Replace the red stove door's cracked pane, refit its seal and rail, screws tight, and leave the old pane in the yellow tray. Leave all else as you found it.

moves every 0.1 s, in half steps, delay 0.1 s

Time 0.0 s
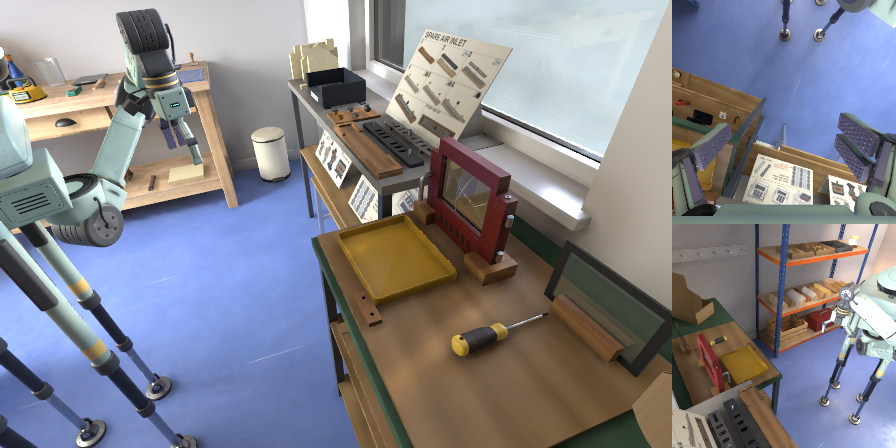C537 R410576428500600500437500578120e359559488

hold
R500496500
R500486500e500486500
R500472500e500472500
R500460500e500460500
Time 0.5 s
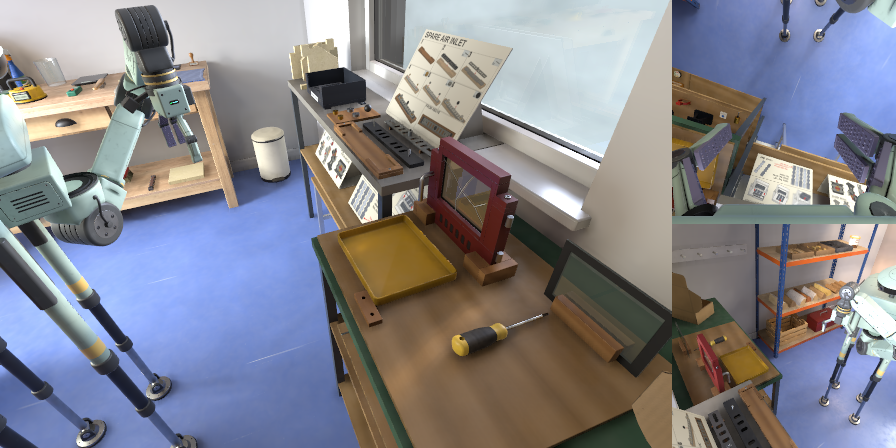C537 R410574428500600500437500578120e359558488

R500452500e500456498
R500448500e501454496
R500454500e500458498
R500460500e500460500
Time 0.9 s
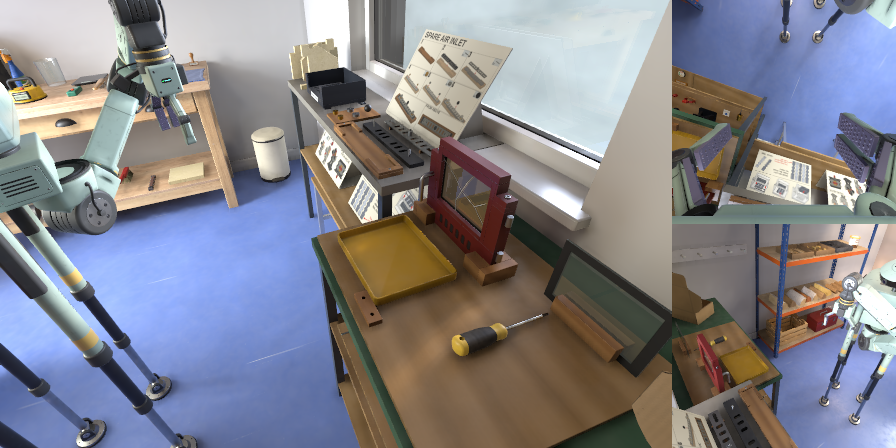C537 R410562428500600500437500578120e359546488

R500462500e500460500
R500464498e500462502
R500462500e500460500
R500462500e500460500
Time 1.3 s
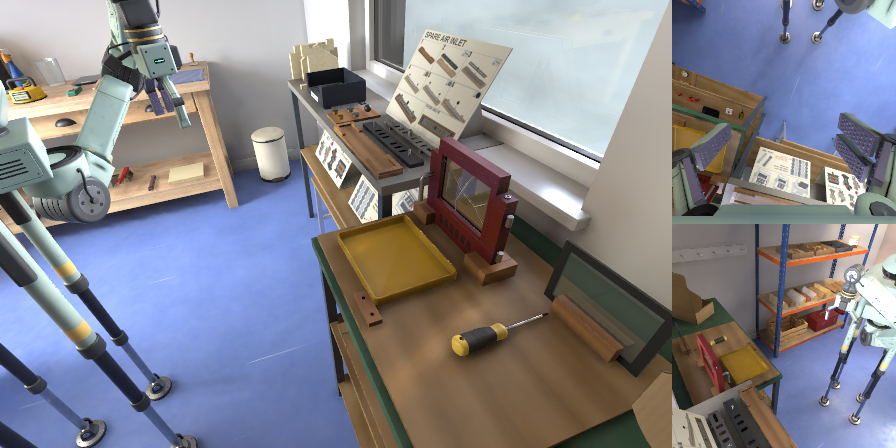C537 R410554428500600500437500578120e359538488

R500460500e500460500
R500458500e500458500
R500458500e500460500
R500460500e500460500
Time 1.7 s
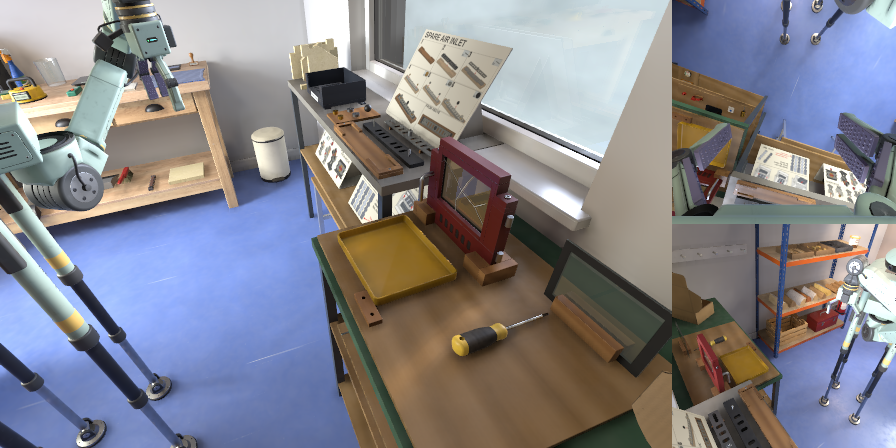C537 R410546428500600500437500578120e359531488

R500466500e500462502
R500476500e499468506
hold
hold
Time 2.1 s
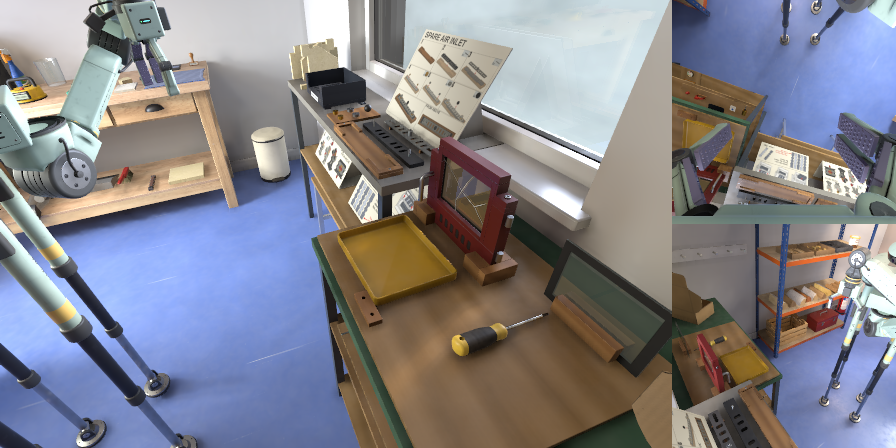C537 R410540428500600500437500578120e359523488

hold
hold
hold
hold
B501498499
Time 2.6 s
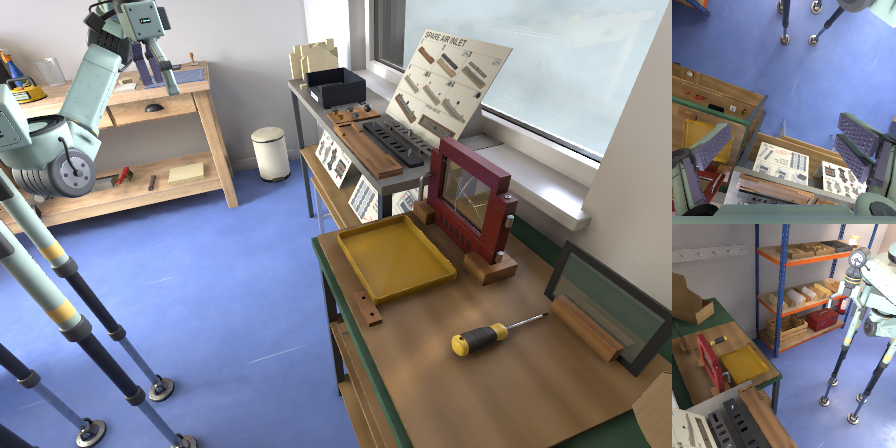C537 R410540428500600500437500578120e359523488

B502495497
B504490495
B507486494
B509482492
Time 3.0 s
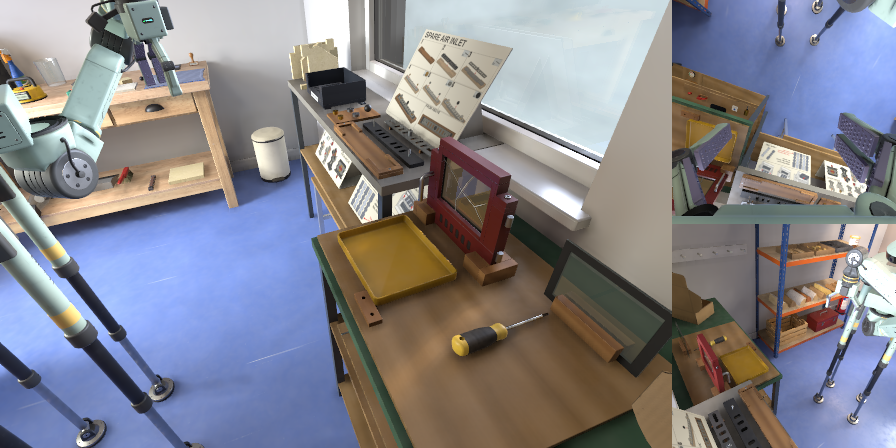C537 R414540425500600500438500579120e364523486

B510478490
B511474487
B513471486
B515468484
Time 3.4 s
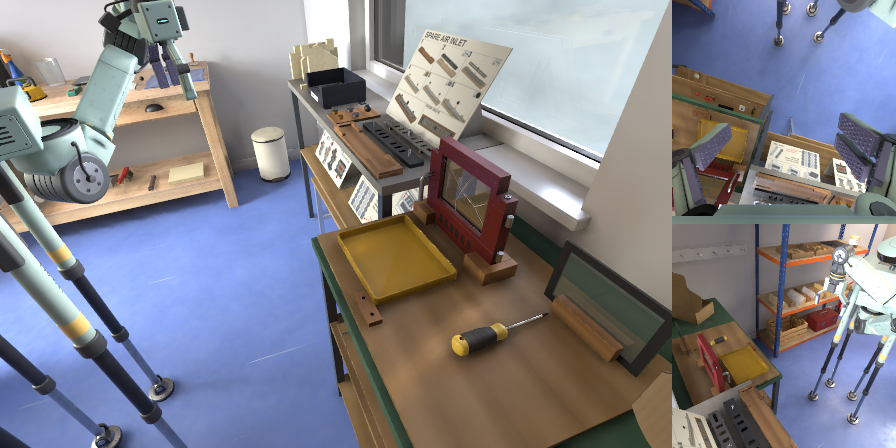C537 R424540417500600500440500580120e374523480

B516464483
B517462482
B517460481
B518458480
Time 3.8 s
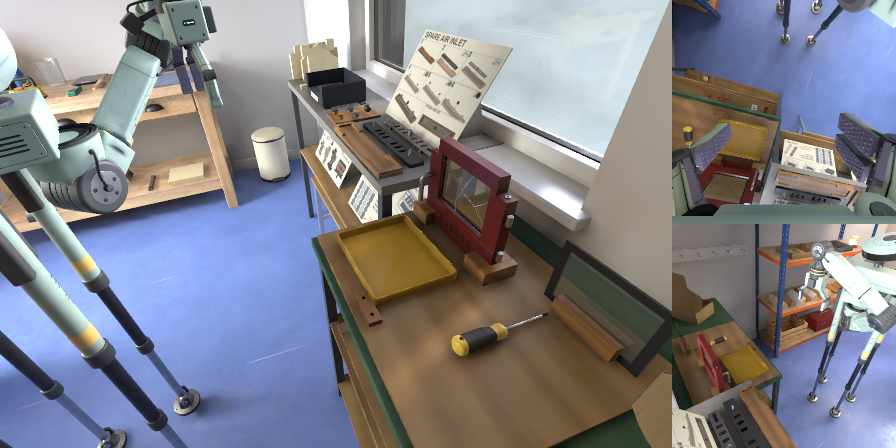C537 R441540402500600500445500583120e393523469

B519457479
B520456479
B520455479
B520455479
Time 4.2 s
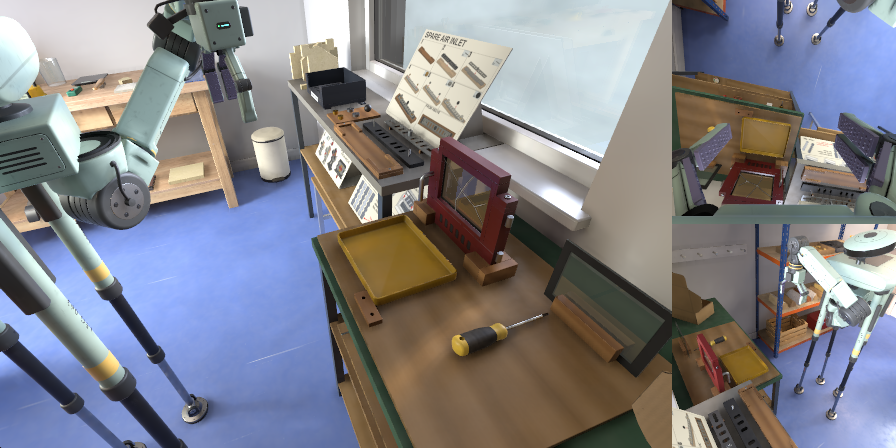C537 R460540384500600500450500587120e416523453

B519455479
B519457479
B519456479
B519458480
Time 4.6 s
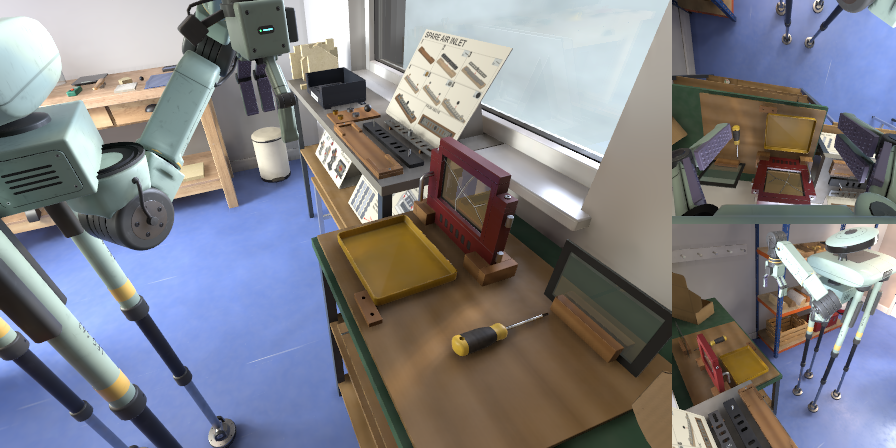C537 R478540363500600500456500590120e438523435

B518460481
B516463482
B515465483
B514467484
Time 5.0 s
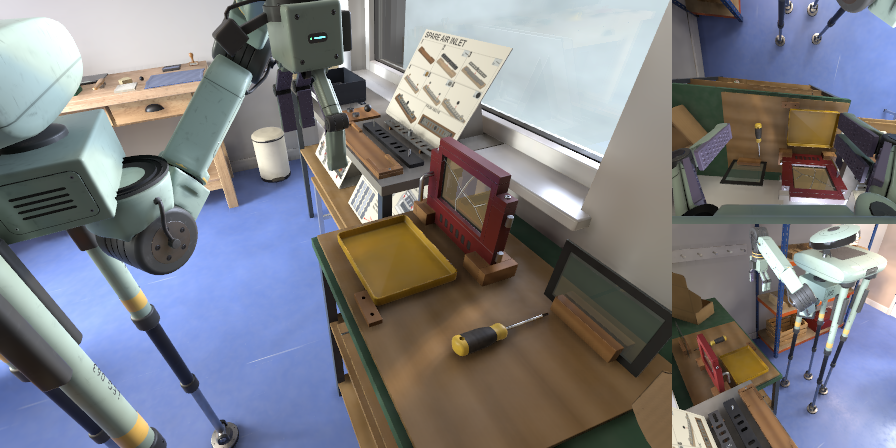C537 R493540344500600500461500592120e458523418

B513471486
B512475488
B510479490
B508482491
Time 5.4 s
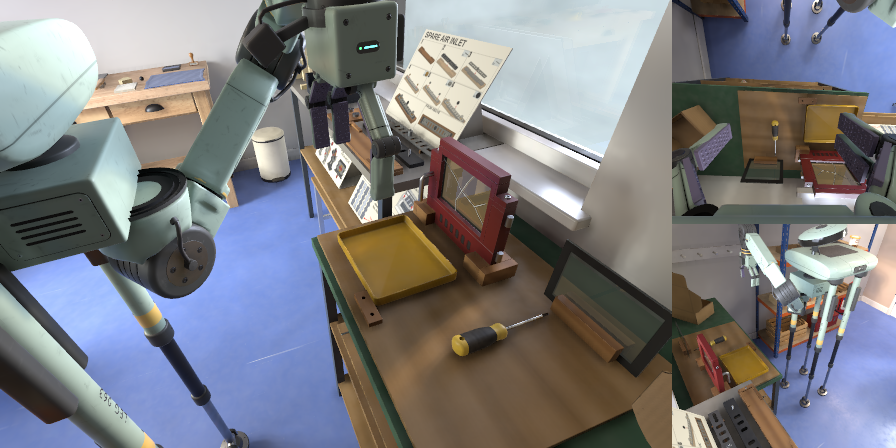C537 R503540330500600500464500593120e472523404

B506486493
B504491496
B502495498
hold
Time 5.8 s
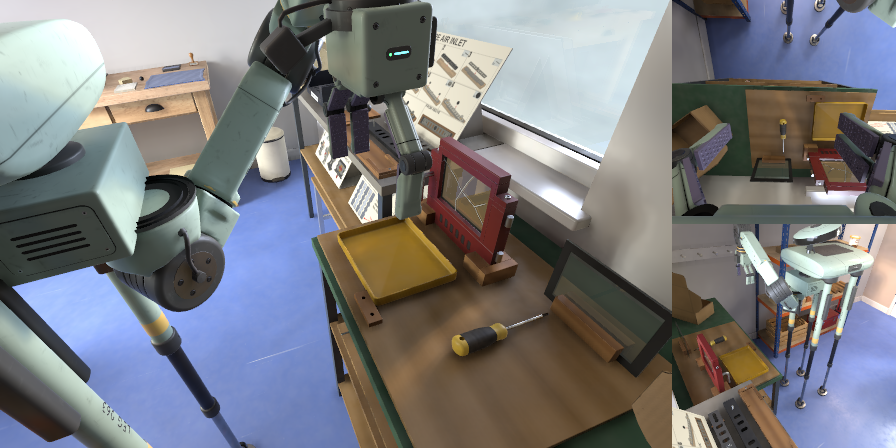C537 R507540324500600500466500594120e478523398

hold
hold
hold
hold
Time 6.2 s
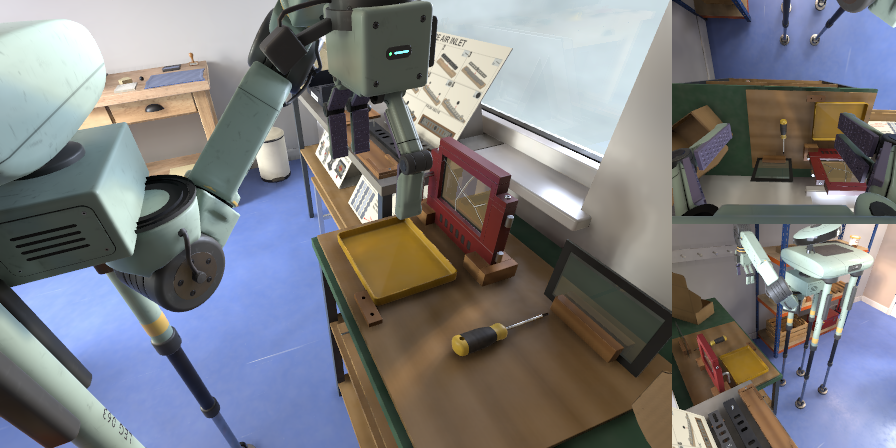C537 R507540324500600500466500594120e478523397

R512518504500500498460
R525540510500500498460
R542566517501502496460
R556582519503502494460
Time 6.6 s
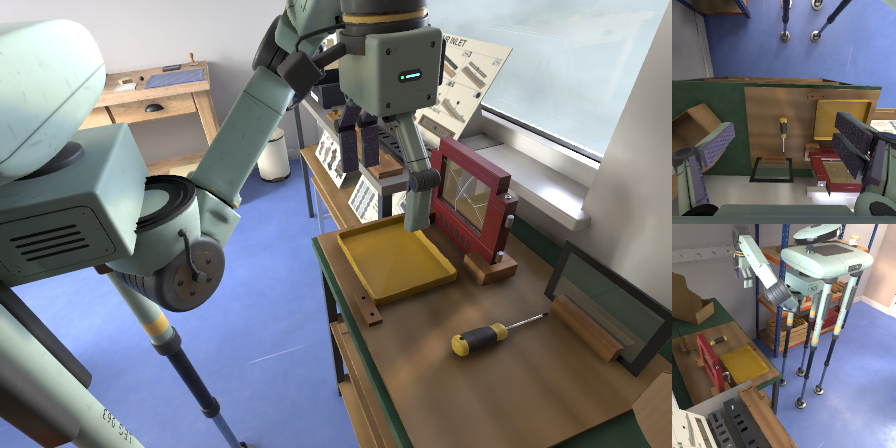C537 R511545325501600500466500594111e479525399

R561592522503500492460e514546525
R561594522501500492461e508546526
R559592524501502492500
R561594524503502492500
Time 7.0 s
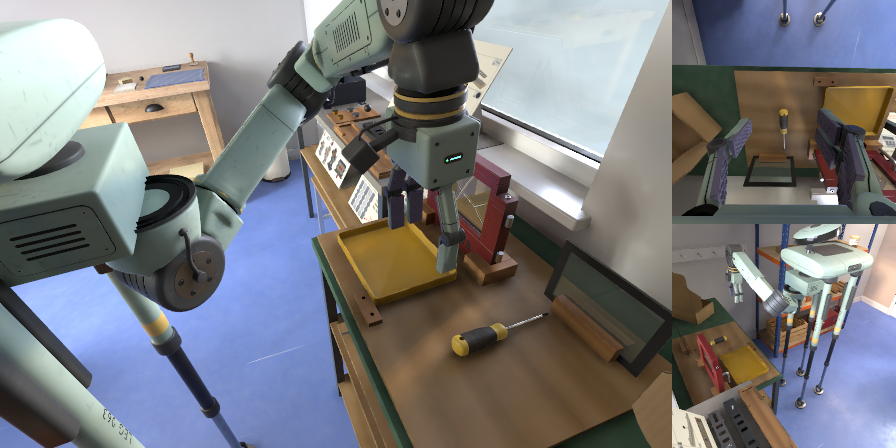C537 R523565330506600502467500594076e483535404

R561592522503502492500
R561590522501502492500
R563594523502500490500
R561594522504500490500
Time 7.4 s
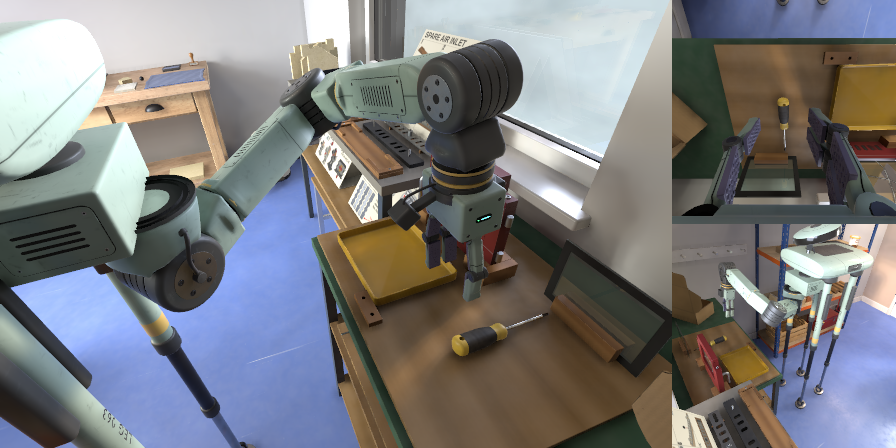C537 R537585335510599503469500595060e486546408

R559590522503502492500
R555586521501502492500
R542574517
R521554509501500496500
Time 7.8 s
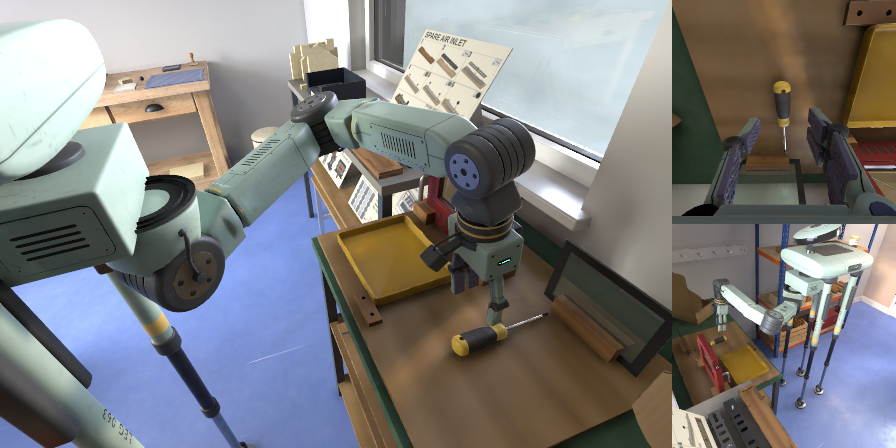C537 R549606339515599505470500595060e489559410

R508534503
R502520500
R500510500
hold
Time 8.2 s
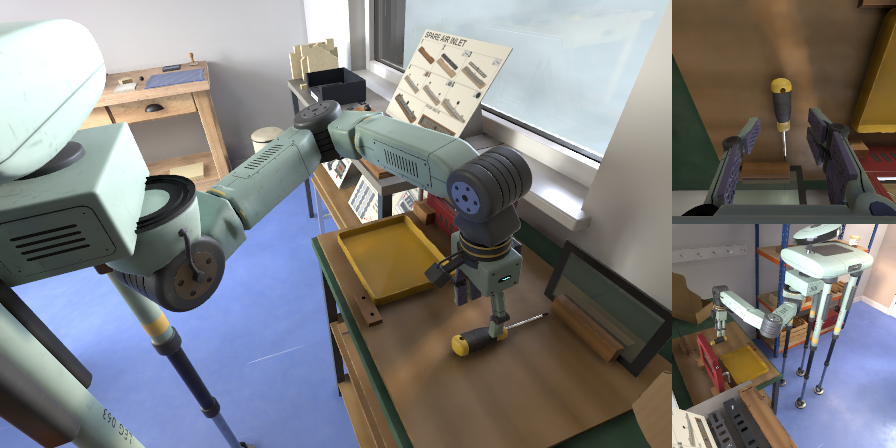C537 R550611340516599505470500595060e489561410

hold
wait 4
R506540499500494500492
R512578498500490500500
R511582498500492500500
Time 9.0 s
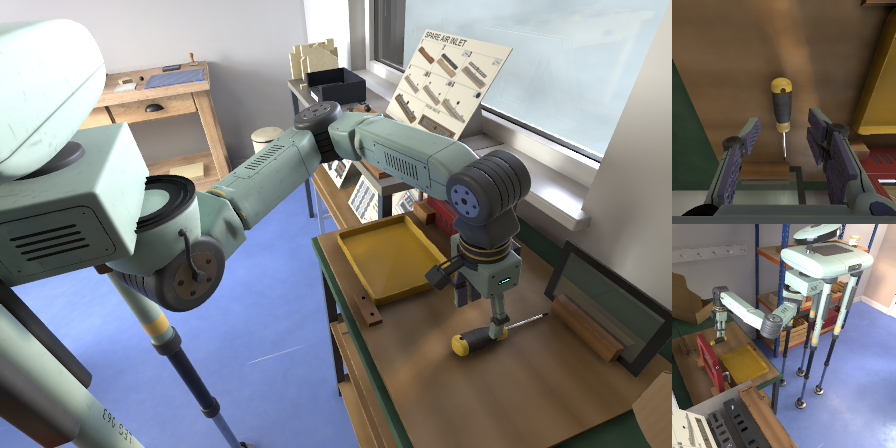C537 R551615340516598506468500595059e489562410

R504562499
R498532500
R498510500
hold
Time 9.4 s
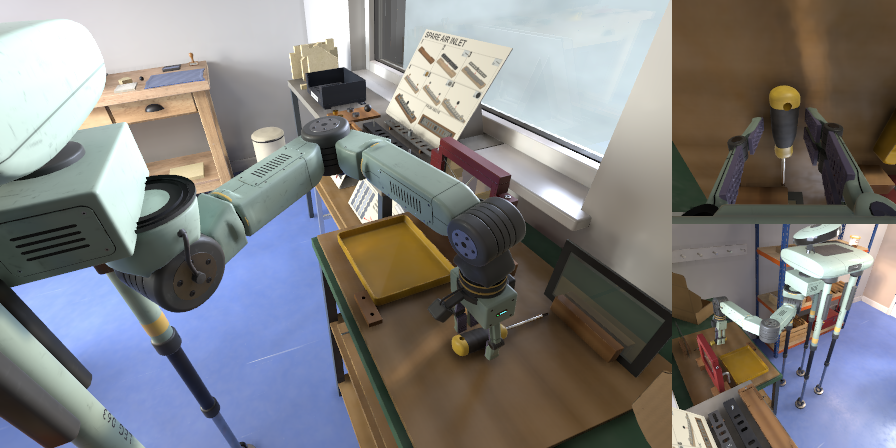C537 R552628340516599506464500593052e491568410

R500500500500500500460
R500500500500500500460
R500500500500500500460
R500500500500500500460
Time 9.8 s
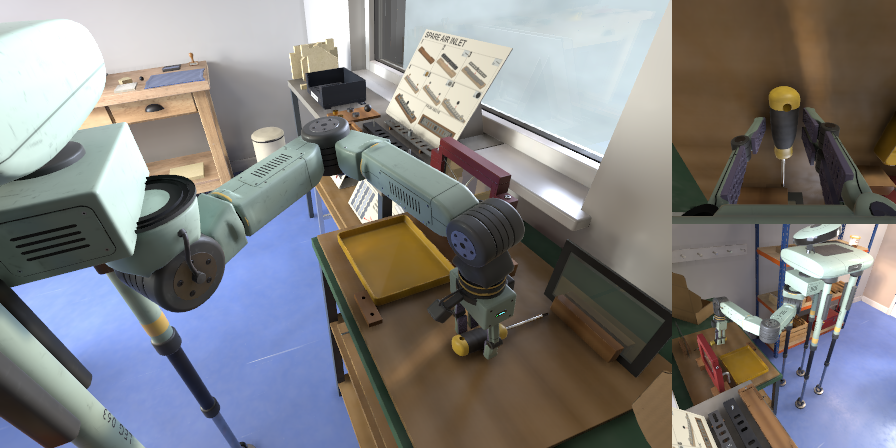C537 R552628340516598506464500593039e491568410

R500500500500500500461
hold
hold
hold
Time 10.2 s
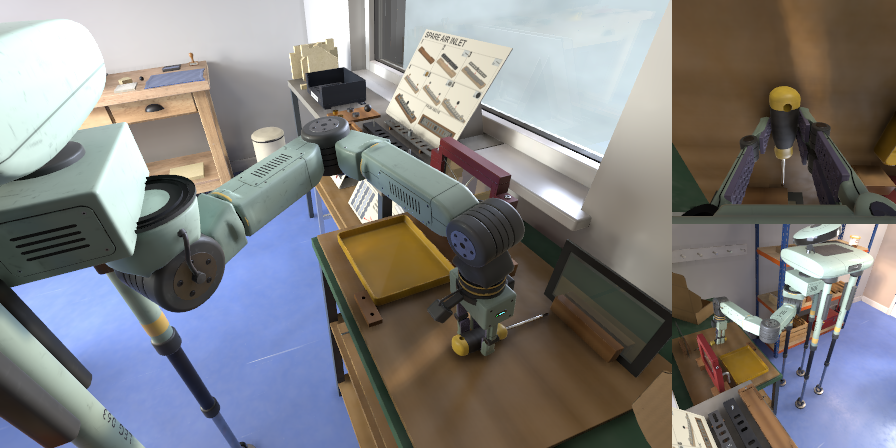C537 R552628340516598506464500593033e491568410

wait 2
R500490500
R502480500500500502500
R506464499496500513500
R510454500490500527500
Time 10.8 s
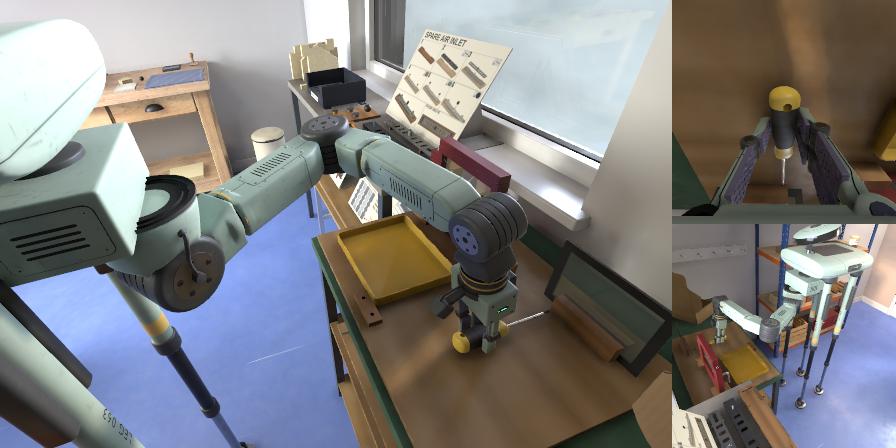C537 R552626340514599506465500594032e491567410

R514448500487500532500
R518454501487500532500
R523480506492500523500
R527506509496500513500
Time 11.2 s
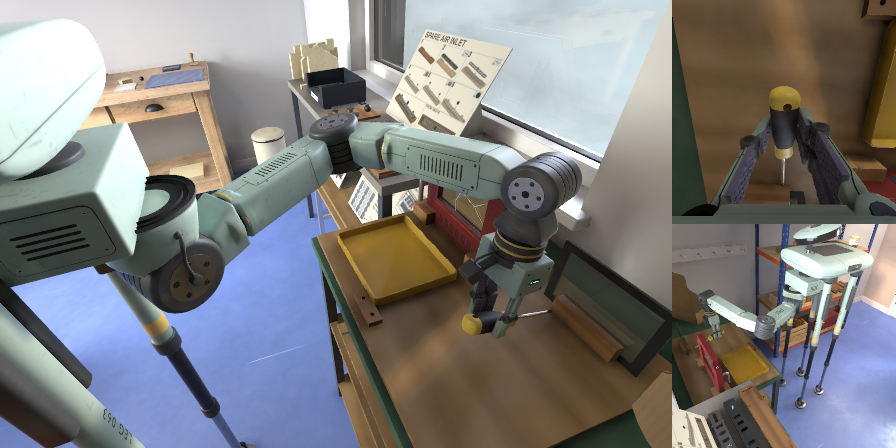C537 R556616340491600496464500593032e496565406

R521514508
R515506507
R512490504503500492500
R515476505504500487500
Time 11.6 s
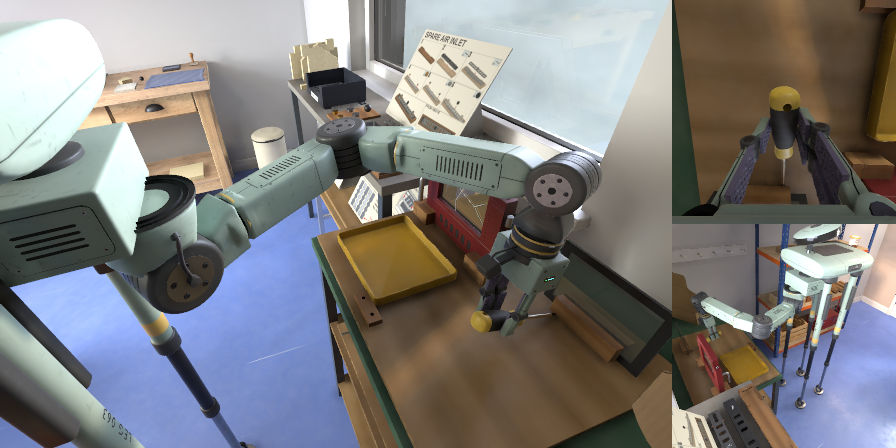C537 R559617341487599495465500594032e499567403

R519470509507500485500
R520470511507498485500
R521472509507498485500
R522472512507498485500
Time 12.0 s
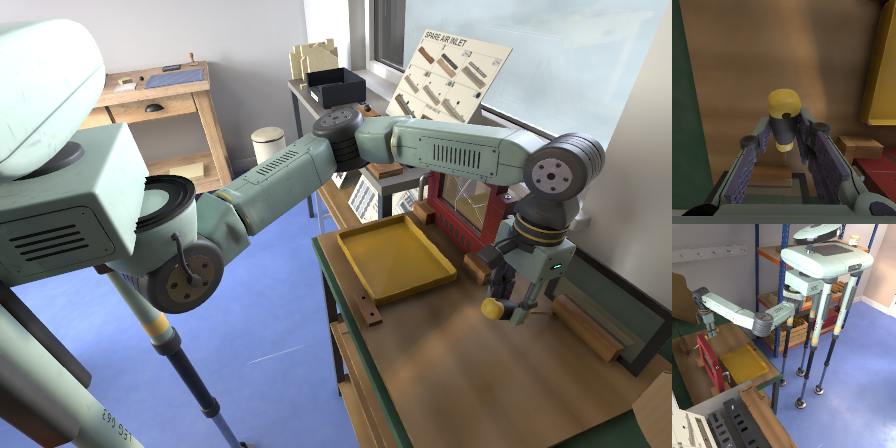C537 R562611342496600498466501594033e498563403

R524474512507496485500
R524474512507496485500
R526476514509498485500
R526478514509498485500
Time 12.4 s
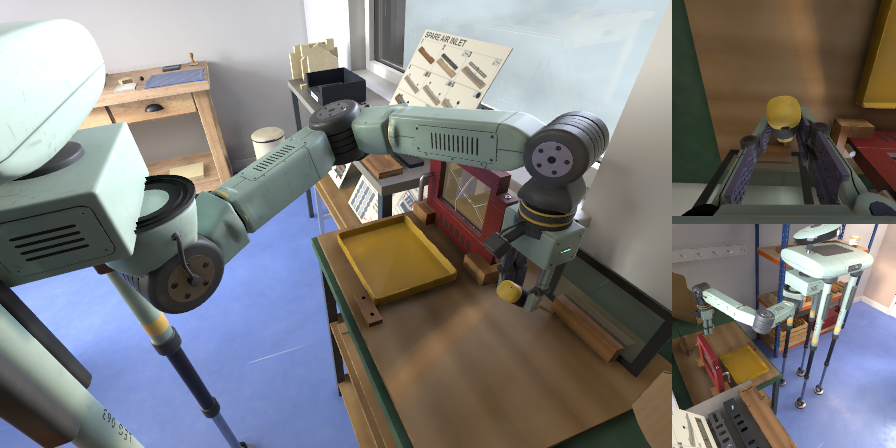C537 R567605343506600501465501594032e497559403

R528480513507498485500
R528482513507498485500
R530484515506498487500
R532486515508498487500
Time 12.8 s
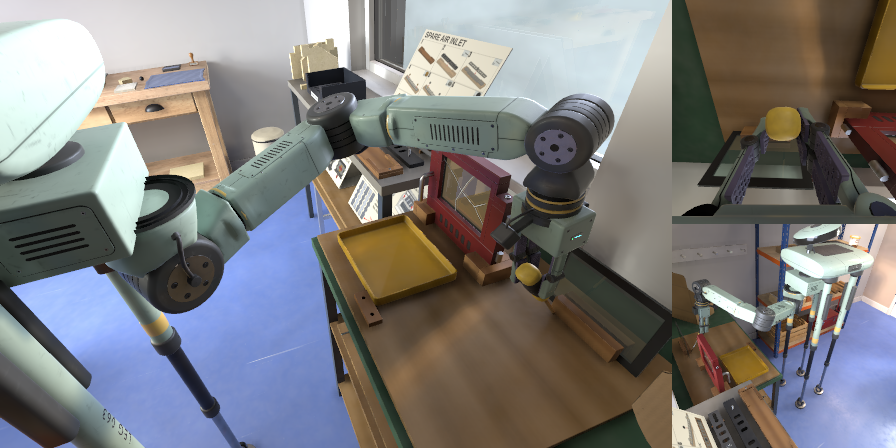C537 R572600345515599504465501594032e497556402

R532488515509498485500
R534490516509498485500
R534492516507498485500
R532496513507500485500
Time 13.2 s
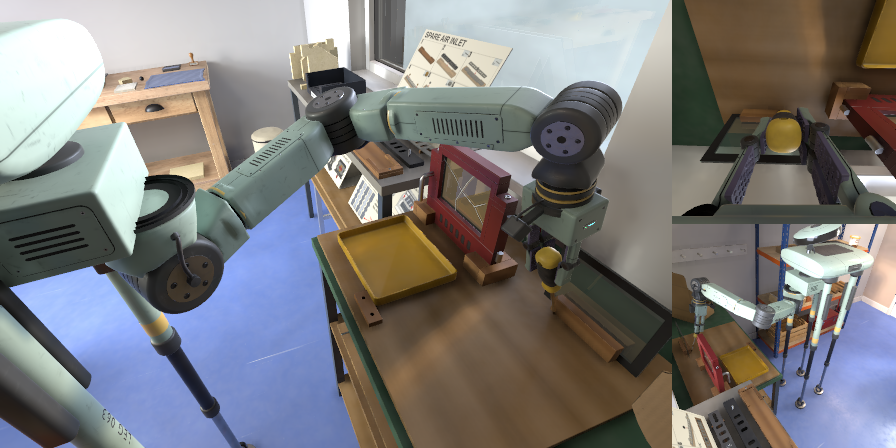C537 R578595348524597509465500594032e497553401

R521502509504500490500
hold
R506508503
hold
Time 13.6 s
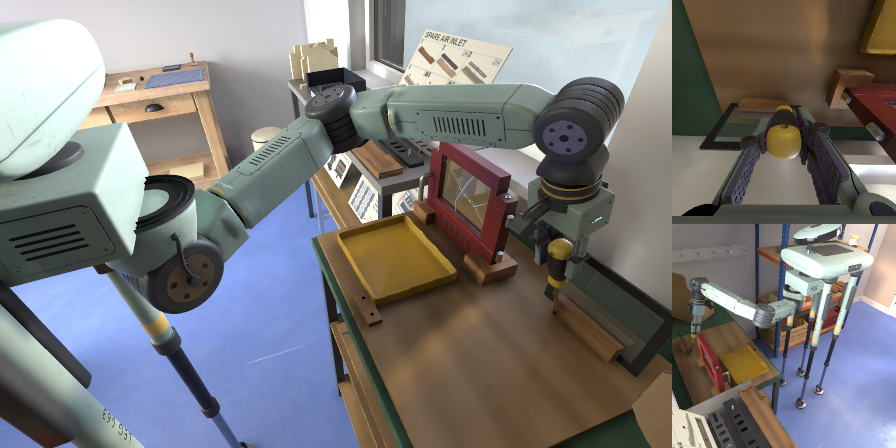C537 R581594349527596510465500594031e497552401

R504506503
R496498499
R488484500
R472462510500496502500
R455446525497490508500
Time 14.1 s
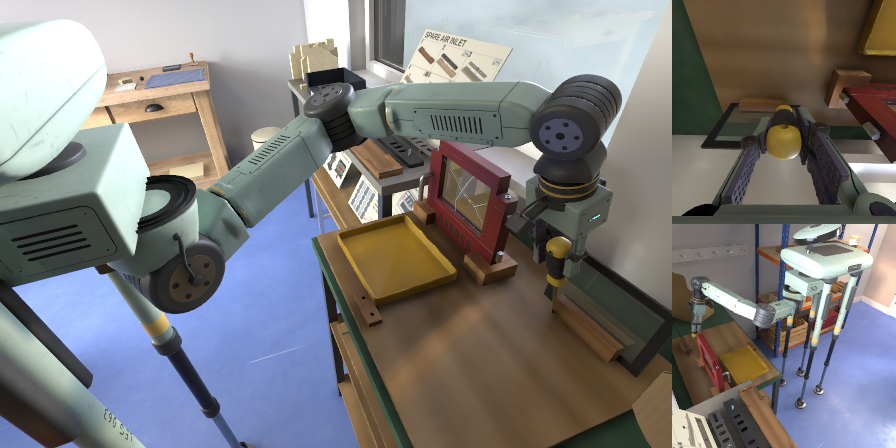C537 R578591350527596511464500593031e495550402

R447446548496488512500e466484523
R445448564495488515500
R444450572495488515500
R445450574495488515500
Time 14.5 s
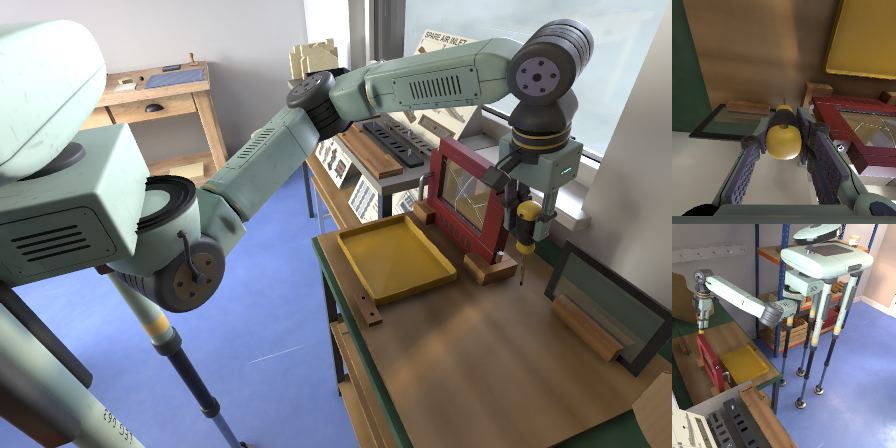C537 R568581360519598510457500590031e489547406

R452452579496488512500
R457450586498488510500
R463450591499488506500
R466452594500488502500
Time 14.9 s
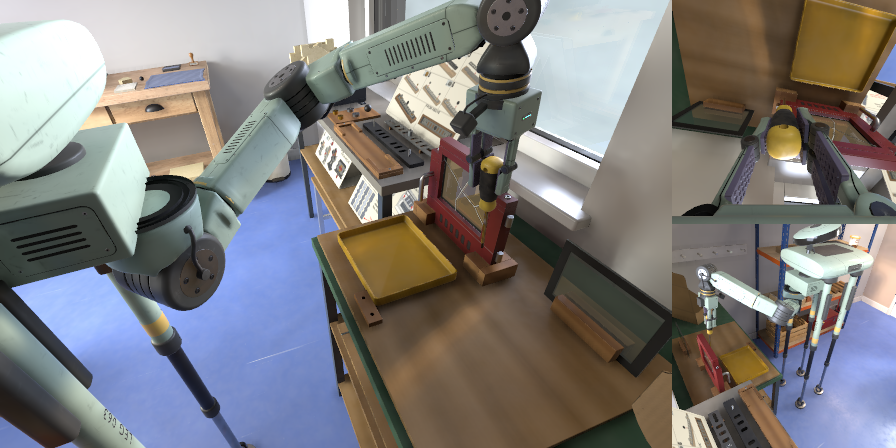C537 R558570378511599508449498586031e478544411

R468452596500490500500
R470452596500490500500
R470450596500488500500
R470450598500488498500
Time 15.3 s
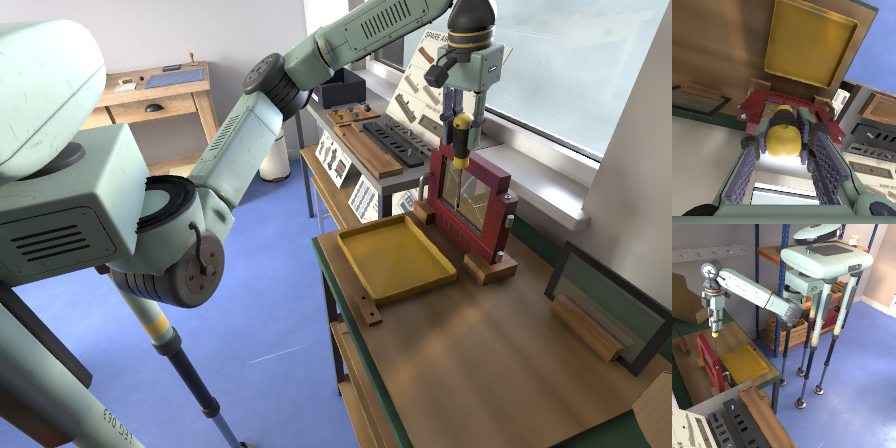C537 R551560398510599508442499582031e468541415

R470450596500490498500
R470450594500490500500
R470450596500488500500
R476456593500488498500e486468488
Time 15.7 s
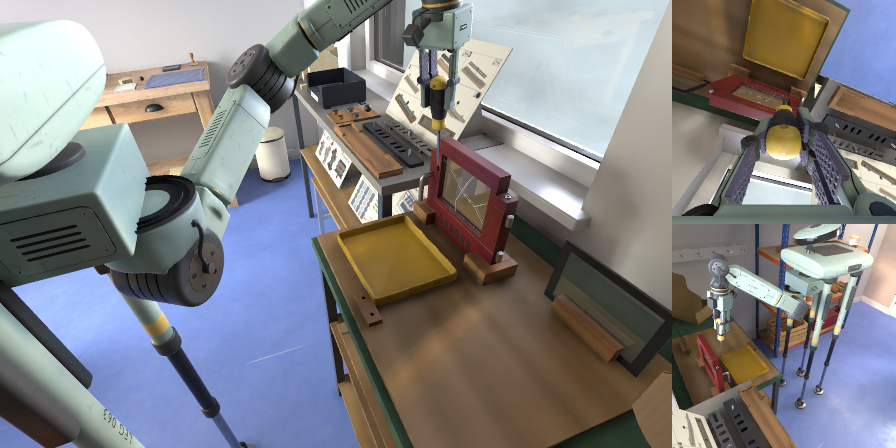C537 R544549419510599507436501577031e462537415

R506472572500488498500e513472480
R537490547502488498500
R543502523502490500500
R527502509502490498500
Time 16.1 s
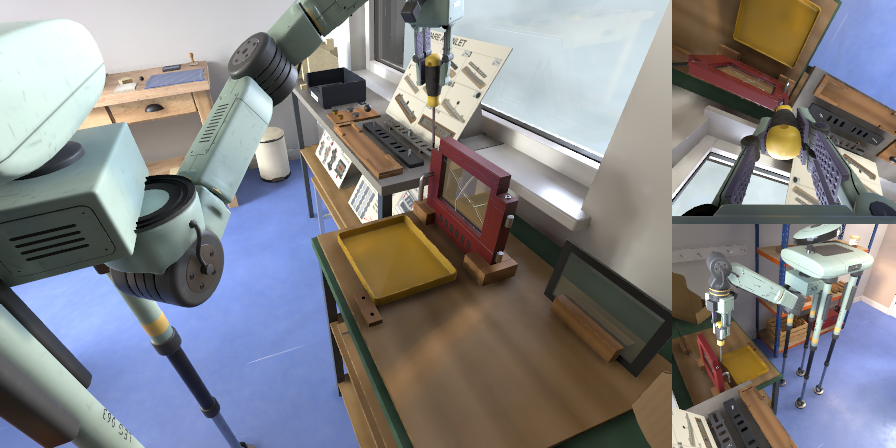C537 R548544433509599508429501570031e468532410

R512498502
hold
hold
hold
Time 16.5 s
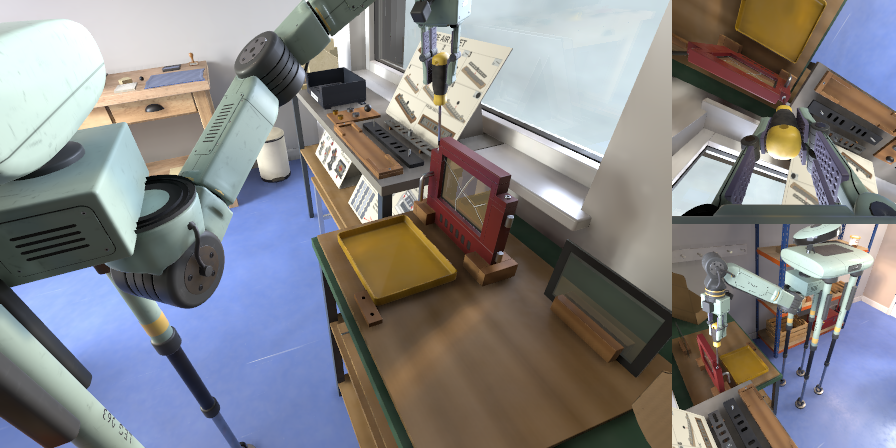C537 R549544434510599509427501568031e469531410

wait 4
R500500500
hold
hold
R500500502
R502502502
R502512502
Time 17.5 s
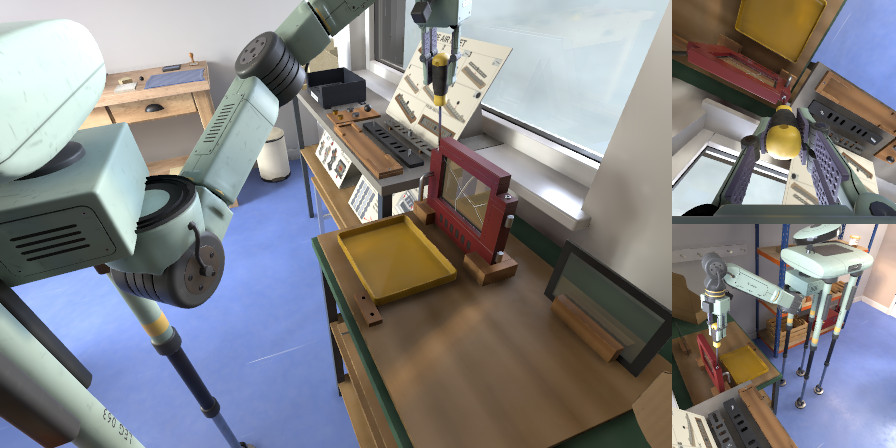C537 R549544434510599509427502568031e469532410

R502520500498492500500
R500514500494456497500
R500508502491418494500
R502508502487398492500
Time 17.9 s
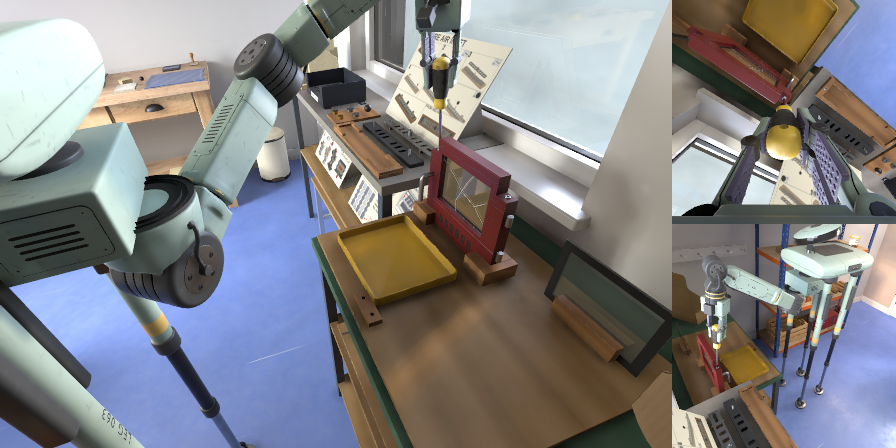C537 R550546434511599509410506543031e468532411

R502508502487394492500
R502508502489396492500
R502508502489396492500
R500508502487396492500
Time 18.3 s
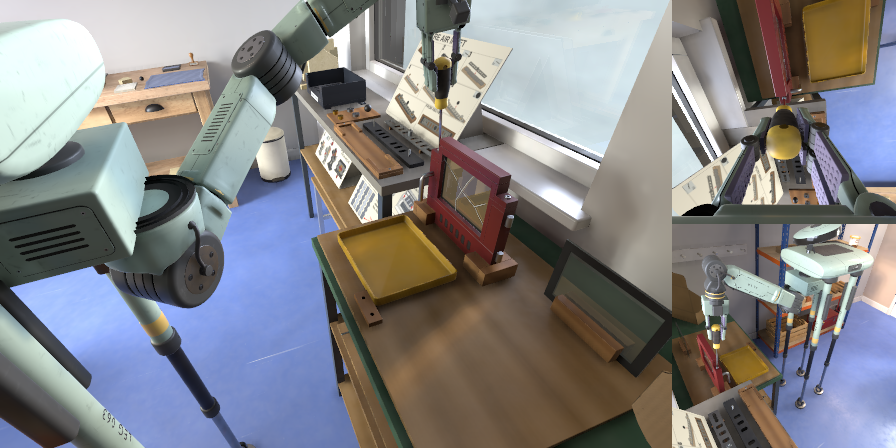C537 R550546434511599509403512477031e468531410

R500508502487394492500
R502508502487392492500
R502508502487392492500
R502508502487394492500
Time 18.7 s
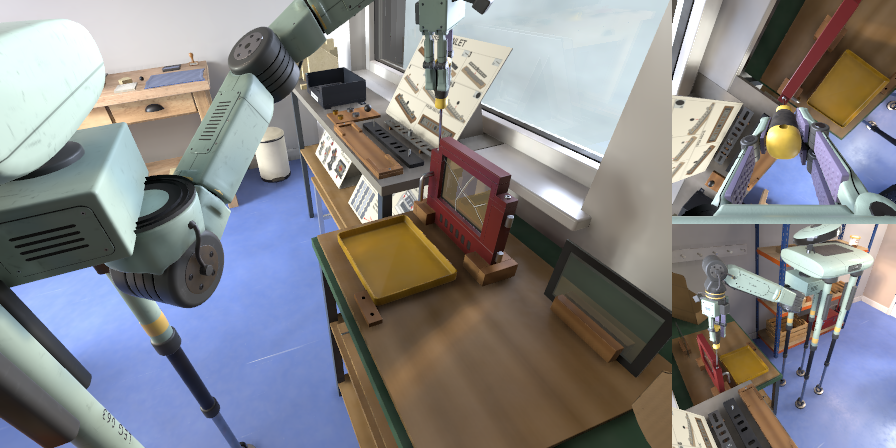C537 R550546434511599509448513415031e467530410

R500508500487394492500
R500508500489396492500
R502508500487394492500
R502508502487394492500
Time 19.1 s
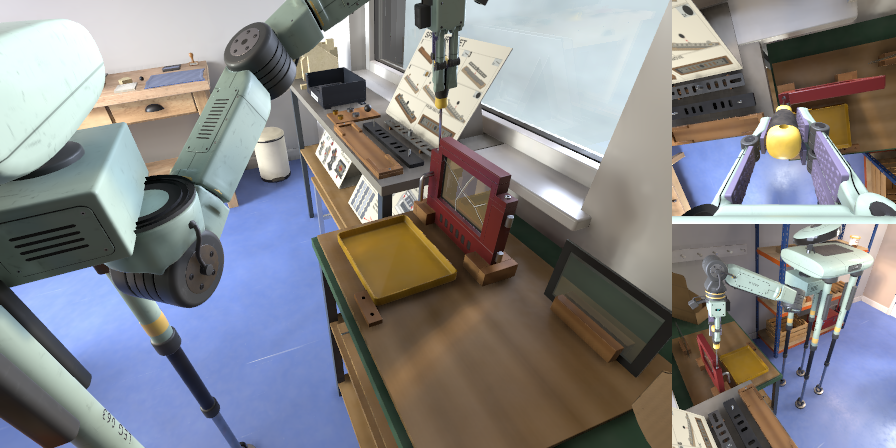C537 R550546434511599509524507403031e466528409

R502508502487394492500
R502508500487392492500
R500508500487394492500
R500506500487394492500
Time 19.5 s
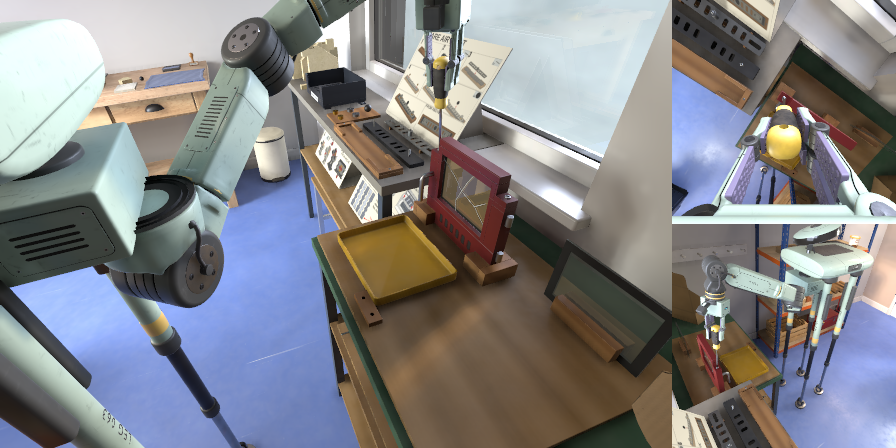C537 R550546434510599509590495456031e465525407

R500506502487394492500e500504502
R502506502487394492500
R502506500487396492500e502504502
R500506500489396492500
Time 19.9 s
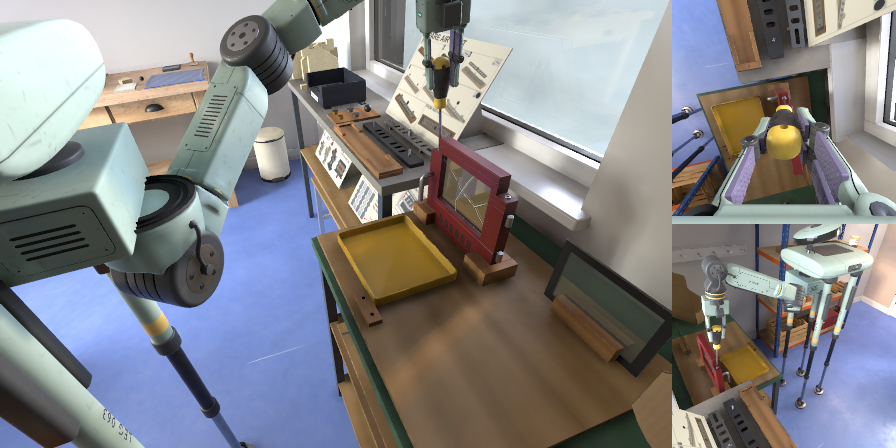C537 R550546434510599509596488523031e465525407

R500506500489396492500e500504502
R500506502487394492500
R502506502489400492500e502506502
R502506500493436495500
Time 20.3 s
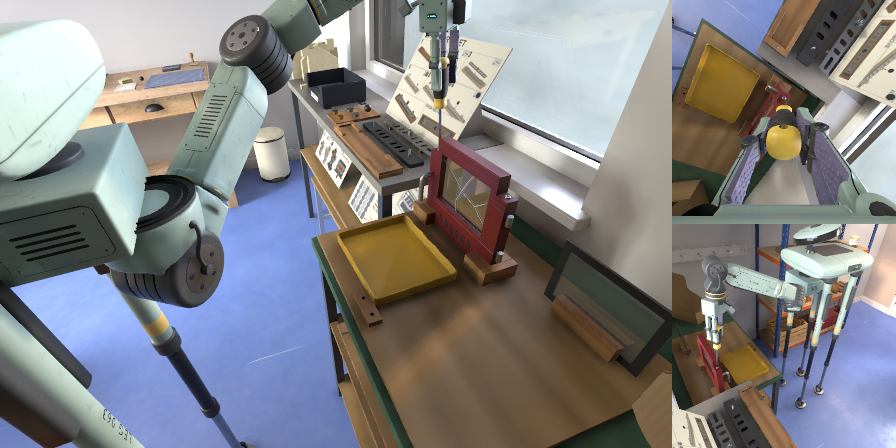C537 R550546434511599509545487588031e465525407

hold
R500506502498496500500
hold
hold
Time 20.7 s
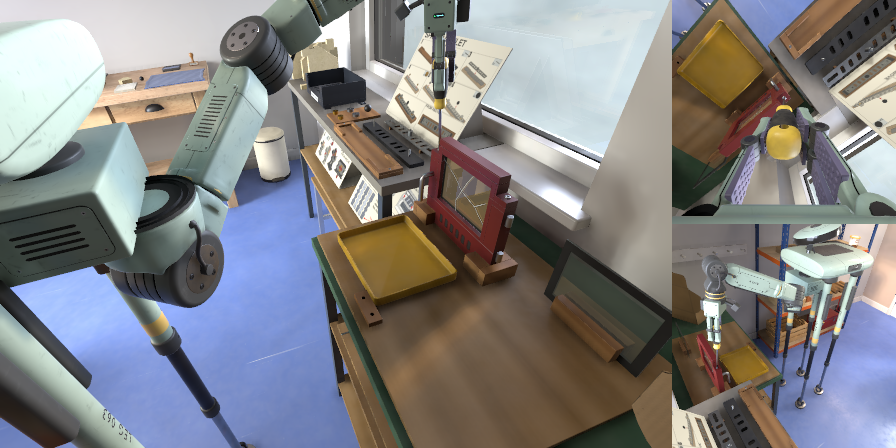C537 R549546434511599509536488593031e465525407

R500496500500502502500
R500486500500512502500
R500484500505548505500e512506498
R500492500509586508500
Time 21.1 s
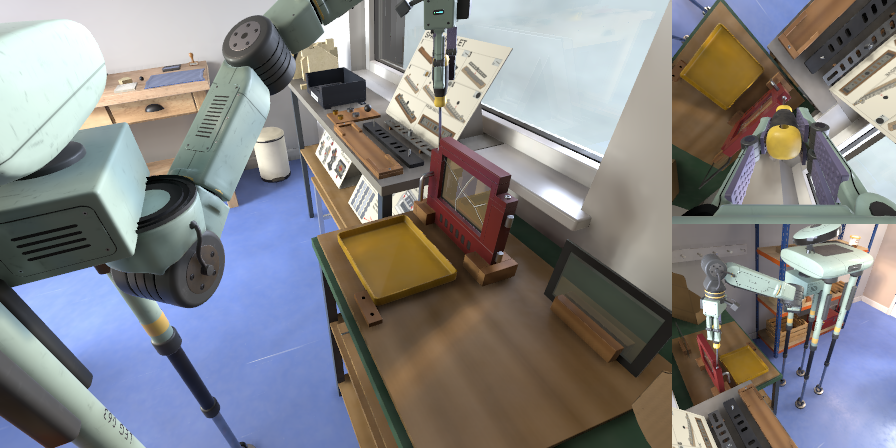C537 R549544434510599508549488586031e467526407

R500500500511608510500
R500500500513612510500
R500498500513610508500
R500500500511608508500
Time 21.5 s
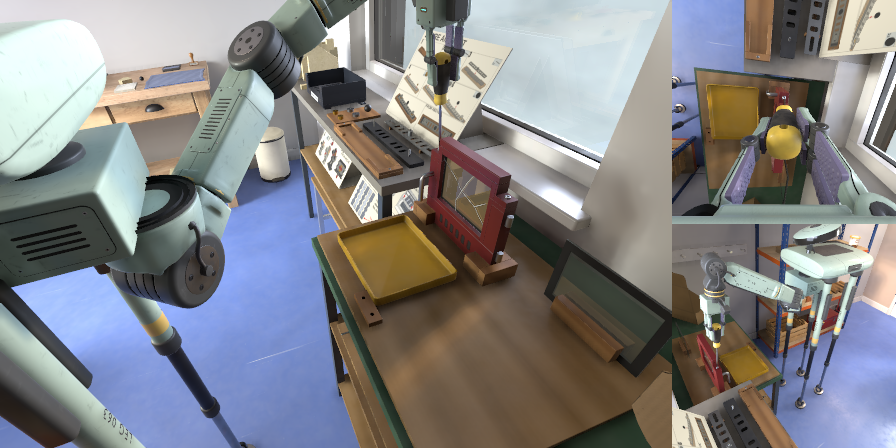C537 R550544434510599509597488522031e468528408

R500500500511608510500
R498500500511610510500
R500500500511610510500
R500500500513610508500
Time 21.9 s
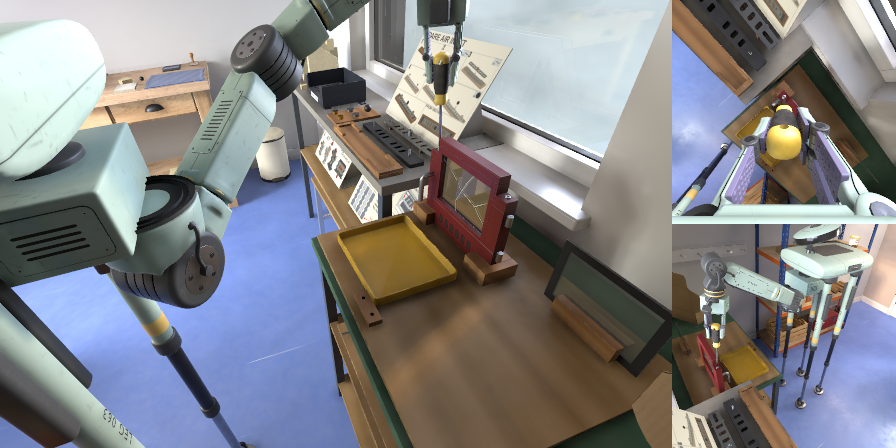C537 R549544434510599508588495452031e468529408

R500500500513610508500
R500500500511610510500
R500498500511610510500
R500500500513610510500
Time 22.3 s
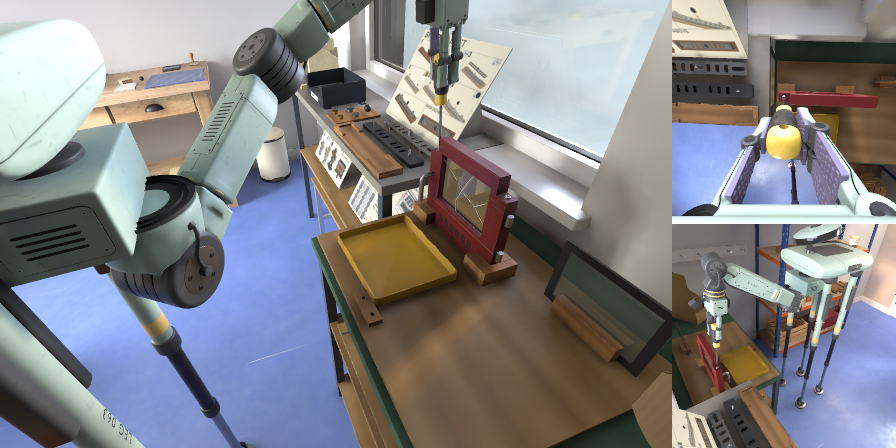C537 R549544434510599508516507401031e469530409

R500500500513612510500
R502500500511610510500
R502500498511610510500
R500500498511610510500
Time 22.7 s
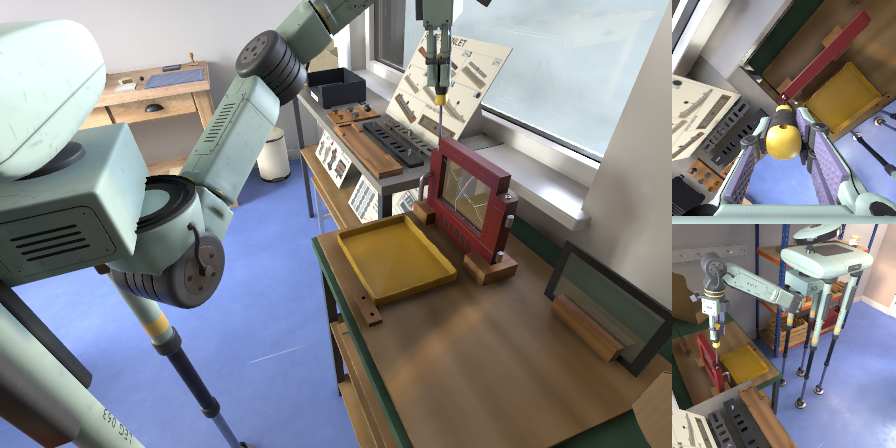C537 R550544434510599509446513417031e469531409

R498498500511610510500
R498500500511610508500
R500500500511612508500
R500500500511606510500
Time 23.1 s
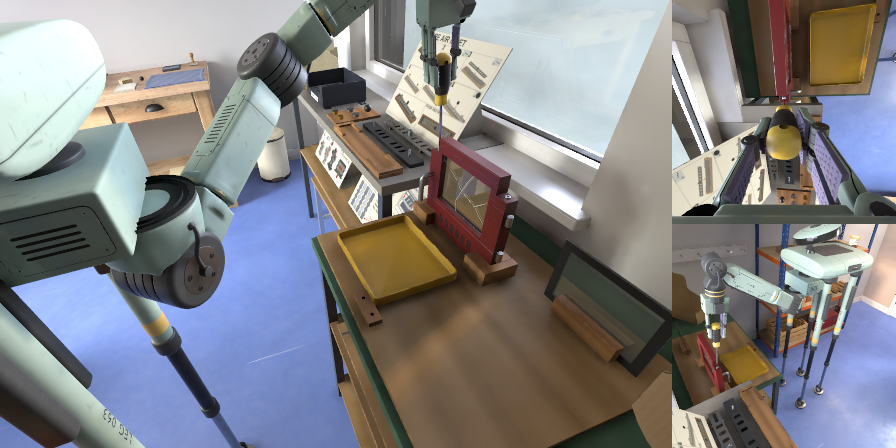C537 R549544434511599508402512484031e470532410

R500498500509584508500
R500500500507556505500
R500500500504526503500
R500500500
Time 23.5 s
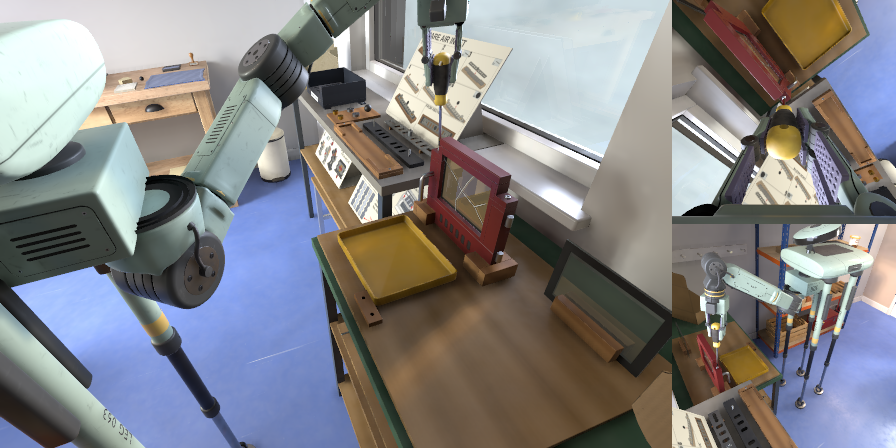C537 R549544434510599509407506537031e470532410

hold
R500498500500500500500
hold
R500500500
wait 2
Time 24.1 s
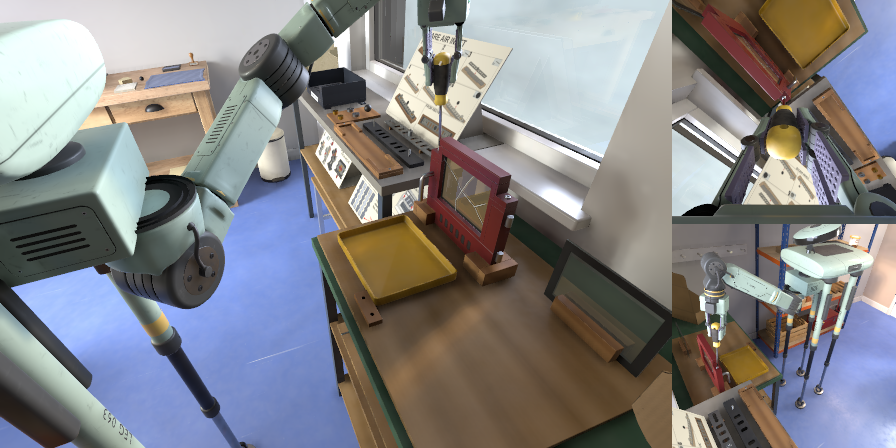C537 R550544434510599509408506538031e470532410

R500500500
R500504500
R502512500
R502518502498494498500
R502514502495458495500
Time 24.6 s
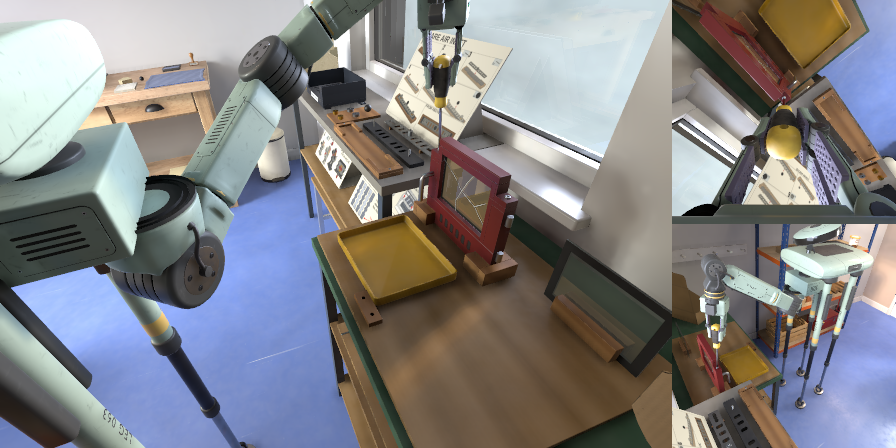C537 R550546434510599509407506537031e469534411

R500508500491418492500
R502508500489398492500
R502508500487394492500
R502508502487392492500
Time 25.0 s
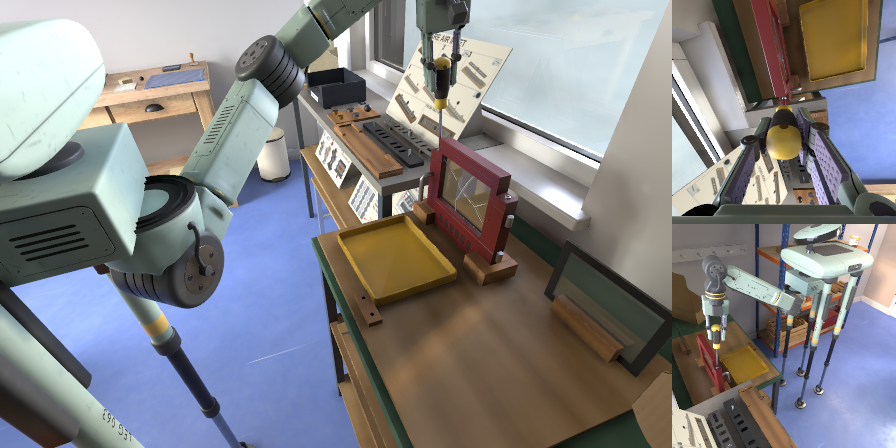C537 R550546434511599509405513470031e468533411

R502508502487394492500
R502508502487392492500
R502508500487392492500
R502508500487392492500
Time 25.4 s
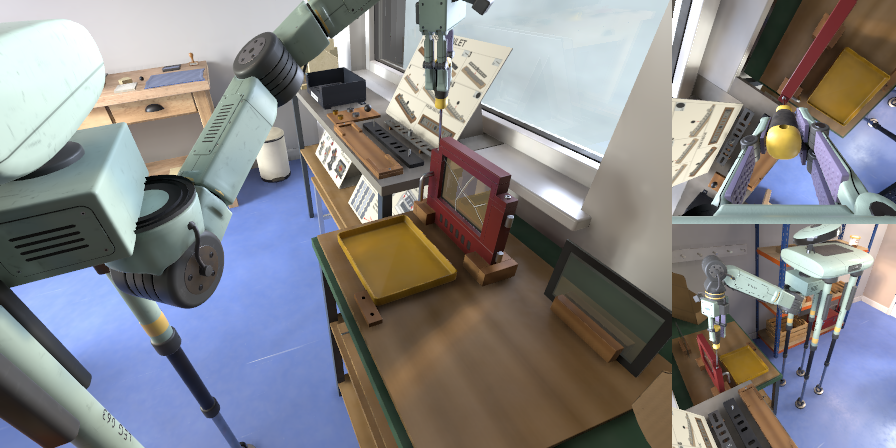C537 R550546434510599509447513416031e468532410

R502508502487394492500
R502508502487394492500
R502508502487394492500
R502508500487392492500
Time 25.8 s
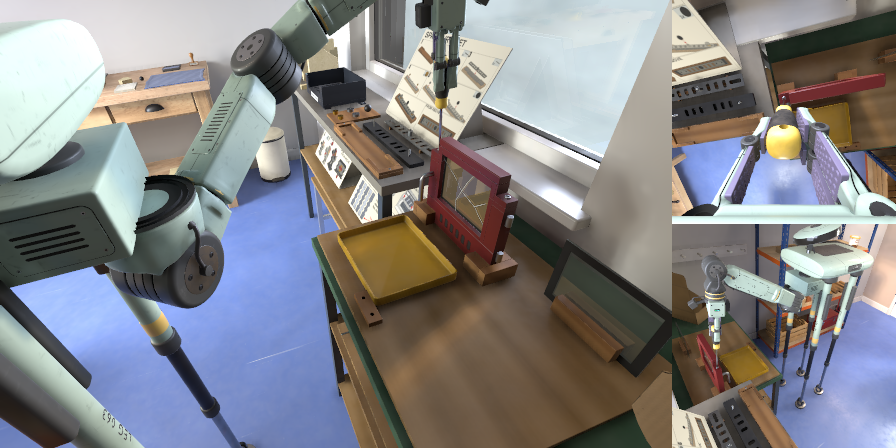C537 R550546434510599509531505405031e468530409

R502508500489394492500
R502508500489394492500
R500508502487394490500
R500508502487394490500
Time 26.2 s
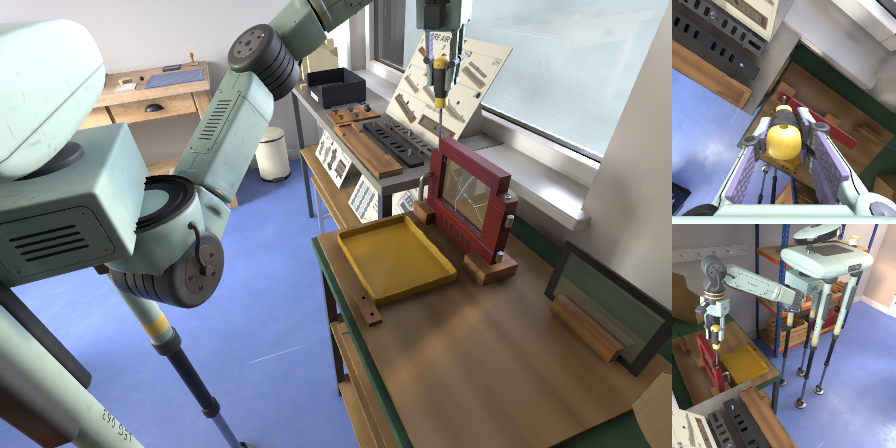C537 R550546434510599509584496446031e467529409

R502508500487394492500
R504508501489392492500
R502508500489392492500
R502508502487392492500
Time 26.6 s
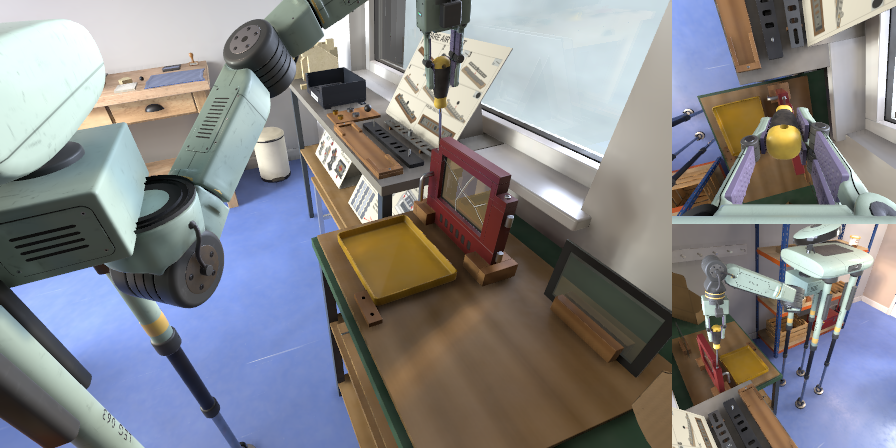C537 R550546434510599509597488521031e466527408

R502508502487394492500
R502508500489392492500e498500500
R502506500489400492500e499504504
R502496502493442495500
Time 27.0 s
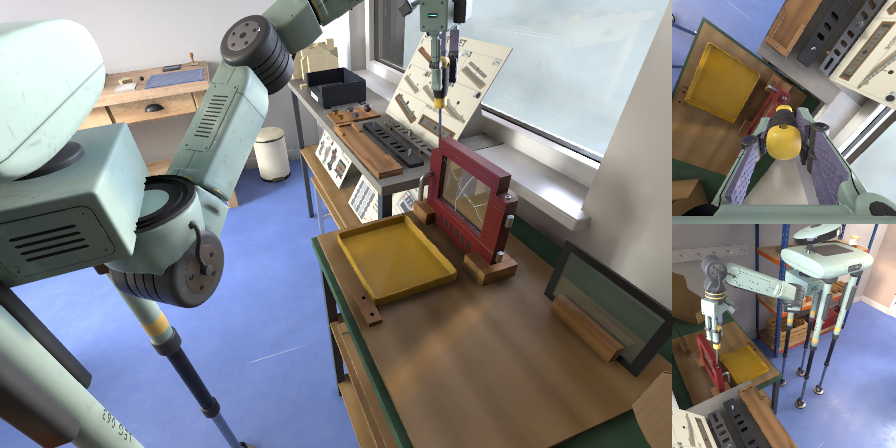C537 R550546434510599509545487588031e465525407

R500486500498488500500e511504498
R498484498506544503500
R498492498511586506500
R500498502511606510500
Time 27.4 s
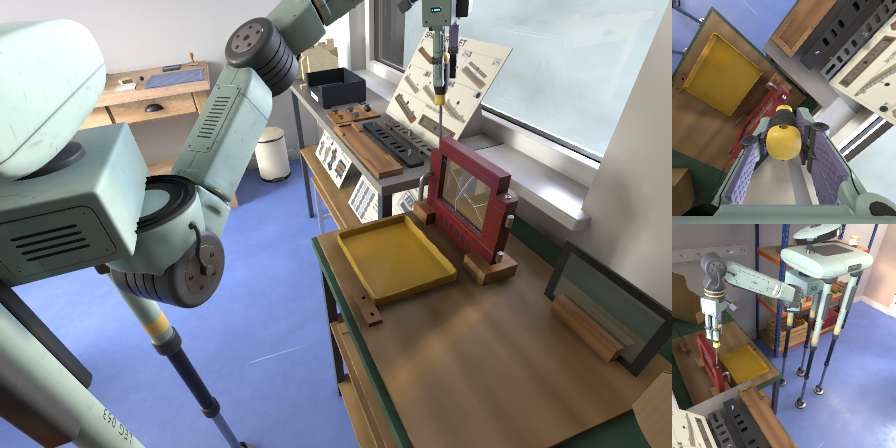C537 R550544434511599508558487580031e467526407

R502500500511608510500
R502500500513610510500
R498500500513610510500
R500500500511610510500
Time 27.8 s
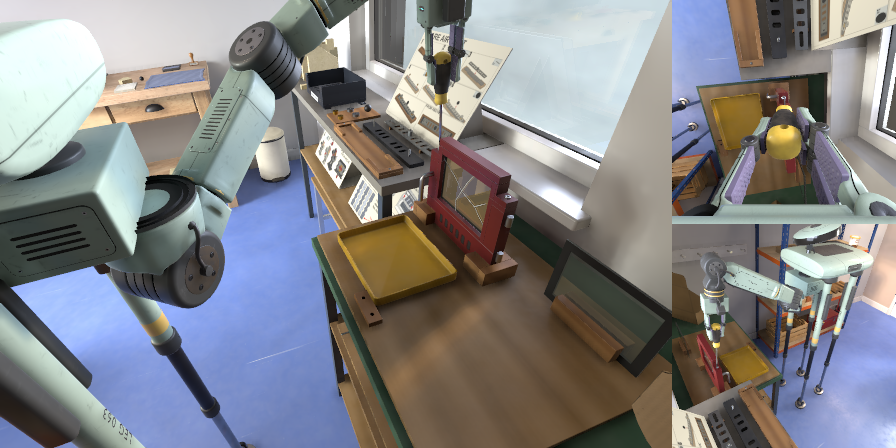C537 R550544434510599509599490503031e468528408

R500500500511612508500
R500500500511610508500
R500498500513610510500
R500500500513610510500
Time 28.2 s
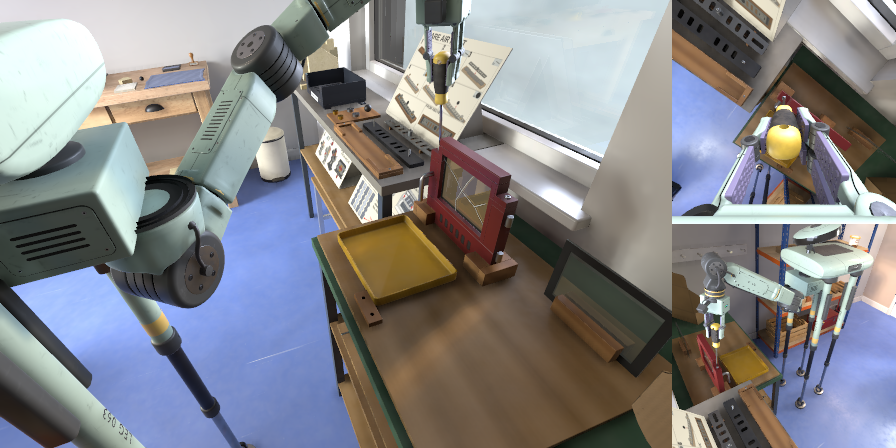C537 R550544434510599508576498435031e468529408

R500500498511608510500
R500500500511610510500
R500498500511612510500
R500500500511612510500
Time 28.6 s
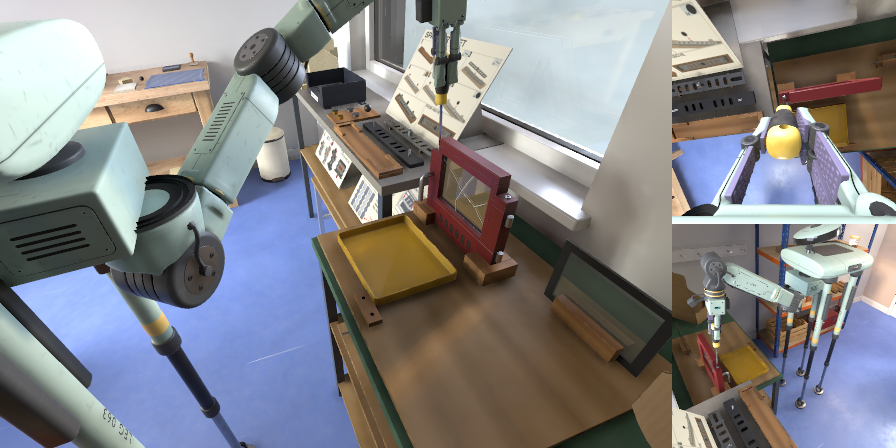C537 R550544434510599508494509401031e469530409

R500500500511610508500
R500500500511608508500
R500500500513612510500
R500500498513610510500
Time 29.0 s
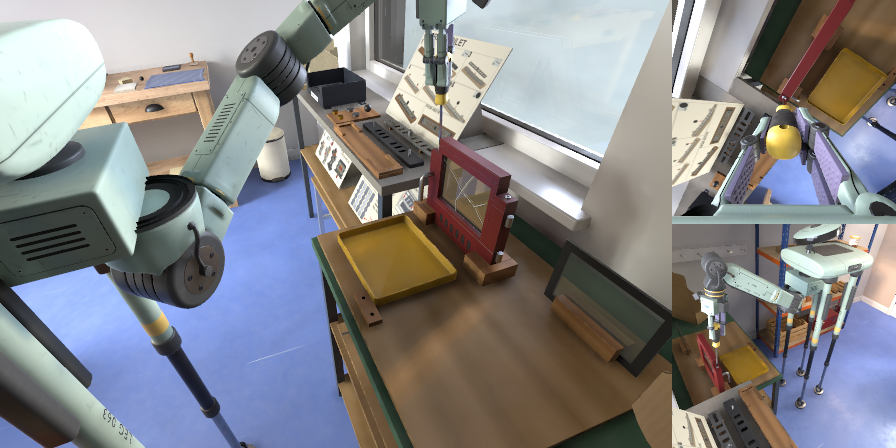C537 R550544434510599509423513438031e470531409

R500500498511610510500
R500500500511610510500
R500498502511606510500
R500498500509582508500
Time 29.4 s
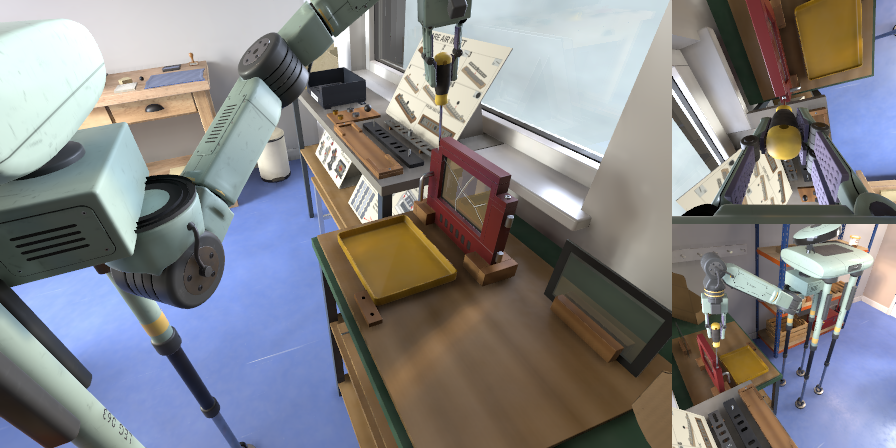C537 R550544434510599508401510504031e470532409

R500500500505556505500
R500500500504526503500
R500500500500508500500
hold
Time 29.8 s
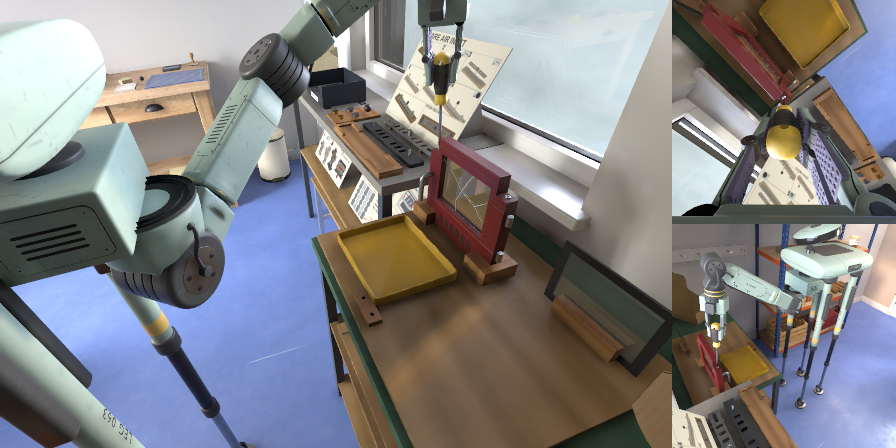C537 R550544434510599509408506538031e471532409

R498500500500500500500
hold
hold
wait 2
R502504502
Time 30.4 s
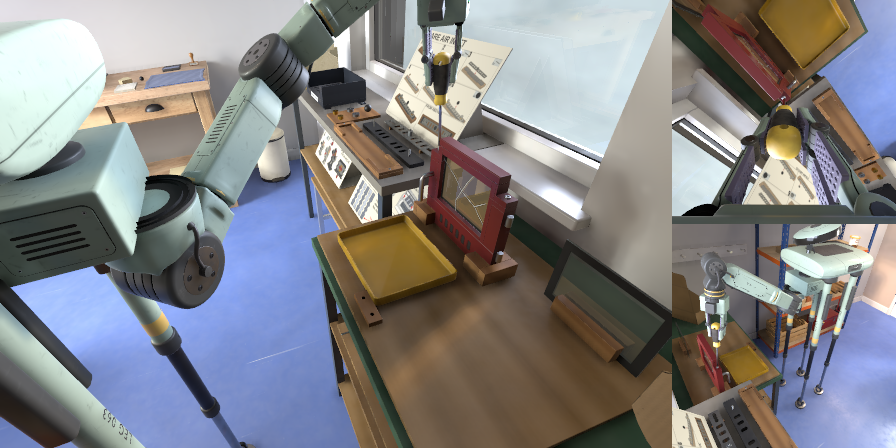C537 R549544434510599508408506539031e470532410

R502512502
R502518502500494498500
R500514500495458495500
R500508500491418492500
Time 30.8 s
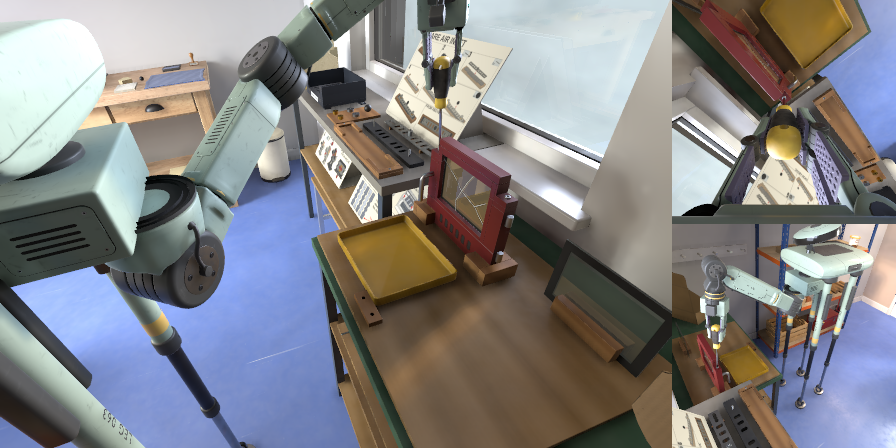C537 R550546434511599509404508527031e469533411

R502508500489396492500
R502508502487394492500
R502508502487394492500
R502508502487394492500
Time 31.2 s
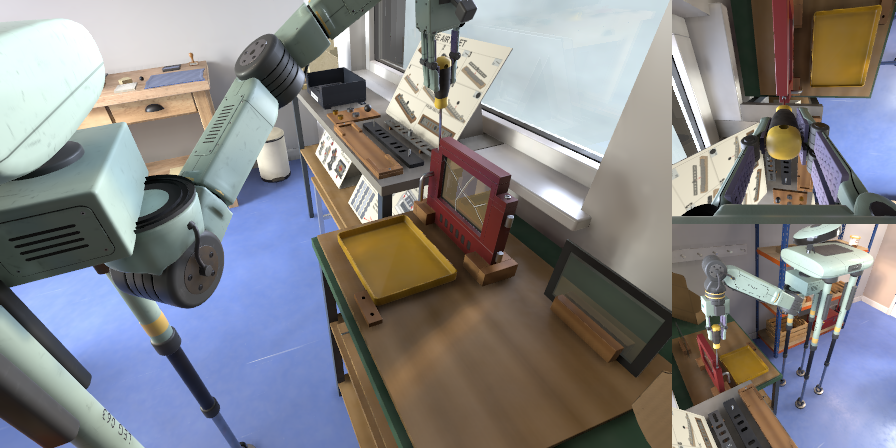C537 R550546434511599509409513461031e468533411

R502508500489394492500
R502508500489392492500
R502508502487392490500
R502508502487392490500
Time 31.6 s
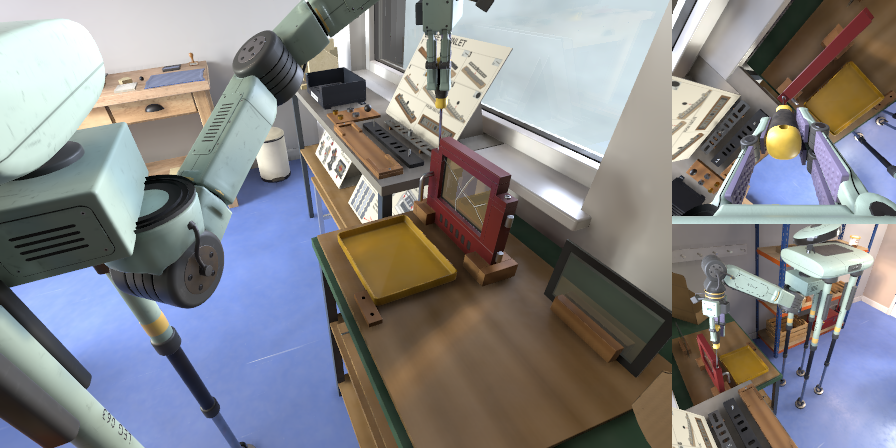C537 R550546434510599509473511404031e468531410

R502508502487394492500
R502508502489394492500
R502508502489394492500
R502508502489394492500
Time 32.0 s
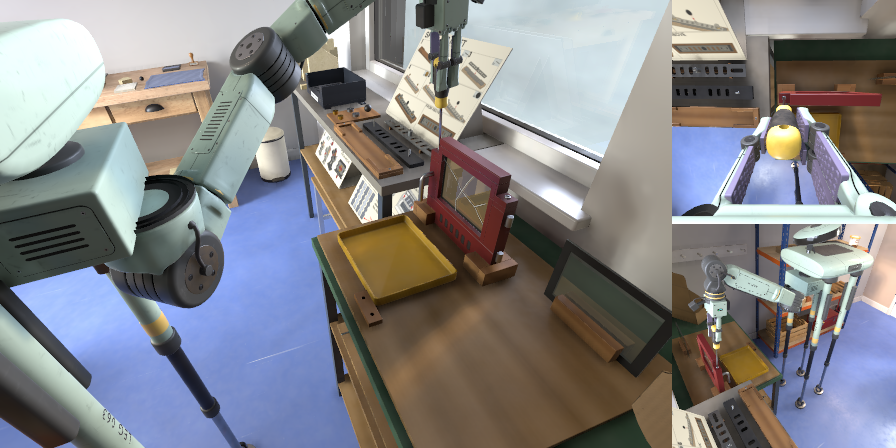C537 R550546434510599509549503413031e467529409

R502508502489394492500
R502508502489394492500
R502508502489394490500
R502508502489392492500
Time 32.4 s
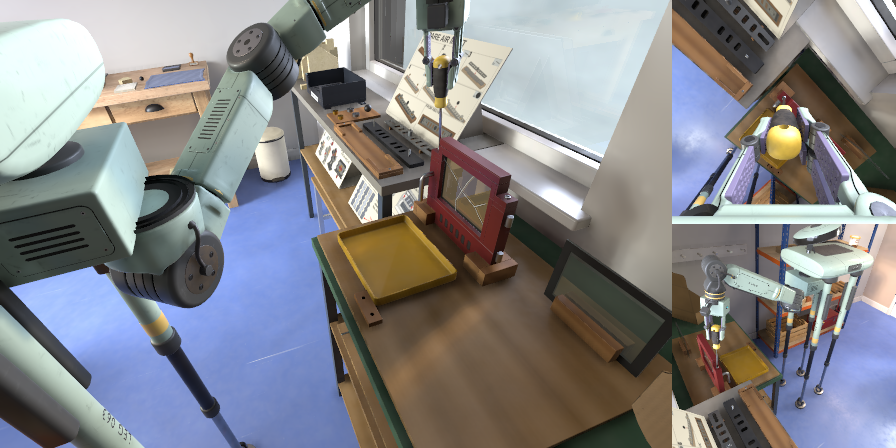C537 R550546434511599508596492473031e466528408

R502508502489394492500
R502508500489394492500
R502508500489394492500
R502508502489394492500
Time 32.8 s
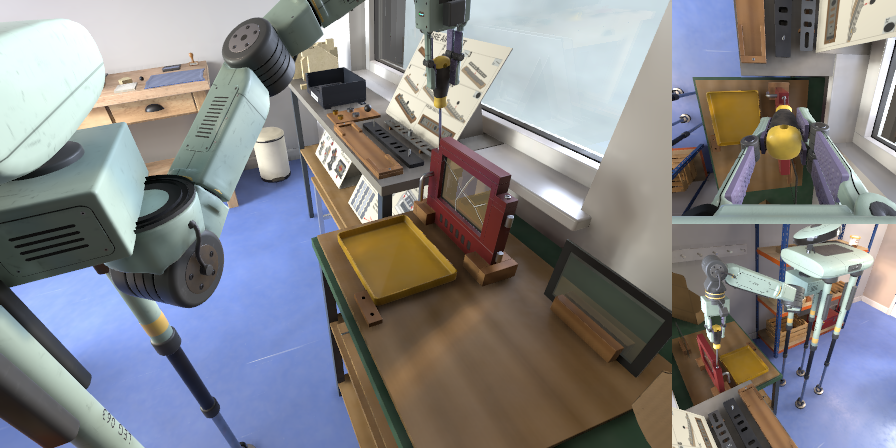C537 R550546434511599508591487540031e466526407

R502508502489392492500e500502502
R502506502489400492500e502506502
R502496502493438495500
R500486500498486500500e511502496
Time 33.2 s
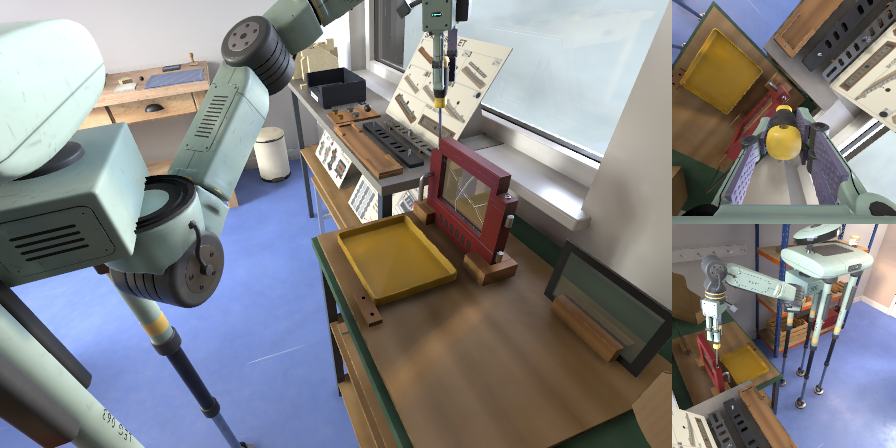C537 R550545434510599508538489592031e466526407

R500484498505544505500e511506498
R498492500511588508500
R500498500513608508500
R500500500511608508500
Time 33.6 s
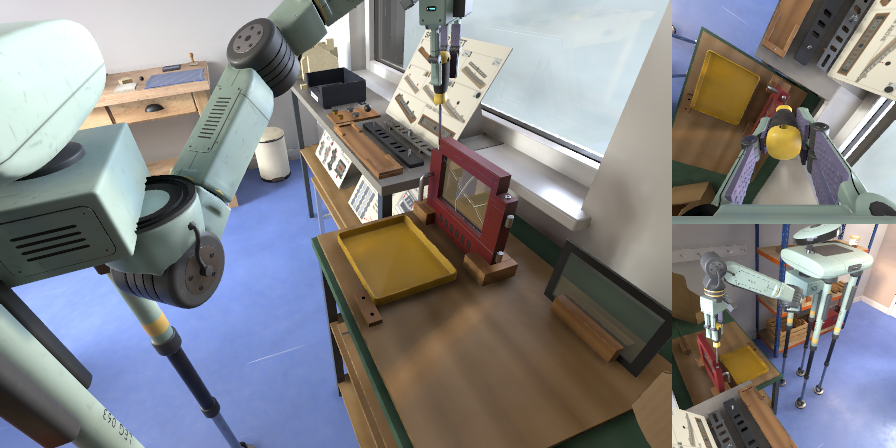C537 R550543434510599508573487568031e468526407

R500500500511610510500
R500500500513610510500
R500500500513612510500
R500500500511610510500
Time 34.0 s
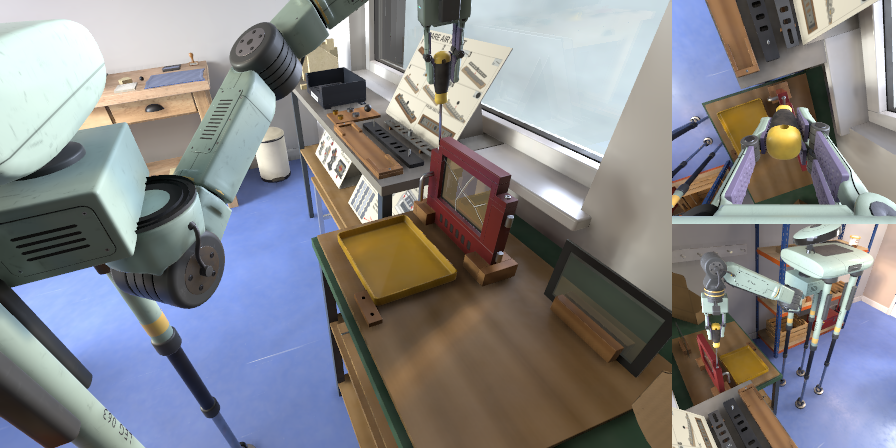C537 R550543434510599509599491491031e468528408

R500500500511610510500
R500500500513612508500
R500500498511608508500
R500500500511610510500
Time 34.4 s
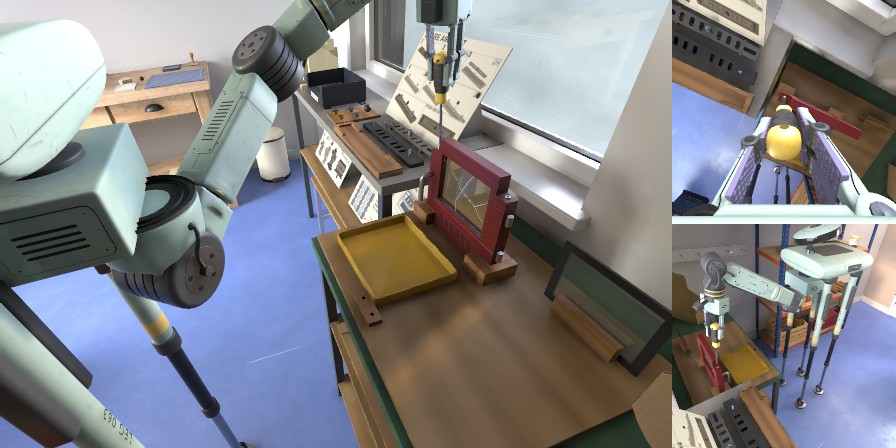C537 R550543434510599509561501421031e469529408

R500500500511610510500
R500498500511610510500
R500498500513610510500
R500500500513610508500
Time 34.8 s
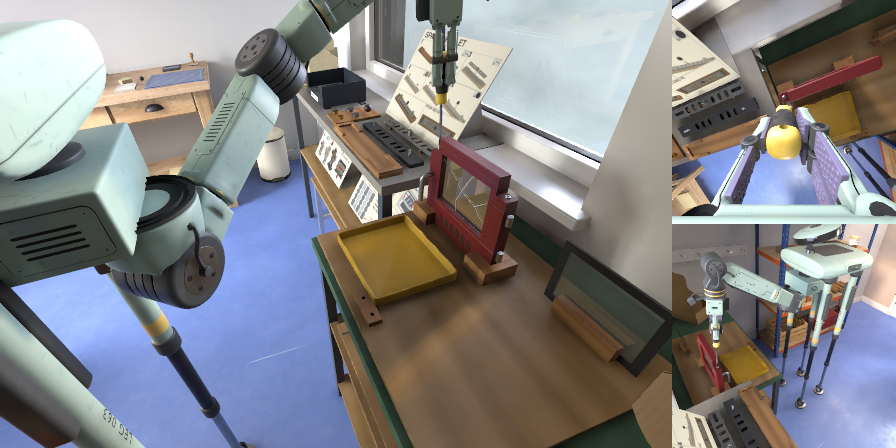C537 R550543434510599508473511404031e470530409

R500500500511608508500
R500500500511612510500
R500500500511610510500
R500500500513612510500
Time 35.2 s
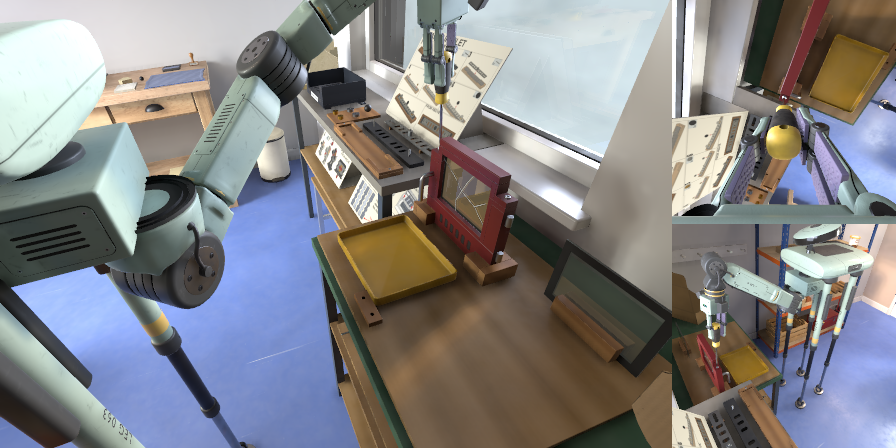C537 R550543434510599508417513446031e470531409

R500500500513610510500
R500500498511606510500
R500500500507584507500
R500498500505556505500
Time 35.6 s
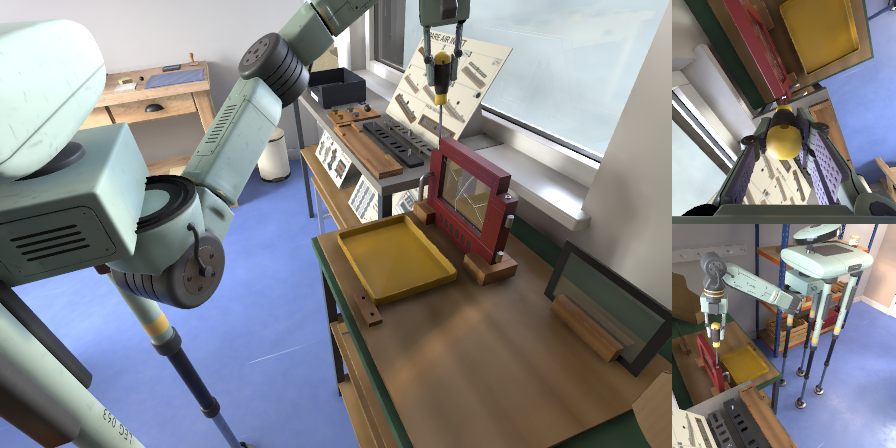C537 R550544434510599508403508521031e470532409

R500498500504526503500
R500500500502508500500
R500500500
hold
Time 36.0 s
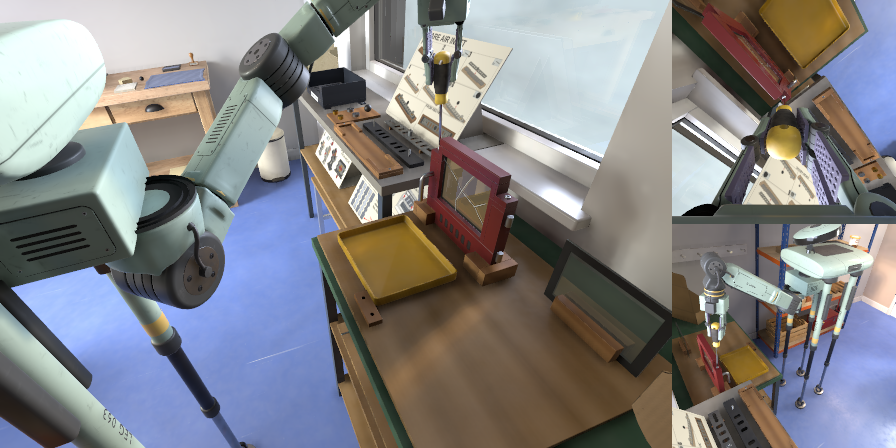C537 R550544434510599509408506539031e471532409

hold
R500512500
R502522500498494500500
R502516502494456497500
R500508500491418492500
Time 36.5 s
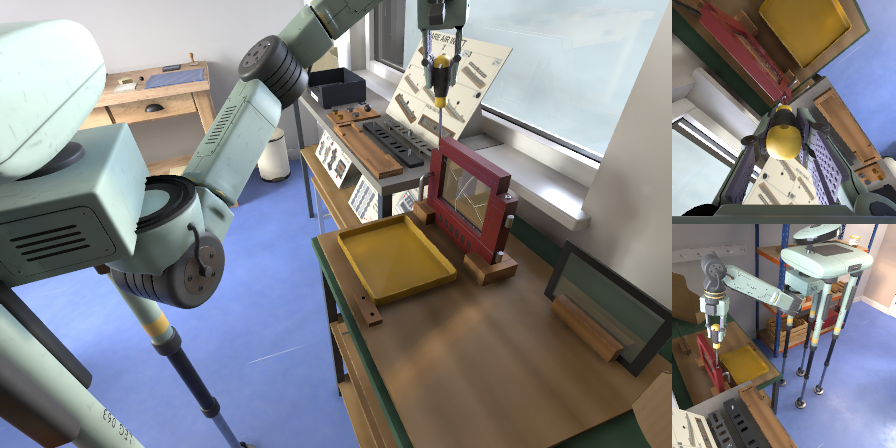C537 R550546434510599509407506537031e470533410

R500508500489398492500
R502508502487394492500
R502508502487394492500
R502508500487392492500
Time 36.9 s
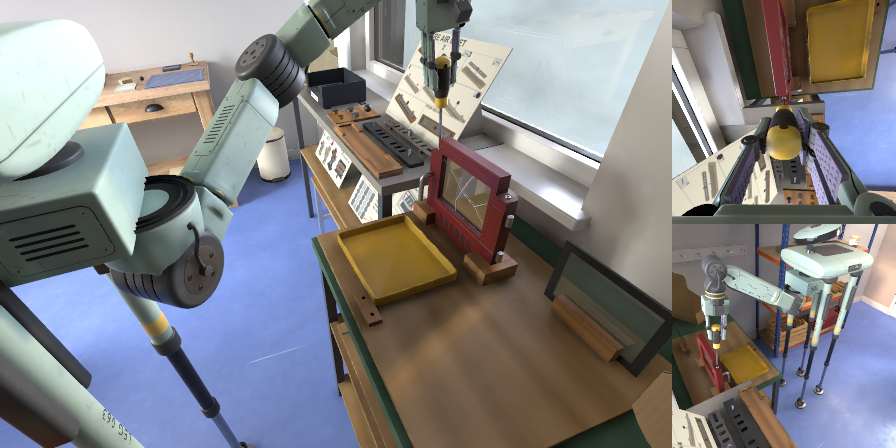C537 R550545434511599509405513471031e469533410

R502508500489394492500
R502508502487394492500
R502508502487392490500
R502508500487394490500
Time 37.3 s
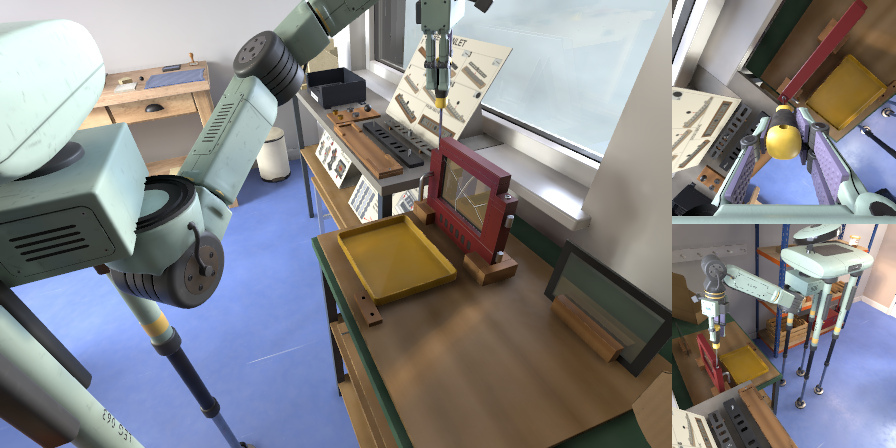C537 R550545434510599509464512407031e468531410

R502508500489396492500
R502508502487392492500
R502508502487392490500
R502508502487392490500
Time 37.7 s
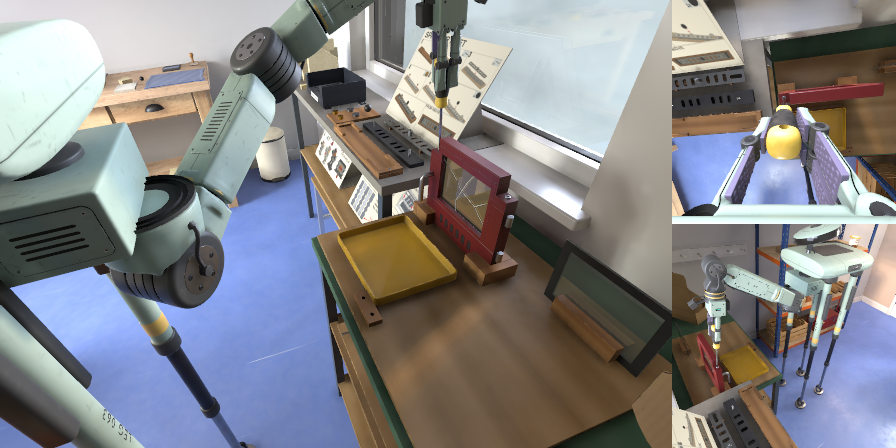C537 R550545434510599509531505405031e468530409

R502508500487394492500
R504508501489394492500
R504508501489396492500
R502508502487392490500
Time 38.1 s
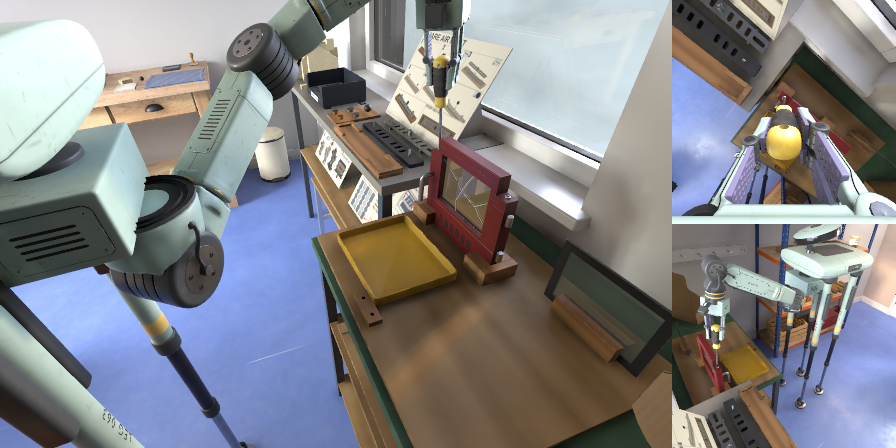C537 R550545434510599509589495454031e467528408

R502508502489394490500
R502508502487392490500
R504506503489394492500
R504506503489394492500
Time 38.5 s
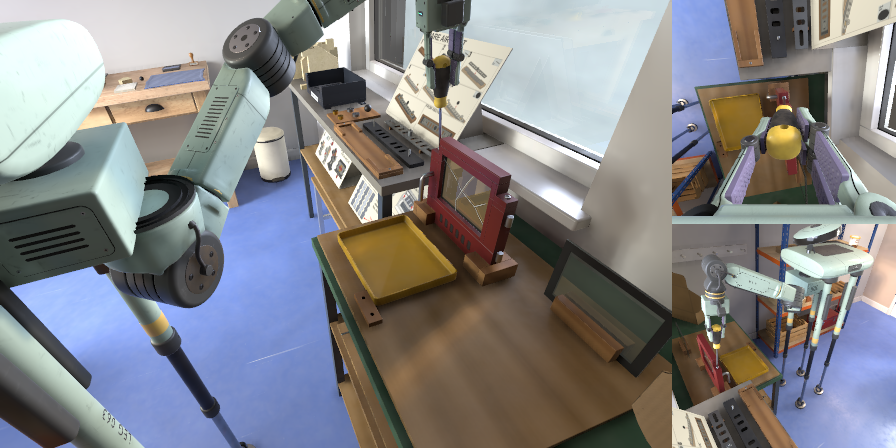C537 R550545434511599509594487531031e466526407

R502508500489392492500e500502502
R502506500489400492500e499506504
R502496502493438495500
R500486500498488500500e511502498
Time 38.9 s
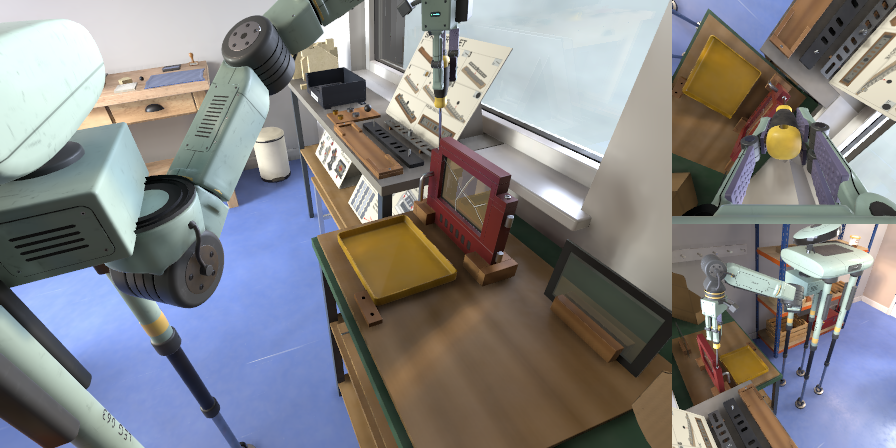C537 R550545434510599509545488588031e466525407

R498484498506544503500e508506501
R498492500509588506500
R500498502511606510500
R502500500513610510500
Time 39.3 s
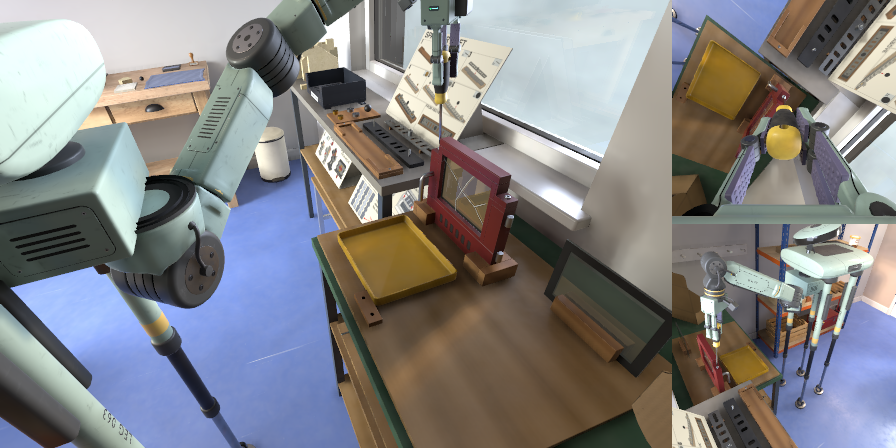C537 R550543434510599508565487575031e467527407

R500500498513610510500
R498500500513612510500
R500500500511612510500
R500500498511612508500
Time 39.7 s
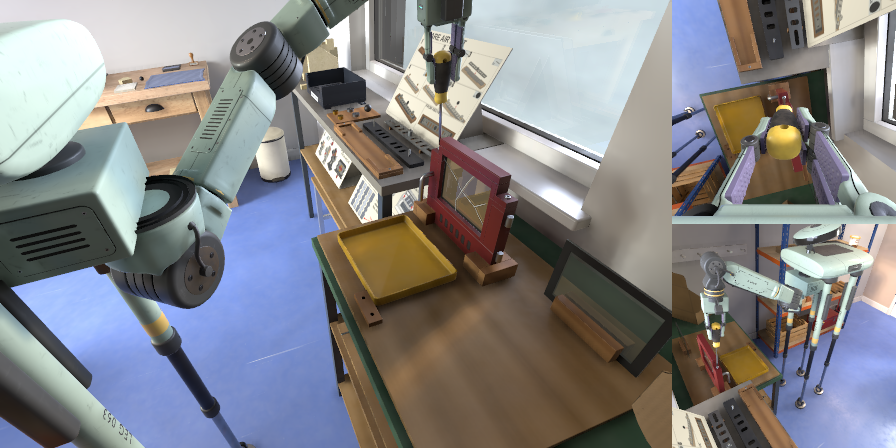C537 R550543434510599509599490502031e468528407

R500500498511612508500
R500500500513610510500
R500500502511608510500
R500500500511610510500
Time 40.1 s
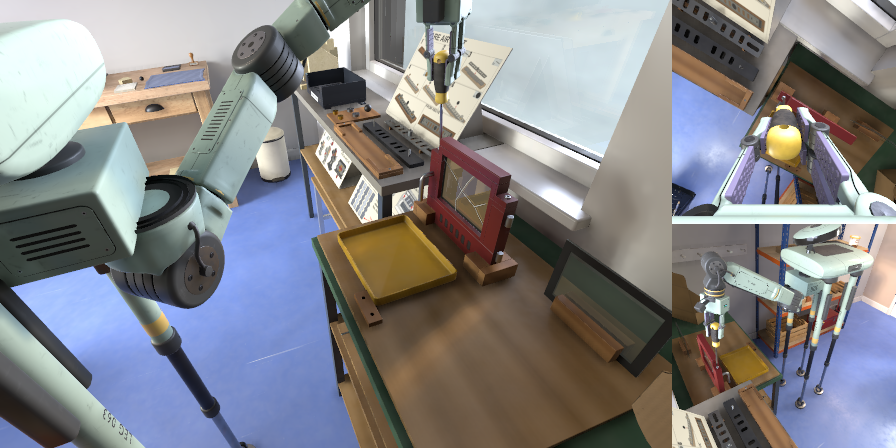C537 R550543434510599509569499428031e469529408

R500500500511612510500
R500498500513610508500
R500500500513612508500
R500500502511610510500
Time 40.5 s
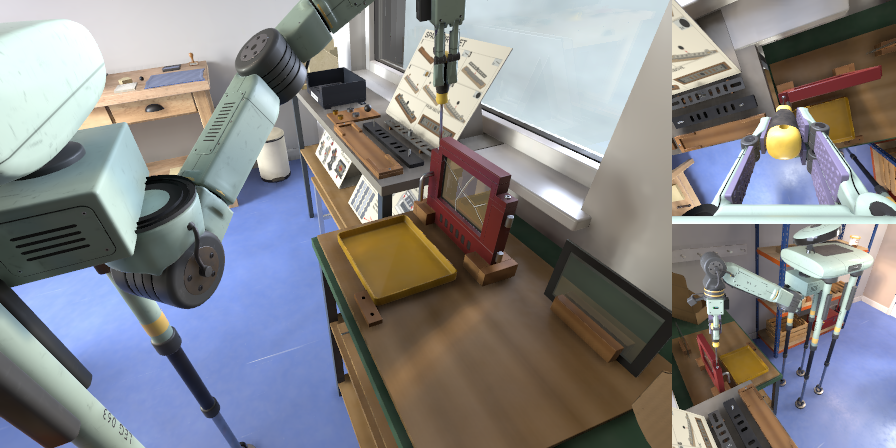C537 R550543434510599509485510402031e469531409

R500500500511612510500
R500500500511610510500
R498500500513608510500
R500500500513612510500
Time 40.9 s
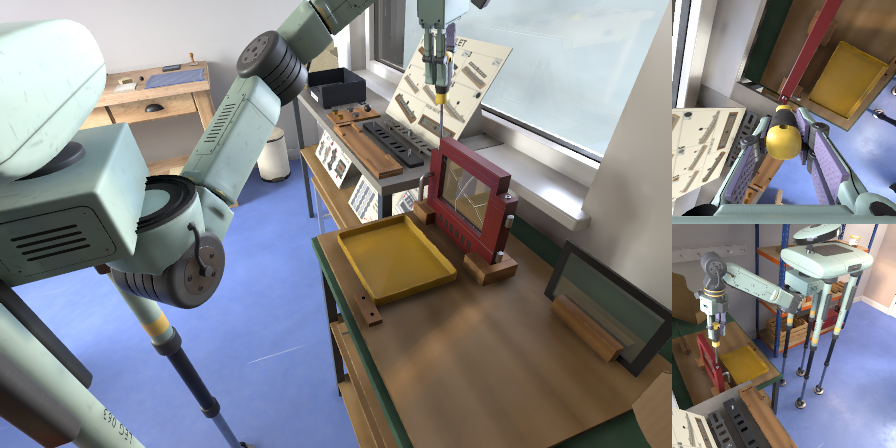C537 R550543434510599508423513437031e470531409

R500500500511612510500
R500498500511604510500
R500498500509582508500
R500498500505556505500
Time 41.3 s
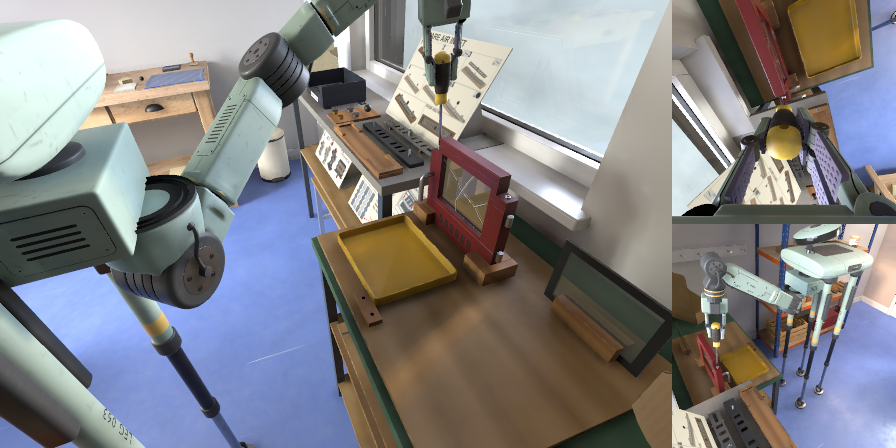C537 R550543434510599509403508521031e471532409

R500500500502528502500
hold
hold
hold
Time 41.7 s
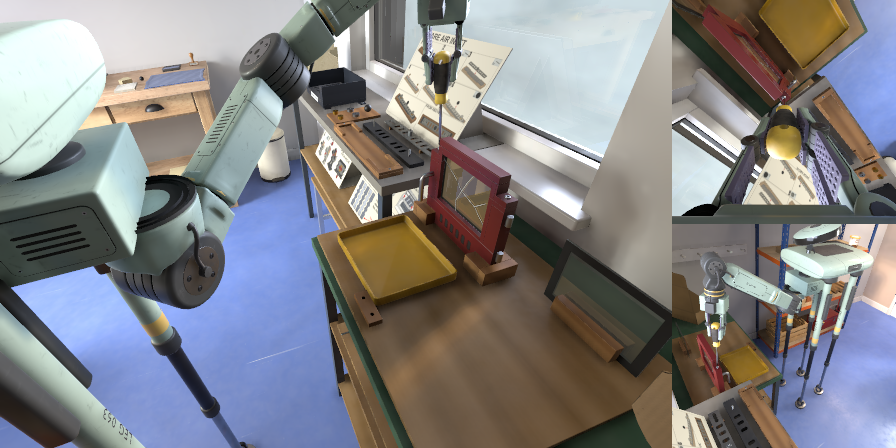C537 R550543434510599508408506539031e471532409

hold
R502500500
R502504500
R502512502
R500518502500494498500
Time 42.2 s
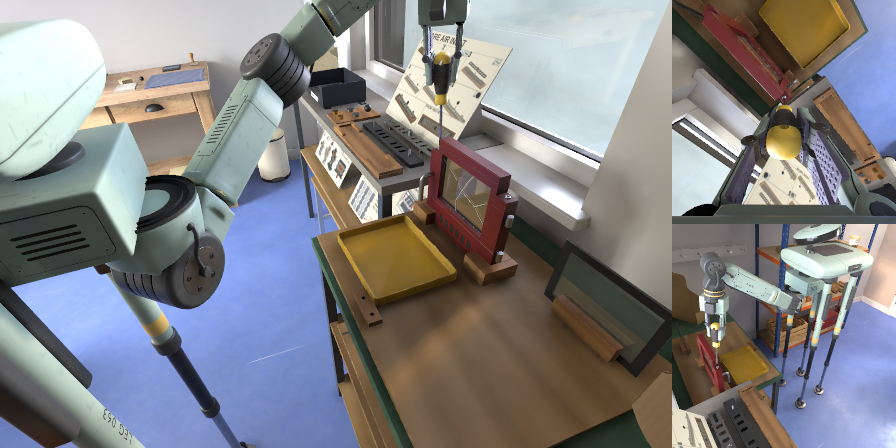C537 R550544434510599508408506539031e471532409

R500514502497456495500
R500508500491416492500
R502508500489400492500
R502508500489394492500
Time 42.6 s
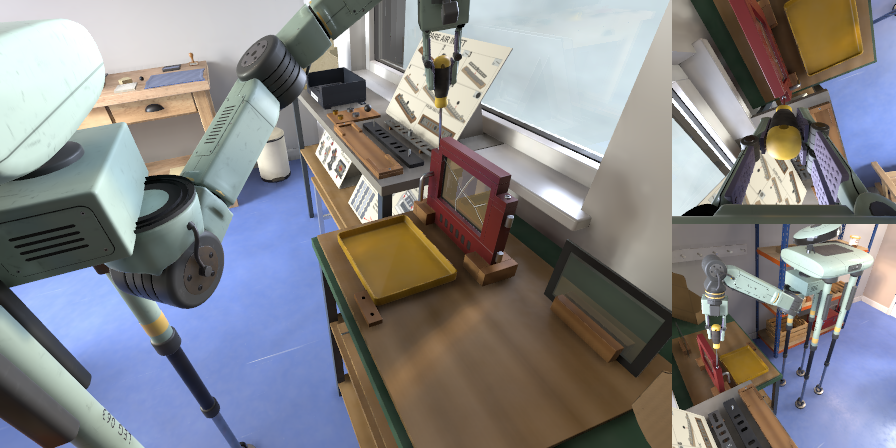C537 R550545434511599509401511498031e469533411

R502508502487394492500
R502508502487394492500
R502508502487394490500
R502508500489394490500
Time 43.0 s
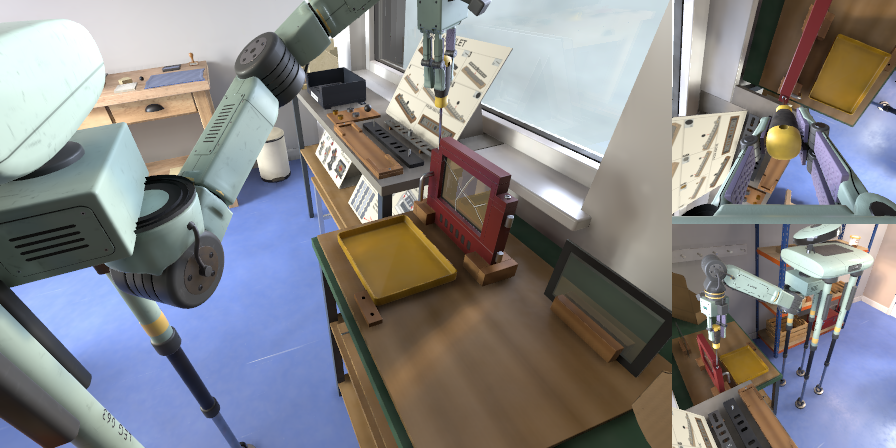C537 R550545434510599509431513429031e469532410

R502508500487392490500
R502508500487392490500
R502508500487394490500
R504508503487394492500
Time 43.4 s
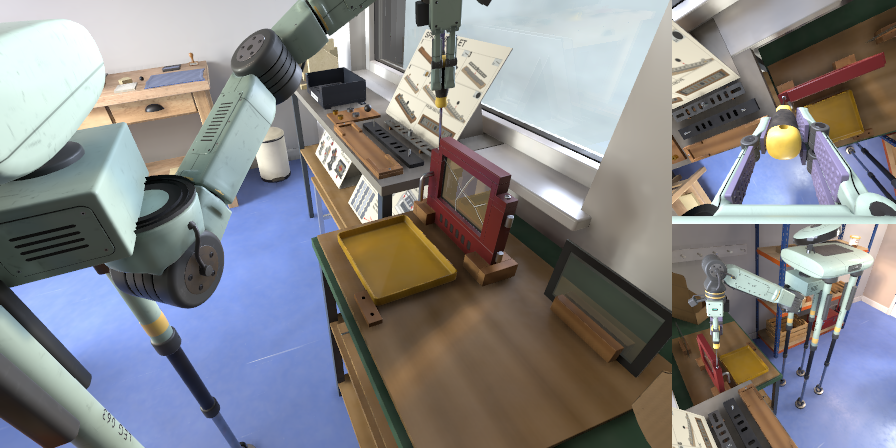C537 R549545434510599509503509400031e468530410

R504508503487394492500
R504508501489396490500
R502508500489396490500
R502508500487392490500
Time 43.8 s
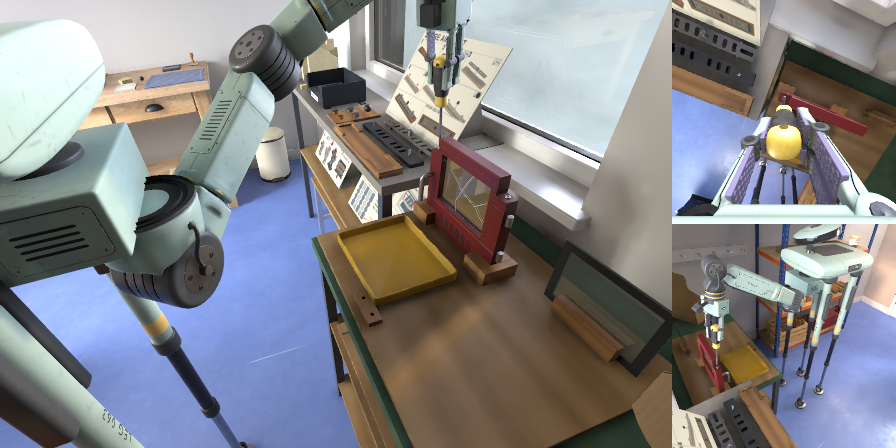C537 R550545434510599509578498438031e467529408

R504508503487392490500
R504508501489394492500
R504508501489394492500
R504508501489394490500
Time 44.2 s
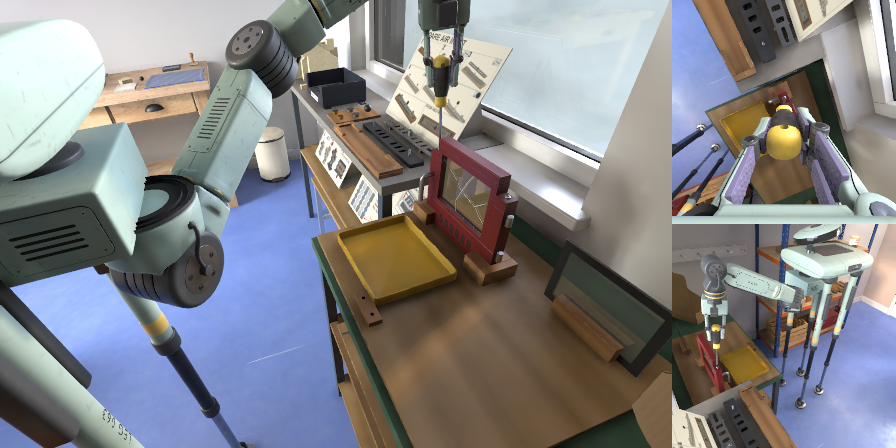C537 R550545434510599509599490502031e467527408

R502508502487392490500
R504508503487392490500
R504508503489394492500e500502500
R504508503491402492500e501506504
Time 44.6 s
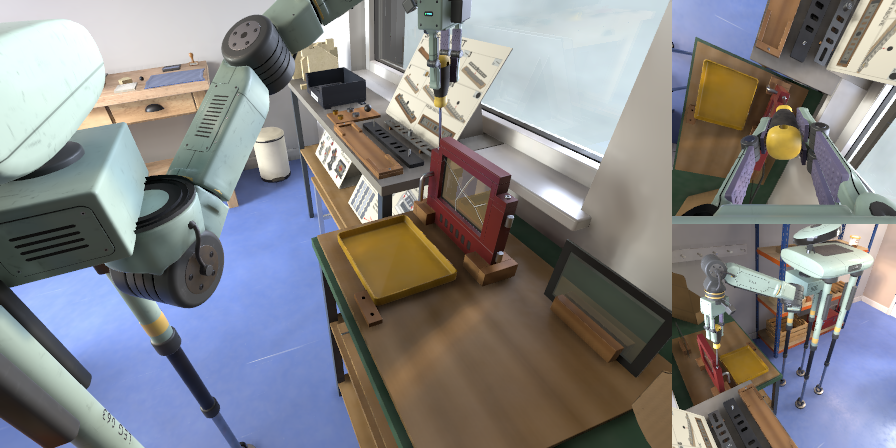C537 R550545434510599508567487573031e466525407

R502508502495438495500
R502508502496476497500
hold
hold
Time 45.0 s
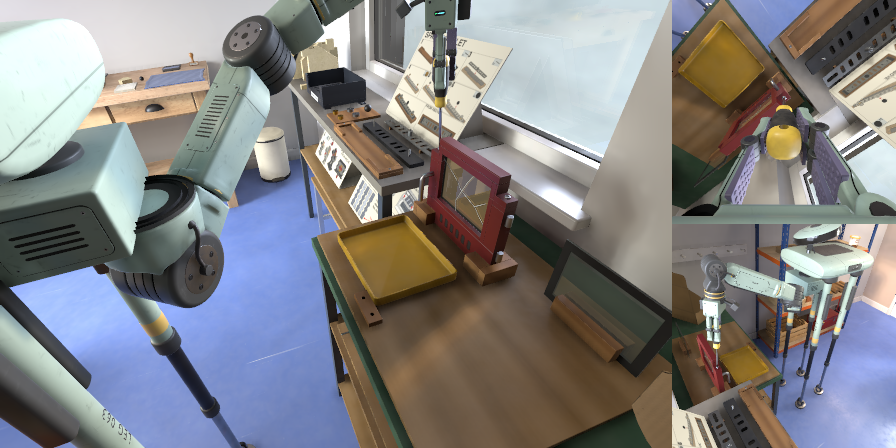C537 R550545434510599508536489593031e466525407

R502496500500502500500
R500486500502512500500e509500497
R500484500506548503500e510506500
R498492500509588508500
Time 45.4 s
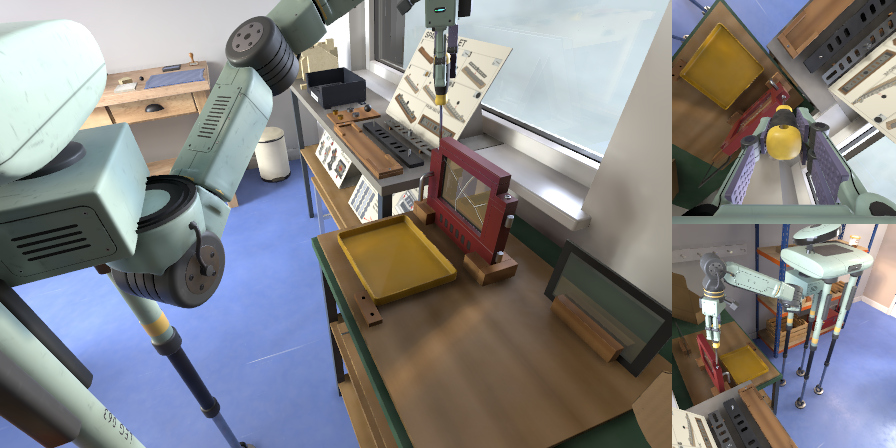C537 R550543434510599508543488589031e467526406

R500500500511606510500
R500500500513612510500
R500500498513612510500
R500500498511610508500
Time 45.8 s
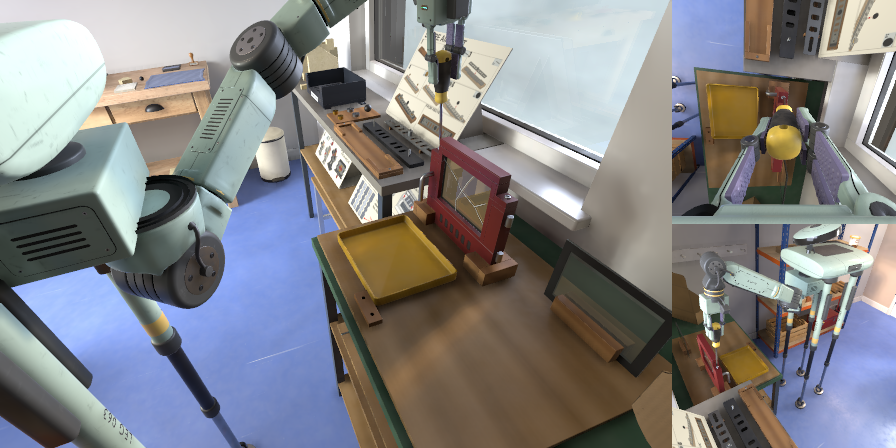C537 R550543434510599509597489522031e469528407

R500500500511608508500
R498500500511608510500
R498498500513612510500
R500498500513610510500
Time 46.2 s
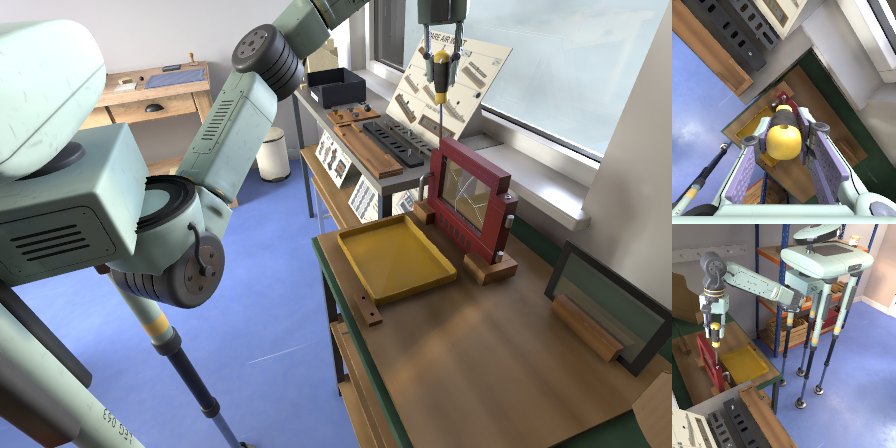C537 R550543434510599508588495453031e469529408

R500500500511610510500
R500502500511612510500
R500500502511610508500
R500498502511608508500
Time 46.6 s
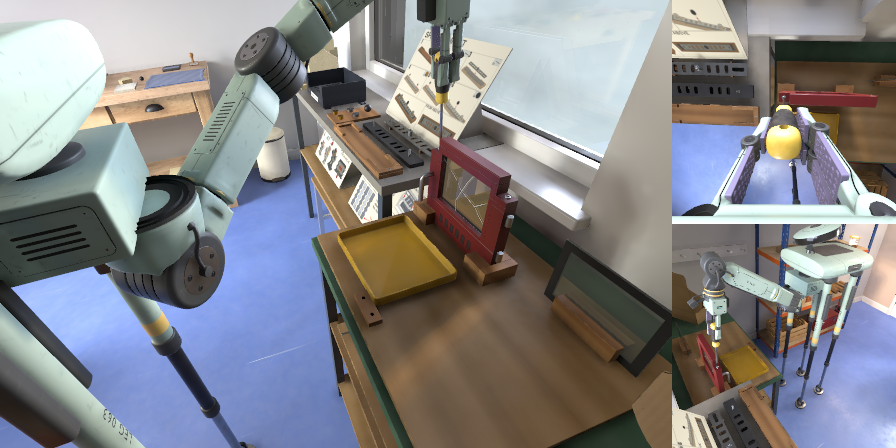C537 R550543434510599508525506403031e470530408

R500500500511610510500
R500500500513610510500
R500500500513610510500
R500498500511610510500
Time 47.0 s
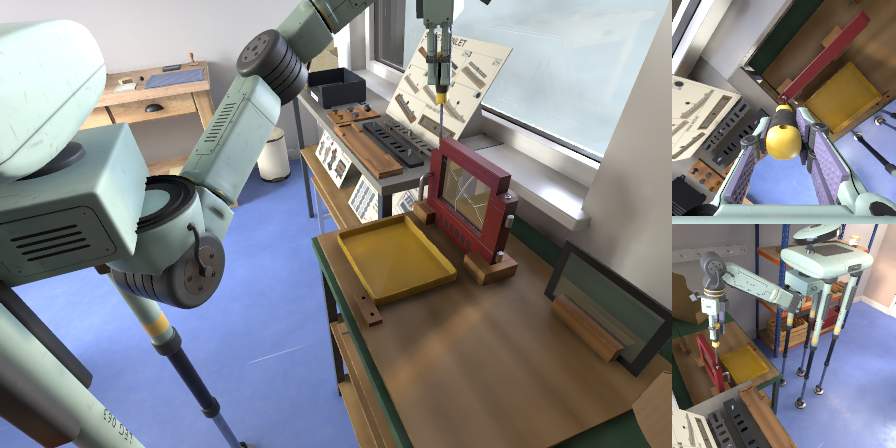C537 R550543434510599509446513417031e470531409

R500500500511612510500
R500500500511610508500
R500500500511610508500
R500500500511606510500
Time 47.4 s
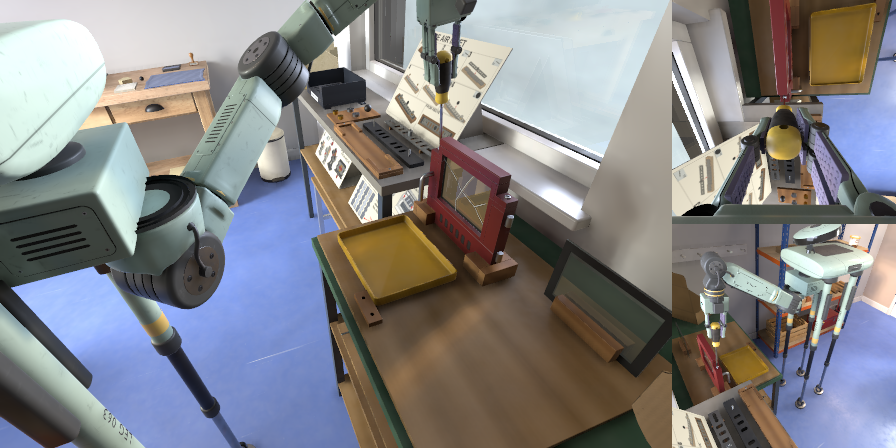C537 R550543434510599508402512484031e470532409

R500500500509584508500
R502498500505552505500
R500498500504526503500
hold
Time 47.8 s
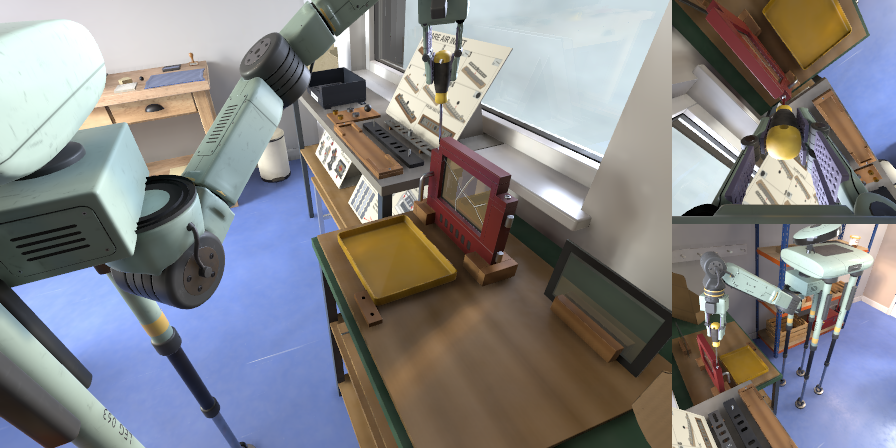C537 R550543434510599508407506537031e471532409

R500500500500502500500
hold
hold
hold
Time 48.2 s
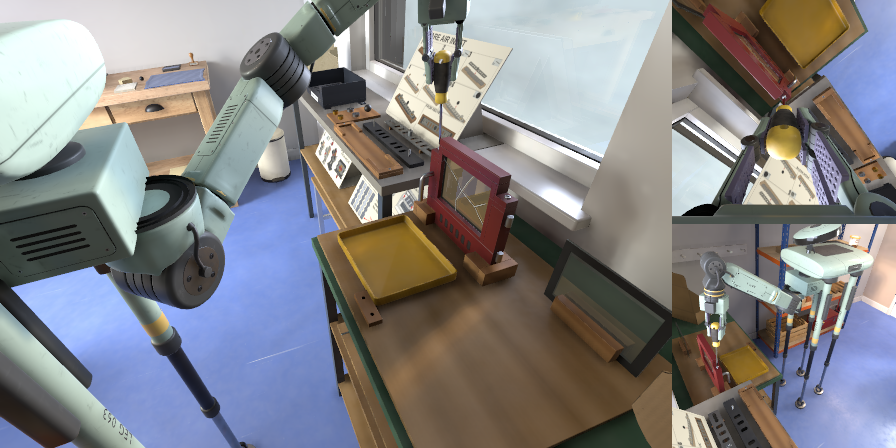C537 R550543434510599508408506539031e471532409

R500504500
R500512500
R502520500500494498500
R502514500497458495500
R500508502491418492500
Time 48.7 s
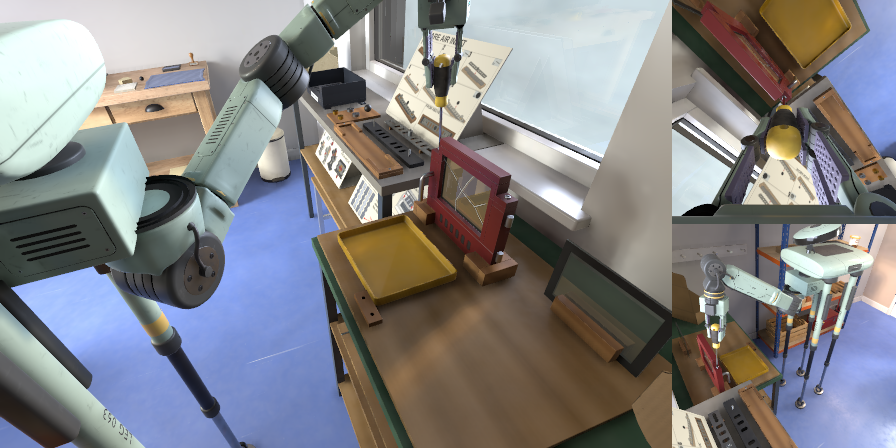C537 R550545434510599509406507534031e470533410

R502508502489398492500
R502508502487396492500
R502508500487394492500
R502508500489396492500
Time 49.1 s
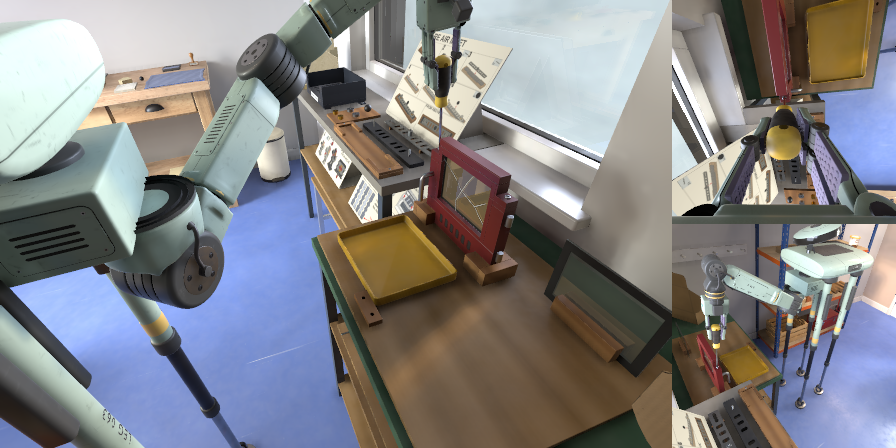C537 R550545434510599509405512472031e469532410

R502508500489396492500
R502508500487394490500
R502508502487394490500
R502508502487396492500
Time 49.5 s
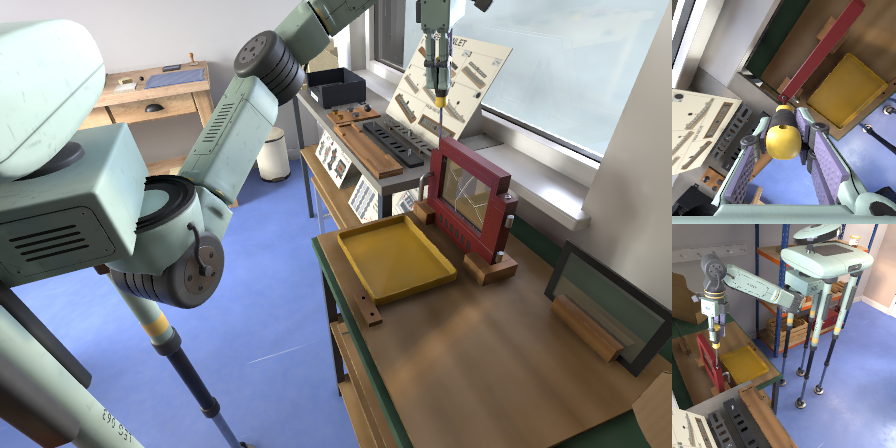C537 R550545434510599509453513413031e469531410

R502508500487396492500
R502508500489396490500
R502508500489394490500
R504508501487396492500
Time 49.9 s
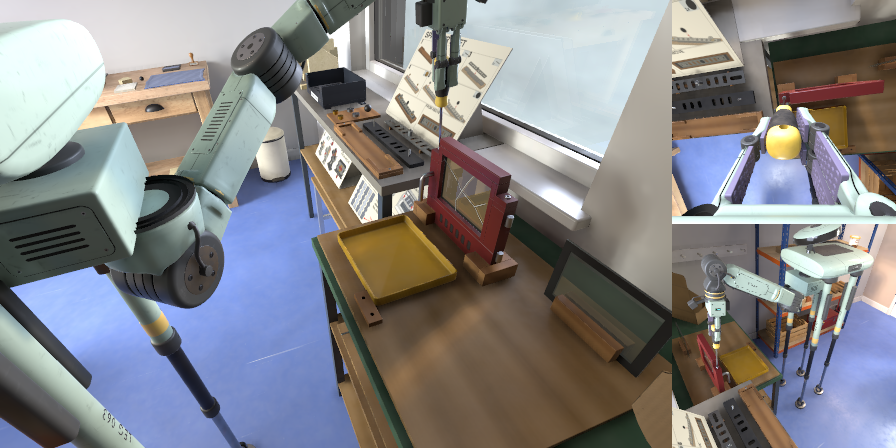C537 R550545434510599509528506404031e468530409

R504508503487394490500
R502508500489396490500
R502508500489396490500
R502508502487396490500
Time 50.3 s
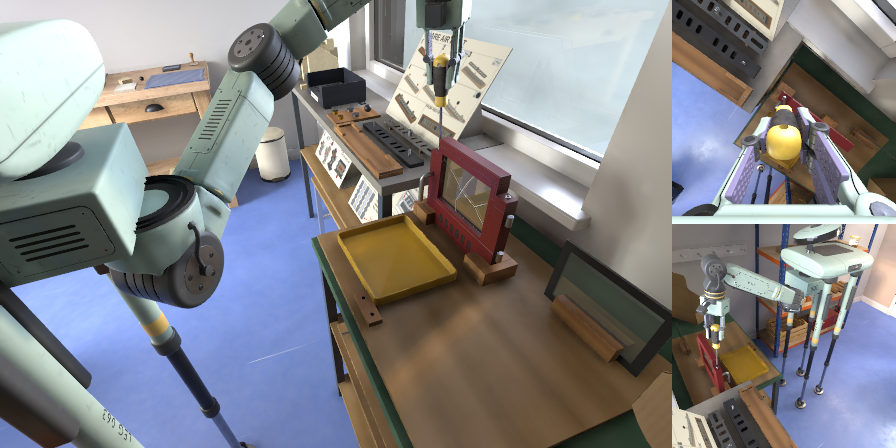C537 R550545434510599509587496451031e467528408

R504508503487396490500
R504508503489398492500
R504508501489394492500
R502508500489402492500
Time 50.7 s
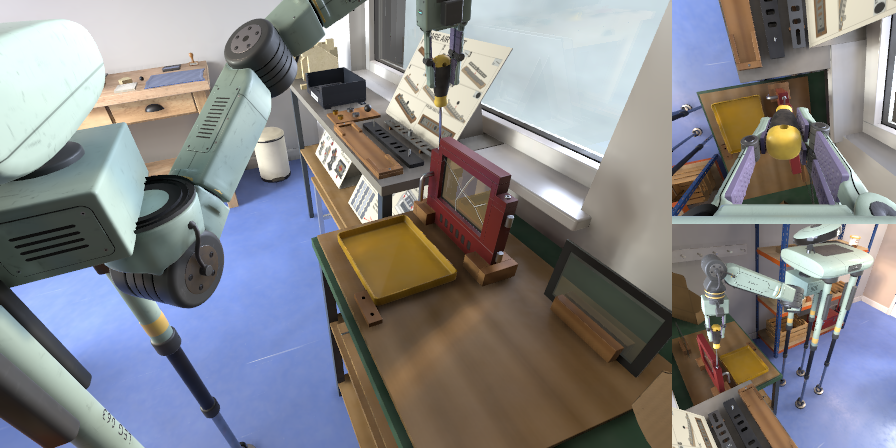C537 R550545434510599509596488525031e467526407

R502508502493438495500
R502508502498478498500
hold
hold
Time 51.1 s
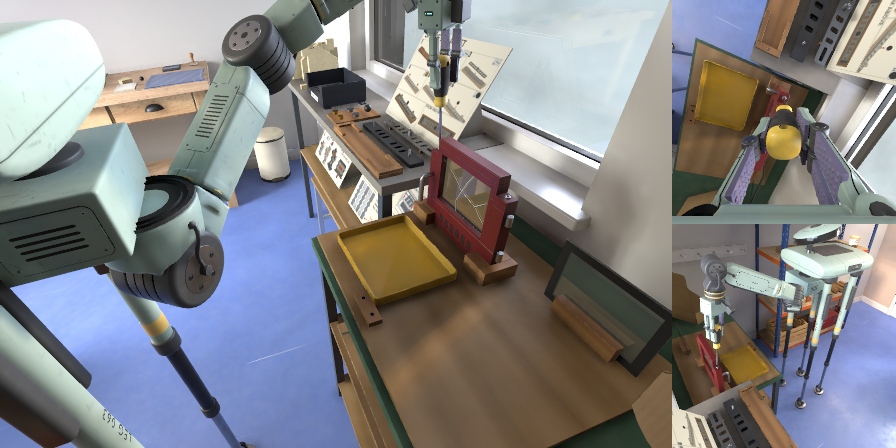C537 R550545434510599509574487566031e466525406

R502496502e508506501
R500484500e510504500
R492484497500500500500e498500502
R481490491502506500500
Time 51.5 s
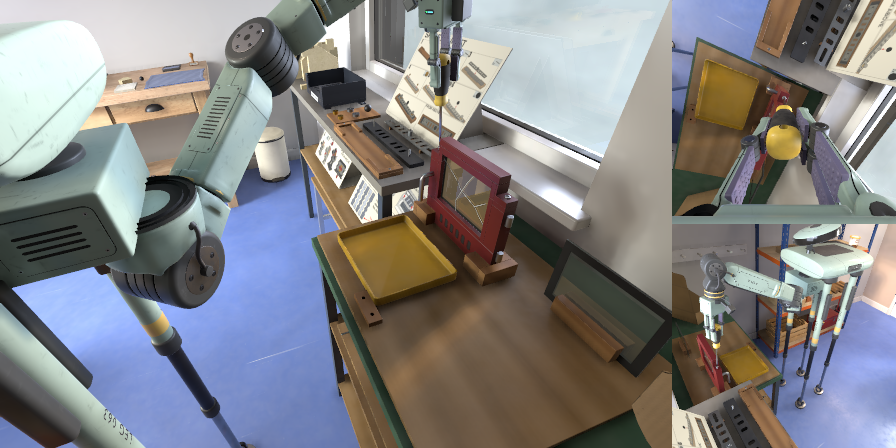C537 R550544434510599508574487566031e467526406

R468498485504540503500
R461500475507578507500
R469500467509596510500
R487500457509598510500
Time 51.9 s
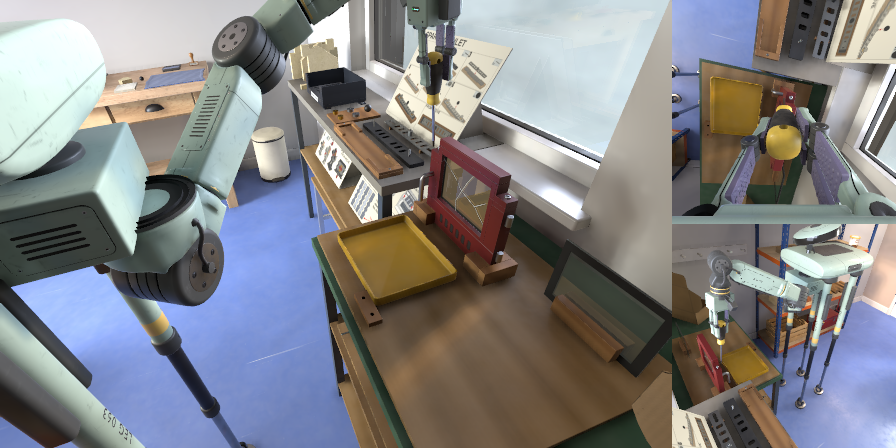C537 R543543430510599509593487533031e458526410

R504502450507600509500
R515502446507600509500
R517502444509600508500
R517502446509598506500
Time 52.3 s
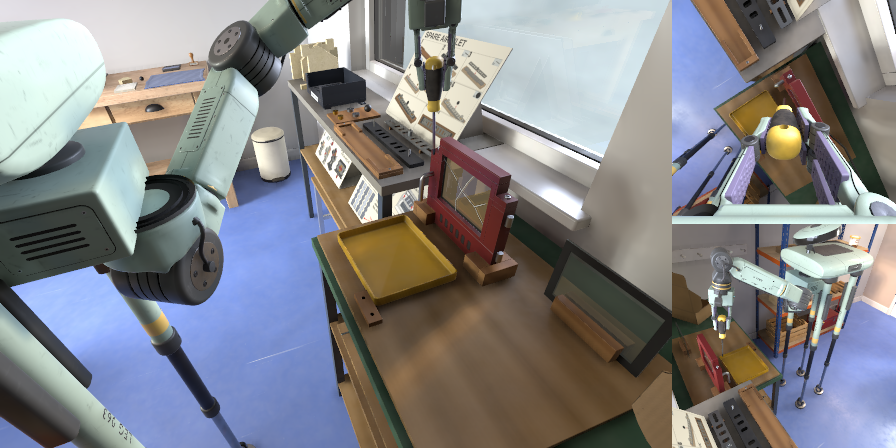C537 R544543421510599507595493469031e459527411

R517500446509600506500
R519500446507600507500
R519502446509600508500
R519502446509598506500
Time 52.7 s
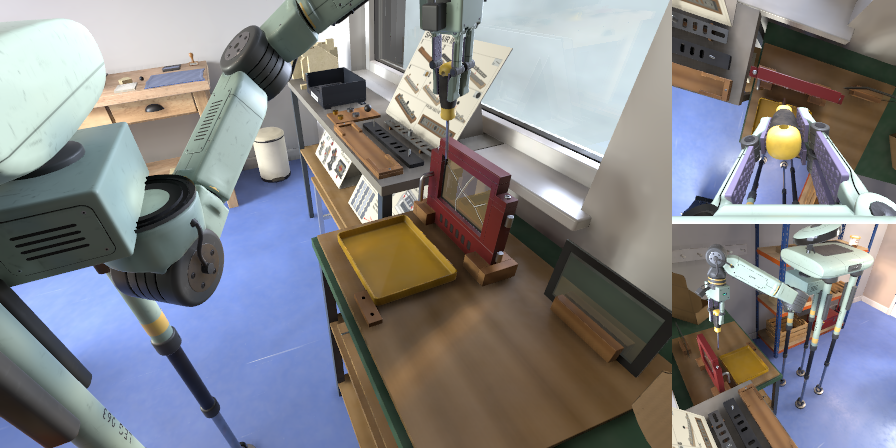C537 R547543409511599507550500413031e464529411

R517502446509598506500
R517500446507598505500
R519500446507598505500e524500488
R519502446509598506500e525496484
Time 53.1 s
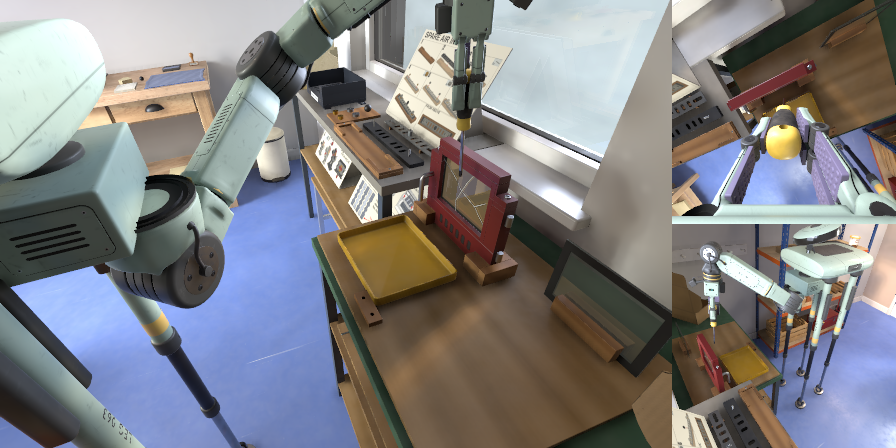C537 R551544397511599505479508403031e470532409

R517500446510600504500e525498484
R519500448508598503500e525500486
R524500455508598503500e529500483
R531502462510600504500e534500479
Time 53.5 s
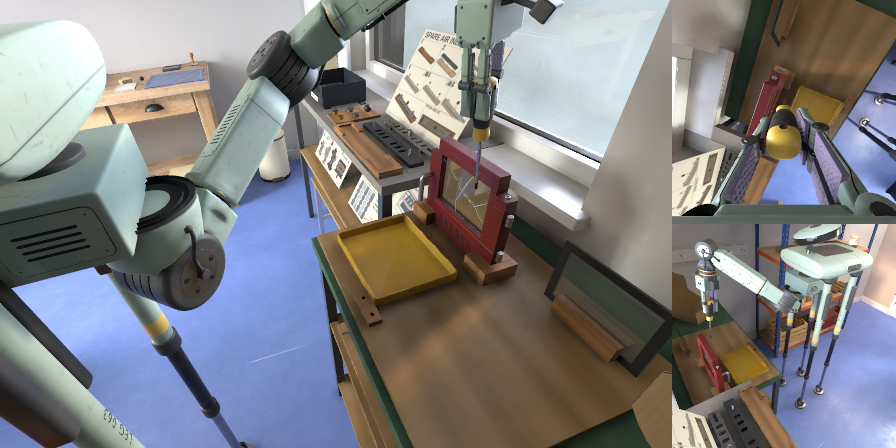C537 R556544385511599504414511450031e477531405

R542502481512602504500e539500474
R550498494512600502500e541500470
R542500503510598502500e533500475
R529500507510592502500e521500483
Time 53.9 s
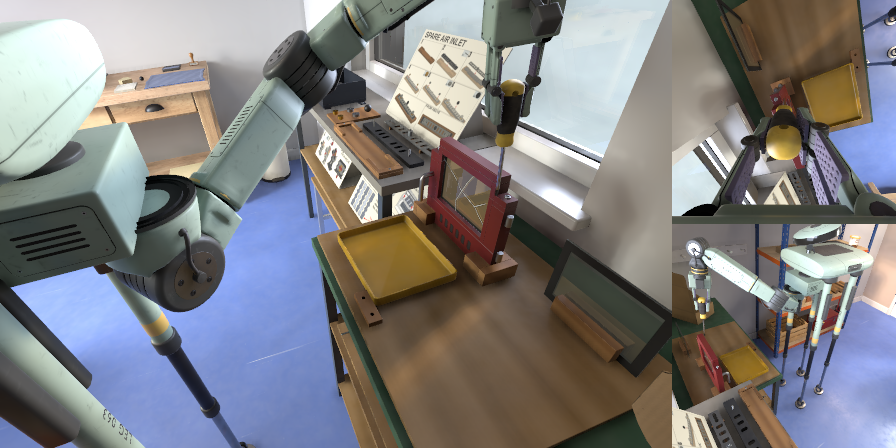C537 R565544381511599503403510522031e485531399

R513498506508556501500
R504500503504522501500
hold
R500500500
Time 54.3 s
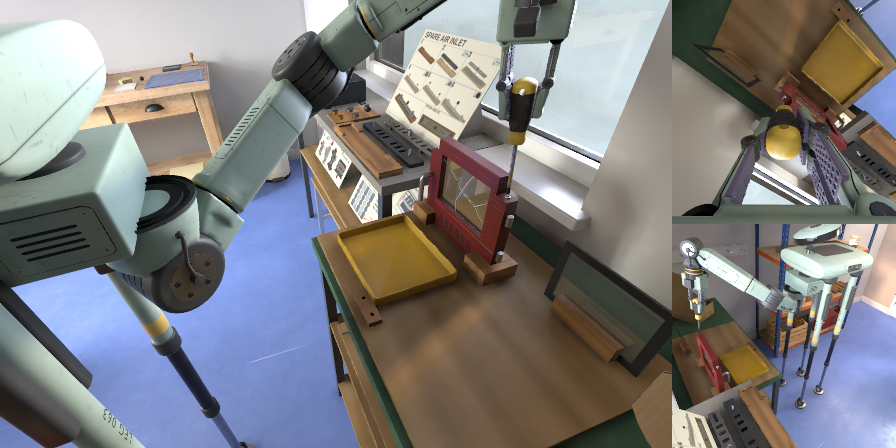C537 R568544382511599504416507554031e487531398

hold
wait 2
R500498500500502500500
hold
R500500500
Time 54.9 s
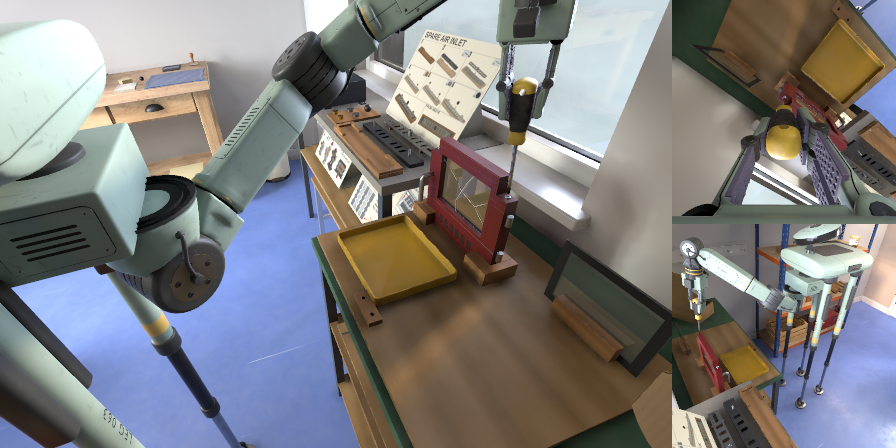C537 R568544382511599504417507555031e487531398

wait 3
R502502502
R502512502
R502520500498492500500
R500514500494454497500
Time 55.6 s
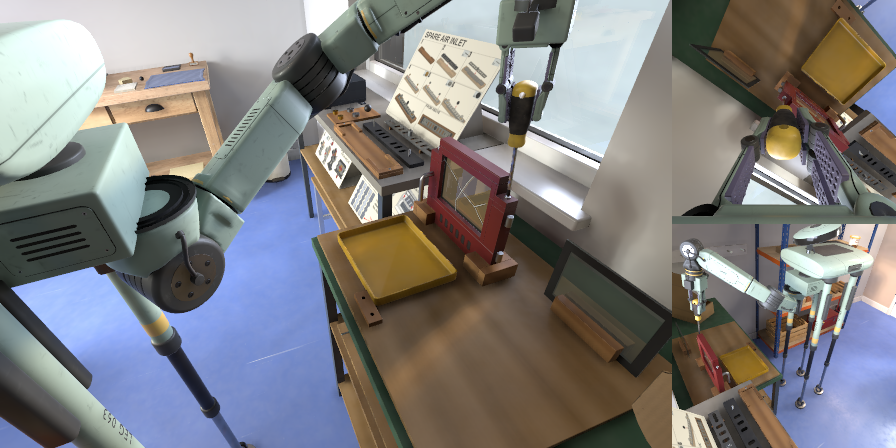C537 R568546382511599504416507554031e487532398

R500510500490416496500
R502510502488396498500
R502510500486390498500
R502510500486390498500
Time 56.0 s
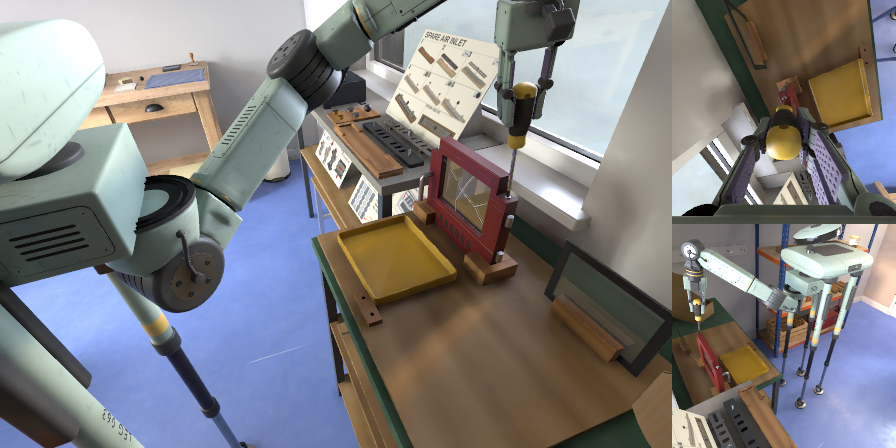C537 R568546382512599504401512496031e485531399

R502510500488392498500
R502510500486392498500
R502510502486392498500
R502510502486392498500
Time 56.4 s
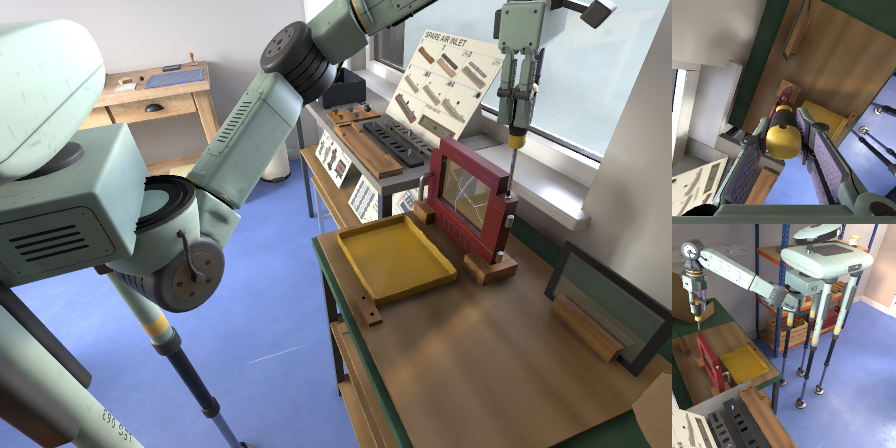C537 R567546382512599504435511425031e483528398

R502510500488392498500
R502510498488392498500
R502510498488390498500e498500502
R502510500487390496500e501506506
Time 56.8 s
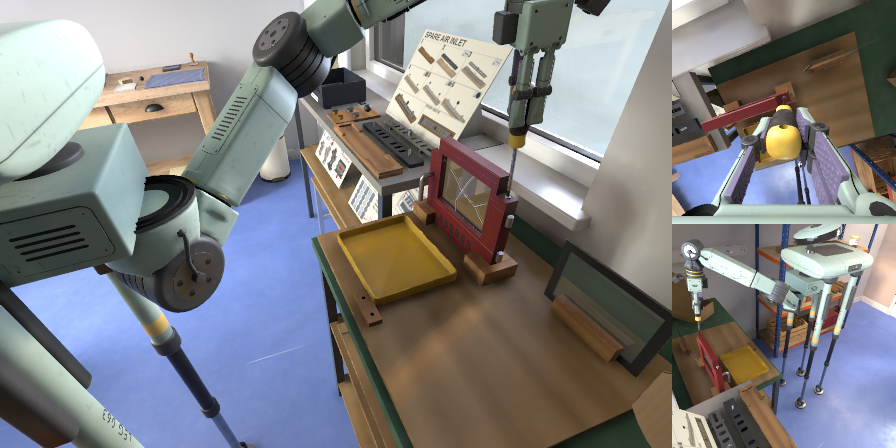C537 R567546382511599504509503400031e481524397

R502508500487392496500e501506504
R502508500487392496500e502504502
R502508498486390498500e502502502
R502508498487392496500e502502502
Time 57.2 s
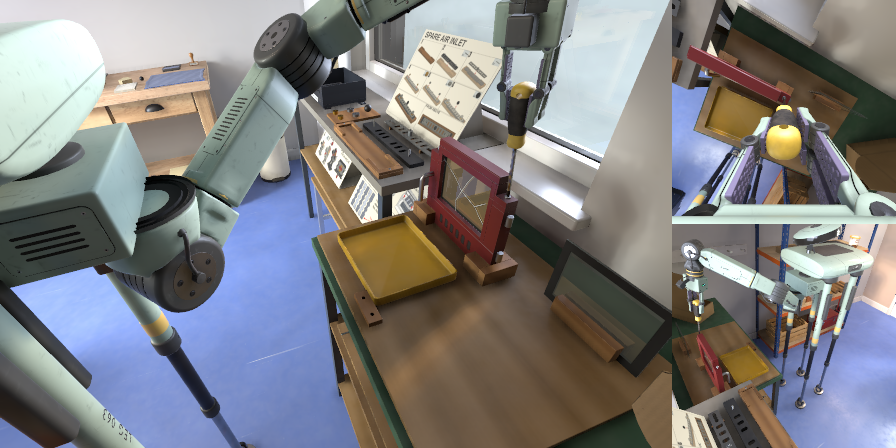C537 R567546382511599504584493446031e481525397

R502508498488394496500e500504502
R504508501487390496500e502504502
R504508501487392496500e502502502
R504508501487392496500e500502502
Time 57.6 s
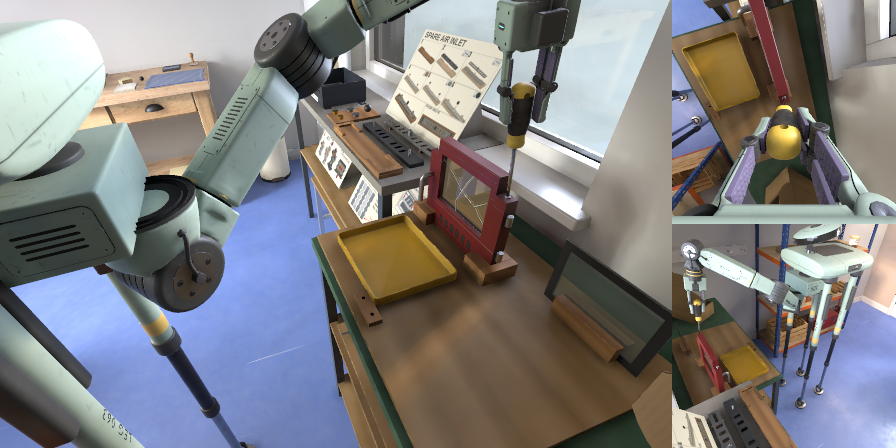C537 R567546382511599504599489513031e481525397

R502508498488398496500e500502502
R504508499492438499500e500504502
R504508501496476499500e501504504
hold
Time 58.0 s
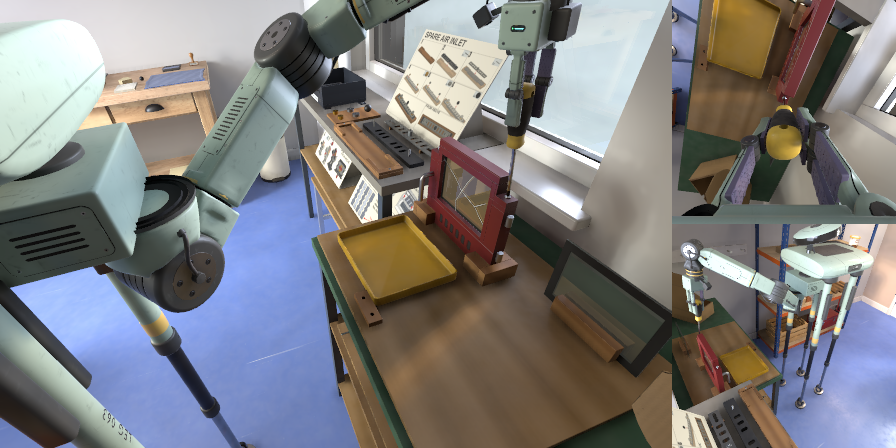C537 R568546382511599504575489565031e482525397

R502508500
R502506500
R502496500500504500500
R500486498502512500500e507504495
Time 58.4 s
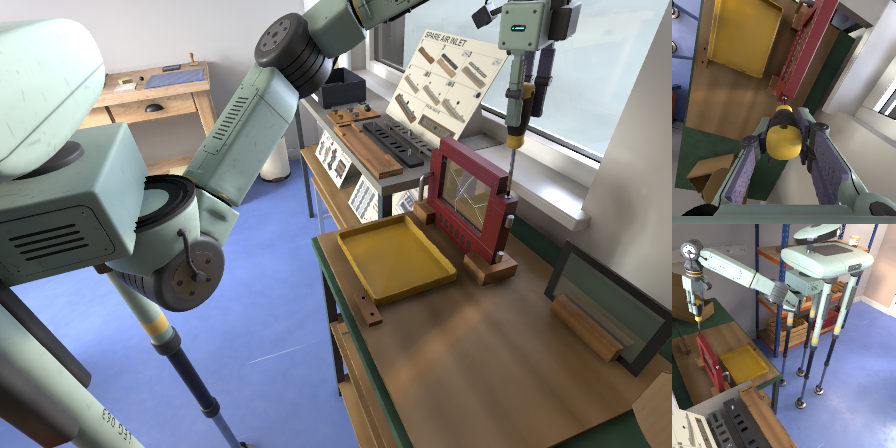C537 R568546382511599504575490566031e482525397

R500486498506548501500
R498492500510588504500
R500498500512608504500
R500500500512610504500
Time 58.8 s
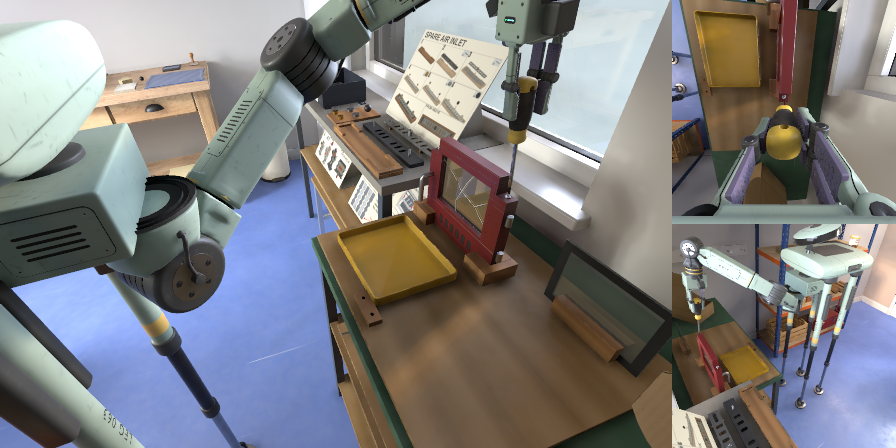C537 R568544382511599503596489527031e484526396

R500500500512612504500
R500500500513612504500
R498500500513612504500
R500500500512610504500
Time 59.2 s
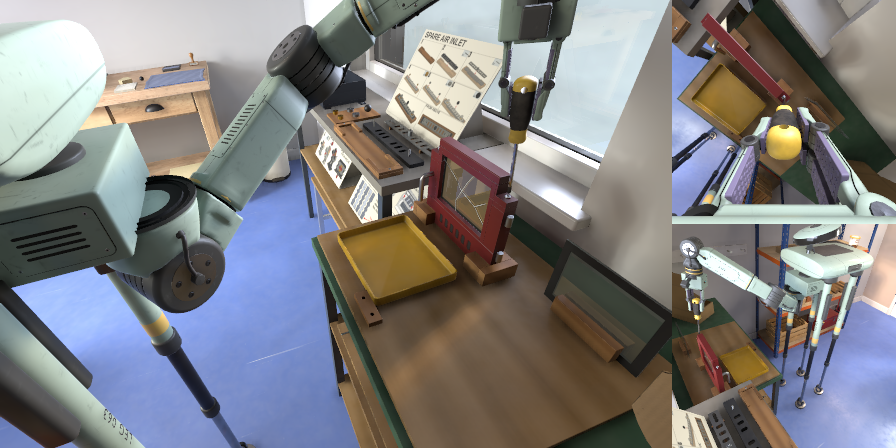C537 R568544382511599504584493447031e485529397

R500500500512610504500
R500500502512612504500
R500500502512610504500e500502502
R500500500512610504500
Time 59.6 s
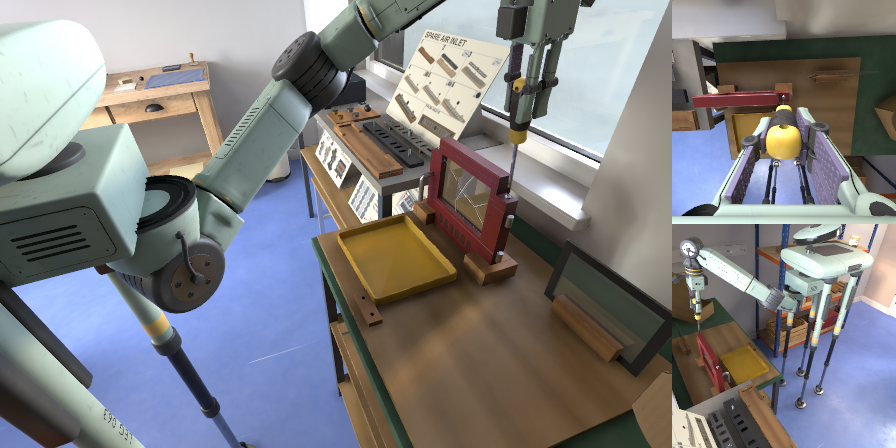C537 R567544382511599503518501402031e487531398

R500500500512610504500e498498500
R500500500512612504500
R500498502512608504500e498498500
R500500500512610502500
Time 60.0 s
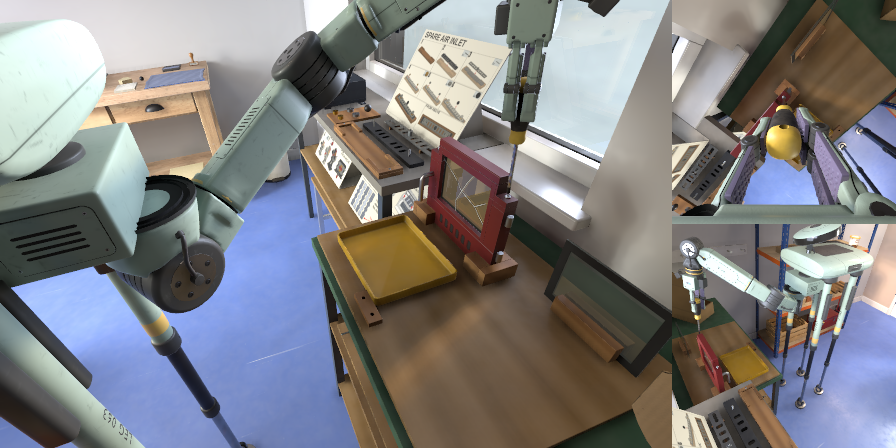C537 R567544382511599503440509420031e487531398

R500500500514612502500e500500502
R502500500513610504500
R502498500511610506500e501496494
R500500498512610504500
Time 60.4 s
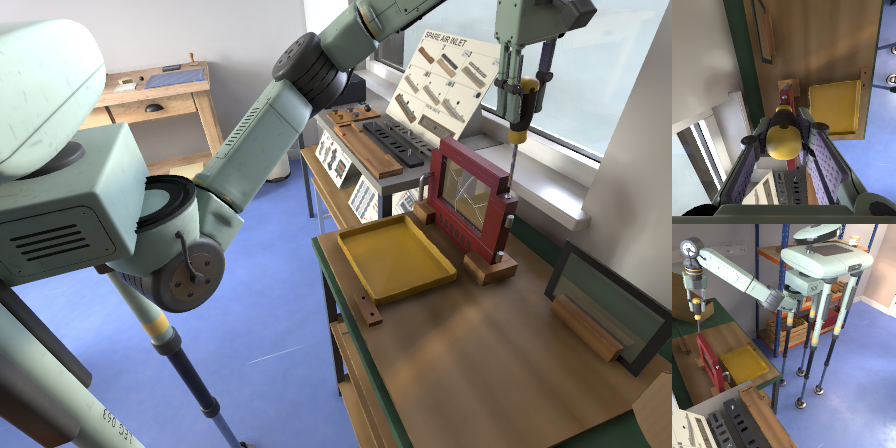C537 R568544382511599504401511490031e487532398

R500498500512612504500e498498500
R500500500512606504500
R500500500510584504500
R500500498506554501500e498498500
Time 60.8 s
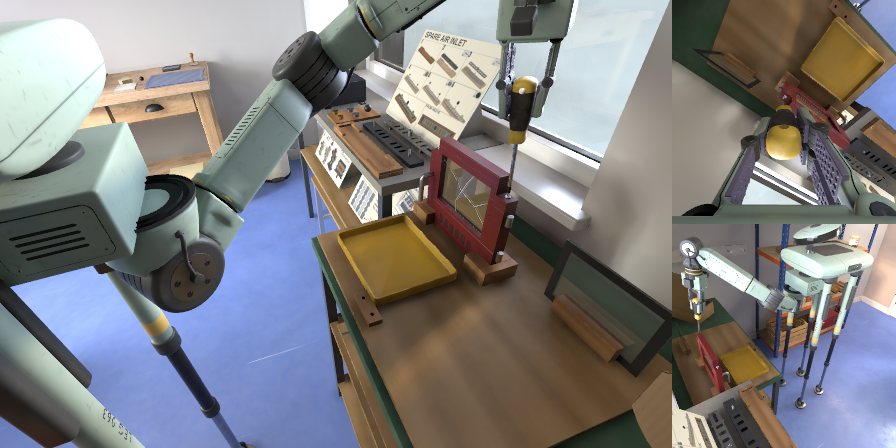C537 R568544382511599503427505568031e487532398

R500498500504526501500
R500498500502508500500
R500500500
hold
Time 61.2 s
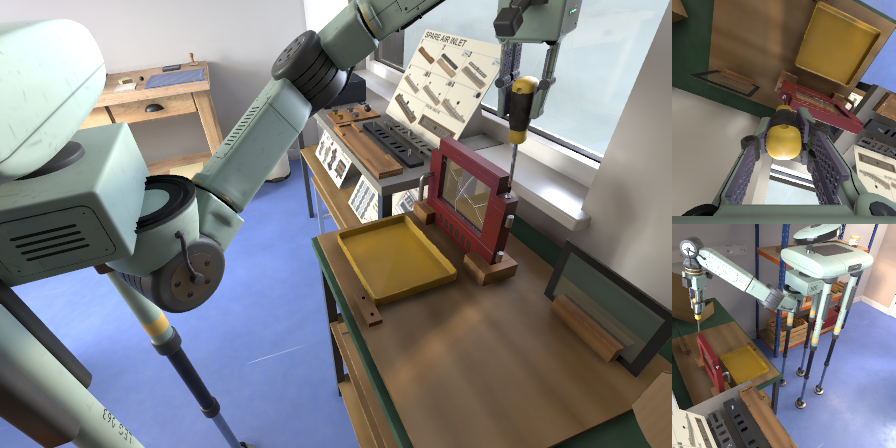C537 R568544382511599504436504577031e487531398

hold
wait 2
R498504500
R500512500
R500518500498494500500
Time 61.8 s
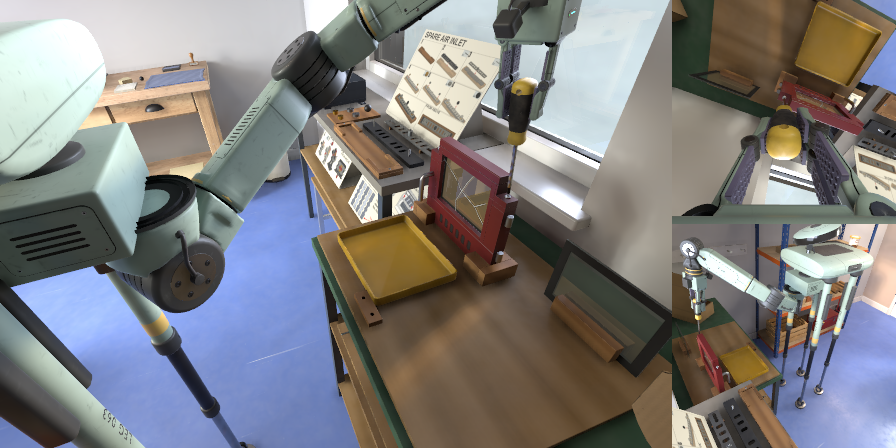C537 R568545382511599504436504577031e486532399

R500514500494458499500
R500508500492418497500
R502508500488398498500
R502508500488392498500
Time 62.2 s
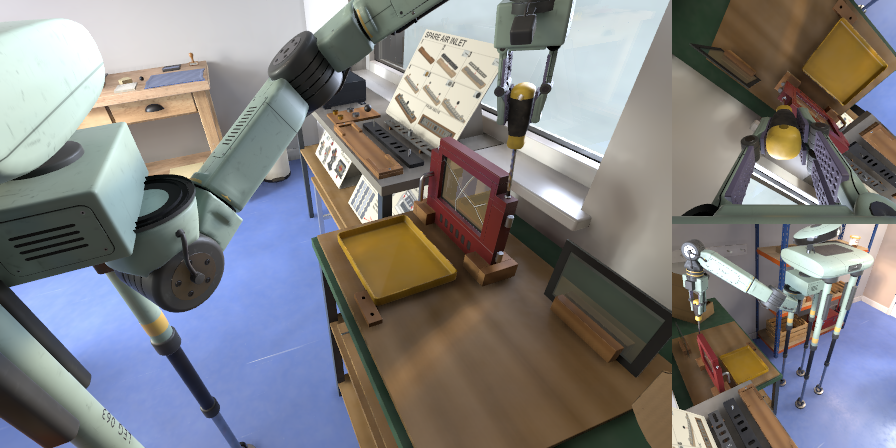C537 R567546382512599504411509546031e485531399

R502508500488392498500
R502508500488392498500
R502508502486394498500
R502508502487394496500
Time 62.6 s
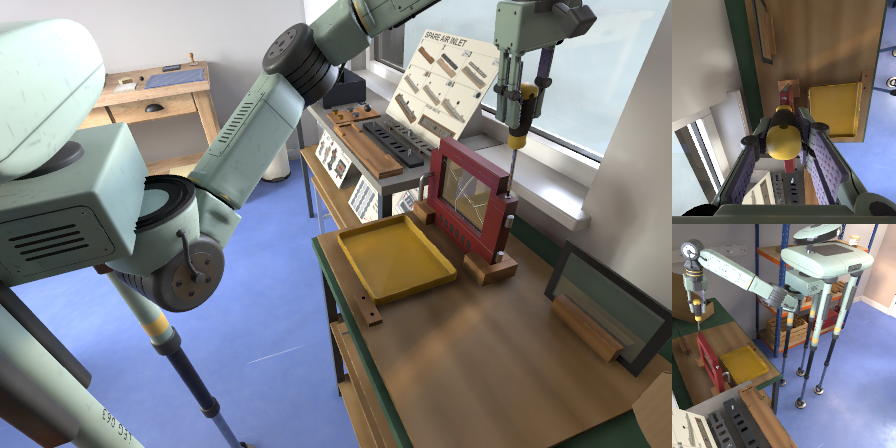C537 R568546382511599504410512459031e483528398

R502508500488394498500
R502508500488392498500
R502508500488394498500
R500508500487392496500e498500502
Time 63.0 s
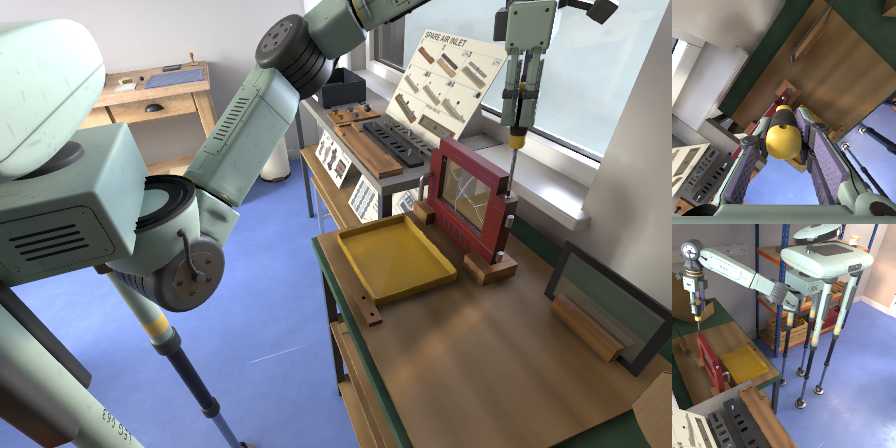C537 R568546382511599504465508407031e481524397

R502508500486392498500e502506502
R502508500486392498500e502504502
R502508498488394498500e502502500
R502508498488394496500e502504502
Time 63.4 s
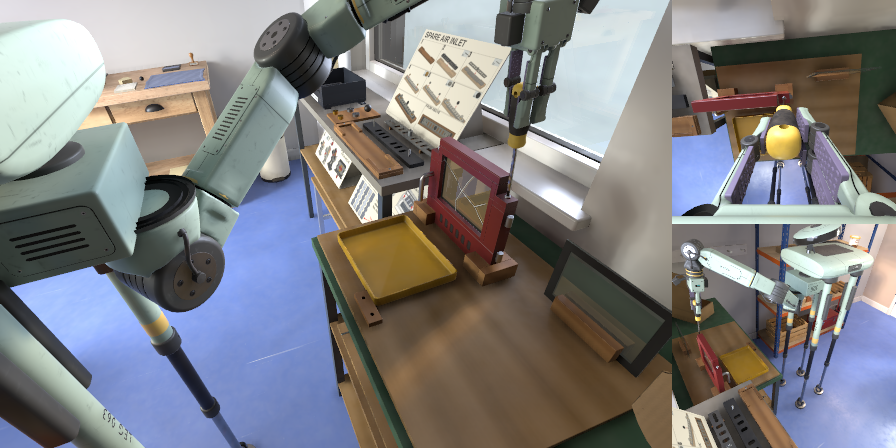C537 R568546382511599504532500405031e481525397

R502508500487392496500e501504504
R502508500487394496500e499504504
R502508500487394496500e499504504
R502508500487394496500e501504504
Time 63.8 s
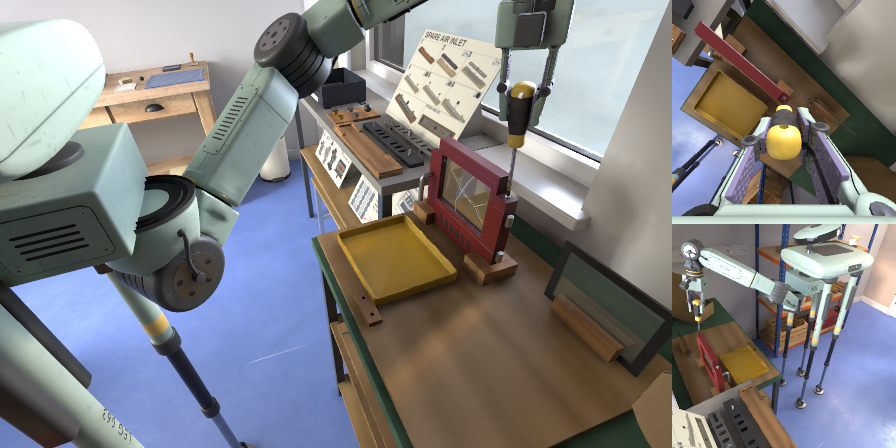C537 R567546382511599504590492457031e481525397

R502508500487394496500e501504504
R504508501487394496500e502502500
R504508499488394496500e502502500
R502506498488404496500e502502502
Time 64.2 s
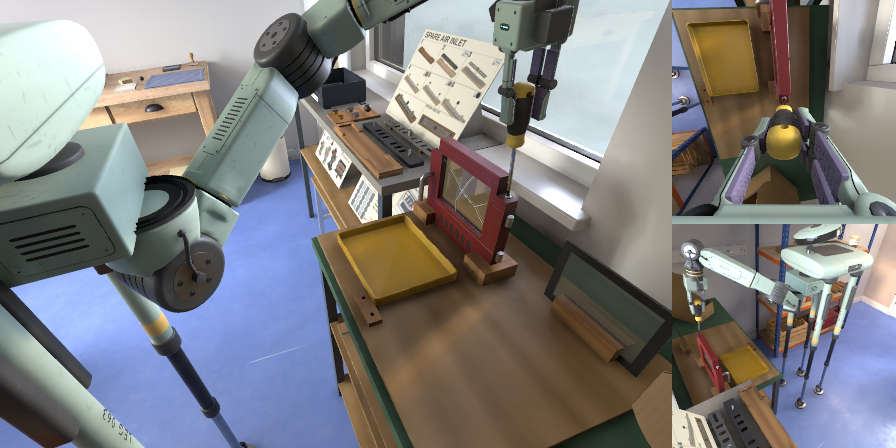C537 R567546382511599504593488534031e481525397

R502496500492440499500
R502486500496488499500e509504497
R500484498504544501500
R498494500512586502500
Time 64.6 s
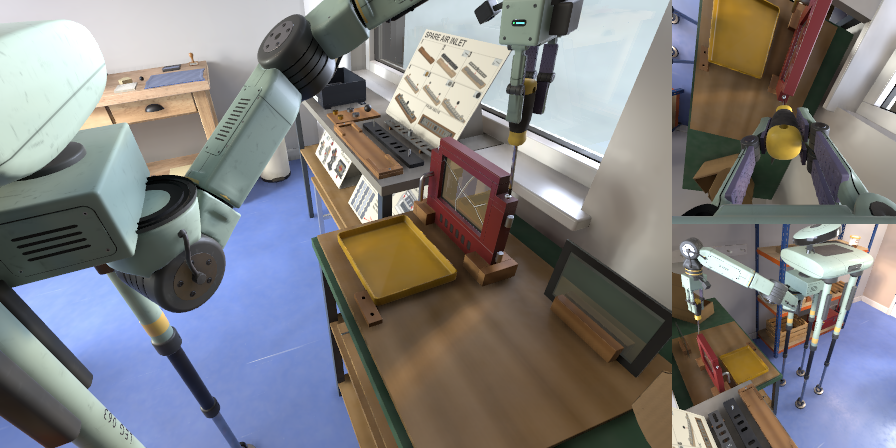C537 R568544382511599503584489553031e483526396

R500500500513606504500
R500500500512608504500
R500498500512612504500
R500500500513612504500
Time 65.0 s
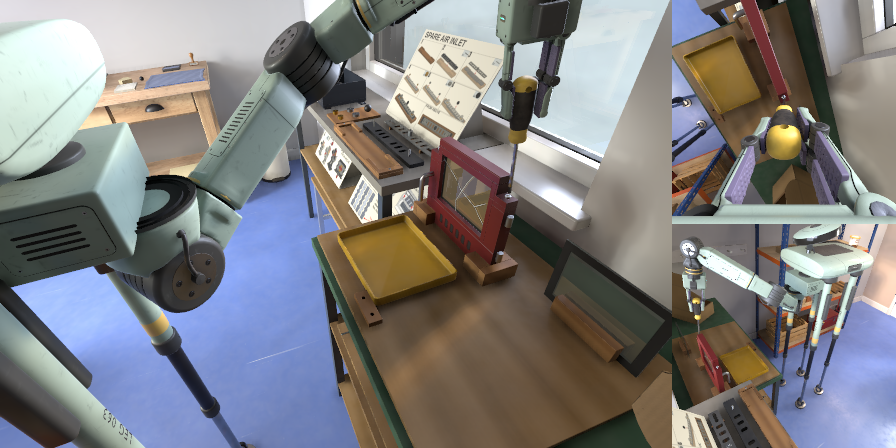C537 R568544382511599503598490485031e484528397

R500500498513610504500
R500500500512610504500
R500500500512612504500
R500500502512610504500
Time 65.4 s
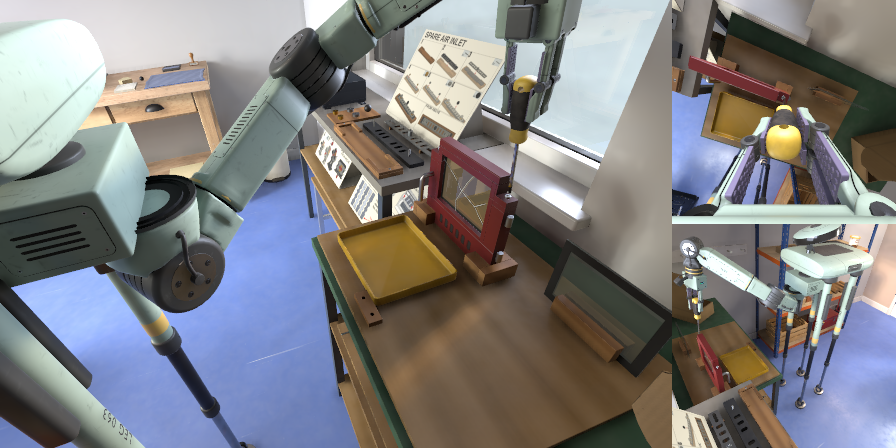C537 R568544382511599503556497417031e486530398

R500500500513610504500e502502500
R500500500513612504500
R498500500512610504500e498498500
R500500500512610504500
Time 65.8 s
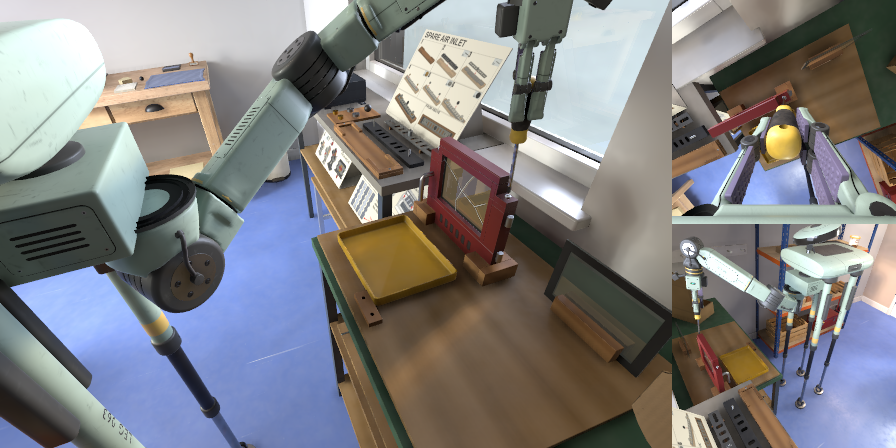C537 R568544382511599504478506403031e487531398

R500498500512610504500e498498500
R500498500512612504500
R500500502513612504500e498498500
R500502500512608504500
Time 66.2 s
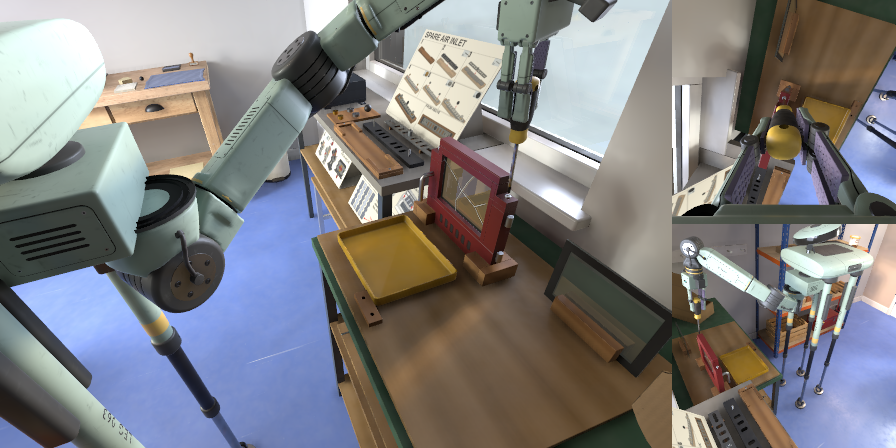C537 R568544382511599503413511451031e487531398

R500500500512610504500e498498500
R500498500512610504500
R500498500513612504500e500498498
R500500500512606504500
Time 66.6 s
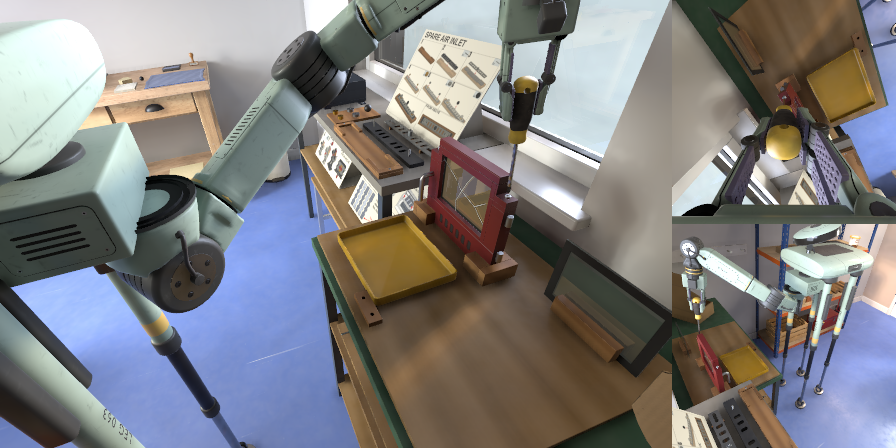C537 R567544382511599503406509531031e487531398

R500500500510582504500e498498500
R500500500506554501500
R500498500504528501500
hold
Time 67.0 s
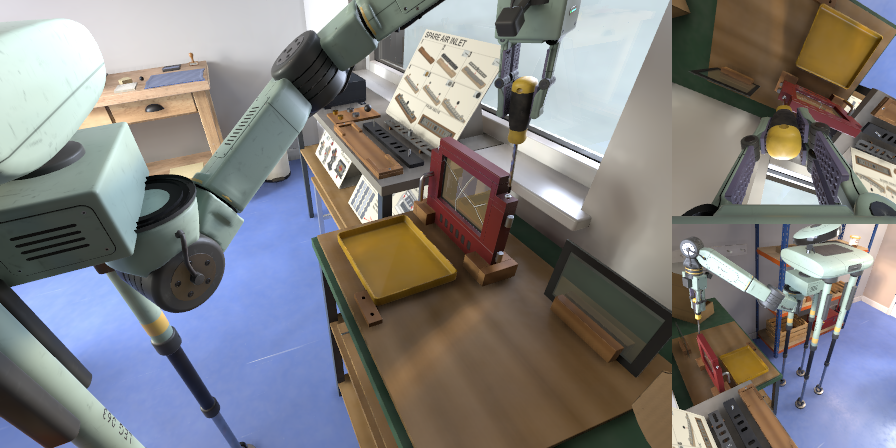C537 R568544382511599504435505576031e486531398

R500500500
R500500500500500500500
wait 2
R500502498
R498504498
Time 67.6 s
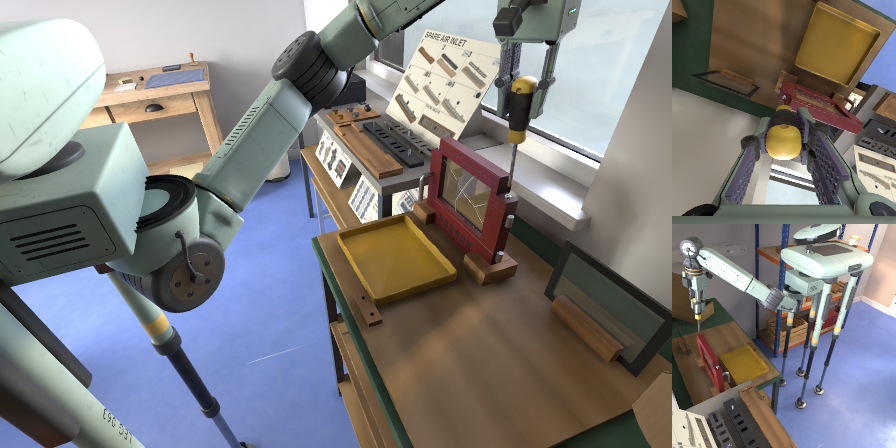C537 R568544382511599504436504577031e487531398

R500512500
R500518500498494500500
R500514500494456499500
R502508500490416496500
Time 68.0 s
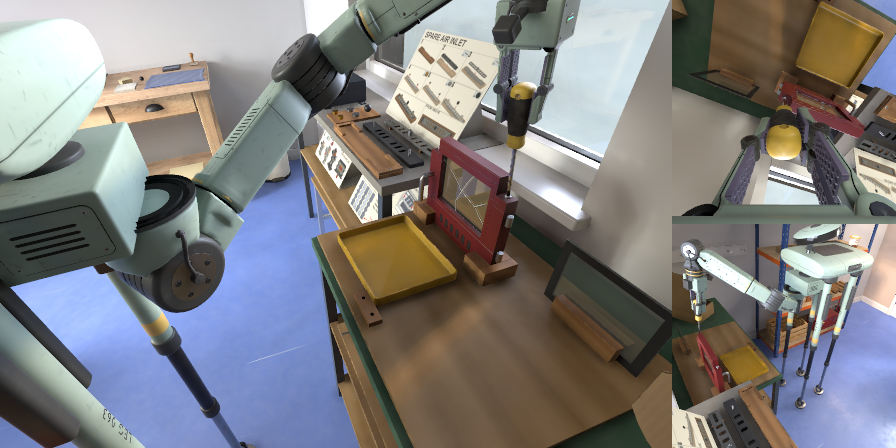C537 R567546382511599504432505573031e486532399

R502508500488398498500
R502508500488394498500
R502508500488394498500
R502508500488394498500
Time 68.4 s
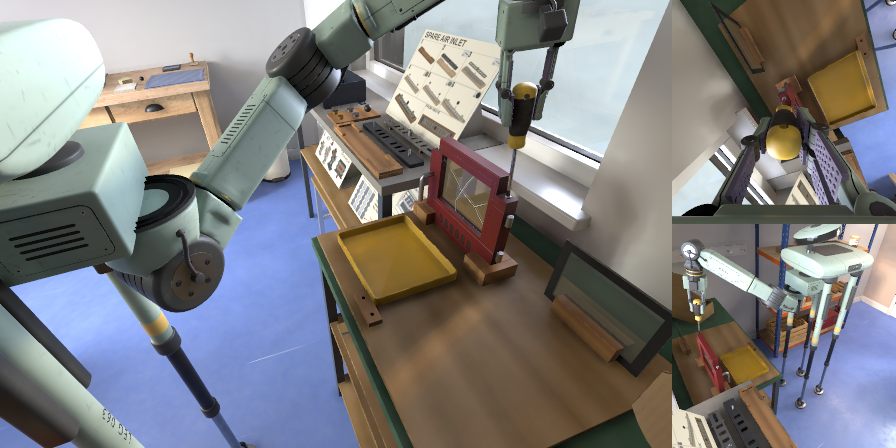C537 R567546382511599504401511508031e485530399

R502508500488394498500
R502508500486394498500
R502508502486394498500
R502508500486392498500
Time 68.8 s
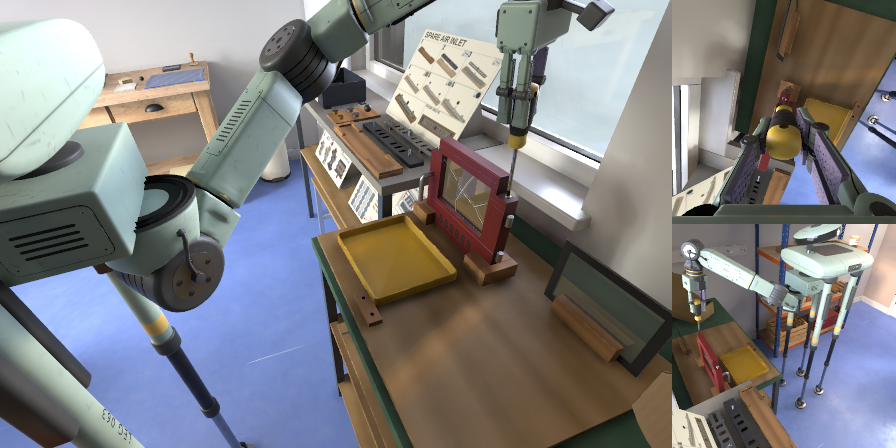C537 R568546382512599504425511435031e483527398

R502508500488394498500
R502508500488392498500e498498498
R502508500486394498500e502506502
R502508500486394498500e502506502
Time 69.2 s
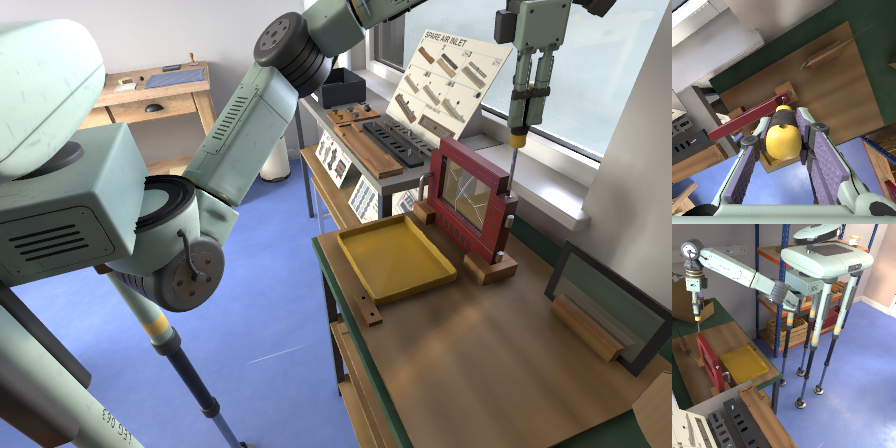C537 R568546382511599504494505400031e481525397

R502508500486396498500e502504502
R500508500488396498500e502504502
R500508500486394498500e502504502
R502508500487392496500e499504504
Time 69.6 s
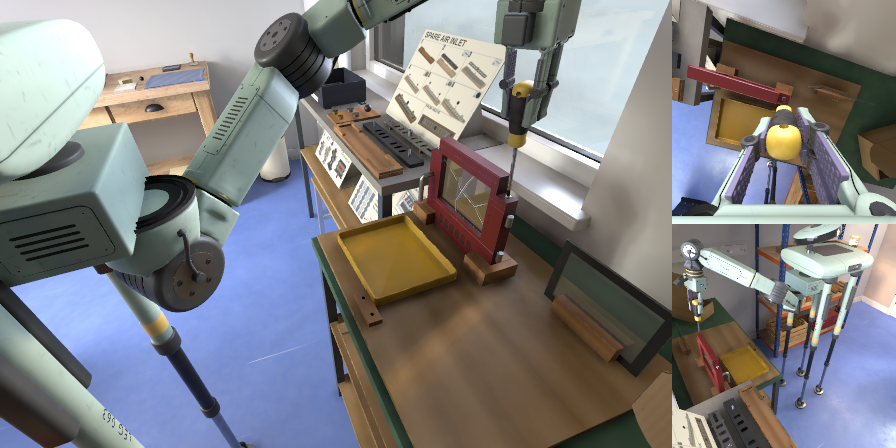C537 R568546382511599504566496425031e482525397

R502508500486392498500e502504502
R502508498486392498500e502504502
R502508498488394496500e500504502
R502508498487394496500e499504504
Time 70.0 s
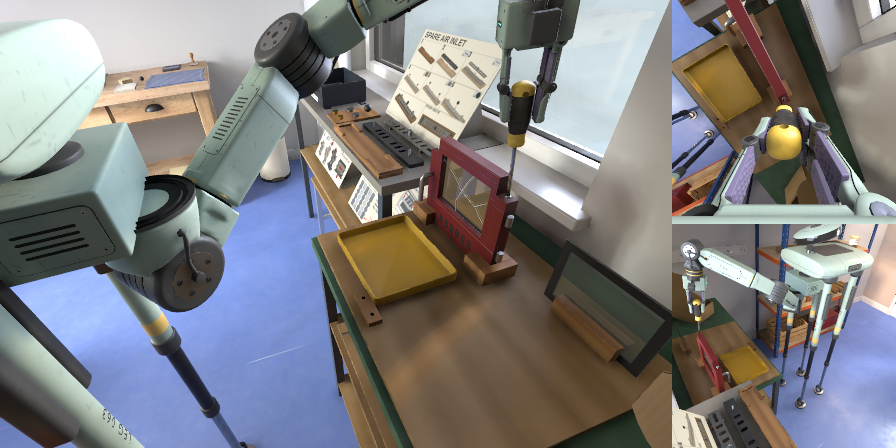C537 R567546382511599504599489503031e482525397

R502508500487392496500e499504504
R502506500488402496500e500504502
R502496500492438499500
R500486500498486500500e509502495
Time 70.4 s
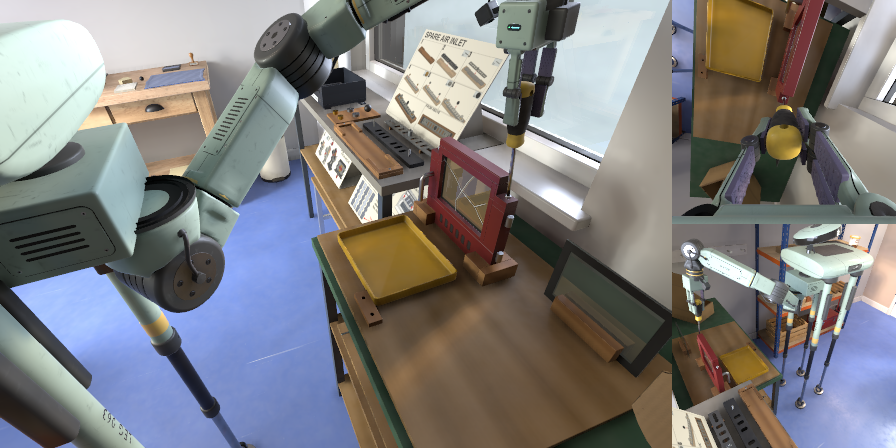C537 R567546382511599504578489562031e482525397

R500484498504544501500
R498492500510586502500
R500500500512606504500
R502500500513608504500
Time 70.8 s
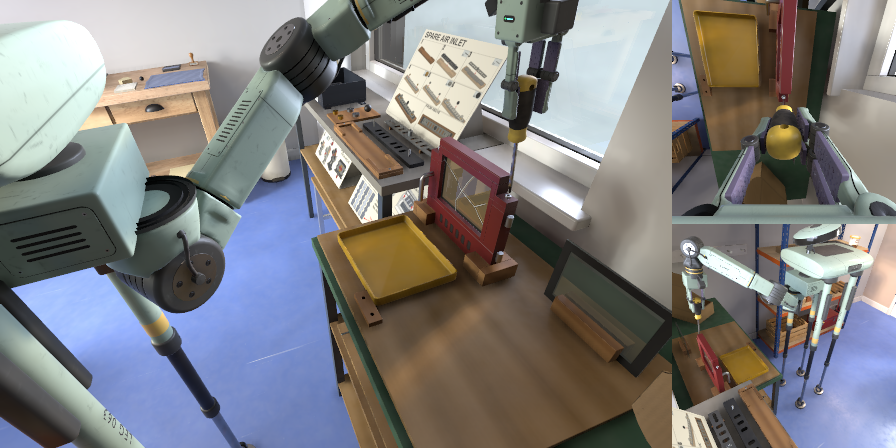C537 R567544382511599504598488517031e484527397

R502500498513612504500
R500500500512610504500
R500500500512612504500
R500500500512610504500
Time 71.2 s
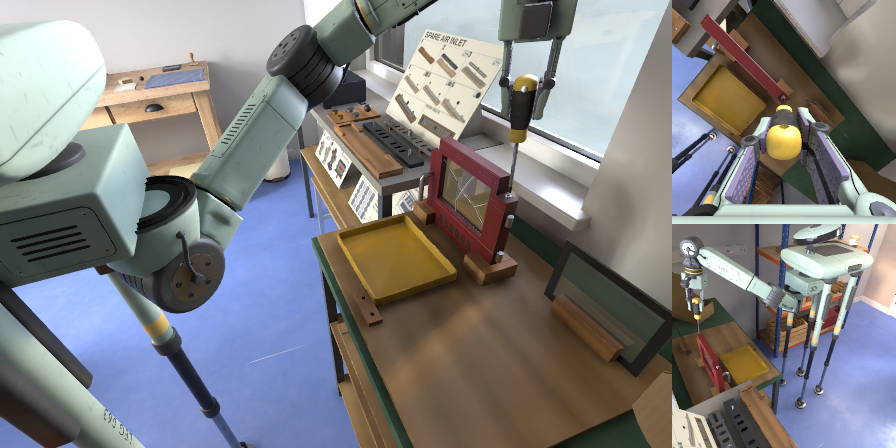C537 R568543382511599503584493446031e485529397

R500498498513610504500
R500498500513610504500
R500500500512608504500e500500502
R500502500512612504500
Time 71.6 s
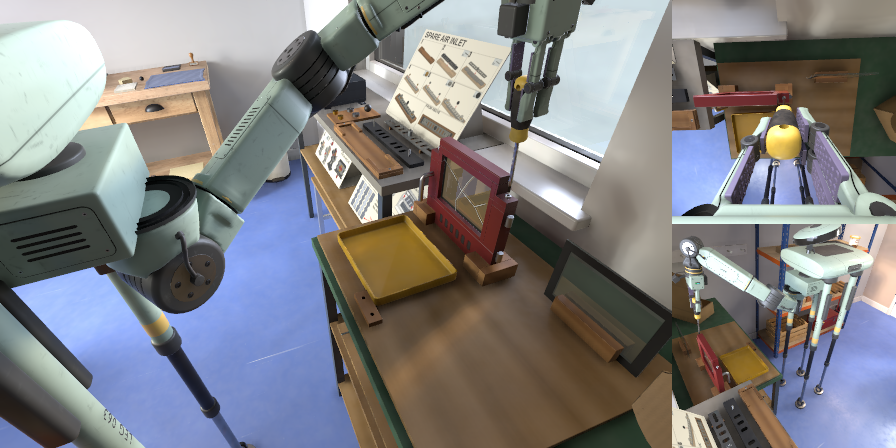C537 R568543382511599504519502402031e487531397

R498500498512612504500e498498500
R500500498512610504500
R500498500512610504500e498500500
R500500500512612504500
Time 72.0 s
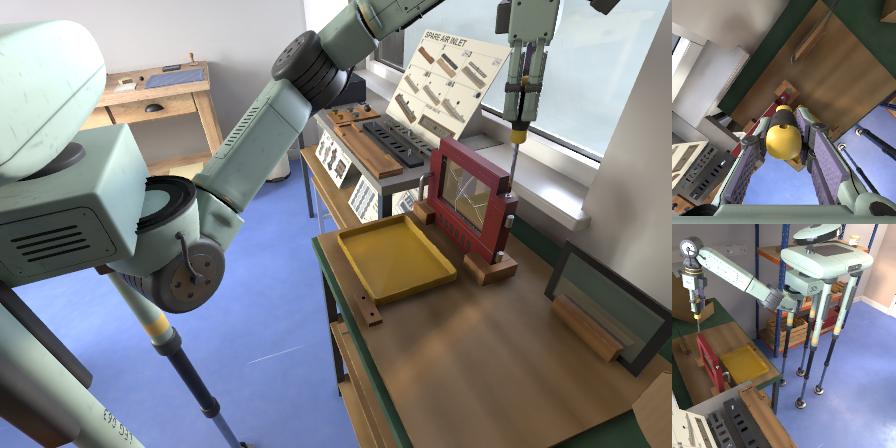C537 R568543382511599503441509420031e487531398

R498500500513612504500e498498502
R500500500513610504500
R500498500512608504500e498498500
R500500500512610504500
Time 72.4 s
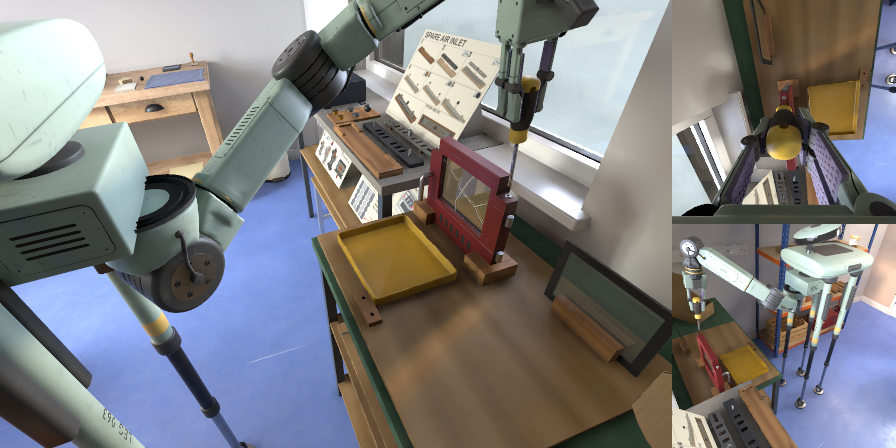C537 R568543382511599504401511491031e487531398

R500500502512610504500e496498499
R500500500512608504500
R498498500510582504500
R498500500506554501500e498498502
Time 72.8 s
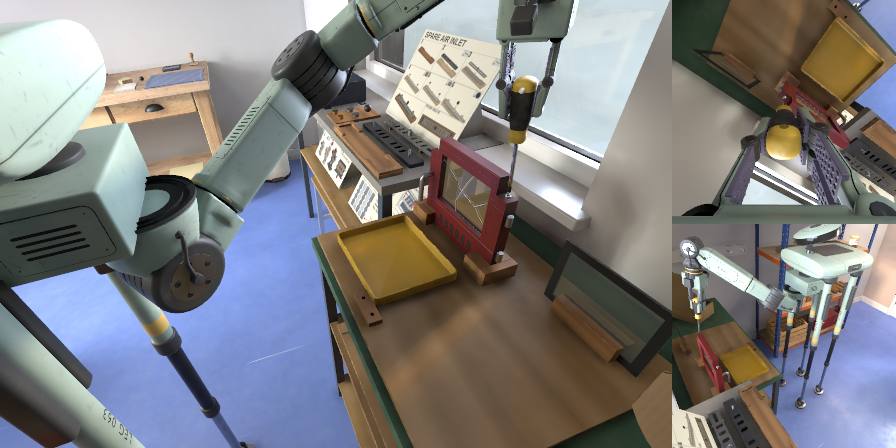C537 R567543382511599504427505568031e487531398

R500500500504526501500
hold
R500500500500502500500
hold
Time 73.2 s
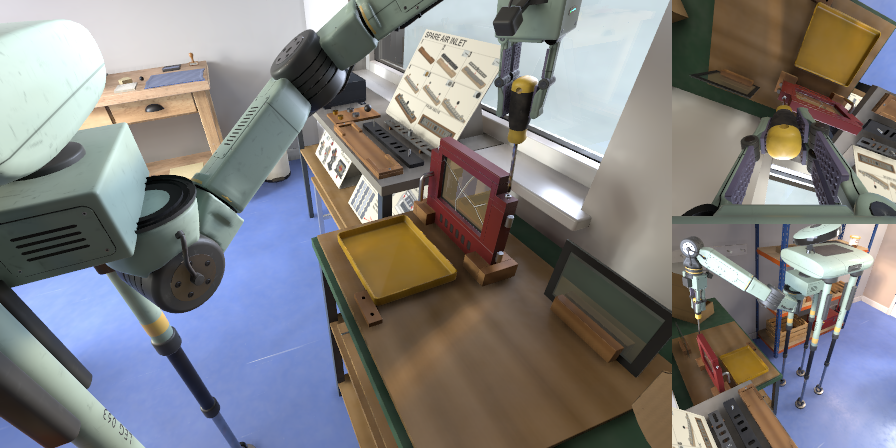C537 R567543382511599504436504577031e486531398

hold
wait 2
R500504500
R500512500
R500518500498492500500
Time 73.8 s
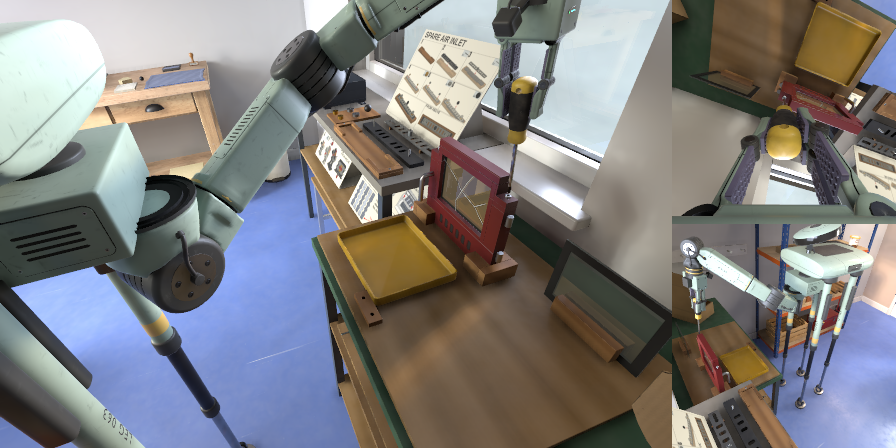C537 R567544382511599504436504577031e486531398

R500514500494456499500
R502508500490418498500
R502508500488398498500
R502508500488396498500
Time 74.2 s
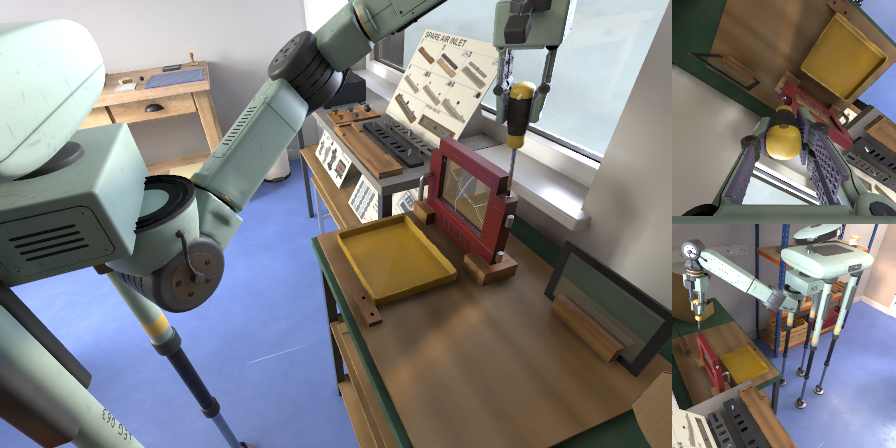C537 R567546382511599504411509545031e485530399

R502508500488394498500
R504508501488392498500
R502508500488392498500
R502508500486392498500
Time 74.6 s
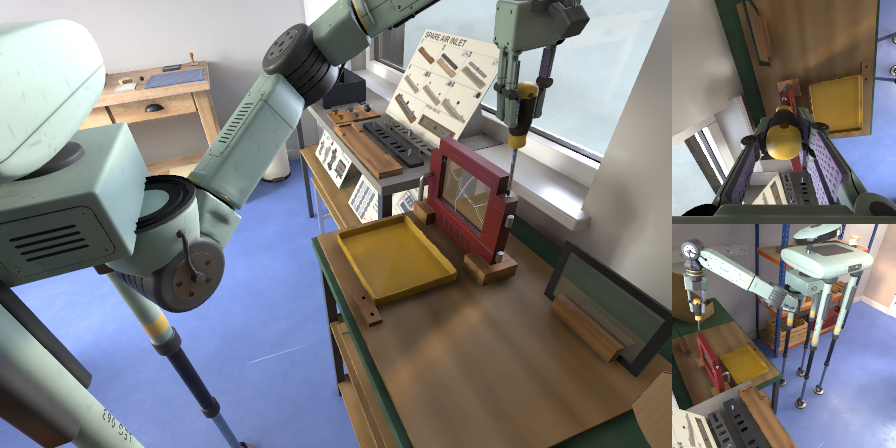C537 R568546382511599504406512469031e483527398

R502508502486394498500
R502508500486394498500
R502508500488394498500e498496498
R502508500488392498500e502502498
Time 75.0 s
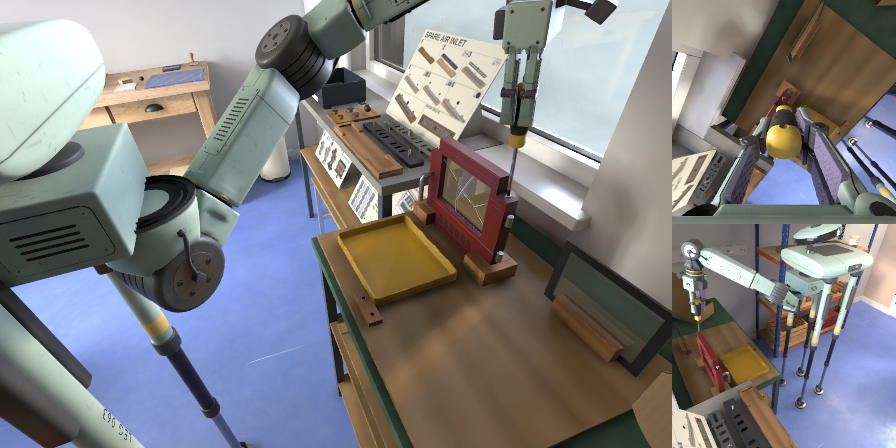C537 R568545382512599504447510416031e481525397

R502508500486396498500e504504501
R502508500486394498500e502504502
R502508500486392498500e504502503
R502508500486396498500e502504502
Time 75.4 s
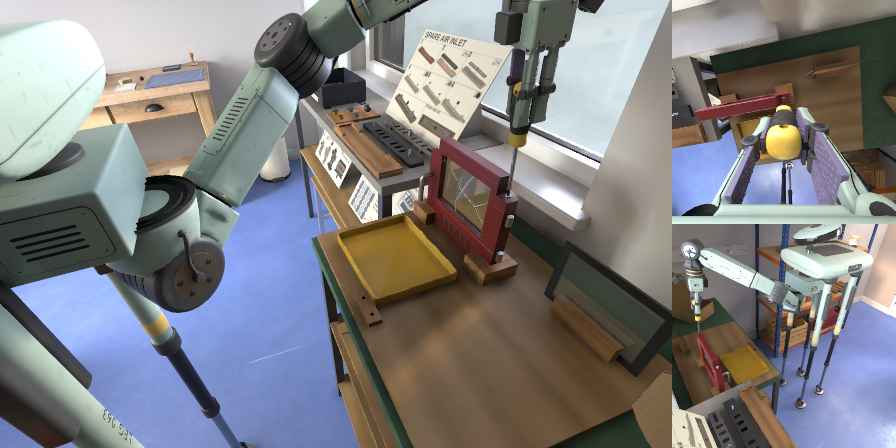C537 R568545382512599504524501403031e482525397

R502508500486392498500e502504500
R502508500486392498500e502504500
R502508500487394496500e501504504
R502508500487394496500e499504504
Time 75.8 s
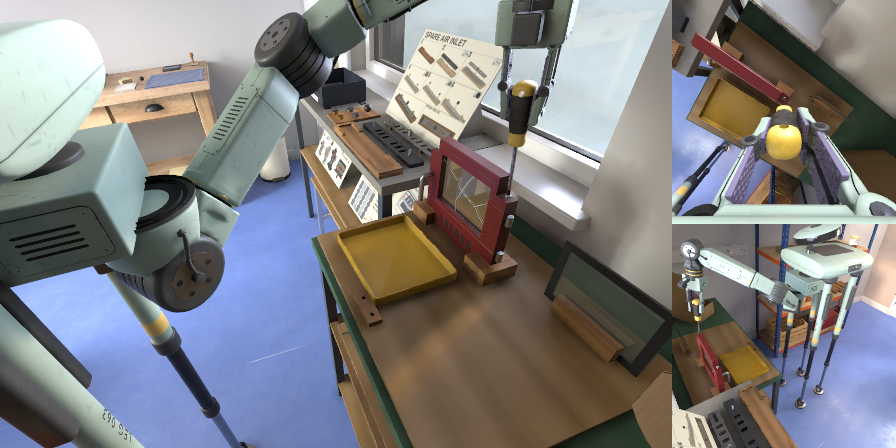C537 R568545382511599504589492456031e482525397

R502508500487392496500e499504504
R502508500487394496500e501504504
R502508498487394496500e501504504
R502506500488402496500e502502502
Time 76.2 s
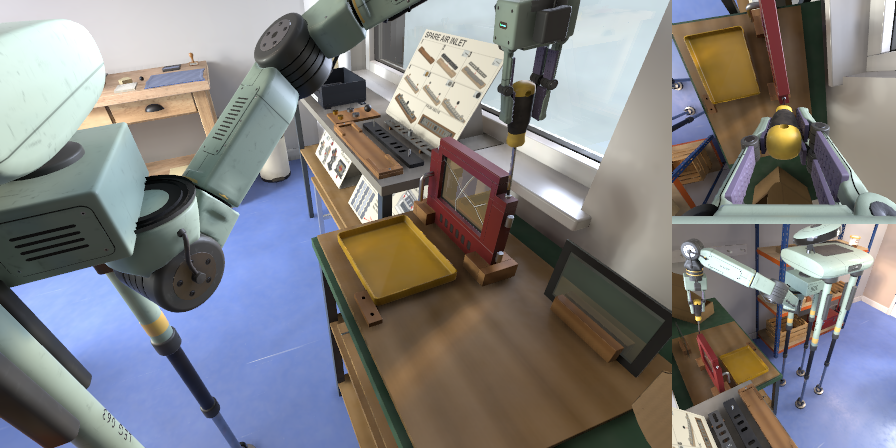C537 R567545382511599504594488533031e482525397

R502496500492438499500
R502486500498486500500e509502495
R500484498504544501500
R498492500510588502500
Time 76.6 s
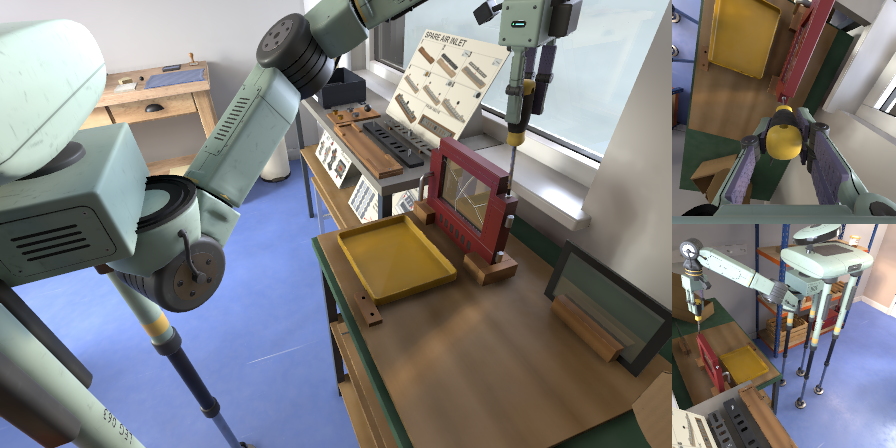C537 R568544382511599503577490563031e483525396

R500498500512608504500
R502500500513610504500
R502500498513612504500
R500500498513610504500
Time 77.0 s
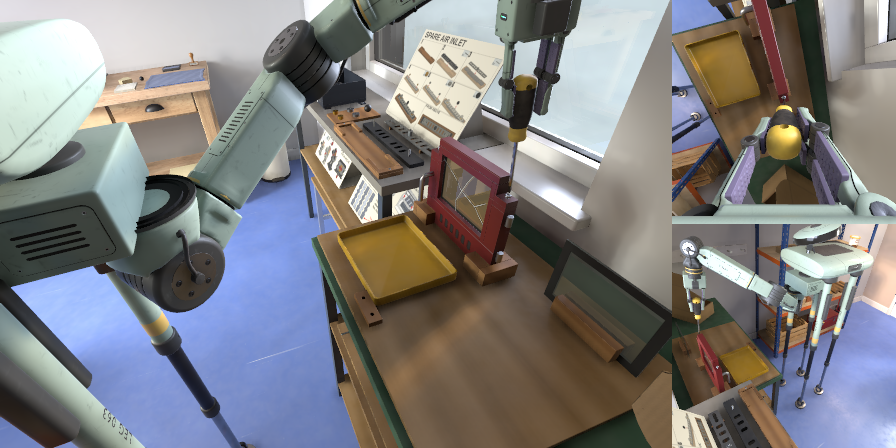C537 R568543382511599503599489496031e484527397

R500500498512612504500
R500500500512612504500
R500500500512608504500
R500500500513612504500
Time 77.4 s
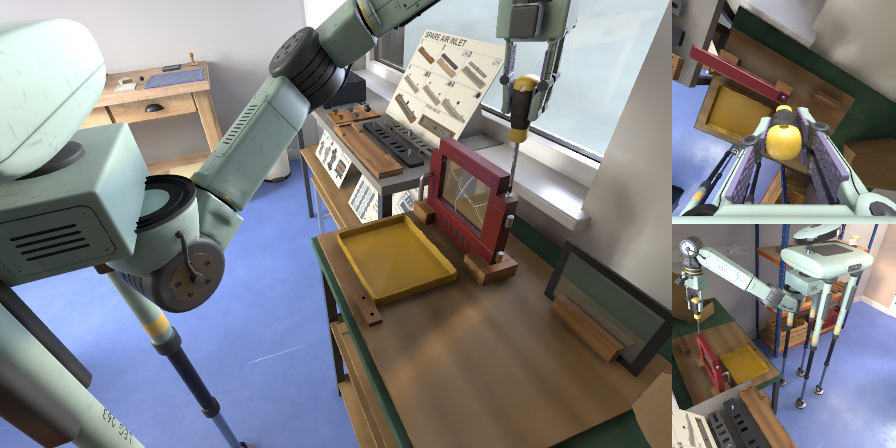C537 R568543382511599503565495424031e486530397

R500500498512610504500e500500500
R500500498512612504500
R498498500512610504500e498498500
R498500500512612504500
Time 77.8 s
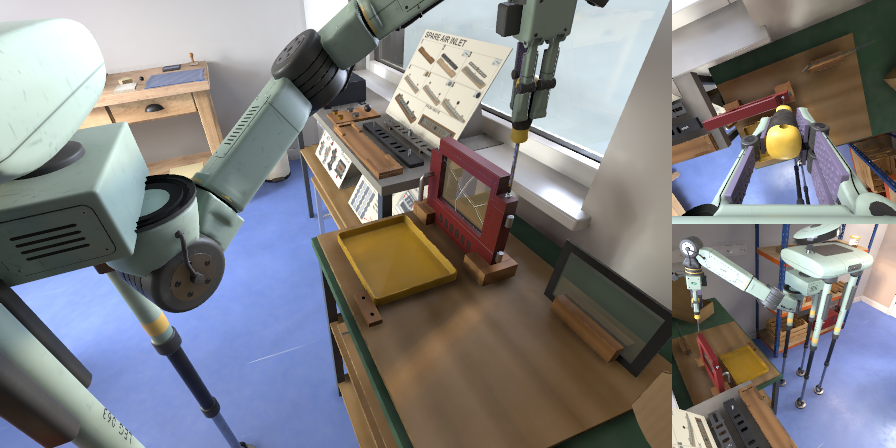C537 R568543382511599504488505401031e487531398

R500500500512610504500e498500500
R500500500512610504500
R498498500513610504500e498498500
R498500500513612504500
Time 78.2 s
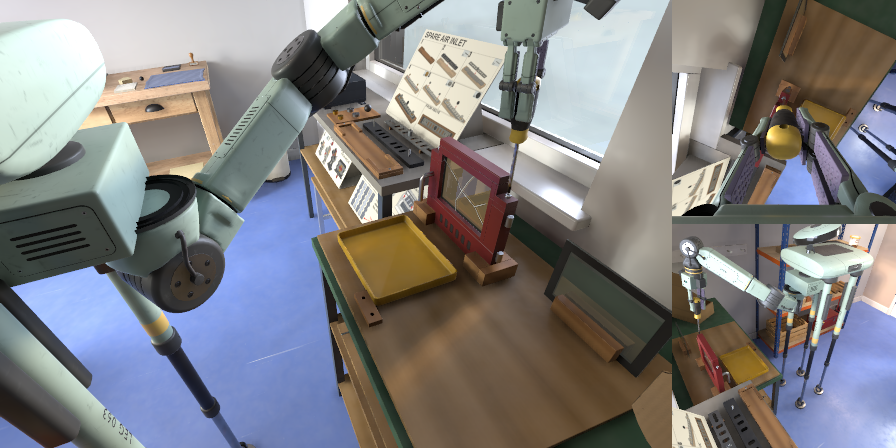C537 R568543382511599503419511442031e487531398

R500500500512610504500e498498500
R500500500512610504500
R500498502512610504500e496498499
R500500500512606504500
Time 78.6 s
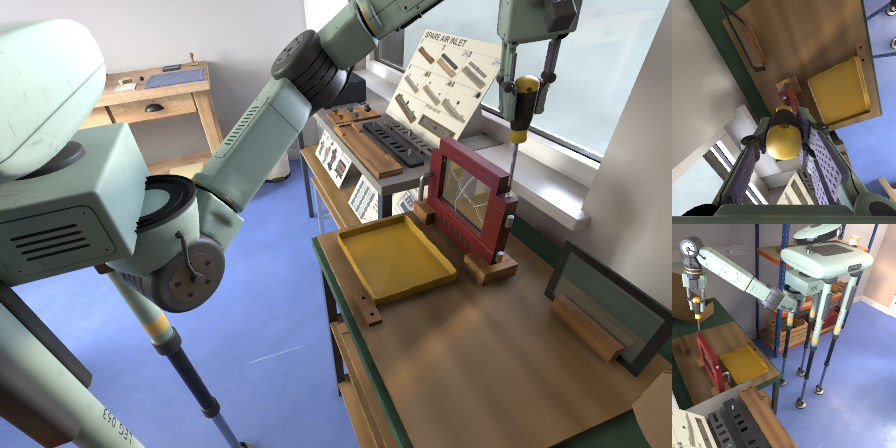C537 R567543382511599504403510521031e487531398

R500500500510584504500
R500500500506556501500e500496500
R500500500502526500500
R498498500502508500500
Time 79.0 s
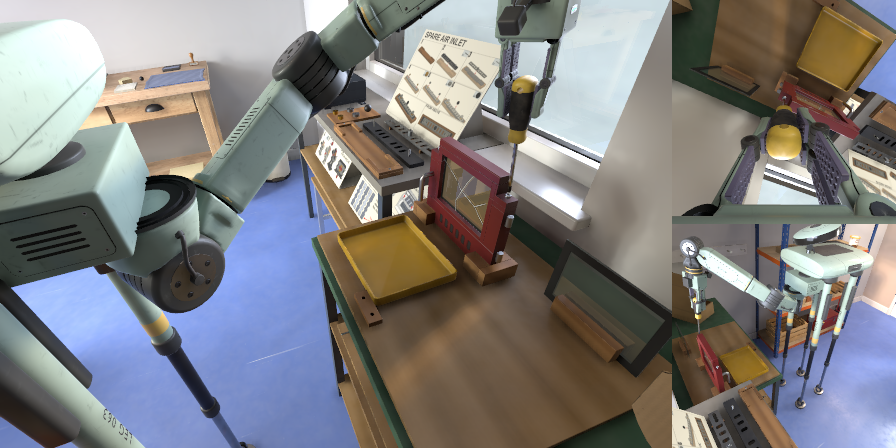C537 R568543382511599504435504576031e486531398

hold
R500500500500500500500
hold
hold
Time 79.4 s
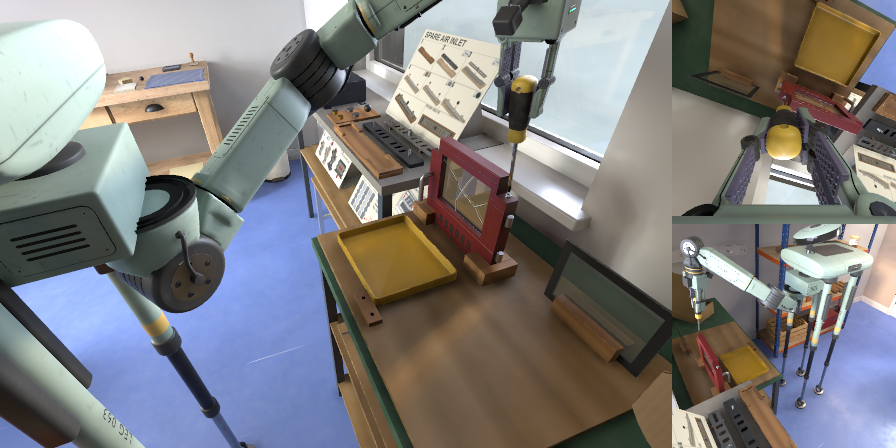C537 R567543382511599504436504577031e486531398

hold
R500500500
R500504500
R500512500
R500518500498494500500
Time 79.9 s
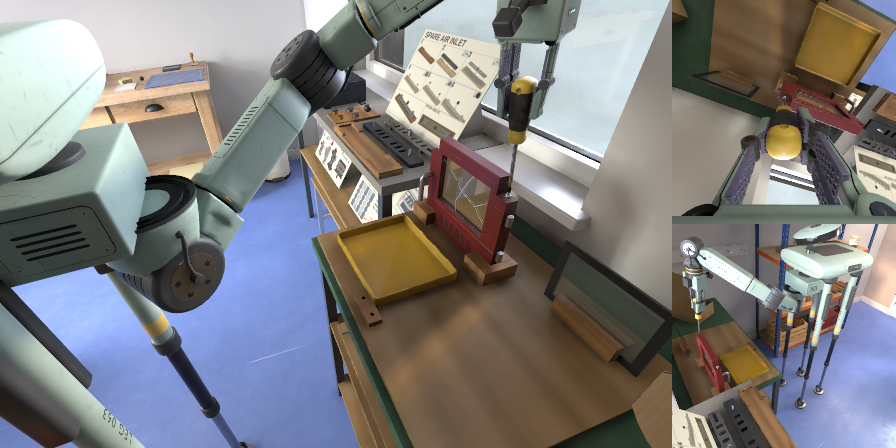C537 R567544382511599504436504577031e486531398

R500514500494458499500
R502508500490416496500
R504508499488396498500
R504508501488396498500
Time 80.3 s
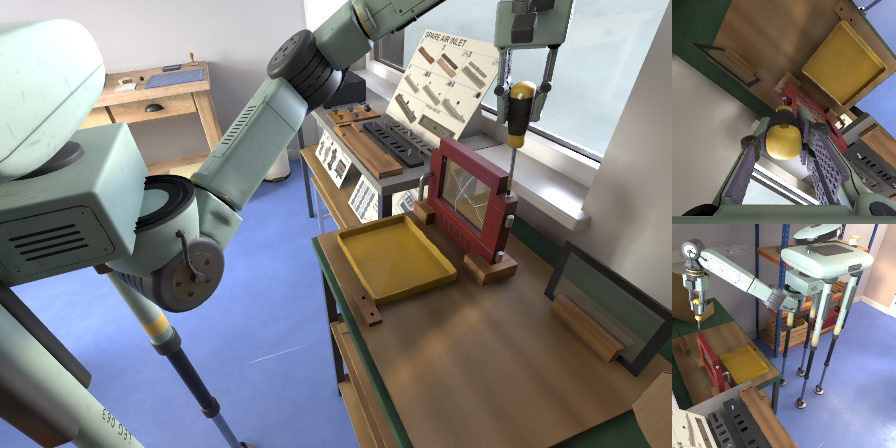C537 R567545382511599504407509537031e485530399

R502508500488392498500
R502508500488394496500
R502508500488394498500
R504508503486394498500
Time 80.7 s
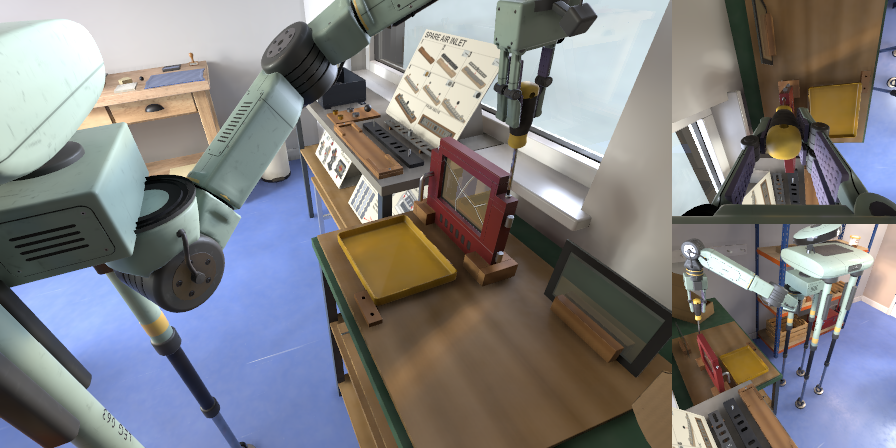C537 R568545381512599504406512469031e483528398

R504508503486392498500
R502508502488394498500
R502508500488394498500e498496498
R502508500486392498500e502504500
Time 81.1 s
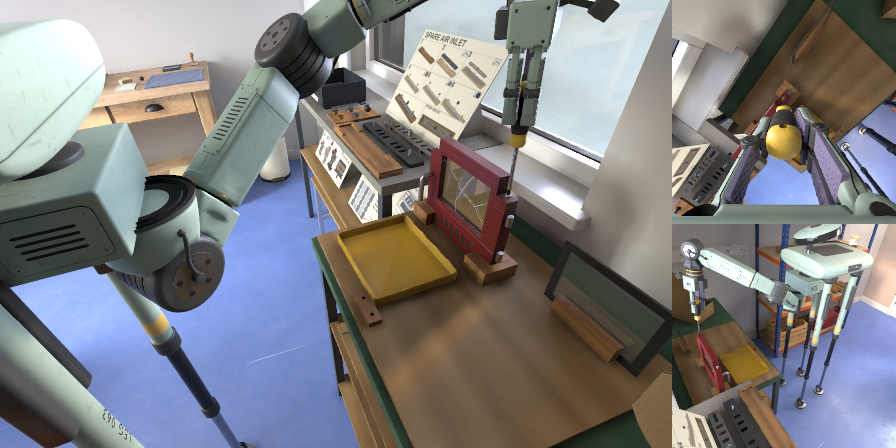C537 R568545382512599504464508407031e482525397

R502508500486392498500e504504501
R502508500486392498500e504504503
R502508500486396498500e502504502
R502508500486396498500e502504502
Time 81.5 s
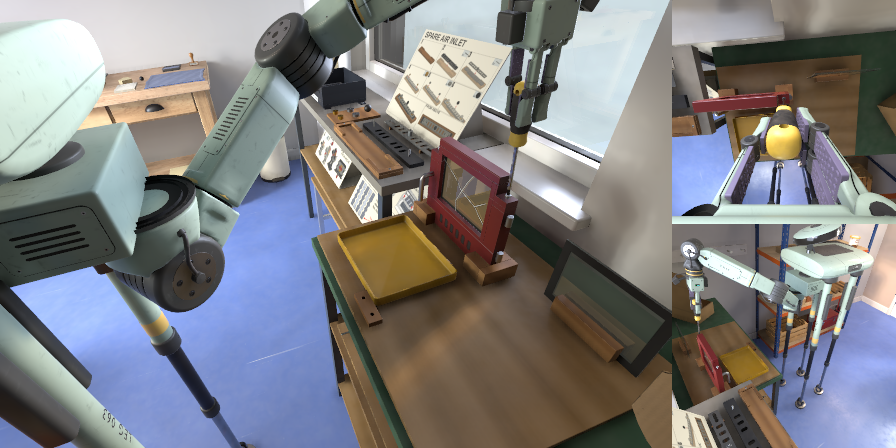C537 R568545382511599504532500405031e482525397

R502508500486392498500e502504502
R502508500486394498500e502504502
R500508500487394496500e499504504
R500508500487392496500e499504504
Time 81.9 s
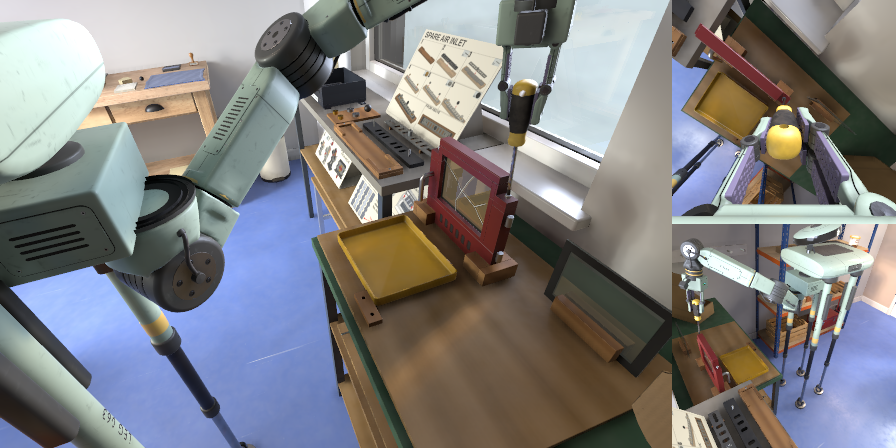C537 R568545382511599504593491465031e482525397

R502508500487392496500e501504504
R502508500486394498500e502504502
R502508500487394496500e502502502
R502508498488400496500e499502504
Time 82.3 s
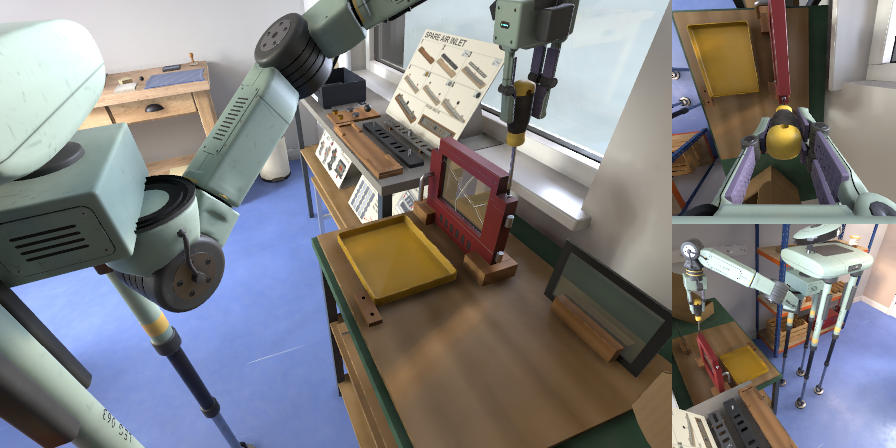C537 R567545382511599504594488533031e482525397

R502508498492436499500e502502502
Re502504502
R502508500498496500500
hold
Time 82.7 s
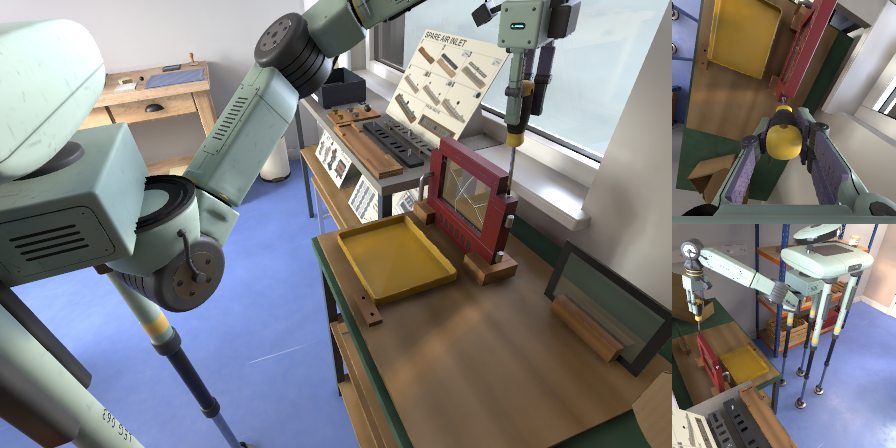C537 R567545382511599504575489566031e482525397

hold
R502496500500502500500
R502486500500512500500e509502495
R502484498506548503500e513508496
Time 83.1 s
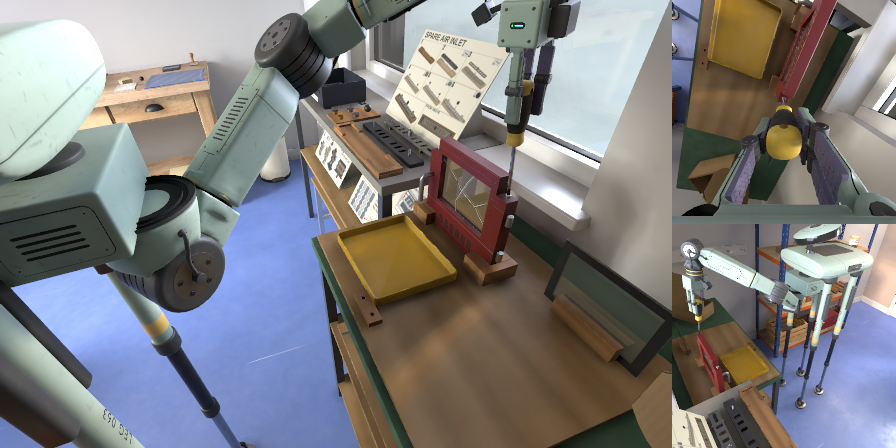C537 R567545382511599504576490565031e482525397

R500492500512588504500e512512500
R500498500512606504500
R502500500512610504500
R502500498512610504500
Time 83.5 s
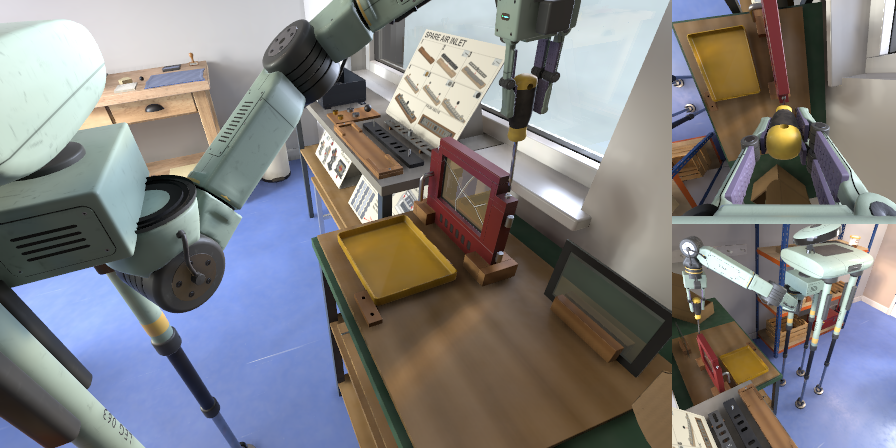C537 R568543382511599503599489506031e484527397

R500500498513612504500
R500500500514610502500
R500500498512608504500
R500500498512610504500
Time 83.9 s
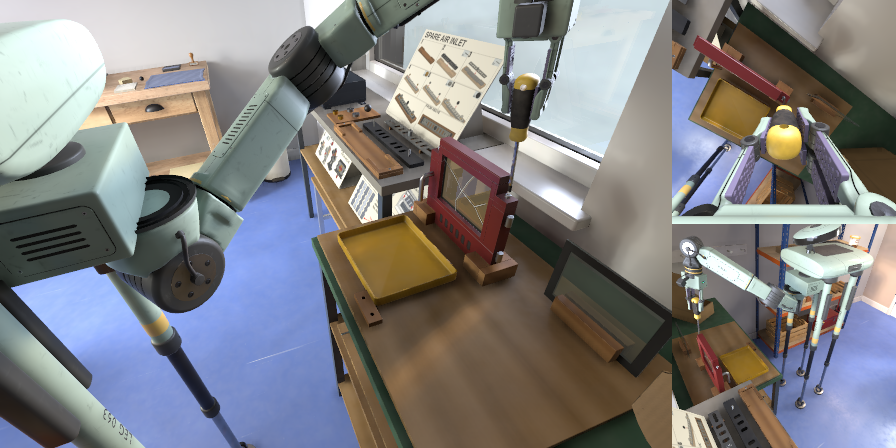C537 R568543382511599504564496424031e486530397

R500500498512610504500
R500500498512612504500e500500500
R500500500513612504500
R500498500513612504500e498496498
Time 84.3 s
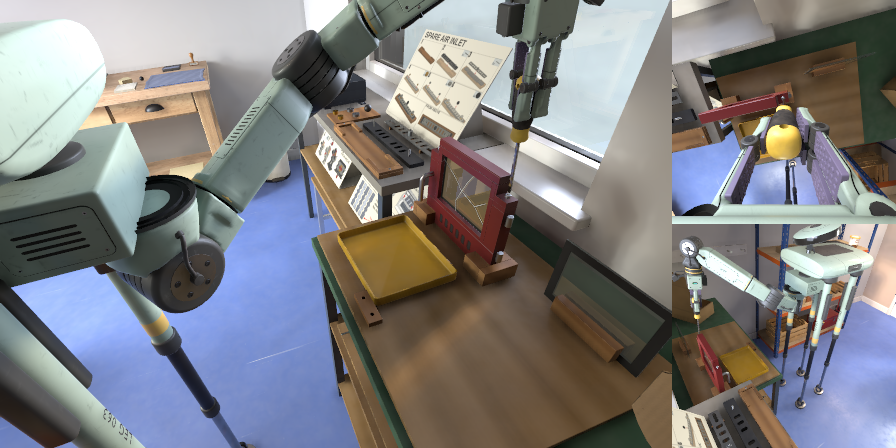C537 R568543382511599504489505401031e487531397

R498500498512612504500
R498500498512610504500e498498500
R498500500512610504500
R498498500512610504500e498498500
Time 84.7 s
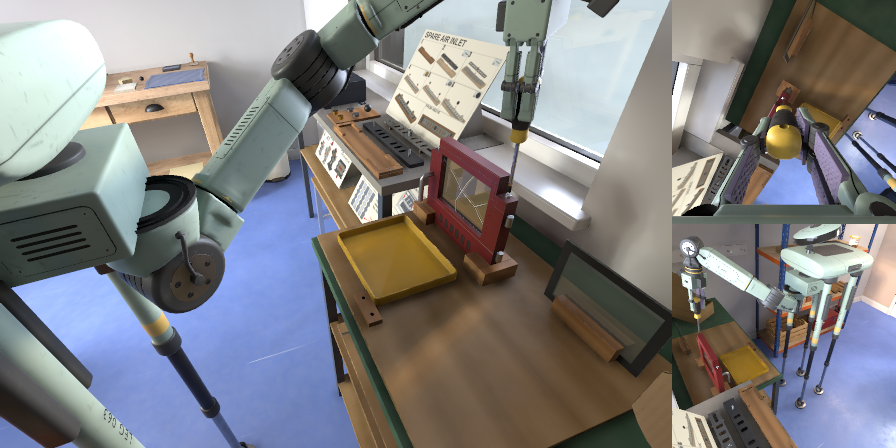C537 R568543382511599504419511443031e487531397

R500500500512610504500
R500500502513612504500e498498500
R500500500513610504500
R498500500512610504500e498498502
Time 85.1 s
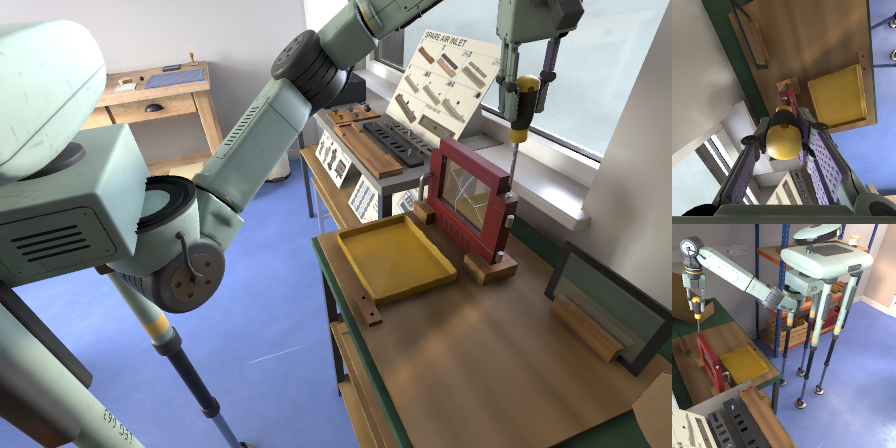C537 R568543382511599504401510512031e487531397

R498500500512606504500
R498500502510582504500
R500500502506552503500e498498500
R502500500502526500500
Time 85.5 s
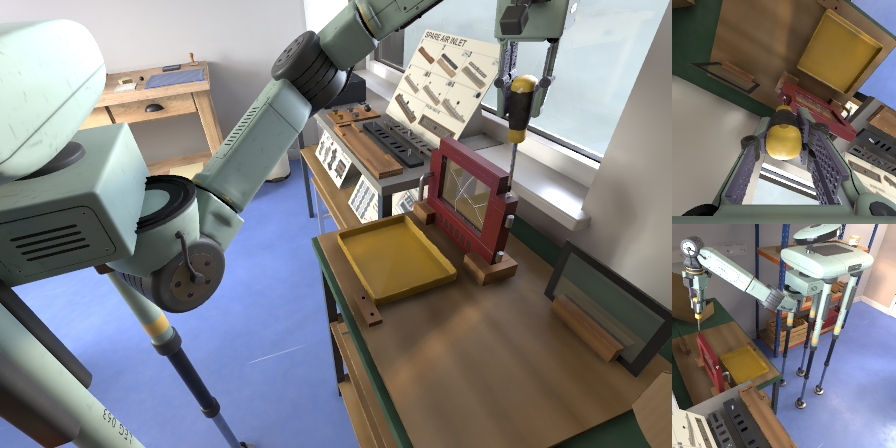C537 R567543382511599504433504574031e486531398

R500498500500510500500
R498498500500502500500
hold
R500500500
hold
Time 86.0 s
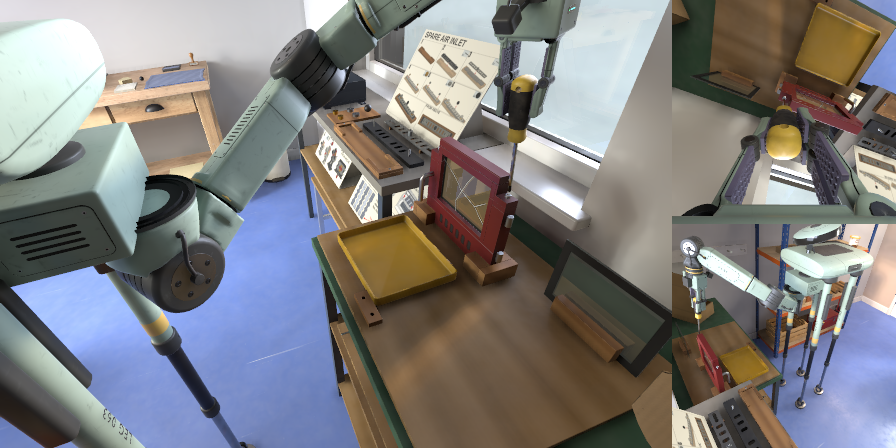C537 R567543382511599503436504577031e486530398

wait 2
R500504500
R500512500
R502520502500492500500
R502514500496456499500
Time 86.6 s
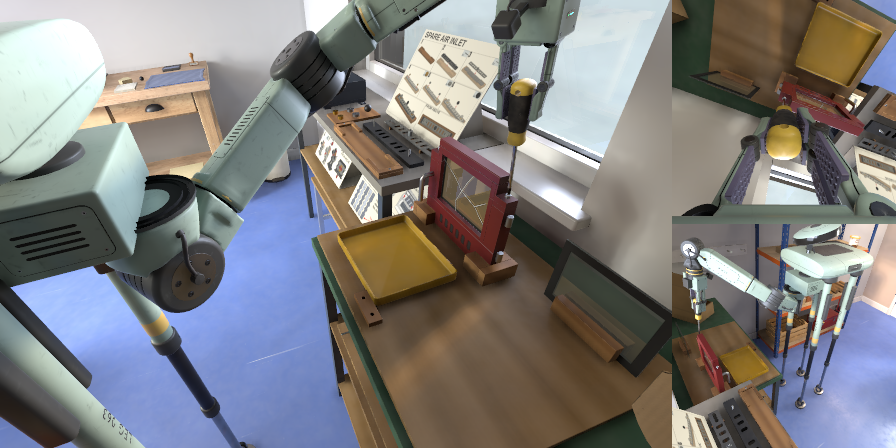C537 R567545382511599504434505575031e486531399

R502508500490414496500
R504508501488394498500
R504508501486390498500
R504508501488388498500
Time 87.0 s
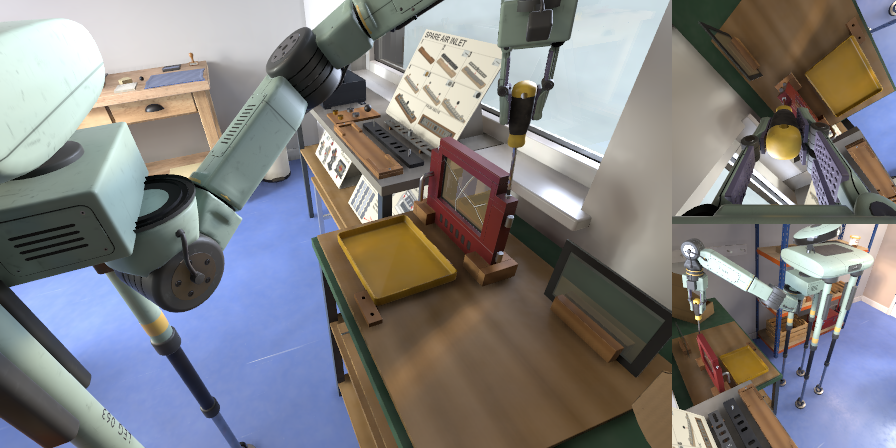C537 R568545382511599503404510525031e485530399

R502508500488388496500
R502508500488390496500
R504508503487388496500
R504508503486390498500
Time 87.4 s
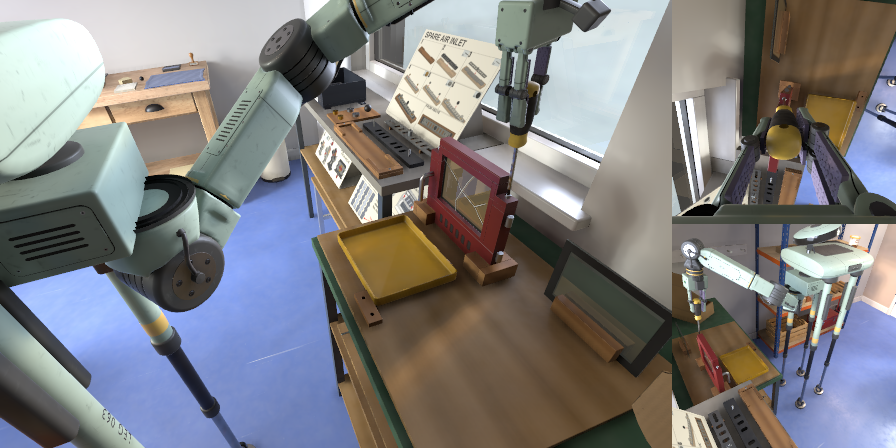C537 R568545382512599504416512447031e483527398

R504508503486388498500
R502508500488388498500e498498498
R502508502488390498500e504506501
R502508502487388496500e501506504
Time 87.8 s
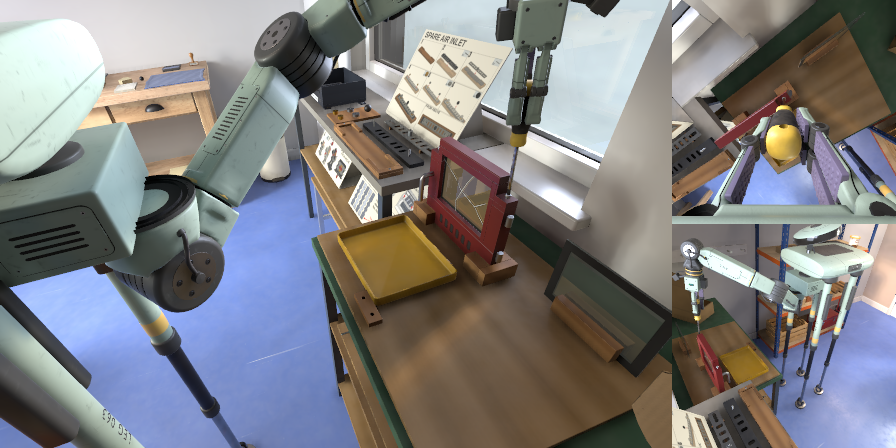C537 R568545382511599504482506402031e482524396

R502508502487388496500e501504504
R502508500486390498500e502504502
R502508500486388498500e502502502
R502508500486388498500e500502502
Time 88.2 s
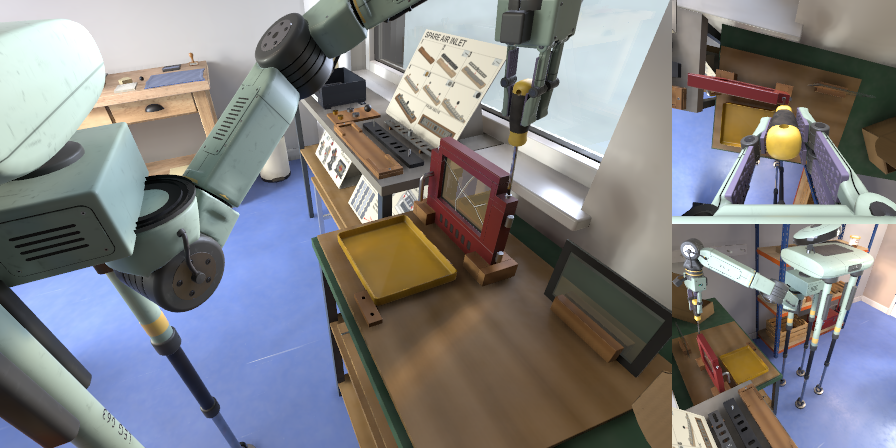C537 R568545382511599504560496420031e482525397

R502508502487390496500e499504504
R502508500488390496500e500504502
R502508500488390498500e500504500
R502508500487390496500e499504504
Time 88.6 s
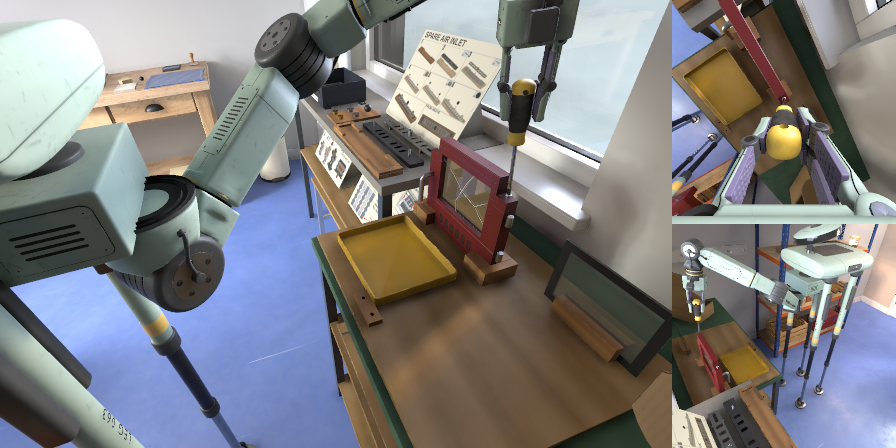C537 R568545382511599504599489499031e482525396

R500508500487390496500e497504506
R500508500487390496500e499502504
R502508500488396496500e500502502
R502508500492436499500e502502502
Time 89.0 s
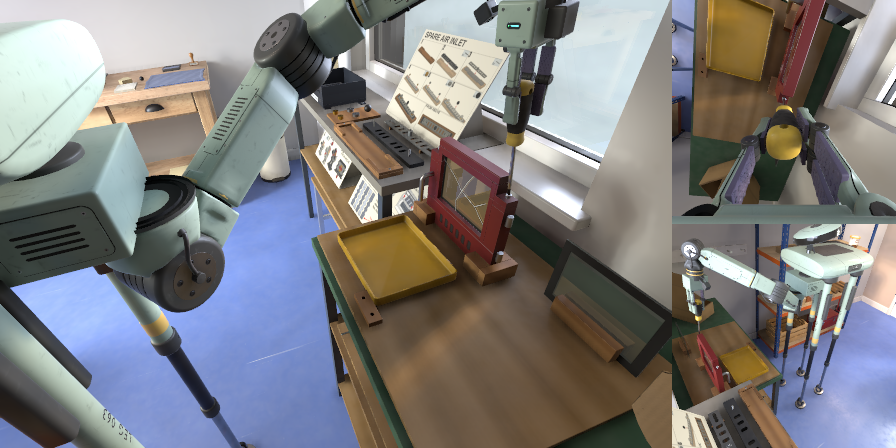C537 R567545382511599504575489565031e481525397

hold
hold
R502508500500498500500
hold
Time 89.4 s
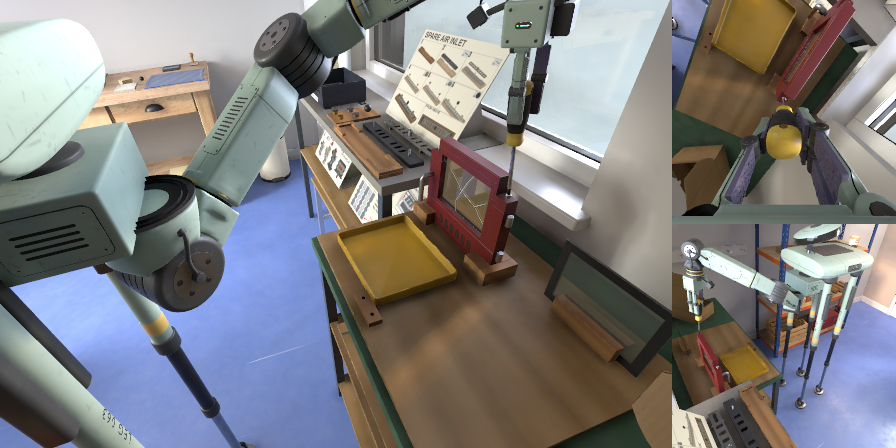C537 R567545382511599504562490578031e481525397

hold
R502496500
R500486500e509502495
R492484497e504502499
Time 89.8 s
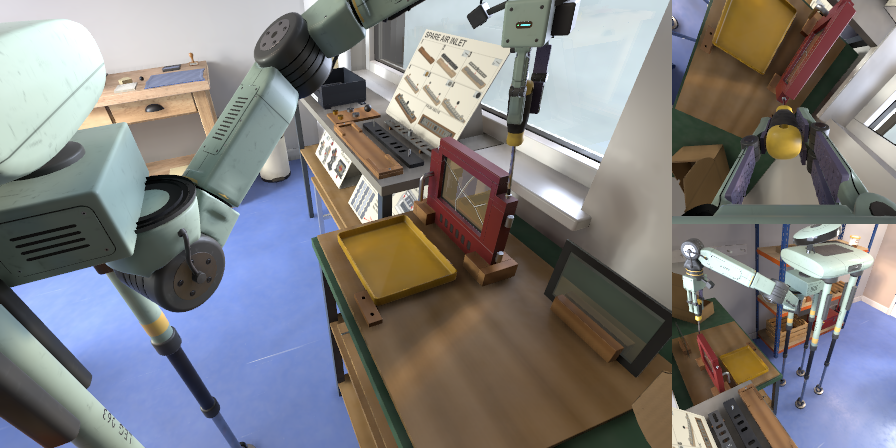C537 R567545382511599504561491579031e481525397

R483492493502502500500
R466498486502512500500
R455504478504526503500
R469506481506538503500
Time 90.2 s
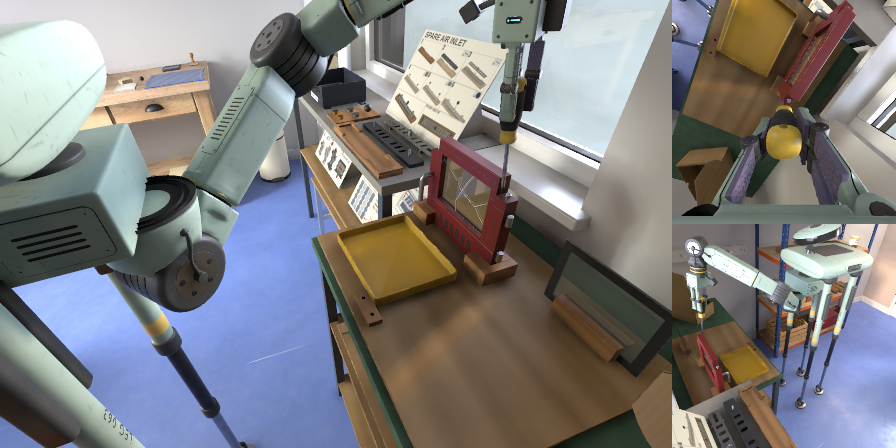C537 R561543380511599505568489572031e477525400

R492508485508548503500
R504510488507552505500
R504510488509552506500
R502508488510552504500
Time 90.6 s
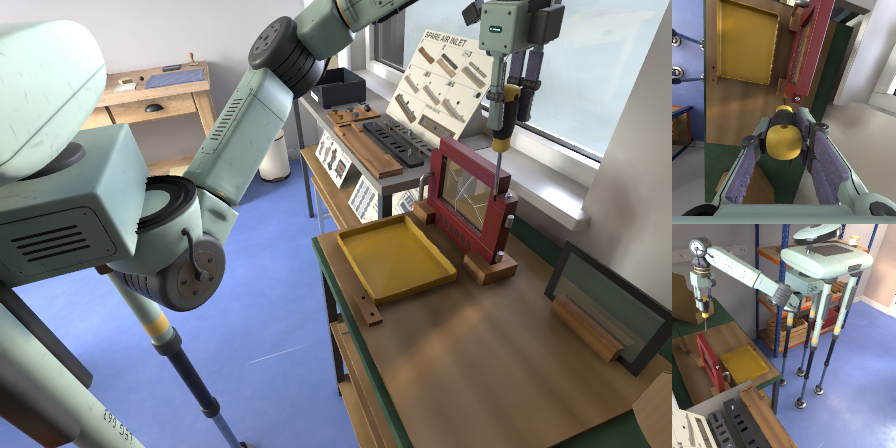C537 R560545377510599506588488546031e478526400

R502508486508550501500
R502510488508550503500
R502510488510550504500
R502510488510552504500
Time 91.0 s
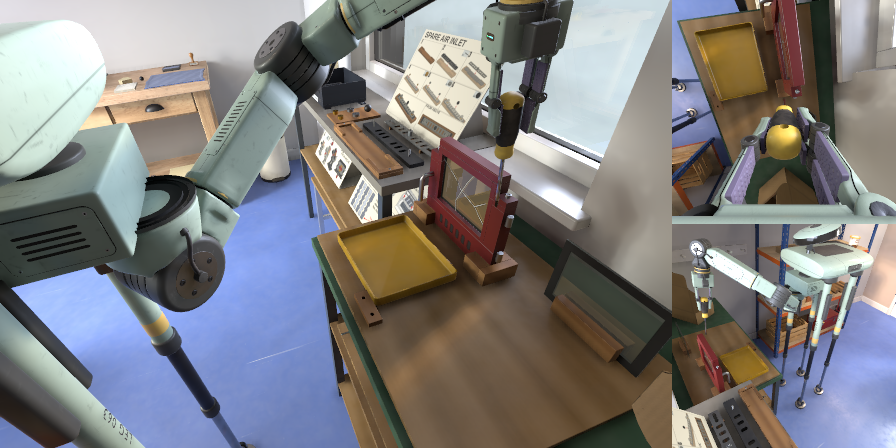C537 R560547374511599509599489509031e480528400

R502510488510552504500e512516504
R500510488510552504500
R500510488508550503500
R500510488508550503500
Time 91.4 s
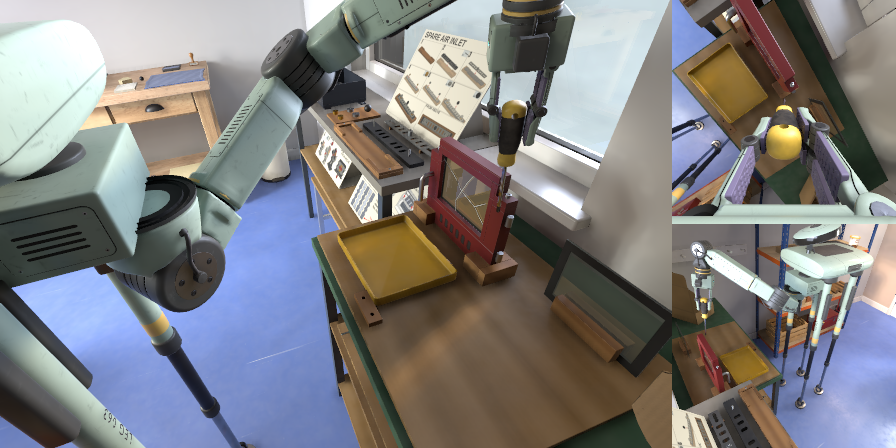C537 R561549372512599511595492470031e482530401

R500510488510550504500
R500510488510550504500
R500508490509550506500
R500510490509550506500
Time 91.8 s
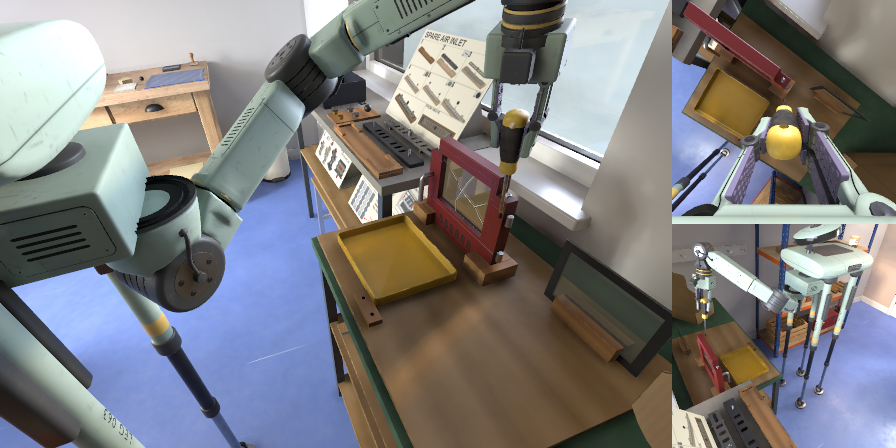C537 R561552369514598513574499433031e483533402

R500510490510550504500
R500510490510552504500
R498510489509552506500
R498510489509550506500
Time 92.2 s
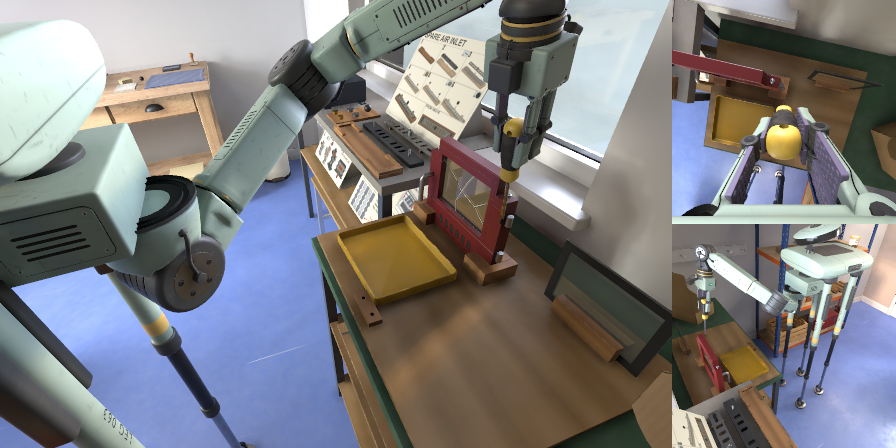C537 R561554367516598515548505412031e484535403

R497510491510550504500e507518507
R497510491510550504500
R497510491509552506500
R497510491509550506500e495504505
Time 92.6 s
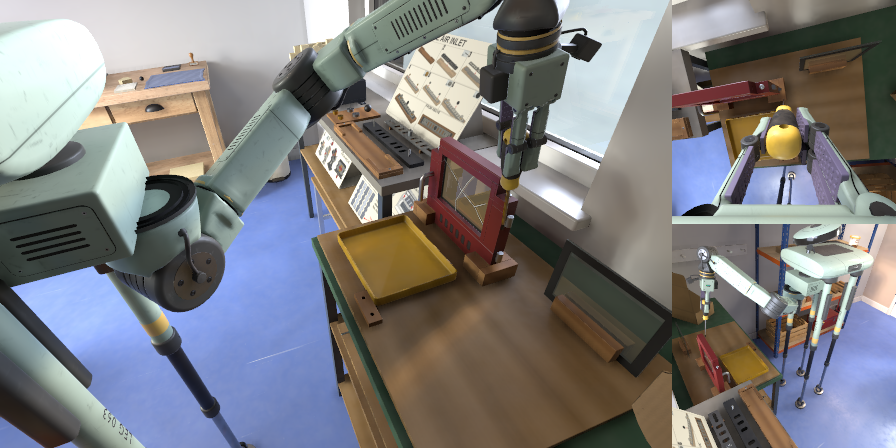C537 R560556365518597515506514401031e485538404

R497510491510550504500e485488504
R497510493510548504500e485490506
R497508495508546503500
R499510496508544503500
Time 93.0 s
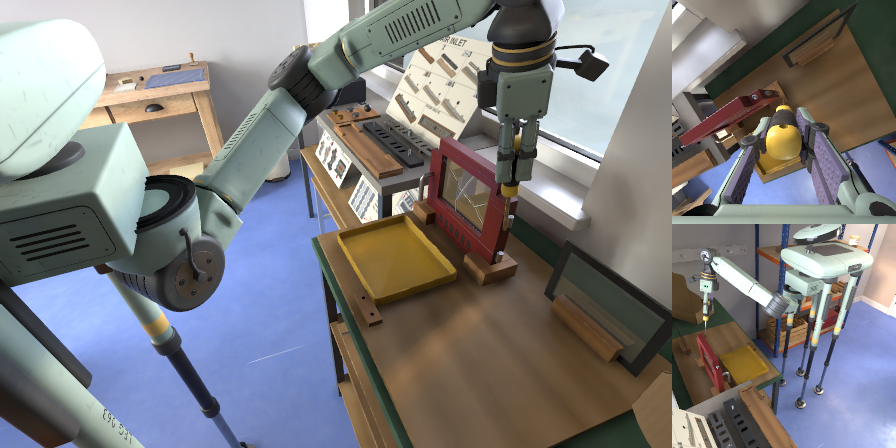C537 R559558363521597515474520405031e483537405

R499510496508542503500
R499510494508538503500
R501508496506536503500
R501510496506534503500
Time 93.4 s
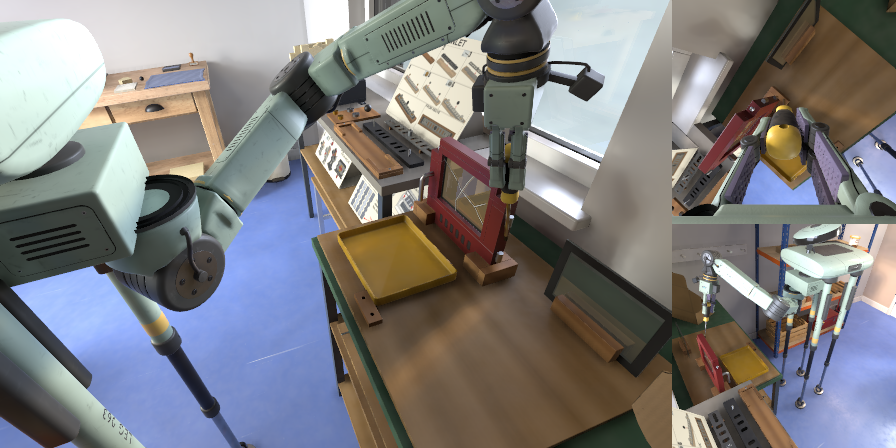C537 R559561362523596514447524419031e483540407

R501510496506532501500
R501508496504528501500
R500508498504526501500
R500510498504524501500e491502507
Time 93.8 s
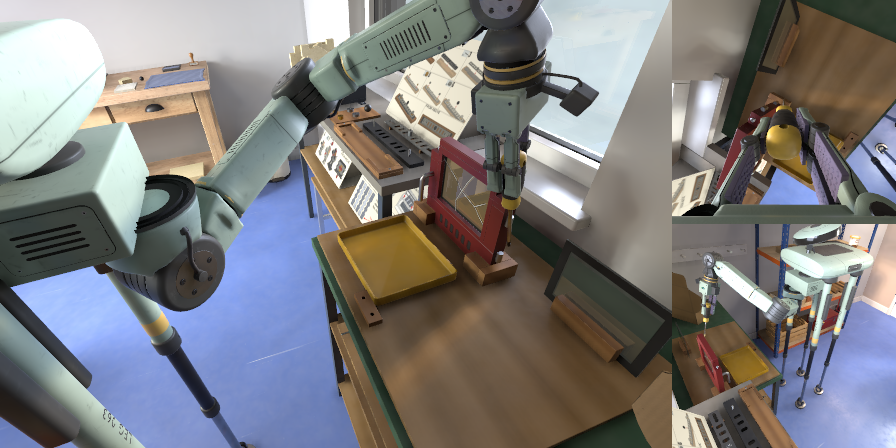C537 R560563362525596512429526434031e483542408

R500510498504522501500e483488505
R500508498502518500500e487492504
R501508496500516498500e493502505
R502512498500514498500e497510508
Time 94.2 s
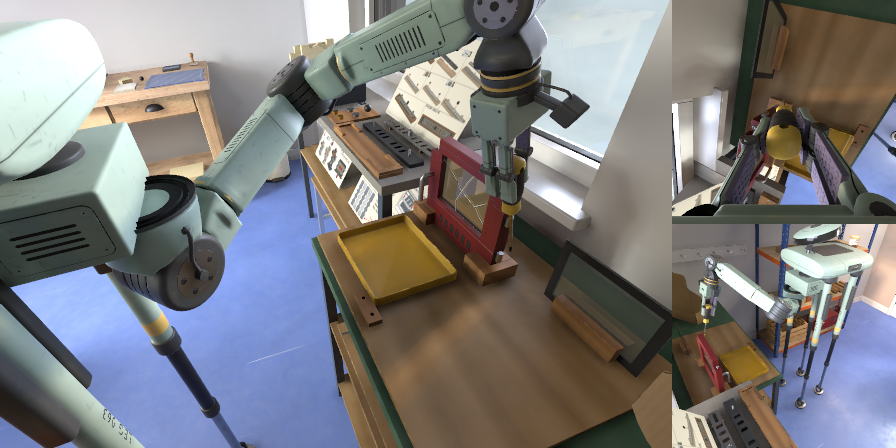C537 R560565361526596510420528447031e481541409

R502510498500512498500e499512506
R502510498500508498500
R503510496498506498500
R501508496
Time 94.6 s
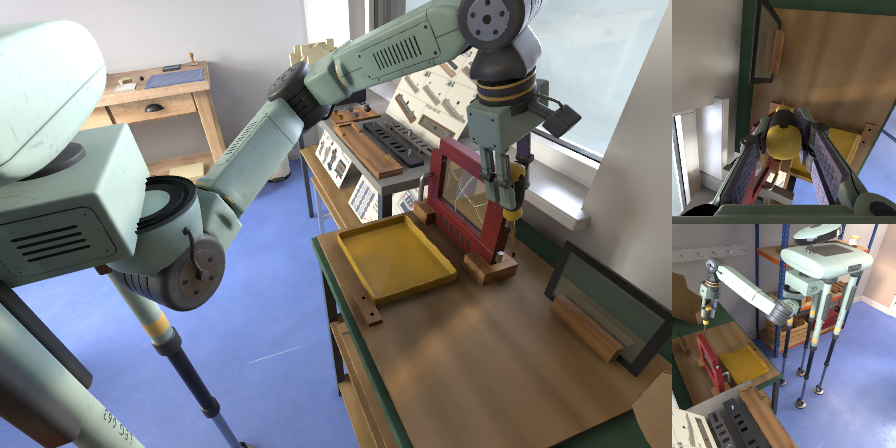C537 R560567361529595508416529453031e480544411

R500510498498502498500
R502510498496498497500
R503510496496496497500
R503510496497494495500
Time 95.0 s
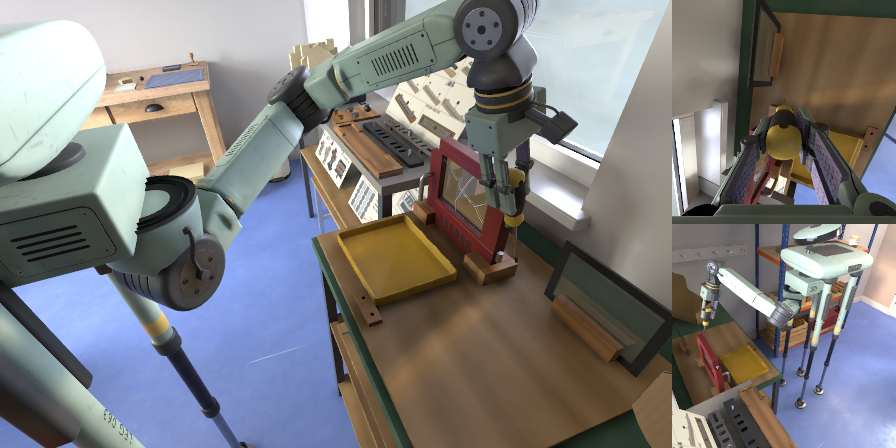C537 R561569360530595506417529453031e480546411

R503510496495492495500
R502510498493488495500
R502510498492486497500
R503512496492484497500
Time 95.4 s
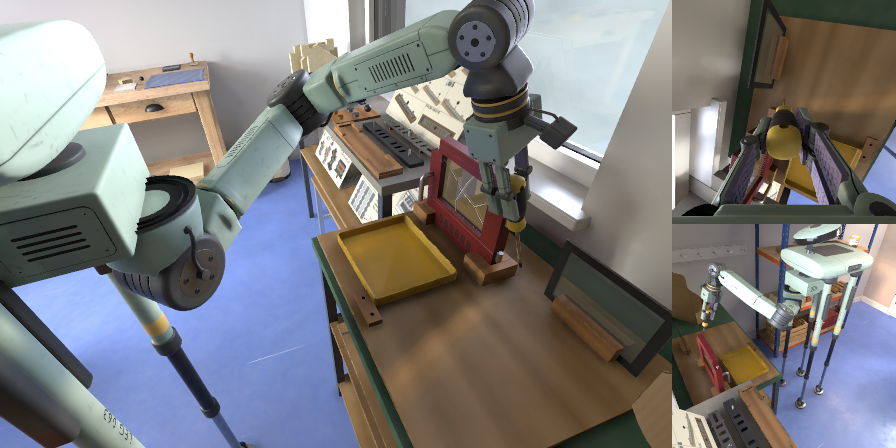C537 R561572359533594505422530446031e479548413

R503512494493480495500
R503510494493478495500
R503510494491476494500
R503510494491476494500
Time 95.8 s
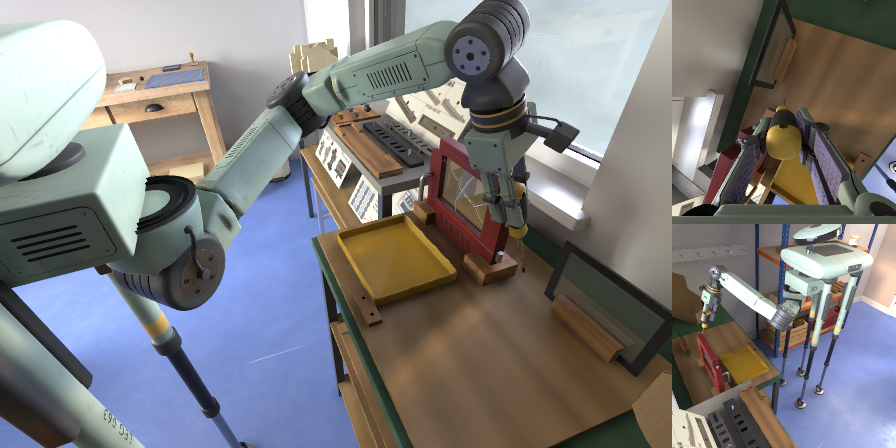C537 R562574358535593504432529433031e478548413

R501510494491478494500
R501510494491478494500
R503512494491476494500
R505512495492476497500
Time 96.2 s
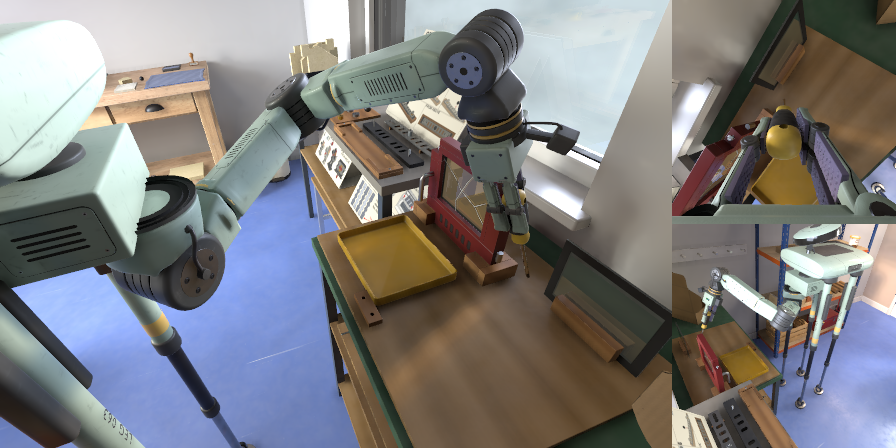C537 R562577357539592504446526420031e477549414

R503510492492476497500
R503510492491476494500
R503510492491476494500
R503510492491476494500
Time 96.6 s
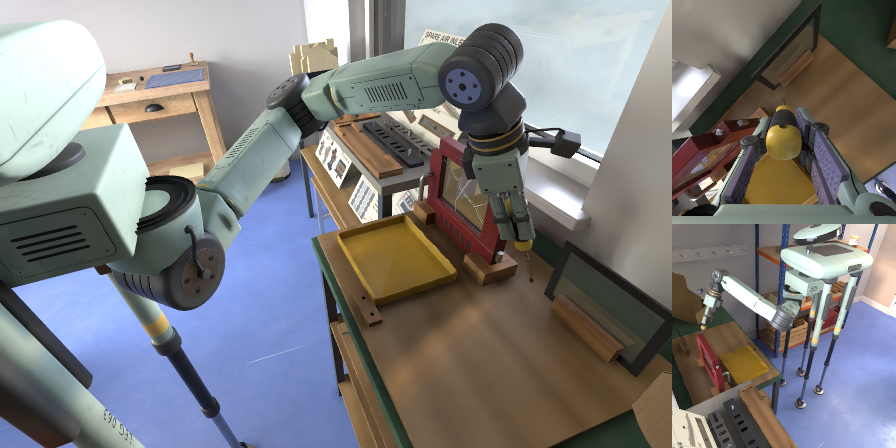C537 R563579356541591506462522410031e478549414

R504510490493476495500
R504512490493476495500
R506510491490476496500
R506510491490476496500e511506496
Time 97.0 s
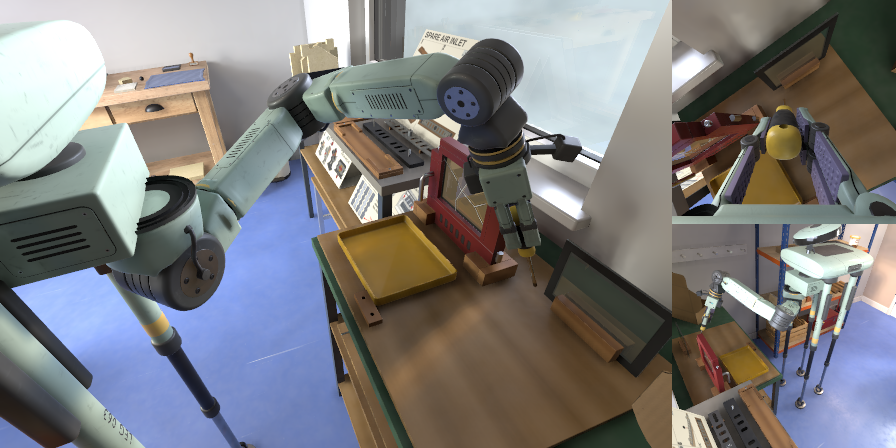C537 R564582354543590508480518404031e479549413

R506510491493476495500e513508496
R506512489493476495500e511502496
R506510489490476496500
R506510489492476497500
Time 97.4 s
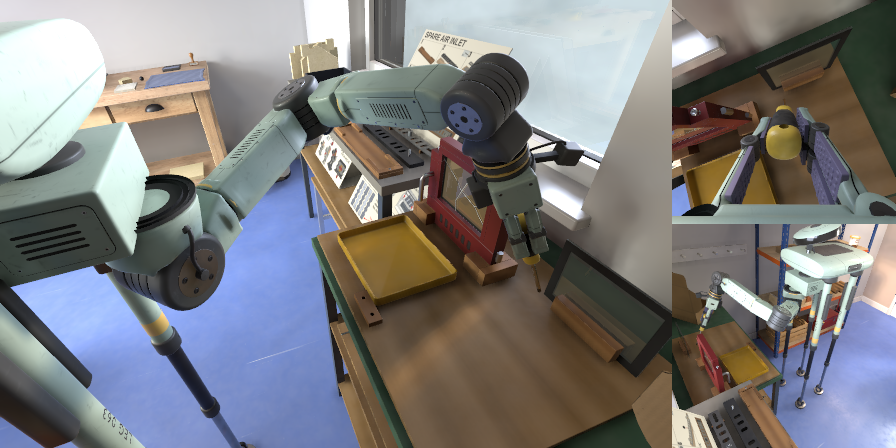C537 R565584352544589510499512401031e481550412

R506510491493478495500
R503506494496486497500
hold
R500498500
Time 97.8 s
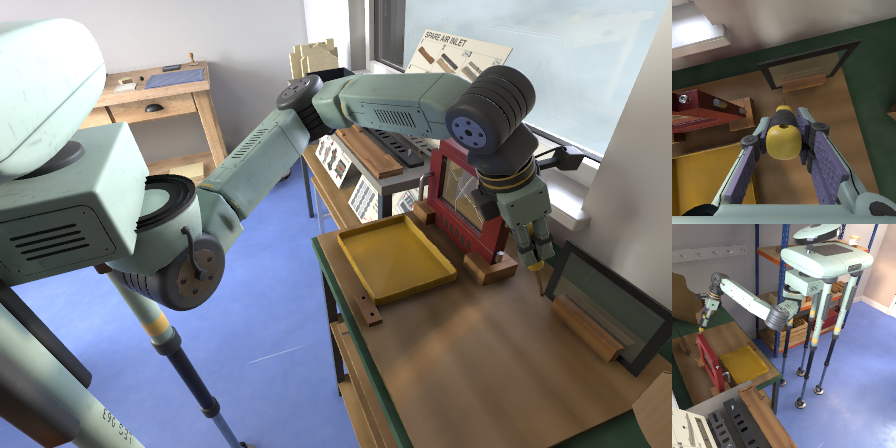C537 R566586350544589512512508401031e483550411

hold
R500500500498498500500
R503504496496490497500
R506508491494482497500
R508510487492476497500
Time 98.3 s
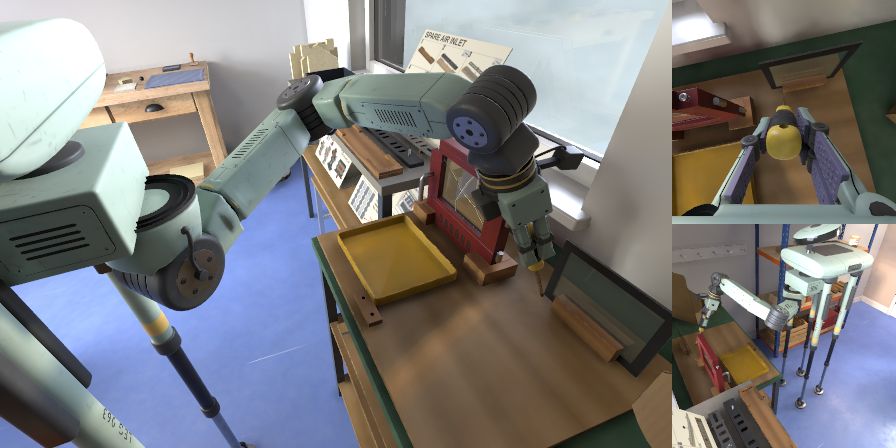C537 R567586350544589512515506401031e483550411

R508510489491474494500
R508508491493476495500
R510512489492478497500
R513532494496486499500
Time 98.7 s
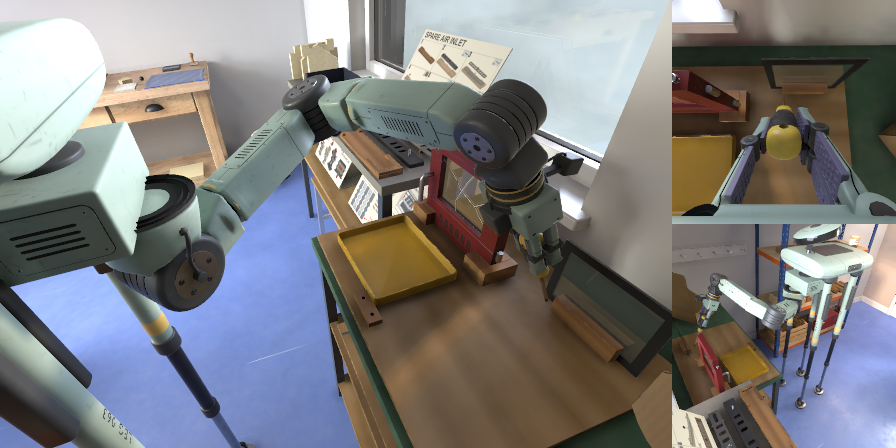C537 R568588347545588515533500406031e486549409

R514550498
R508540499502502500500
R498524500504508503500
R481520493501508508500
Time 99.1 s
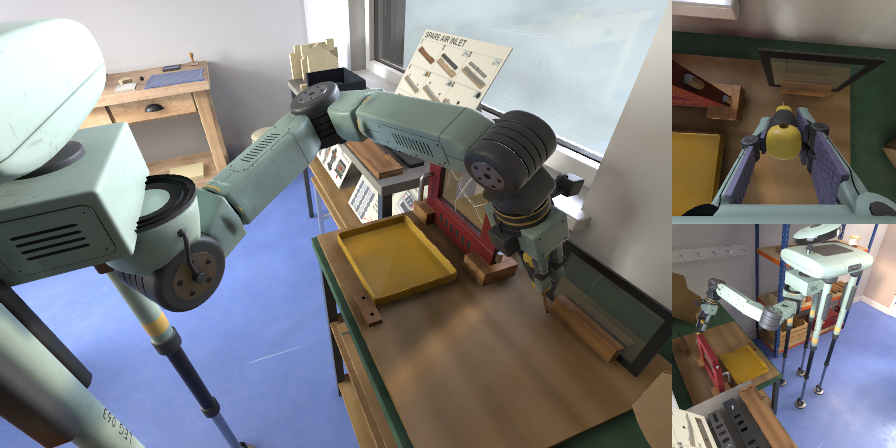C537 R571597346544588517538499407031e489552408

R464528486495502515500
R455540480490500523500
R456548483490500527500
R462550486490500525500
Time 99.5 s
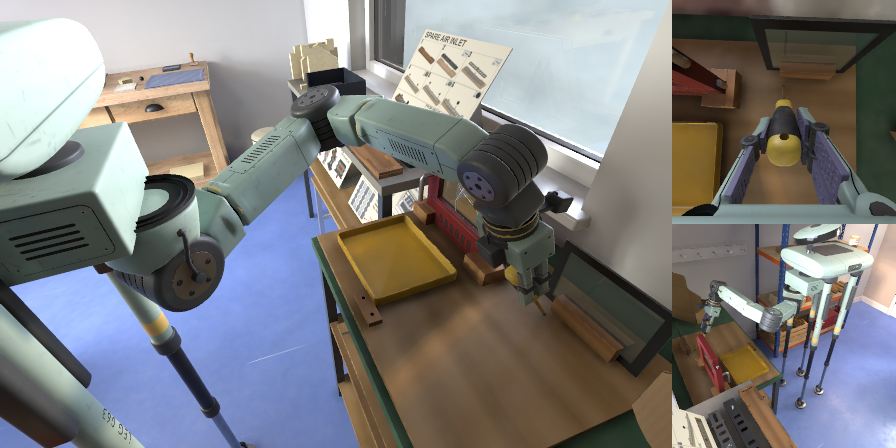C537 R564602344536592513536500407031e489555408

R463556488490500525500
R469556489492500525500
R475556492492500525500
R481556493492500523500
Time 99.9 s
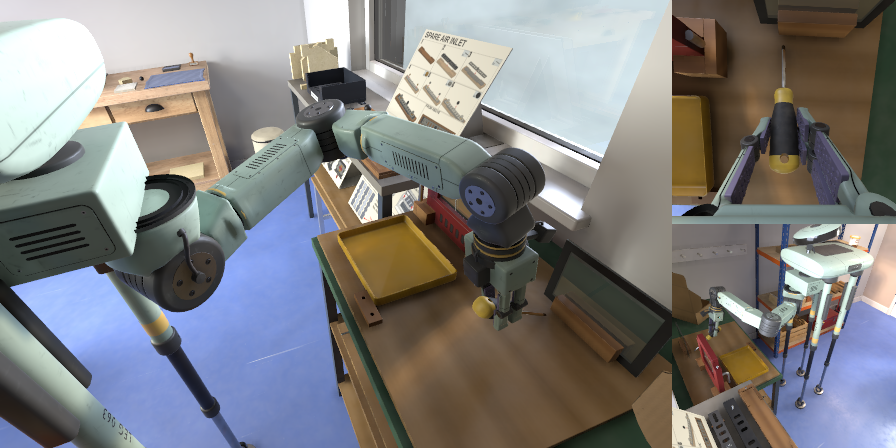C537 R557613341519598507535500406031e491561409

R487554496493500519500e511540498
R490548496493500517500e511536496
R494540497493500515514e511530494
R498524498
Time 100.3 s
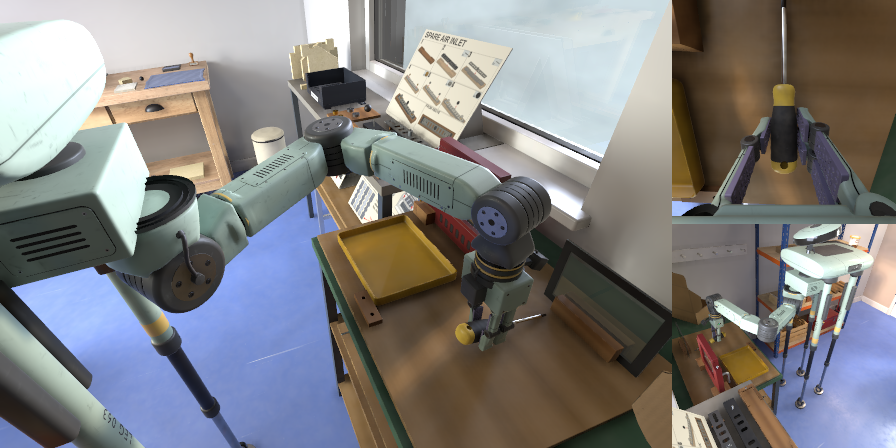C537 R553624340504600502535500406031e493568408

hold
hold
hold
hold
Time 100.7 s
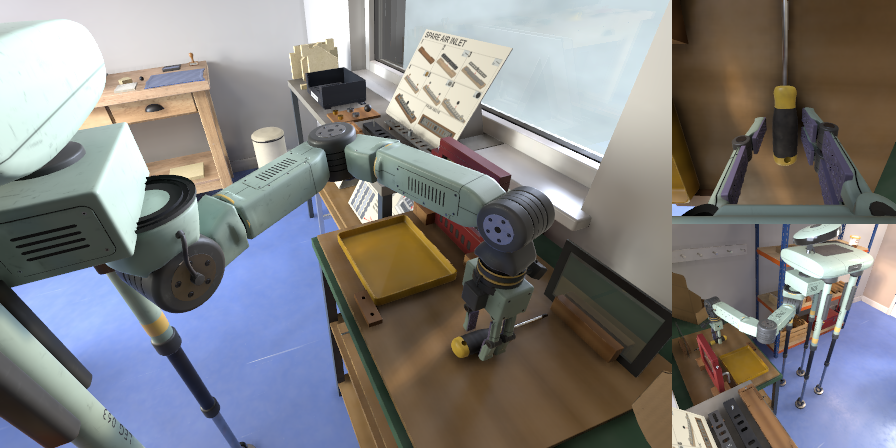C537 R553627340501600500535500406046e494571408

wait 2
R500476500
R499450506500502502509
R500430526500518500500
R500416549500534500500
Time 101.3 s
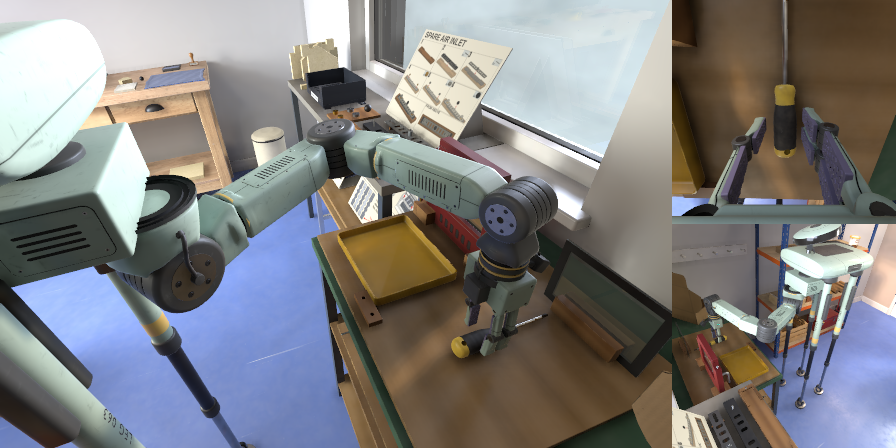C537 R553622340500600500535500406046e493568408

R501414565500546500500e465454518
R502416571500552500500e459444518
R502416575502554500500e461450514
R502416575502554502500e460442508
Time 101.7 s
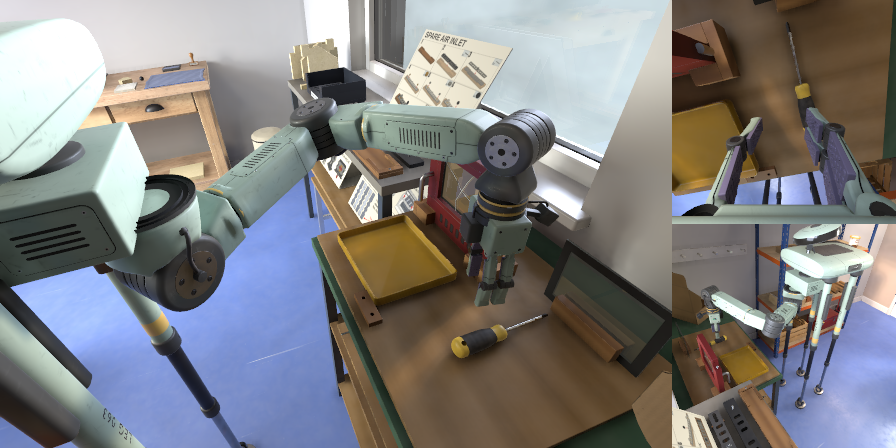C537 R553604353501600500504500400055e486558412

R502416575500554502500e465448504
R502416575500554500500
R501414577500556500500
R503418578502556500500e476458496
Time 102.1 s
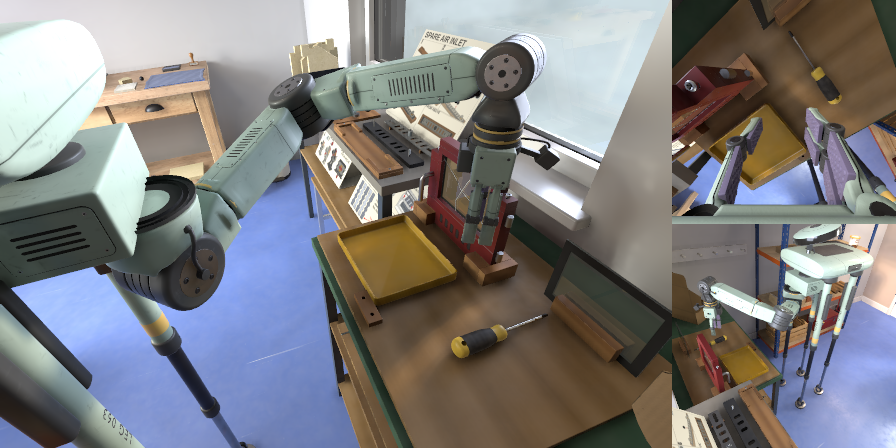C537 R554586369500600499465499406055e478549413

R505428578502554500500e479456492
R509436581502554500500
R518460588502554500500
R529486596502556500500
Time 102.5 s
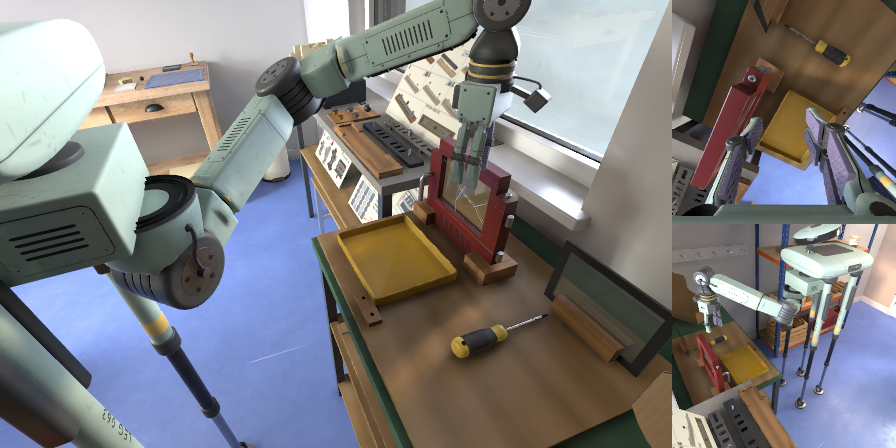C537 R555570386500600499430500428055e475542412

R535510597502554500500e515506494
R536524591502548498500e513502494
R526542565502534498500e508510501
R515560533502518498500
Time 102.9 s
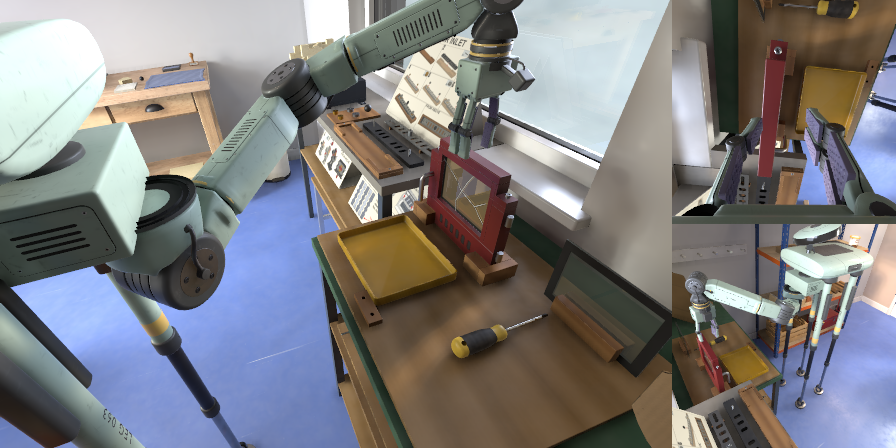C537 R562570408500600499407500463055e478544411

R506560511
R502544502500500500460
R500524500500500500460
R500508500500500500460
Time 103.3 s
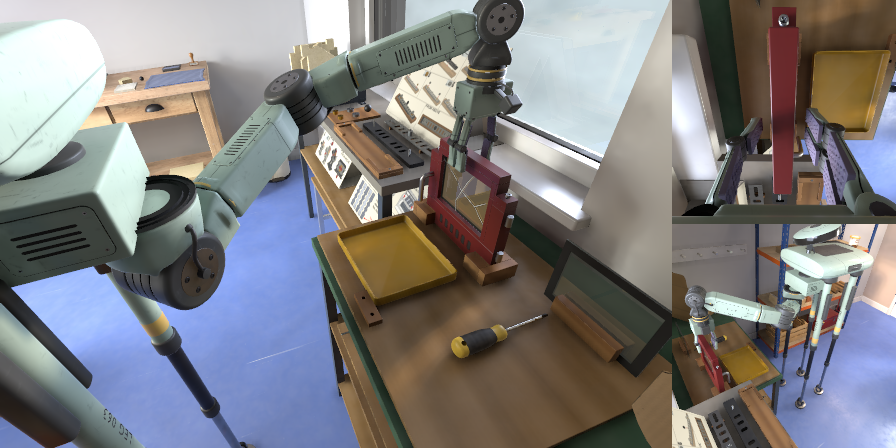C537 R563580410500600500405500468053e477548414

R500500500500500500460
R500500500500500500461
hold
R500500498
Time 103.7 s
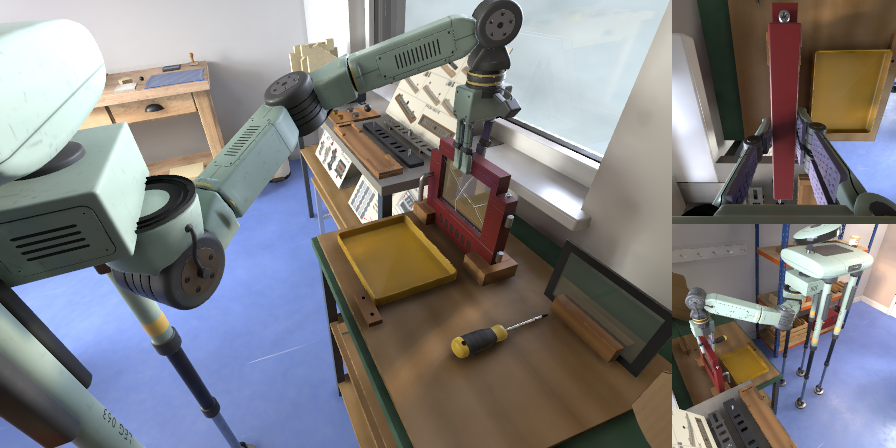C537 R563581411500600500405500468026e477548414

hold
hold
hold
R500488498
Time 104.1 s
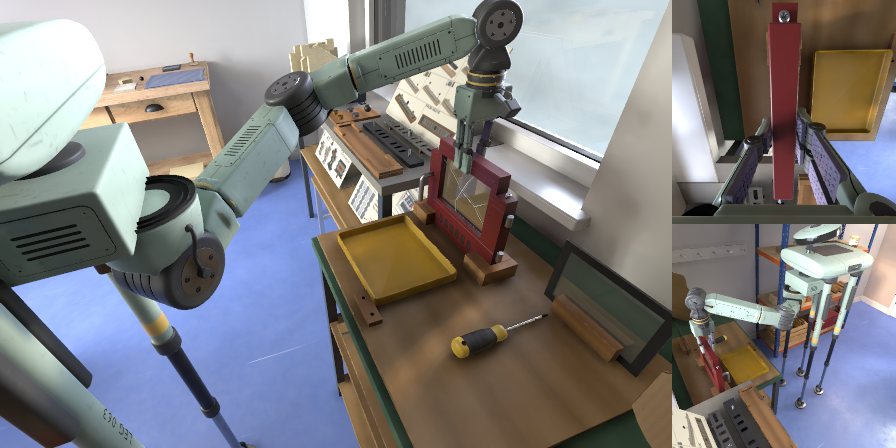C537 R563581411500600500405500468026e477548414

R500476498
R498476500
hold
R498488500
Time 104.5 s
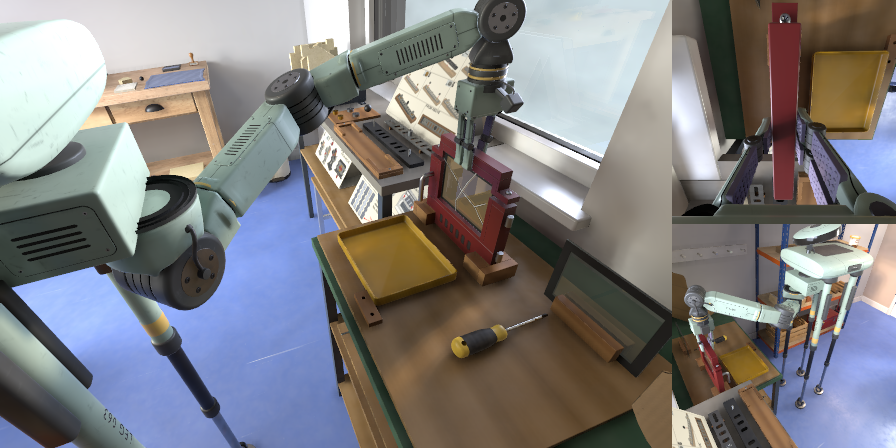C537 R563579410500600500405500468026e478547413

hold
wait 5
R498492500
hold
hold
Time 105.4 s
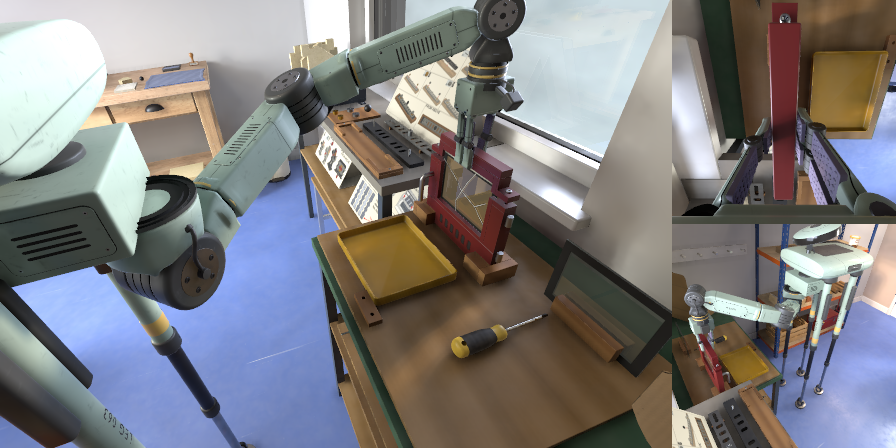C537 R563578410500600500405500468026e478547413

hold
R498468500
R497444495
R490440474
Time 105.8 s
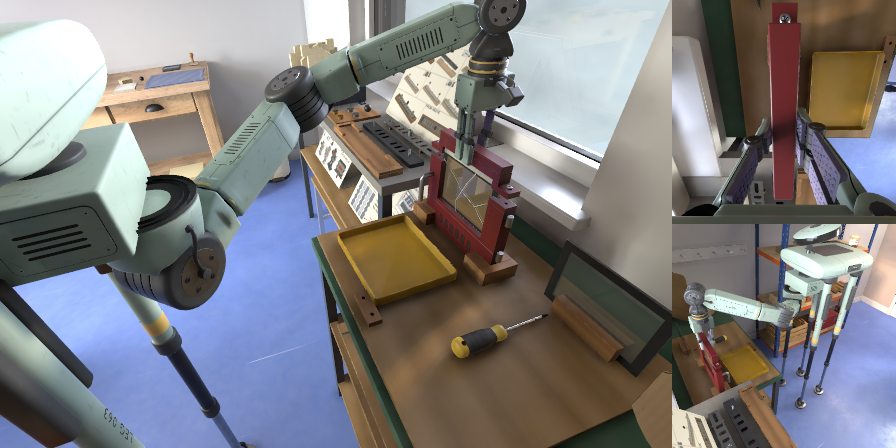C537 R563575411500600500405500468026e478546413

R482460450
R472486424
R465510407
R463532403
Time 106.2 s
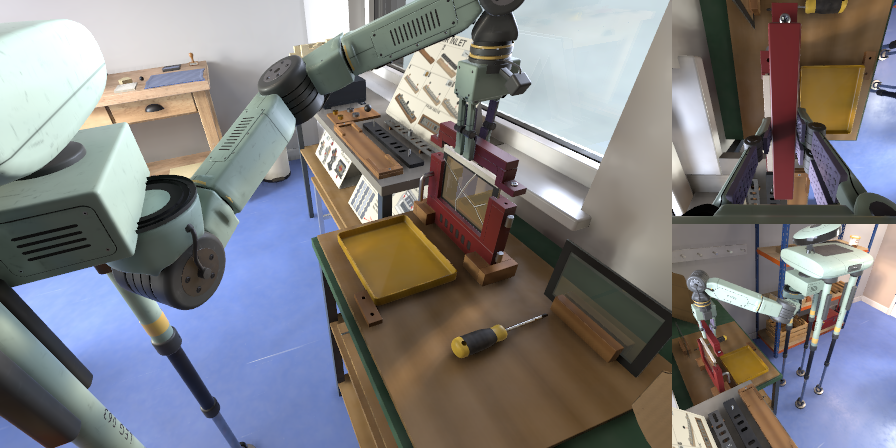C537 R558569398500600501405500468026e476541411

R465546405
R465554407
R465552407
R463552405
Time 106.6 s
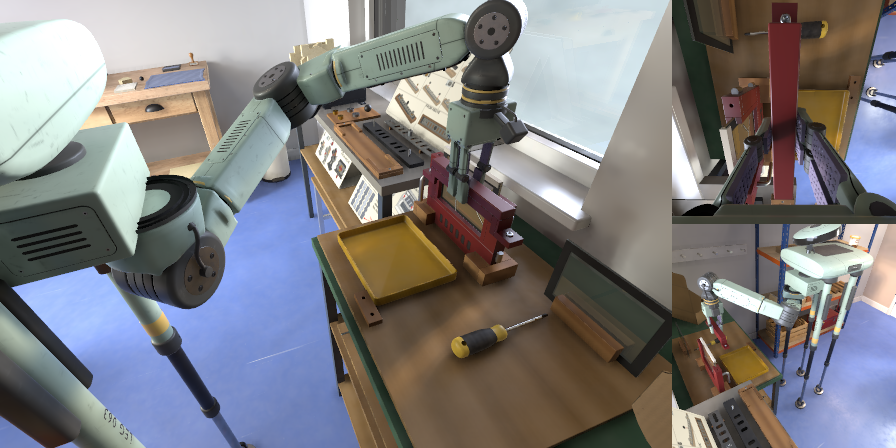C537 R551580378500600501405500468026e473544415

R465552407
R466552409
R465554405
R467550407
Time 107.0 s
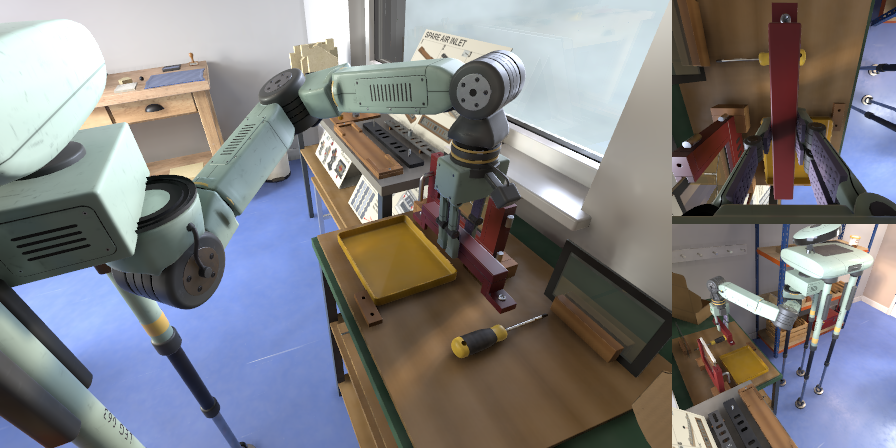C537 R543592358500600500405500468026e474547415

R467550407
R467552405
R465552407
R466550409
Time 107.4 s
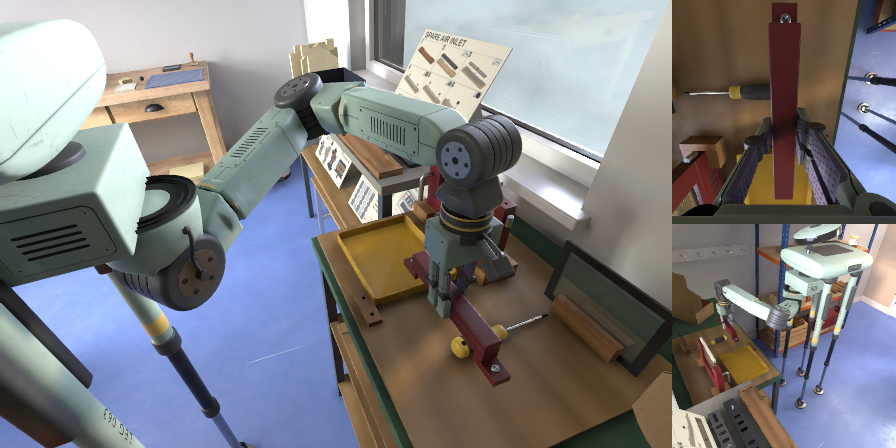C537 R536605338500600500405500467026e482549411

R469550418
R479550444
R490544474
R497522493
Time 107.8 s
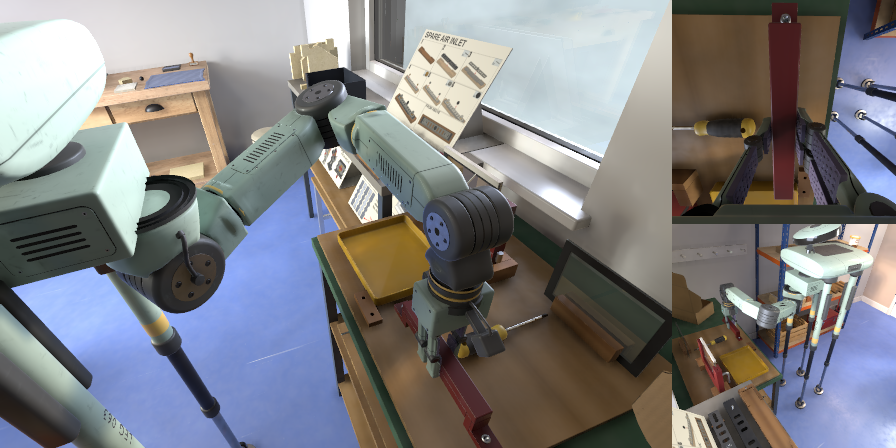C537 R531618323500600500405500468026e492552405

R500502500
R500494500
hold
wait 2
R500510500
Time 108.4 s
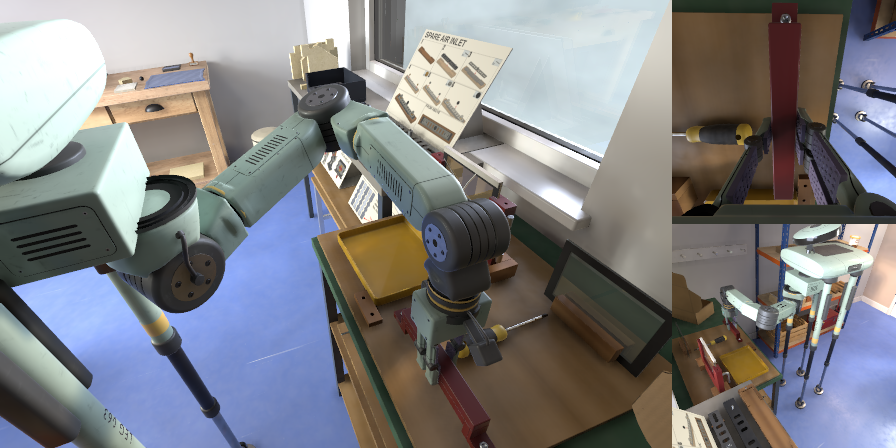C537 R531619323500600500405500468026e493553405

R500524500
R500526500
R500520500500500500520
R498510500
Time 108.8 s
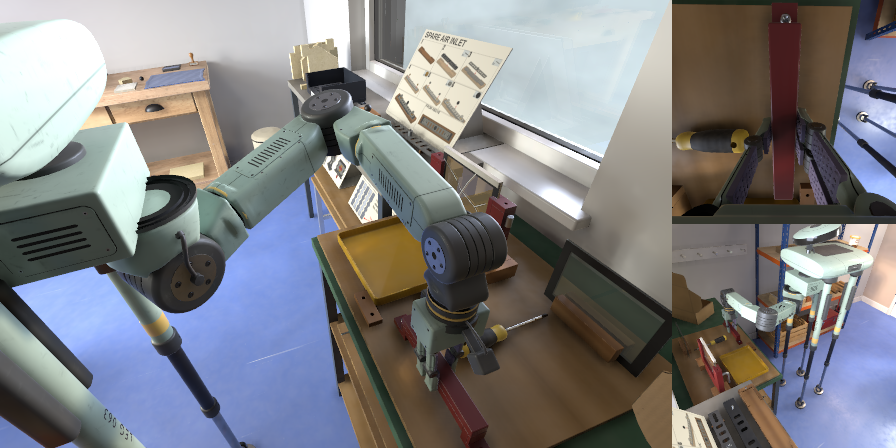C537 R531624323500600500405500468026e493555405

R498500500
hold
hold
hold
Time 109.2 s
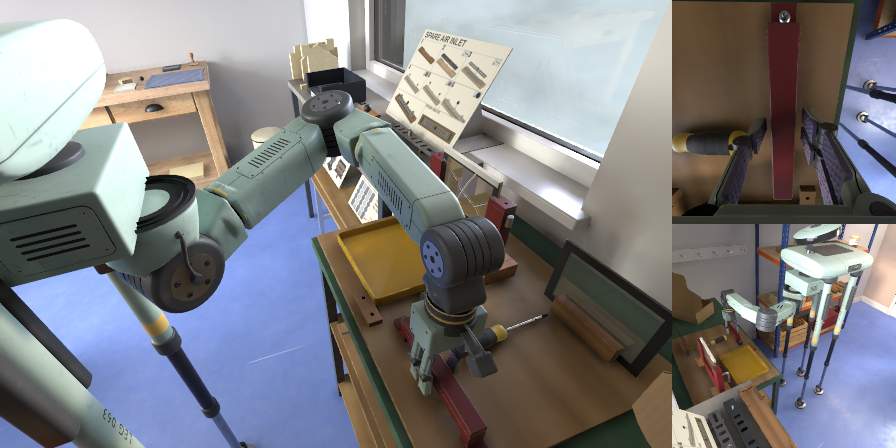C537 R531625323500600500405500468046e493555405

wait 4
R502500500
hold
hold
hold
R500474500
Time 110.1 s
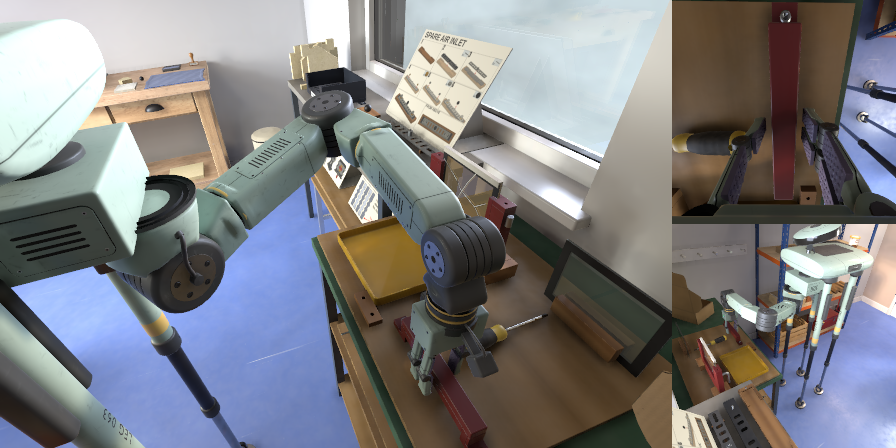C537 R531625323500600500405500468046e494555405

R501444504500500500504
R512430526
R526428553
R534434575
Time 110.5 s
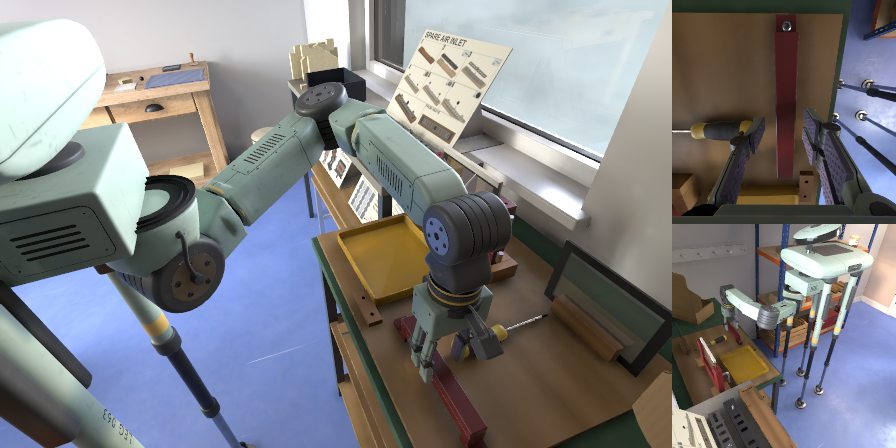C537 R532614327500600500405500468050e489550407

R539438585
R538442587
R540442588
R540442588
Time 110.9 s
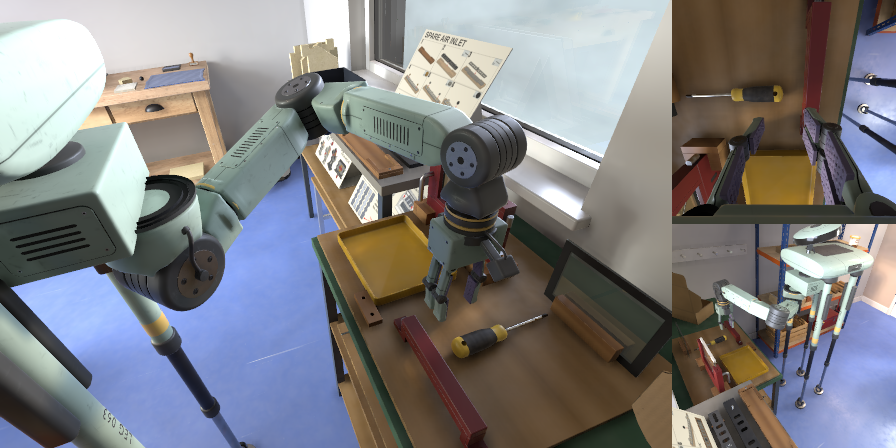C537 R540602342500600499405500468050e481548411

R540442588
R542442590
R542442590
R541442586502500498500
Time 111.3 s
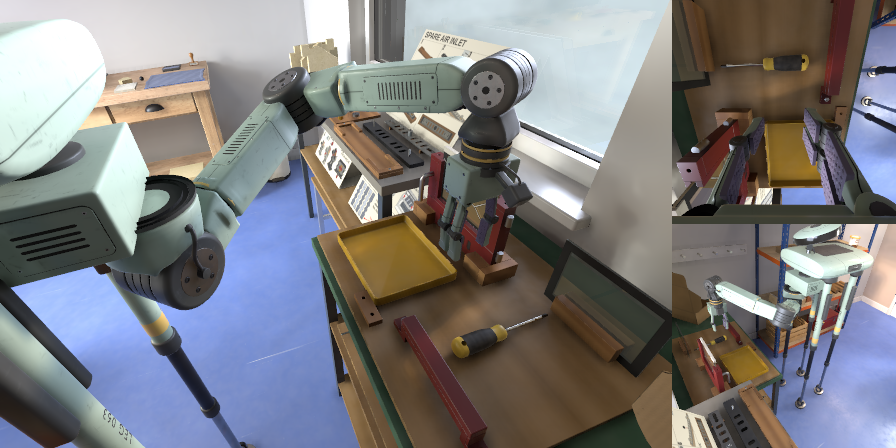C537 R548589362500600499405499468050e477546413

R541442586
R540444588
R542446590
R544456590
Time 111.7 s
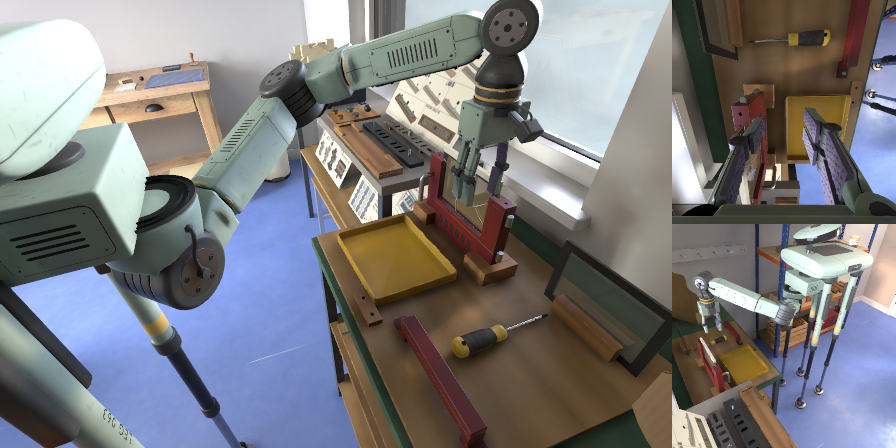C537 R558575383500600499405500468050e478542411

R544466592
R533488570
R518510537
R510520516
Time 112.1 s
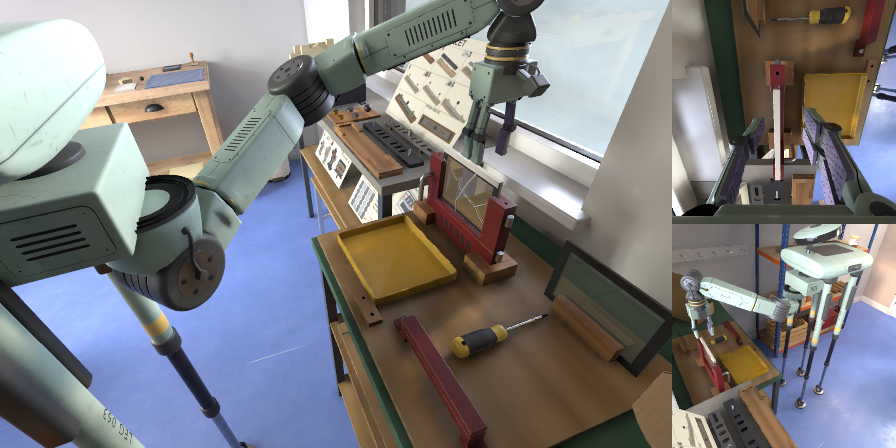C537 R565569399500600499405499468050e482541408

R505522505
R500514500
hold
hold
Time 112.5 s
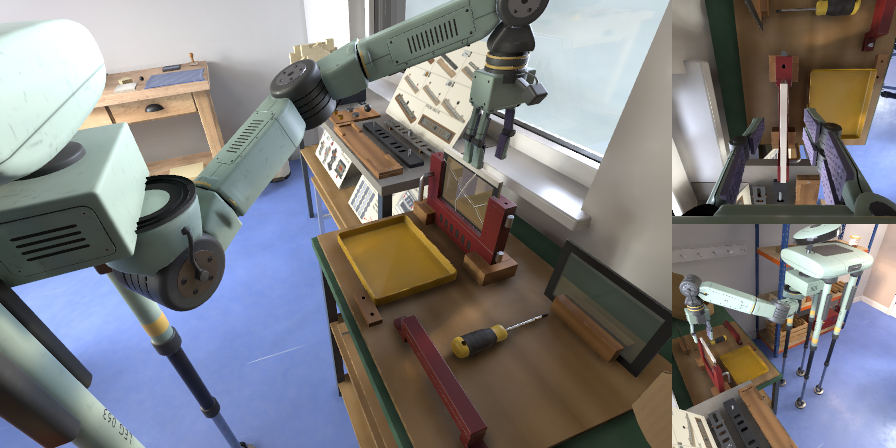C537 R566573401500600500405500468050e482543409

hold
hold
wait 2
R490510537500500500478
R481522568
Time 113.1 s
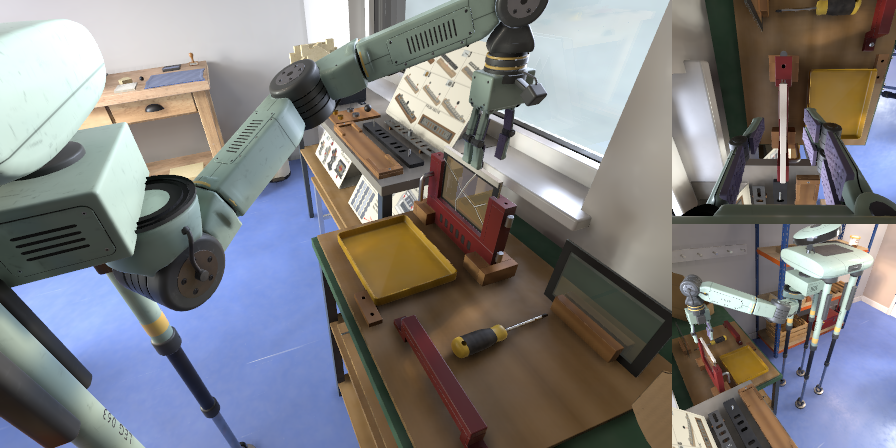C537 R566573401500600500405500468050e481543409

R482536558
R492540525
R499528504
hold
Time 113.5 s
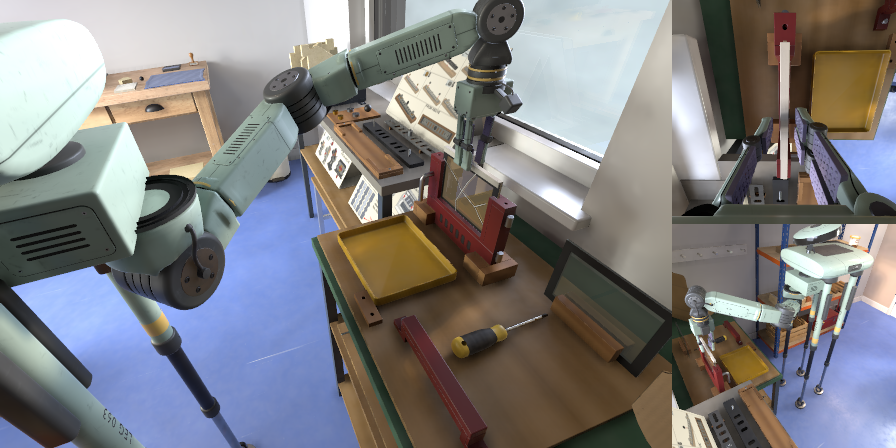C537 R563580411500600500405500468028e477546413

R500500500
R500500500500500500472
R500500500
hold
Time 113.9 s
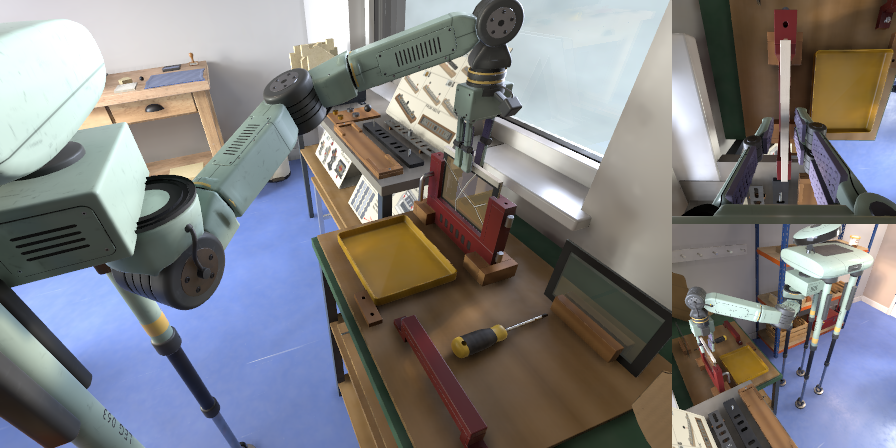C537 R563581411500600500405500468021e477547414

hold
hold
hold
hold
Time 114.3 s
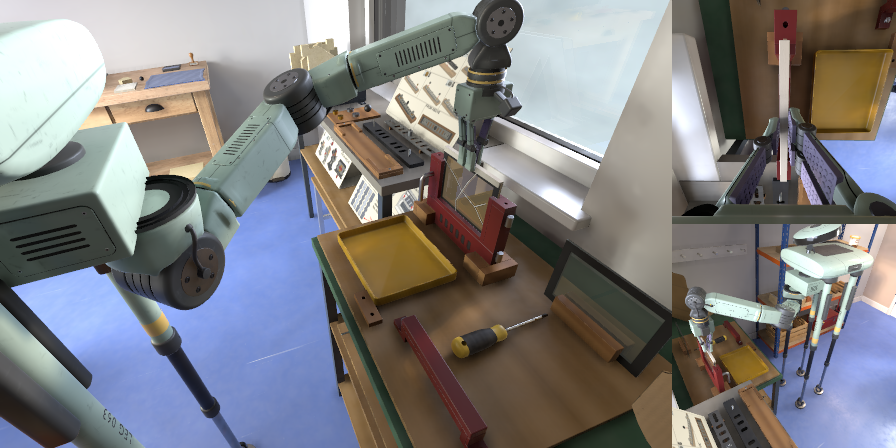C537 R563581411500600500405500468010e477547414

hold
R500488500
R498478498
R490468486500494500500
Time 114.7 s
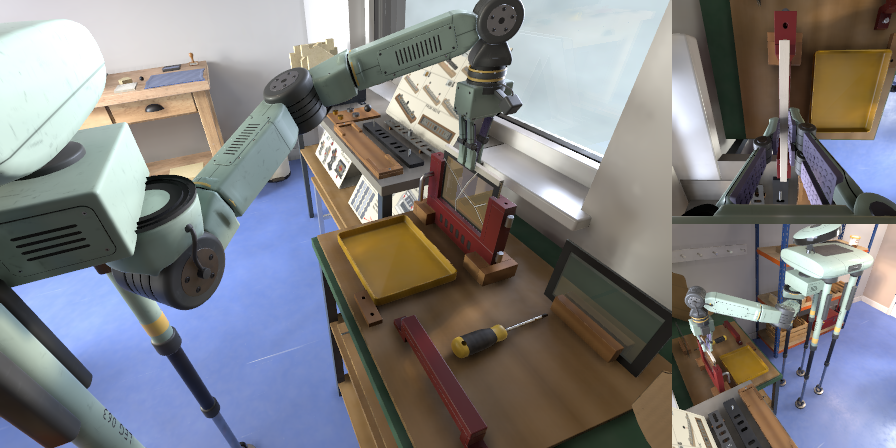C537 R563579411500600500405500468009e477547413

R480468472500486500500
R464482449500476500500
R451500429500466502500
R454518423498462502500
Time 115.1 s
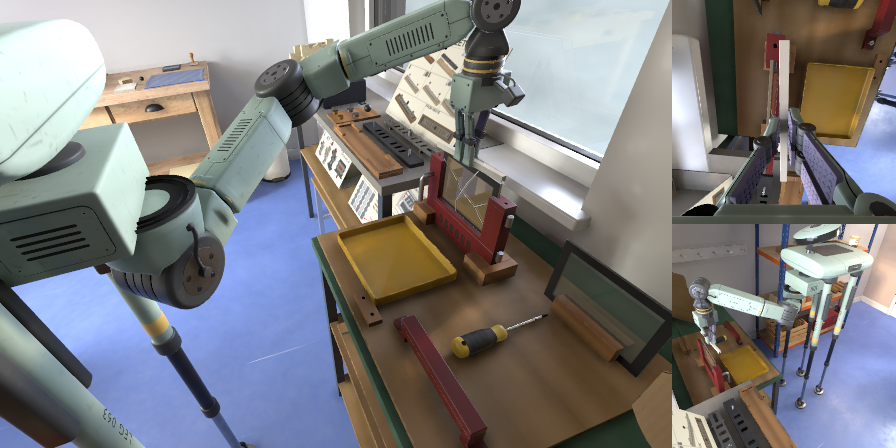C537 R557574403501600501411501455009e474543414

R465532427498460502500
R483552432498460502500
R502566438498460500500
R514576441498460500500
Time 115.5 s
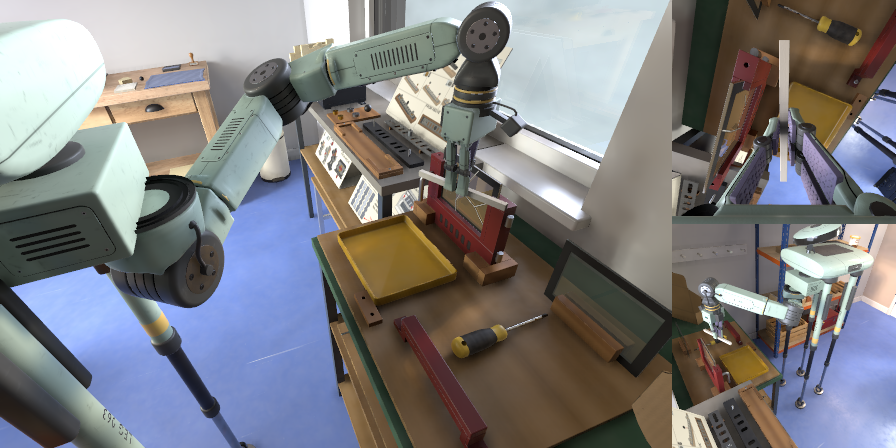C537 R552583387500600501427500432009e468543416

R516580442498460500500
R515578446498462500500
R515580444500462500500
R517582444500460500500
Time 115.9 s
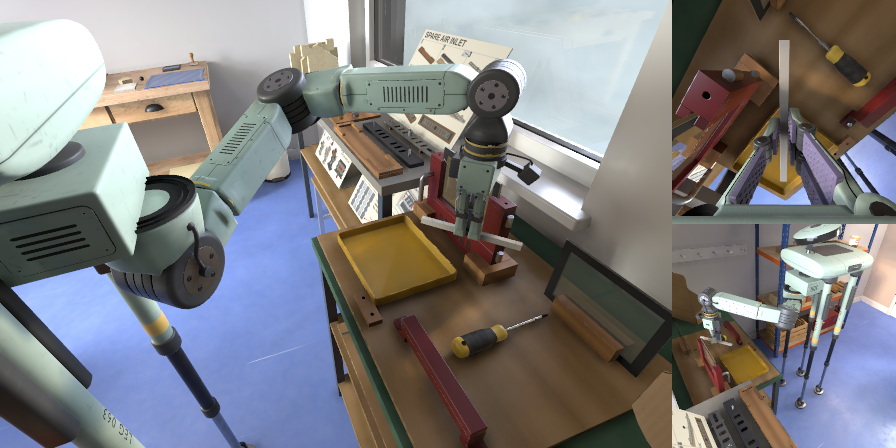C537 R555600375499600500450500413009e473547415

R515582444500462498500
R514578452500466498500
R511572459498472500500
R506554477498482500500
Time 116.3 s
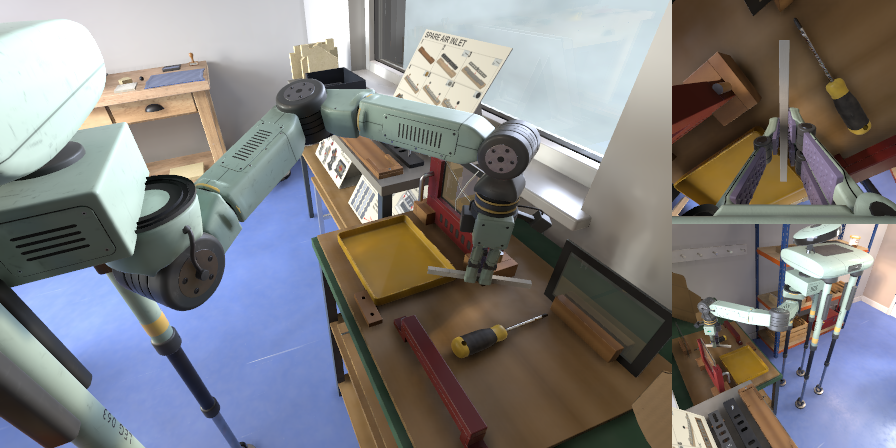C537 R558619363499600500478500403009e483553412

R502536490
R500516498
R500504500
hold
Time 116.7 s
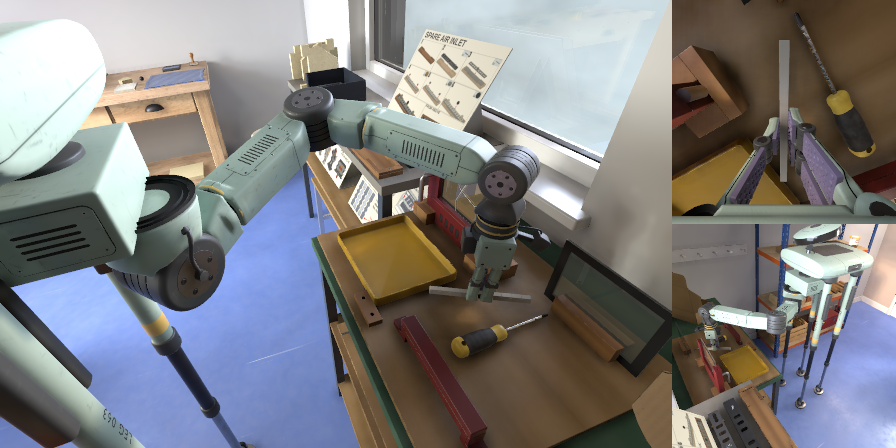C537 R559624362500600500481500402009e484555412

hold
R500514500
R500528500
R500528500
R500520500500500500518
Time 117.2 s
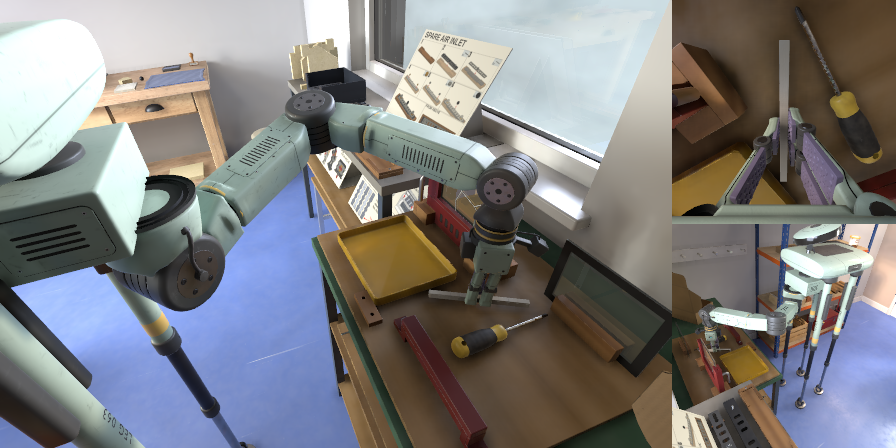C537 R559628362500600500481499402009e484557412

hold
R500504500
hold
hold
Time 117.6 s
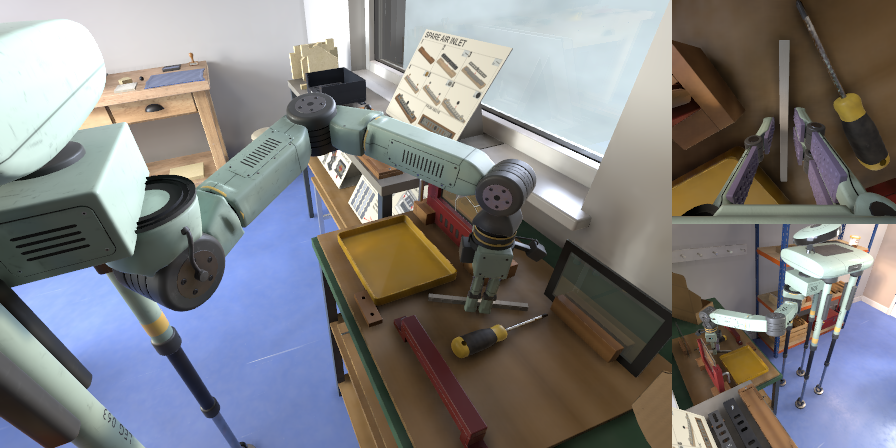C537 R559630362500600500481499402027e485558412

hold
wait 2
R500474502e496494501
R499444504500504500503e492482501
R497418518500518498500
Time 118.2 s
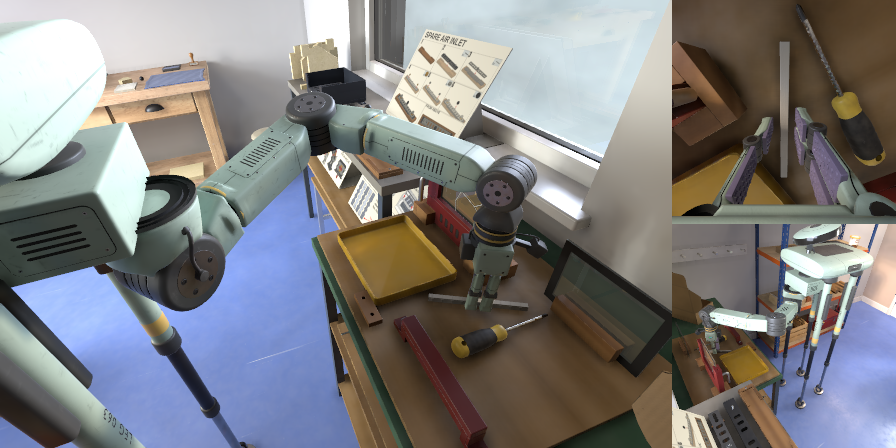C537 R559626362500600499480499402028e484558413

R494406534502530500500
R493400543500536500500
R493398543500538500500
R493400543500540502500
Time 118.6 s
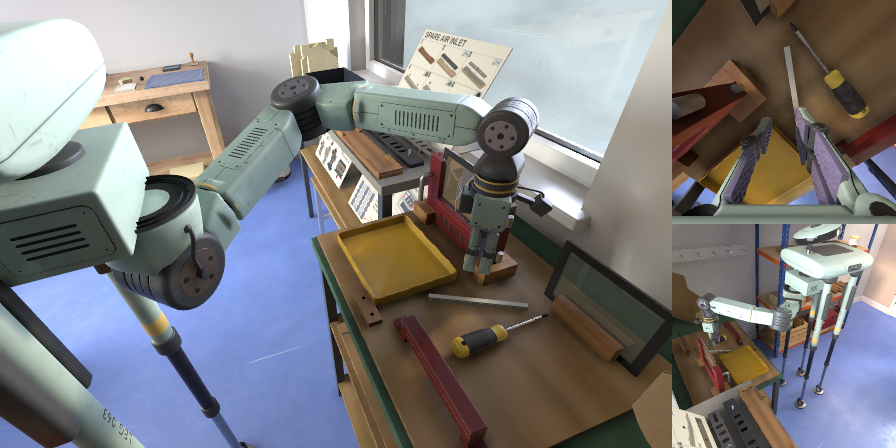C537 R557606369501600500460500409031e479550414

R493398545502540502500
R494400546502540500500
R494402546500540500500
R499418553500538500500
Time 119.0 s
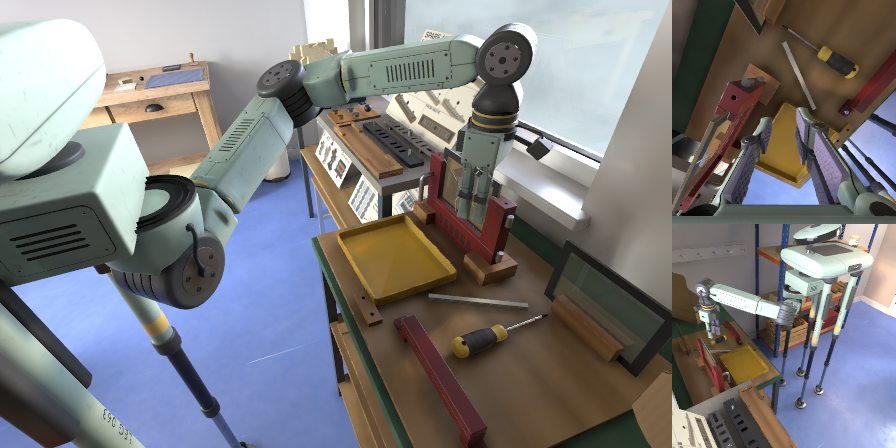C537 R556582380500600500432500427031e474542413

R506436564500540500500
R516466578502540502500
R524490591502538500500
R530508598502538500500
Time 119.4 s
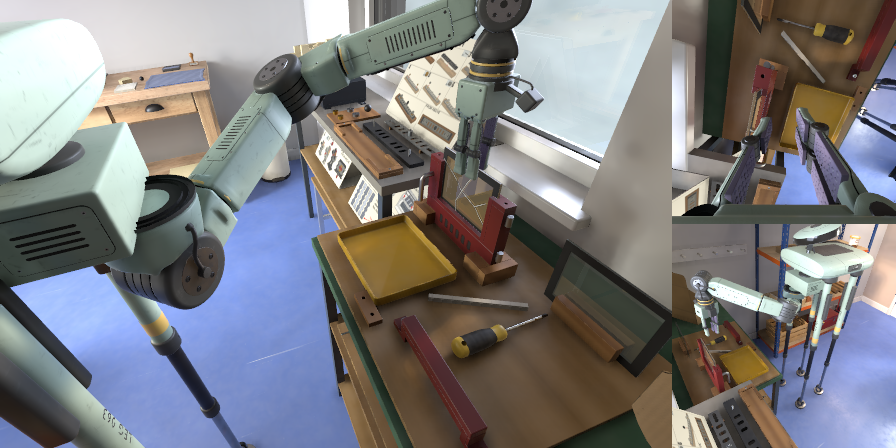C537 R558572393500600500415500447031e474541412

R529520596502536500500
R521538568502526500500
R512556536502512500500
R506556513502504498500
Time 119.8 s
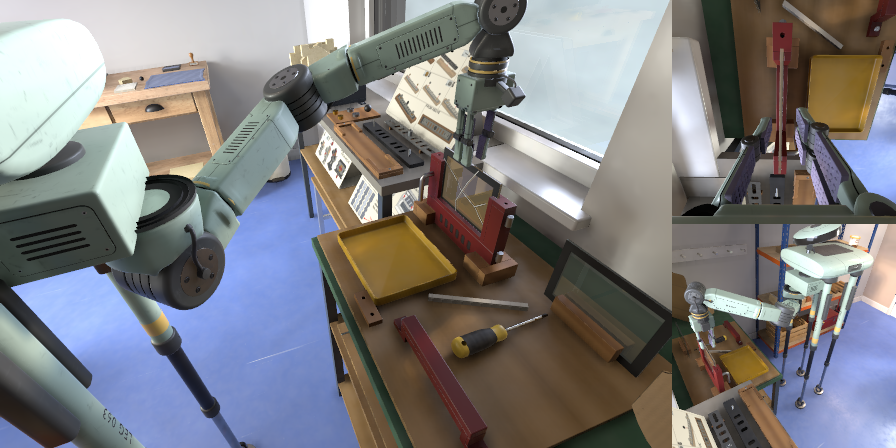C537 R563578410499600499406499467031e477545412

R501546504
R500526500
R500508498500500500500
hold
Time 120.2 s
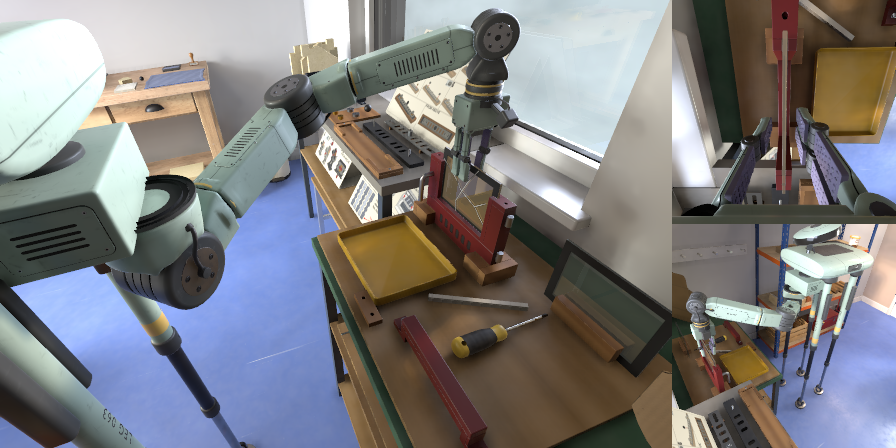C537 R563586411500600500405500468031e476550415

R500500500500500500469
hold
hold
hold
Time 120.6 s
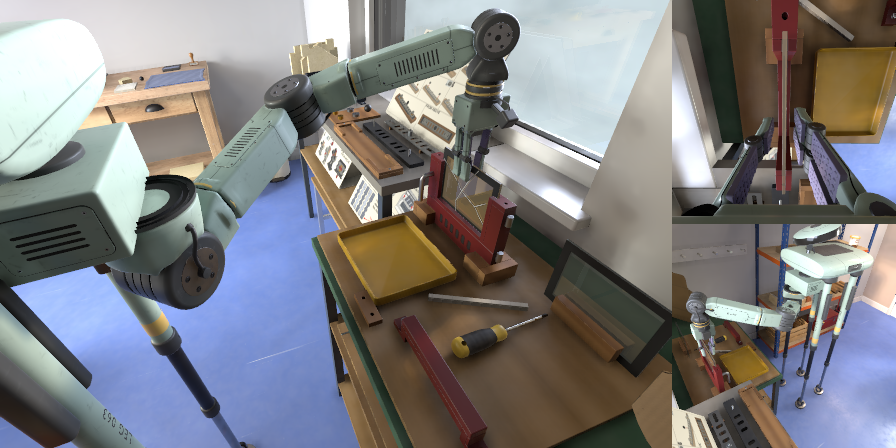C537 R563586411500600500405500468022e476550415

hold
hold
hold
hold
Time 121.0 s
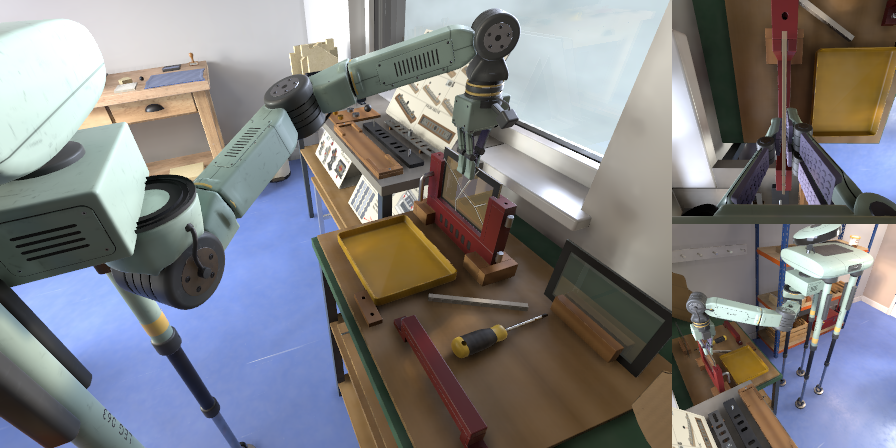C537 R563586411500600500405500468004e476550415

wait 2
R500496500
R500488500
R500466500
R500442500
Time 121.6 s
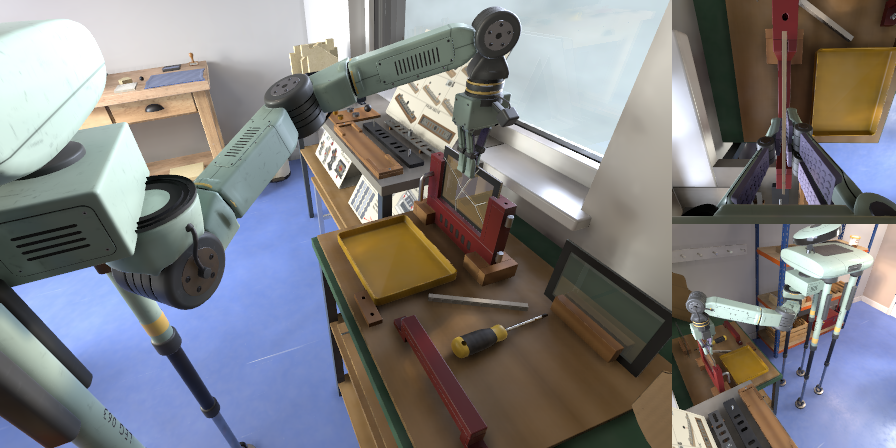C537 R563584411500600500405500468004e476549415

R500412498
R500394498
R498388498
R490398496501500496500
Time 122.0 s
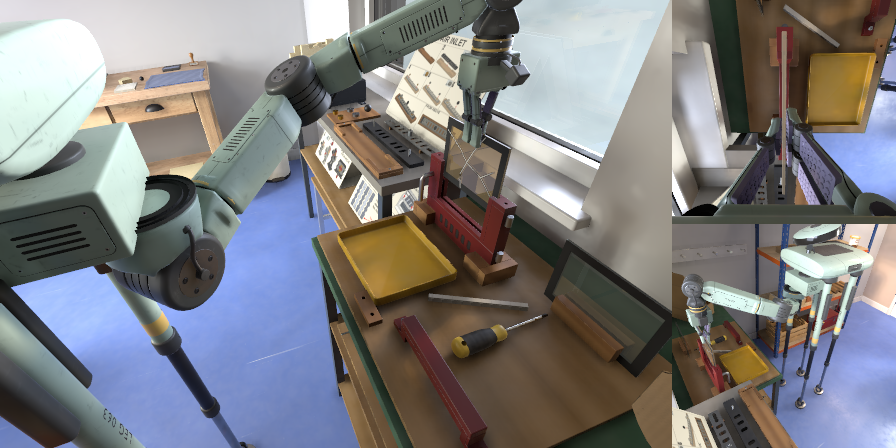C537 R563565411500600500405500468004e480541409

R463446488504500490500
R437498479507500485500
R426538480507498481500
R433564479505498481500
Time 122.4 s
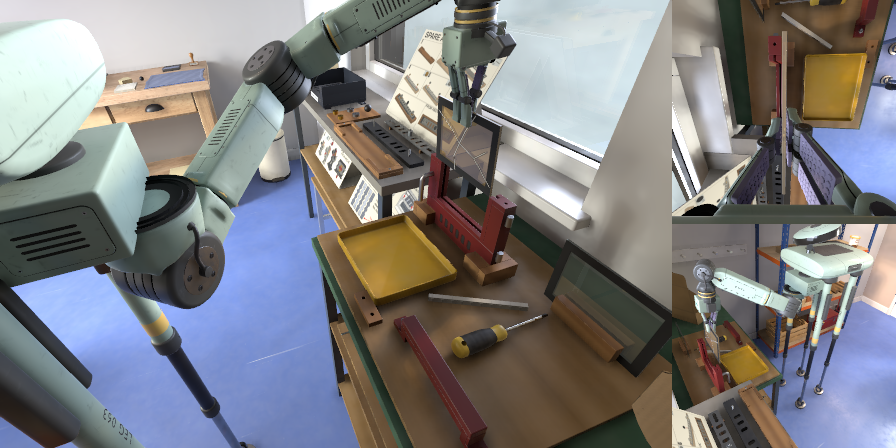C537 R552559407511599505406512468004e464536415

R438582480506500479500
R440588480506500479500
R438590480506500479500
R441592478506500479500
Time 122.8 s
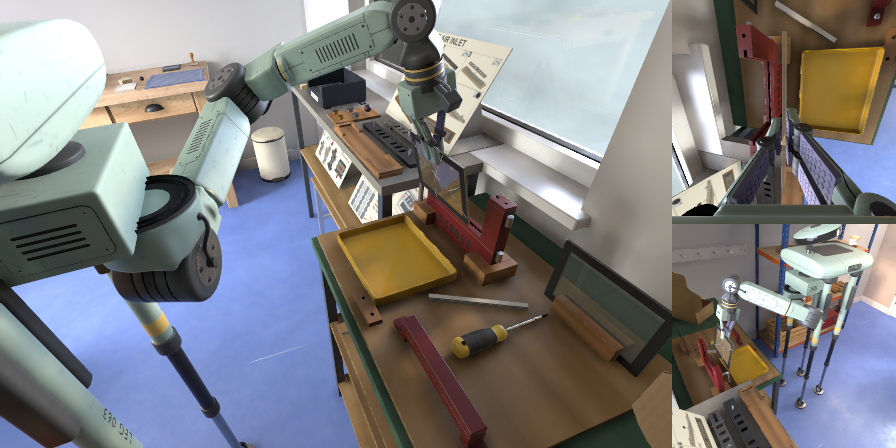C537 R541575403525596510409527468004e447545422

R450584482503500480500
R460578485503500484500
R475554492501500492500
R490530496
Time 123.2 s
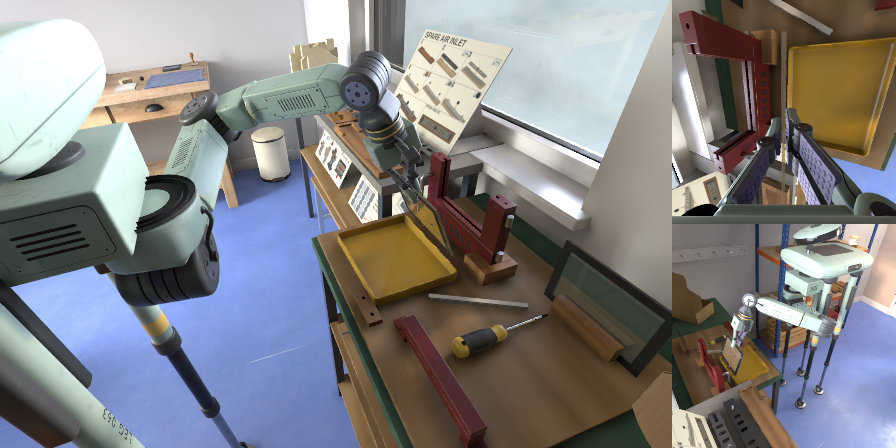C537 R531593400538591513414540470004e427559427

R498512500500500500500
R500504498
hold
hold
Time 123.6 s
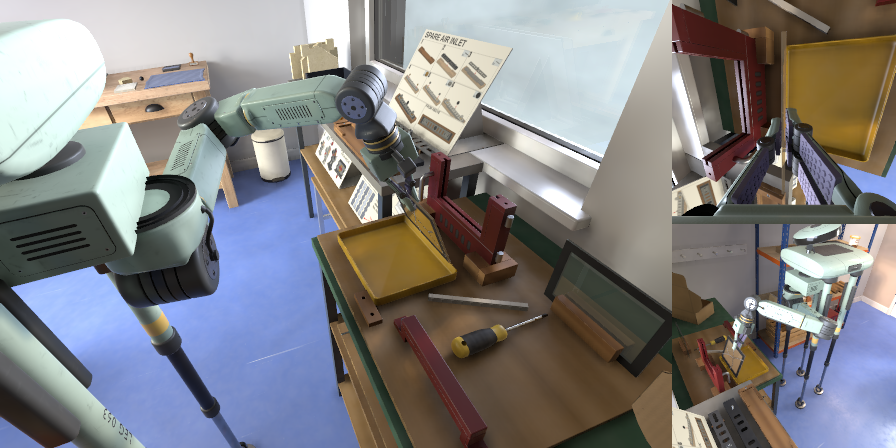C537 R531595400538592513414540469004e427560427

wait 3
R500524500
R500546500
R500542500
R498524500500500500510
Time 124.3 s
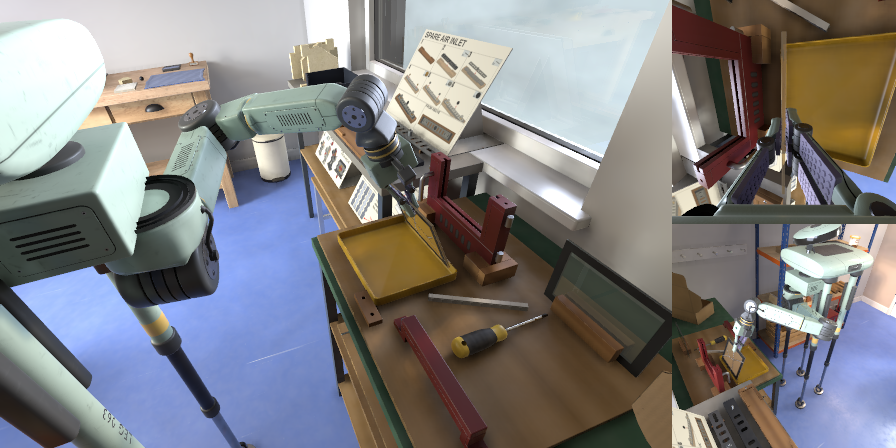C537 R531602400538592513414540470004e426564428

R498510500500500500508
hold
hold
R500500500500500500522
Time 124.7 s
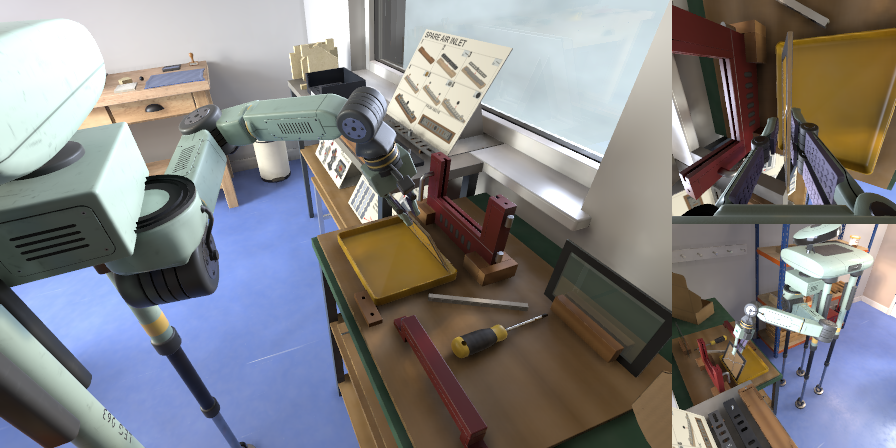C537 R531604400538591513414540469014e426564428

R496502499
R490508496
R479518492
R465530488
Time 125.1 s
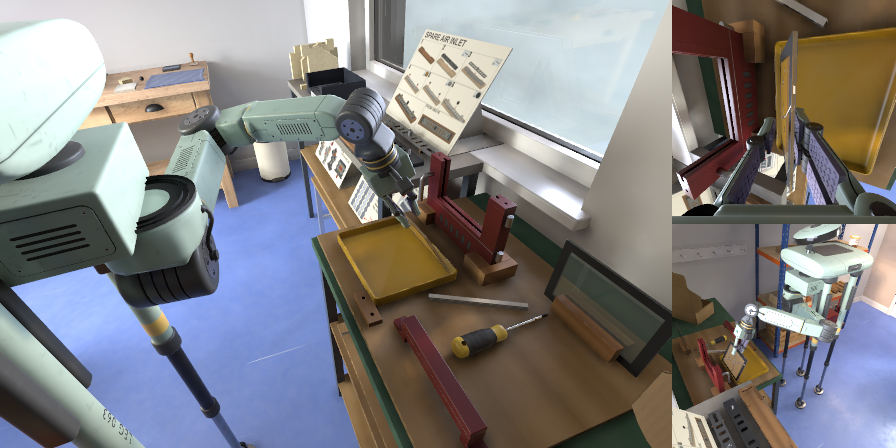C537 R529605399538591514414540469030e424565428

R460538485
R458546485
R462550486
R467550489
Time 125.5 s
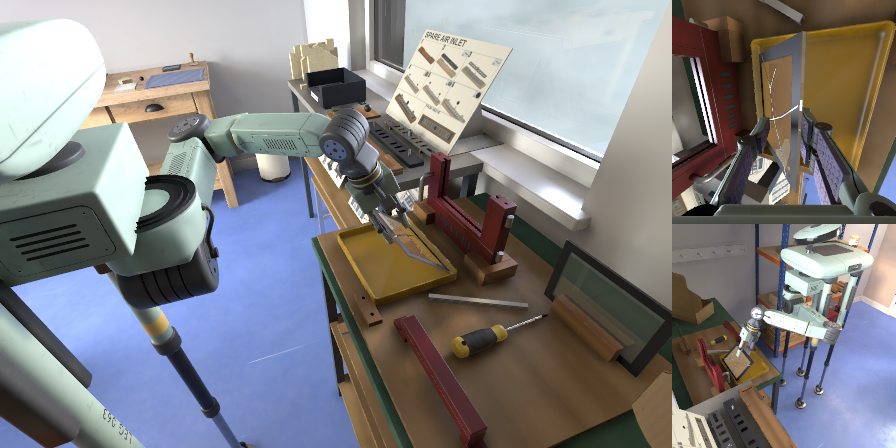C537 R522612397538591514414541469036e417569427

R473544491500500500500
R479538492
R485528493
R488520496
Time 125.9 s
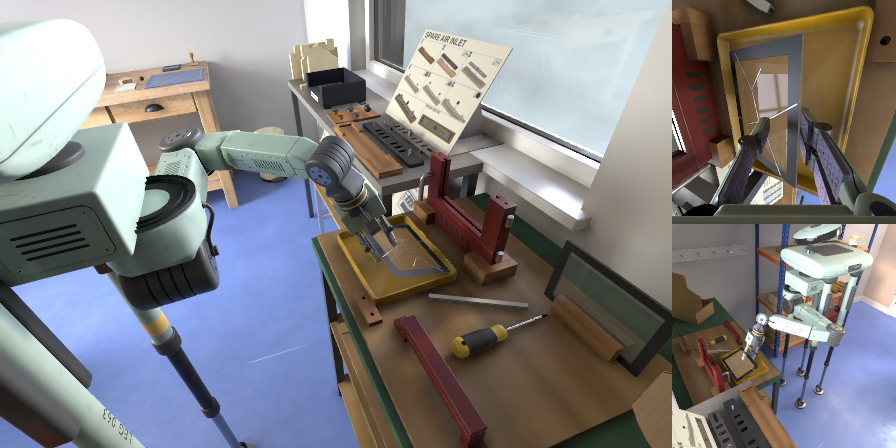C537 R516622394539591514414541469036e411575426

R488512496
R487508496
R490504496
hold
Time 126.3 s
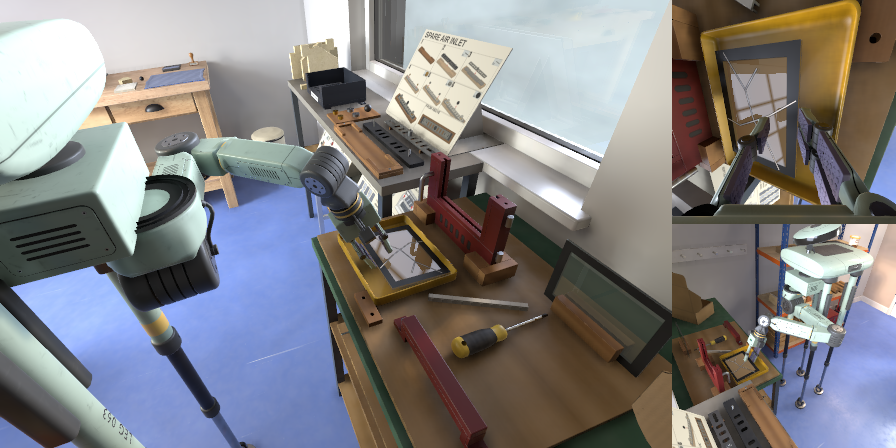C537 R513625393539591514414541469036e408576425

hold
hold
R496476499
R495452493500500500494
R518442475499500504500
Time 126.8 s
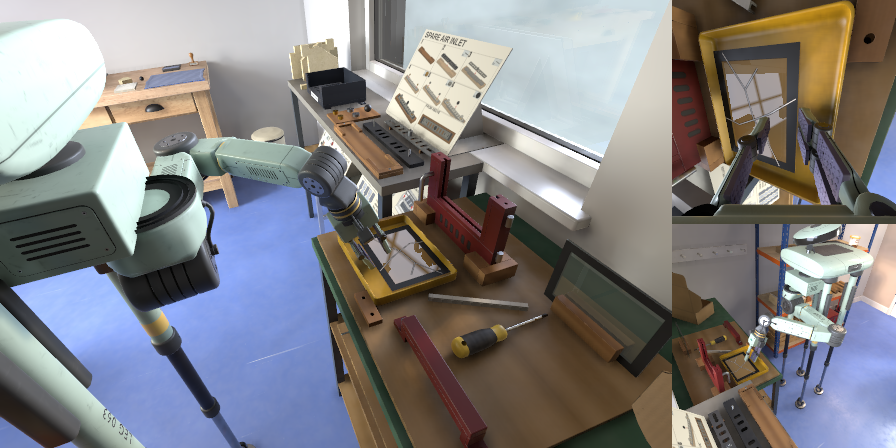C537 R512624393538591513414541469036e408576425

R548446455497500508500
R571456441496500512500
R579464436496500512500
R584466435496500512500
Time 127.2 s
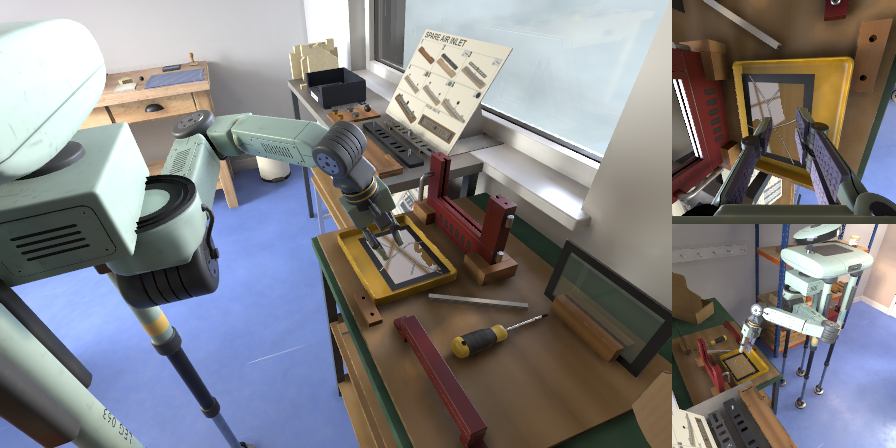C537 R523612383532594512412535469030e433562428

R586466433496500512500
R584466433496502512500
R584464431494502509500
R584466435496500510500
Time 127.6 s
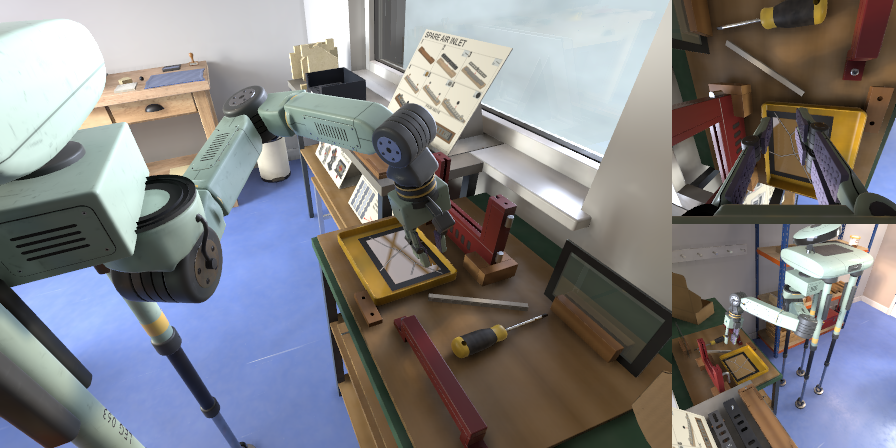C537 R539605370525596509409526468030e456555424

R584466435496500510500
R582466434496500510500
R584464433496500510500
R584464435496502510500
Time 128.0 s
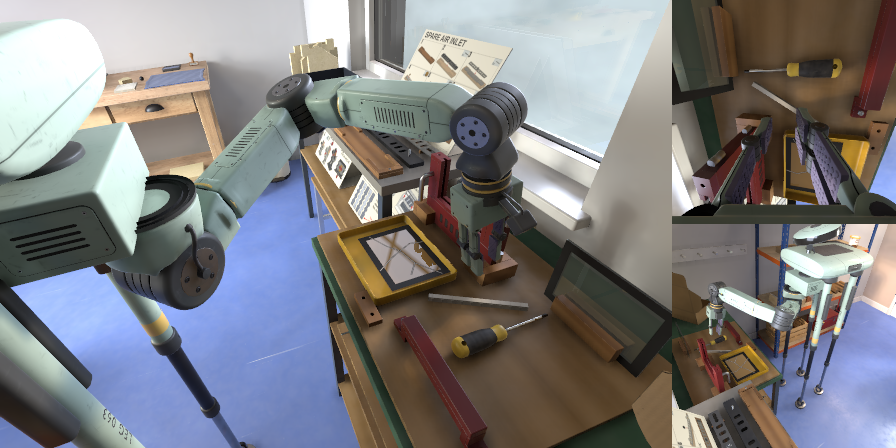C537 R557597356516598506407518467030e480549412

R584466435494502509500
R586466433494500509500
R586466433496500512500
R586466435496500510500
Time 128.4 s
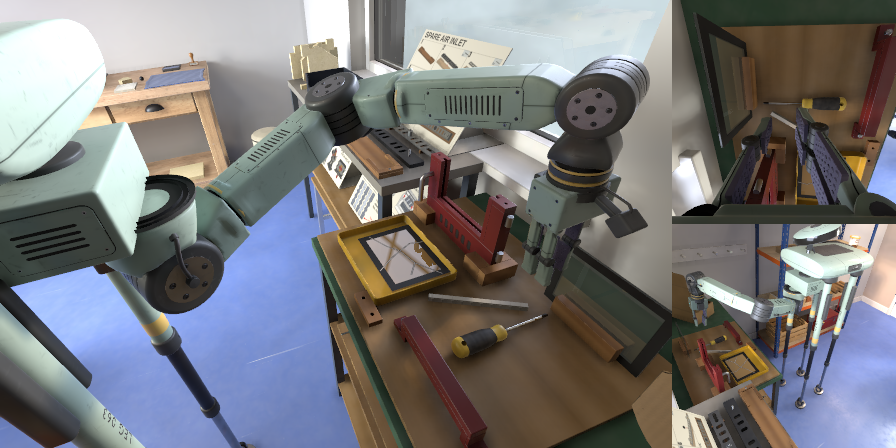C537 R575590342508600502406508467030e500546394

R579470440497500508500
R556490456499500506500
R533510475
R513522494
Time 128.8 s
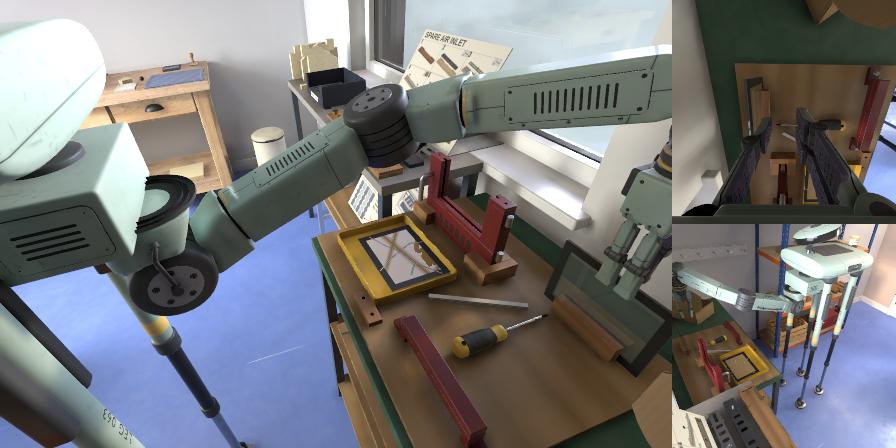C537 R591584329499600500405499468030e514546371

R504520501
R500512502
hold
R500500500
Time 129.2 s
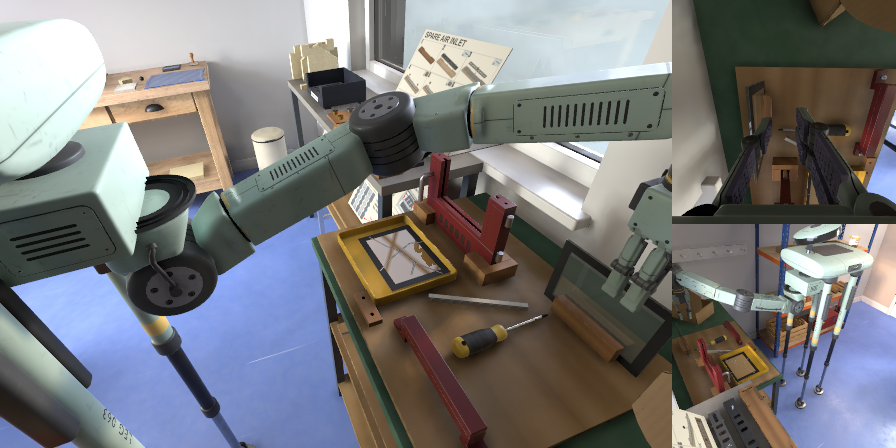C537 R592588328500600500405500467030e515548370

hold
hold
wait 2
R511502520
R525506545
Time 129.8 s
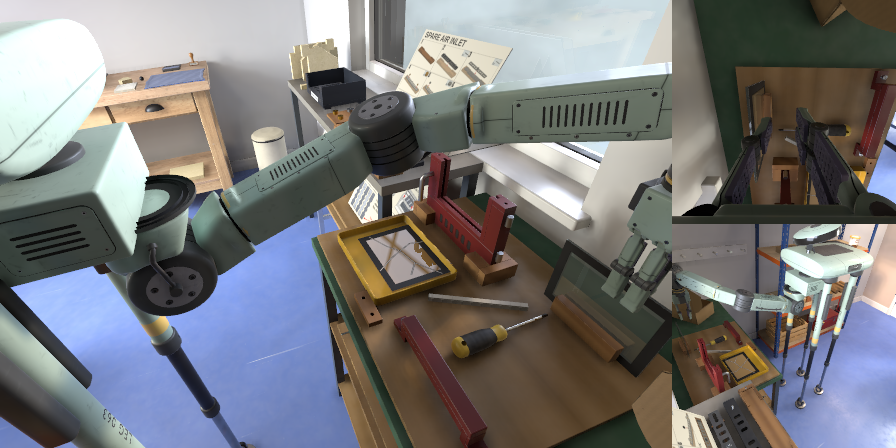C537 R593588328500600500405500468030e515548370

R537512571500502502500
R542520578
R531540556
R514556525500500498500
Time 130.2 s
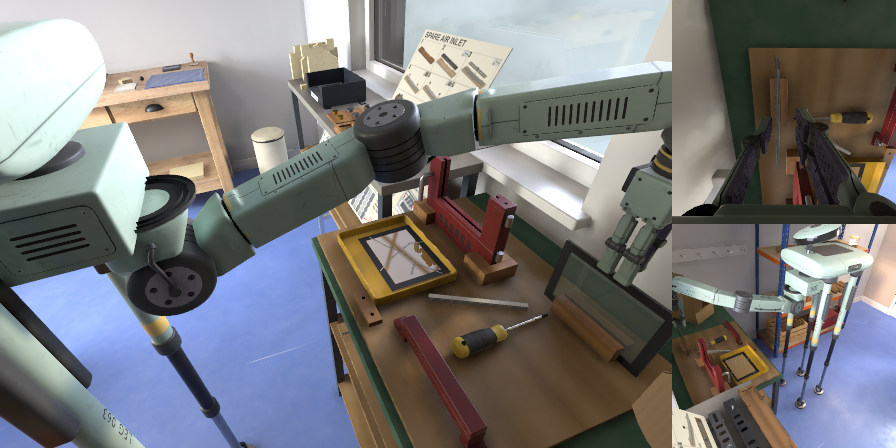C537 R600591343499600500405499468030e517550369

R503554507
R500542502
R500522498
R500508500
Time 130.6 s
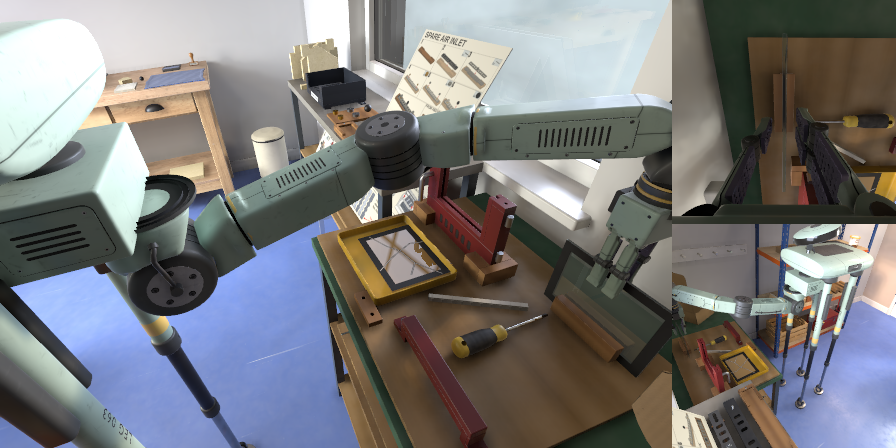C537 R601602344500600500405500468030e517555373

hold
R500498500500500500470
hold
hold
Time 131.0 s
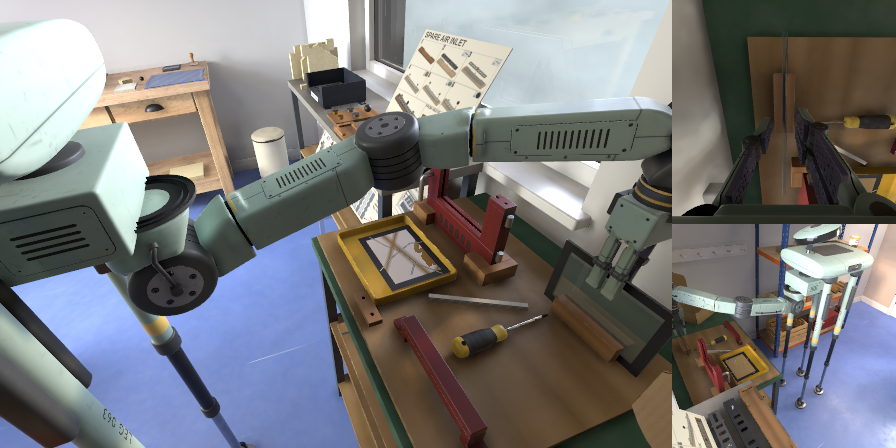C537 R601602344500600500405500468027e517556373

hold
hold
hold
hold
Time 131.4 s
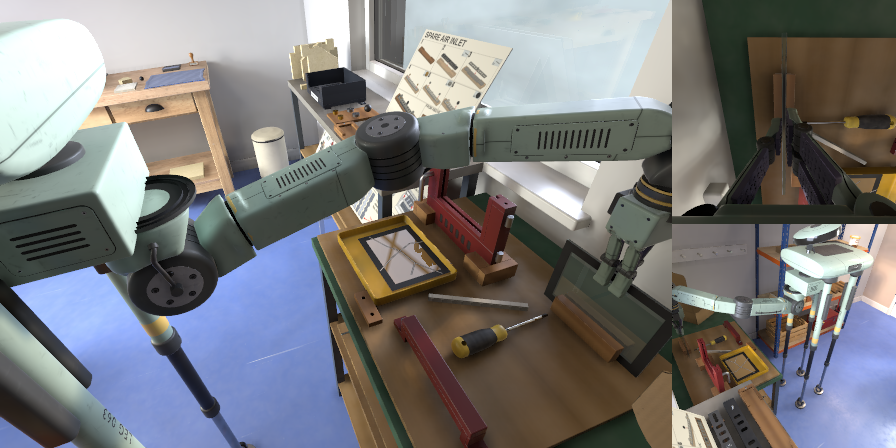C537 R601602344500600500405500468004e517556373

hold
hold
hold
R500478500
R500452502
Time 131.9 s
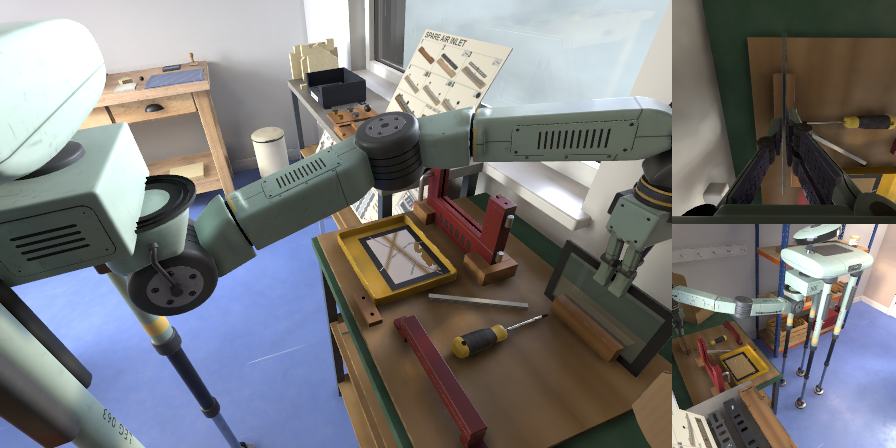C537 R601602344500600500405500468004e517556373

R495430515
R491422533
R482426560
R476434581
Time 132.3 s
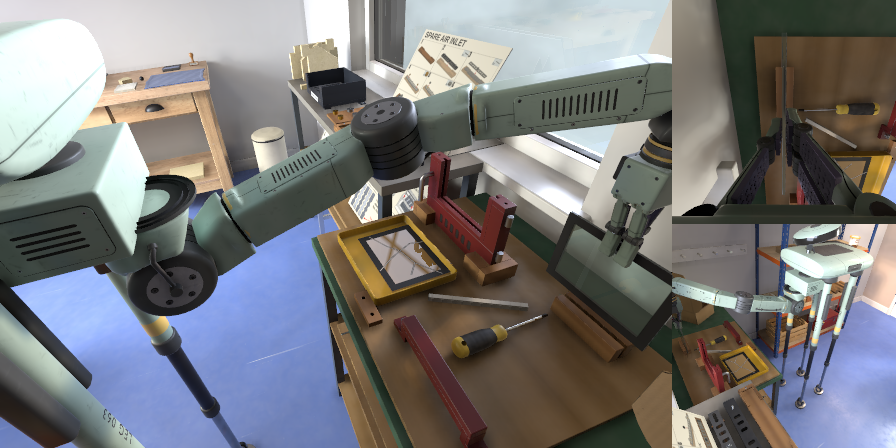C537 R600587349500600500405500468004e516550371

R473438593
R473440593502500500500
R473440593
R473442591
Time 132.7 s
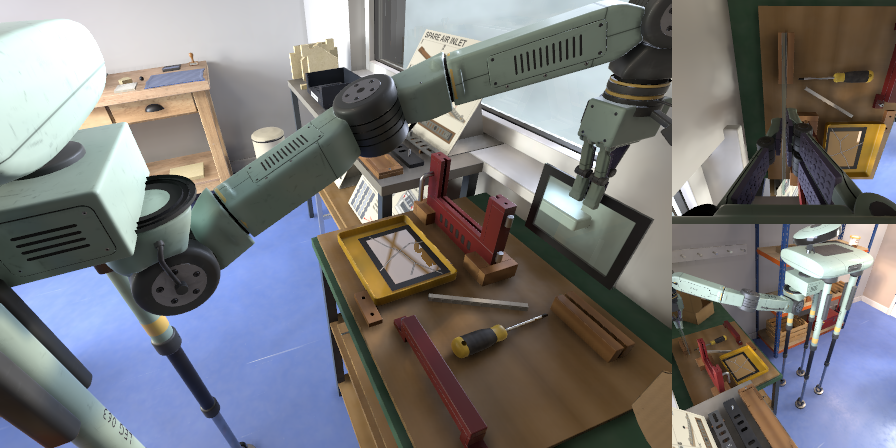C537 R594574369500600501405500468004e510543378

R473442591502500500500
R471442592
R462448585
R450456579502500502500
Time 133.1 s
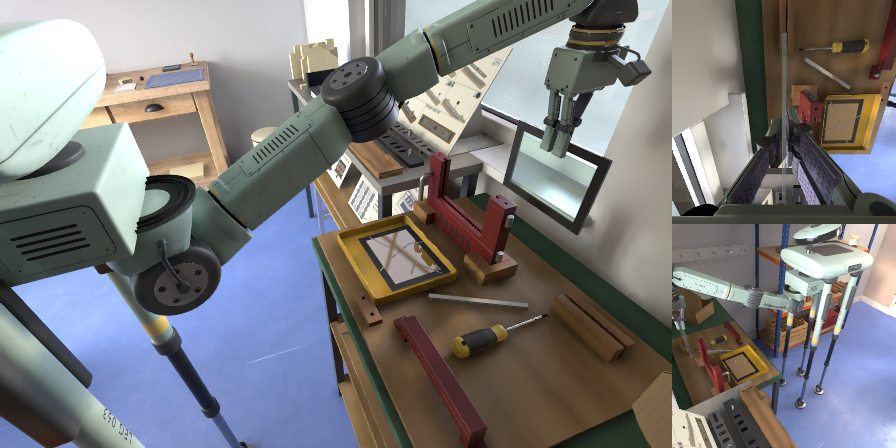C537 R588562389500600501405500468004e506538380

R433462574
R420470566502500500500
R412476565
R416480557
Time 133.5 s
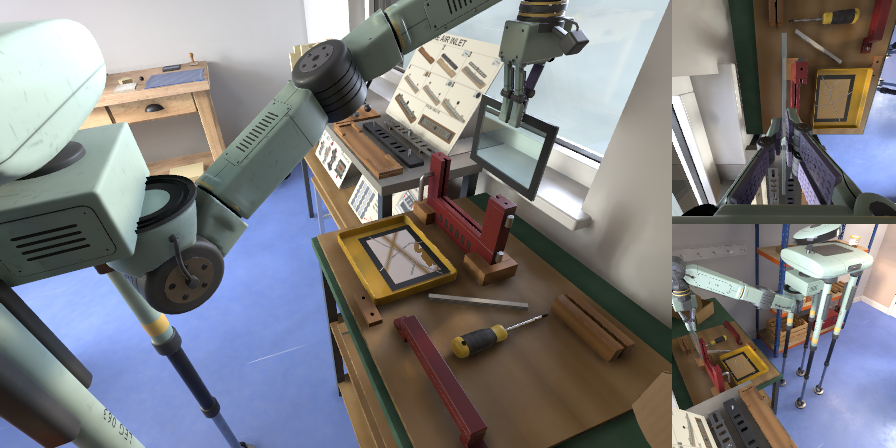C537 R571554406500600503405501469004e490533396

R445498536500500502500
R478514513
R496516499
R500506498
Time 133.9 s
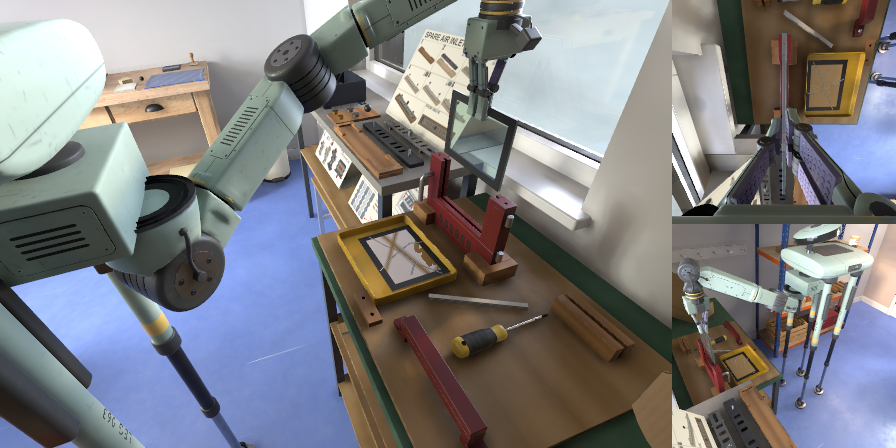C537 R564556410499600503405500469004e482533402

hold
hold
R500504498500498500500
R500508498
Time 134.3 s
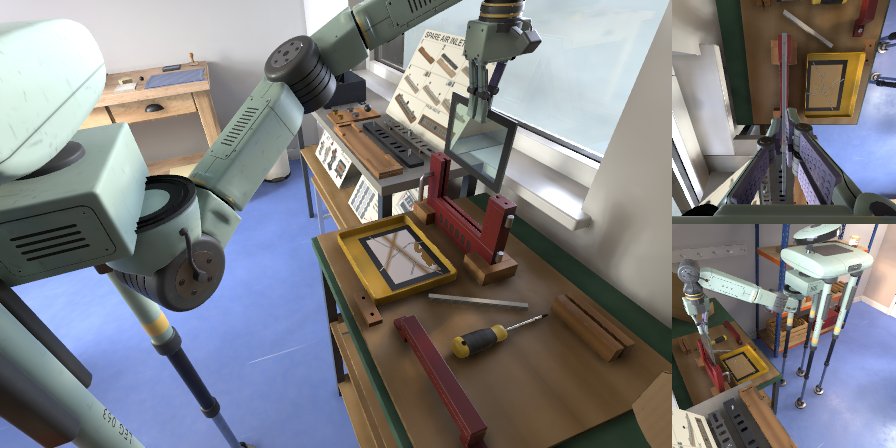C537 R564556410499600503405500468004e483533403

R500510498
R500508498
R501504496
R501500496
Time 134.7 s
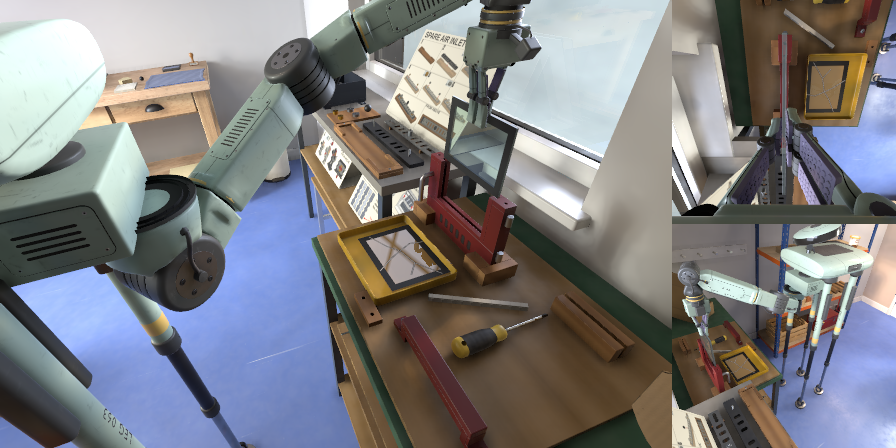C537 R564558410499600503405500468004e482534404

R500502500498500498500
R497506504496500497500
hold
hold
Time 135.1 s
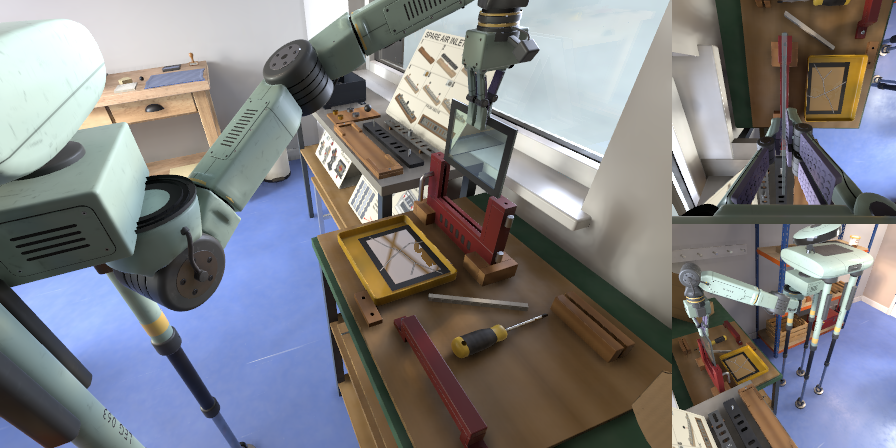C537 R563559410500600501405500468004e481535405

hold
R500498500
R500500500
R500506502498500500500
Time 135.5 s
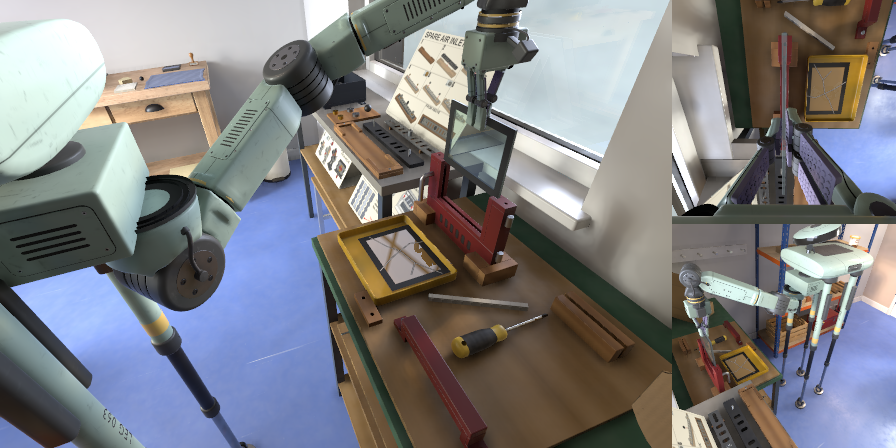C537 R563559410500600501405500468004e481535405

R500516502
R500542502
R498566502
R498582502
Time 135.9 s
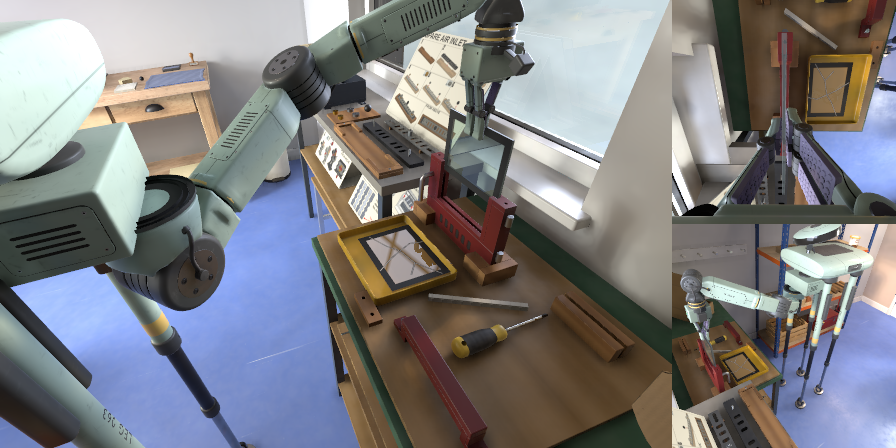C537 R563566410500600500405500468004e480537407

R498584500
R500570500
R500550500
R500530500
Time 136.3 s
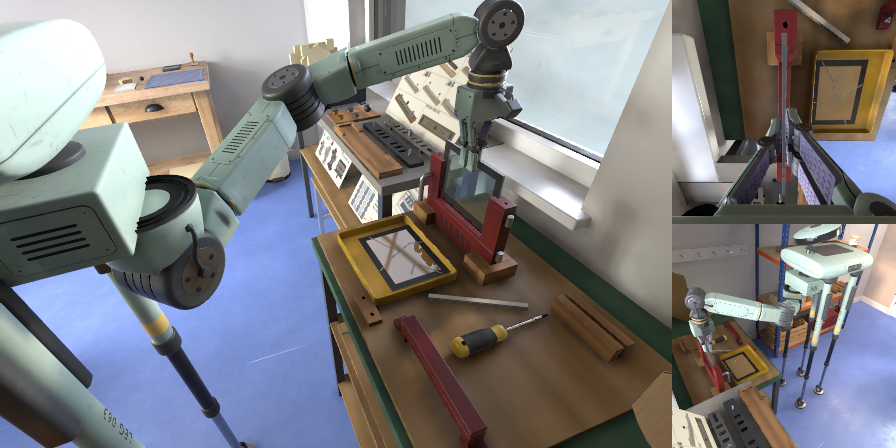C537 R563583411500600500405500468004e476545413

R500514500
hold
R500502500
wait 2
R500504500500500500520
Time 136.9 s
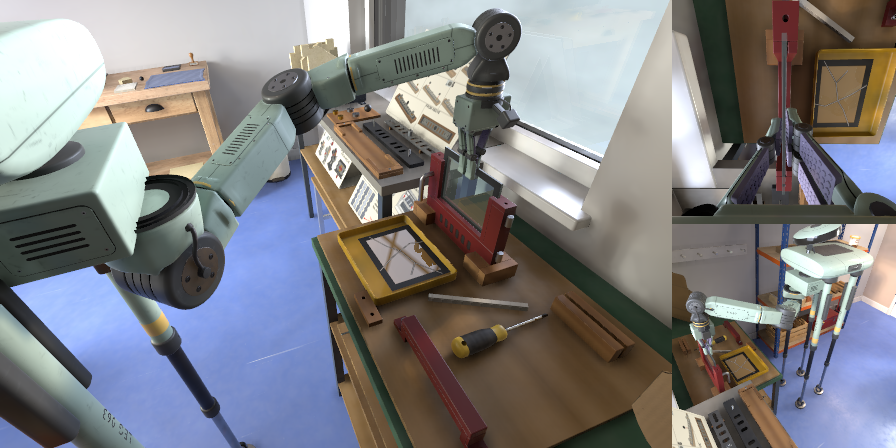C537 R563586410500600500405500468004e476547414

hold
hold
hold
hold
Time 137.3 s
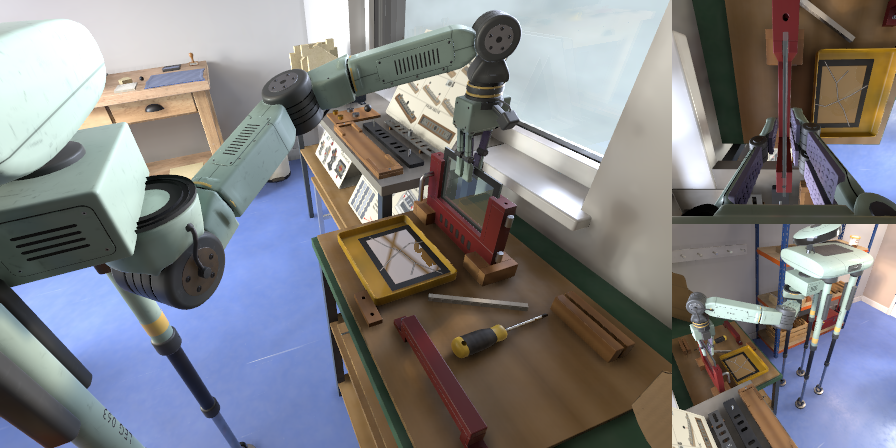C537 R563586410500600500405500468025e476547414

hold
hold
hold
R500470500
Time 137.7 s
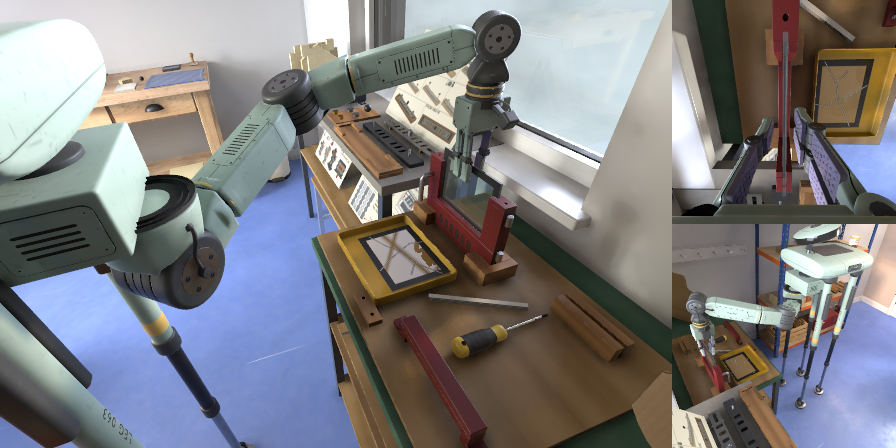C537 R563586410500600500405500468026e476547414

R498444498500498500514
R486442475500490500500
R472456451500480500500
R457480428500470500500
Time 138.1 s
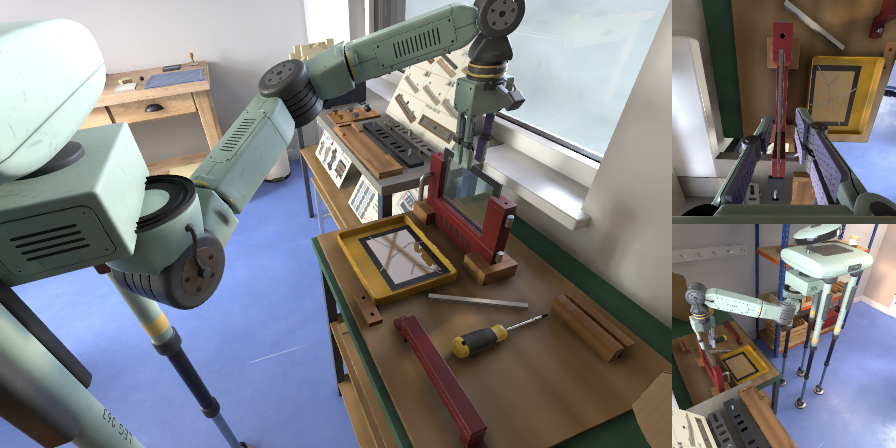C537 R561576407500600500407500463033e476543412

R448498410500462500500
R449510404500460500500
R455516405498458502500
R475528417498458502500e491482494
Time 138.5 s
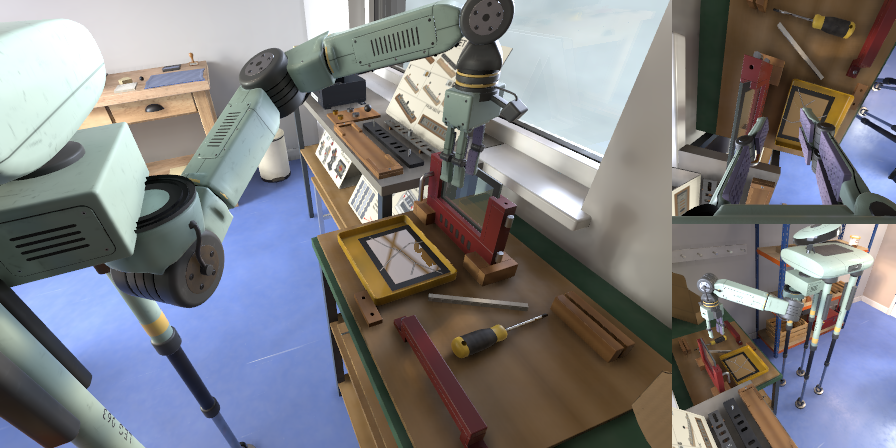C537 R551576388501600501420501439040e468538414

R496544426498458502500e515504496
R521562435498460502500e541532497
R540576444498460502500e554538493
R551584450498460500500
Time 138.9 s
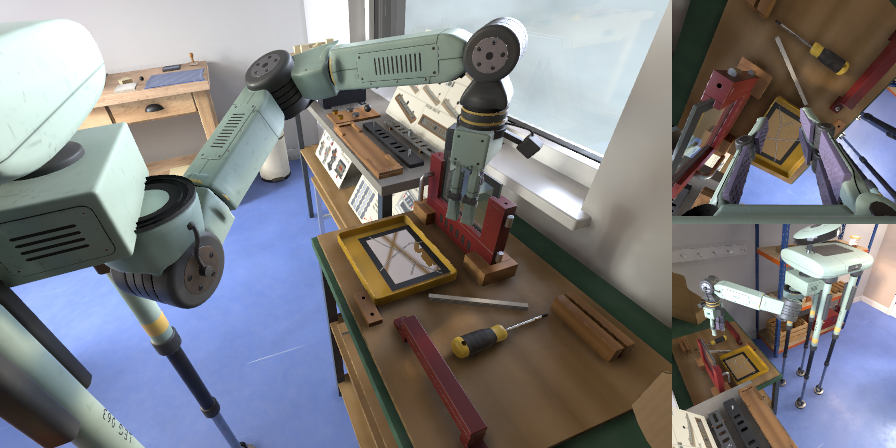C537 R553589372499600500446500416040e474541412

R556584455500460500500
R558586455500460500500
R555584458500462498500
R539570470500472498500
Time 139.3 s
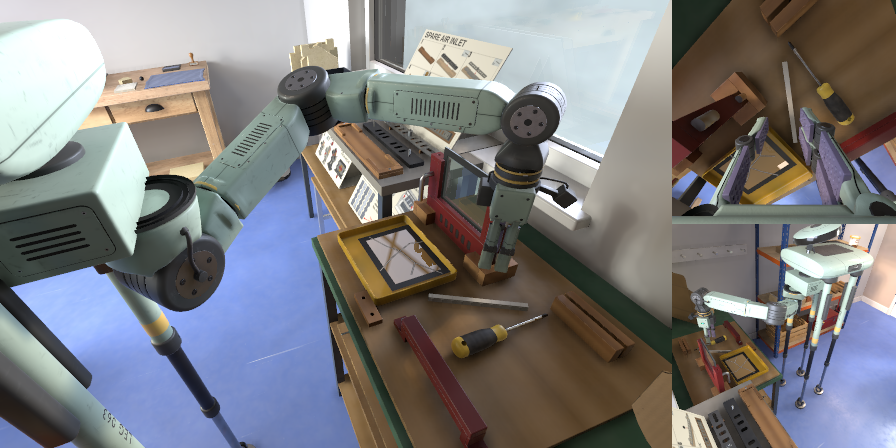C537 R565607362499600500472500404040e487547407

R525558482498482498500
R511540492498492498500
R504526499
R500512500
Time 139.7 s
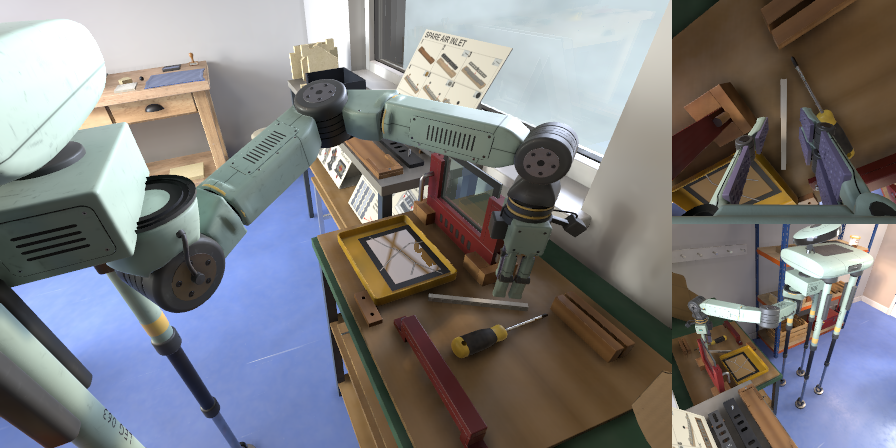C537 R568616360499600500480499402040e491551406

hold
hold
hold
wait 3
R481512505500500500488
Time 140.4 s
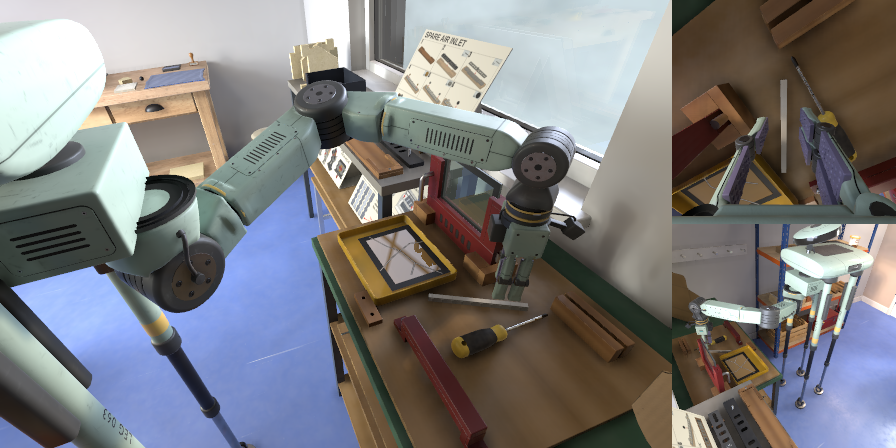C537 R568617360500600500480499402040e491551406

R460526508
R454542511
R460552510
R477548504
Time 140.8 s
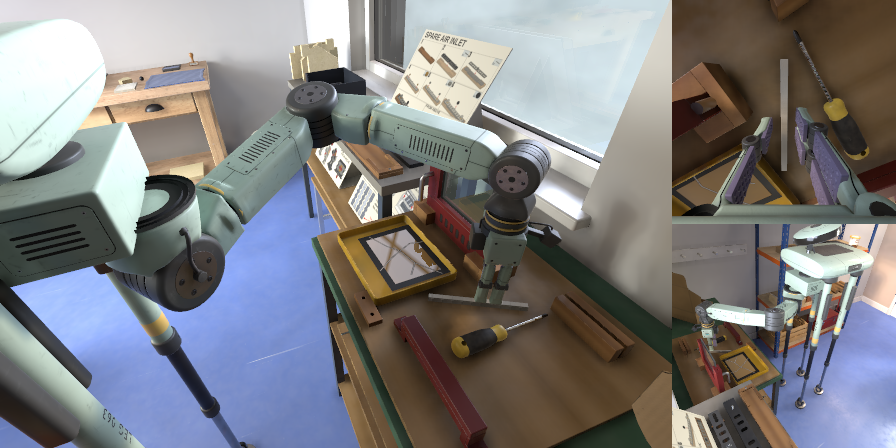C537 R560625362500600500480500402028e485554411

R491534503
R498518500
hold
hold
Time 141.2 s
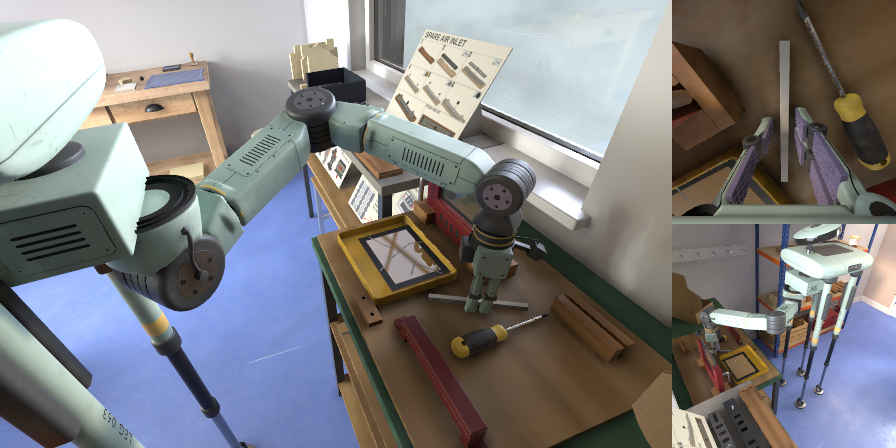C537 R559630362500600500480499402028e484556412

R500500500500500500472
hold
hold
hold
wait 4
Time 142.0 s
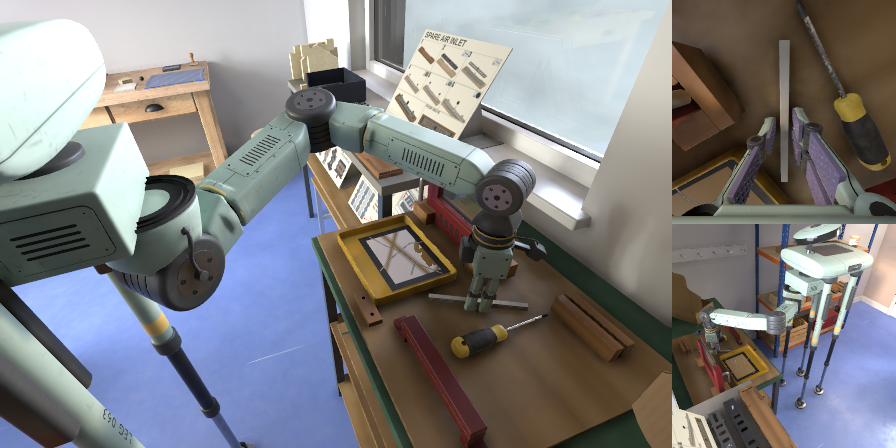C537 R559630362500600500480499402017e484556412

hold
hold
hold
hold
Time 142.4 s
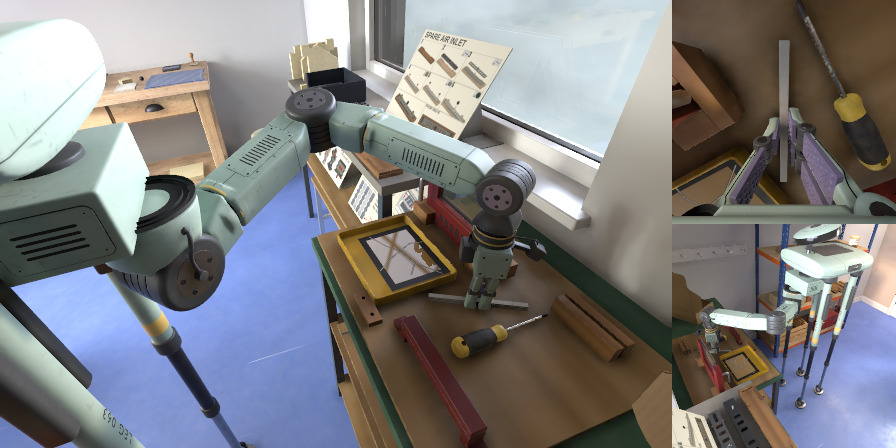C537 R559630362500600499480499402009e484556412

R500472502
R497442508502506500500
R491416521500518500500
R484406534500530500500
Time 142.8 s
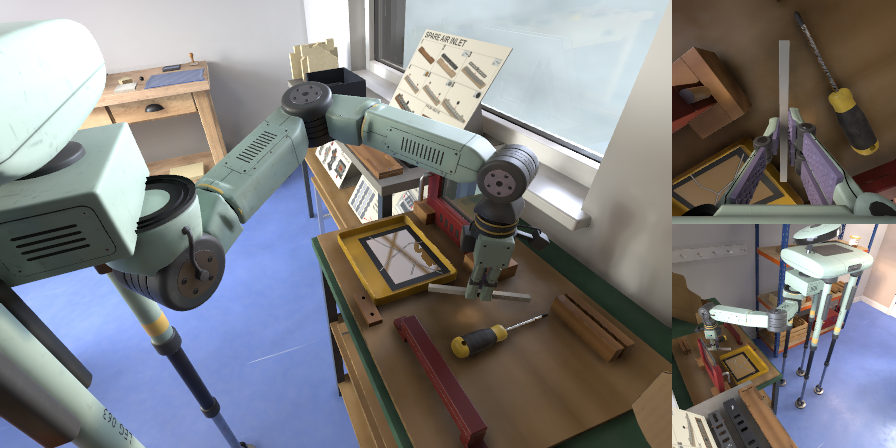C537 R558622363500600500476500403009e483553412

R481402541500538500500
R481402541500540502500
R481400543500540502500
R481404543500538502500
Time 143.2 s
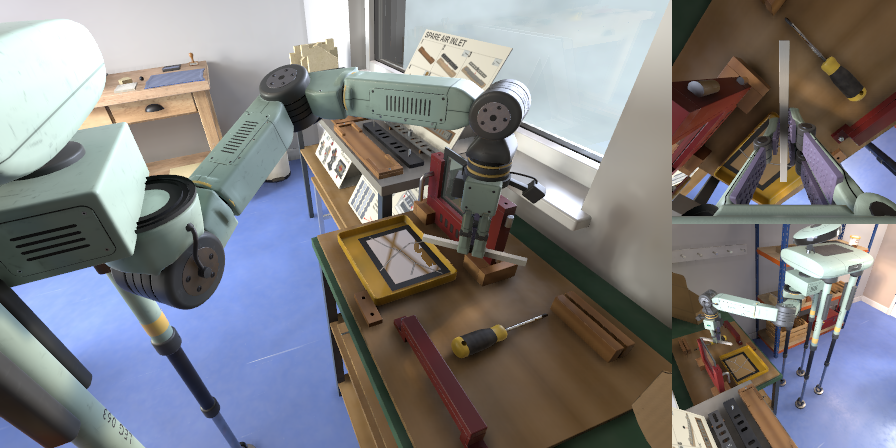C537 R554600372500600500451500413009e475545414

R484406546502540500500
R488412551502540500500
R500430559500538500500
R515448571500538502500
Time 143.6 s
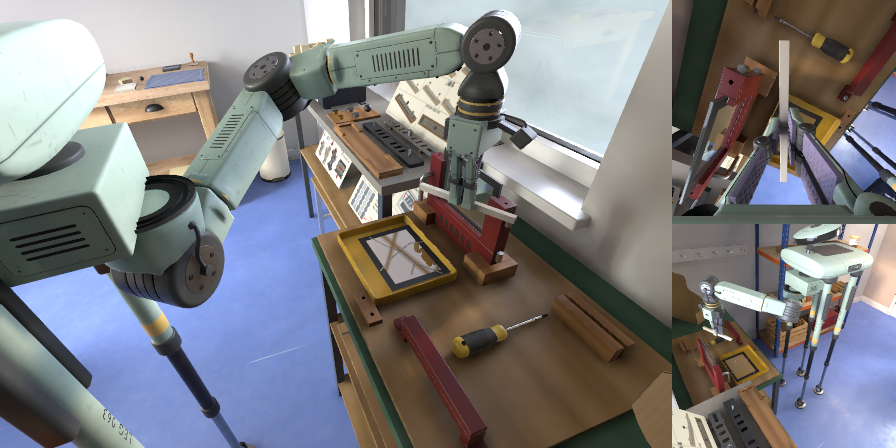C537 R551579384501600500426500433009e469540414

R531468584500540502500
R542484590502540500500
R547494595502538498500
R546498591502536498500
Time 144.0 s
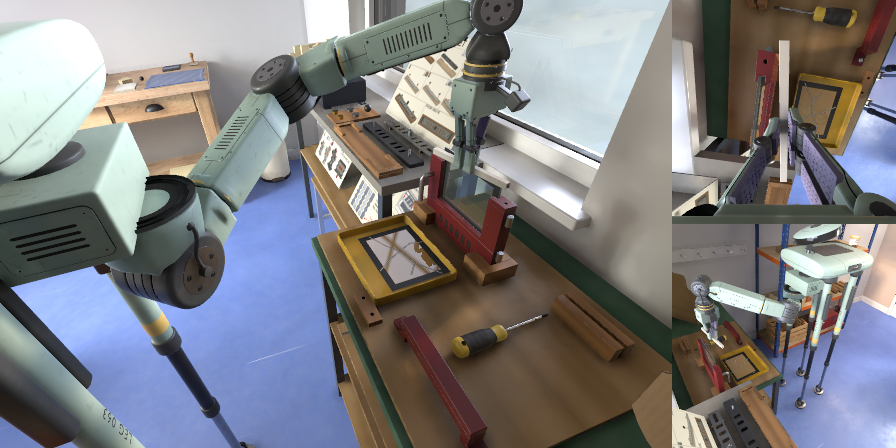C537 R559574403500600499409499458009e474542413

R531510560502524498500
R514520527
R505518509502502498500
hold
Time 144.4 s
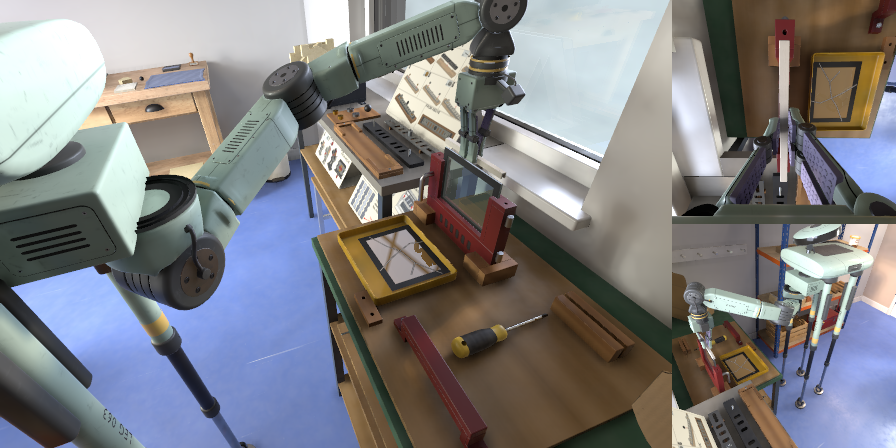C537 R563576411500600500405500468009e478544412

hold
hold
R500504498
R500508498502500502500
R500514498
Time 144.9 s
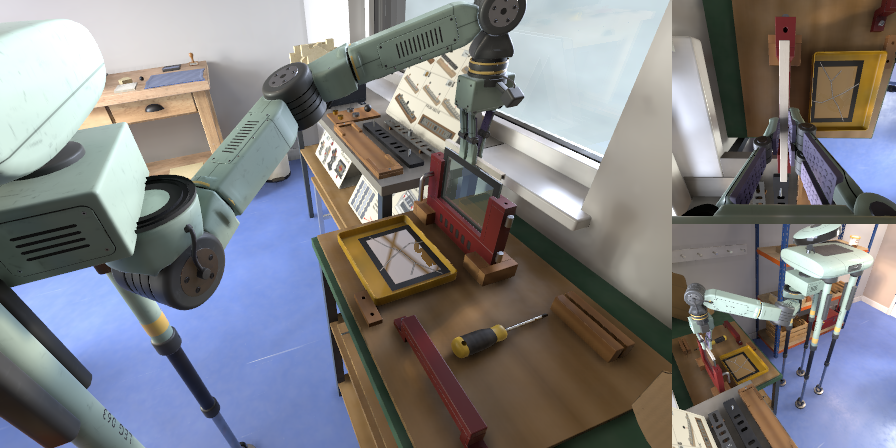C537 R563577411500600500405500468009e477544412

R500518498500500500500
R500518500
R500512502
hold
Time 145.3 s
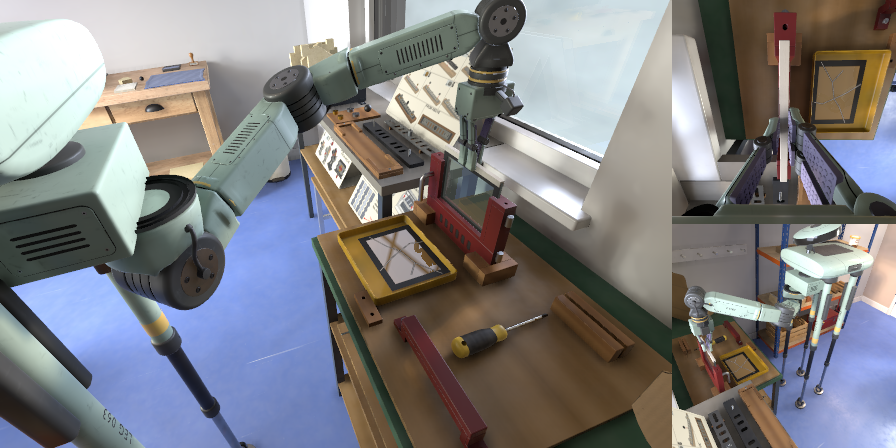C537 R563581410500600500405500468009e477546413

hold
R500504500500500500516
hold
hold
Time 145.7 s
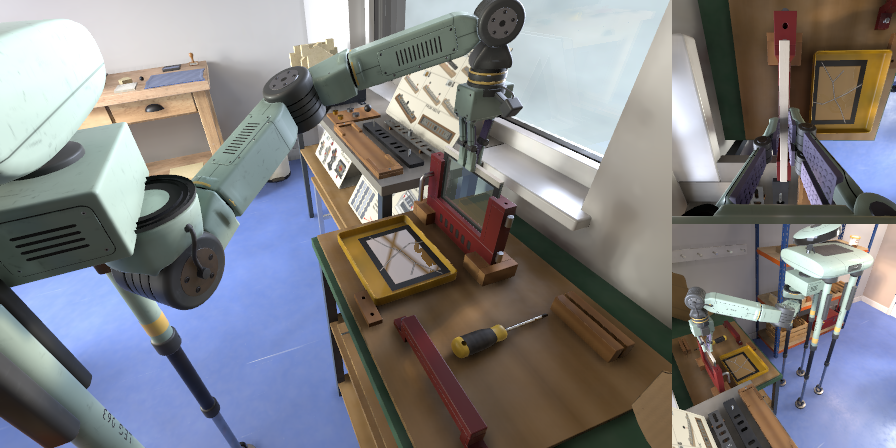C537 R563581411500600500405500468014e477546413

hold
hold
hold
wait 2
R498474500
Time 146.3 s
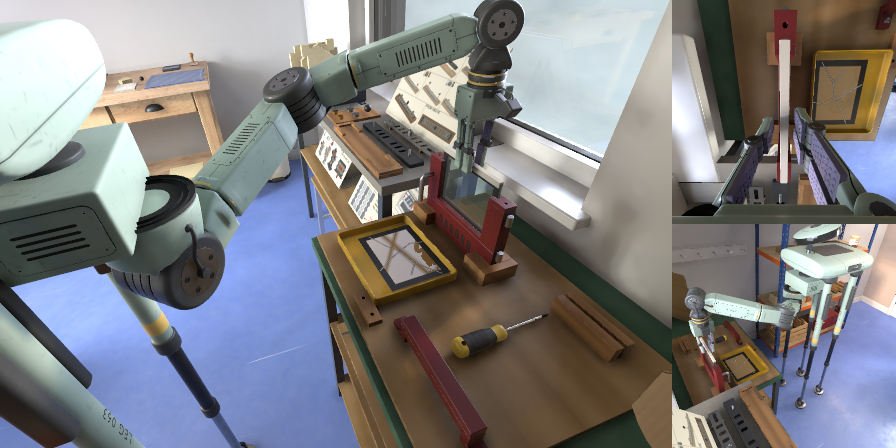C537 R563581411500600500405500468026e477546413

R497452491500500500529
R489458456
R479484419
R472500400
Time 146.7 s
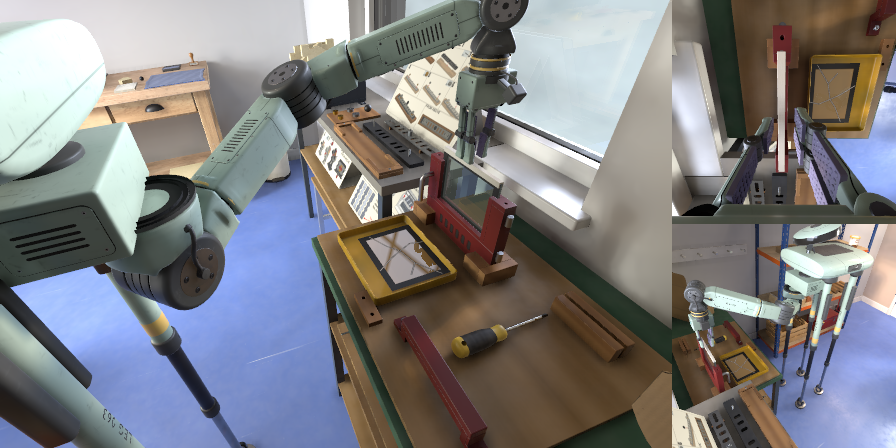C537 R562574407500600500405500468029e477543412

R471508394
R473514392
R473520394
R473528396
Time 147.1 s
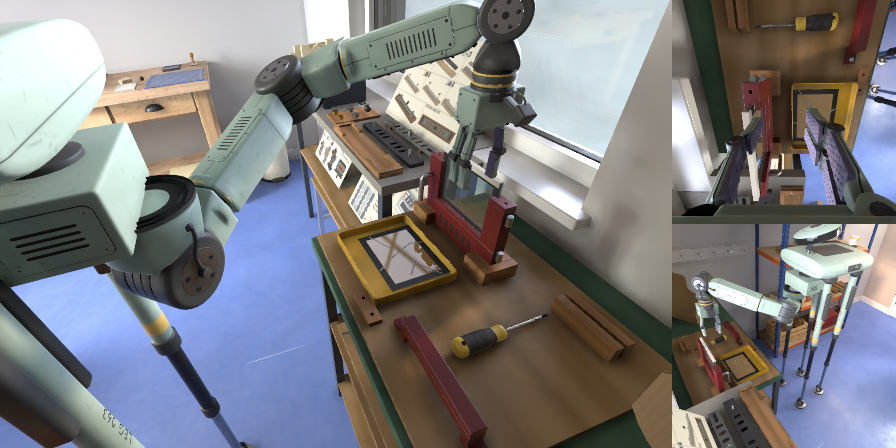C537 R556576384500600501405500468055e475541412

R473536394
R473542394
R473544396
R473544396
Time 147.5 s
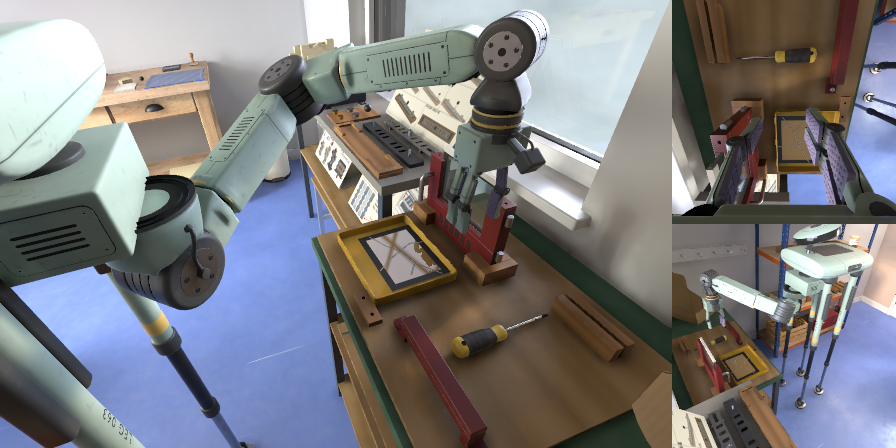C537 R551583362500600501405500468055e477541411

R473544394
R473544396
R473542396
R474542398e558530469
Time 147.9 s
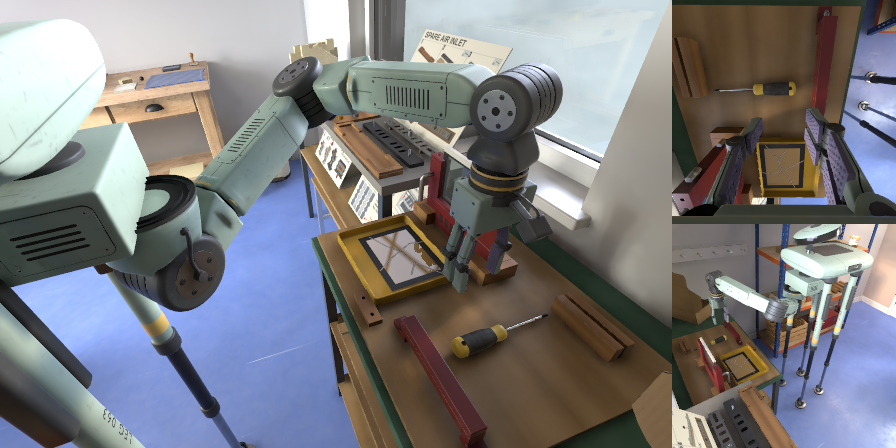C537 R545592340500600501405500468055e485541406

R474542398e562538466
R472544398e560524455
R474542402
R481540428
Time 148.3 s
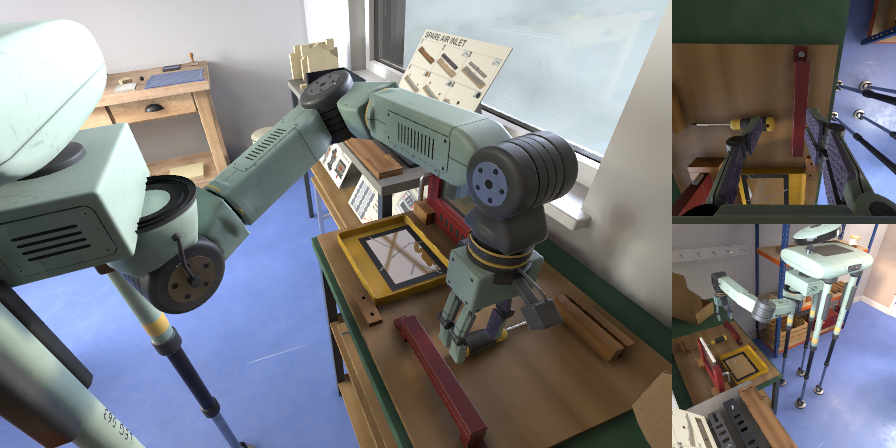C537 R538602315500600501405500468055e500546395

R489538458
R495530483
R499522496
R500514500
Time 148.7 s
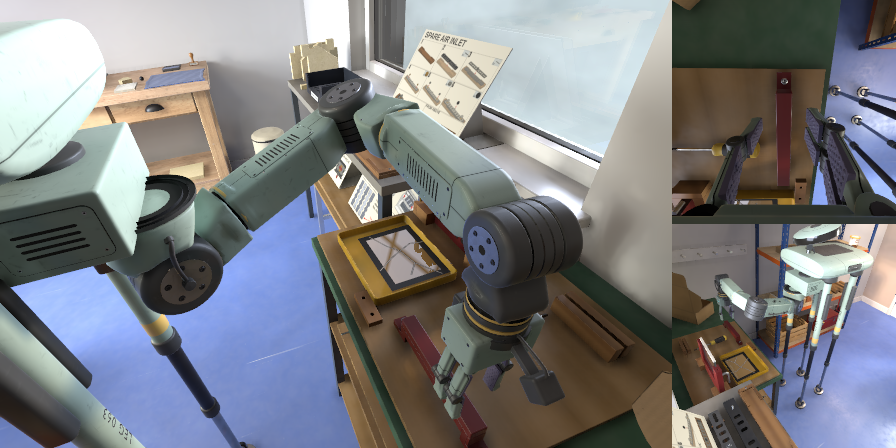C537 R536609307500600501405500468055e503548391

hold
hold
hold
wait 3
R495502517500500500491
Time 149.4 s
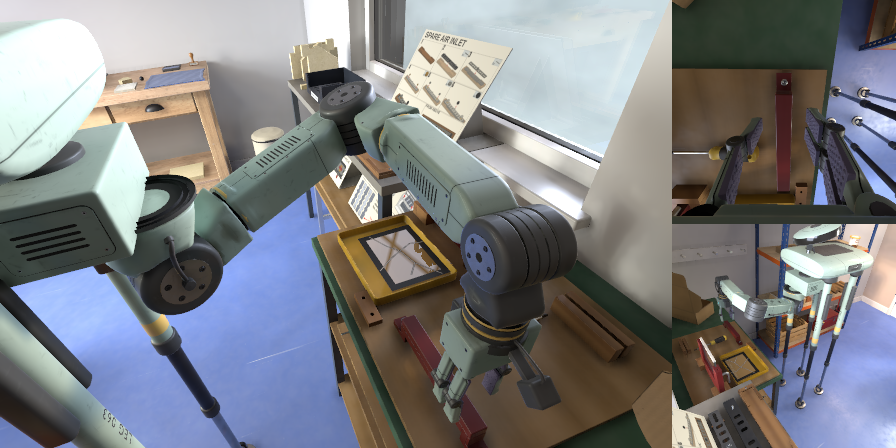C537 R536611307500600500405500468055e504549392

R488508538
R479516565
R475524579
R480542560
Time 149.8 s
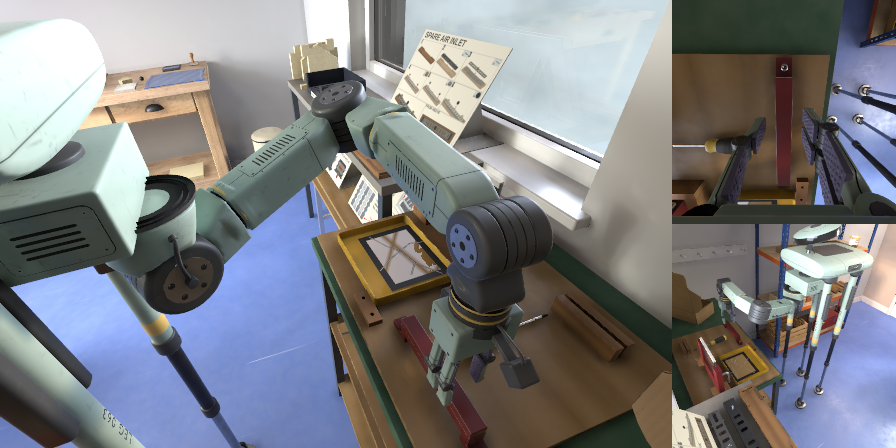C537 R533613315500600500405500468046e498550398

R490558525
R497556506
R500538502
R500516500
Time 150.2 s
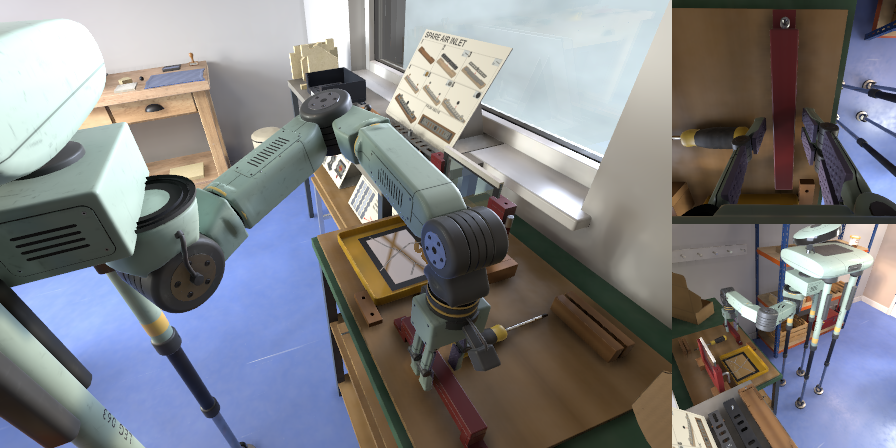C537 R531623323500600500405500468046e493555405

hold
R500500500
R500500500500500500460
R500500500500500500460
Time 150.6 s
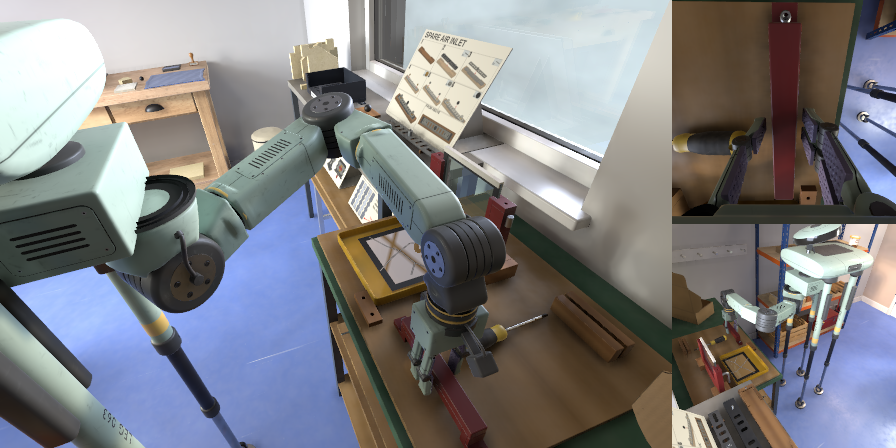C537 R531625323500600500405500468046e494556405

R500500500500500500460
R500500500500500500462
hold
hold
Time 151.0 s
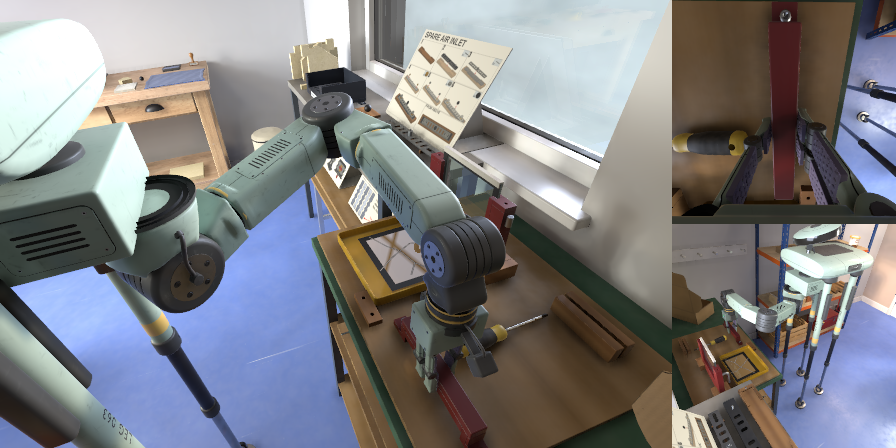C537 R531625323500600500405500468026e494556405

hold
hold
R502476502
R505452509
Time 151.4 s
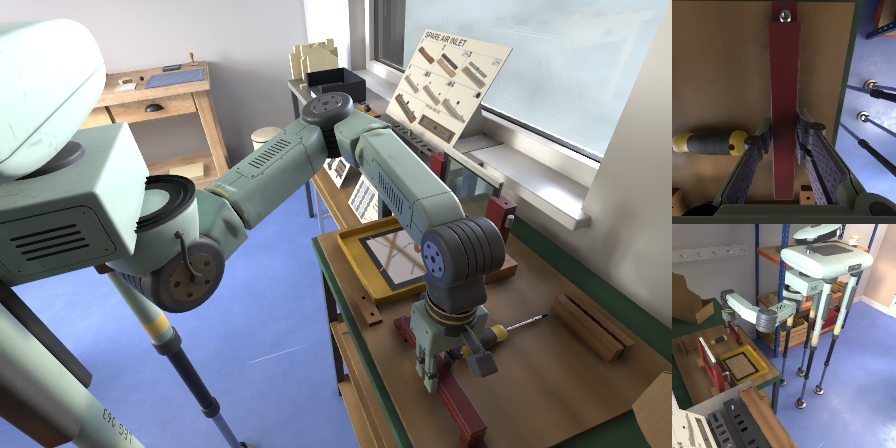C537 R531625323500600500405500468026e493556405

R513434535
R522424562
R531424582
R532432588
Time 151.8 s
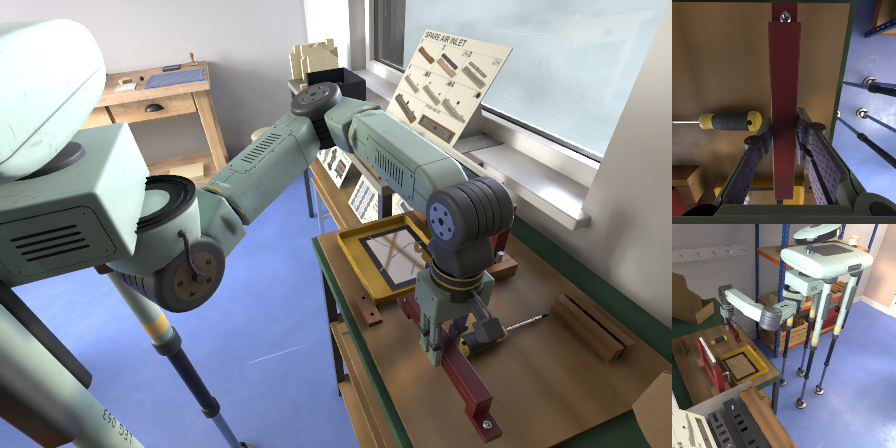C537 R533613330500600500405500468026e488552408

R534436591
R535434593
R534436589
R532436588
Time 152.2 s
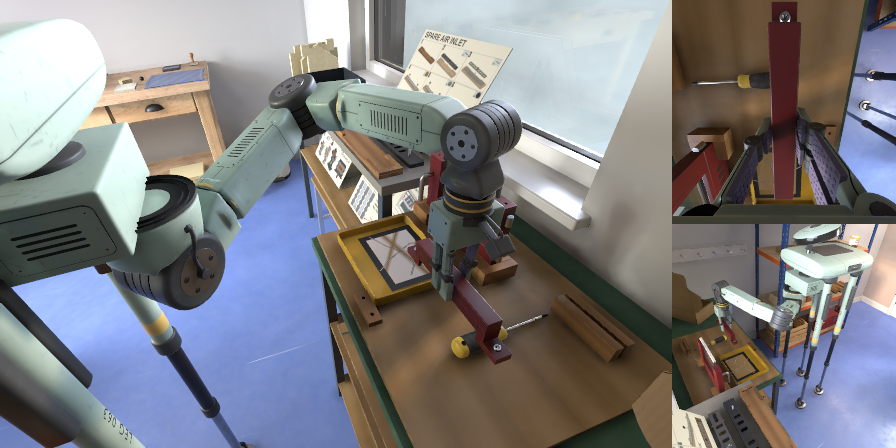C537 R541600350500600500405499468026e478549414

R532436588
R533434593
R534434591
R534434591
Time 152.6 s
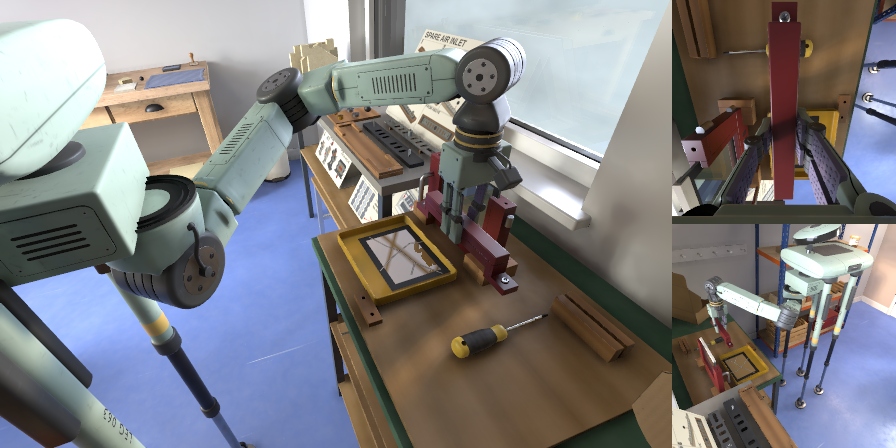C537 R548587369499600499405499468026e473546415

R534434589
R534438589
R535444593
R535452595
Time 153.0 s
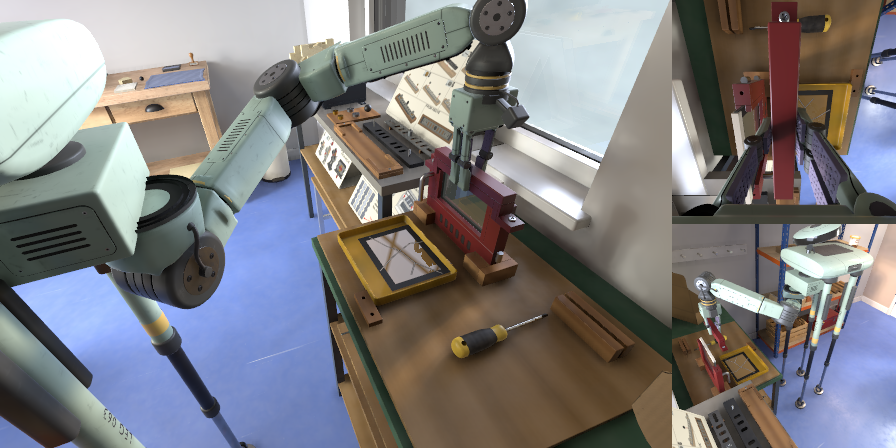C537 R555574388499600499405499468026e474543414

R535468595
R534484589
R521504556
R509514520
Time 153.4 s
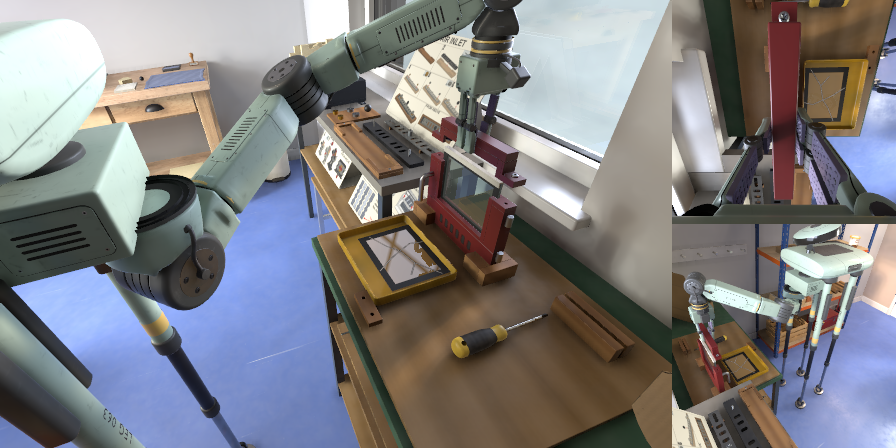C537 R562568408499600499405499468026e479541410

R502510500
R500500498
hold
hold
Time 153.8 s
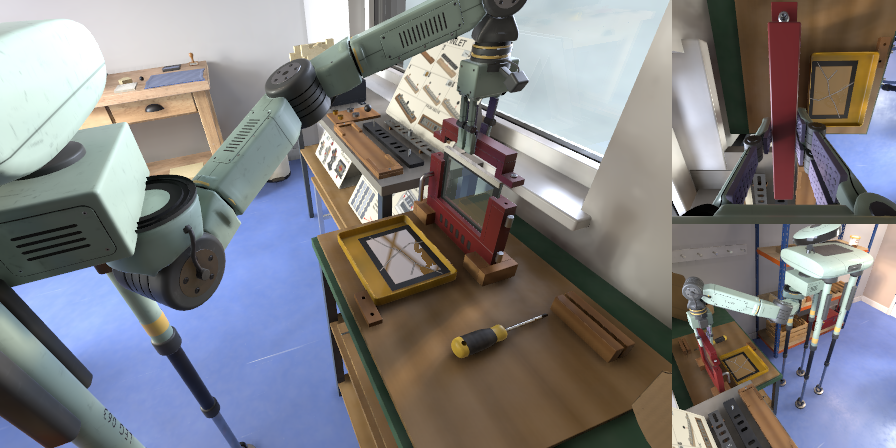C537 R563571411500600500405500468026e479543410

R498498498
R496506497500500498500
R496524499
R498536500
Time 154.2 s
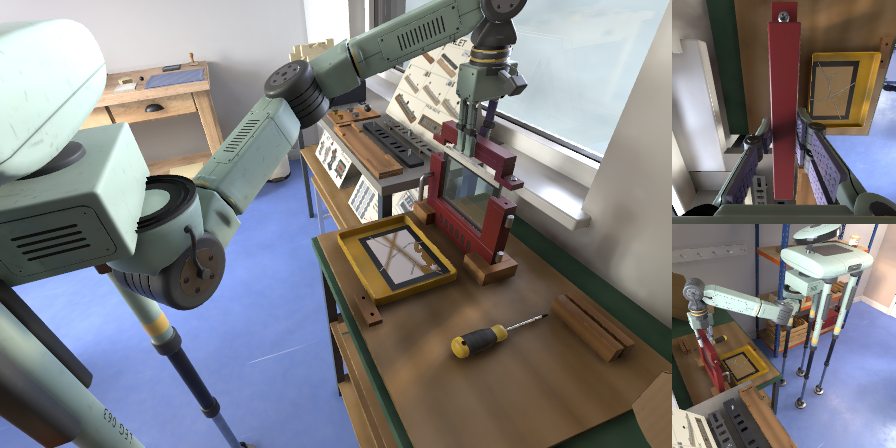C537 R563574411501600500405501468026e478544412

R500534500
R500526500
R498514500
R498508498
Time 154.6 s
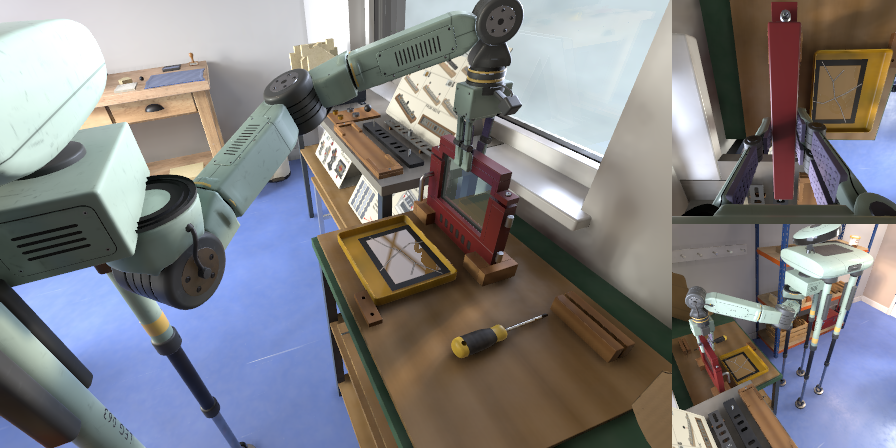C537 R563581411500600500405500468026e477547414

hold
hold
R500502500500500500520
hold
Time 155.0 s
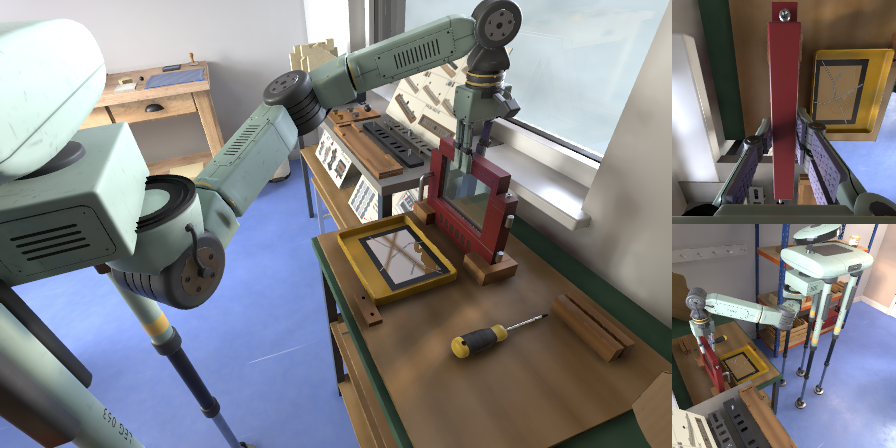C537 R563581411501600500405501468026e477548414

hold
R500502500
hold
hold
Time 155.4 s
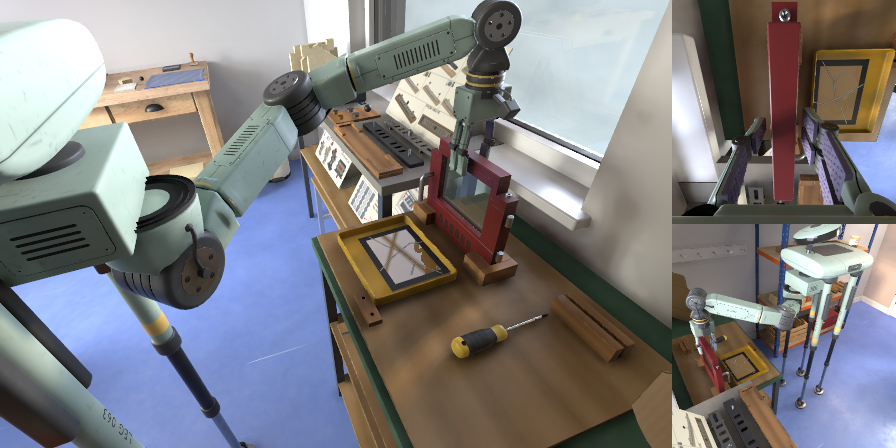C537 R563582411501600500405501468046e476548414

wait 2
R500484500500500500514
R500466498500502500500
R500444490500506500500
R496434475500514500500
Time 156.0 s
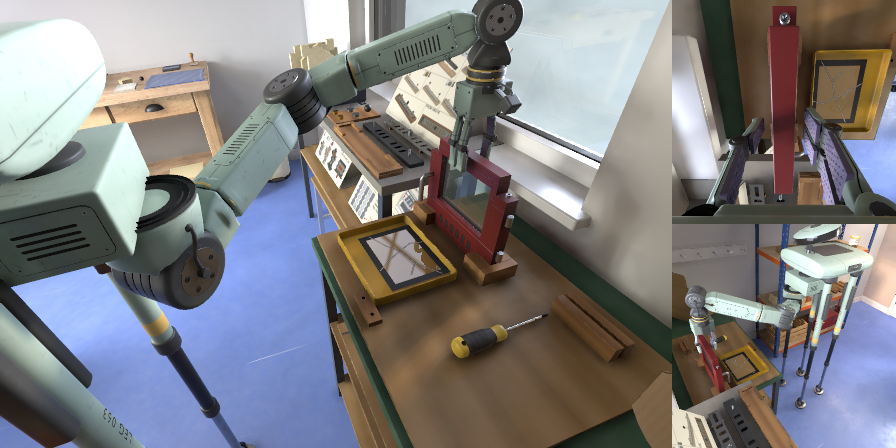C537 R563578411501600500405501468054e477546413

R489454441503530496500
R483488408505546495500
R481506394505554497500
R480512389505558497500
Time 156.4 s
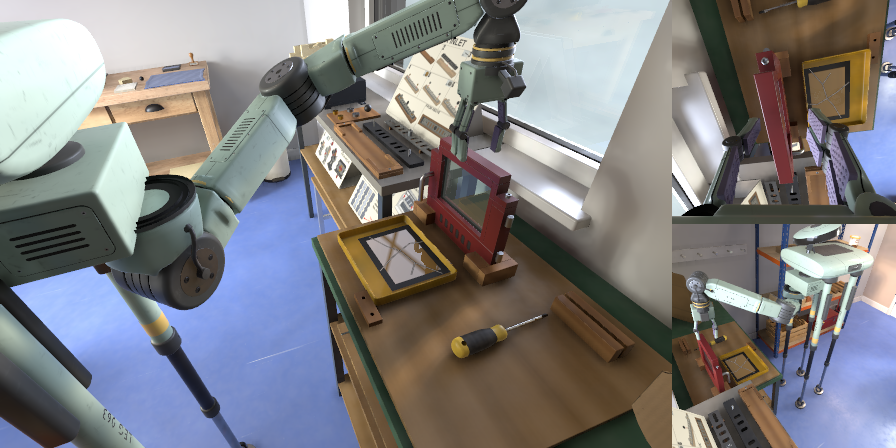C537 R561570399503600502401503489060e476542412

R479520391505558497500
R480530397505558497500
R483546404505558497500
R484560412504558499500
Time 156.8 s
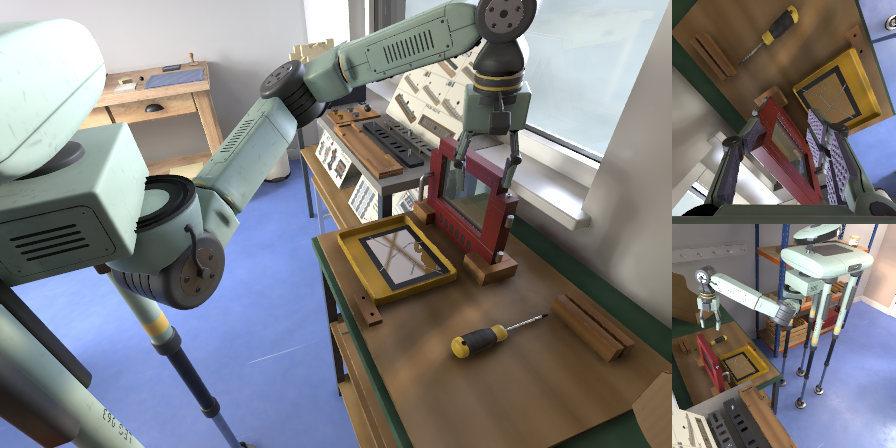C537 R557574376507600504405505532060e477544412

R485570417506558499500
R485576418507556497500
R485578420507556497500
R485578420507556497500
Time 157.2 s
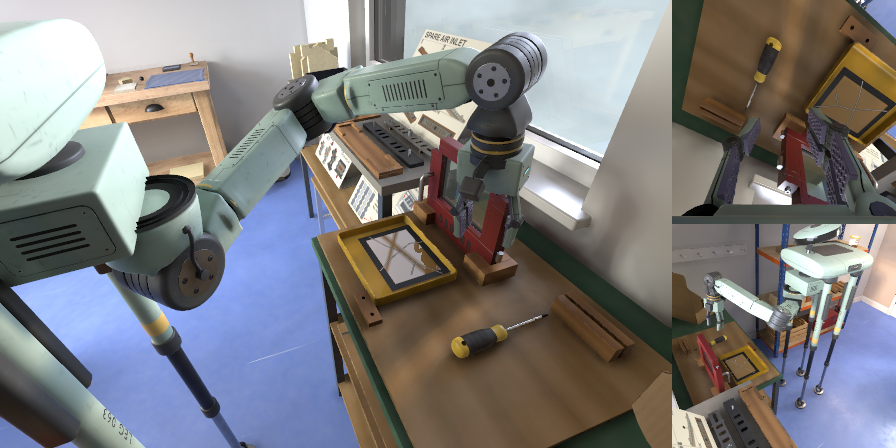C537 R553588357511599506427504569060e482551412

R487576421507554497500
R487572429506548499500
R491558456504530499500
R497542483502514500500
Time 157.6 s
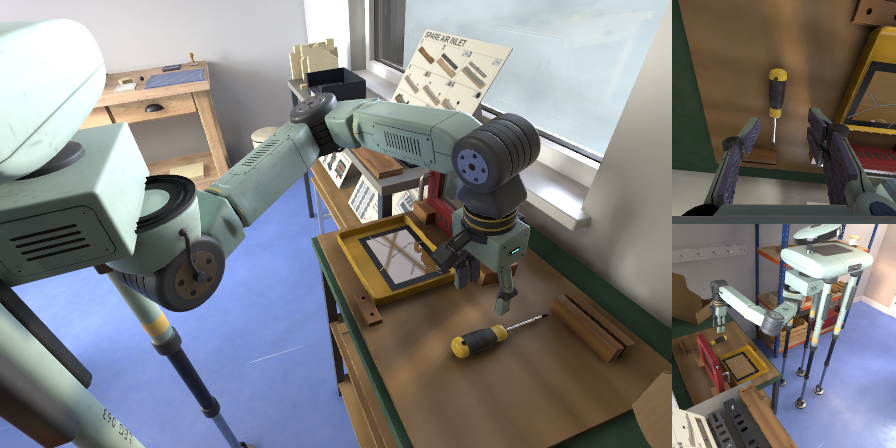C537 R551604341516599506459500591060e489558410

R498526498500504500500
R500516500
hold
hold
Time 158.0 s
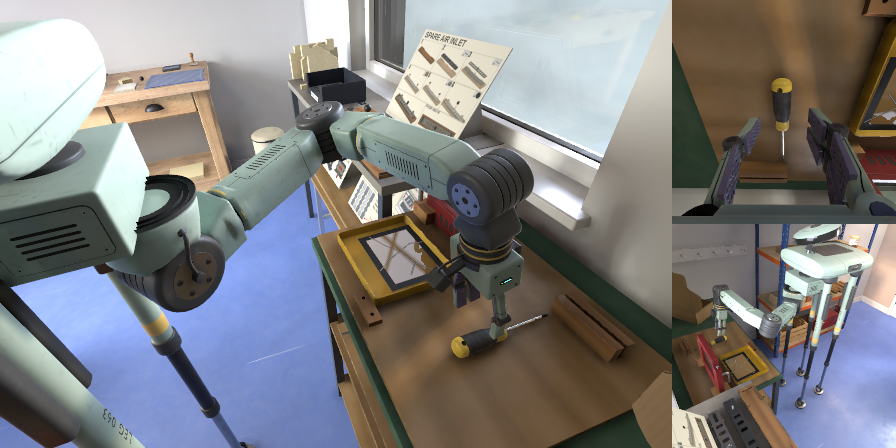C537 R550611339516598506465500594060e490561409

hold
hold
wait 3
R506542499500498500492e506528501
R512580500500496500500
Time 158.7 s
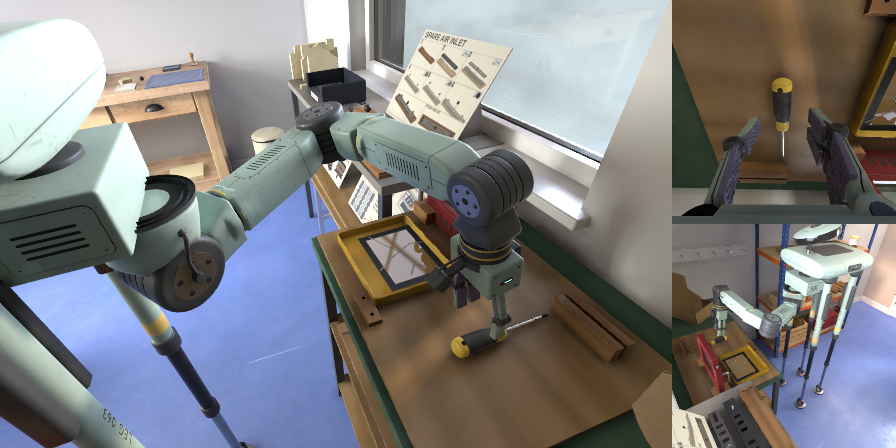C537 R550612339516598506465500594060e490561410

R510586500
R502562500
R498534500
hold
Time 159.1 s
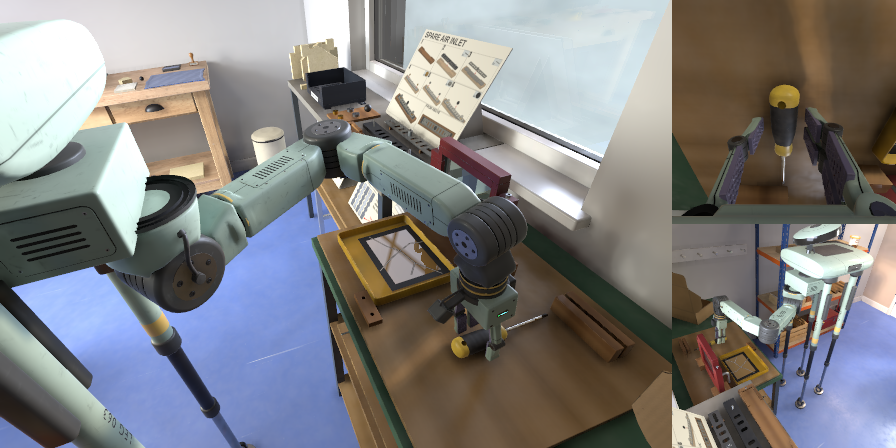C537 R552628339516599507463500593052e492570410

hold
R500500500500500500460
R500500500500500500460
R500500500500500500460
R500500500500500500460
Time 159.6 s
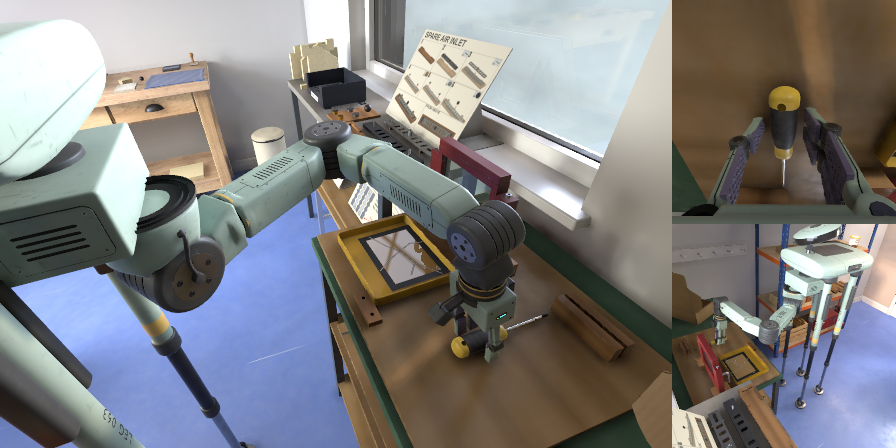C537 R552628339516598507463500593048e491570410

R500500500500500500460
hold
hold
hold
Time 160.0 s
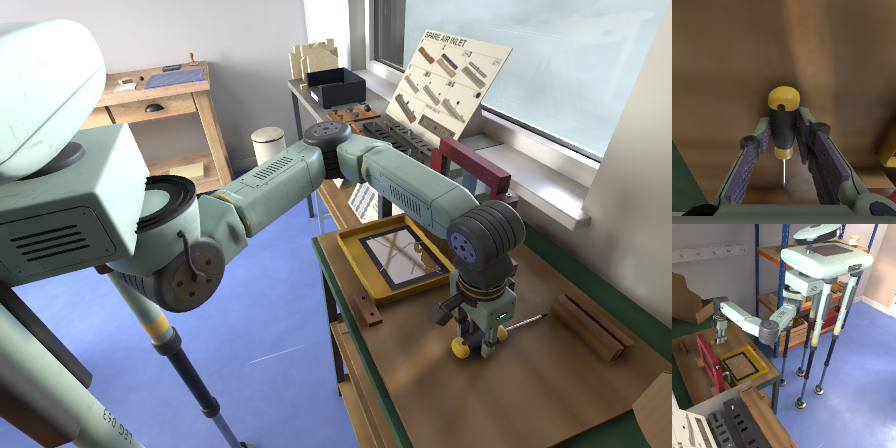C537 R552628339516598507463500593033e491570410

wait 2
R500490500
R500478500498500502500
R506464501494500513500
R512454502490500527500
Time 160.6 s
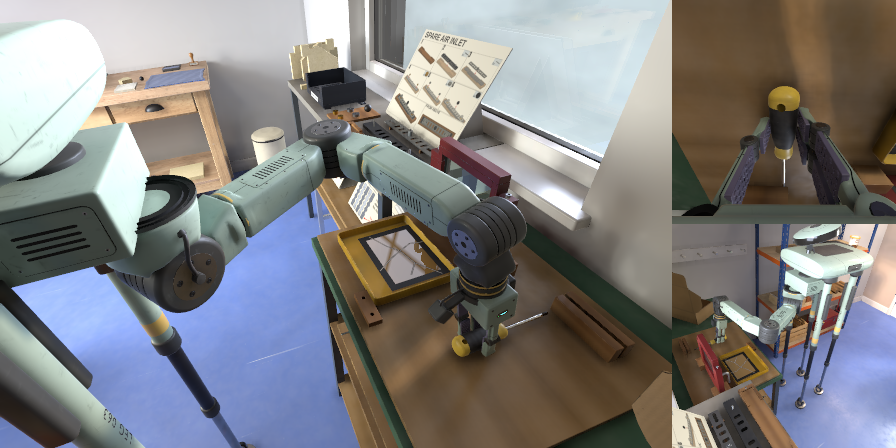C537 R552625339514599505463500593032e492569409

R518450503486500534500
R522454504487500532500
R525478506492500523500
R527506509496500512500
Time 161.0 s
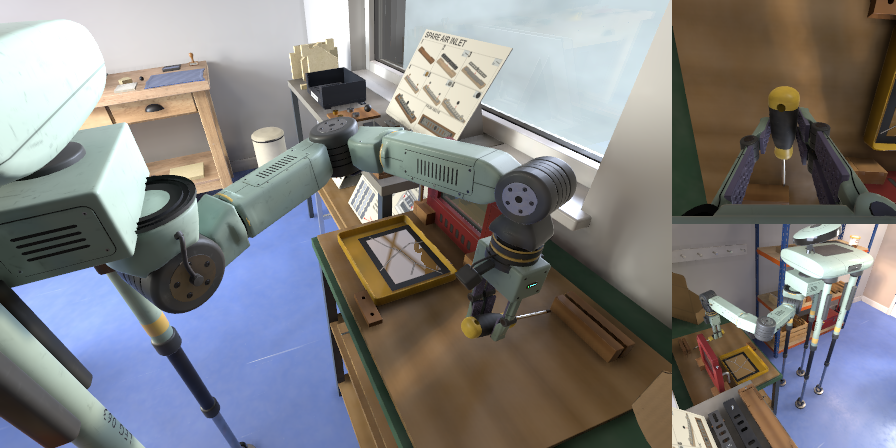C537 R555616339493600497463501593032e496567405

R521516508499500504500
R515506507
R513486504501500496500
R519472507503500492500
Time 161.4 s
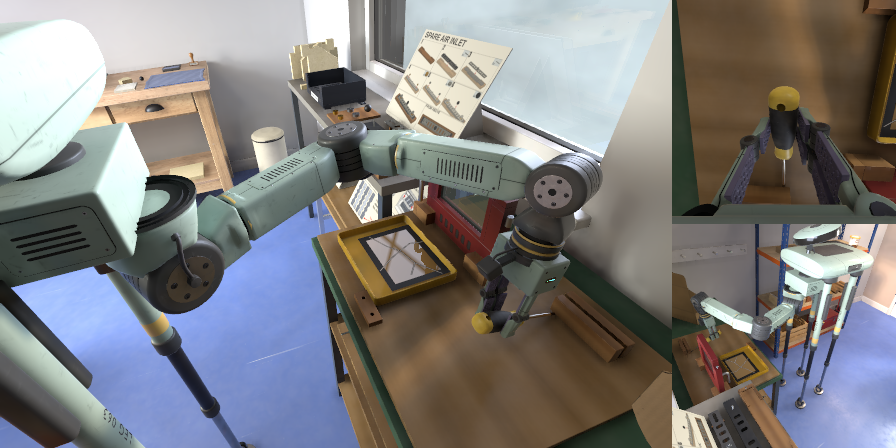C537 R559617341487599495463500593032e499568402

R523464510504500488500e496464497
R524466512504500488500e492454499
R528466513504500488500e492456497
R531468511504500488500
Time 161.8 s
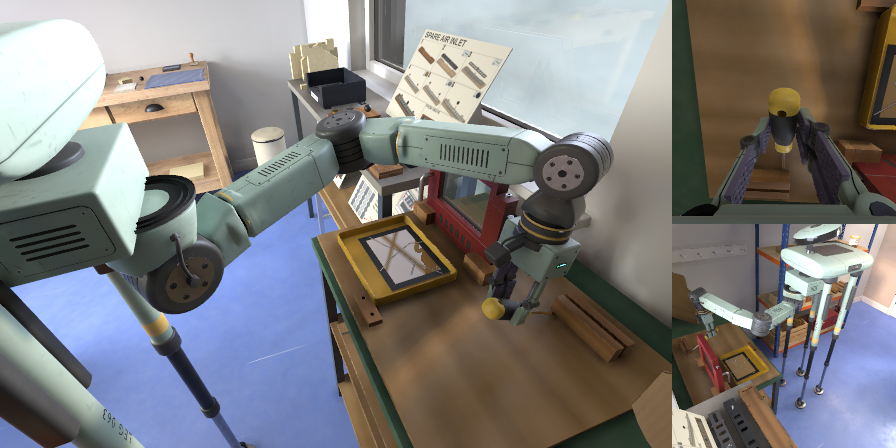C537 R562611342491599496463500593032e499562401

R531470511504500488500
R532472513504502488500
R534474514502502488500
R534478514504500488500
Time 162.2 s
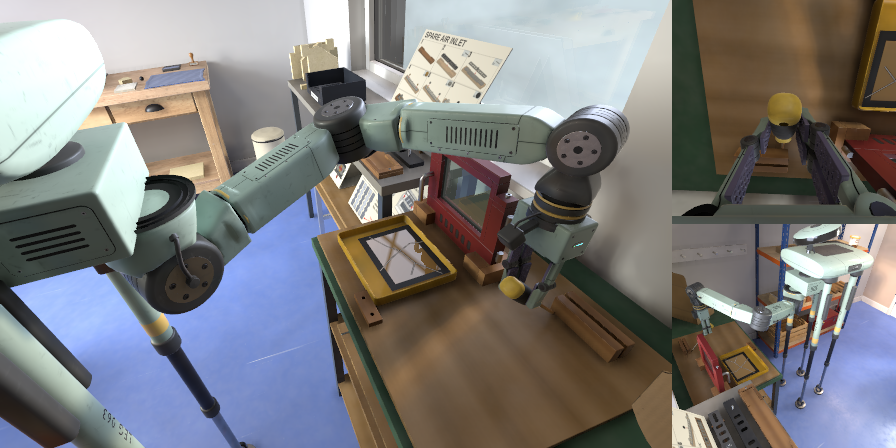C537 R569603345497600499463500593032e500556399

R536480514504500488500
R538482516504500488500
R540486517504500488500
R540490517504500488500
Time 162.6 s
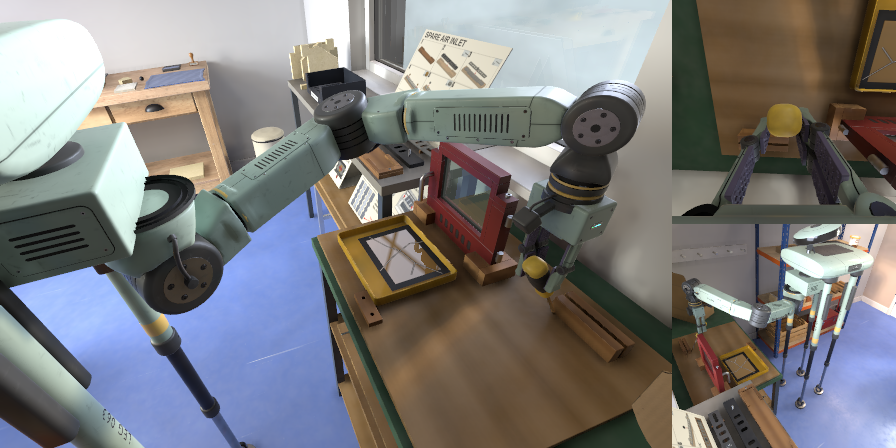C537 R575597347503600501463500593032e501553397

R542494517504500488500
R542498517504500488500
R544502517504500490500
R542504517504500490500
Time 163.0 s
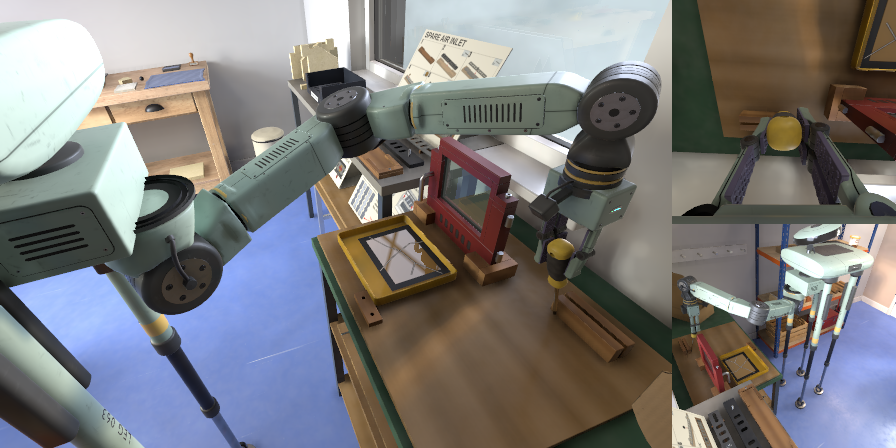C537 R582594350508600503463500593032e502552395

R526508512
hold
hold
R504512503
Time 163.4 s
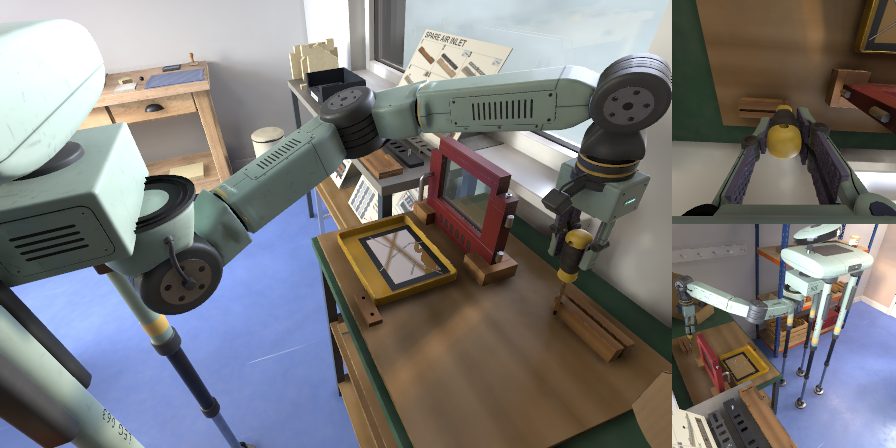C537 R587593352511599504463500593031e504551393

hold
R499502496
R491490490500492498500
R475470494496460497500
R457452505490424496500
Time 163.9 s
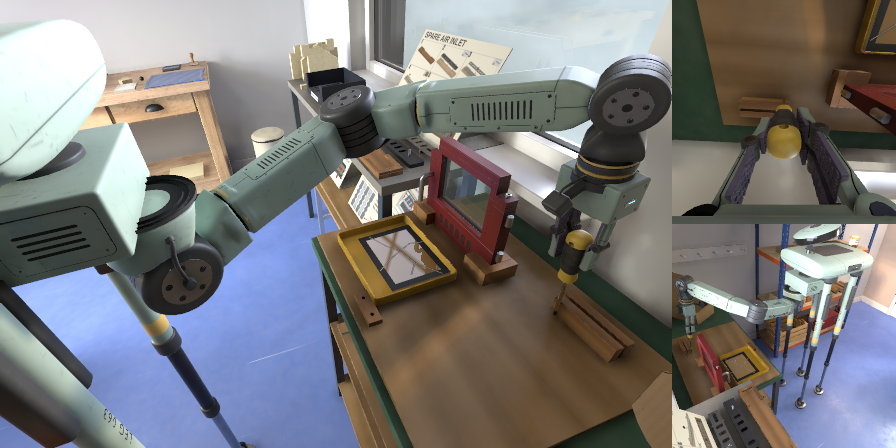C537 R587592351512599505461500592031e503550393

R443450527490406496500
R433456548490400496500
R429458559490402496500
R431458562491402494500
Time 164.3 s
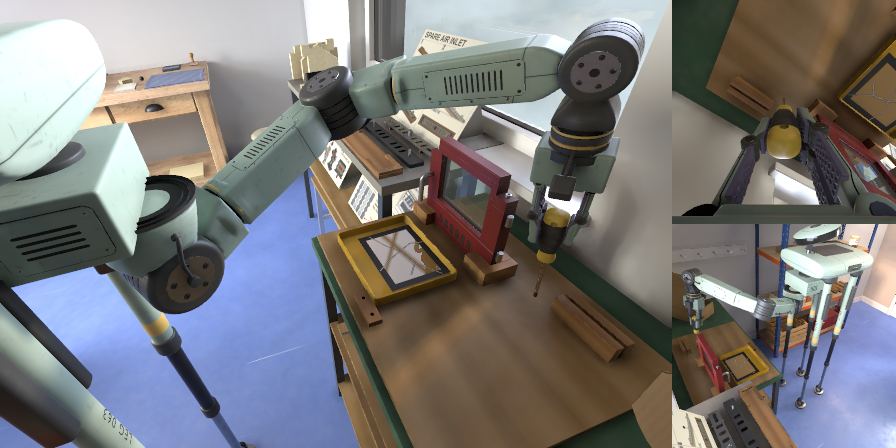C537 R575583356512599506414507551031e494543399

R436458567493400495500
R444456572491400494500
R453454577491402494500e441484527
R462456583491404494500e451496524
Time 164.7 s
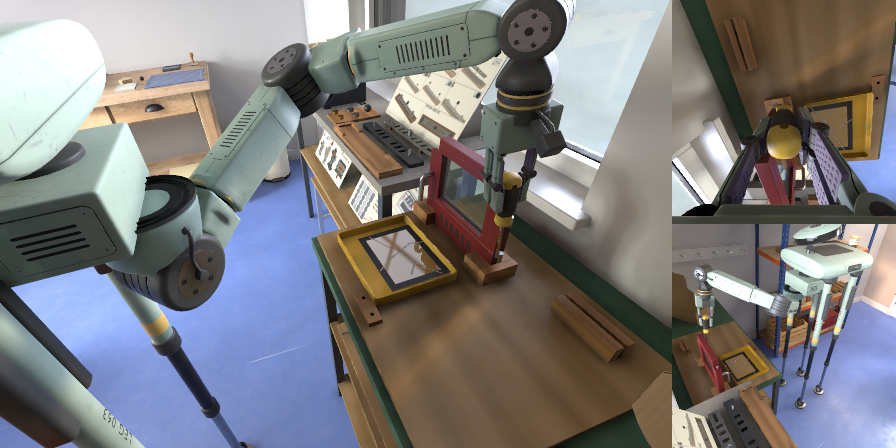C537 R562573370512599508403513480031e478535407

R469456590489404492500e450488518
R471452592489402492500
R471452592491402492500
R473454591491404492500e466492509
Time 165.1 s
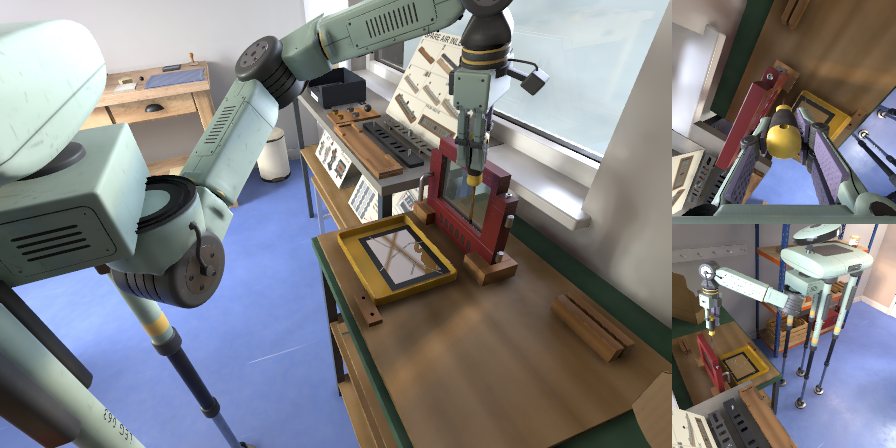C537 R554562391511599508449512415031e464531411

R473454593489402492500e472498510
R473456591491404492500e469488501
R471456590491404492500
R471454590491402492500
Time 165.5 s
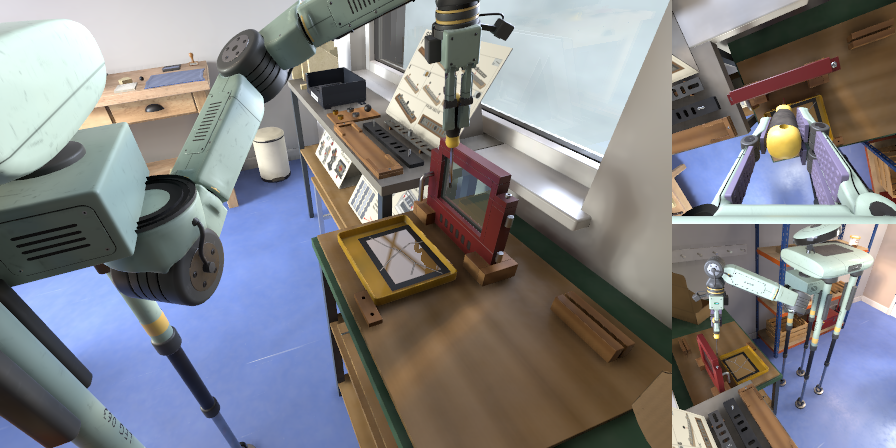C537 R548554408511599508510507401031e460530412

R473454593491402492500
R479456588491402490500e500482488
R507474568491404490500e528496488
R537492545491404492500e554502482
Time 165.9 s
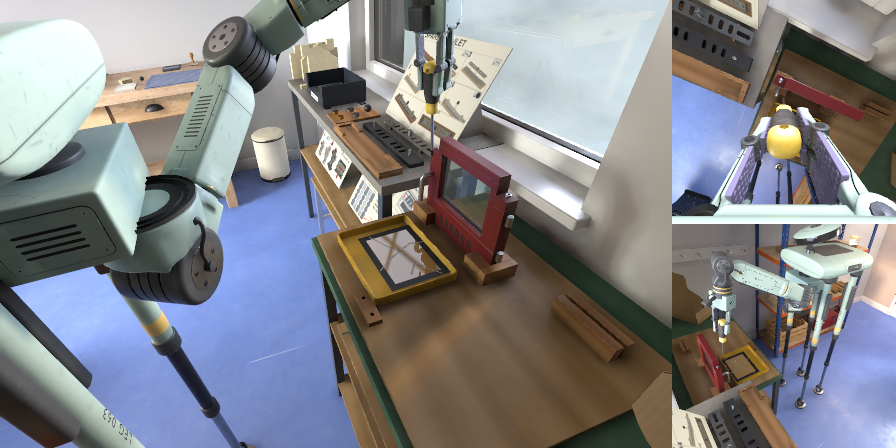C537 R543544428511599508574497432031e457525410

R541502523491404492500e549502484
R525502508493410493500e528502488
R510500502497442495500
R504500499498480498500
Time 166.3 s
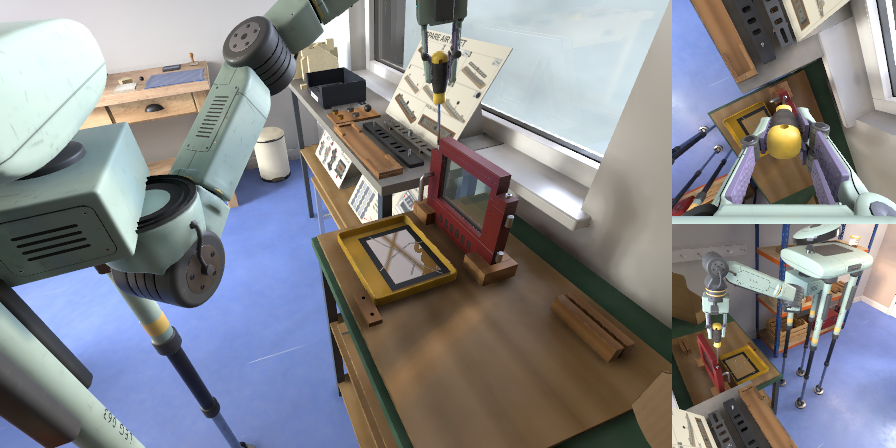C537 R549543435510599508599489502031e467526406

hold
R500500500
hold
hold
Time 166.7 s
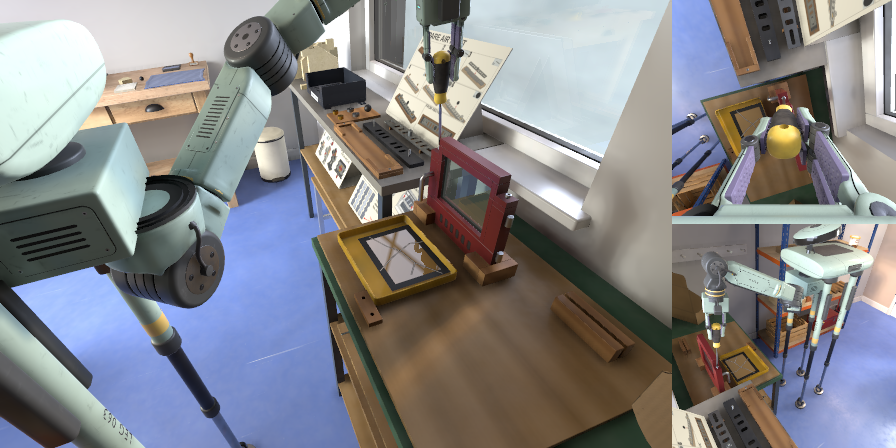C537 R549543435511599508599489506031e467526406

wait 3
R500502498
R501504496
R500512498
R500518500502508500500
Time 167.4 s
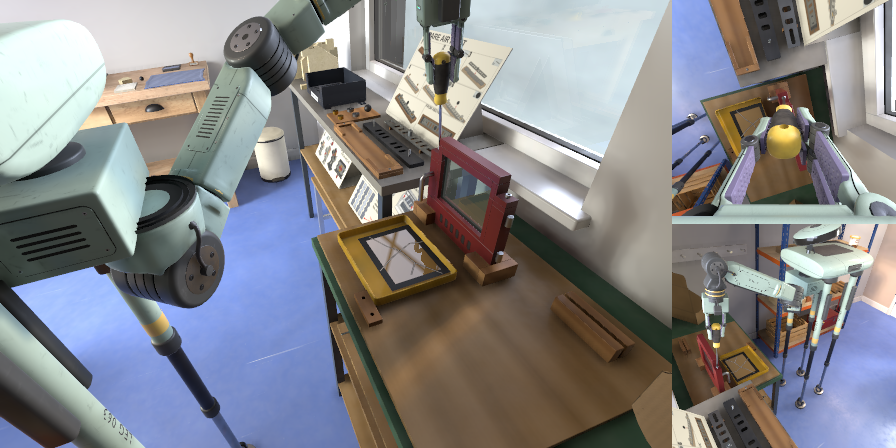C537 R549544434511599508599489506031e466526407

R500514500506544503500
R502512502509584508500
R504512503510604512500
R502512502510608512500
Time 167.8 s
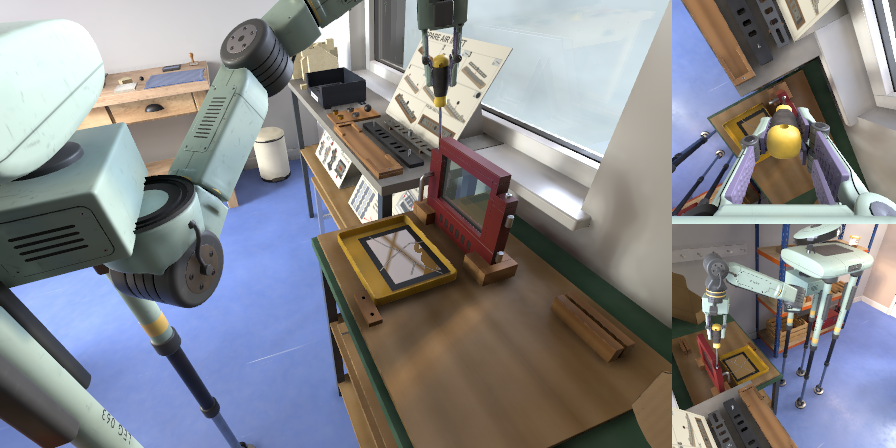C537 R549545434512599509596491475031e465527408

R502512502511606510500
R502512502511610510500
R502512502510608512500
R502512502510610512500
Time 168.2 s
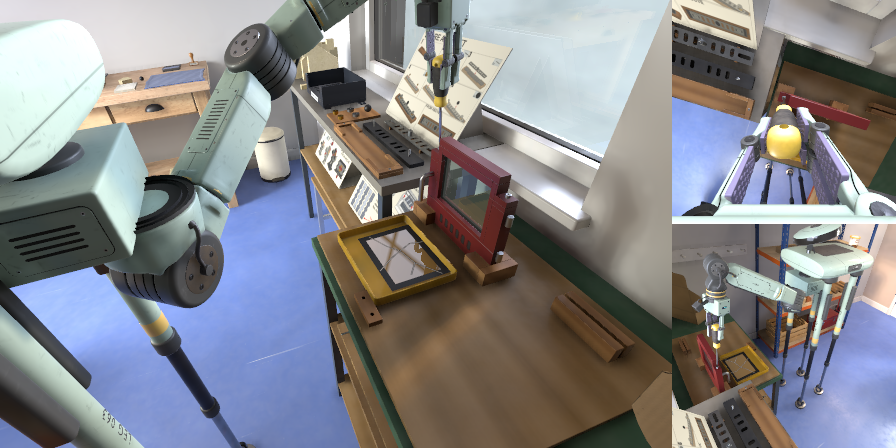C537 R549545434511599509540504409031e466529409

R501512504510606512500
R501512504510608512500
R502512502510610512500
R502512502512610512500
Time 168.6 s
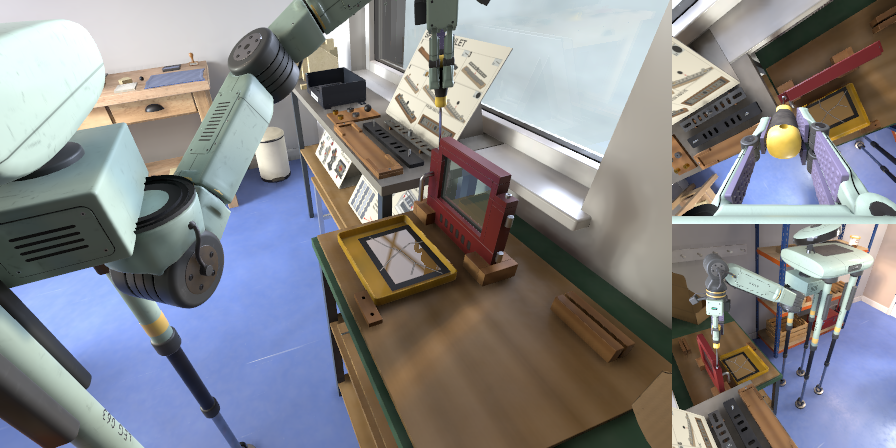C537 R549545434512599509464513408031e467531410

R502512502512610512500
R502512502510606512500
R504512503510610512500
R504512503510608512500
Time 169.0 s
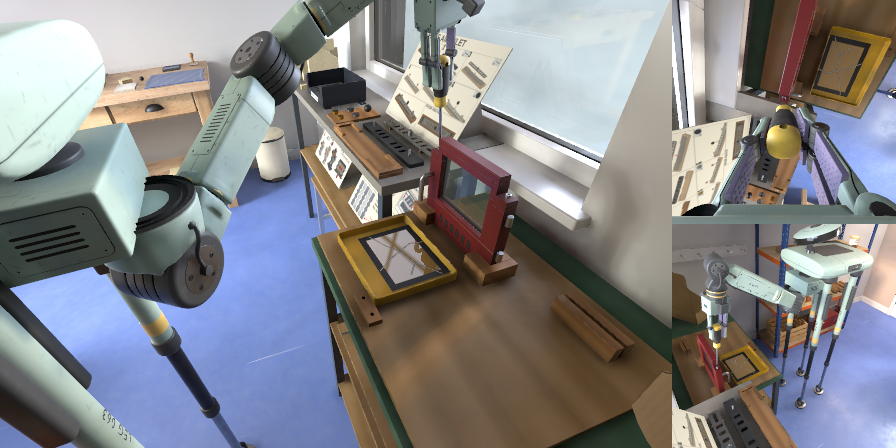C537 R549545434512599509412515455031e467532410

R502510502512608512500
R502510502512608512500
R501510504510610512500
R501510504510602512500
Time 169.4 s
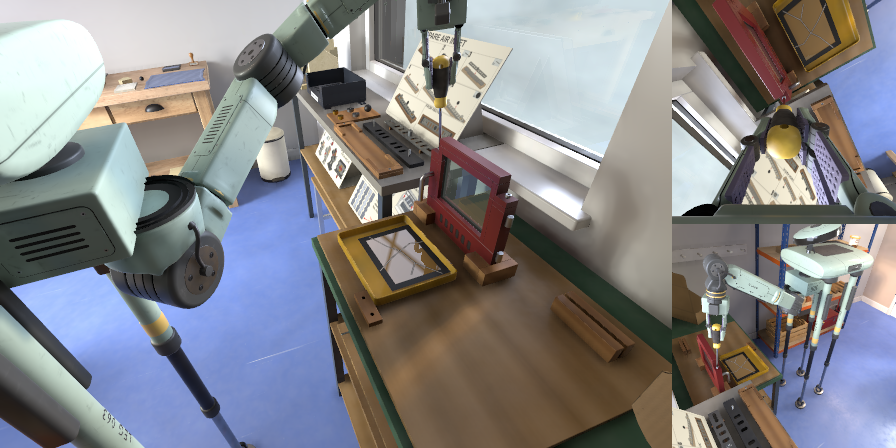C537 R549545434511599509409507541031e468533411

R502510502507564507500
hold
R502510502500504502500
hold
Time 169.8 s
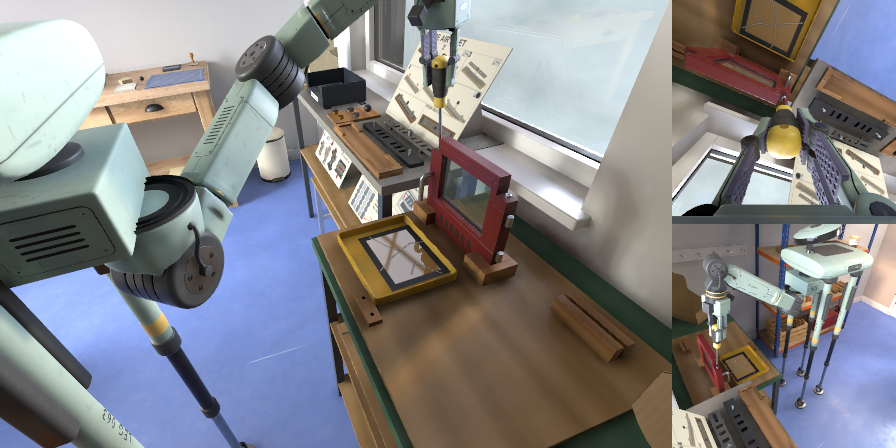C537 R549545434511599509431501573031e468533411

R502508502
R500498502500498502500
R500488502498488500500
R498486500494450497500
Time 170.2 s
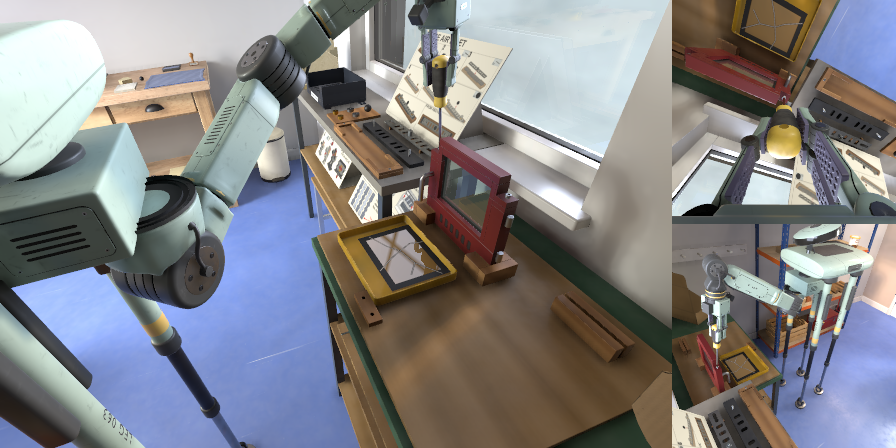C537 R549545434511599508430501572031e469533411

R498492498491412492500
R500498500489394490500
R500500500489390490500
R498500500487390490500
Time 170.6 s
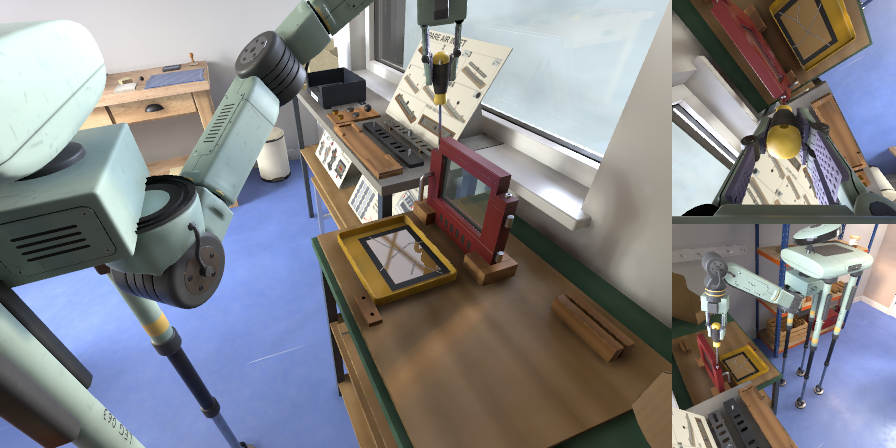C537 R549543434511599509402509517031e469531409

R500500498487388490500
R500500500487390490500
R500500500487390490500
R498500500487390490500
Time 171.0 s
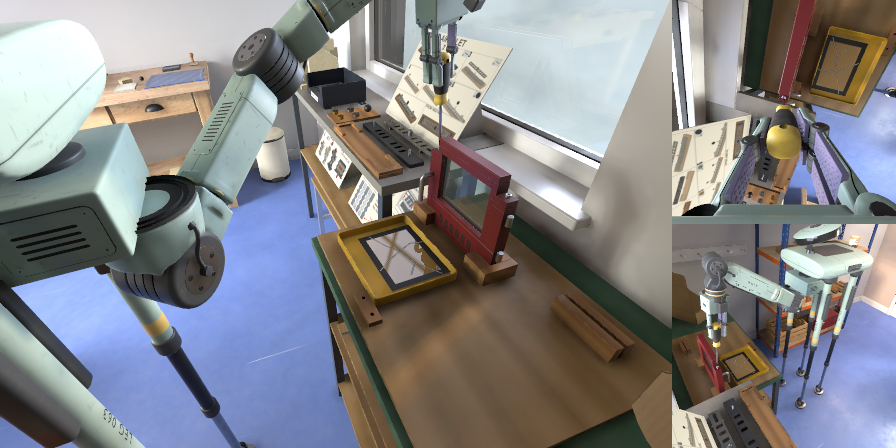C537 R549543434511599508429514431031e468530409

R500498500489390490500
R500498498489388490500
R500500498487390490500
R500500500487388490500
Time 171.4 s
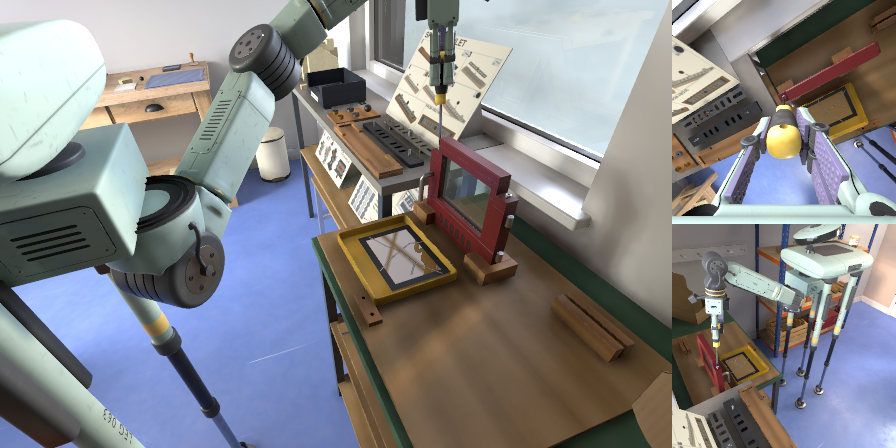C537 R549543434511599509503509400031e467528408

R500500500487390490500
R500500500489392490500
R500500500487392490500
R502498500487390490500
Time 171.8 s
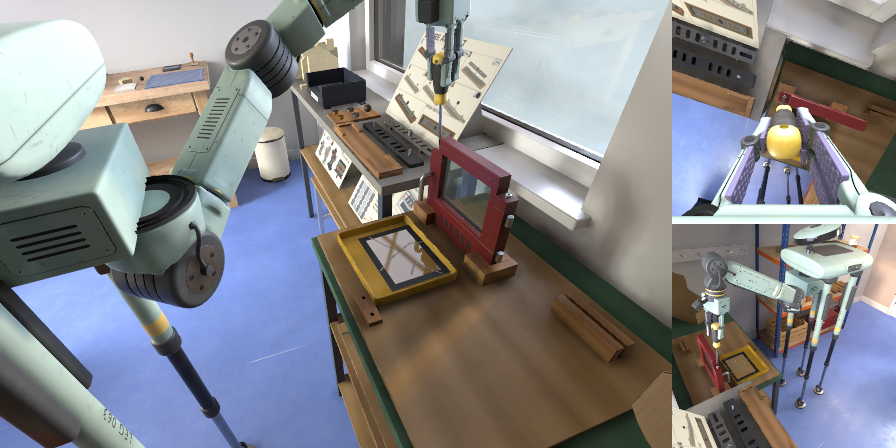C537 R549543434511599509575497434031e466527407

R502498500487388490500
R500498498489392490500
R500500500487390490500e500500500
R500500500487388490500
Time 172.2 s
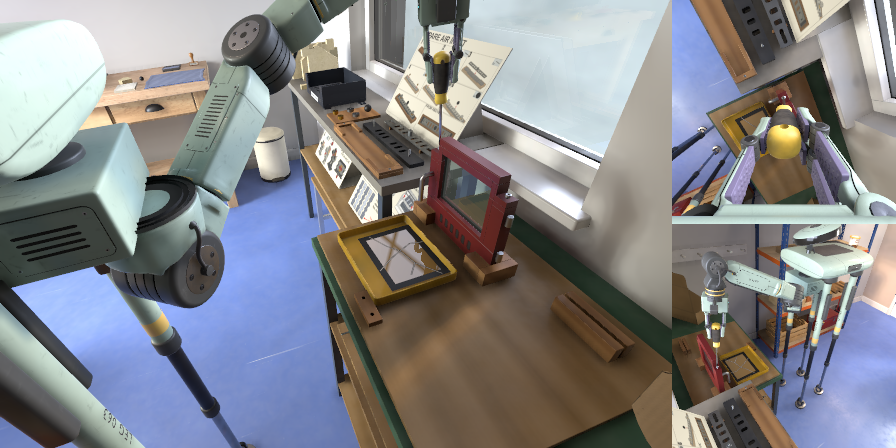C537 R549543434511599509599489500031e466525406

R500500500487392492500e504504503
R500498500491418492500
R500500500495446495500
R500500502496472497500
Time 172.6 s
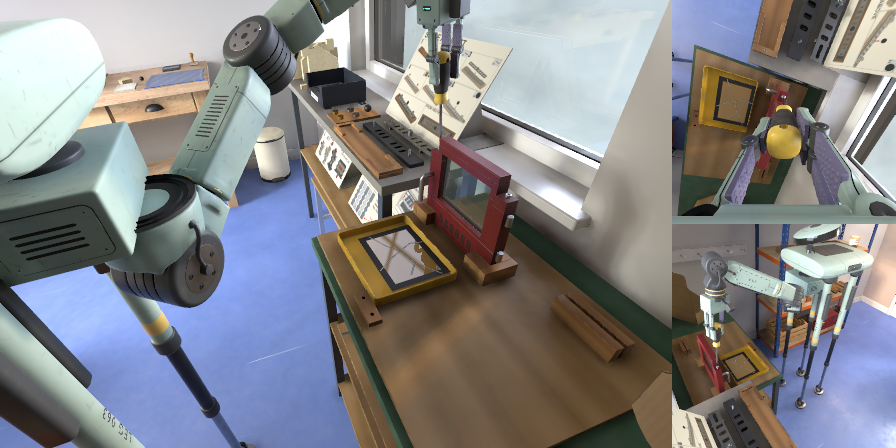C537 R549543434511599509576486564031e466525407

hold
R500500500
hold
hold
R500502500
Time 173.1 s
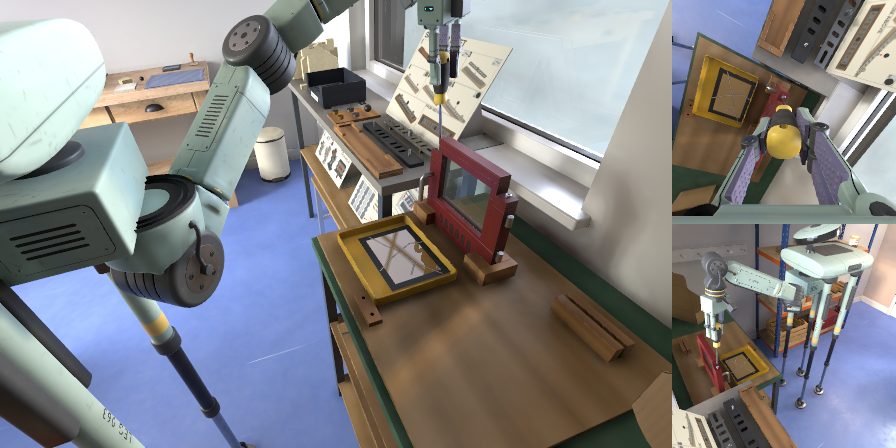C537 R549543434511599509570486570031e466525407

R500504500
R500512500
R500518500502506500500
R500514500505542505500
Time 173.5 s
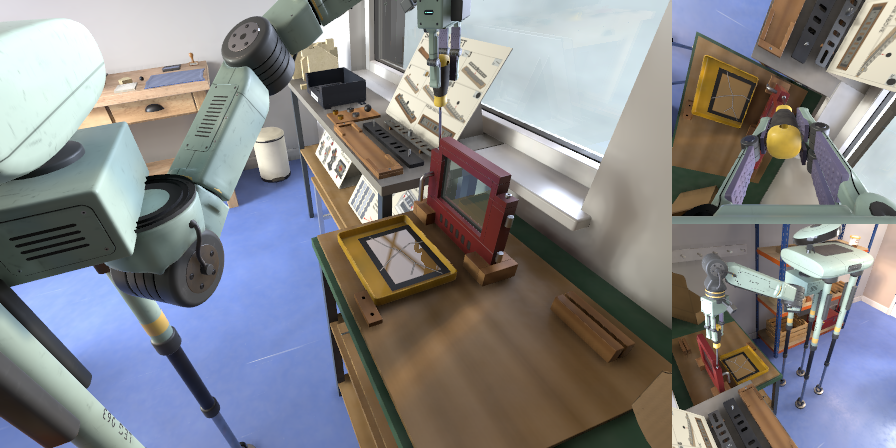C537 R549545434511599509571486569031e465526407

R500510502509582510500
R502510502510600512500
R500510502511604510500
R500510502511608510500
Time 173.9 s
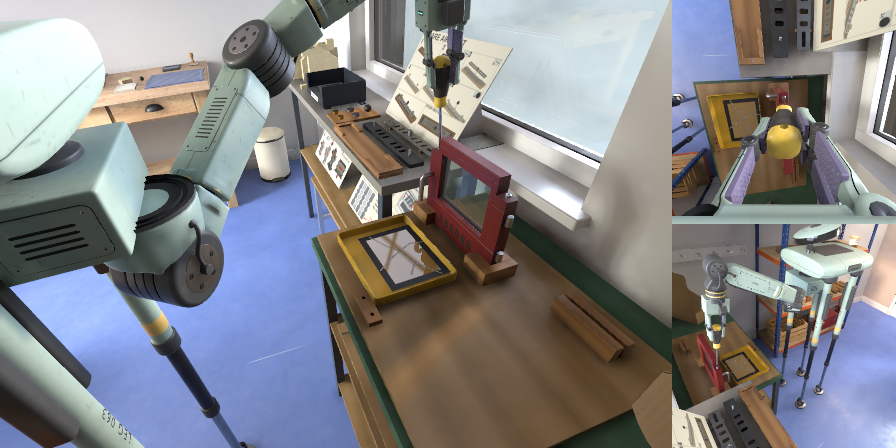C537 R549545434511599509598487517031e465527408

R502510502510608512500
R502510502510606512500
R500510502511606510500
R500510502511608510500
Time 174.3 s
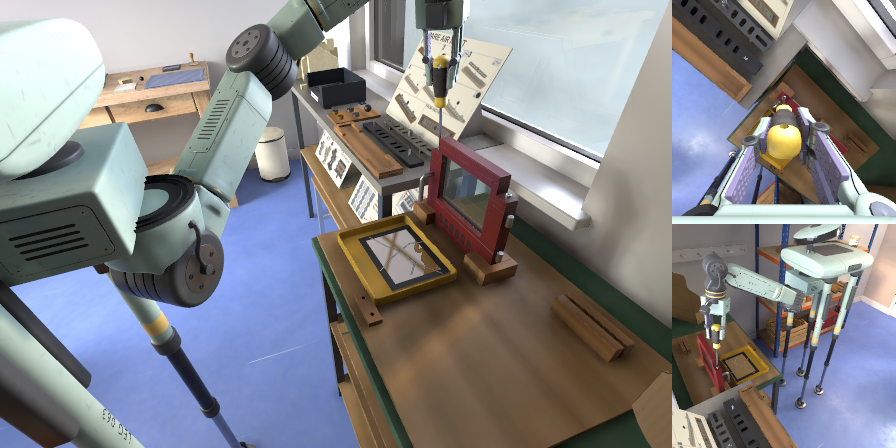C537 R549545434511599509582496443031e466529409

R502510502510608512500
R502510502510608512500
R502510502510608512500
R502510502511606510500
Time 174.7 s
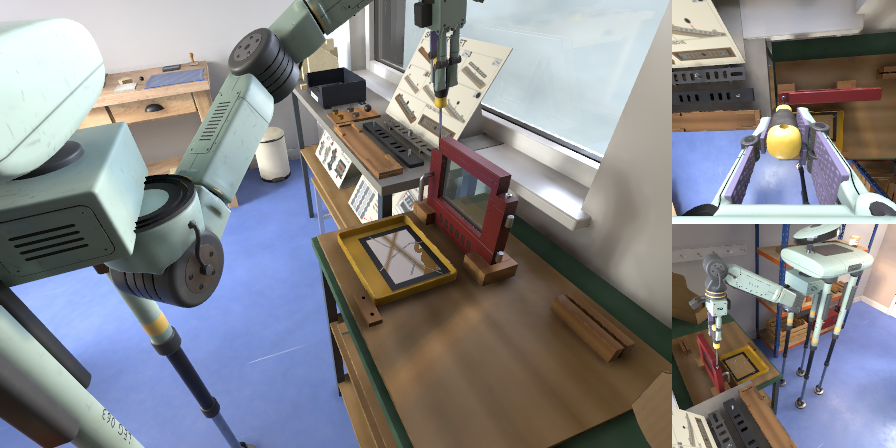C537 R549545434511599509517507402031e467530410

R502510502511606510500
R501510504511604510500
R502510502510606512500
R502510502510606512500
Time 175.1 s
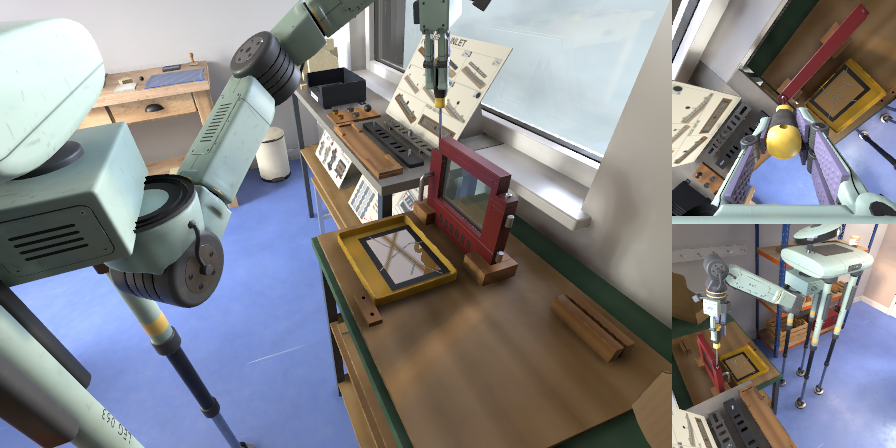C537 R549545434511599509435515426031e467532411

R502510502510606512500
R502510502510606512500
R502510502510606512500
R502510502510604512500
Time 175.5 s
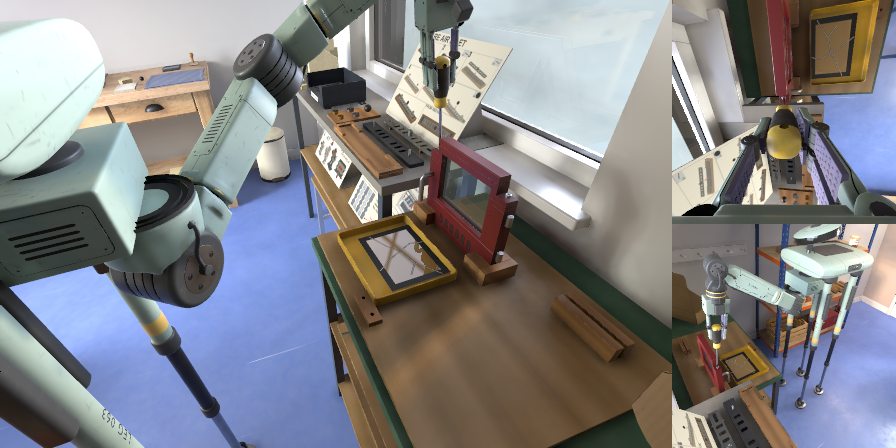C537 R549545434511599509402513485031e468533411

R502510502510606512500
R502510502510606512500
R502508502509598510500
R500498502505562507500
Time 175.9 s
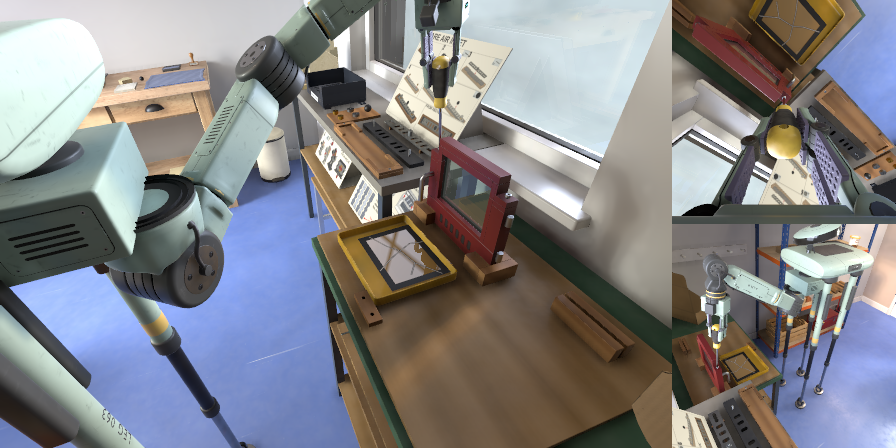C537 R549545434511599509419504558031e468533411

R500488500502514502500
R498486500494456497500
R498492500491412492500
R500500500489394490500
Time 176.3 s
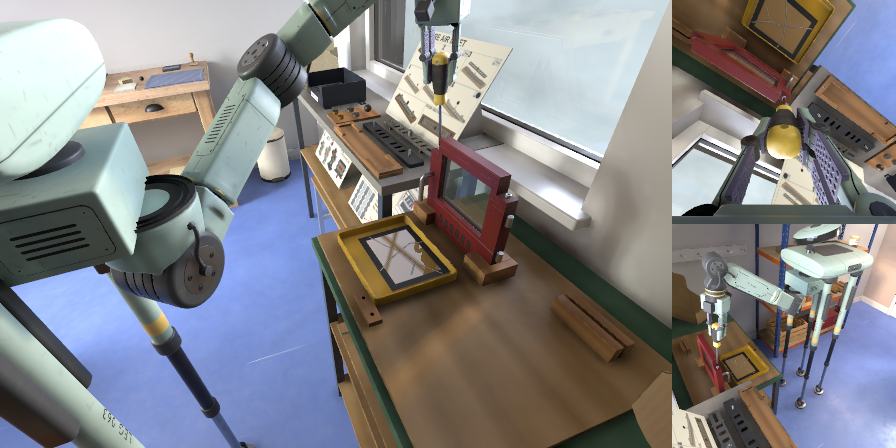C537 R549543434511599508415505553031e469532410

R500500500487392490500
R498498500487392490500
R498498500487388490500
R500500498487390490500
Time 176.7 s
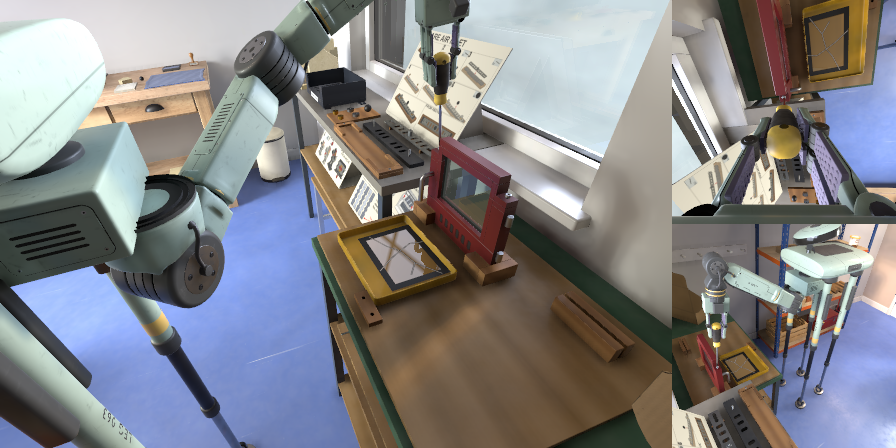C537 R549543434511599509408513464031e468531410

R500500500487392490500
R500500500487390490500
R500500500487390490500
R500500500489390492500
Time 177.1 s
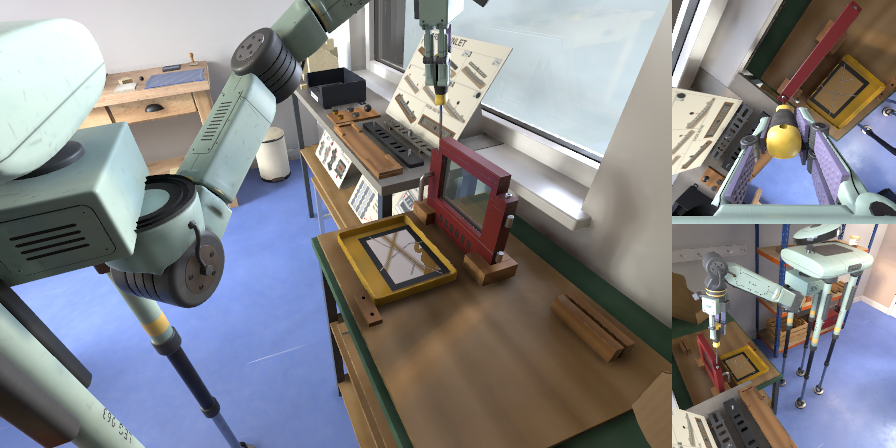C537 R549543434511599509464512408031e467530409

R500500500489390492500
R500498498487388490500
R500500500487390490500
R500500500487390490500
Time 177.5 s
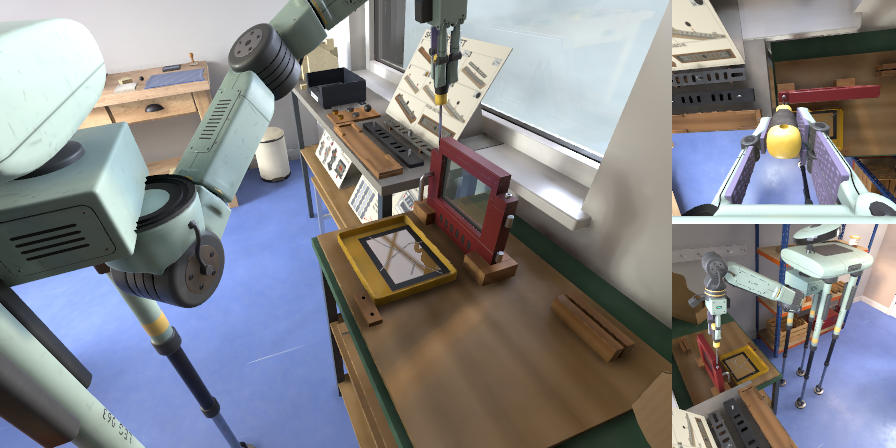C537 R549543434511599509534505406031e467528408

R500500498487390490500
R500498500489388490500
R500498500489388490500
R500500500487390490500
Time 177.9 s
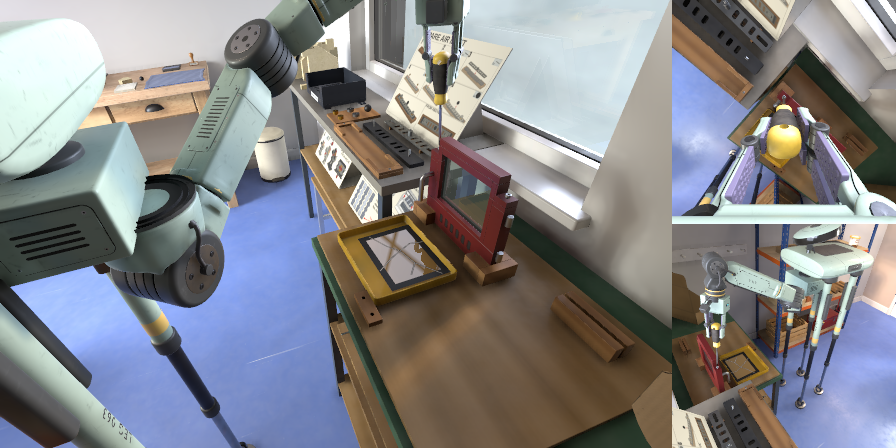C537 R549543434511599509592494461031e466527408

R500500500487390490500
R500498500487392490500e502500498
R500498500487392490500
R500500500491418492500
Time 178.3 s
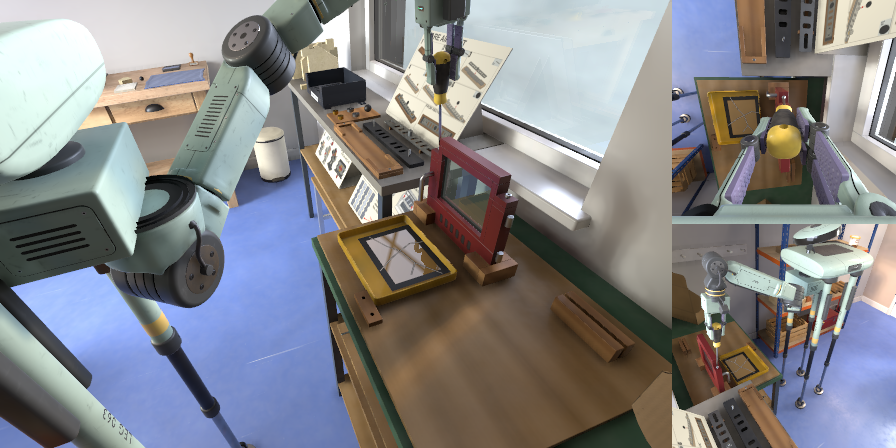C537 R549543434511599509590486541031e466525407

R500500500495446495500e502502502
R500500500498474498500
R500502500498492500500
R500500500
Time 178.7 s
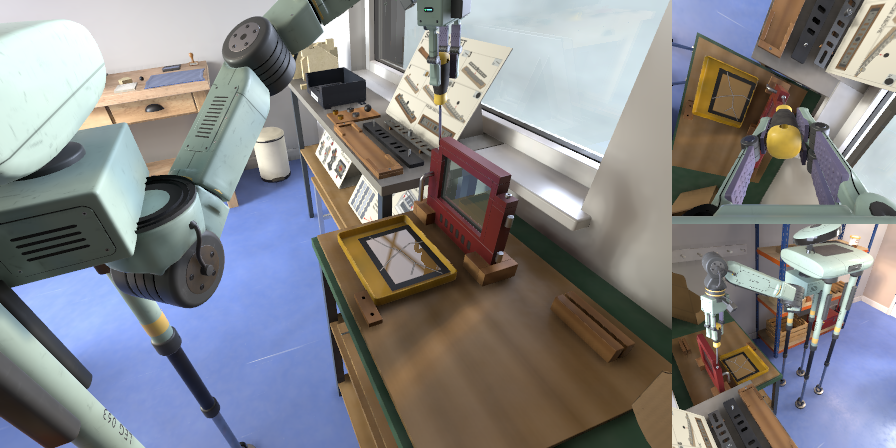C537 R549543434511599509570486570031e466526407

R500498500500500500500
hold
R500500500
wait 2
R500510500
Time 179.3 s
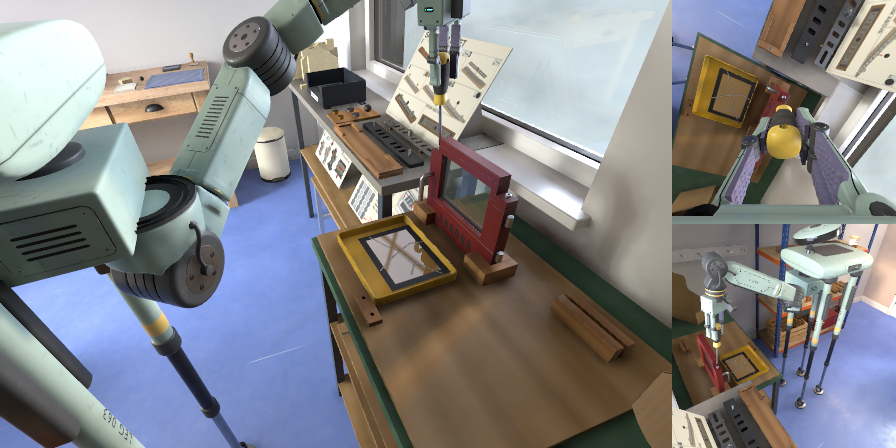C537 R549543434511599509570486570031e466526407

R500520500500506500500
R502516500505542505500
R500510502509582510500
R502510502511604510500
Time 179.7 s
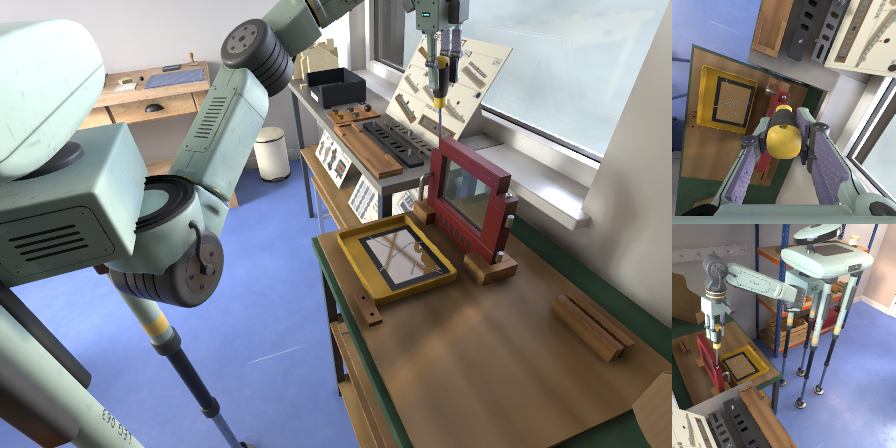C537 R549545434511599510584485553031e465527408

R500510502511606510500
R502510502510608512500
R502510502510606512500
R500510502511604510500
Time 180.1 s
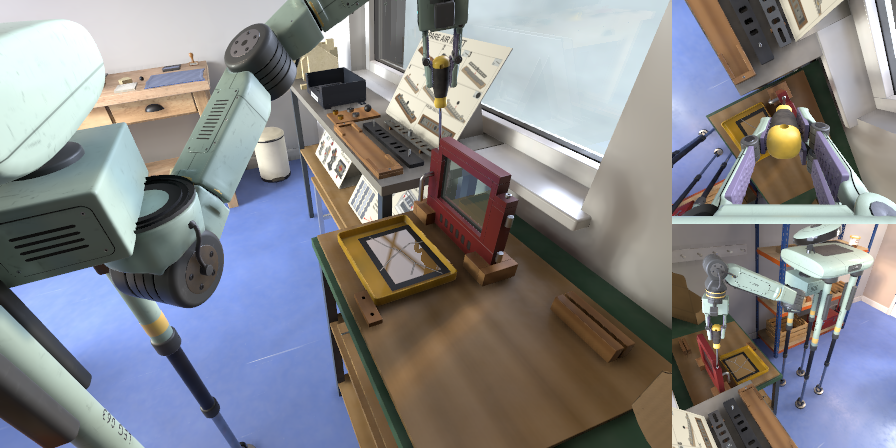C537 R549545434511599509595492469031e466529409

R500510502511608510500
R502510502510608512500
R502510502510608512500
R502510502510606512500
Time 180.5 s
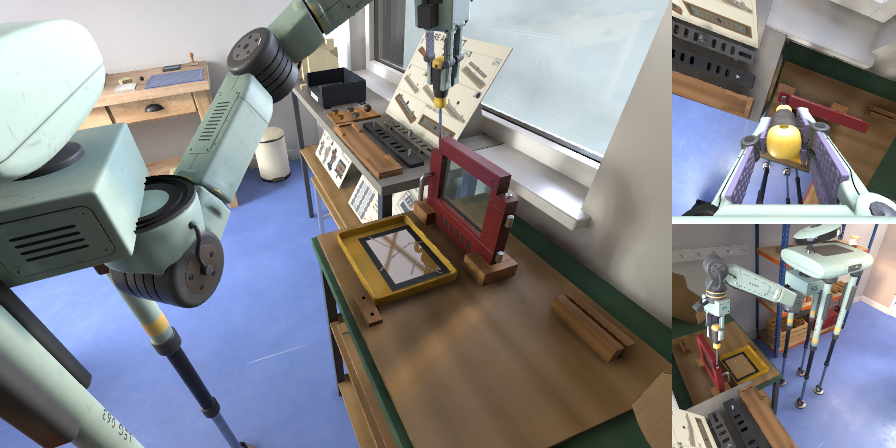C537 R549545434511599510553502415031e466530410

R502510502510606512500
R502510502510608512500
R502510502511604510500
R502510502510606512500
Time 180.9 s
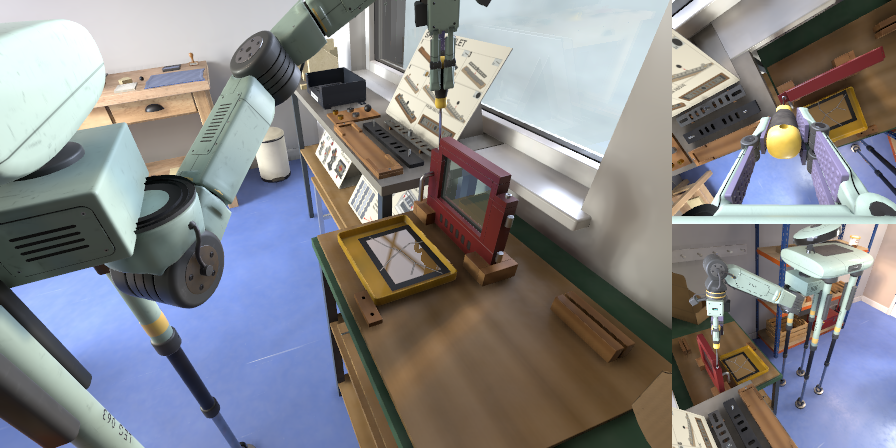C537 R549545434511599510469513406031e467532411

R501510504510606512500
R502510502510606512500
R502510502510606512500
R502510502510606512500
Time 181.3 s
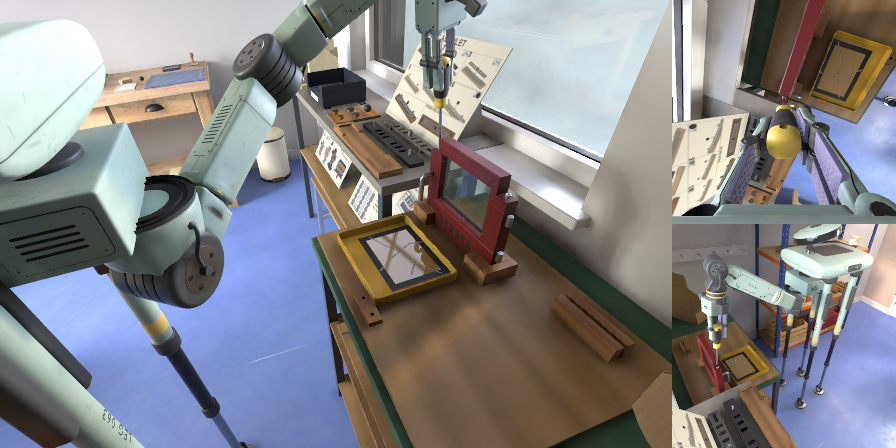C537 R549545434511599509416515448031e467532411

R502510502510606512500
R502510502511604510500
R502510502510604512500
R502510502510606512500
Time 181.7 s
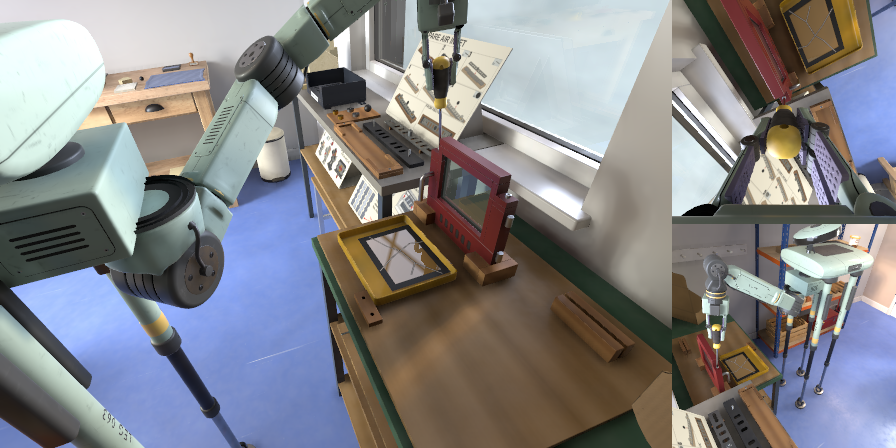C537 R549545434512599509403509523031e468533411

R502508502511600510500
R500498502505560507500
R500488500500512502500
R498486498496456497500
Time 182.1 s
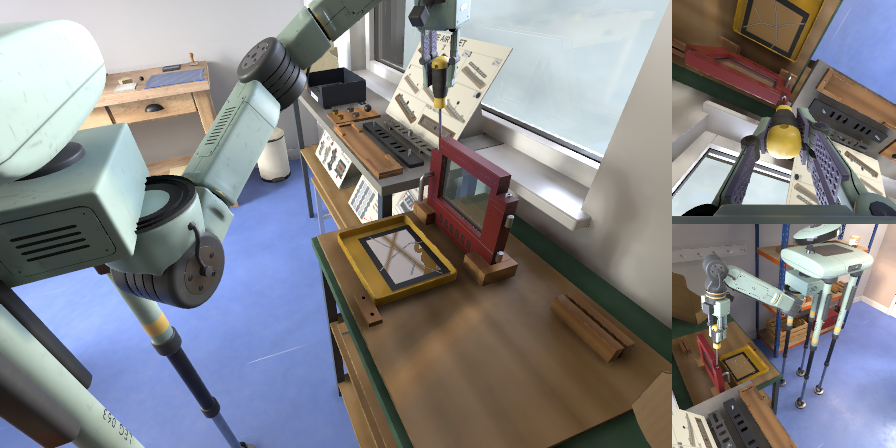C537 R549545434511599508430502571031e469534411

R498492498491412492500
R500498500489392490500
R500500502487390490500
R498500500487392490500
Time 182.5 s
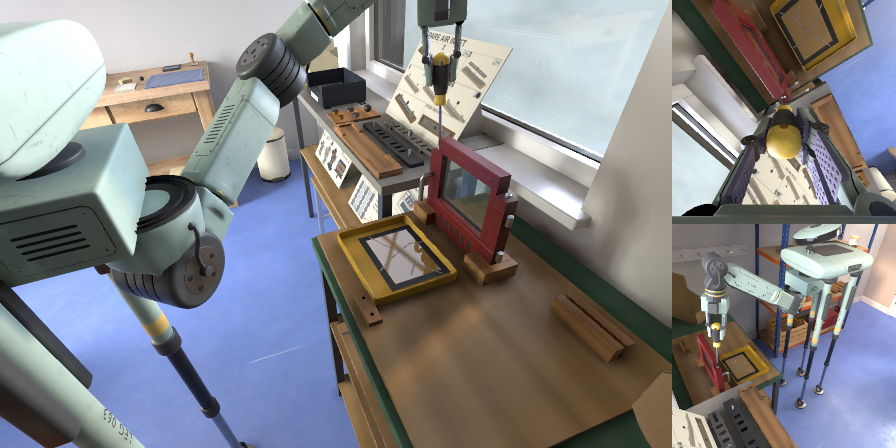C537 R549544434511599509402509516031e469532410

R498500500487390490500
R500500500487392490500
R500500500487390490500
R500500500487390490500
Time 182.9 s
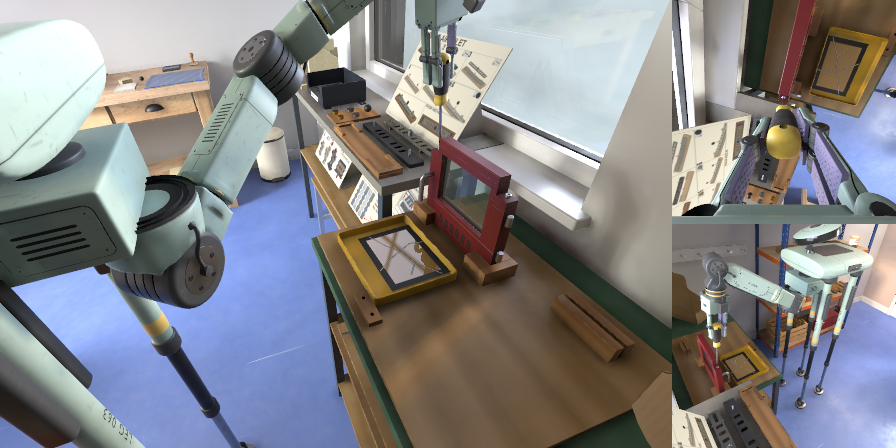C537 R549544434511599509429514431031e468531410

R500498500487390490500
R500498500489392492500
R500500500489388492500
R500500498487388490500
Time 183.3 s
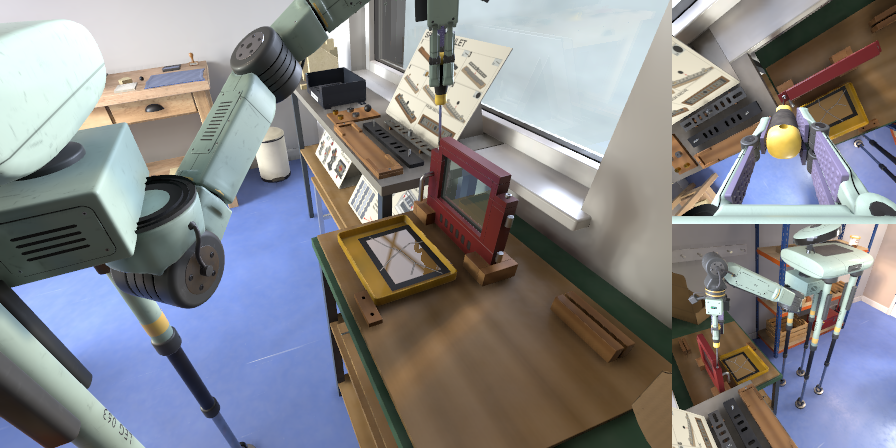C537 R549544434510599509492510401031e468530409

R498500500488388488500
R500500500489392490500
R500498498487390490500
R502498498487388490500
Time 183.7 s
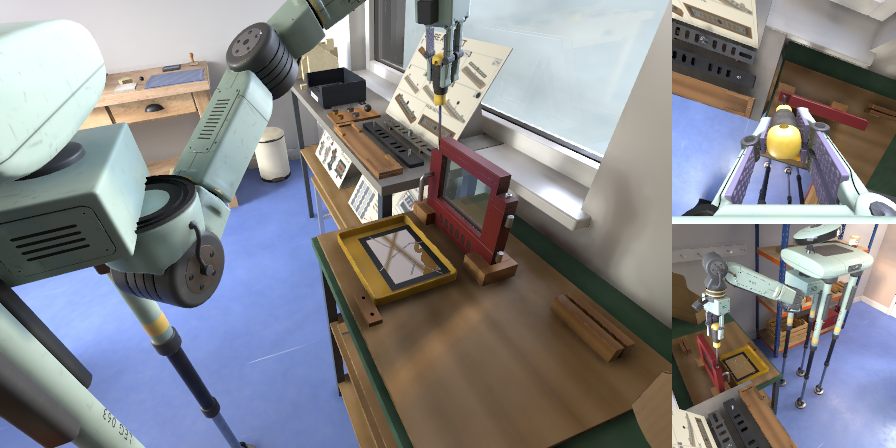C537 R549544434511599509575498434031e466527408

R500500500487388490500
R500500500487388490500
R500500500487388490500
R500498500487390490500e500496498
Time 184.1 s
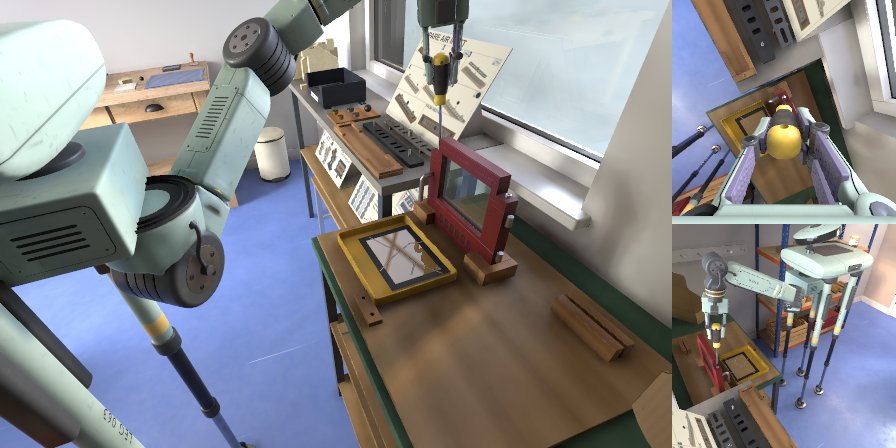C537 R549544434511599509599489502031e466526407

R500498500489396492500
R500500500491418492500
R500500500495444495500e502502502
R500500500496474497500
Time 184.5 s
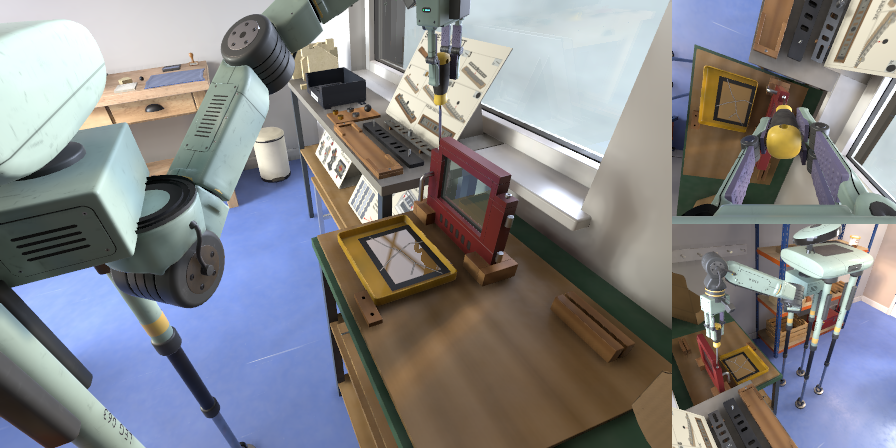C537 R549544434511599509576486564031e466525406

R502500500498492500500
R500500500
hold
hold
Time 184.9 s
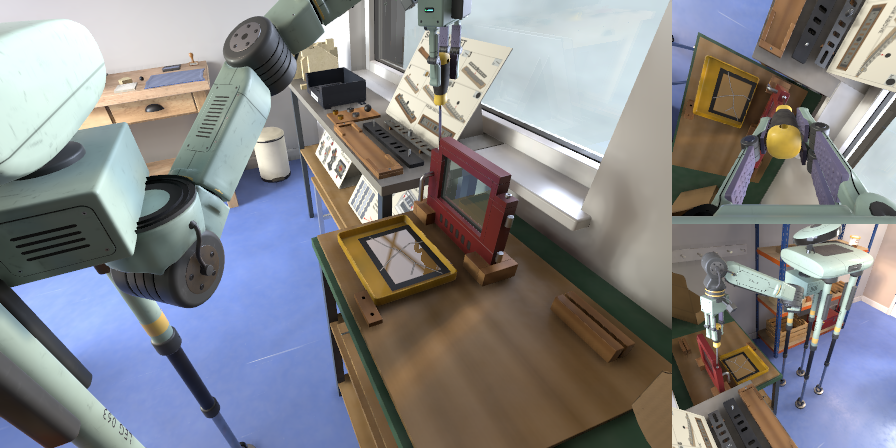C537 R549544434510599509571486570031e466526407

hold
R500510500
R502520500500506500500
R502518502504542503500
R500510502509582508500
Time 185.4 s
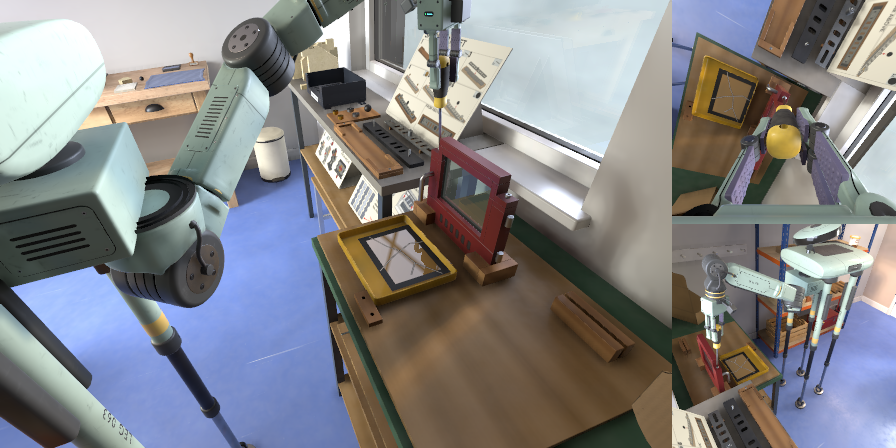C537 R549545434511599509572486568031e465526408

R500510502511602510500
R502510502511608510500
R502510502511606510500
R502510502510608512500
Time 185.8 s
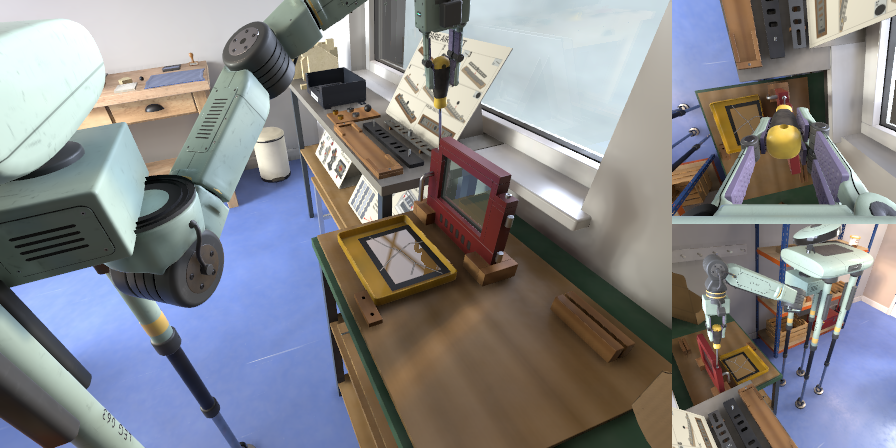C537 R549545434511599509599489497031e465528409

R502510502511606510500
R502510502511606510500
R502510502511606510500
R502510502510606512500
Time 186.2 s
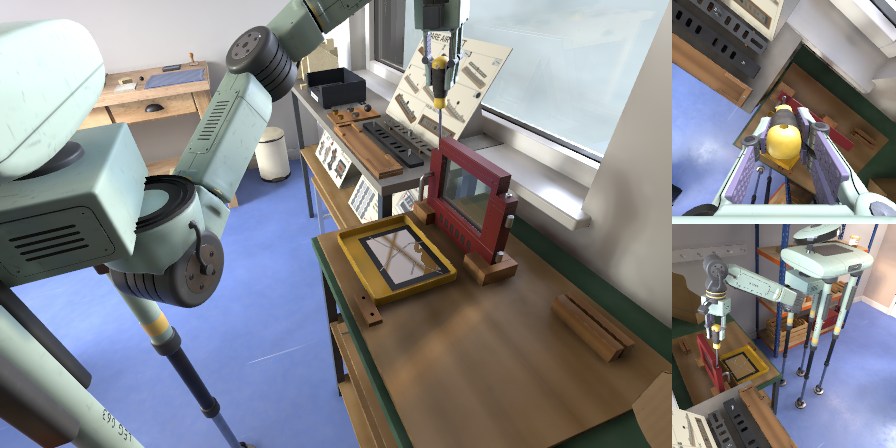C537 R549545434511599509569499428031e466530410

R502510502510608512500
R502510502511608510500
R502510502511604510500
R502510502510606512500
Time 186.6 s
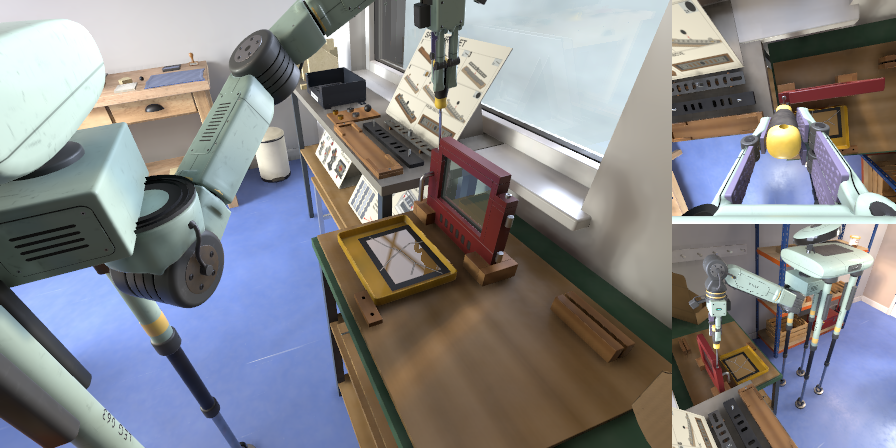C537 R549545434511599510498510401031e467531411

R502510502510606512500
R502510502510608512500
R502510502510608512500
R502510502510606512500
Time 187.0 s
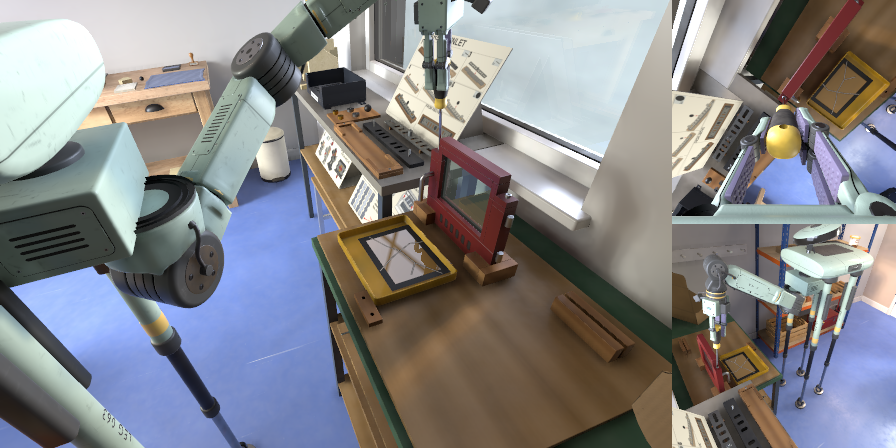C537 R549545434511599510428515432031e467532411

R502510502510606512500
R502510502510608512500
R502510502510608512500
R502510502510606512500
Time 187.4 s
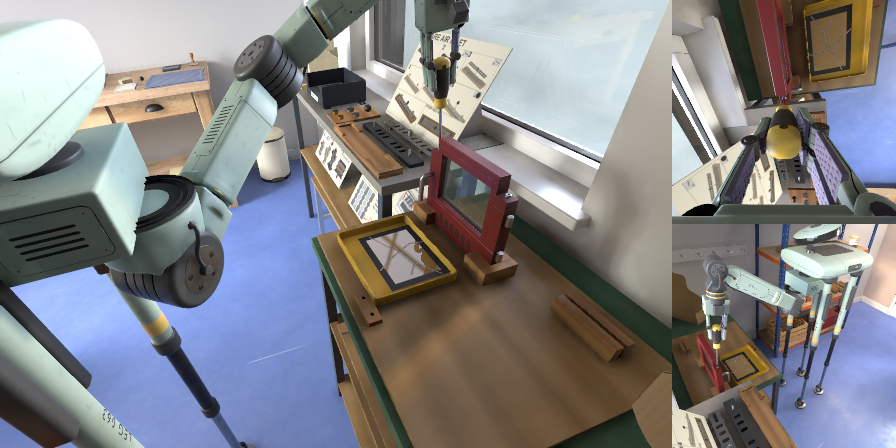C537 R549545434512599509401512495031e468533411

R502510502510606512500
R502508502510598512500
R500498500505562507500
R500488500500512502500
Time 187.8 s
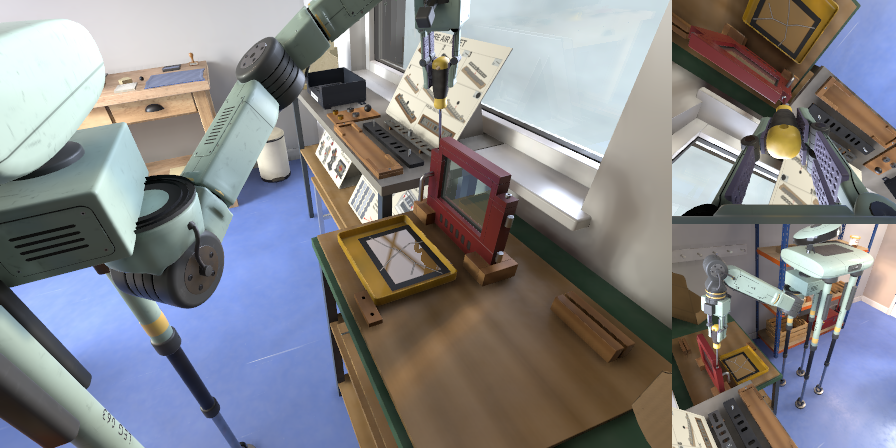C537 R549546434511599509424503565031e469534411

R498486500494456497500
R498492498491414492500
R500500500489394490500
R500500502489392490500
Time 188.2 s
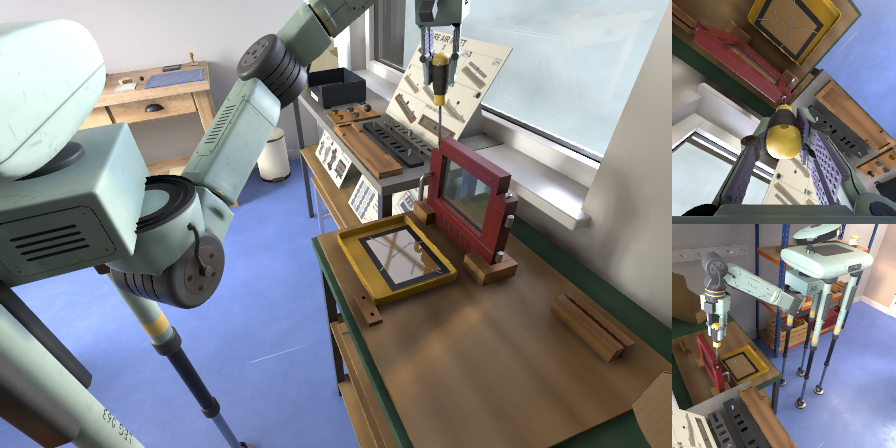C537 R549544434511599509407507536031e469532410

R498498500487390490500
R498498500487390490500
R500500500487388490500
R500500500487390490500
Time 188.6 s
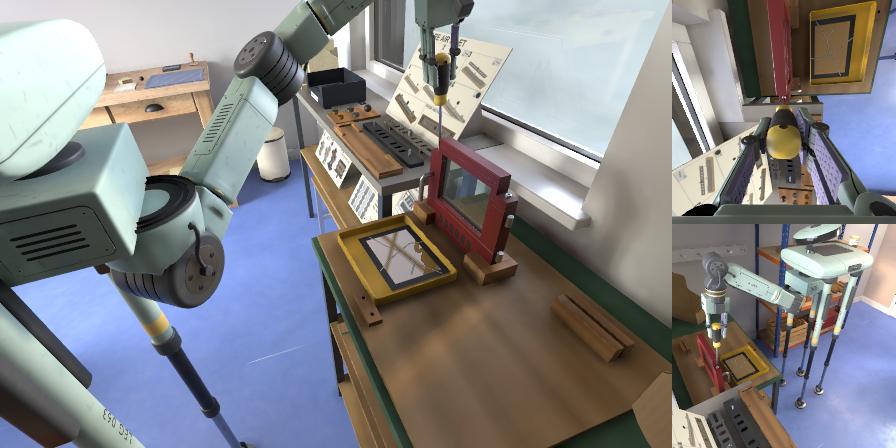C537 R549544434511599509407513465031e468531410

R500500500487390490500
R500500500487390490500
R500500500487390490500
R498500500487390490500
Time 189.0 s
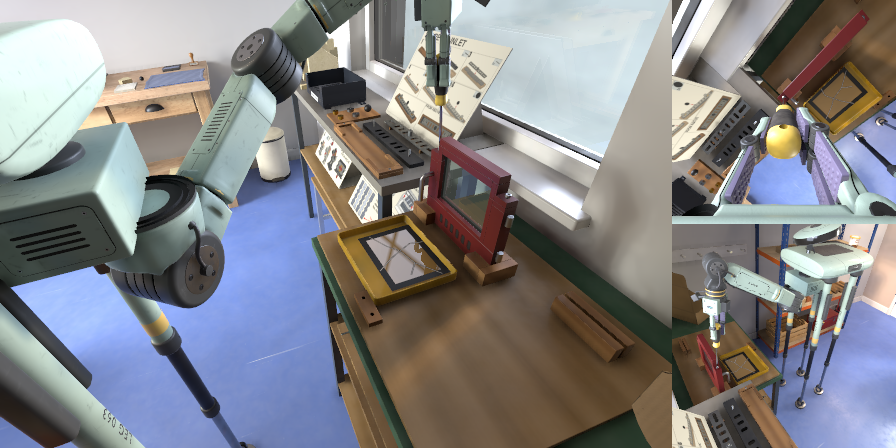C537 R549544434511599509463512408031e468530409

R498498500487392490500
R500498500487388490500
R500500498487388492500
R500500498487388492500
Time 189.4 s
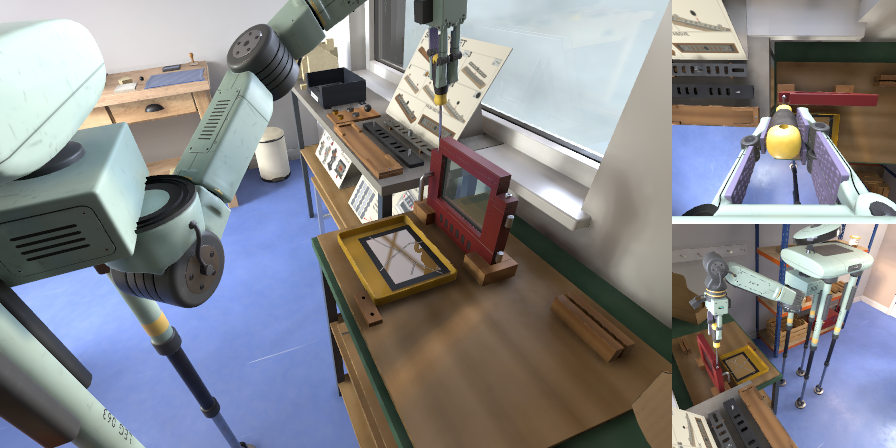C537 R549544434511599509543503410031e467528409

R500500500489388490500
R500500500489392490500
R500500500487390490500
R500498500487390490500
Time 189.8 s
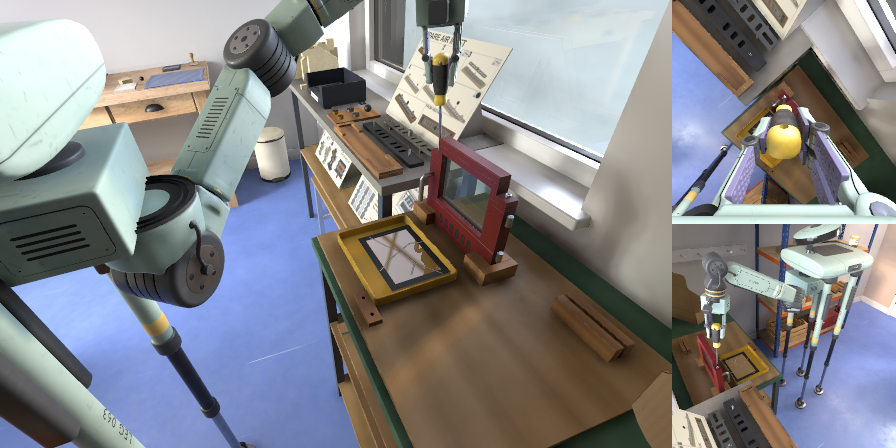C537 R549544434511599509595492471031e466526408

R500498500487388490500e500496498
R502498500489394490500
R502500500491418492500e502502500
R500500498493446495500
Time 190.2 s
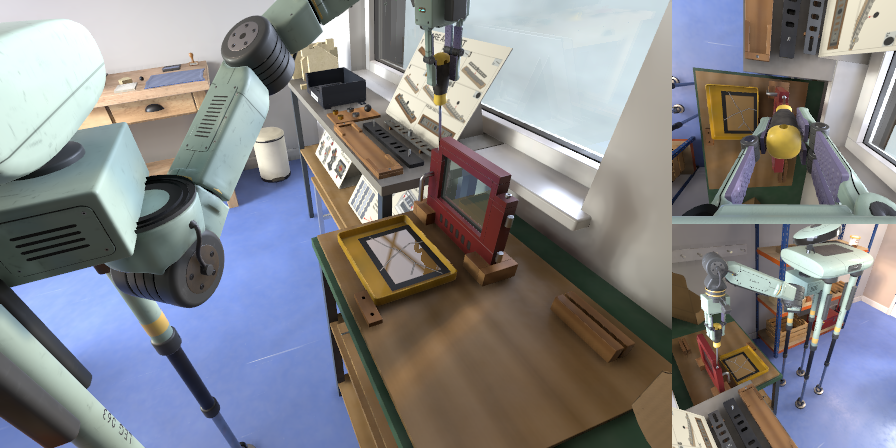C537 R549544434511599509586486549031e466525407

R500500500496472497500
R500500500
hold
hold
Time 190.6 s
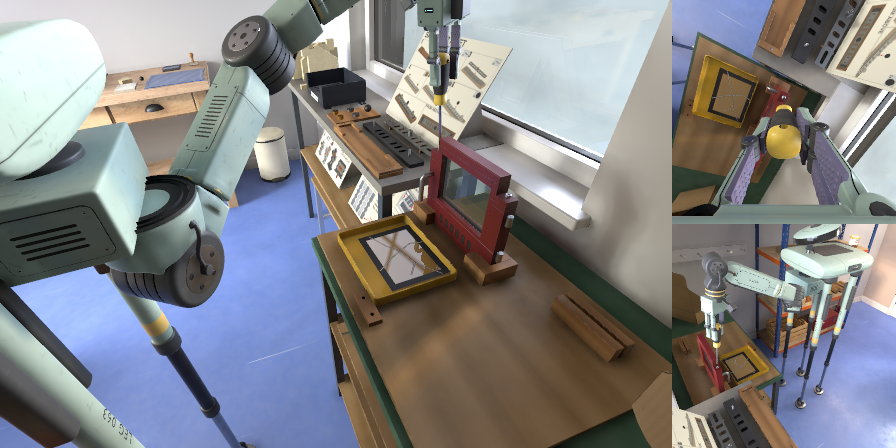C537 R549544434511599509570486570031e466525407

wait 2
R500504500
R500512500
R500518500500506500500
R500514500503542505500
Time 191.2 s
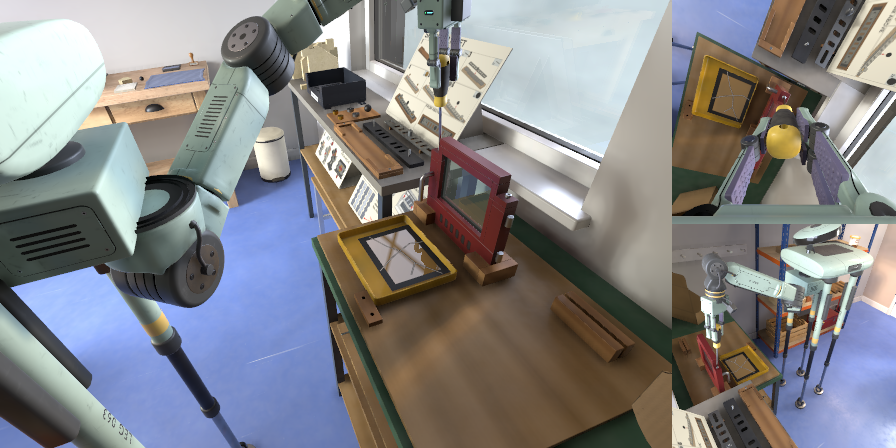C537 R549545434511599509571486569031e465526407

R500510500509582508500
R502510502510602512500
R501510504510606512500
R500510502511604510500
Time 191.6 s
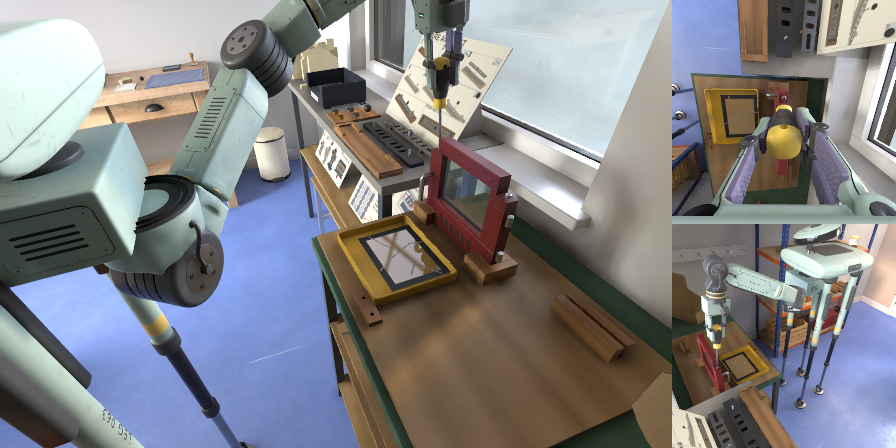C537 R549546433511599509596487526031e465527409

R500510502511606510500
R502510502510608512500
R502510502510608512500
R501510504511606510500
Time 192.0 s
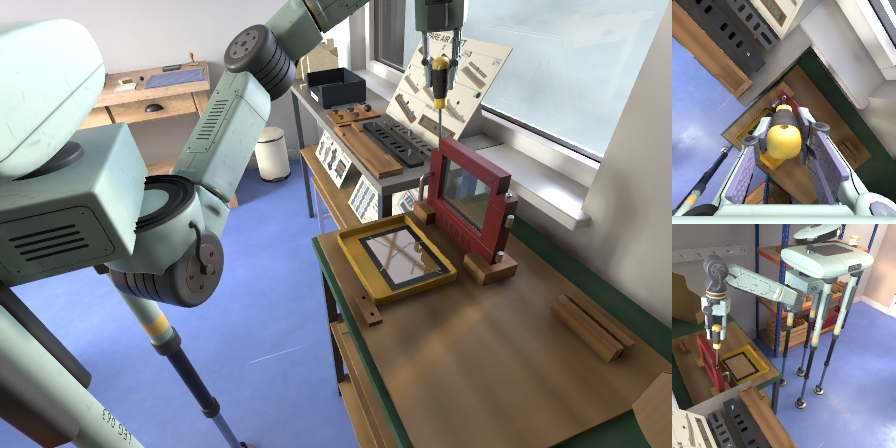C537 R549546434511599509587495451031e466529409

R501510504511606510500
R502510502511606510500
R502510502510606512500
R504510503510606512500
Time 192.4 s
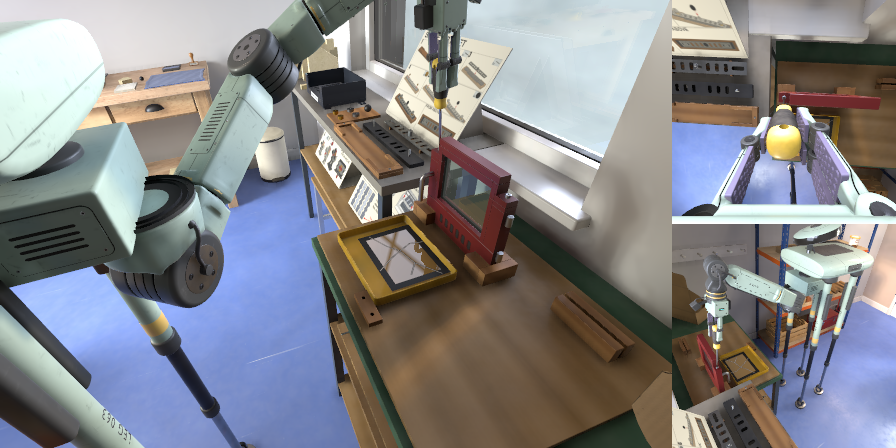C537 R549546434511599510527506404031e466531410

R502510502511606510500
R502510502511608510500
R502510502508606511500
R504510501510606512500
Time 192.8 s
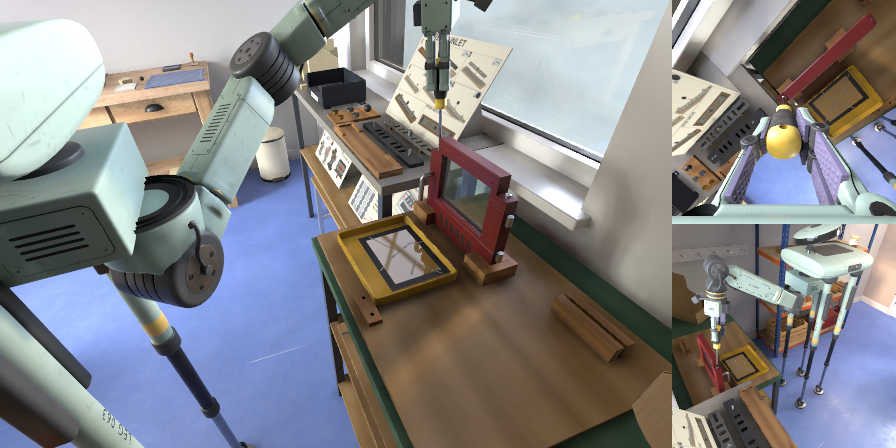C537 R549546434512599510451514414031e467532411

R504510501510606512500
R502510500510604512500
R502510500509604510500
R502510502508608511500
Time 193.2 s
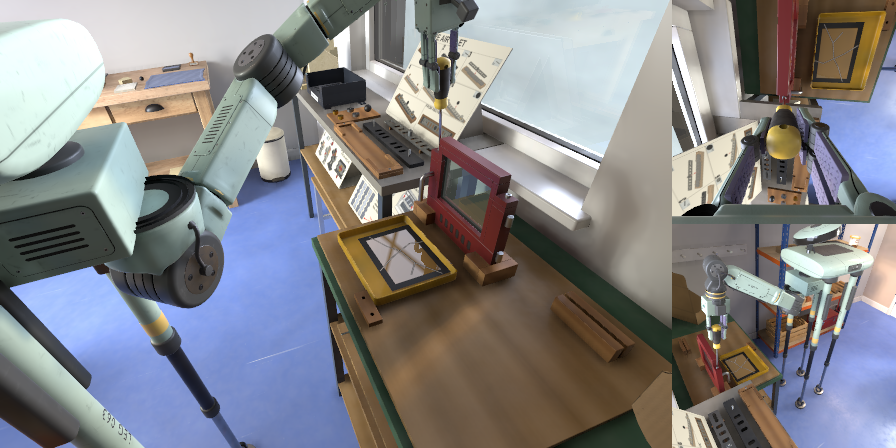C537 R549546434511599510402513484031e468533411

R502510502510608512500
R502510500510608512500
R502508500509598510500
R500498502505560507500
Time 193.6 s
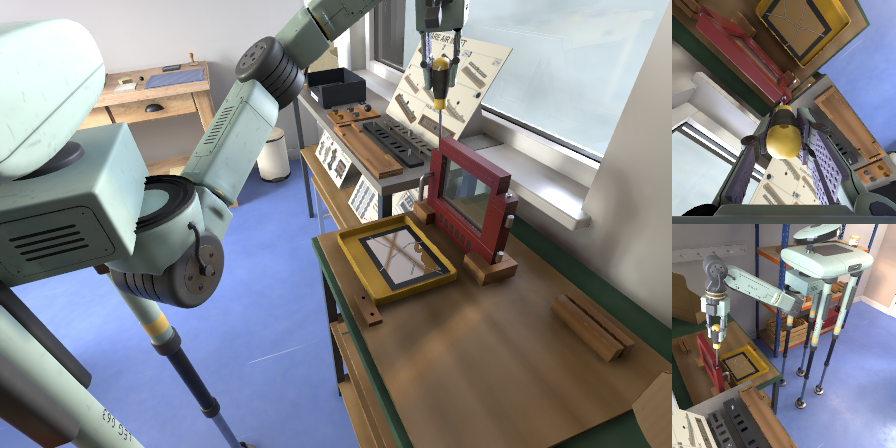C537 R549546434511599509414505551031e468534411

R500488500500514502500
R498486500494456497500
R498490498491412492500
R500498500489394490500
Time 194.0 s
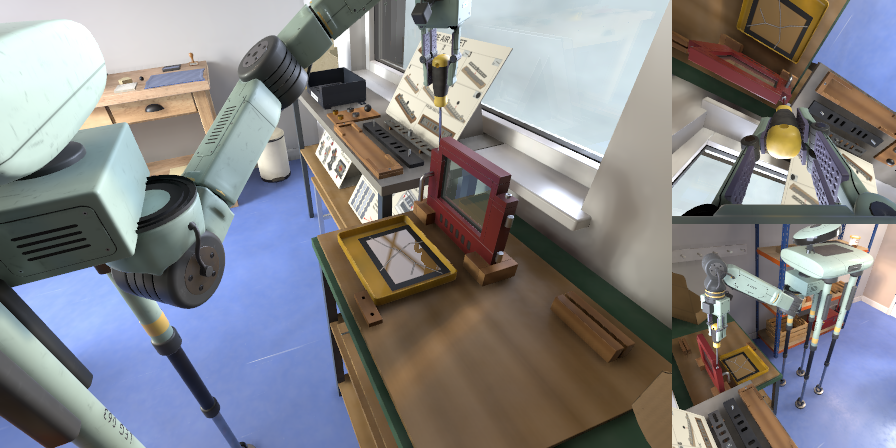C537 R549544434510599508416504554031e469532410

R502500502489390490500
R500500500487390490500
R498500500487390490500
R498500500487388490500
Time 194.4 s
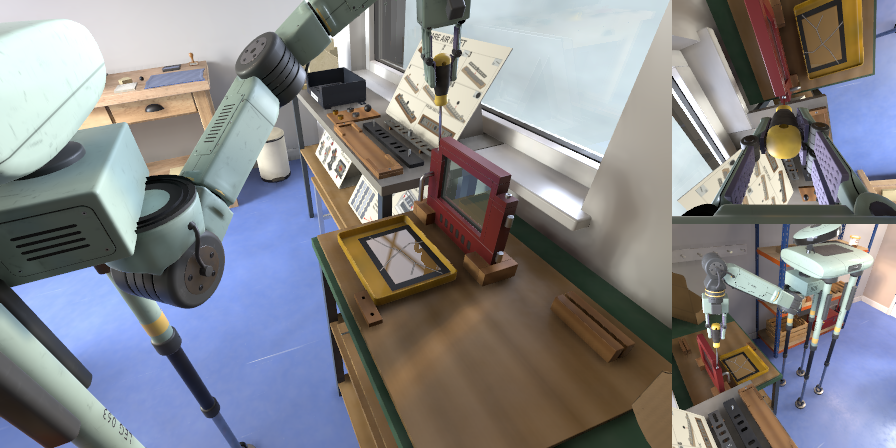C537 R549544434511599509402512486031e469532410

R500500500487388490500
R500500500489392490500
R500500500487388490500
R498498500487388490500
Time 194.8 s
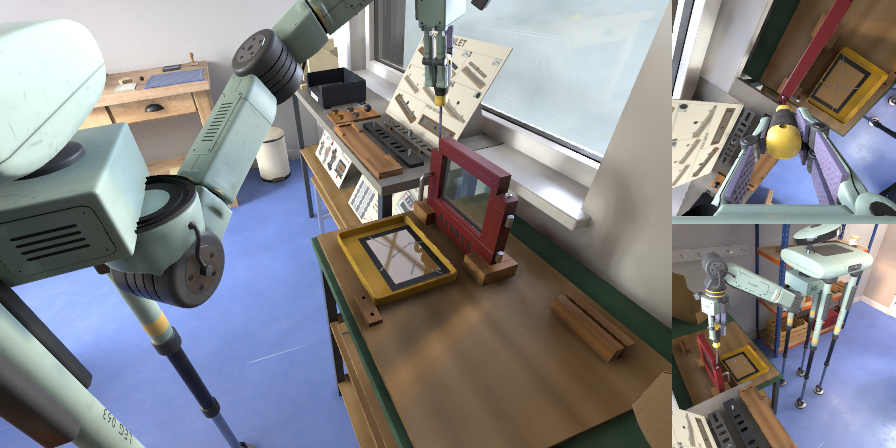C537 R549544434511599509454513412031e467530409

R498498502487392490500
R500500500487392490500
R500500500487390492500
R500500498487388492500
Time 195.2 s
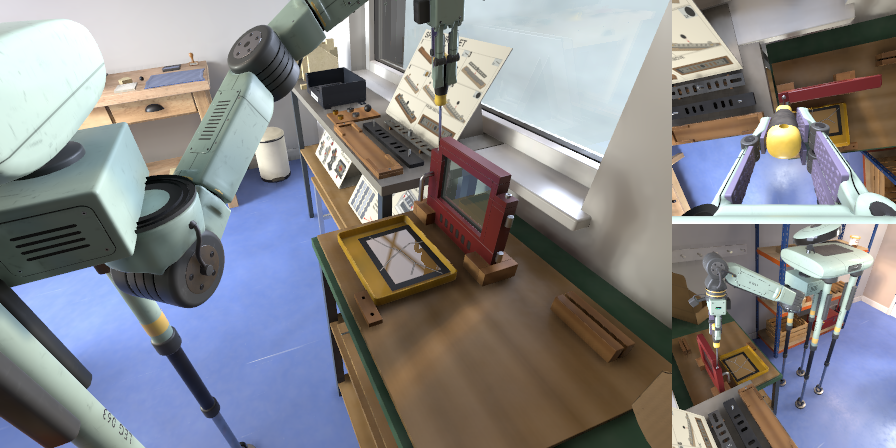C537 R549544434511599509524506403031e467529409

R500498498489388490500
R500500500489390490500
R500500500487390490500
R500500500487390490500
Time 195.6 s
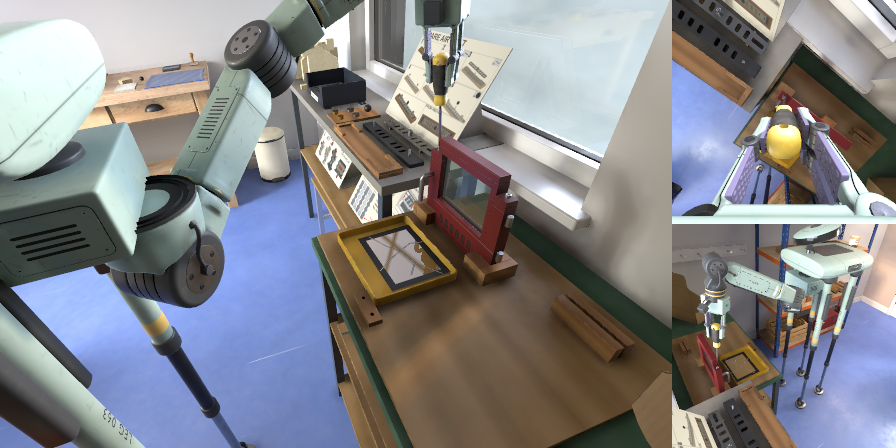C537 R549544434511599509587495452031e466527408

R500498498487388490500
R500498500489390490500e500498498
R500500500489394490500
R500502500491420492500
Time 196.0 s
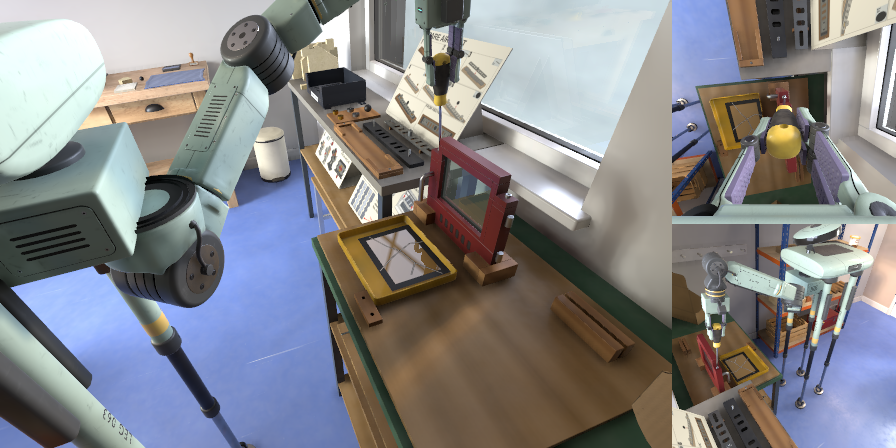C537 R549544434511599509594487532031e465525407

R500498500493446495500e502502500
R500498500496472497500
hold
hold
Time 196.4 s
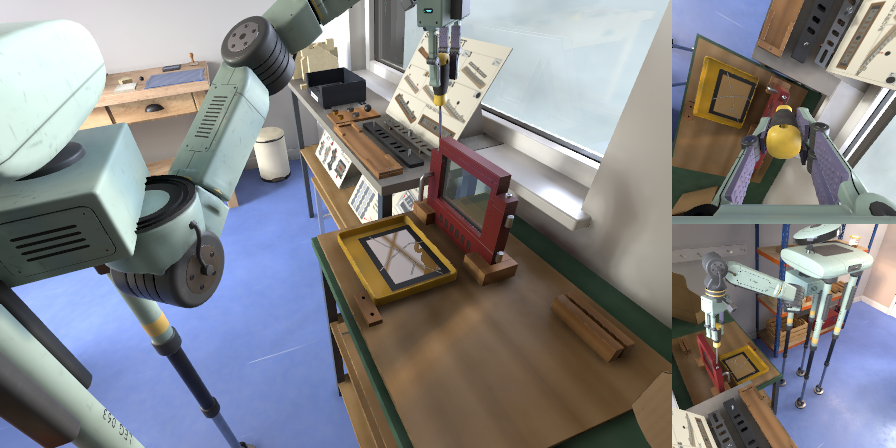C537 R549544434511599509570486570031e466526407

R500500500500500500500
R500500500
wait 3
R500504502
R500512502
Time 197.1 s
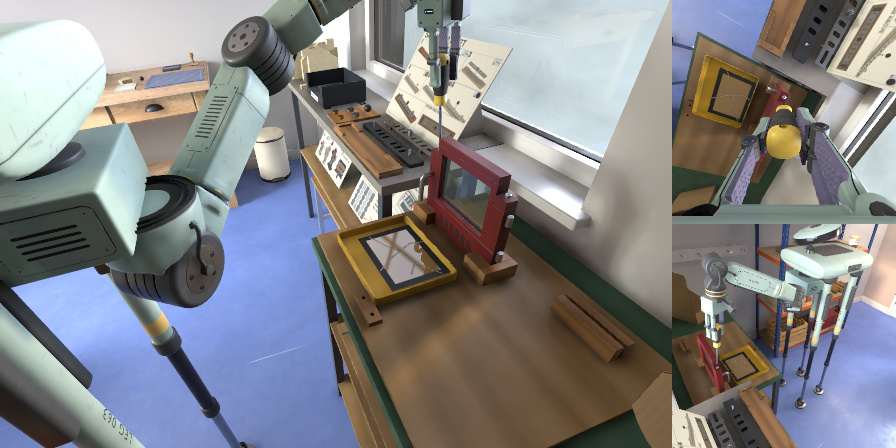C537 R549544434511599509570486570031e466526407

R500518502500506500500
R500512500503542505500
R500510500509582508500
R502510500511602510500
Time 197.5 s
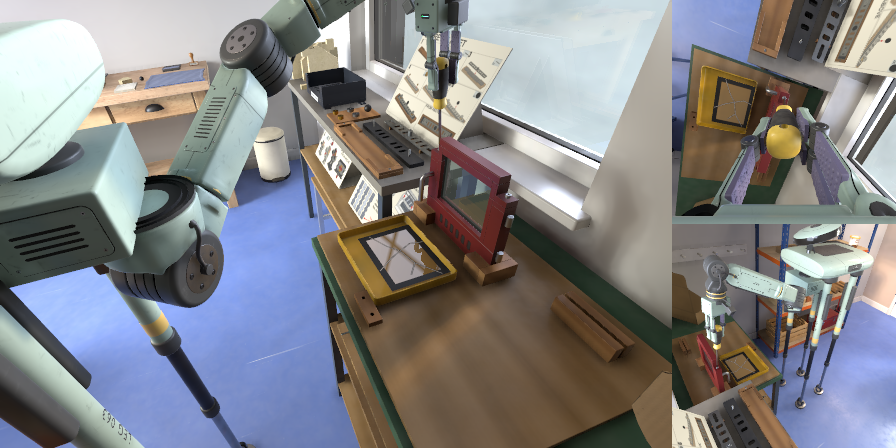C537 R549546434511599509583485553031e465527408

R502510502510606512500
R502510502510606512500
R502510502510602512500
R502510502511604510500
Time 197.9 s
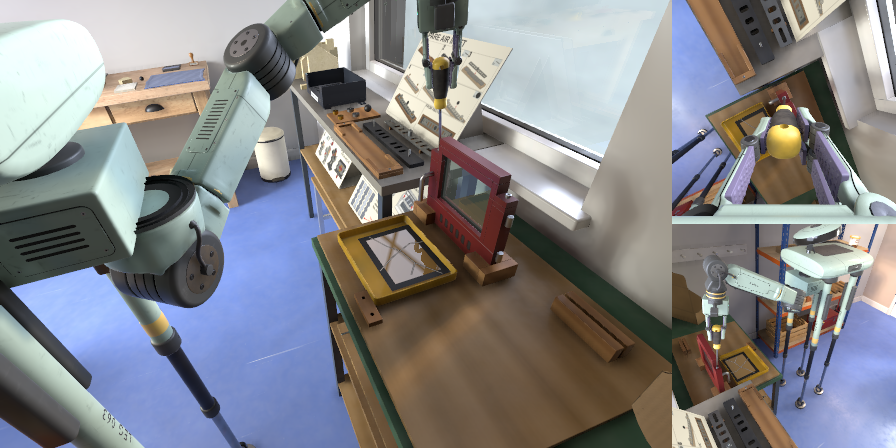C537 R549546434511599510595492471031e465529409

R502510502510608512500
R502510502510606512500
R502510502511604510500
R502512502511606510500
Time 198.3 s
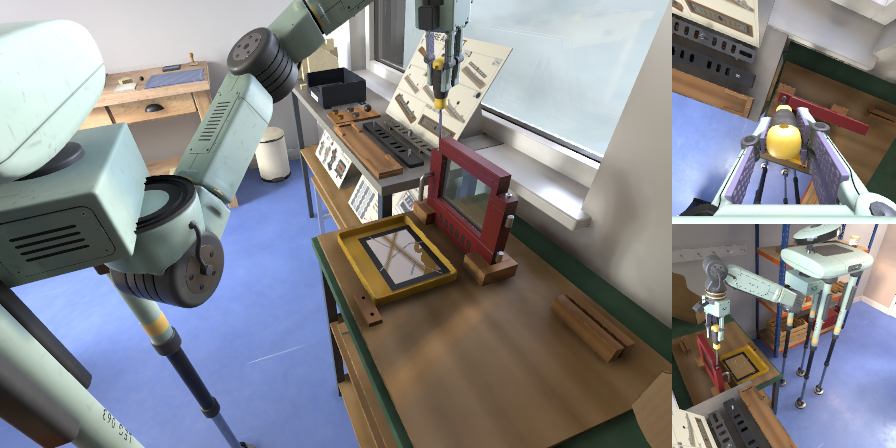C537 R549546434511599510555502416031e466530410

R502512502510604512500
R502512502510606512500
R502512502510606512500
R502512502510606512500
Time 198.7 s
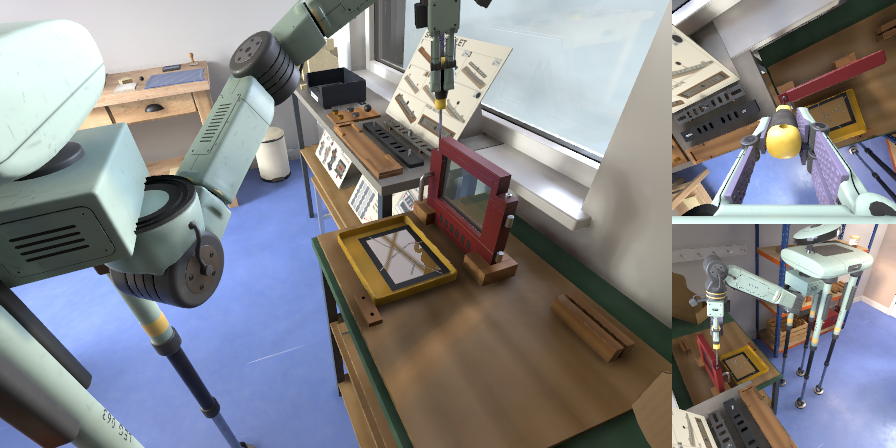C537 R549546434512599510472513405031e467532411

R502512500510600512500
R502512502505562507500
R502512502
hold
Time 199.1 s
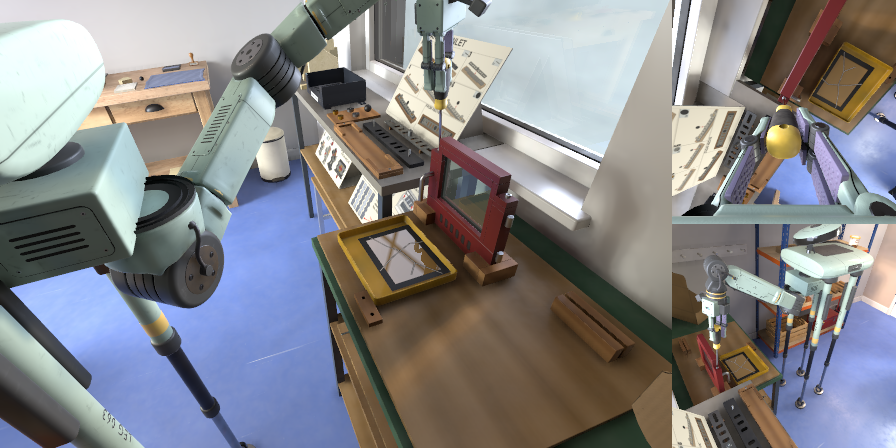C537 R549546434512599509432515428031e467532411

R504512501500502502500
hold
hold
R502512502501534504500
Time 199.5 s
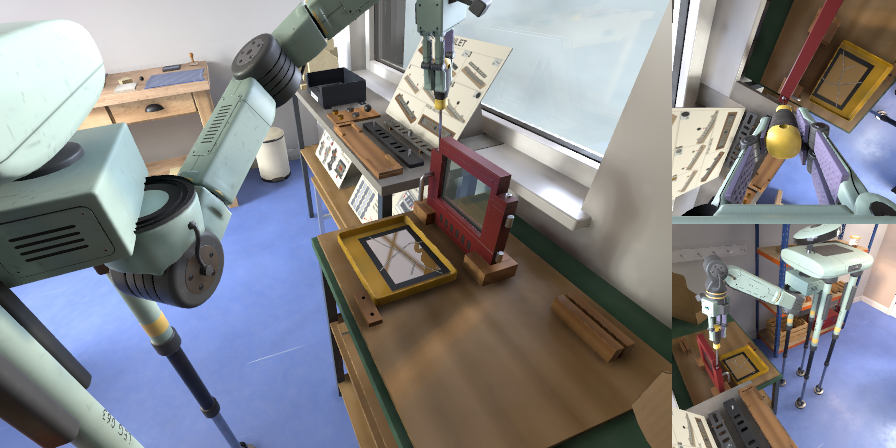C537 R549546434511599510431515429031e467532411

R502512502505568509500
R502512502507584509500
R502512500509586510500
R502512500509588510500
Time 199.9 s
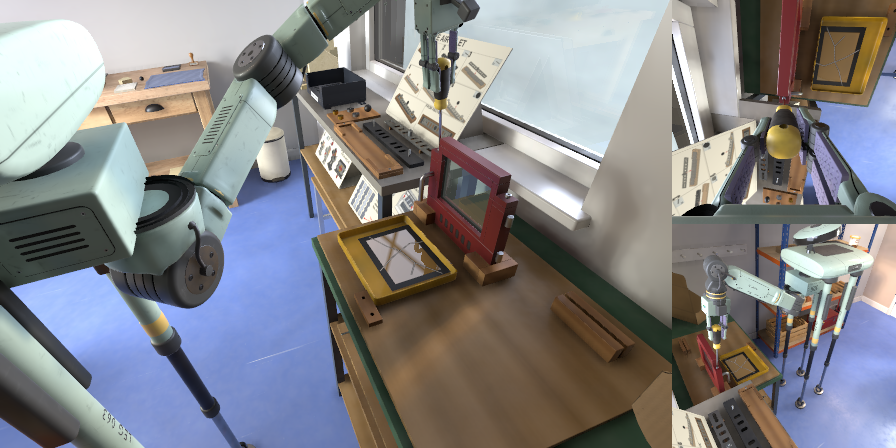C537 R549546434512599509404514476031e467533411

R502512500509582510500
R502512502505552507500
R502512502499522504500
hold
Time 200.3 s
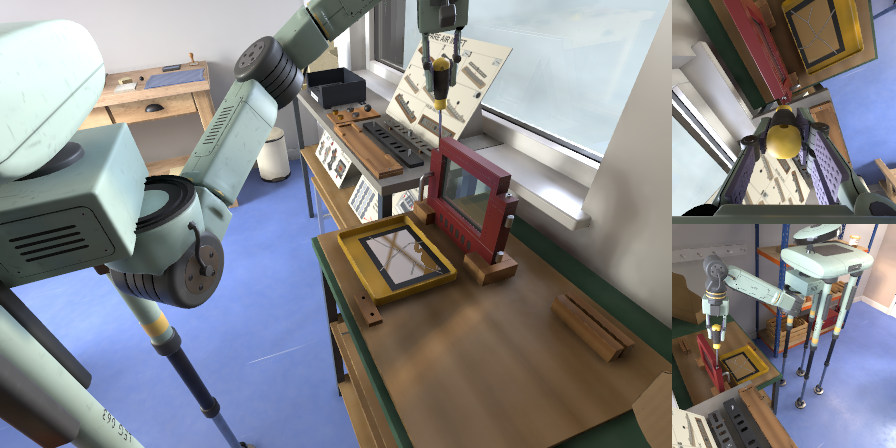C537 R549546434511599510401510513031e468534411

R502512502500504502500
hold
R502512502500506502500
R502512502502526502500
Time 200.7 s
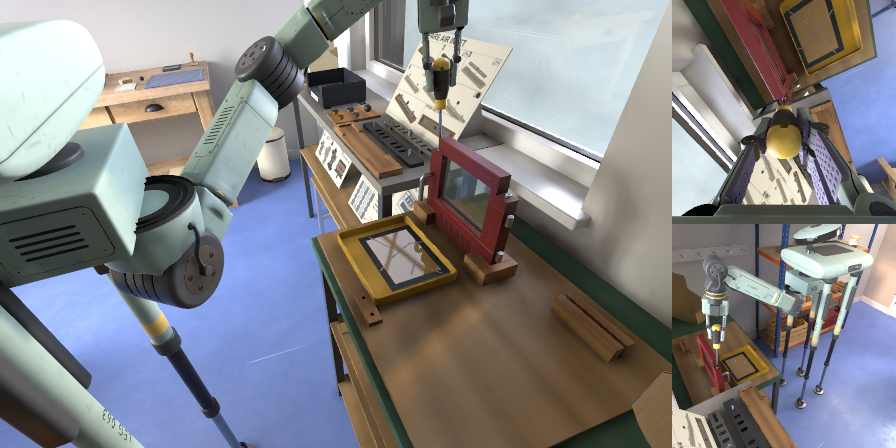C537 R549546433511599509402510514031e468534411

R502512502503546505500
R502512502505558507500
R502512502507556507500
R502512500505538505500
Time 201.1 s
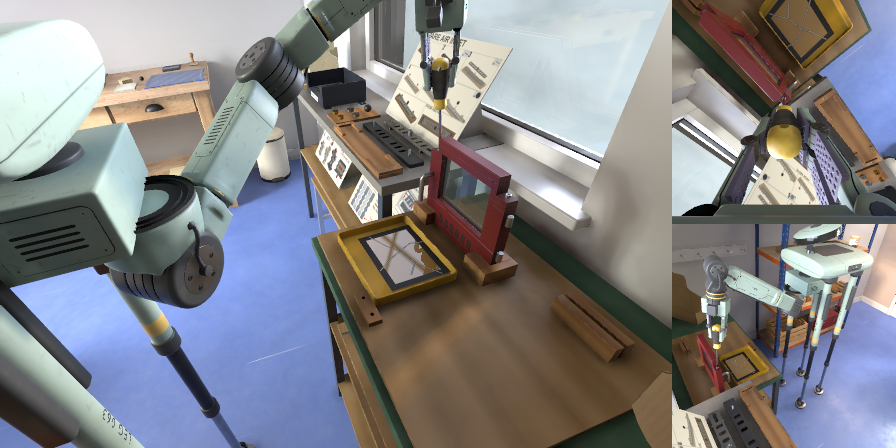C537 R549546434511599509410506542031e468534411

hold
hold
R502500500
R500490498
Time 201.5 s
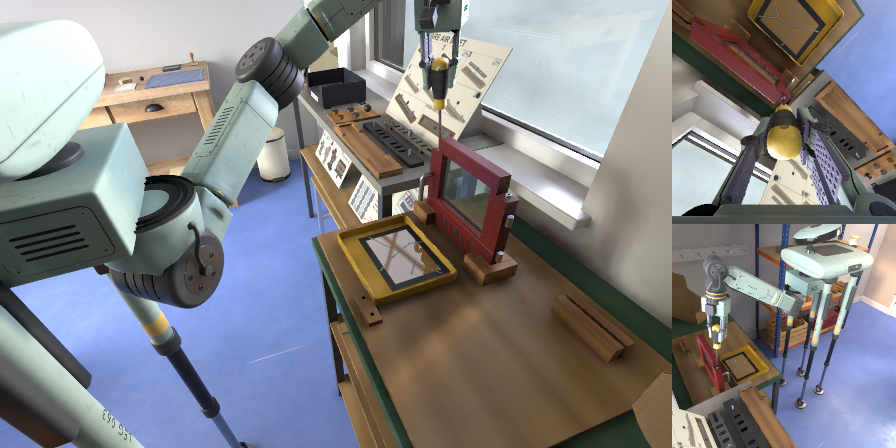C537 R549546434511599510414504551031e468534412

R496486497
R487488492500498498500
R465486478497464495500
R449486463491426492500
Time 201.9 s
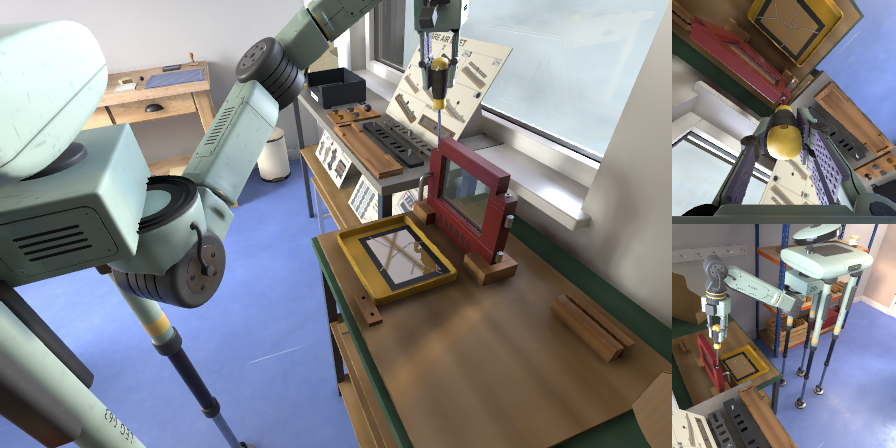C537 R548546433511599509413505548031e468534411

R464492447487406494500
R496500437485404493500
R518502426485404493500
R525498421487402492500
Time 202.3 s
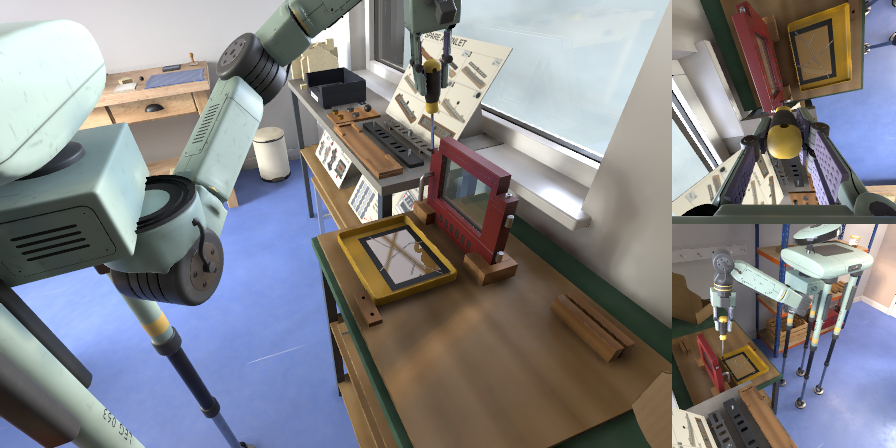C537 R543544421511599508402512483031e460532413

R525496421487402492500
R525498425485404491500
R525500423485404491500
R525498421485402491500
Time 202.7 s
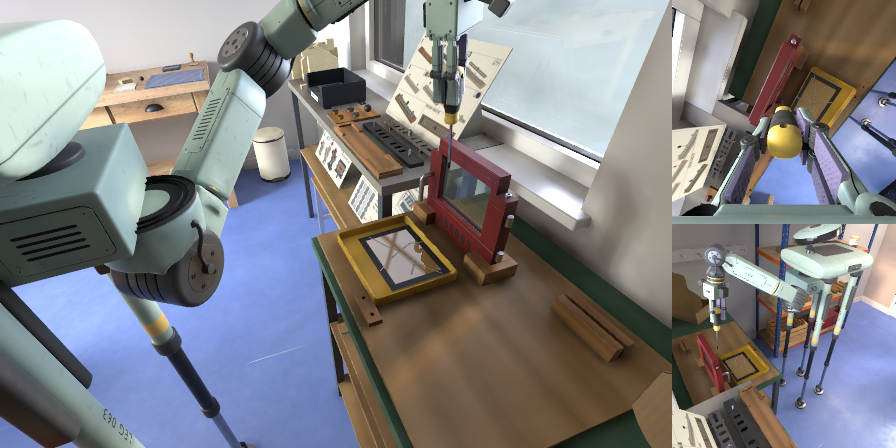C537 R549544402511599506447511416031e463526408

R527496423487404494500e526486478
R526496425487404494500e535498482
R530500428485402493500e539502482
R534500439485402493500e542502481
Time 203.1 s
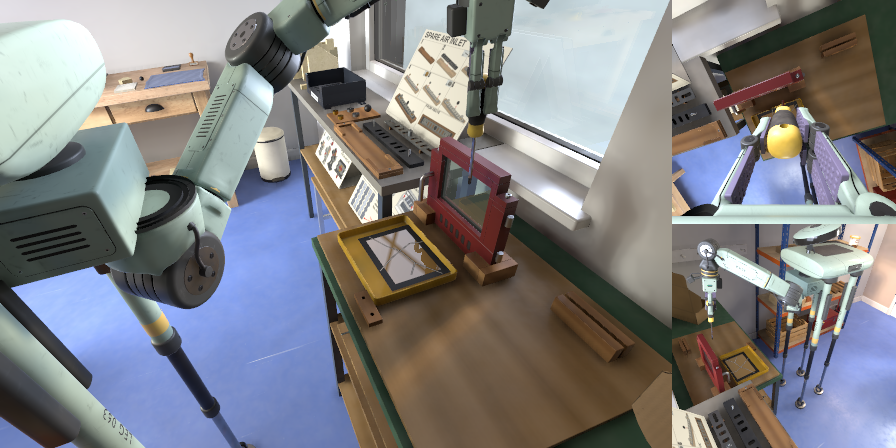C537 R554543388512599505506505400031e468524405

R551498464485402495500e553502472
R560498490487404496500e556504467
R548500504488402496500e541504474
R523500506491410494500e518502489
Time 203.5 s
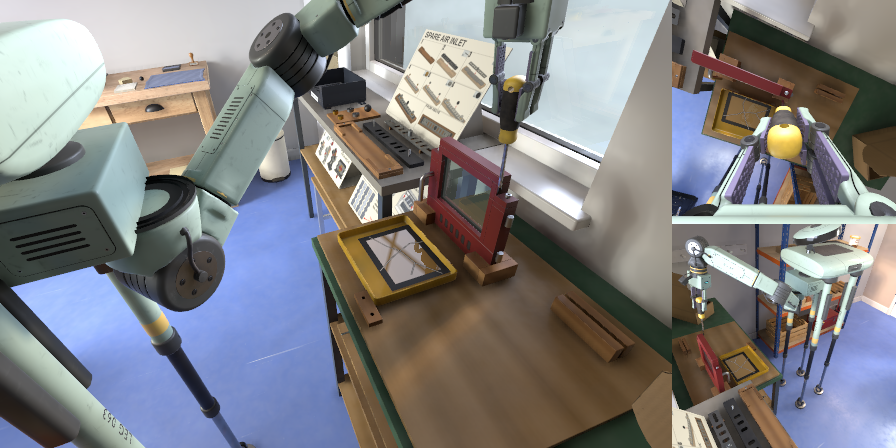C537 R565543382512599503570494429031e479525399

R507498505495442495500
R502500502496478497500
hold
hold
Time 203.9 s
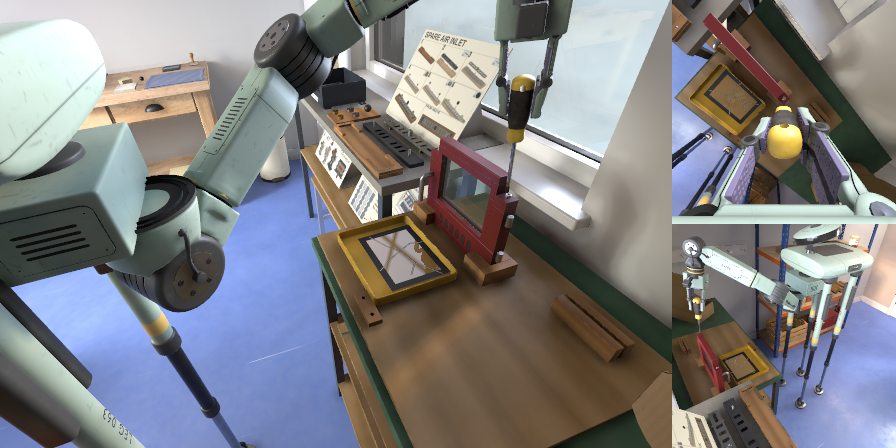C537 R567543382513599504590490458031e481525397

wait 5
R504500501
R508502503
R506510503
R502518500502506500500
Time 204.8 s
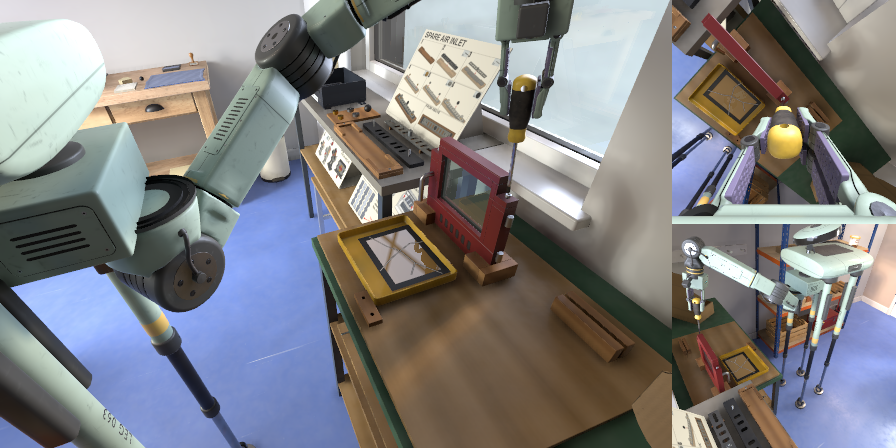C537 R568543383513599504590490458031e482525397

R502514498506544503500
R503512496511584506500
R505512497513604506500
R502512498513608506500
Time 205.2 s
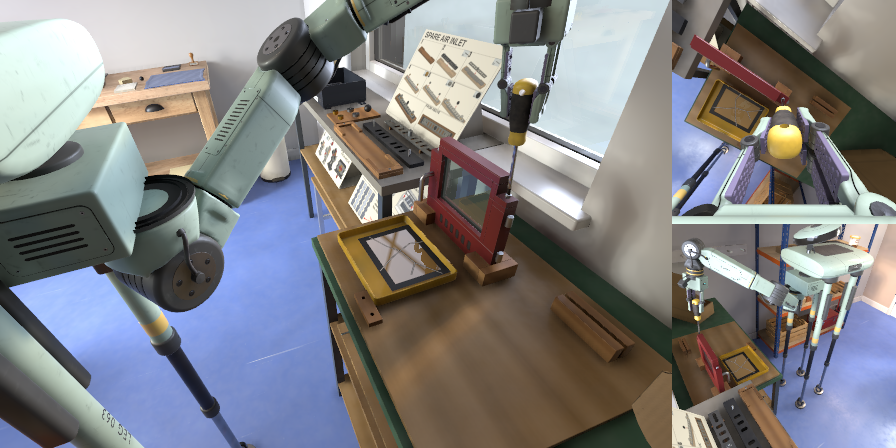C537 R568545382513599504566495425031e483528398

R500510498513608506500
R500510498513608504500
R498510498513608506500
R498510498513610506500
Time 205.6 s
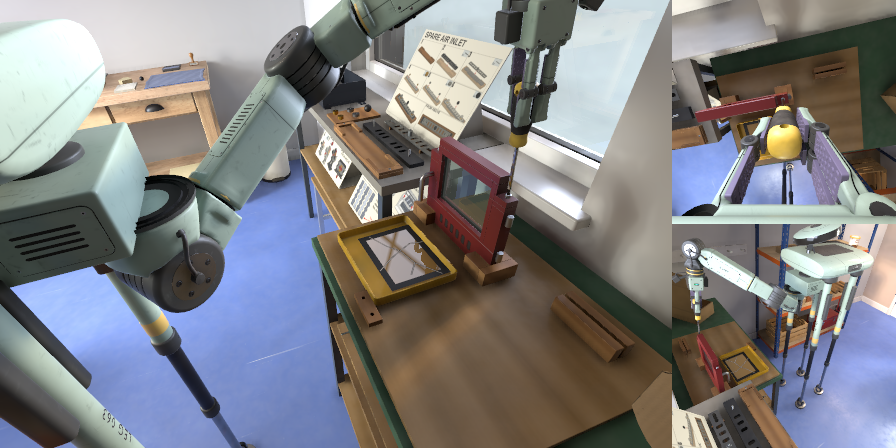C537 R568545381513599504503504400031e484530399

R498510500513608506500
R498510500513610506500
R496510501513606506500
R496510501513606506500
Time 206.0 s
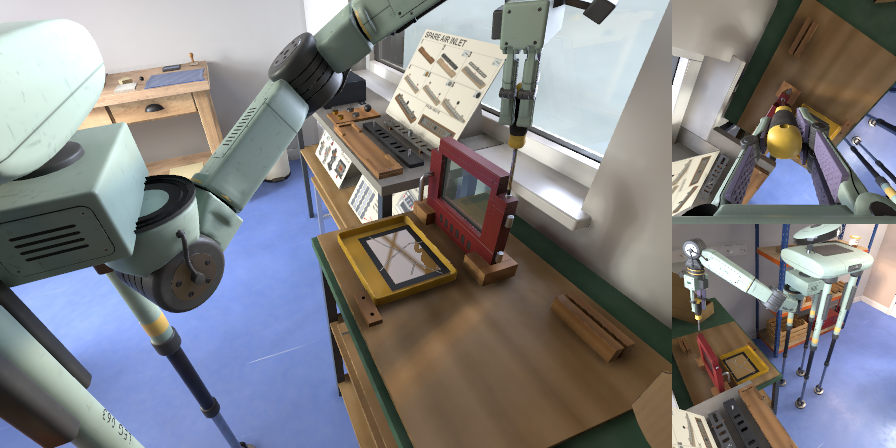C537 R567545381513599504429513430031e485532400

R497510504513608506500
R497510504513610508500e501508504
R497510504513610508500e497504504
R497510506513610506500e499502504
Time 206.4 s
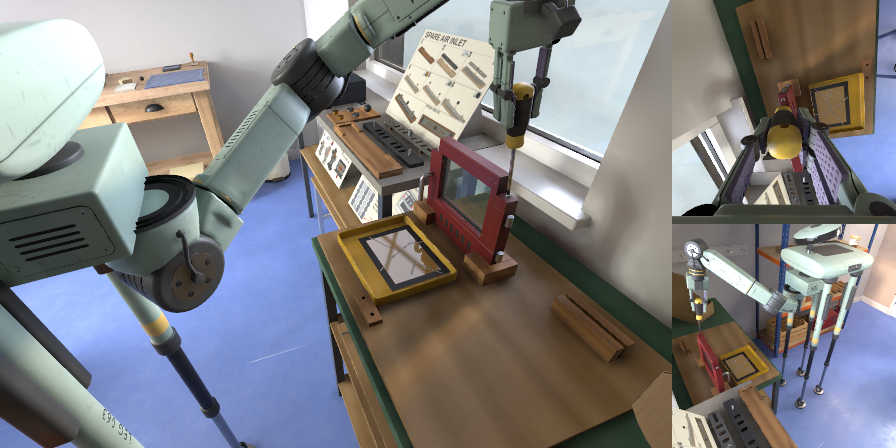C537 R566545381513599504402513512031e485534401

R499510506513610506500e499504504
R501510506515610507500e500504502
R501510506515610507500e504502501
R503510507513600506500e502504502
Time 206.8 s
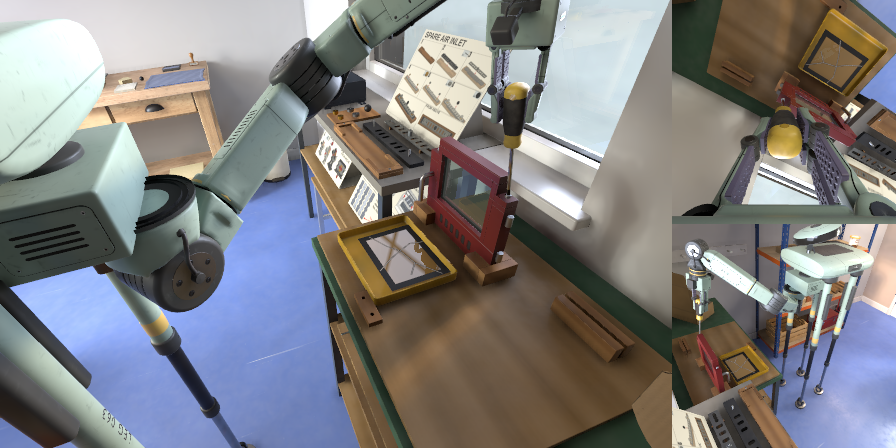C537 R565545382514599504440505580031e485534402

R503510507507564505500e502504502
R502510502504524503500
hold
hold
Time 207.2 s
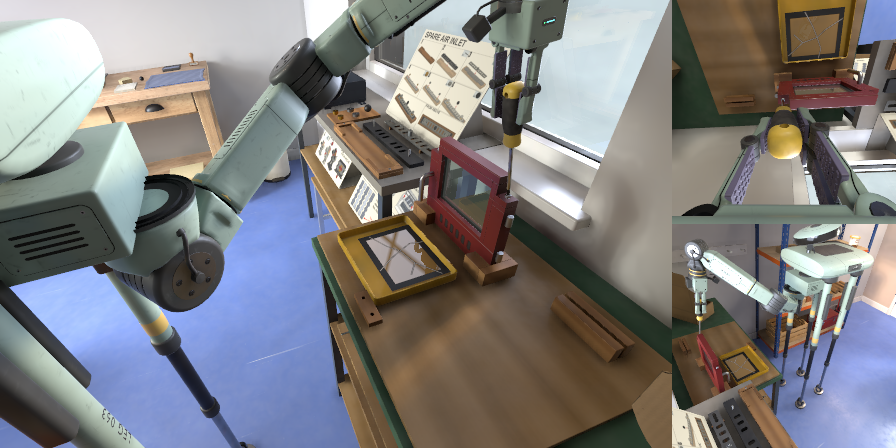C537 R565545382513599504475500597031e485534402

R502498502500498502500
R500488502498488502500e498484489
R498486500494452499500e494478489
R499490496490412496500
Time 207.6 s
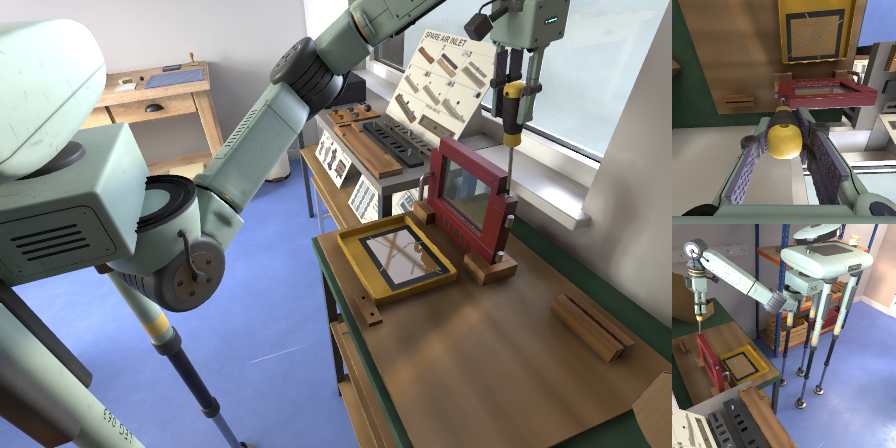C537 R566545383512599503471500596031e485533401

R501498494487394496500
R501500494487392496500
R501500496487390496500
R503498496487388494500
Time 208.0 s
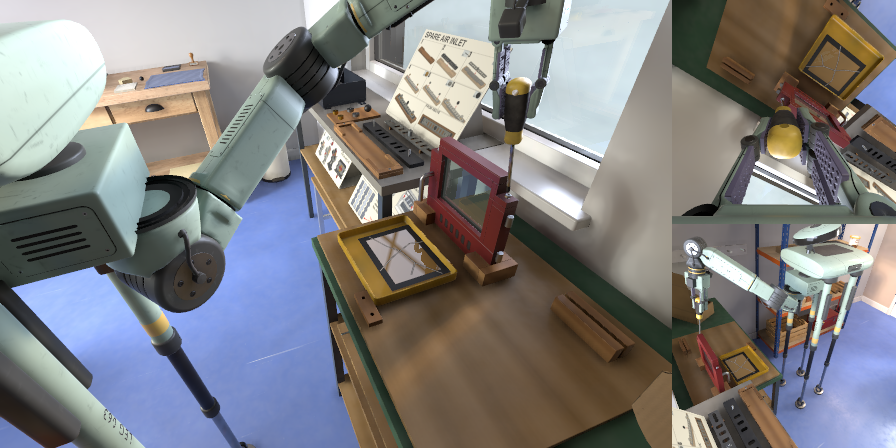C537 R565544381512599504410509543031e483528399

R505500497485392493500
R505500497485388495500
R504498499485388495500
R506498499487388496500e499490492
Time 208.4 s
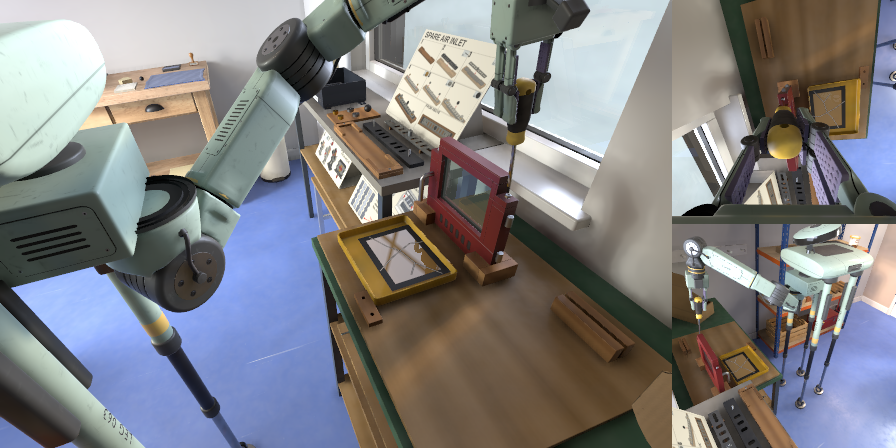C537 R566544381512599504404513474031e481526398

R504498501487392496500e503498496
R506500503487390496500e504502499
R504500503487390496500e504502499
R504500503487390496500
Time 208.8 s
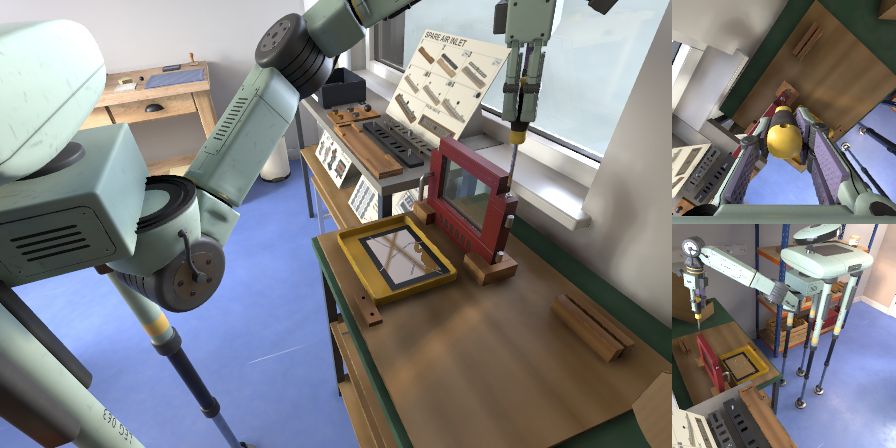C537 R567543381513599504455509411031e482525397

R503500505487392496500e502500498
R501498504487388496500e502502500
R501500504487388496500e502502500
R499498506487390496500e500500500
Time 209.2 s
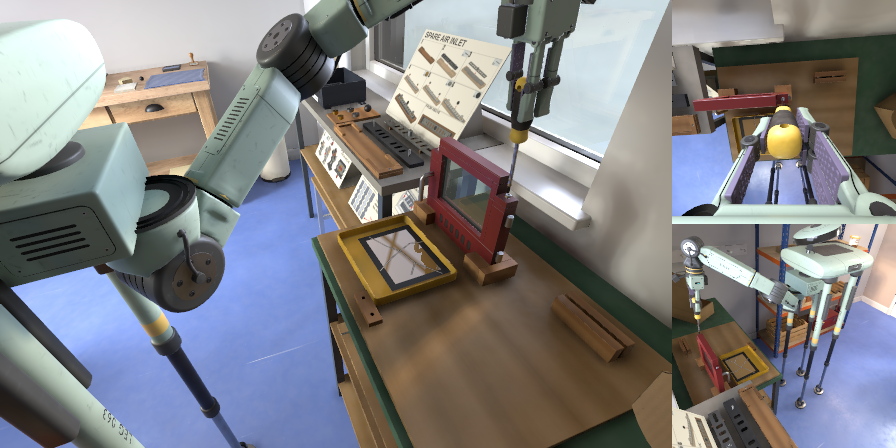C537 R568543382512599504545498411031e482525396

R497498506487390496500e498500502
R497500506487390496500e495500503
R497500504487390496500e495500503
R498500502487396496500e495500503
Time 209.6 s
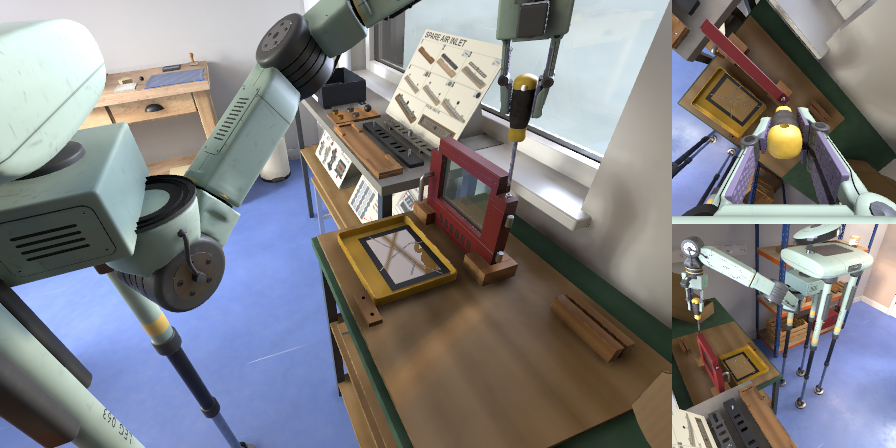C537 R568543383512599504595489472031e482525397

R498500502490416496500
R498500502494448499500e498502500
R498500500496474499500
R500500500
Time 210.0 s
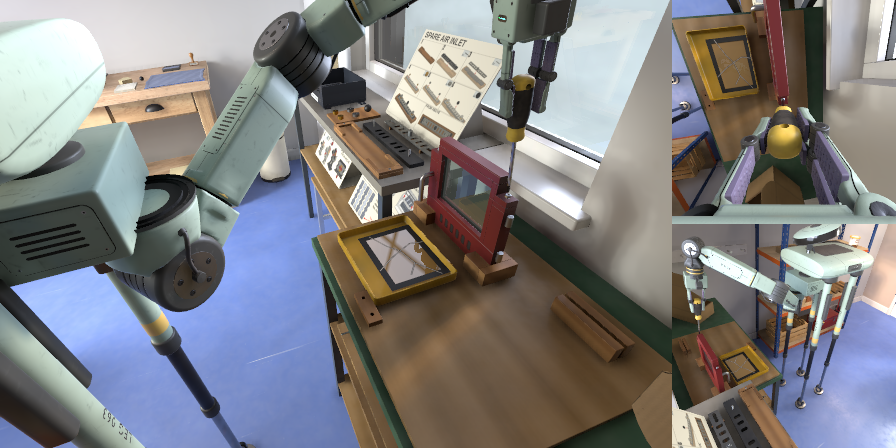C537 R567543383512599504596487523031e481525397

R500498500500498500500
hold
hold
hold
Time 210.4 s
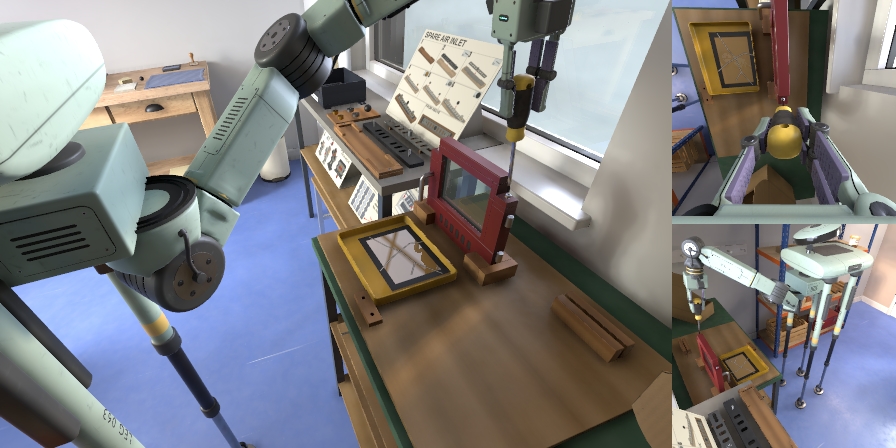C537 R567543383512599504595487527031e481525397

R500512500
R502522500500506500500
R504516501506542501500
R504510499510582504500
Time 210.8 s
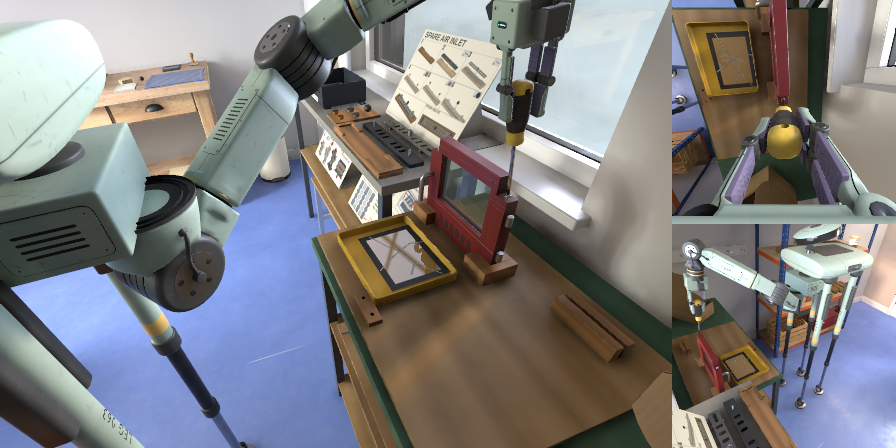C537 R567545383513599504598487515031e481526398

R506510499513602504500
R506510499513606506500
R507510497513606506500
R505510497511604506500
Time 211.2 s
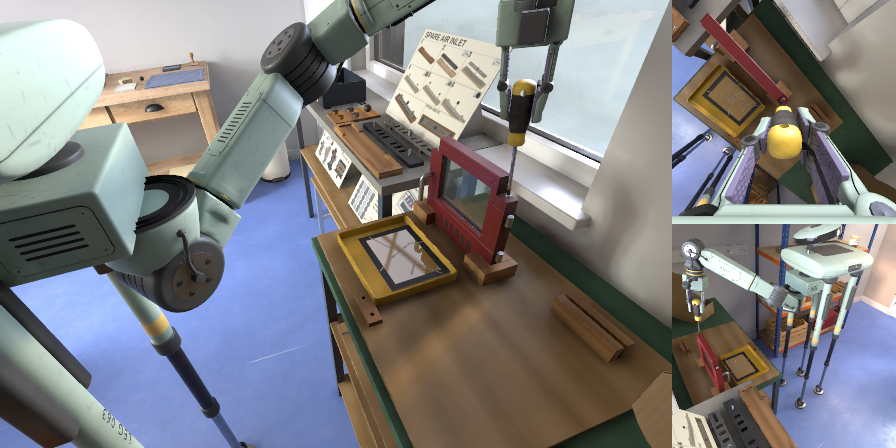C537 R568545383513599504586491450031e483528398

R503510496511608506500
R503510496511610506500
R501510496513606504500
R501510496513606504500
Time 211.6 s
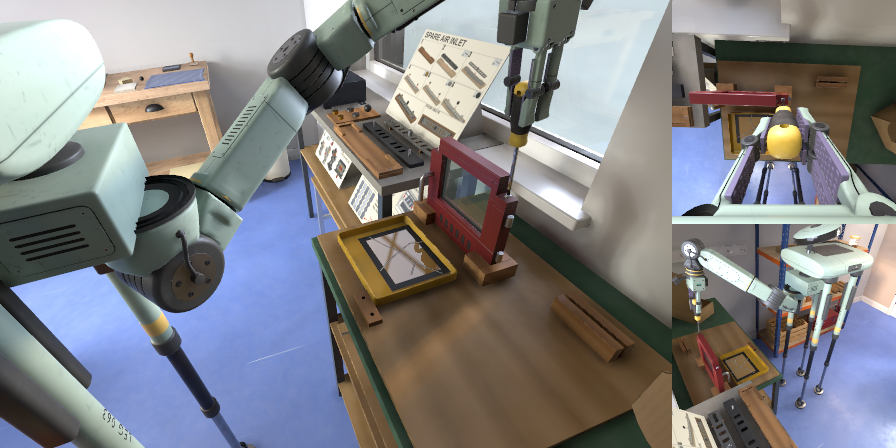C537 R568545381513599505516503401031e485531399

R500510498511606506500
R500510498511606506500
R498510498513606506500
R496510497513606506500
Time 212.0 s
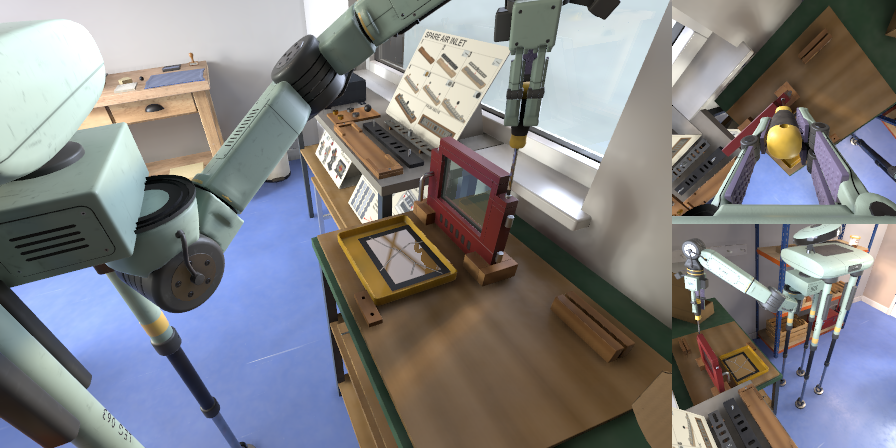C537 R567545381513599504450510414031e486533399

R498510500513606506500
R498510502511606506500e497506506
R497510504513608506500e495502505
R497510504513604506500e497504506
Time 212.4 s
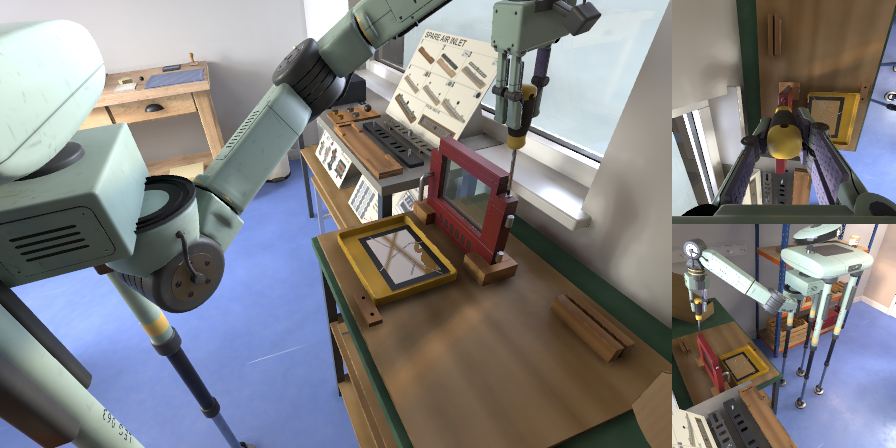C537 R566545381513599504404514475031e486534400

R497510504513608506500e499504506
R499510506513606506500e497504506
R499510506513606506500e497504504
R501510506513606506500e500502502
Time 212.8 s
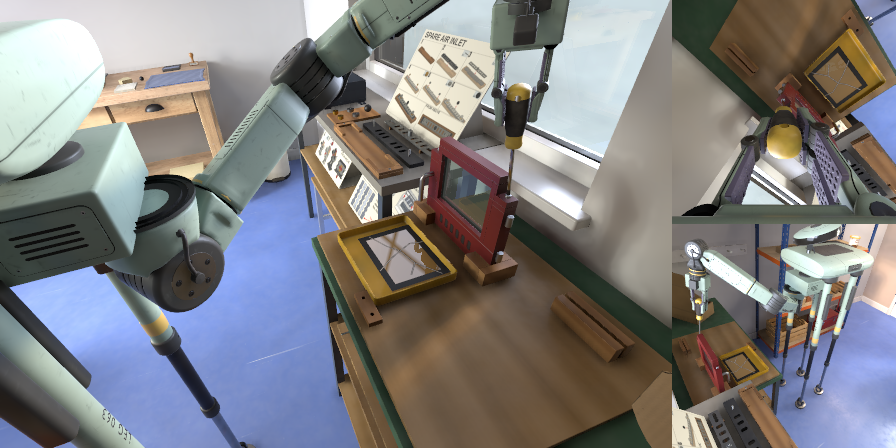C537 R565545381513599504420508560031e485534401

R501510506513606506500e499504504
R501508506513600506500e500502502
R501498504508562503500e501492496
R502488502502514502500
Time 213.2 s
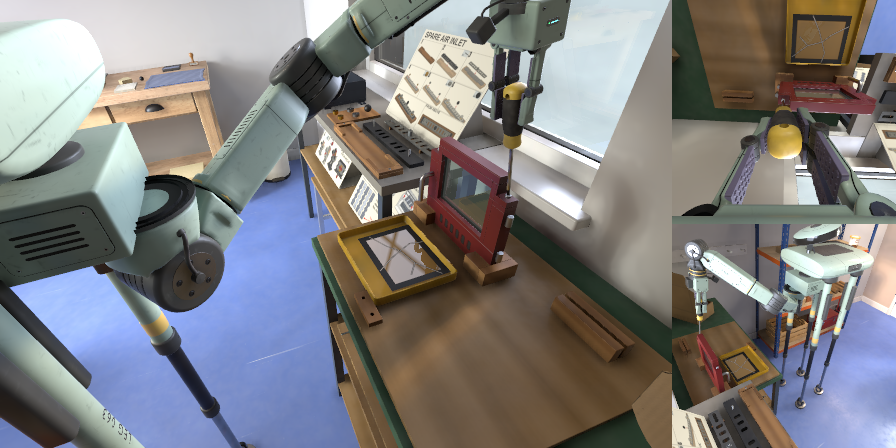C537 R565545382513599504472500596031e485534401

R500486498494456499500
R499492496490412496500
R501498496488394496500
R501500496487390496500
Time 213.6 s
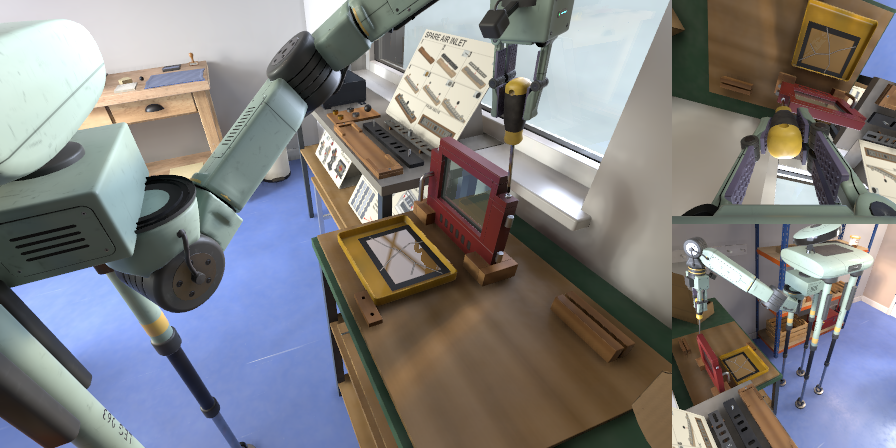C537 R565544382512599504435505576031e484531400

R503498496485390493500
R503498496485390493500
R505498497487390496500
R505500497487392496500
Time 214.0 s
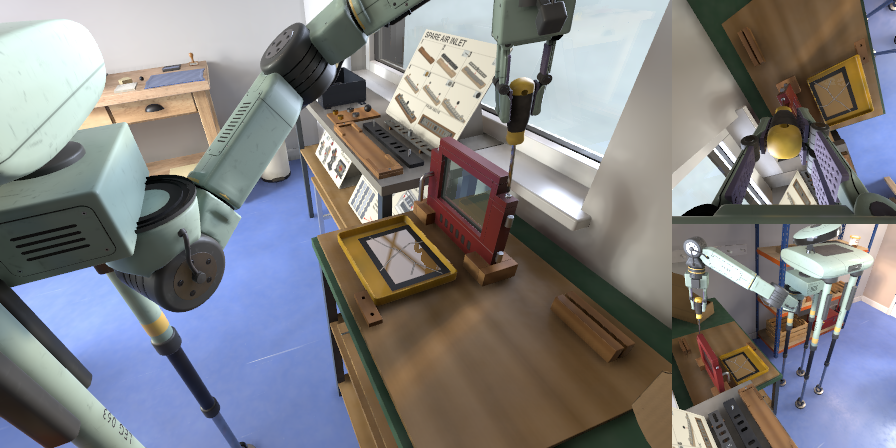C537 R566544381513599504401512504031e483528399

R504500499487390496500
R504498501487390496500
R506498501487390496500e501494494
R506498501487390494500
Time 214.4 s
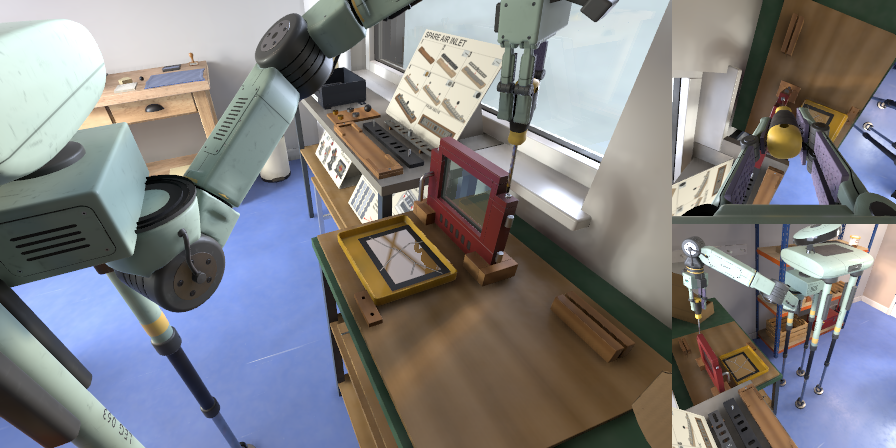C537 R567543381512599504430511429031e482525397

R504500503487390494500e502502500
R501498504485388495500
R503500505485388495500e504504499
R503500507487388496500e504502501
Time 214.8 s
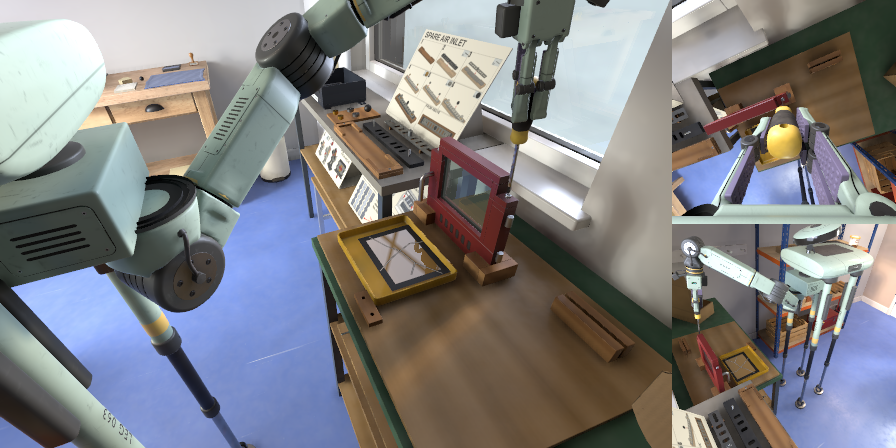C537 R568543381512599504505503400031e482525396

R501500506487390496500e502502502
R497498506487390496500e498500502
R497500506487388496500
R497500504487392496500e496500501
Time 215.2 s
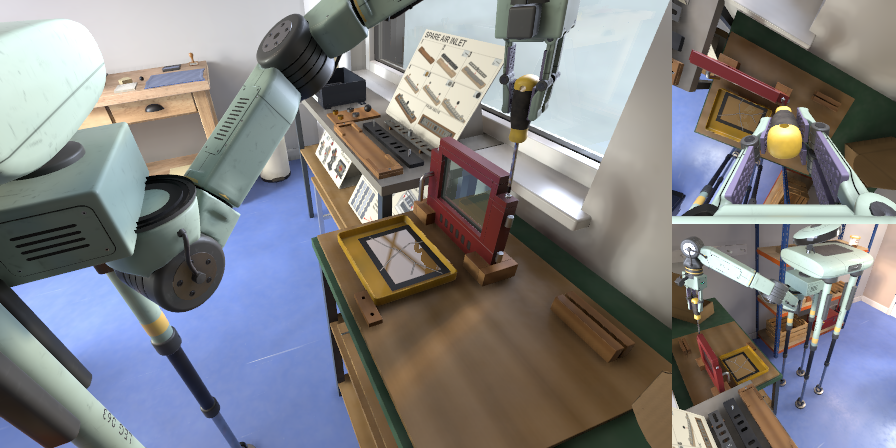C537 R568543383512599504576493436031e482525397

R495500503487388496500e497504504
R495500503487394496500
R498500502488416496500e497500504
R498498500492444497500
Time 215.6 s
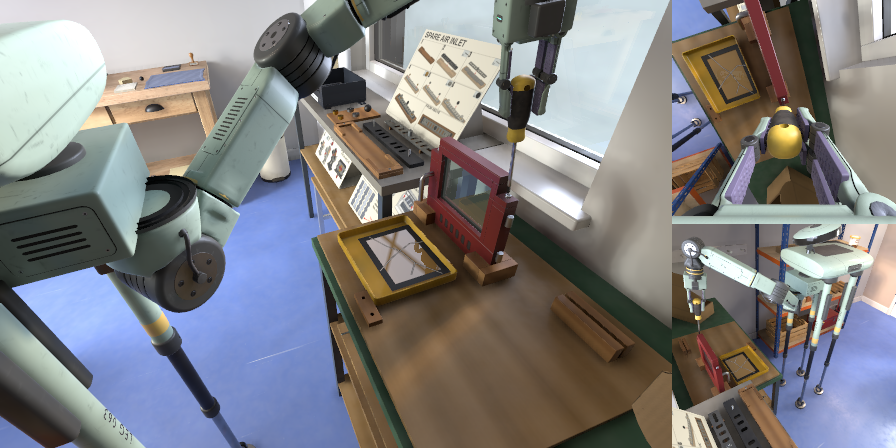C537 R567543383512599504599487509031e481525397

R500500500496472499500
hold
hold
hold
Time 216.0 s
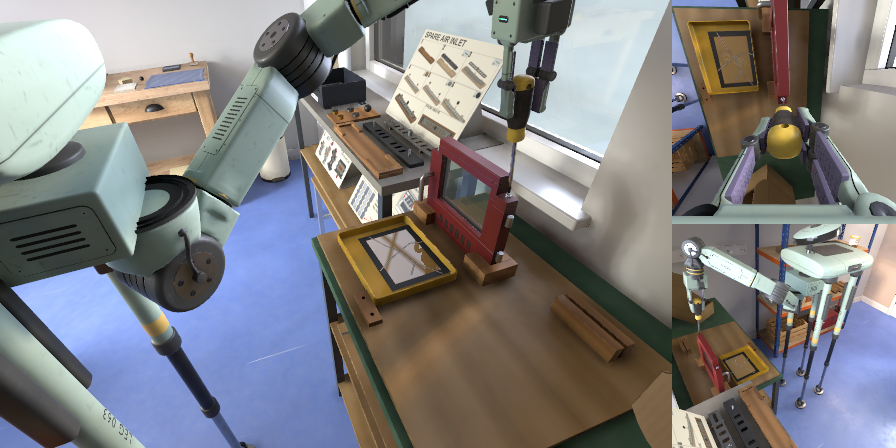C537 R567543383512599504595487527031e481525397

hold
R498502500
R498504502
R500512502
R502518500500506500500
R504514501506542501500
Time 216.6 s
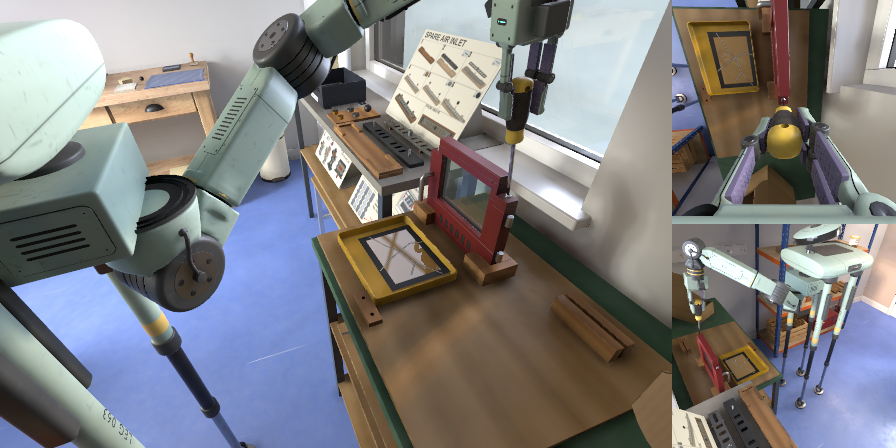C537 R567545383512599504595487527031e481525398

R504510499512582504500
R506510499513604506500
R506510499513604506500
R505510497513608506500
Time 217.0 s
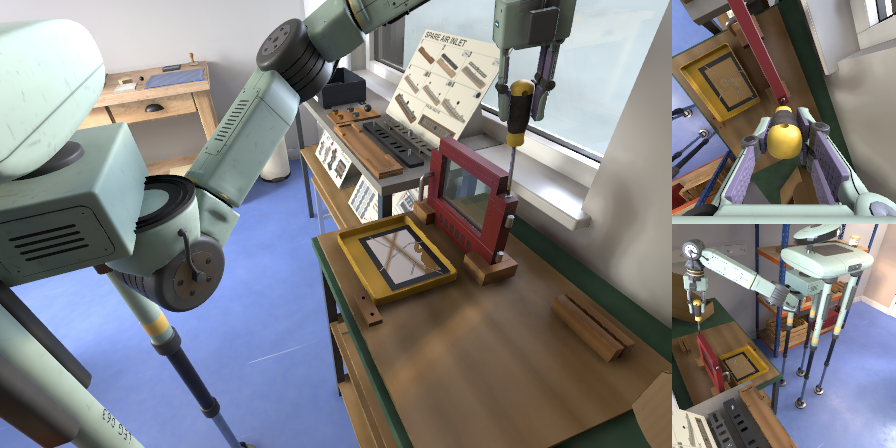C537 R568545383513599504597488478031e482527399

R505510497513608506500
R503510496513608506500
R503510496513608506500
R501510496513606506500
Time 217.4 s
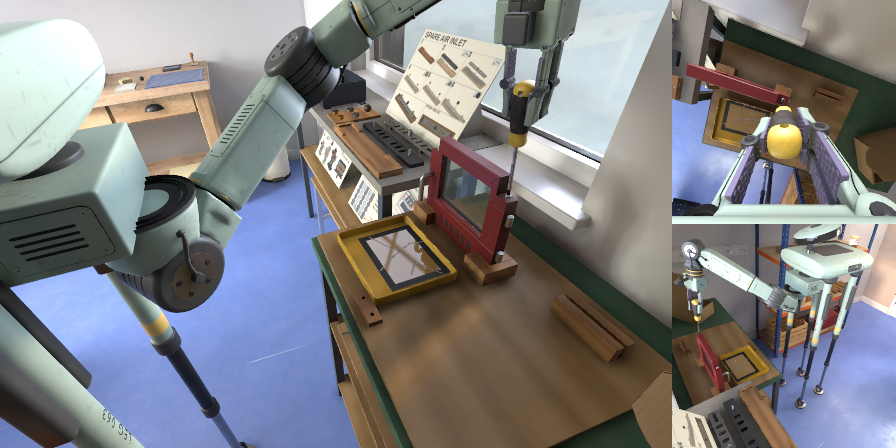C537 R568545382513599504544498410031e485530399

R501510496513606506500
R499510496513608506500e511522506
R498510498513606506500
R498510498513606506500
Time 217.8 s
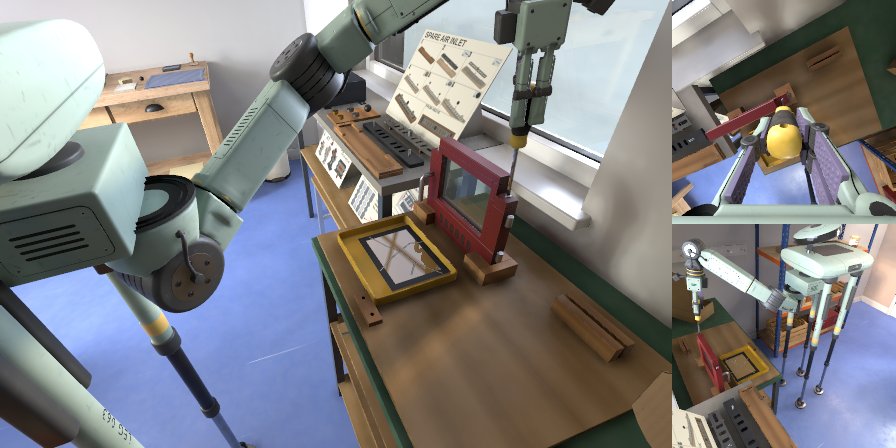C537 R568545381513599504477507403031e486533400

R498510500513608506500
R498510500513606506500e499504504
R498510502513606506500e495500505
R496510501513604506500e495502505
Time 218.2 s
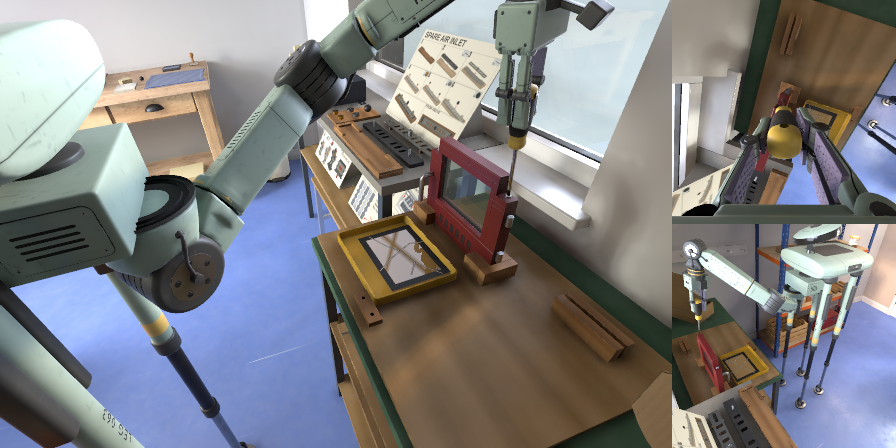C537 R567545381513599504415513449031e487534400

R496510501513606506500e497504506
R497510504513608506500e497504504
R497510506513608506500e499504504
R499510506513608506500e499504504
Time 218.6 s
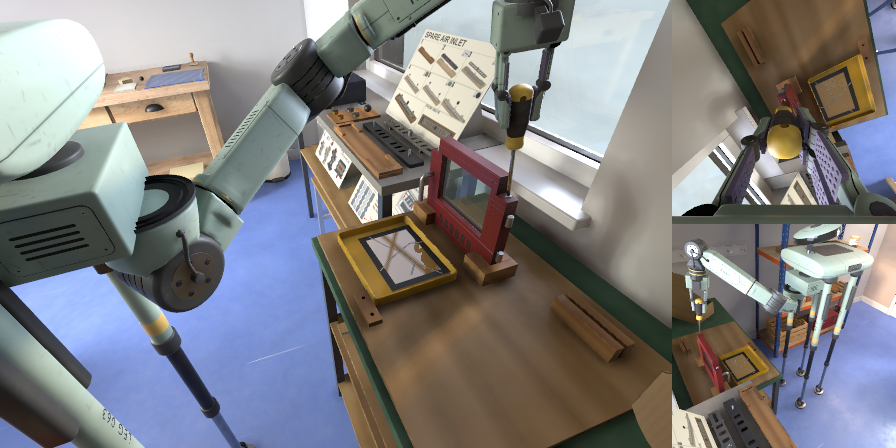C537 R566546381513599504406511533031e485534401

R499510506513606506500e499504504
R501510506515608507500e499504504
R501508506513598506500e500502502
R501498504508560503500e499492496
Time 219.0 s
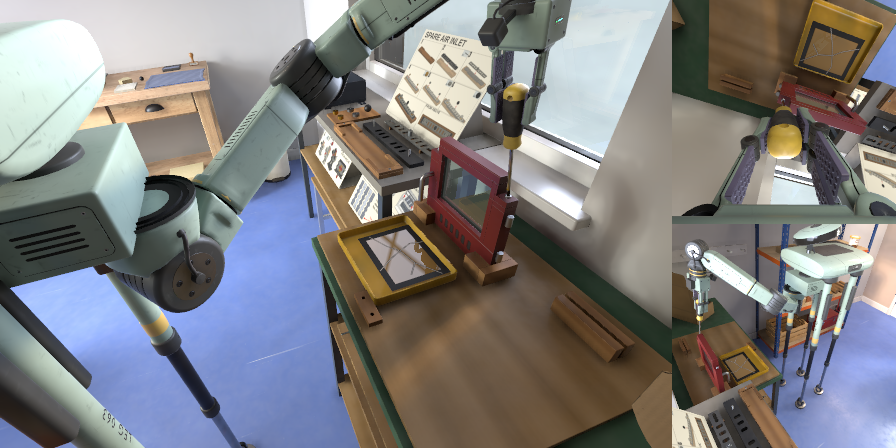C537 R565546382513599504449503586031e485534402

R500488500502512502500
R498486498496456499500
R499490494490412496500
R501498496487392496500
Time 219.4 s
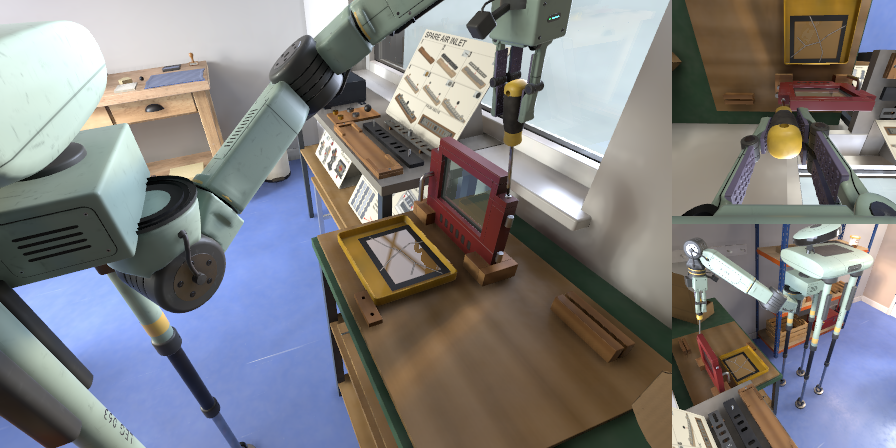C537 R565544382512599504460501592031e485532400

R503500496487392496500
R505500497487390494500
R505498495485390493500
R505498497485388495500
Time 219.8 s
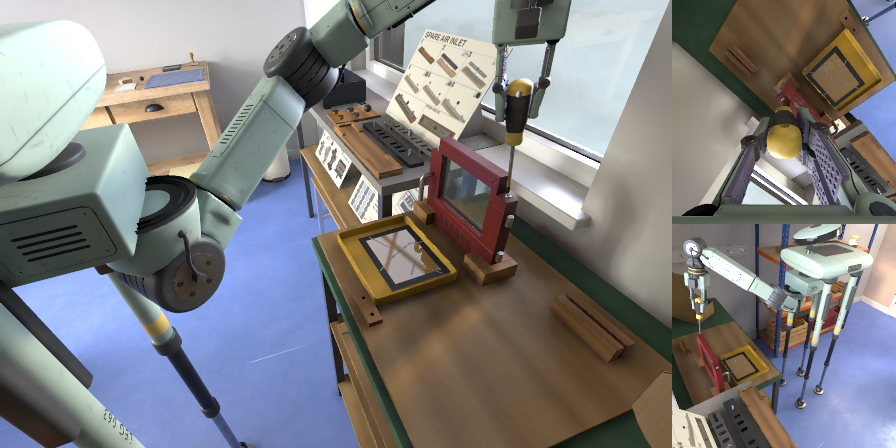C537 R566544381513599504404511525031e483528399

R504500499485390495500
R504500499487390496500
R504498501487390496500
R506498501487388496500e499490494
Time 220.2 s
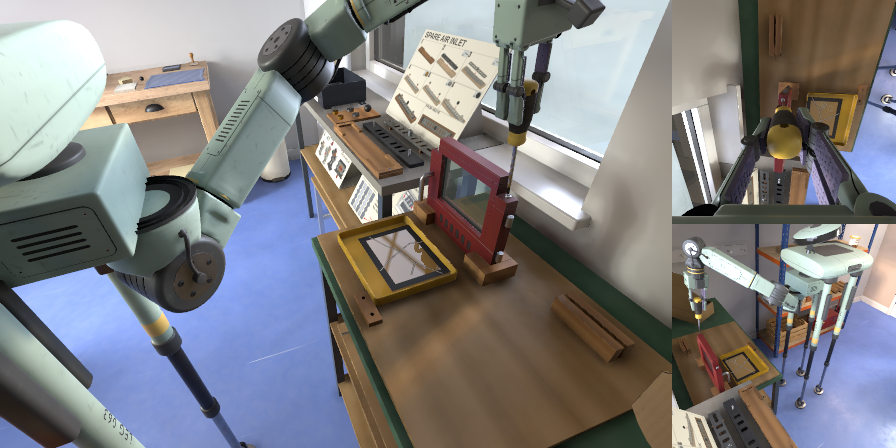C537 R567544381512599504412513455031e482526398

R506498503487388496500e503498496
R503500505487390496500e504502499
R503500505487390496500
R501498504487390496500e500500500
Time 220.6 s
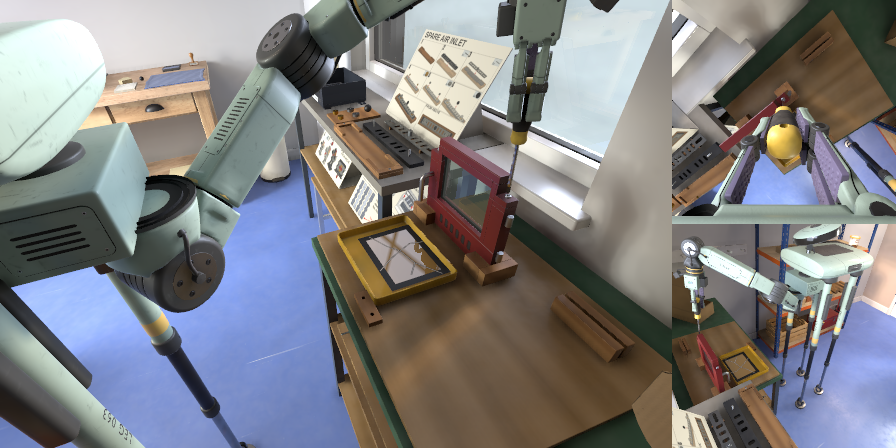C537 R568544381512599504485506401031e482525396

R501498504487392494500e502504502
R501500506487388496500
R499500506487388496500e498500502
R497498504487392496500e499502504
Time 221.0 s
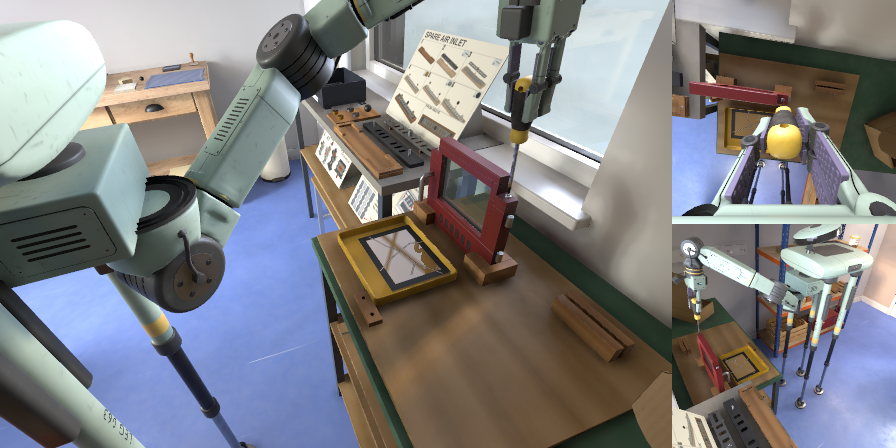C537 R568544382512599504554497416031e482525396

R495500505487388496500e497502506
R495500505487390496500
R495500503487394496500e495500503
R496500501488418496500
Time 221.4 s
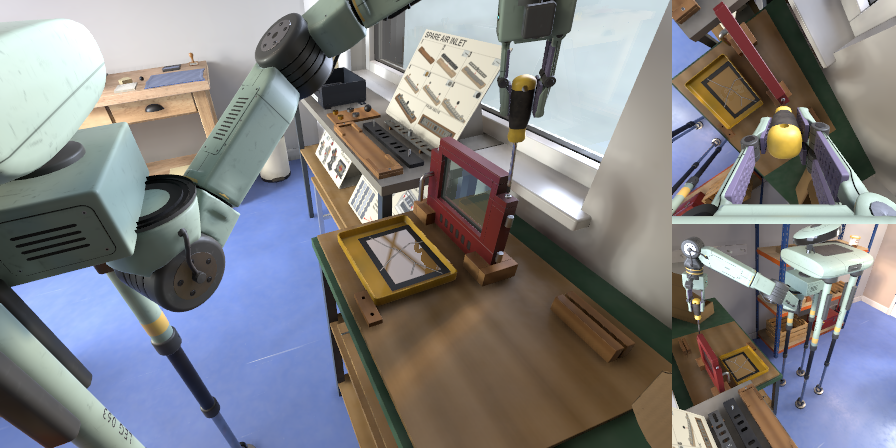C537 R567544383512599504598489482031e481524397

R498502500492446499500e499504504
R498500500496472499500
hold
hold
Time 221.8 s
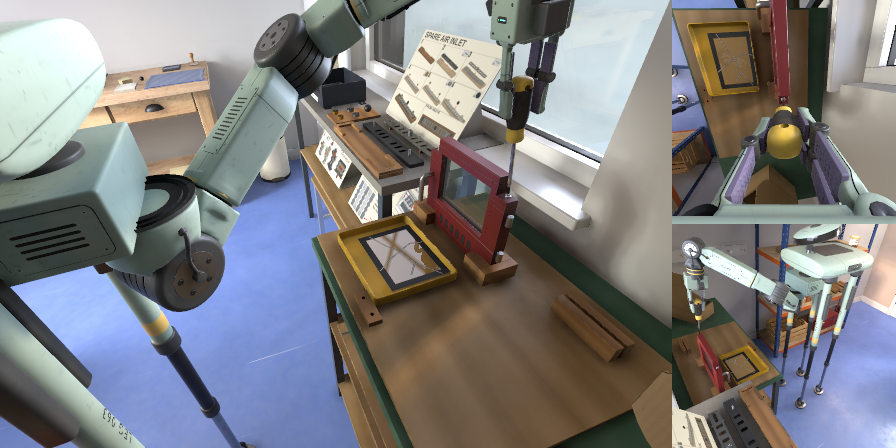C537 R567544383512599504595487527031e481525398

hold
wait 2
R502504502
R502512502
R502518500502506500500
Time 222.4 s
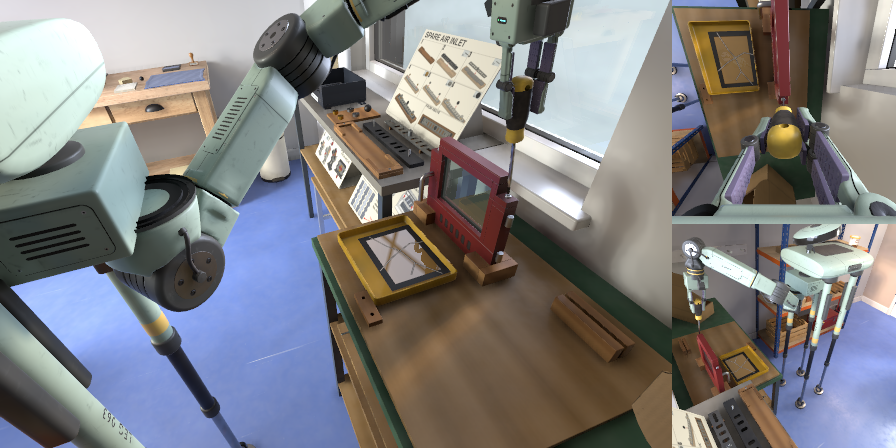C537 R567544383512599504595487527031e481525398

R504512499506542501500
R506510499512582504500
R506510499513604506500
R506510499513608506500
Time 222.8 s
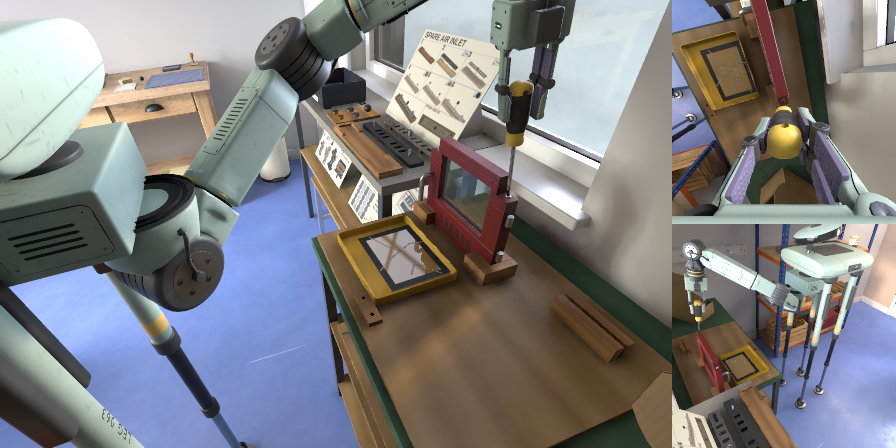C537 R567545383513599504599487497031e482527399

R505510497513608504500
R505510497513608506500
R505510497513606506500
R503510496513606506500
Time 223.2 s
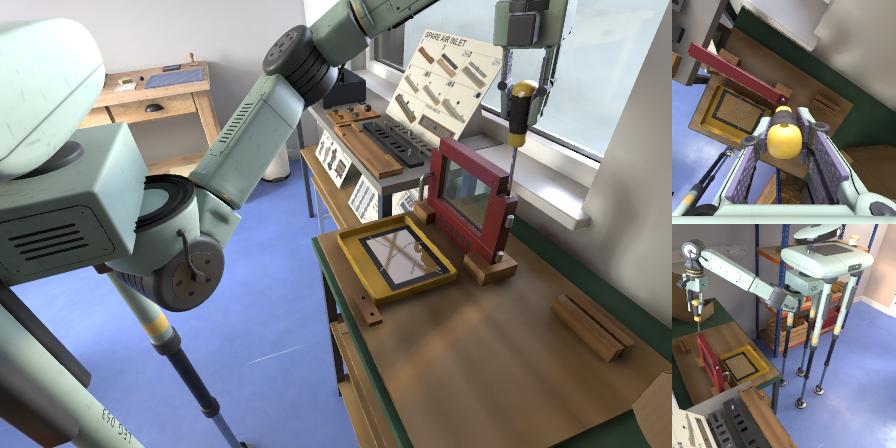C537 R568545382513599504568494427031e484529399

R501510496513606506500
R501510496513608506500
R501510496513606506500
R498510498513606506500
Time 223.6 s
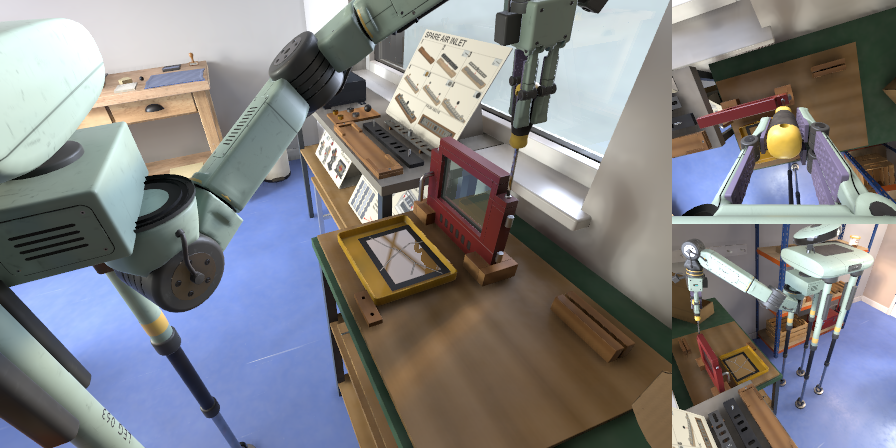C537 R568545381513599504496505400031e486532399

R498510498513606506500
R496510499513606506500
R496510499513608506500
R496510501513606506500
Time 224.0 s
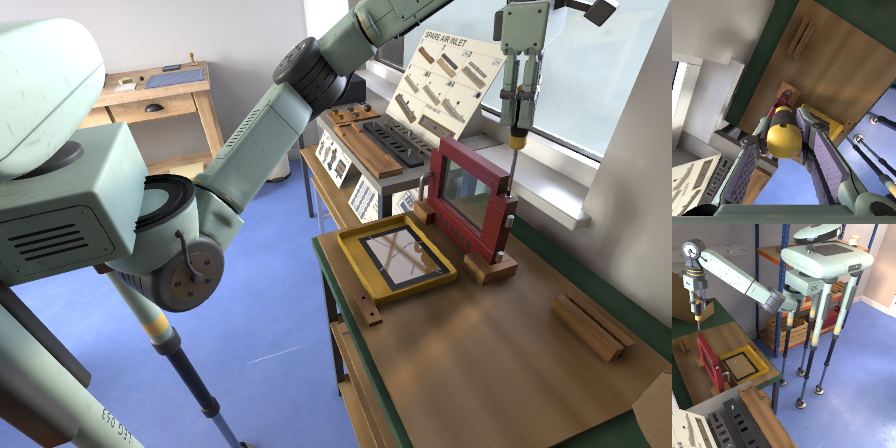C537 R567546381513599504427512433031e487534400

R496510501515608507500e497504504
R498510502515608507500e493502503
R497510504513606506500e495500503
R499510506513604506500e495502505
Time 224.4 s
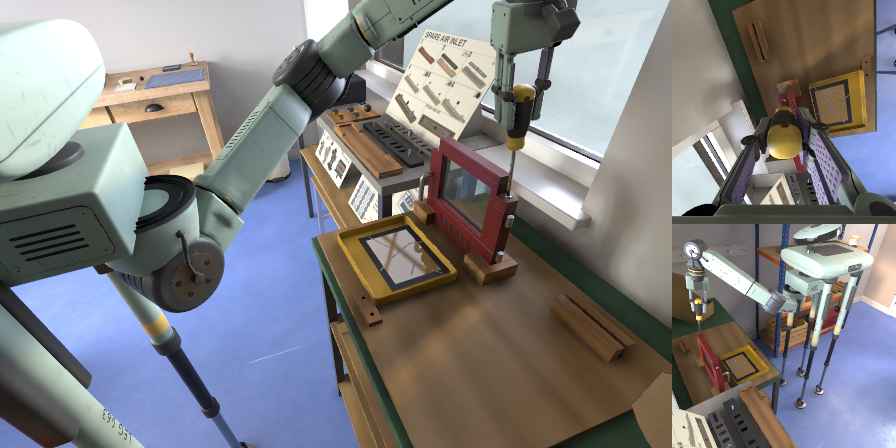C537 R566546380513599504401513506031e486534401

R499510506513608506500e497504506
R499510506513606504500e497506506
R499510506513606504500e497506506
R501508506513600504500e500502502
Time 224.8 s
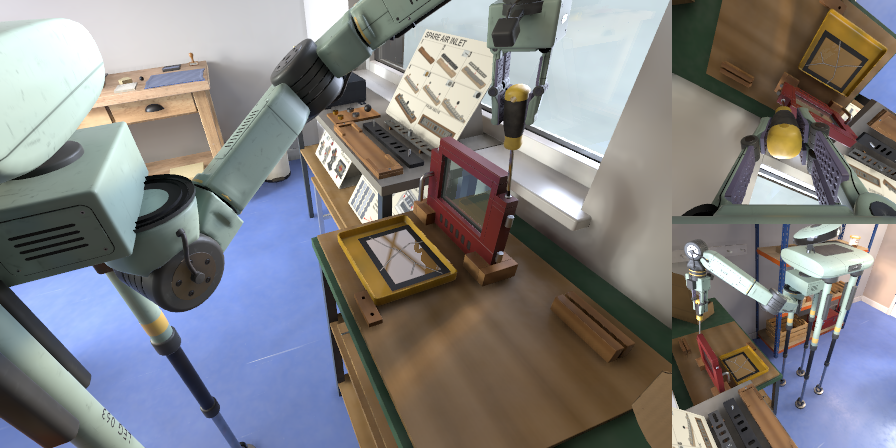C537 R565546381513599504433506574031e485534402

R501498504510562504500e499492496
R502488502502514502500
R500486498494456499500
R499490494490412496500
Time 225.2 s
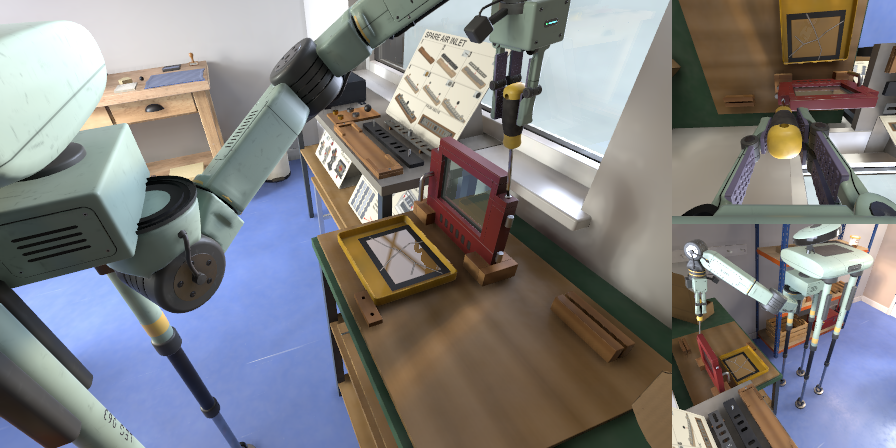C537 R566545382512599503467501594031e485533400

R501498494488394496500
R503500494487392496500
R505500497487392494500
R505498497487390494500
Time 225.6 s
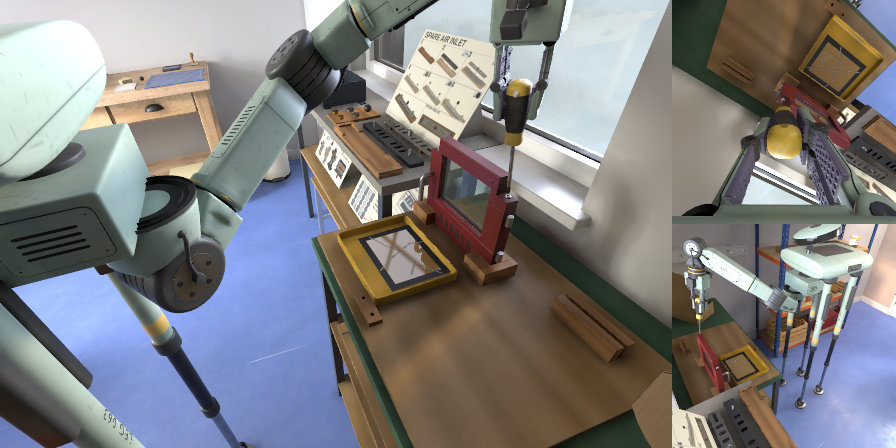C537 R566544381512599504415508553031e484530399

R505498497485388495500
R504500499485388495500e491478490
R504500501487390496500
R506498501487392494500
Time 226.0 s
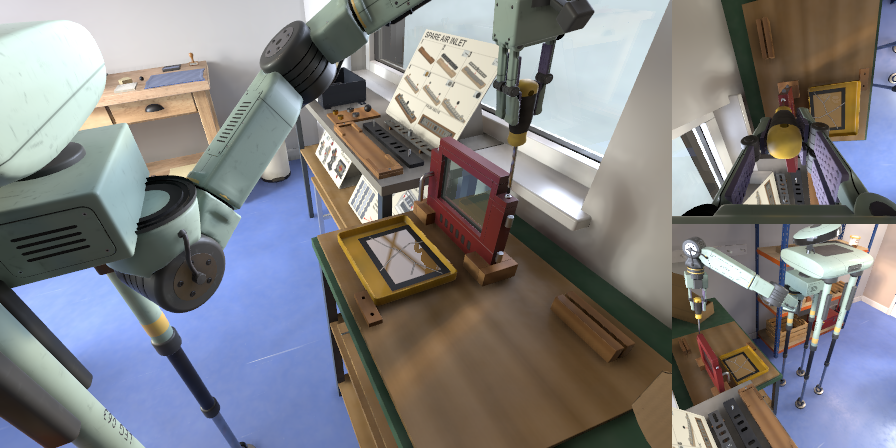C537 R567544381512599504405513472031e482527398

R506498501487390494500e503496496
R506498503487390496500
R503500505485388495500e506502499
R503498505485388495500e504504501
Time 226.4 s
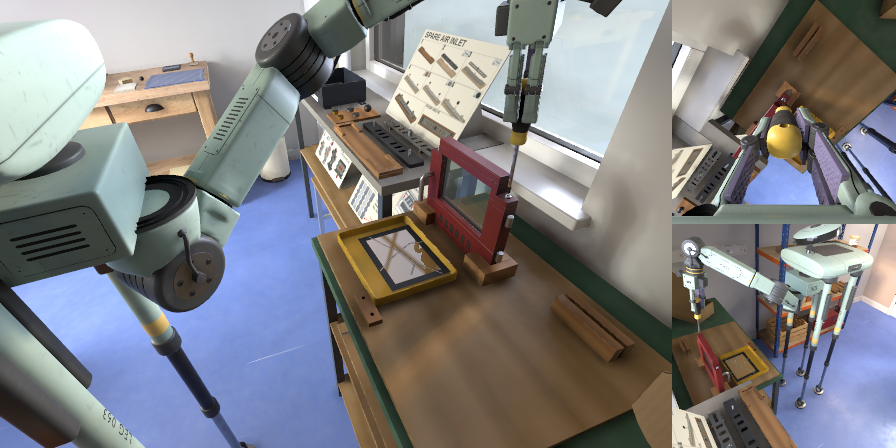C537 R568544381512599504455509411031e482524396

R501500506487390496500e502502500
R501500506487390496500e500500500
R499500506487392496500e498500502
R497498506487390496500e498500502
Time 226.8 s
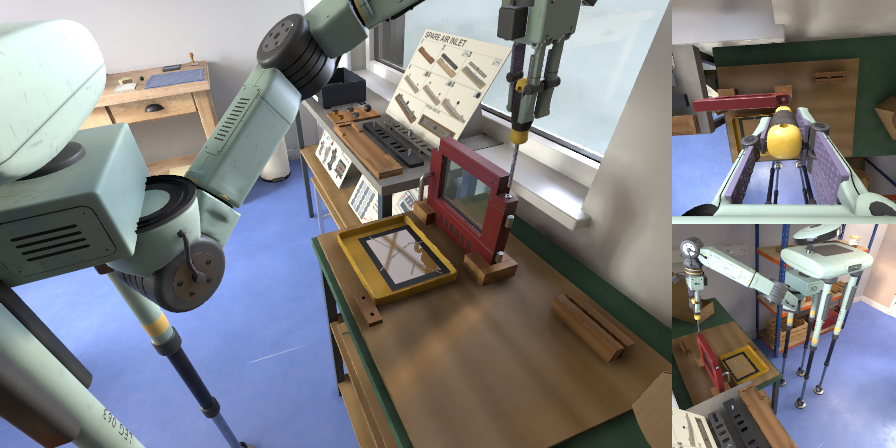C537 R568544382512599504535499407031e482525396

R497498504487390496500e498500502
R497500504487390496500e497500504
R495500503487392496500e495500503
R493500503487394496500
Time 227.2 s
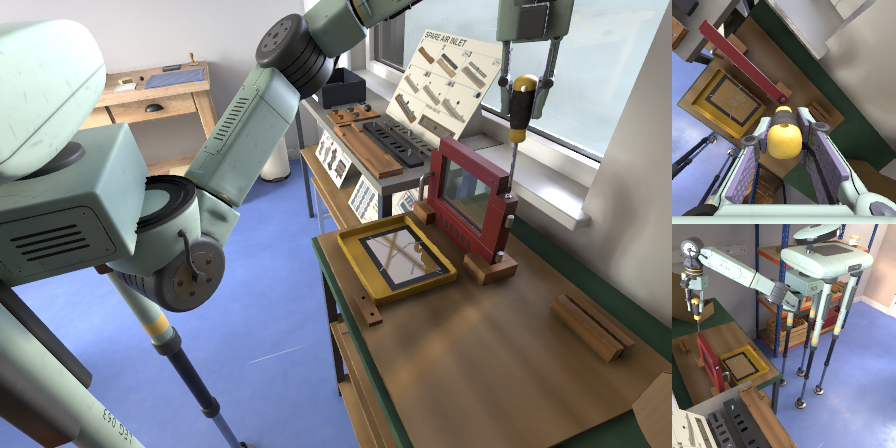C537 R568544383513599504592490463031e482525397

R496500501488416496500e495500503
R498500500492446499500
R500502500496472499500
hold
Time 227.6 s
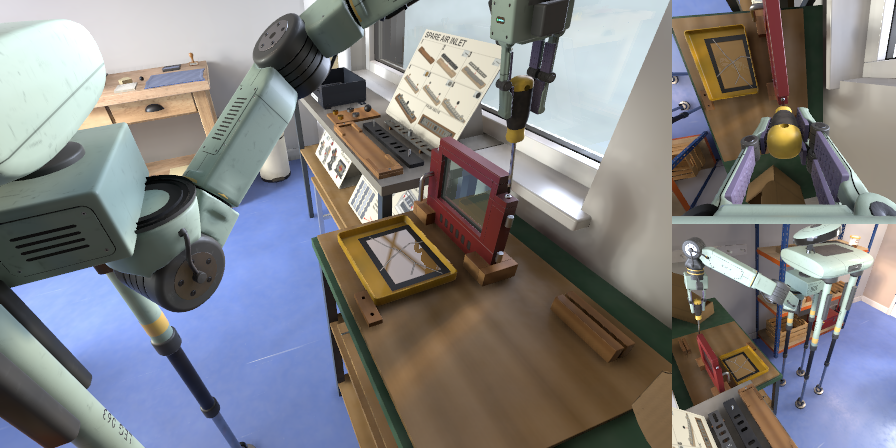C537 R567544384512599503596487526031e481525397

hold
hold
hold
R498500502
R498502502
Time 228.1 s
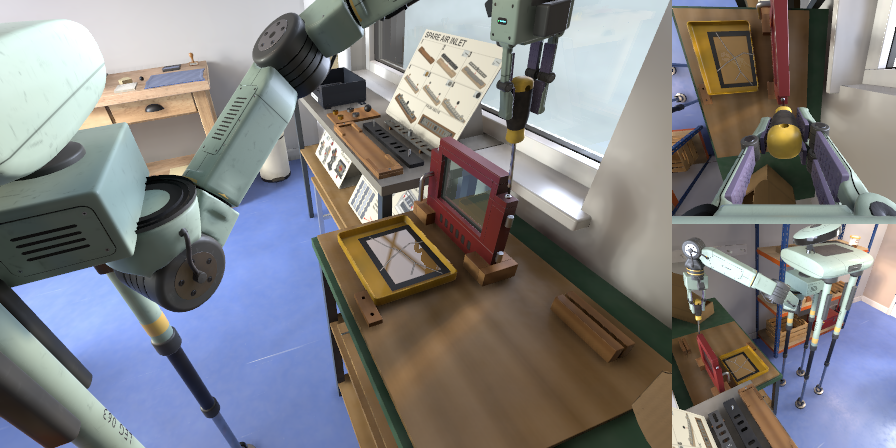C537 R567544384513599504595487527031e481525397

R500512500
R502518500502506500500
R504514501506542503500
R506508499512582504500
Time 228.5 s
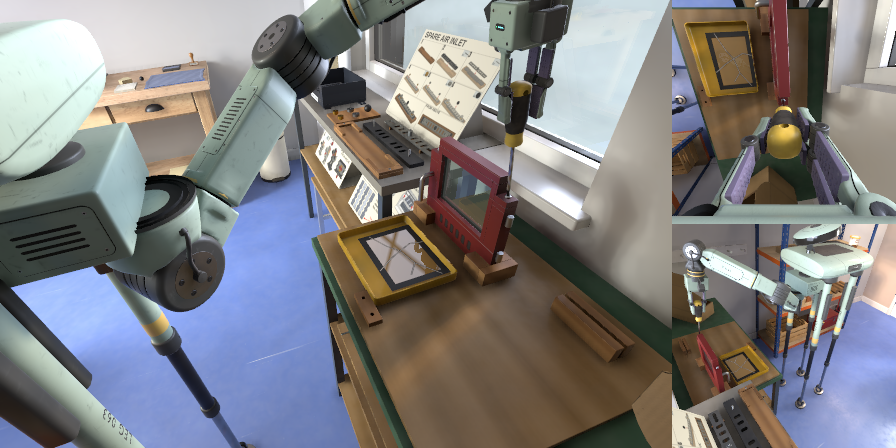C537 R567546384513599504598487515031e480526399

R506508499513602506500
R506508499513606506500
R505510497513608506500
R505510497513608506500
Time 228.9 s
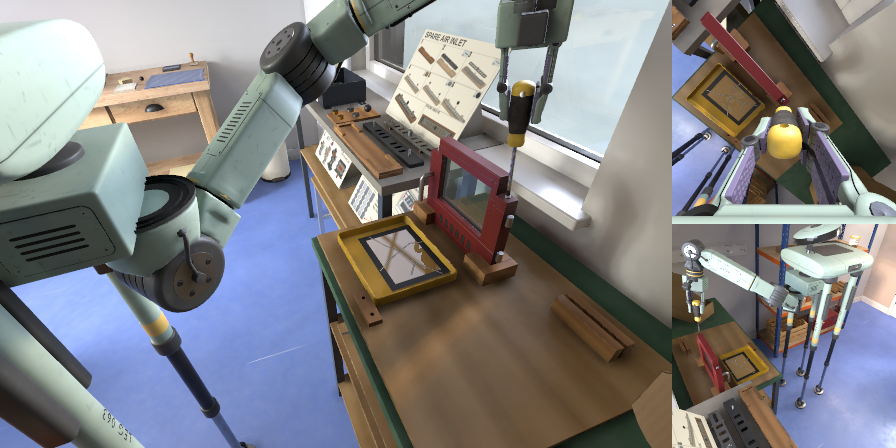C537 R568546383513599504581492442031e483529399

R503510496513606506500
R503510496513608506500
R501510496513608506500
R501510496513608506500e513522506
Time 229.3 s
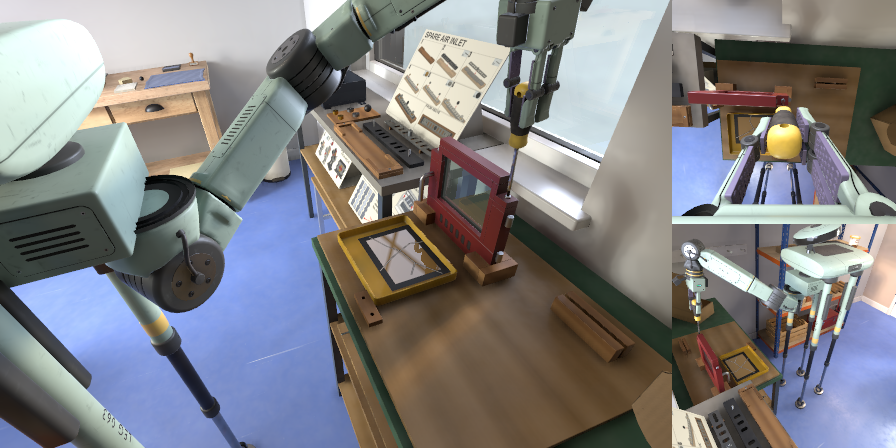C537 R568546382513599504526501403031e485530399

R499510496513606506500
R499510496513608506500
R498510498513608506500
R496510499513606506500
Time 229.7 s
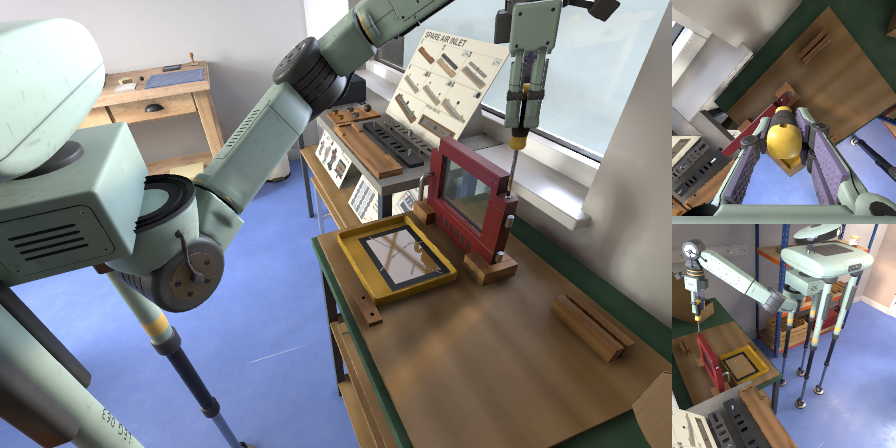C537 R568546381513599504450510414031e487533400

R496510499513604506500
R496510501513608506500e495504505
R496510501513608506500e493500503
R496510501513606506500e495502505
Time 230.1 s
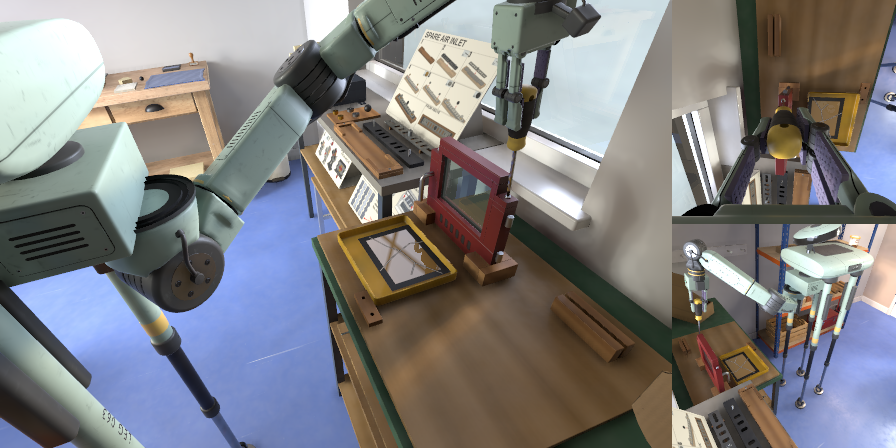C537 R567546381513599504404514476031e486535401

R497510504515606507500e495504505
R497510506513606506500e497504506
R497510506513606506500e497506506
R499510506513604506500e497504504
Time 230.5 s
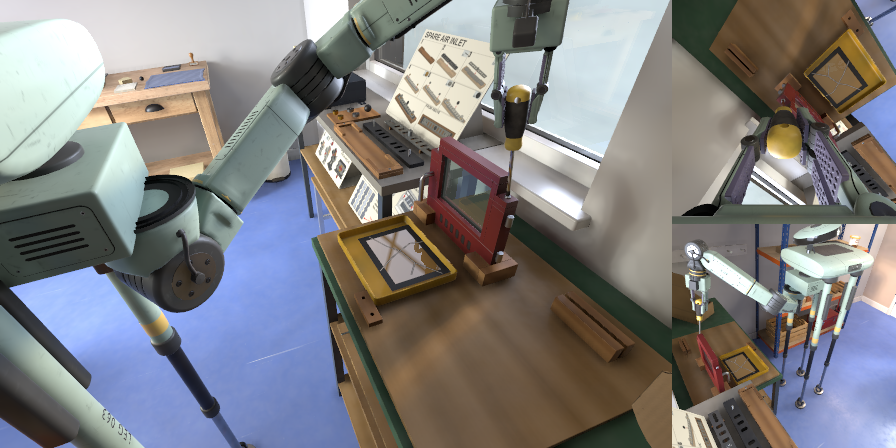C537 R565546381513599504420508560031e485535402

R501510506515606507500e500504502
R501508506513600506500e500502502
R501498504508560503500e498492498
R500488502502514502500
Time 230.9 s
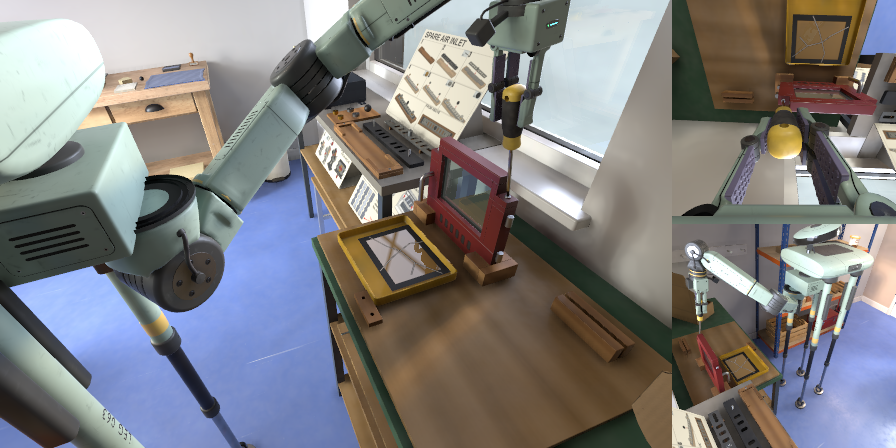C537 R565546382513599504470500595031e485535402

R498486498496456499500
R499490494490412496500
R501498494487394494500
R503500496487390496500
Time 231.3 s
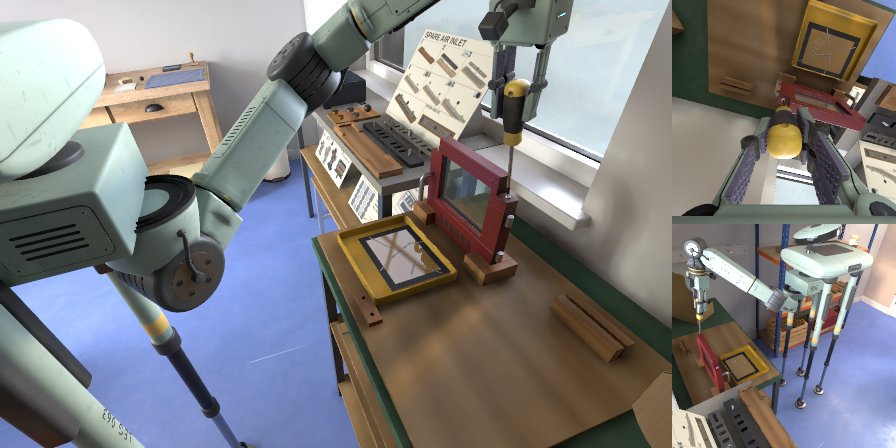C537 R565544381512599504435505576031e484532400

R505498495487392496500
R505498495485390495500
R505498497485388493500
R506500501487390494500
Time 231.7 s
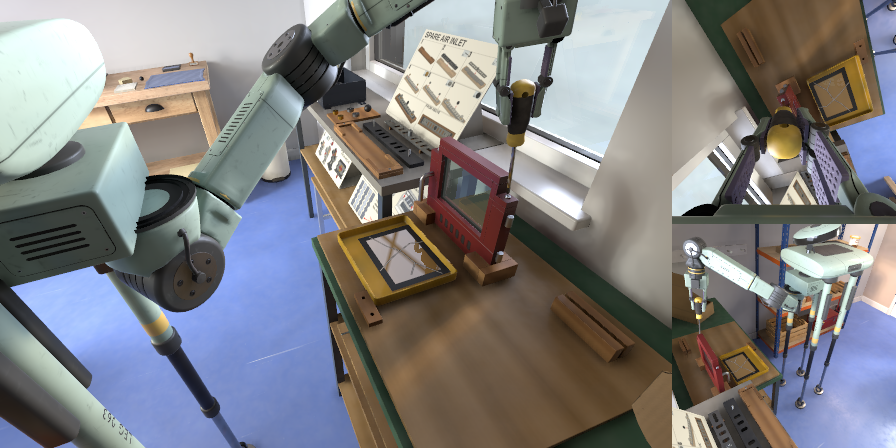C537 R566544380512599504401512505031e483529399

R506500501487388496500
R506498501487392496500
R506498501487388496500
R504498503487390496500e501498494
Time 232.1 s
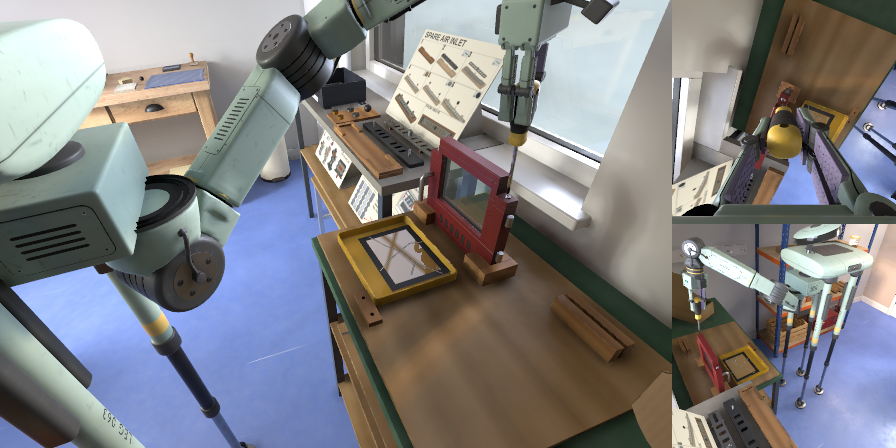C537 R567544381512599504431512429031e482525397

R503498505487392494500
R503500507487390494500e502504502
R503498507487390496500
R501500504485392495500e502502500
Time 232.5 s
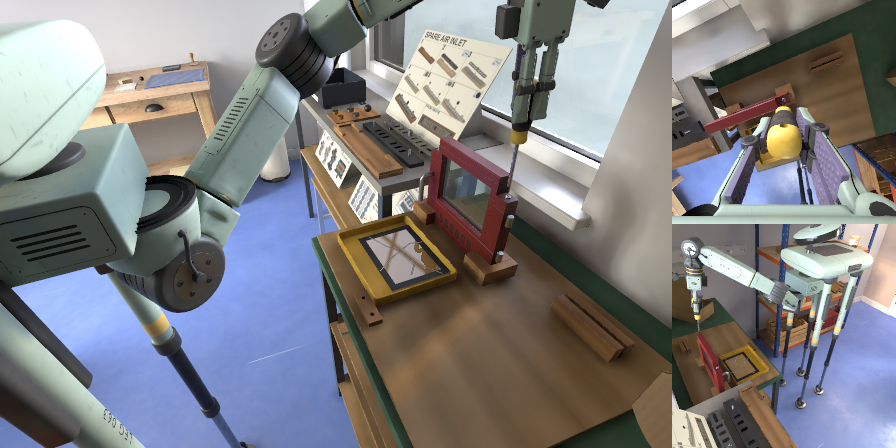C537 R568544382512599504515502401031e482525396

R499500506485388495500e499502504
R497500508487390496500e499502504
R497500506487388496500e498500502
R497500504487388496500e495500503
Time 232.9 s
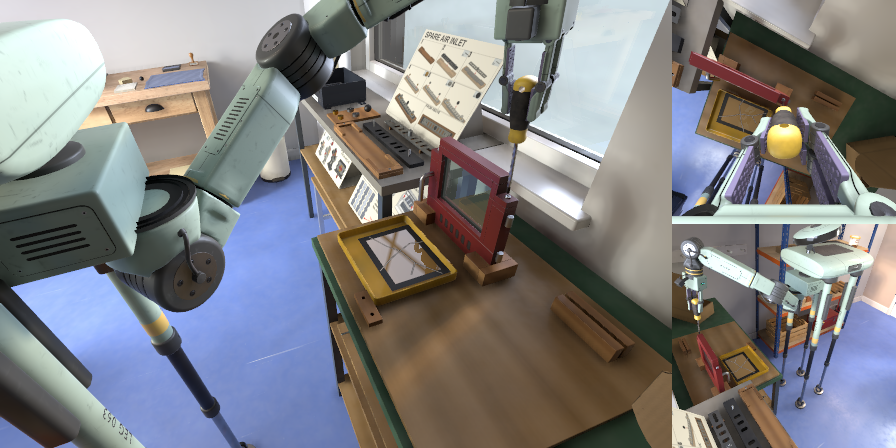C537 R568544383512599504583492444031e482525397

R495500503487390496500e495500503
R493500503487394496500
R496500501488418496500e495500503
R498498500492446499500
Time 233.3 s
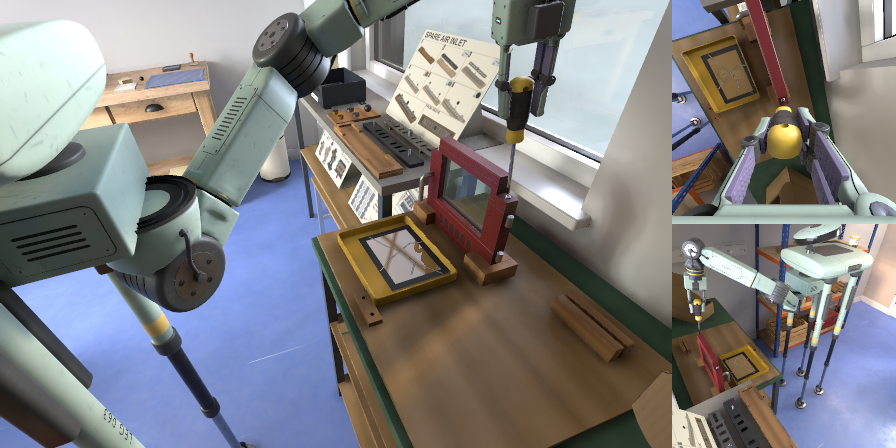C537 R567544384513599504599487509031e481525397

R498500500496472499500
hold
hold
R500500500500500500500
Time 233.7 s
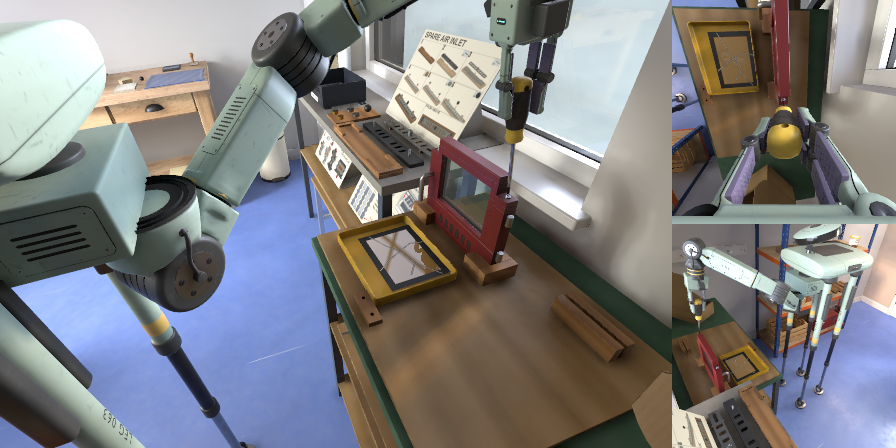C537 R567544384513599504595487527031e480524398

hold
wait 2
R502512502
R502522502502506500500
R504516501506542503500
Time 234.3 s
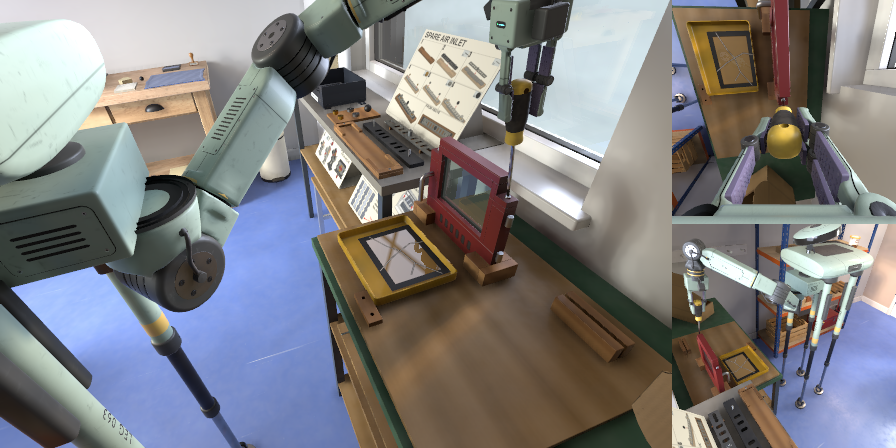C537 R567546384513599504596487526031e480525399

R506508499510582504500
R508508499513602506500
R507510497513604506500
R505510497513606504500
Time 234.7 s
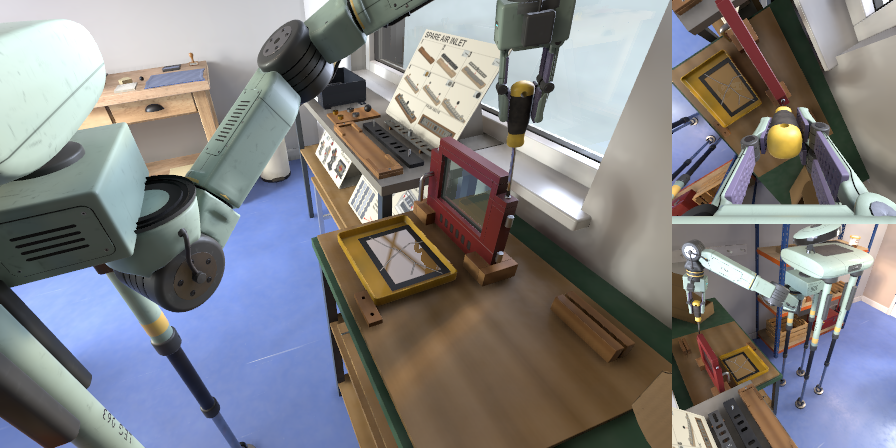C537 R568546383513599504594489469031e482527399

R505510497513606506500
R505510497513606506500
R503510496513604506500
R501510496513606506500e513522506
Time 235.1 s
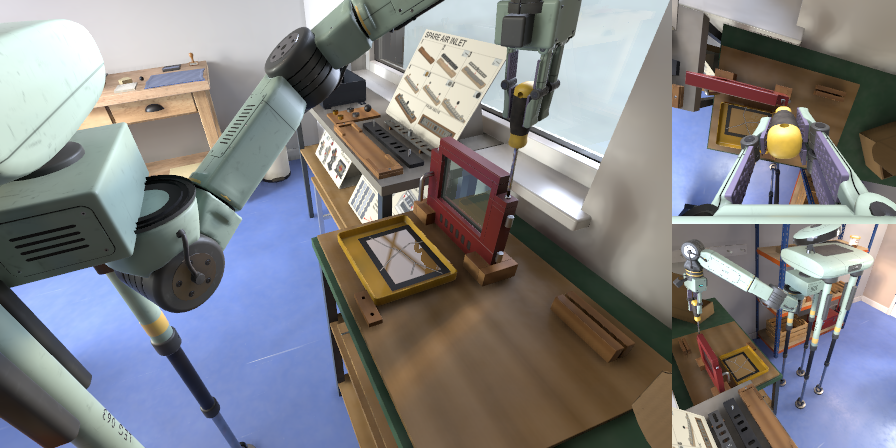C537 R568546382513599504546498411031e484530399

R501510496513606506500
R501512496513606506500
R499512496513606506500
R498512498513604506500
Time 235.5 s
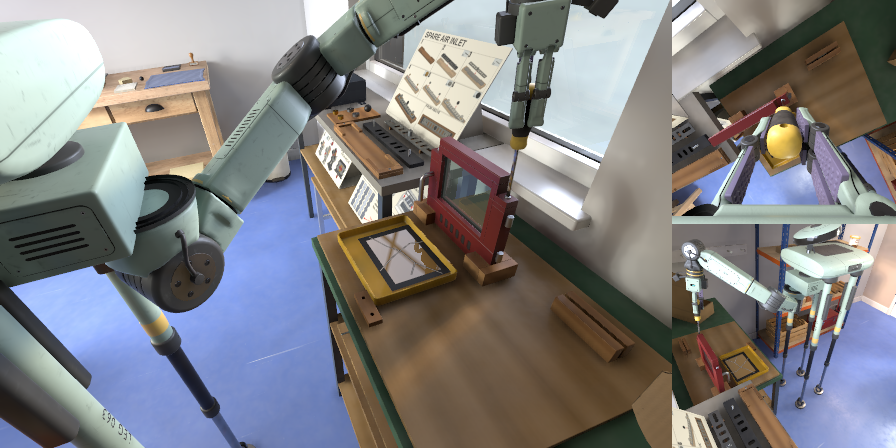C537 R568546381513599504471508405031e486533400

R496512499513606506500
R496512499513606506500
R496512501513600506500
R500512502509562506500e498502502
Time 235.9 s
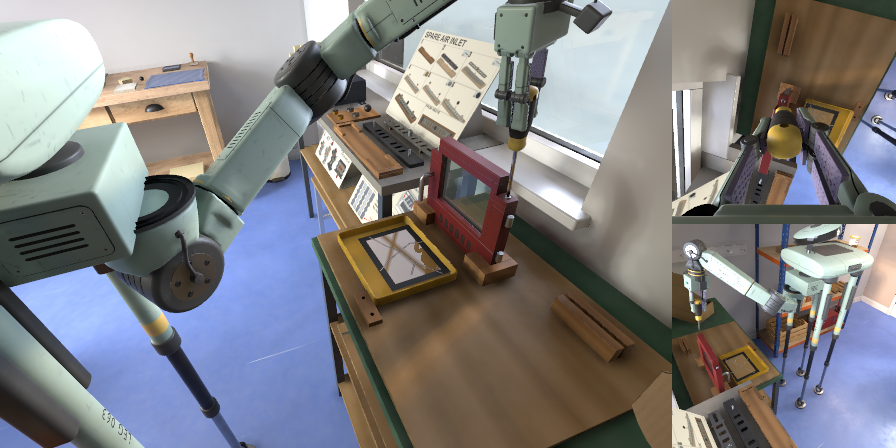C537 R567546380513599504413514453031e487535401

R502512502504524503500
hold
hold
R500512502506542503500
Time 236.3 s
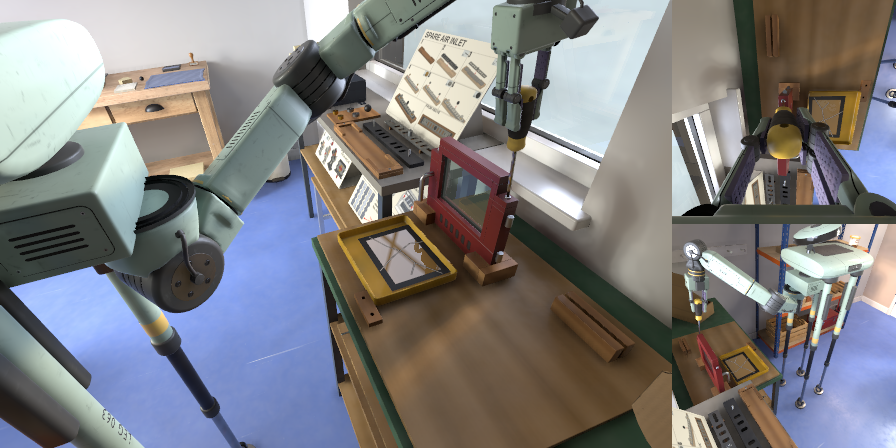C537 R567546380513599504406514470031e486535401

R498512502512576504500
R500512502508558503500
hold
R504512503502506502500
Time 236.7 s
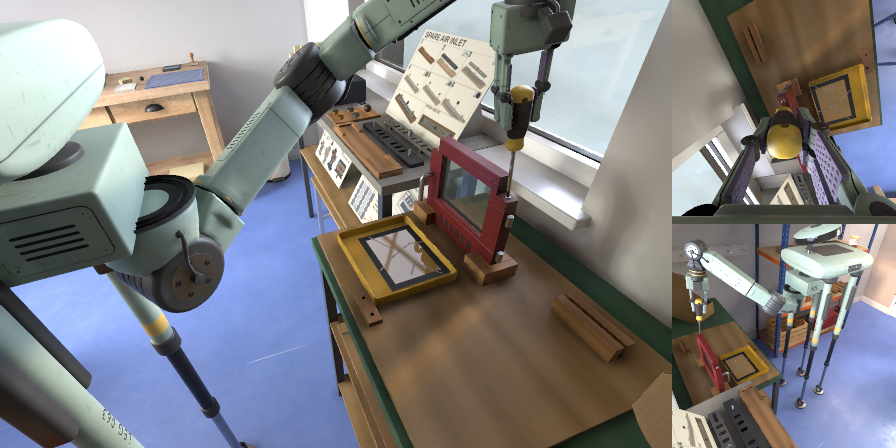C537 R566546380513599504401513505031e486536401

hold
R502512502502506502500e496500501
R502512502504524503500e495500503
R500512502506540503500e497502506
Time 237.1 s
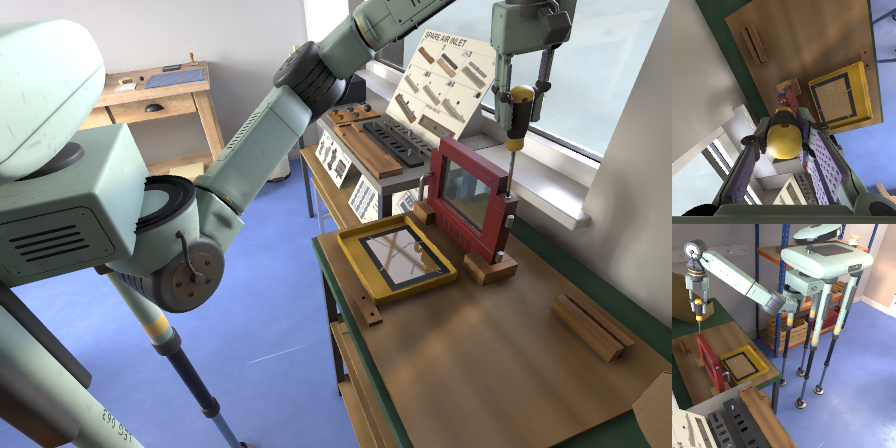C537 R566546380513599504401513508031e486535401

R502512502504532503500
R502512502
hold
hold
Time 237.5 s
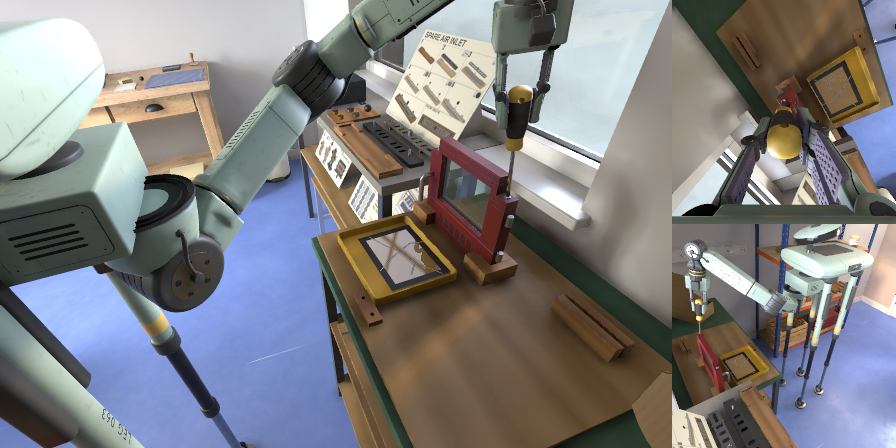C537 R566546381513599504404512524031e486535401

R502500502
R500488500e495484491
R490486496
R475490490502496498500
R460504471499468494500
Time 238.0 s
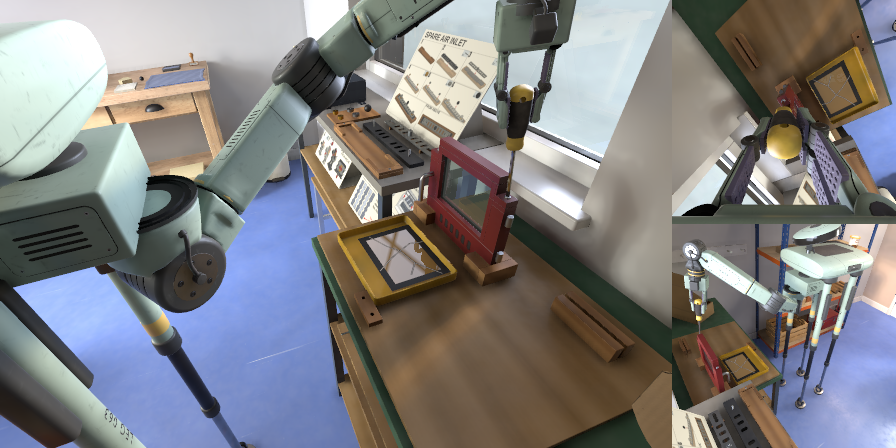C537 R566546381512599503404511524031e485533401

R453524452493436491500
R472558437490420486500
R493576432489418482500
R506584428485418477500
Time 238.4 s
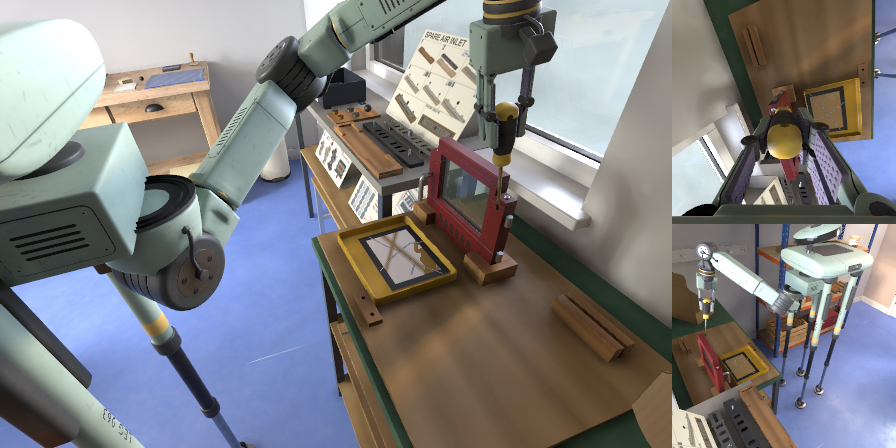C537 R558551372518598507403519486031e478534406

R511584431484418475500
R523586437482418473500e521534506
R532584442481420470500e534540502
R539586446477422470500e547554498
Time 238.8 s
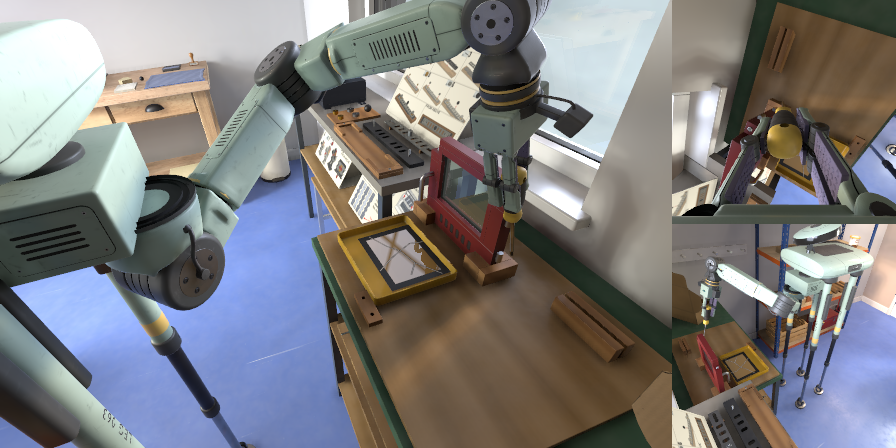C537 R561569357530595512433530432031e478537408

R541586448475422469500e552556492
R539588462472426473500e542550493
R534584479467426476500e529544497
R519558495465426480500e516538503
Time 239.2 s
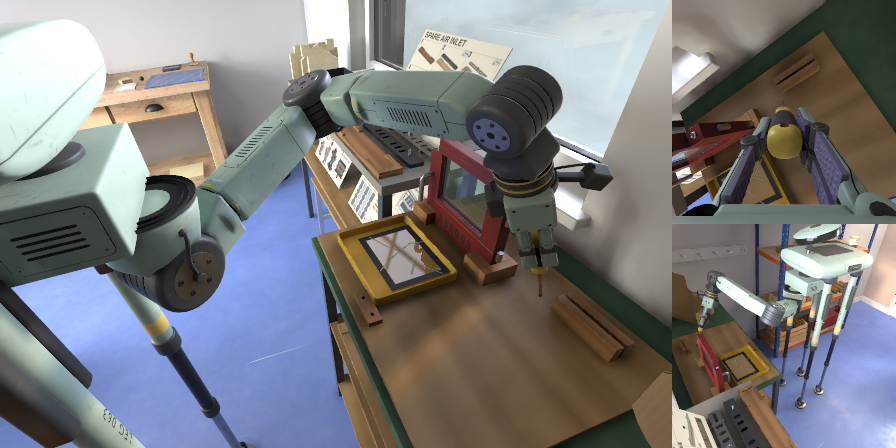C537 R569588347542589516488523403031e488548407

R502534500466430486500
R476524496476456500500
R456532487488484514500e495504505
R450542482490498523500e498502502
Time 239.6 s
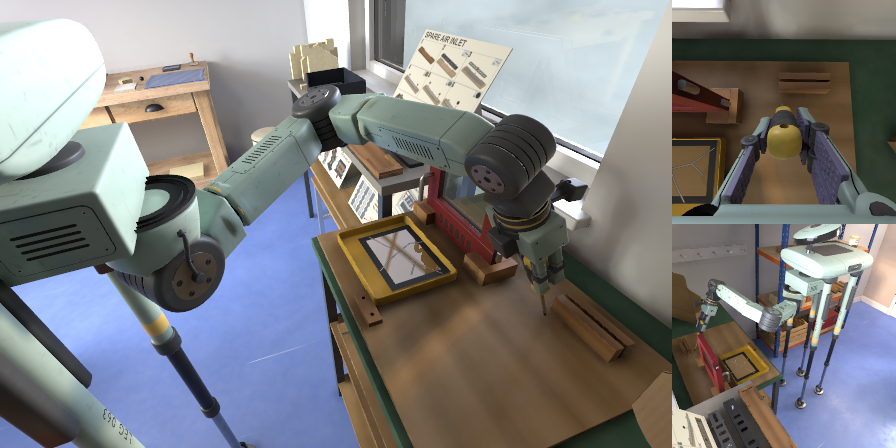C537 R570597346542589516535500406031e490554408

R456548483490502527500
R462550486490502525500
R463556488492500525500
R469558489492500525500
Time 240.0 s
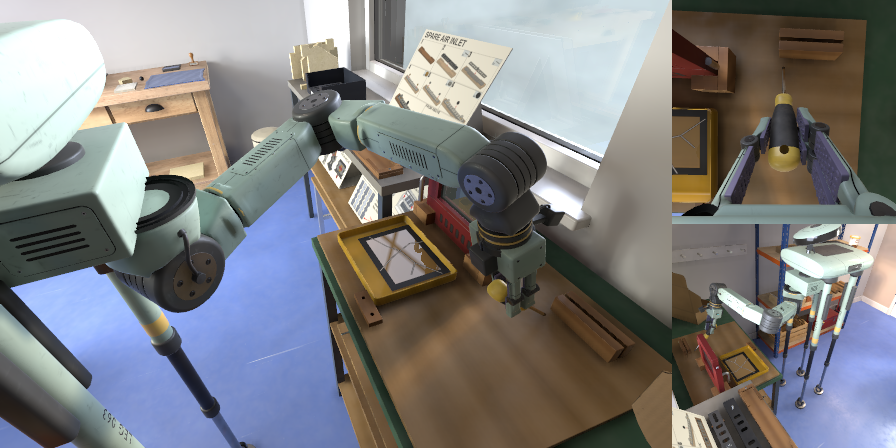C537 R560607342527596510536499407031e490557409

R475556490492500523500
R481554493492500521500
R487554496492502521500
R492550497493502519500
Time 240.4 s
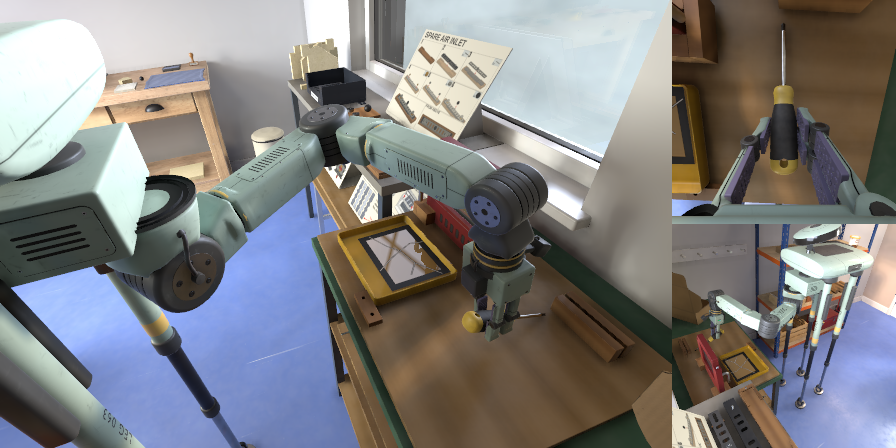C537 R554619340511599504536500407031e492563409

R496540497493500515514
R496524497
hold
hold
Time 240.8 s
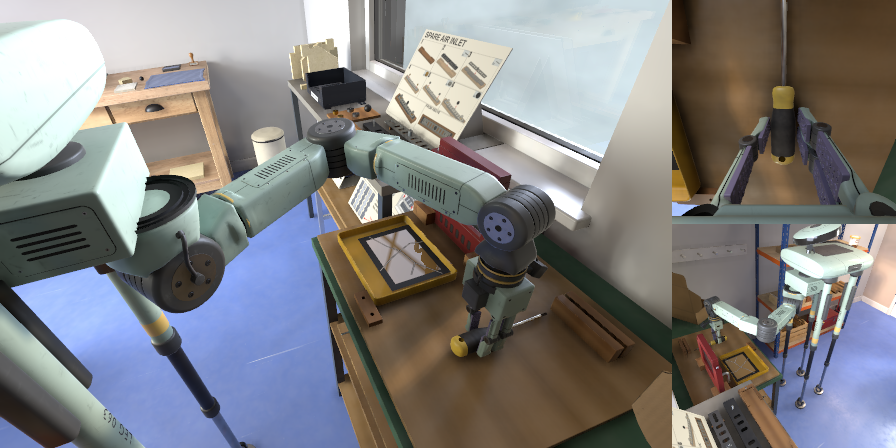C537 R553627340500600500536500407041e494569408

hold
hold
hold
hold
R500482500500500502524
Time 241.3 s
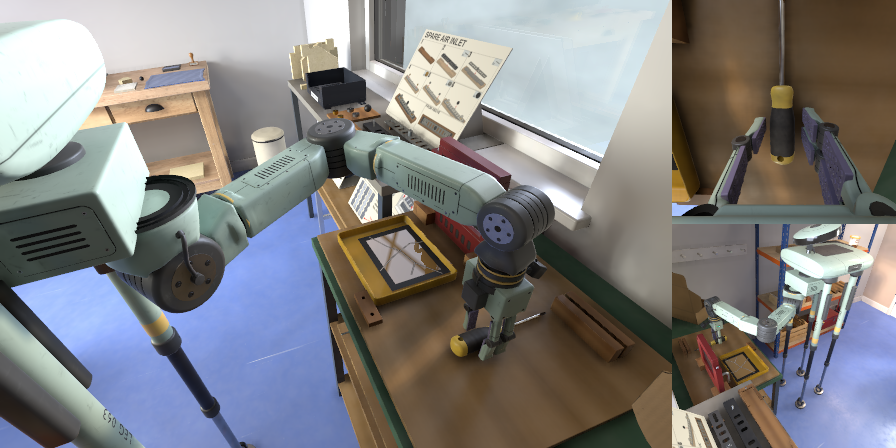C537 R553627340500600500536500407046e493569408

R500460500
R500430500500500500500
R502406500
R500394502
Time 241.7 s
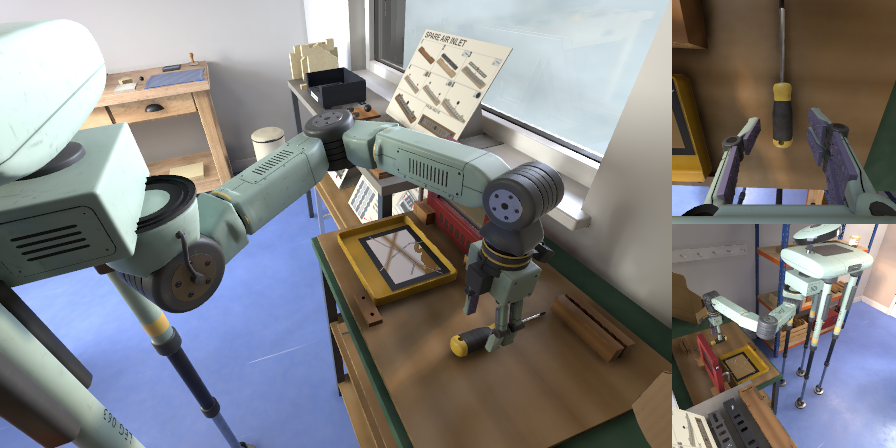C537 R553613340500600500536500407068e493561407

R500398500e500456488
R500422500
R500448500
R500474500
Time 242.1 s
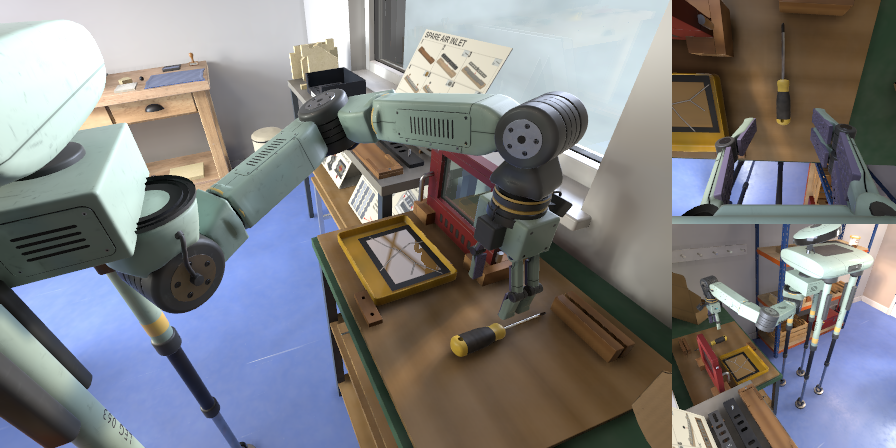C537 R553597340500600500536500407070e493555405

hold
hold
hold
hold
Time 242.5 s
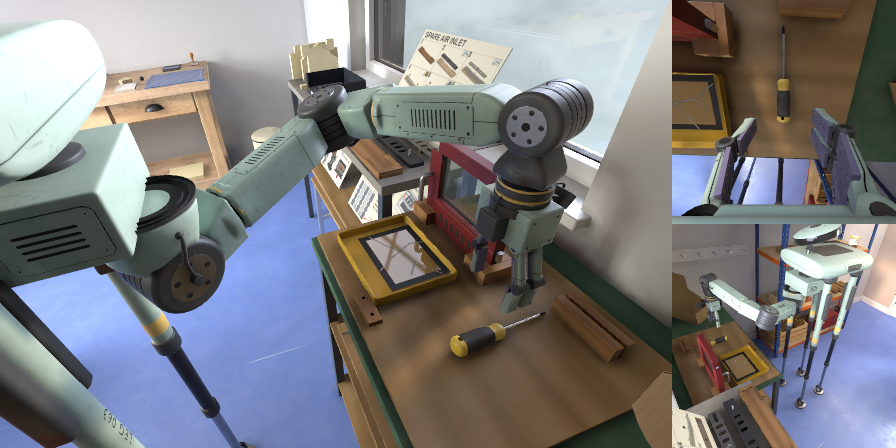C537 R553595340500600500536500407070e493553405

hold
hold
hold
hold
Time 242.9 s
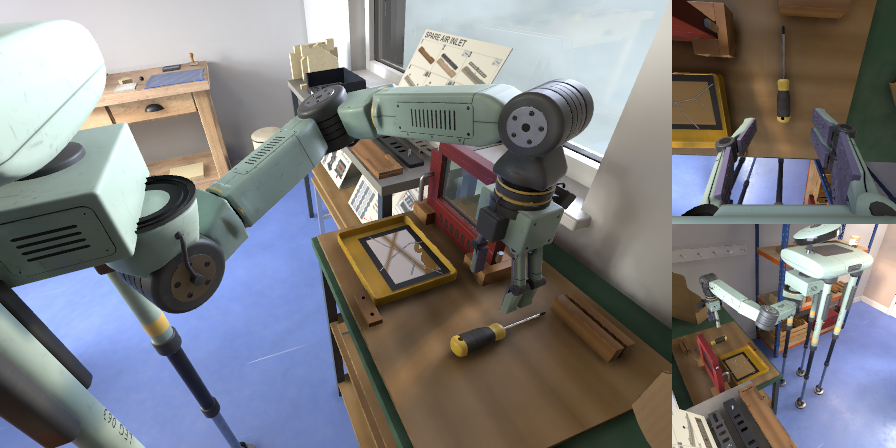C537 R553595340500600500536500407070e493553405

hold
hold
hold
hold
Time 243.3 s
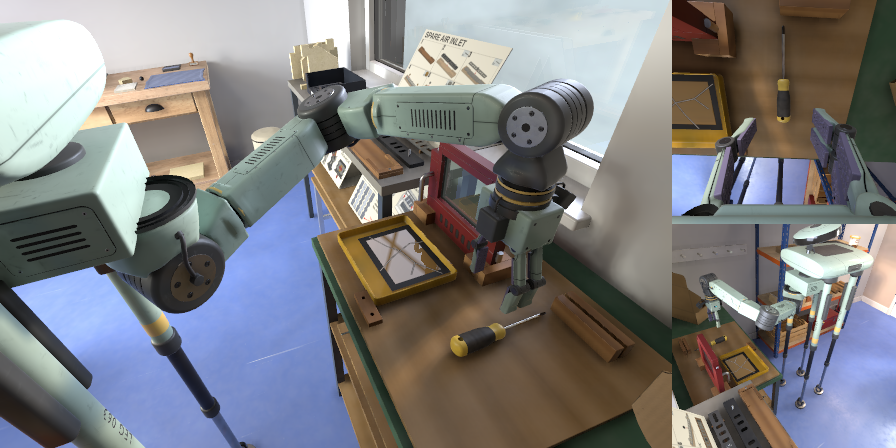C537 R553595340500600500536500407070e493553405

done
